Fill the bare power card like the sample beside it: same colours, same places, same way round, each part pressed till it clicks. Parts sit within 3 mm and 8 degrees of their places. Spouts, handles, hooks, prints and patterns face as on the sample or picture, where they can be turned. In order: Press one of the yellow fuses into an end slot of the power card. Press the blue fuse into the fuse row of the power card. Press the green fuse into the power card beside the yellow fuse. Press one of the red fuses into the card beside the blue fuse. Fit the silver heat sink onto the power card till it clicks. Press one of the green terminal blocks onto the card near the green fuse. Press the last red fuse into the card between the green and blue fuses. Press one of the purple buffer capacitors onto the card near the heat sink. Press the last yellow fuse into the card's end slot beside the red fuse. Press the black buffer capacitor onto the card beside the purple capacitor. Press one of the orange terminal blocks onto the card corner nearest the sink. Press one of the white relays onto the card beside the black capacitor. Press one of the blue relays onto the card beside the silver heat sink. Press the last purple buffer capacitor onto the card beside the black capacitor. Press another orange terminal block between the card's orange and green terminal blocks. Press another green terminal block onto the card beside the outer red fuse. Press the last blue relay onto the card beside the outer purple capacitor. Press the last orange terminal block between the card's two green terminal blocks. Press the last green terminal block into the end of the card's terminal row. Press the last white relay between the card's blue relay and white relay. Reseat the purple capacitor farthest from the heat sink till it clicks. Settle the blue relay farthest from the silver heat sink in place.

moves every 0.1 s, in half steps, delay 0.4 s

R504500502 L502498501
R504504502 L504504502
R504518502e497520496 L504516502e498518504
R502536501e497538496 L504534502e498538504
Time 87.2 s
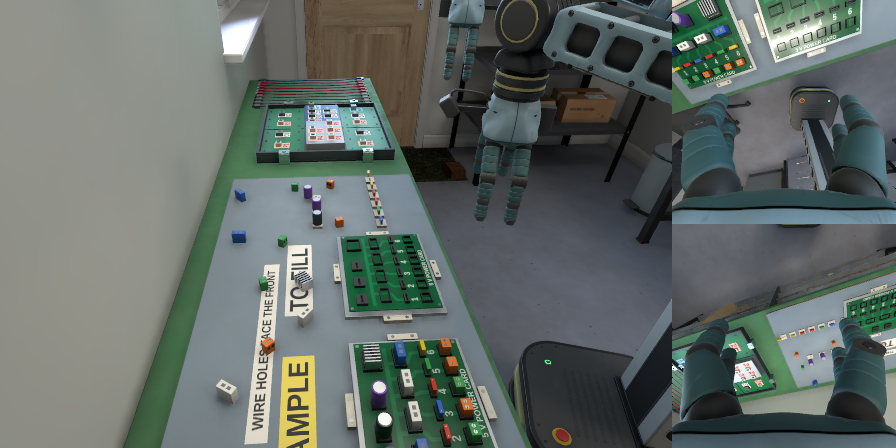C535 R567562481500600500475500403112t519434631i519566631m481566631r481434631e635519514 L558578381500600500525500597112t519566631i519434631m481434631r481566631e610533325

R502552501e496552498 L502552501e498550504
R502554501e498550499 L502554501e499548502
R504552500e498548499 L502552501e499546502
R504546500e499548497 L504546500e499548502
R504544500e497550496 L504544500e498550504
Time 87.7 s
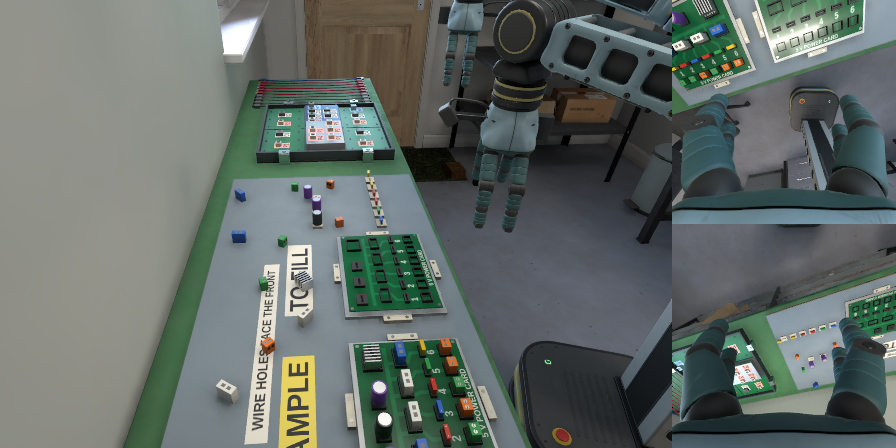C535 R567567481500600500475500403112t519434631i519566631m481566631r481434631e635524515 L558583381500600500525500597112t519566631i519434631m481434631r481566631e609538325

R504544502e497548496 L503542499e498548504
R502536501e498544495 L502536501e497544505
R502520501e498530495 Le497530505
hold
hold
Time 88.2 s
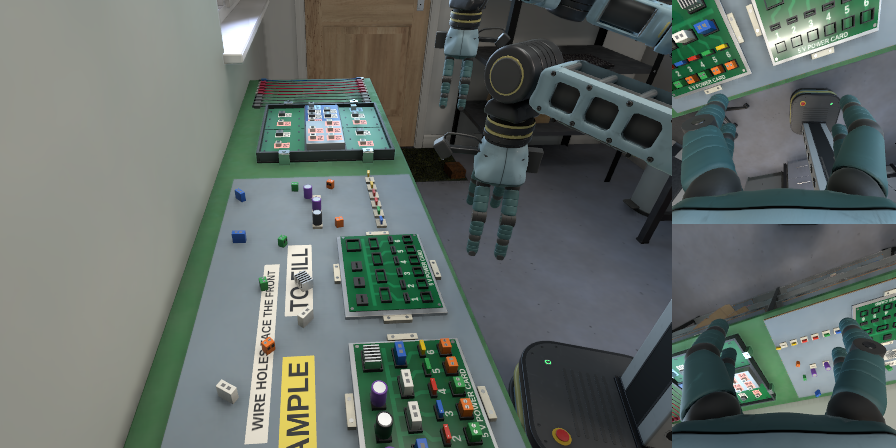C535 R567579481500600500475500403112t519434631i519566631m481566631r481434631e635535515 L558594381500600500525500597112t519566631i519434631m481434631r481566631e610549324

hold
hold
L502500501
hold
B505499506
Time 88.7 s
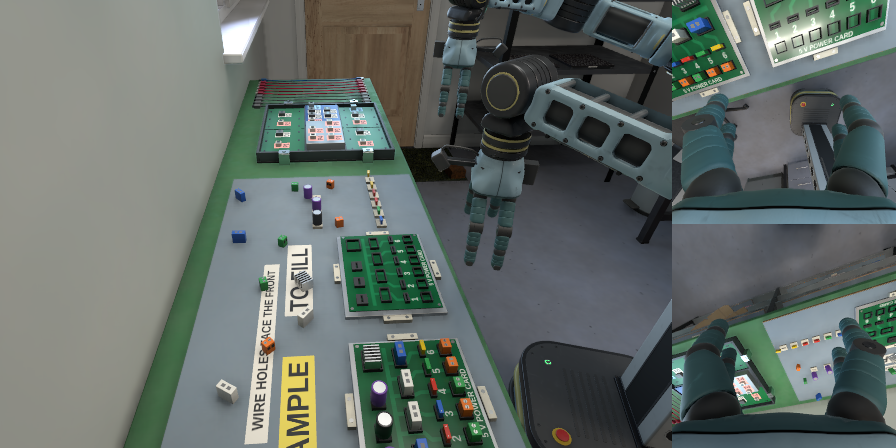C535 R567581481500600500475500403112t519434631i519566631m481566631r481434631e635538514 L558597381500600500525500597112t519566631i519434631m481434631r481566631e609552325

B513498516
B522497528
B530496538
B538496548
R502500501 B544495556
B548495561
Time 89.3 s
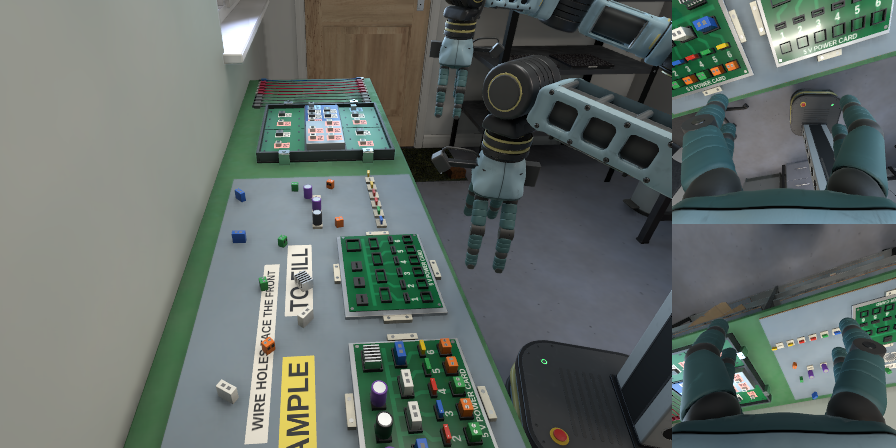C535 R560581478500600500480500402112t519434631i519566631m481566631r481434631e626538513 L556597377500600500520500598112t519566631i519434631m481434631r481566631e609552323

B551495565
B553495567
B553495568
B552495566
B548495561
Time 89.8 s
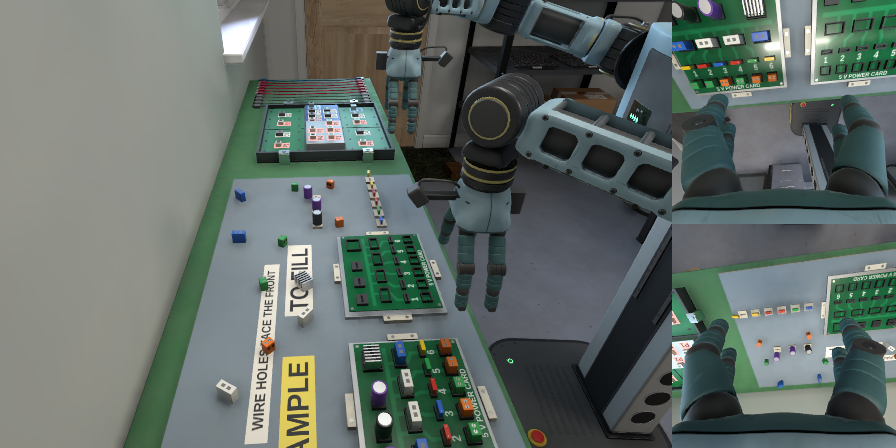C535 R528581456500600500500500400112t519434631i519566631m481566631r481434631e586538504 L545597356500600500499500600112t519566631i519434631m481434631r481566631e608552314

B543495554
B537495547
B530496538
B521497527
B512499515
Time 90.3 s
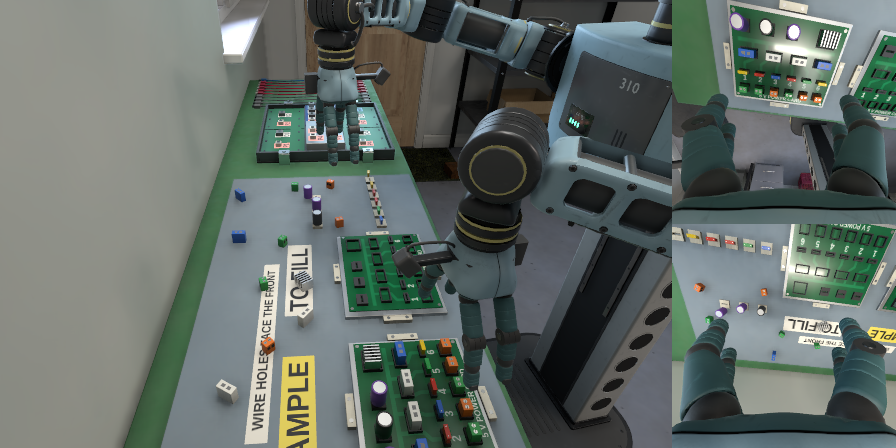C535 R498582423500600500524500403112t519434631i519566631m481566631r481434631e543538484 L538597330500600500476500597112t519566631i519434631m481434631r481566631e610552304

hold
hold
hold
hold
hold
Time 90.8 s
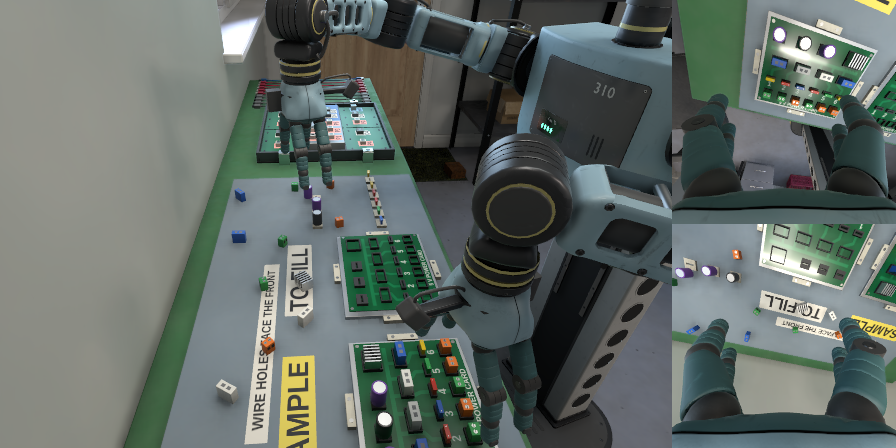C535 R489581409500600500532500405112t519434631i519566631m481566631r481434631e529538474 L537597320500600500468500595112t519566631i519434631m481434631r481566631e611552301

hold
hold
hold
hold
hold
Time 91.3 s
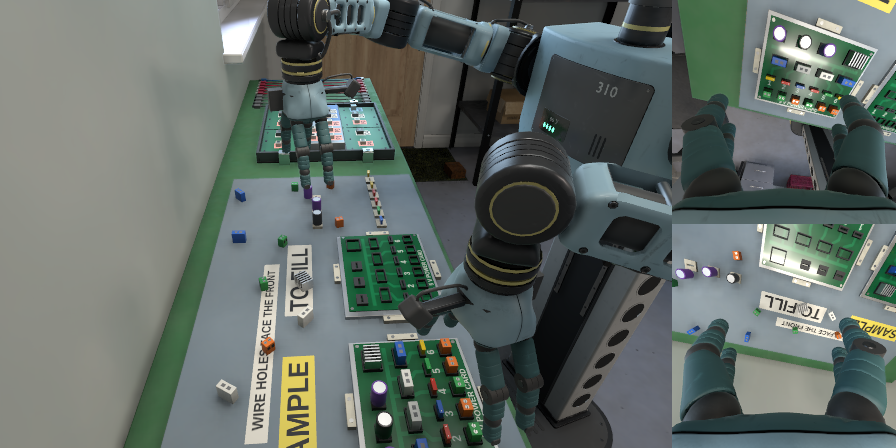C535 R490582409500600500532500405112t519434631i519566631m481566631r481434631e529538474 L537597320500600500468500595112t519566631i519434631m481434631r481566631e611552301

hold
R508504506499498502500t500509500i500491500m500491500r500509500
R514508511499494502500t500512500i500488500m500488500r500512500
R526518519498486504500t500511500i500489500m500489500r500511500
R536526526497478507500t500511499i500490499m500490499r500510499
R552538534495466511500t500511500i500489500m500489500r500511500
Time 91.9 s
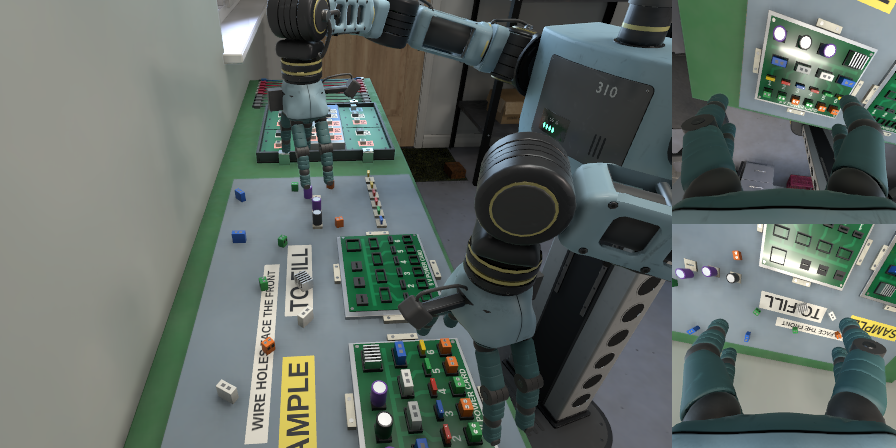C535 R490582409500600500532500405112t519436631i519564631m481564631r481436631e529538475 L537597320500600500468500595112t519566631i519434631m481434631r481566631e611552301

R565546540491456514500t500511500i500489500m500489500r500511500
R575552547488444516500t500512500i500488500m500488500r500512500
R582556551485436517500t500512500i500489500m500489500r500511500
R585560554483432516500t500505500i500489500m500489500r500511500
R585560554484434515500t500505500i500495500m500495500r500505500
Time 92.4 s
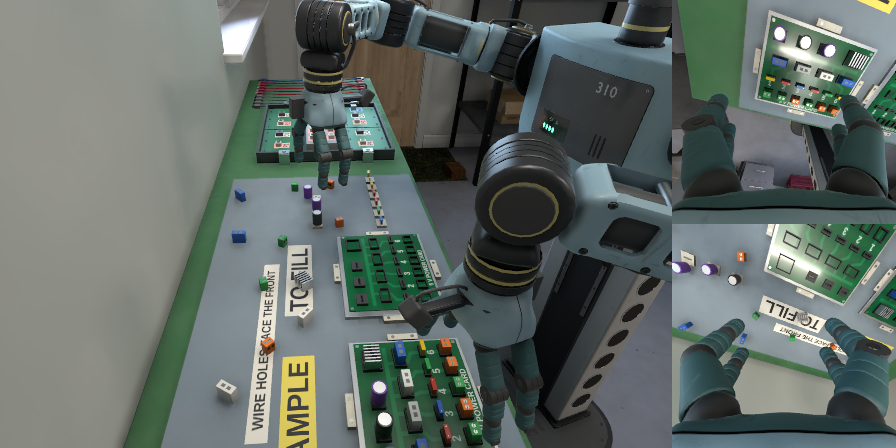C535 R498588415493600496550500414076t519455631i519547631m481547631r481453631e529541489 L537597320500600500468500595112t519566631i519434631m481434631r481566631e611552301

R578556551484442510500i500495500m500495500r500505500
R569548545488452507500t500508499i500490499m500490499r500510499
R553538537489466504500t500501500i500498500m500498500r500502500
R538528527493476501500
R524518518496486500500
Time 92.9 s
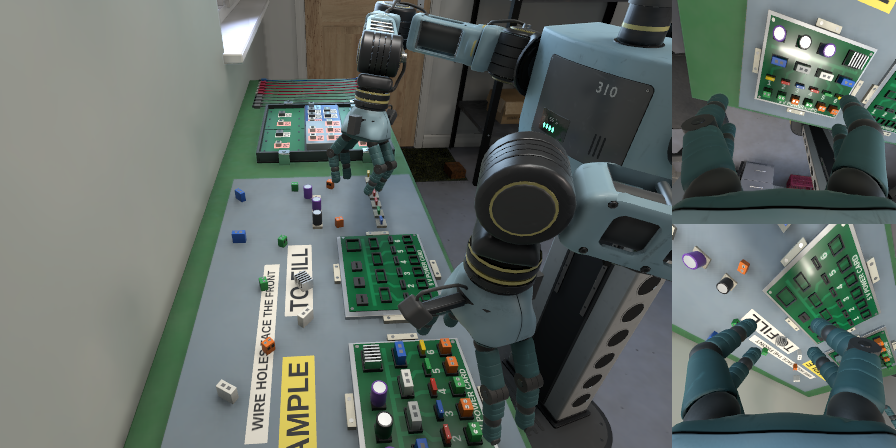C535 R516601426486597479585501447054t519466631i519535631m481535631r481465631e537549513 L537597320500600500468500595112t519566631i519434631m481434631r481566631e611552301

R515510510
hold
R504502502
hold
hold
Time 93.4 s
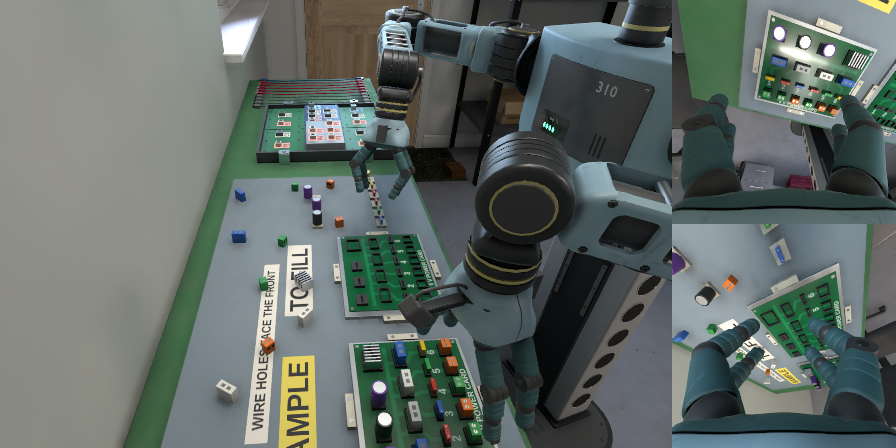C535 R524607431489595471593500463050t519467631i519533631m481533631r481467631e543553523 L537597320500600500468500595112t519566631i519434631m481434631r481566631e611552301

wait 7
R504498502
hold
hold
hold
R502500510500498500500t500505500i500495500m500495500r500505500
R502502519499496502500
R503506535497492501500t500505500i500495500m500495500r500505500
R502508550497490501500t500505500i500494500m500494500r500506500
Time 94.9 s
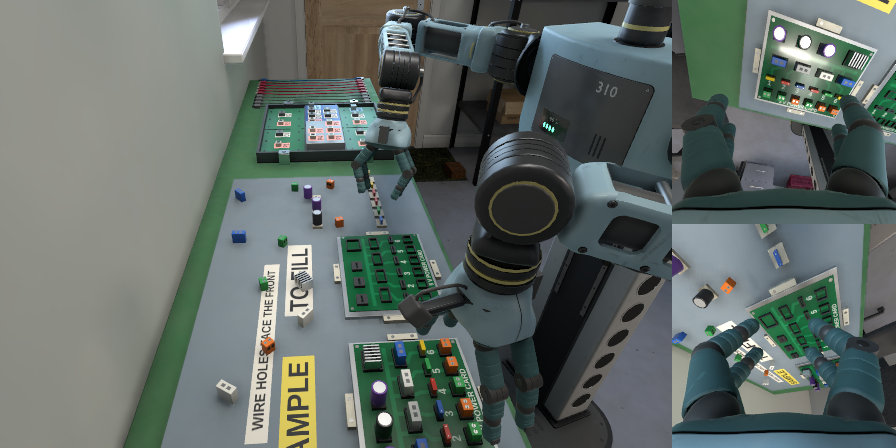C535 R525608431489595471593500463050t519467631i519533631m481533631r481467631e544554523 L537597320500600500468500595112t519566631i519434631m481434631r481566631e611552301

R504512571495484502500t500504499i500494499m500494499r500506499
R502514588494478504500t500513496i500480494m500480494r500520494
R503516599492472503500t500505499i500492498m500492498r500508498
R503516604492470503500t500512497i500482494m500482494r500518494
R504518606491468500500t500495502i500508502m500508502r500492502
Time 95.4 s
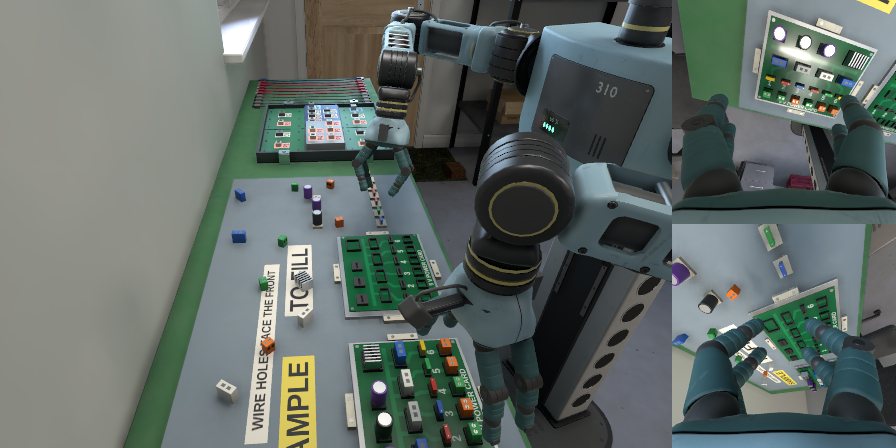C535 R525609438490595469595500468038t519473631i519527631m481527631r481473631e552555531 L537597320500600500468500595112t519566631i519434631m481434631r481566631e611552301

R502522606491468500500
R502532606491470500500i500512504m500512504r500488504e584510523 Le496500500
R503542599493474501500
R503554581495480502500i500503501m500503501r500497501
R503562559497486501500
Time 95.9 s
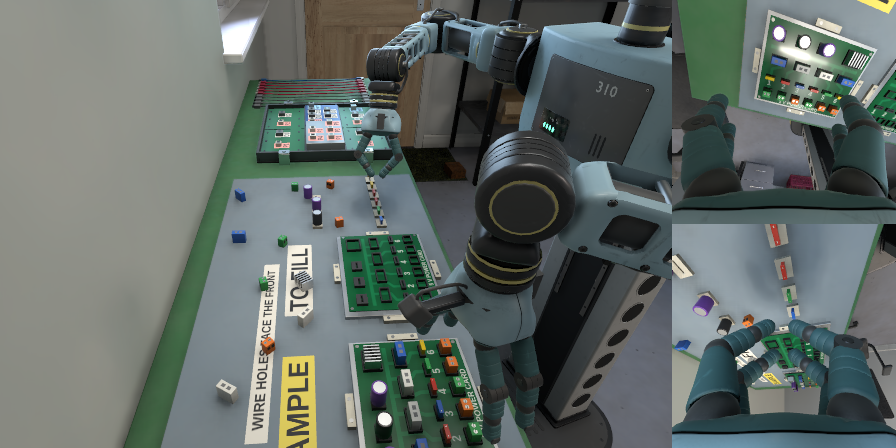C535 R525613460496592461599500489016t519482630i519514628m481514628r481486628e575557543 L537597320500600500468500595112t519566631i519434631m481434631r481566631e611552301

R501558534
R502548514
R502530505
R502518501
R502508501
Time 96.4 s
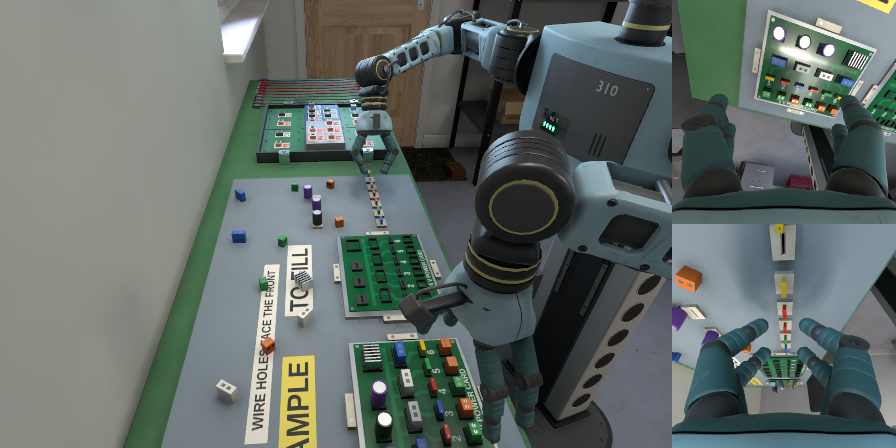C535 R525624478503590456600500506031t519476631i519524631m481524631r481476631e585558546 L537597321500600500468500595112t519566631i519434631m481434631r481566631e611552301

hold
hold
hold
hold
hold
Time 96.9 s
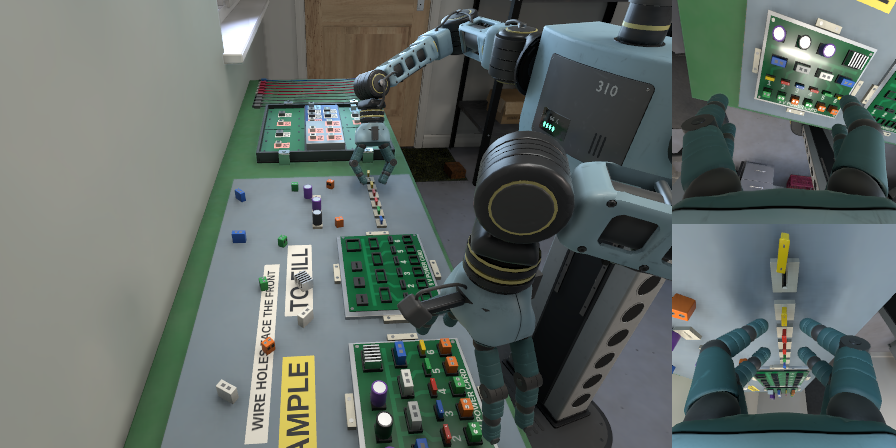C535 R525629480503590456600500506031t519476631i519524631m481524631r481476631e584558546 L537597320500600500468500595112t519566631i519434631m481434631r481566631e611552301

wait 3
R503500499
R503502499
R504506497
R504508497
R503510499
R503510499
R503512499
R503512499
R500510500
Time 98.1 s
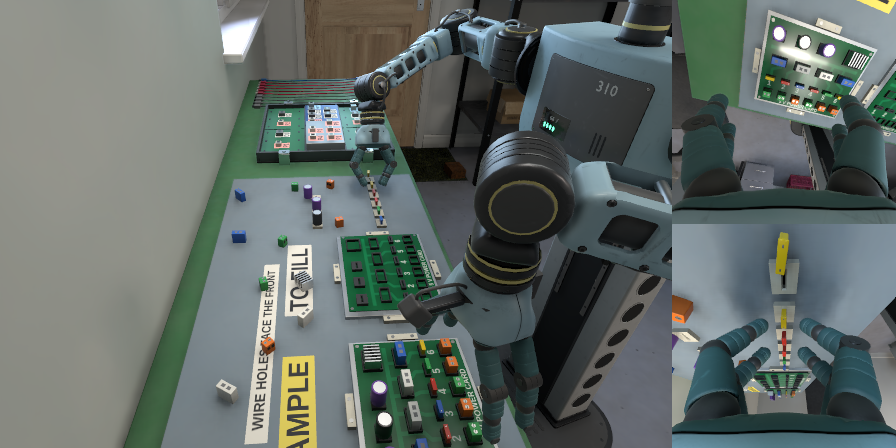C535 R525631479503590456600500506031t519476631i519524631m481524631r481476631e584558545 L537597320500600500468500595112t519566631i519434631m481434631r481566631e611552301

R502510501
R502498501
R502498501
hold
hold
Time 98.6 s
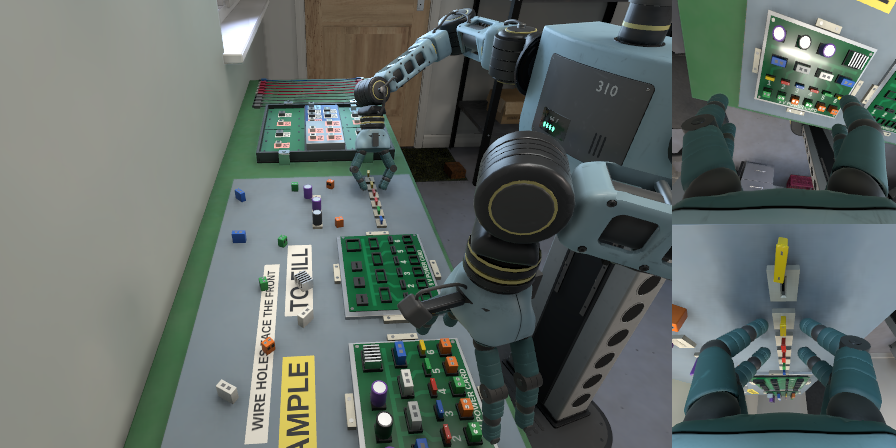C535 R525633479503590456600500506032t519476631i519524631m481524631r481476631e583558545 L537597320500600500468500595112t519566631i519434631m481434631r481566631e611552301

hold
hold
R503492499500502500500t500505500i500495500m500495500r500505500
R503486499
Ri500495500m500495500r500505500
Rt500503499i500494498m500494498r500506498
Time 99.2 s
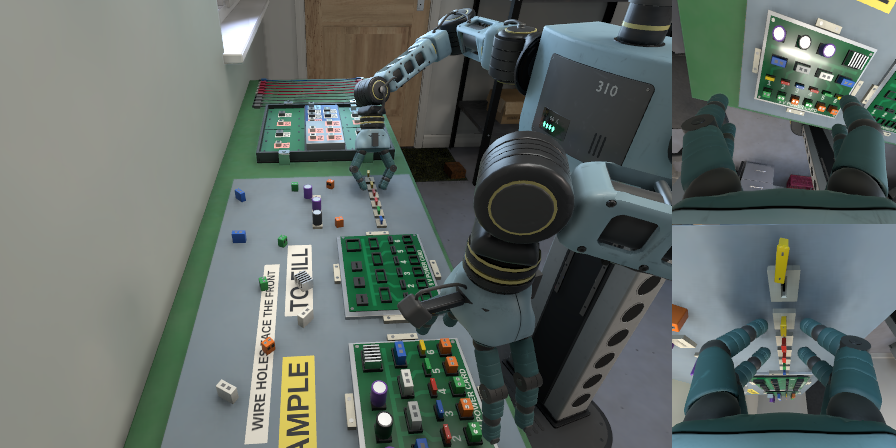C535 R526633479503590456600500506032t519476631i519524631m481524631r481476631e583558545 L537597320500600500468500595112t519566631i519434631m481434631r481566631e611552301

R500498500t500511497i500483494m500483494r500517494
R500498500t500504499i500494498m500494498r500506498
Rt500508497i500487495m500487495r500513495
Rt500495502i500508503m500508503r500492503
hold
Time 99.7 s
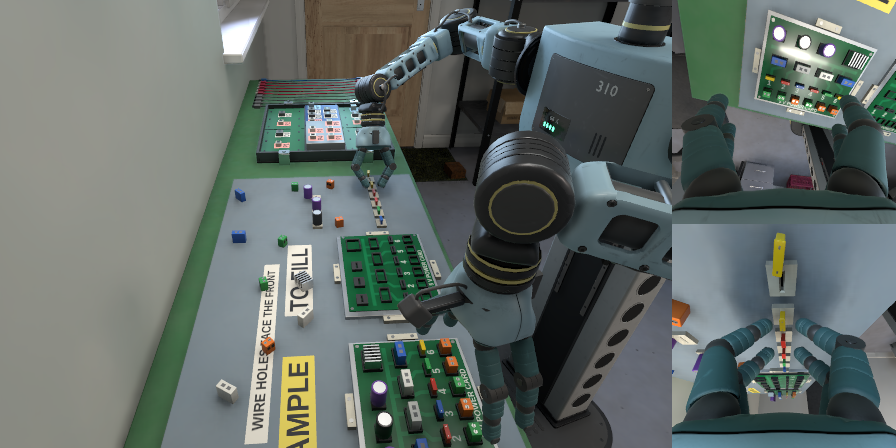C535 R526631479502590456600500505020t519482630i519518630m481518630r481482630e584558545 L537597320500600500468500595112t519566631i519434631m481434631r481566631e611552301

Rt500493503i500511504
Rt500497501i500505502
hold
hold
R502500501500498500500t500505500i500495500m500496500r500504500
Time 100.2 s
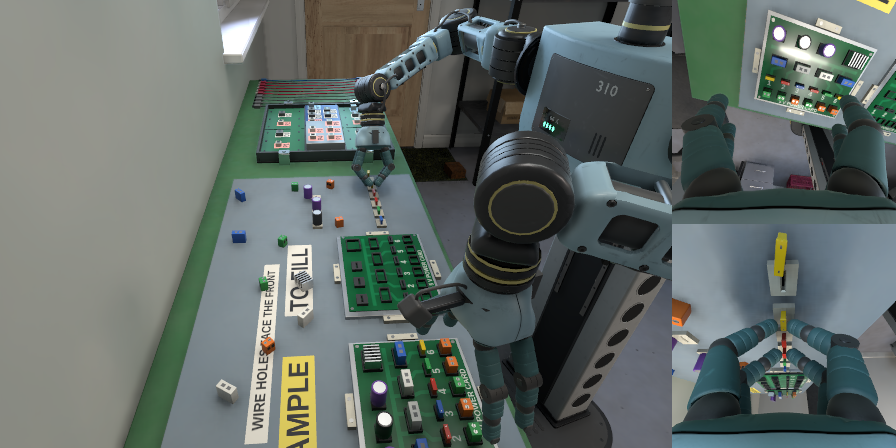C535 R525631479502590456600500505015t519484631i519515630m481514630r481486630e584558545 L537597320500600500468500595112t519566631i519434631m481434631r481566631e611552301

R502500501500496500500
Rt500505500i500495500m500496500r500504500
Rt500506500i500495500m500496500r500504500
Rt500505500i500495500m500496500r500504500
Rt500506500i500495500m500496500r500504500
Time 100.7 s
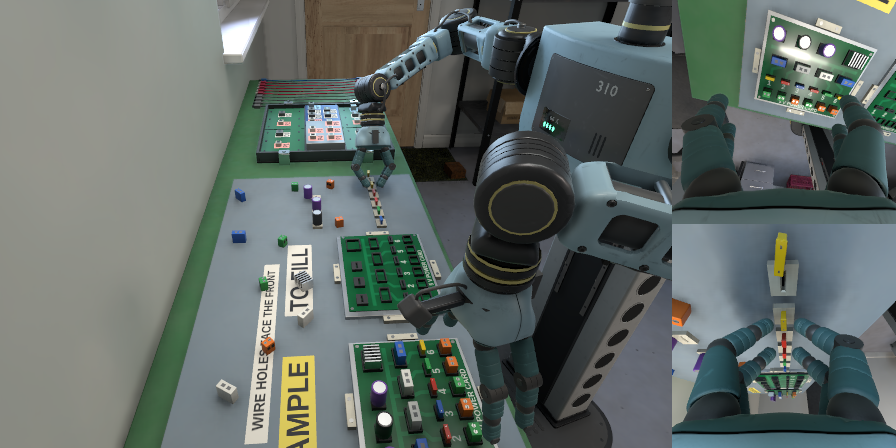C535 R525631479503590456600500506016t519484631i519516631m481516631r481484631e583558545 L537597320500600500468500595112t519566631i519434631m481434631r481566631e611552301

Rt500506500i500495500m500496500r500504500
Rt500501499i500499499m500496500r500504500
Ri500499499m500496500r500504500
Rt500500499m500496500r500504500
Rt500509497i500489496m500493497r500507497
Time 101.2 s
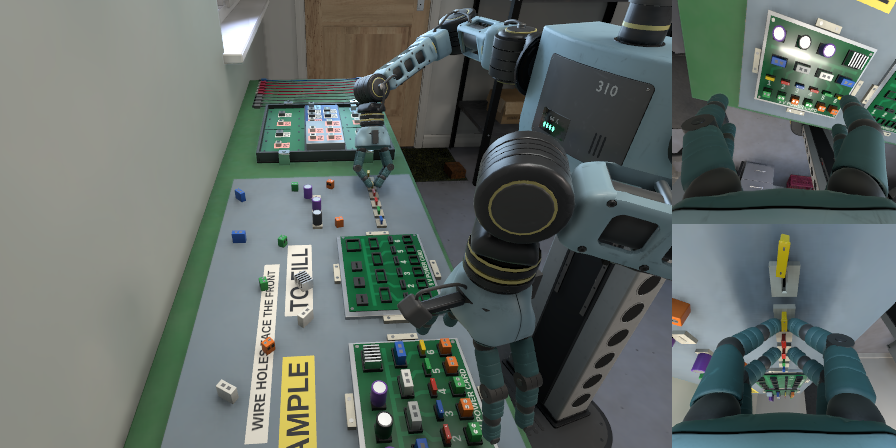C535 R525631479503590456600500507004t519490632i519511632m481510631r481490631e583558545 L537597320500600500468500595112t519566631i519434631m481434631r481566631e611552301

Rt500519491i500474486m500479487r500521487
Rt500525486i500466478m500470479r500530479
Ri500466477m500471479r500529479
Ri500466476m500471479r500529479
Rt500522487i500465475m500470478r500530478
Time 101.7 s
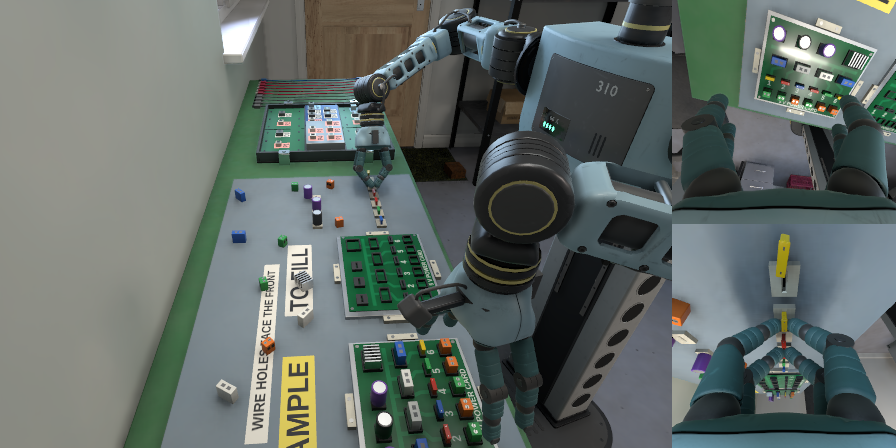C535 R525631479503590456600500507002t519492631i519510631m481506631r481494631e583558545 L537597320500600500468500595112t519566631i519434631m481434631r481566631e611552301

Rt500523486i500464474m500469477r500531477
R503496499i500463473m500468476r500532476
R503490499t500524485i500462472m500468475r500532475
R503480499i500462471m500467474r500533474
R504464491t500525484i500462470m500467473r500533473
R505452476
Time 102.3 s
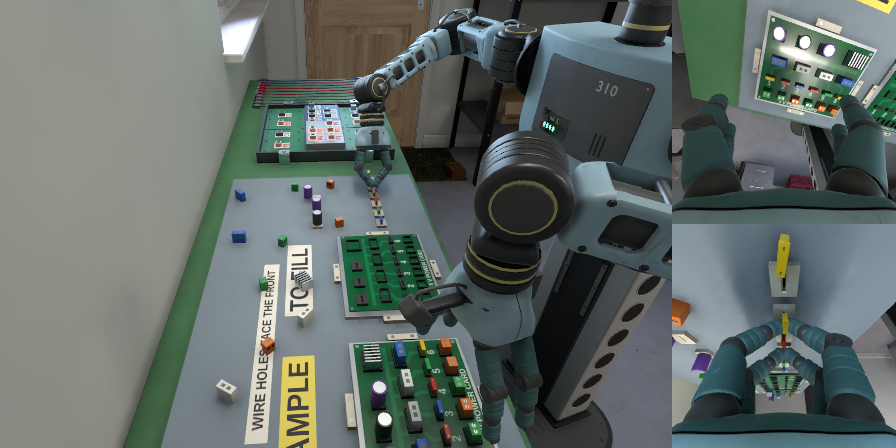C535 R525631479503590456600500507000t519494630i519509631m481505630r481495630e583558545 L537597320500600500468500595112t519566631i519434631m481434631r481566631e611552301

R506454445
R508462415
R512476388
R514488375
R514496369
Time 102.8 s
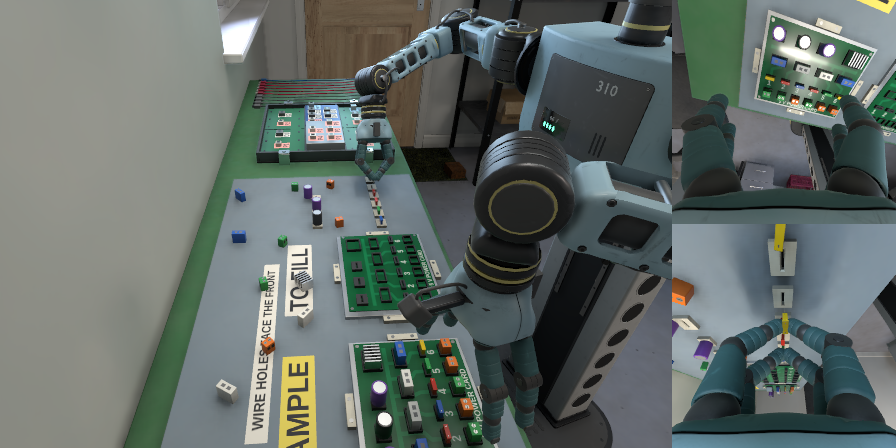C535 R526624475503590456600500507000t519494630i519508631m481505630r481495630e583557545 L537597321500600500468500595112t519566631i519434631m481434631r481566631e611552301

R514498369
R514498369e386502434
R514500371e390498425
R513502382
R512508397
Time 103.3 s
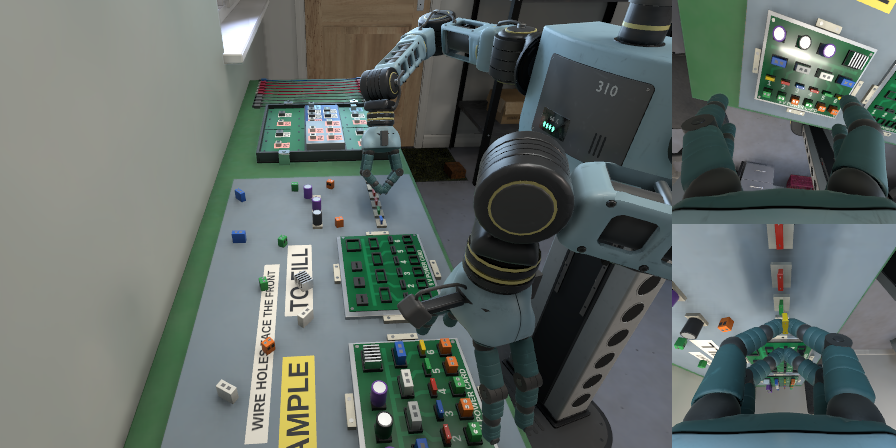C535 R528621448503590457600500507000t519494630i519508631m481505630r481495630e563558538 L537597320500600500468500595112t519566631i519434631m481434631r481566631e611552301

R510514425
R506520452
R502518477
R502516492
R502508501499502502500
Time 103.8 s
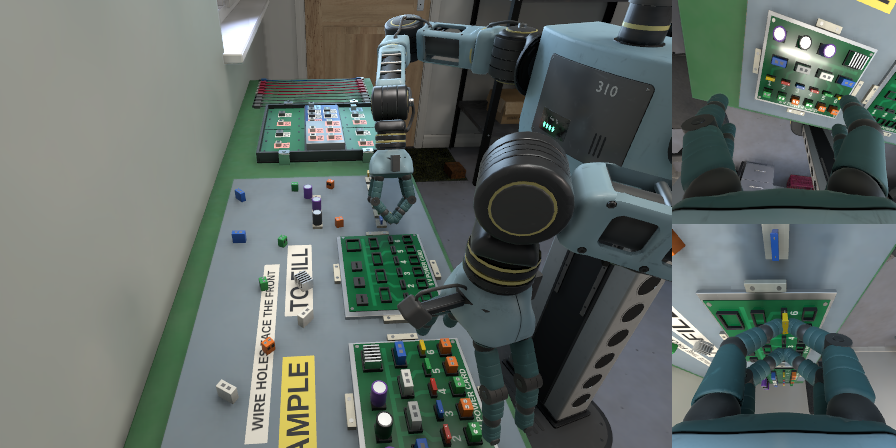C535 R531622424504590457600499507000t519494630i519508631m481505630r481495630e542558521 L537597320500600500468500595112t519566631i519434631m481434631r481566631e611552301

R502504501
hold
hold
hold
hold
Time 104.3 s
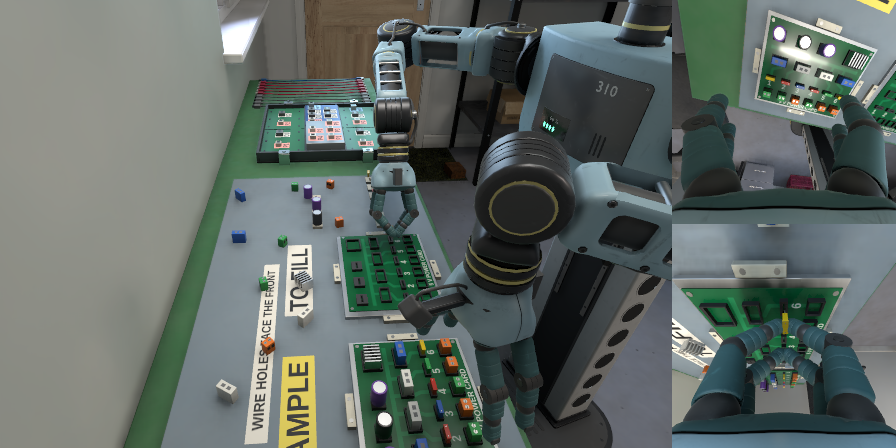C535 R531625420503590456600500506000t519494630i519508631m481505630r481495630e540559519 L537597320500600500468500595112t519566631i519434631m481434631r481566631e611552301

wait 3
R501500503499496497500
R500502504499490493500
R498506504500490491500
R499508502
R502510501
R502510501500498500500
R502512501
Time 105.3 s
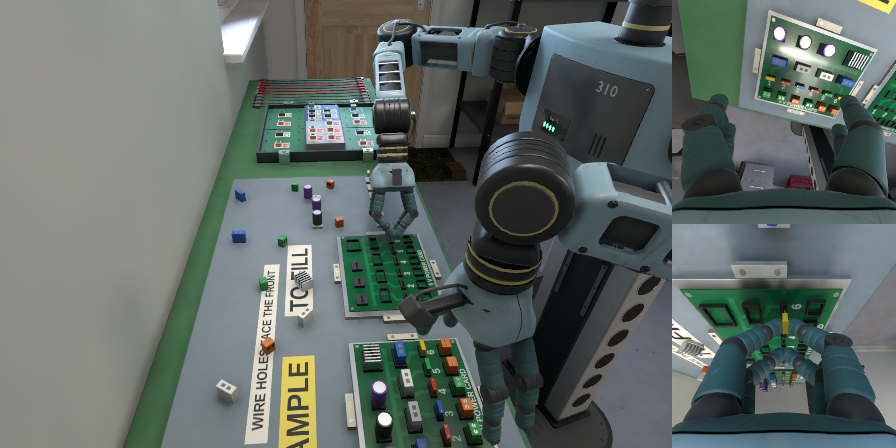C535 R531626421506590456600498510000t519494630i519508631m481505630r481495630e540560519 L537597320500600500468500595112t519566631i519434631m481434631r481566631e611552301

R502512501
R501514503t500524485i500461469
R501516503
R499518502
R500520500
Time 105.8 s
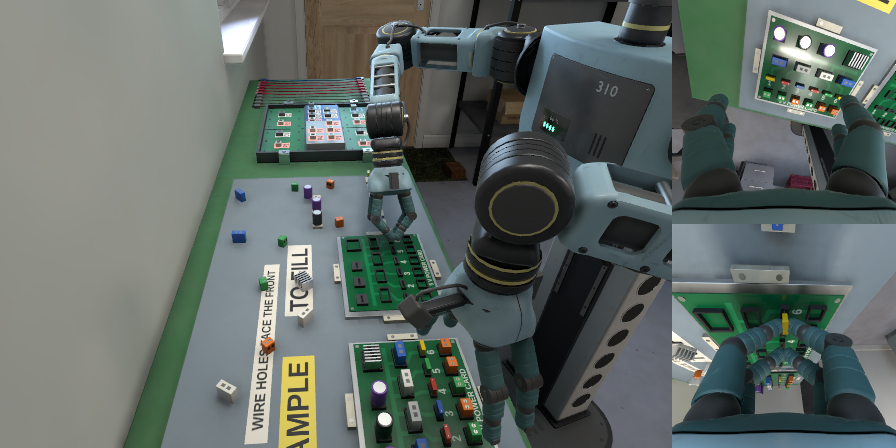C535 R531628421509590456599496512000t518494630i519508631m481505630r481495630e540561518 L537597320500600500468500595112t519566631i519434631m481434631r481566631e611552301

R499518502
R501522503
R501526503t501525484i500462471
R499500502
R501500503
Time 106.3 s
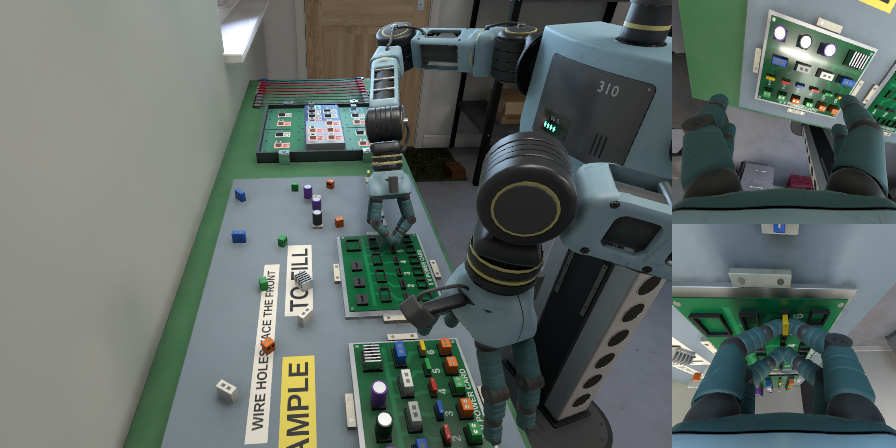C535 R531629420509590457599496512000t518494630i519509631m481505630r481495630e539561517 L538597320500600500468500595112t519566631i519434631m481434631r481566631e611552301

hold
hold
hold
hold
R503500504502500501500t500519489i500469480m500473482r500527482
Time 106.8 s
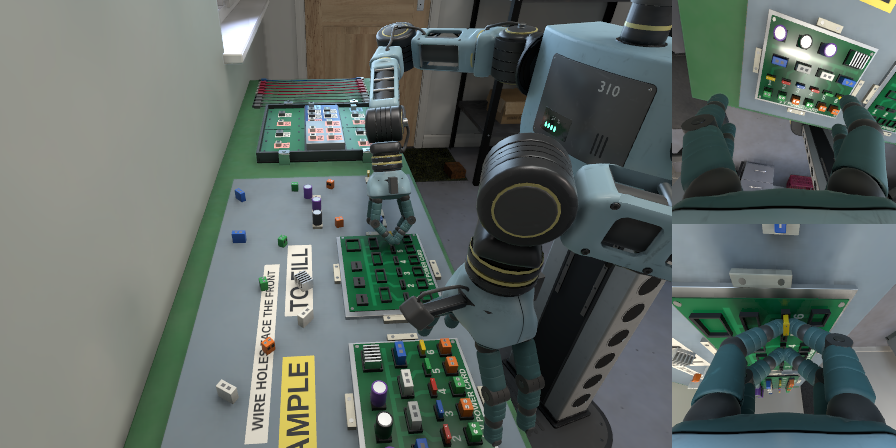C535 R530630420509590457599496512000t518495629i519509631m481505630r481495630e539561517 L537597320500600500468500595112t519566631i519434631m481434631r481566631e611552301

R503500504504500500500t500507497i500488495m500490495r500510495
R504498502t500499500i500501500m500501500r500499500
R504496502t500497500i500503500m500503500r500497500
R504490502t500495500i500505500m500505500r500495500
R502484505t500490500i500508499m500509500r500491500
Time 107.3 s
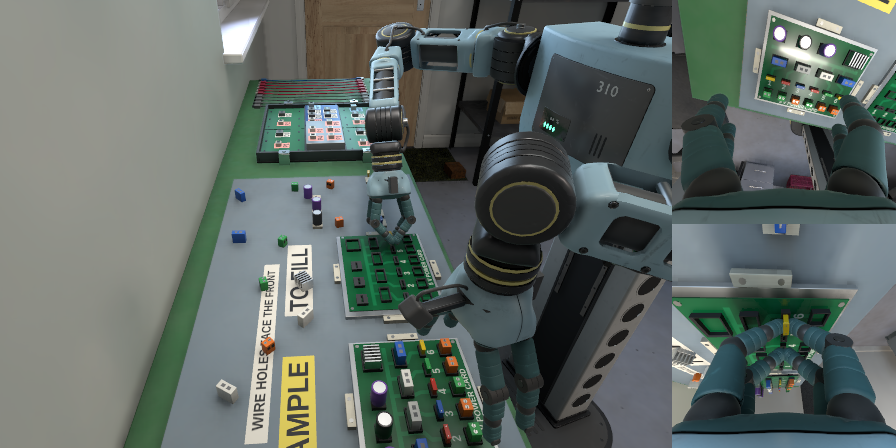C535 R530629420509590458599496512000t518494630i519509631m481505630r481495630e539561517 L537597320500600500468500595112t519566631i519434631m481434631r481566631e611552301

R501480516499502502500t500491501i500506500
R498480532m500507501r500493501
R494486555498504504500i500501500
R491494573497506505500
R490502580497506505500
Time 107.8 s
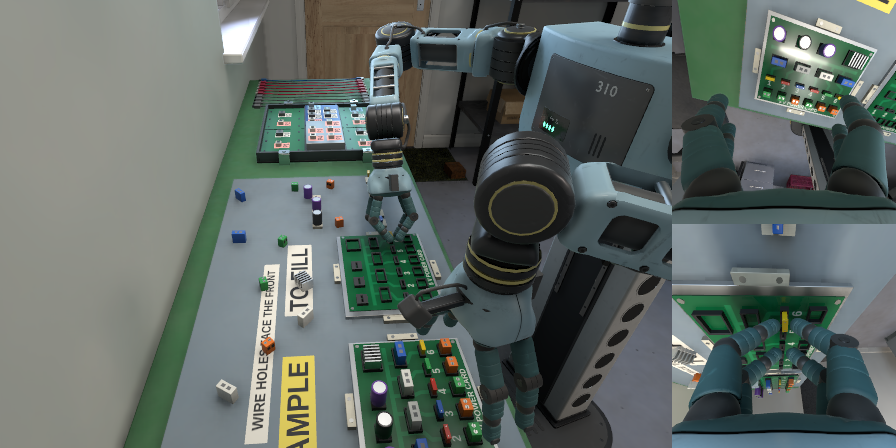C535 R531627421509591458599496512016t518485630i519517631m481513630r481487630e540560518 L537597320500600500468500595112t519566631i519434631m481434631r481566631e611552301

R492508576498506504500m500501500r500499500
R495516556499504502500
R497520534
R499518515
R499512506
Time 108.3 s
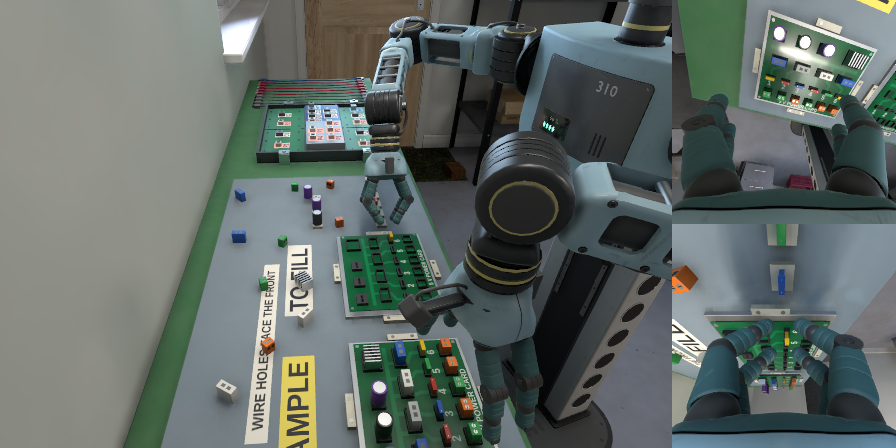C535 R528626436504590456600500508019t518482631i519518631m481517631r481483631e551560530 L537597320500600500468500595112t519566631i519434631m481434631r481566631e611552301

R501508503
hold
hold
hold
hold
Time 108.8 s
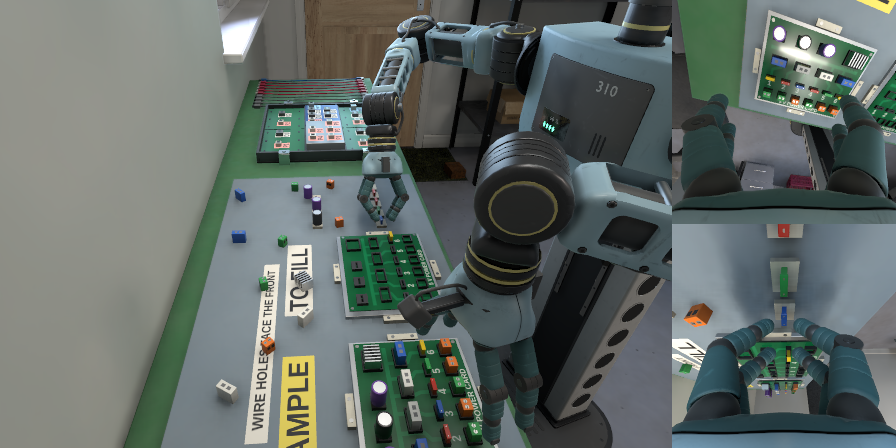C535 R528630440503590456600500507019t518482631i519518631m481517631r481483631e554560533 L537597320500600500468500595112t519566631i519434631m481434631r481566631e611552301

hold
hold
R503504499499502502500
R504508497
R504508497
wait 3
R502500501t500505500i500495500m500495500r500505500
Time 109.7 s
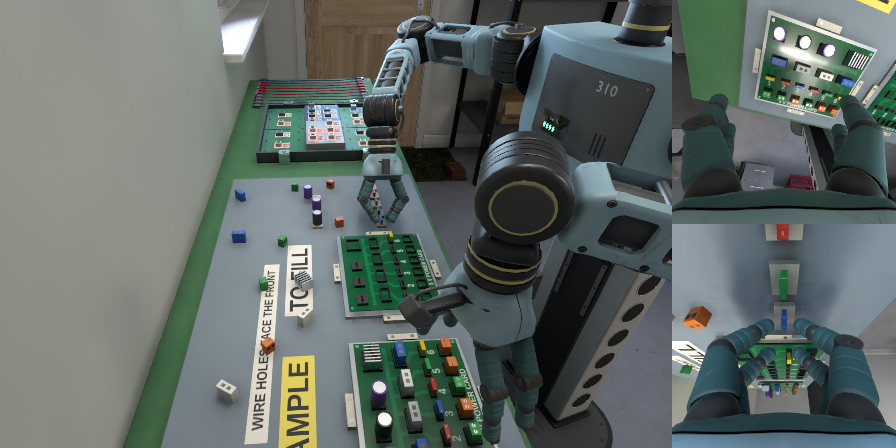C535 R528631440502590456600500506019t518482631i519518631m481517631r481483631e554560533 L537597320500600500468500595112t519566631i519434631m481434631r481566631e611552301

hold
Rt500505500i500495500
Rt500505500i500495500m500495500r500505500
Rt500505500i500495500m500495500r500505500
Rt500505500i500495500
Rt500505500i500495500m500495500r500505500
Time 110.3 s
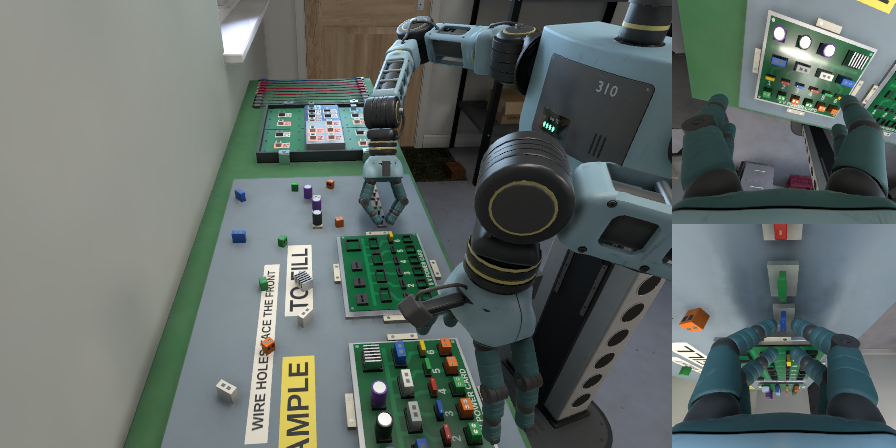C535 R528631440502590456600500506010t518487631i519514631m481513631r481487631e554561533 L537597320500600500468500595112t519566631i519434631m481434631r481566631e611552301

Rt501500500i500500499m500495500r500505500
Rt500502499i500497499m500499500r500501500
Rt500511494i500482491m500486492r500514492
Rt500522488i500468481m500472481r500528481
Rt500527482i500461470m500464471r500536471
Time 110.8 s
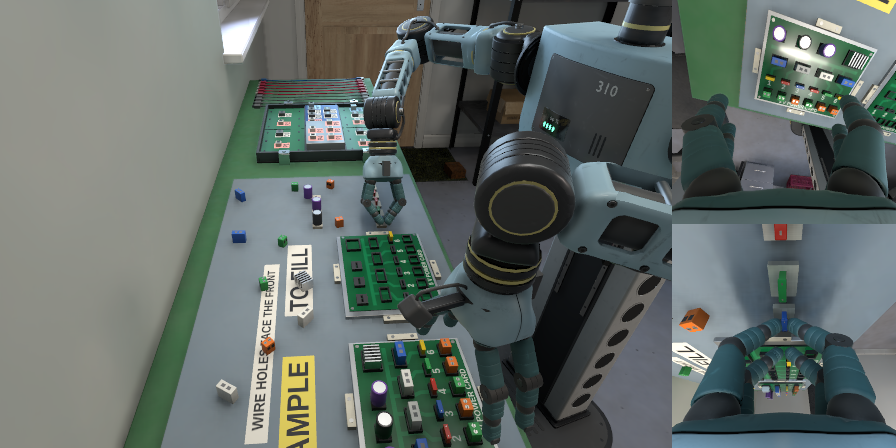C535 R528631440502590456600500506003t518491632i519511632m481507631r481493631e554561533 L537597320500600500468500595112t519566631i519434631m481434631r481566631e611552301

R502500501m500466473r500534473
Rt500525484
Rt500524485
hold
hold
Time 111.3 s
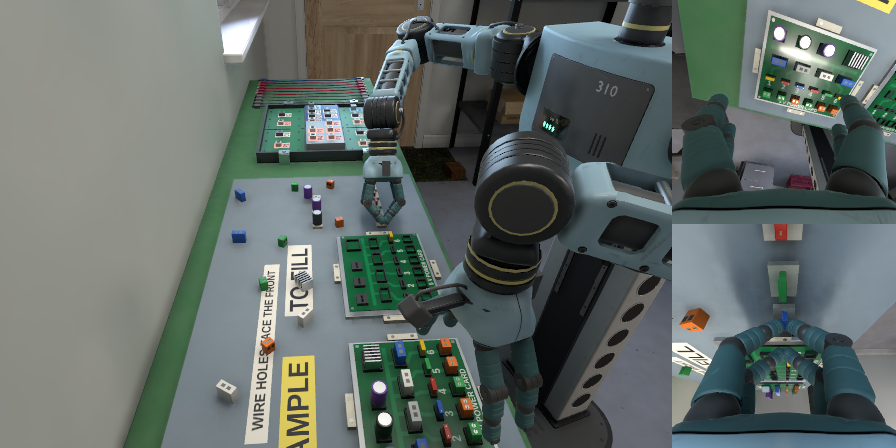C535 R528631440502590456600500506000t519494630i519509631m481505630r481495630e554561533 L537597320500600500468500595112t519566631i519434631m481434631r481566631e611552301

R502490501
R501480498
R503464490
R504454478
R506454450
R510460420e438490445
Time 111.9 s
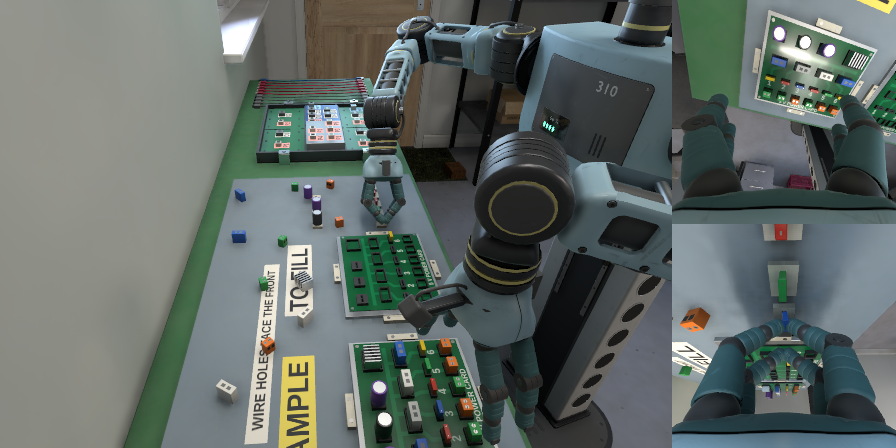C535 R528630440502590456600500506000t519494630i519509631m481505630r481495630e554560533 L537597320500600500468500595112t519566631i519434631m481434631r481566631e611552301

R513474395e420492421
R515486383e416494404
R514494378e422500395
R514498378e431502386
R516502388
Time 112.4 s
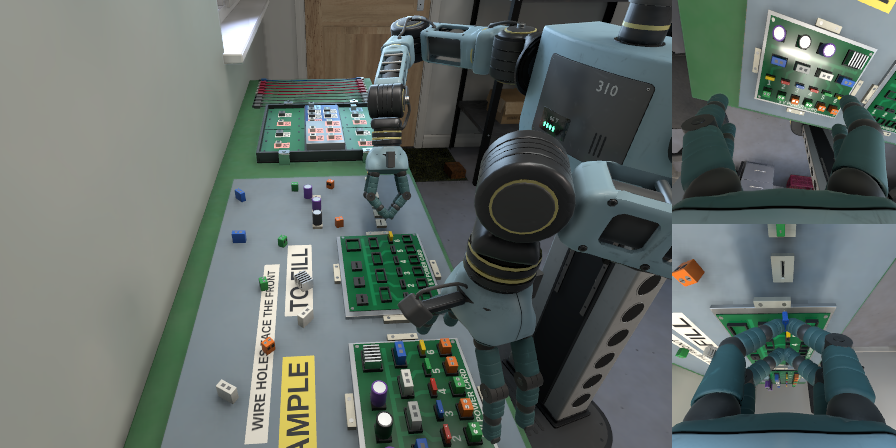C535 R529621427502590456600500506000t519494630i519509631m481505630r481495630e545558525 L537597320500600500468500595112t519566631i519434631m481434631r481566631e611552301

R514508402
R510516429
R507520454
R503520479
R501514494
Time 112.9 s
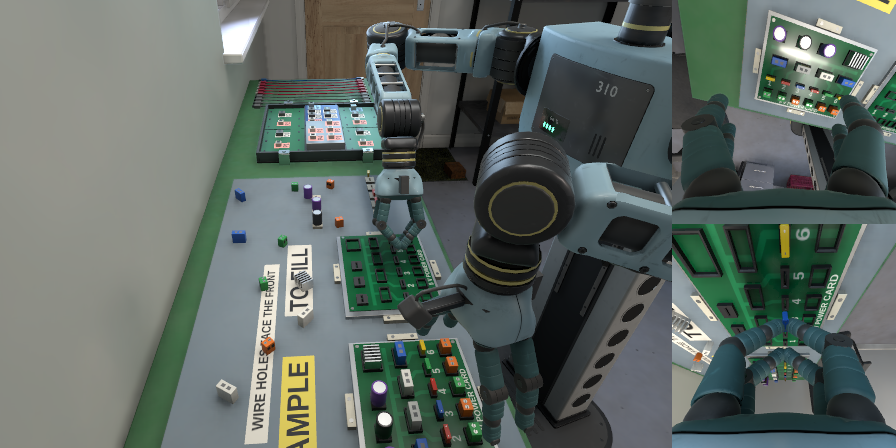C535 R532621402503590457600500506000t519494630i519509631m481505630r481495630e531559501 L537597320500600500468500595112t519566631i519434631m481434631r481566631e611552301

R502508501
hold
R501500503500498500500t500523486i500461469
hold
hold
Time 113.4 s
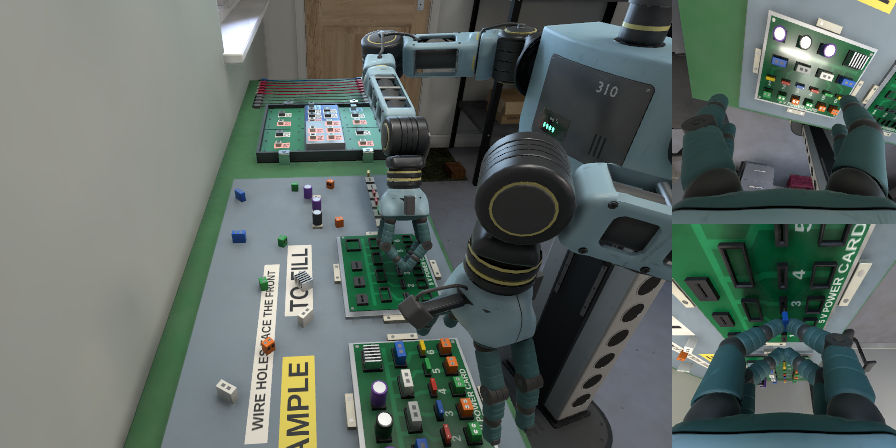C535 R533625395502590456600500506000t519494630i519509631m481505630r481495630e529561495 L537597320500600500468500595112t519566631i519434631m481434631r481566631e611552301

hold
hold
R501500503500498496500
R498502504501492489500
R496504503500490487500
R497508501
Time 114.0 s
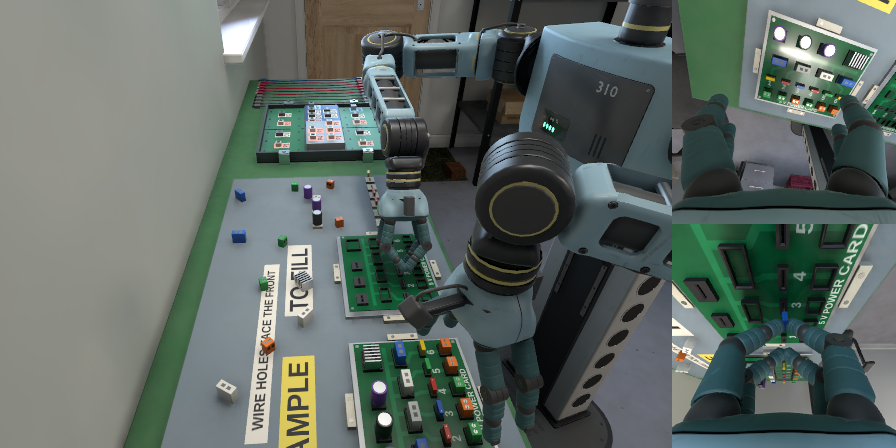C535 R533625395503590456600500507000t519494630i519509631m481505630r481495630e529561495 L537597320500600500468500595112t519566631i519434631m481434631r481566631e611552301

R499510502
R501512503
R501512503
R501512503
R500514500
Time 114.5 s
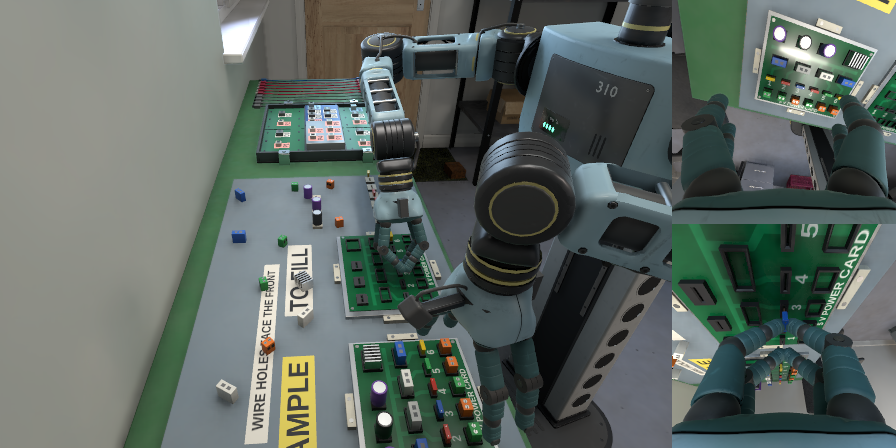C535 R532626396511589457599493512000t519494630i519509631m481505630r481495630e529563495 L537597320500600500468500595112t519566631i519434631m481434631r481566631e611552301

R499516502
R499518502
R499518502
R500518500
R500522500
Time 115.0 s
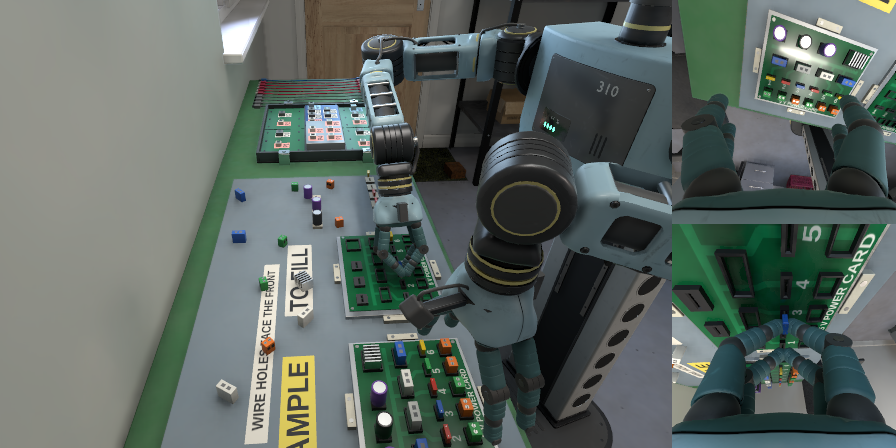C535 R532628395511589457599493511000t518494629i519508631m481505630r481495630e529564494 L538597320500600500468500595112t519566631i519434631m481434631r481566631e611552301

R500526500t500524485i500462471
R500528500
R502500501
hold
R502500501
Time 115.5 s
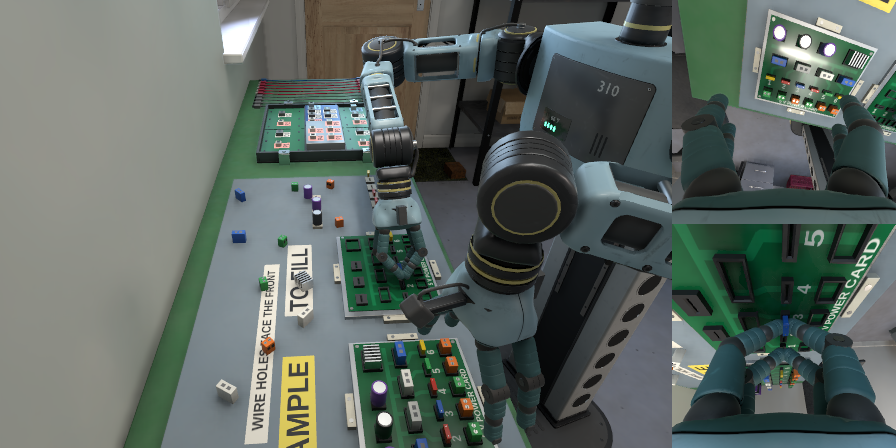C535 R532630395511590457599494511000t518495629i519509631m481505630r481495630e529564494 L538597320500600500468500595112t519566631i519434631m481434631r481566631e611552301

hold
hold
hold
R504500502502498501500t500513493i500476486m500479487r500521487
R504500502504498502500t500501499i500498499m500498499r500502499
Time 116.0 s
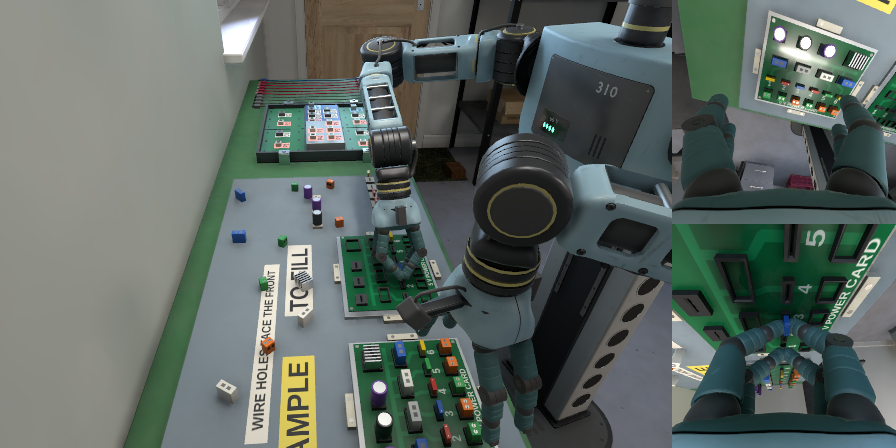C535 R532630395511590457599493511000t518495629i519509631m481505630r481495630e529564494 L537597320500600500468500595112t519566631i519434631m481434631r481566631e611553301

R504498502t500498500i500502500m500502500r500498500
R502496501502500501500t500496500i500504500m500504500r500496500
R502488501t500492501i500507500m500508500r500492500
R503482504t501490502i500507500m500509501r500491501
R501478521i500504500
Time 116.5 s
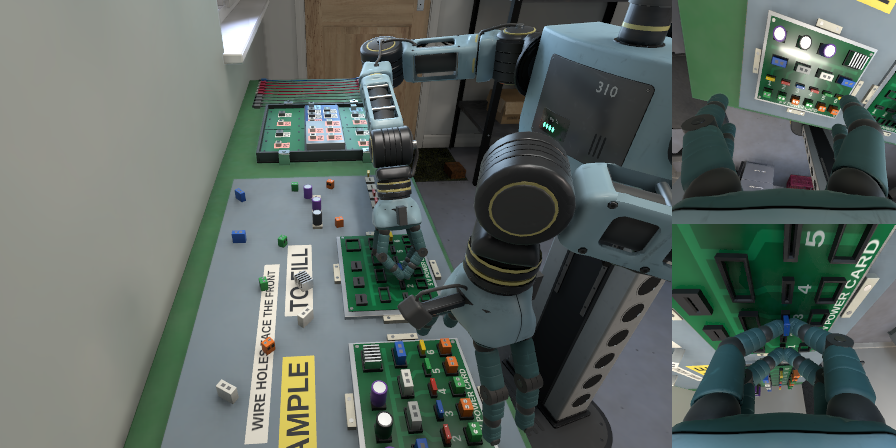C535 R532629395511590458599494512001t518493629i519511631m481506630r481494630e529564493 L537597320500600500468500595112t519566631i519434631m481434631r481566631e611552301

R499478539m500505501r500495501
R496484567499502502500
R495490589
R493494606498504504500
R492498614498504504500m500501500r500499500
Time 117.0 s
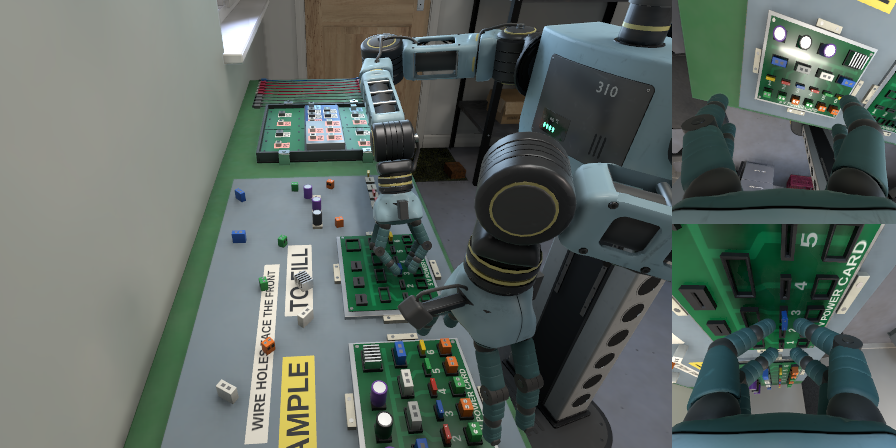C535 R532626398510590459599494512018t519483631i519518631m481516631r481484631e529562496 L537597320500600500468500595112t519566631i519434631m481434631r481566631e611552301

R492500618498504504500
R494500619500504504500
R494502619
R493502616500502504500
R493506606501502503500
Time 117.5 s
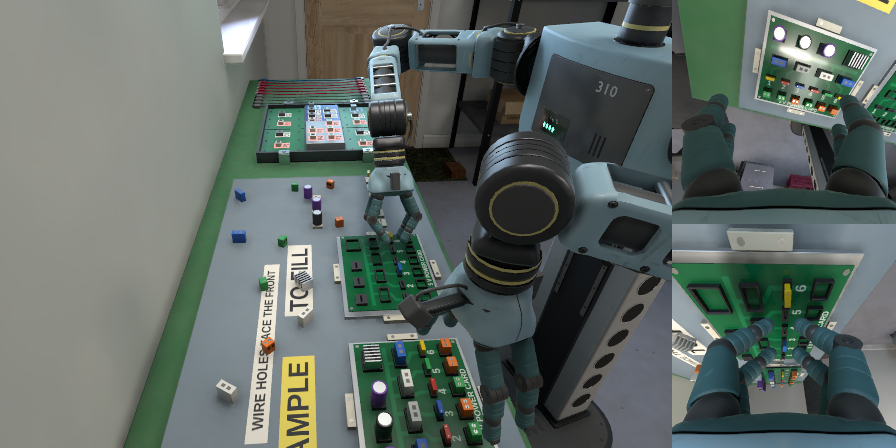C535 R530625420507590457600497509019t519482631i519517631m481517631r481483631e540561518 L537597320500600500468500595112t519566631i519434631m481434631r481566631e611552301

R493512592499502502500
R496518567
R497524543
R499520520502500501500
R501516507
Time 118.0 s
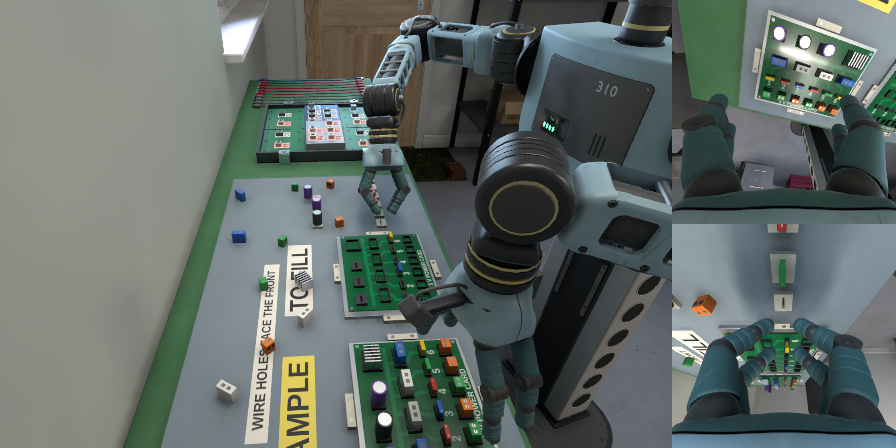C535 R528626445503590456600500507019t519482631i519517631m481517631r481483631e559559536 L537597320500600500468500595112t519566631i519434631m481434631r481566631e611552301

hold
hold
R502500501
hold
hold
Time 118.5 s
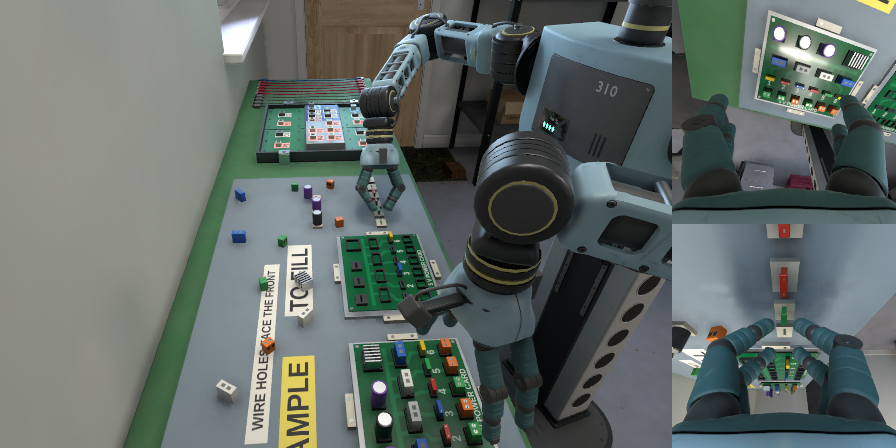C535 R527630450503590456600500507019t519482631i519517631m481517631r481483631e563559538 L537597320500600500468500595112t519566631i519434631m481434631r481566631e611552301

hold
hold
R501504498500502500500
R501510498
hold
hold
R502500501
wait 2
Rt500505500i500494500m500495500r500505500
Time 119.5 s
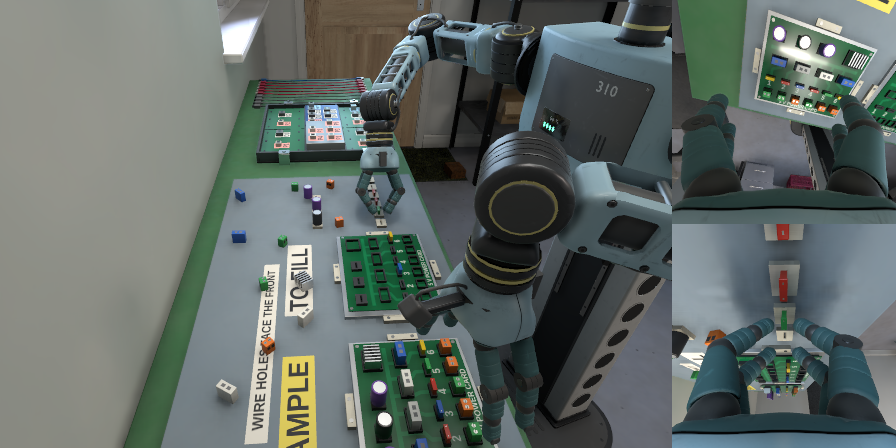C535 R527631450503590456600500506019t519482631i519517631m481517631r481483631e562560538 L537597320500600500468500595112t519566631i519434631m481434631r481566631e611552301

R503500499
Rt500505500m500495500r500505500
Rt500505500i500494500m500495500r500505500
Rt500505500i500494500m500495500r500505500
Rt500505500m500495500r500505500
Rt500501500i500499500m500495500r500505500
Rt500499500m500495500r500505500
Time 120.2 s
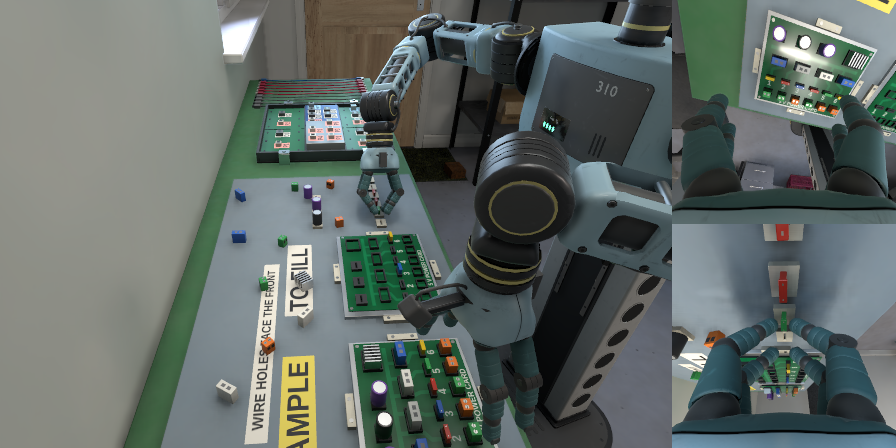C535 R527631450503590456600500506009t519487631i519512631m481513631r481487631e562560538 L537597320500600500468500595112t519566631i519434631m481434631r481566631e611552301

Rt500506497i500489495m500492496r500508496
Rt500517491i500473485m500478486r500522486
R502500501t500518491i500471484m500477485r500523485
Ri500471482m500477485r500523485
Ri500470481m500477485r500524485
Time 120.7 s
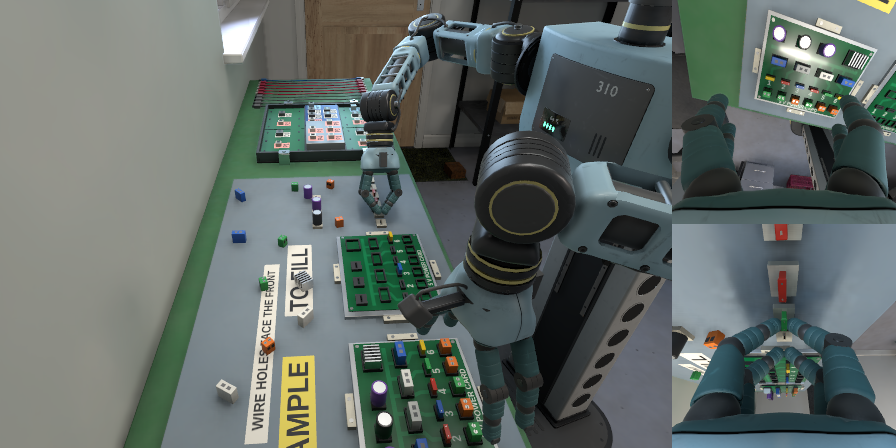C535 R527631450503590456600500506004t519490631i519510632m481507631r481493631e562560538 L537597320500600500468500595112t519566631i519434631m481434631r481566631e611552301

Rt500515492i500468480m500476484r500524484
Rt500516492i500467479m500475483r500525483
Rt500516491i500467478m500474482r500526482
Rt500517491i500466477m500473481r500527481
Rt500518490i500465475m500472480r500528480
Ri500464475m500471479r500529479
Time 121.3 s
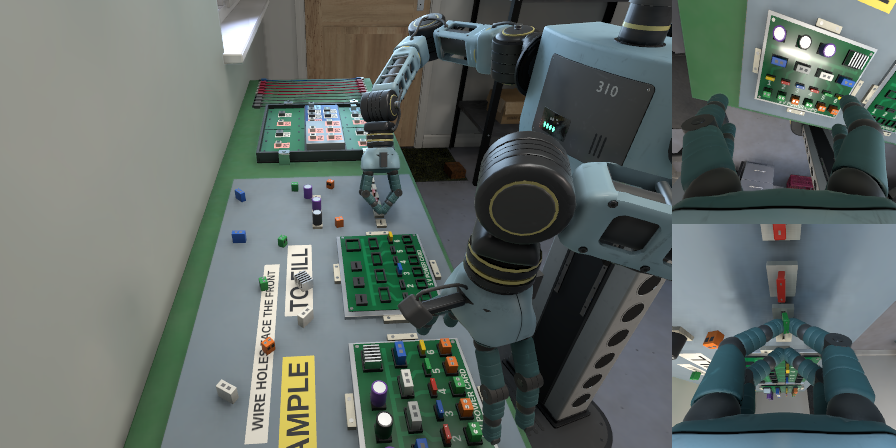C535 R528631450503590456600500506000t519494629i519509632m481505630r481495630e562560538 L537597320500600500468500595112t519566631i519434631m481434631r481566631e611552301

Rt500519489i500463473m500470478r500530478
Rt500520489i500463472m500469477r500531477
Rt500520488i500462471m500468476r500532476
Rt500521488i500461470m500468475r500532475
Rt500522487i500460469m500467474r500533474
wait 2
R502492501i500460468m500467473r500534473
R502482501
R502466496t500520488i500462471m500469476r500531476
R504454487t500514493i500469479m500476484r500524484
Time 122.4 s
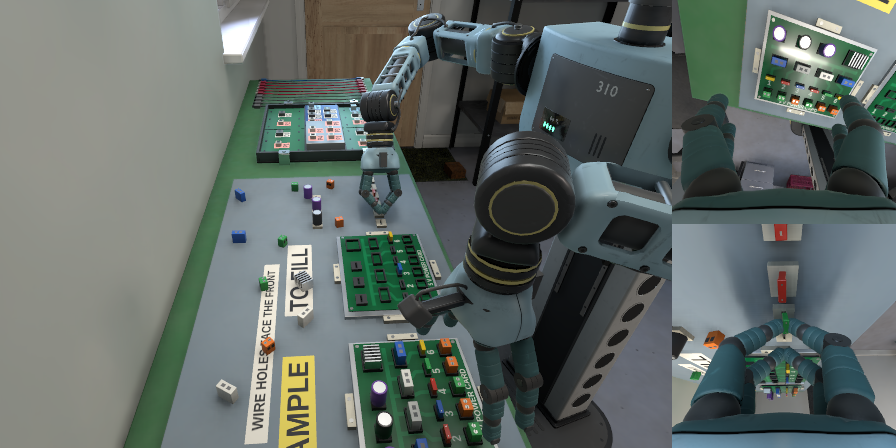C535 R527631450503590456600500506000t519494629i519509631m481505630r481495630e562560538 L537597320500600500468500595112t519566631i519434631m481434631r481566631e611552301

R508448461t500509497i500477487m500484491r500516491
R509450435t500508497m500485491e448492470
R510464411r500516491
R510478396t500510495i500478487
R514492389500498500500
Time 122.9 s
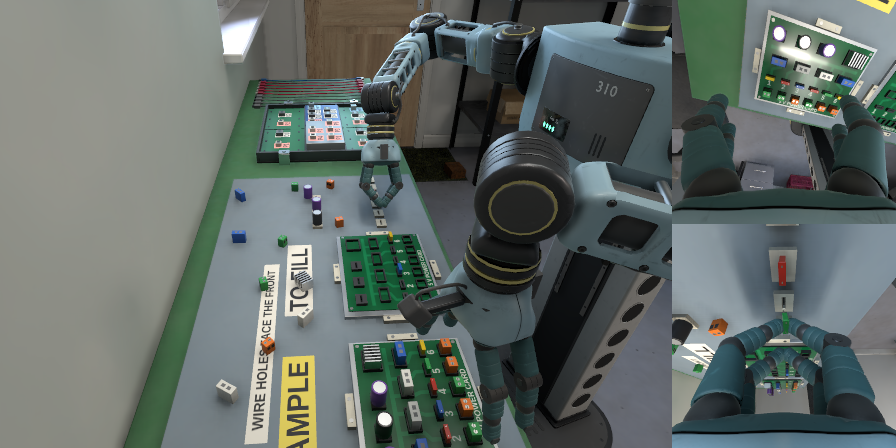C535 R528624448502590456600500506000t519494630i519509631m481505630r481495630e562559538 L537597320500600500468500595112t519566631i519434631m481434631r481566631e611552301

R514498389t500513493i500474484m500480488r500520488
R514508398t500516492i500471481m500477485r500523485
R510514414t500518491i500468478m500473482r500527482
R509522440t500520489i500465474m500470479r500530479
R507528468t500522487i500462470m500467475r500532475
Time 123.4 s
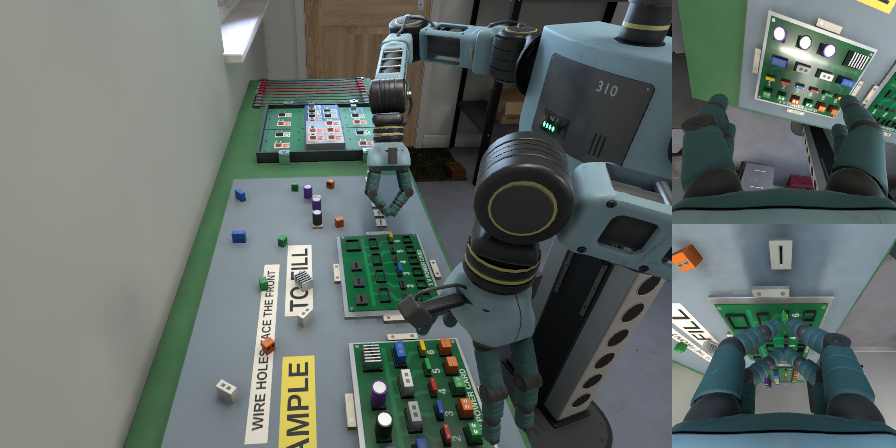C535 R530619425503590457600500507000t519493630i519508631m481505630r481495630e544558523 L537597320500600500468500595112t519566631i519434631m481434631r481566631e611552301

R503524488497500501500t500523486i500461468m500466473r500533473e492504485
R501516498t500521488i500463472m500469477r500531477
R502508501t500516492i500470480m500476484r500524484
Rt500510496i500478487m500484491r500516491
Ri500478488m500485492r500515492
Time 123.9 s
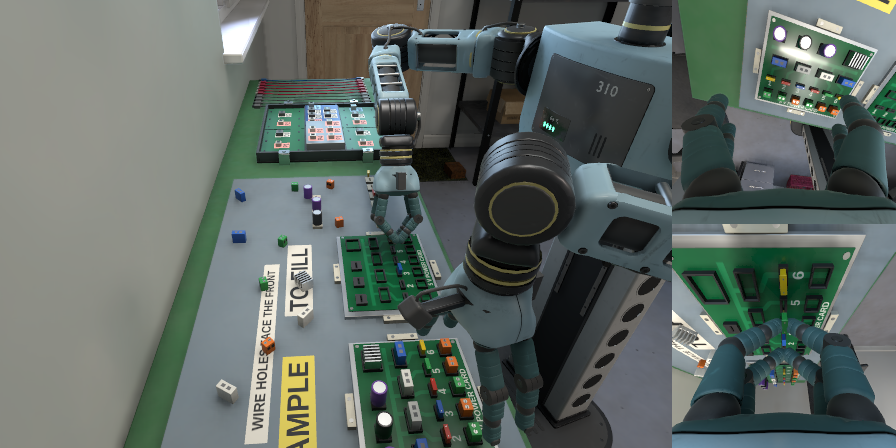C535 R531624412503590457600500507000t519493630i519508631m481505629r481495630e536561512 L537597320500600500468500595112t519566631i519434631m481434631r481566631e611552301

Rt500510496
hold
hold
hold
R502500501502496496500
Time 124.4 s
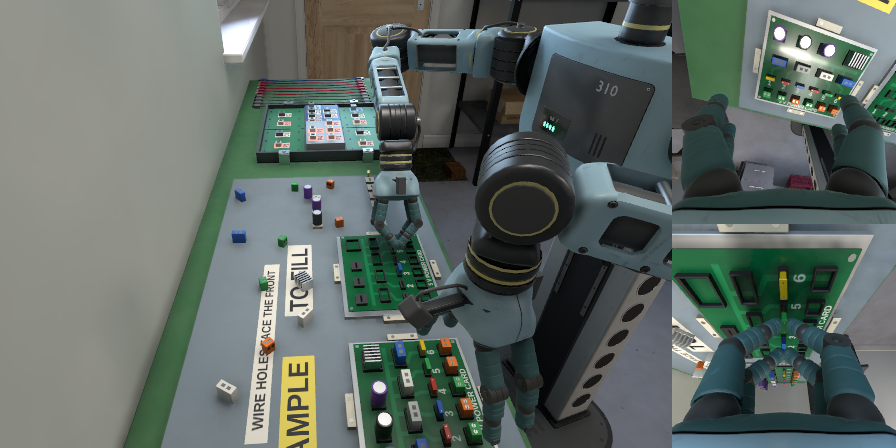C535 R531625412503590456600500507000t519492630i519508631m481505630r481495630e536561511 L537597320500600500468500595112t519566631i519434631m481434631r481566631e611552301

R499502502502490492500
R500506500501490489500
R500508500
R502510501
R504512502
R502512501
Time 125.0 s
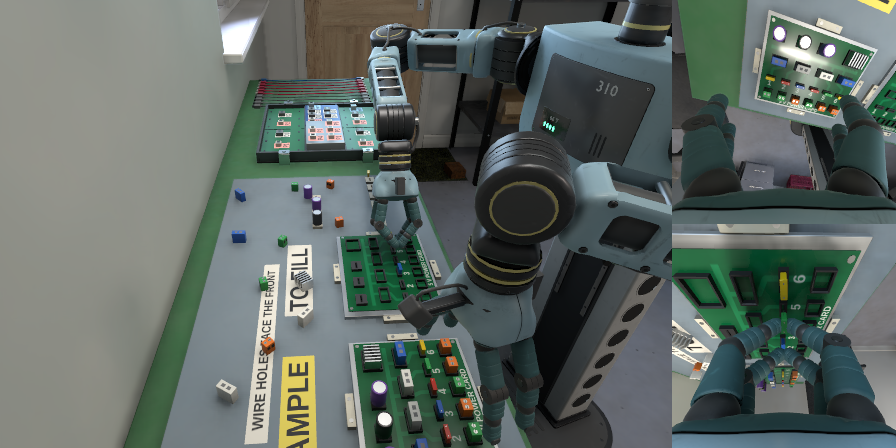C535 R531626412507590457599497510000t519492630i519508631m481505630r481495630e535561511 L537597320500600500468500595112t519566631i519434631m481434631r481566631e611552301

R502512501
R502514501t500513494i500475485m500480489r500520489
R501516503t500516492i500471481m500477485r500523485
R500518500t500518490i500468478m500473482r500527482
R500520500t500521489i500465475m500470479r500530479
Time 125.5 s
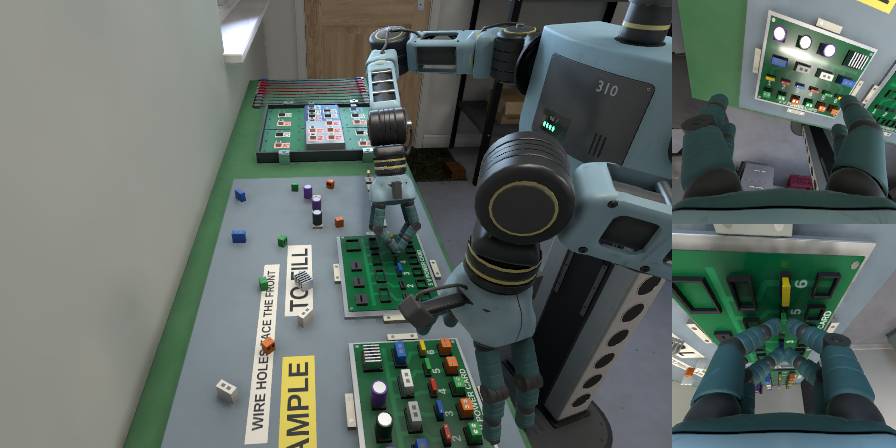C535 R531628412510590457599495512000t519492630i519508631m481505630r481495630e535562510 L537597320500600500468500595112t519566631i519434631m481434631r481566631e611552301

R499518502t500523486i500462470m500468475r500532475
R501522503t500523486i500461468m500466473r500534473
R499526502t500524484i500462470
R499500502t500524485m500467474
R501500503
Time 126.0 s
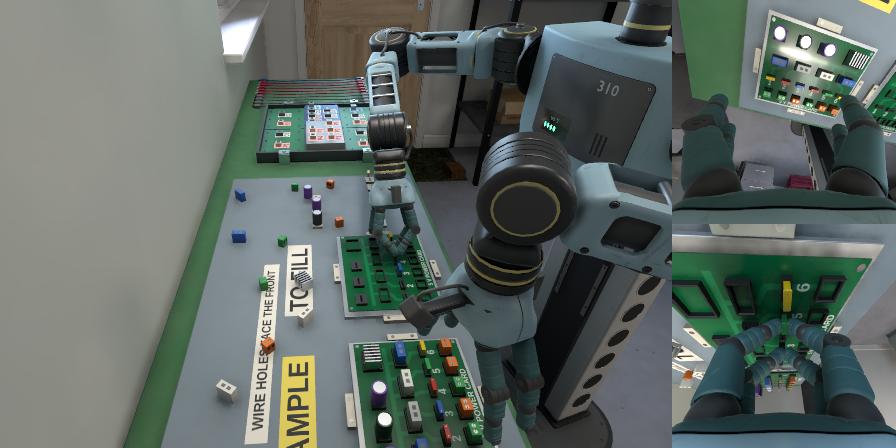C535 R531629412509590457599495512000t519493630i519508631m481505629r481495630e535563510 L538597320500600500468500595112t519566631i519434631m481434631r481566631e611552301

hold
hold
hold
hold
R503500504502498501500t500520488i500466476m500470478r500529478
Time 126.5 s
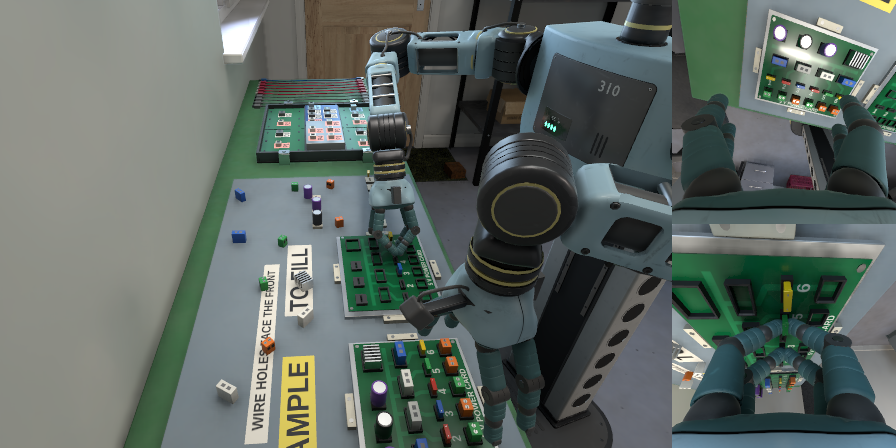C535 R531630412510590458599495512000t518494629i519508631m481505629r481495630e535563510 L537597320500600500468500595112t519566631i519434631m481434631r481566631e611552301

R504498502504498502500t500509496i500484492m500486493r500514493
Rt500499500i500501500m500501500r500499500
R502496501t500497500i500503500m500503500r500497500
R501488503t500496500i500504500m500505500r500496500
R502480505t500492500i500508499m500508500r500492500
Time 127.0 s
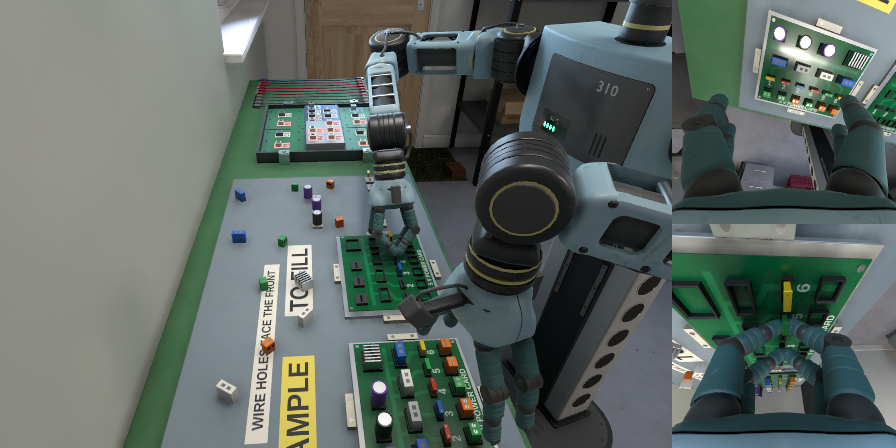C535 R531629412510590458599495512000t518494629i519508631m481505629r481495630e535563509 L537597320500600500468500595112t519566631i519434631m481434631r481566631e611552301

R500476522t500491501m500508501r500491501
R497478543500502500500t500494501i500505500m500507501
R494484573499504502500
R494490595t500500501
R493496612498504504500r500498500
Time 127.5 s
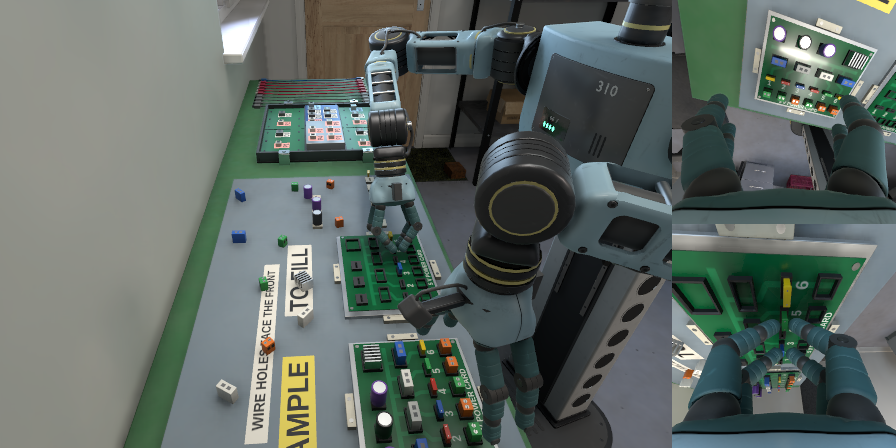C535 R531627413509591459599495513014t518485630i519516631m481513630r481488630e535562511 L537597320500600500468500595112t519566631i519434631m481434631r481566631e611552301

R493498621498504504500m500501500
R491500624498504504500
R491502624498504504500
R492506614499504502500
R492512598
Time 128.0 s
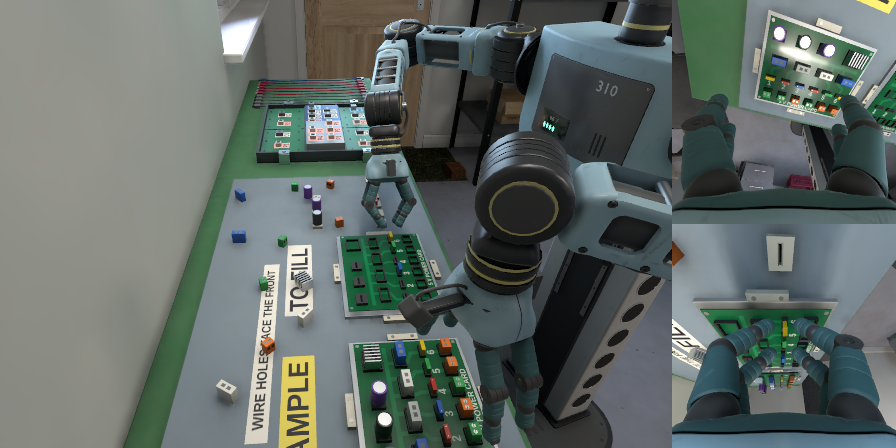C535 R529624434506590457600498509019t518483631i519518631m481517631r481483631e549560529 L537597320500600500468500595112t519566631i519434631m481434631r481566631e611552301

R494518573502502501500
R497524547
R500522522
R500516509
hold
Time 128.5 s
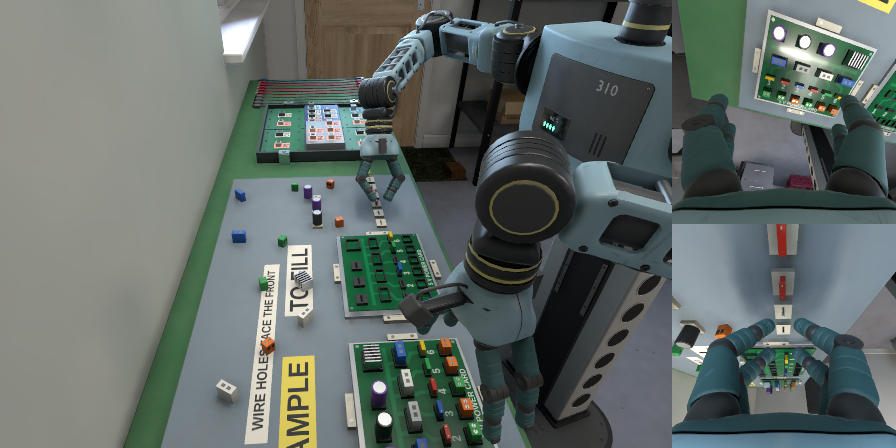C535 R527626457504590456600499507019t518483631i519518631m481517631r481482631e569558541 L538597320500600500468500595112t519566631i519434631m481434631r481566631e611552301

hold
R503500499
hold
hold
hold
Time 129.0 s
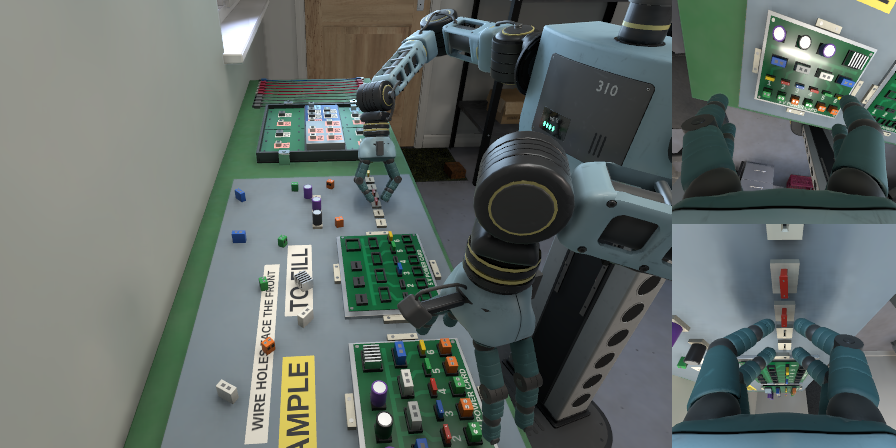C535 R527630460503590457600500507019t518483631i519518631m481517631r481482631e570558542 L537597320500600500468500595112t519566631i519434631m481434631r481566631e611552301

hold
R502506501499500502500
R503510499
R503510499497502501500
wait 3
R502498501502498501500t500505500i500495500m500496500r500504500
hold
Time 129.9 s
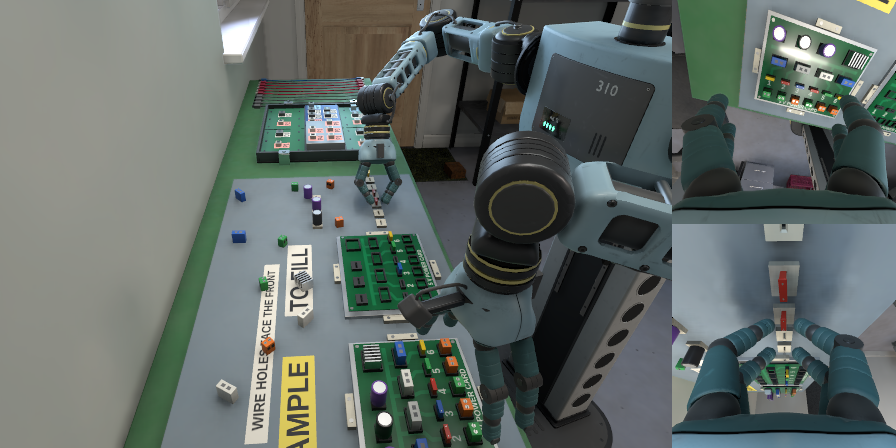C535 R527631460503590456600500506019t518483631i519518631m481517631r481482631e570558542 L537597320500600500468500595112t519566631i519434631m481434631r481566631e611552301

Rt500505500i500495500m500496500r500504500
Rt500505500i500495500m500496500r500504500
Rt500505500i500495500m500496500r500504500
Rt500505500i500495500m500496500r500504500
Ri500497500m500496500r500504500
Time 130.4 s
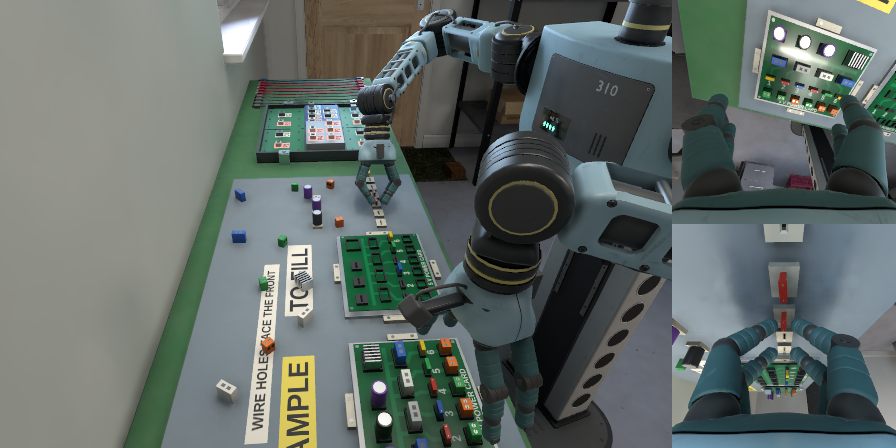C535 R527631460503590456600500507010t518488631i519514631m481514631r481486631e570558542 L537597320500600500468500595112t519566631i519434631m481434631r481566631e611552301

Rt500500499i500500499m500496500r500504500
Rt500499499i500500499m500496500r500504500
Rm500496500r500504500
Rt500505498i500491497m500494497r500506497
Rt500516493i500476488m500480488r500521488
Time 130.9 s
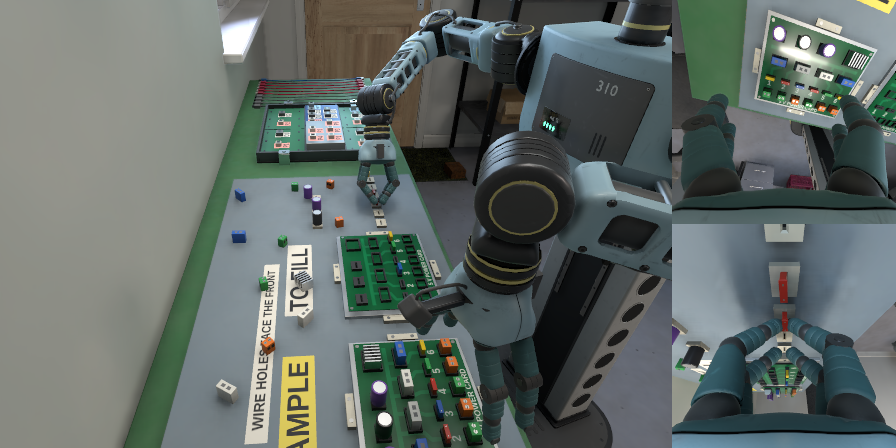C535 R527631460503590456600500507004t518491632i519511632m481509631r481491631e570558542 L537597320500600500468500595112t519566631i519434631m481434631r481566631e611552301

Rt500524486i500465476m500468476r500532476
Rt500526484i500462472m500466473r500535473
Rr500534473
hold
hold
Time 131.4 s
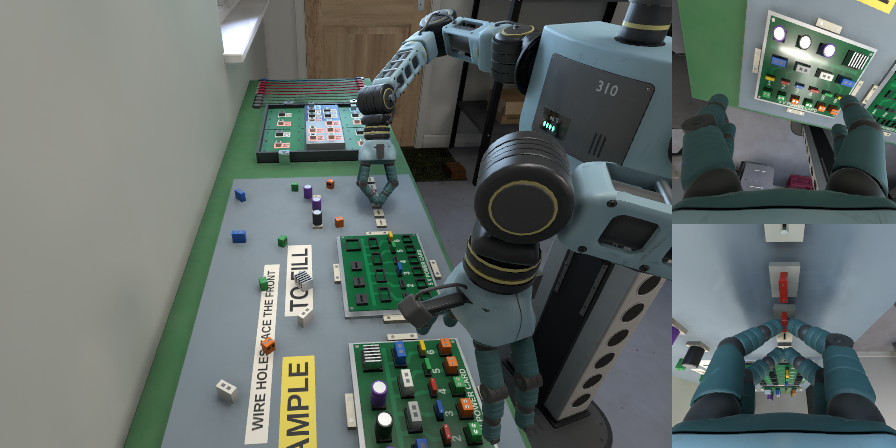C535 R527631460503590456600500507000t518493630i519509631m481505630r481495630e570558542 L537597320500600500468500595112t519566631i519434631m481434631r481566631e611552301

R503492499
R503482499
R503464495
R504452487
R504446460
R507452430
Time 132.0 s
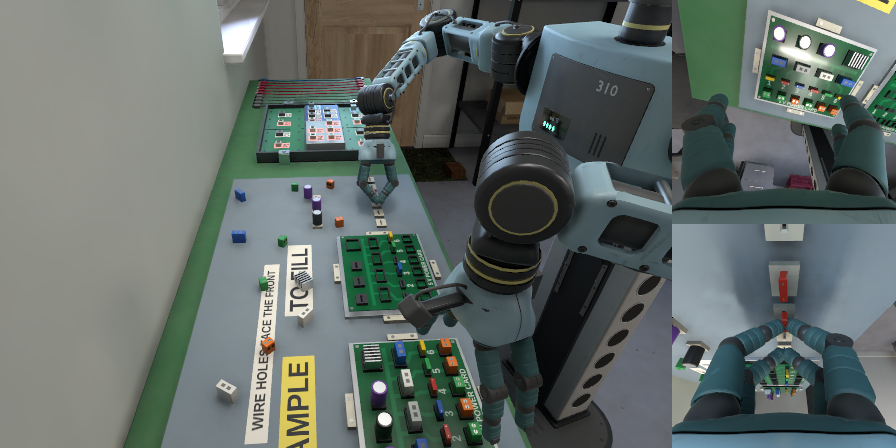C535 R527630460502590456600501507000t518494630i519509631m481504629r481495630e570558542 L537597320500600500468500595112t519566631i519434631m481434631r481566631e611552301

R509464404
R511480390e404504445
R513490382e399500433
R512496379
R512498379
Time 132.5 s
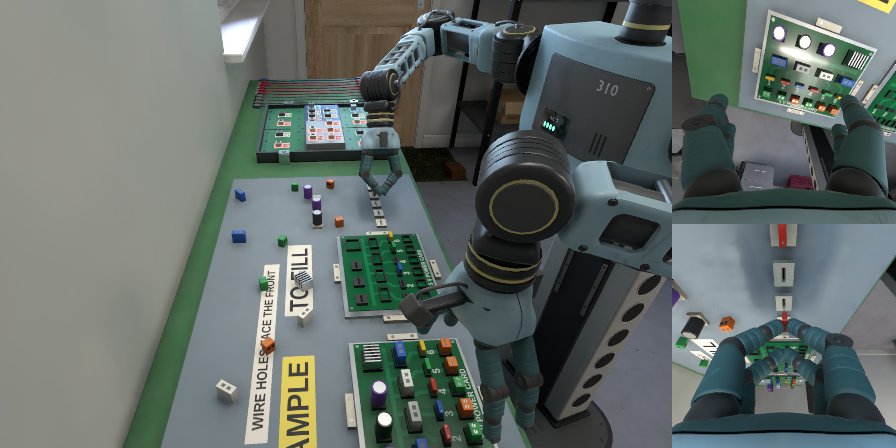C535 R527620449502590457600501507000t518494630i519509631m481504629r481495630e564558539 L537597320500600500468500595112t519566631i519434631m481434631r481566631e611552301

R512498379
R512498379
R513500382
R513502382e441504387
R512502384e452502383
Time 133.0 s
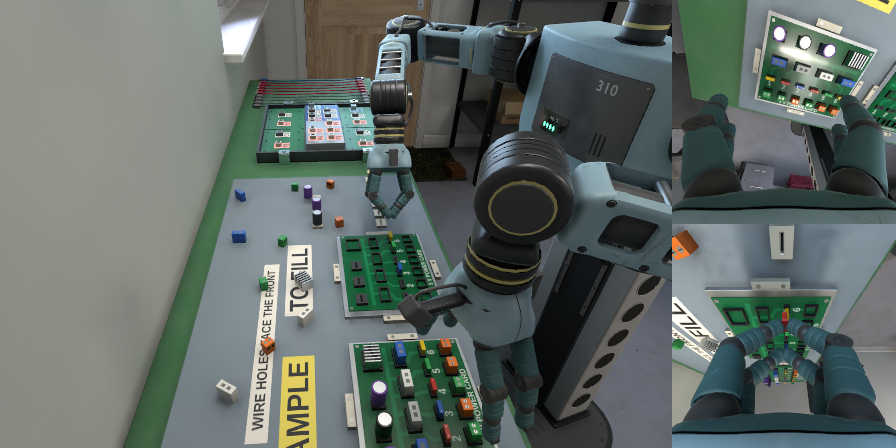C535 R530619422503590457600500507000t518494630i519509631m481504629r481495630e542558521 L537597320500600500468500595112t519566631i519434631m481434631r481566631e611552301

R510508392
R509514409498502499500
R505524438
R503528466
R502526487
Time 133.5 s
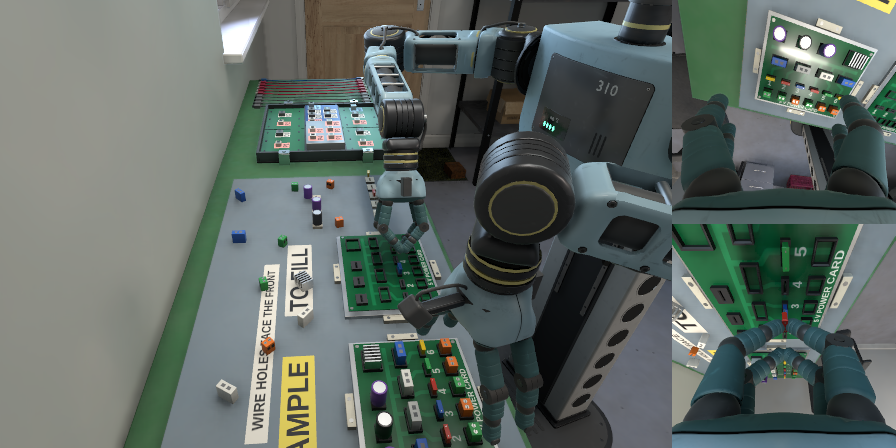C535 R532619396503590457600500507000t518494630i519509631m481504629r481495630e529559496 L537597320500600500468500595112t519566631i519434631m481434631r481566631e611552301

R501518498
hold
R501502503499500502500
hold
hold
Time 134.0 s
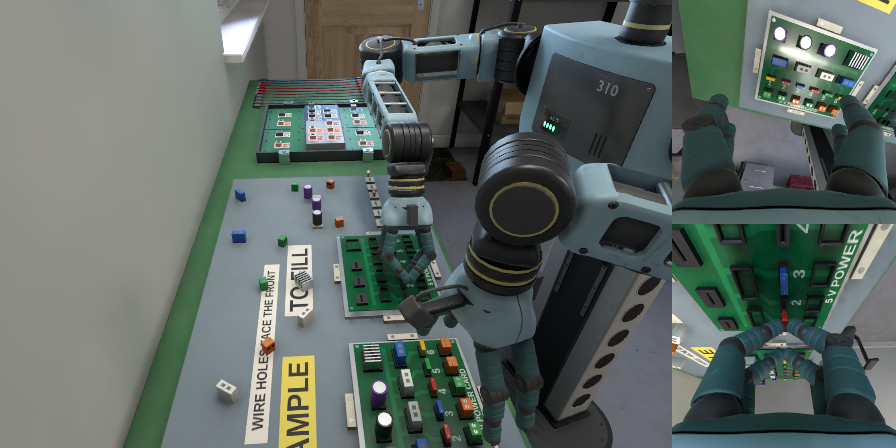C535 R533625387503590456600500506000t518494630i519509631m481504629r481495630e528563487 L537597320500600500468500595112t519566631i519434631m481434631r481566631e611552301

hold
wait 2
R501500503501496498500
R501502503502492492500
R499506502500490491500t501523486i500462471
R501508503
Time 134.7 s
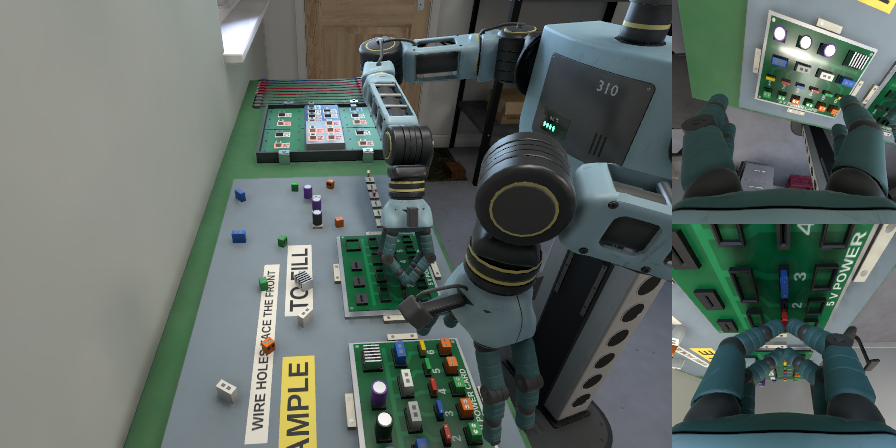C535 R533625387502590456600500506000t518494630i519509631m481504629r481495630e528563487 L537597320500600500468500595112t519566631i519434631m481434631r481566631e611552301

R501510503
R503512504
R501512503
R501514503
R500512500
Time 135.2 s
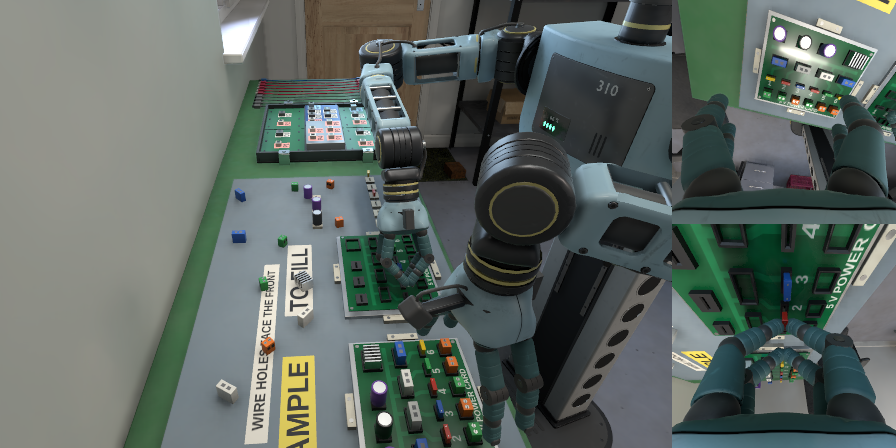C535 R533626387508590457599496511000t519493630i519509631m481504629r481495630e528564487 L537597320500600500468500595112t519566631i519434631m481434631r481566631e611552301

R500516500
R500516500
R499518502
R499518502
R499522502
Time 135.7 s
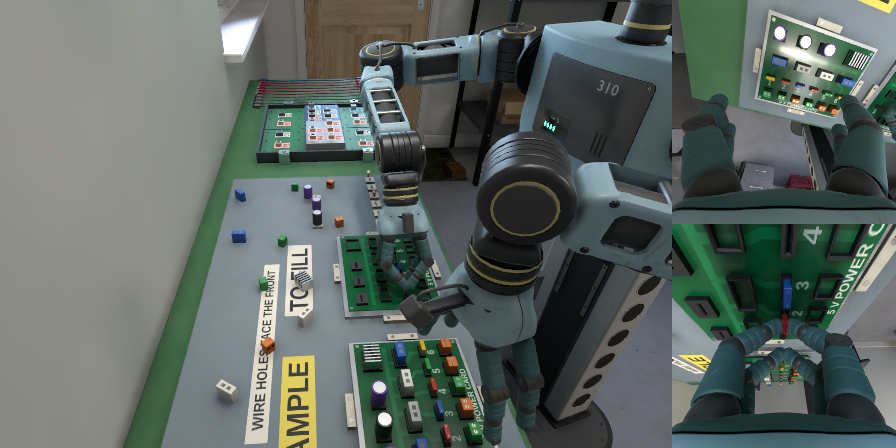C535 R533628387508590457599496511000t519494629i519508630m481504629r481495630e528565486 L538597320500600500468500595112t519566631i519434631m481434631r481566631e611552301

R498524499t500524485i500464472
R498528499
R499500502
R501498503
hold
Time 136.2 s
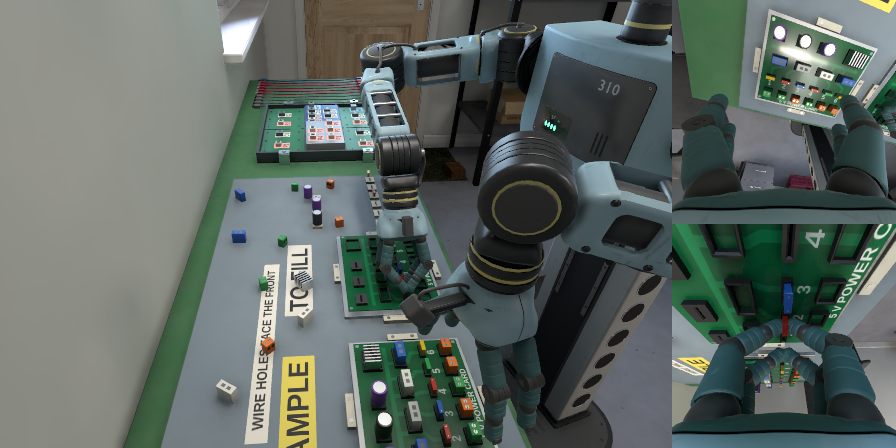C535 R532630387508590457599496511000t519495629i519508630m481504629r481495630e528566486 L538597320500600500468500595112t519566631i519434631m481434631r481566631e611552301

hold
hold
hold
R502500501502500501500t500514492i500475486m500478486r500522486
R502500501504500500500t500503499i500495498m500496498r500504498
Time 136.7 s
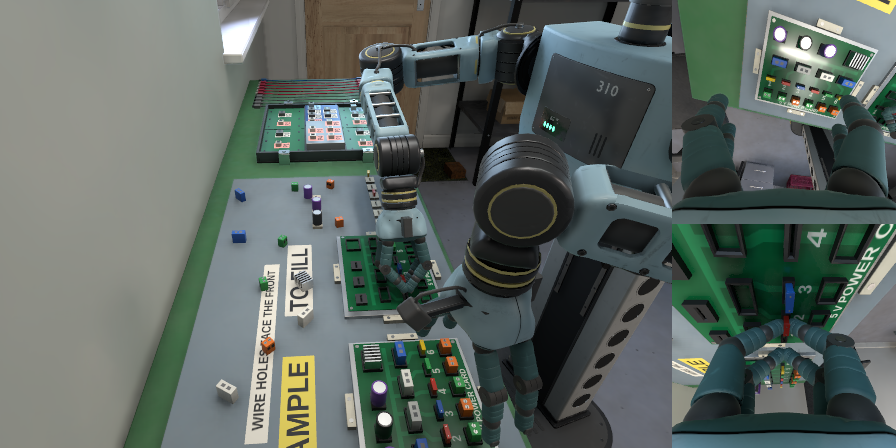C535 R532630387509590457599496511000t519495628i519509630m481504629r481495630e528566486 L537597320500600500468500595112t519566631i519434631m481434631r481566631e611552301

Rt500498500i500502500m500502500r500498500
R502496501t500496500i500504500m500504500r500496500
R504490502t500492500i500507499m500509500r500491500
R501482503t500480502i500518500m500518501r500483501
R491472505500496500500t500483502i500513500r500484501
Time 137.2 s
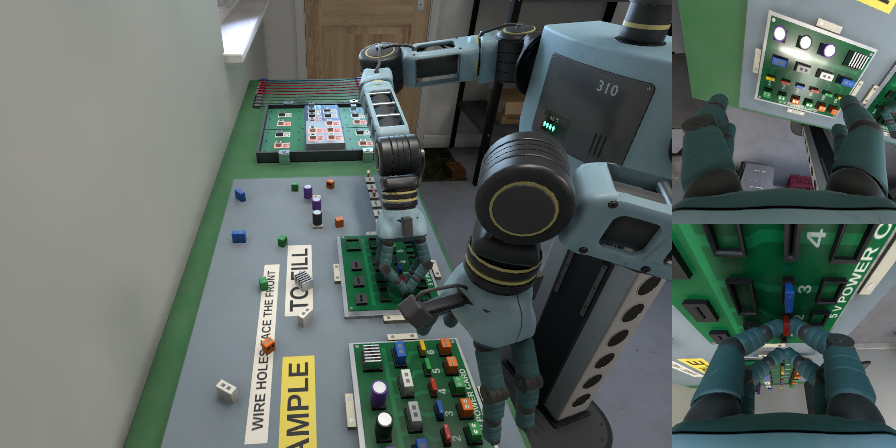C535 R532630387509591459599496511001t519494629i519511631m481506630r481493630e528565485 L537597320500600500468500595112t519566631i519434631m481434631r481566631e611552301

R476468504500494500500m500512501r500488501
R450470507499486502500i500503500m500506500
R429478508499478502500m500503500r500497500
R415488510496472503500
R411494510496468503500
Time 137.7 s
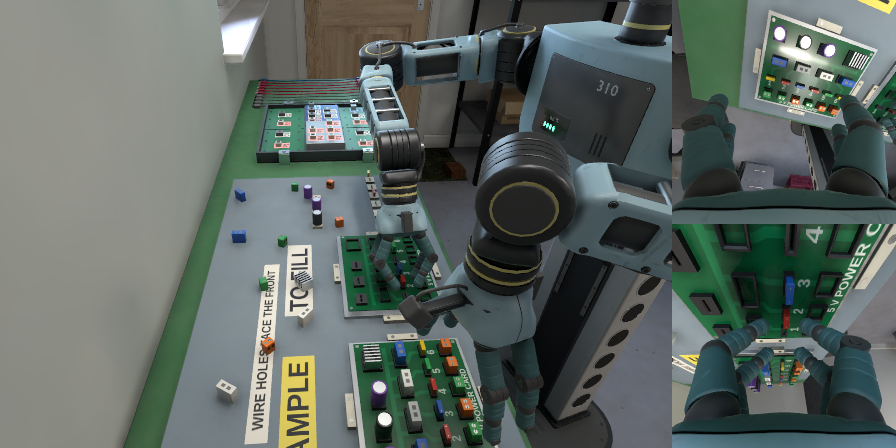C535 R531625387509591459599496513035t519475631i519526631m481523631r481477631e528564486 L538597320500600500468500595112t519566631i519434631m481434631r481566631e611552301

R412498513496466503500
R412498511498466504500
R410500512497466505500
R410504512497466505500
R414510512496470503500
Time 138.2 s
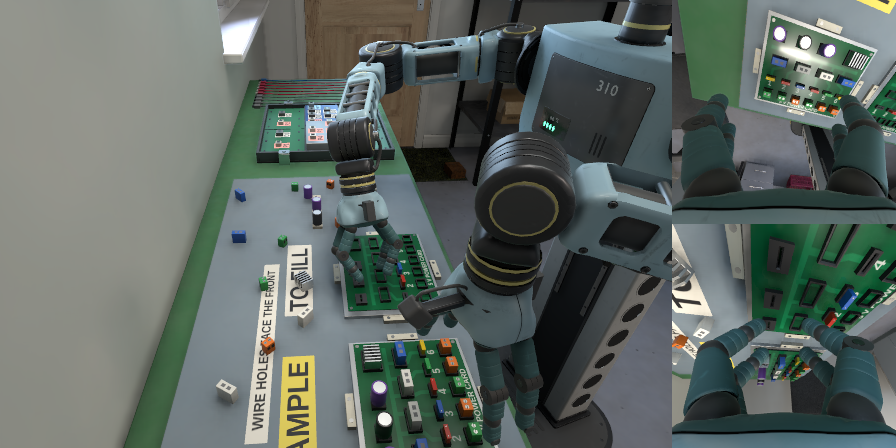C535 R513623389517590460594497533036t519474631i519526631m481526631r481474631e527565484 L537597320500600500468500595112t519566631i519434631m481434631r481566631e611552301

R426516511496476503500
R450524507498486504500
R473528505
R489524504501498503500
R496516503
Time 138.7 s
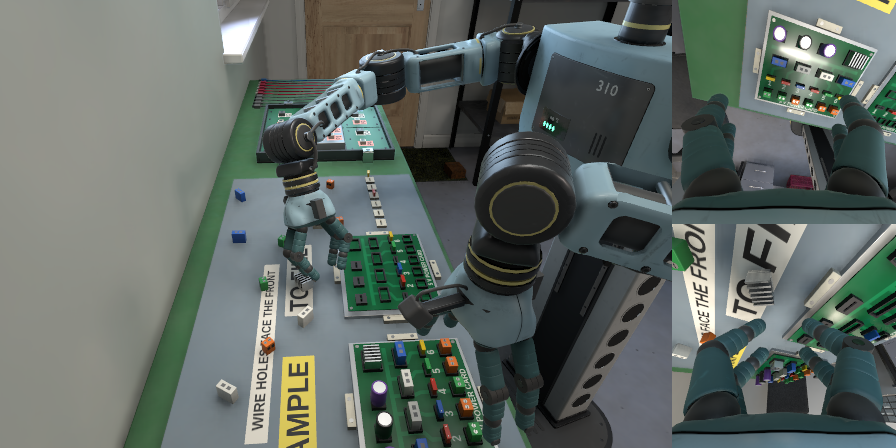C535 R493624391525589463583499555036t519474631i519526631m481526631r481474631e528567471 L537597320500600500468500595112t519566631i519434631m481434631r481566631e611552301

hold
hold
hold
hold
hold
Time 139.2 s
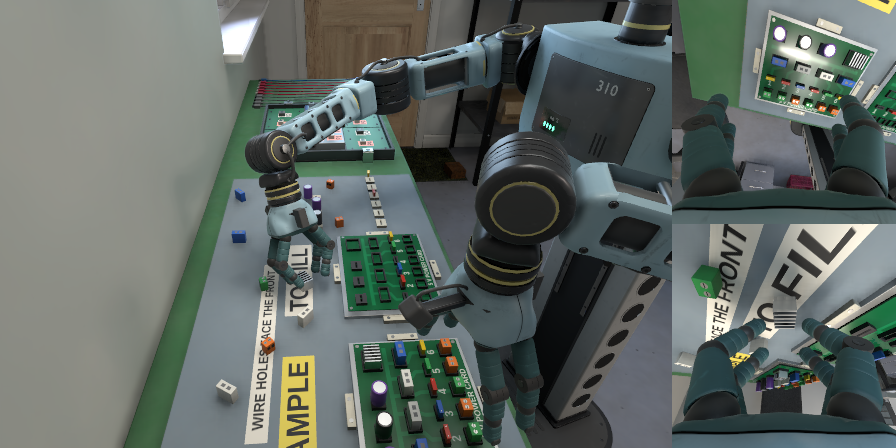C535 R489629392526590464582500558036t519474631i519526631m481526631r481474631e529568466 L537597320500600500468500595112t519566631i519434631m481434631r481566631e611552301

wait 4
R505498504
hold
hold
hold
R505506504
R507514503500502500500
hold
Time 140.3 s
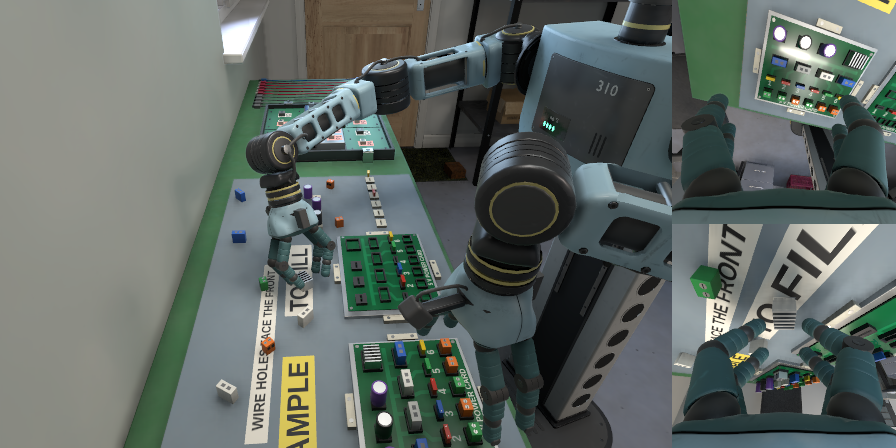C535 R490629392525590464582500558036t519474631i519526631m481526631r481474631e529568467 L537597320500600500468500595112t519566631i519434631m481434631r481566631e611552301

hold
hold
hold
R504500502t500504500i500496500m500495500r500505500
R504502502
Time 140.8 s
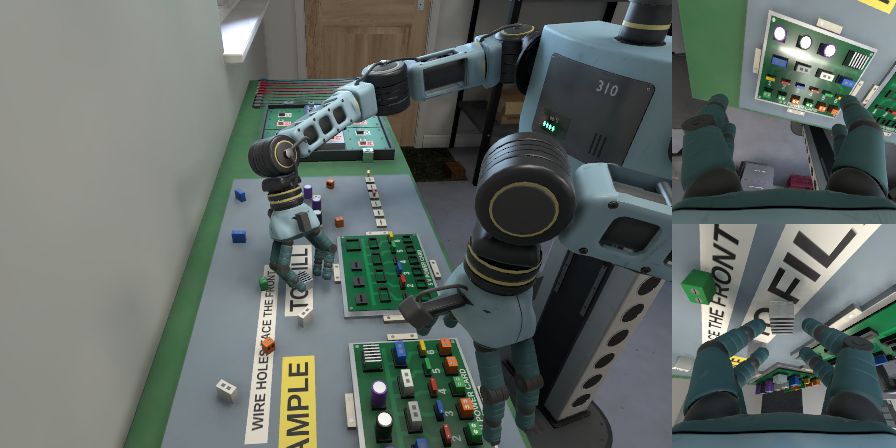C535 R490631392525590464582500557036t519474631i519526631m481526631r481474631e529569467 L537597320500600500468500595112t519566631i519434631m481434631r481566631e611552301

Rt500504500r500505500
Rt500504500i500496500m500495500r500505500
Rt500504500i500496500m500495500r500505500
Rt500504500r500505500
Rt500504500i500496500m500495500r500505500
Rt500504500i500496500m500495500r500505500
Rt500499500i500501500r500505500
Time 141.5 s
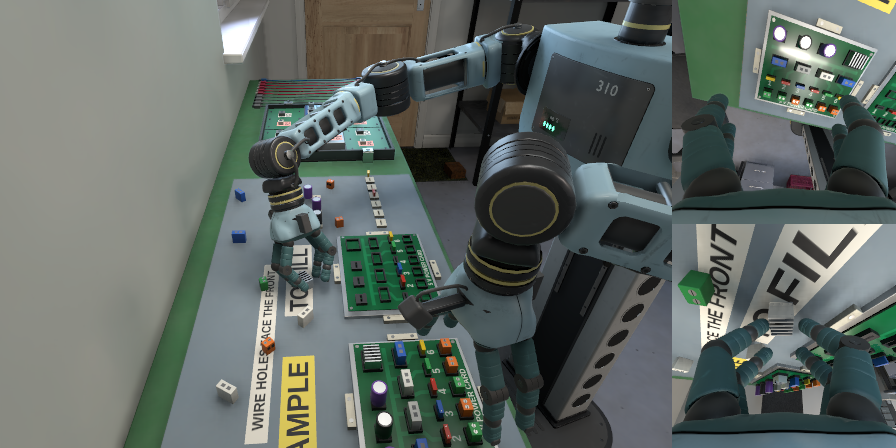C535 R490631392525590464582500557027t519479631i519522631m481520631r481480631e529569467 L537597320500600500468500595112t519566631i519434631m481434631r481566631e611552301

Ri500501500m500495500r500505500
Rm500495500r500505500
Rr500505500
Rm500495500r500505500
Rm500495500r500505500
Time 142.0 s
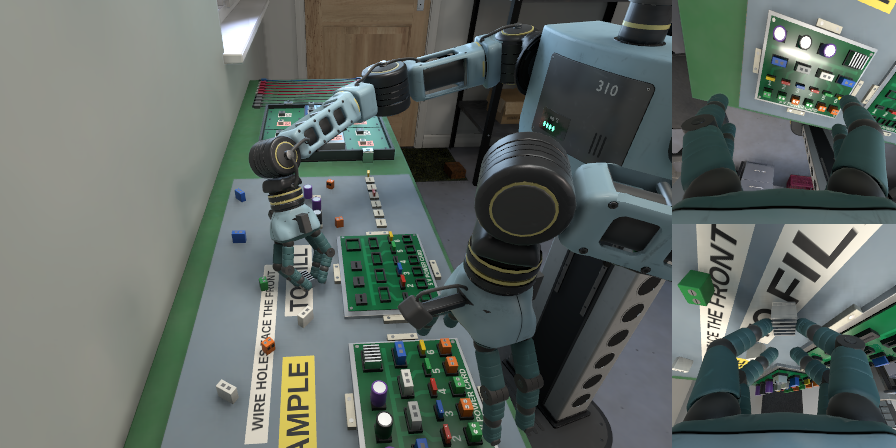C535 R490631392525590464582500557022t519481631i519520631m481514631r481487631e529569467 L537597320500600500468500595112t519566631i519434631m481434631r481566631e611552301

Rm500495500r500504500
Rt500505499i500492498m500493497r500507497
Rt500516494i500476490m500478487r500522487
Rt500502500i500499500m500497499r500502499
Rt500509497i500486495m500484492r500516492
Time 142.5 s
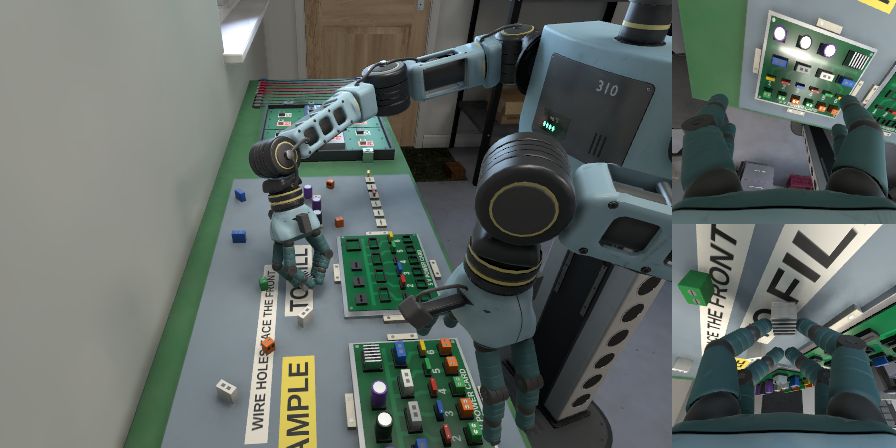C535 R490631392525590464582500557023t519480631i519520631m481507631r481493631e529569467 L537597320500600500468500595112t519566631i519434631m481434631r481566631e611552301

Rt500519492i500472486m500471482r500529481
Rt500526486i500461476m500463470r500538470
hold
Ri500461475m500463470
Rr500537470
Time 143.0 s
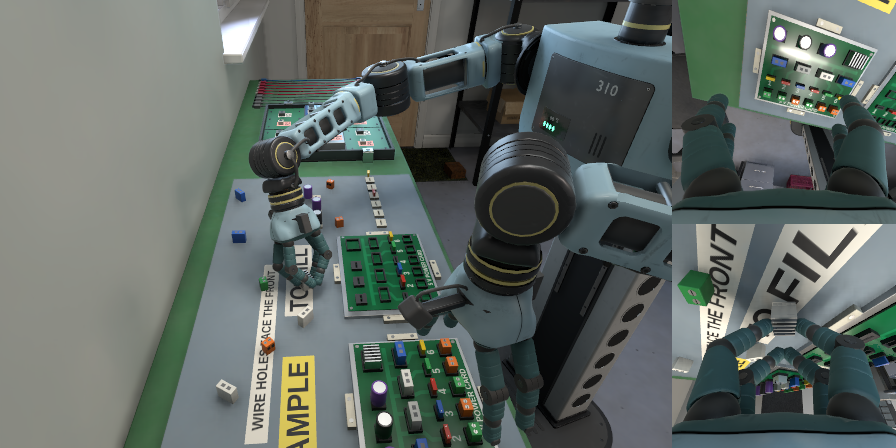C535 R490631392525590464582500557018t519483630i519517631m481505631r481495631e529569467 L537597320500600500468500595112t519566631i519434631m481434631r481566631e611552301

Rt500524488
R503496504
R503488504
R503478504
R509464509500504500500
R517454519500508500500
R531454537500520500500
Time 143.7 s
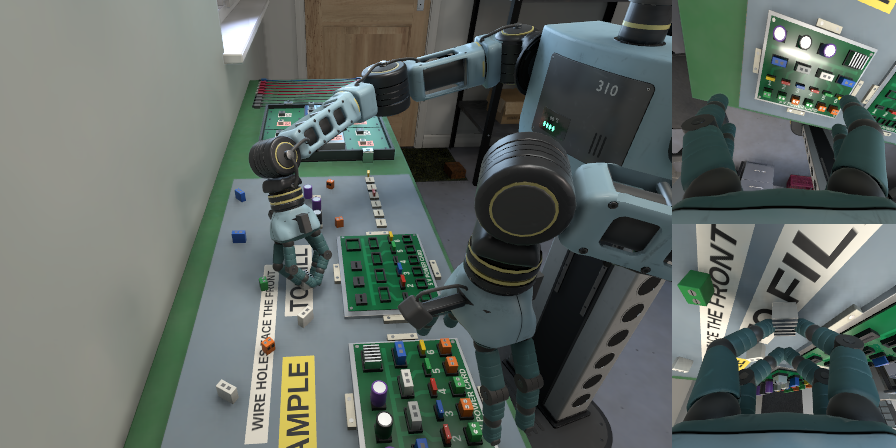C535 R490631392525590464582500557017t519485630i519517631m481505630r481495631e529569467 L537597320500600500468500595112t519566631i519434631m481434631r481566631e611552301

R545462553500528500500
R553474561498536499500
R554486562498540499500
R555494560499542497500
R554500559499542497500
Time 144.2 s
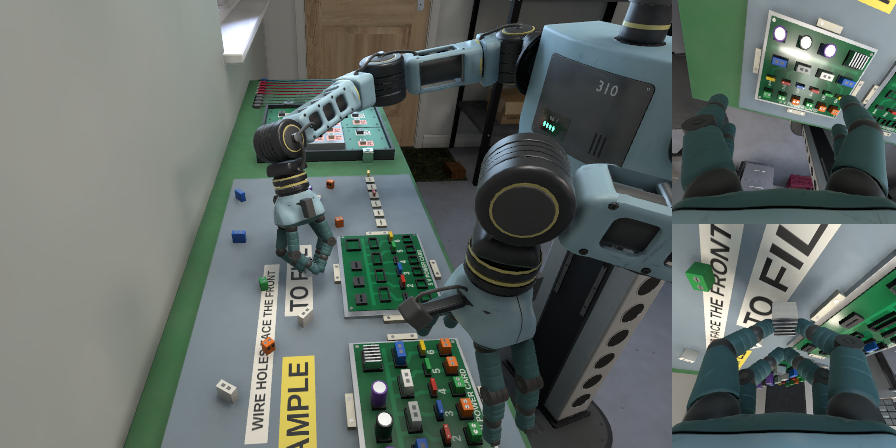C535 R493623396522590463586500550017t519485630i519517631m481505630r481495631e527565481 L537597320500600500468500595112t519566631i519434631m481434631r481566631e611552301

R553504557499538497500e528486580
R549508555499534497500
R541514544501524498500
R529520532501516498500
R516520517
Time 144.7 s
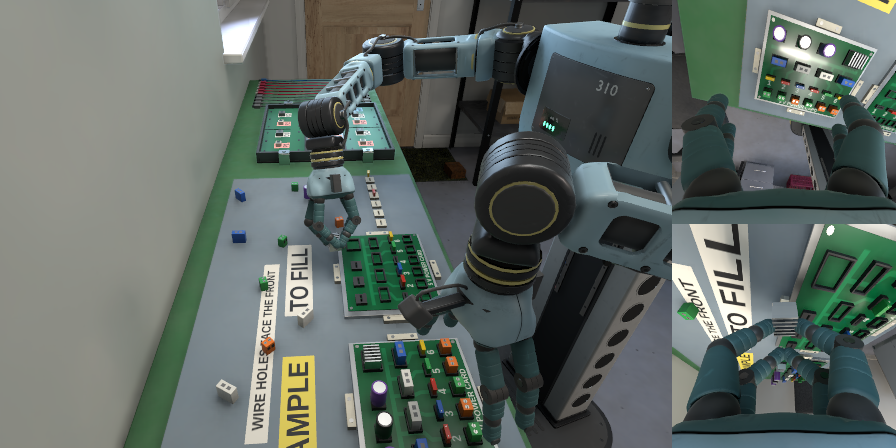C535 R505621409509590457598501521017t519485630i519517631m481505630r481495631e532563504 L537597320500600500468500595112t519566631i519434631m481434631r481566631e611552301

R507514508
R503508504
hold
R502500501
hold
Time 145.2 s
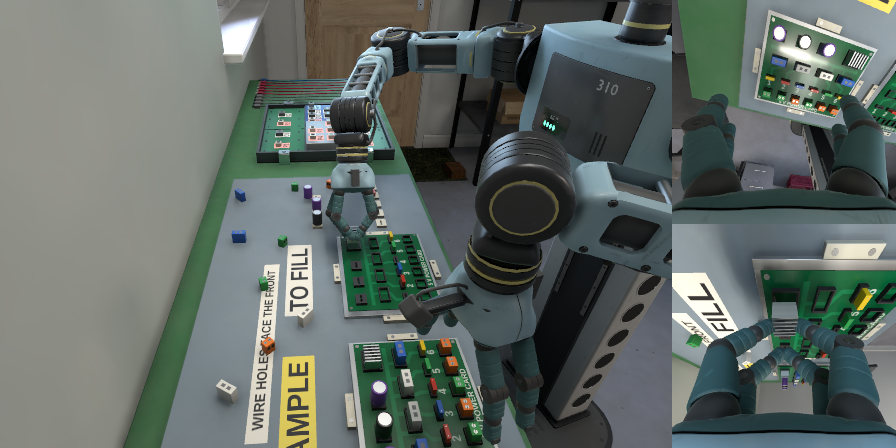C535 R511624416503590456600500506017t519485630i519517631m481505630r481495631e536563512 L537597320500600500468500595112t519566631i519434631m481434631r481566631e611552301

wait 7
R501500498501500498500
R499502497503498495500
R499506497503498493500
R501510498
R503510499t500523489i500461474
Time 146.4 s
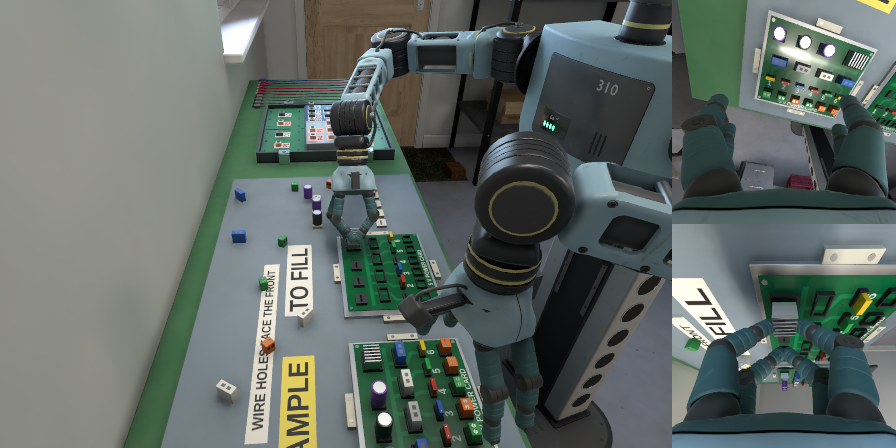C535 R511625416503590456600500507017t519485630i519517631m481505630r481495631e536563511 L537597320500600500468500595112t519566631i519434631m481434631r481566631e611552301

R502510501
R502510501
R502512501
R500514500
R500514500
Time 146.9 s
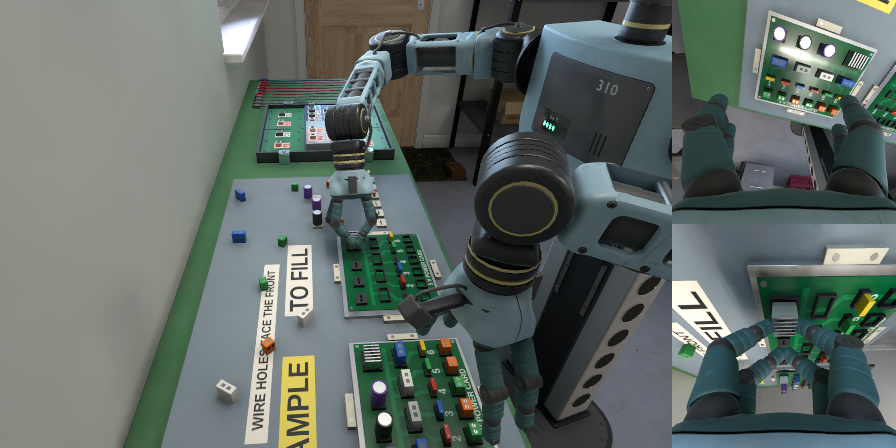C535 R511627416507590458600496507017t519484630i519517630m481505630r481495631e535564510 L537597320500600500468500595112t519566631i519434631m481434631r481566631e611552301

R500518500
R500522500
R500524500
R498528499t500524487i500462476
R498500499500500500500
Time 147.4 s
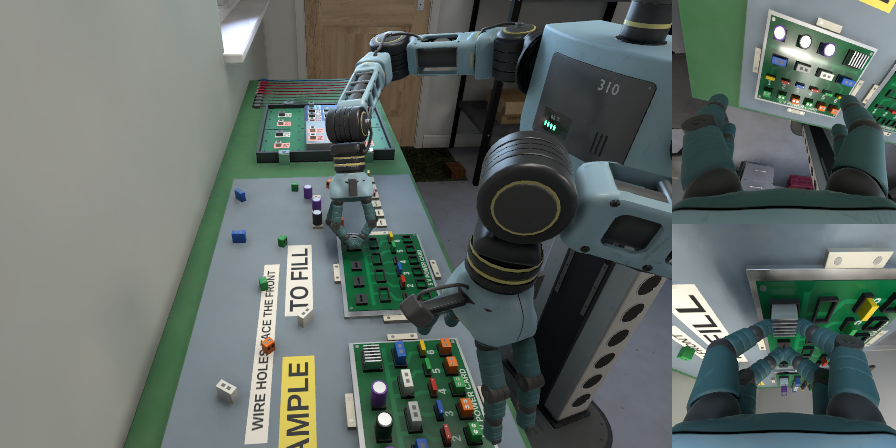C535 R511628416506591458600497507016t519484630i519517630m481505630r481495631e535564509 L538597320500600500468500595112t519566631i519434631m481434631r481566631e611552301

R500500500
R502500501498500499500
R502500501
hold
hold
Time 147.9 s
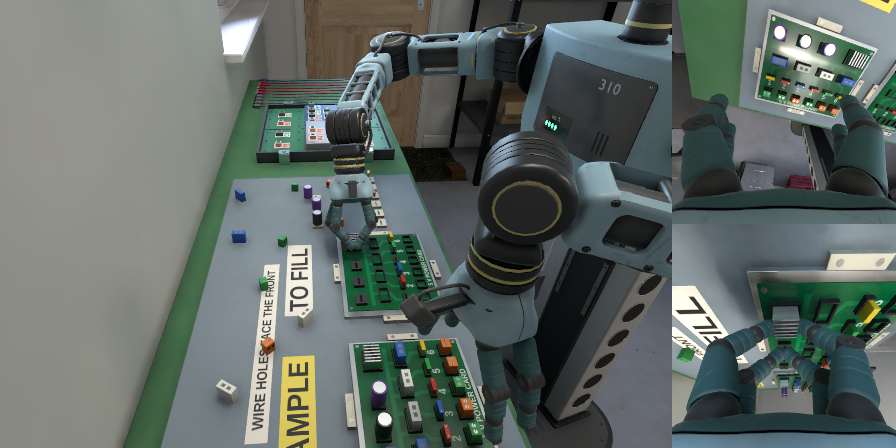C535 R511629416506591459600497507016t518486629i519518630m481505630r481495631e535564509 L537597320500600500468500595112t519566631i519434631m481434631r481566631e611552301

R503500499500500500500t500520491i500465481m500467476r500533476
R503500499503500499500t500509497i500484494m500485492r500515492
R503498499t500499500i500501500m500501500r500499500
R503496499502500501500t500497500i500503500m500503500r500497500
R503488499t500496500i500504500m500504500r500496500
R502480501t500491501i500508500m500516500r500484500
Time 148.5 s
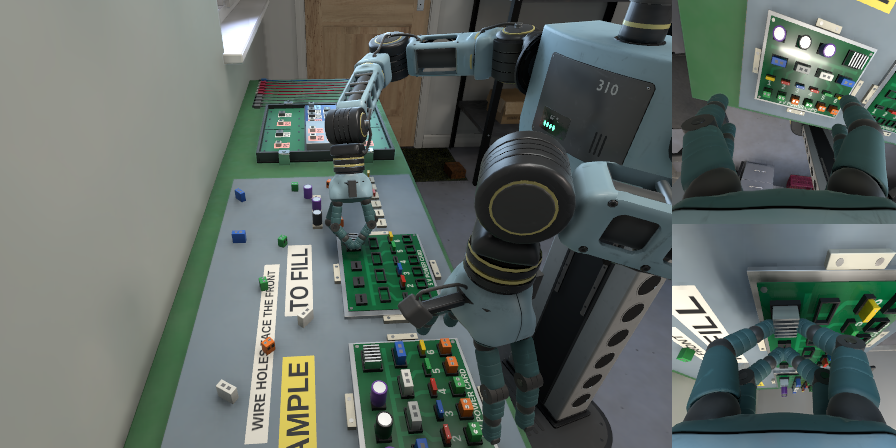C535 R511629416507591459600496508017t518485629i519518630m481505631r481495631e535564509 L537597320500600500468500595112t519566631i519434631m481434631r481566631e611552301

R489472504500502500500t500490501
R472470507500508500500t500495501i500502500m500513500r500487500
R446474510499516502500t500500501i500498500m500507500
R425482513496524503500
R410490516496530503500
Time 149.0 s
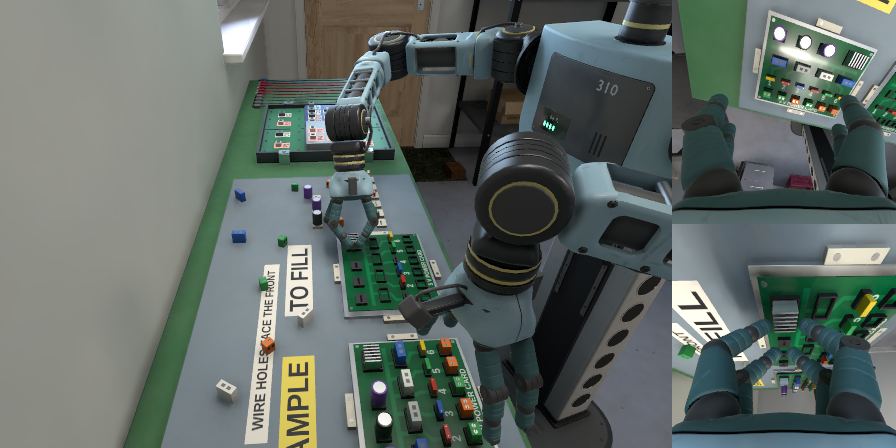C535 R511626416506591460600496507033t518476630i519526631m481517631r481483631e534563509 L537597320500600500468500595112t519566631i519434631m481434631r481566631e611552301

R407494517498534504500
R405498516497534505500
R405504516497534505500
R410512516497530505500
R422520514498526504500
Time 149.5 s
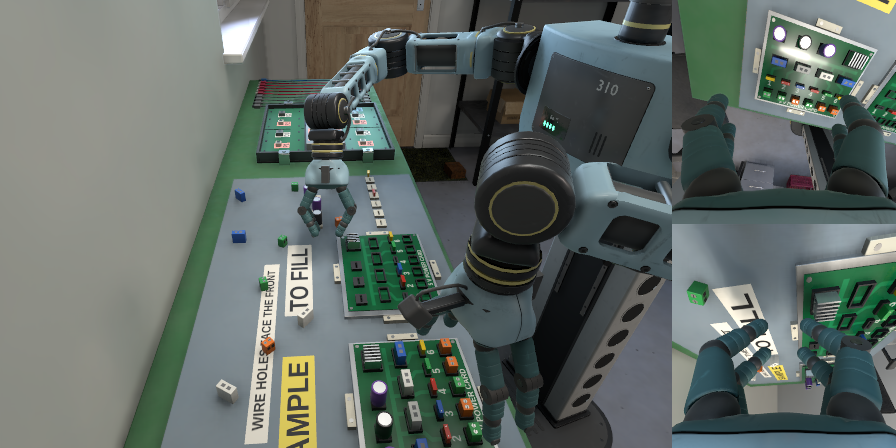C535 R494622418498591458599497489032t518476631i519524631m481524631r481477631e534562507 L537597320500600500468500595112t519566631i519434631m481434631r481566631e611552301

R446528510500518504500
R471532506
R489526504
R499518502
hold
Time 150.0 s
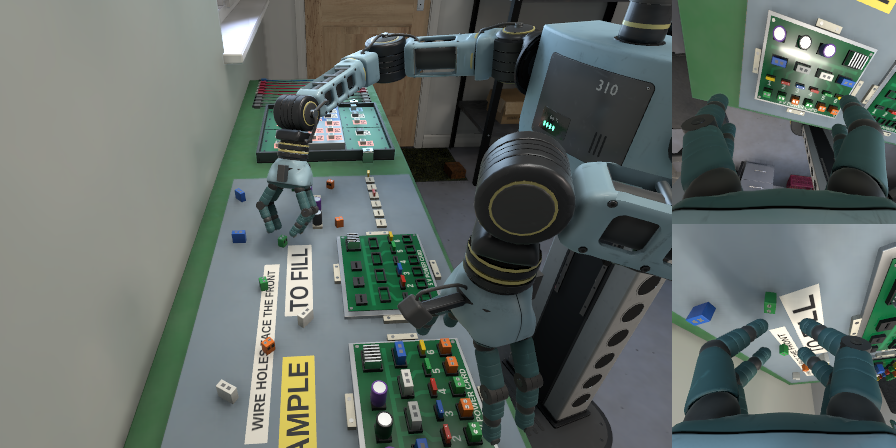C535 R475625421487590458595499469032t518476631i519524631m481524631r481477631e532564502 L537597320500600500468500595112t519566631i519434631m481434631r481566631e611552301

hold
hold
hold
hold
hold
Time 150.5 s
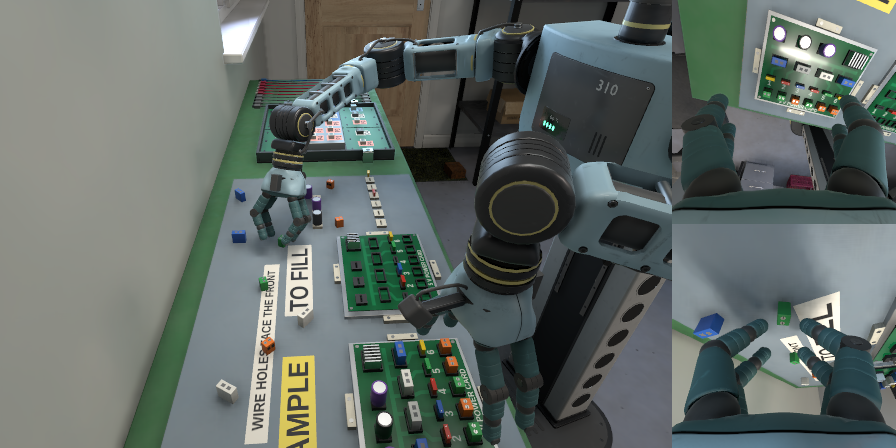C535 R473629421485590459595500467032t518476631i519524631m481524631r481477631e532566501 L537597320500600500468500595112t519566631i519434631m481434631r481566631e611552301

hold
R501506503498512499500t500504500i500496500m500495500r500505500
R500510504498522499500e498496499
R500510504498522499500t500504500i500496500m500495500r500505500
R500504504500512500500t500504500i500496500m500495500r500505500
Rt500504500i500496500m500495500r500505500
R502500501t500504500i500496500m500495500r500505500
Rt500504500i500496500m500495500r500505500
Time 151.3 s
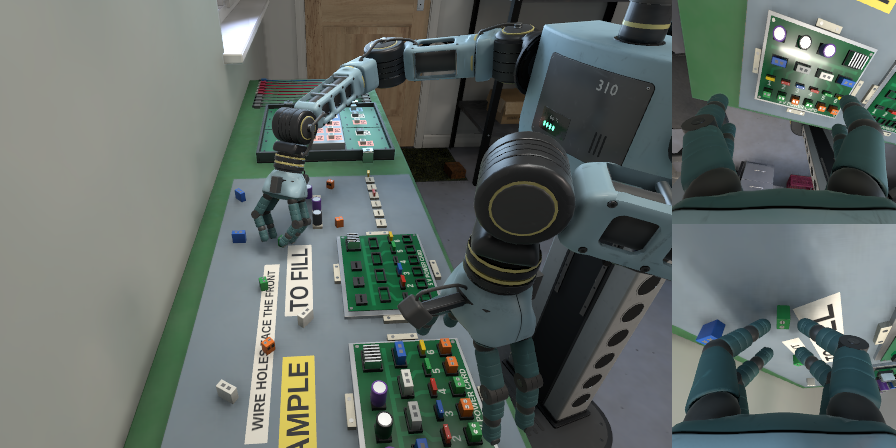C535 R473631422482590460591500459025t518480631i519521631m481519631r481481631e532565502 L537597320500600500468500595112t519566631i519434631m481434631r481566631e611552301

Rt500504500i500496500m500495500r500505500
R502498501500502500500t500504500i500496500m500495500r500505500
Rt500504500i500496500m500495500r500505500
Rt500499500i500501500m500495500r500505500
Rt500499500m500495500r500505500
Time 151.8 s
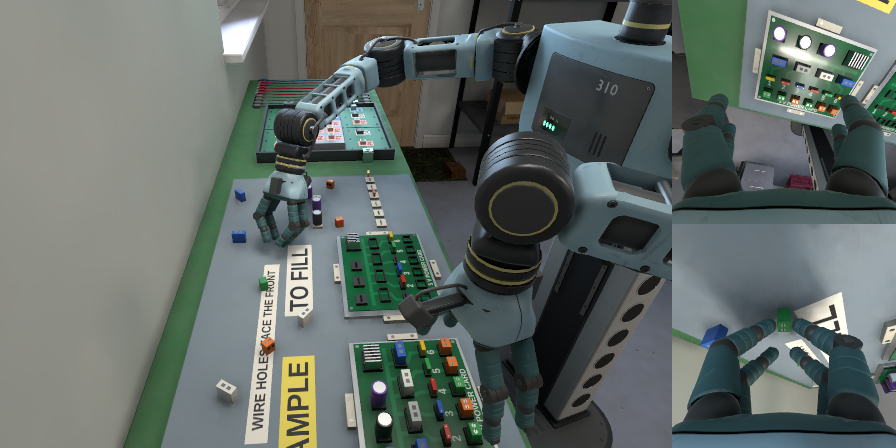C535 R473631422481590460590500457013t518486631i519515631m481513631r481487631e532565502 L537597320500600500468500595112t519566631i519434631m481434631r481566631e611552301

Rt500505498i500492497m500493497r500507497
Rt500517493i500476489m500479488r500521488
Rt500525487i500464478m500468476r500532476
Rt500526484i500462474m500465472r500535472
hold
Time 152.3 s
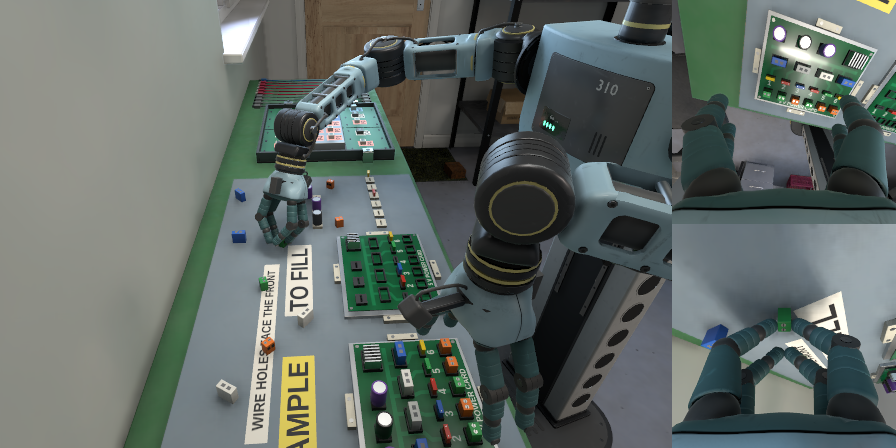C535 R473631422481590460590500456012t518487631i519515631m481507631r481493631e532565502 L537597320500600500468500595112t519566631i519434631m481434631r481566631e611552301

hold
R502492501t500525486
R504482502
R509464500500498500500
R517452497
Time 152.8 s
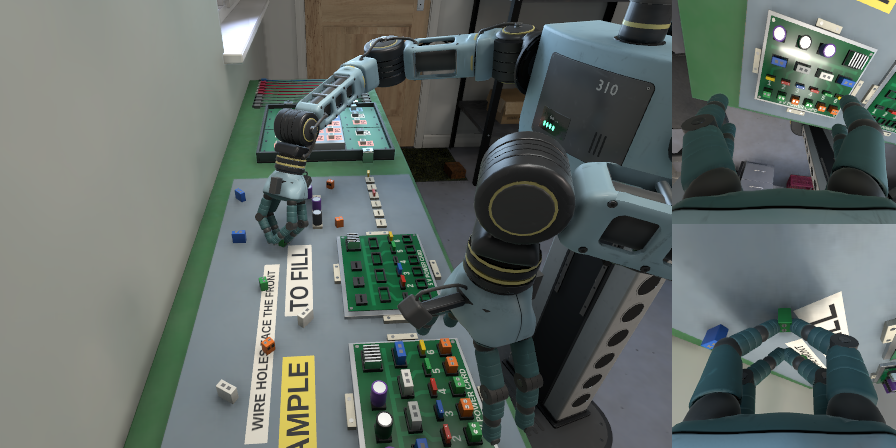C535 R473631422481590460590500456007t518490630i519513630m481505630r481495630e532565502 L537597320500600500468500595112t519566631i519434631m481434631r481566631e611552301

R540446491500494500500
R563450484500488500500
R588462478500482500500
R603476474500478500500
R611490472500476500500
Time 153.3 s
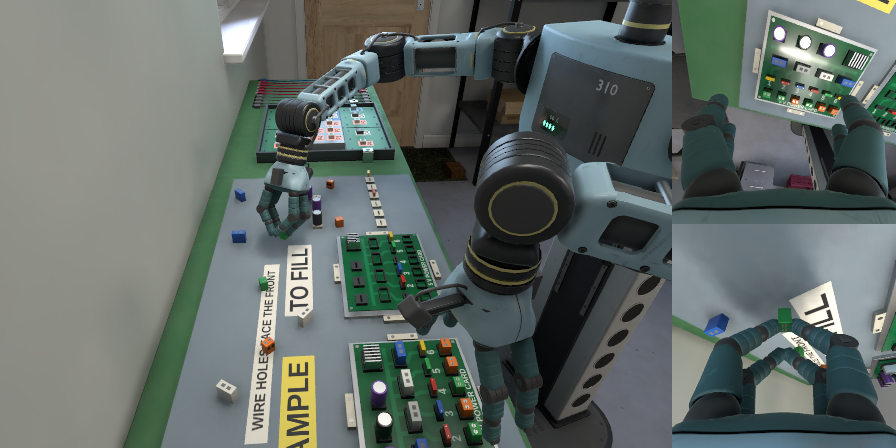C535 R476623421481590460590500457007t518490630i519513630m481505630r481495630e532562504 L537597320500600500468500595112t519566631i519434631m481434631r481566631e611552301

R614498471501474498500
R614500471501472498500
R616500472499470497500e501494503
R616500472499470497500i500462473e499498497
R616500472498470499500e496498494
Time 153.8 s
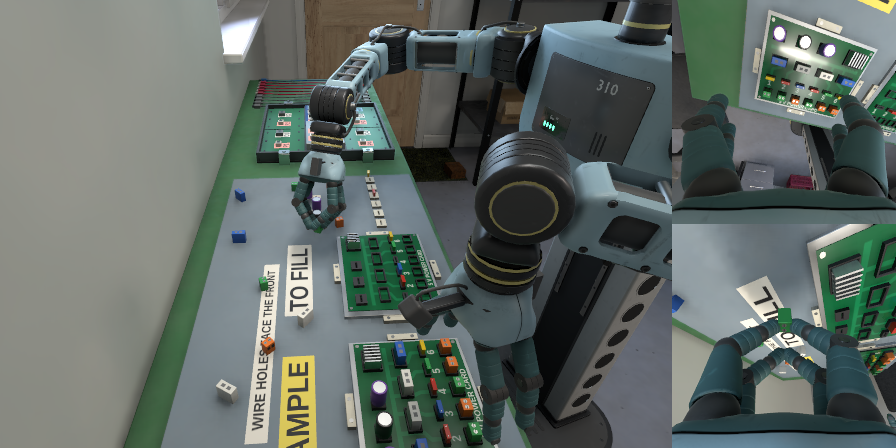C535 R497618416487590458596501472007t518490630i519513630m481505630r481495630e534560509 L537597320500600500468500595112t519566631i519434631m481434631r481566631e611552301

R616502472501472498500
R613504473501474498500
R602508474501478498500
R588516478498482499500
R561524485
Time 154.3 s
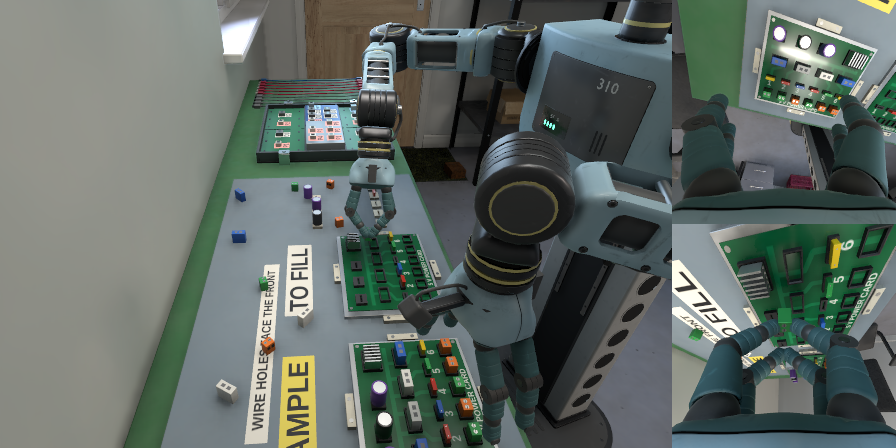C535 R523618409497590456600500494007t518490630i519513630m481505630r481495630e534560509 L538597320500600500468500595112t519566631i519434631m481434631r481566631e611552301

R537528493500494500500
R516524499
R506516501
hold
R502504501
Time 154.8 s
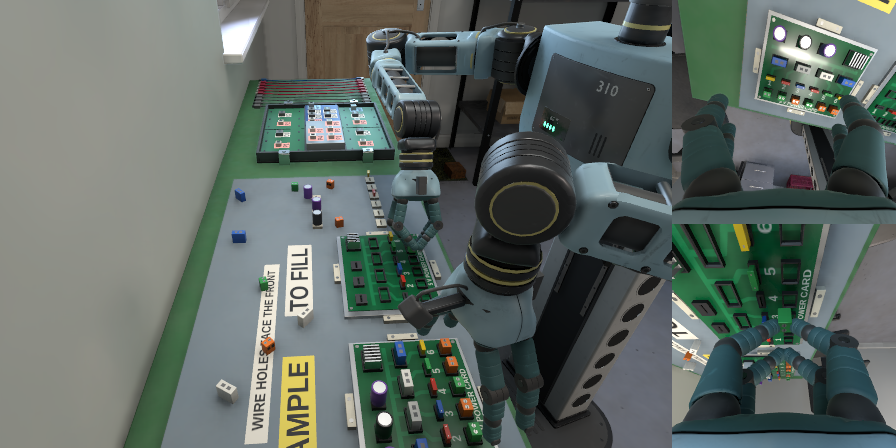C535 R540622405502590456600500505007t518490630i519513630m481505630r481495630e532563504 L537597320500600500468500595112t519566631i519434631m481434631r481566631e611552301

hold
hold
hold
hold
hold
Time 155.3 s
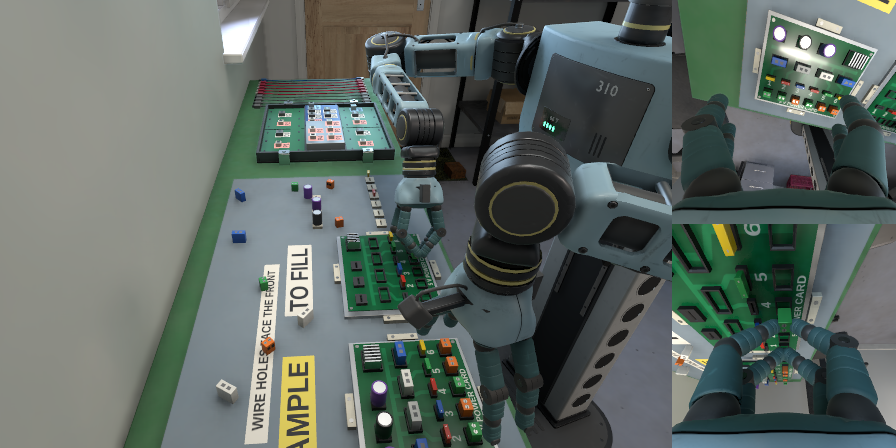C535 R541625405502590456600500506007t518490630i519513630m481505630r481495630e532564504 L537597320500600500468500595112t519566631i519434631m481434631r481566631e611552301

R501500503500498496500
R498502504498496490500
R496504503499496488500
R496508503
R499510502
R501512503
R502512501
R502512501
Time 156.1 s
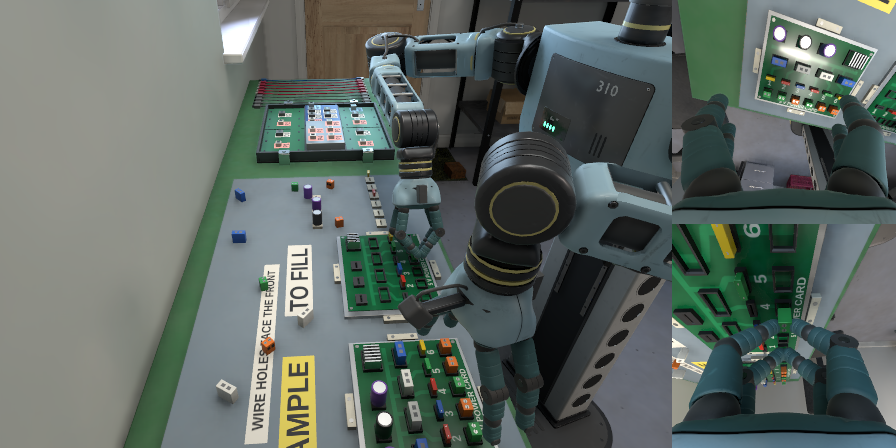C535 R540625405508590456600495508007t518490630i519513630m481505630r481495630e533564504 L537597320500600500468500595112t519566631i519434631m481434631r481566631e611552301

R502512501
R502512501
R500514500t501524487
R500518500
R498522499
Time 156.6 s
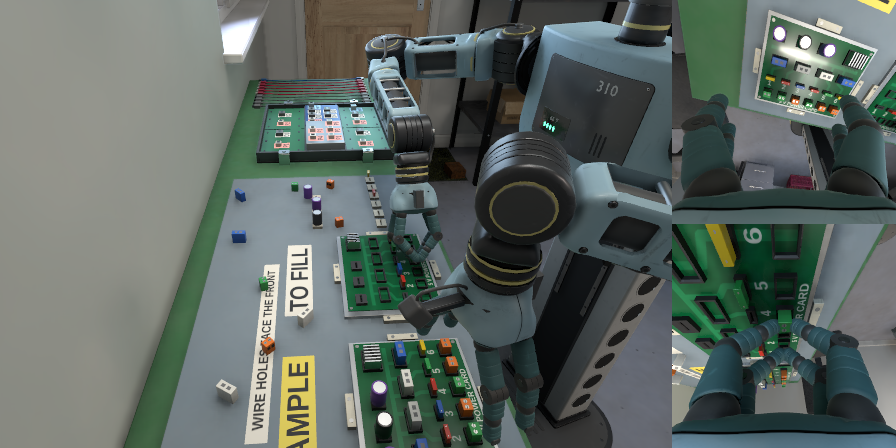C535 R540628405508590456600495508007t518490630i519513630m481505630r481495630e533565504 L537597320500600500468500595112t519566631i519434631m481434631r481566631e611552301

R498526499t500525485i500462474
R499500502
hold
hold
hold
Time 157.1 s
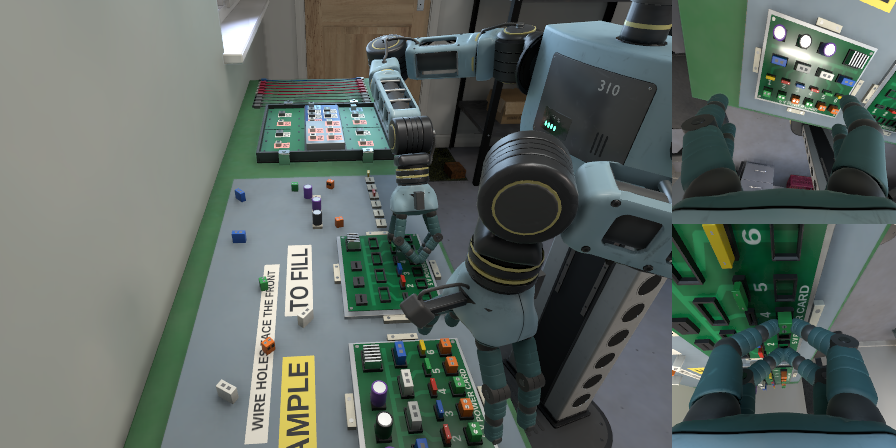C535 R540628405508590456600495508006t518490629i519513630m481505630r481495630e532566504 L538597320500600500468500595112t519566631i519434631m481434631r481566631e611552301

hold
hold
R502500501502500501500t500514493i500476488m500479487r500521487
R502500501504498500500t500501499i500498499m500498499r500502499
R502498501t500498500i500502500m500502500r500498500
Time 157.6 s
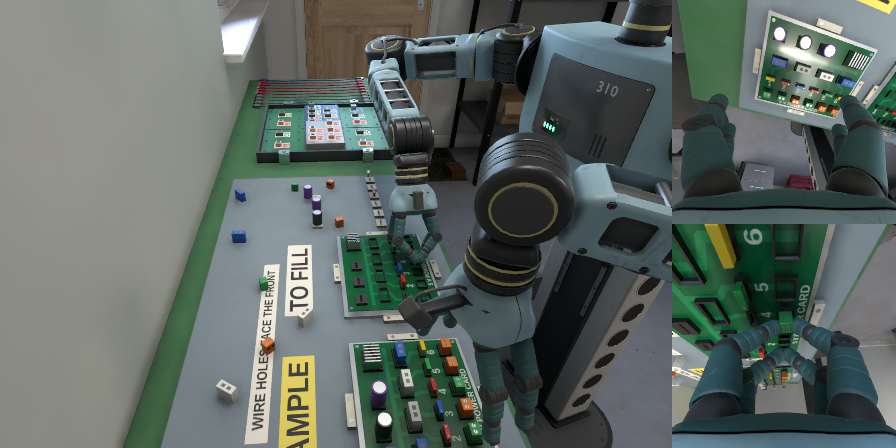C535 R540628405508590456600494508007t518491629i519514631m481505630r481495630e533566504 L538597320500600500468500595112t519566631i519434631m481434631r481566631e611552301

R502496501t500496500i500504500m500504500r500496500
R502488501t500494501i500506500m500510500r500490500
R503480504t501491501i500506500m500510500r500490500
R500478518500486500500t501495501i500503500m500509501r500491501
R499480535500470500500i500499500
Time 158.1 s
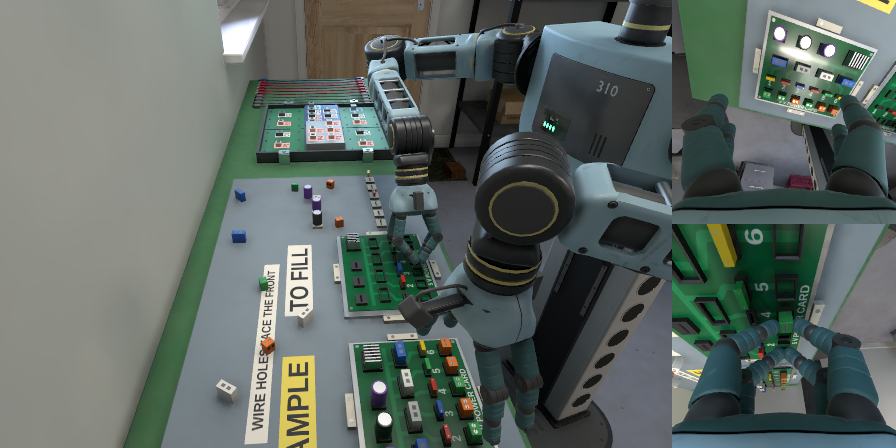C535 R540628405509591458599494509012t518488629i519517631m481508630r481493630e532565503 L537597320500600500468500595112t519566631i519434631m481434631r481566631e611552301

R495486551499448502500t500500501
R495490562497434501500r500498500
R494494568497420501500m500501500
R495496571497414501500
R496498569499410502500
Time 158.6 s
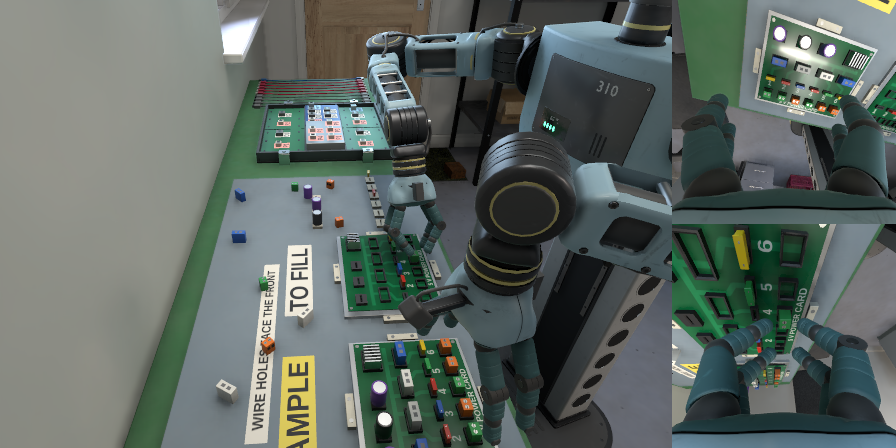C535 R540624410515591460597495524023t519481631i519520631m481518631r481482631e534563507 L537597320500600500468500595112t519566631i519434631m481434631r481566631e611552301

R496500567500410500500
R495500564500410500500e495492493
R494500564500410500500
R494500564499410502500
R493500565499410502500
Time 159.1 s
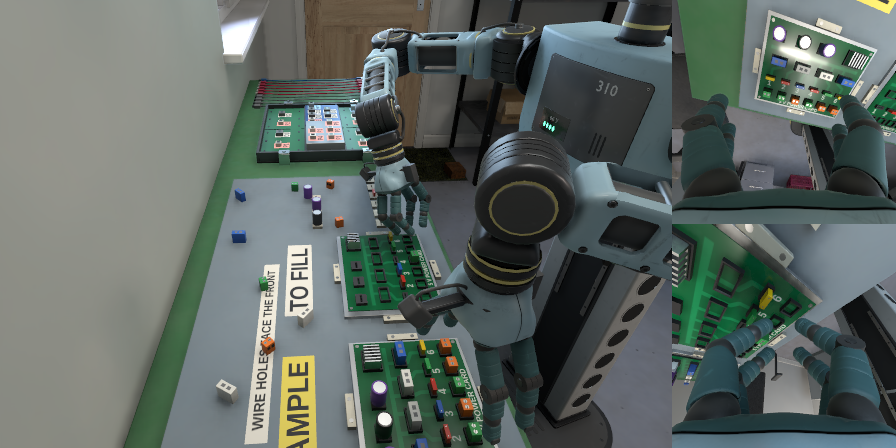C535 R539623425536590475563496578022t518481631i519519631m481519631r481481631e536563513 L537597320500600500468500595112t519566631i519434631m481434631r481566631e611552301

R491500565500410500500
R489500564500408500500
R487500563500408500500
R487500563500408500500
R487500565500410500500
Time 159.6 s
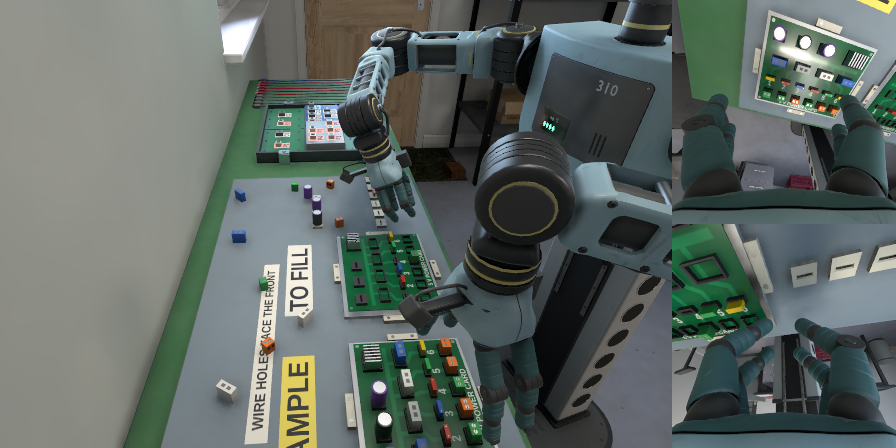C535 R537623440543590502500498600022t518481631i519519631m481519631r481481631e536562511 L537597320500600500468500595112t519566631i519434631m481434631r481566631e611552301

R484500566500410500500e503486508
R484500566500410500500
R481500566500410500500
R482502569500410500500
R481504571500412500500
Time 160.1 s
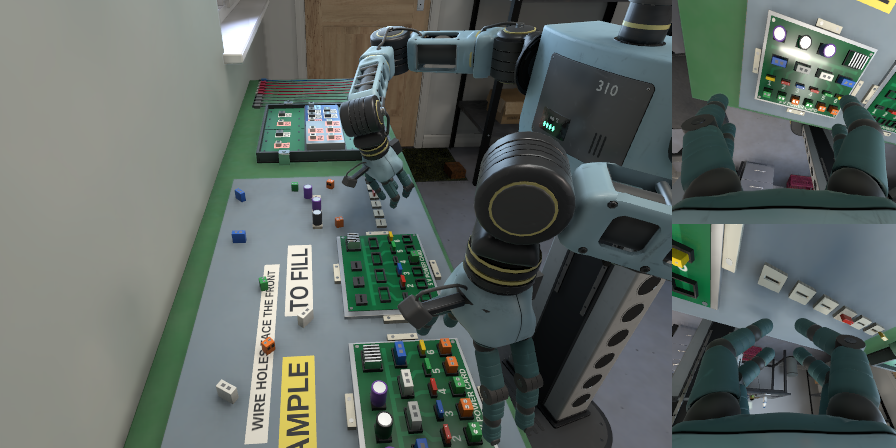C535 R533623454533590528435499576022t518481631i519519631m481519631r481481631e536561512 L537597320500600500468500595112t519566631i519434631m481434631r481566631e611552301

R479510570502418501500
R482514565503430499500
R487522549503450499500
R493526532501468498500
R497524516500484500500
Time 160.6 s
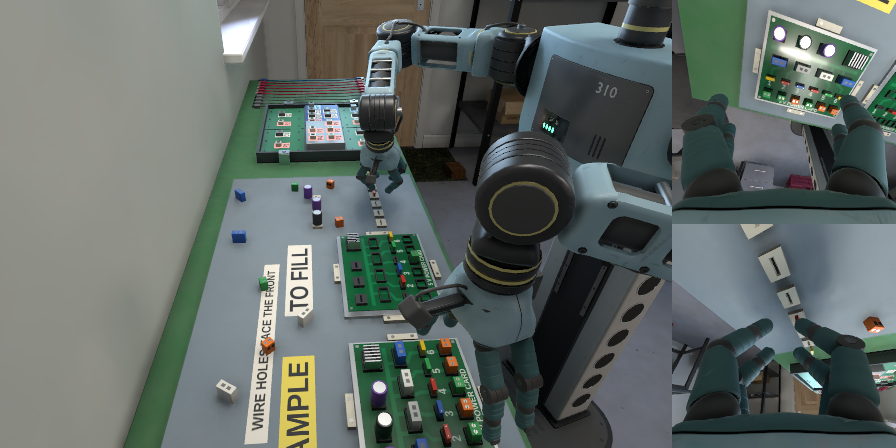C535 R528624470508590542402500519022t518481631i519519631m481519631r481481631e541559520 L537597320500600500468500595112t519566631i519434631m481434631r481566631e611553301

R499518506
hold
hold
hold
hold
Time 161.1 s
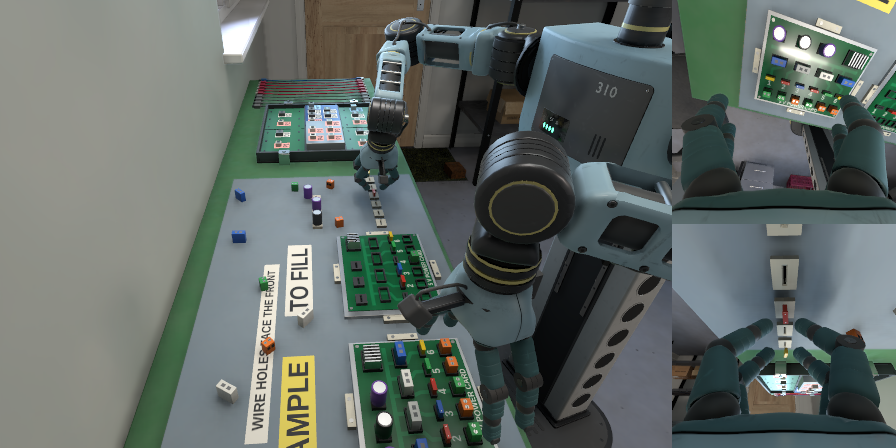C535 R526629477497590543400500493022t518481631i519519631m481519631r481481631e546560525 L537597320500600500468500595112t519566631i519434631m481434631r481566631e611553301

hold
hold
hold
R501506503500498500500
R500510504502496501500
R500510504
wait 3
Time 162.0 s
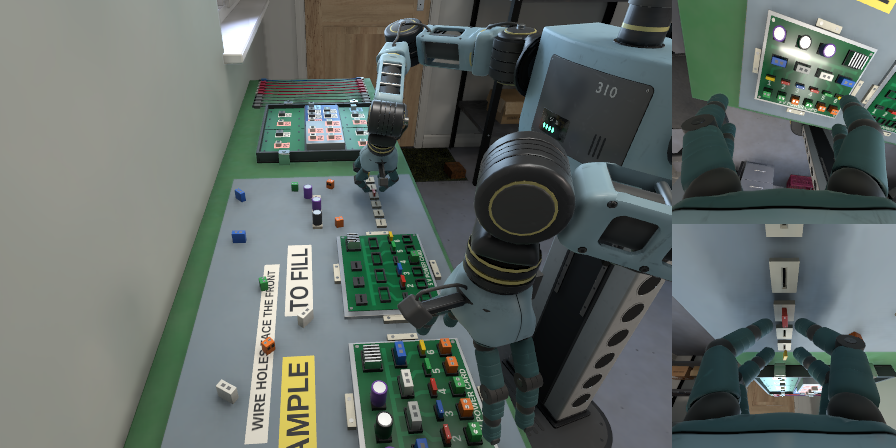C535 R526631477497590544400500493022t518481631i519519631m481519631r481481631e545561525 L537597320500600500468500595112t519566631i519434631m481434631r481566631e611553301

Rt500505500i500496500m500495500r500505500
R502498501498498499500
Rt500505500i500496500
Rt500505500i500496500m500495500r500505500
Rt500505500i500496500m500495500r500505500
Rt500505500i500496500m500495500
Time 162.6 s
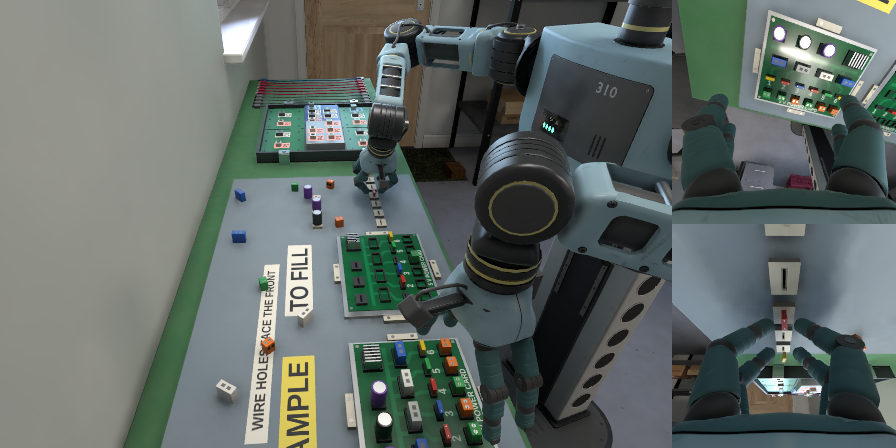C535 R526631478496590544400500492016t518484631i519517631m481516631r481484631e545561525 L537597320500600500468500595112t519566631i519434631m481434631r481566631e611553301

Rt500505500i500496500m500495500r500505500
Rt500505500i500496500m500495500r500505500
Rt500501500i500501500m500495500
Rt500502499i500499500m500498500
Rt500511494i500483492m500486492r500514492
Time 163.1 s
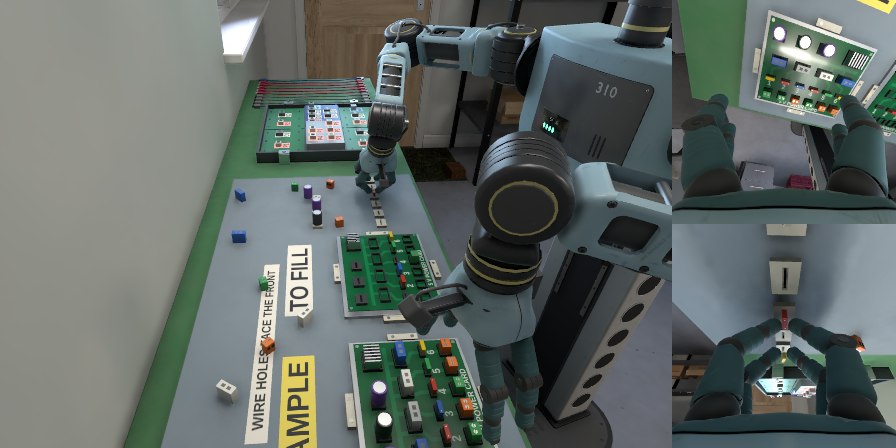C535 R526631478496590543400500491005t518491631i519512631m481509631r481490631e546561525 L537597320500600500468500595112t519566631i519434631m481434631r481566631e611553301

Rt500521488i500469481m500472481r500528481
Rt500526483i500461471m500464471r500536471
Rr500534473
hold
Rt500523485
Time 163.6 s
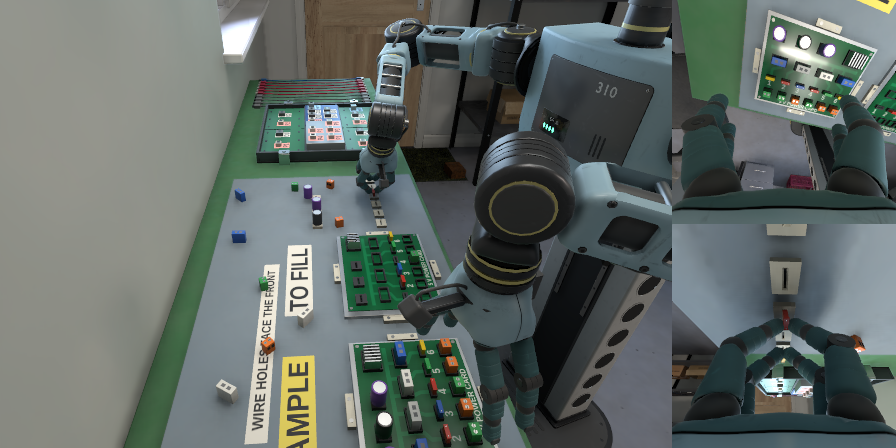C535 R526631478496590543400500491000t518494630i519510631m481505630r481494630e546561525 L537597320500600500468500595112t519566631i519434631m481434631r481566631e611553301

Rt500523486
hold
hold
R500490500
R501480498
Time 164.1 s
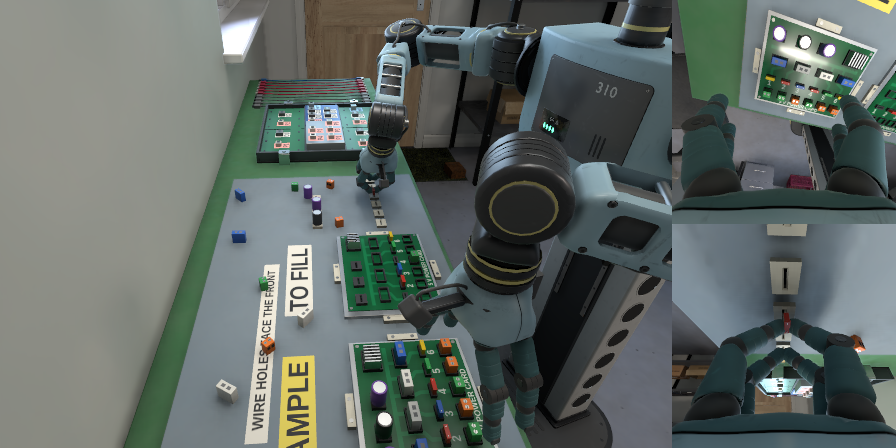C535 R526631478496590543400500491000t518496629i519510630m481504630r481495630e546561525 L537597320500600500468500595112t519566631i519434631m481434631r481566631e611553301

R503462495
R504450482
R507446454e469478467
R508452424500502500500
R509468398e433480410
R513482382500502500500e430472388 Le499500502
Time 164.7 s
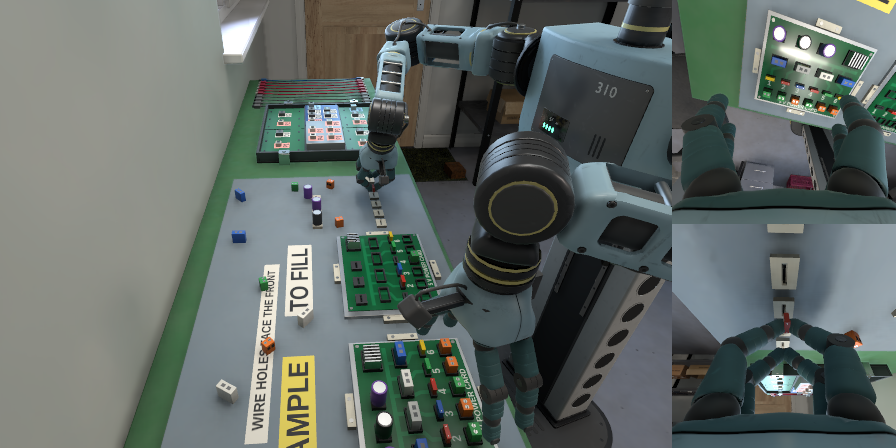C535 R526627477496590543400500491000t518496629i519510630m481504630r481495630e546559525 L537597320500600500468500595112t519566631i519434631m481434631r481566631e611553301

R514492375e437468374
R514496374500502500500e448464368
R514498374e462472368
R514500374497502501500e474484370
R513502373497502501500t500522487i500462471
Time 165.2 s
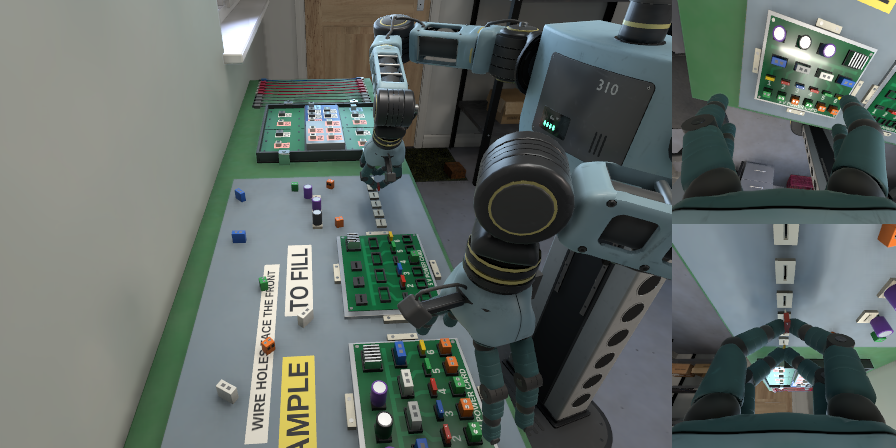C535 R527619457497590544400500492000t518496629i519510630m481504630r481495630e532554505 L537597320500600500468500595112t519566631i519434631m481434631r481566631e611552301

R514504375
R513510386
R511516403
R507524435
R505528462
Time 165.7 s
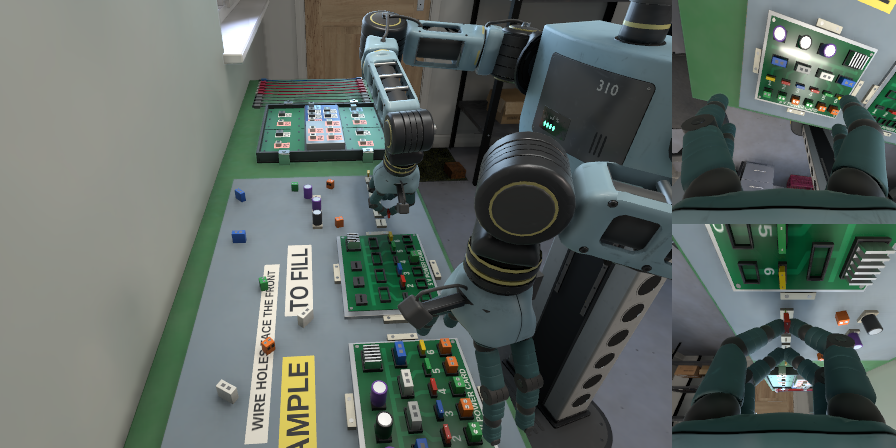C535 R530619429497590544400500493000t518496629i519510630m481504630r481495630e527551476 L537597320500600500468500595112t519566631i519434631m481434631r481566631e611551301

R501526485
R499518497
hold
R501504503
R502500501500502500500
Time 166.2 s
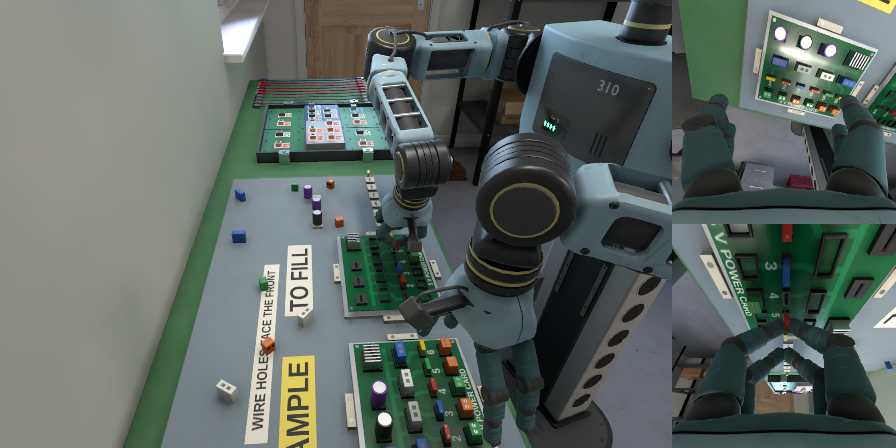C535 R532623412497590544400500494000t518495629i519510630m481504630r481495630e529555461 L538597320500600500468500595112t519566631i519434631m481434631r481566631e611551301

hold
hold
Ri500462470
hold
hold
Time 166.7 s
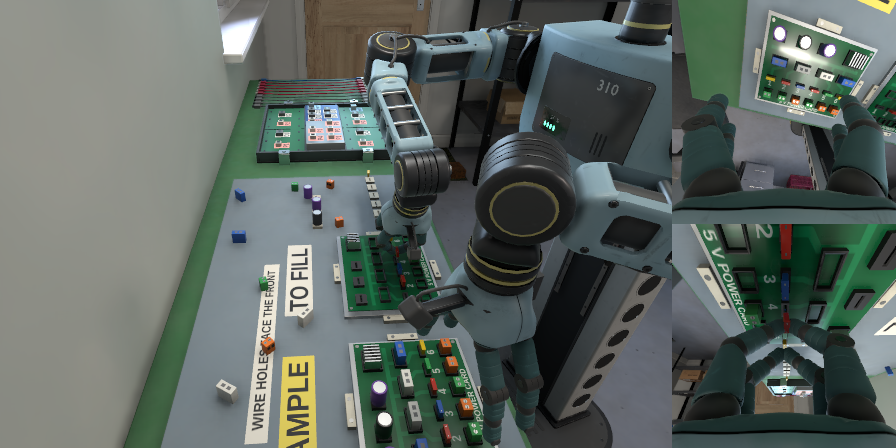C535 R532625411498590544400500494000t518495629i519510630m481504630r481495630e529556461 L537597320500600500468500595112t519566631i519434631m481434631r481566631e611551301

hold
hold
R500500504
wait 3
R503500504499498502500
R504504506498494508500
R505506507498492517500
R504510506498492517500t501521487i499461469
R503512504
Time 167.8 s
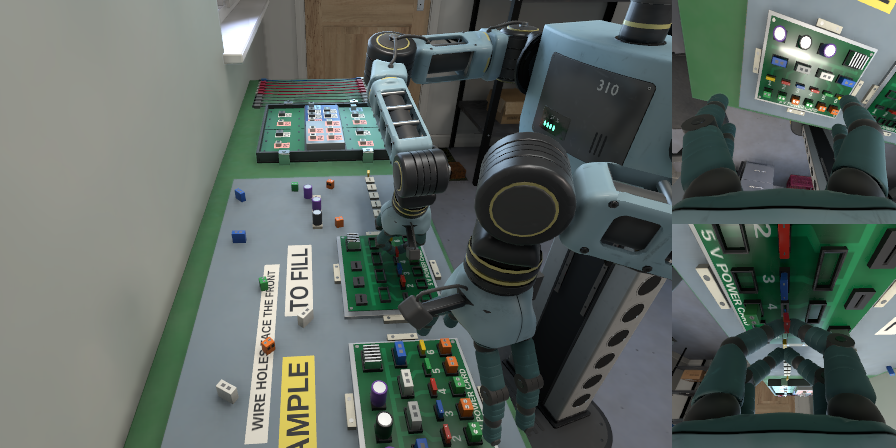C535 R532625411498590544400500494000t518495629i519510630m481504630r481495630e529555461 L537597320500600500468500595112t519566631i519434631m481434631r481566631e611551301

R501512503
R501512503
R501512503
R503512504
R501514503
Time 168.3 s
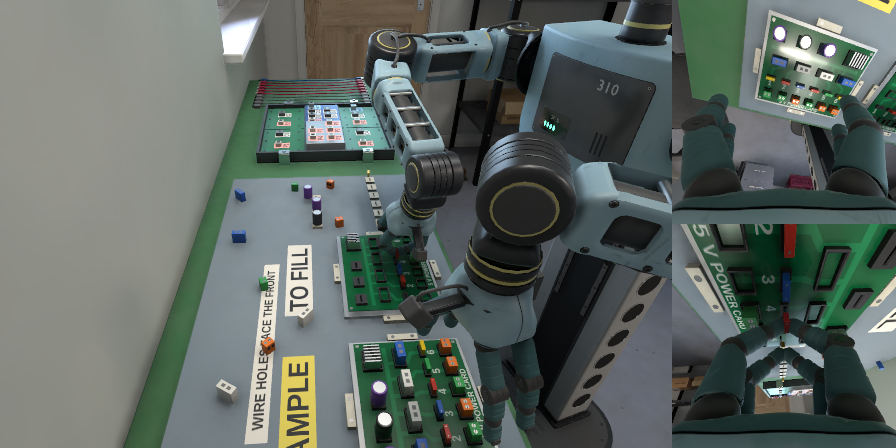C535 R532627412488590543401491490000t519495629i519510630m481504630r481495630e529555461 L538597320500600500468500595112t519566631i519434631m481434631r481566631e611551301

R502516501
R502518501
R503518504
R503522504t500524485i500463473
R499500502500500500500
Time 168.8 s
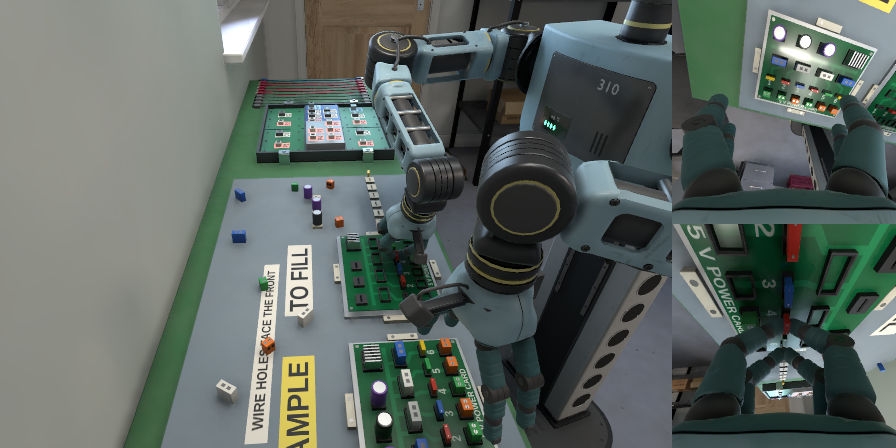C535 R532629412488590542401491490000t519495629i519509630m481504630r481495630e529556461 L538597320500600500468500595112t519566631i519434631m481434631r481566631e611551301

hold
hold
hold
hold
R501500503
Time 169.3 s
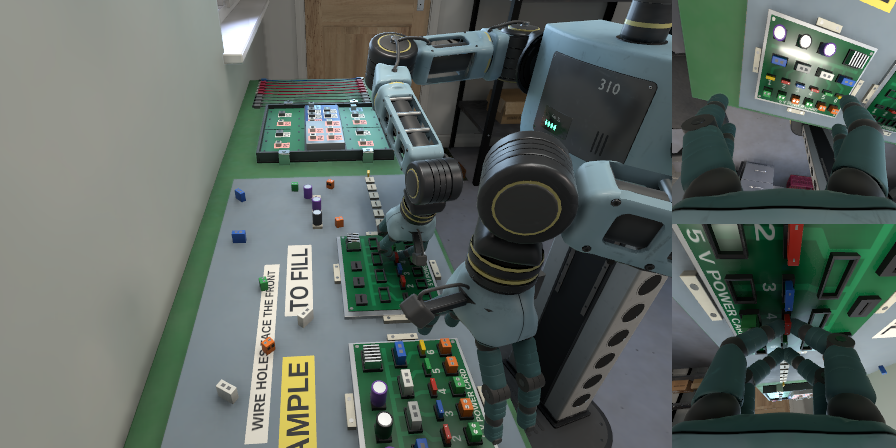C535 R532629412488590541401492490000t518496629i519510630m481504630r481495630e528556461 L538597320500600500468500595112t519566631i519434631m481434631r481566631e611551301

Rt500519489i500469480m500471480r500528480
Rt500508496i500487494m500488494r500512494
R501500503498500499500t500499500i500501500m500501500r500499500
R501498503496500500500t500497500i500503500m500503500r500497500
R501496503t500496500i500503500m500504500r500497500
R503490504
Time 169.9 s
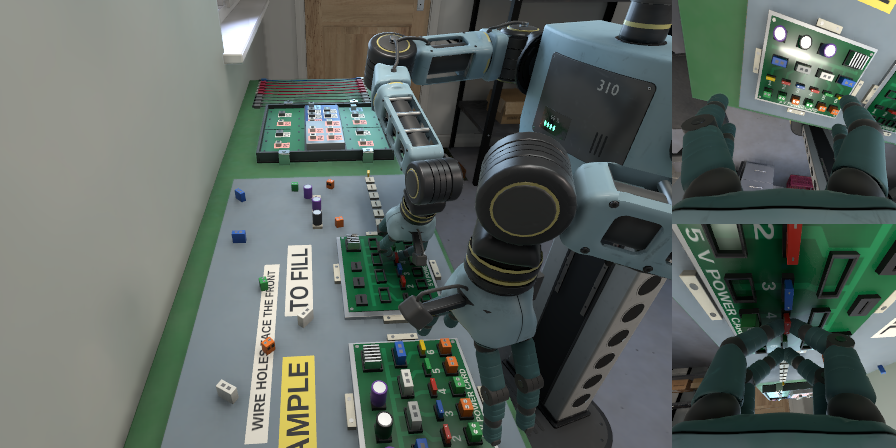C535 R532629412488590542401492490000t518495629i519510631m481505630r481495630e529556461 L537597320500600500468500595112t519566631i519434631m481434631r481566631e611551301

R502482505500500500500
R497468510i500498500r500499500
R487460518m500501500r500499500
R470460539501500498500t500498501i500499500m500503500r500497500
R453466560t500497501
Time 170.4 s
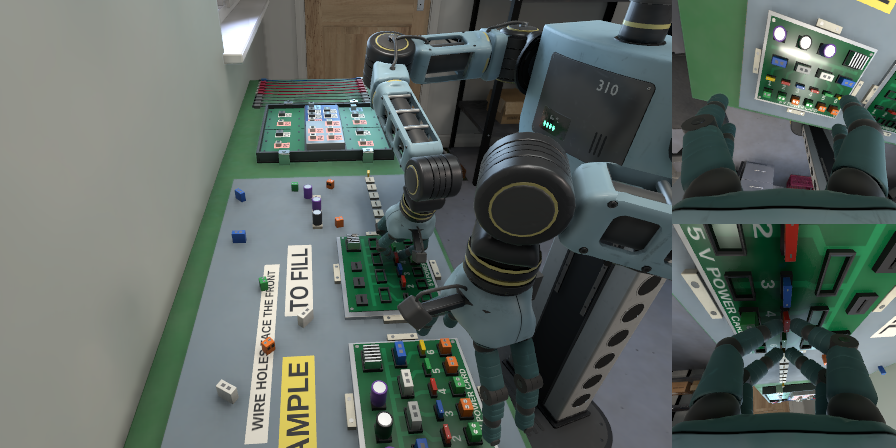C535 R532628412488591540401491490006t518491629i519514631m481509630r481491630e528555463 L537597320500600500468500595112t519566631i519434631m481434631r481566631e611551301

R438478577502502496500t500497501i500501500m500503501r500497501
R430488586502504496500t500497501
R428496590503504495500
R427498591503502495500
R425498590504502495500r500499500
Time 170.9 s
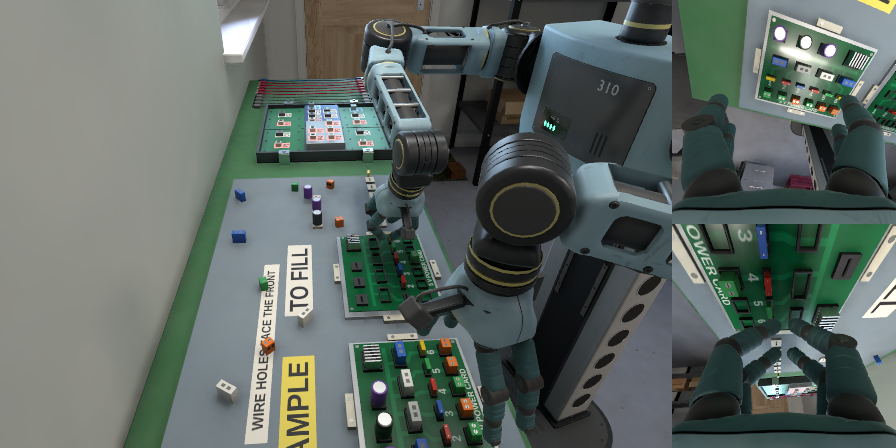C535 R524620421489591541401493490008t518489630i519513631m481512630r481489630e527551473 L537597320500600500468500595112t519566631i519434631m481434631r481566631e611551301

R427498591504502497500
R427500591504502497500
R428502590502502496500
R434504581
R443508572501500498500
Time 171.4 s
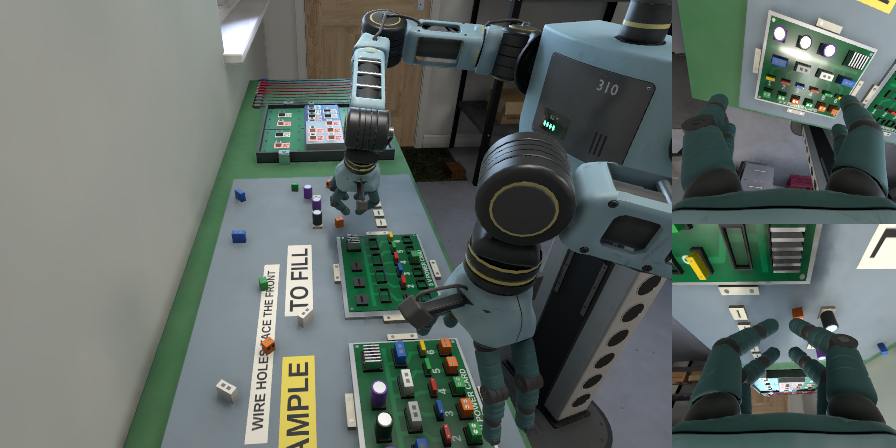C535 R508620441494590542400497492010t518487631i519513631m481513631r481487631e528550490 L537597320500600500468500595112t519566631i519434631m481434631r481566631e611551301

R459514553503500499500
R475520534
R487518518
R497514507
hold
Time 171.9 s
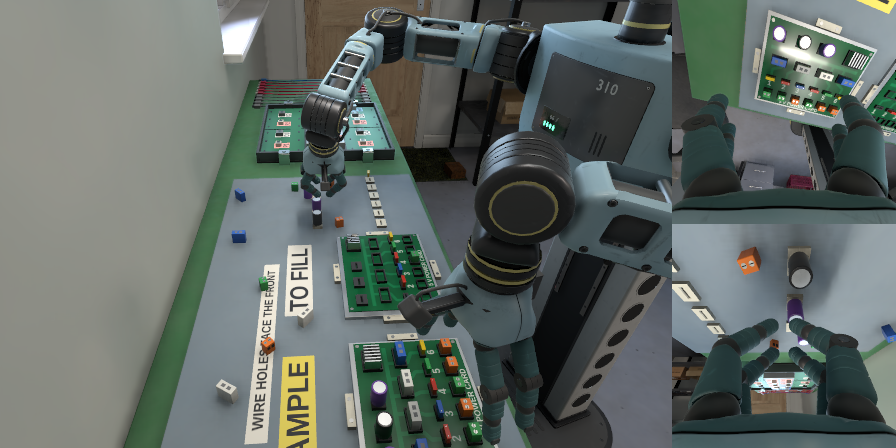C535 R493621458497590543400500493010t518487631i519513631m481513631r481487631e530551499 L537597320500600500468500595112t519566631i519434631m481434631r481566631e611551301

hold
hold
hold
hold
hold
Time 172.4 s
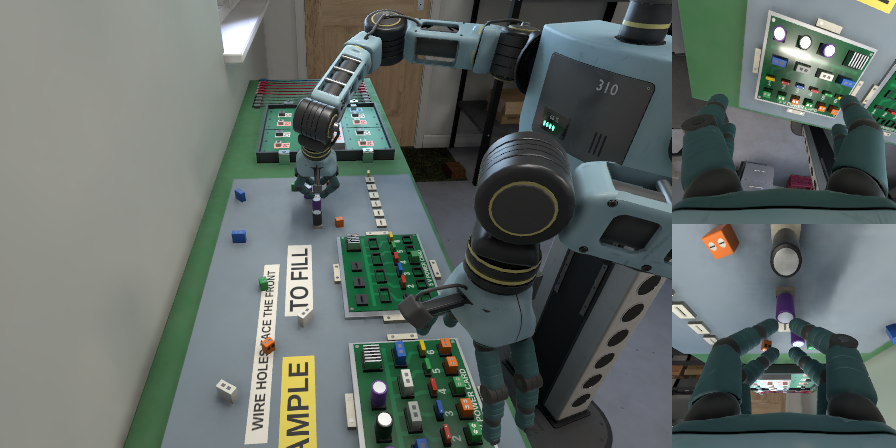C535 R492624460497590544400500493010t518487631i519513631m481513631r481487631e530552500 L537597320500600500468500595112t519566631i519434631m481434631r481566631e611551301

hold
Rt500489500i500511500m500511500r500489500
Rt500488500i500512500m500512500r500488500
hold
hold
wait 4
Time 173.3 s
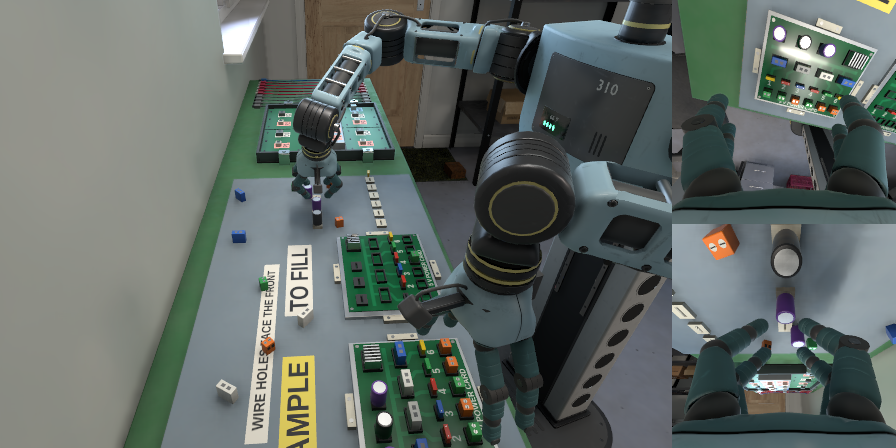C535 R492624460497590544400500493033t518475631i519524631m481524631r481475631e530552500 L537597320500600500468500595112t519566631i519434631m481434631r481566631e611551301

R499512502t500505500i500495500m500494500r500505500
R498524504498502499500
R498524504
R500516504t500505500i500495500m500494500r500505500
Rt500505500i500495500m500494500r500505500
Rt500505500m500494500r500505500
Rt500505500i500495500m500494500r500505500
Rt500499500i500501500m500494500r500505500
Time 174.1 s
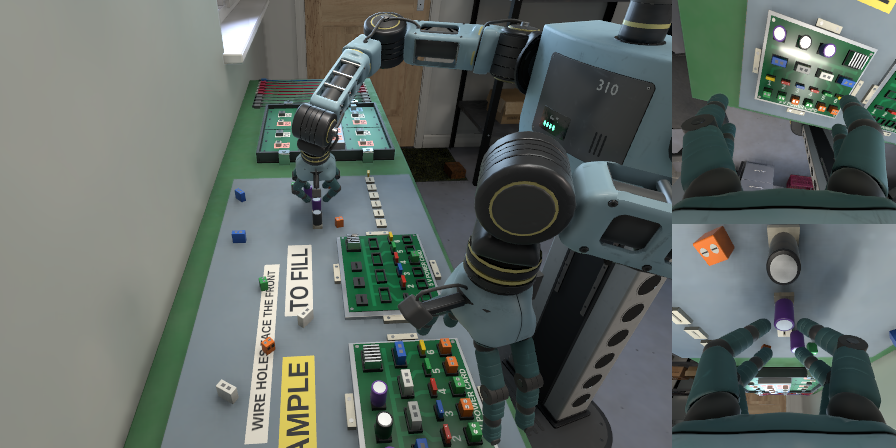C535 R491628460498590543400500494025t518480631i519521631m481519631r481479631e530554499 L537597320500600500468500595112t519566631i519434631m481434631r481566631e611551301

Rt500499500m500494500r500505500
Ri500500499m500494499r500505500
Rm500494500r500505500
Rr500505500
Rr500505500
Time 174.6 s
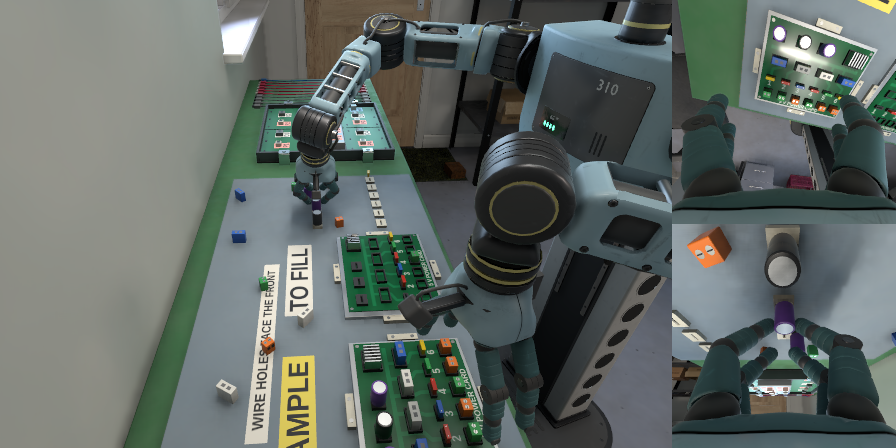C535 R491628461498590543400500494019t518483631i519518632m481511631r481486631e530554499 L537597320500600500468500595112t519566631i519434631m481434631r481566631e611551301

Rr500505500
Rt500507497i500492497m500491495r500508496
Rt500517493i500476490m500476485r500522487
Rt500524488i500465481m500466474r500532476
Ri500465480m500466474r500532476
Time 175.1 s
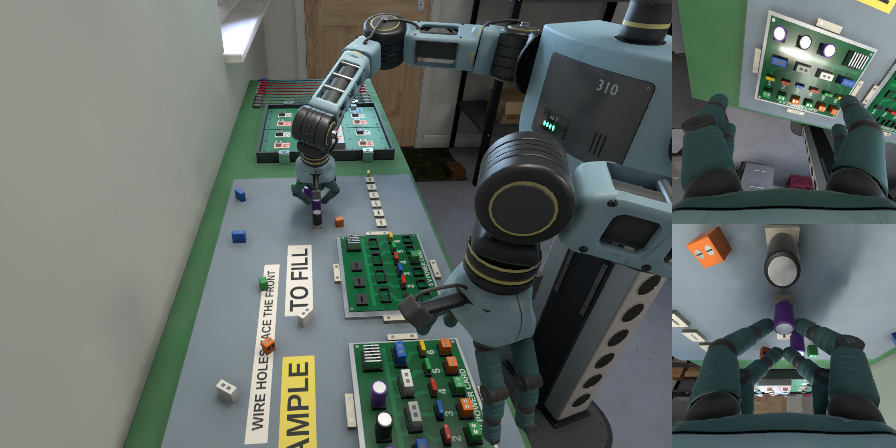C535 R491628461498590543400500494020t518483631i519518631m481506632r481492631e530554499 L537597320500600500468500595112t519566631i519434631m481434631r481566631e611551301

Rt500523488i500465479r500532476
Rm500466473r500533475
Rt500523488i500464478m500465473
Rt500524488i500464477m500465472r500534474
Rt500524487i500463476m500464471r500534473
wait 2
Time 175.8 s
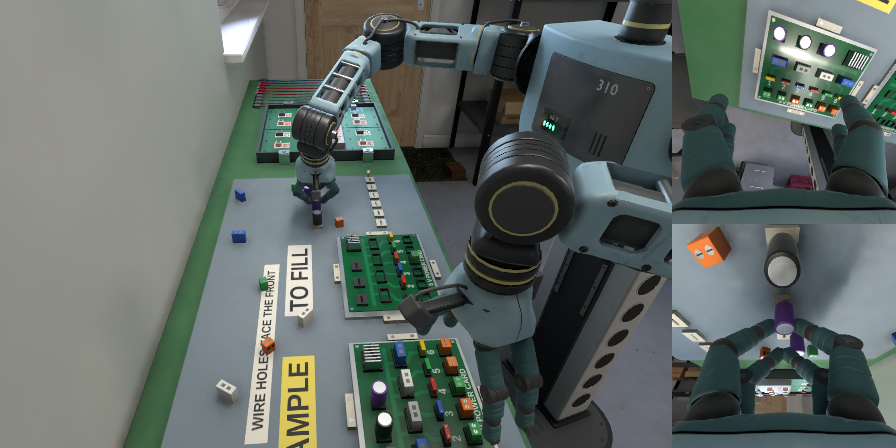C535 R491628461498590543400500494014t518486630i519516630m481504630r481494630e530554499 L537597320500600500468500595112t519566631i519434631m481434631r481566631e611551301

R502490501
R503478499
R505460494
R509448482e498476490
R519446456e493472472
R529452427
R541466402
R546482387
R549494381
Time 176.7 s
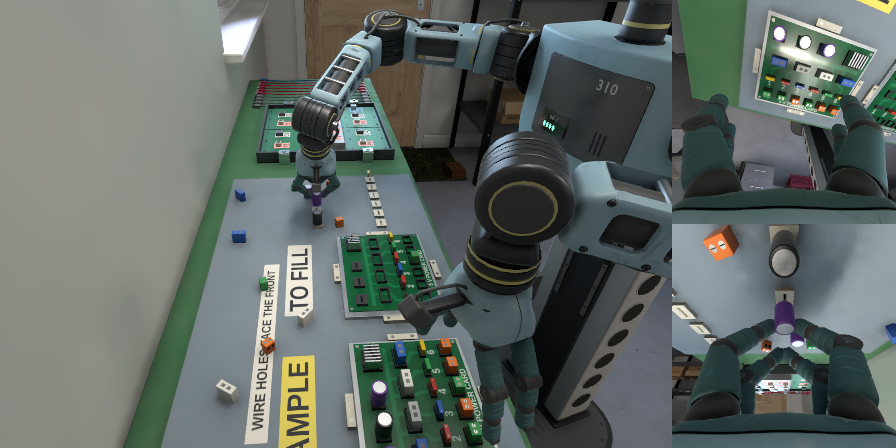C535 R492621459498590543400500494014t518486630i519516630m481504630r481494630e530550498 L537597320500600500468500595112t519566631i519434631m481434631r481566631e611551301

R549498379500500500500
R549500379
R550502382
R545508393
R539514410
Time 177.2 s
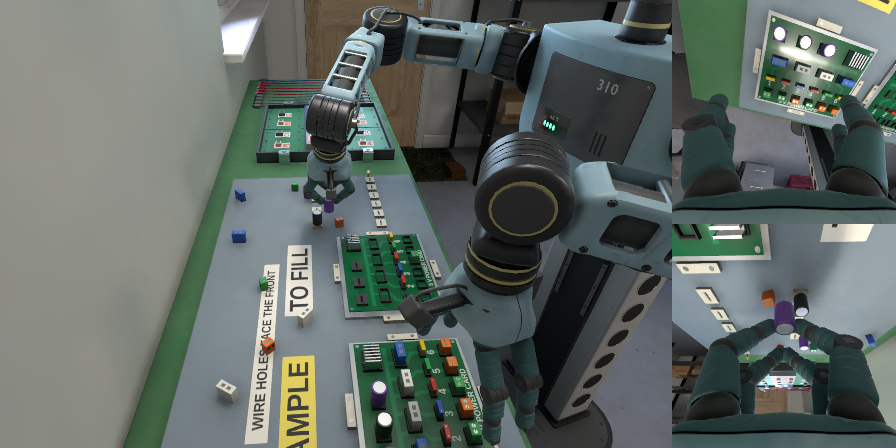C535 R501616436498590544400500494014t518486630i519516630m481504630r481494630e527549480 L537597320500600500468500595112t519566631i519434631m481434631r481566631e611551301

R526524437
R516528463i500462475r500535472
R507526486
R504518497
hold
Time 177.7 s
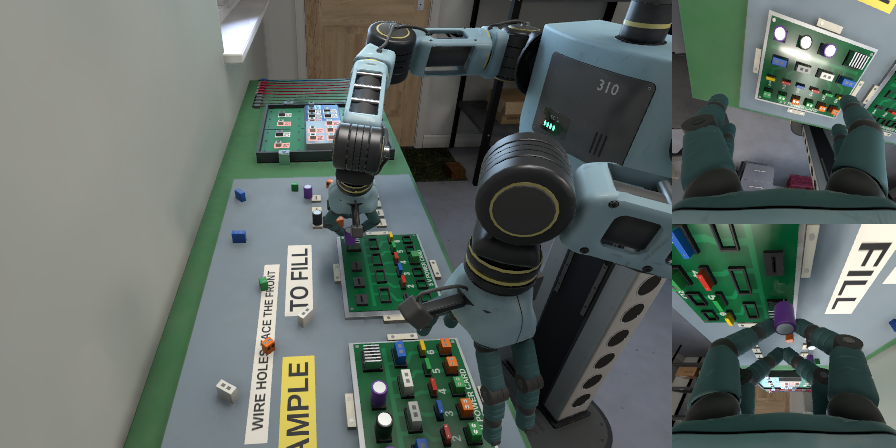C535 R510617411498590544400500494014t518486630i519516630m481504630r481494630e529553459 L538597320500600500468500595112t519566631i519434631m481434631r481566631e611551301

hold
hold
hold
hold
hold
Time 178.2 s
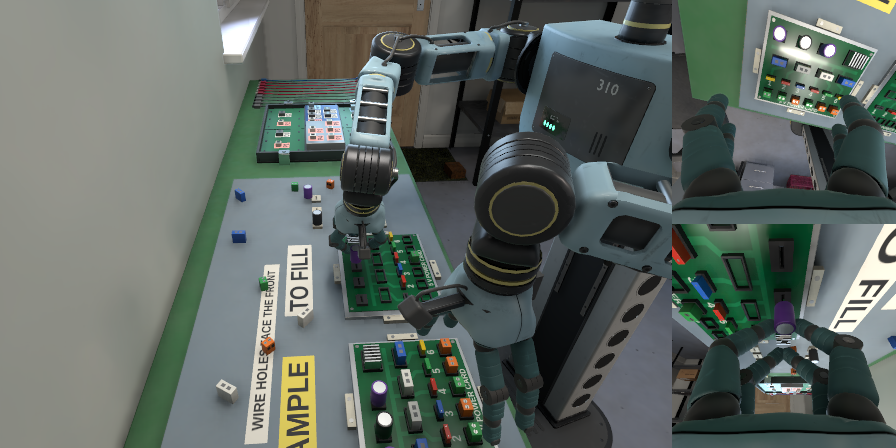C535 R512622408498590544400500494014t518486630i519516630m481504630r481494630e530555457 L537597320500600500468500595112t519566631i519434631m481434631r481566631e611551301

hold
R503500504499500502500
R505502503498500504500
R505504503500500504500
R504508502
R503510504499500502500
R501512503
R501512503
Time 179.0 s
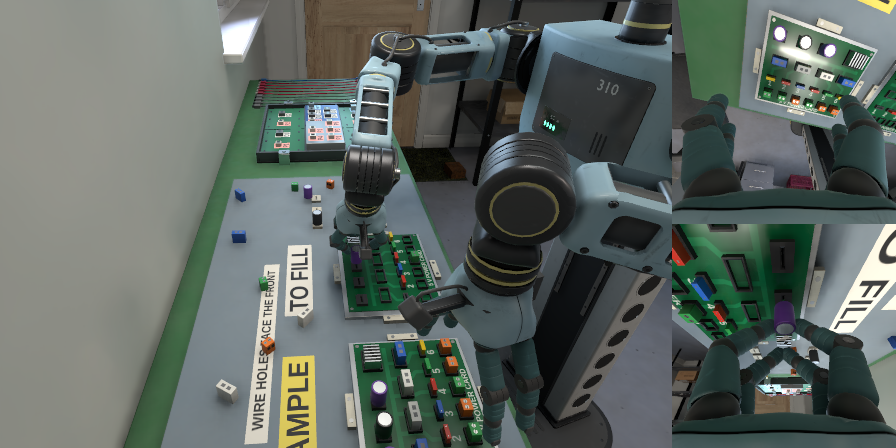C535 R512622408496590543400499494014t518486630i519516630m481504630r481494630e530555457 L537597320500600500468500595112t519566631i519434631m481434631r481566631e611551301

R503514504
R503514504
R503516504
R503516504
R503518504
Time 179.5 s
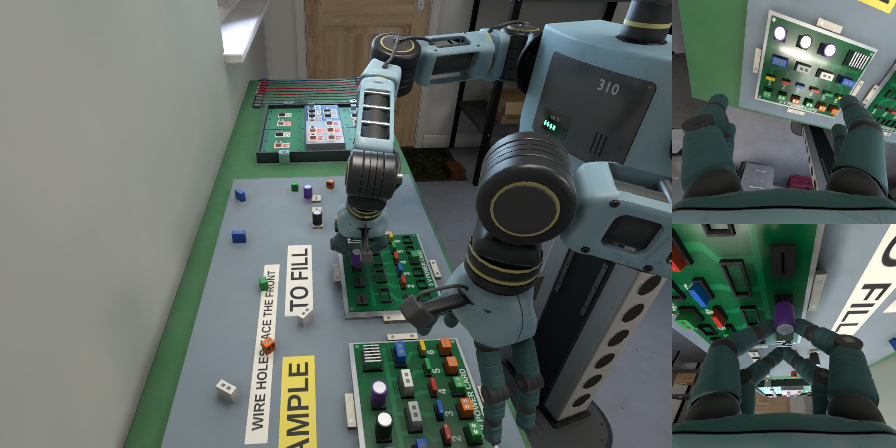C535 R512624408495590543400498494014t518486629i519516630m481504630r481494630e530556457 L538597320500600500468500595112t519566631i519434631m481434631r481566631e611551301

R503522504t501523488i500462474
R503526504t501524487i500463476
R502530505
R497502501500500500500
R497498501503500499500
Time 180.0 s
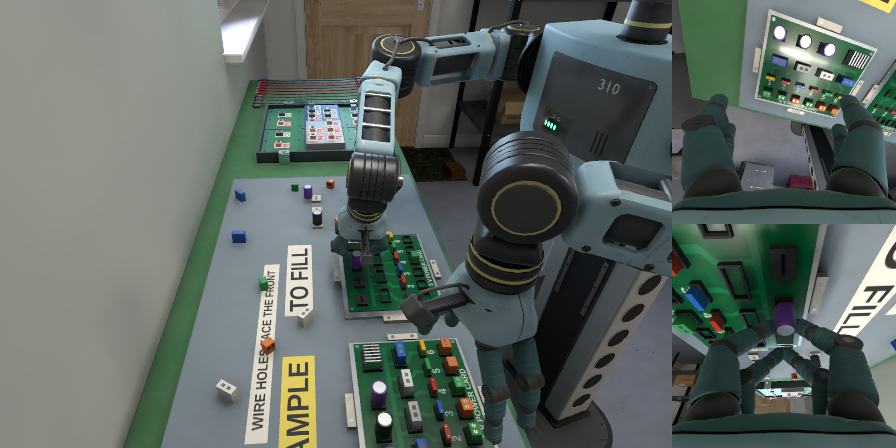C535 R512626408495590542400497494013t518487629i519516630m481504630r481494630e530556457 L538597320500600500468500595112t519566631i519434631m481434631r481566631e611551301

R497500501
hold
hold
hold
R501500503500500500500
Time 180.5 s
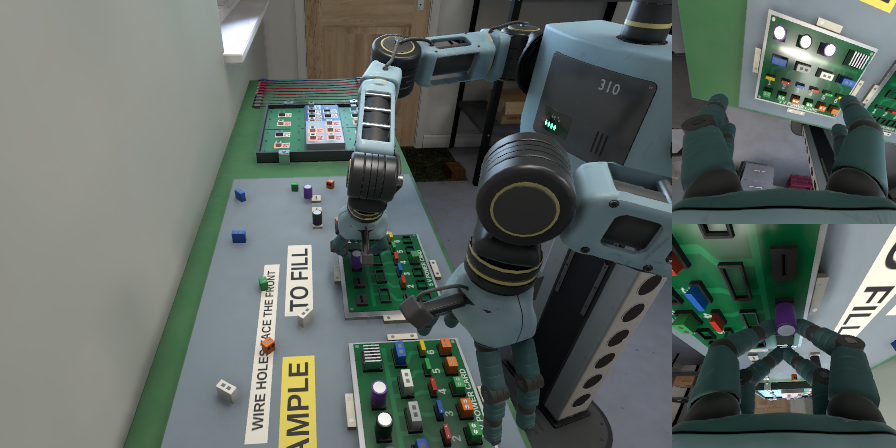C535 R512626408495590542400498494013t519487629i519517630m481504630r481494630e530556457 L537597320500600500468500595112t519566631i519434631m481434631r481566631e611551301

hold
hold
hold
hold
R501498503
Rm500465471r500534472
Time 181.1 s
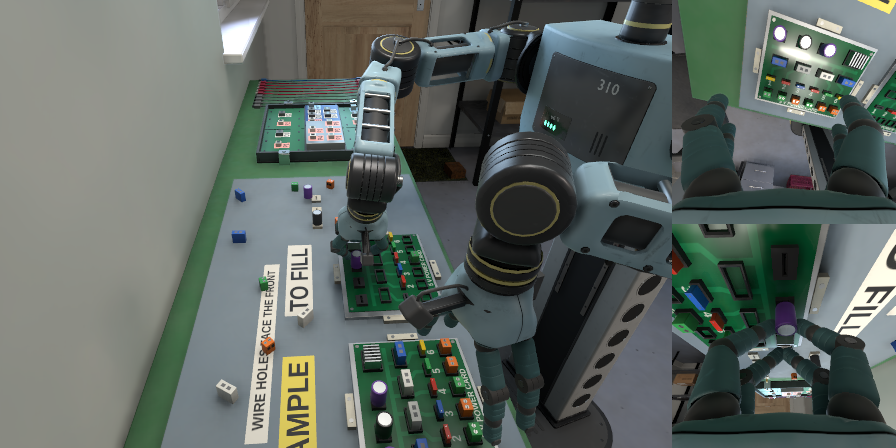C535 R512626408495590543400498494013t519487628i519517630m481504630r481494630e530556457 L537597320500600500468500595112t519566631i519434631m481434631r481566631e611551301

Rm500466471r500533472
Rt500523488
R501500503t500515494i500475489m500479485r500520486
R501500503497500501500t500503499i500495498m500499498r500501498
R501500503496500500500t500498500i500502500m500506500r500494500
Rt500496500i500504500m500509501r500492501
R500496504t500492500i500507500m500515501r500486501
R501486503500502500500t500489501i500509500m500518501r500485501
R502478510t500493502i500505501
R506476529t500498501i500499500m500508500
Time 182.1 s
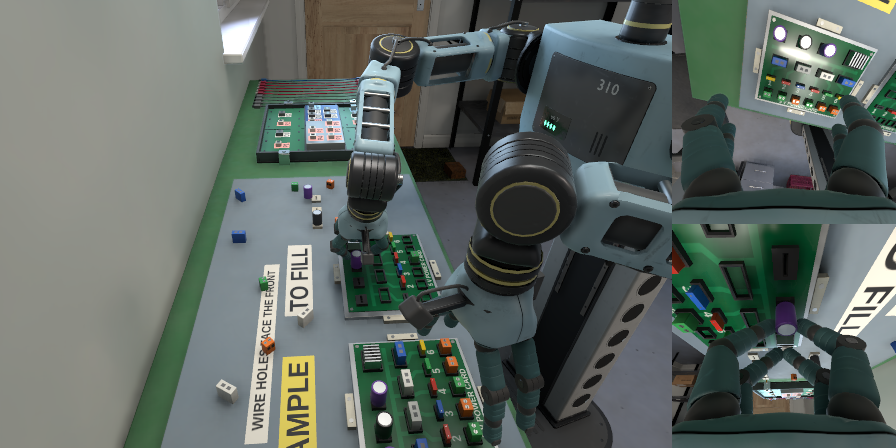C535 R512626408495591541400498494019t519485629i519520630m481508630r481490630e529556458 L538597320500600500468500595112t519566631i519434631m481434631r481566631e611551301

R509480555t500501501r500498500
R513486584500502500500i500497500m500500501
R516492605501504498500m500499500
R518496620r500501500
R519498627503506499500
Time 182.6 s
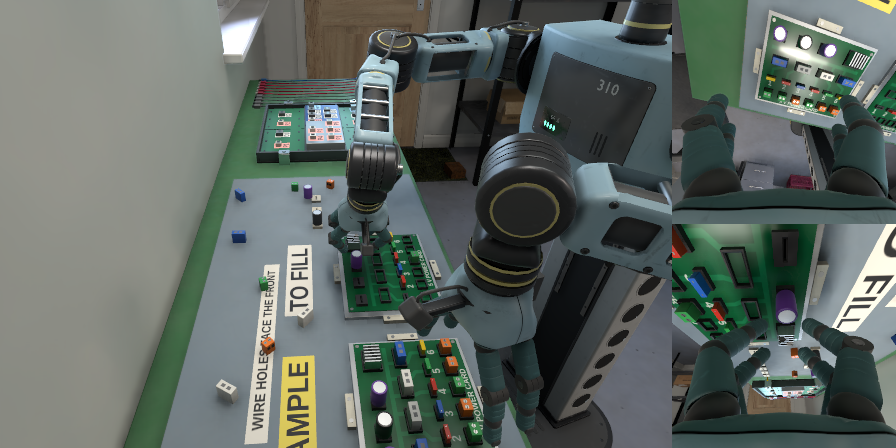C535 R513622412495591541400497494032t519477630i519525631m481525631r481475631e528554463 L538597320500600500468500595112t519566631i519434631m481434631r481566631e611551301

R519500631503506499500m500499500
R521500632504506497500m500499500r500501500
R519500631502506496500
R519500631504506497500
R519500631504506497500
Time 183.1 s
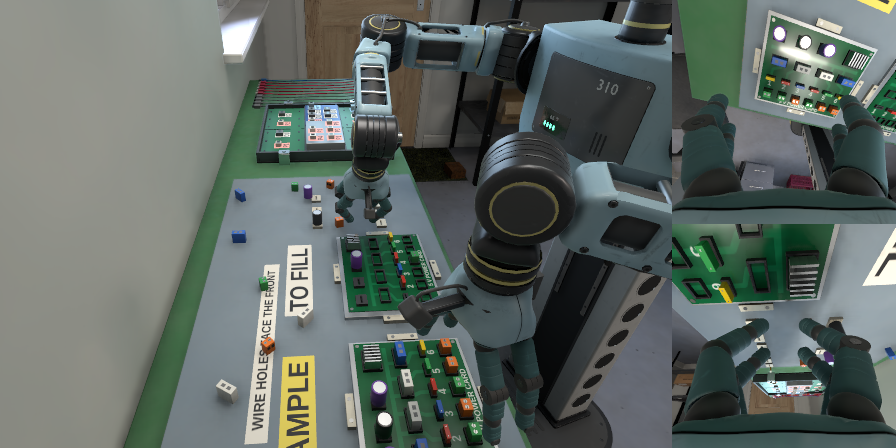C535 R516621437496591541400497497030t519477631i519523631m481524631r481476631e527551488 L537597320500600500468500595112t519566631i519434631m481434631r481566631e611551301

R521500630504506497500
R521500630503506499500
R521500630503506499500
R519502631503506499500
R520508625
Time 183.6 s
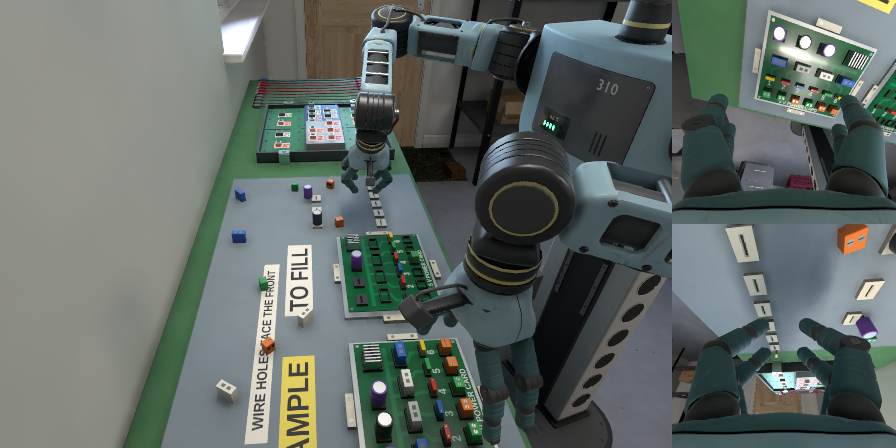C535 R520621466500591542400499501030t519477631i519523631m481523631r481477631e538551515 L537597320500600500468500595112t519566631i519434631m481434631r481566631e611551301

R518518611504504497500
R515526589
R509532560
R504534533
R503526512
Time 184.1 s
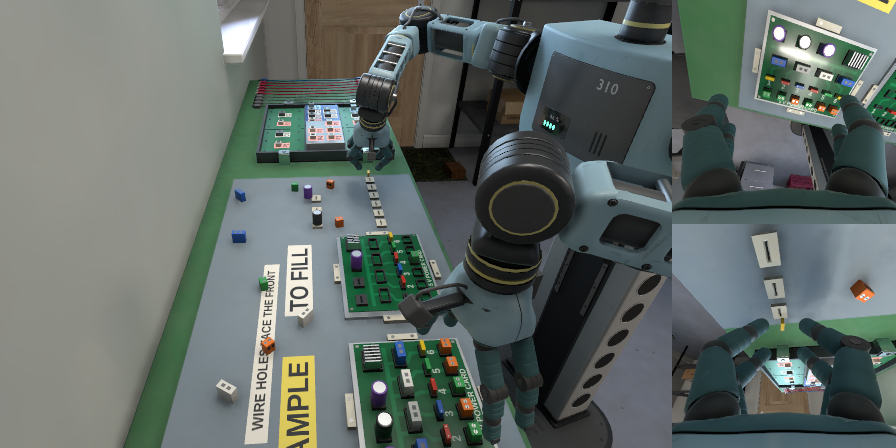C535 R524622494502590543400500505030t519477631i519523631m481523631r481477631e559555536 L537597320500600500468500595112t519566631i519434631m481434631r481566631e611551301

R503516504
hold
hold
hold
hold
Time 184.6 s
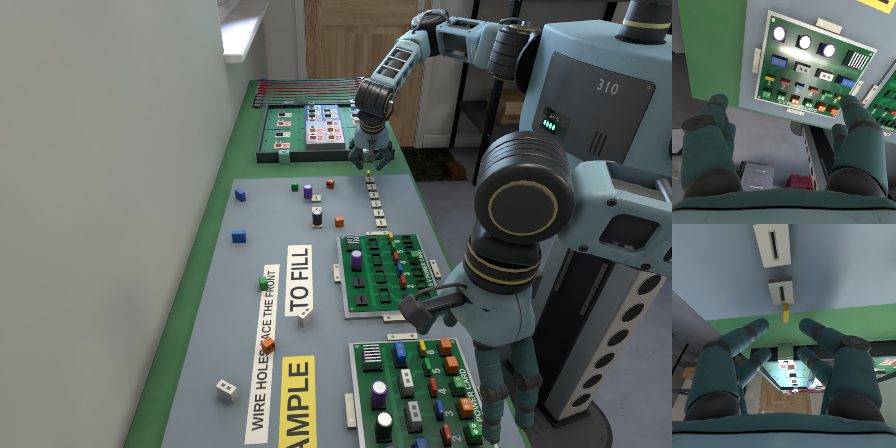C535 R525629502503590544400500506030t519477631i519523631m481523631r481477631e564557539 L537597320500600500468500595112t519566631i519434631m481434631r481566631e611551301

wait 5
R503500499
hold
hold
R501498498
hold
hold
R501510503499504502500
R497518505499508502500
R497516505
hold
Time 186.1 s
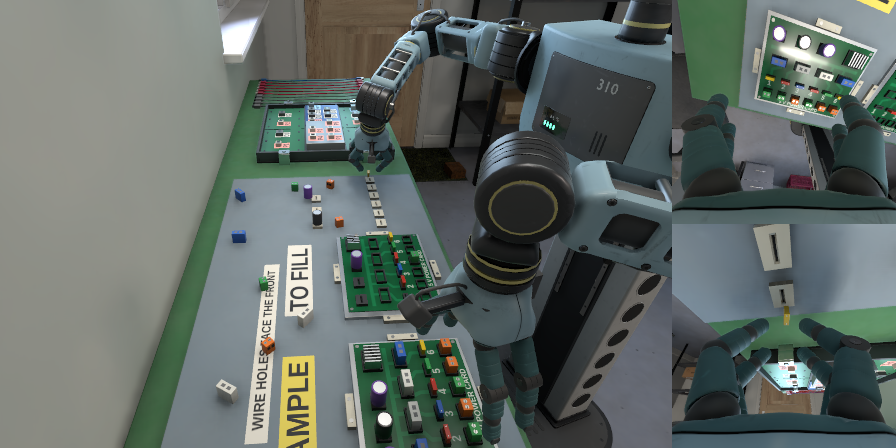C535 R525629501503590544400500506030t519477631i519523631m481523631r481477631e564557539 L537597320500600500468500595112t519566631i519434631m481434631r481566631e611551301

R502502501
hold
hold
Rt500504500i500496500m500495500r500504500
hold
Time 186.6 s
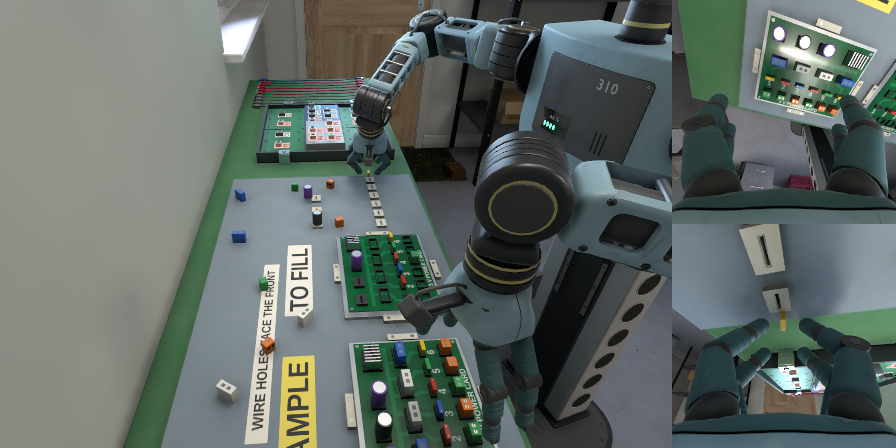C535 R524631502504590543400500509030t519477631i519523631m481523631r481477631e563557538 L537597320500600500468500595112t519566631i519434631m481434631r481566631e611551301

R503500499501500498500t500504500i500496500m500495500
Rt500504500i500496500m500495500r500504500
Rt500504500i500496500m500495500r500504500
Rt500504500i500496500m500495500
Rt500504500i500496500m500495500r500504500
Rt500504500i500496500m500495500r500504500
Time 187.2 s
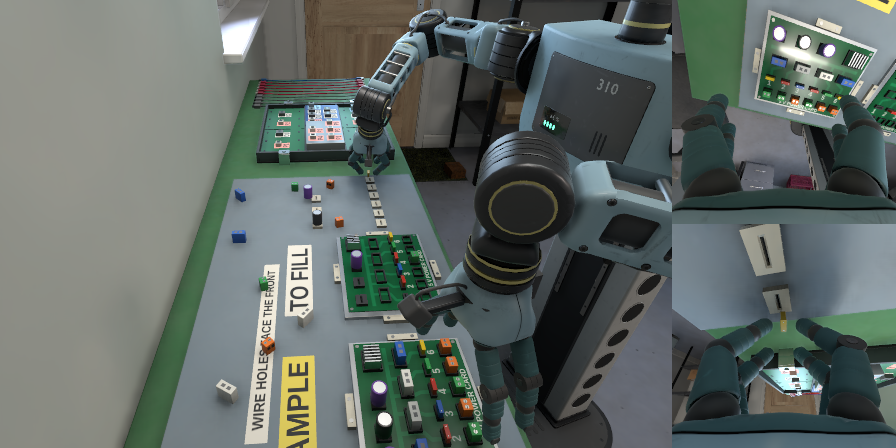C535 R524632502504590544400500509021t519482631i519519631m481518631r481481631e562557538 L537597320500600500468500595112t519566631i519434631m481434631r481566631e611551301

Rt500504500i500496500m500495500
Rt500504500i500496500m500495500r500504500
Rt500504500i500496500m500495500r500504500
Rt500504500i500496500m500495500
Rt500504500i500499500m500496500r500504500
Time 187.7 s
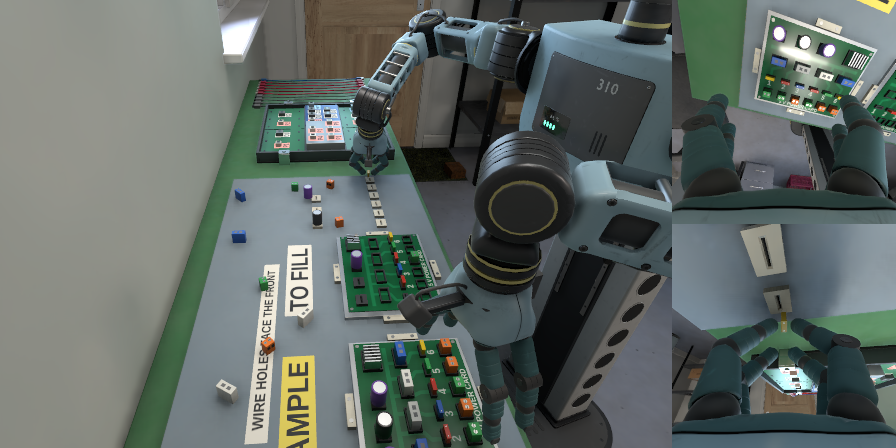C535 R524632502504590544400500509010t519488631i519514631m481511631r481486631e562557538 L537597320500600500468500595112t519566631i519434631m481434631r481566631e611551301

Rt500499500i500501500r500504500
Rt500499500
Rr500504501
Rr500505500
Rt500510496i500485494m500484492r500514493
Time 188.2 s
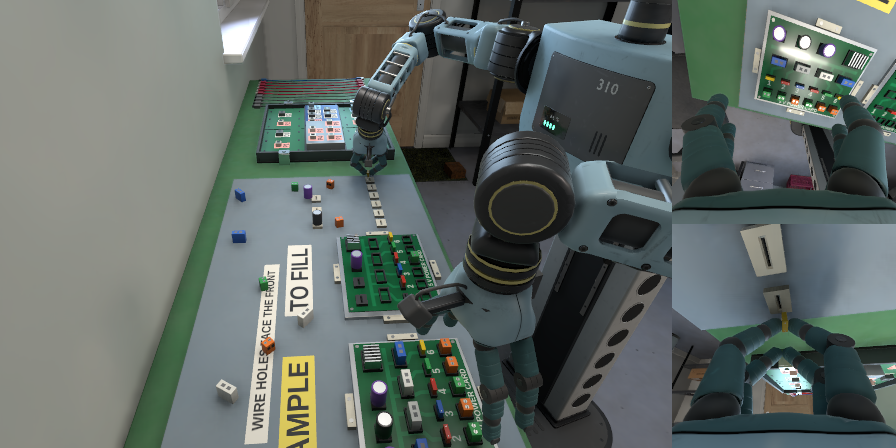C535 R524632502504590544400500509004t519492631i519512631m481505631r481491631e562557538 L537597320500600500468500595112t519566631i519434631m481434631r481566631e611551301

Rt500520489i500470483m500470480r500528481
Rt500527483i500462472m500461468r500536470
Rt500525484i500464473
R502498501t500524485m500463469r500535472
R502490501
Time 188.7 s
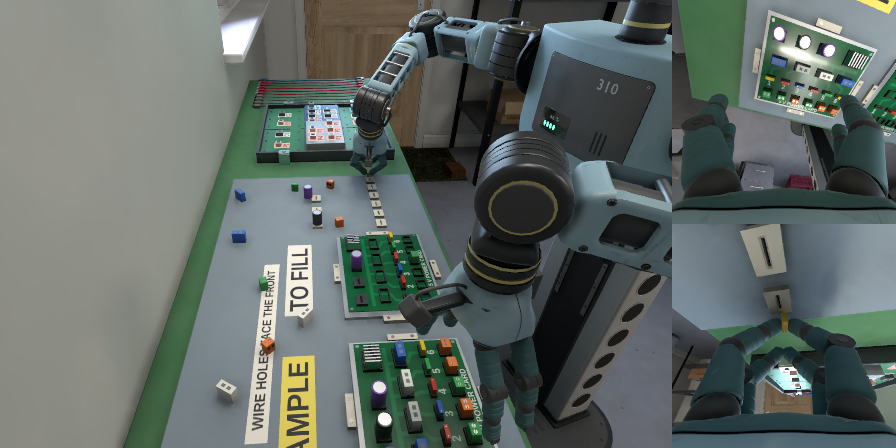C535 R524632502504590544400500509000t519493630i519509630m481504631r481494631e562557538 L537597320500600500468500595112t519566631i519434631m481434631r481566631e611551301

R503478499
R503462493
R504448482
R506446452500498500500
R507452421e438476463 Le496500503
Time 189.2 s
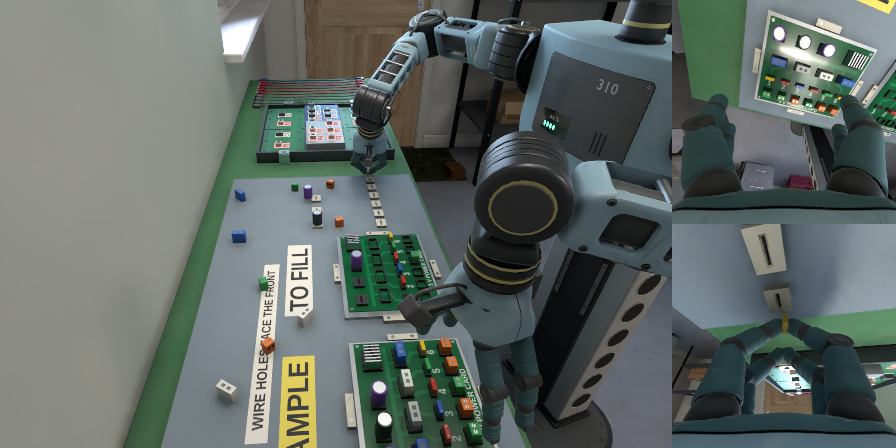C535 R524630502505590544400501509000t519494630i519508630m481504631r481495630e563557538 L537597320500600500468500595112t519566631i519434631m481434631r481566631e611551301

R508468393502496501500e412470442
R510482378502496501500e401468423
R511494372500496500500
R513498368498496499500
R513498368498496499500
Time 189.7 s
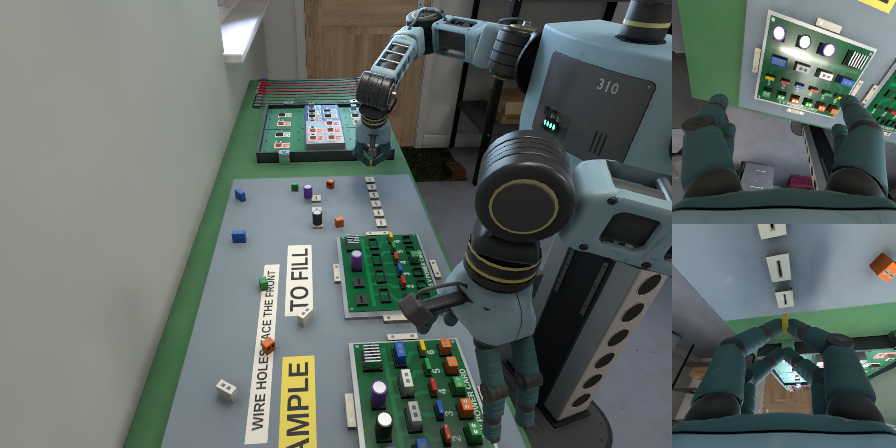C535 R525620490503590544400500508000t519494630i519508630m481504631r481495630e555554533 L537597321500600500468500595112t519566631i519434631m481434631r481566631e611551301

R513500368498494499500
R513500368498494499500
R511502367497494501500
R512500366497494501500
R513500368497494501500e474500370
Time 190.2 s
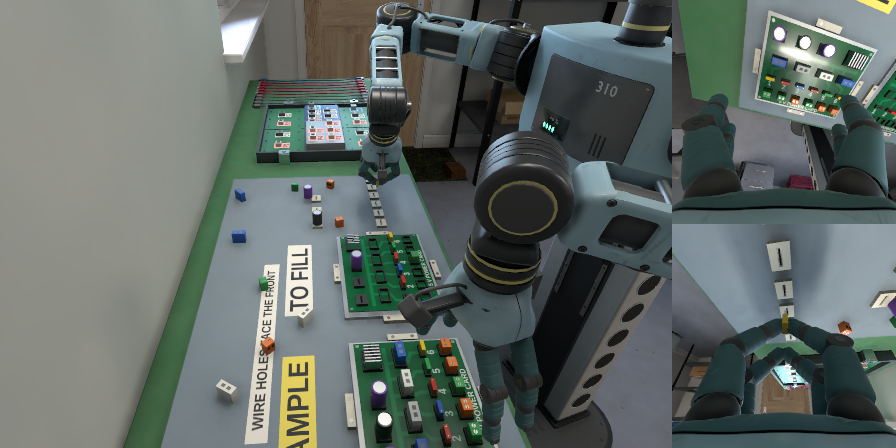C535 R527619461502589545400500504000t519494630i519508630m481504631r481495630e535550510 L537597320500600500468500595112t519566631i519434631m481434631r481566631e611552301

R513500368497494501500
R513502368496494500500
R511502367496494500500
R511502367498494499500e522500368
R510502369e534494365
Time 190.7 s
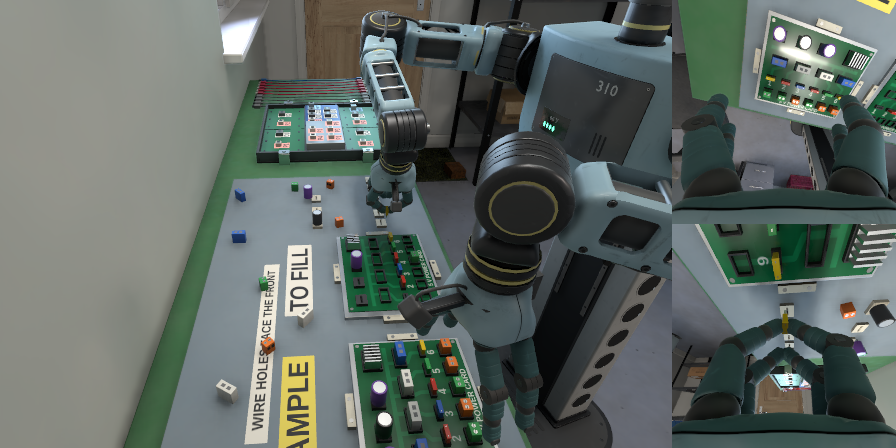C535 R530619431500589545400500499000t519494630i519508630m481504631r481495630e527550481 L537597320500600500468500595112t519566631i519434631m481434631r481566631e611551301

R511504372497496501500
R510508383
R510514401496496503500
R506524432
R504530460
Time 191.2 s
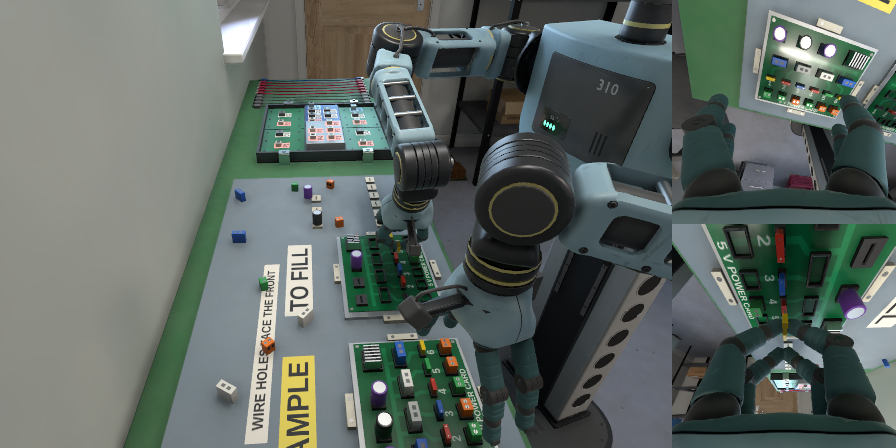C535 R532619402499589545400501496000t519494630i519508630m481504631r481495630e532551451 L537597320500600500468500595112t519566631i519434631m481434631r481566631e611551301

R500526482497498501500
R500518496
R500510500
hold
hold
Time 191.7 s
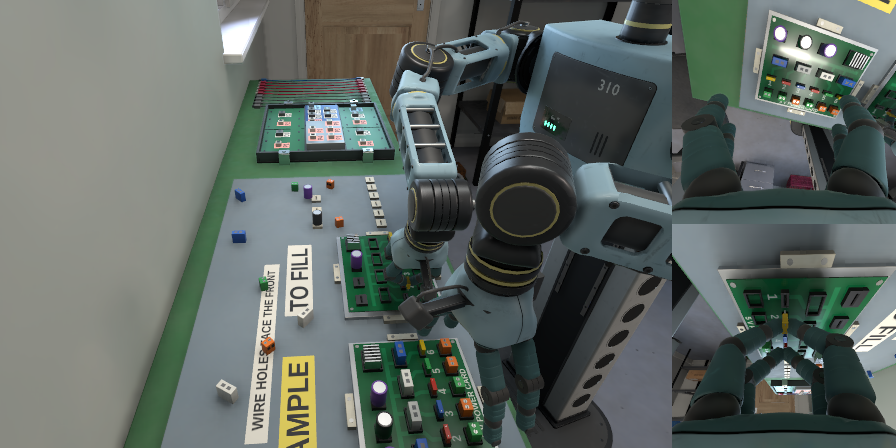C535 R533624387497589545400500494000t519494630i519508630m481504631r481495630e540556437 L538597320500600500468500595112t519566631i519434631m481434631r481566631e611551301

R501498503
hold
hold
hold
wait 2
R500500504
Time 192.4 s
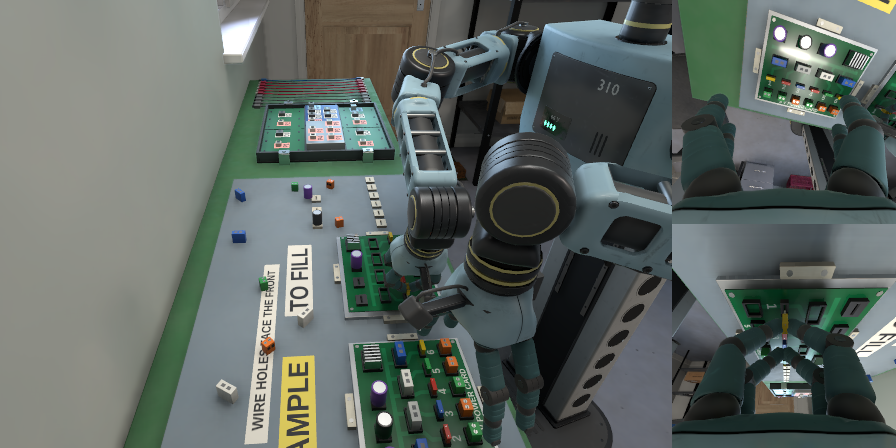C535 R533625386497590544400500494000t519494630i519508630m481504631r481495630e540557437 L537597320500600500468500595112t519566631i519434631m481434631r481566631e611551301

hold
hold
R503498504
R503498504
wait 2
R501502503499494502500
R501504503498490504500t500523486i500464472
R503508504498490504500
R503510504
R501512503
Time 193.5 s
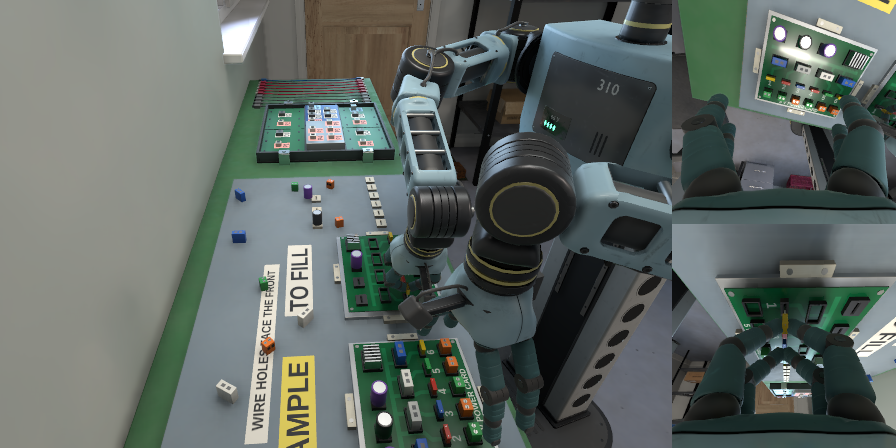C535 R533626387497590544400500494000t519494630i519508630m481504631r481495630e540557437 L537597320500600500468500595112t519566631i519434631m481434631r481566631e611551301

R501512503
R501512503
R503514504
R503516504
R503516504
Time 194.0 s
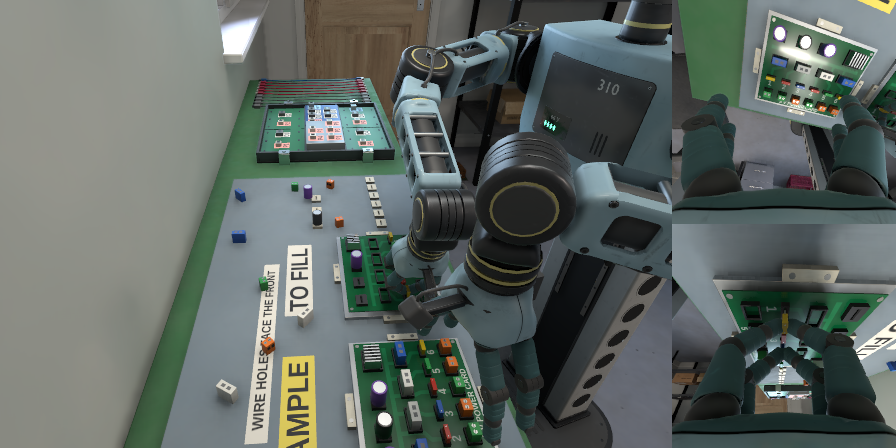C535 R533628387493590543401498489000t519494630i519508630m481504631r481495630e540557437 L538597320500600500468500595112t519566631i519434631m481434631r481566631e611551301

R503518504
R505518504
R505522504t500524485i500465474
R503524504
R499500502500500500500
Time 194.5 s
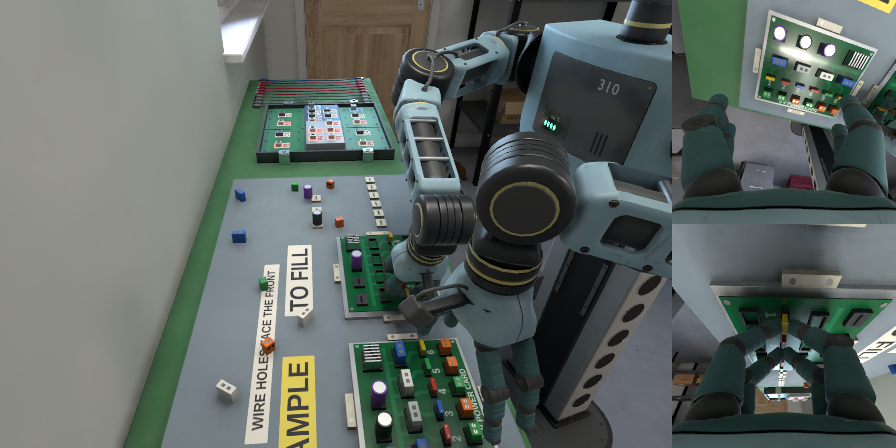C535 R533629387493590543401498489000t519494630i519508630m481504631r481495630e540558437 L538597320500600500468500595112t519566631i519434631m481434631r481566631e611551301

hold
hold
hold
hold
hold
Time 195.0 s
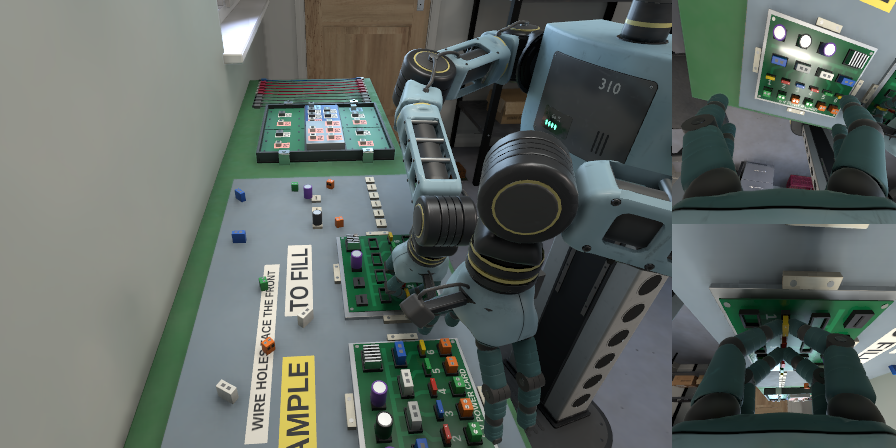C535 R533630387493590542401497489000t518495629i519509630m481504631r481495630e540558437 L538597320500600500468500595112t519566631i519434631m481434631r481566631e611551301

R503500504t500516491i500475485m500473482r500525484
R503498504498500499500t500504498i500494497m500493497r500506497
Rt500498500i500501500m500502500r500498500
R500496504t500496500i500503500m500504500r500497500
R501488503t500493500i500506500m500509500r500493500
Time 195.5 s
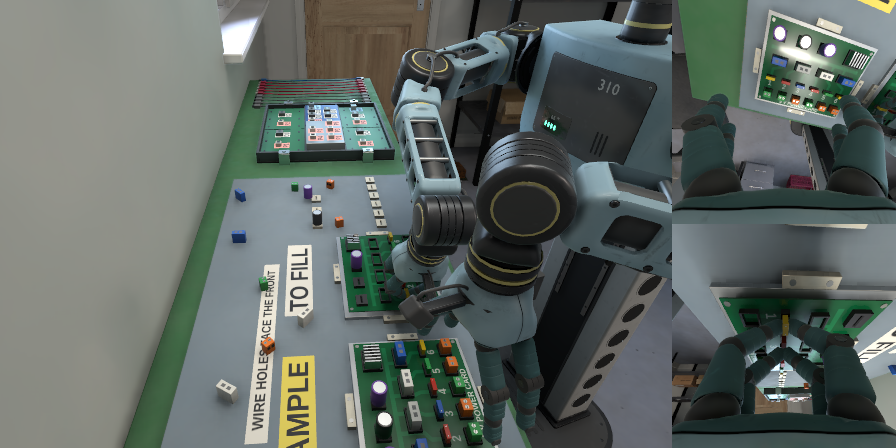C535 R533630387493590542401497489000t518495629i519509630m481504631r481494630e540558437 L538597320500600500468500595112t519566631i519434631m481434631r481566631e611551301

R500480504t500481501i500518500m500519500r500484500
R497466510i500515500
R490456520t500489501i500509500r500488500
R476456541
R460464565500502500500i500500501
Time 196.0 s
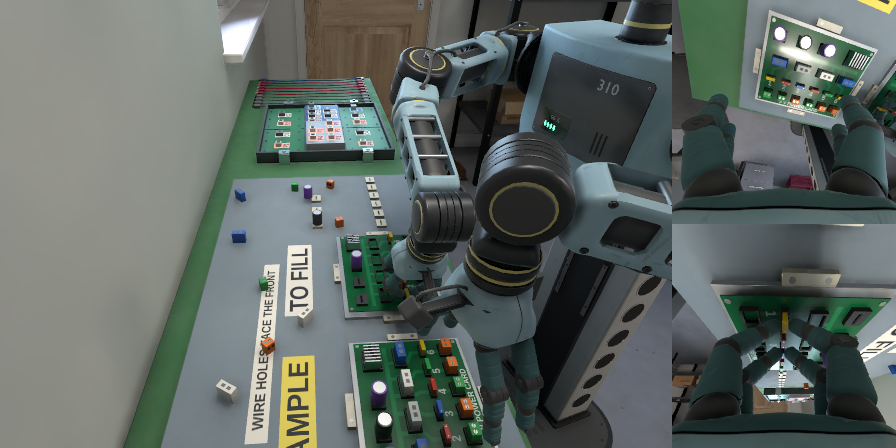C535 R533628387493591542401498489014t518486630i519516630m481512631r481487631e539557438 L537597320500600500468500595112t519566631i519434631m481434631r481566631e611551301

R446476585501502498500
R439486595501502498500
R437494598501504498500
R436498600503504499500
R436498600
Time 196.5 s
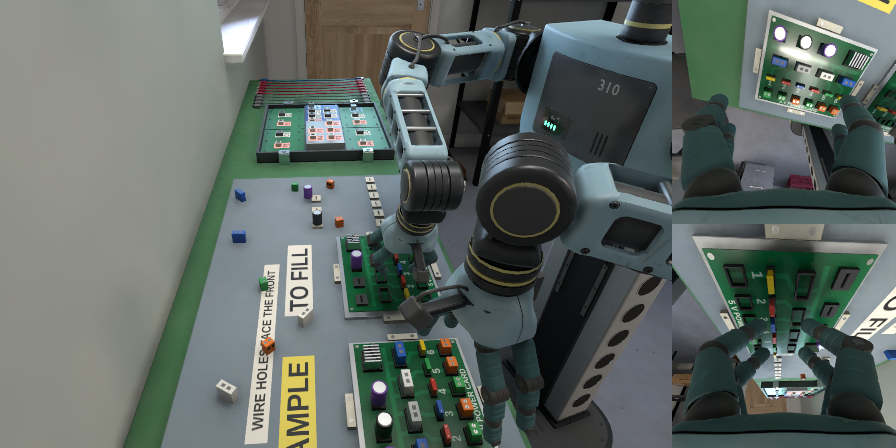C535 R526620397493591541401498489035t518475631i519526631m481525631r481475631e533551448 L537597320500600500468500595112t519566631i519434631m481434631r481566631e611551301

R436498600503502499500
R436500600503502499500
R434500599503504499500
R435500597
R436502596
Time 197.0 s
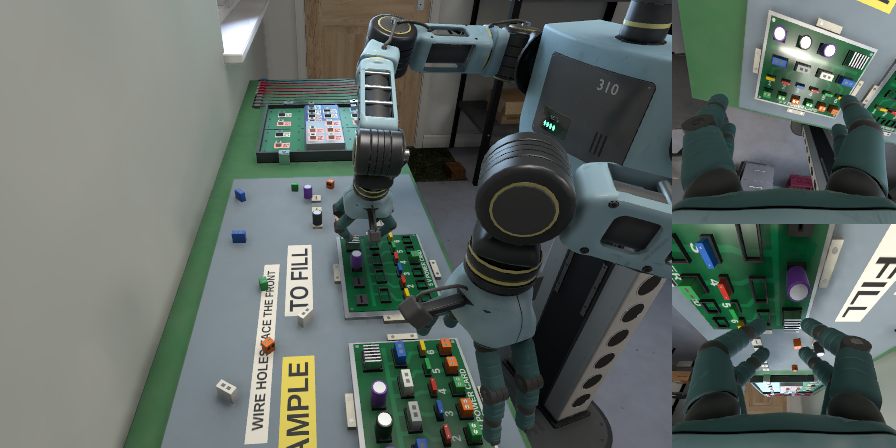C535 R512619418495591542400499491035t518475631i519526631m481525631r481475631e528549468 L537597320500600500468500595112t519566631i519434631m481434631r481566631e611551301

R444508588
R452516577503502499500
R468524553
R481528531
R493524514
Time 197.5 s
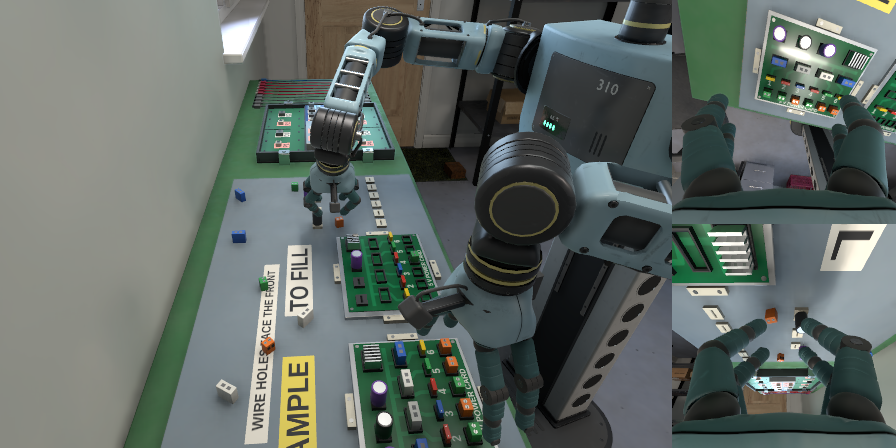C535 R497620439497590543400500493035t518475631i519526631m481525631r481475631e527548484 L537597320500600500468500595112t519566631i519434631m481434631r481566631e611551301

R500516504
hold
R502502501
hold
hold
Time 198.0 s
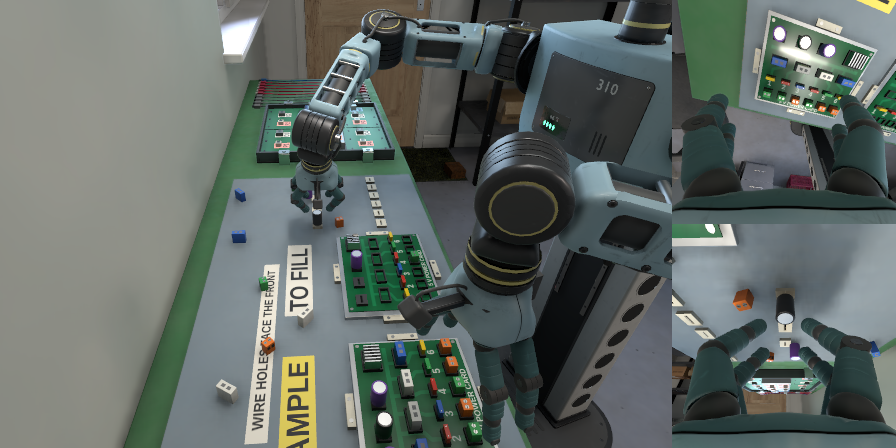C535 R492625447498590544400501494035t518475631i519526631m481525631r481475631e527551487 L537597320500600500468500595112t519566631i519434631m481434631r481566631e611551301

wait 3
R501508503t500504501i500494500m500495500r500505501 Le495510502
R500516504499500502500r500505501
R500516504t500504500i500494500m500495500r500505500
R501508503t500506500i500494500m500494500r500506500
Rt500506500i500494500m500495500r500507500
R502500501t500505500i500494500m500495500r500506500
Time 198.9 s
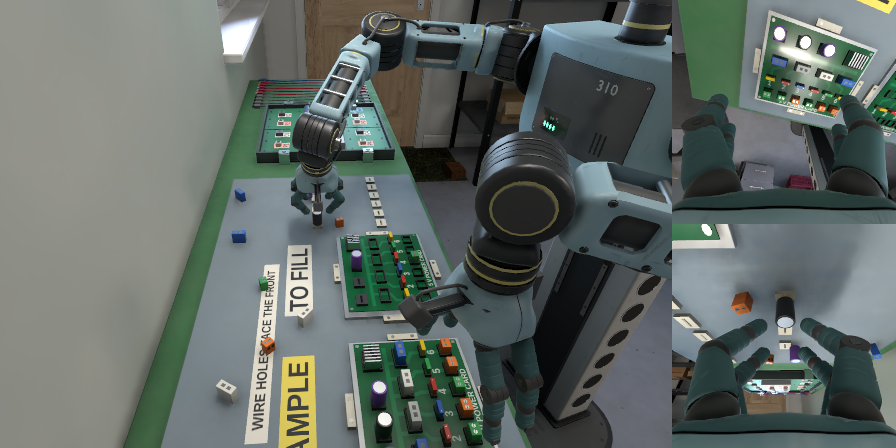C535 R492627447497590544400500494029t518477631i519522631m481522631r481478632e527552487 L538597320500600500468500595112t519566631i519434631m481434631r481566631e611552301

Rt500506500i500497500m500494500r500506500
Rt500500499i500499500m500495500r500506500
Ri500499499m500495500r500506500
Rm500494500r500506500
Rm500494500r500506500
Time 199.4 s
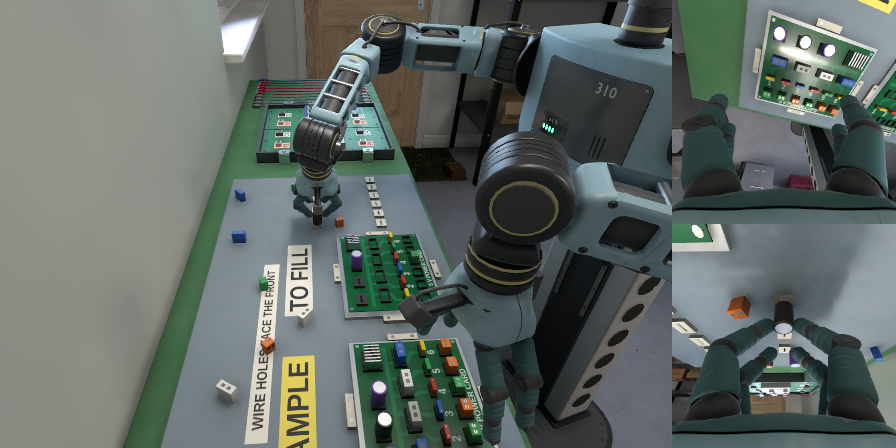C535 R492628447497590544400500494018t518483632i519517632m481515631r481486632e527553487 L537597320500600500468500595112t519566631i519434631m481434631r481566631e611552301

Rm500494499r500505499
Ri500497499m500498499r500502499
Rt500510496i500483493m500486492r500515491
Rt500516494i500474488m500478487r500523486
Rt500513495i500480491m500482490r500518489
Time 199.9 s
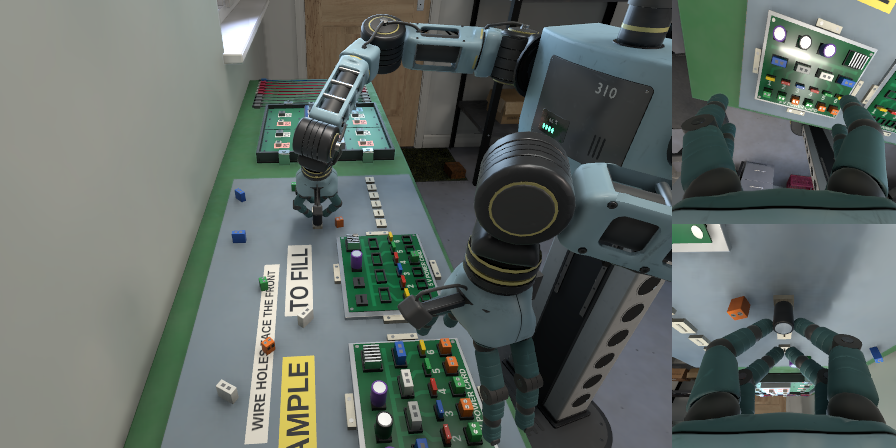C535 R492628447497590544400500494019t518482631i519517632m481508631r481493632e527553487 L537597320500600500468500595112t519566631i519434631m481434631r481566631e611552301

Ri500480491r500518490
Rt500513495i500479490m500482489r500519489
R502490501i500478490m500481489r500520489
R502480501t500514494m500480488r500520488
R503464499i500477489m500479488r500521487
R504450495t500515494i500476489r500522487
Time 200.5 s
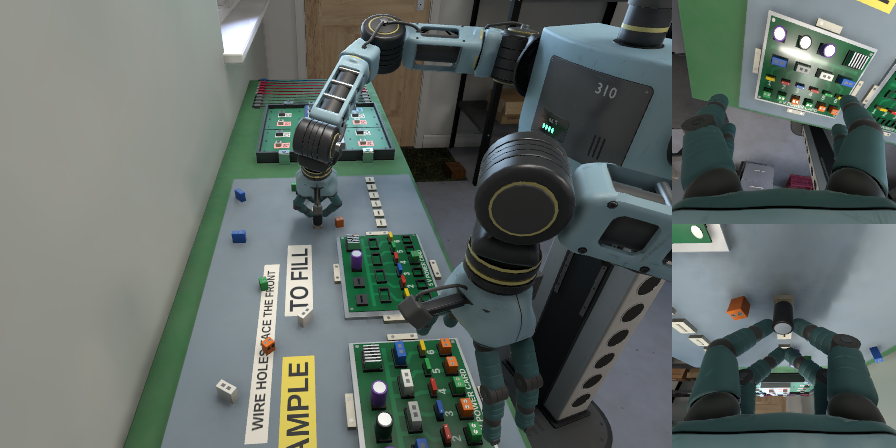C535 R492628447497590544400500494015t518484630i519515631m481506630r481495630e527553487 L537597320500600500468500595112t519566631i519434631m481434631r481566631e611552301

R513436477i500475488m500478487r500523486
R521432457t500516493i500474487m500477486
R532444429r500524485
R540462408t500519491i500470483m500473482r500527481
R543480397t500520490i500468481m500471480r500529479
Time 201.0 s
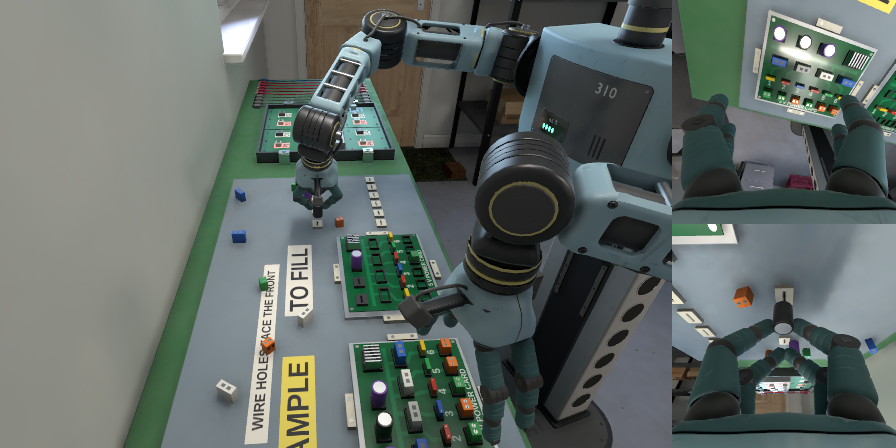C535 R493620446497590543400499494015t518484630i519515631m481506630r481496630e528549488 L537597320500600500468500595112t519566631i519434631m481434631r481566631e611552301

R545492393i500467481r500530479
R545498393t500521490i500467480m500470479r500530478
R548500392t500523489i500463477m500467476r500533475
R547504394t500524487i500462474m500466473r500534472
R546512396
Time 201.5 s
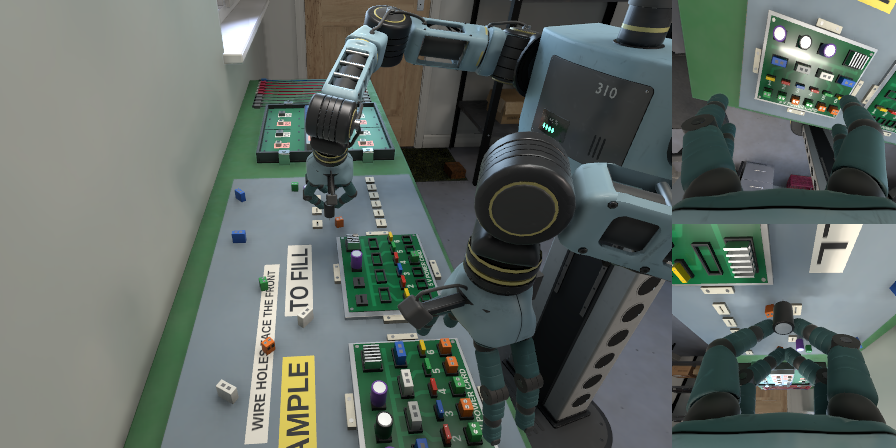C535 R501612426497590544400500494014t518485629i519515631m481506630r481496630e527547473 L537597320500600500468500595112t519566631i519434631m481434631r481566631e611552301

R539524410
R531536431
R517540460
R509540482
R504530497
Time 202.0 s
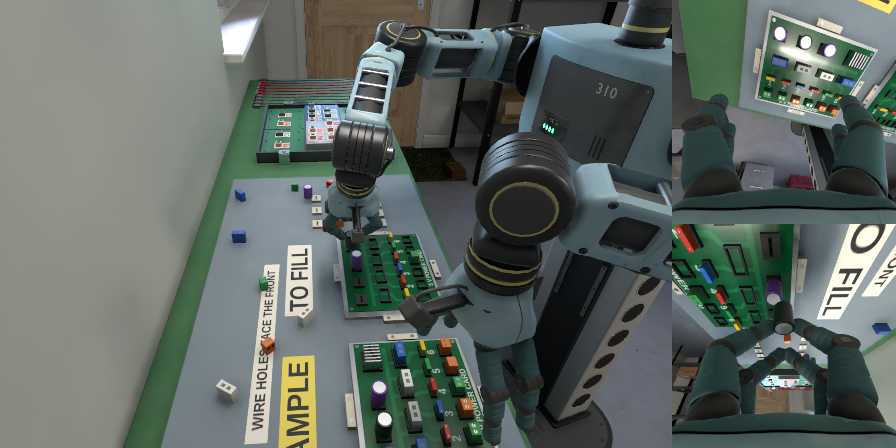C535 R511614402497590544400500494014t518485629i519515631m481505630r481496630e532551451 L538597320500600500468500595112t519566631i519434631m481434631r481566631e611552301

R502520501
hold
hold
hold
hold
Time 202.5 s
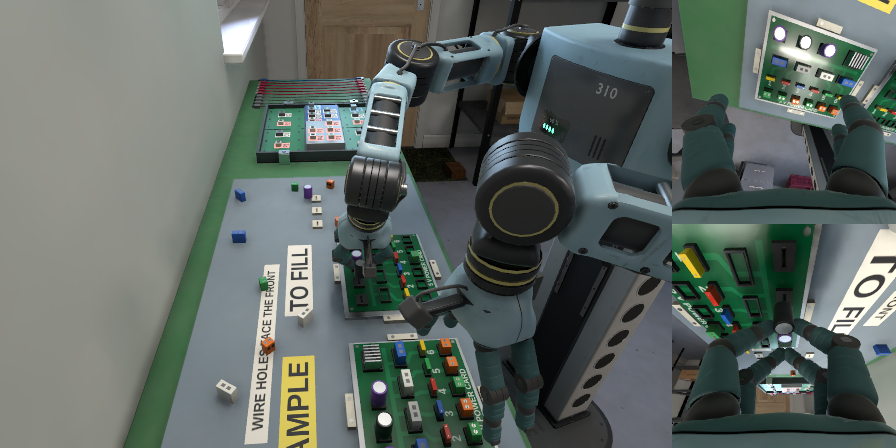C535 R513621396497590544400500494014t518485629i519515631m481505630r481496630e535556444 L537597320500600500468500595112t519566631i519434631m481434631r481566631e611552301

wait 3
R502500505
R503502508498500504500
R502506510t501523488
R501508507498500504500
R500510504
R501510503
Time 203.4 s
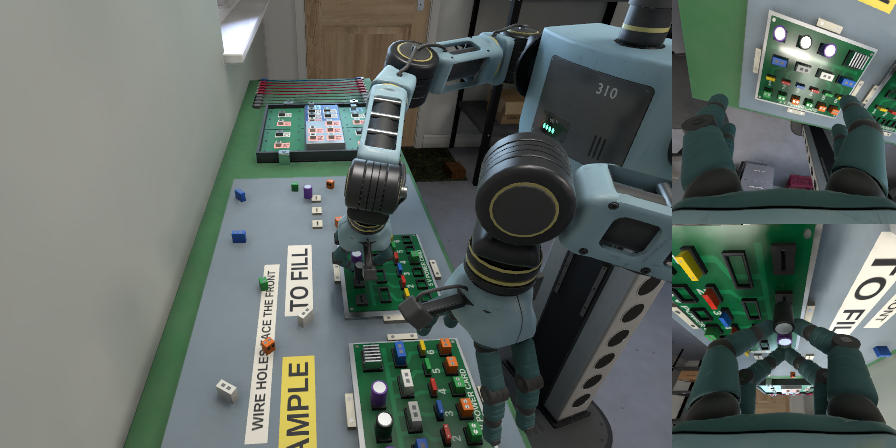C535 R513622396496590544400499494014t518485629i519515631m481505630r481496630e535556445 L537597320500600500468500595112t519566631i519434631m481434631r481566631e611552301

R501512503
R503514504
R503516504
R503516504
R503518504
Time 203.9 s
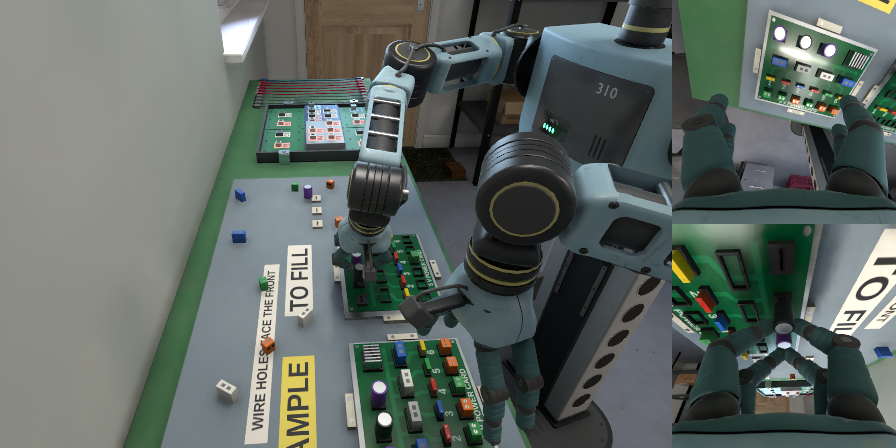C535 R513624397495590543400497494013t519485629i519515631m481505630r481496630e534557446 L538597320500600500468500595112t519566631i519434631m481434631r481566631e611552301

R503520504
R503524504
R503528504
R499500502500500500500
hold
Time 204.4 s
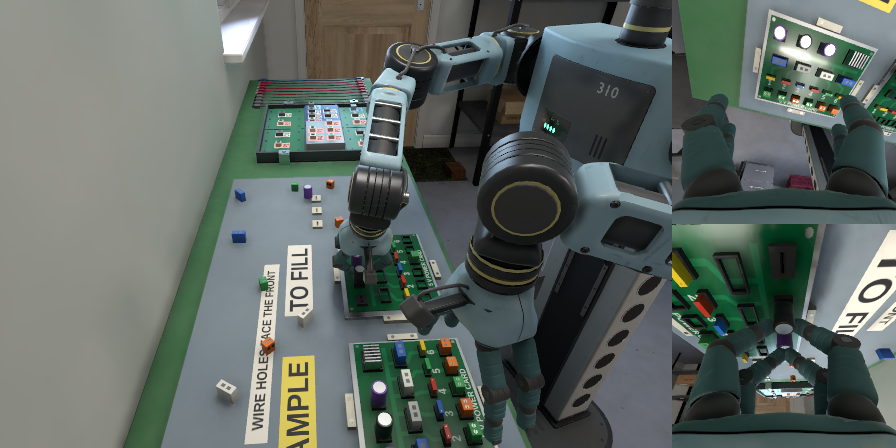C535 R513625397495590543400497494013t519485629i519515631m481506630r481496629e535557445 L538597320500600500468500595112t519566631i519434631m481434631r481566631e611552301

hold
R501500503498500499500
hold
hold
R503500504496498498500t500520491i500468481m500471480r500528480
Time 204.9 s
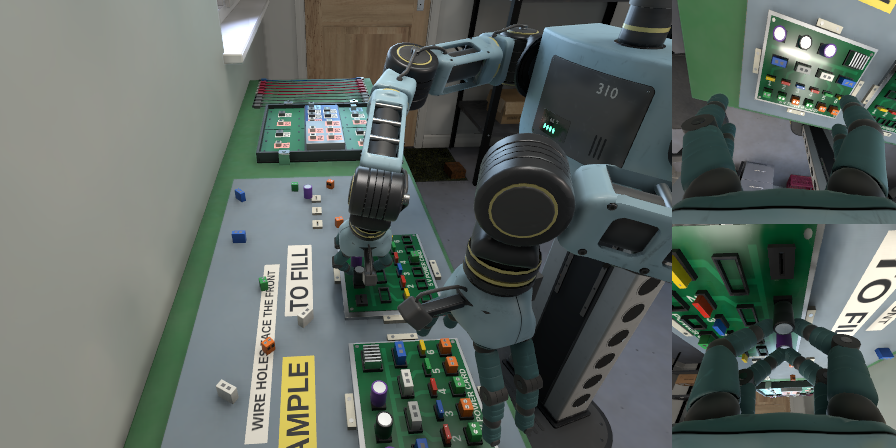C535 R513625397495590544400497494014t519485629i519515631m481506629r481496629e535557445 L537597320500600500468500595112t519566631i519434631m481434631r481566631e611553301

R503500504496498500500t500508497i500487495m500488494r500512494
R503498504t500499500i500501500m500501500r500499500
R503496504t500497500i500503500m500503500r500497500
R501490503498500499500t500495500i500504500m500504500r500495500
R501480507498502499500t500491501i500506500m500512501r500485501
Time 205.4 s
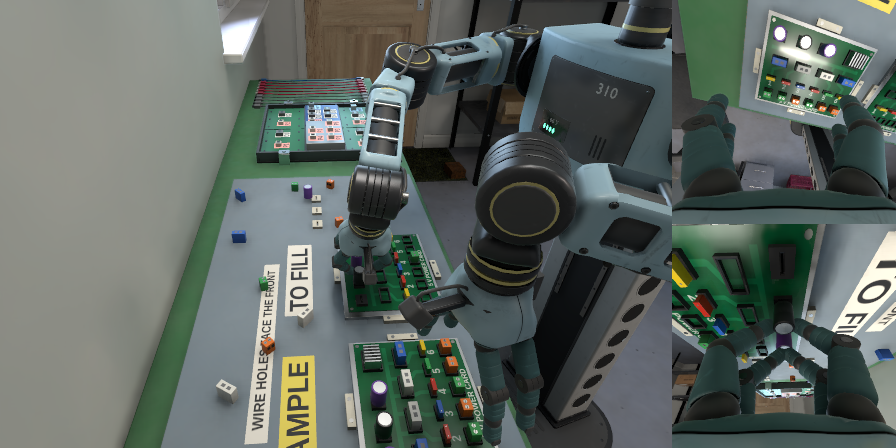C535 R513625397495591542400497493014t519485629i519515631m481506630r481496629e534557446 L537597320500600500468500595112t519566631i519434631m481434631r481566631e611552301

R499472520498510499500m500513501r500485501
R499468539500520500500t500498501r500487501
R495474566501540498500i500501500m500506500
R493482588501560498500m500503500
R491492600502578496500
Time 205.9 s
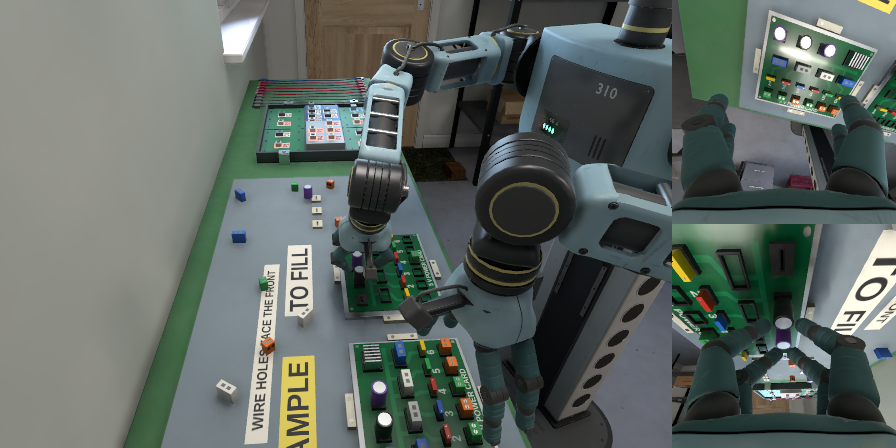C535 R513622398496591541400497495029t519476630i519522631m481516631r481485630e533555448 L537597320500600500468500595112t519566631i519434631m481434631r481566631e611552301

R492496605502588496500
R491498602502594496500t500500501r500499500
R491500602502594496500
R490504604502594496500
R489510606500590496500
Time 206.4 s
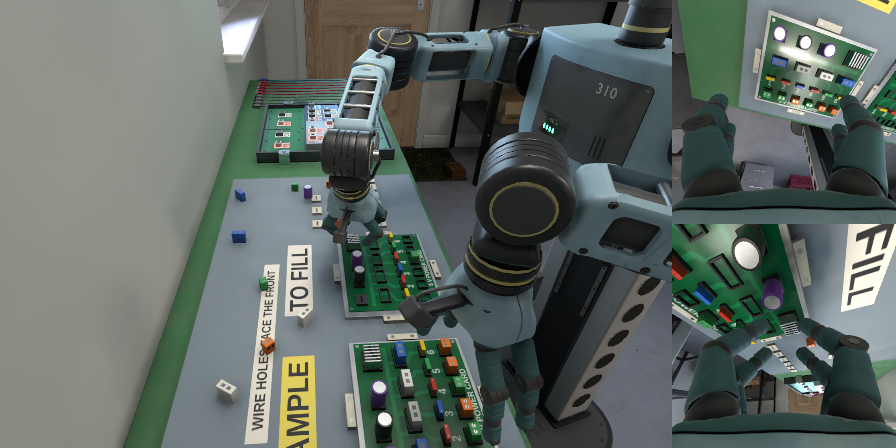C535 R511619416515591539408498540029t519477630i519523631m481522631r481478631e528554466 L537597320500600500468500595112t519566631i519434631m481434631r481566631e611552301

R490524595500574496500
R490538580501556498500
R495544551501532498500
R498542528500516500500e504510515
R500532509e499508497
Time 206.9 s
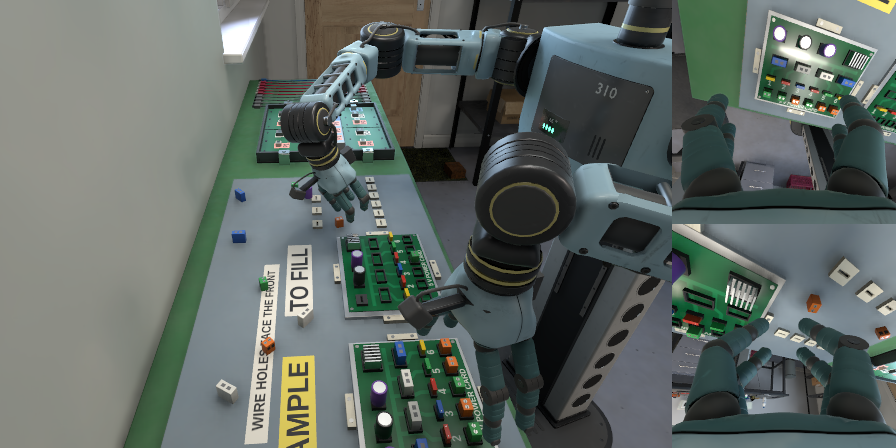C535 R509620437539590519455500589030t519477631i519523631m481522631r481477631e528556491 L537597320500600500468500595112t519566631i519434631m481434631r481566631e611552301

R501520503
R502510501
hold
hold
hold
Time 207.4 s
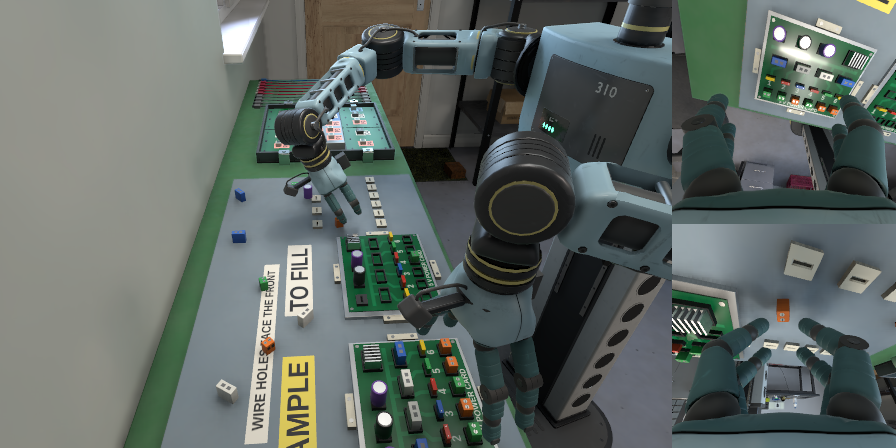C535 R508629444542590513469501595030t519477631i519523631m481522631r481477631e529559496 L537597320500600500468500595112t519566631i519434631m481434631r481566631e611552301

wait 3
R502506501502498501500t500506500i500495500m500495500r500504500
R504510502
R504510502t500506500i500495500r500504500
R502506501500498500500t500506500i500494500m500495500r500504500
R502502501t500506500i500495500m500495500r500504500
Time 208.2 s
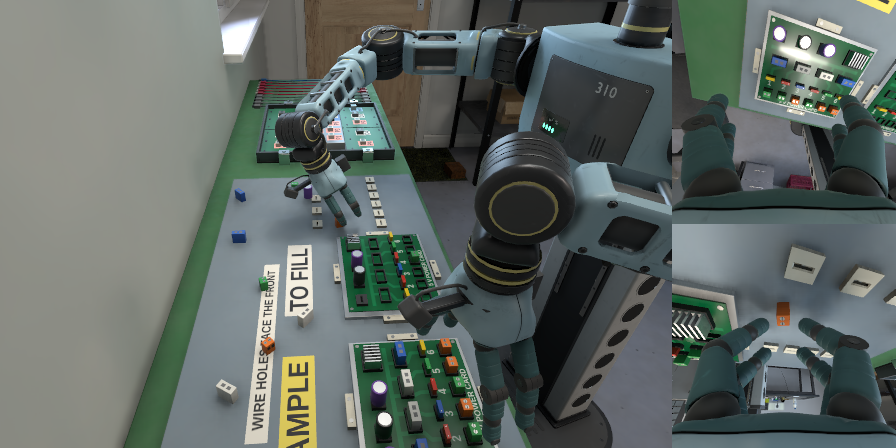C535 R508629444542590513469500595028t519478631i519522631m481522631r481477631e529559496 L537597320500600500468500595112t519566631i519434631m481434631r481566631e611552301

Rt500506500i500495500r500504500
Rt500506499i500494499m500495500r500504500
Rt500501499i500499499m500495500r500504500
Rr500504500
Ri500499499m500495500r500504500
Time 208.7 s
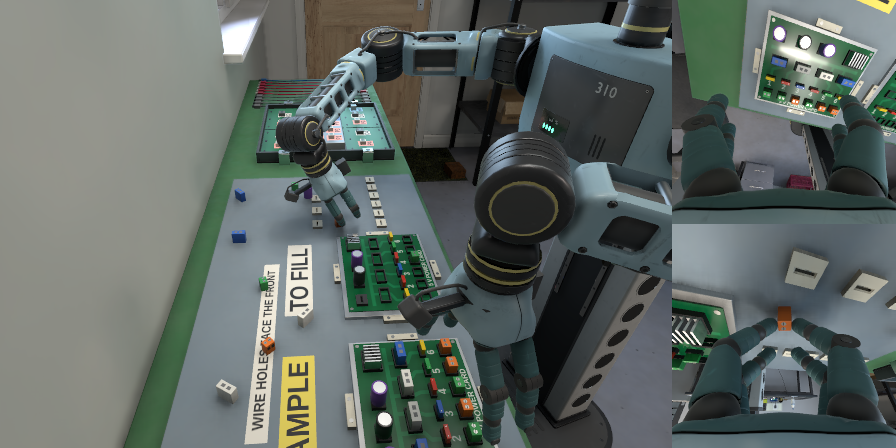C535 R508631444541590515467500594012t519487632i519515631m481515631r481484631e529560496 L537597320500600500468500595112t519566631i519434631m481434631r481566631e611552301

Rm500495500r500504500
Ri500499500m500495500r500504500
Rm500499500r500501500
Rt500511495i500483493m500486492r500514493
Rt500520490i500469483m500473482r500527483
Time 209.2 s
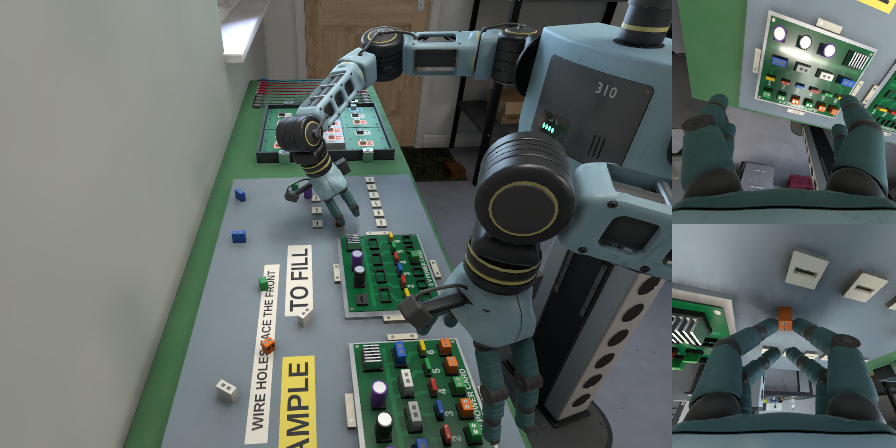C535 R508631444541590515467500594012t519487631i519515631m481508631r481489631e529560496 L537597320500600500468500595112t519566631i519434631m481434631r481566631e611552301

Rt500526484i500461473m500466472r500535473
Rm500468474r500533475
R502498501t499524486m500468474
R502492501
R504482500500502500500
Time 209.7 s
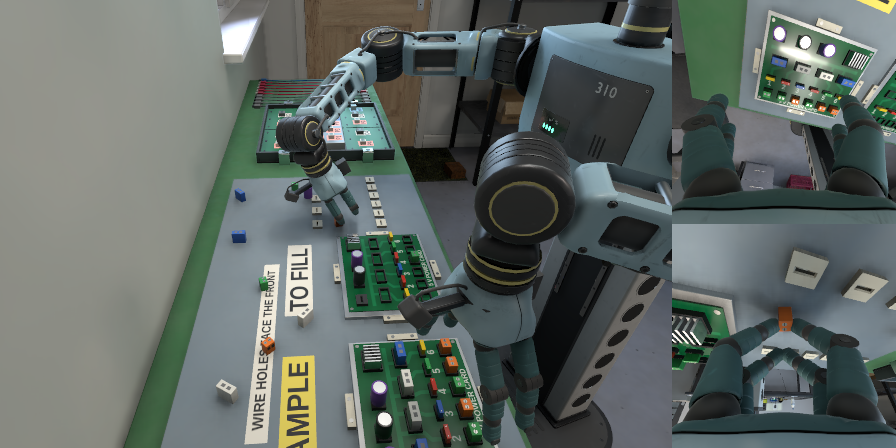C535 R508631444541590515467500594007t519490630i519513631m481503629r481494629e529560496 L537597320500600500468500595112t519566631i519434631m481434631r481566631e611552301

R511468496500508500500
R520456492500518500500
R533456483500538500500
R545462475500556500500
R551472469500572500500
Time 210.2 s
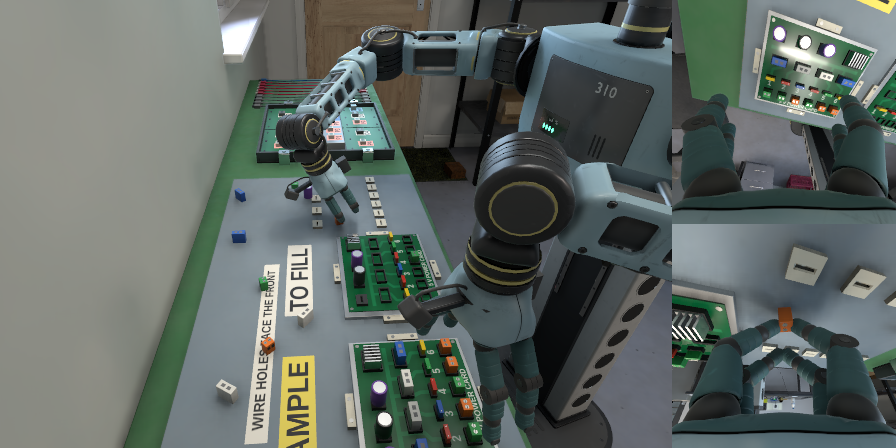C535 R509628444542590514469500595007t518490629i519513631m481503629r481494629e529559496 L537597320500600500468500595112t519566631i519434631m481434631r481566631e611552301

R551482467498580499500
R551490469499584497500
R548494470499584497500e525494550 Le497502501
R545496471498584499500
R543498470498584499500
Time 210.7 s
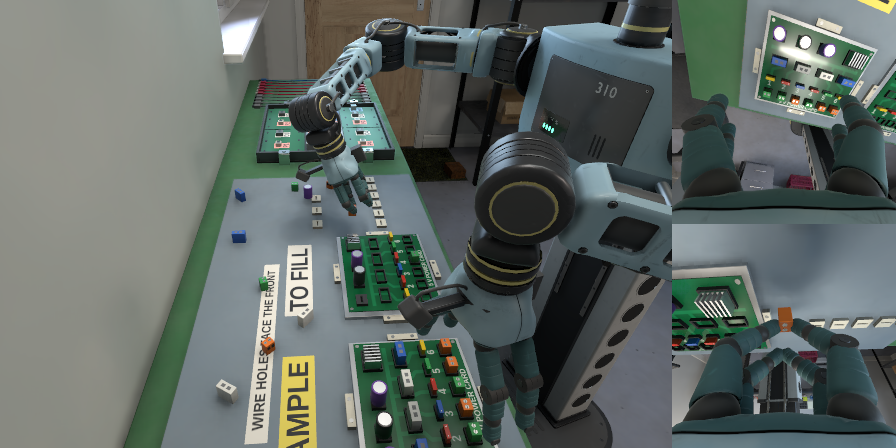C535 R518621438543590496511500599007t518490629i519513631m481503629r481494629e532556505 L537597320500600500468500595112t519566631i519434631m481434631r481566631e611552301

R543500472498584499500
R543500472498584499500
R545502471498584499500
R547502472498582499500
R547504472498576499500
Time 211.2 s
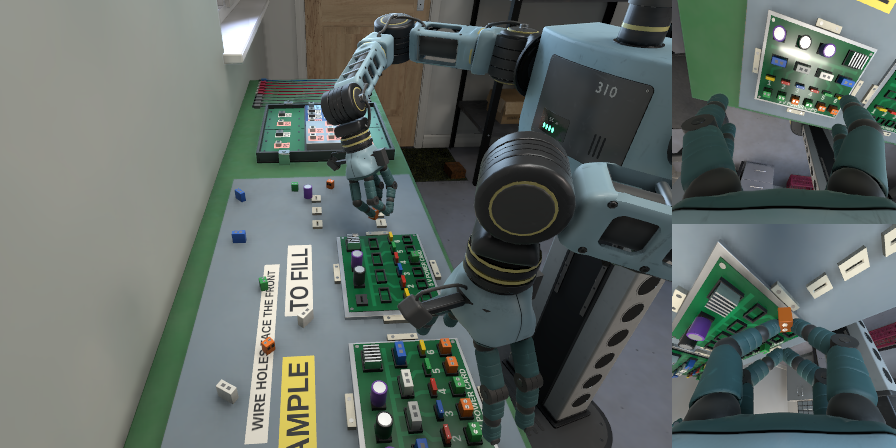C535 R527620430531590470569500573007t518490629i519513631m481503629r481494629e538555516 L537597320500600500468500595112t519566631i519434631m481434631r481566631e611553301

R543508474498566499500e501496498
R534514481501550498500t501523487i499462473
R527518486501532498500
R514516494500516500500
R508512497498506499500
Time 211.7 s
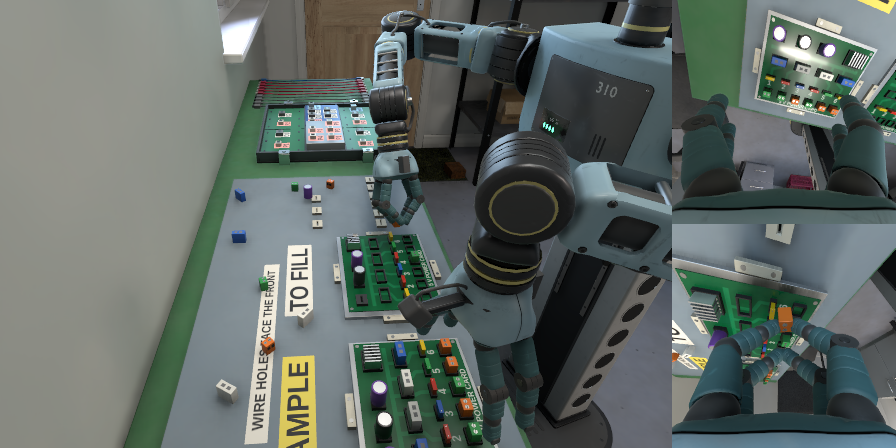C535 R536621423509590457598501521007t518490629i519513631m481503629r481494629e542555521 L537597320500600500468500595112t519566631i519434631m481434631r481566631e611553301

R504508502
hold
hold
hold
hold
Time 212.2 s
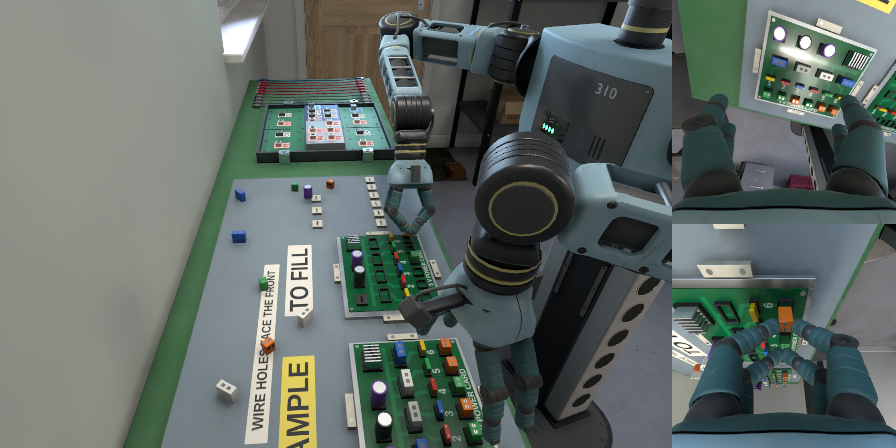C535 R539625421503590456600500507007t519490629i519513631m481503629r481494629e541556520 L537597320500600500468500595112t519566631i519434631m481434631r481566631e611553301

hold
Ri499462472
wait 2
R501500498501500498500
R501500498501498494500
R500500496500494491500
R500502496501492489500
R500504496500494491500
R501506498
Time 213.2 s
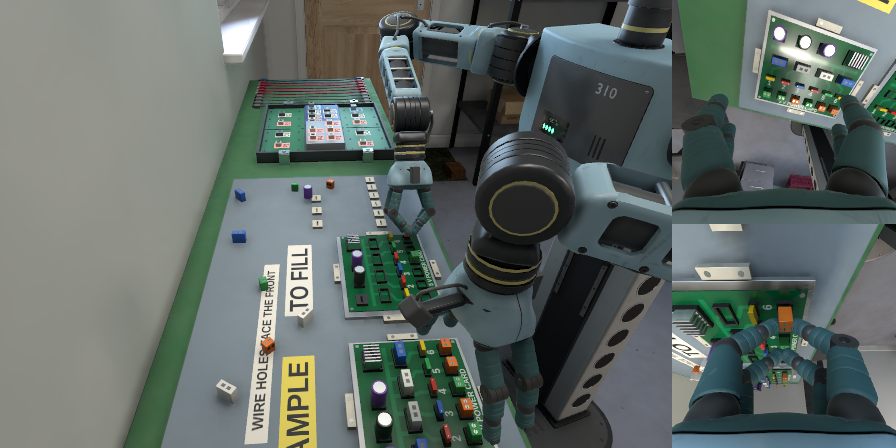C535 R539625421504590456600498507007t519490629i519513630m481503629r481494629e541556519 L537597320500600500468500595112t519566631i519434631m481434631r481566631e611553301

R502508501
R502512501
R502512501
R500512500
R500512500
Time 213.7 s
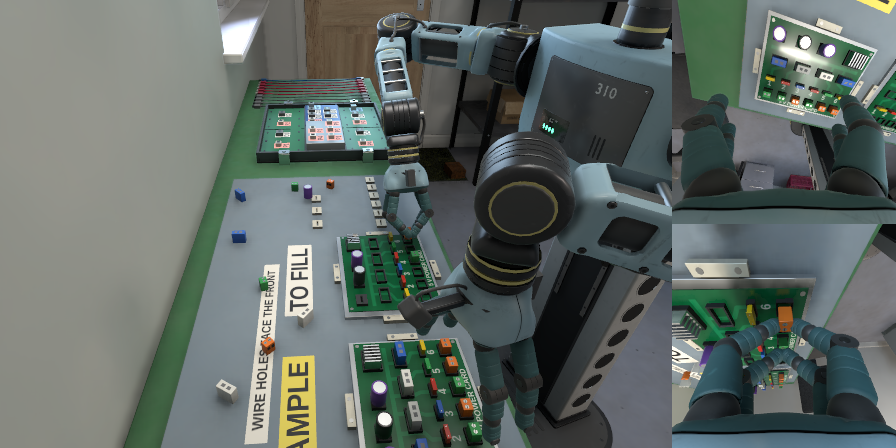C535 R539626420511589457599493511007t519490629i519513630m481503629r481494629e540557518 L537597320500600500468500595112t519566631i519434631m481434631r481566631e611553301

R500512500
R500514500
R500518500
R500522500
R500524500t500523486i500462474
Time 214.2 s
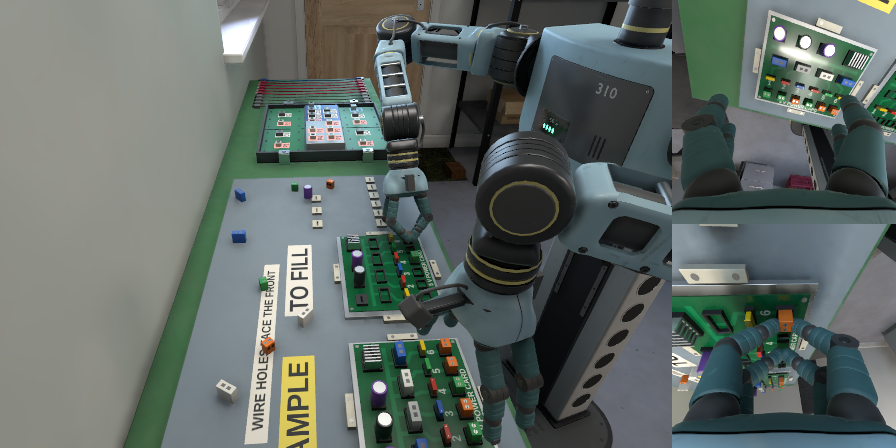C535 R539628420511589457599493511007t519490629i519513630m481503629r481494629e539557517 L538597320500600500468500595112t519566631i519434631m481434631r481566631e611553301

R499500502
hold
R502500501
hold
hold
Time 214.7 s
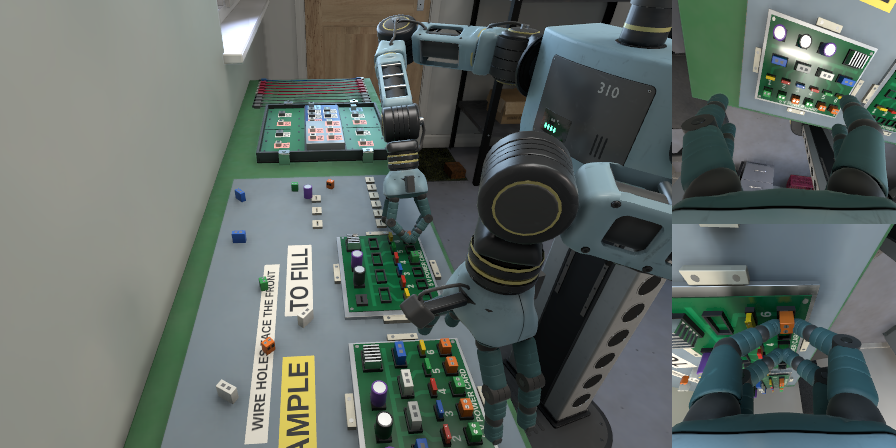C535 R539629420511590457599493510006t519491628i519514630m481503629r481494629e539558517 L538597320500600500468500595112t519566631i519434631m481434631r481566631e611553301

hold
R502500501502500501500t500519490i500466479m500472479r500529480
R502500501504500500500t500508497i500484494m500487493r500513494
R502498501t500499500i500501500m500501500r500499500
R502496501t500497500i500503500m500503500r500497500
R502488501i500503500m500503500r500497500
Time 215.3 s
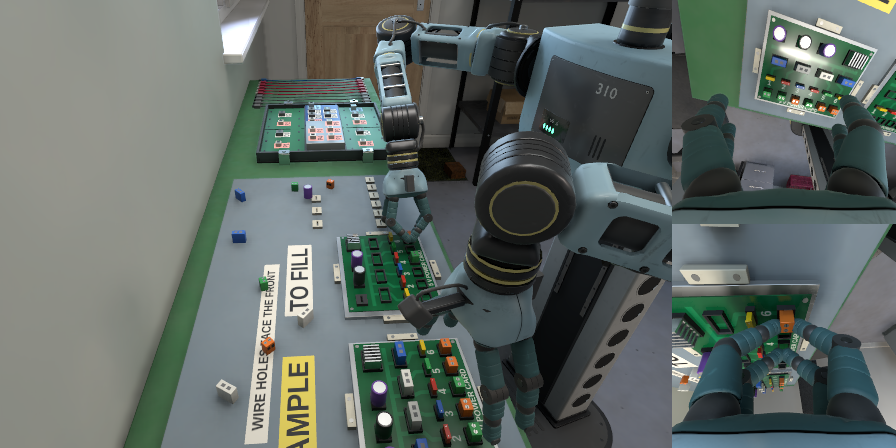C535 R539628420511590457599493510007t519491628i519514630m481503629r481494629e539558517 L537597320500600500468500595112t519566631i519434631m481434631r481566631e611553301

R502478501
R497464496
R490454489499502502500t500499500i500499499m500507500r500496500
R469452467499510502500t500497501i500498500m500508501r500495501
R447460445499518502500t500496502i500499500m500508501r500494501
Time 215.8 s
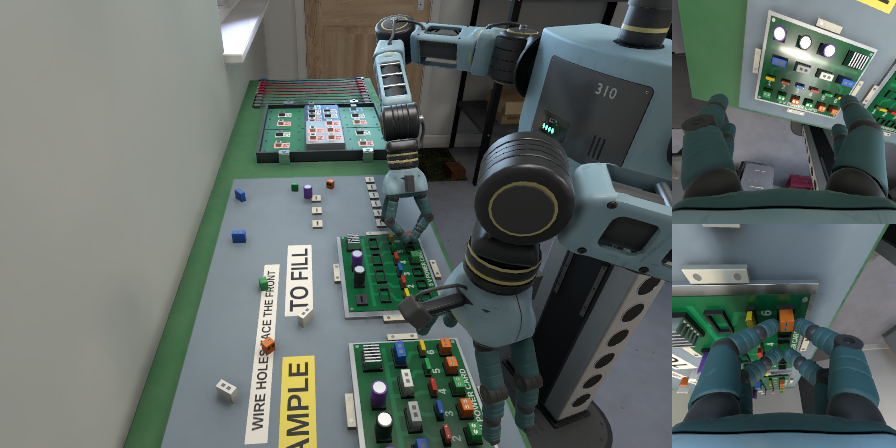C535 R539627420511590459599492510013t519488629i519518631m481506629r481490630e539557517 L537597320500600500468500595112t519566631i519434631m481434631r481566631e611553301

R428474428499526502500m500506501e461480428
R420486417498532504500r500497501e460484421
R417492415499538506500t500498501
R418496418499540506500m500501501
R418500421499540506500
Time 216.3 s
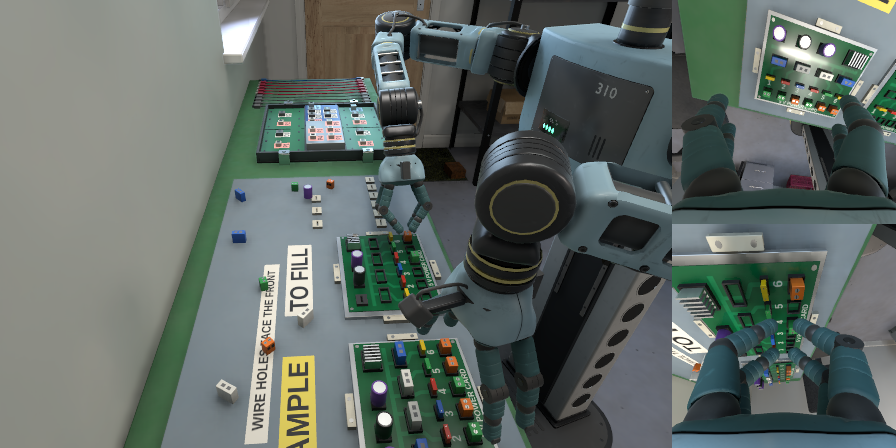C535 R532618414508590458600493503016t519485630i519517630m481514630r481485630e535553510 L538597320500600500468500595112t519566631i519434631m481434631r481566631e611553301

R418500421497540505500
R419500419499542506500
R418500418499542506500
R416502417499540506500
R416508417499536506500e505512389
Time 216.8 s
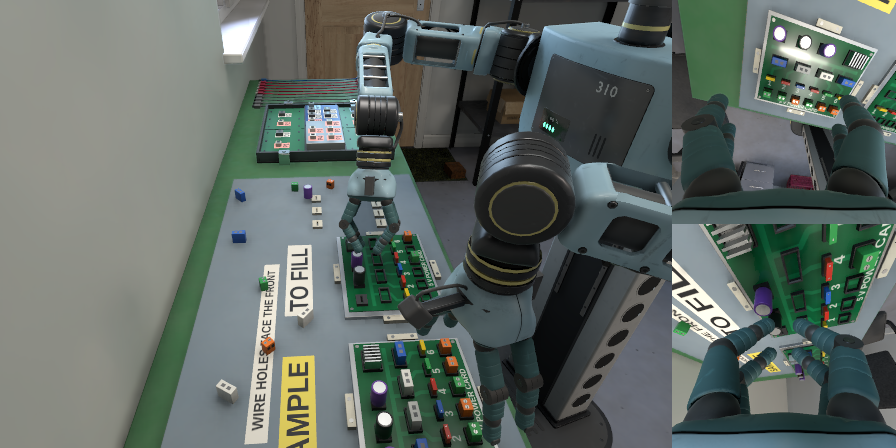C535 R513617395493591458597496476018t519483631i519517630m481517631r481483631e528552490 L537597320500600500468500595112t519566631i519434631m481434631r481566631e611552301

R426520429499528506500e509520393
R441534443500522504500e515526409
R464540465
R481540484498506504500
R494532499
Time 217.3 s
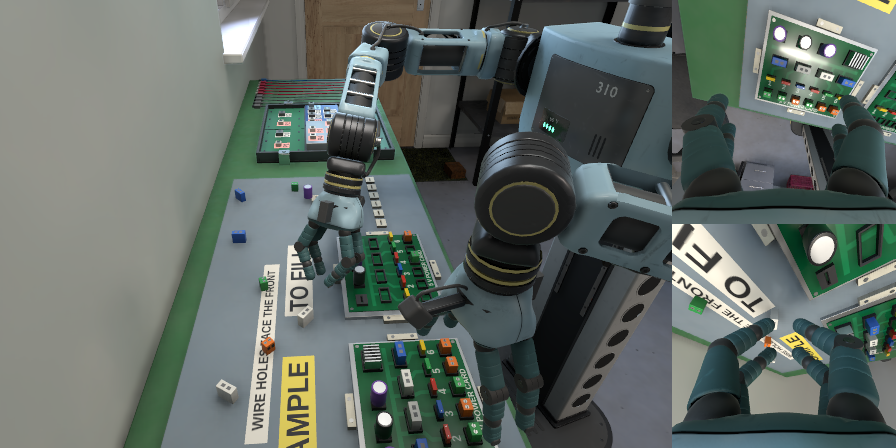C535 R494618376479590463586499449018t519483631i519517630m481517631r481483631e527554467 L537597320500600500468500595112t519566631i519434631m481434631r481566631e611553301

R498522504
hold
hold
hold
hold
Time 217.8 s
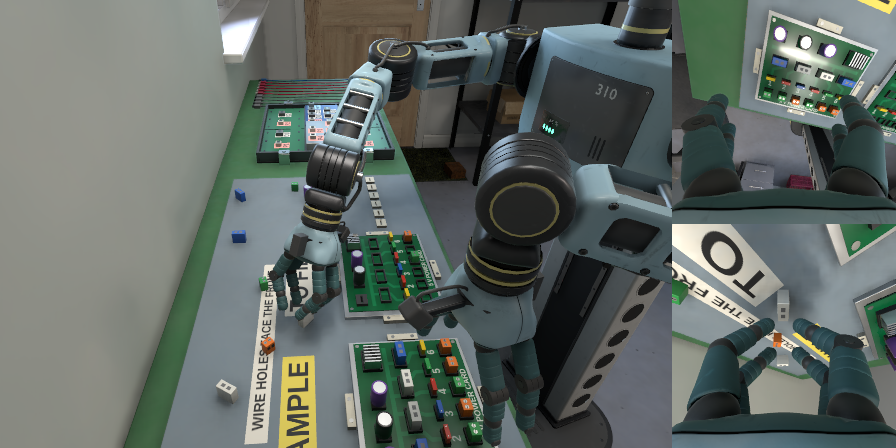C535 R488626370475590464582500443018t519483631i519517630m481517631r481483631e529559459 L537597320500600500468500595112t519566631i519434631m481434631r481566631e611553301

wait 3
R501510503500506500500
R499520502500510500500
R499518502
hold
hold
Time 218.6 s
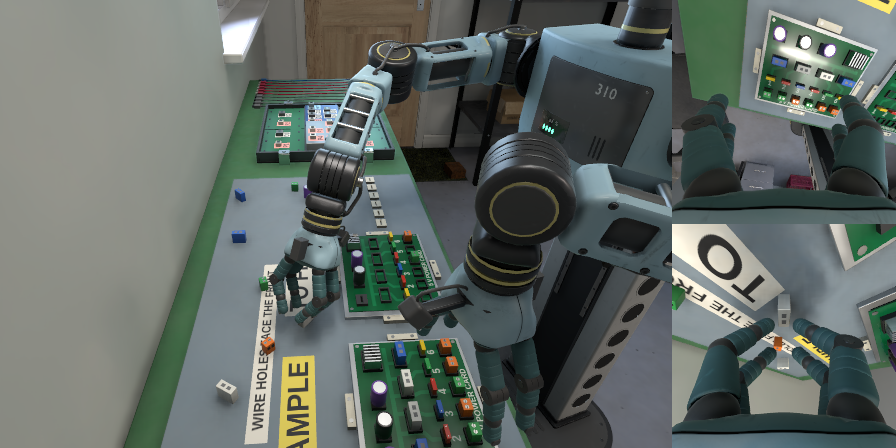C535 R487628370474590464581500442018t519483631i519517630m481517631r481483631e529559459 L537597320500600500468500595112t519566631i519434631m481434631r481566631e611553301

R503500504
hold
Rt500505500i500496501m500494500r500505500
hold
R501500503t500505500r500505500
Rt500506500i500495500m500494500r500505500
Rt500501500i500499500m500494500r500505500
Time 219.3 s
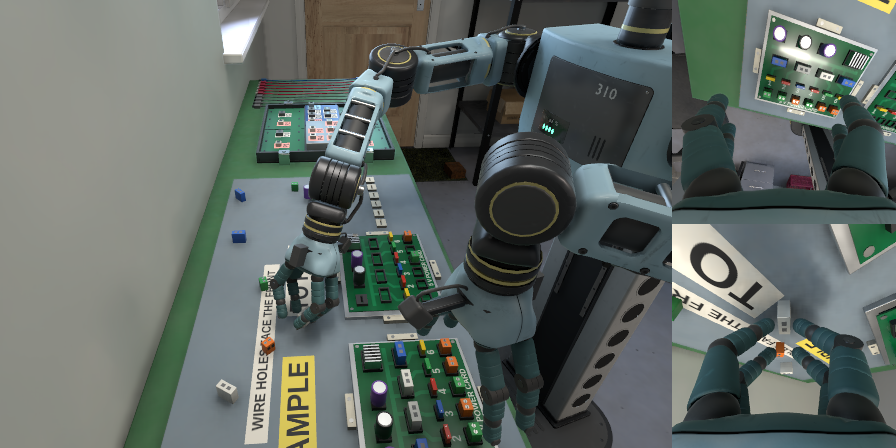C535 R487630370473590465579500439018t519483631i519517631m481517631r481483631e530560458 L537597320500600500468500595112t519566631i519434631m481434631r481566631e611553301

R503500504m500494500r500505500
Ri500499499m500495500r500505500
Rt500507498i500491497m500493497r500506498
Rt500517492i500475488m500479487r500521488
Rt500526486i500463477m500467475r500533476
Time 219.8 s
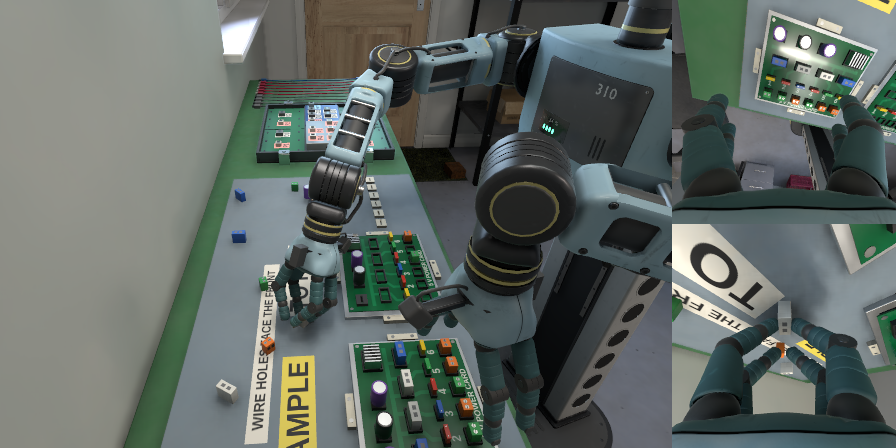C535 R487630370473590465579500439010t519488632i519514632m481508631r481491631e530561458 L538597320500600500468500595112t519566631i519434631m481434631r481566631e611553301

Rt500527482i500460471m500465470r500536471
Rt500527483m500465471r500535472
R501498503t499526484m500466472
hold
hold
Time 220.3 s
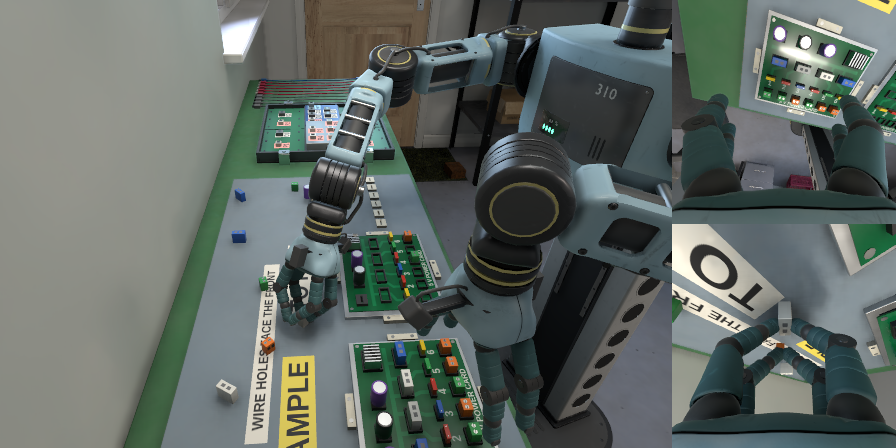C535 R487630370473590465579500439006t519490631i519512631m481504630r481494630e530561458 L537597320500600500468500595112t519566631i519434631m481434631r481566631e611553301

hold
R503490504
R503478504
R505460504
R510444507500498500500
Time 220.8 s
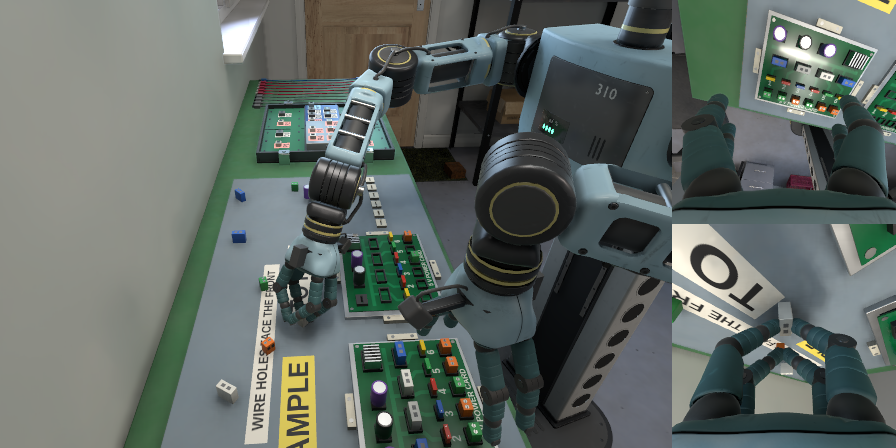C535 R487630370473590465579500439006t518491630i519513631m481504630r481494630e530561458 L537597320500600500468500595112t519566631i519434631m481434631r481566631e611553301

R529434518500488500500
R547432532500478500500
R561446543500468500500
R569466547500462500500t501525485
R569482545500458500500
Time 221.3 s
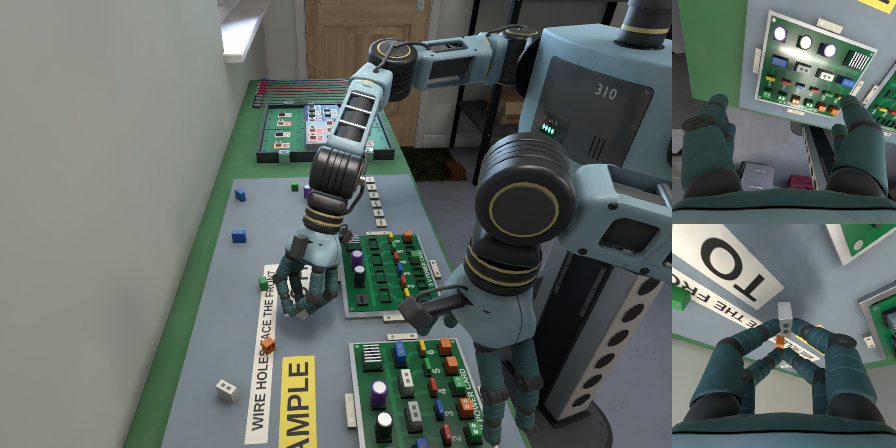C535 R488623371473590465580500440006t518491630i519513631m481504630r481494630e529556461 L537597320500600500468500595112t519566631i519434631m481434631r481566631e611553301

R567492541501456498500
R564498542501456498500
R566502543501456498500
R569506545501456498500
R571510546501456498500e505504549
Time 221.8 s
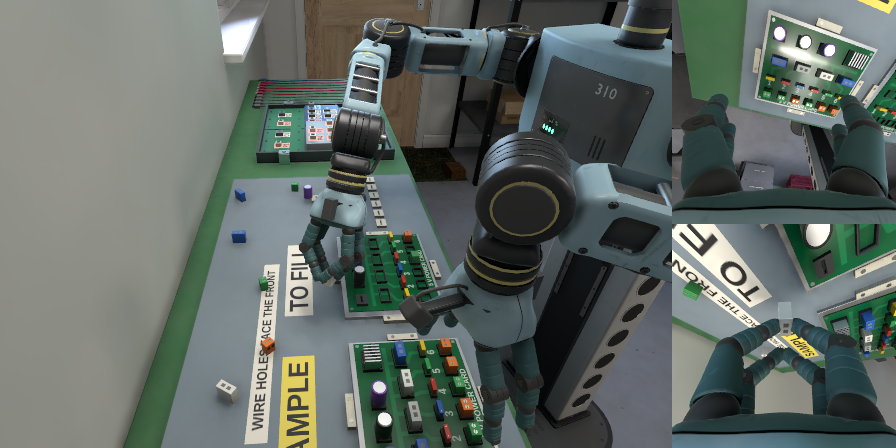C535 R502614379482590459592501462006t519491630i519513631m481504630r481494630e527551477 L537597320500600500468500595112t519566631i519434631m481434631r481566631e611553301

R569522545501462498500
R562534541499468497500
R543542530501480498500
R523542516
R510532507500496500500
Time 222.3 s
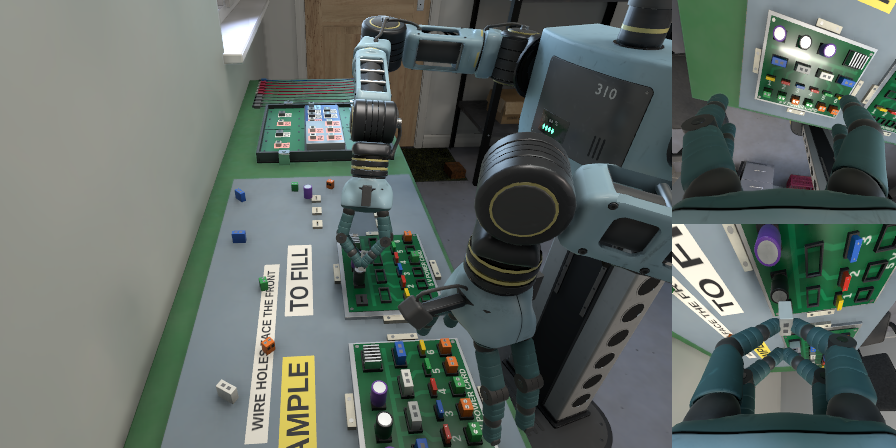C535 R517615388497590456600501494006t519491630i519513631m481504630r481494630e528552488 L537597320500600500468500595112t519566631i519434631m481434631r481566631e611553301

R504520502
R501508503t499525486i500460470
R501502503
hold
hold
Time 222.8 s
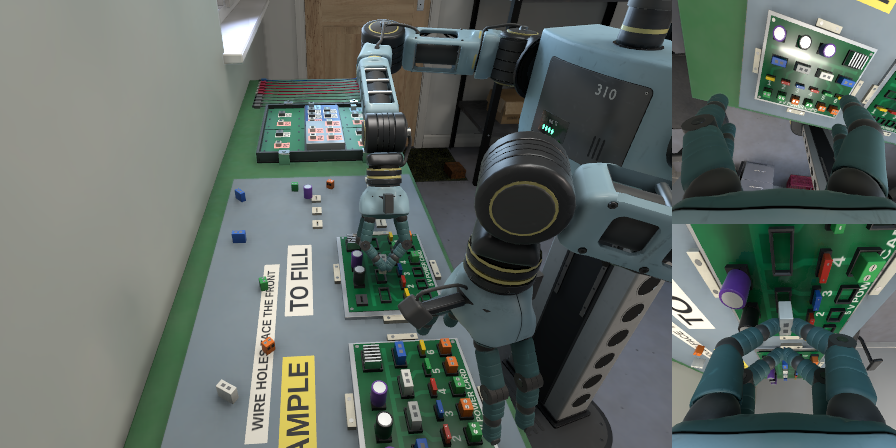C535 R524623393502590456600500506006t519491630i519513631m481504630r481494630e528556491 L537597320500600500468500595112t519566631i519434631m481434631r481566631e611553301

hold
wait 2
R499500502501498494500
R497502501501494485500
R496506500502492483500
R497508501499494488500
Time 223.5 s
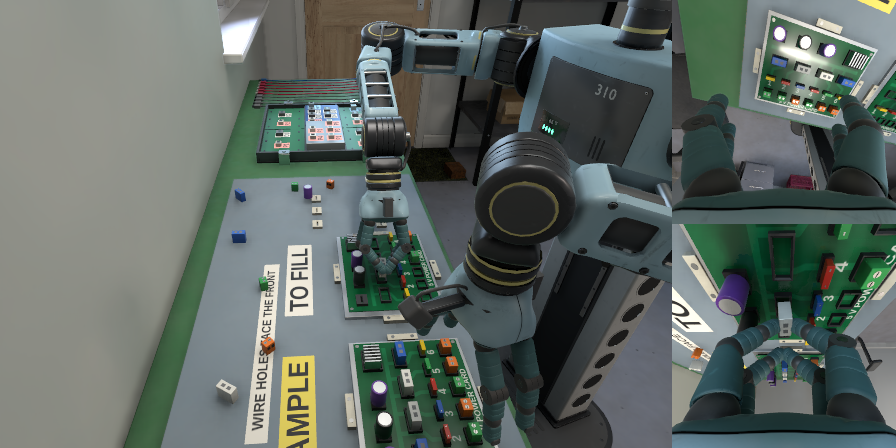C535 R524624393502590456600500506006t518491630i519513631m481504630r481494630e528556491 L537597320500600500468500595112t519566631i519434631m481434631r481566631e611553301

R499510502
R501510503
R502512501
R502514501
R502518501
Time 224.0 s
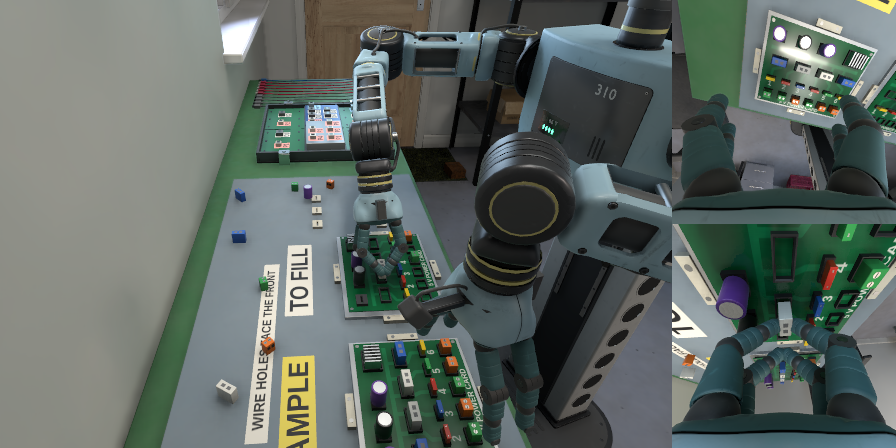C535 R523625393512589457599492510006t518491630i519513631m481504630r481494630e528559491 L537597320500600500468500595112t519566631i519434631m481434631r481566631e611553301

R502520501
R499522502
R499524502t501524486i499460469
R500522500t501526484i500460471
R500526500
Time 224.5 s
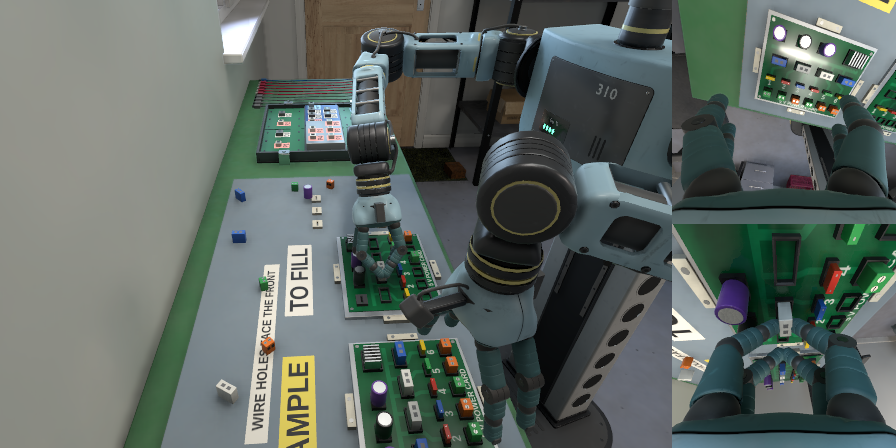C535 R523627393512589457599492510006t518491630i519512631m481504630r481494630e528560490 L538597320500600500468500595112t519566631i519434631m481434631r481566631e611553301

R500530500
R500534500
R501500503
Rt500523487
hold
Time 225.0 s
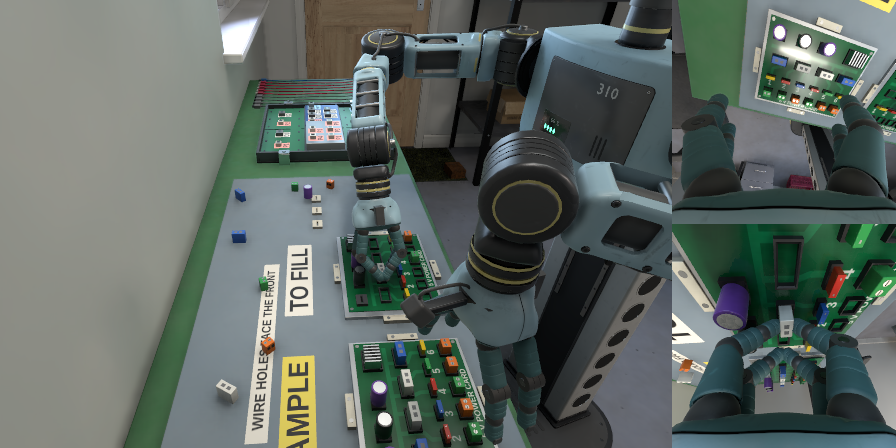C535 R523628393512589457599492510005t518492629i519513631m481504630r481494630e528560490 L538597320500600500468500595112t519566631i519434631m481434631r481566631e611553301

hold
R504500502
hold
R504500502500500500500t500514493i500474487m500479487r500521487
R504500502504500500500t500501499i500498499m500498499r500502499
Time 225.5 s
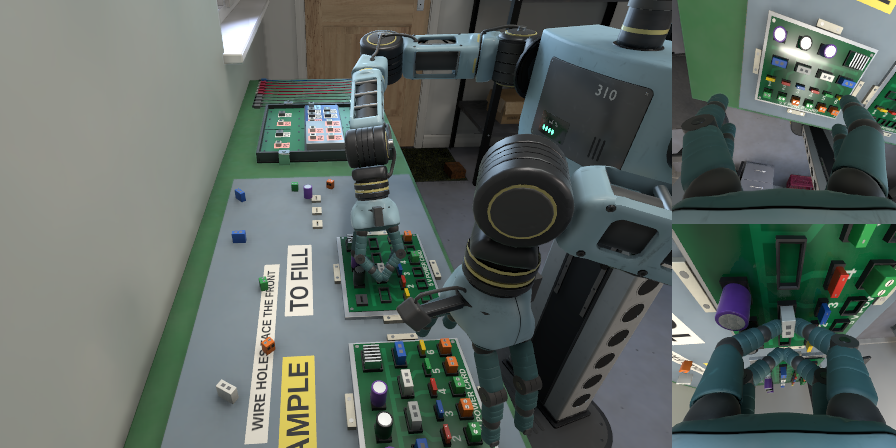C535 R522628393512589457599491510006t518493629i519515631m481504630r481494630e528560490 L537597320500600500468500595112t519566631i519434631m481434631r481566631e611553301

Rt500498500i500502500m500502500r500498500
R504498502t500496500i500504500m500504500r500496500
R504492502t500490501i500508500m500513500r500489500
R502484501t500487501i500509499m500513500r500488500
R498474504t501491501i500503499m500512500
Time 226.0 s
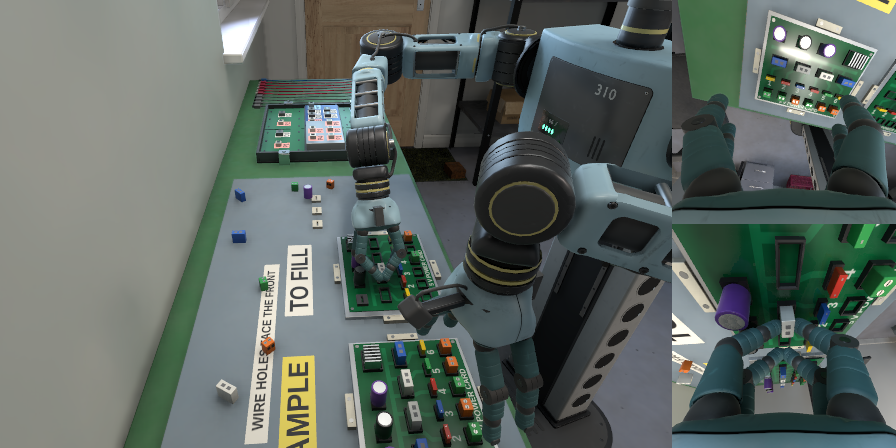C535 R523628393512590459599491510009t518491629i519516632m481505630r481493631e528560489 L537597320500600500468500595112t519566631i519434631m481434631r481566631e611553301

R491460505500504500500t501496501i500499499m500507500
R475454515500512500500
R448458526499526502500i500498500
R422470538498542504500
R404482547500556504500
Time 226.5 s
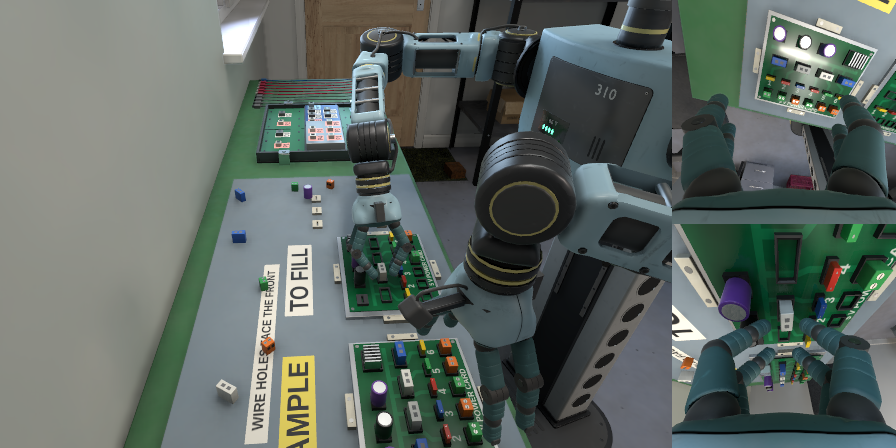C535 R522624393512590459599491509028t519479630i519523631m481519630r481481631e528558490 L537597320500600500468500595112t519566631i519434631m481434631r481566631e611553301

R396490550501566503500
R391496552500572504500
R392498552500578504500e503486508
R392500552502582505500e502482501
R394498553502584505500
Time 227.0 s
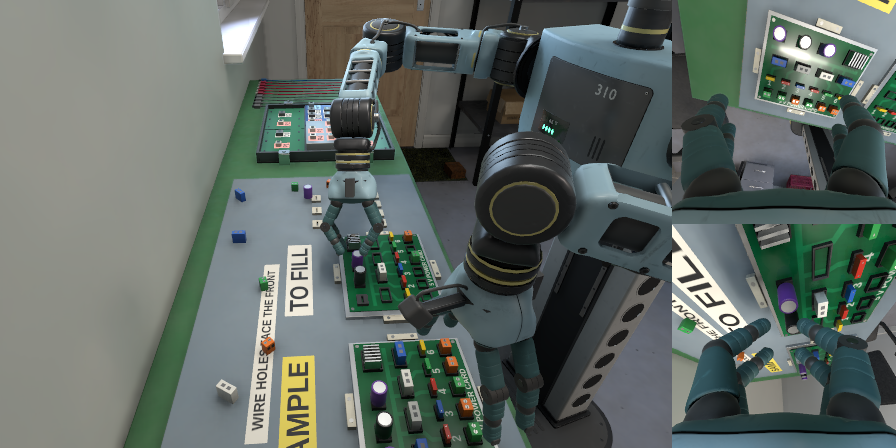C535 R505618401496590457597493477026t519479631i519521631m481521631r481480631e529555496 L537597320500600500468500595112t519566631i519434631m481434631r481566631e611553301

R394498553504584506500
R394498553505582504500
R394498553505580504500
R396502554505576504500
R398506555505570504500
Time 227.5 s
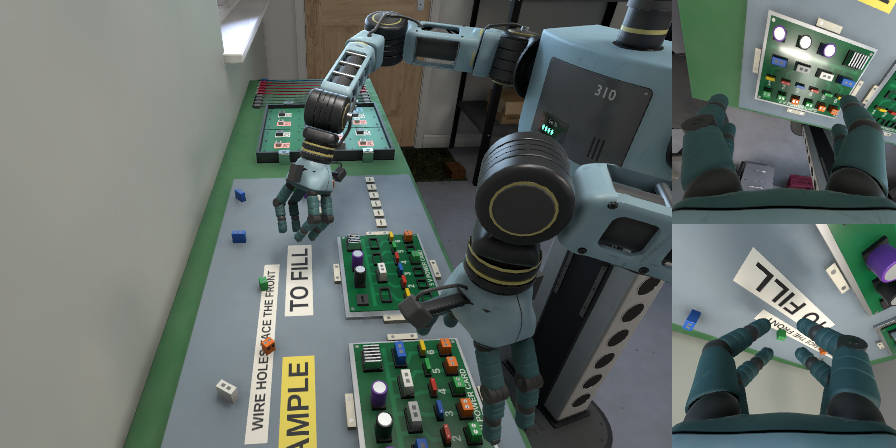C535 R480618412470590469565496425026t519479631i519521631m481521631r481480631e530552497 L537597320500600500468500595112t519566631i519434631m481434631r481566631e611553301

R405516550503560504500
R420530541503548504500
R443542530504532502500
R469544518502518501500
R489538508
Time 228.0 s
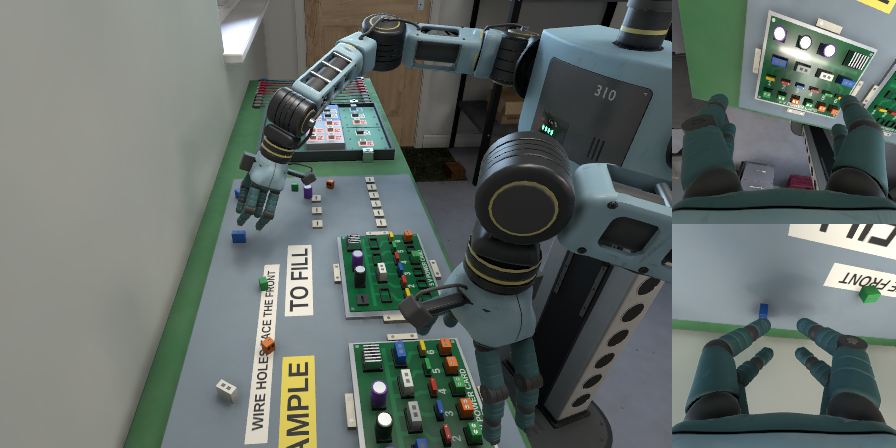C535 R456619424458590492515499401026t519479631i519521631m481521631r481480631e527553487 L537597320500600500468500595112t519566631i519434631m481434631r481566631e611553301

R499526502
R504516502
hold
hold
R502500501
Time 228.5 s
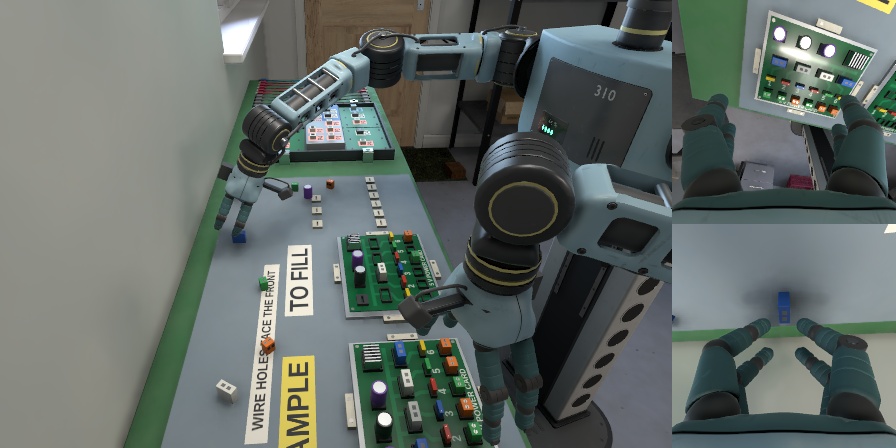C535 R448627428457590500500500400026t519479631i519521631m481521631r481480631e527559480 L537597320500600500468500595112t519566631i519434631m481434631r481566631e611553301

hold
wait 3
R502506501499498502500t500504500i500495500m500496500r500504500
R501512503501496503500
R501512503t500504500r500504500
R501506503500498500500t500504500i500495500m500496500r500504500
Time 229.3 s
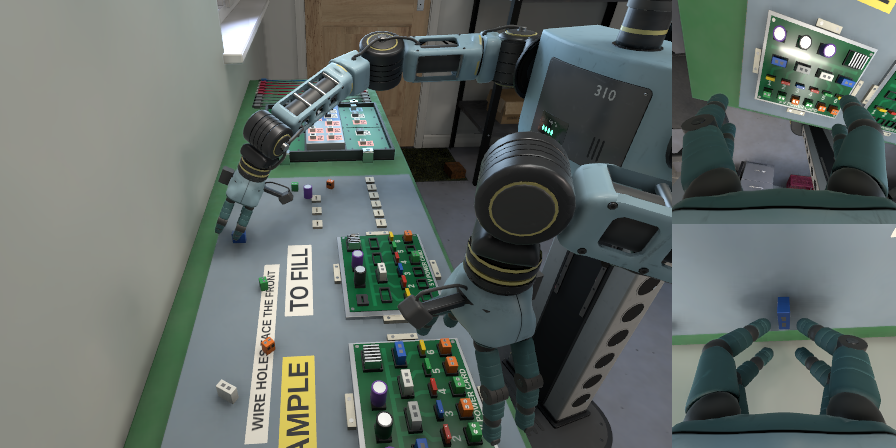C535 R448628428457590500500500400026t519479631i519521631m481521631r481480631e527559479 L537597320500600500468500595112t519566631i519434631m481434631r481566631e611553301

Rt500504500i500495500m500496500r500504500
Rt500504500r500504500
Rt500504500i500495500m500496500r500504500
Rt499500500i500499500r500504500
Rt500499500m500496500r500504500
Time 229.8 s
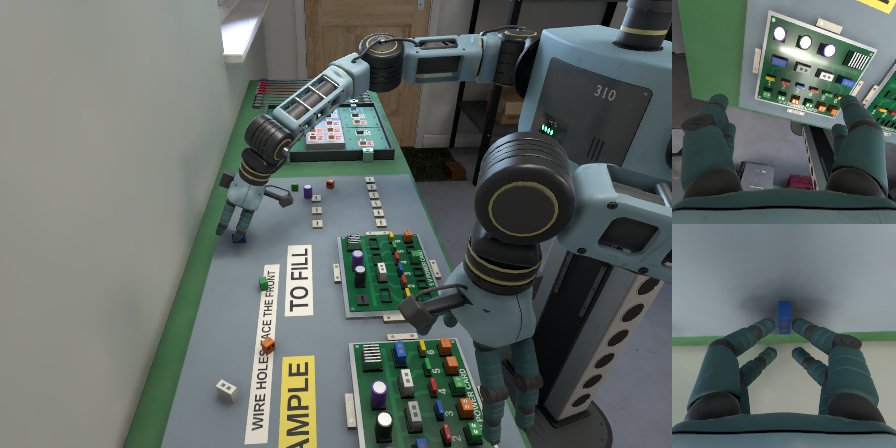C535 R448630428456590499502500400013t519485631i519514631m481516631r481485631e527560479 L537597320500600500468500595112t519566631i519434631m481434631r481566631e611553301

Ri500500499m500496500r500504500
Rr500504500
Rm500496501r500504501
Rm500496500r500499500
Rm500496500
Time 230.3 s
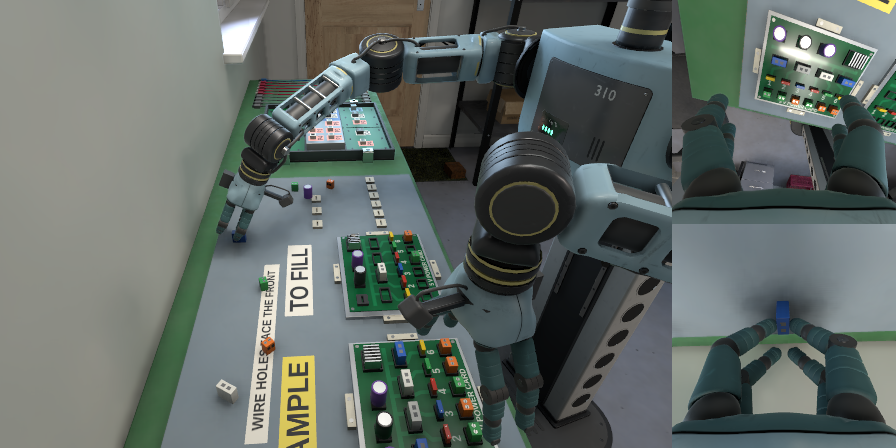C535 R448630428456590499502500400012t519485631i519513631m481511631r481490631e527560479 L537597320500600500468500595112t519566631i519434631m481434631r481566631e611553301

Rt500505499i500493498m500493497r500508497
Rt500516493i500477489m500479488r500524487
Rt500524487i500465478m500468476r500536475
Rt500525485i500463474m500465472r500537471
hold
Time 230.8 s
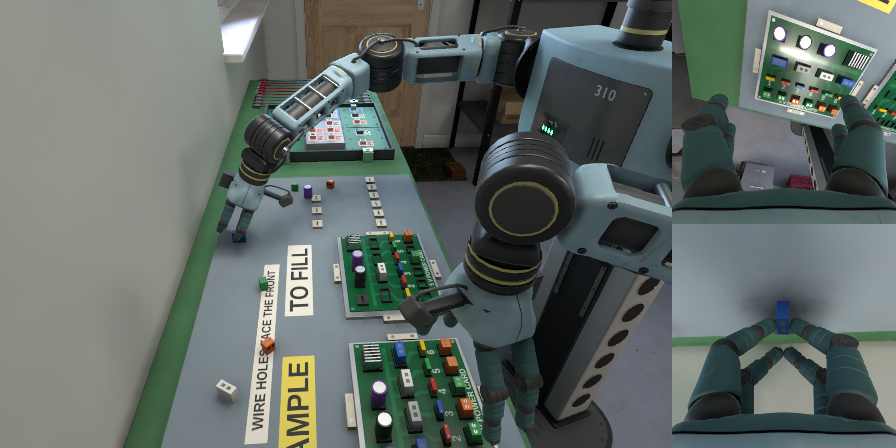C535 R448630428456590499502500400011t519486631i519513631m481506631r481492631e527560479 L537597320500600500468500595112t519566631i519434631m481434631r481566631e611553301

hold
Ri500463473
hold
hold
R504490502
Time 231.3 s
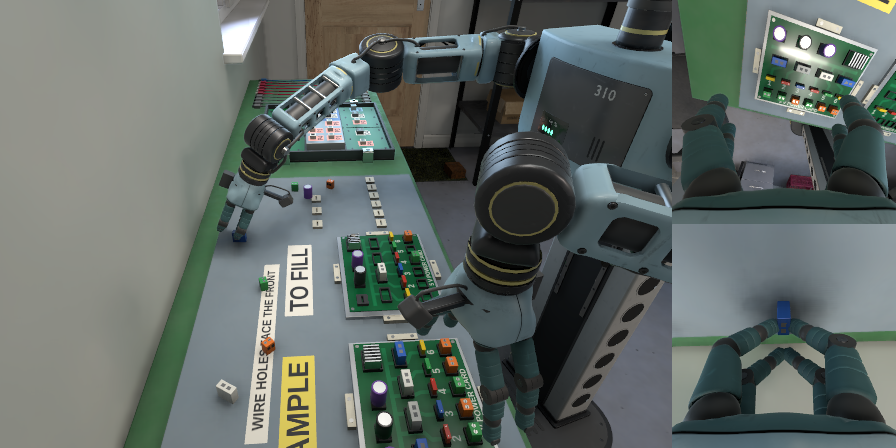C535 R448630428456590499502500400006t519489629i519511630m481505630r481496630e527560479 L537597320500600500468500595112t519566631i519434631m481434631r481566631e611553301

R504480502
R511464501500496500500
R521452499500492500500
R545446495500478500500e502462541
R571450492500464500500
R597464487500448500500
R612478485501434498500
R620490482501422498500
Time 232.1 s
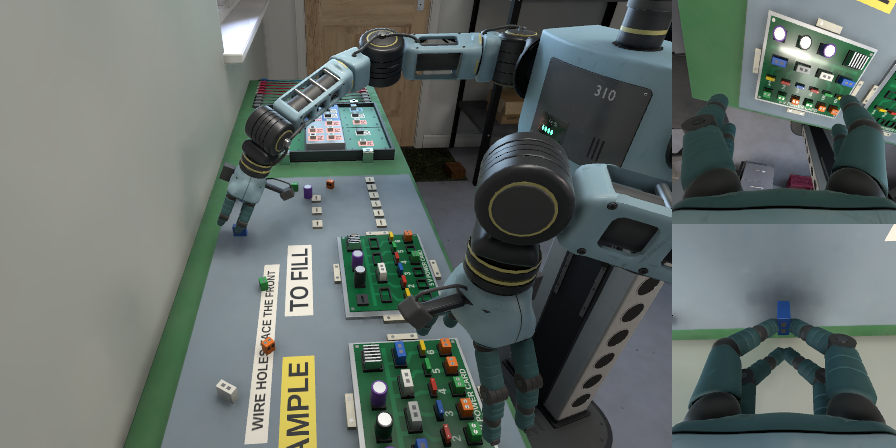C535 R450624428456590498505500400006t519489629i519511630m481505630r481496630e527555484 L537597320500600500468500595112t519566631i519434631m481434631r481566631e611553301

R621496481501416498500
R622500481499412497500
R622500481499410497500e525500554
R623502484499410497500
R626502483501410498500
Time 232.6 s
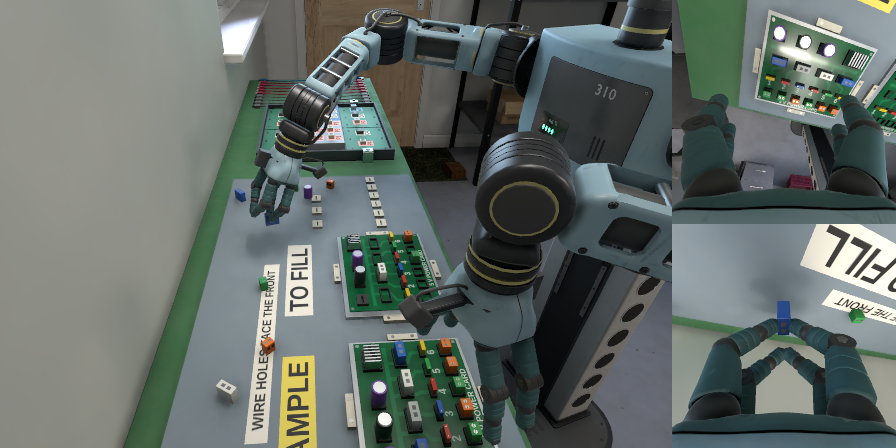C535 R472617424461590479549501413006t519489629i519511630m481505630r481496630e531551502 L537597320500600500468500595112t519566631i519434631m481434631r481566631e611553301

R626502483501414498500
R625504485501420498500
R613508488499434497500t499523487i500463472
R598516490499448497500
R570524494498466499500
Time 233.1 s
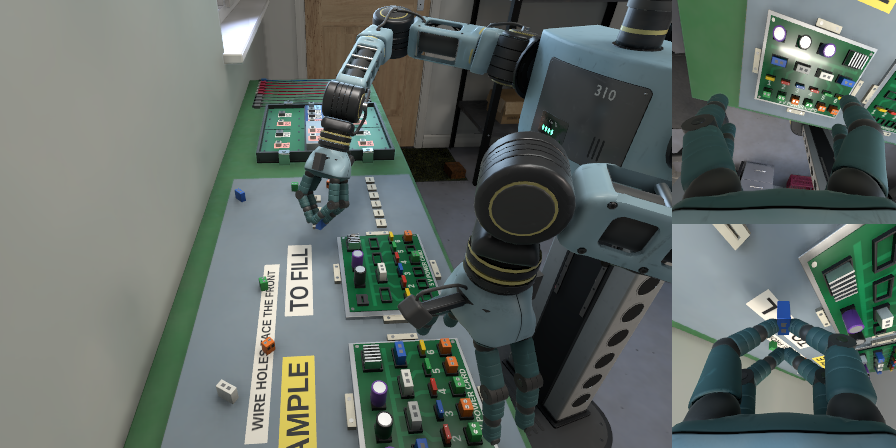C535 R499618420483590460593501462006t519489629i519511630m481505630r481496630e536552513 L537597320500600500468500595112t519566631i519434631m481434631r481566631e611553301

R542528496500480500500
R520526501
R509518500501496498500
hold
R502502501
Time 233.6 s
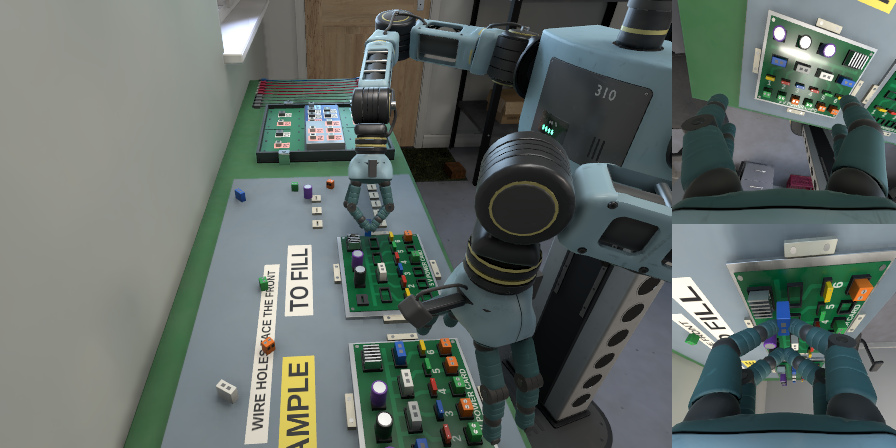C535 R521621417501590456600501503006t518489629i519511630m481505630r481496630e537555514 L537597320500600500468500595112t519566631i519434631m481434631r481566631e611553301

hold
hold
hold
hold
hold
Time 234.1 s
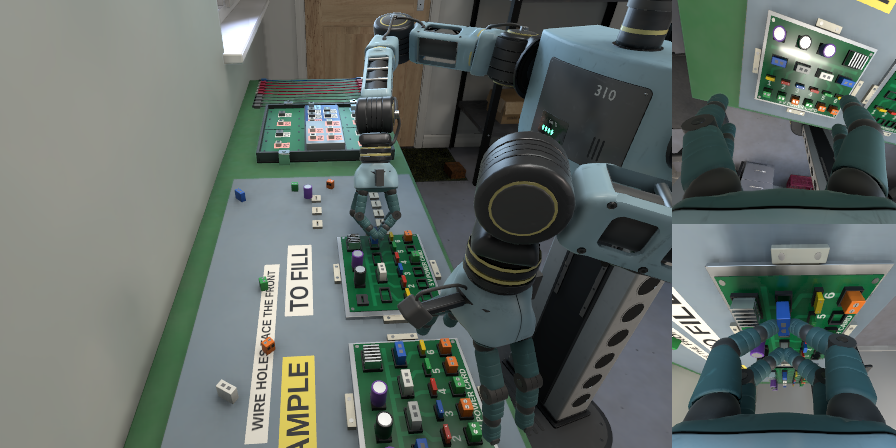C535 R522624417503590457600500506006t518489629i519511630m481505630r481496630e537555514 L537597320500600500468500595112t519566631i519434631m481434631r481566631e611553301

hold
hold
R503500499
Rt501523488
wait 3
R501500503499500497500
R503502504498502495500
R503506504
R501510503e497500496
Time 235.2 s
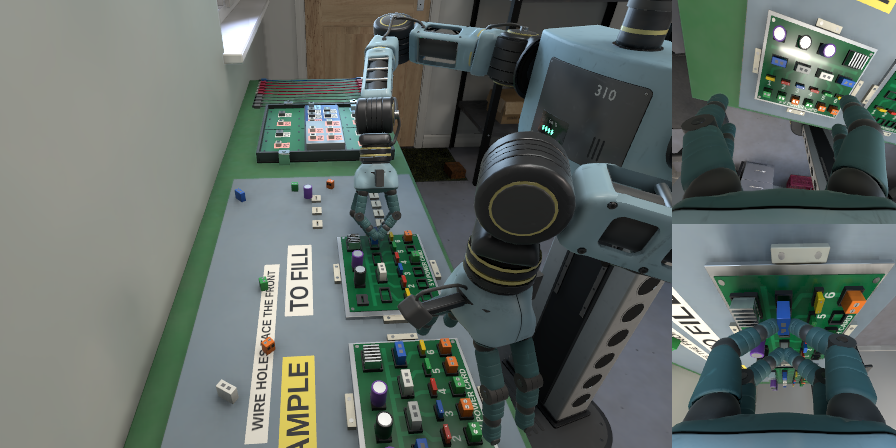C535 R522624417503590457600500506006t519489630i519511630m481505630r481496630e537556514 L537597320500600500468500595112t519566631i519434631m481434631r481566631e611553301

R502512501e496498494
R502512501
R502514501
R502514501
R502516501
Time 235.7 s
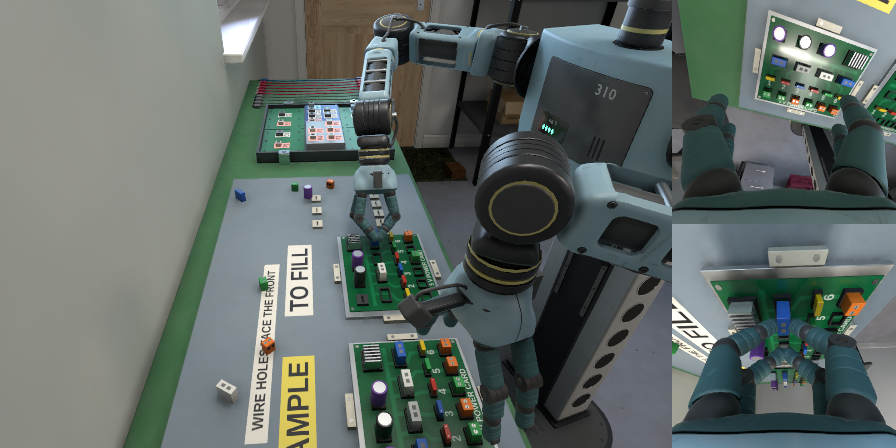C535 R522625417505590456600497505006t519489630i519511630m481505630r481496630e537556514 L537597320500600500468500595112t519566631i519434631m481434631r481566631e611553301

R502518501
R500518500
R500520500
R500524500t500524486i500464474
R500528500
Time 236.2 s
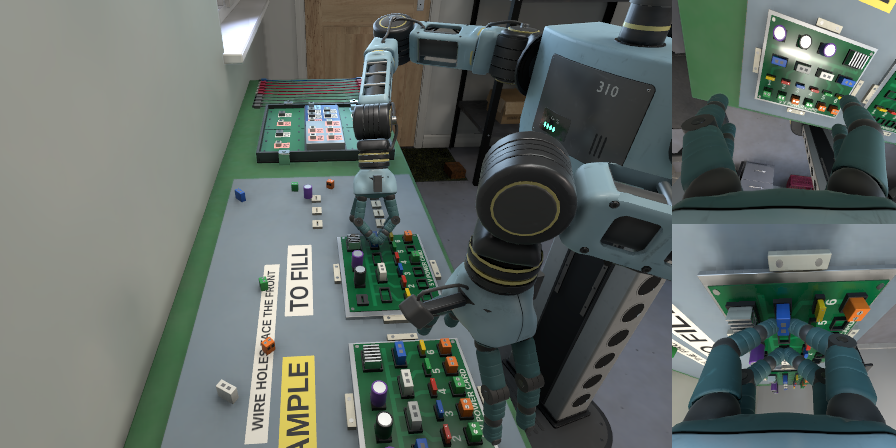C535 R522627417504590456600498505006t519489630i519511630m481505630r481496630e536556513 L538597320500600500468500595112t519566631i519434631m481434631r481566631e611552301

R497502501500500500500
R501500503
R502500501498500499500
R502502501
hold
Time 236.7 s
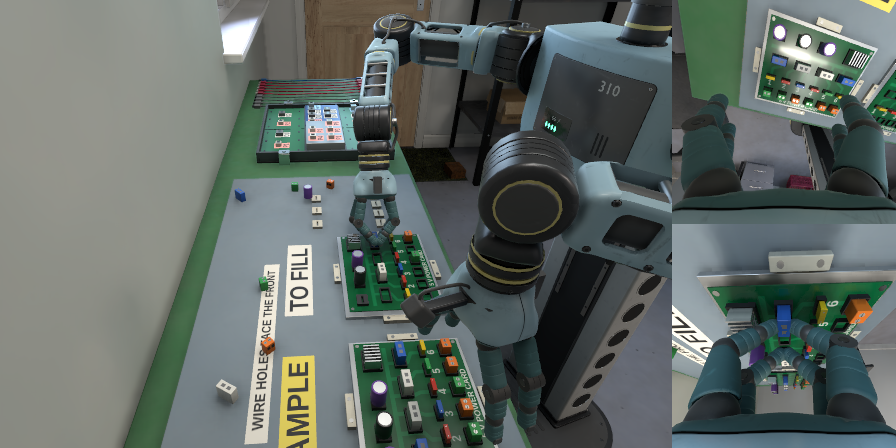C535 R522628417504590457600498505006t518489629i519511630m481505630r481496630e536556513 L538597320500600500468500595112t519566631i519434631m481434631r481566631e611553301

hold
R502502501t500522488i500465476m500467474r500534473
R504502502503500499500t500511495i500481491m500482490r500518490
R504500502t500499500i500501500m500501500r500499500
R502498501t500498500i500503500m500502500r500498500
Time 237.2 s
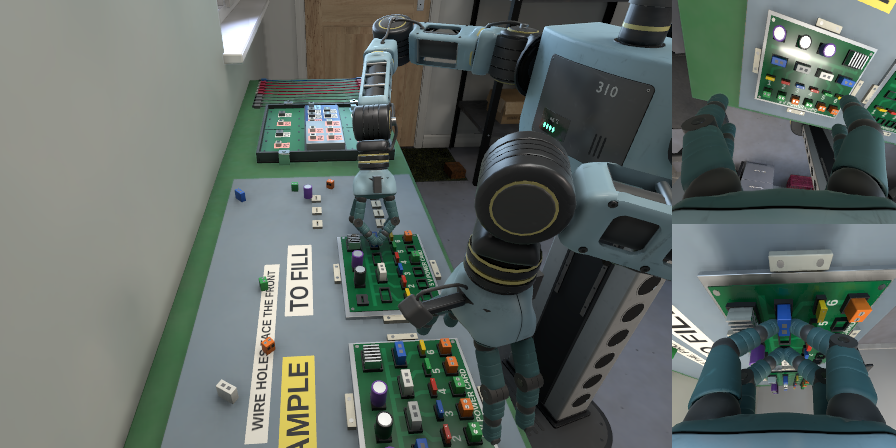C535 R522627417504590456600498505006t519489629i519511630m481505630r481496630e536556513 L537597320500600500468500595112t519566631i519434631m481434631r481566631e611553301

R502496501t500497500i500503500m500503500r500497500
R502488501i500502500
R501480503t500499500
R496468509500498500500i500499500m500505500r500495500
R490462522497498501500t500500501i500501500m500507500r500492500
R474464545491494500500t500499502i500501501m500507501
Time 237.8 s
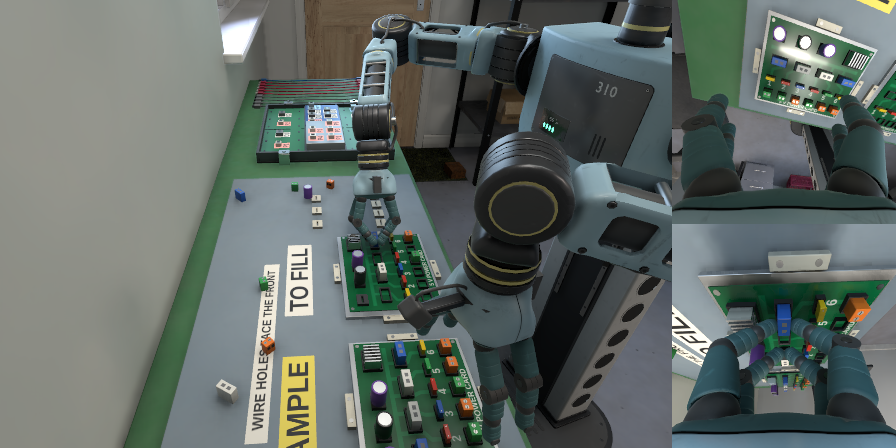C535 R522627417505590457600497505013t519486629i519515630m481508630r481492630e536556513 L537597320500600500468500595112t519566631i519434631m481434631r481566631e611553301

R458472569487492500500i500502501
R446484589480490499500t500499501
R441492598476488499500t500499500m500502500
R437496603474488499500t500499500r500499501
R437498603472486498500
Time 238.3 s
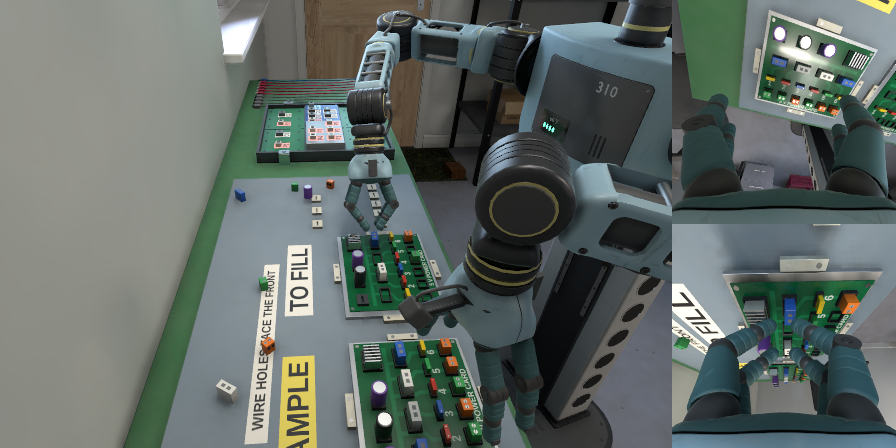C535 R518620424506589454600498508015t519485631i519516631m481515631r481485630e541555520 L537597320500600500468500595112t519566631i519434631m481434631r481566631e611552301

R437498603470486497500
R438498601470484497500
R436498600470484497500
R436500600472486498500e479508483
R436506600475486497500
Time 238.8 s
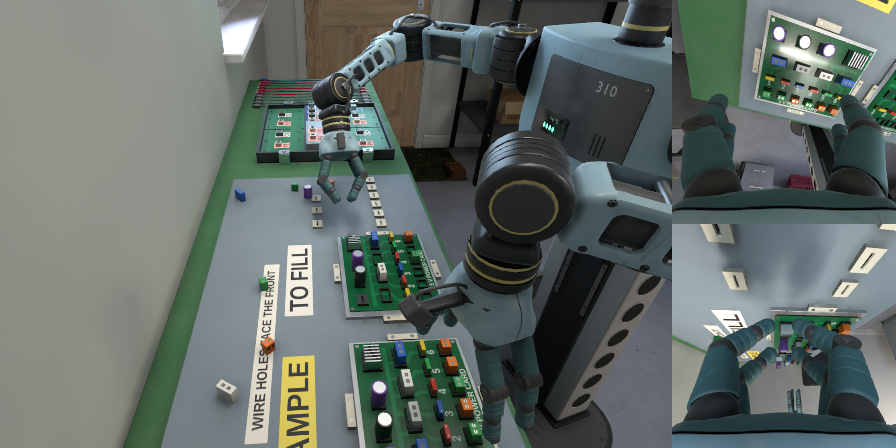C535 R504618446513577438598498518016t519484631i519516631m481517631r481483631e552559531 L537597320500600500468500595112t519566631i519434631m481434631r481566631e611553301

R438512597478488496500
R449528582484490497500
R461540563487494498500
R478546536
R490542515
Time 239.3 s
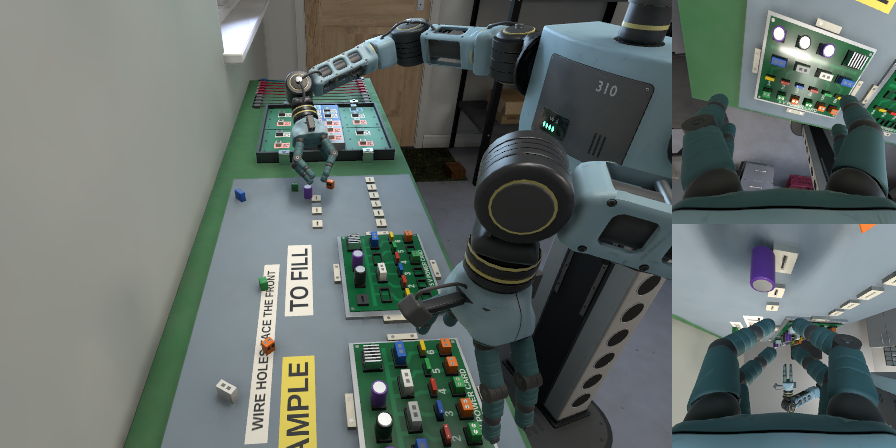C535 R489619468523562425596500529016t519483631i519516631m481517631r481483631e548562527 L537597320500600500468500595112t519566631i519434631m481434631r481566631e611552301

R501532503
R503520499
hold
hold
hold
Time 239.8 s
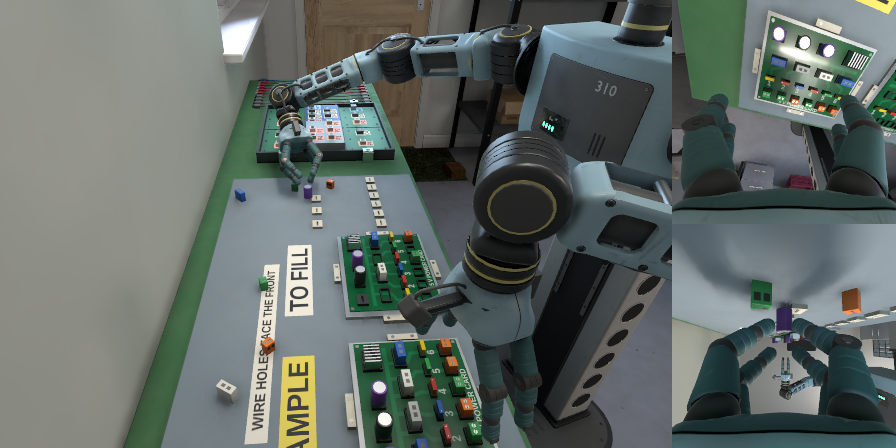C535 R483627477526557422595500532016t519483631i519516631m481517631r481483631e541568518 L537597320500600500468500595112t519566631i519434631m481434631r481566631e611552301

hold
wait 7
R503490499t500491500i500509500m500508500r500491500
R504480497502500501500
R506466492508502502500
R510458485518508504500m500504500
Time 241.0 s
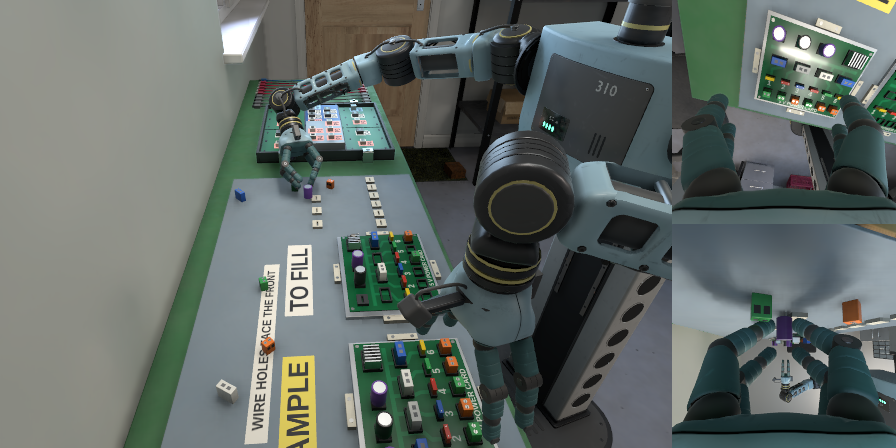C535 R483629477526557422595500532016t519483631i519516631m481517631r481483631e541569518 L537597320500600500468500595112t519566631i519434631m481434631r481566631e611552301

R513462473534516508500
R515474465548524512500
R513488460554526513500
R512496461552524512500
R509502467542520509500
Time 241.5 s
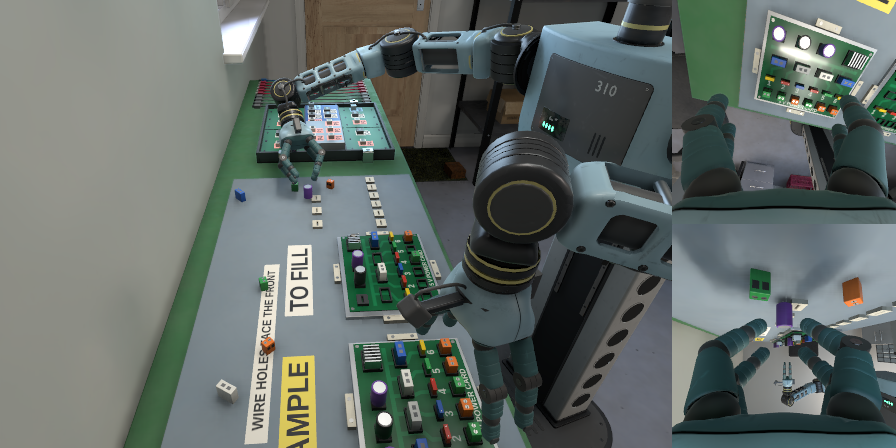C535 R484623475521566428596499527034t519475631i519525631m481525631r481475631e545563524 L537597321500600500468500595112t519566631i519434631m481434631r481566631e611552301

R507506477530514506500
R504508487517508502500
R503510495
R503506499
hold
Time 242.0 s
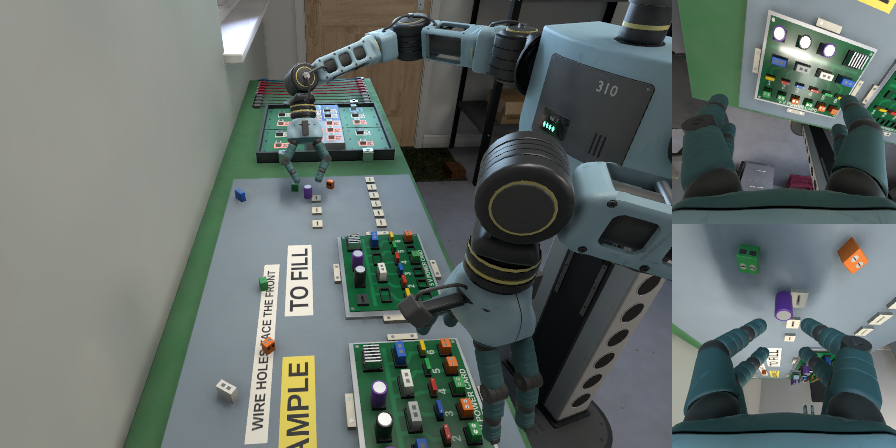C535 R486622467505589454599500511034t519475631i519525631m481525631r481474631e549557529 L537597320500600500468500595112t519566631i519434631m481434631r481566631e611552301

hold
hold
hold
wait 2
R501516498
R501528498499502502500
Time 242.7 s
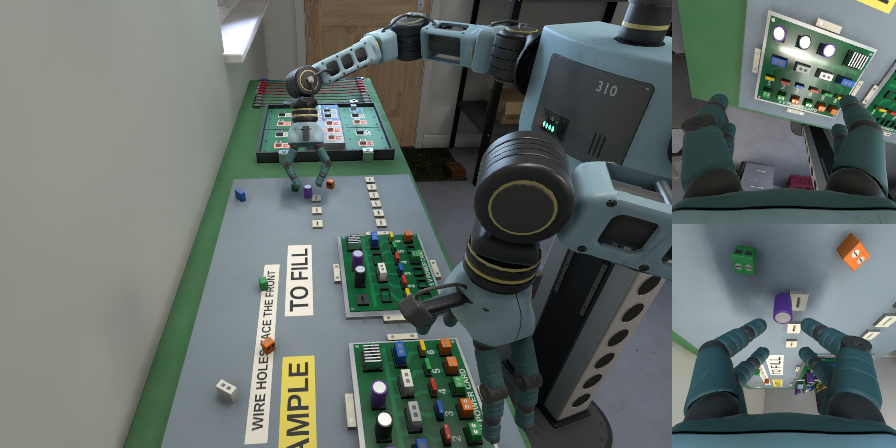C535 R486624467504590456600500509034t519475631i519525631m481525631r481474631e549557528 L537597320500600500468500595112t519566631i519434631m481434631r481566631e611552301

R501526498
R503514499
hold
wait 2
R502498501t500504500i500495500m500495500r500506500
R502498501501498498500
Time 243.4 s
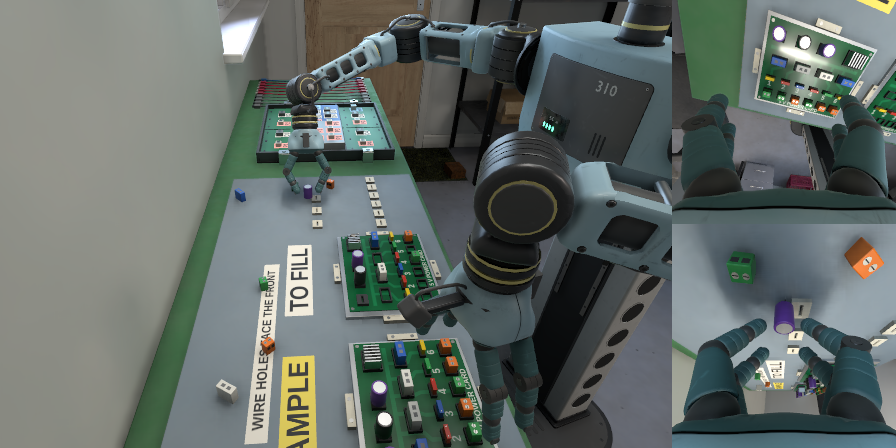C535 R486628467503590456600500508034t519475631i519525631m481525631r481474631e548558528 L537597320500600500468500595112t519566631i519434631m481434631r481566631e611552301

Rt500504500i500495500m500495500r500506500
Rt500504500i500495500m500495500r500506500
Rt500504500i500495500m500495500r500506500
Rt500504500i500495500m500495500r500506500
R502498501t500504500i500495500m500495500r500506500
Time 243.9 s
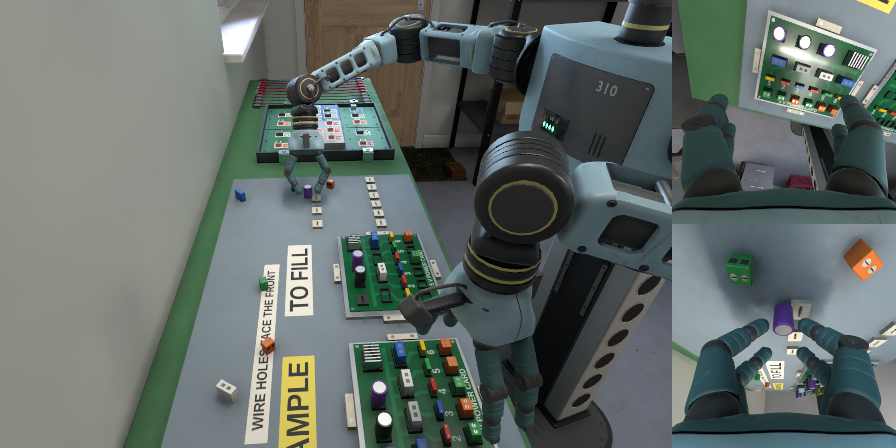C535 R486628467504590456600500509027t519478631i519521631m481521631r481479631e548558528 L537597320500600500468500595112t519566631i519434631m481434631r481566631e611552301

Rt500499500i500501500m500495500r500506500
Rt500499500i500501500m500495500r500506500
Rm500495500r500506500
Rm500495500r500506500
Ri500499500m500495500r500505500
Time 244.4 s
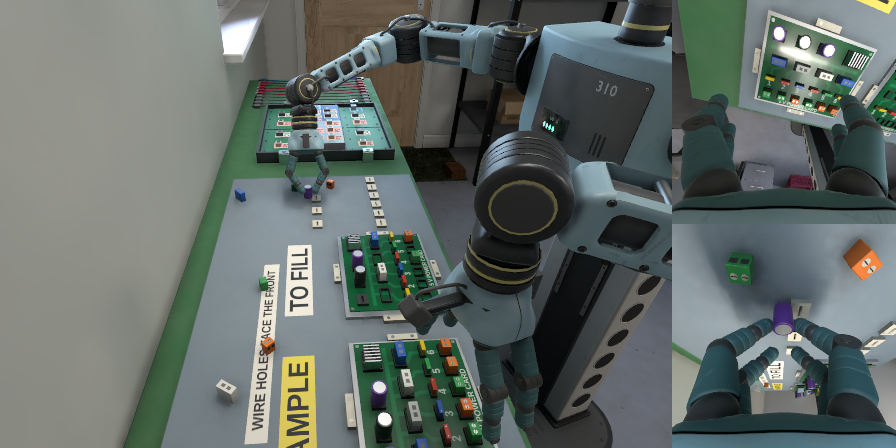C535 R486628467505590456600500509019t519482631i519517632m481514631r481487632e548558528 L537597320500600500468500595112t519566631i519434631m481434631r481566631e611552301

Rm500495500
Rt500501500i500498499m500499499r500502499
Rt500511496i500482493m500484492r500517491
Rt500522491i500468483m500471481r500531479
Rt500528485i500461474m500463471r500538469
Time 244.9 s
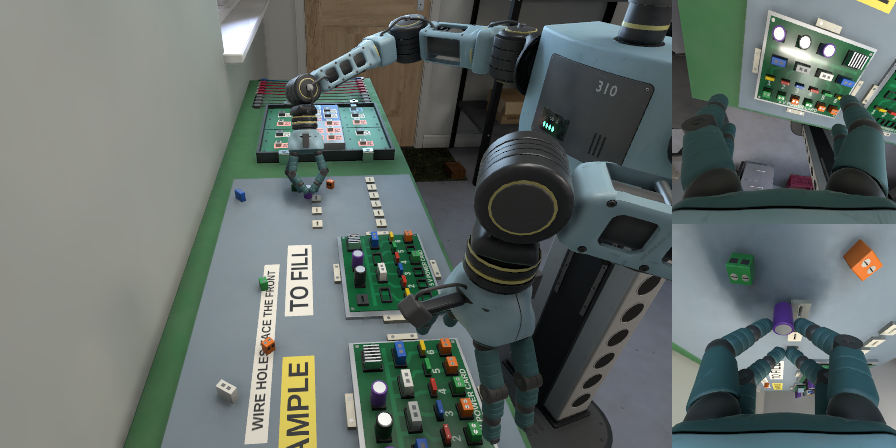C535 R486628467504590456600500509021t519481631i519518631m481508631r481494632e548558528 L537597320500600500468500595112t519566631i519434631m481434631r481566631e611552301

R503496499i500462475
R503488499
R503478499t500525487i500462474
R503460499
R503444493t500520491i500468481m500470479r500530477
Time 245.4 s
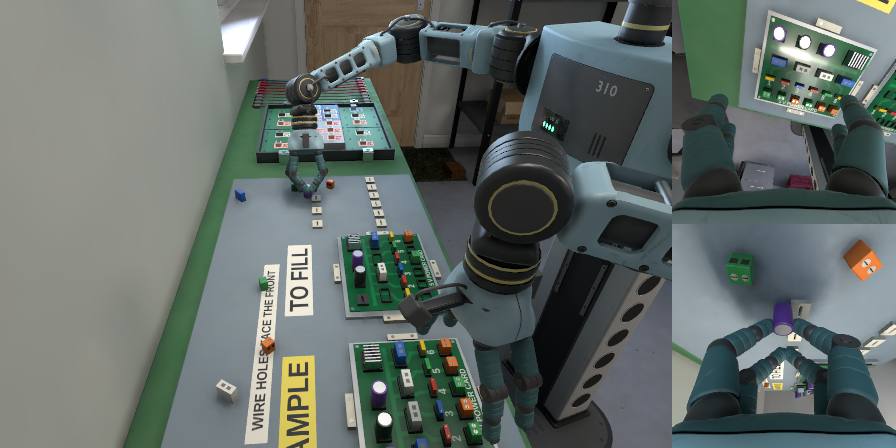C535 R486628467505590456600500509014t519484630i519515631m481506630r481497631e548558528 L537597320500600500468500595112t519566631i519434631m481434631r481566631e611552301

R510428476t500514495i500476488m500477487r500523485e500478500 Le499500502
R516420452t500510496i500481491m500482490r500518489e495476496
R528434420t500511496e484476483
R535454395500500500500t500513495i500479490m500480489r500520488
R540478381t500515494i500477489m500478487r500523486
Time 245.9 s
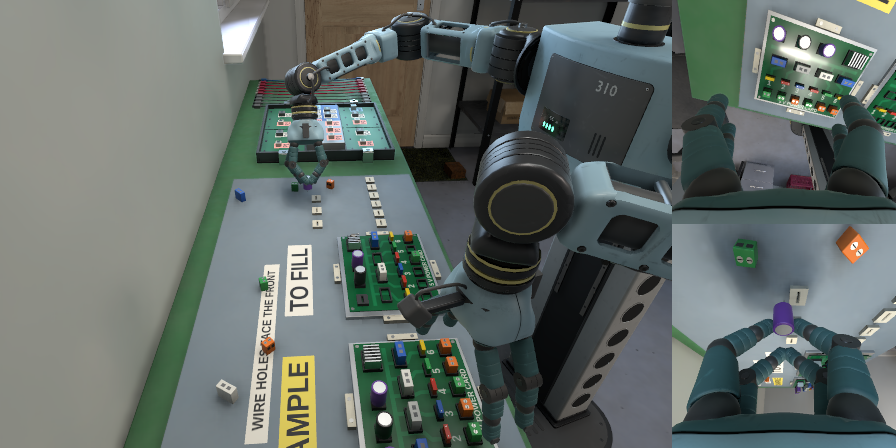C535 R486619465504590456600500509015t519484630i519515631m481507630r481497631e549556529 L537597320500600500468500595112t519566631i519434631m481434631r481566631e611552301

R541490378t500516494i500475488m500476486r500524485
R542496376498502499500t500519492i500471484m500473482r500528481
R542498376t500521490i500468481m500469479r500531477
R542500376t500523489i500465478m500467476r500534474
R540500375t500525487i500462474m500464472r500536470e456484425
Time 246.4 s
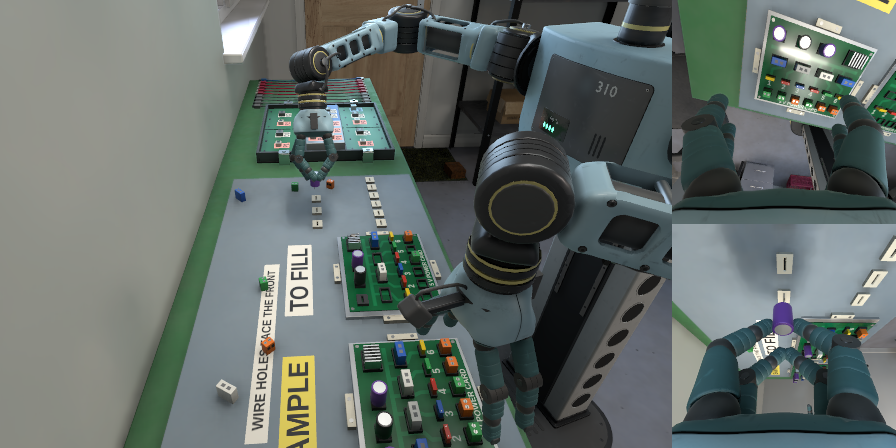C535 R493610443504590457600500509015t519483630i519515631m481507630r481496631e544552523 L537597320500600500468500595112t519566631i519434631m481434631r481566631e611552301

R540500375499502502500e458482417
R540498375
R542498376
R542500376
R542506376497502501500
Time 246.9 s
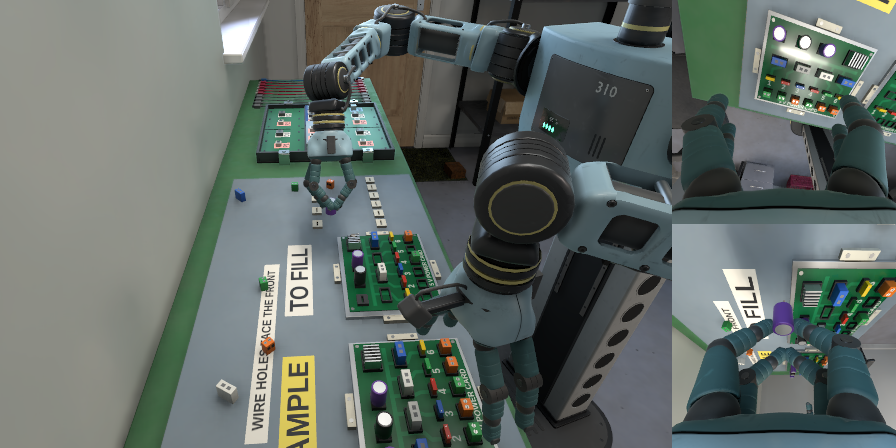C535 R502610415504590457600500508014t519484630i519515630m481506630r481497631e534549508 L537597320500600500468500595112t519566631i519434631m481434631r481566631e611552301

R538514381
R533532400
R526548424
R516552457
R506548483
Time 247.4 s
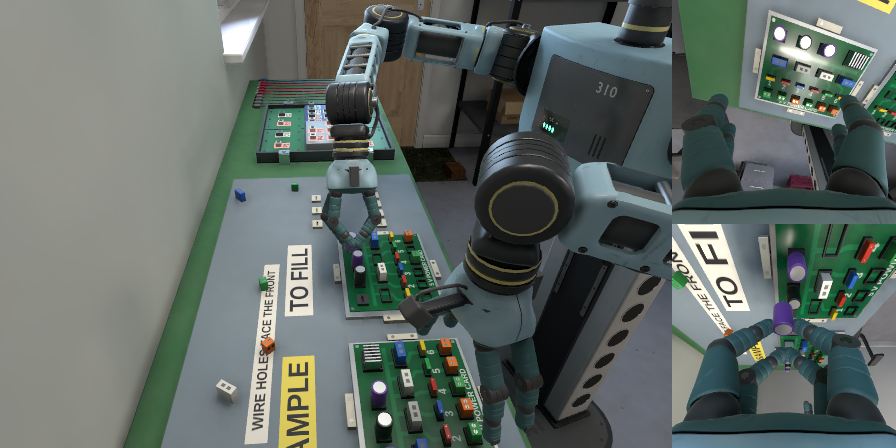C535 R511611388503590457600500507014t519484630i519515630m481506630r481497631e527548485 L537597320500600500468500595112t519566631i519434631m481434631r481566631e611552301

R501534498
R501522503t500522489i500464477m500467475r500534473
R501510503t500517493i500471484m500474483r500527481
Rt500511497i500480491m500482490r500519489
Rr500518489
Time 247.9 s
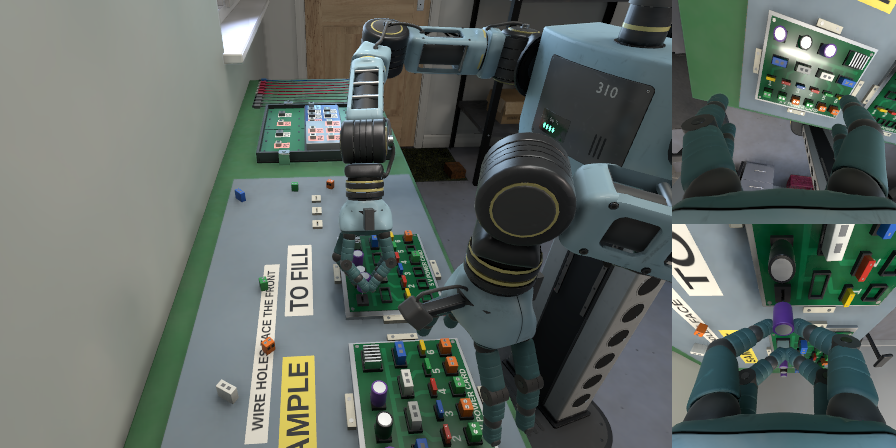C535 R514621377503590456600500506014t519484630i519515630m481506630r481497631e527553475 L537597320500600500468500595112t519566631i519434631m481434631r481566631e611552301

Rt500511496
Ri500481491
hold
hold
hold
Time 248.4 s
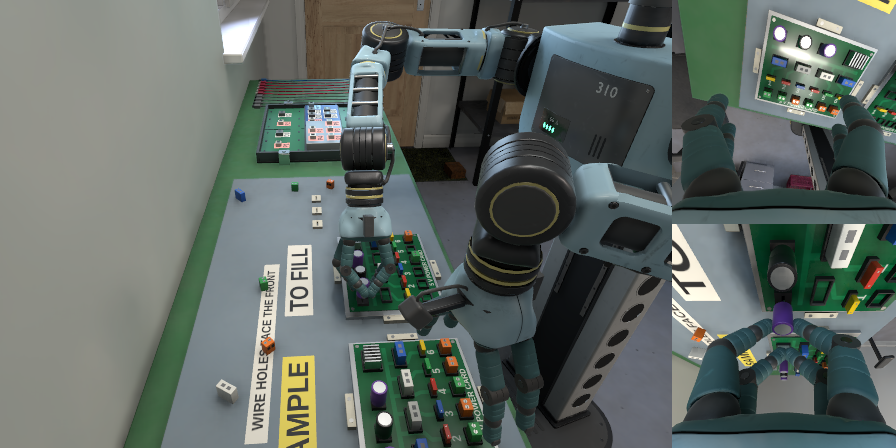C535 R514622377503590456600500506015t519483631i519515631m481507630r481496631e527553474 L537597320500600500468500595112t519566631i519434631m481434631r481566631e611552301

hold
R500498504
hold
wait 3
R503500504
R502502505
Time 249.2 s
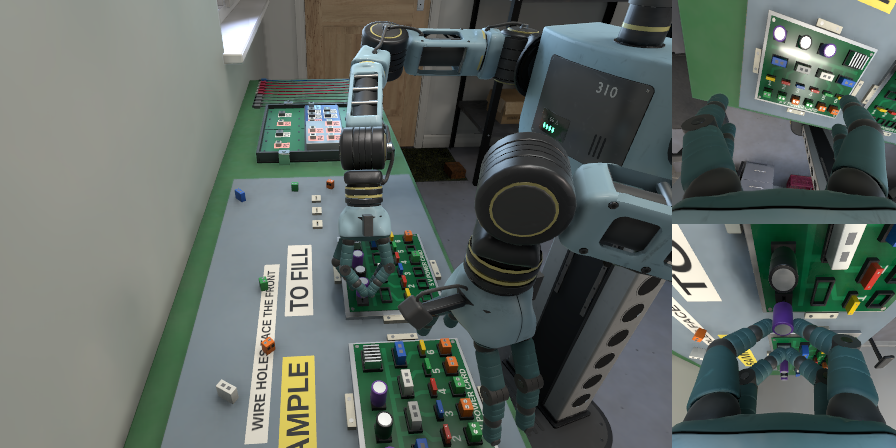C535 R514622377502590456600500506015t519483630i519515631m481507630r481496631e527553475 L537597320500600500468500595112t519566631i519434631m481434631r481566631e611552301

R502506505
R503510504
R501512503
R501512503
R501512503t500513495i500478490m500480489r500521488
R501516503t500515494i500475487m500476486r500524484
R499518502501498498500t500518492i500471484m500473482r500528481
R500522500t500520491i500467481m500469479r500531477
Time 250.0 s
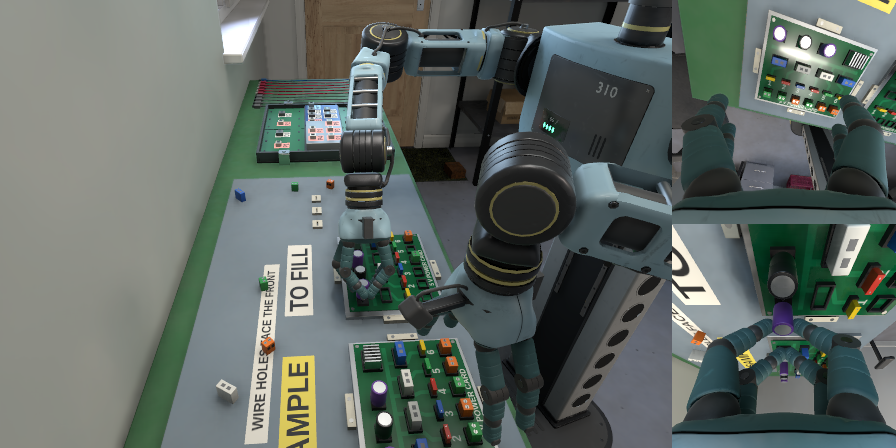C535 R514624378502590456600500506015t519483630i519515630m481507630r481496631e527554475 L538597320500600500468500595112t519566631i519434631m481434631r481566631e611552301

R498526499t500522490i500464478m500466476r500534474
R498530499t500524488i500462475m500464472r500536470
R497532501
R497502501t501524488
R499500502
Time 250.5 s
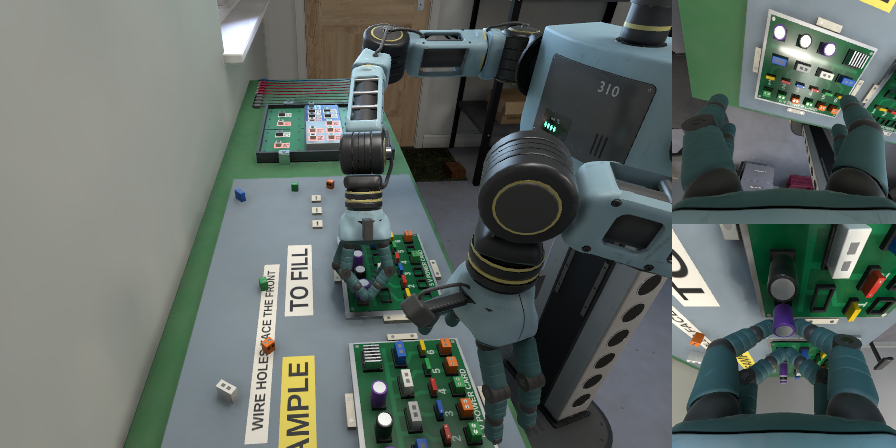C535 R514624378503590457600500507014t518485629i519515630m481506630r481497631e527555474 L538597320500600500468500595112t519566631i519434631m481434631r481566631e611552301

hold
hold
hold
hold
R503500504
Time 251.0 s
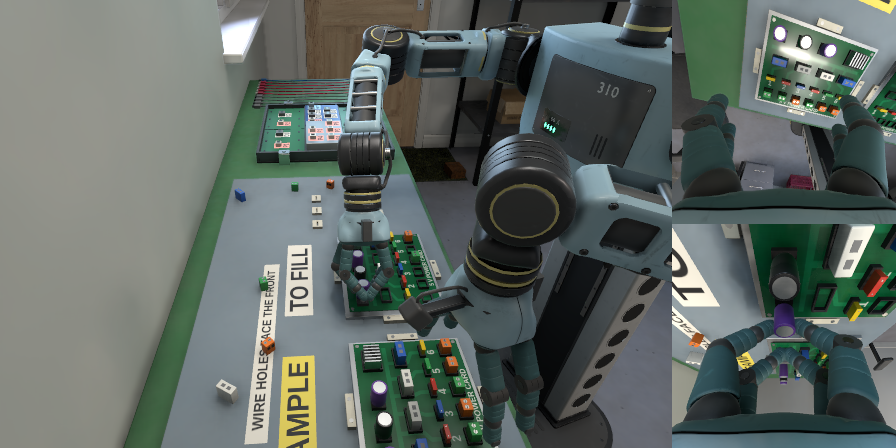C535 R514624377504590457600499507014t518486629i519516630m481506630r481497631e527555474 L537598320500600500468500595112t519566631i519434631m481434631r481566631e611552301

R503498504
R503496504
R503494504
R503492504t500522489i501464478m500467475r500534473
Rt500516493i501471485m500474483r500527481
Rt500510497i501480492m500482490r500519489
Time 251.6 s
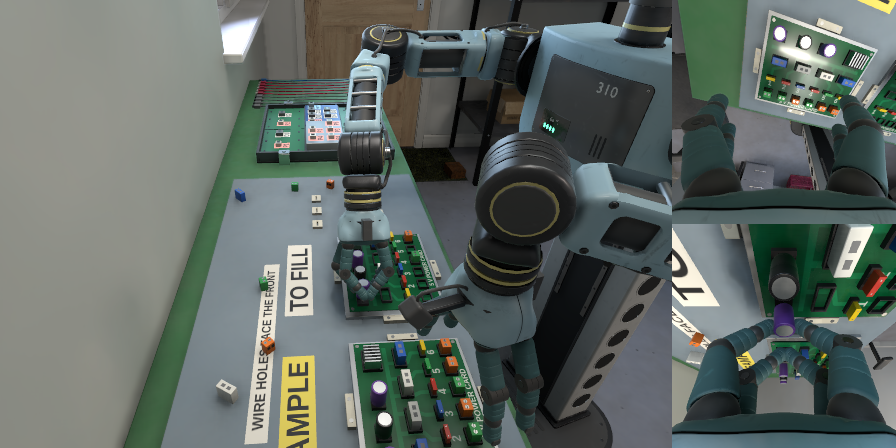C535 R514624378503590457600500507014t519485629i519515630m481506630r481497631e527555475 L537597320500600500468500595112t519566631i519434631m481434631r481566631e611552301

Ri501480492m500482491
Ri501480492
Ri501480491r500519489
Ri501480492
Ri501481492
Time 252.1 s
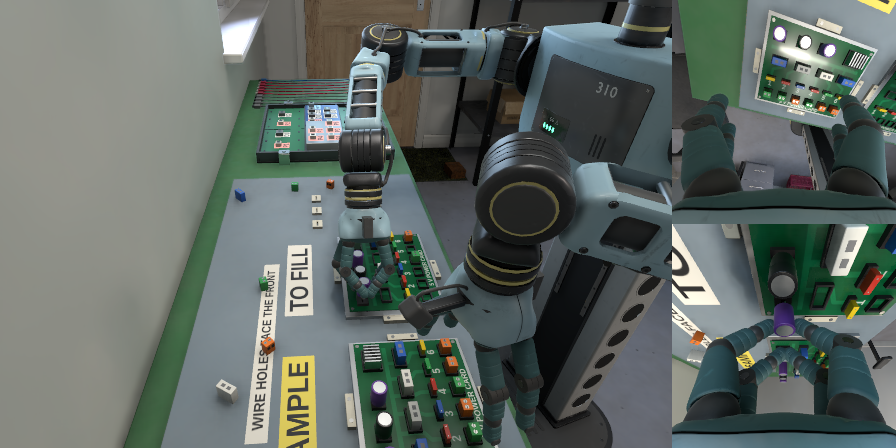C535 R514623378503590457600500507015t519485629i519516631m481507630r481496631e527554475 L537597320500600500468500595112t519566631i519434631m481434631r481566631e611552301

Ri502481492
Ri502481492
Ri502480492
R500500500500502500500i502481492
R499500497503512499500i502481492
R498500495504520500500i502481492
R499502497504518500500i502480492
R501504498i502481492
R501508503i502481492
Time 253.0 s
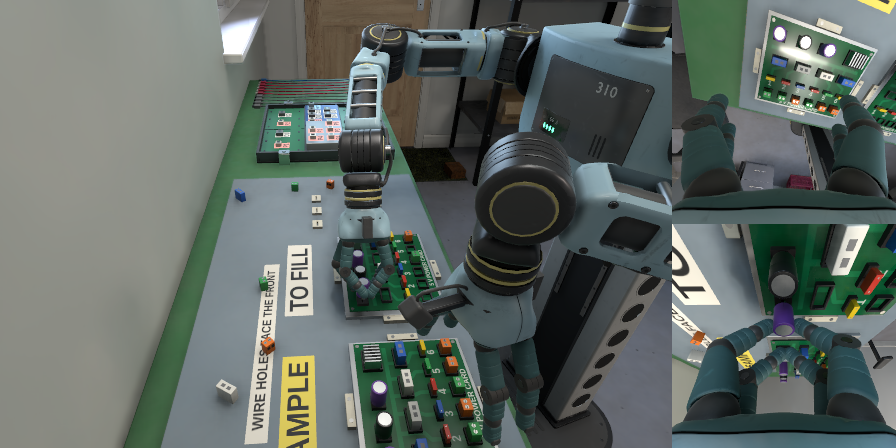C535 R514623378503590457600499505015t519484630i519516631m481507631r481496631e527554474 L537597320500600500468500595112t519566631i519434631m481434631r481566631e611552301

R501510503i502481491
R501514503t500513495i503479490m500480489r500521488
R501516503t500516493i503475487m500476485r500524484
R500520500t500518492i503471485m500472482r500528481
R500524500t500520491i502468482m500469479r500531478
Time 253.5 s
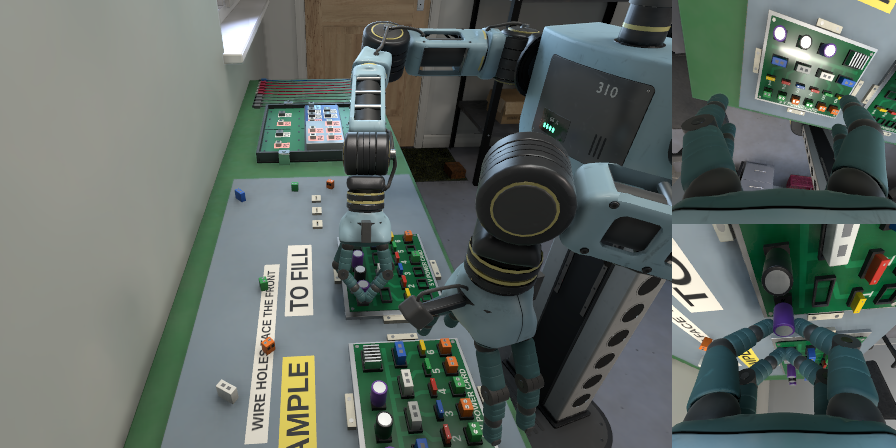C535 R514624377499591459600499497015t519484630i519516631m481507631r481496631e527553473 L538597320500600500468500595112t519566631i519434631m481434631r481566631e611552301

R500526500t500522490i500464478m500467476r500534474
R500530500t500523488i500461475m500464472r500536470
R498534499
R497502501500500500500
R499498502
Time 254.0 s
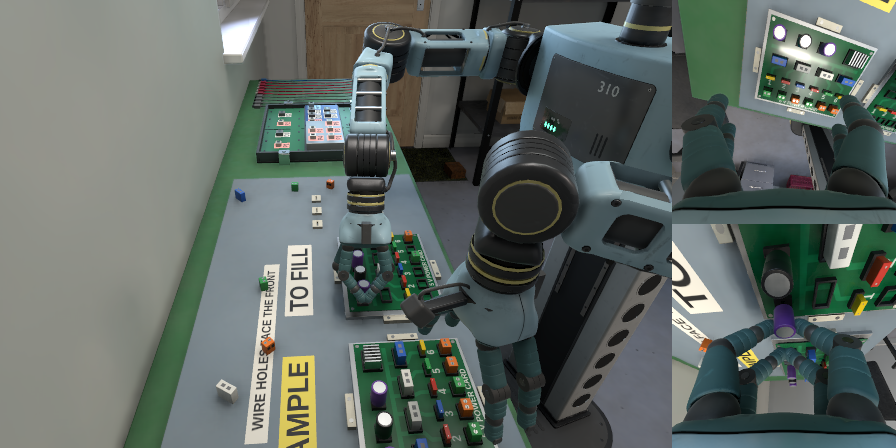C535 R514625377499591459600500497014t518486629i519516630m481506630r481497631e527554472 L538597320500600500468500595112t519566631i519434631m481434631r481566631e611552301

hold
hold
L505496504
hold
R504500502498500499500t501521490i500462476m500465473r500535471
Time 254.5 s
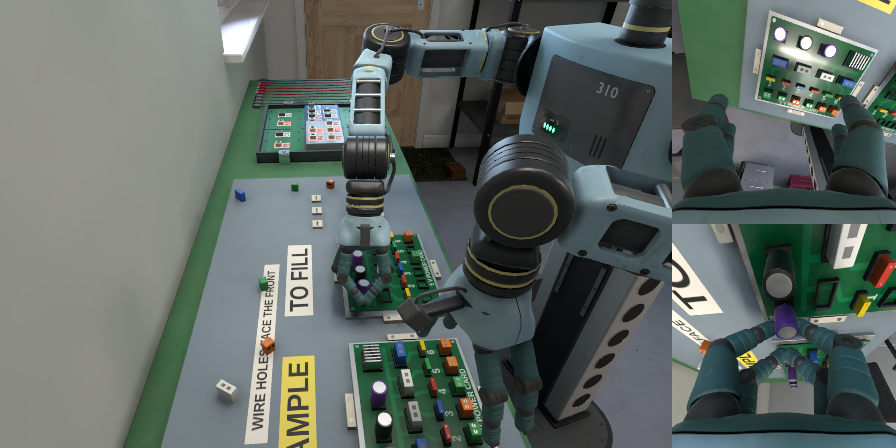C535 R513625377499591459600499497012t518487627i519516630m481506630r481497631e527554472 L537598320500600500468500595112t519566631i519434631m481434631r481566631e611552301

R504498502t501515494i500470483m500472481r500528480
R503496504t500510497i500478490m500480488r500521487
R503492504t500508498i500481492m500482490r500518489
R501492503t500509497
hold
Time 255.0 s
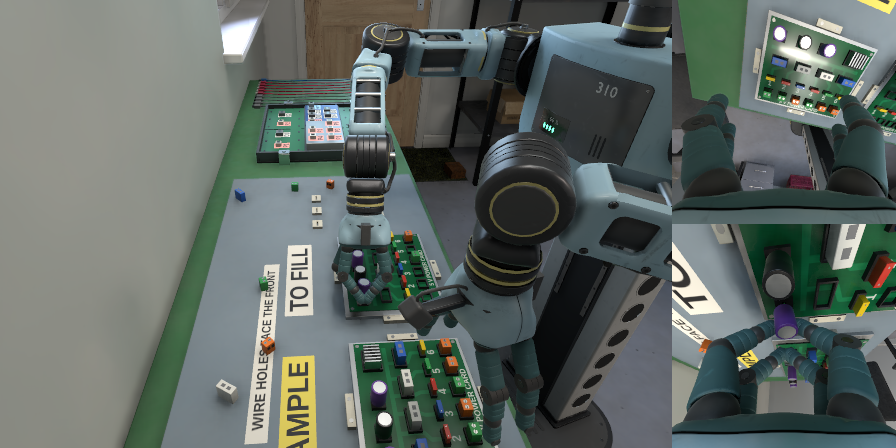C535 R514625377499591459600499497013t519487628i519516630m481506630r481497631e527554472 L537597320500600500468500595112t519566631i519434631m481434631r481566631e611552301

R501496503
hold
hold
hold
Rt500511496i501482493
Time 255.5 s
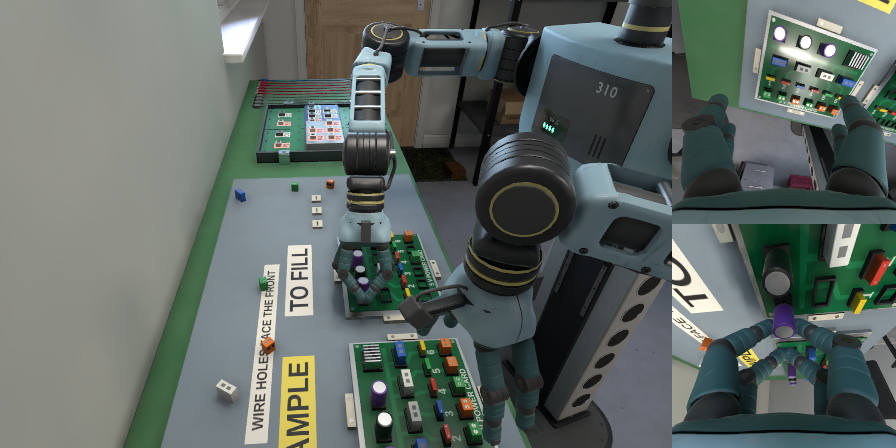C535 R514624377499591458600499497014t519485629i519515630m481507630r481496631e527553473 L537597320500600500468500595112t519566631i519434631m481434631r481566631e611552301

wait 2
R502498501500496500500
R503500499503488499500
R504500497507478499500i501481492
R506502496509472500500i501481492
R506502496509474500500i501482492
R505506498t500511496i502482492
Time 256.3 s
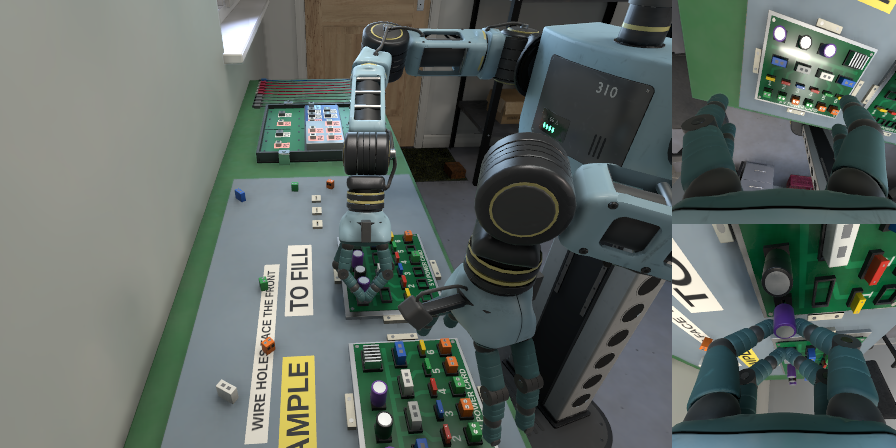C535 R514624377500591459600499498014t519486629i519516631m481507630r481496631e527554472 L537597320500600500468500595112t519566631i519434631m481434631r481566631e611552301

R502508501i502482492
R501512503500498500500i502482492
R501512503i502482492
R501514503t500513495i502479491m500479488r500521487
R501516503t500515493i502475488m500475485r500525484
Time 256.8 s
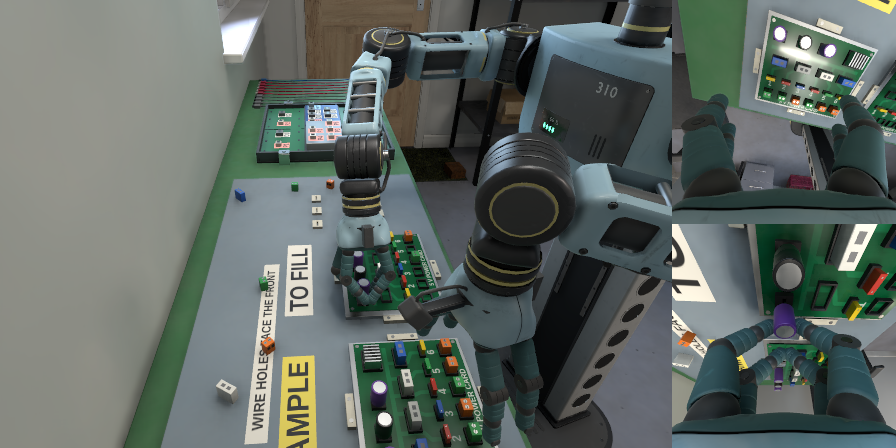C535 R515625376507593464599498514014t518486629i519516631m481507630r481496631e527556468 L537597320500600500468500595112t519566631i519434631m481434631r481566631e611552301

R499518502t500518492i502471485m500472482r500529480
R499522502t500520490i502467482m500468478r500532476
R499524502t500522489i502464478m500466474r500535472
R498524504t500523488i502462476m500464472r500536470
R500522504i502462476
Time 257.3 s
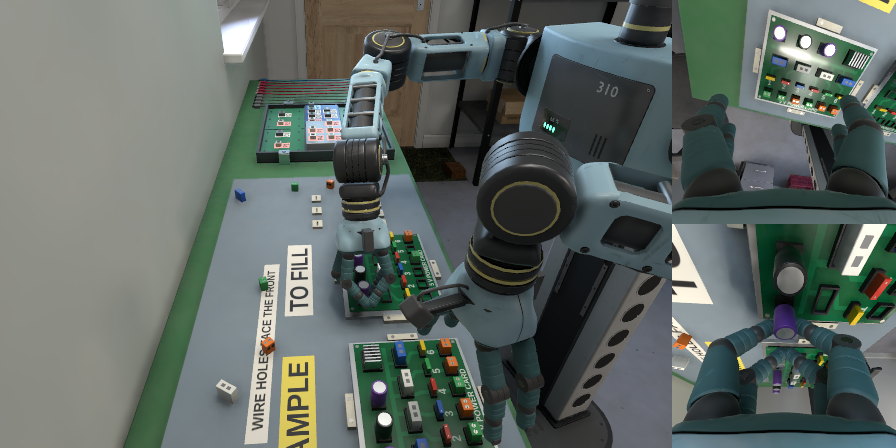C535 R515626376507593464599498515013t518487628i519516631m481507630r481497631e527557468 L538597320500600500468500595112t519566631i519434631m481434631r481566631e611552301

R497520510t501515492m500463471r500537469
R499516511
R497518510t501490506i500507504m500501501r500499500
Rt501494506i500503504m500498501
hold
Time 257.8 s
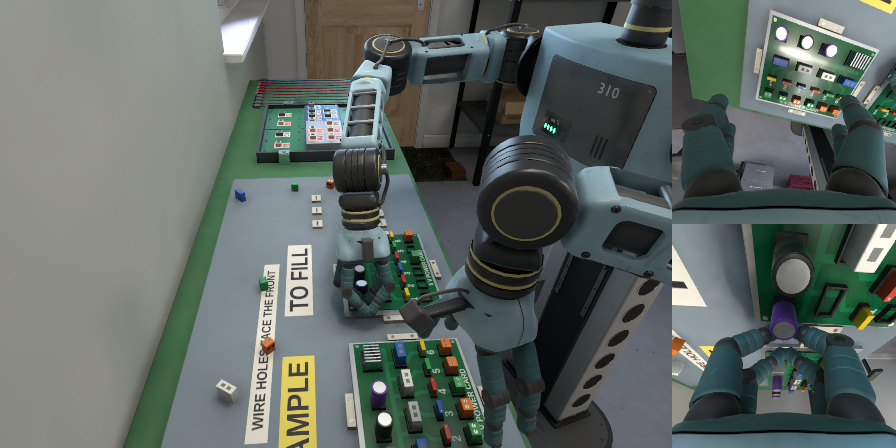C535 R515630374507593464599498515000t517496625i519505627m481506630r481497631e527558467 L538598319500600500468500595112t519566631i519434631m481434631r481566631e611552301

Rt500500502r500501500
Rt500503501i500503504
Rt500504500i500502503
R498516508500500500500t500492500i500515503m500511499r500489499
R498514508502500501500t501484499i500524503m500516499r500484499
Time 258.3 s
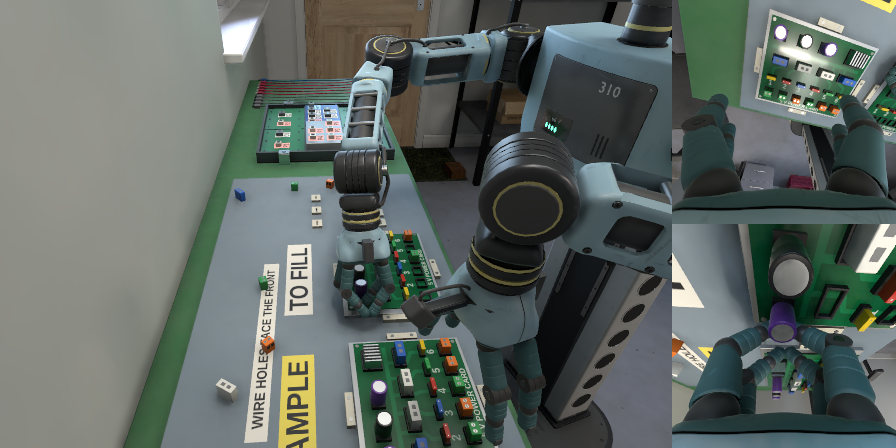C535 R515630375507593464599498515000t518490631i519504628m481507632r481493632e528559467 L538597320500600500468500595112t519566631i519434631m481434631r481566631e611552301

R499512506504500500500t501481499i500527503
R501508507t501483500i500530504
R504504506t500488501i500529505
R503492504t500497501i500518503
R504480502t500509499i500491499m500488496r500512496
R505462503t500521494i500469489m500473488r500527488
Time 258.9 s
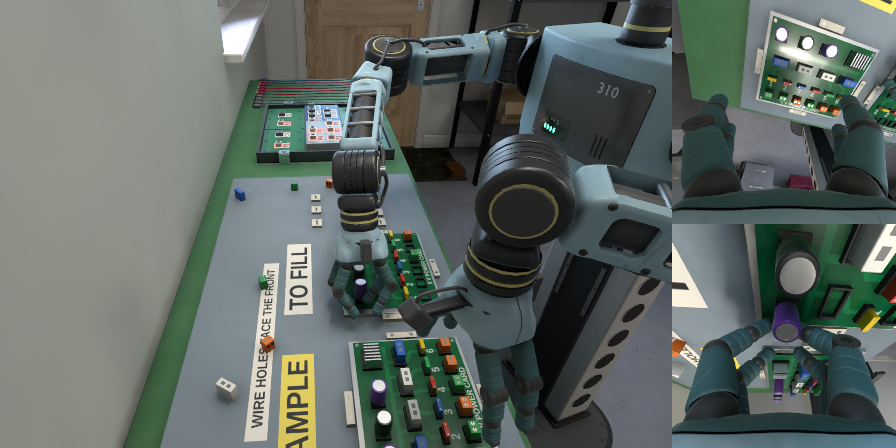C535 R514631375507594467599498515028t519474630i519518628m481521631r481479631e528558466 L537597320500600500468500595112t519566631i519434631m481434631r481566631e611552301

R504442511t500529489i500455478m500462478r500538478
R499428530497496501500t500498502i500504502m500510503r500490503
R493426556498490499500i500519507
R490440586498482499500i500522509
R490460608498476499500i500511504
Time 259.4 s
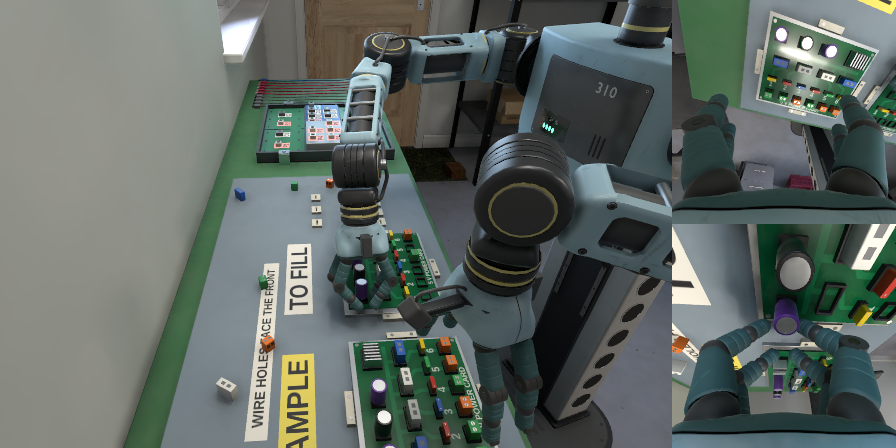C535 R514625376507594466599498515001t519488626i519506624m481505625r481495625e527555467 L537597320500600500468500595112t519566631i519434631m481434631r481566631e611552301

R488480621498472499500
R488492625498470499500i500501500
R488498625498468499500e521508599
R490502626496464498500e526506593
R488500625496462498500
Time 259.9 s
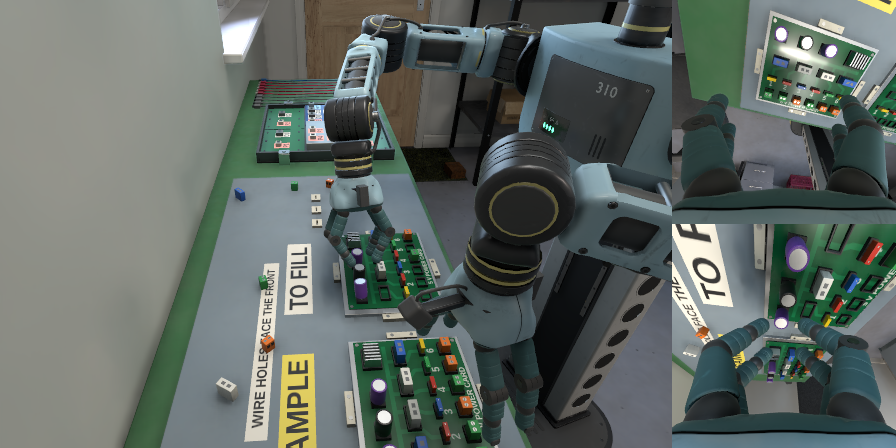C535 R512613394511593466596499528029t519477631i519523631m481522631r481478631e527551486 L537597320500600500468500595112t519566631i519434631m481434631r481566631e611552301

R490500626497462496500
R490500626497462496500
R487502627497462496500
R487500627498462499500
R487500627499462497500
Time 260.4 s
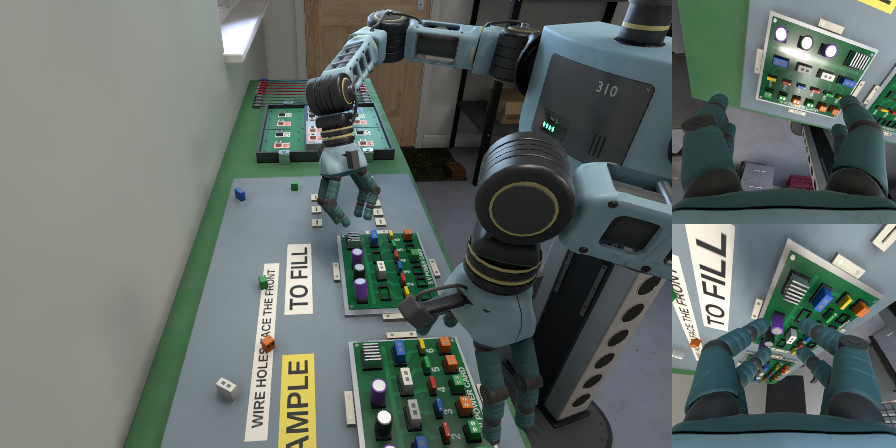C535 R509613421520592467585500552030t519477631i519523631m481523631r481477631e533553507 L537597320500600500468500595112t519566631i519434631m481434631r481566631e611552301

R488500625499464497500
R488502625499464497500
R488502625499466497500
R488506625499468497500
R487516623499472497500
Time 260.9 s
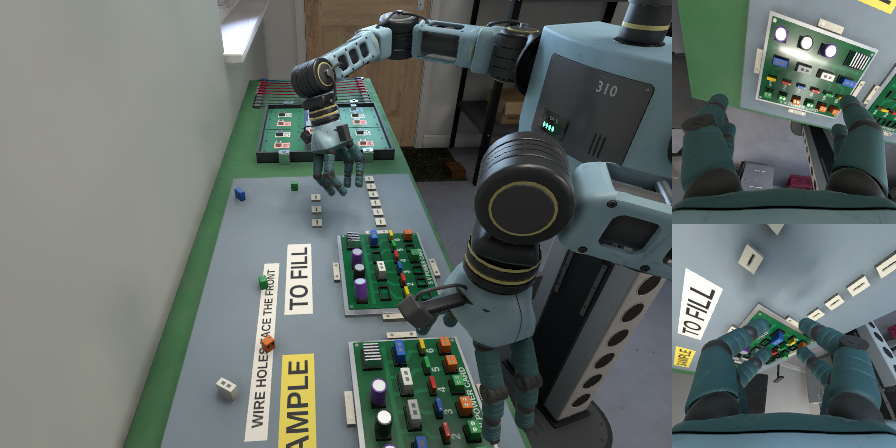C535 R506613449530591472567500574030t519477631i519523631m481523631r481477631e542555521 L537597320500600500468500595112t519566631i519434631m481434631r481566631e611552301

R490534613499476497500
R491554587501482498500
R495566556e498510499
R499562526e492506494
R501548512502498501500
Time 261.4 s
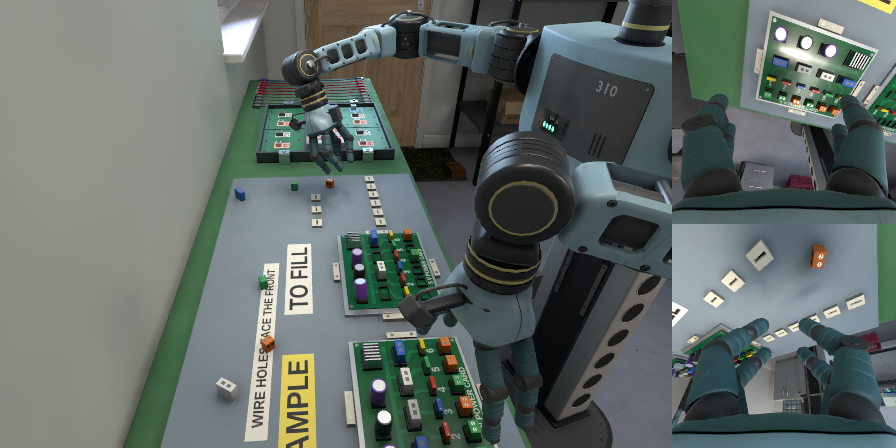C535 R503616476538590478549501587030t519477631i519523631m481523631r481477631e548557527 L537597320500600500468500595112t519566631i519434631m481434631r481566631e611552301

R501530503
R502516501
hold
R503502499
hold
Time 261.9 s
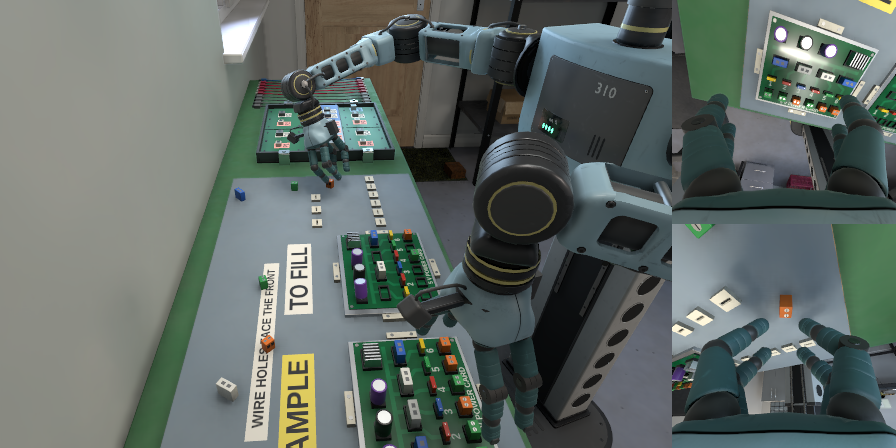C535 R502628483539590480545500589030t519477631i519523631m481523631r481477631e547558527 L537597320500600500468500595112t519566631i519434631m481434631r481566631e611553301

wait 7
R503498499
hold
hold
R502506501500504500500t500503500i500497500m500497500r500503500
R501512503500508500500t500505500i500495500m500495500r500505500
R502512505t500505500i500495500m500495500r500505500
R501508503500504500500t500505500i500495500m500495500r500505500
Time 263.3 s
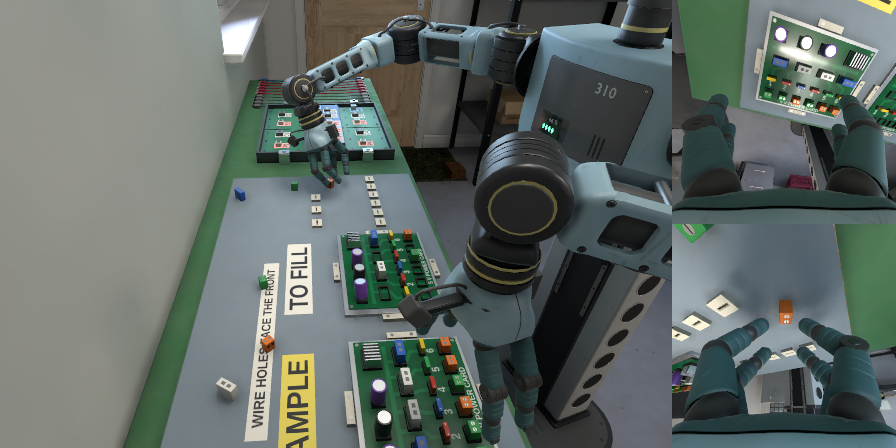C535 R502629483539590481545500589030t519477631i519523631m481523631r481477631e547559527 L537597320500600500468500595112t519566631i519434631m481434631r481566631e611552301

Rt500505500i500495500m500495500r500505500
Rt500505500i500495500m500495500r500505500
Rt500505500i500495500m500495500r500505500
Rt500505500i500495500m500495500r500505500
Rt500501500i500499500m500495500r500505500
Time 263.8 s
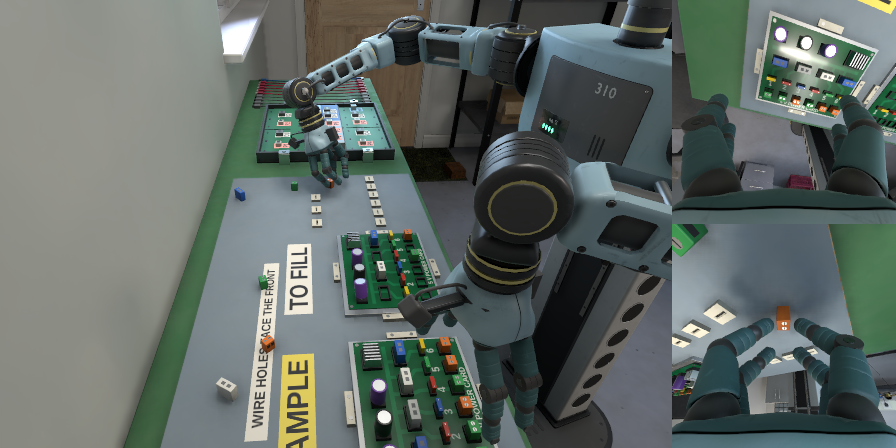C535 R502631484539590479548500588017t519484631i519517631m481517631r481483631e547559527 L537597320500600500468500595112t519566631i519434631m481434631r481566631e611552301

Rm500495500r500505500
Rm500495500r500505500
Rm500495500r500505500
Rt500507497i500490496m500492496r500508496
Rt500517492i500475487m500479487r500521487
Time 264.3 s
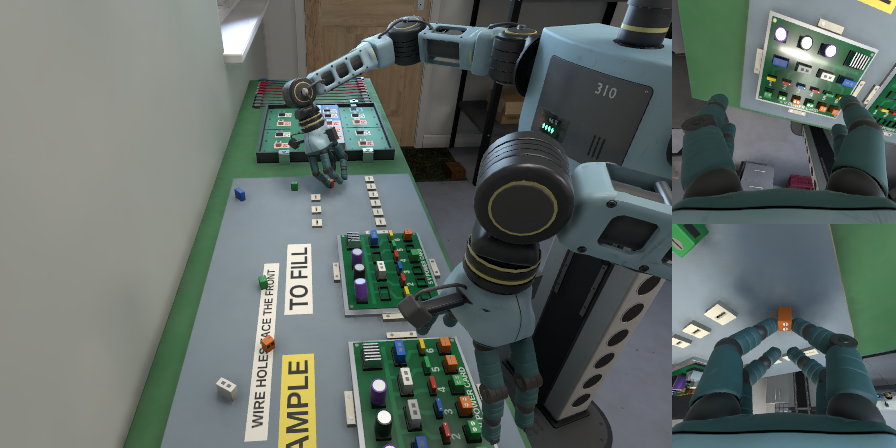C535 R502631483539590479548500588012t519487632i519515632m481510631r481490631e547559527 L537597320500600500468500595112t519566631i519434631m481434631r481566631e611552301

Rt500526486i500463476m500467475r500533475
Rt500527484i500461472m500465472r500535472
Rm500466473r500534473
hold
Rt500525485
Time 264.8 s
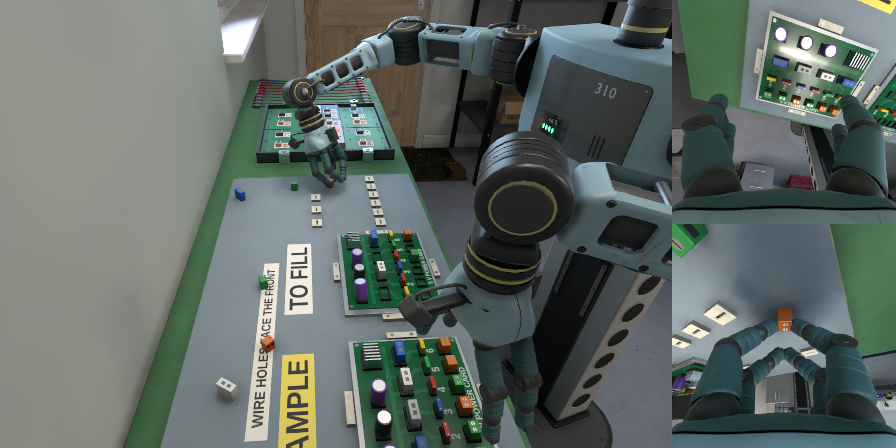C535 R502631483539590479548500588007t519489630i519513631m481505630r481495630e547559527 L537597320500600500468500595112t519566631i519434631m481434631r481566631e611552301

R502496501
R502490501
R504478500
R508462493500496500500
R513450482500490500500
R527446462500474500500
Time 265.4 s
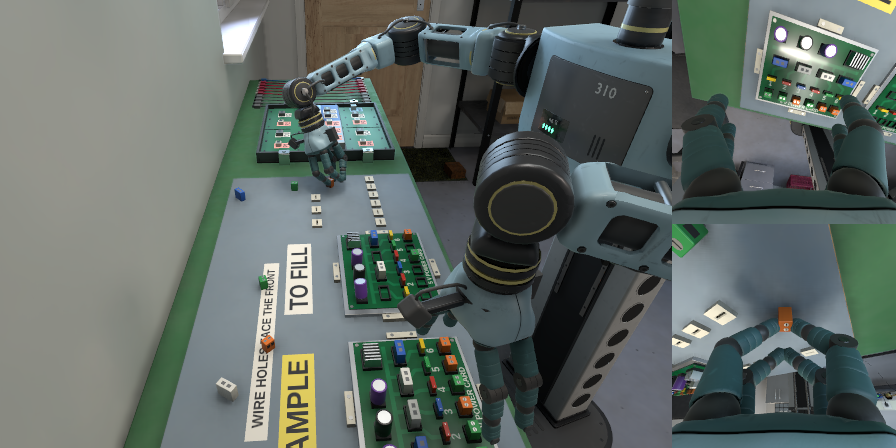C535 R502631484539590479548500588007t519490630i519513631m481505630r481495630e547559527 L537597320500600500468500595112t519566631i519434631m481434631r481566631e611552301

R543452439500456500500
R554466420500434500500
R561480410500420500500
R561492410499410497500
R559496411499408497500
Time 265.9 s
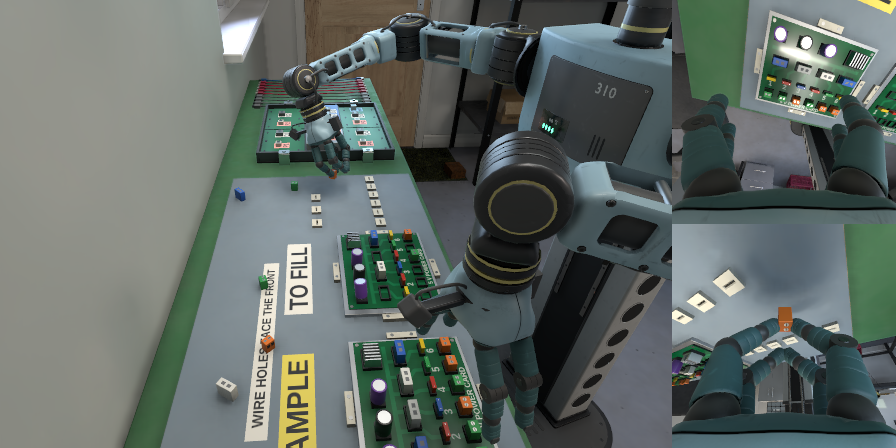C535 R506621478541590485535500594007t519490630i519513631m481505630r481495630e547557527 L537597321500600500468500595112t519566631i519434631m481434631r481566631e611552301

R557498414499406497500
R553498417500406500500e451494418
R553500419500406500500e455488414
R551500418498406499500
R552500416498406499500
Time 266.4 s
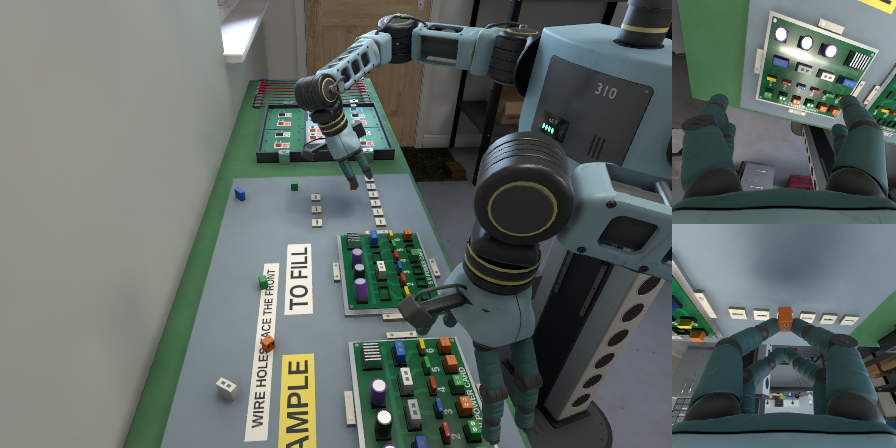C535 R519619459542590514469500595007t519490630i519513631m481505630r481495630e537556515 L537597320500600500468500595112t519566631i519434631m481434631r481566631e611552301

R551498413498408499500
R553500408498410499500e477486387
R554502406498414499500e486474378
R552508412500424500500
R545514422499440502500
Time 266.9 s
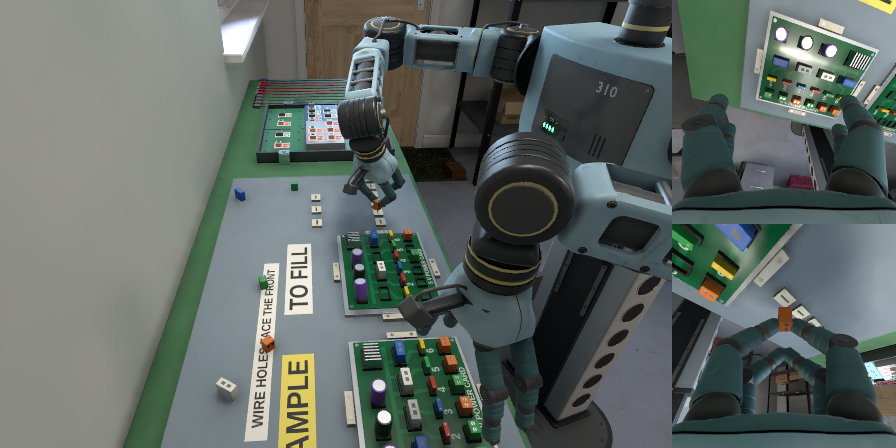C535 R530619440522590538413500550007t519490630i519513631m481505630r481495630e528555494 L537597320500600500468500595112t519566631i519434631m481434631r481566631e611552301

R533522445498462499500
R520528468498478499500
R510526489
R503518499
hold
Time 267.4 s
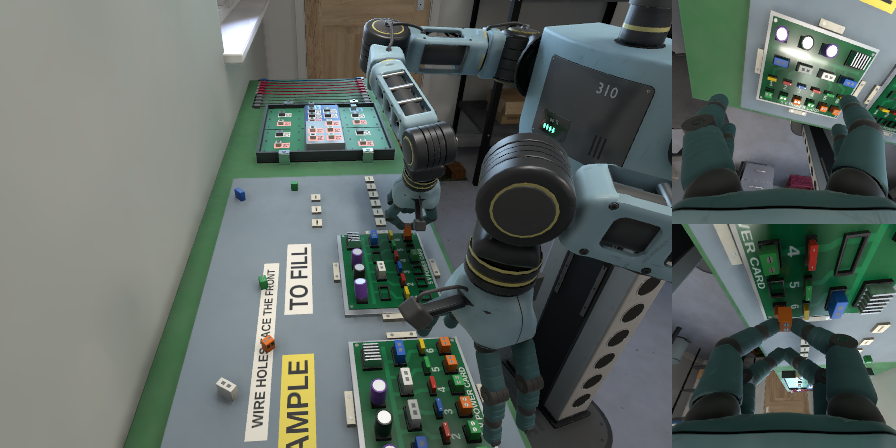C535 R540621422499589545400500498007t519490630i519513631m481505630r481495630e527552470 L538597320500600500468500595112t519566631i519434631m481434631r481566631e611552301

hold
hold
hold
Rt499524486i500460471
hold
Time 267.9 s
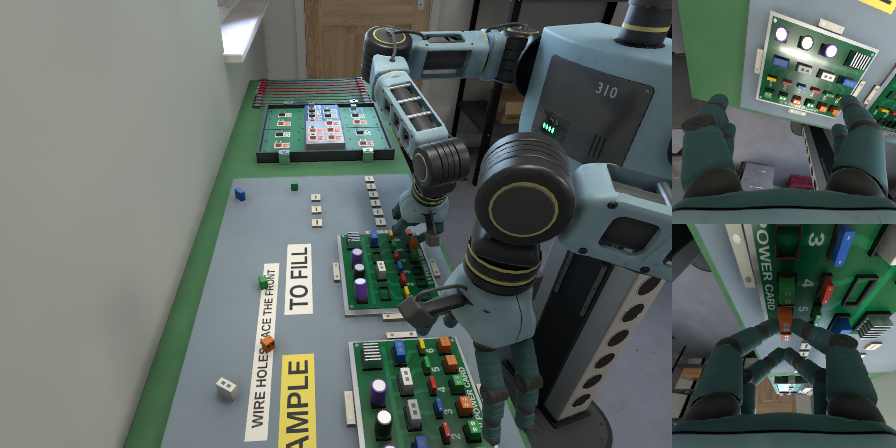C535 R541625420497590544400500494007t519490630i519513631m481505630r481495630e527554468 L537597320500600500468500595112t519566631i519434631m481434631r481566631e611552301

hold
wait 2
R501500503
R500500504
hold
hold
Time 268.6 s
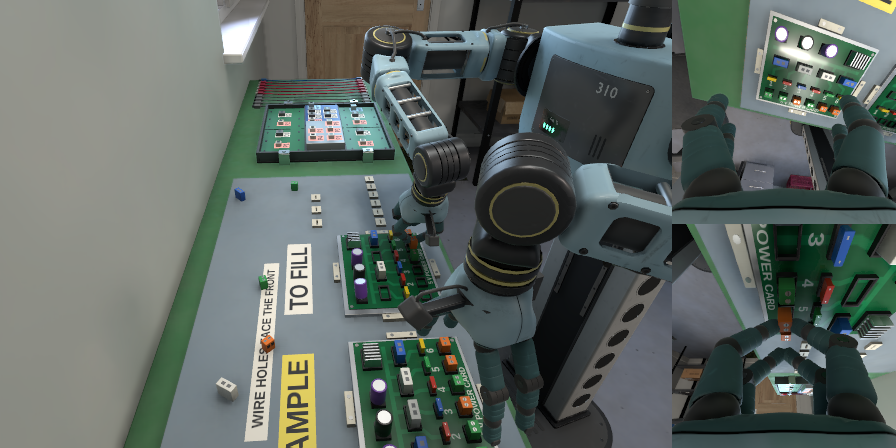C535 R541625420497590544400500494007t518490630i519513631m481505630r481495630e527554468 L537597320500600500468500595112t519566631i519434631m481434631r481566631e611552301

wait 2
R500500504499500502500
R501502507498500504500
R500502509
R500502509498498504500
R500502509498498504500
R500502509498498504500
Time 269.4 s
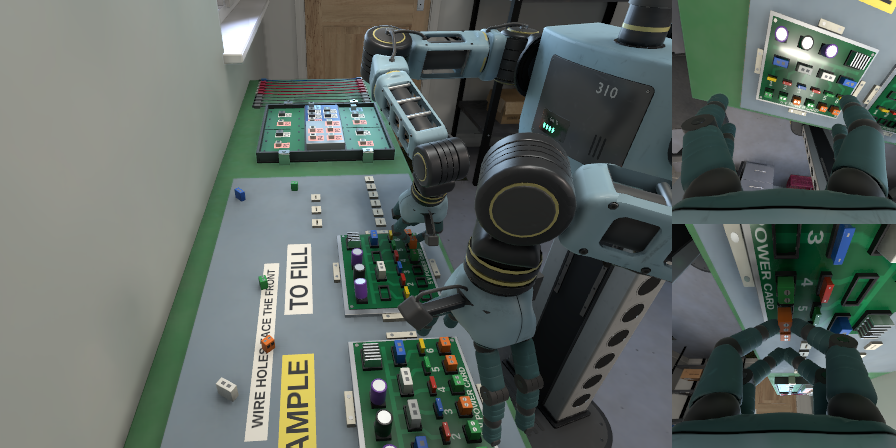C535 R540625420497590544400499494007t518490630i519513631m481505630r481495630e527554468 L537597320500600500468500595112t519566631i519434631m481434631r481566631e611552301

R501506507
R502508505499500502500
R501512503
R501512503
R501512503
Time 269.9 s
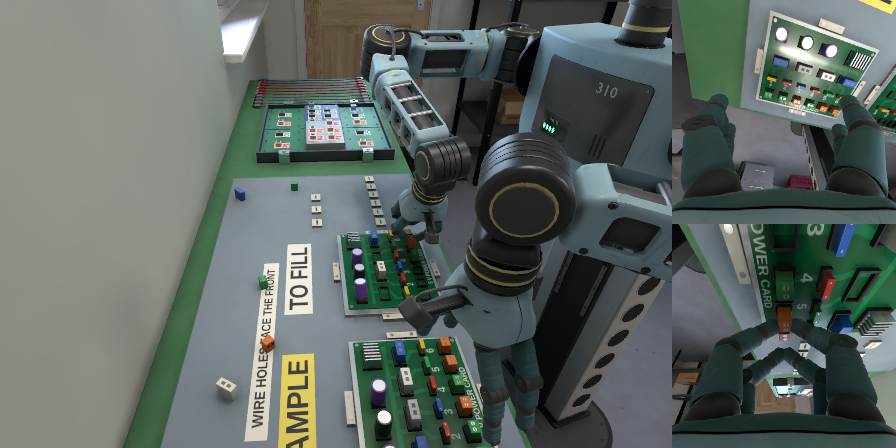C535 R540626422494590543400497493007t518490630i519513631m481505630r481495630e527554470 L537597320500600500468500595112t519566631i519434631m481434631r481566631e611552301

R503514504
R503512504
R502514505
R502518505
R502522505t501525485i500461473
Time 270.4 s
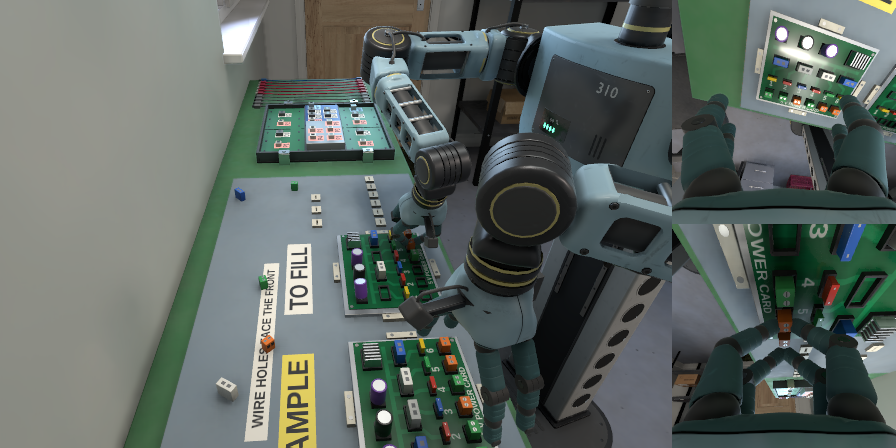C535 R540628422494590543400496493007t518490630i519513631m481505630r481495630e527555469 L538597320500600500468500595112t519566631i519434631m481434631r481566631e611552301

R499500502500500500500
hold
R498500504
hold
hold
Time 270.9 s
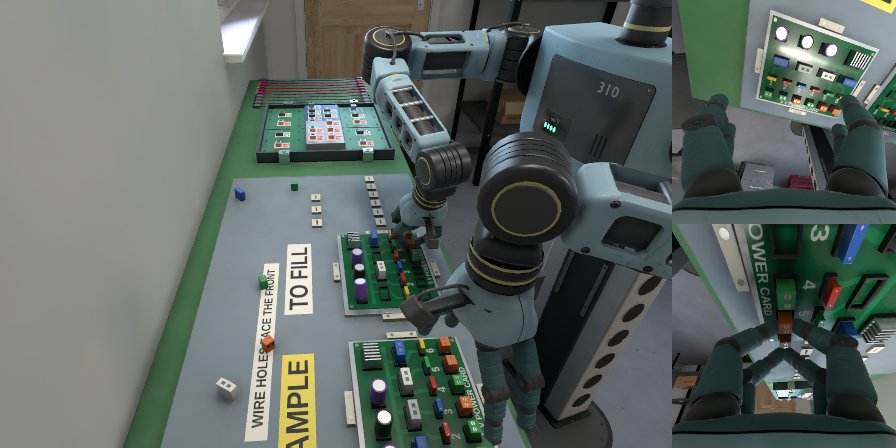C535 R540629422493591542400496493006t518491629i519513631m481505630r481495630e527555470 L538597320500600500468500595112t519566631i519434631m481434631r481566631e611552301

hold
R501500503500500500500
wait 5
Rm500467473r500533473
Rm500468473r500532473
Rm500469473r500531473
Rt500517492i500472485m500479485r500521485
R501500503498500499500t500504498i500493497m500497497r500502497
R500500504t500498500i500502500m500506501r500494501
R500498504t500497500i500503500m500508501r500492501
R500494504t500494500i500506500m500513501r500487501
R501486503t500489501i500509500m500515502r500486502
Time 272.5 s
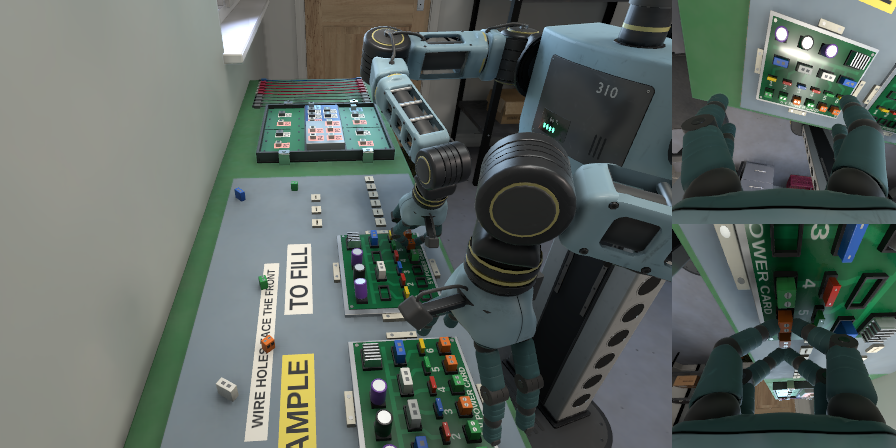C535 R540628422493591542400496493007t519490630i519513631m481505629r481495629e527555470 L537597320500600500468500595112t519566631i519434631m481434631r481566631e611552301

R497478505500502500500t500490501i500506500r500489501
R488472516500508500500t500495501i500502500m500507501
R474472532500516500500
R454476553500530500500t500501500m500501500
R437484570500542500500t500501500m500499500
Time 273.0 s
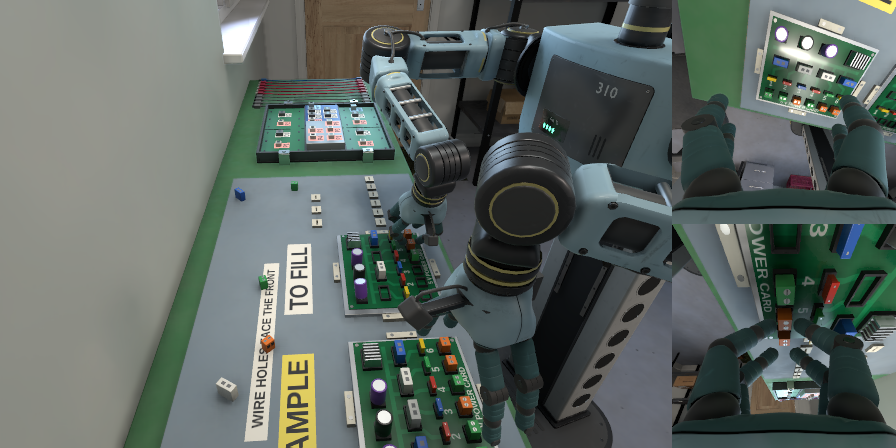C535 R540627422494591541400496493024t519481630i519521631m481519630r481481630e527554471 L537597320500600500468500595112t519566631i519434631m481434631r481566631e611552301

R428492581501554498500m500499500r500501500
R423498585501562498500
R421500586501568498500
R421500586501572498500m500499500r500501500
R421500584501576498500
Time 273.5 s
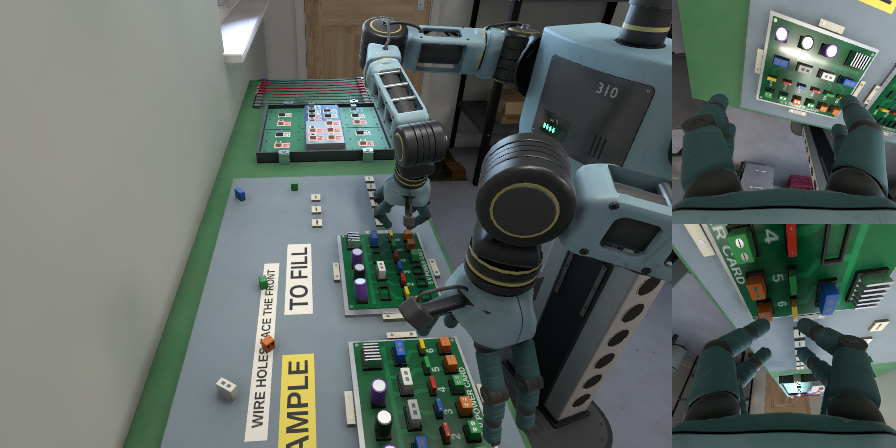C535 R531622432502591541401497513027t519478631i519521631m481523631r481477631e527552485 L537597320500600500468500595112t519566631i519434631m481434631r481566631e611552301

R420500583501576498500
R421498582500576500500
R421498582500576500500
R418498582500574500500
R418500582501572498500e503506504
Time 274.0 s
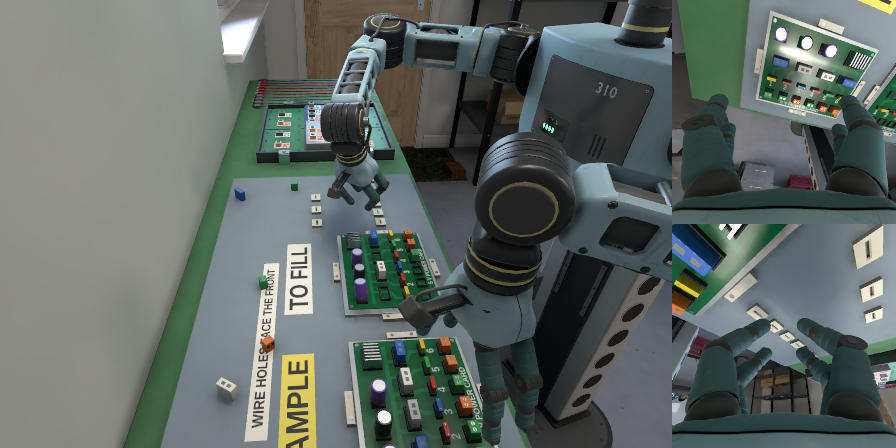C535 R514622450526591534422499563026t519479631i519521631m481522631r481478631e531554501 L537597320500600500468500595112t519566631i519434631m481434631r481566631e611552301

R416502582500568500500
R418506578500560500500
R428514572502548501500
R441522558502536501500
R462530537501522503500
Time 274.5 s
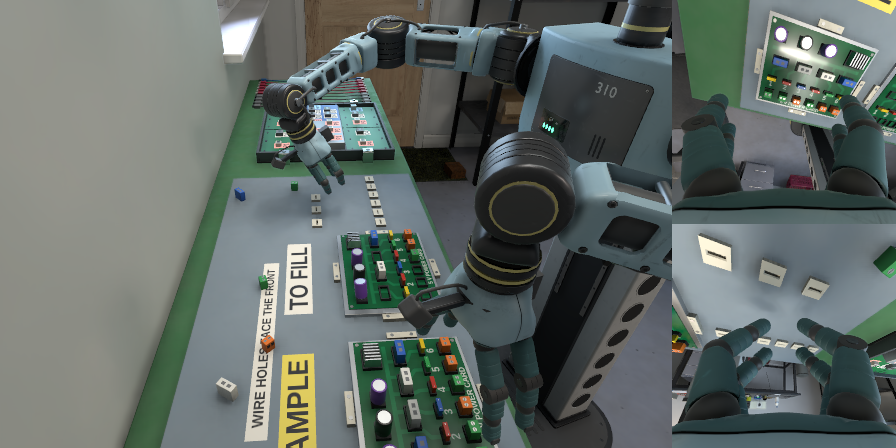C535 R495622468542590513470500595026t519479631i519521631m481522631r481478631e532556505 L537597320500600500468500595112t519566631i519434631m481434631r481566631e611552301

R480532519501512503500
R493526505
R499516502
hold
hold
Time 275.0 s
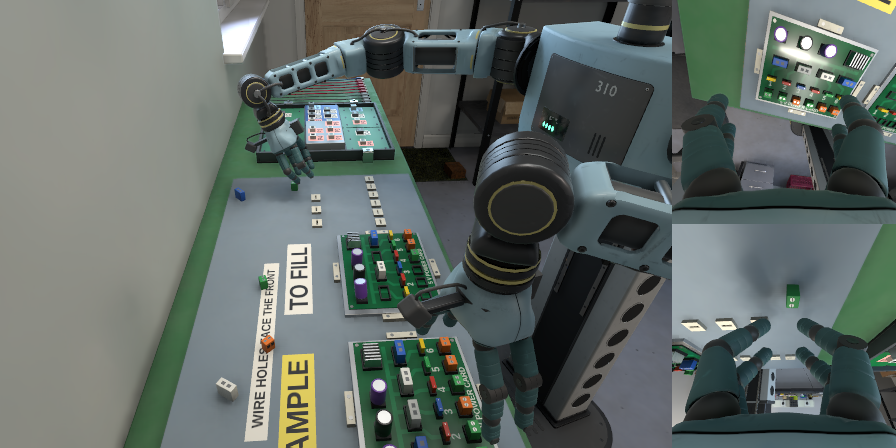C535 R481626481545589499502501600026t519479631i519521631m481522631r481478631e530561499 L537597320500600500468500595112t519566631i519434631m481434631r481566631e611552301

hold
R503498499
hold
hold
hold
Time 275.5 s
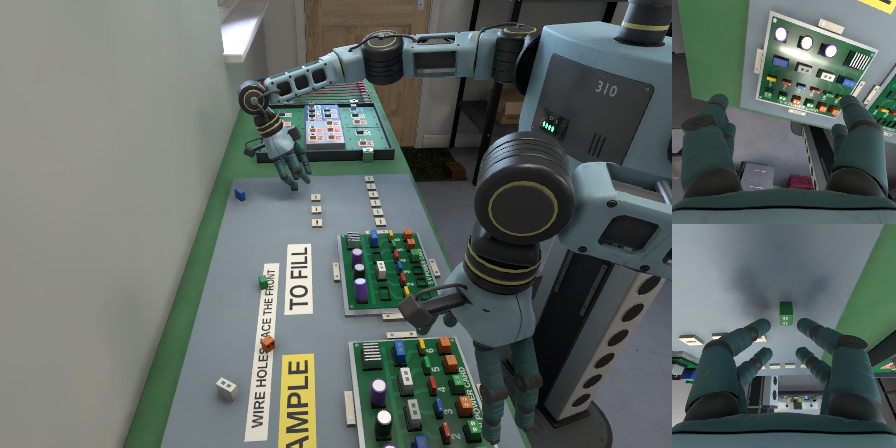C535 R480629481544590499502500600026t519479631i519521631m481522631r481478631e530562497 L537597320500600500468500595112t519566631i519434631m481434631r481566631e611552301

hold
hold
R505498498
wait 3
R503506504
R503510508
R503510508
hold
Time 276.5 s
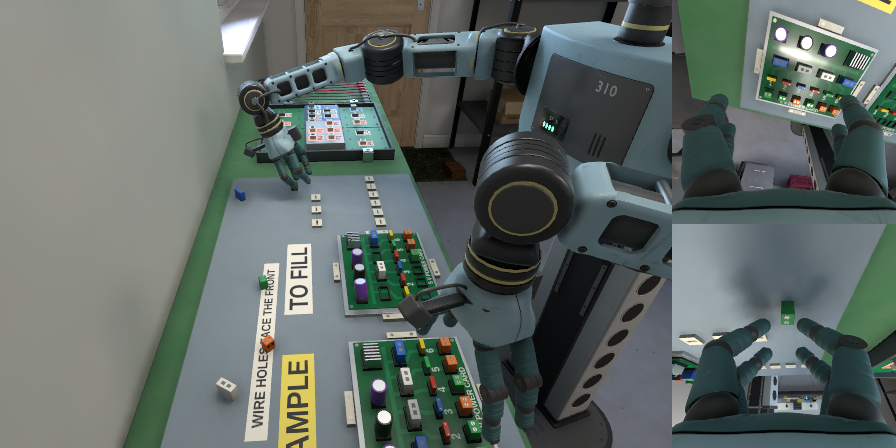C535 R481629481544590499502500600026t519479631i519521631m481522631r481478631e530562498 L537597320500600500468500595112t519566631i519434631m481434631r481566631e611552301

hold
hold
Rt500504500i500495500m500495500r500504500
R504500500
Rt500505500i500495500m500495500
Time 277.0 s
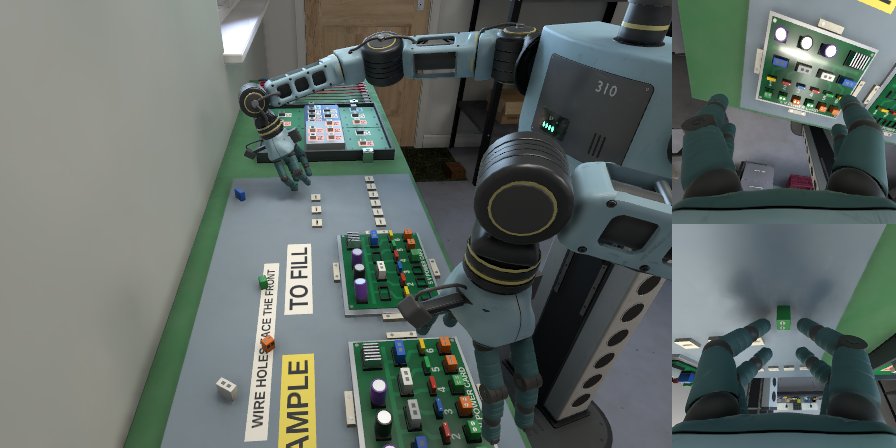C535 R481631482544590499502500600026t519479631i519521631m481522631r481478631e530563497 L537597320500600500468500595112t519566631i519434631m481434631r481566631e611552301

Rt500505500i500495500m500495500r500504500
Rt500504500i500495500m500495500r500504500
Rt500505500i500495500m500495500
Rt500505500i500495500m500495500r500504500
Rt500499500i500500499m500495500r500504501
Rt500499500m500495500
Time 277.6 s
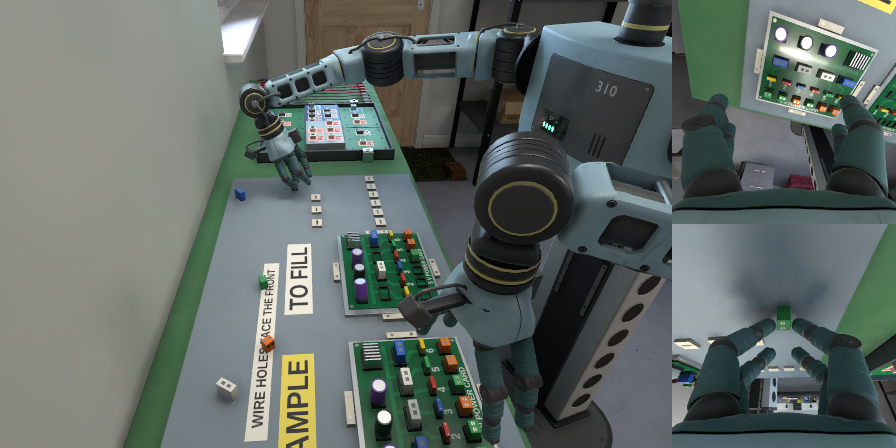C535 R481631482544590499502500600013t519485631i519515631m481515631r481484631e530563498 L537597320500600500468500595112t519566631i519434631m481434631r481566631e611552301

Ri500500499m500495500r500504500
Rm500495500r500505500
Rr500506500
Rr500505500
Rt500505498i500494498m500493497r500507497
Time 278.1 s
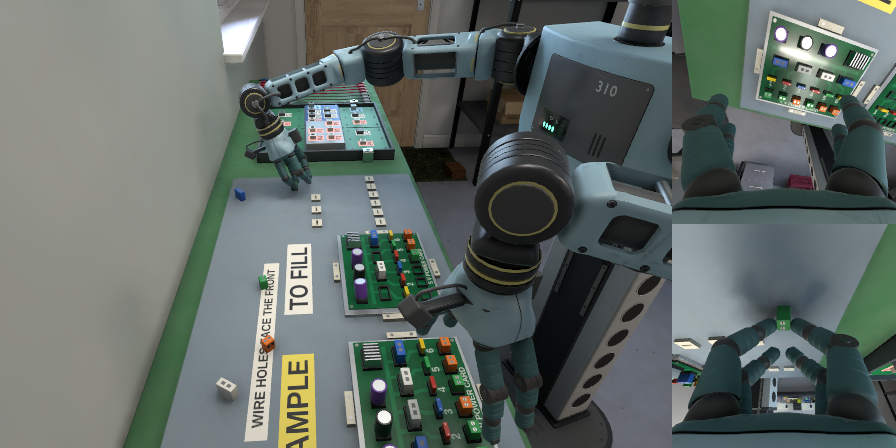C535 R481631482544590499502500600013t519485631i519514631m481508631r481488631e530563498 L537597320500600500468500595112t519566631i519434631m481434631r481566631e611552301

Rt500516493i500478490m500478487r500521488
Rt500524487i500466479m500466475r500533476
Rt500526485i500463474m500464470r500536471
R504496500i500463474
R504488500t500524486m500464471
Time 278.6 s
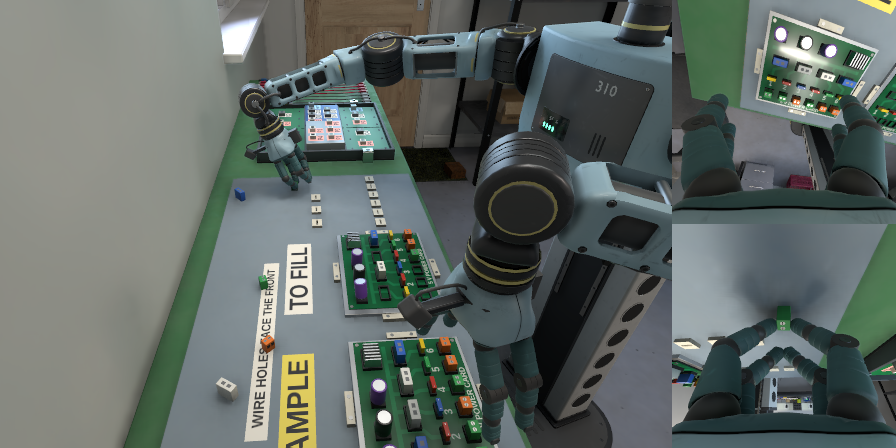C535 R481631482544590499502500600009t519488630i519513631m481505631r481493631e530563498 L537597320500600500468500595112t519566631i519434631m481434631r481566631e611552301

R505478498
R508462493500502500500
R515450483500504500500
R530446461500512500500
R546450438500522500500
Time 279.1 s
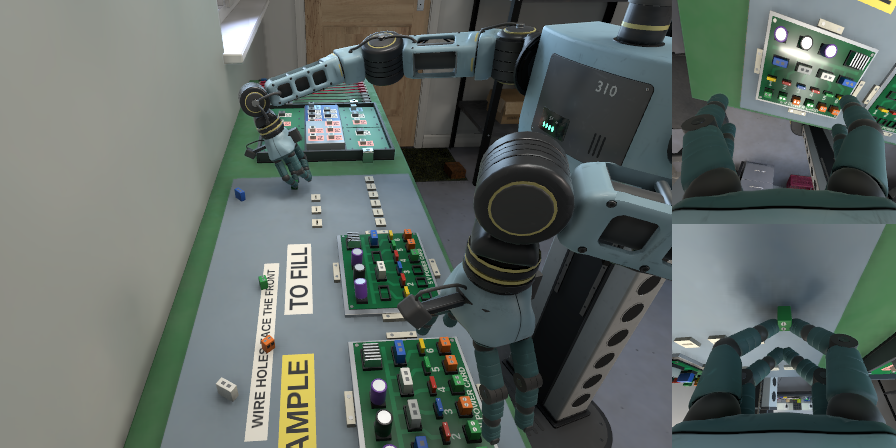C535 R481630482544590499502500600007t519489630i519512630m481503630r481494630e530562498 L537597320500600500468500595112t519566631i519434631m481434631r481566631e611552301

R562466417500532500500
R571480403498540499500e517484537 Le497502501
R575490396498546499500
R574496393498550499500
R574498393498554499500
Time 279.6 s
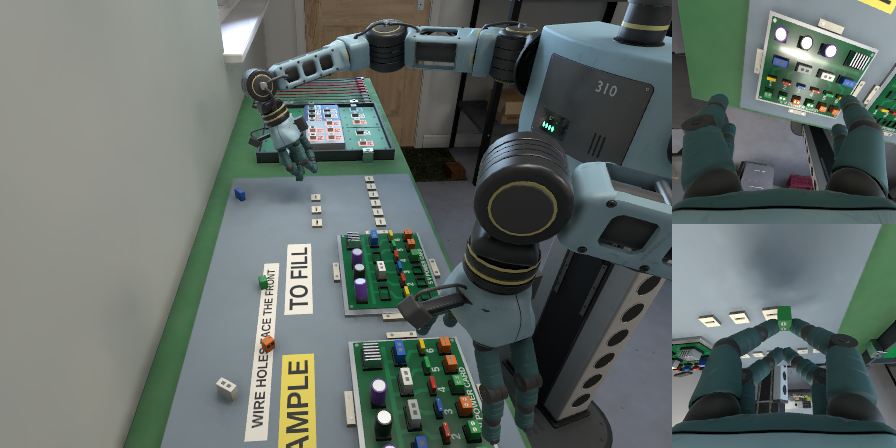C535 R488620472543590495514499599007t519489630i519512630m481503630r481494630e533557507 L537597320500600500468500595112t519566631i519434631m481434631r481566631e611552301

R574498393498556499500t500524487i500462473
R573498395496558498500
R571498394496558498500
R571500394496560498500e500494496
R571500394498560499500
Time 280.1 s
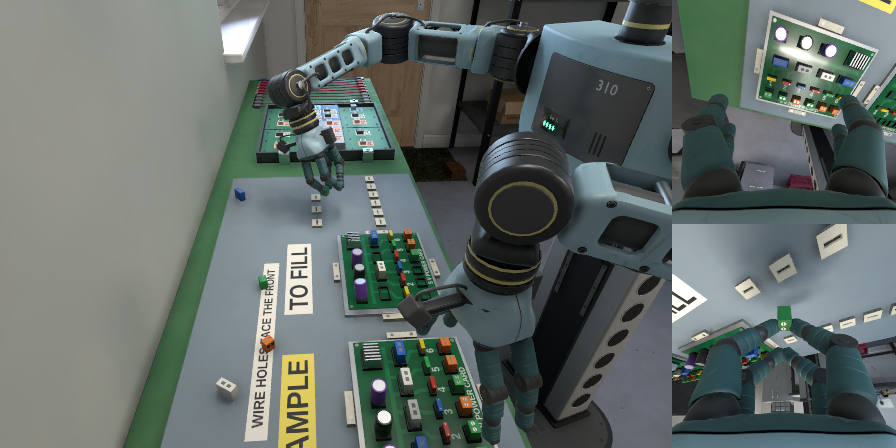C535 R503619448537591479549500587007t519489630i519512630m481503630r481494630e537555513 L537597320500600500468500595112t519566631i519434631m481434631r481566631e611552301

R571498394498558499500
R570498396498556499500
R570498396496554498500
R572500397496552498500e473478440
R572500397498550499500e469474421
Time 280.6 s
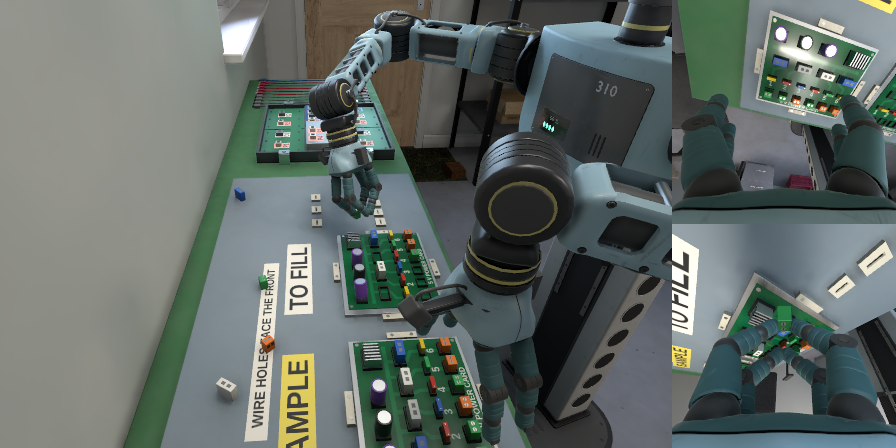C535 R519619425524590465582500557007t519489630i519512630m481503630r481494630e536554513 L537597320500600500468500595112t519566631i519434631m481434631r481566631e611552301

R571502399498546499500
R565506407497538501500
R558514421497530501500
R540524444497520501500
R525528466498512499500
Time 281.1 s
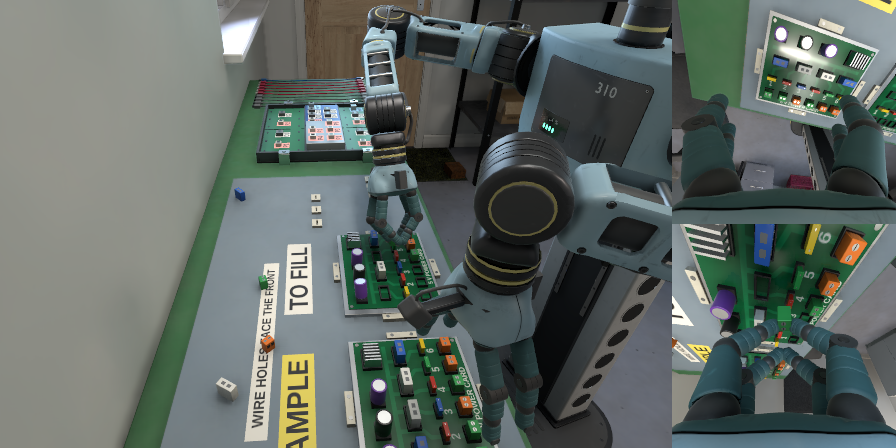C535 R533619402509590458598500521007t519489630i519512630m481503630r481494630e530549499 L537597320500600500468500595112t519566631i519434631m481434631r481566631e611553301

R511524486
R506518496
hold
R501504503
hold
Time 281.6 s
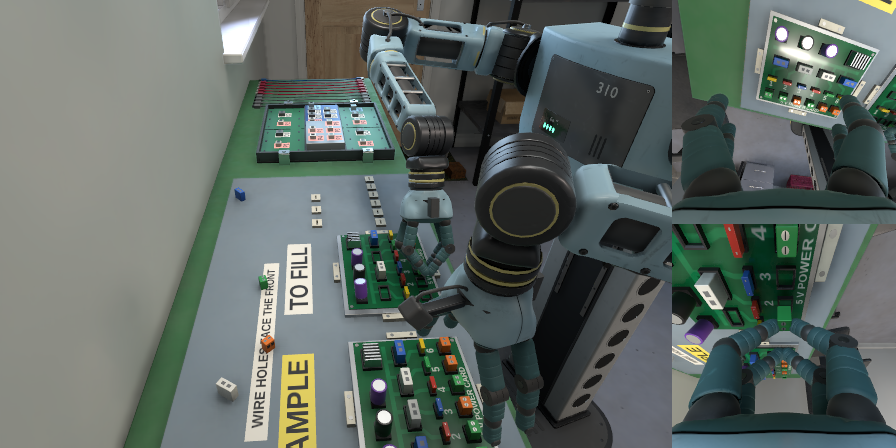C535 R542623389503590456600500506007t519489630i519512630m481503630r481494630e527550485 L537597320500600500468500595112t519566631i519434631m481434631r481566631e611553301

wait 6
R501500503t500523488i500462472
hold
hold
hold
R500500500501500498500
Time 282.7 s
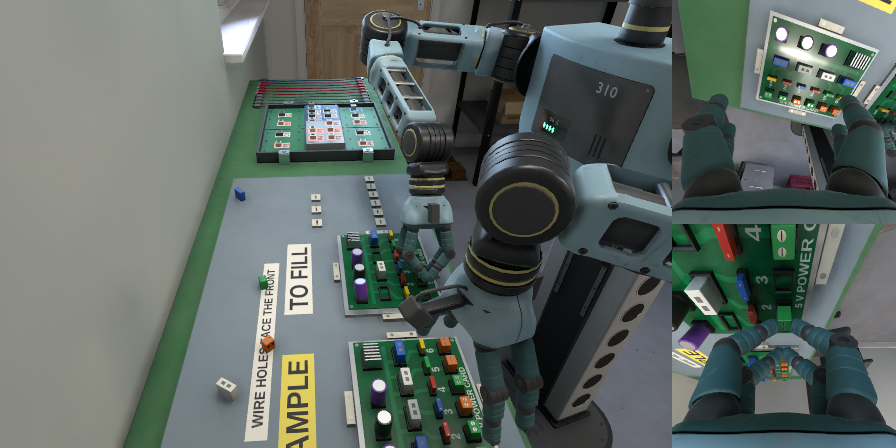C535 R542625389503590456600500506007t519489630i519512630m481503630r481494630e527550485 L537597320500600500468500595112t519566631i519434631m481434631r481566631e611553301

R501500498
R500500496502498496500
R501502498
R500506500
R502510501
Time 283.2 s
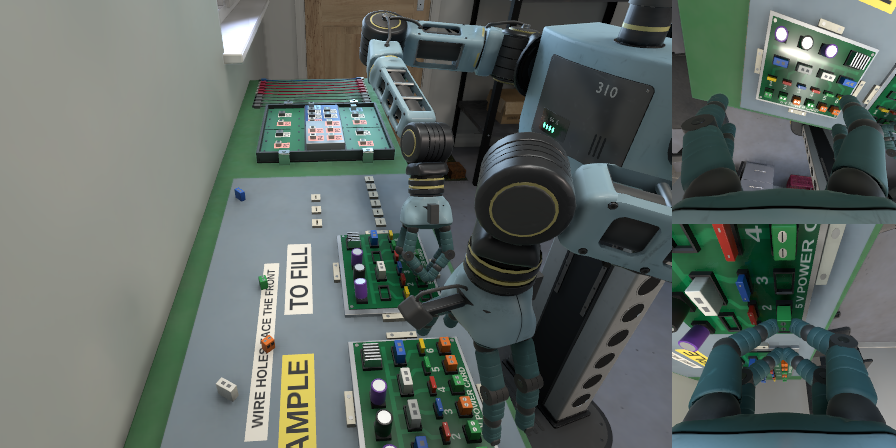C535 R542625389504590457600499506007t519489630i519512630m481503630r481494630e527551485 L537597320500600500468500595112t519566631i519434631m481434631r481566631e611553301

R502512501
R502512501
R501512503
R501514503
R500516504e499500497
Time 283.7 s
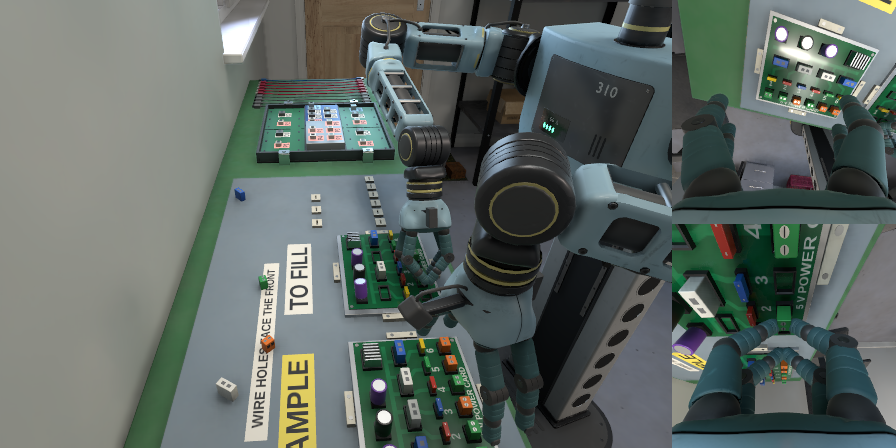C535 R542627389505590457600498507007t519489630i519512630m481503630r481494630e527552484 L537597320500600500468500595112t519566631i519434631m481434631r481566631e611553301

R498520504
R498518504
R496522503
R496526503t500525486i500464475
R499500502
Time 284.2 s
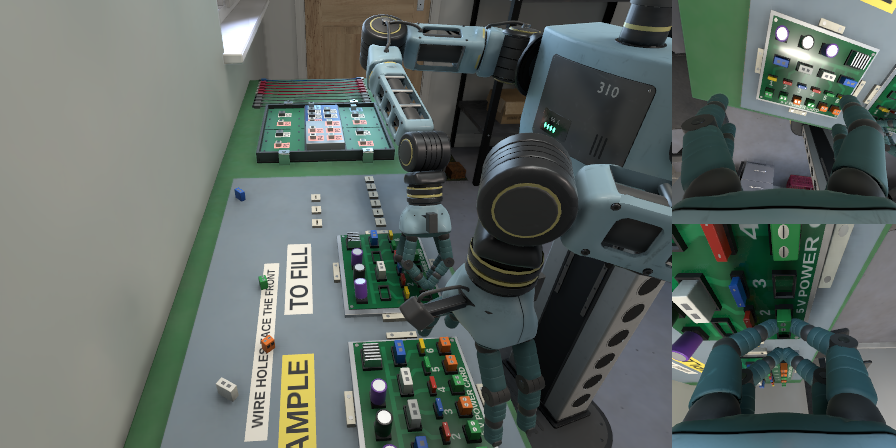C535 R542628388505590457600498507007t518489630i519512630m481503630r481494630e527552483 L538597320500600500468500595112t519566631i519434631m481434631r481566631e611553301

R498500504
hold
hold
hold
hold
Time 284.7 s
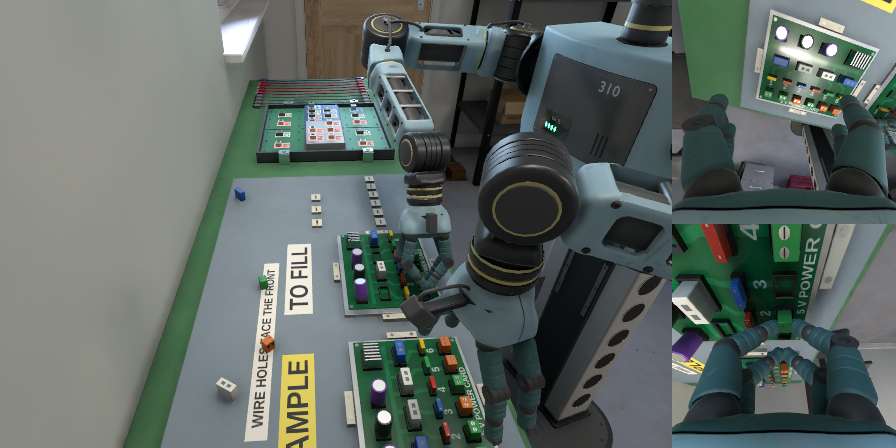C535 R541628388505590458600498507007t518490629i519513630m481503630r481494630e527552482 L537598320500600500468500595112t519566631i519434631m481434631r481566631e611553301

R500500504502500501500t501520489i500467479m500469476r500531477
Rt500509496i500485493m500485492r500514492
R503498504504500502500t500499500i500501500m500501500r500499500
R505496504t500497500i500503500m500503500r500497500
R505488504t500495500i500504500m500505500r500496500
R502480505t500492501i500508500m500513500r500489500
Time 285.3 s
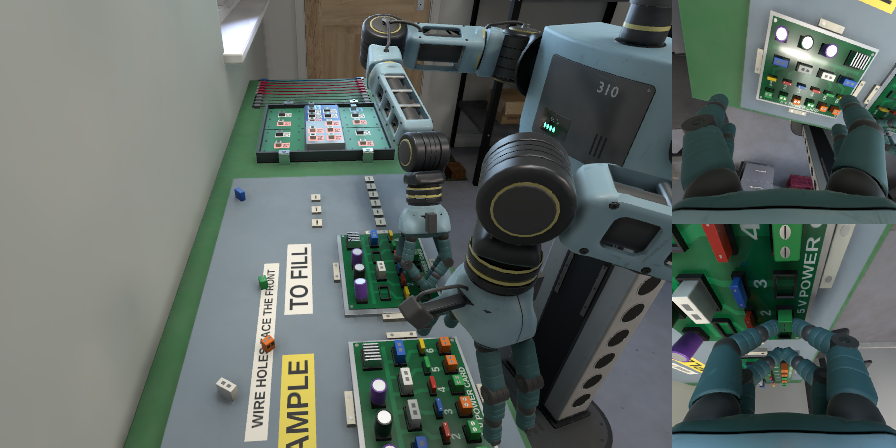C535 R541628388505591458600498507007t518490629i519513630m481504630r481494630e527552482 L538597320500600500468500595112t519566631i519434631m481434631r481566631e611553301

R490472511498504499500t500490501i500506500m500513500
R476470522500512500500t501495501i500502500
R452474539500524500500t501499500
R433480556500536500500t500502500r500498500
R418490569500548500500e514490567
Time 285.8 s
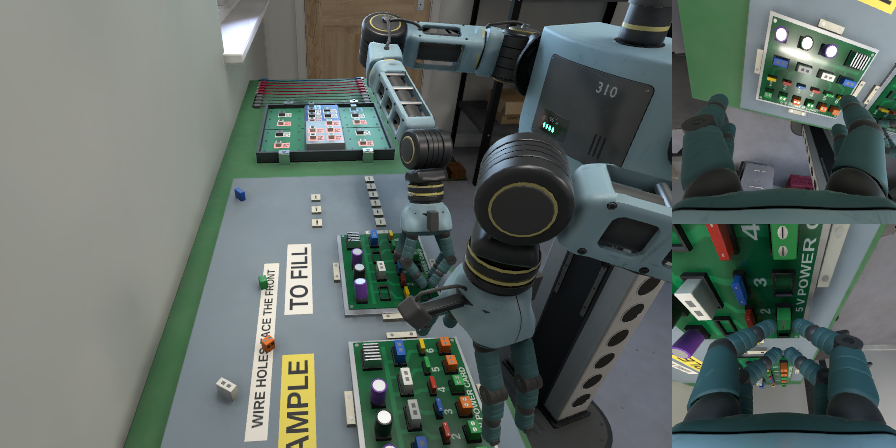C535 R542626389504591459600498507020t518483630i519519630m481512631r481487631e527550483 L537597320500600500468500595112t519566631i519434631m481434631r481566631e611553301

R411496575500556500500e517492566
R407498577499562502500e519496558
R405500576499564502500e519500553
R407500577499568502500
R407498577499572502500
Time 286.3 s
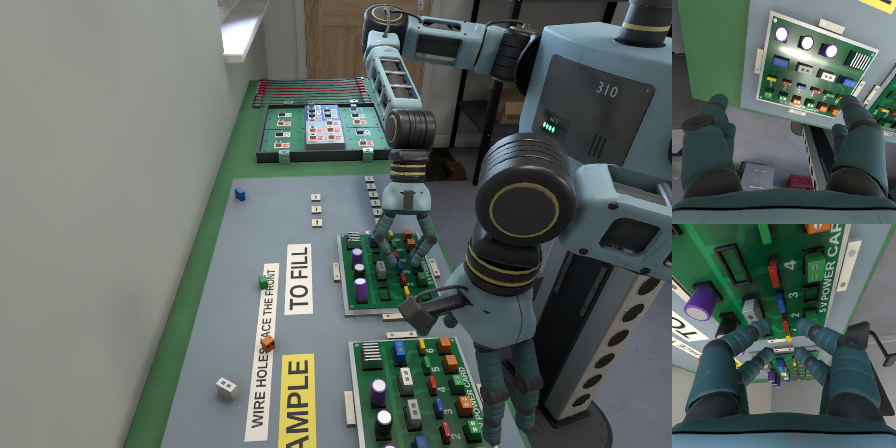C535 R528622399495591459598498482023t518480630i519520630m481519631r481481631e530548496 L537597320500600500468500595112t519566631i519434631m481434631r481566631e611552301

R408500580501576503500
R406500579502578501500
R408500580502578501500e506500512
R409498578501578503500e503496504
R411498579501578503500
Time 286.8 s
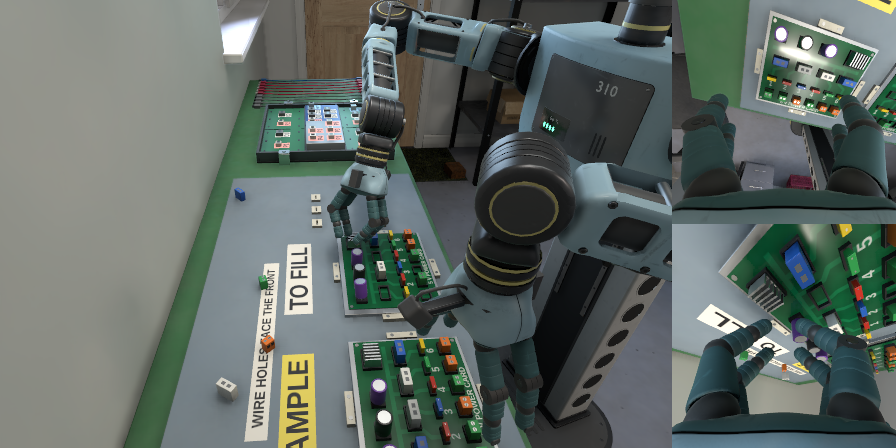C535 R506622416474590466577498436023t518480631i519520630m481520631r481480631e534548507 L537597320500600500468500595112t519566631i519434631m481434631r481566631e611552301

R411498579501580503500
R412498580502580501500
R413498578502578501500
R412498575501574503500e486552482
R412496575503572504500e489598481 Le496498500
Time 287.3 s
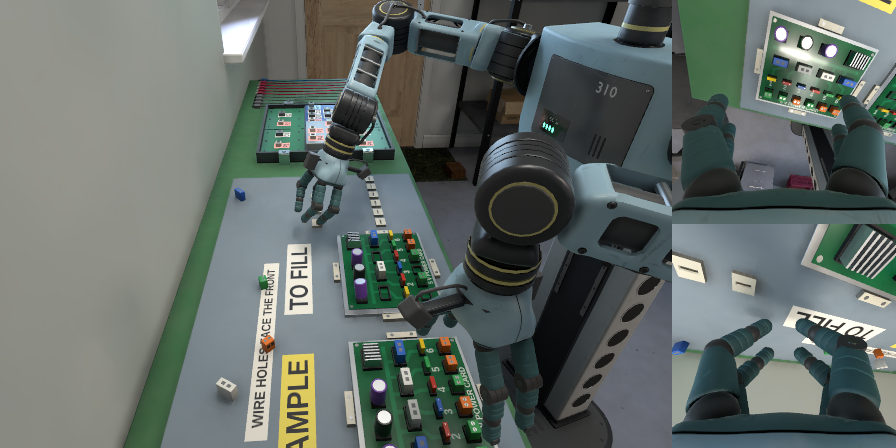C535 R485622434460590487527498404023t518480631i519520630m481520631r481480631e535549509 L537597320500600500468500595112t519566631i519434631m481434631r481566631e611553301

R414500581503570504500e493616474
R414504585502568501500e492600456
R415506583502564501500e487564440
R420508579502560501500e480534426
R427512569502550501500e480510422
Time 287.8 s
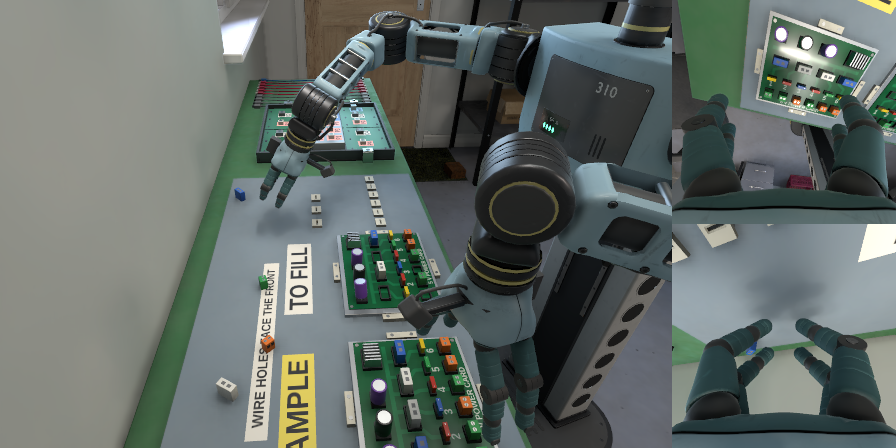C535 R465621451458590512470499404023t518480631i519520630m481520631r481480631e533562505 L537597320500600500468500595112t519566631i519434631m481434631r481566631e611553301

R439518557501540503500
R459524538501524503500
R478528523501514503500
R491526509
R499518502
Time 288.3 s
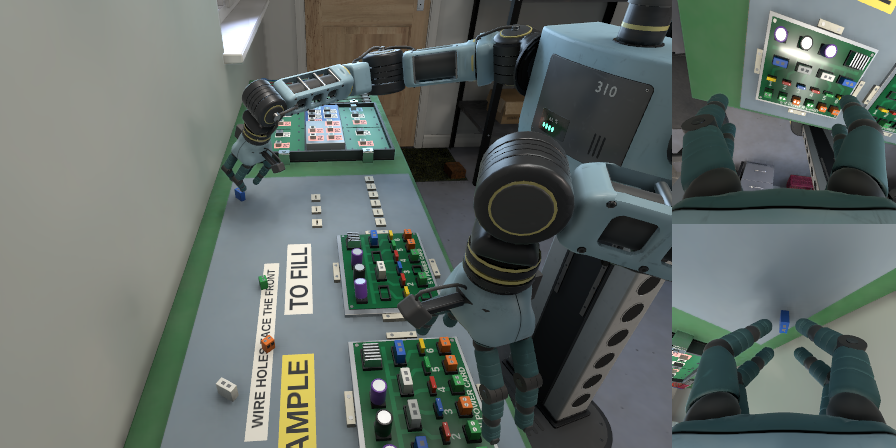C535 R446623469469590530431500428023t518480631i519520630m481520631r481480631e529569491 L537597320500600500468500595112t519566631i519434631m481434631r481566631e611553301

hold
R503502499
R503500499
hold
hold
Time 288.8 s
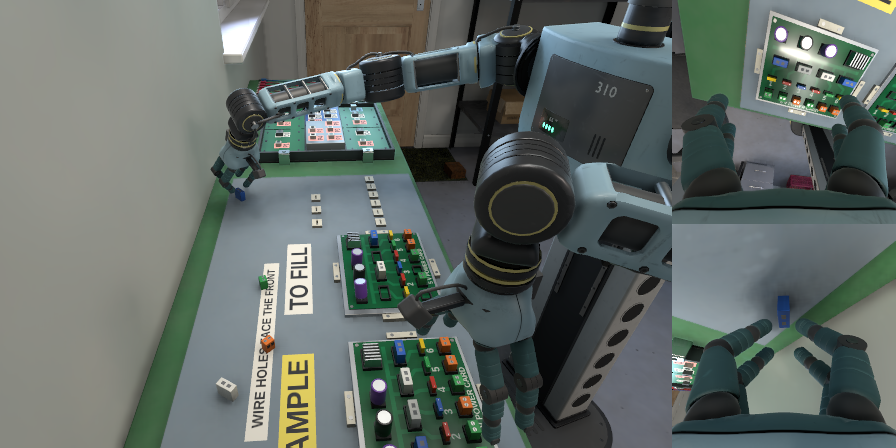C535 R442628474471590533425500434023t518480631i519520630m481520631r481480631e528570485 L537597320500600500468500595112t519566631i519434631m481434631r481566631e611553301

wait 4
R504498500
hold
hold
hold
R502506505501496498500
R500512509503494499500
R500510509
hold
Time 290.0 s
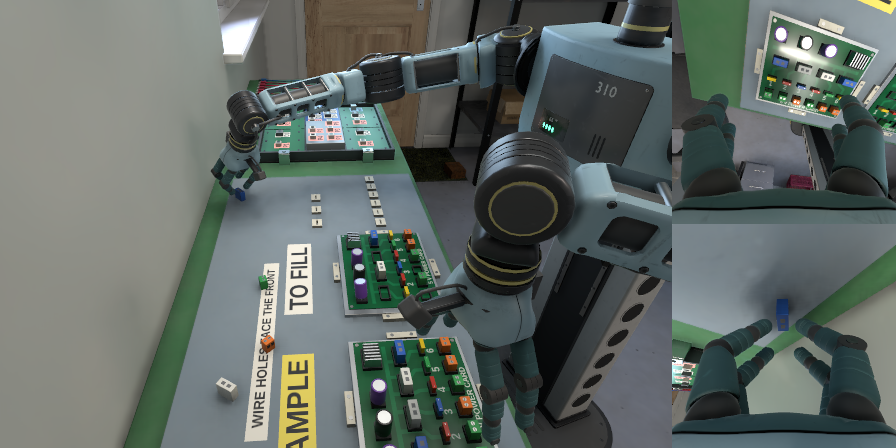C535 R442628473471590533425499434023t518480631i519520630m481520631r481480631e528570485 L537597320500600500468500595112t519566631i519434631m481434631r481566631e611553301

R503500504
hold
hold
Rt500504500i500497500m500496500r500505500
R503500499497500501500
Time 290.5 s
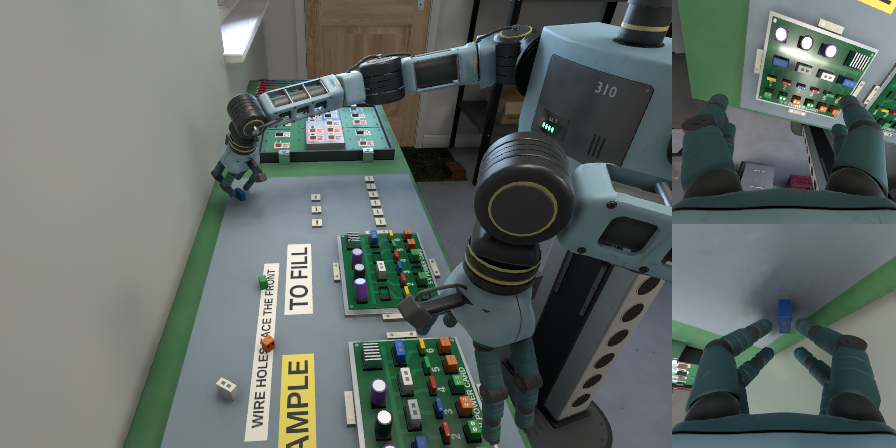C535 R441630474470590533427501432023t518480631i519520630m481520631r481480631e529571485 L537597320500600500468500595112t519566631i519434631m481434631r481566631e611553301

hold
R504500502t500504501i500497501m500496501r500505500
Ri500497500m500496500r500505500
Rt500504500i500496500m500496500r500505500
Rt500505500i500496500m500495500r500505500
Rt500506500i500496500m500495500r500505500
Rt501500500i500501500m500495500r500505500
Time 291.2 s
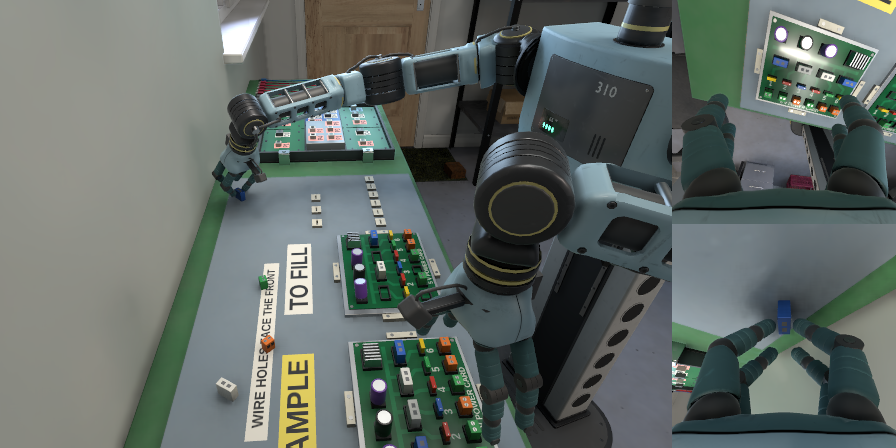C535 R441630474470590532427500432015t518485631i519516631m481515631r481486631e529571486 L537597320500600500468500595112t519566631i519434631m481434631r481566631e611553301

Rm500495500r500505500
Rm500495500
Rt500509497i500490496m500492496r500508496
Rt500519491i500474488m500478486r500522486
Rt500527485i500463477m500467475r500534474
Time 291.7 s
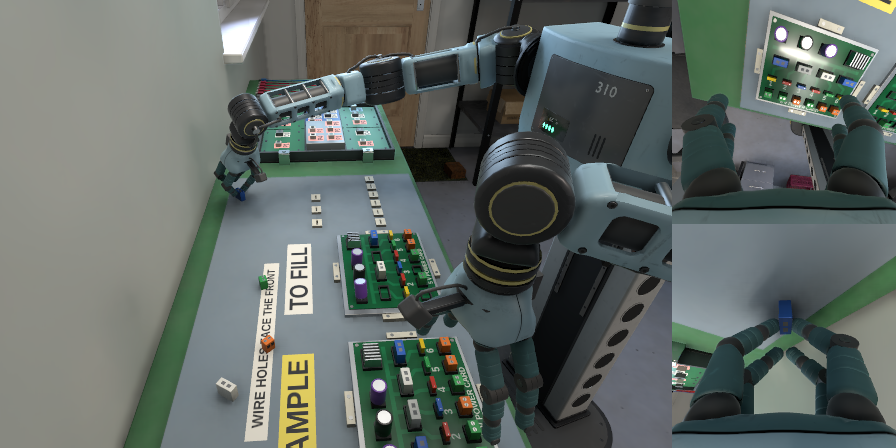C535 R441630474470590532427500432011t518488632i519515631m481509631r481493631e529571486 L537597320500600500468500595112t519566631i519434631m481434631r481566631e611553301

Rt500527483i500460473m500465472r500535471
Rt500526484i500461473
Rr500534472
R504496500
R504490500
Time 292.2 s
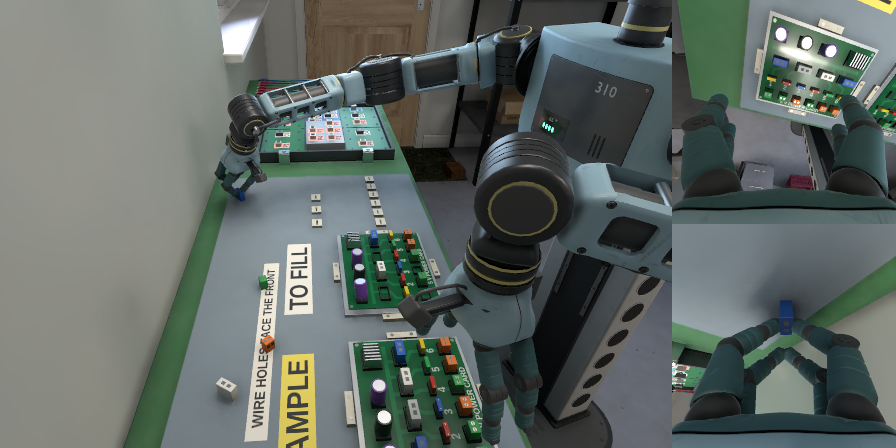C535 R441630474470590532427500432006t519491630i519514630m481505630r481496630e529571486 L537597320500600500468500595112t519566631i519434631m481434631r481566631e611553301

R504478500
R504462500500498500500
R510446494500496500500
R521434479500488500500
R537432460500478500500
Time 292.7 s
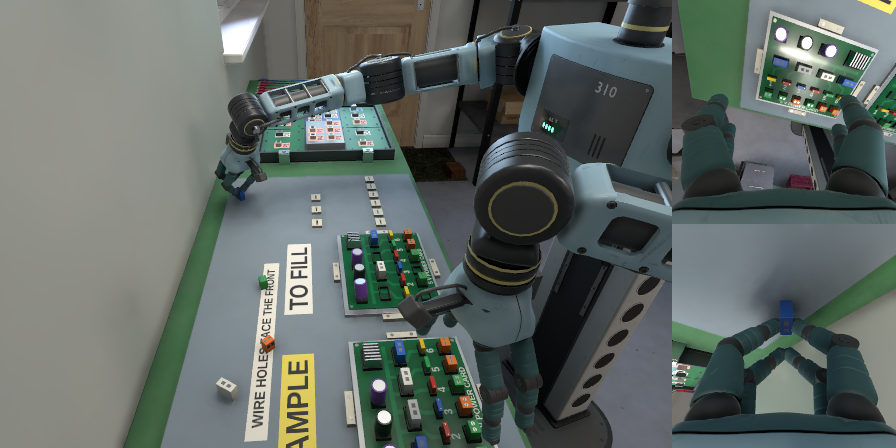C535 R442629474470590532427500432006t519491630i519513630m481505630r481496630e529571486 L537597320500600500468500595112t519566631i519434631m481434631r481566631e611553301

R556444440500464500500
R570462425500452500500
R577482415501440498500
R579494410501434498500
R580500408499430497500
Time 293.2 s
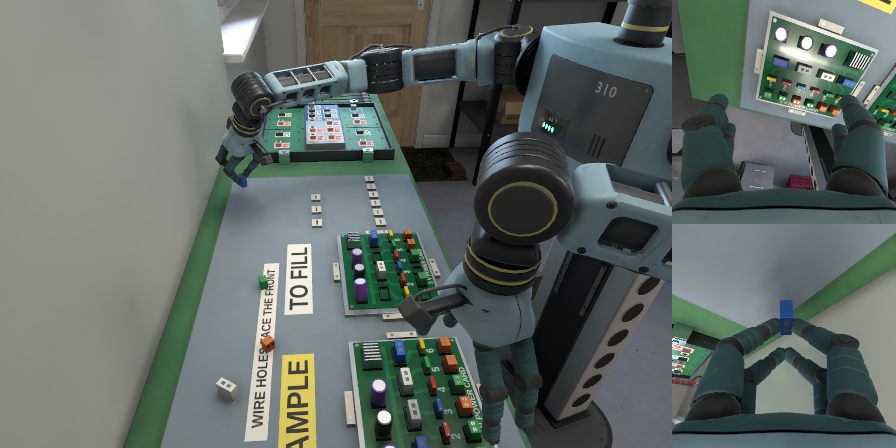C535 R447616468466590528436499424006t519491630i519513630m481505630r481496630e530567495 L537597320500600500468500595112t519566631i519434631m481434631r481566631e611553301

R580500408499426497500
R582500409499422497500
R582500409500420500500
R582500409500418500500e505500509
R583500407498416499500e501498503
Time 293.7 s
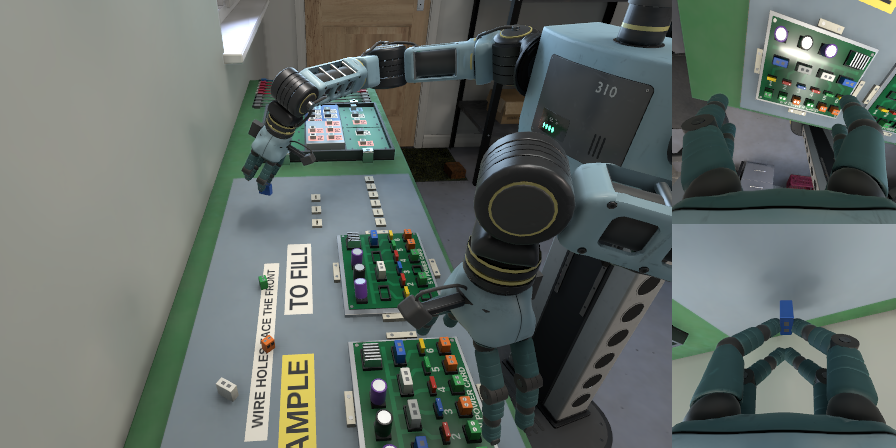C535 R463614448457590509480500402006t519491630i519513630m481505630r481496630e533569504 L537597320500600500468500595112t519566631i519434631m481434631r481566631e611553301

R583500407499416497500
R585500408499416497500
R585498408498416499500
R586498409498418499500
R588498409498420499500
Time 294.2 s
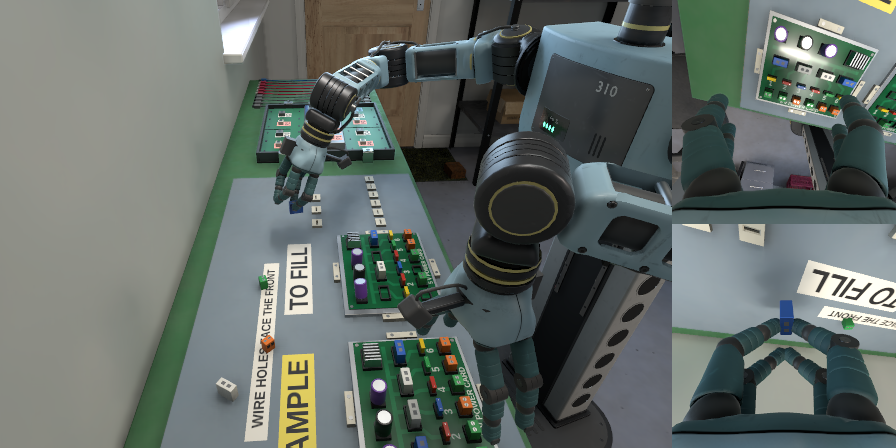C535 R481614427460590483541501409006t519491630i519513630m481505630r481496630e534569507 L537597320500600500468500595112t519566631i519434631m481434631r481566631e611553301

R588500409498422499500
R587500411498424499500
R587500413500428500500
R587504413500434500500e485506435
R586510415498440499500e487506431
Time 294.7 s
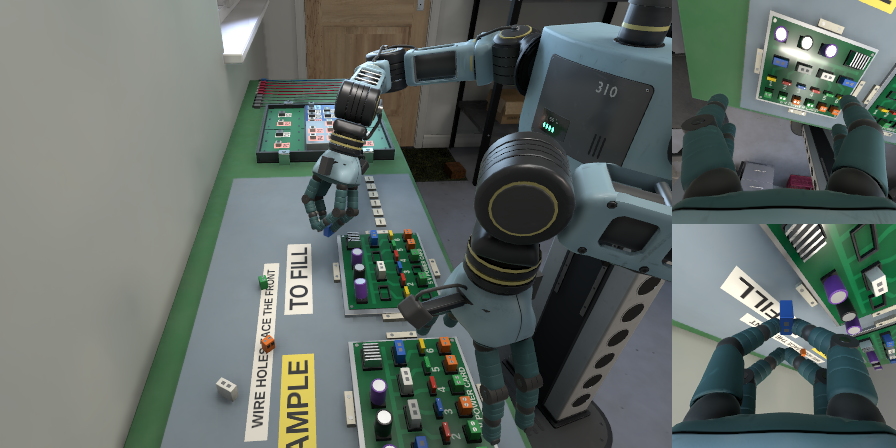C535 R501614406478590463586500449006t519491630i519513630m481505630r481496630e532571501 L537597320500600500468500595112t519566631i519434631m481434631r481566631e611553301

R575522427498452499500
R559532442498464499500
R539540465500480500500
R519540485
R507530499t499525485i500461472
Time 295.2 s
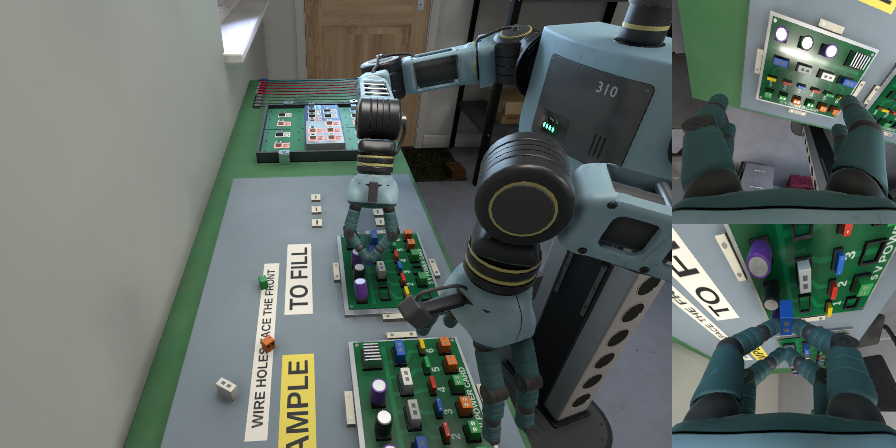C535 R520616387498590456600500496006t519491630i519513630m481505630r481496630e529573487 L537597320500600500468500595112t519566631i519434631m481434631r481566631e611553301

R501518503498500499500
R501508503
hold
hold
hold
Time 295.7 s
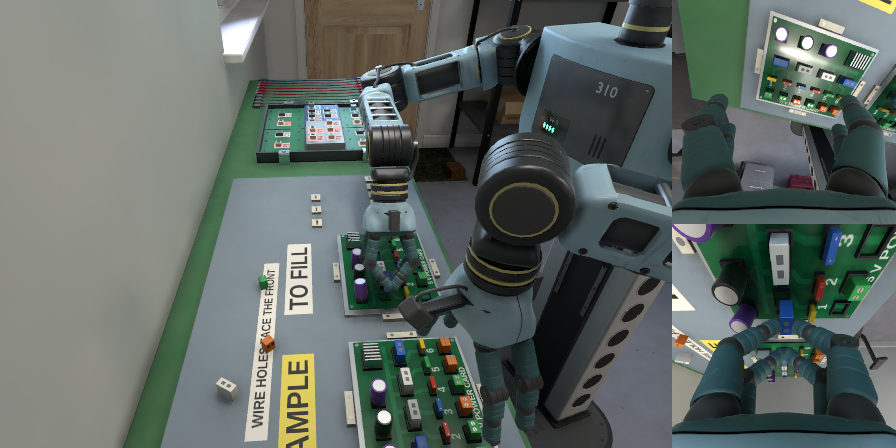C535 R525624382502590457600500506006t518491630i519513630m481505630r481496630e530576482 L537597320500600500468500595112t519566631i519434631m481434631r481566631e611553301

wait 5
R500500504
hold
hold
hold
R499498502500498500500
R497498501500492496500
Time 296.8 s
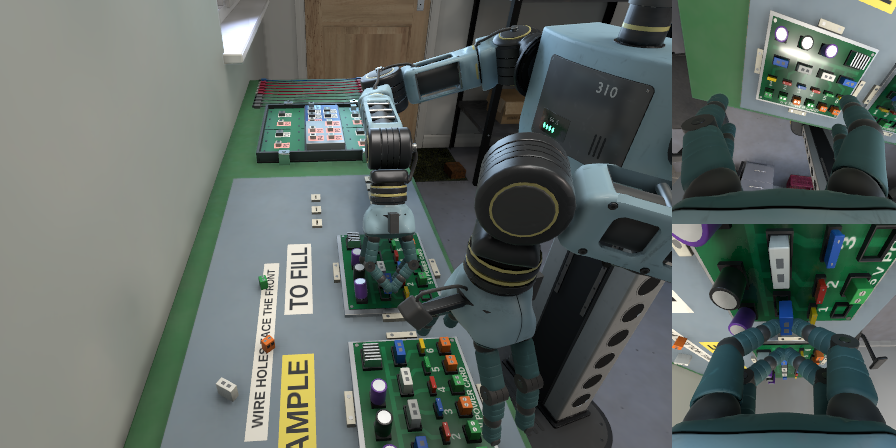C535 R524624382503590456600500505006t518491630i519513630m481505630r481496630e530576483 L537597320500600500468500595112t519566631i519434631m481434631r481566631e611553301

R495500502500488491500
R496504503500488491500
R498508504
R501510503501498498500
R502512501
R502512501
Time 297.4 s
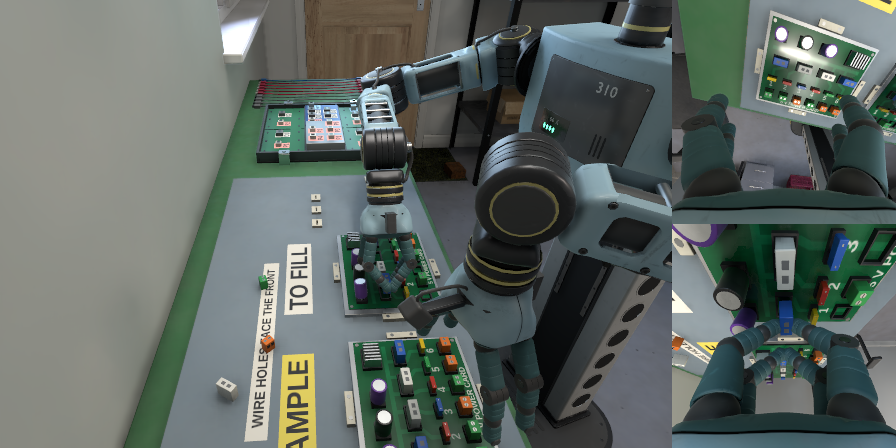C535 R524624382508590457599496510006t518491630i519513630m481505630r481496630e530577482 L537597320500600500468500595112t519566631i519434631m481434631r481566631e611553301

R499512502
R499516502
R499518502
R499522502t501524486i499461472
R499526502t501526484i500462474
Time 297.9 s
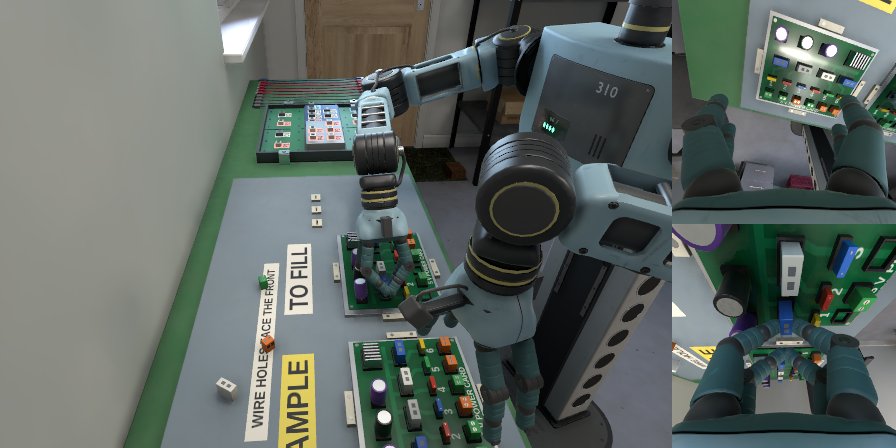C535 R524626382510590457599495512006t518491630i519513630m481505630r481496630e530577481 L538597320500600500468500595112t519566631i519434631m481434631r481566631e611553301

R498522504
R499526502
R499530502
R499500502
R501500503
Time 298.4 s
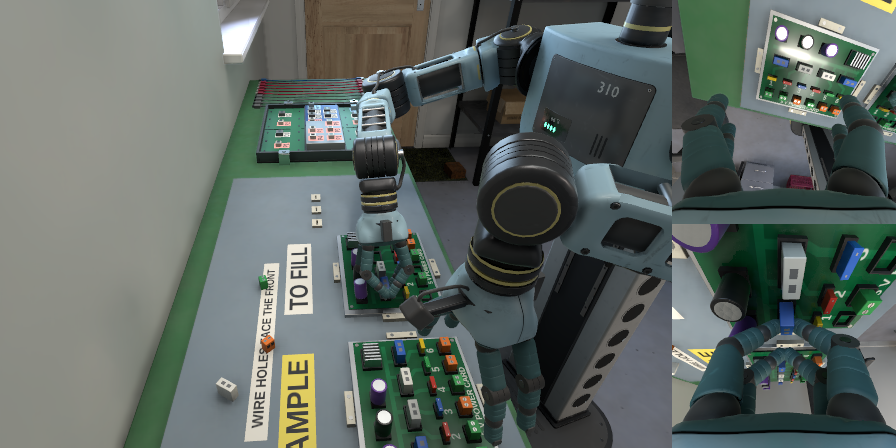C535 R524628382510590457599495512005t518492630i519514630m481505630r481496630e530578481 L538597320500600500468500595112t519566631i519434631m481434631r481566631e611553301

hold
hold
hold
hold
R502498505
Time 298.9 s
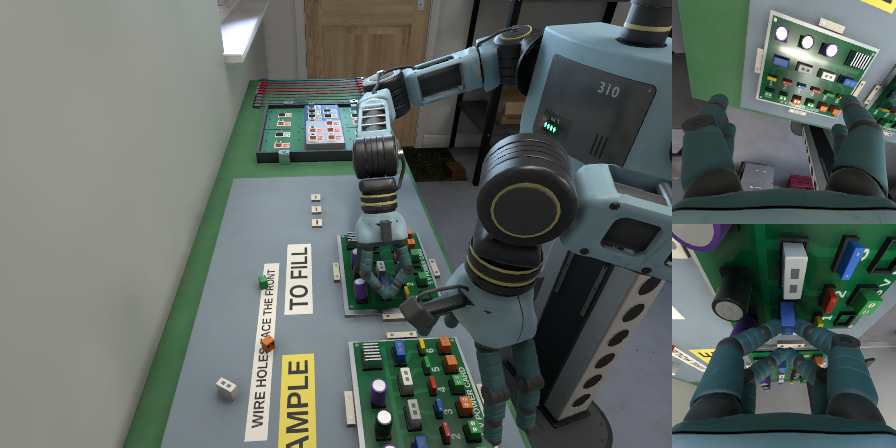C535 R523627382510590458599495512006t519493629i519514631m481505630r481496630e530578481 L537598320500600500468500595112t519566631i519434631m481434631r481566631e611553301

R502494505
R502490505
R503488504
hold
R502492501
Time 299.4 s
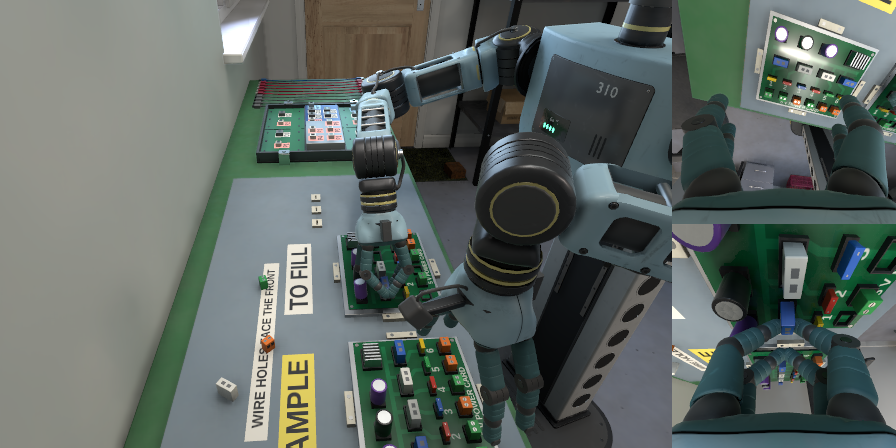C535 R523627382510590457599495512006t519493629i519514631m481505630r481496630e530578481 L537597320500600500468500595112t519566631i519434631m481434631r481566631e611553301

hold
hold
hold
hold
hold
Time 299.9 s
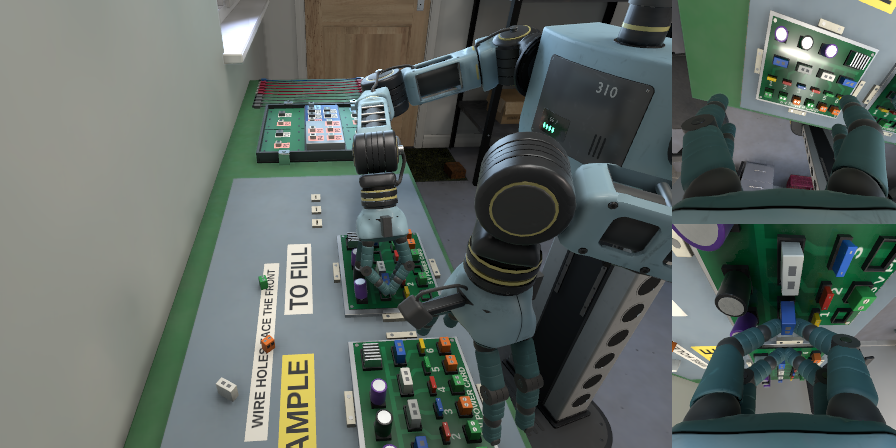C535 R524625382510590457599495512006t519493629i519514631m481505630r481496630e530577482 L537597320500600500468500595112t519566631i519434631m481434631r481566631e611553301

R501500503496500500500
R500498504487502500500
R500498504479504501500
R501496507475504501500
R502496505473504500500
R502498505473506500500
R500500504479504501500
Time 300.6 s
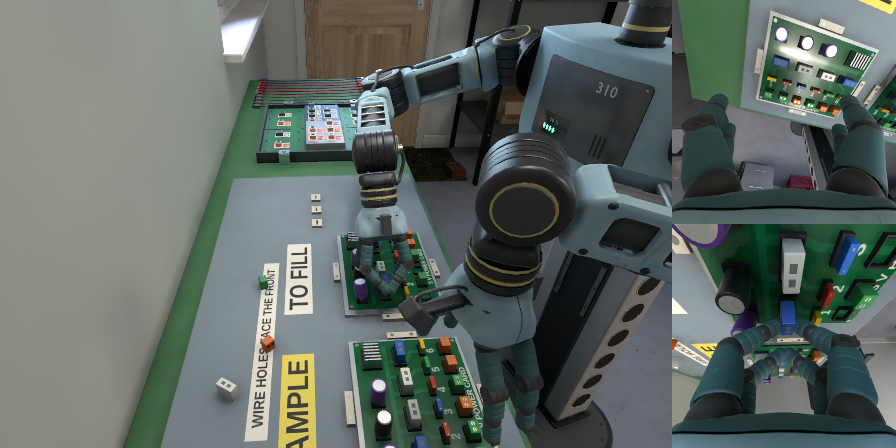C535 R523625382509587452599496511006t519493629i519514631m481505630r481496630e531579485 L537597320500600500468500595112t519566631i519434631m481434631r481566631e611553301

R501504503
R501508503496500500500
R502512501
R501514503
R501514503
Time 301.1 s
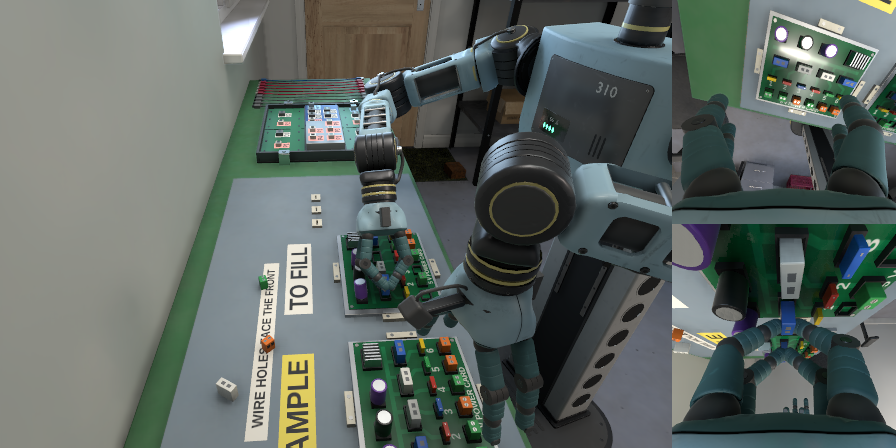C535 R523625382507578438600498509006t519493629i519514631m481505630r481496630e533582492 L537597320500600500468500595112t519566631i519434631m481434631r481566631e611553301

R498518504
R498520504t500524485i501460473
R498522504
R499522502
R499524502
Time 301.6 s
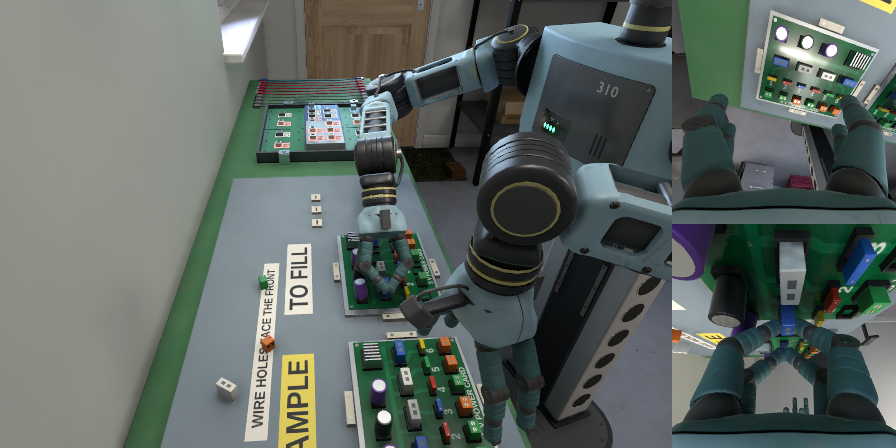C535 R523626382507577437600498509006t518493629i519515631m481505630r481496630e534583492 L538597320500600500468500595112t519566631i519434631m481434631r481566631e611553301

R497528501
R497532501
R499500502500500500500
hold
hold
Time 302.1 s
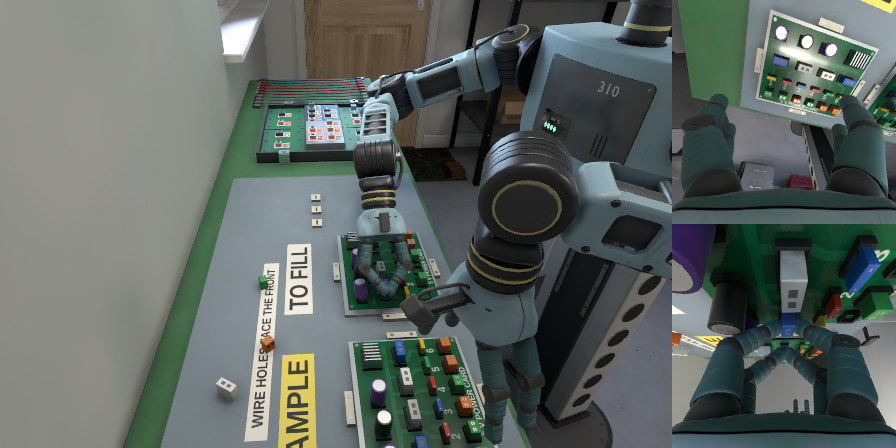C535 R523628382507577437600498509005t518493629i519515631m481505630r481496630e534584492 L538597320500600500468500595112t519566631i519434631m481434631r481566631e611553301

hold
hold
hold
R503502504502500501500t500516492i500471485m500476484r500524484
R504500502504500500500t500504498i500493497m500494497r500506497
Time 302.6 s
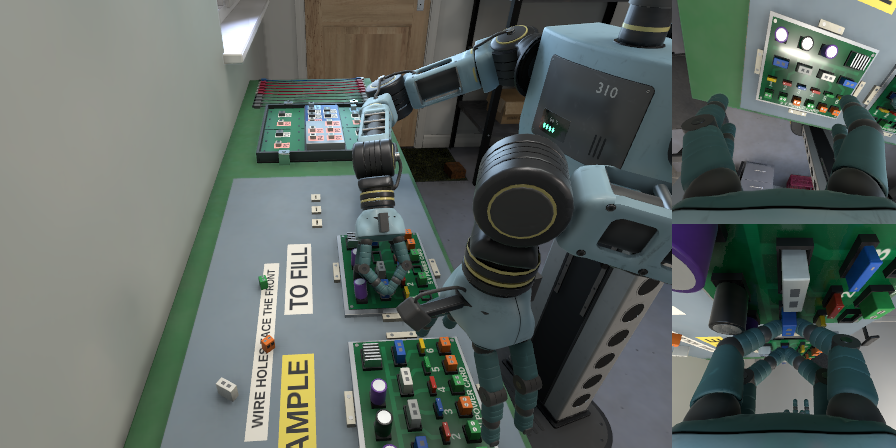C535 R523627382507577437600498509006t518493629i519515631m481505630r481496630e534584492 L537597320500600500468500595112t519566631i519434631m481434631r481566631e611553301

R504498502t500499500i500502500m500502500r500498500
R502496501t500497500i500504500m500503500r500496500
R502488501t500496500i500504500m500504500r500496500
R501478503
R503460508502500501500i500501500m500506500r500494500
R501446516t500497501i500497500m500506500r500493500
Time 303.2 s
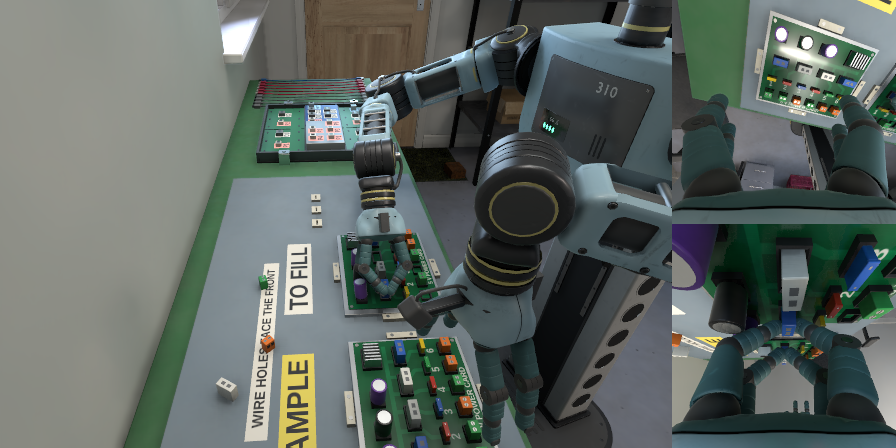C535 R523627382507578438600497509010t518491629i519517631m481507630r481494630e534583492 L537597320500600500468500595112t519566631i519434631m481434631r481566631e611553301

R502434537506500501500t501496502
R504426560508500502500m500503501r500496501
R506426583514500502500m500502501r500497501
R508432597519500502500t500499500
R507438605523498502500t500499500
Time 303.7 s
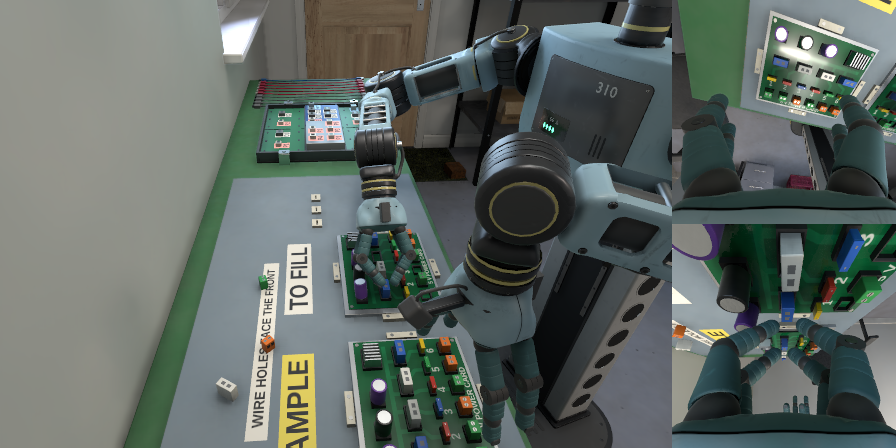C535 R523620384507579439600498508016t518487630i519519631m481514630r481487630e532579494 L537597320500600500468500595112t519566631i519434631m481434631r481566631e611553301

R508442608526498501500
R507442610528498502500
R507442610528498502500
R506444612528498502500
R507444610526500501500
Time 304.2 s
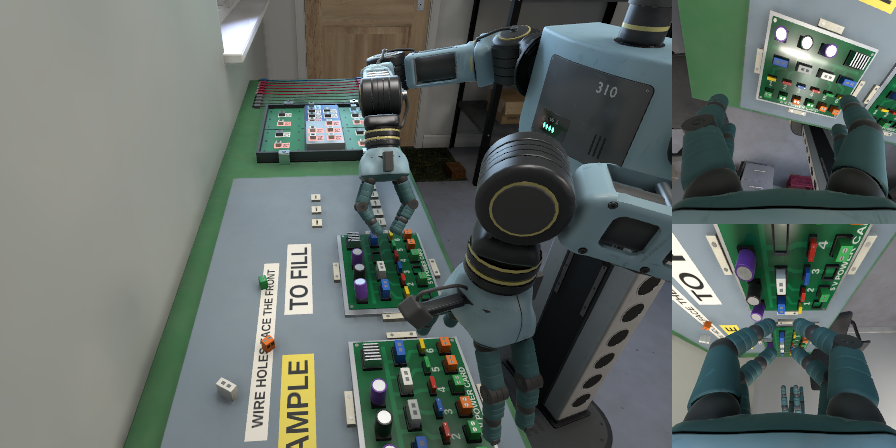C535 R524605403505586449600499508017t519484631i519517631m481516631r481484631e534569507 L537597320500600500468500595112t519566631i519434631m481434631r481566631e611553301

R507450601521500502500
R507456588517500502500
R504466566513498502500
R504476546509498500500
R503486526
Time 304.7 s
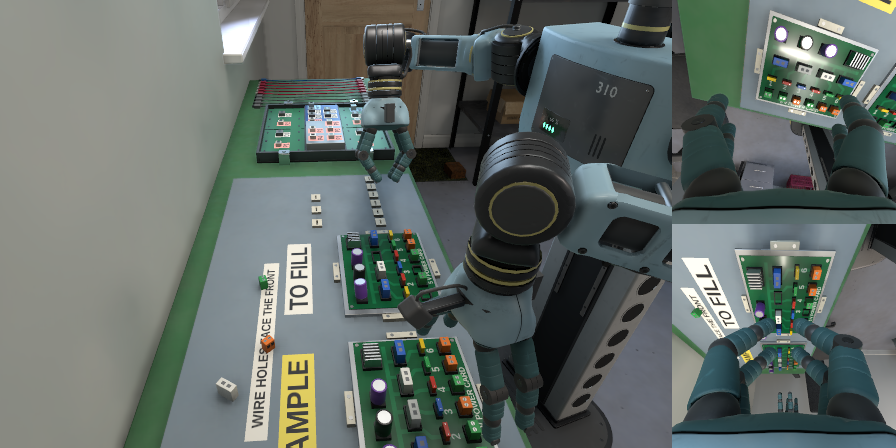C535 R525592428503594467600500508017t519484631i519517631m481516631r481483631e541561519 L537597320500600500468500595112t519566631i519434631m481434631r481566631e611553301

hold
R500498504503500499500
hold
R502500501
B500500499
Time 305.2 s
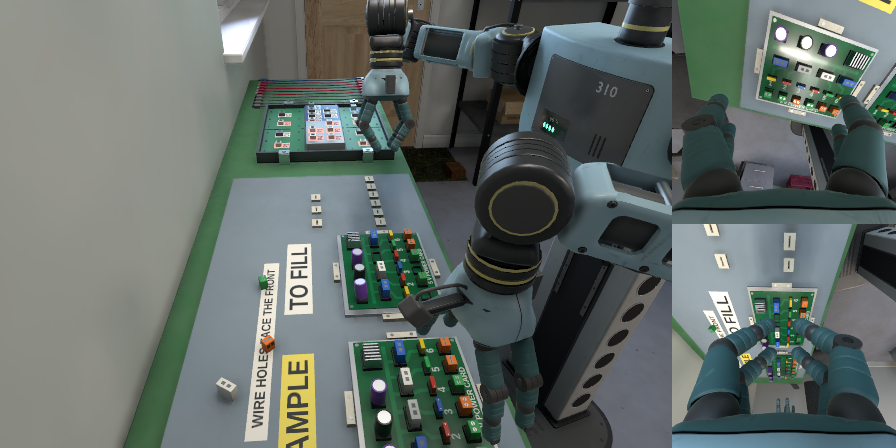C535 R526587440502596473600500509017t519484631i519517631m481516631r481483631e544558524 L537597320500600500468500595112t519566631i519434631m481434631r481566631e611553301

B500502492
B500506480
B501511465
B502515451
B502518440
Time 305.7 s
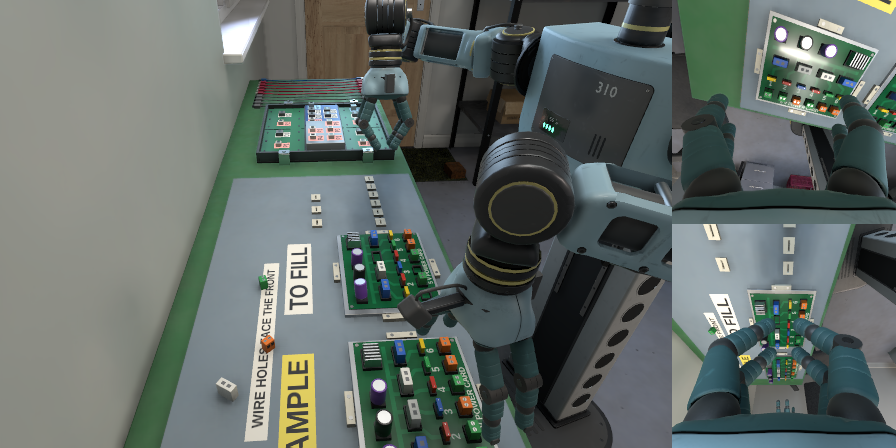C535 R526587440502597474600500508017t519484631i519517631m481516631r481483631e545558524 L537597321500600500468500595112t519566631i519434631m481434631r481566631e610553301

B502520432
B502521428
B503521426
B503521428
B502520433
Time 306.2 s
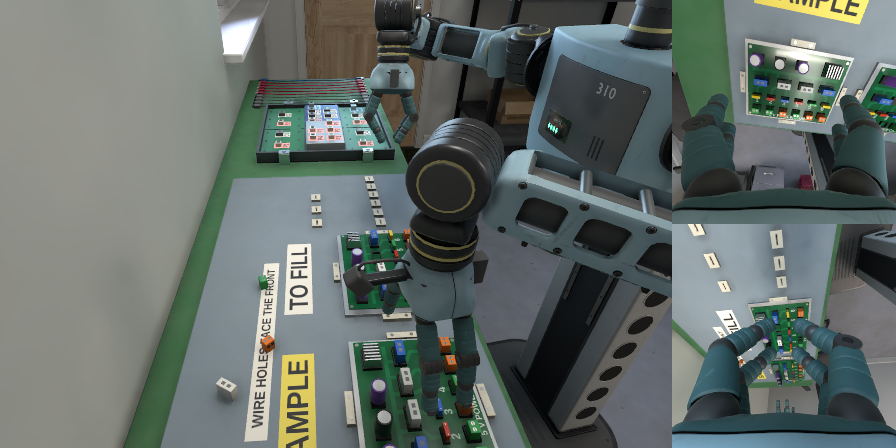C535 R530587450498597474600500492017t519484631i519517631m481516631r481483631e566558530 L522597330500600500484500599112t519566631i519434631m481434631r481566631e588553299

B502517442
B501514452
B501510465
B500506479
hold
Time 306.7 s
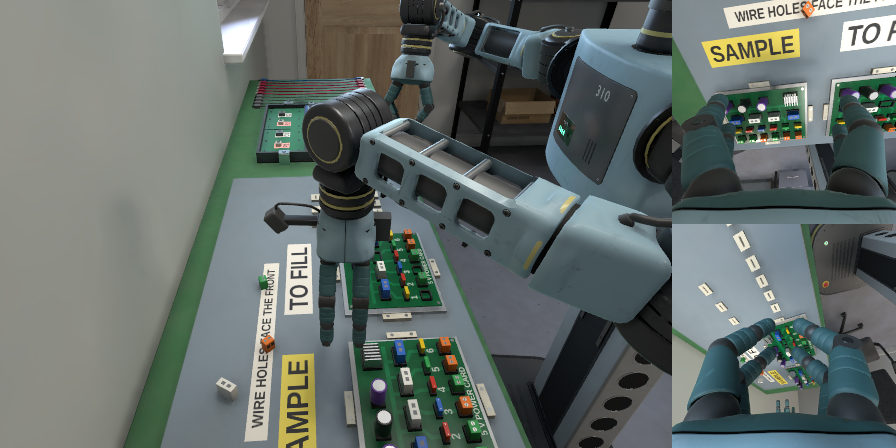C535 R541587465492597476594500466017t519484631i519517631m481516631r481483631e596558533 L502597351500600500511500599112t519566631i519434631m481434631r481566631e558553304

hold
hold
hold
hold
L498504499499496497500t500490500i500510500m500510500r500490500
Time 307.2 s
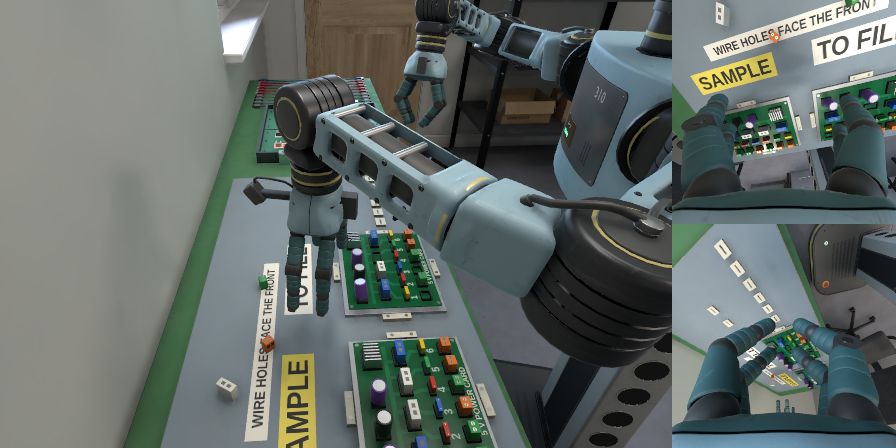C535 R546587469489597477591500458017t519484631i519517631m481516631r481483631e604558532 L497597359500600500519500598112t519566631i519434631m481434631r481566631e551553306

L495510502500490496500t500488500i500512500m500512500r500488500
L488516503499480493500t500489500i500512500m500512500r500488500
L482522505499470488500t500489500i500511500m500511500r500489500
L476528504499458484500t500489500i500511500m500511500r500489500
L472532507502450479500t500489500i500511500m500511500r500489500
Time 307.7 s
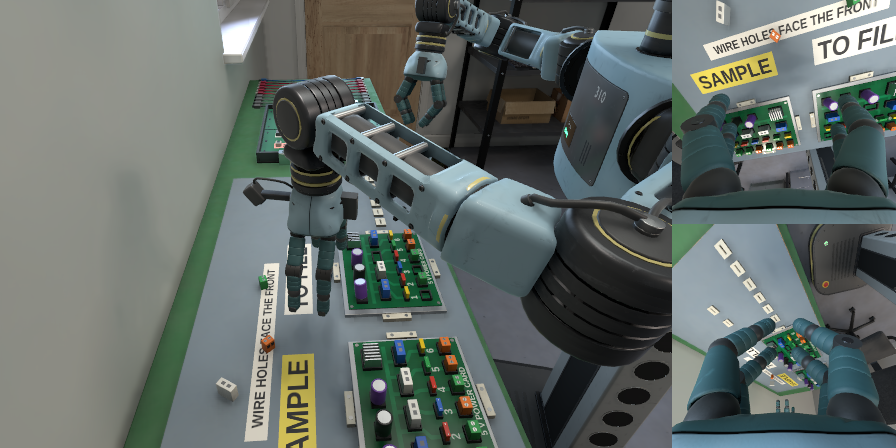C535 R546587469489597477591500458017t519484631i519517631m481516631r481483631e604558532 L496598359502600500517500599101t519558632i519441632m481441632r481559632e550553307

L469536505503442475500t500489500i500511500m500511500r500489500
L466536506504436473500t500489500i500511500m500511500r500489500
L465538503508434475500t500489500i500511500m500511500r500489500
L465540503510434476500t500488500i500511500m500511500r500489500
L463550502513434477500t500488500i500512500m500512500r500488500
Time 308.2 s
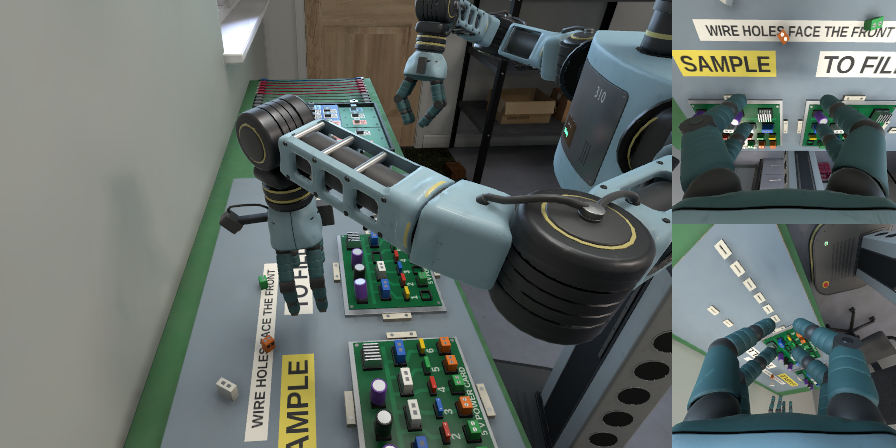C535 R546587469489597477591500458017t519484631i519517631m481516631r481483631e604558532 L491604361516599503485499599070t519542631i519456631m481456631r481544631e545555314

L462558500515436478500t500489500i500512500m500512500r500488500
L465568499514446485500t500494500i500506500m500506500r500494500
L472572498510460489500t500497499i500506499m500506499r500494499
L483564498507476495500t500496499i500506499m500506499r500495499
L494550499503488499500t500492497i500512496m500512496r500488496
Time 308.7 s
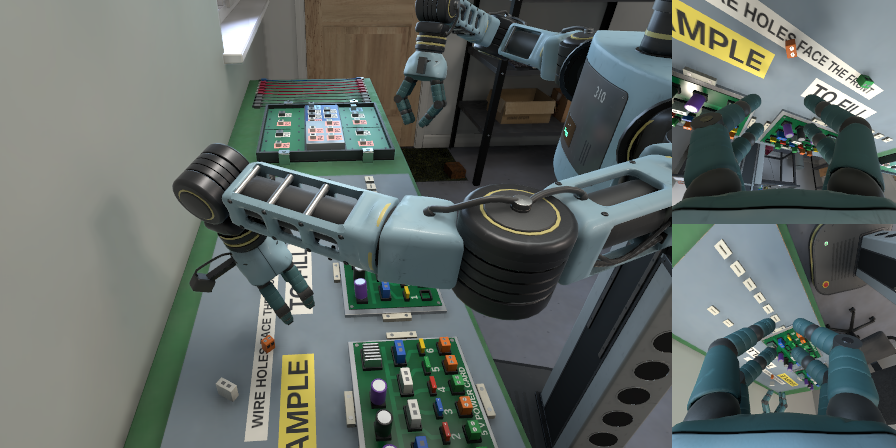C535 R546587469489597477591500458017t519484631i519517631m481516631r481483631e604558532 L482615362529593523438500579037t519525632i519472632m481472632r481528632e539561325

L500532500t500498499i500504499m500504499r500496499
L503520499t500502501i500499501m500499501r500500501
Li500496502m500496502
L503502499500500500500
hold
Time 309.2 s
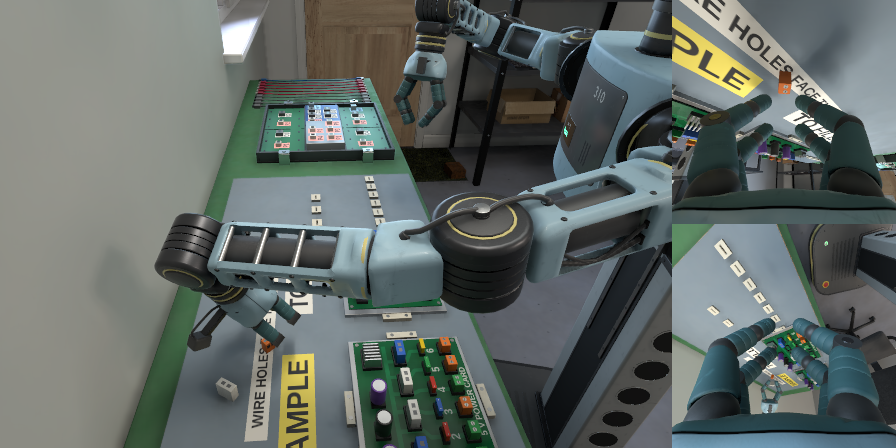C535 R546587469489597477591500458017t519484631i519517631m481516631r481483631e604558532 L478628362529590533424500565018t519517629i519483629m481483629r481518629e538567331

hold
hold
hold
hold
hold
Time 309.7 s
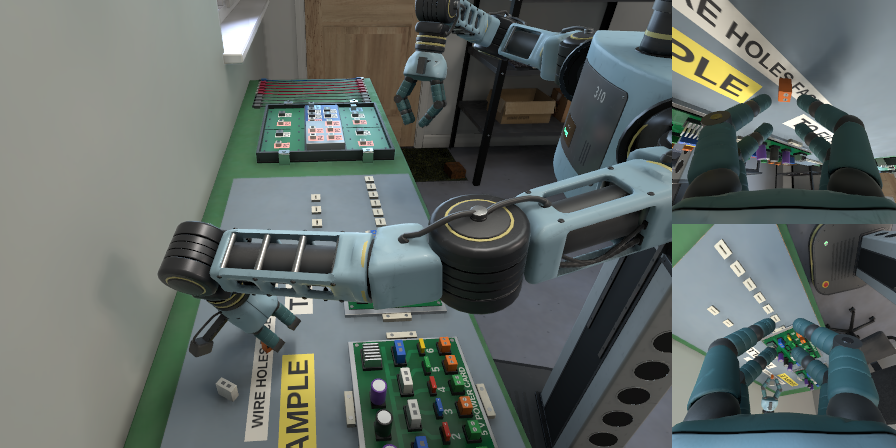C535 R546587469489597477591500458017t519484631i519517631m481516631r481483631e604558532 L478629362529590533424500565026t519521631i519479631m481479631r481521631e538568332

hold
hold
hold
L506496501
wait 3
L503506499500508500500t500495500i500505500m500505500r500494500
L504514500502514501500
L504514500500514500500t500494500i500506500m500506500r500494500
L504508500499510502500t500494500i500506500m500506500r500494500
Lt500495500i500505500m500505500r500494500
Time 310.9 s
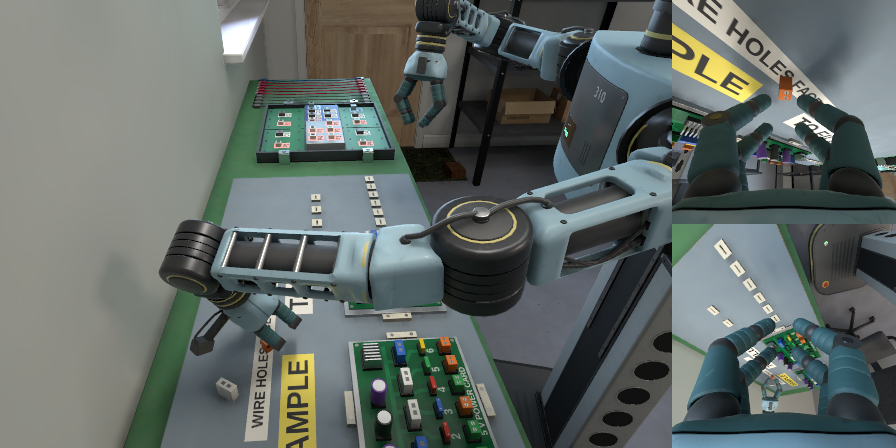C535 R546587469489597477591500458017t519484631i519517631m481516631r481483631e604558532 L478629362529590533424500565026t519521631i519479631m481479631r481521631e538568332

Lt500494500i500505500m500505500r500494500
Lt500500499i500501500m500506500r500494500
Lt500500499r500494499
Lm500506500r500494500
Lt500498499i500504498m500502499r500498499
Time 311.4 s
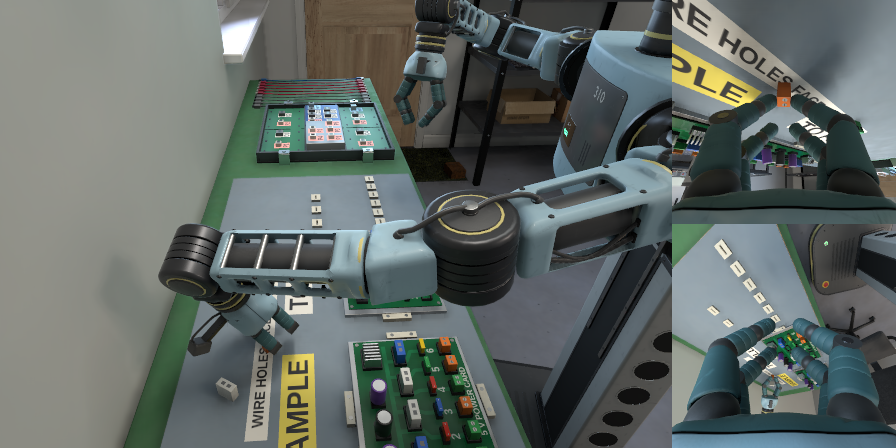C535 R546587469489597477591500458017t519484631i519517631m481516631r481483631e604558532 L479631362531590531430500571011t519513632i519486632m481487631r481512631e537568335

Lt500488496i500519492m500515492r500485492
Lt500478489i500533481m500529480r500472480
Lt500473484i500540472m500536471r500464471
Lm500535472
Lm500534473r500466473
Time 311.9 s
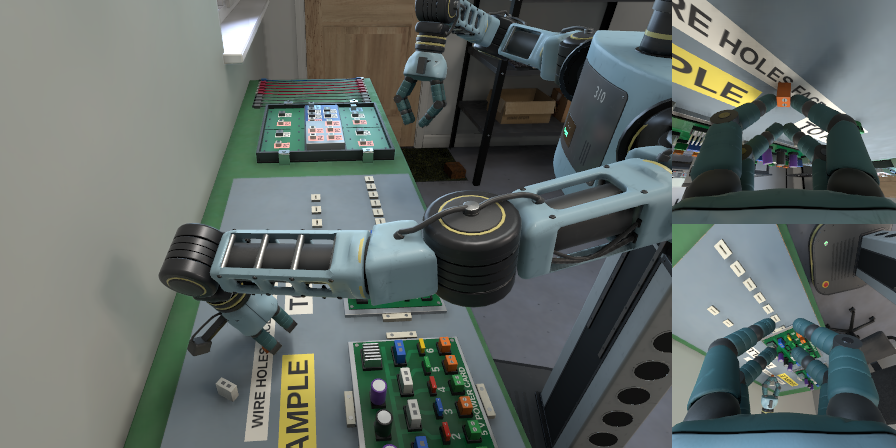C535 R546587469489597477591500458017t519484631i519517631m481516631r481483631e604558532 L479631362531590531430500571011t519513631i519486632m481492631r481506631e537568335

hold
hold
L503490499
L504480500
L508462502
L513446506500498500500
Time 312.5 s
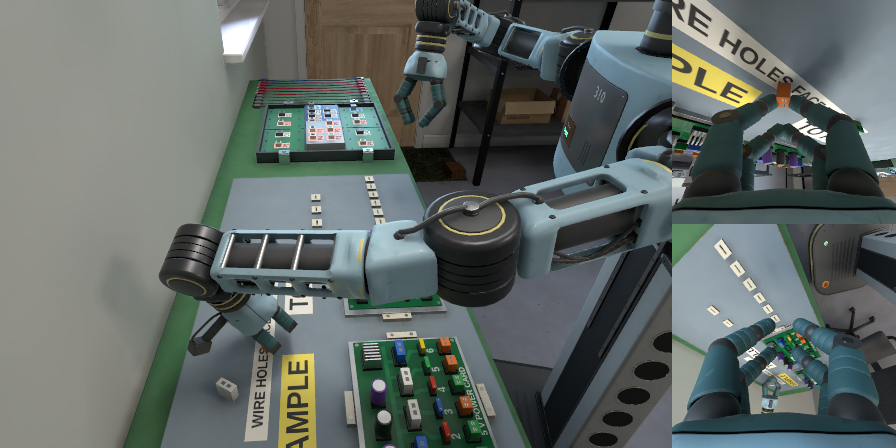C535 R546587469489597477591500458017t519484631i519517631m481516631r481483631e604558532 L479631362531590531430500571007t519511630i519488631m481495630r481504630e537569335

L530432517500492500500
L550430531500486500500
L574444545503478499500
L591464555503470499500
L600482564503464499500
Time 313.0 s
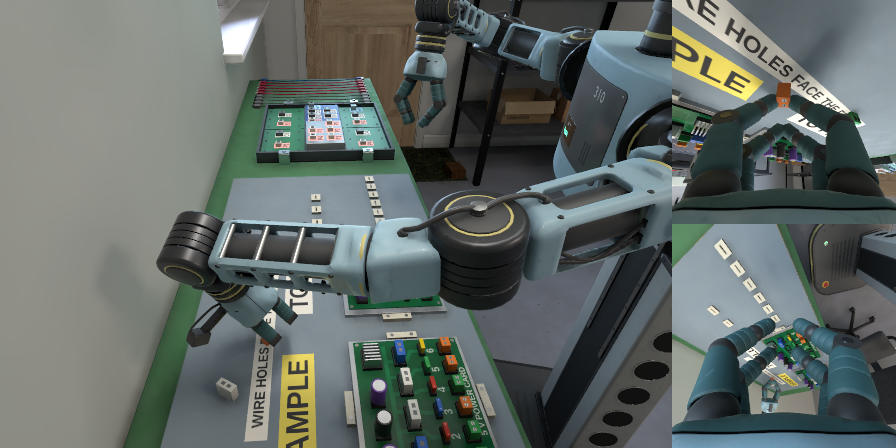C535 R546587469489597477591500458017t519484631i519517631m481516631r481483631e604558532 L479624363530590531429500570007t519511630i519488631m481495630r481504630e538565329

L602492565501460498500e545496435
L600498564502458496500e538492449
L597500562502458496500
L595500561504458497500
L595498561503458499500
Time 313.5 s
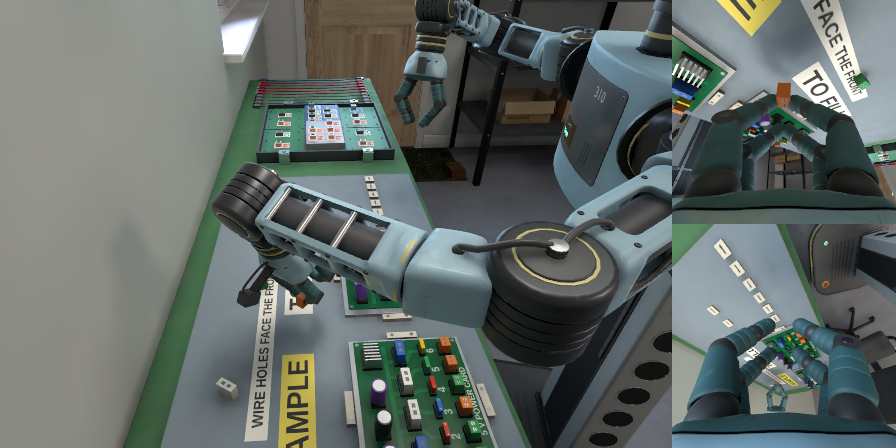C535 R546587469489597477591500458017t519484631i519517631m481516631r481483631e604558532 L496615374522590536416499555007t519511630i519488631m481495630r481504630e548563309

L596498564503458499500
L599500566501460498500
L601504567501462498500
L598510563501464498500
L588522556503472499500
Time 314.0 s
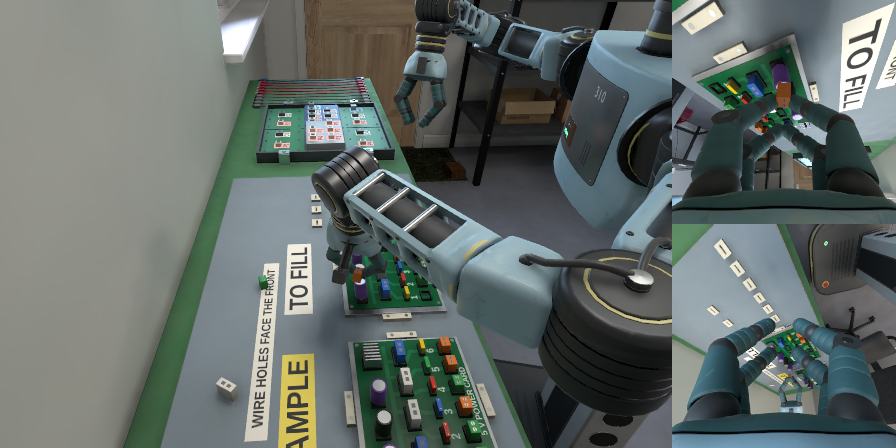C535 R546587469489597477591500458017t519484631i519517631m481516631r481483631e604558532 L517615388510590542403499525007t519511630i519488631m481495630r481504630e555562301

L572534544503478499500
L547540527
L523540513501494498500
L509530504
L503520499
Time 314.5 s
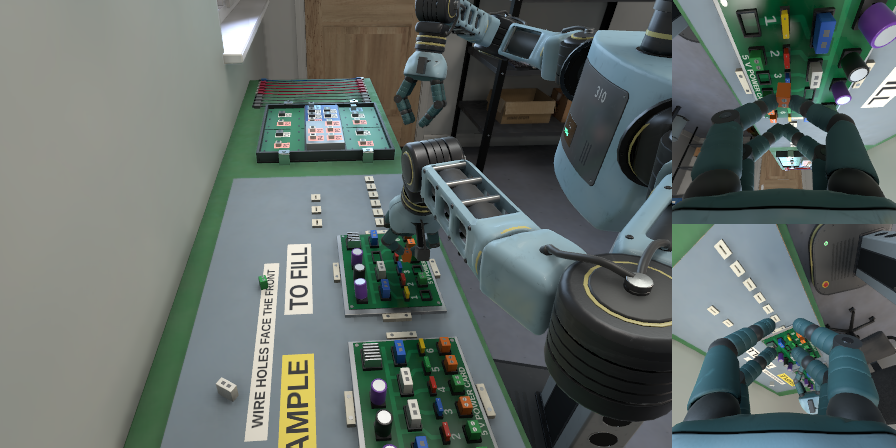C535 R546587469489597477591500458017t519484631i519517631m481516631r481483631e604558532 L537617402498590543400499498007t519511630i519488631m481495630r481504630e554564304

hold
hold
hold
L503500499
hold
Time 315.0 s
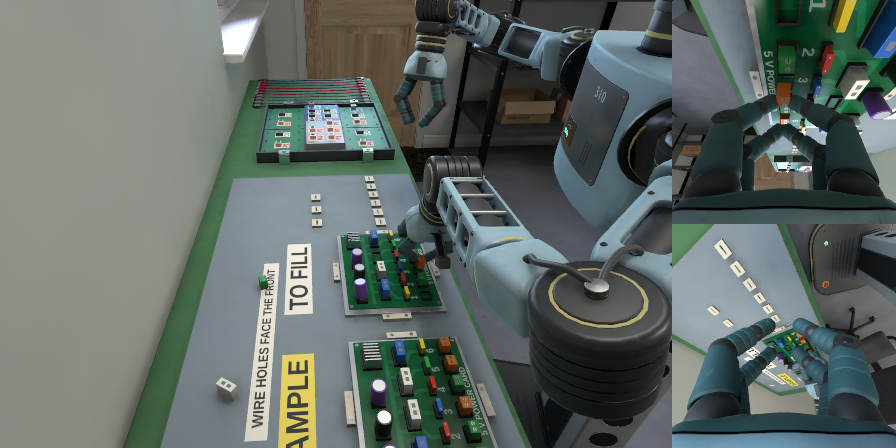C535 R546587469489597477591500458017t519484631i519517631m481516631r481483631e604558532 L541625405497590544400500494007t519511630i519488631m481495630r481504630e553567305

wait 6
L500500500t500476486i500540471
L498500499
hold
hold
hold
hold
L500500500499504493500
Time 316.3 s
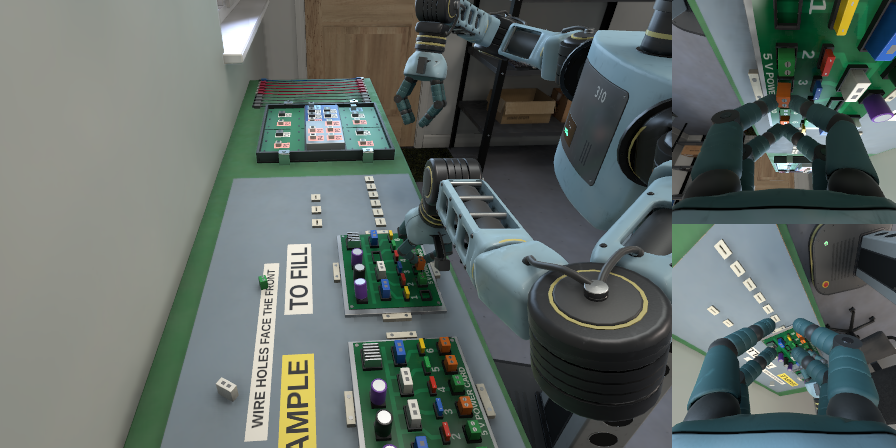C535 R546587469489597477591500458017t519484631i519517631m481516631r481483631e604558532 L541625404497590544400500494007t519511630i519488631m481495630r481504630e553567305

L497500501499506488500
L496502503499510484500
L496502503499510484500e488494512
L499504502
L500504500
L501508498501500498500
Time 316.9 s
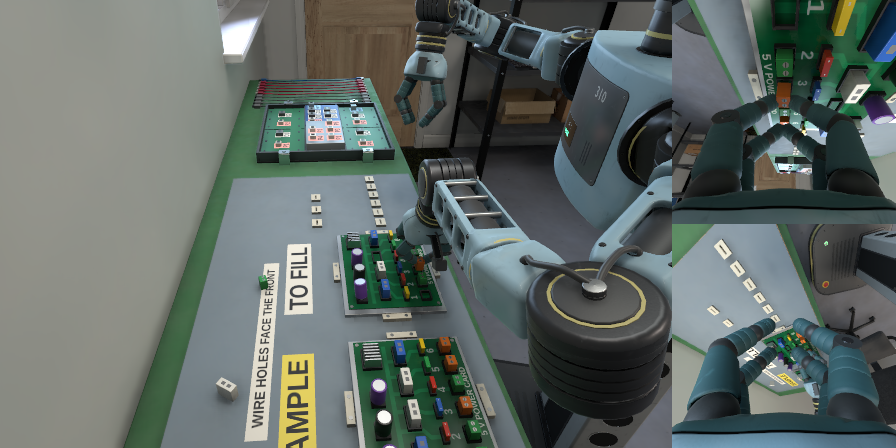C535 R546587469489597477591500458017t519484631i519517631m481516631r481483631e604558532 L541625404502590543400504496007t519511630i519488631m481495630r481504630e552567306

L503510499
L501512498
L501512498
L501514498
L501518498
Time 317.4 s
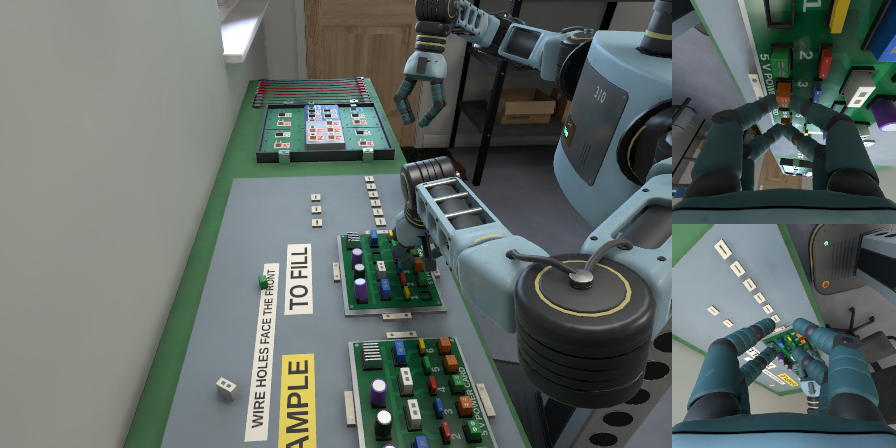C535 R546587469489597477591500458017t519484631i519517631m481516631r481483631e604558532 L540626405510590543401511500007t519511630i519488631m481495630r481504630e551567307

L499520497
L498518499
L498522499
L498526499
L499500497
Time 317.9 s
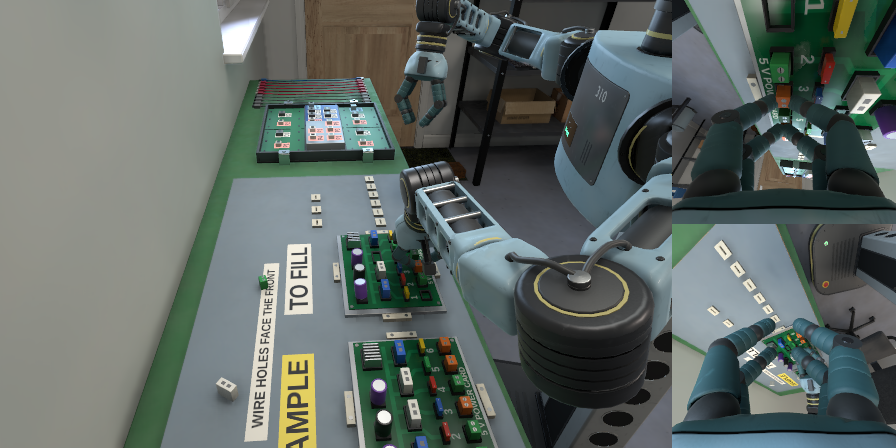C535 R546587469489597477591500458017t519484631i519517631m481516631r481483631e604558532 L540628405510590543401511500006t518510629i519488631m481495630r481504630e551568307

L501498498
hold
hold
hold
hold
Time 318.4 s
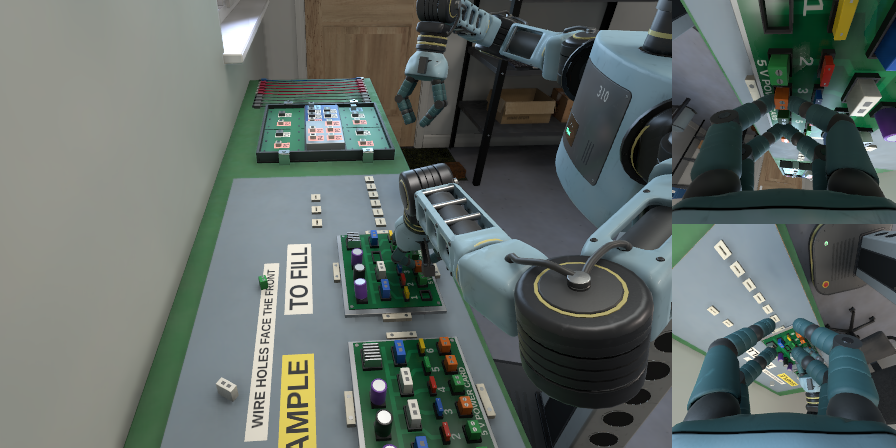C535 R546587469489597477591500458017t519484631i519517631m481516631r481483631e604558532 L540628405510590542401511500006t518509629i519487631m481495630r481504630e551568308

L501500498497500501500t500485493i500527486m500523486r500478486
L501500498496502500500t500497499i500505498m500504498r500496498
Lt500502500i500498500m500498500r500502500
L501496498t500504500i500497500m500496500r500503500
L503488499t500504500i500497500m500496500r500503500
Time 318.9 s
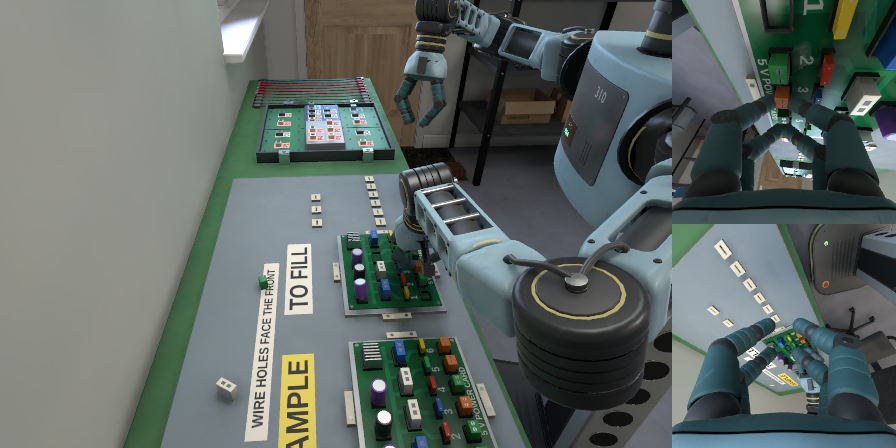C535 R546587469489597477591500458017t519484631i519517631m481516631r481483631e604558532 L540628405510590542401511500007t518509629i519486631m481494630r481504630e551568308

L501480498
L495466497t500499500r500502500
L484456497500498500500t500500501i500500499m500495500r500507500
L453454495501496503500t500502501i500501499m500494500r500508500
L424464492501494503500m500495501r500507501
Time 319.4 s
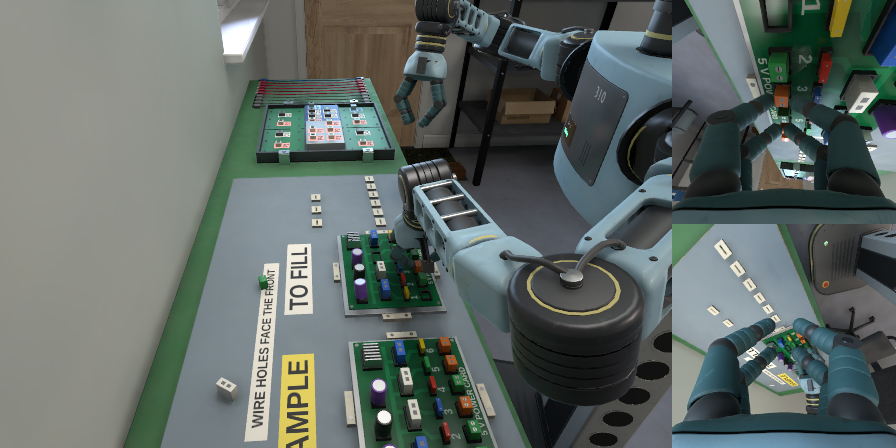C535 R546587469489597477591500458017t519484631i519517631m481516631r481483631e604558532 L540627405510591541401511500016t518514629i519482632m481490630r481508630e550567308

L401478490500490504500t501503501
L388488488502488505500m500498501r500502501
L382494487501486507500
L380498486501486507500r500501500e481496526
L380500486501486507500e478496532
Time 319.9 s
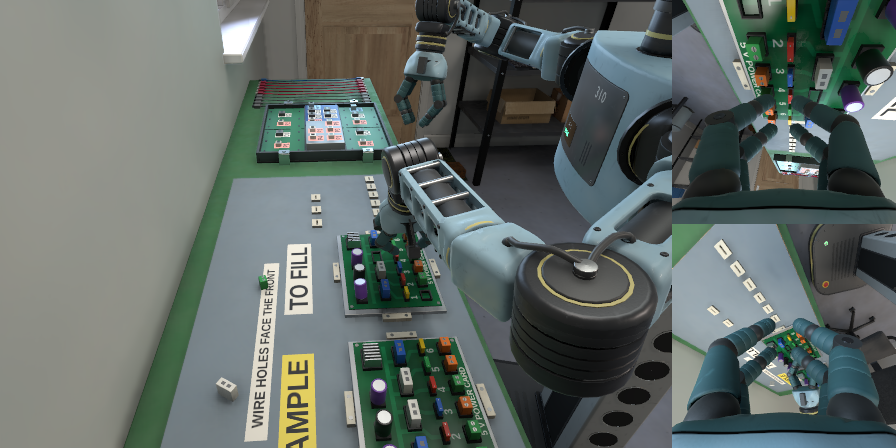C535 R546587469489597477591500458017t519484631i519517631m481516631r481483631e604558532 L528619404508591541401510497017t518516630i519483631m481484631r481516631e549564309

L380500486502486510500
L380500486502484510500
L380500486500484509500
L380502486500486509500
L384508486500488509500
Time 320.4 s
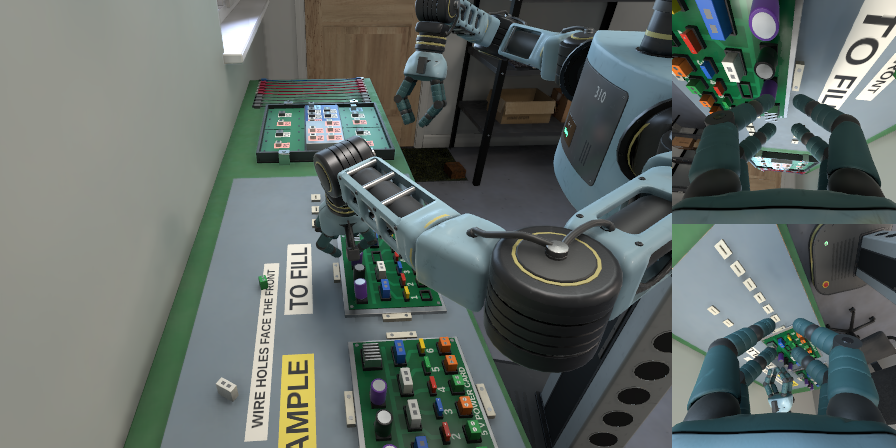C535 R546587469489597477591500458017t519484631i519517631m481516631r481483631e604558532 L501618401500590543401506487018t519517631i519483631m481483631r481517631e545564315

L399524489501490507500
L420536490499492506500
L450542494
L478542496498496504500
L494532499
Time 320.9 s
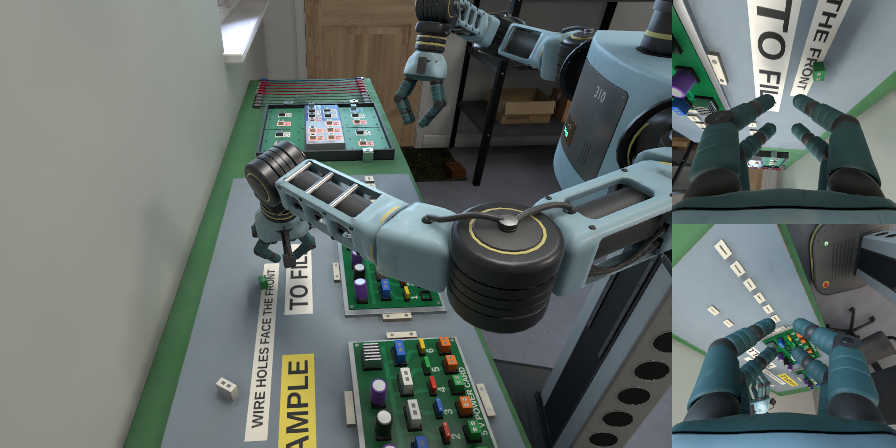C535 R546587469489597477591500458017t519484631i519517631m481516631r481483631e604558532 L475620398492590543402502478018t519517631i519483631m481483631r481517631e539565326

L499520497
L501510498
hold
hold
hold
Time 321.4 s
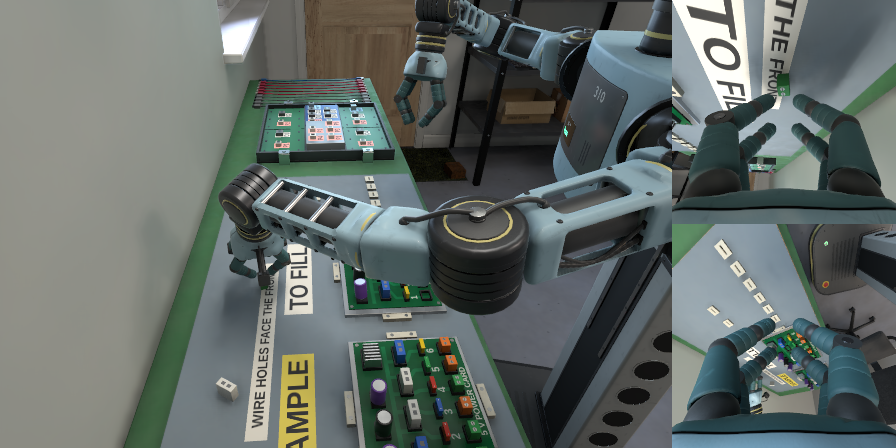C535 R546587469489597477591500458017t519484631i519517631m481516631r481483631e604558532 L468628397490590542403500476018t519517631i519483631m481483631r481517631e538569332

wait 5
Lt500505500i500496500m500495500r500505500
hold
Lr500504500
hold
hold
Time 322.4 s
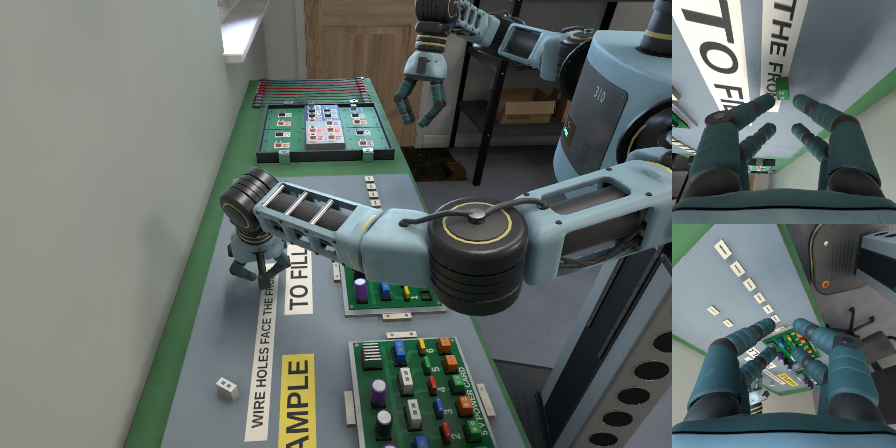C535 R546587469489597477591500458017t519484631i519517631m481516631r481483631e604558532 L468628397489590542403500475019t519517631i519482631m481482631r481517631e538569332

hold
L504508500500488500500
L504518502502480501500
L504518500502480501500
L503508499
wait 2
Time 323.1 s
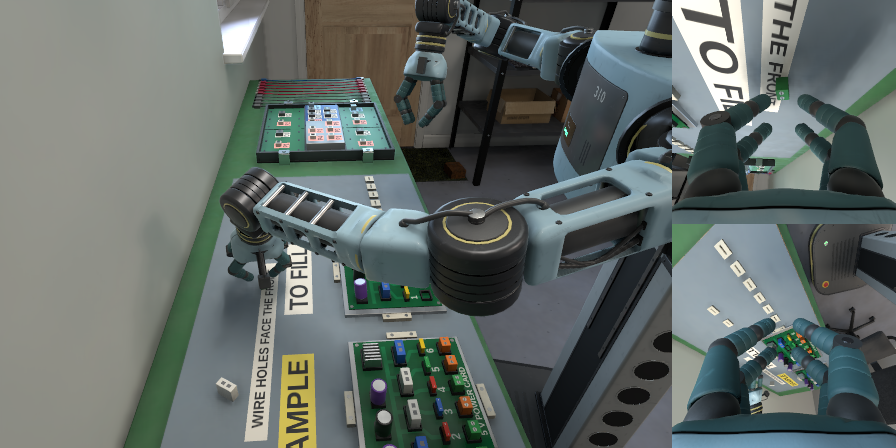C535 R546587469489597477591500458017t519484631i519517631m481516631r481483631e604558532 L468629397488590542404500472027t519522631i519479631m481478631r481521631e538569332

hold
L501500498t500496500i500505500m500506500r500495500
L501500498499500497500
Lt500496500i500505500
Lt500496500i500505500m500506500r500495500
Lt500496500i500505500m500506500r500495500
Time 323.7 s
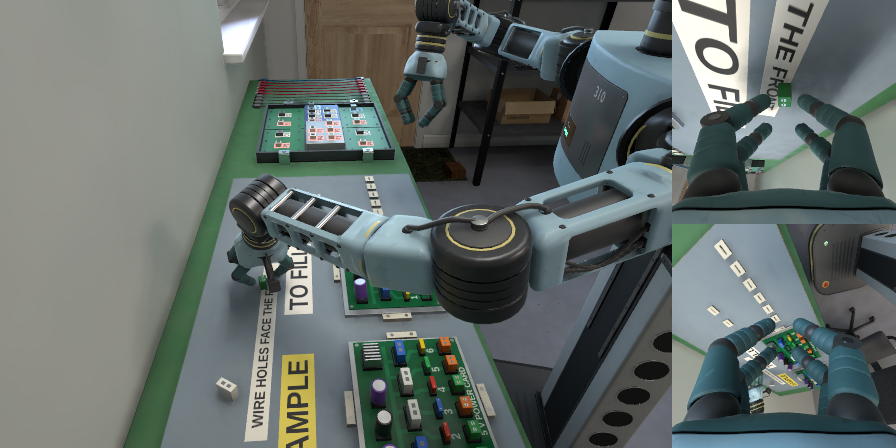C535 R546587469489597477591500458017t519484631i519517631m481516631r481483631e604558532 L468631397485590542406500466025t519521631i519479631m481479631r481521631e538570331

Lt500496500i500505500m500506500r500495500
Lt500496500i500505500m500506500r500495500
Lt500501500i500501500m500506500r500495500
Lm500506500r500495500
Li500500499m500505500r500495500
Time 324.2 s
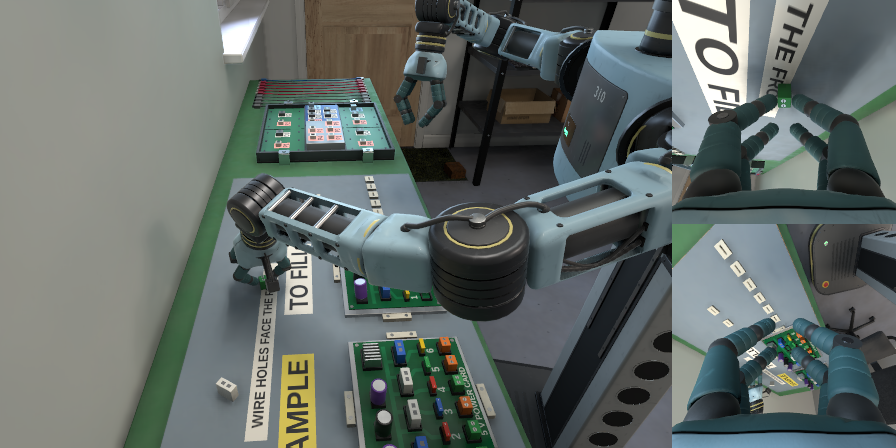C535 R546587469489597477591500458017t519484631i519517631m481516631r481483631e604558532 L468631397486590541406501466012t519515631i519486631m481488631r481513631e538570332

Lr500495500
Lt500494498i500510497m500508496r500493497
Lt500484493i500525488m500523486r500478487
Lt500475487i500536476m500535473r500466474
Lt500474485i500538473m500537470r500464471
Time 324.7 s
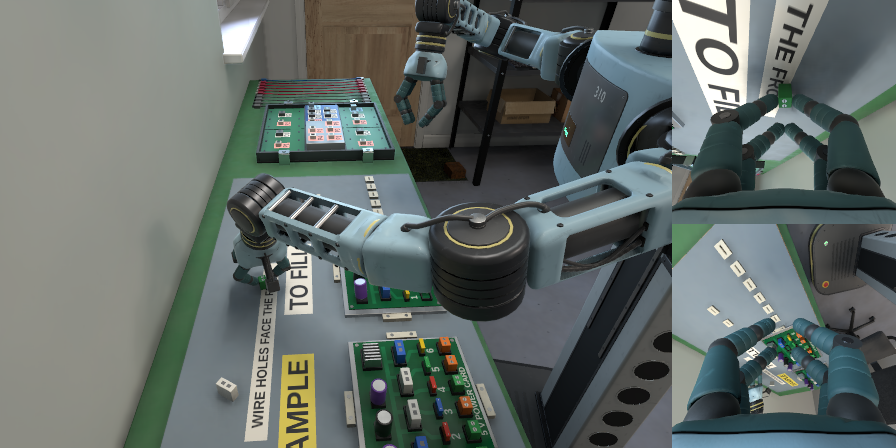C535 R546587469489597477591500458017t519484631i519517631m481516631r481483631e604558532 L468631397486590541406501465013t519516631i519487631m481494632r481508631e538570331

Li500537473m500536470r500465472
hold
Lt499476487
L503490499
L503478499499502502500
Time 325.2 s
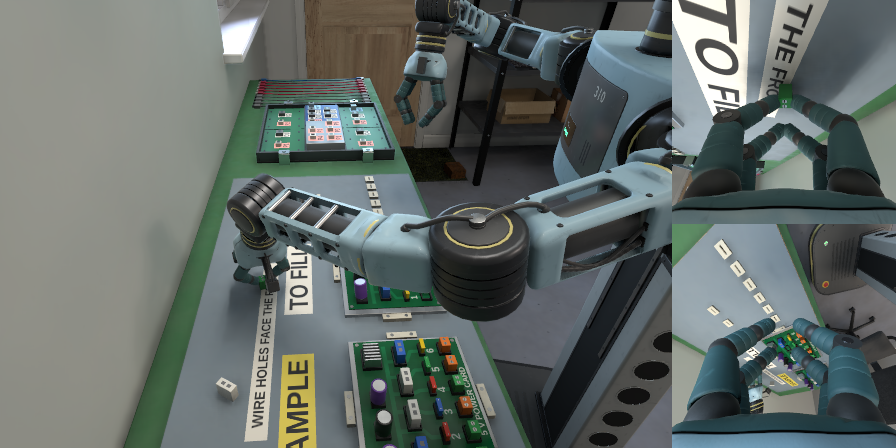C535 R546587469489597477591500458017t519484631i519517631m481516631r481483631e604558532 L468631397486590541406501465007t519513630i519490630m481496631r481505630e538570331

L508460497499506502500
L517448497500514500500
L542442496500534500500
L563444493500556500500
L579456489500576500500
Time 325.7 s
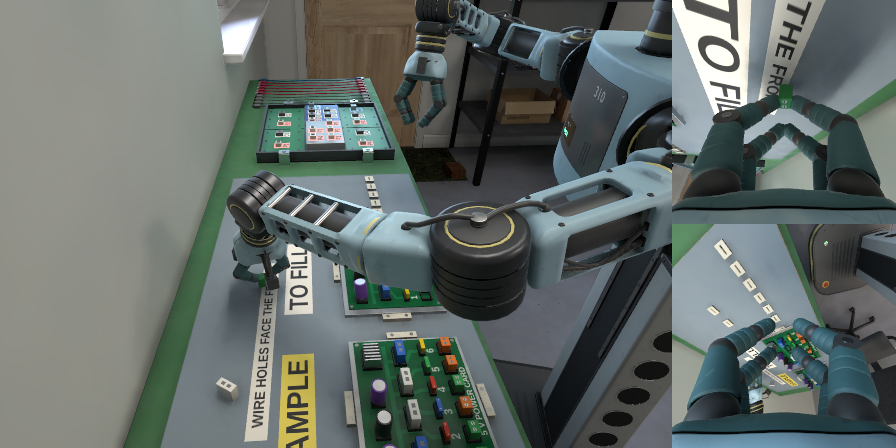C535 R546587469489597477591500458017t519484631i519517631m481516631r481483631e604558532 L468628397485590541406500467007t518513629i519490630m481496631r481505630e538569331

L584472487501588498500
L583486489501594498500
L581494488501596498500
L577498488500596500500
L575500487500596500500
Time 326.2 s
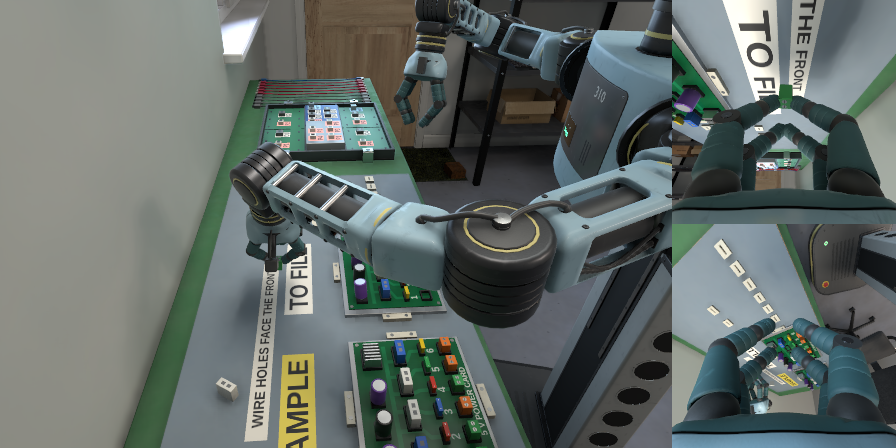C535 R546587469489597477591500458017t519484631i519517631m481516631r481483631e604558532 L481617396503590543400500508007t518513629i519490630m481496631r481505630e540565325

L571500486501596498500
L570500485499596497500e491494522
L567500486499596497500e490492524
L565500485498596499500t501476487i499537472
L563498484500596500500
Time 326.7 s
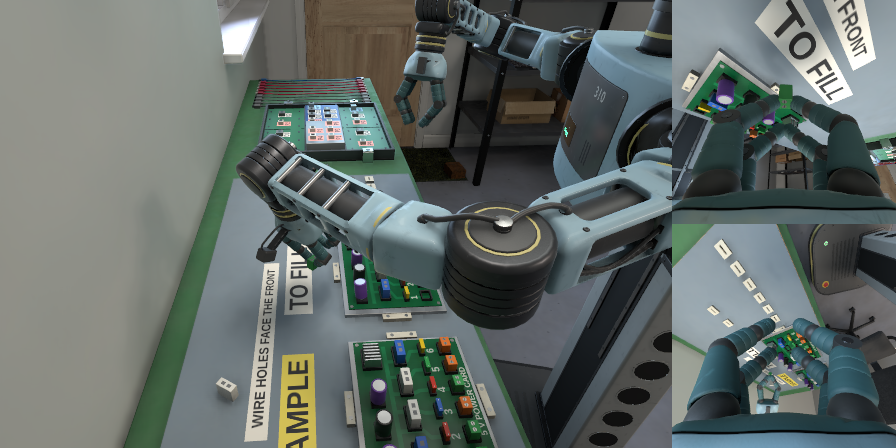C535 R546587469489597477591500458017t519484631i519517631m481516631r481483631e604558532 L498617393531590530431499572007t518513629i519490630m481496631r481505630e539566326

L561498483500596500500
L561500483500596500500e493488514
L561500483498596499500e495476511
L560500482498596499500e493456510
L560498482499596497500e494448508
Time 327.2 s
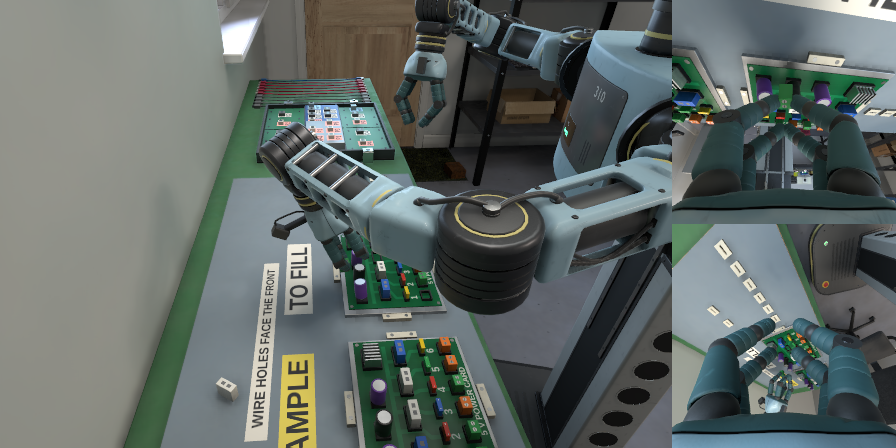C535 R546587469489597477591500458017t519484631i519517631m481516631r481483631e604558532 L512617389543590502497500600007t519513629i519490630m481496631r481505630e538564329

L562500481499594497500e498454504
L563498484499594497500e498456508
L566504483500594500500e500464504
L568506484500592500500e501474503
L568514484500584500500
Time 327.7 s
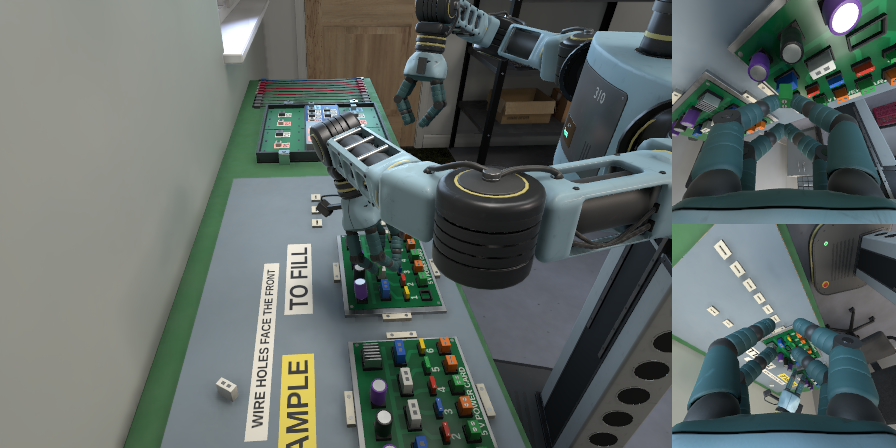C535 R546586469489597477591500458017t519484631i519517631m481516631r481483631e604558532 L525617385533590472565500576007t519513629i519490630m481496631r481505630e537556330

L564522487499572497500
L546530491499548497500
L529534496501528498500
L512528497
L505520498
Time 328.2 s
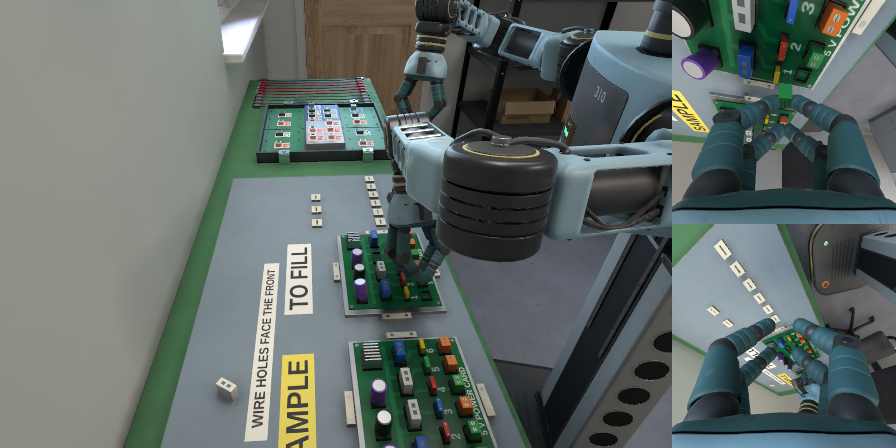C535 R546587469489597477591500458017t519484631i519517631m481516631r481483631e604558532 L539619381507590457598501518007t519513629i519490630m481496631r481505630e537551330

hold
hold
Li499538471
hold
hold
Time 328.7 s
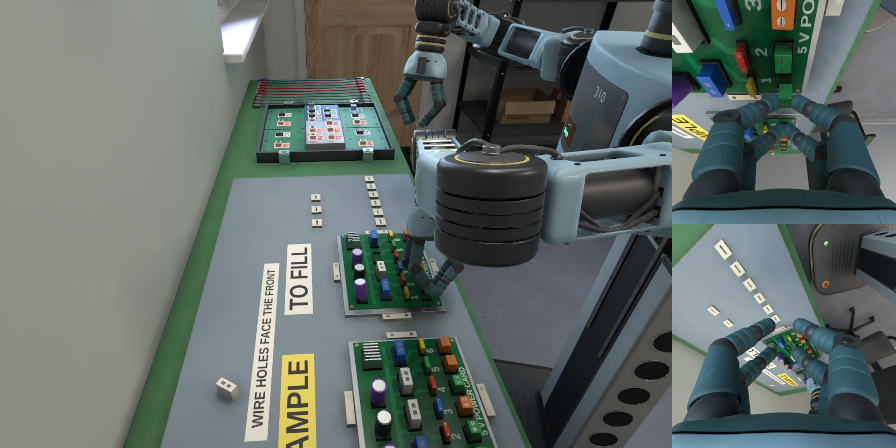C535 R546587469489597477591500458017t519484631i519517631m481516631r481483631e604558532 L542625380502590457600500506007t519513629i519490630m481496631r481505630e537554331

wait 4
L501500498498502504500
L500502500497506507500
L500506500498508508500
L500510500499506506500
L501512498
L501512498
L501512498
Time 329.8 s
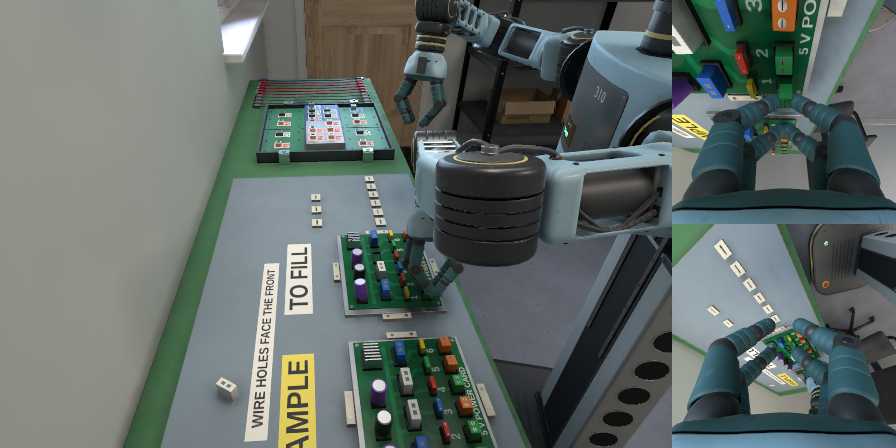C535 R546587469489597477591500458017t519484631i519517631m481516631r481483631e604558532 L542625381500590456600502504007t519513630i519490630m481496631r481505630e537553332

L503512499
L504512497
L504512497
L504516497t500477488
L504518497
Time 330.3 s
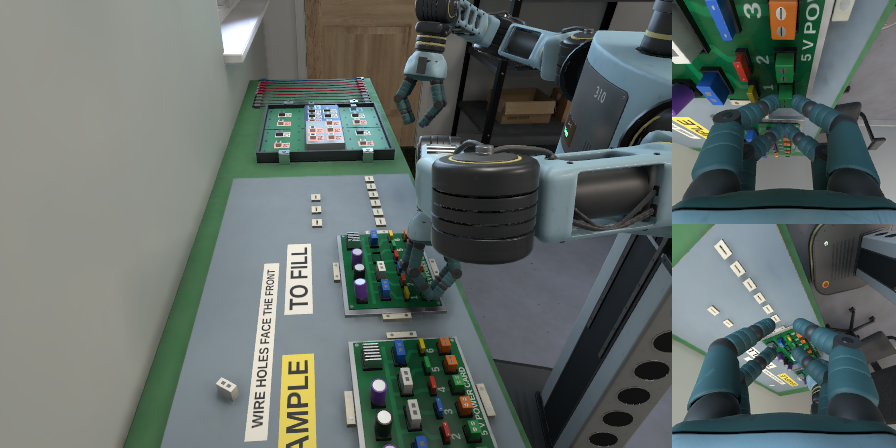C535 R546587469489597477591500458017t519484631i519517631m481516631r481483631e604558532 L542628381497589455600504502007t519513629i519490630m481496631r481505630e536555333

L504522497t500476487i500537473
L501500498
hold
hold
hold
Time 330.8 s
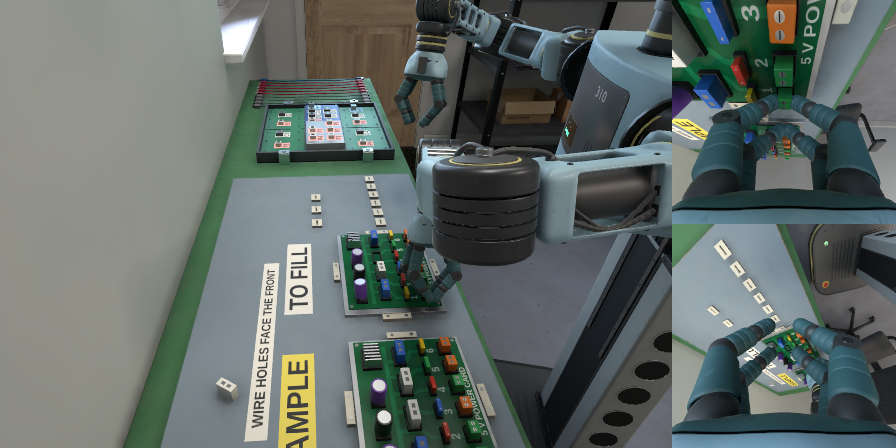C535 R546587469489597477591500458017t519484631i519517631m481516631r481483631e604558532 L542628381496590456600505502006t519512629i519489630m481496631r481505630e536555333

hold
hold
L501500498502500501500t500484493i500527485m500526483r500475484
L501498498504500500500t500496498i500507497m500507497r500494497
Lt500502500i500498500m500498500r500502500
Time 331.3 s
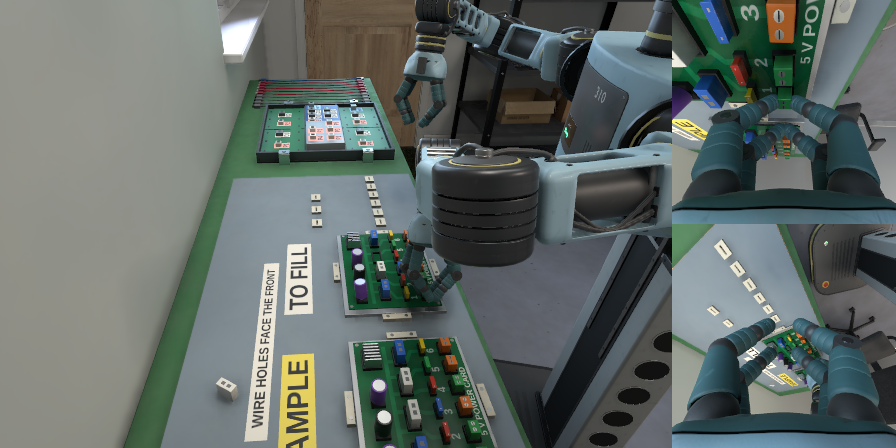C535 R546587469489597477591500458017t519484631i519517631m481516631r481483631e604558532 L542628381497590456600504502007t519512629i519489630m481496631r481505630e536555333

L501496498t500503500i500496500m500496500r500503500
L501488498t500506500i500494500m500491500r500508500
L499478497500498500500t500510501i500492500m500486500r500512500
L491472491500486500500i500494500
L477470482500472500500t500502501r500508500
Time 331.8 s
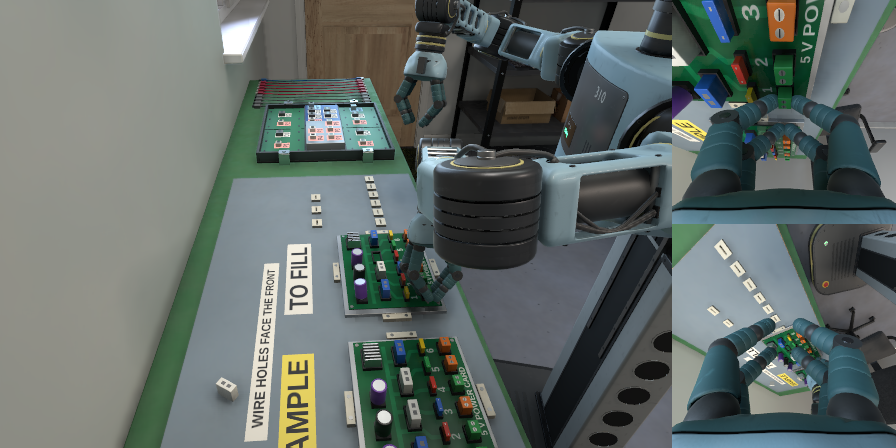C535 R546587469489597477591500458017t519484631i519517631m481516631r481483631e604558532 L542628381497590457600504502012t519515629i519487631m481493631r481508631e537555332

L459476474500450500500t500498501m500496500
L448484466500432500500
L442492463498416499500
L441496465498410499500
L444498469500406500500
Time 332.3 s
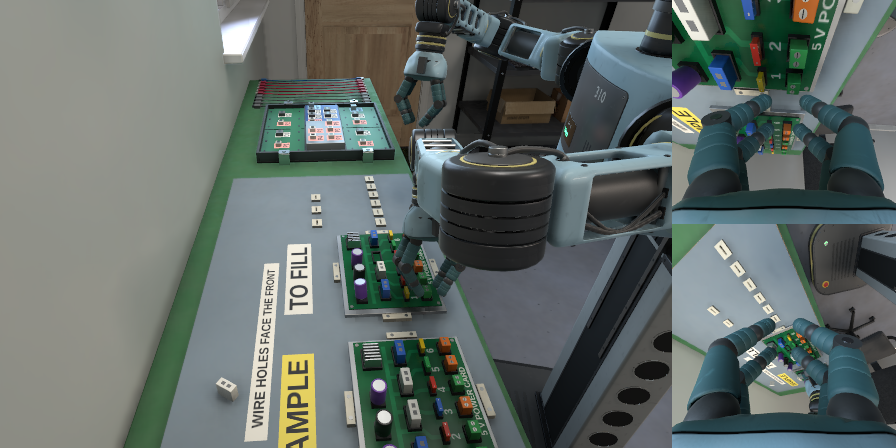C535 R546587469489597477591500458017t519484631i519517631m481516631r481483631e604558532 L538622378504591458598504517026t519522630i519479631m481480631r481520631e538553328

L446498469500406500500
L447500472500406500500e511506477
L449500473500406500500e514502476
L450500476502406501500
L450500476502406501500
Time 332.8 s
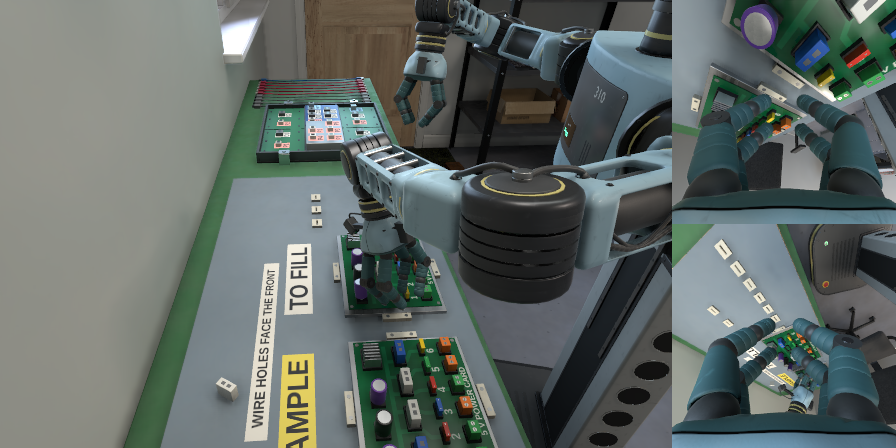C535 R546587469489597477591500458017t519484631i519517631m481516631r481483631e604558532 L526621371531590470565503576025t519521631i519479631m481479631r481521631e541555320

L449498477502406501500
L447498477500408500500
L447498477499408502500
L447500477499406502500
L447500477501406503500
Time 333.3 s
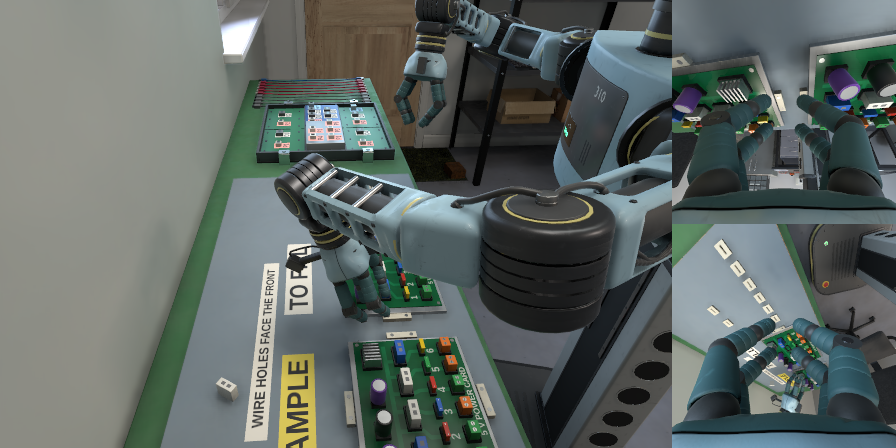C535 R546587469489597477591500458017t519484631i519517631m481516631r481483631e604558532 L514621366544590500497502600025t519521631i519479631m481479631r481521631e544556315

L445500476502406501500e520498472
L443498475502406501500
L442498474502406501500
L442498472499406502500
L442498472499406502500
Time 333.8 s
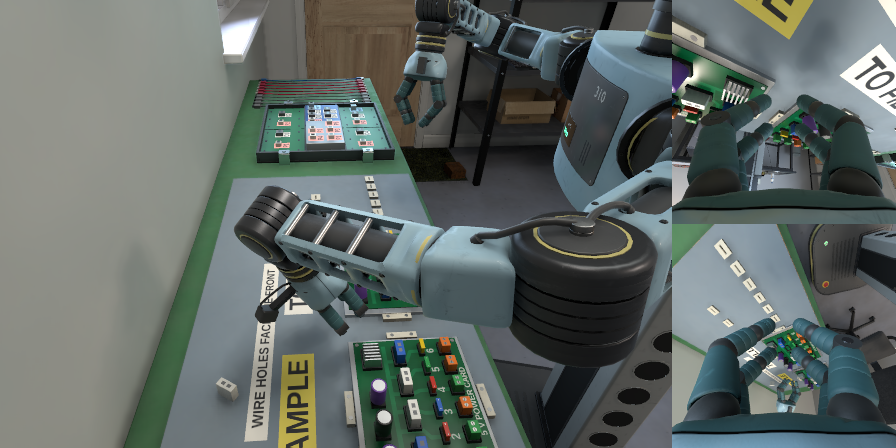C535 R546587469489597477591500458017t519484631i519517631m481516631r481483631e604558532 L502622362533590529431502573025t519521631i519479631m481479631r481521631e549557308

L440498469499404502500
L438498468501404503500
L437500465501406503500
L434500462501406503500
L431500460499406502500e498490499
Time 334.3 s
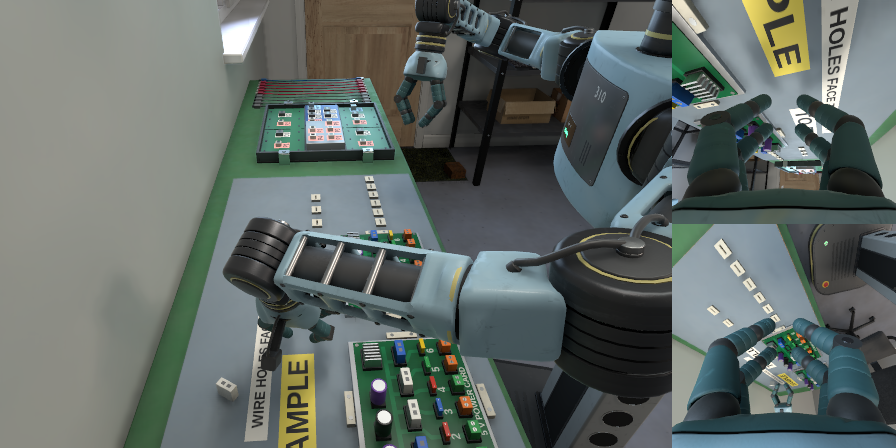C535 R546587469489597477591500458017t519484631i519517631m481516631r481483631e604558532 L487621356505590543400502508025t519521631i519479631m481479631r481521631e554557303

Re499496502 L428502456499406502500e491486509
L430508457499414502500
L437514461498426504500
L454522471496448503500
L471528482497468501500
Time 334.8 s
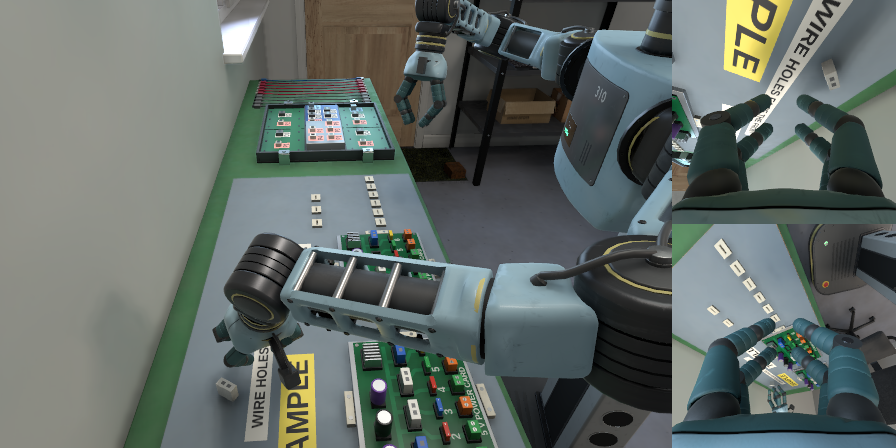C535 R546586469489597477591500458017t519484631i519517631m481516631r481483631e604558532 L471622347474590535421502439025t519521631i519479631m481479631r481521631e555556301

L488526492
L496518498499494502500
hold
hold
hold
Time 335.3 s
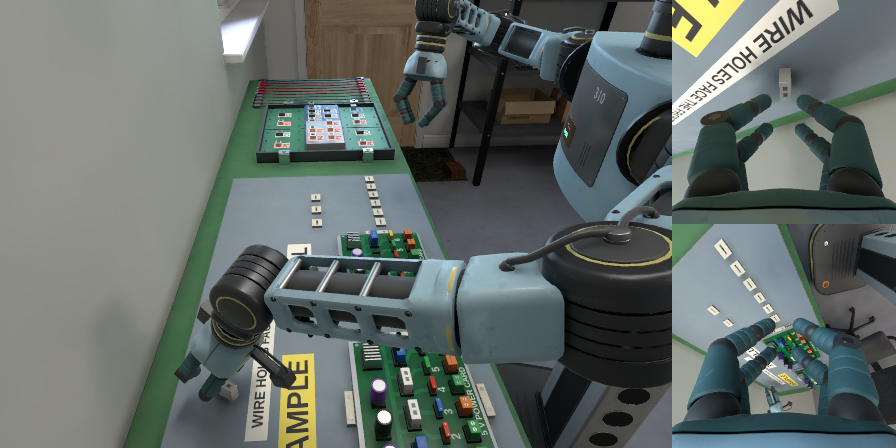C535 R546587469489597477591500458017t519484631i519517631m481516631r481483631e604558532 L461627340463590523449501414025t519521631i519479631m481479631r481521631e552556305

hold
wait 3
L504506500t500495500i500504500m500505500r500496500
L504512502500498500500
L504512502t500495500i500504500m500505500
L502506501t500495500i500504500m500505500r500496500
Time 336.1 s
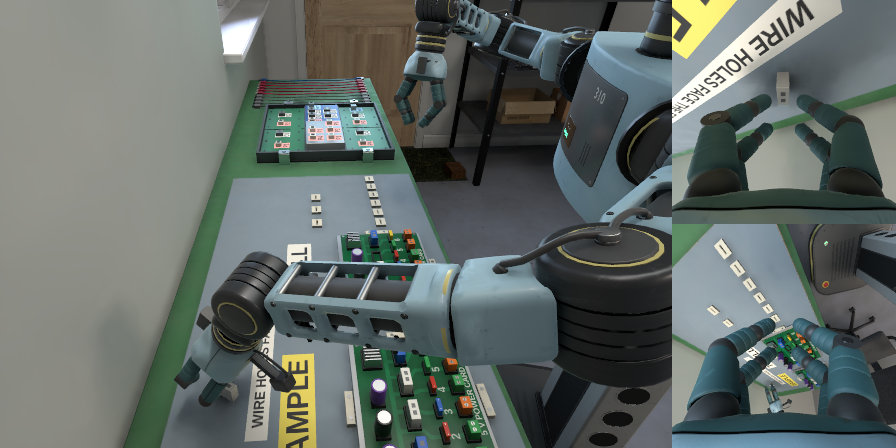C535 R546587469489597477591500458017t519484631i519517631m481516631r481483631e604558532 L461628340462590522450500413025t519521631i519479631m481479631r481521631e552556305

Lt500495500i500504500m500505500r500496500
Lt500495500i500504500m500505500
Lt500495500i500504500m500505500r500496500
Lt500501500i500499500m500505500r500496500
Lt500501500m500505500
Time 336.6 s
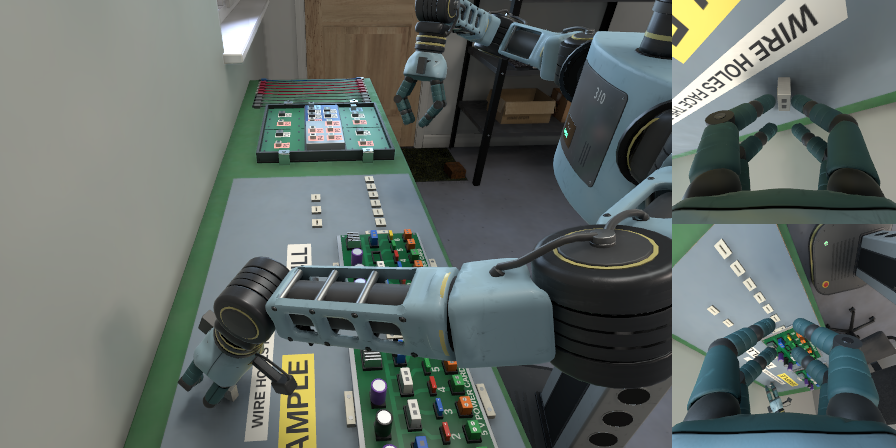C535 R546587469489597477591500458017t519484631i519517631m481516631r481483631e604558532 L461630341462590522451500413012t519513631i519485631m481486631r481516631e551557305

Lm500505500r500496501
Lm500504500r500496501
Lr500496500
Lr500494500
Lt500489495i500515494m500515492r500485492
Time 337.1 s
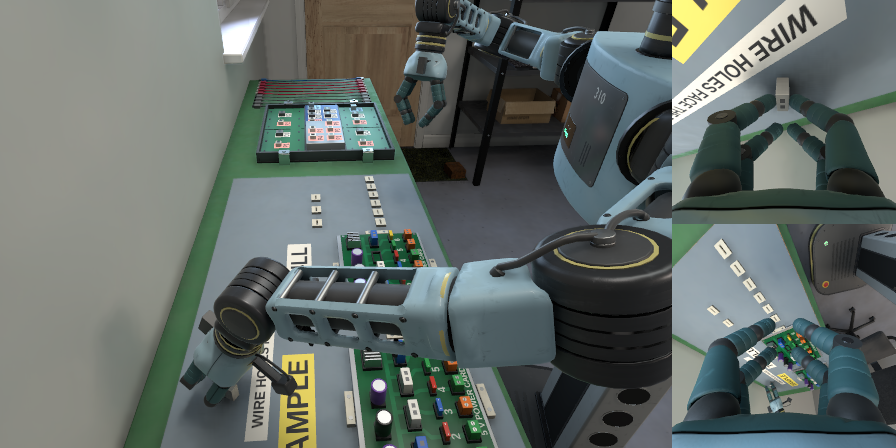C535 R546587469489597477591500458017t519484631i519517631m481516631r481483631e604558532 L461630340462590522451500413012t519513631i519484631m481493631r481511631e551557305

Lt500479489i500530484m500529480r500472481
Lt500473484i500539474m500538469r500463470
hold
Lr500465472
L502490501
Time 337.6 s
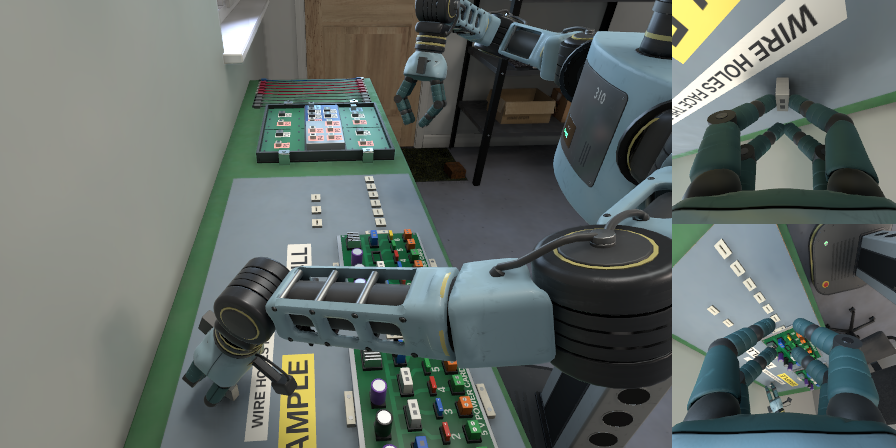C535 R546587469489597477591500458017t519484631i519517631m481516631r481483631e604558532 L461630341462590522451500413007t519510630i519486630m481496631r481506631e551557305

L502478501
L505460503500504500500
L511446510498510499500
L523436527498528499500
L538434545500546500500
L552446558501568498500
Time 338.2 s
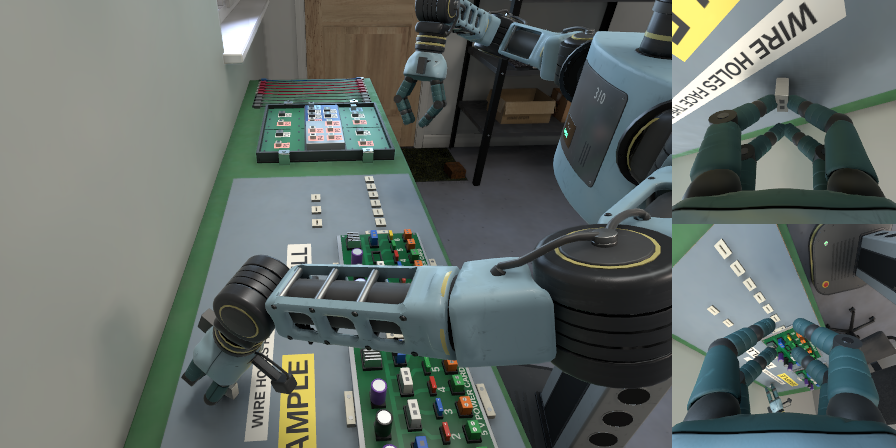C535 R546587469489597477591500458017t519484631i519517631m481516631r481483631e604558532 L461628341462590522451500413006t519509630i519487630m481496630r481505630e552556305

L557464565501582498500
L559480566500590500500
L557492565500594500500
L557498561501594498500
L554500557501594498500e470502534
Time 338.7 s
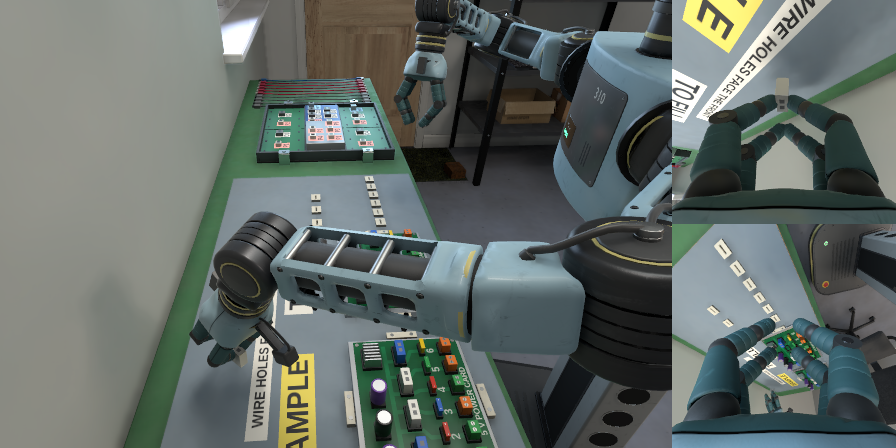C535 R546587469489597477591500458017t519484631i519517631m481516631r481483631e604558532 L468615349470590532426500432006t519509630i519487630m481496630r481505630e554553303

Re498506499 L554500553501594498500
L552498549503594499500
L551498547501594498500
L549498546500592500500
L548500543500592500500
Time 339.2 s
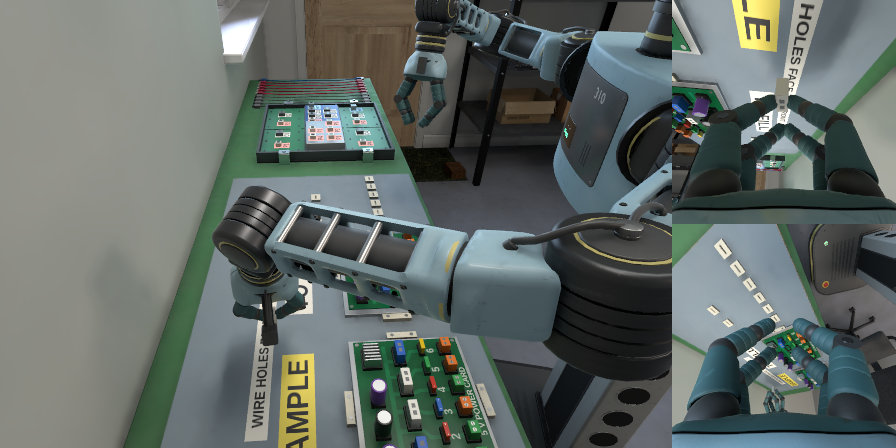C535 R546586469489597477591500458017t519484631i519517631m481516631r481483631e604558532 L480614363499590543400500497006t519509630i519487630m481496630r481505630e549554308

L549498541500592500500
L547498541500592500500
L545498540500592500500
L543500539501592498500e477494562
L543500539501592498500
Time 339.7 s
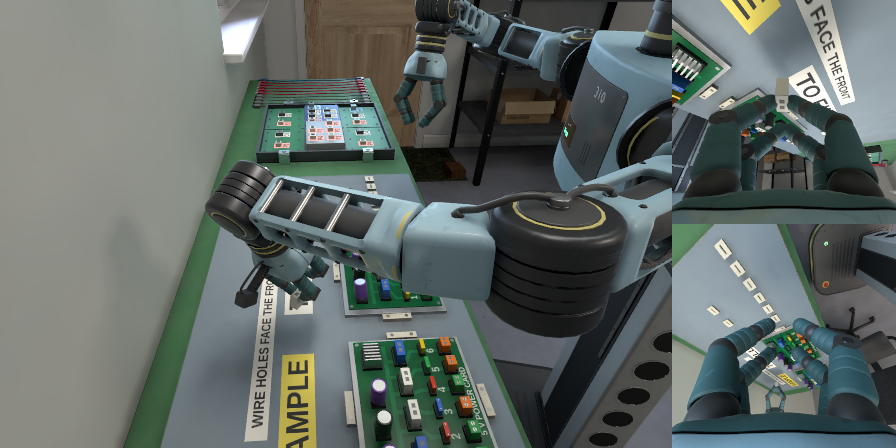C535 R546587469489597477591500458017t519484631i519517631m481516631r481483631e604558532 L492614373528590533423500564006t519509630i519487630m481496630r481505630e542555318

L543498539500592500500t500476486i500537473
L542498538500592500500
L542498538500592500500
L541500540500592500500
L540500542500592500500
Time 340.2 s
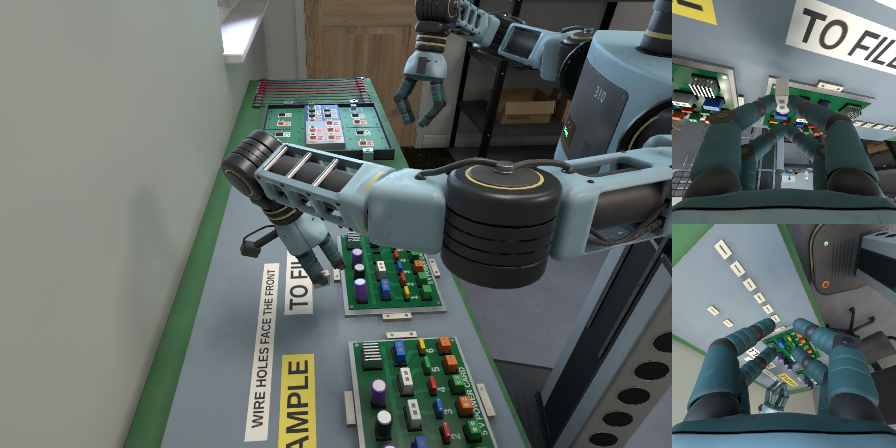C535 R546587469489597477591500458017t519484631i519517631m481516631r481483631e604558532 L502614381543590507484500599006t519509630i519487630m481496630r481505630e537554331

L542498542500592500500
L542498547501592498500e496478554
L544500548501592498500e498470555
L544504552500590500500e500474555
L545508555500588500500e502484552
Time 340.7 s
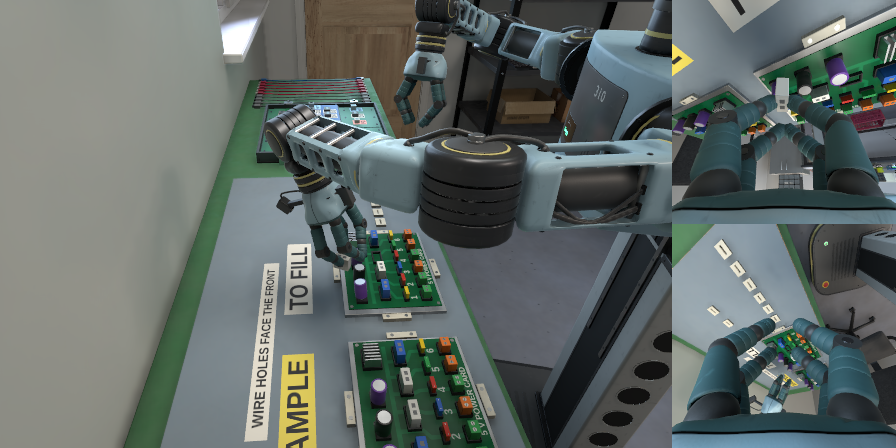C535 R546587469489597477591500458017t519484631i519517631m481516631r481483631e604558532 L510614390537590477553500585006t519509630i519487630m481496630r481505630e535553342

L545522555500578500500e502496550
L541532549501566498500
L529540532501542498500
L515540516503522499500
L505532503
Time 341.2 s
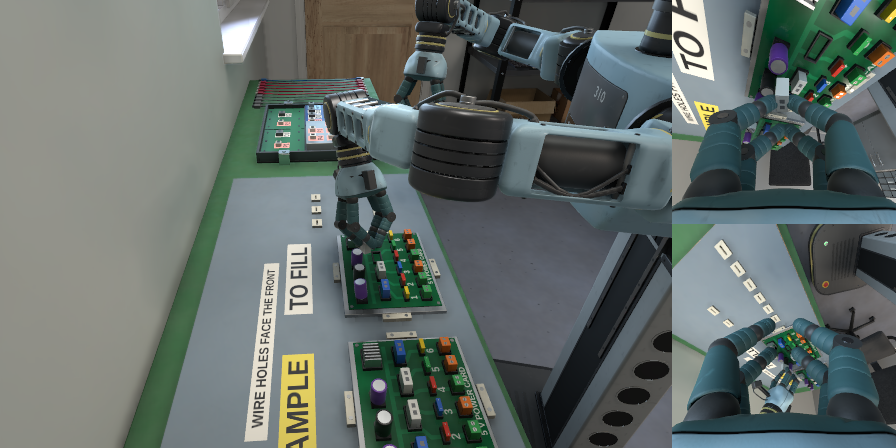C535 R546587469489597477591500458017t519484631i519517631m481516631r481483631e604558532 L519615401513590458595500531006t519509630i519487630m481496630r481505630e534549354

L503520499
hold
hold
L501500498
hold
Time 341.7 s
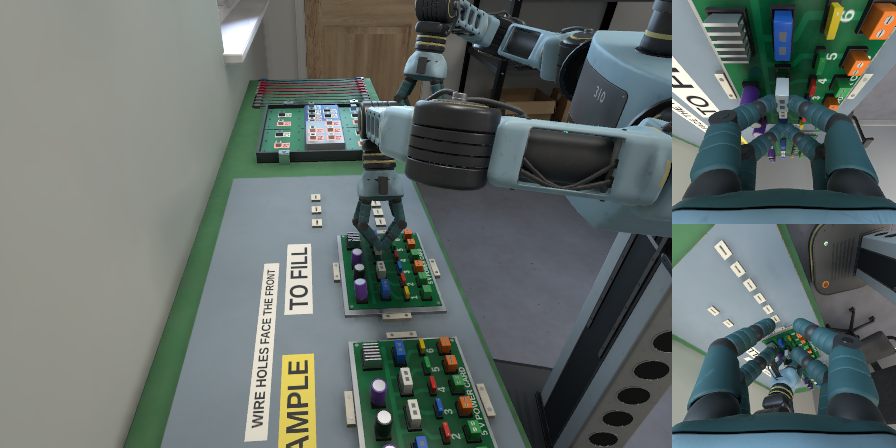C535 R546587469489597477591500458017t519484631i519517631m481516631r481483631e604558532 L523623407503590456600499505006t519509630i519487630m481496630r481505630e534552359

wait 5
L502498496
hold
hold
hold
L502500496499500502500
L504502497498502504500
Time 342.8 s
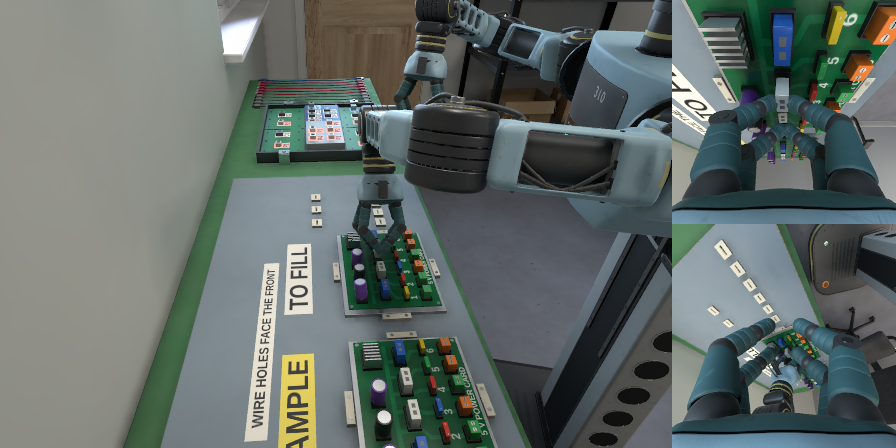C535 R546587469489597477591500458017t519484631i519517631m481516631r481483631e604558532 L523624407503590456600499506006t519509630i519487630m481496630r481505630e534552358

L504504497496504505500
L504508497496504505500
L504510497
L502512496
L502512496
L502514496
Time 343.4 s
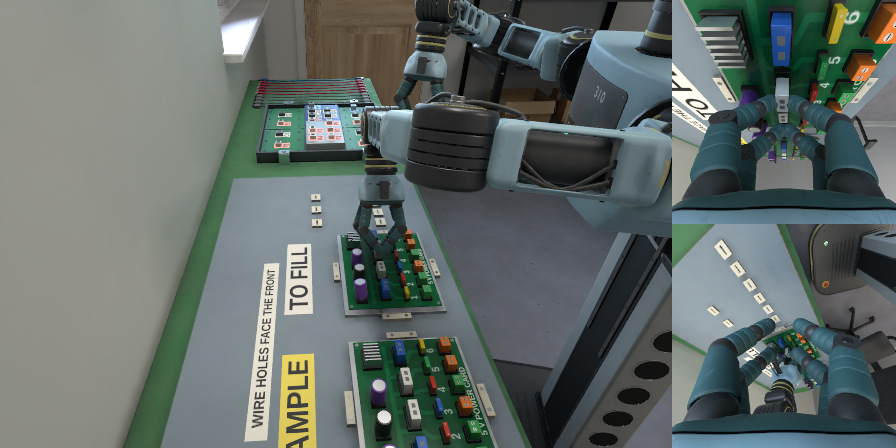C535 R546587469489597477591500458017t519484631i519517631m481516631r481483631e604558532 L523625406500589455600502504006t519509630i519487630m481496630r481505630e535552359

L502516496
L503518495
L503520495500500500500
L503522495t500477487
L504520495
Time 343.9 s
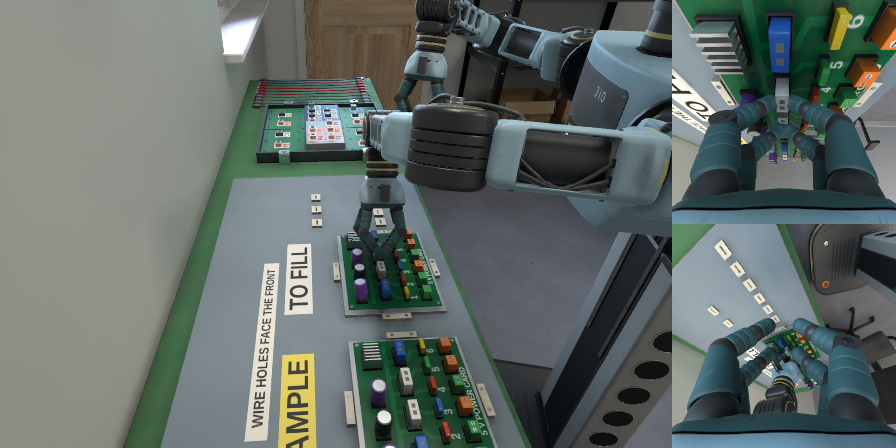C535 R546587469489597477591500458017t519484631i519517631m481516631r481483631e604558532 L523626407499589454600503504006t518509630i519487630m481496630r481505630e535553360

L504524495t500476485i500537475
L503528495
L499500497500500500500
L499498497499500497500
hold
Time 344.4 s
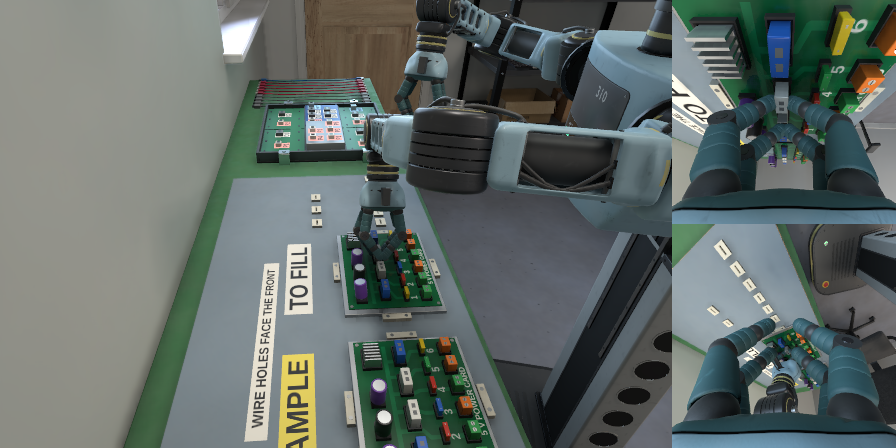C535 R547586469489597477591500458017t519484631i519517631m481516631r481483631e604558532 L523628407499589455600504504005t518508629i519486629m481496630r481505630e535554360

L499500497498500499500
L502502496
hold
L501500498500500500500
hold
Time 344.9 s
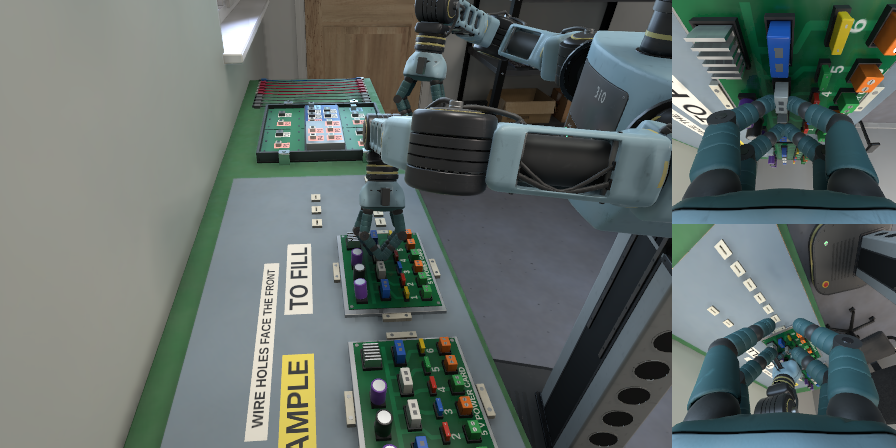C535 R546587469489597477591500458017t519484631i519517631m481516631r481483631e604558532 L523628407499589455600503504006t518508628i519486630m481496630r481506630e535553360

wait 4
Lm500536470r500466472
Lm500535470r500467472
Lt501477487m500534470
Lt500488494i500521490m500518487r500483488
L502500496503500499500t499500500i500500499m500496500r500503500
L500500496t500502500i500498500m500493501r500506501
L496498494503500499500t500504500i500496500m500491501r500508501
L494492495t501511501i500490501m500481501r500517501
L495486496t501516502i500487501m500482501r500517501
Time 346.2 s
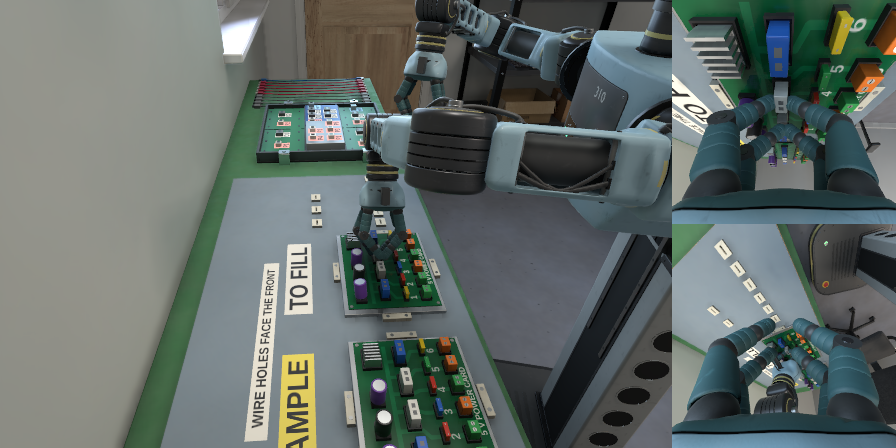C535 R546587469489597477591500458017t519484631i519517631m481516631r481483631e604558532 L523628407499589455600503504007t518509629i519485630m481496630r481507629e534553359

L498474495t501515501i500492500r500513500
L500462491t500506501i500499500r500506500
L494456475499500497500i500502500m500498500
L482458449496498494500
L471468426494498490500r500499500
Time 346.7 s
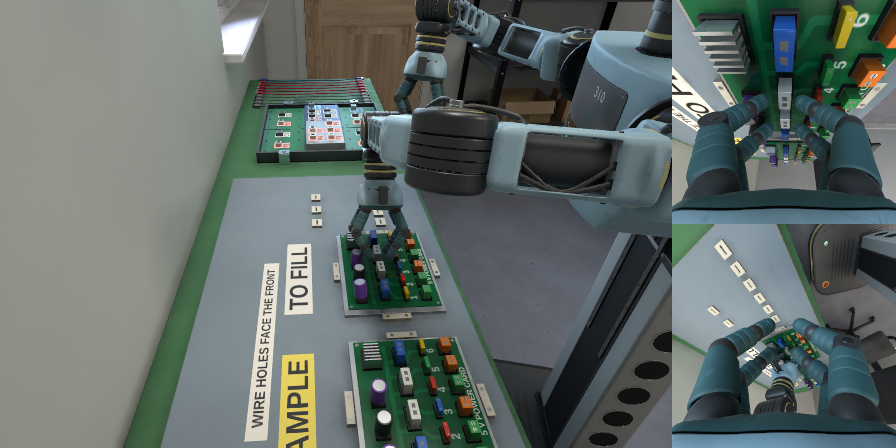C535 R546587469489597477591500458017t519484631i519517631m481516631r481483631e604558532 L522625406500590456600502504034t519524631i519474631m481476631r481525631e534552358

L464482409493498488500
L465494407492498485500m500501499
L468504414493498488500
L475510432494498490500m500502500r500499500
L483518452m500501500
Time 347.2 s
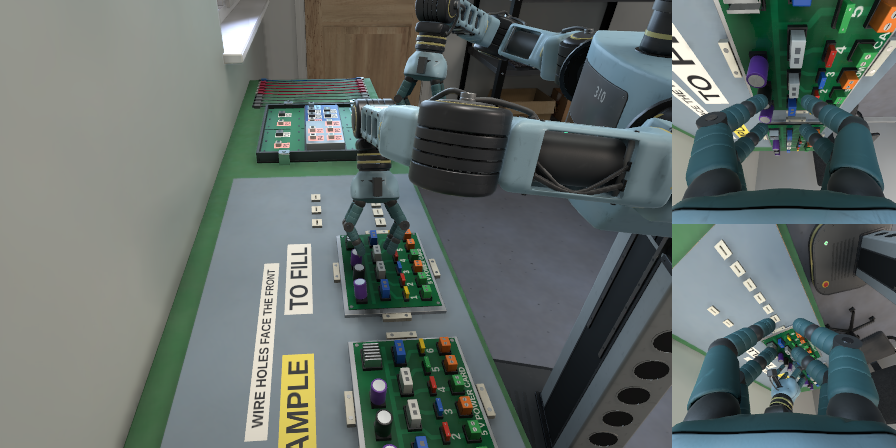C535 R546587469489597476591500458017t519484631i519517631m481516631r481483631e604558532 L518618395504589454600497505033t518525631i519476631m481474631r481526631e534548348

L491518473
L497516488
L502510496
L503506499500500500500
L503502499
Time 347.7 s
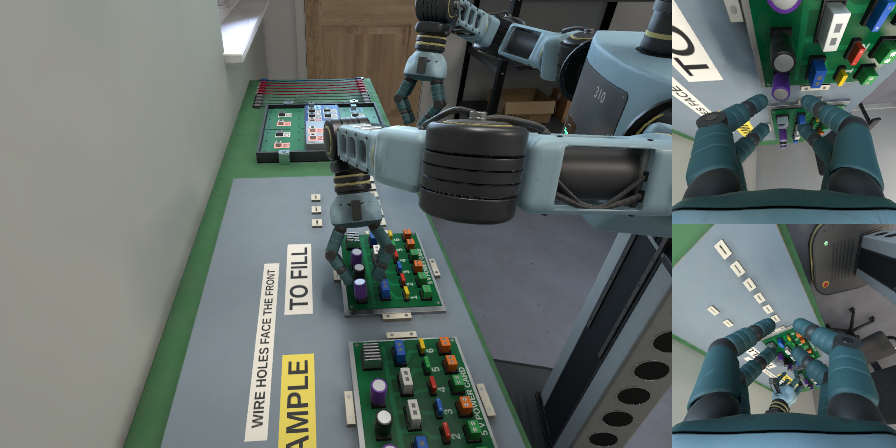C535 R546587469489597477591500458017t519484631i519517631m481516631r481483631e604558532 L513620381511586451599491506033t518525631i519476631m481475631r481525631e535550340

hold
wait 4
L502508496t500495500i500504500m500505500r500496500
L502518496
L502518496500498500500t500495500i500504500r500496500
Lt500495500i500504500m500505500r500496500
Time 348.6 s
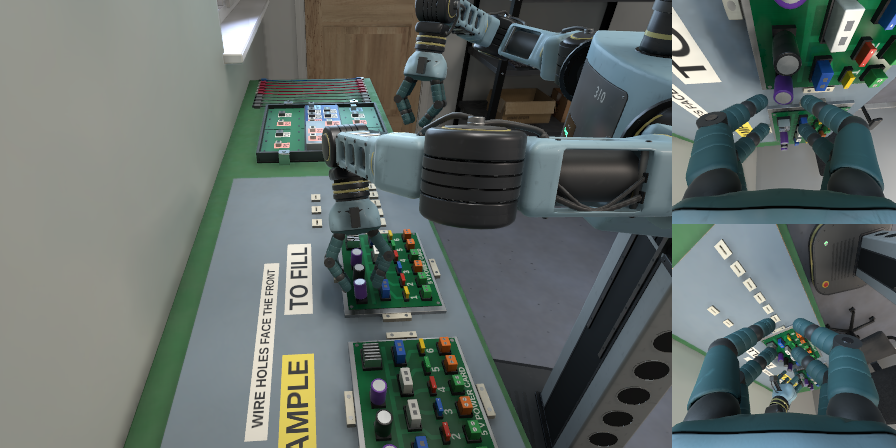C535 R546587469489597477591500458017t519484631i519517631m481516631r481483631e604558532 L512622380511586451599491506033t518525631i519476631m481475631r481525631e535550340

L503502499t500495500i500504500m500505500r500496500
Lt500495500i500504500r500496500
Lt500501500i500504500m500505500r500496500
Li500499500m500505500r500496500
Lr500496500
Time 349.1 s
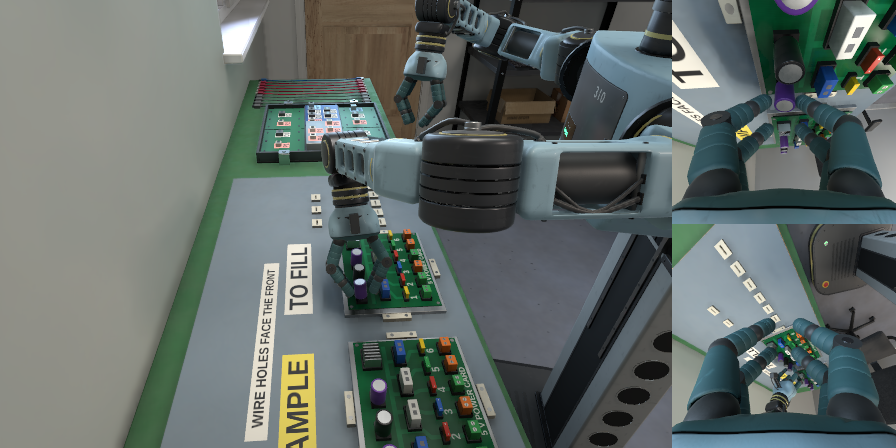C535 R546587469489597477591500458017t519484631i519517631m481516631r481483631e604558532 L513624380512586451599490507021t518518631i519481631m481482631r481519631e535552340

Li500499500m500505500r500496500
Lm500505500r500496500
Lm500505500r500496500
Lm500505500r500501500
Lm500505500
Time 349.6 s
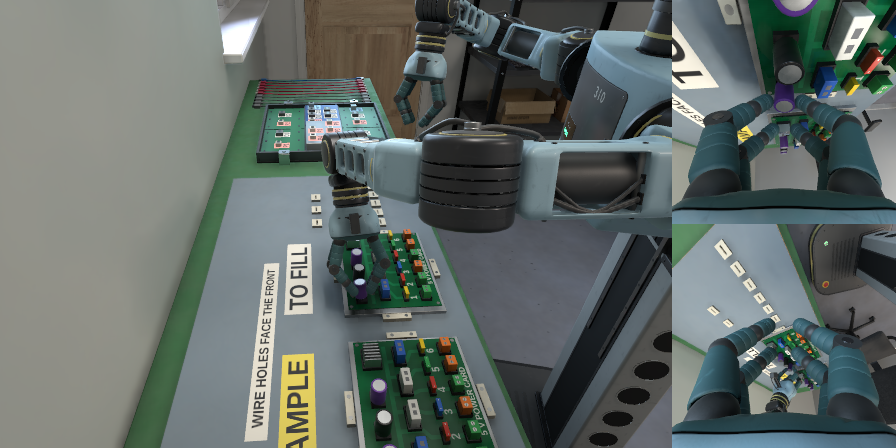C535 R546587469489597477591500458017t519484631i519517631m481516631r481483631e604558532 L513624380512586451599490507022t518519631i519481631m481488631r481514631e535552340

Lt500490496i500515494m500513493r500486494
Lt500495500i500505500m500502500r500496500
Lt500501501i500499501
Lt500502501i500498501r500498502
Lr500496501
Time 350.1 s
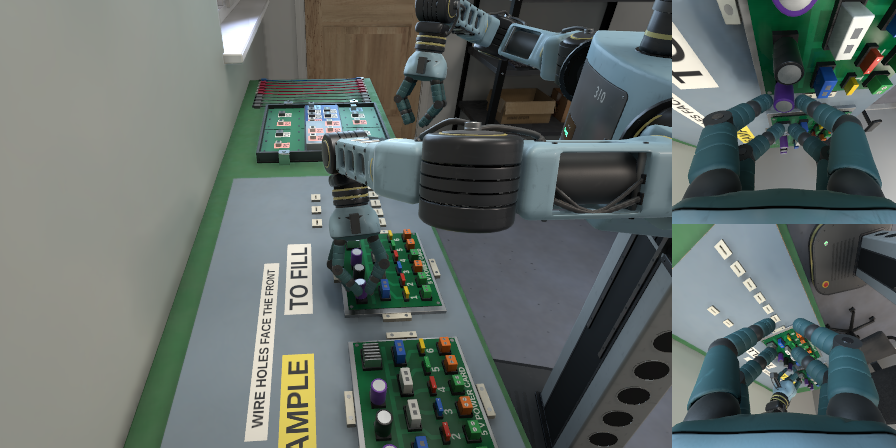C535 R546587469489597477591500458017t519484631i519517631m481516631r481483631e604558532 L513624380512586451599491507019t518518631i519482631m481496630r481511630e535552340

Lr500495500
Lt500490496i500515494m500513493r500487493
Lt500479491i500530485m500528482r500473482
Lt500472485i500540474m500538469r500463470
hold
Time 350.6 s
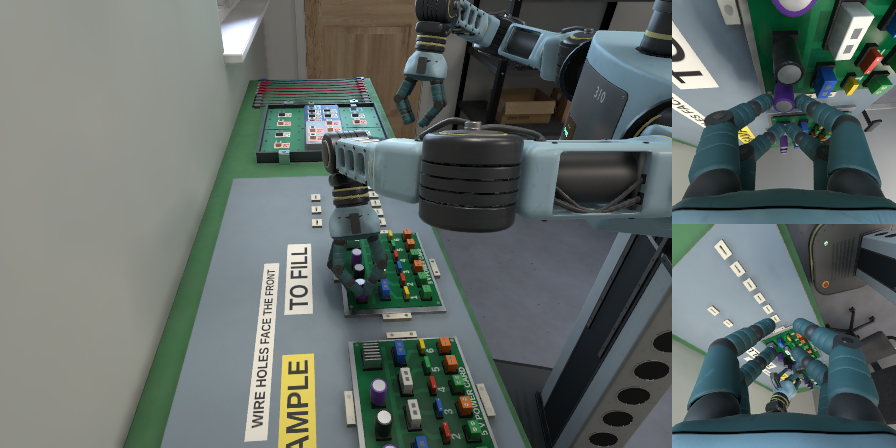C535 R546587469489597477591500458017t519484631i519517631m481516631r481483631e604558532 L513624380512586451599491507021t518519631i519481631m481494631r481508632e535552340

Lr500465472
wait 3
L502498501
hold
hold
L503498499504500502500
L504498497508500506500
L505498494514500509500
L505498494515500510500
L508498493517500511500
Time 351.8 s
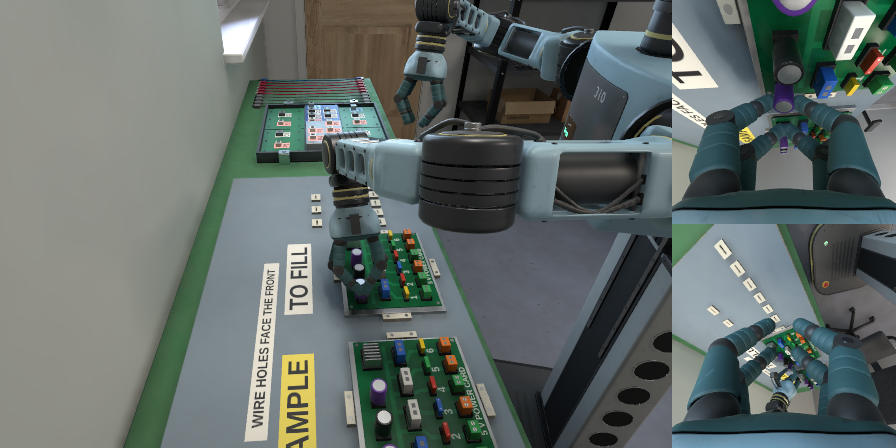C535 R546587469489597477591500458017t519484631i519517631m481516631r481483631e604558532 L513624380512586451599491507015t518515630i519484630m481496630r481506631e535552340

L508500493517500511500
L507500495514500509500
L504500495
hold
hold
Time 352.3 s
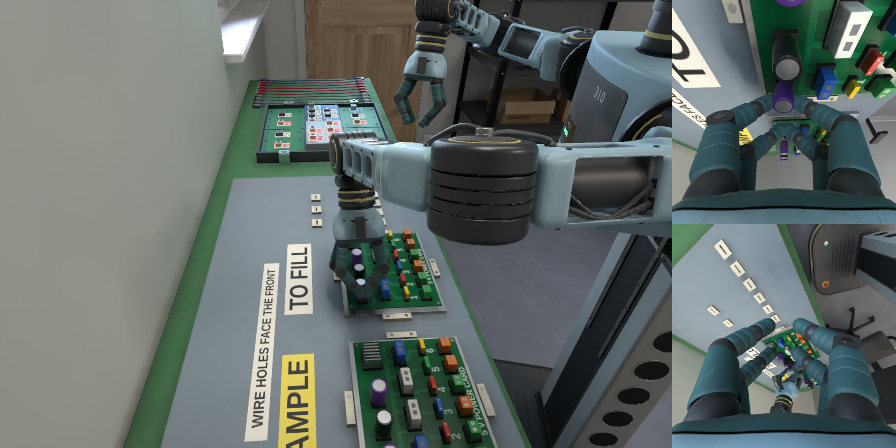C535 R546587469489597477591500458017t519484631i519517631m481516631r481483631e604558532 L513625379505591460600497506015t518515630i519484631m481496630r481506631e537551332

hold
hold
L504500497
hold
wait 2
L504502497
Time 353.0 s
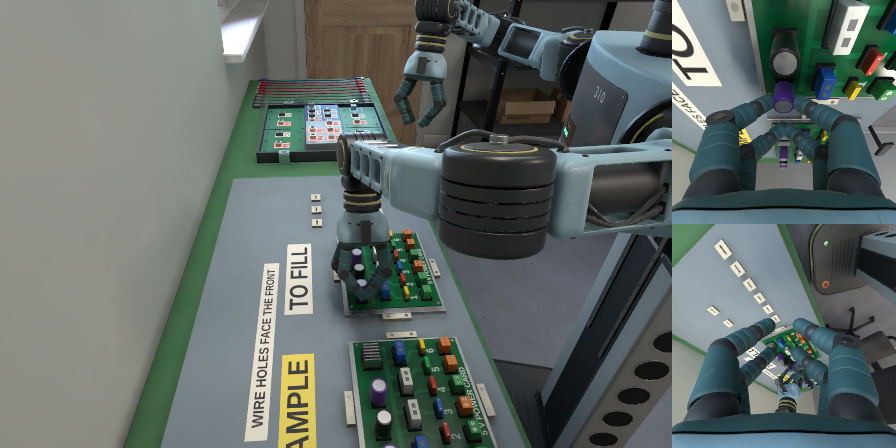C535 R546587469489597477591500458017t519484631i519517631m481516631r481483631e604558532 L514625379503593464600500506014t518515630i519484631m481496630r481506631e537551330

hold
L506504496t500475487i500539474
L505508498
L505512498
L505514498
L505516498
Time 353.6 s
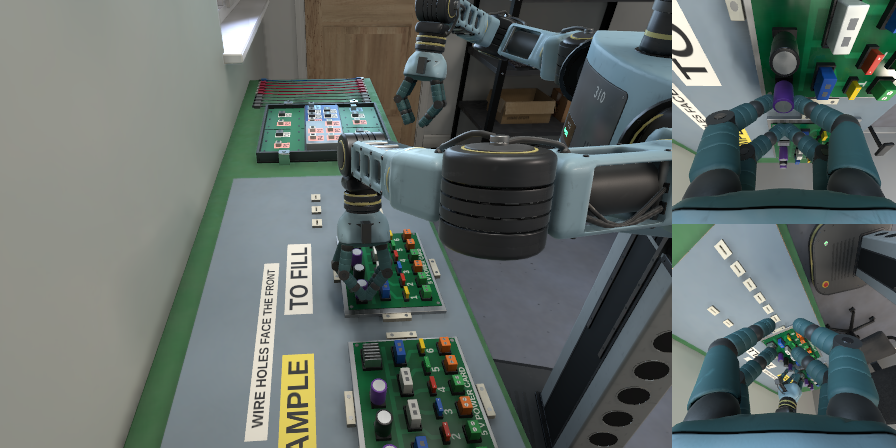C535 R546587469489597477591500458017t519484631i519517631m481516631r481483631e604558532 L514625379503593464600500506014t518515630i519484631m481496630r481506631e538551330

L505518498
hold
L504518497
L501500498500500500500
hold
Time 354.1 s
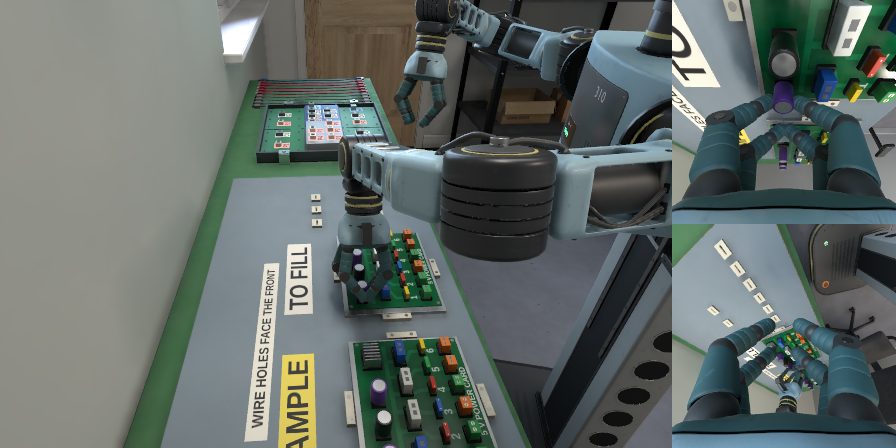C535 R546587469489597477591500458017t519484631i519517631m481516631r481483631e604558532 L514626379502593464600500507014t518514629i519484630m481496630r481506631e538551330

hold
hold
hold
hold
L503502499499502497500
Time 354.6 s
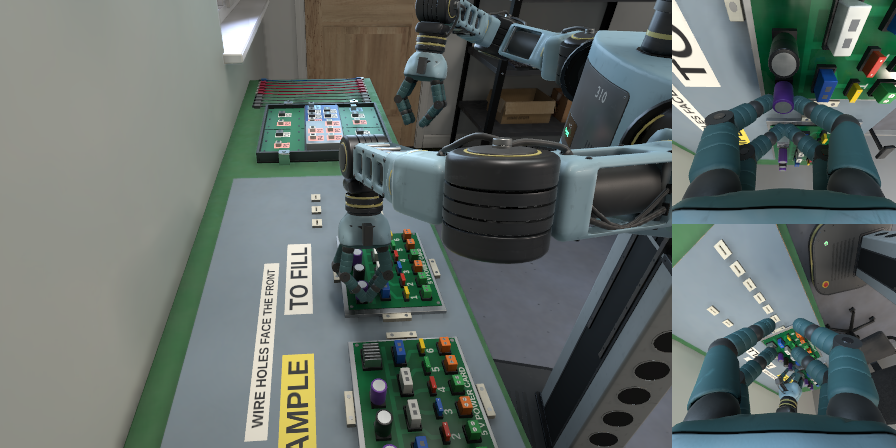C535 R546587469489597477591500458017t519484631i519517631m481516631r481483631e604558532 L514626379502594465600501507014t518515629i519484630m481496630r481506631e538551329

L504500497
L504498497
L504496500
L503494499
hold
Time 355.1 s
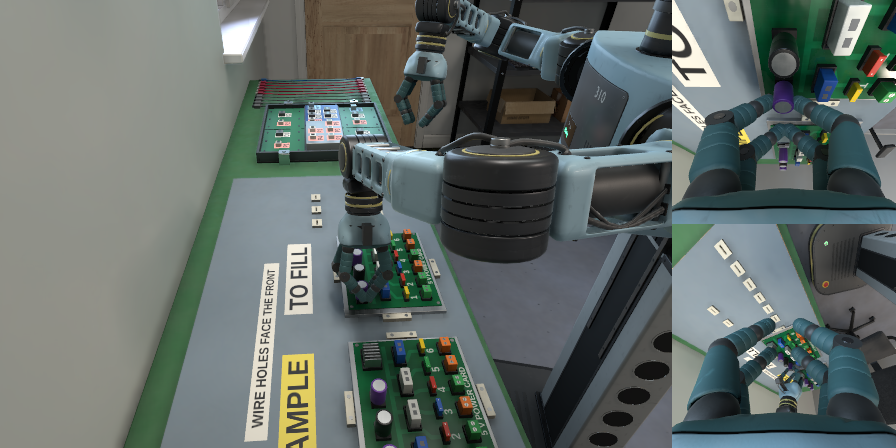C535 R546587469489597477591500458017t519484631i519517631m481516631r481483631e604558532 L514626379502593464600500506014t518514629i519484630m481496630r481506631e538551329

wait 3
L502494501
L502492501
hold
Li500538475
hold
hold
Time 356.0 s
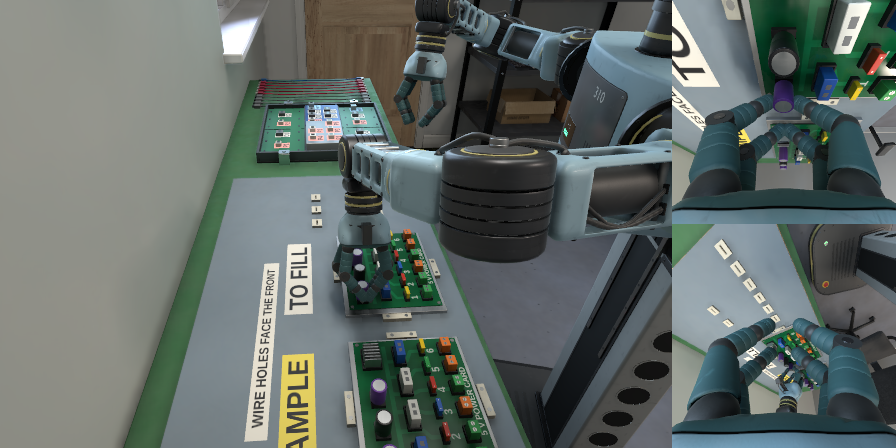C535 R546587469489597477591500458017t519484631i519517631m481516631r481483631e604558532 L514625378503593464600499506015t518515630i519484630m481496630r481506631e538551330

L503494499
hold
L503492499
L503490499
L503488499
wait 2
Lt500477489i501535480m500533475r500468476
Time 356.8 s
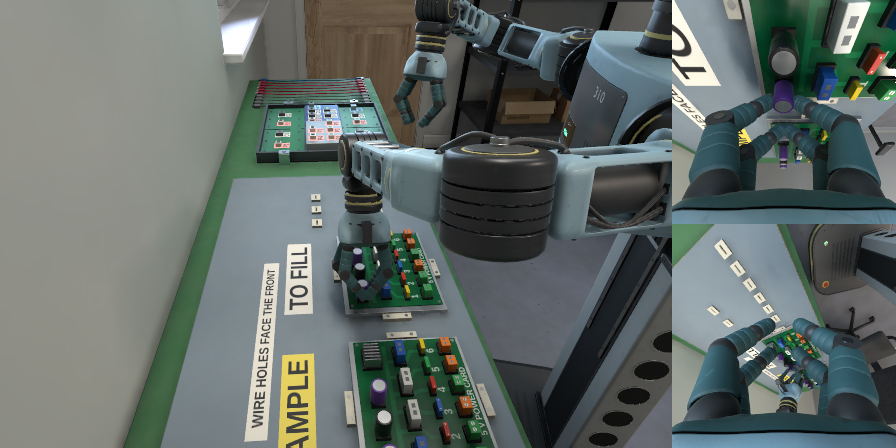C535 R546587469489597477591500458017t519484631i519517631m481516631r481483631e604558532 L514624379503593464600499506015t518515630i519484630m481496630r481506631e538550329

Lt500483493i501528487m500526483r500475484
Lt500489496i501519492m500518490r500483490
Li501520492
Li501520491
L502496501t500488495i501520491
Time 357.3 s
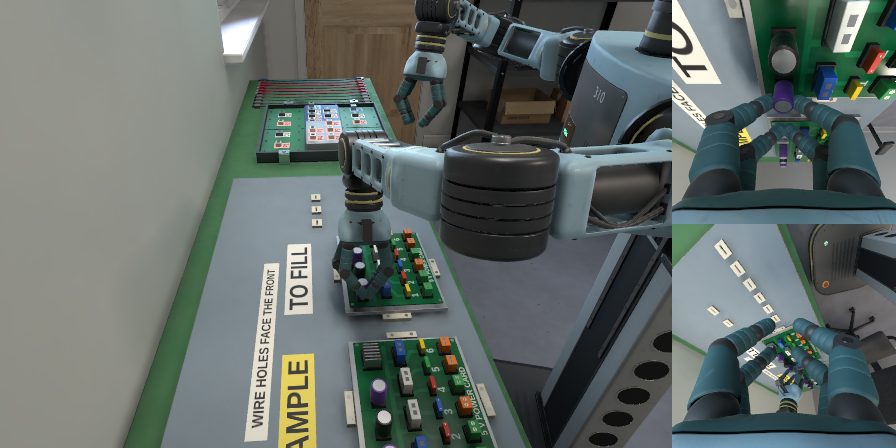C535 R546587469489597477591500458017t519484631i519517631m481516631r481483631e604558532 L514624378503593464600499506015t518515630i519483631m481496631r481506631e538550329

L502498501i501520491
L502500501i501520491
L502502501i501520491m500519489
L502502501t500487495i501521491r500481489
Lt500486495i501522490m500520488r500480489
Lt500486494i501523489m500521487r500479488
Lt500485494i502524489m500522487
Li502524488m500522486r500478487
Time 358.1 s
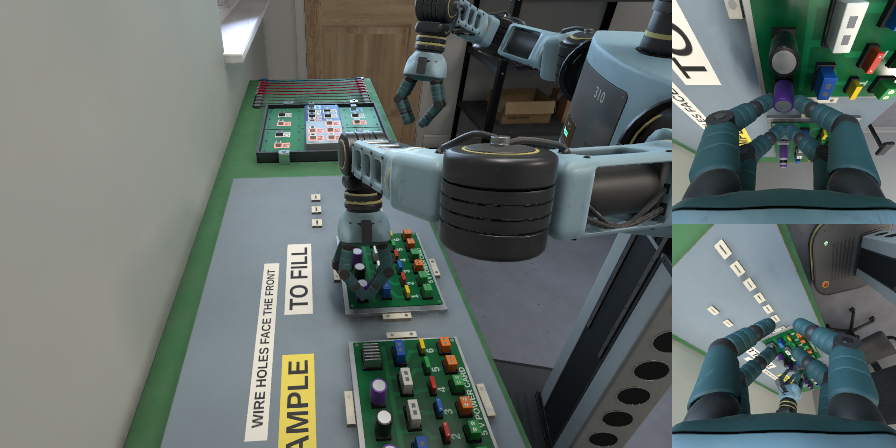C535 R546587469489597477591500458017t519484631i519517631m481516631r481483631e604558532 L514625379503593464600499506016t518515630i519483631m481496631r481507631e538551330

Lt500484493i502525488m500523485r500477486
R501500498t500505500i500495500m500495500r500505500 Li502526487m500524484r500476485
R497504492 Lt500483493i502527487m500525484
R493508483499498502500t500505500i500495500m500494500r500505500 Lt500483492i502528486r500475484
R484514470497494501500t500505500i500495500m500494500r500505500 Lt500482492i502529486m500526483r500474484
R474522457497490501500t500505500i500495500m500495500r500505500 Lt500482491i502529485m500527482r500474483
R462532441495486502500t500505500i500495500m500494500r500505500 Lt500481491i502530484m500527481r500473482
R455540427494482504500t500505500i500495500m500495500r500505500 Li502530484m500528481
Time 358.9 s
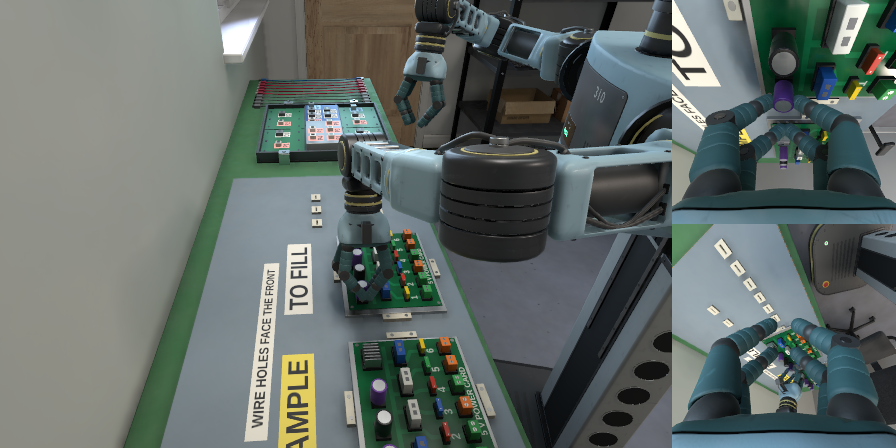C535 R546587468489597477591500458009t519488631i519513631m481513631r481487631e603559532 L514625379503593464600499506015t518515630i519483631m481497630r481507631e538551330

R447546417491478505500t500501499i500498499m500497499r500502499 Li502530484
R443548410488474506500t500509496i500486494m500486494r500514494 Li502530484
R442550408488472506500t500510495i500484492m500484492r500516492 Li502530484
R442552408488470506500t500504499i500494498m500494498r500506498 Li502530484
R442550408488472506500m500495498 Li502530484
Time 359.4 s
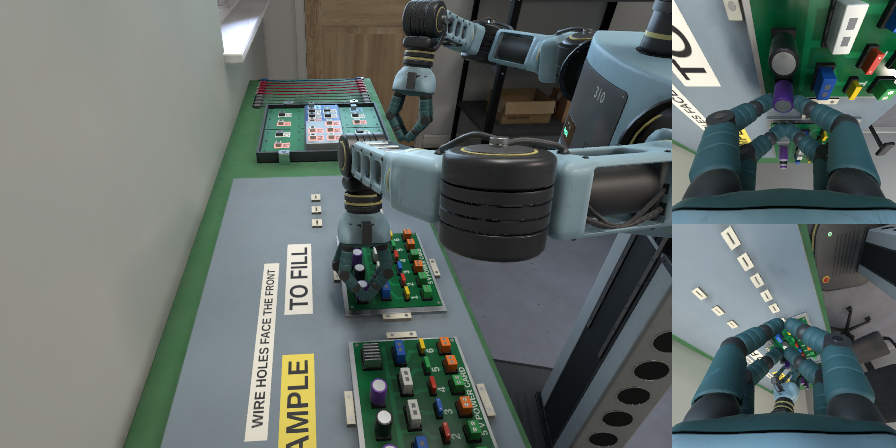C535 R538594457491596472594499467000t519494631i519508632m481506632r481492632e590563525 L514625379503593464600500506015t518515630i519483631m481497630r481506630e538551330

R440552409488472503500t500502499i500496498m500496498r500505498 Li502530484
R440552409488474503500 Li502530484
R442556412489476504500 Li502530484
R451556423492482503500 Li502530484
R461554439494486504500r500505498 Li502530484
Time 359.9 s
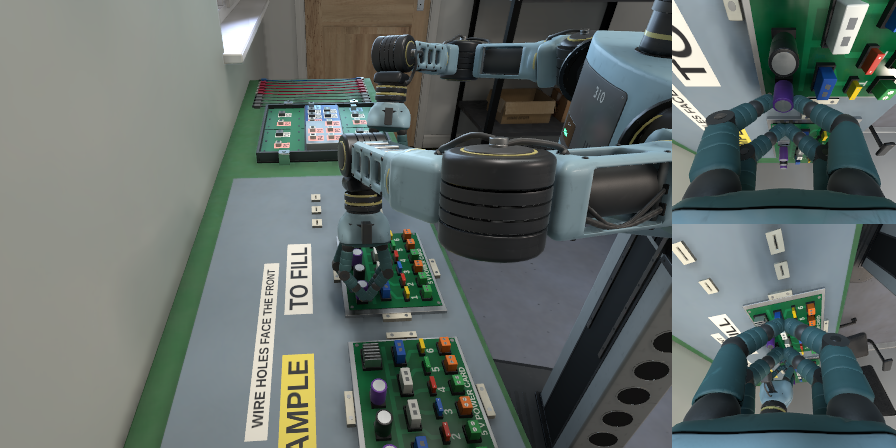C535 R524605436497593463599499489000t519495631i519507631m481505631r481493631e575570511 L514625379503593464600500506015t518515630i519483631m481497630r481506630e538551330

R474550458496492503500 Li502530484
R486542478 Li502530484
R495530491t500502499 Li502530484
R499516497499500502500i500496498r500504498 Li503530484
R502508501 Li503530484
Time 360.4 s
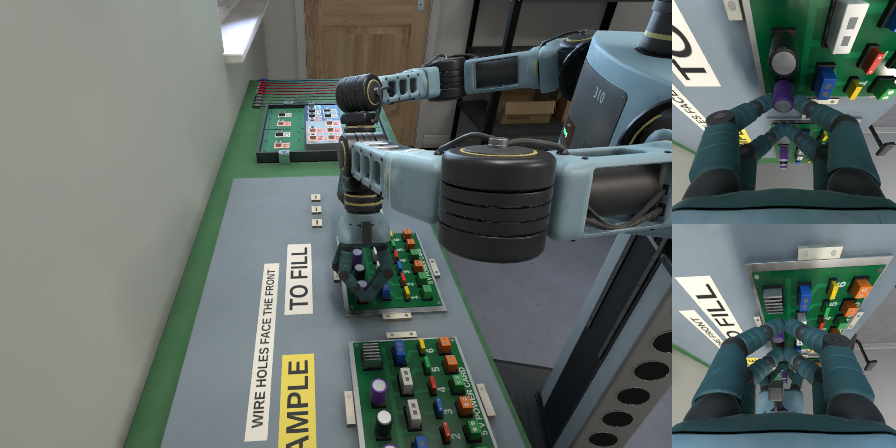C535 R513617418503590457600499505000t519494631i519507631m481506631r481493631e566576495 L514625379503593464600499506015t518515630i519483631m481497630r481506630e538551330

Rm500496498 Li503530484
Li503530484
Li503530484
Rr500504498 Li503530484
Li503530484
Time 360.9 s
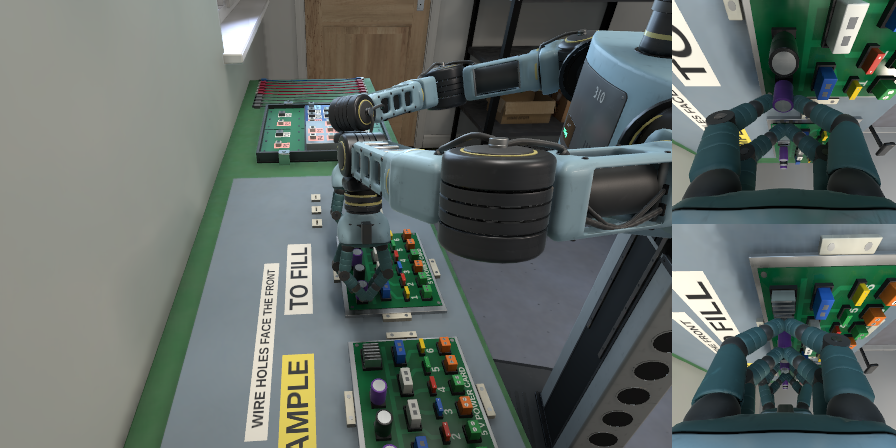C535 R511623416503590457600500506000t519494631i519507631m481506631r481493631e566577493 L514625379503593464600499506015t518515630i519483631m481497630r481506630e538551330

Rm500496498 Li503530484
Rt500502499 Li503530484
Li503530484
Li503530484
Li503530484
R503500499 Li503530484
R503508499i500497498m500497498 Li503530484
R504516500 Li503530483
R502520501r500503498 Li503530483
R502518501t500501499 Li503530484
R502518501t500512494i500481490m500481489r500519489 Li503530484
R502516501t500521487i500468478m500468477r500532477 Lt500480490i503532482m500529479r500471480
R502514501t500525484i500463472m500464471r500536471 Lt500478489i503536479m500532476r500468477
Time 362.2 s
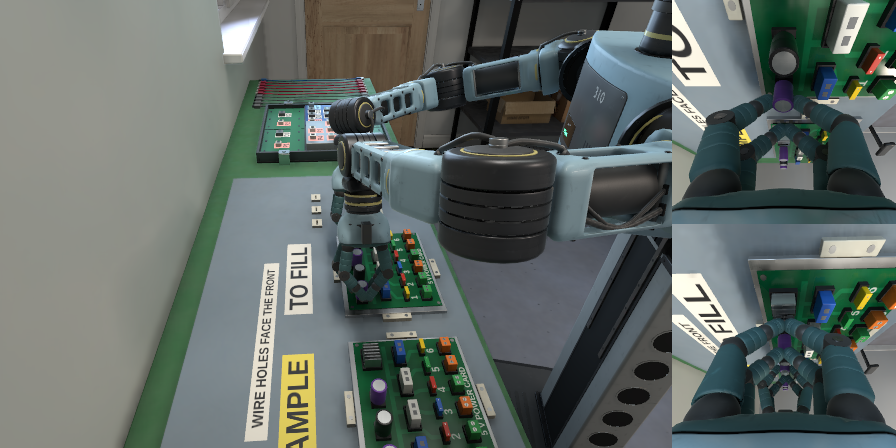C535 R511624416503590456600500506000t519494630i519507630m481506631r481493631e566578493 L514625379503593464600499506015t518515630i519483631m481497630r481506630e538551330

Ri500464473r500535472 Lt500475487i503539475m500535472r500465473
Rr500535472 Lt500475486i503539474m500536471r500464472
Ri500464474m500464472 Li503539474
Li503539474
Rr500536473 Li503539474
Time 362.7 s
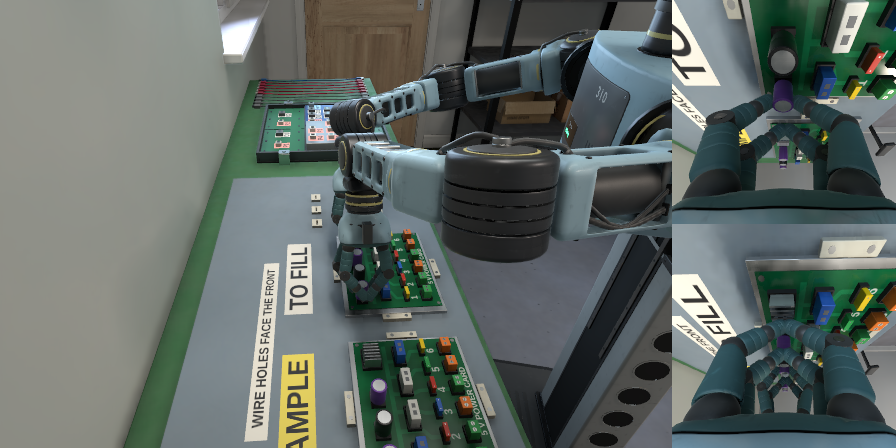C535 R512625416503590457600500506000t518497629i519506629m481504630r481495630e566578493 L514625378502593464600500506015t518515630i519484631m481497630r481506630e538551330

Rr500536472 Li503539474
R499512502 Li503539474
Rm500464471 L502494501i503539474
L502492501i503539474
L501490503i503539474
L499490502i504539474
Li504539474
L500496500i504540474
Li504540474
Li504540474
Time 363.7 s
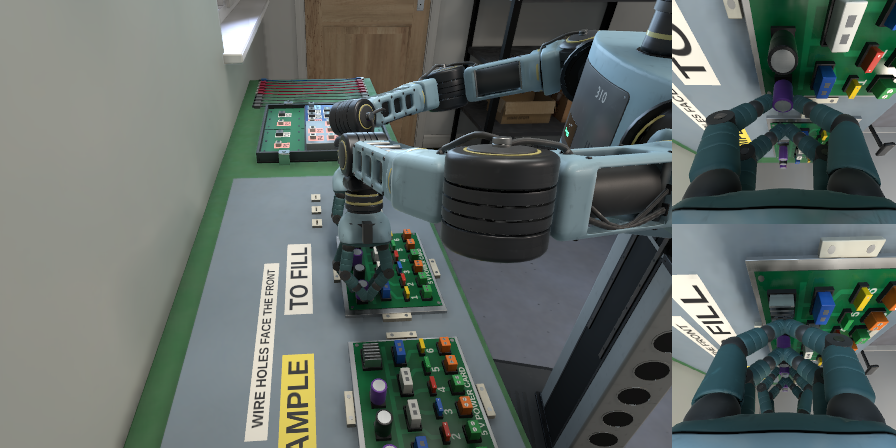C535 R512625416503590457600499506000t518497629i519506629m481504630r481495630e566578493 L514624379502593464600500506015t518514630i519483631m481497630r481506630e538550330

R499514502 Li504540474
Li504540474
Li504540474
Li504540474
Li504540474
Li504540474
Li504540474
L499502502i504540474
L499504502i504540474
Li504540474
Li504540474
Li504540473
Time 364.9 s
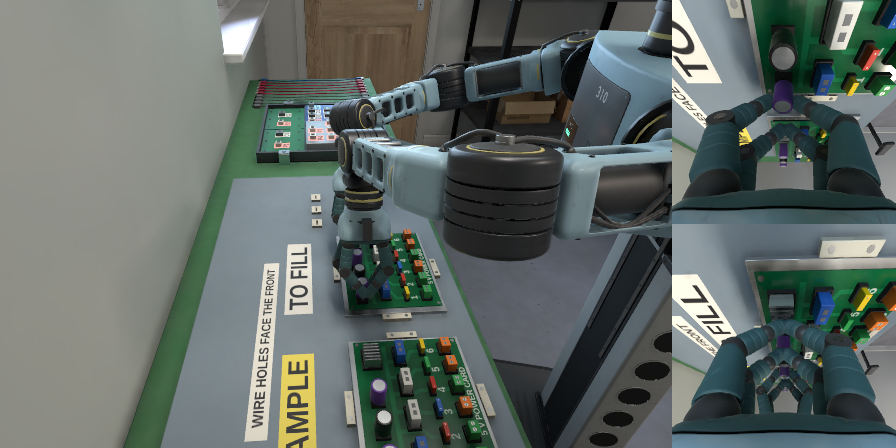C535 R512625416503590457600500506000t518497629i519506629m481504630r481495630e566578493 L514623379502593464600500506014t518514630i519483631m481497630r481506630e538550330

Li504540473
Li504540473
L500500500i504540473
L500496500i504540473
L500492500i504540473
Li504540473
Lt500476487i504540473
L499504502i504540473
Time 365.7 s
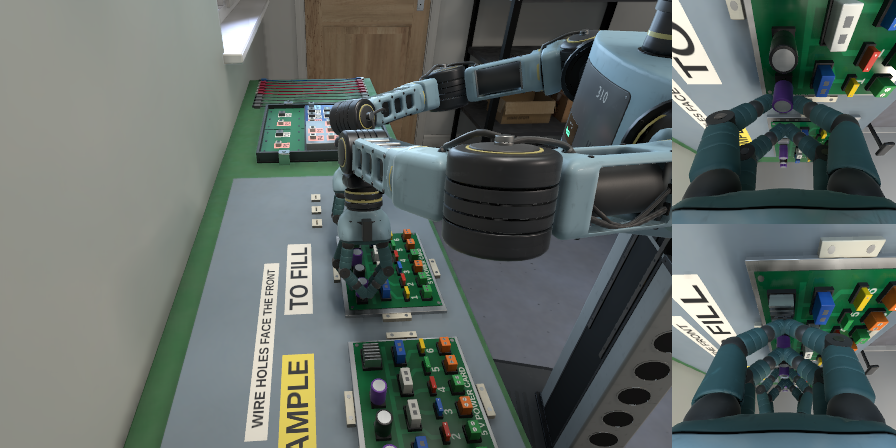C535 R512625416503590457600500506000t518497629i519506629m481504630r481495630e566578493 L514624379502593464600500506014t518514630i519483631m481497630r481506630e538550330

L499508502i504540473
L500512500i504540473
L500512500i504540473
L500514500i504540473
L500516500i505540473
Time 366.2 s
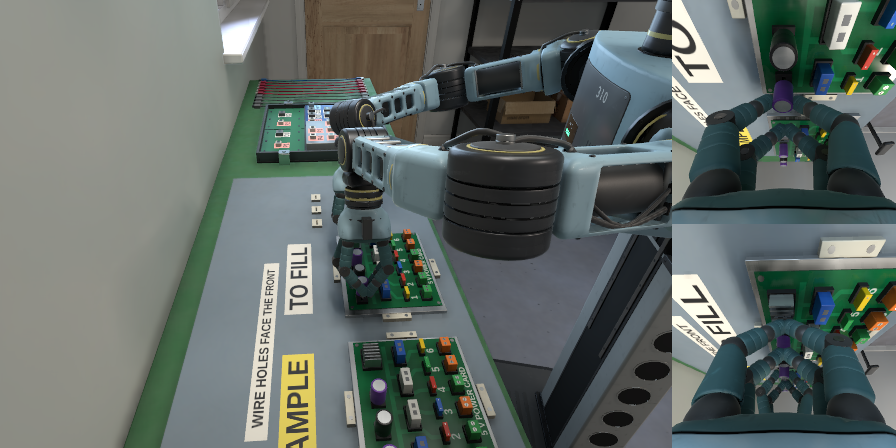C535 R512625416503590457600500506000t518497629i519506629m481504630r481495630e566578493 L514623379502593464600500506014t518514630i519483631m481497630r481506630e538550330

L502518501i505540473
L503520499i505540473
L501522498i505540474
L501520498i505540474
hold
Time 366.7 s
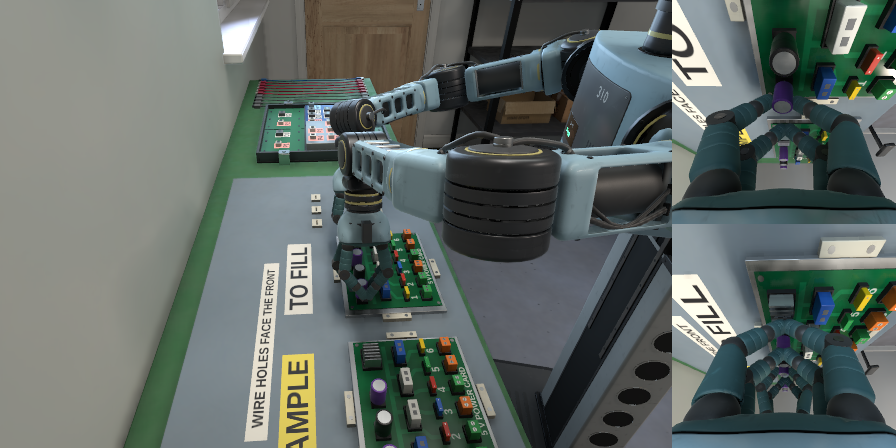C535 R512625416503590457600500506000t518497629i519506629m481504630r481495630e566578492 L514625379502594465600500506014t518514629i519483631m481497630r481506630e537551330

Rt500524485
L497502501498500499500
hold
L499502502
hold
hold
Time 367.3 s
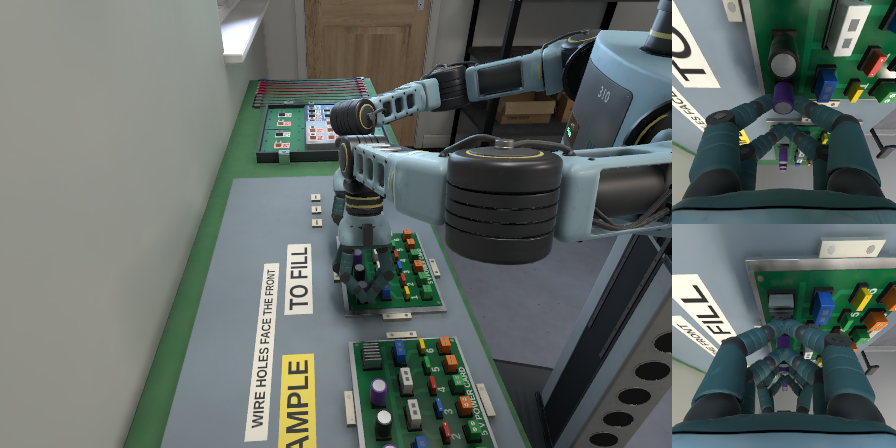C535 R512625416502590457600500506000t518496629i519506629m481504630r481495630e566578492 L514626379502594465600501506014t518514629i519484631m481497630r481506630e538552330

hold
R499508502t500520487i500467477m500467475r500533475 Lt500485494i500524489m500522486r500478487
R498500504t500503497i500486492m500487491r500513491 L501500503t500499499i500502499m500502499r500498499
R499484506t500480502i500515501m500516500r500484500 Lt500502500i500498500m500498500r500502500
R500466509t500470502i500528502m500529501r500471501 Lt500504500i500496500m500496500r500504500
R510440516m500528502 Lt500509500i500491500m500487500r500513500
R521422526 L504494502t501524500i500478500m500471500r500526500
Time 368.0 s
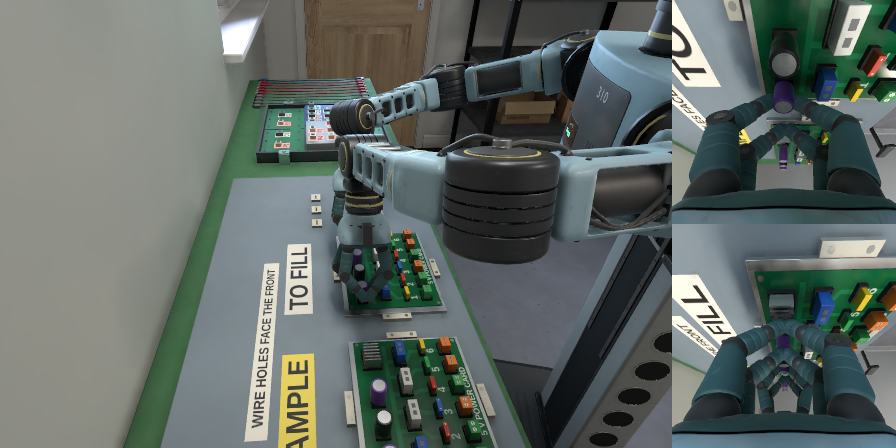C535 R512625416503590457600500506000t518496629i519506629m481504630r481495630e566578493 L514626379502593464600500506015t518515630i519484631m481497630r481507631e537551330

R535410543 L503484499t501522501i500483500m500471500r500525500
R546408560 L503470499t501511501
R557412574 L506450496t500504501
R566418583 L511430490r500504500
R571430588 L522412477t500499500m500498500
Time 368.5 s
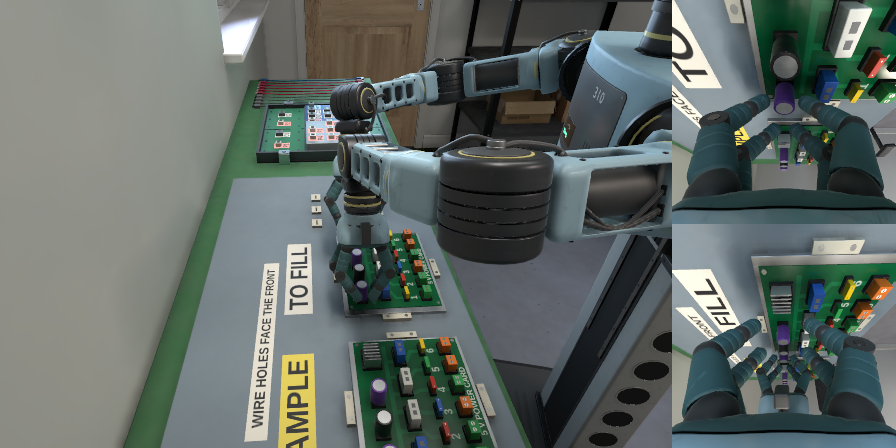C535 R513614420502590457600500505048t518467631i519532631m481531631r481468631e567573498 L514625379502593464600500506044t518531630i519471631m481479631r481523632e538551330

R573442588 L535402464
R573456584 L552402447
R568466575 L564406437e547452434
R559478562 L570420434e553456432
R547484549 L569434436e554470435
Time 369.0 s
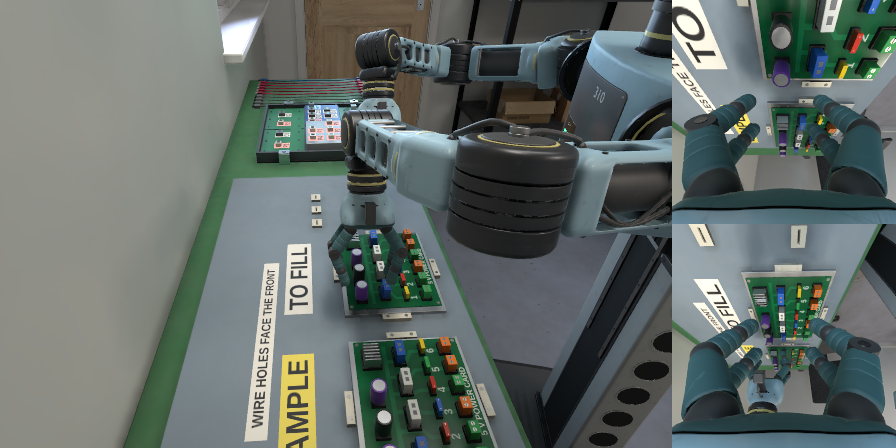C535 R526596437501590456600501505051t518466631i519534631m481534631r481466631e578567515 L516611376502594465600500506058t519538631i519463631m481463631r481536631e541545323

R533492534 L560454445e545488448
R519498520 L545472457
R509500509 L527486475
hold
hold
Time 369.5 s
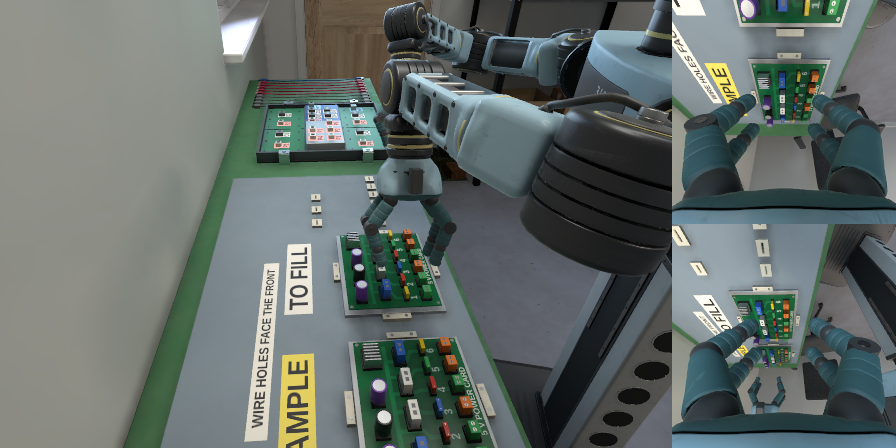C535 R539589452502590456600501505051t518466631i519534631m481534631r481466631e591565526 L530593363501594465600501506058t519537631i519463631m481463631r481537631e552537308

R502500501
hold
hold
L503500499
R503500499 L504500497
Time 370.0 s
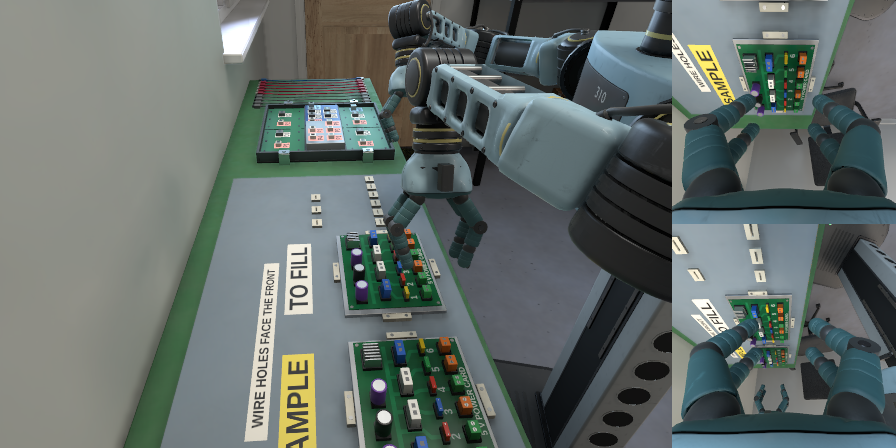C535 R540589453503590456600500506051t518466631i519534631m481534631r481466631e592565526 L534590359502593464600500506058t519537631i519463631m481463631r481537631e555537305

L505500498
hold
R503500499
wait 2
L500506504t500488500i500512500m500512500r500488500
L497514512
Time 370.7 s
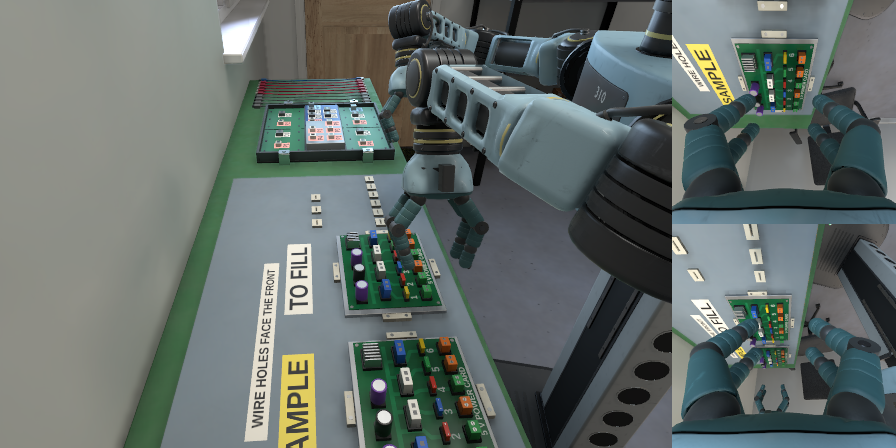C535 R540590453503590456600500506051t518466631i519534631m481534631r481466631e592565526 L534590359502593464600500506058t519537631i519463631m481463631r481537631e555537305

L492528525497500501500t500488500i500512500m500512500r500488500
L487540536496500503500t500492500i500508500m500508500r500492500
L481556553494500504500t500492498i500511497m500511497r500488497
L478570565494500504500t500496500i500504500m500504500r500495500
L475582575493500505500t500496499i500506499m500506499r500493498
L474590576493502505500t500487496i500519493m500519493r500480492e446524598
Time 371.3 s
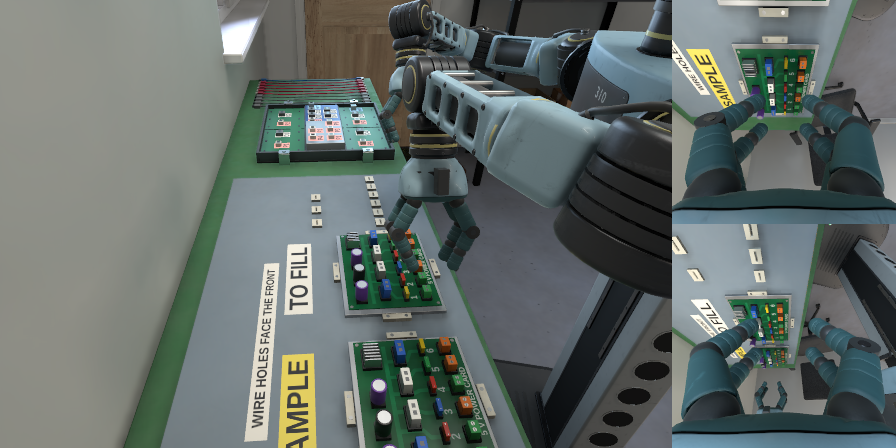C535 R540590453503590457600500506051t518466631i519534631m481534631r481466631e592565526 L533595363502593463600500506033t519524631i519475631m481475631r481525631e551538309

L476588568493502505500t500496499i500506499m500506499r500493498e456528592
L483582554t500489496i500517493m500517493r500483493e468532576
L490568535t500507503i500490504m500490504r500511504
L496554518501500503500
R502498496 L499534506
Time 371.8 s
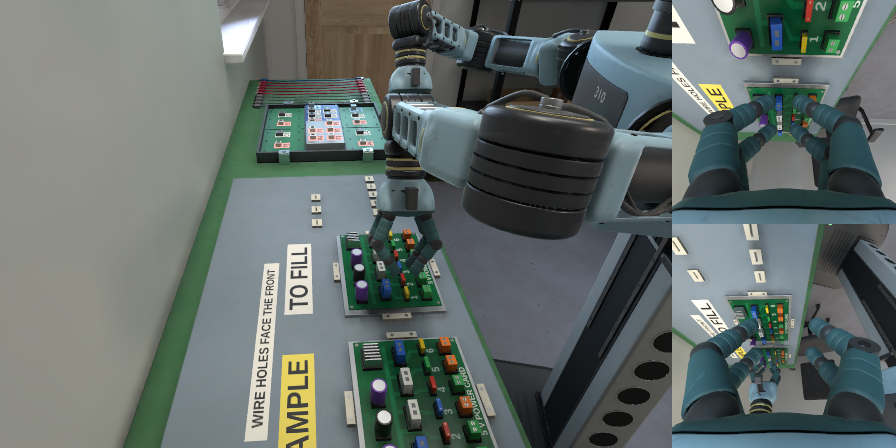C535 R540590454503590457600500506051t518466631i519534631m481534631r481466631e592565526 L527613378500590456600503506005t519512628i519491627m481491627r481508627e539542329

L500520500t500504501
Lr500503501
L501504498
hold
hold
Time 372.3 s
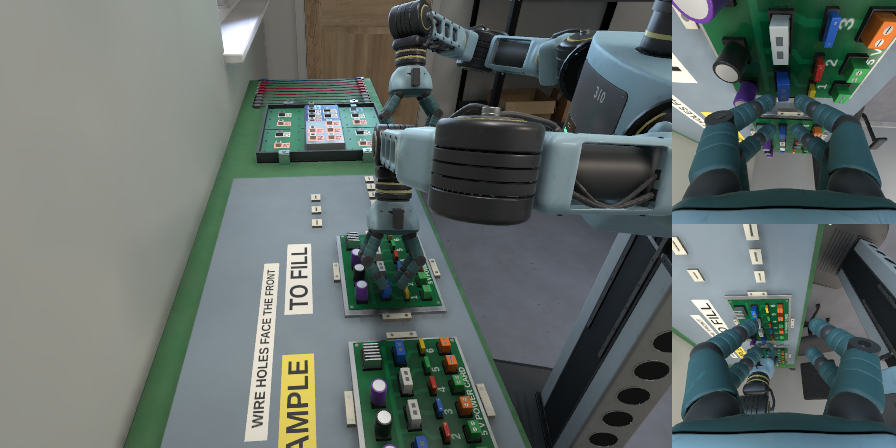C535 R540590453503590456600500506051t518466631i519534631m481534631r481466631e592565526 L525624383499590456600505506020t519518631i519482631m481482631r481517630e536547336

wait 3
L503506499499502511500t500498499i500504499m500504499r500497499
L504514500500504518500t500494498i500510497m500510497r500490497
L504516500500504518500t500497499i500504499m500504499r500496499
L503512499t500494498i500509497m500509497r500491497
Lt500503502i500495502m500495502r500505502
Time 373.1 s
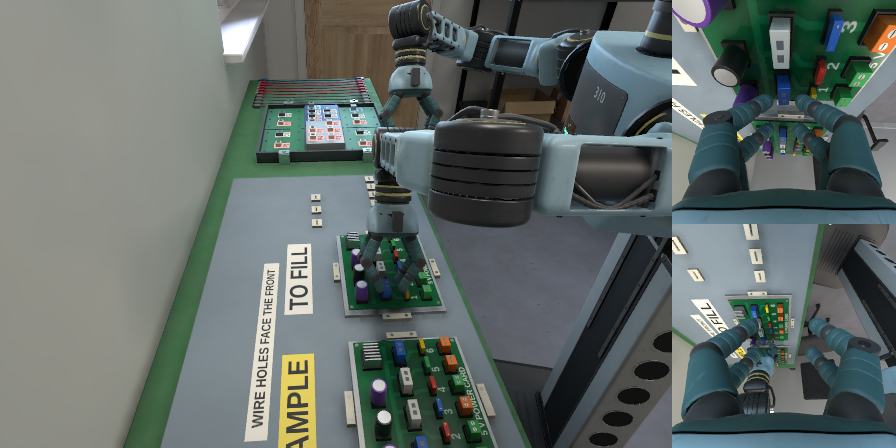C535 R540590453503590456600500506051t518466631i519534631m481534631r481466631e592565526 L525625383497590456600506506021t519519631i519481631m481481631r481518631e536547336

Li500494502
L503500499i500493502
Li500496501
Li500499500
Lt500494500i500505500m500505500r500495500
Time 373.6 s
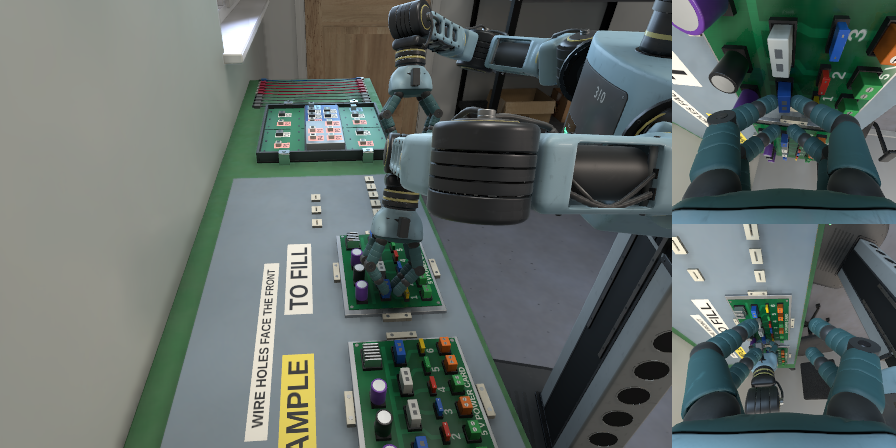C535 R540590453503590456600500506051t518466631i519534631m481534631r481466631e592565526 L525627383489589456599514504016t519516631i519484630m481486630r481514630e536548337

hold
L501500498498498499500t500494500i500505500m500505500r500495500
Lt500494500i500505500m500505500r500495500
Lt500499499i500505500m500505500r500495500
Li500501500m500505500r500495500
Lt500500499m500505500r500495500
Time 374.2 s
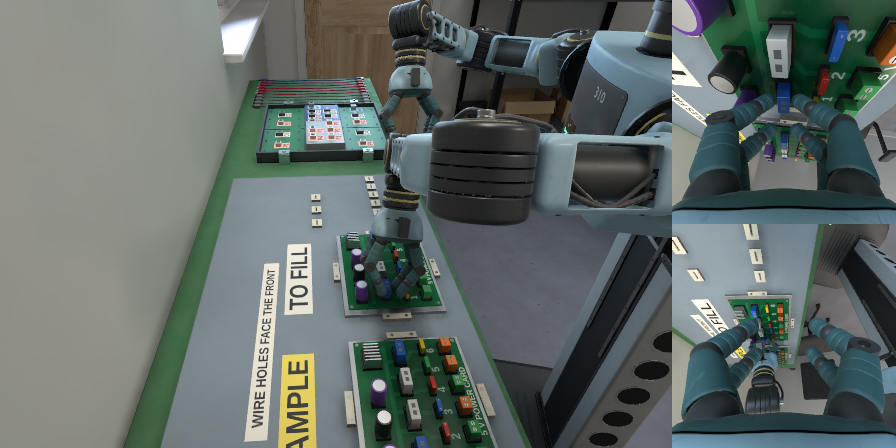C535 R540590453503590456600500506051t518466631i519534631m481534631r481466631e592565526 L525627383489589456599514504012t519513632i519485631m481486631r481514631e536548337

Li500500499m500505500r500495500
Lt500489496i500518493m500514493r500486493
Lt500479489i500532482m500527482r500473482
Lt500472483i500540471m500536470r500465470
Li500539472m500534472r500466472
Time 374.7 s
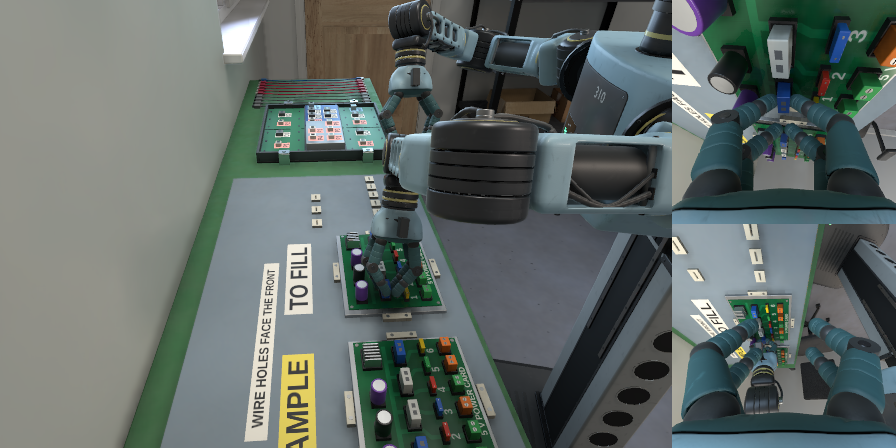C535 R540590453503590456600500506051t518466631i519534631m481534631r481466631e592565526 L525627383490589455599513505011t519513631i519486632m481492631r481507631e536548337

Lt500474484m500534472
Li500539472
L500496500
hold
hold
L500496500501500498500
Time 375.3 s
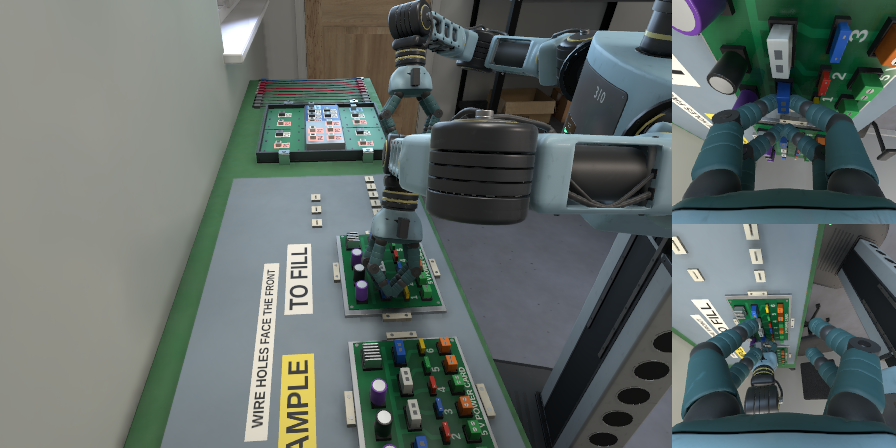C535 R540590453503590456600500506051t518466631i519534631m481534631r481466631e592565526 L525627383490589455599513505006t519510630i519488631m481495630r481505630e536548337

L498498499502500492500
L496498500503502488500
L494498499502502486500
L496500500503500488500
L498504499502500492500
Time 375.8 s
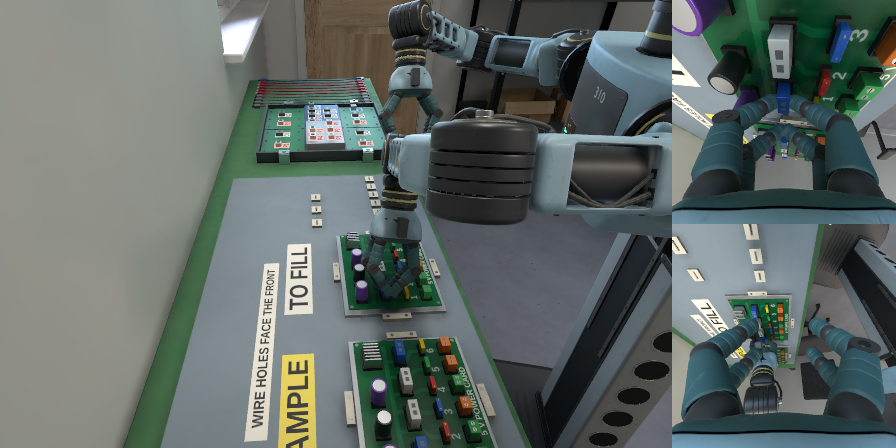C535 R540590453503590456600500506051t518466631i519534631m481534631r481466631e592565526 L525627383492589455599511504006t519510630i519488631m481495630r481505630e536548337

L500508500
L501512498
L501514498
L501516498
L501516498
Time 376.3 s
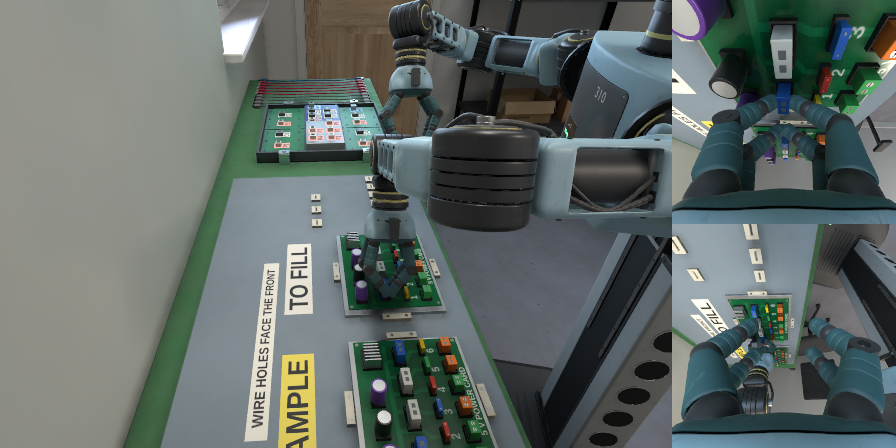C535 R540589453503590456600500506051t518466631i519534631m481534631r481466631e592565526 L524627383499590457600503504006t518510630i519488631m481495630r481505630e536549337

L501516498
L498500499
hold
hold
hold
hold
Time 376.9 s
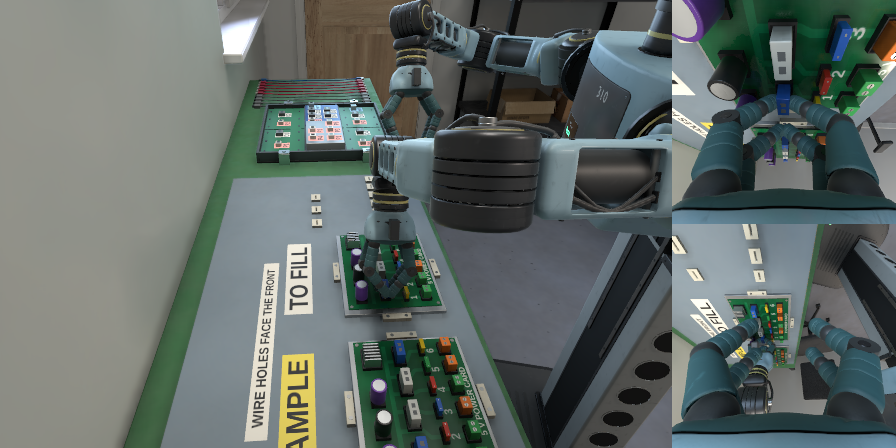C535 R541589453502590456600500506051t518466631i519534631m481534631r481466631e592565526 L524628383498590457600504504005t518510630i519489631m481495630r481505630e536549336

hold
L502502501t500482491i500528484m500524484r500476484
L504500500t500496498i500507497m500506497r500494497
Lt500502500i500498500m500498500r500502500
Lt500504500i500497500m500497500r500503500
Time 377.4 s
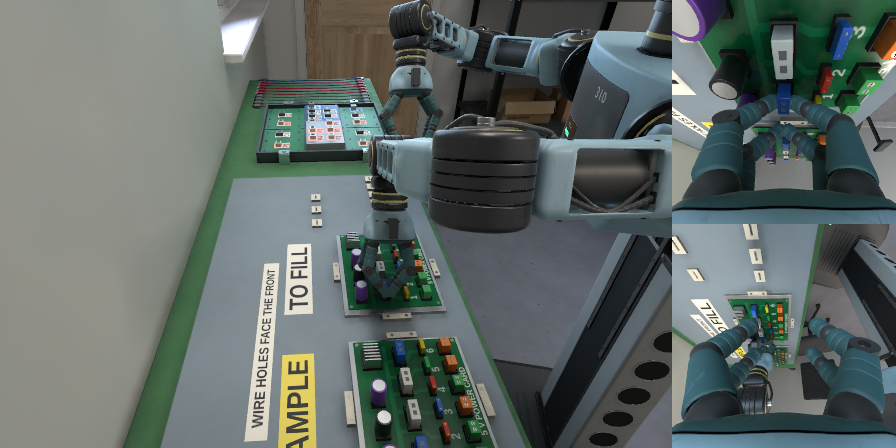C535 R540589453503590456600500506051t518466631i519534631m481534631r481466631e592565526 L524628383499590457600503504006t518511630i519489631m481495630r481505630e536549336

L503498499t500507500i500494500m500492500r500508500
L503494499t500508500i500494499m500490500r500510500
L503484499t500504501i500496500r500509501
L504472500i500499500m500494501r500506501
L504452500
L507434499m500498500r500502500
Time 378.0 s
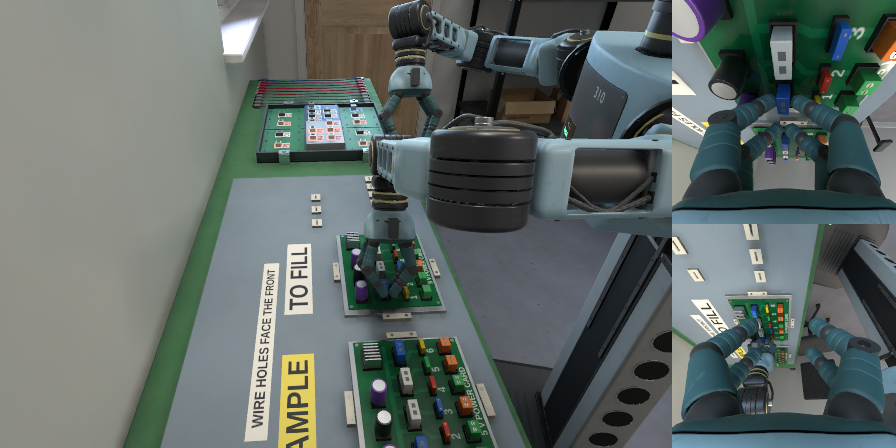C535 R540590453503590456600500506051t518466631i519534631m481534631r481466631e592565526 L524627383499590457600503504019t518518630i519483631m481488631r481512630e536549336

L515424496
L521426493m500499500
L520450492
L512476494
hold
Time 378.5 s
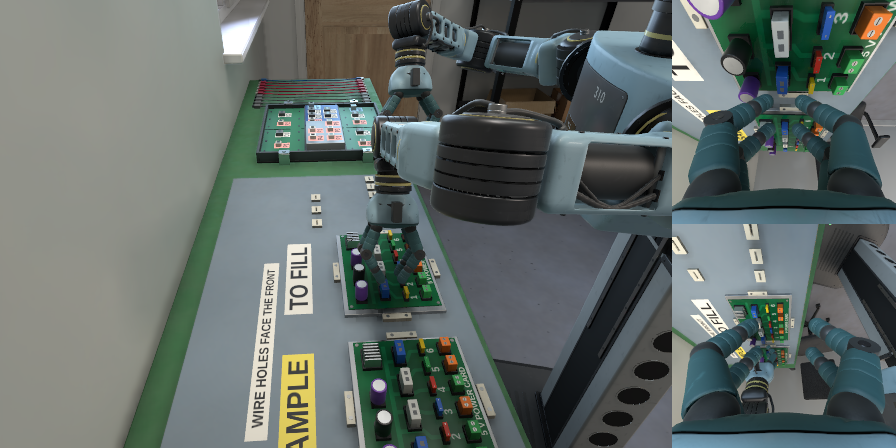C535 R540590453503590456600500506051t518466631i519534631m481534631r481466631e592565526 L525616383498590457600504504021t518519631i519481631m481482631r481518631e537544334

hold
hold
hold
hold
hold
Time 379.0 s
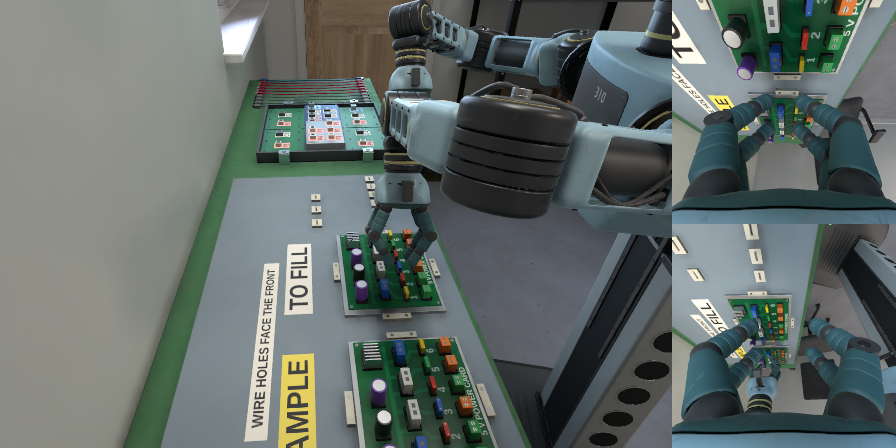C535 R540590453503590456600500506051t518466631i519534631m481534631r481466631e592565526 L527610382499590457600503504021t518519631i519482631m481481631r481518631e538541332

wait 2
L521470493t500512500i500488500m500488500r500513500
L542442487t500515500i500484500m500485500r500516500e517458484
L561426485i500486500m500486500e524440483
L571430486e524444483
L571442487e520460485
L565456489e519464489
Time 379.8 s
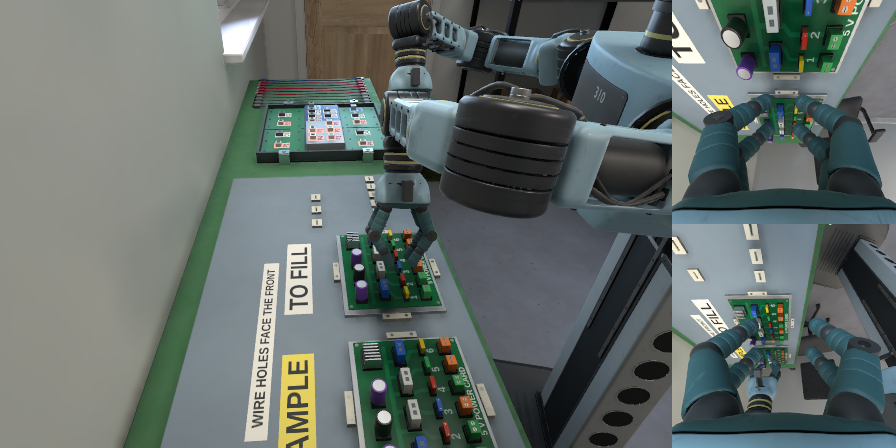C535 R540590453503590456600500506051t518466631i519534631m481534631r481466631e592565526 L529608381499590456600503504031t518524631i519477631m481477631r481523631e539539331

L550472493e516468499
L536484495e513472502
L521492497e508484502
Le504492502
hold
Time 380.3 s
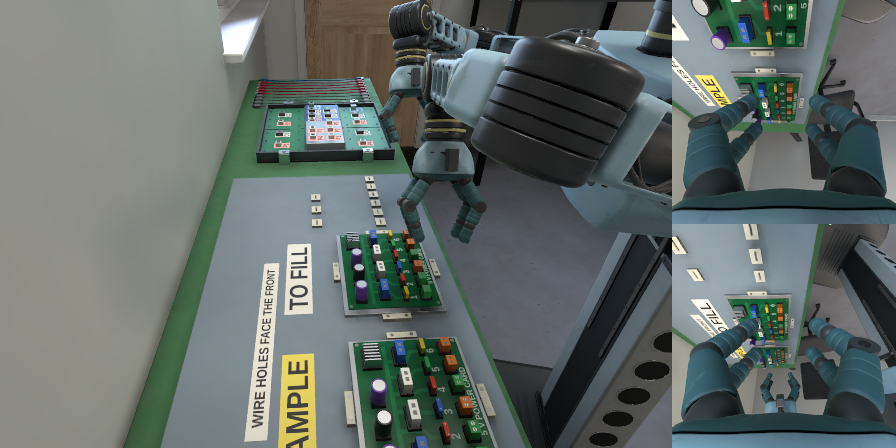C535 R540590453503590456600500506051t518466631i519534631m481534631r481466631e592565526 L543594379498590457600504503051t518534631i519467631m481466631r481534631e544528328

hold
hold
hold
hold
hold
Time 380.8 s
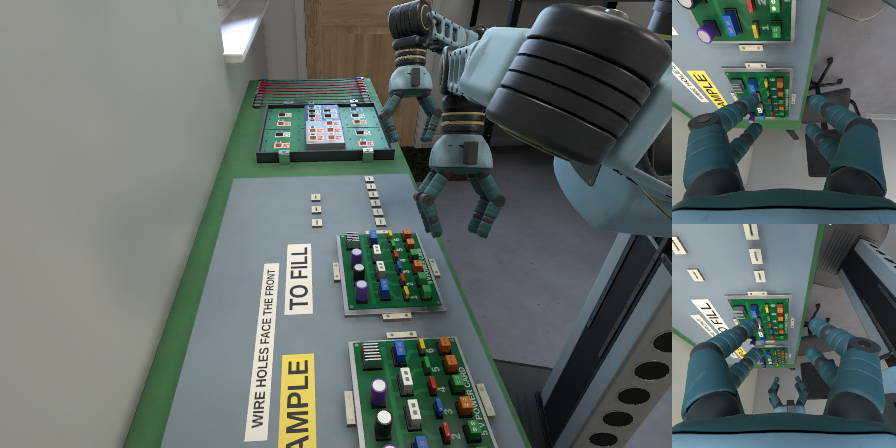C535 R540589453503590456600500506051t518466631i519534631m481534631r481466631e592565526 L547593379499590457600503504051t518534631i519466631m481466631r481534631e545526328

hold
hold
hold
hold
hold
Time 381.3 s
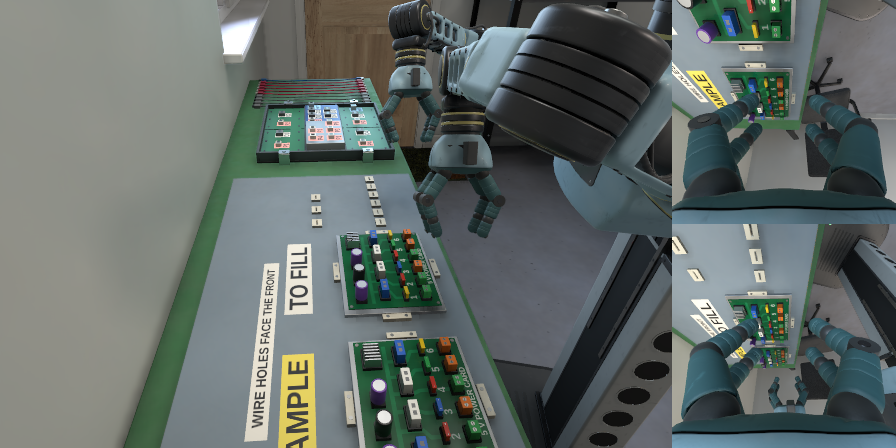C535 R540590453503590456600500506051t518466631i519534631m481534631r481466631e592565526 L547593379499590456600503504051t518534631i519466631m481466631r481534631e545526328

hold
hold
hold
hold
hold
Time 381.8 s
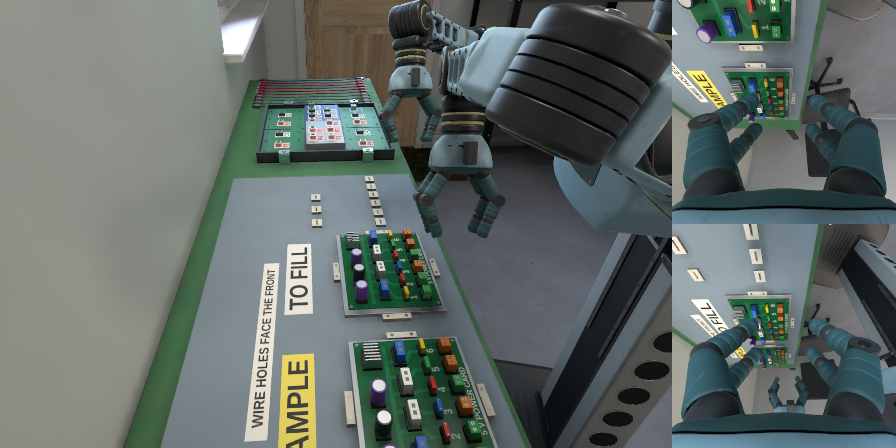C535 R540590453503590456600500506051t518466631i519534631m481534631r481466631e592565526 L547593379499590456600503504051t518534631i519466631m481466631r481534631e545526328

done
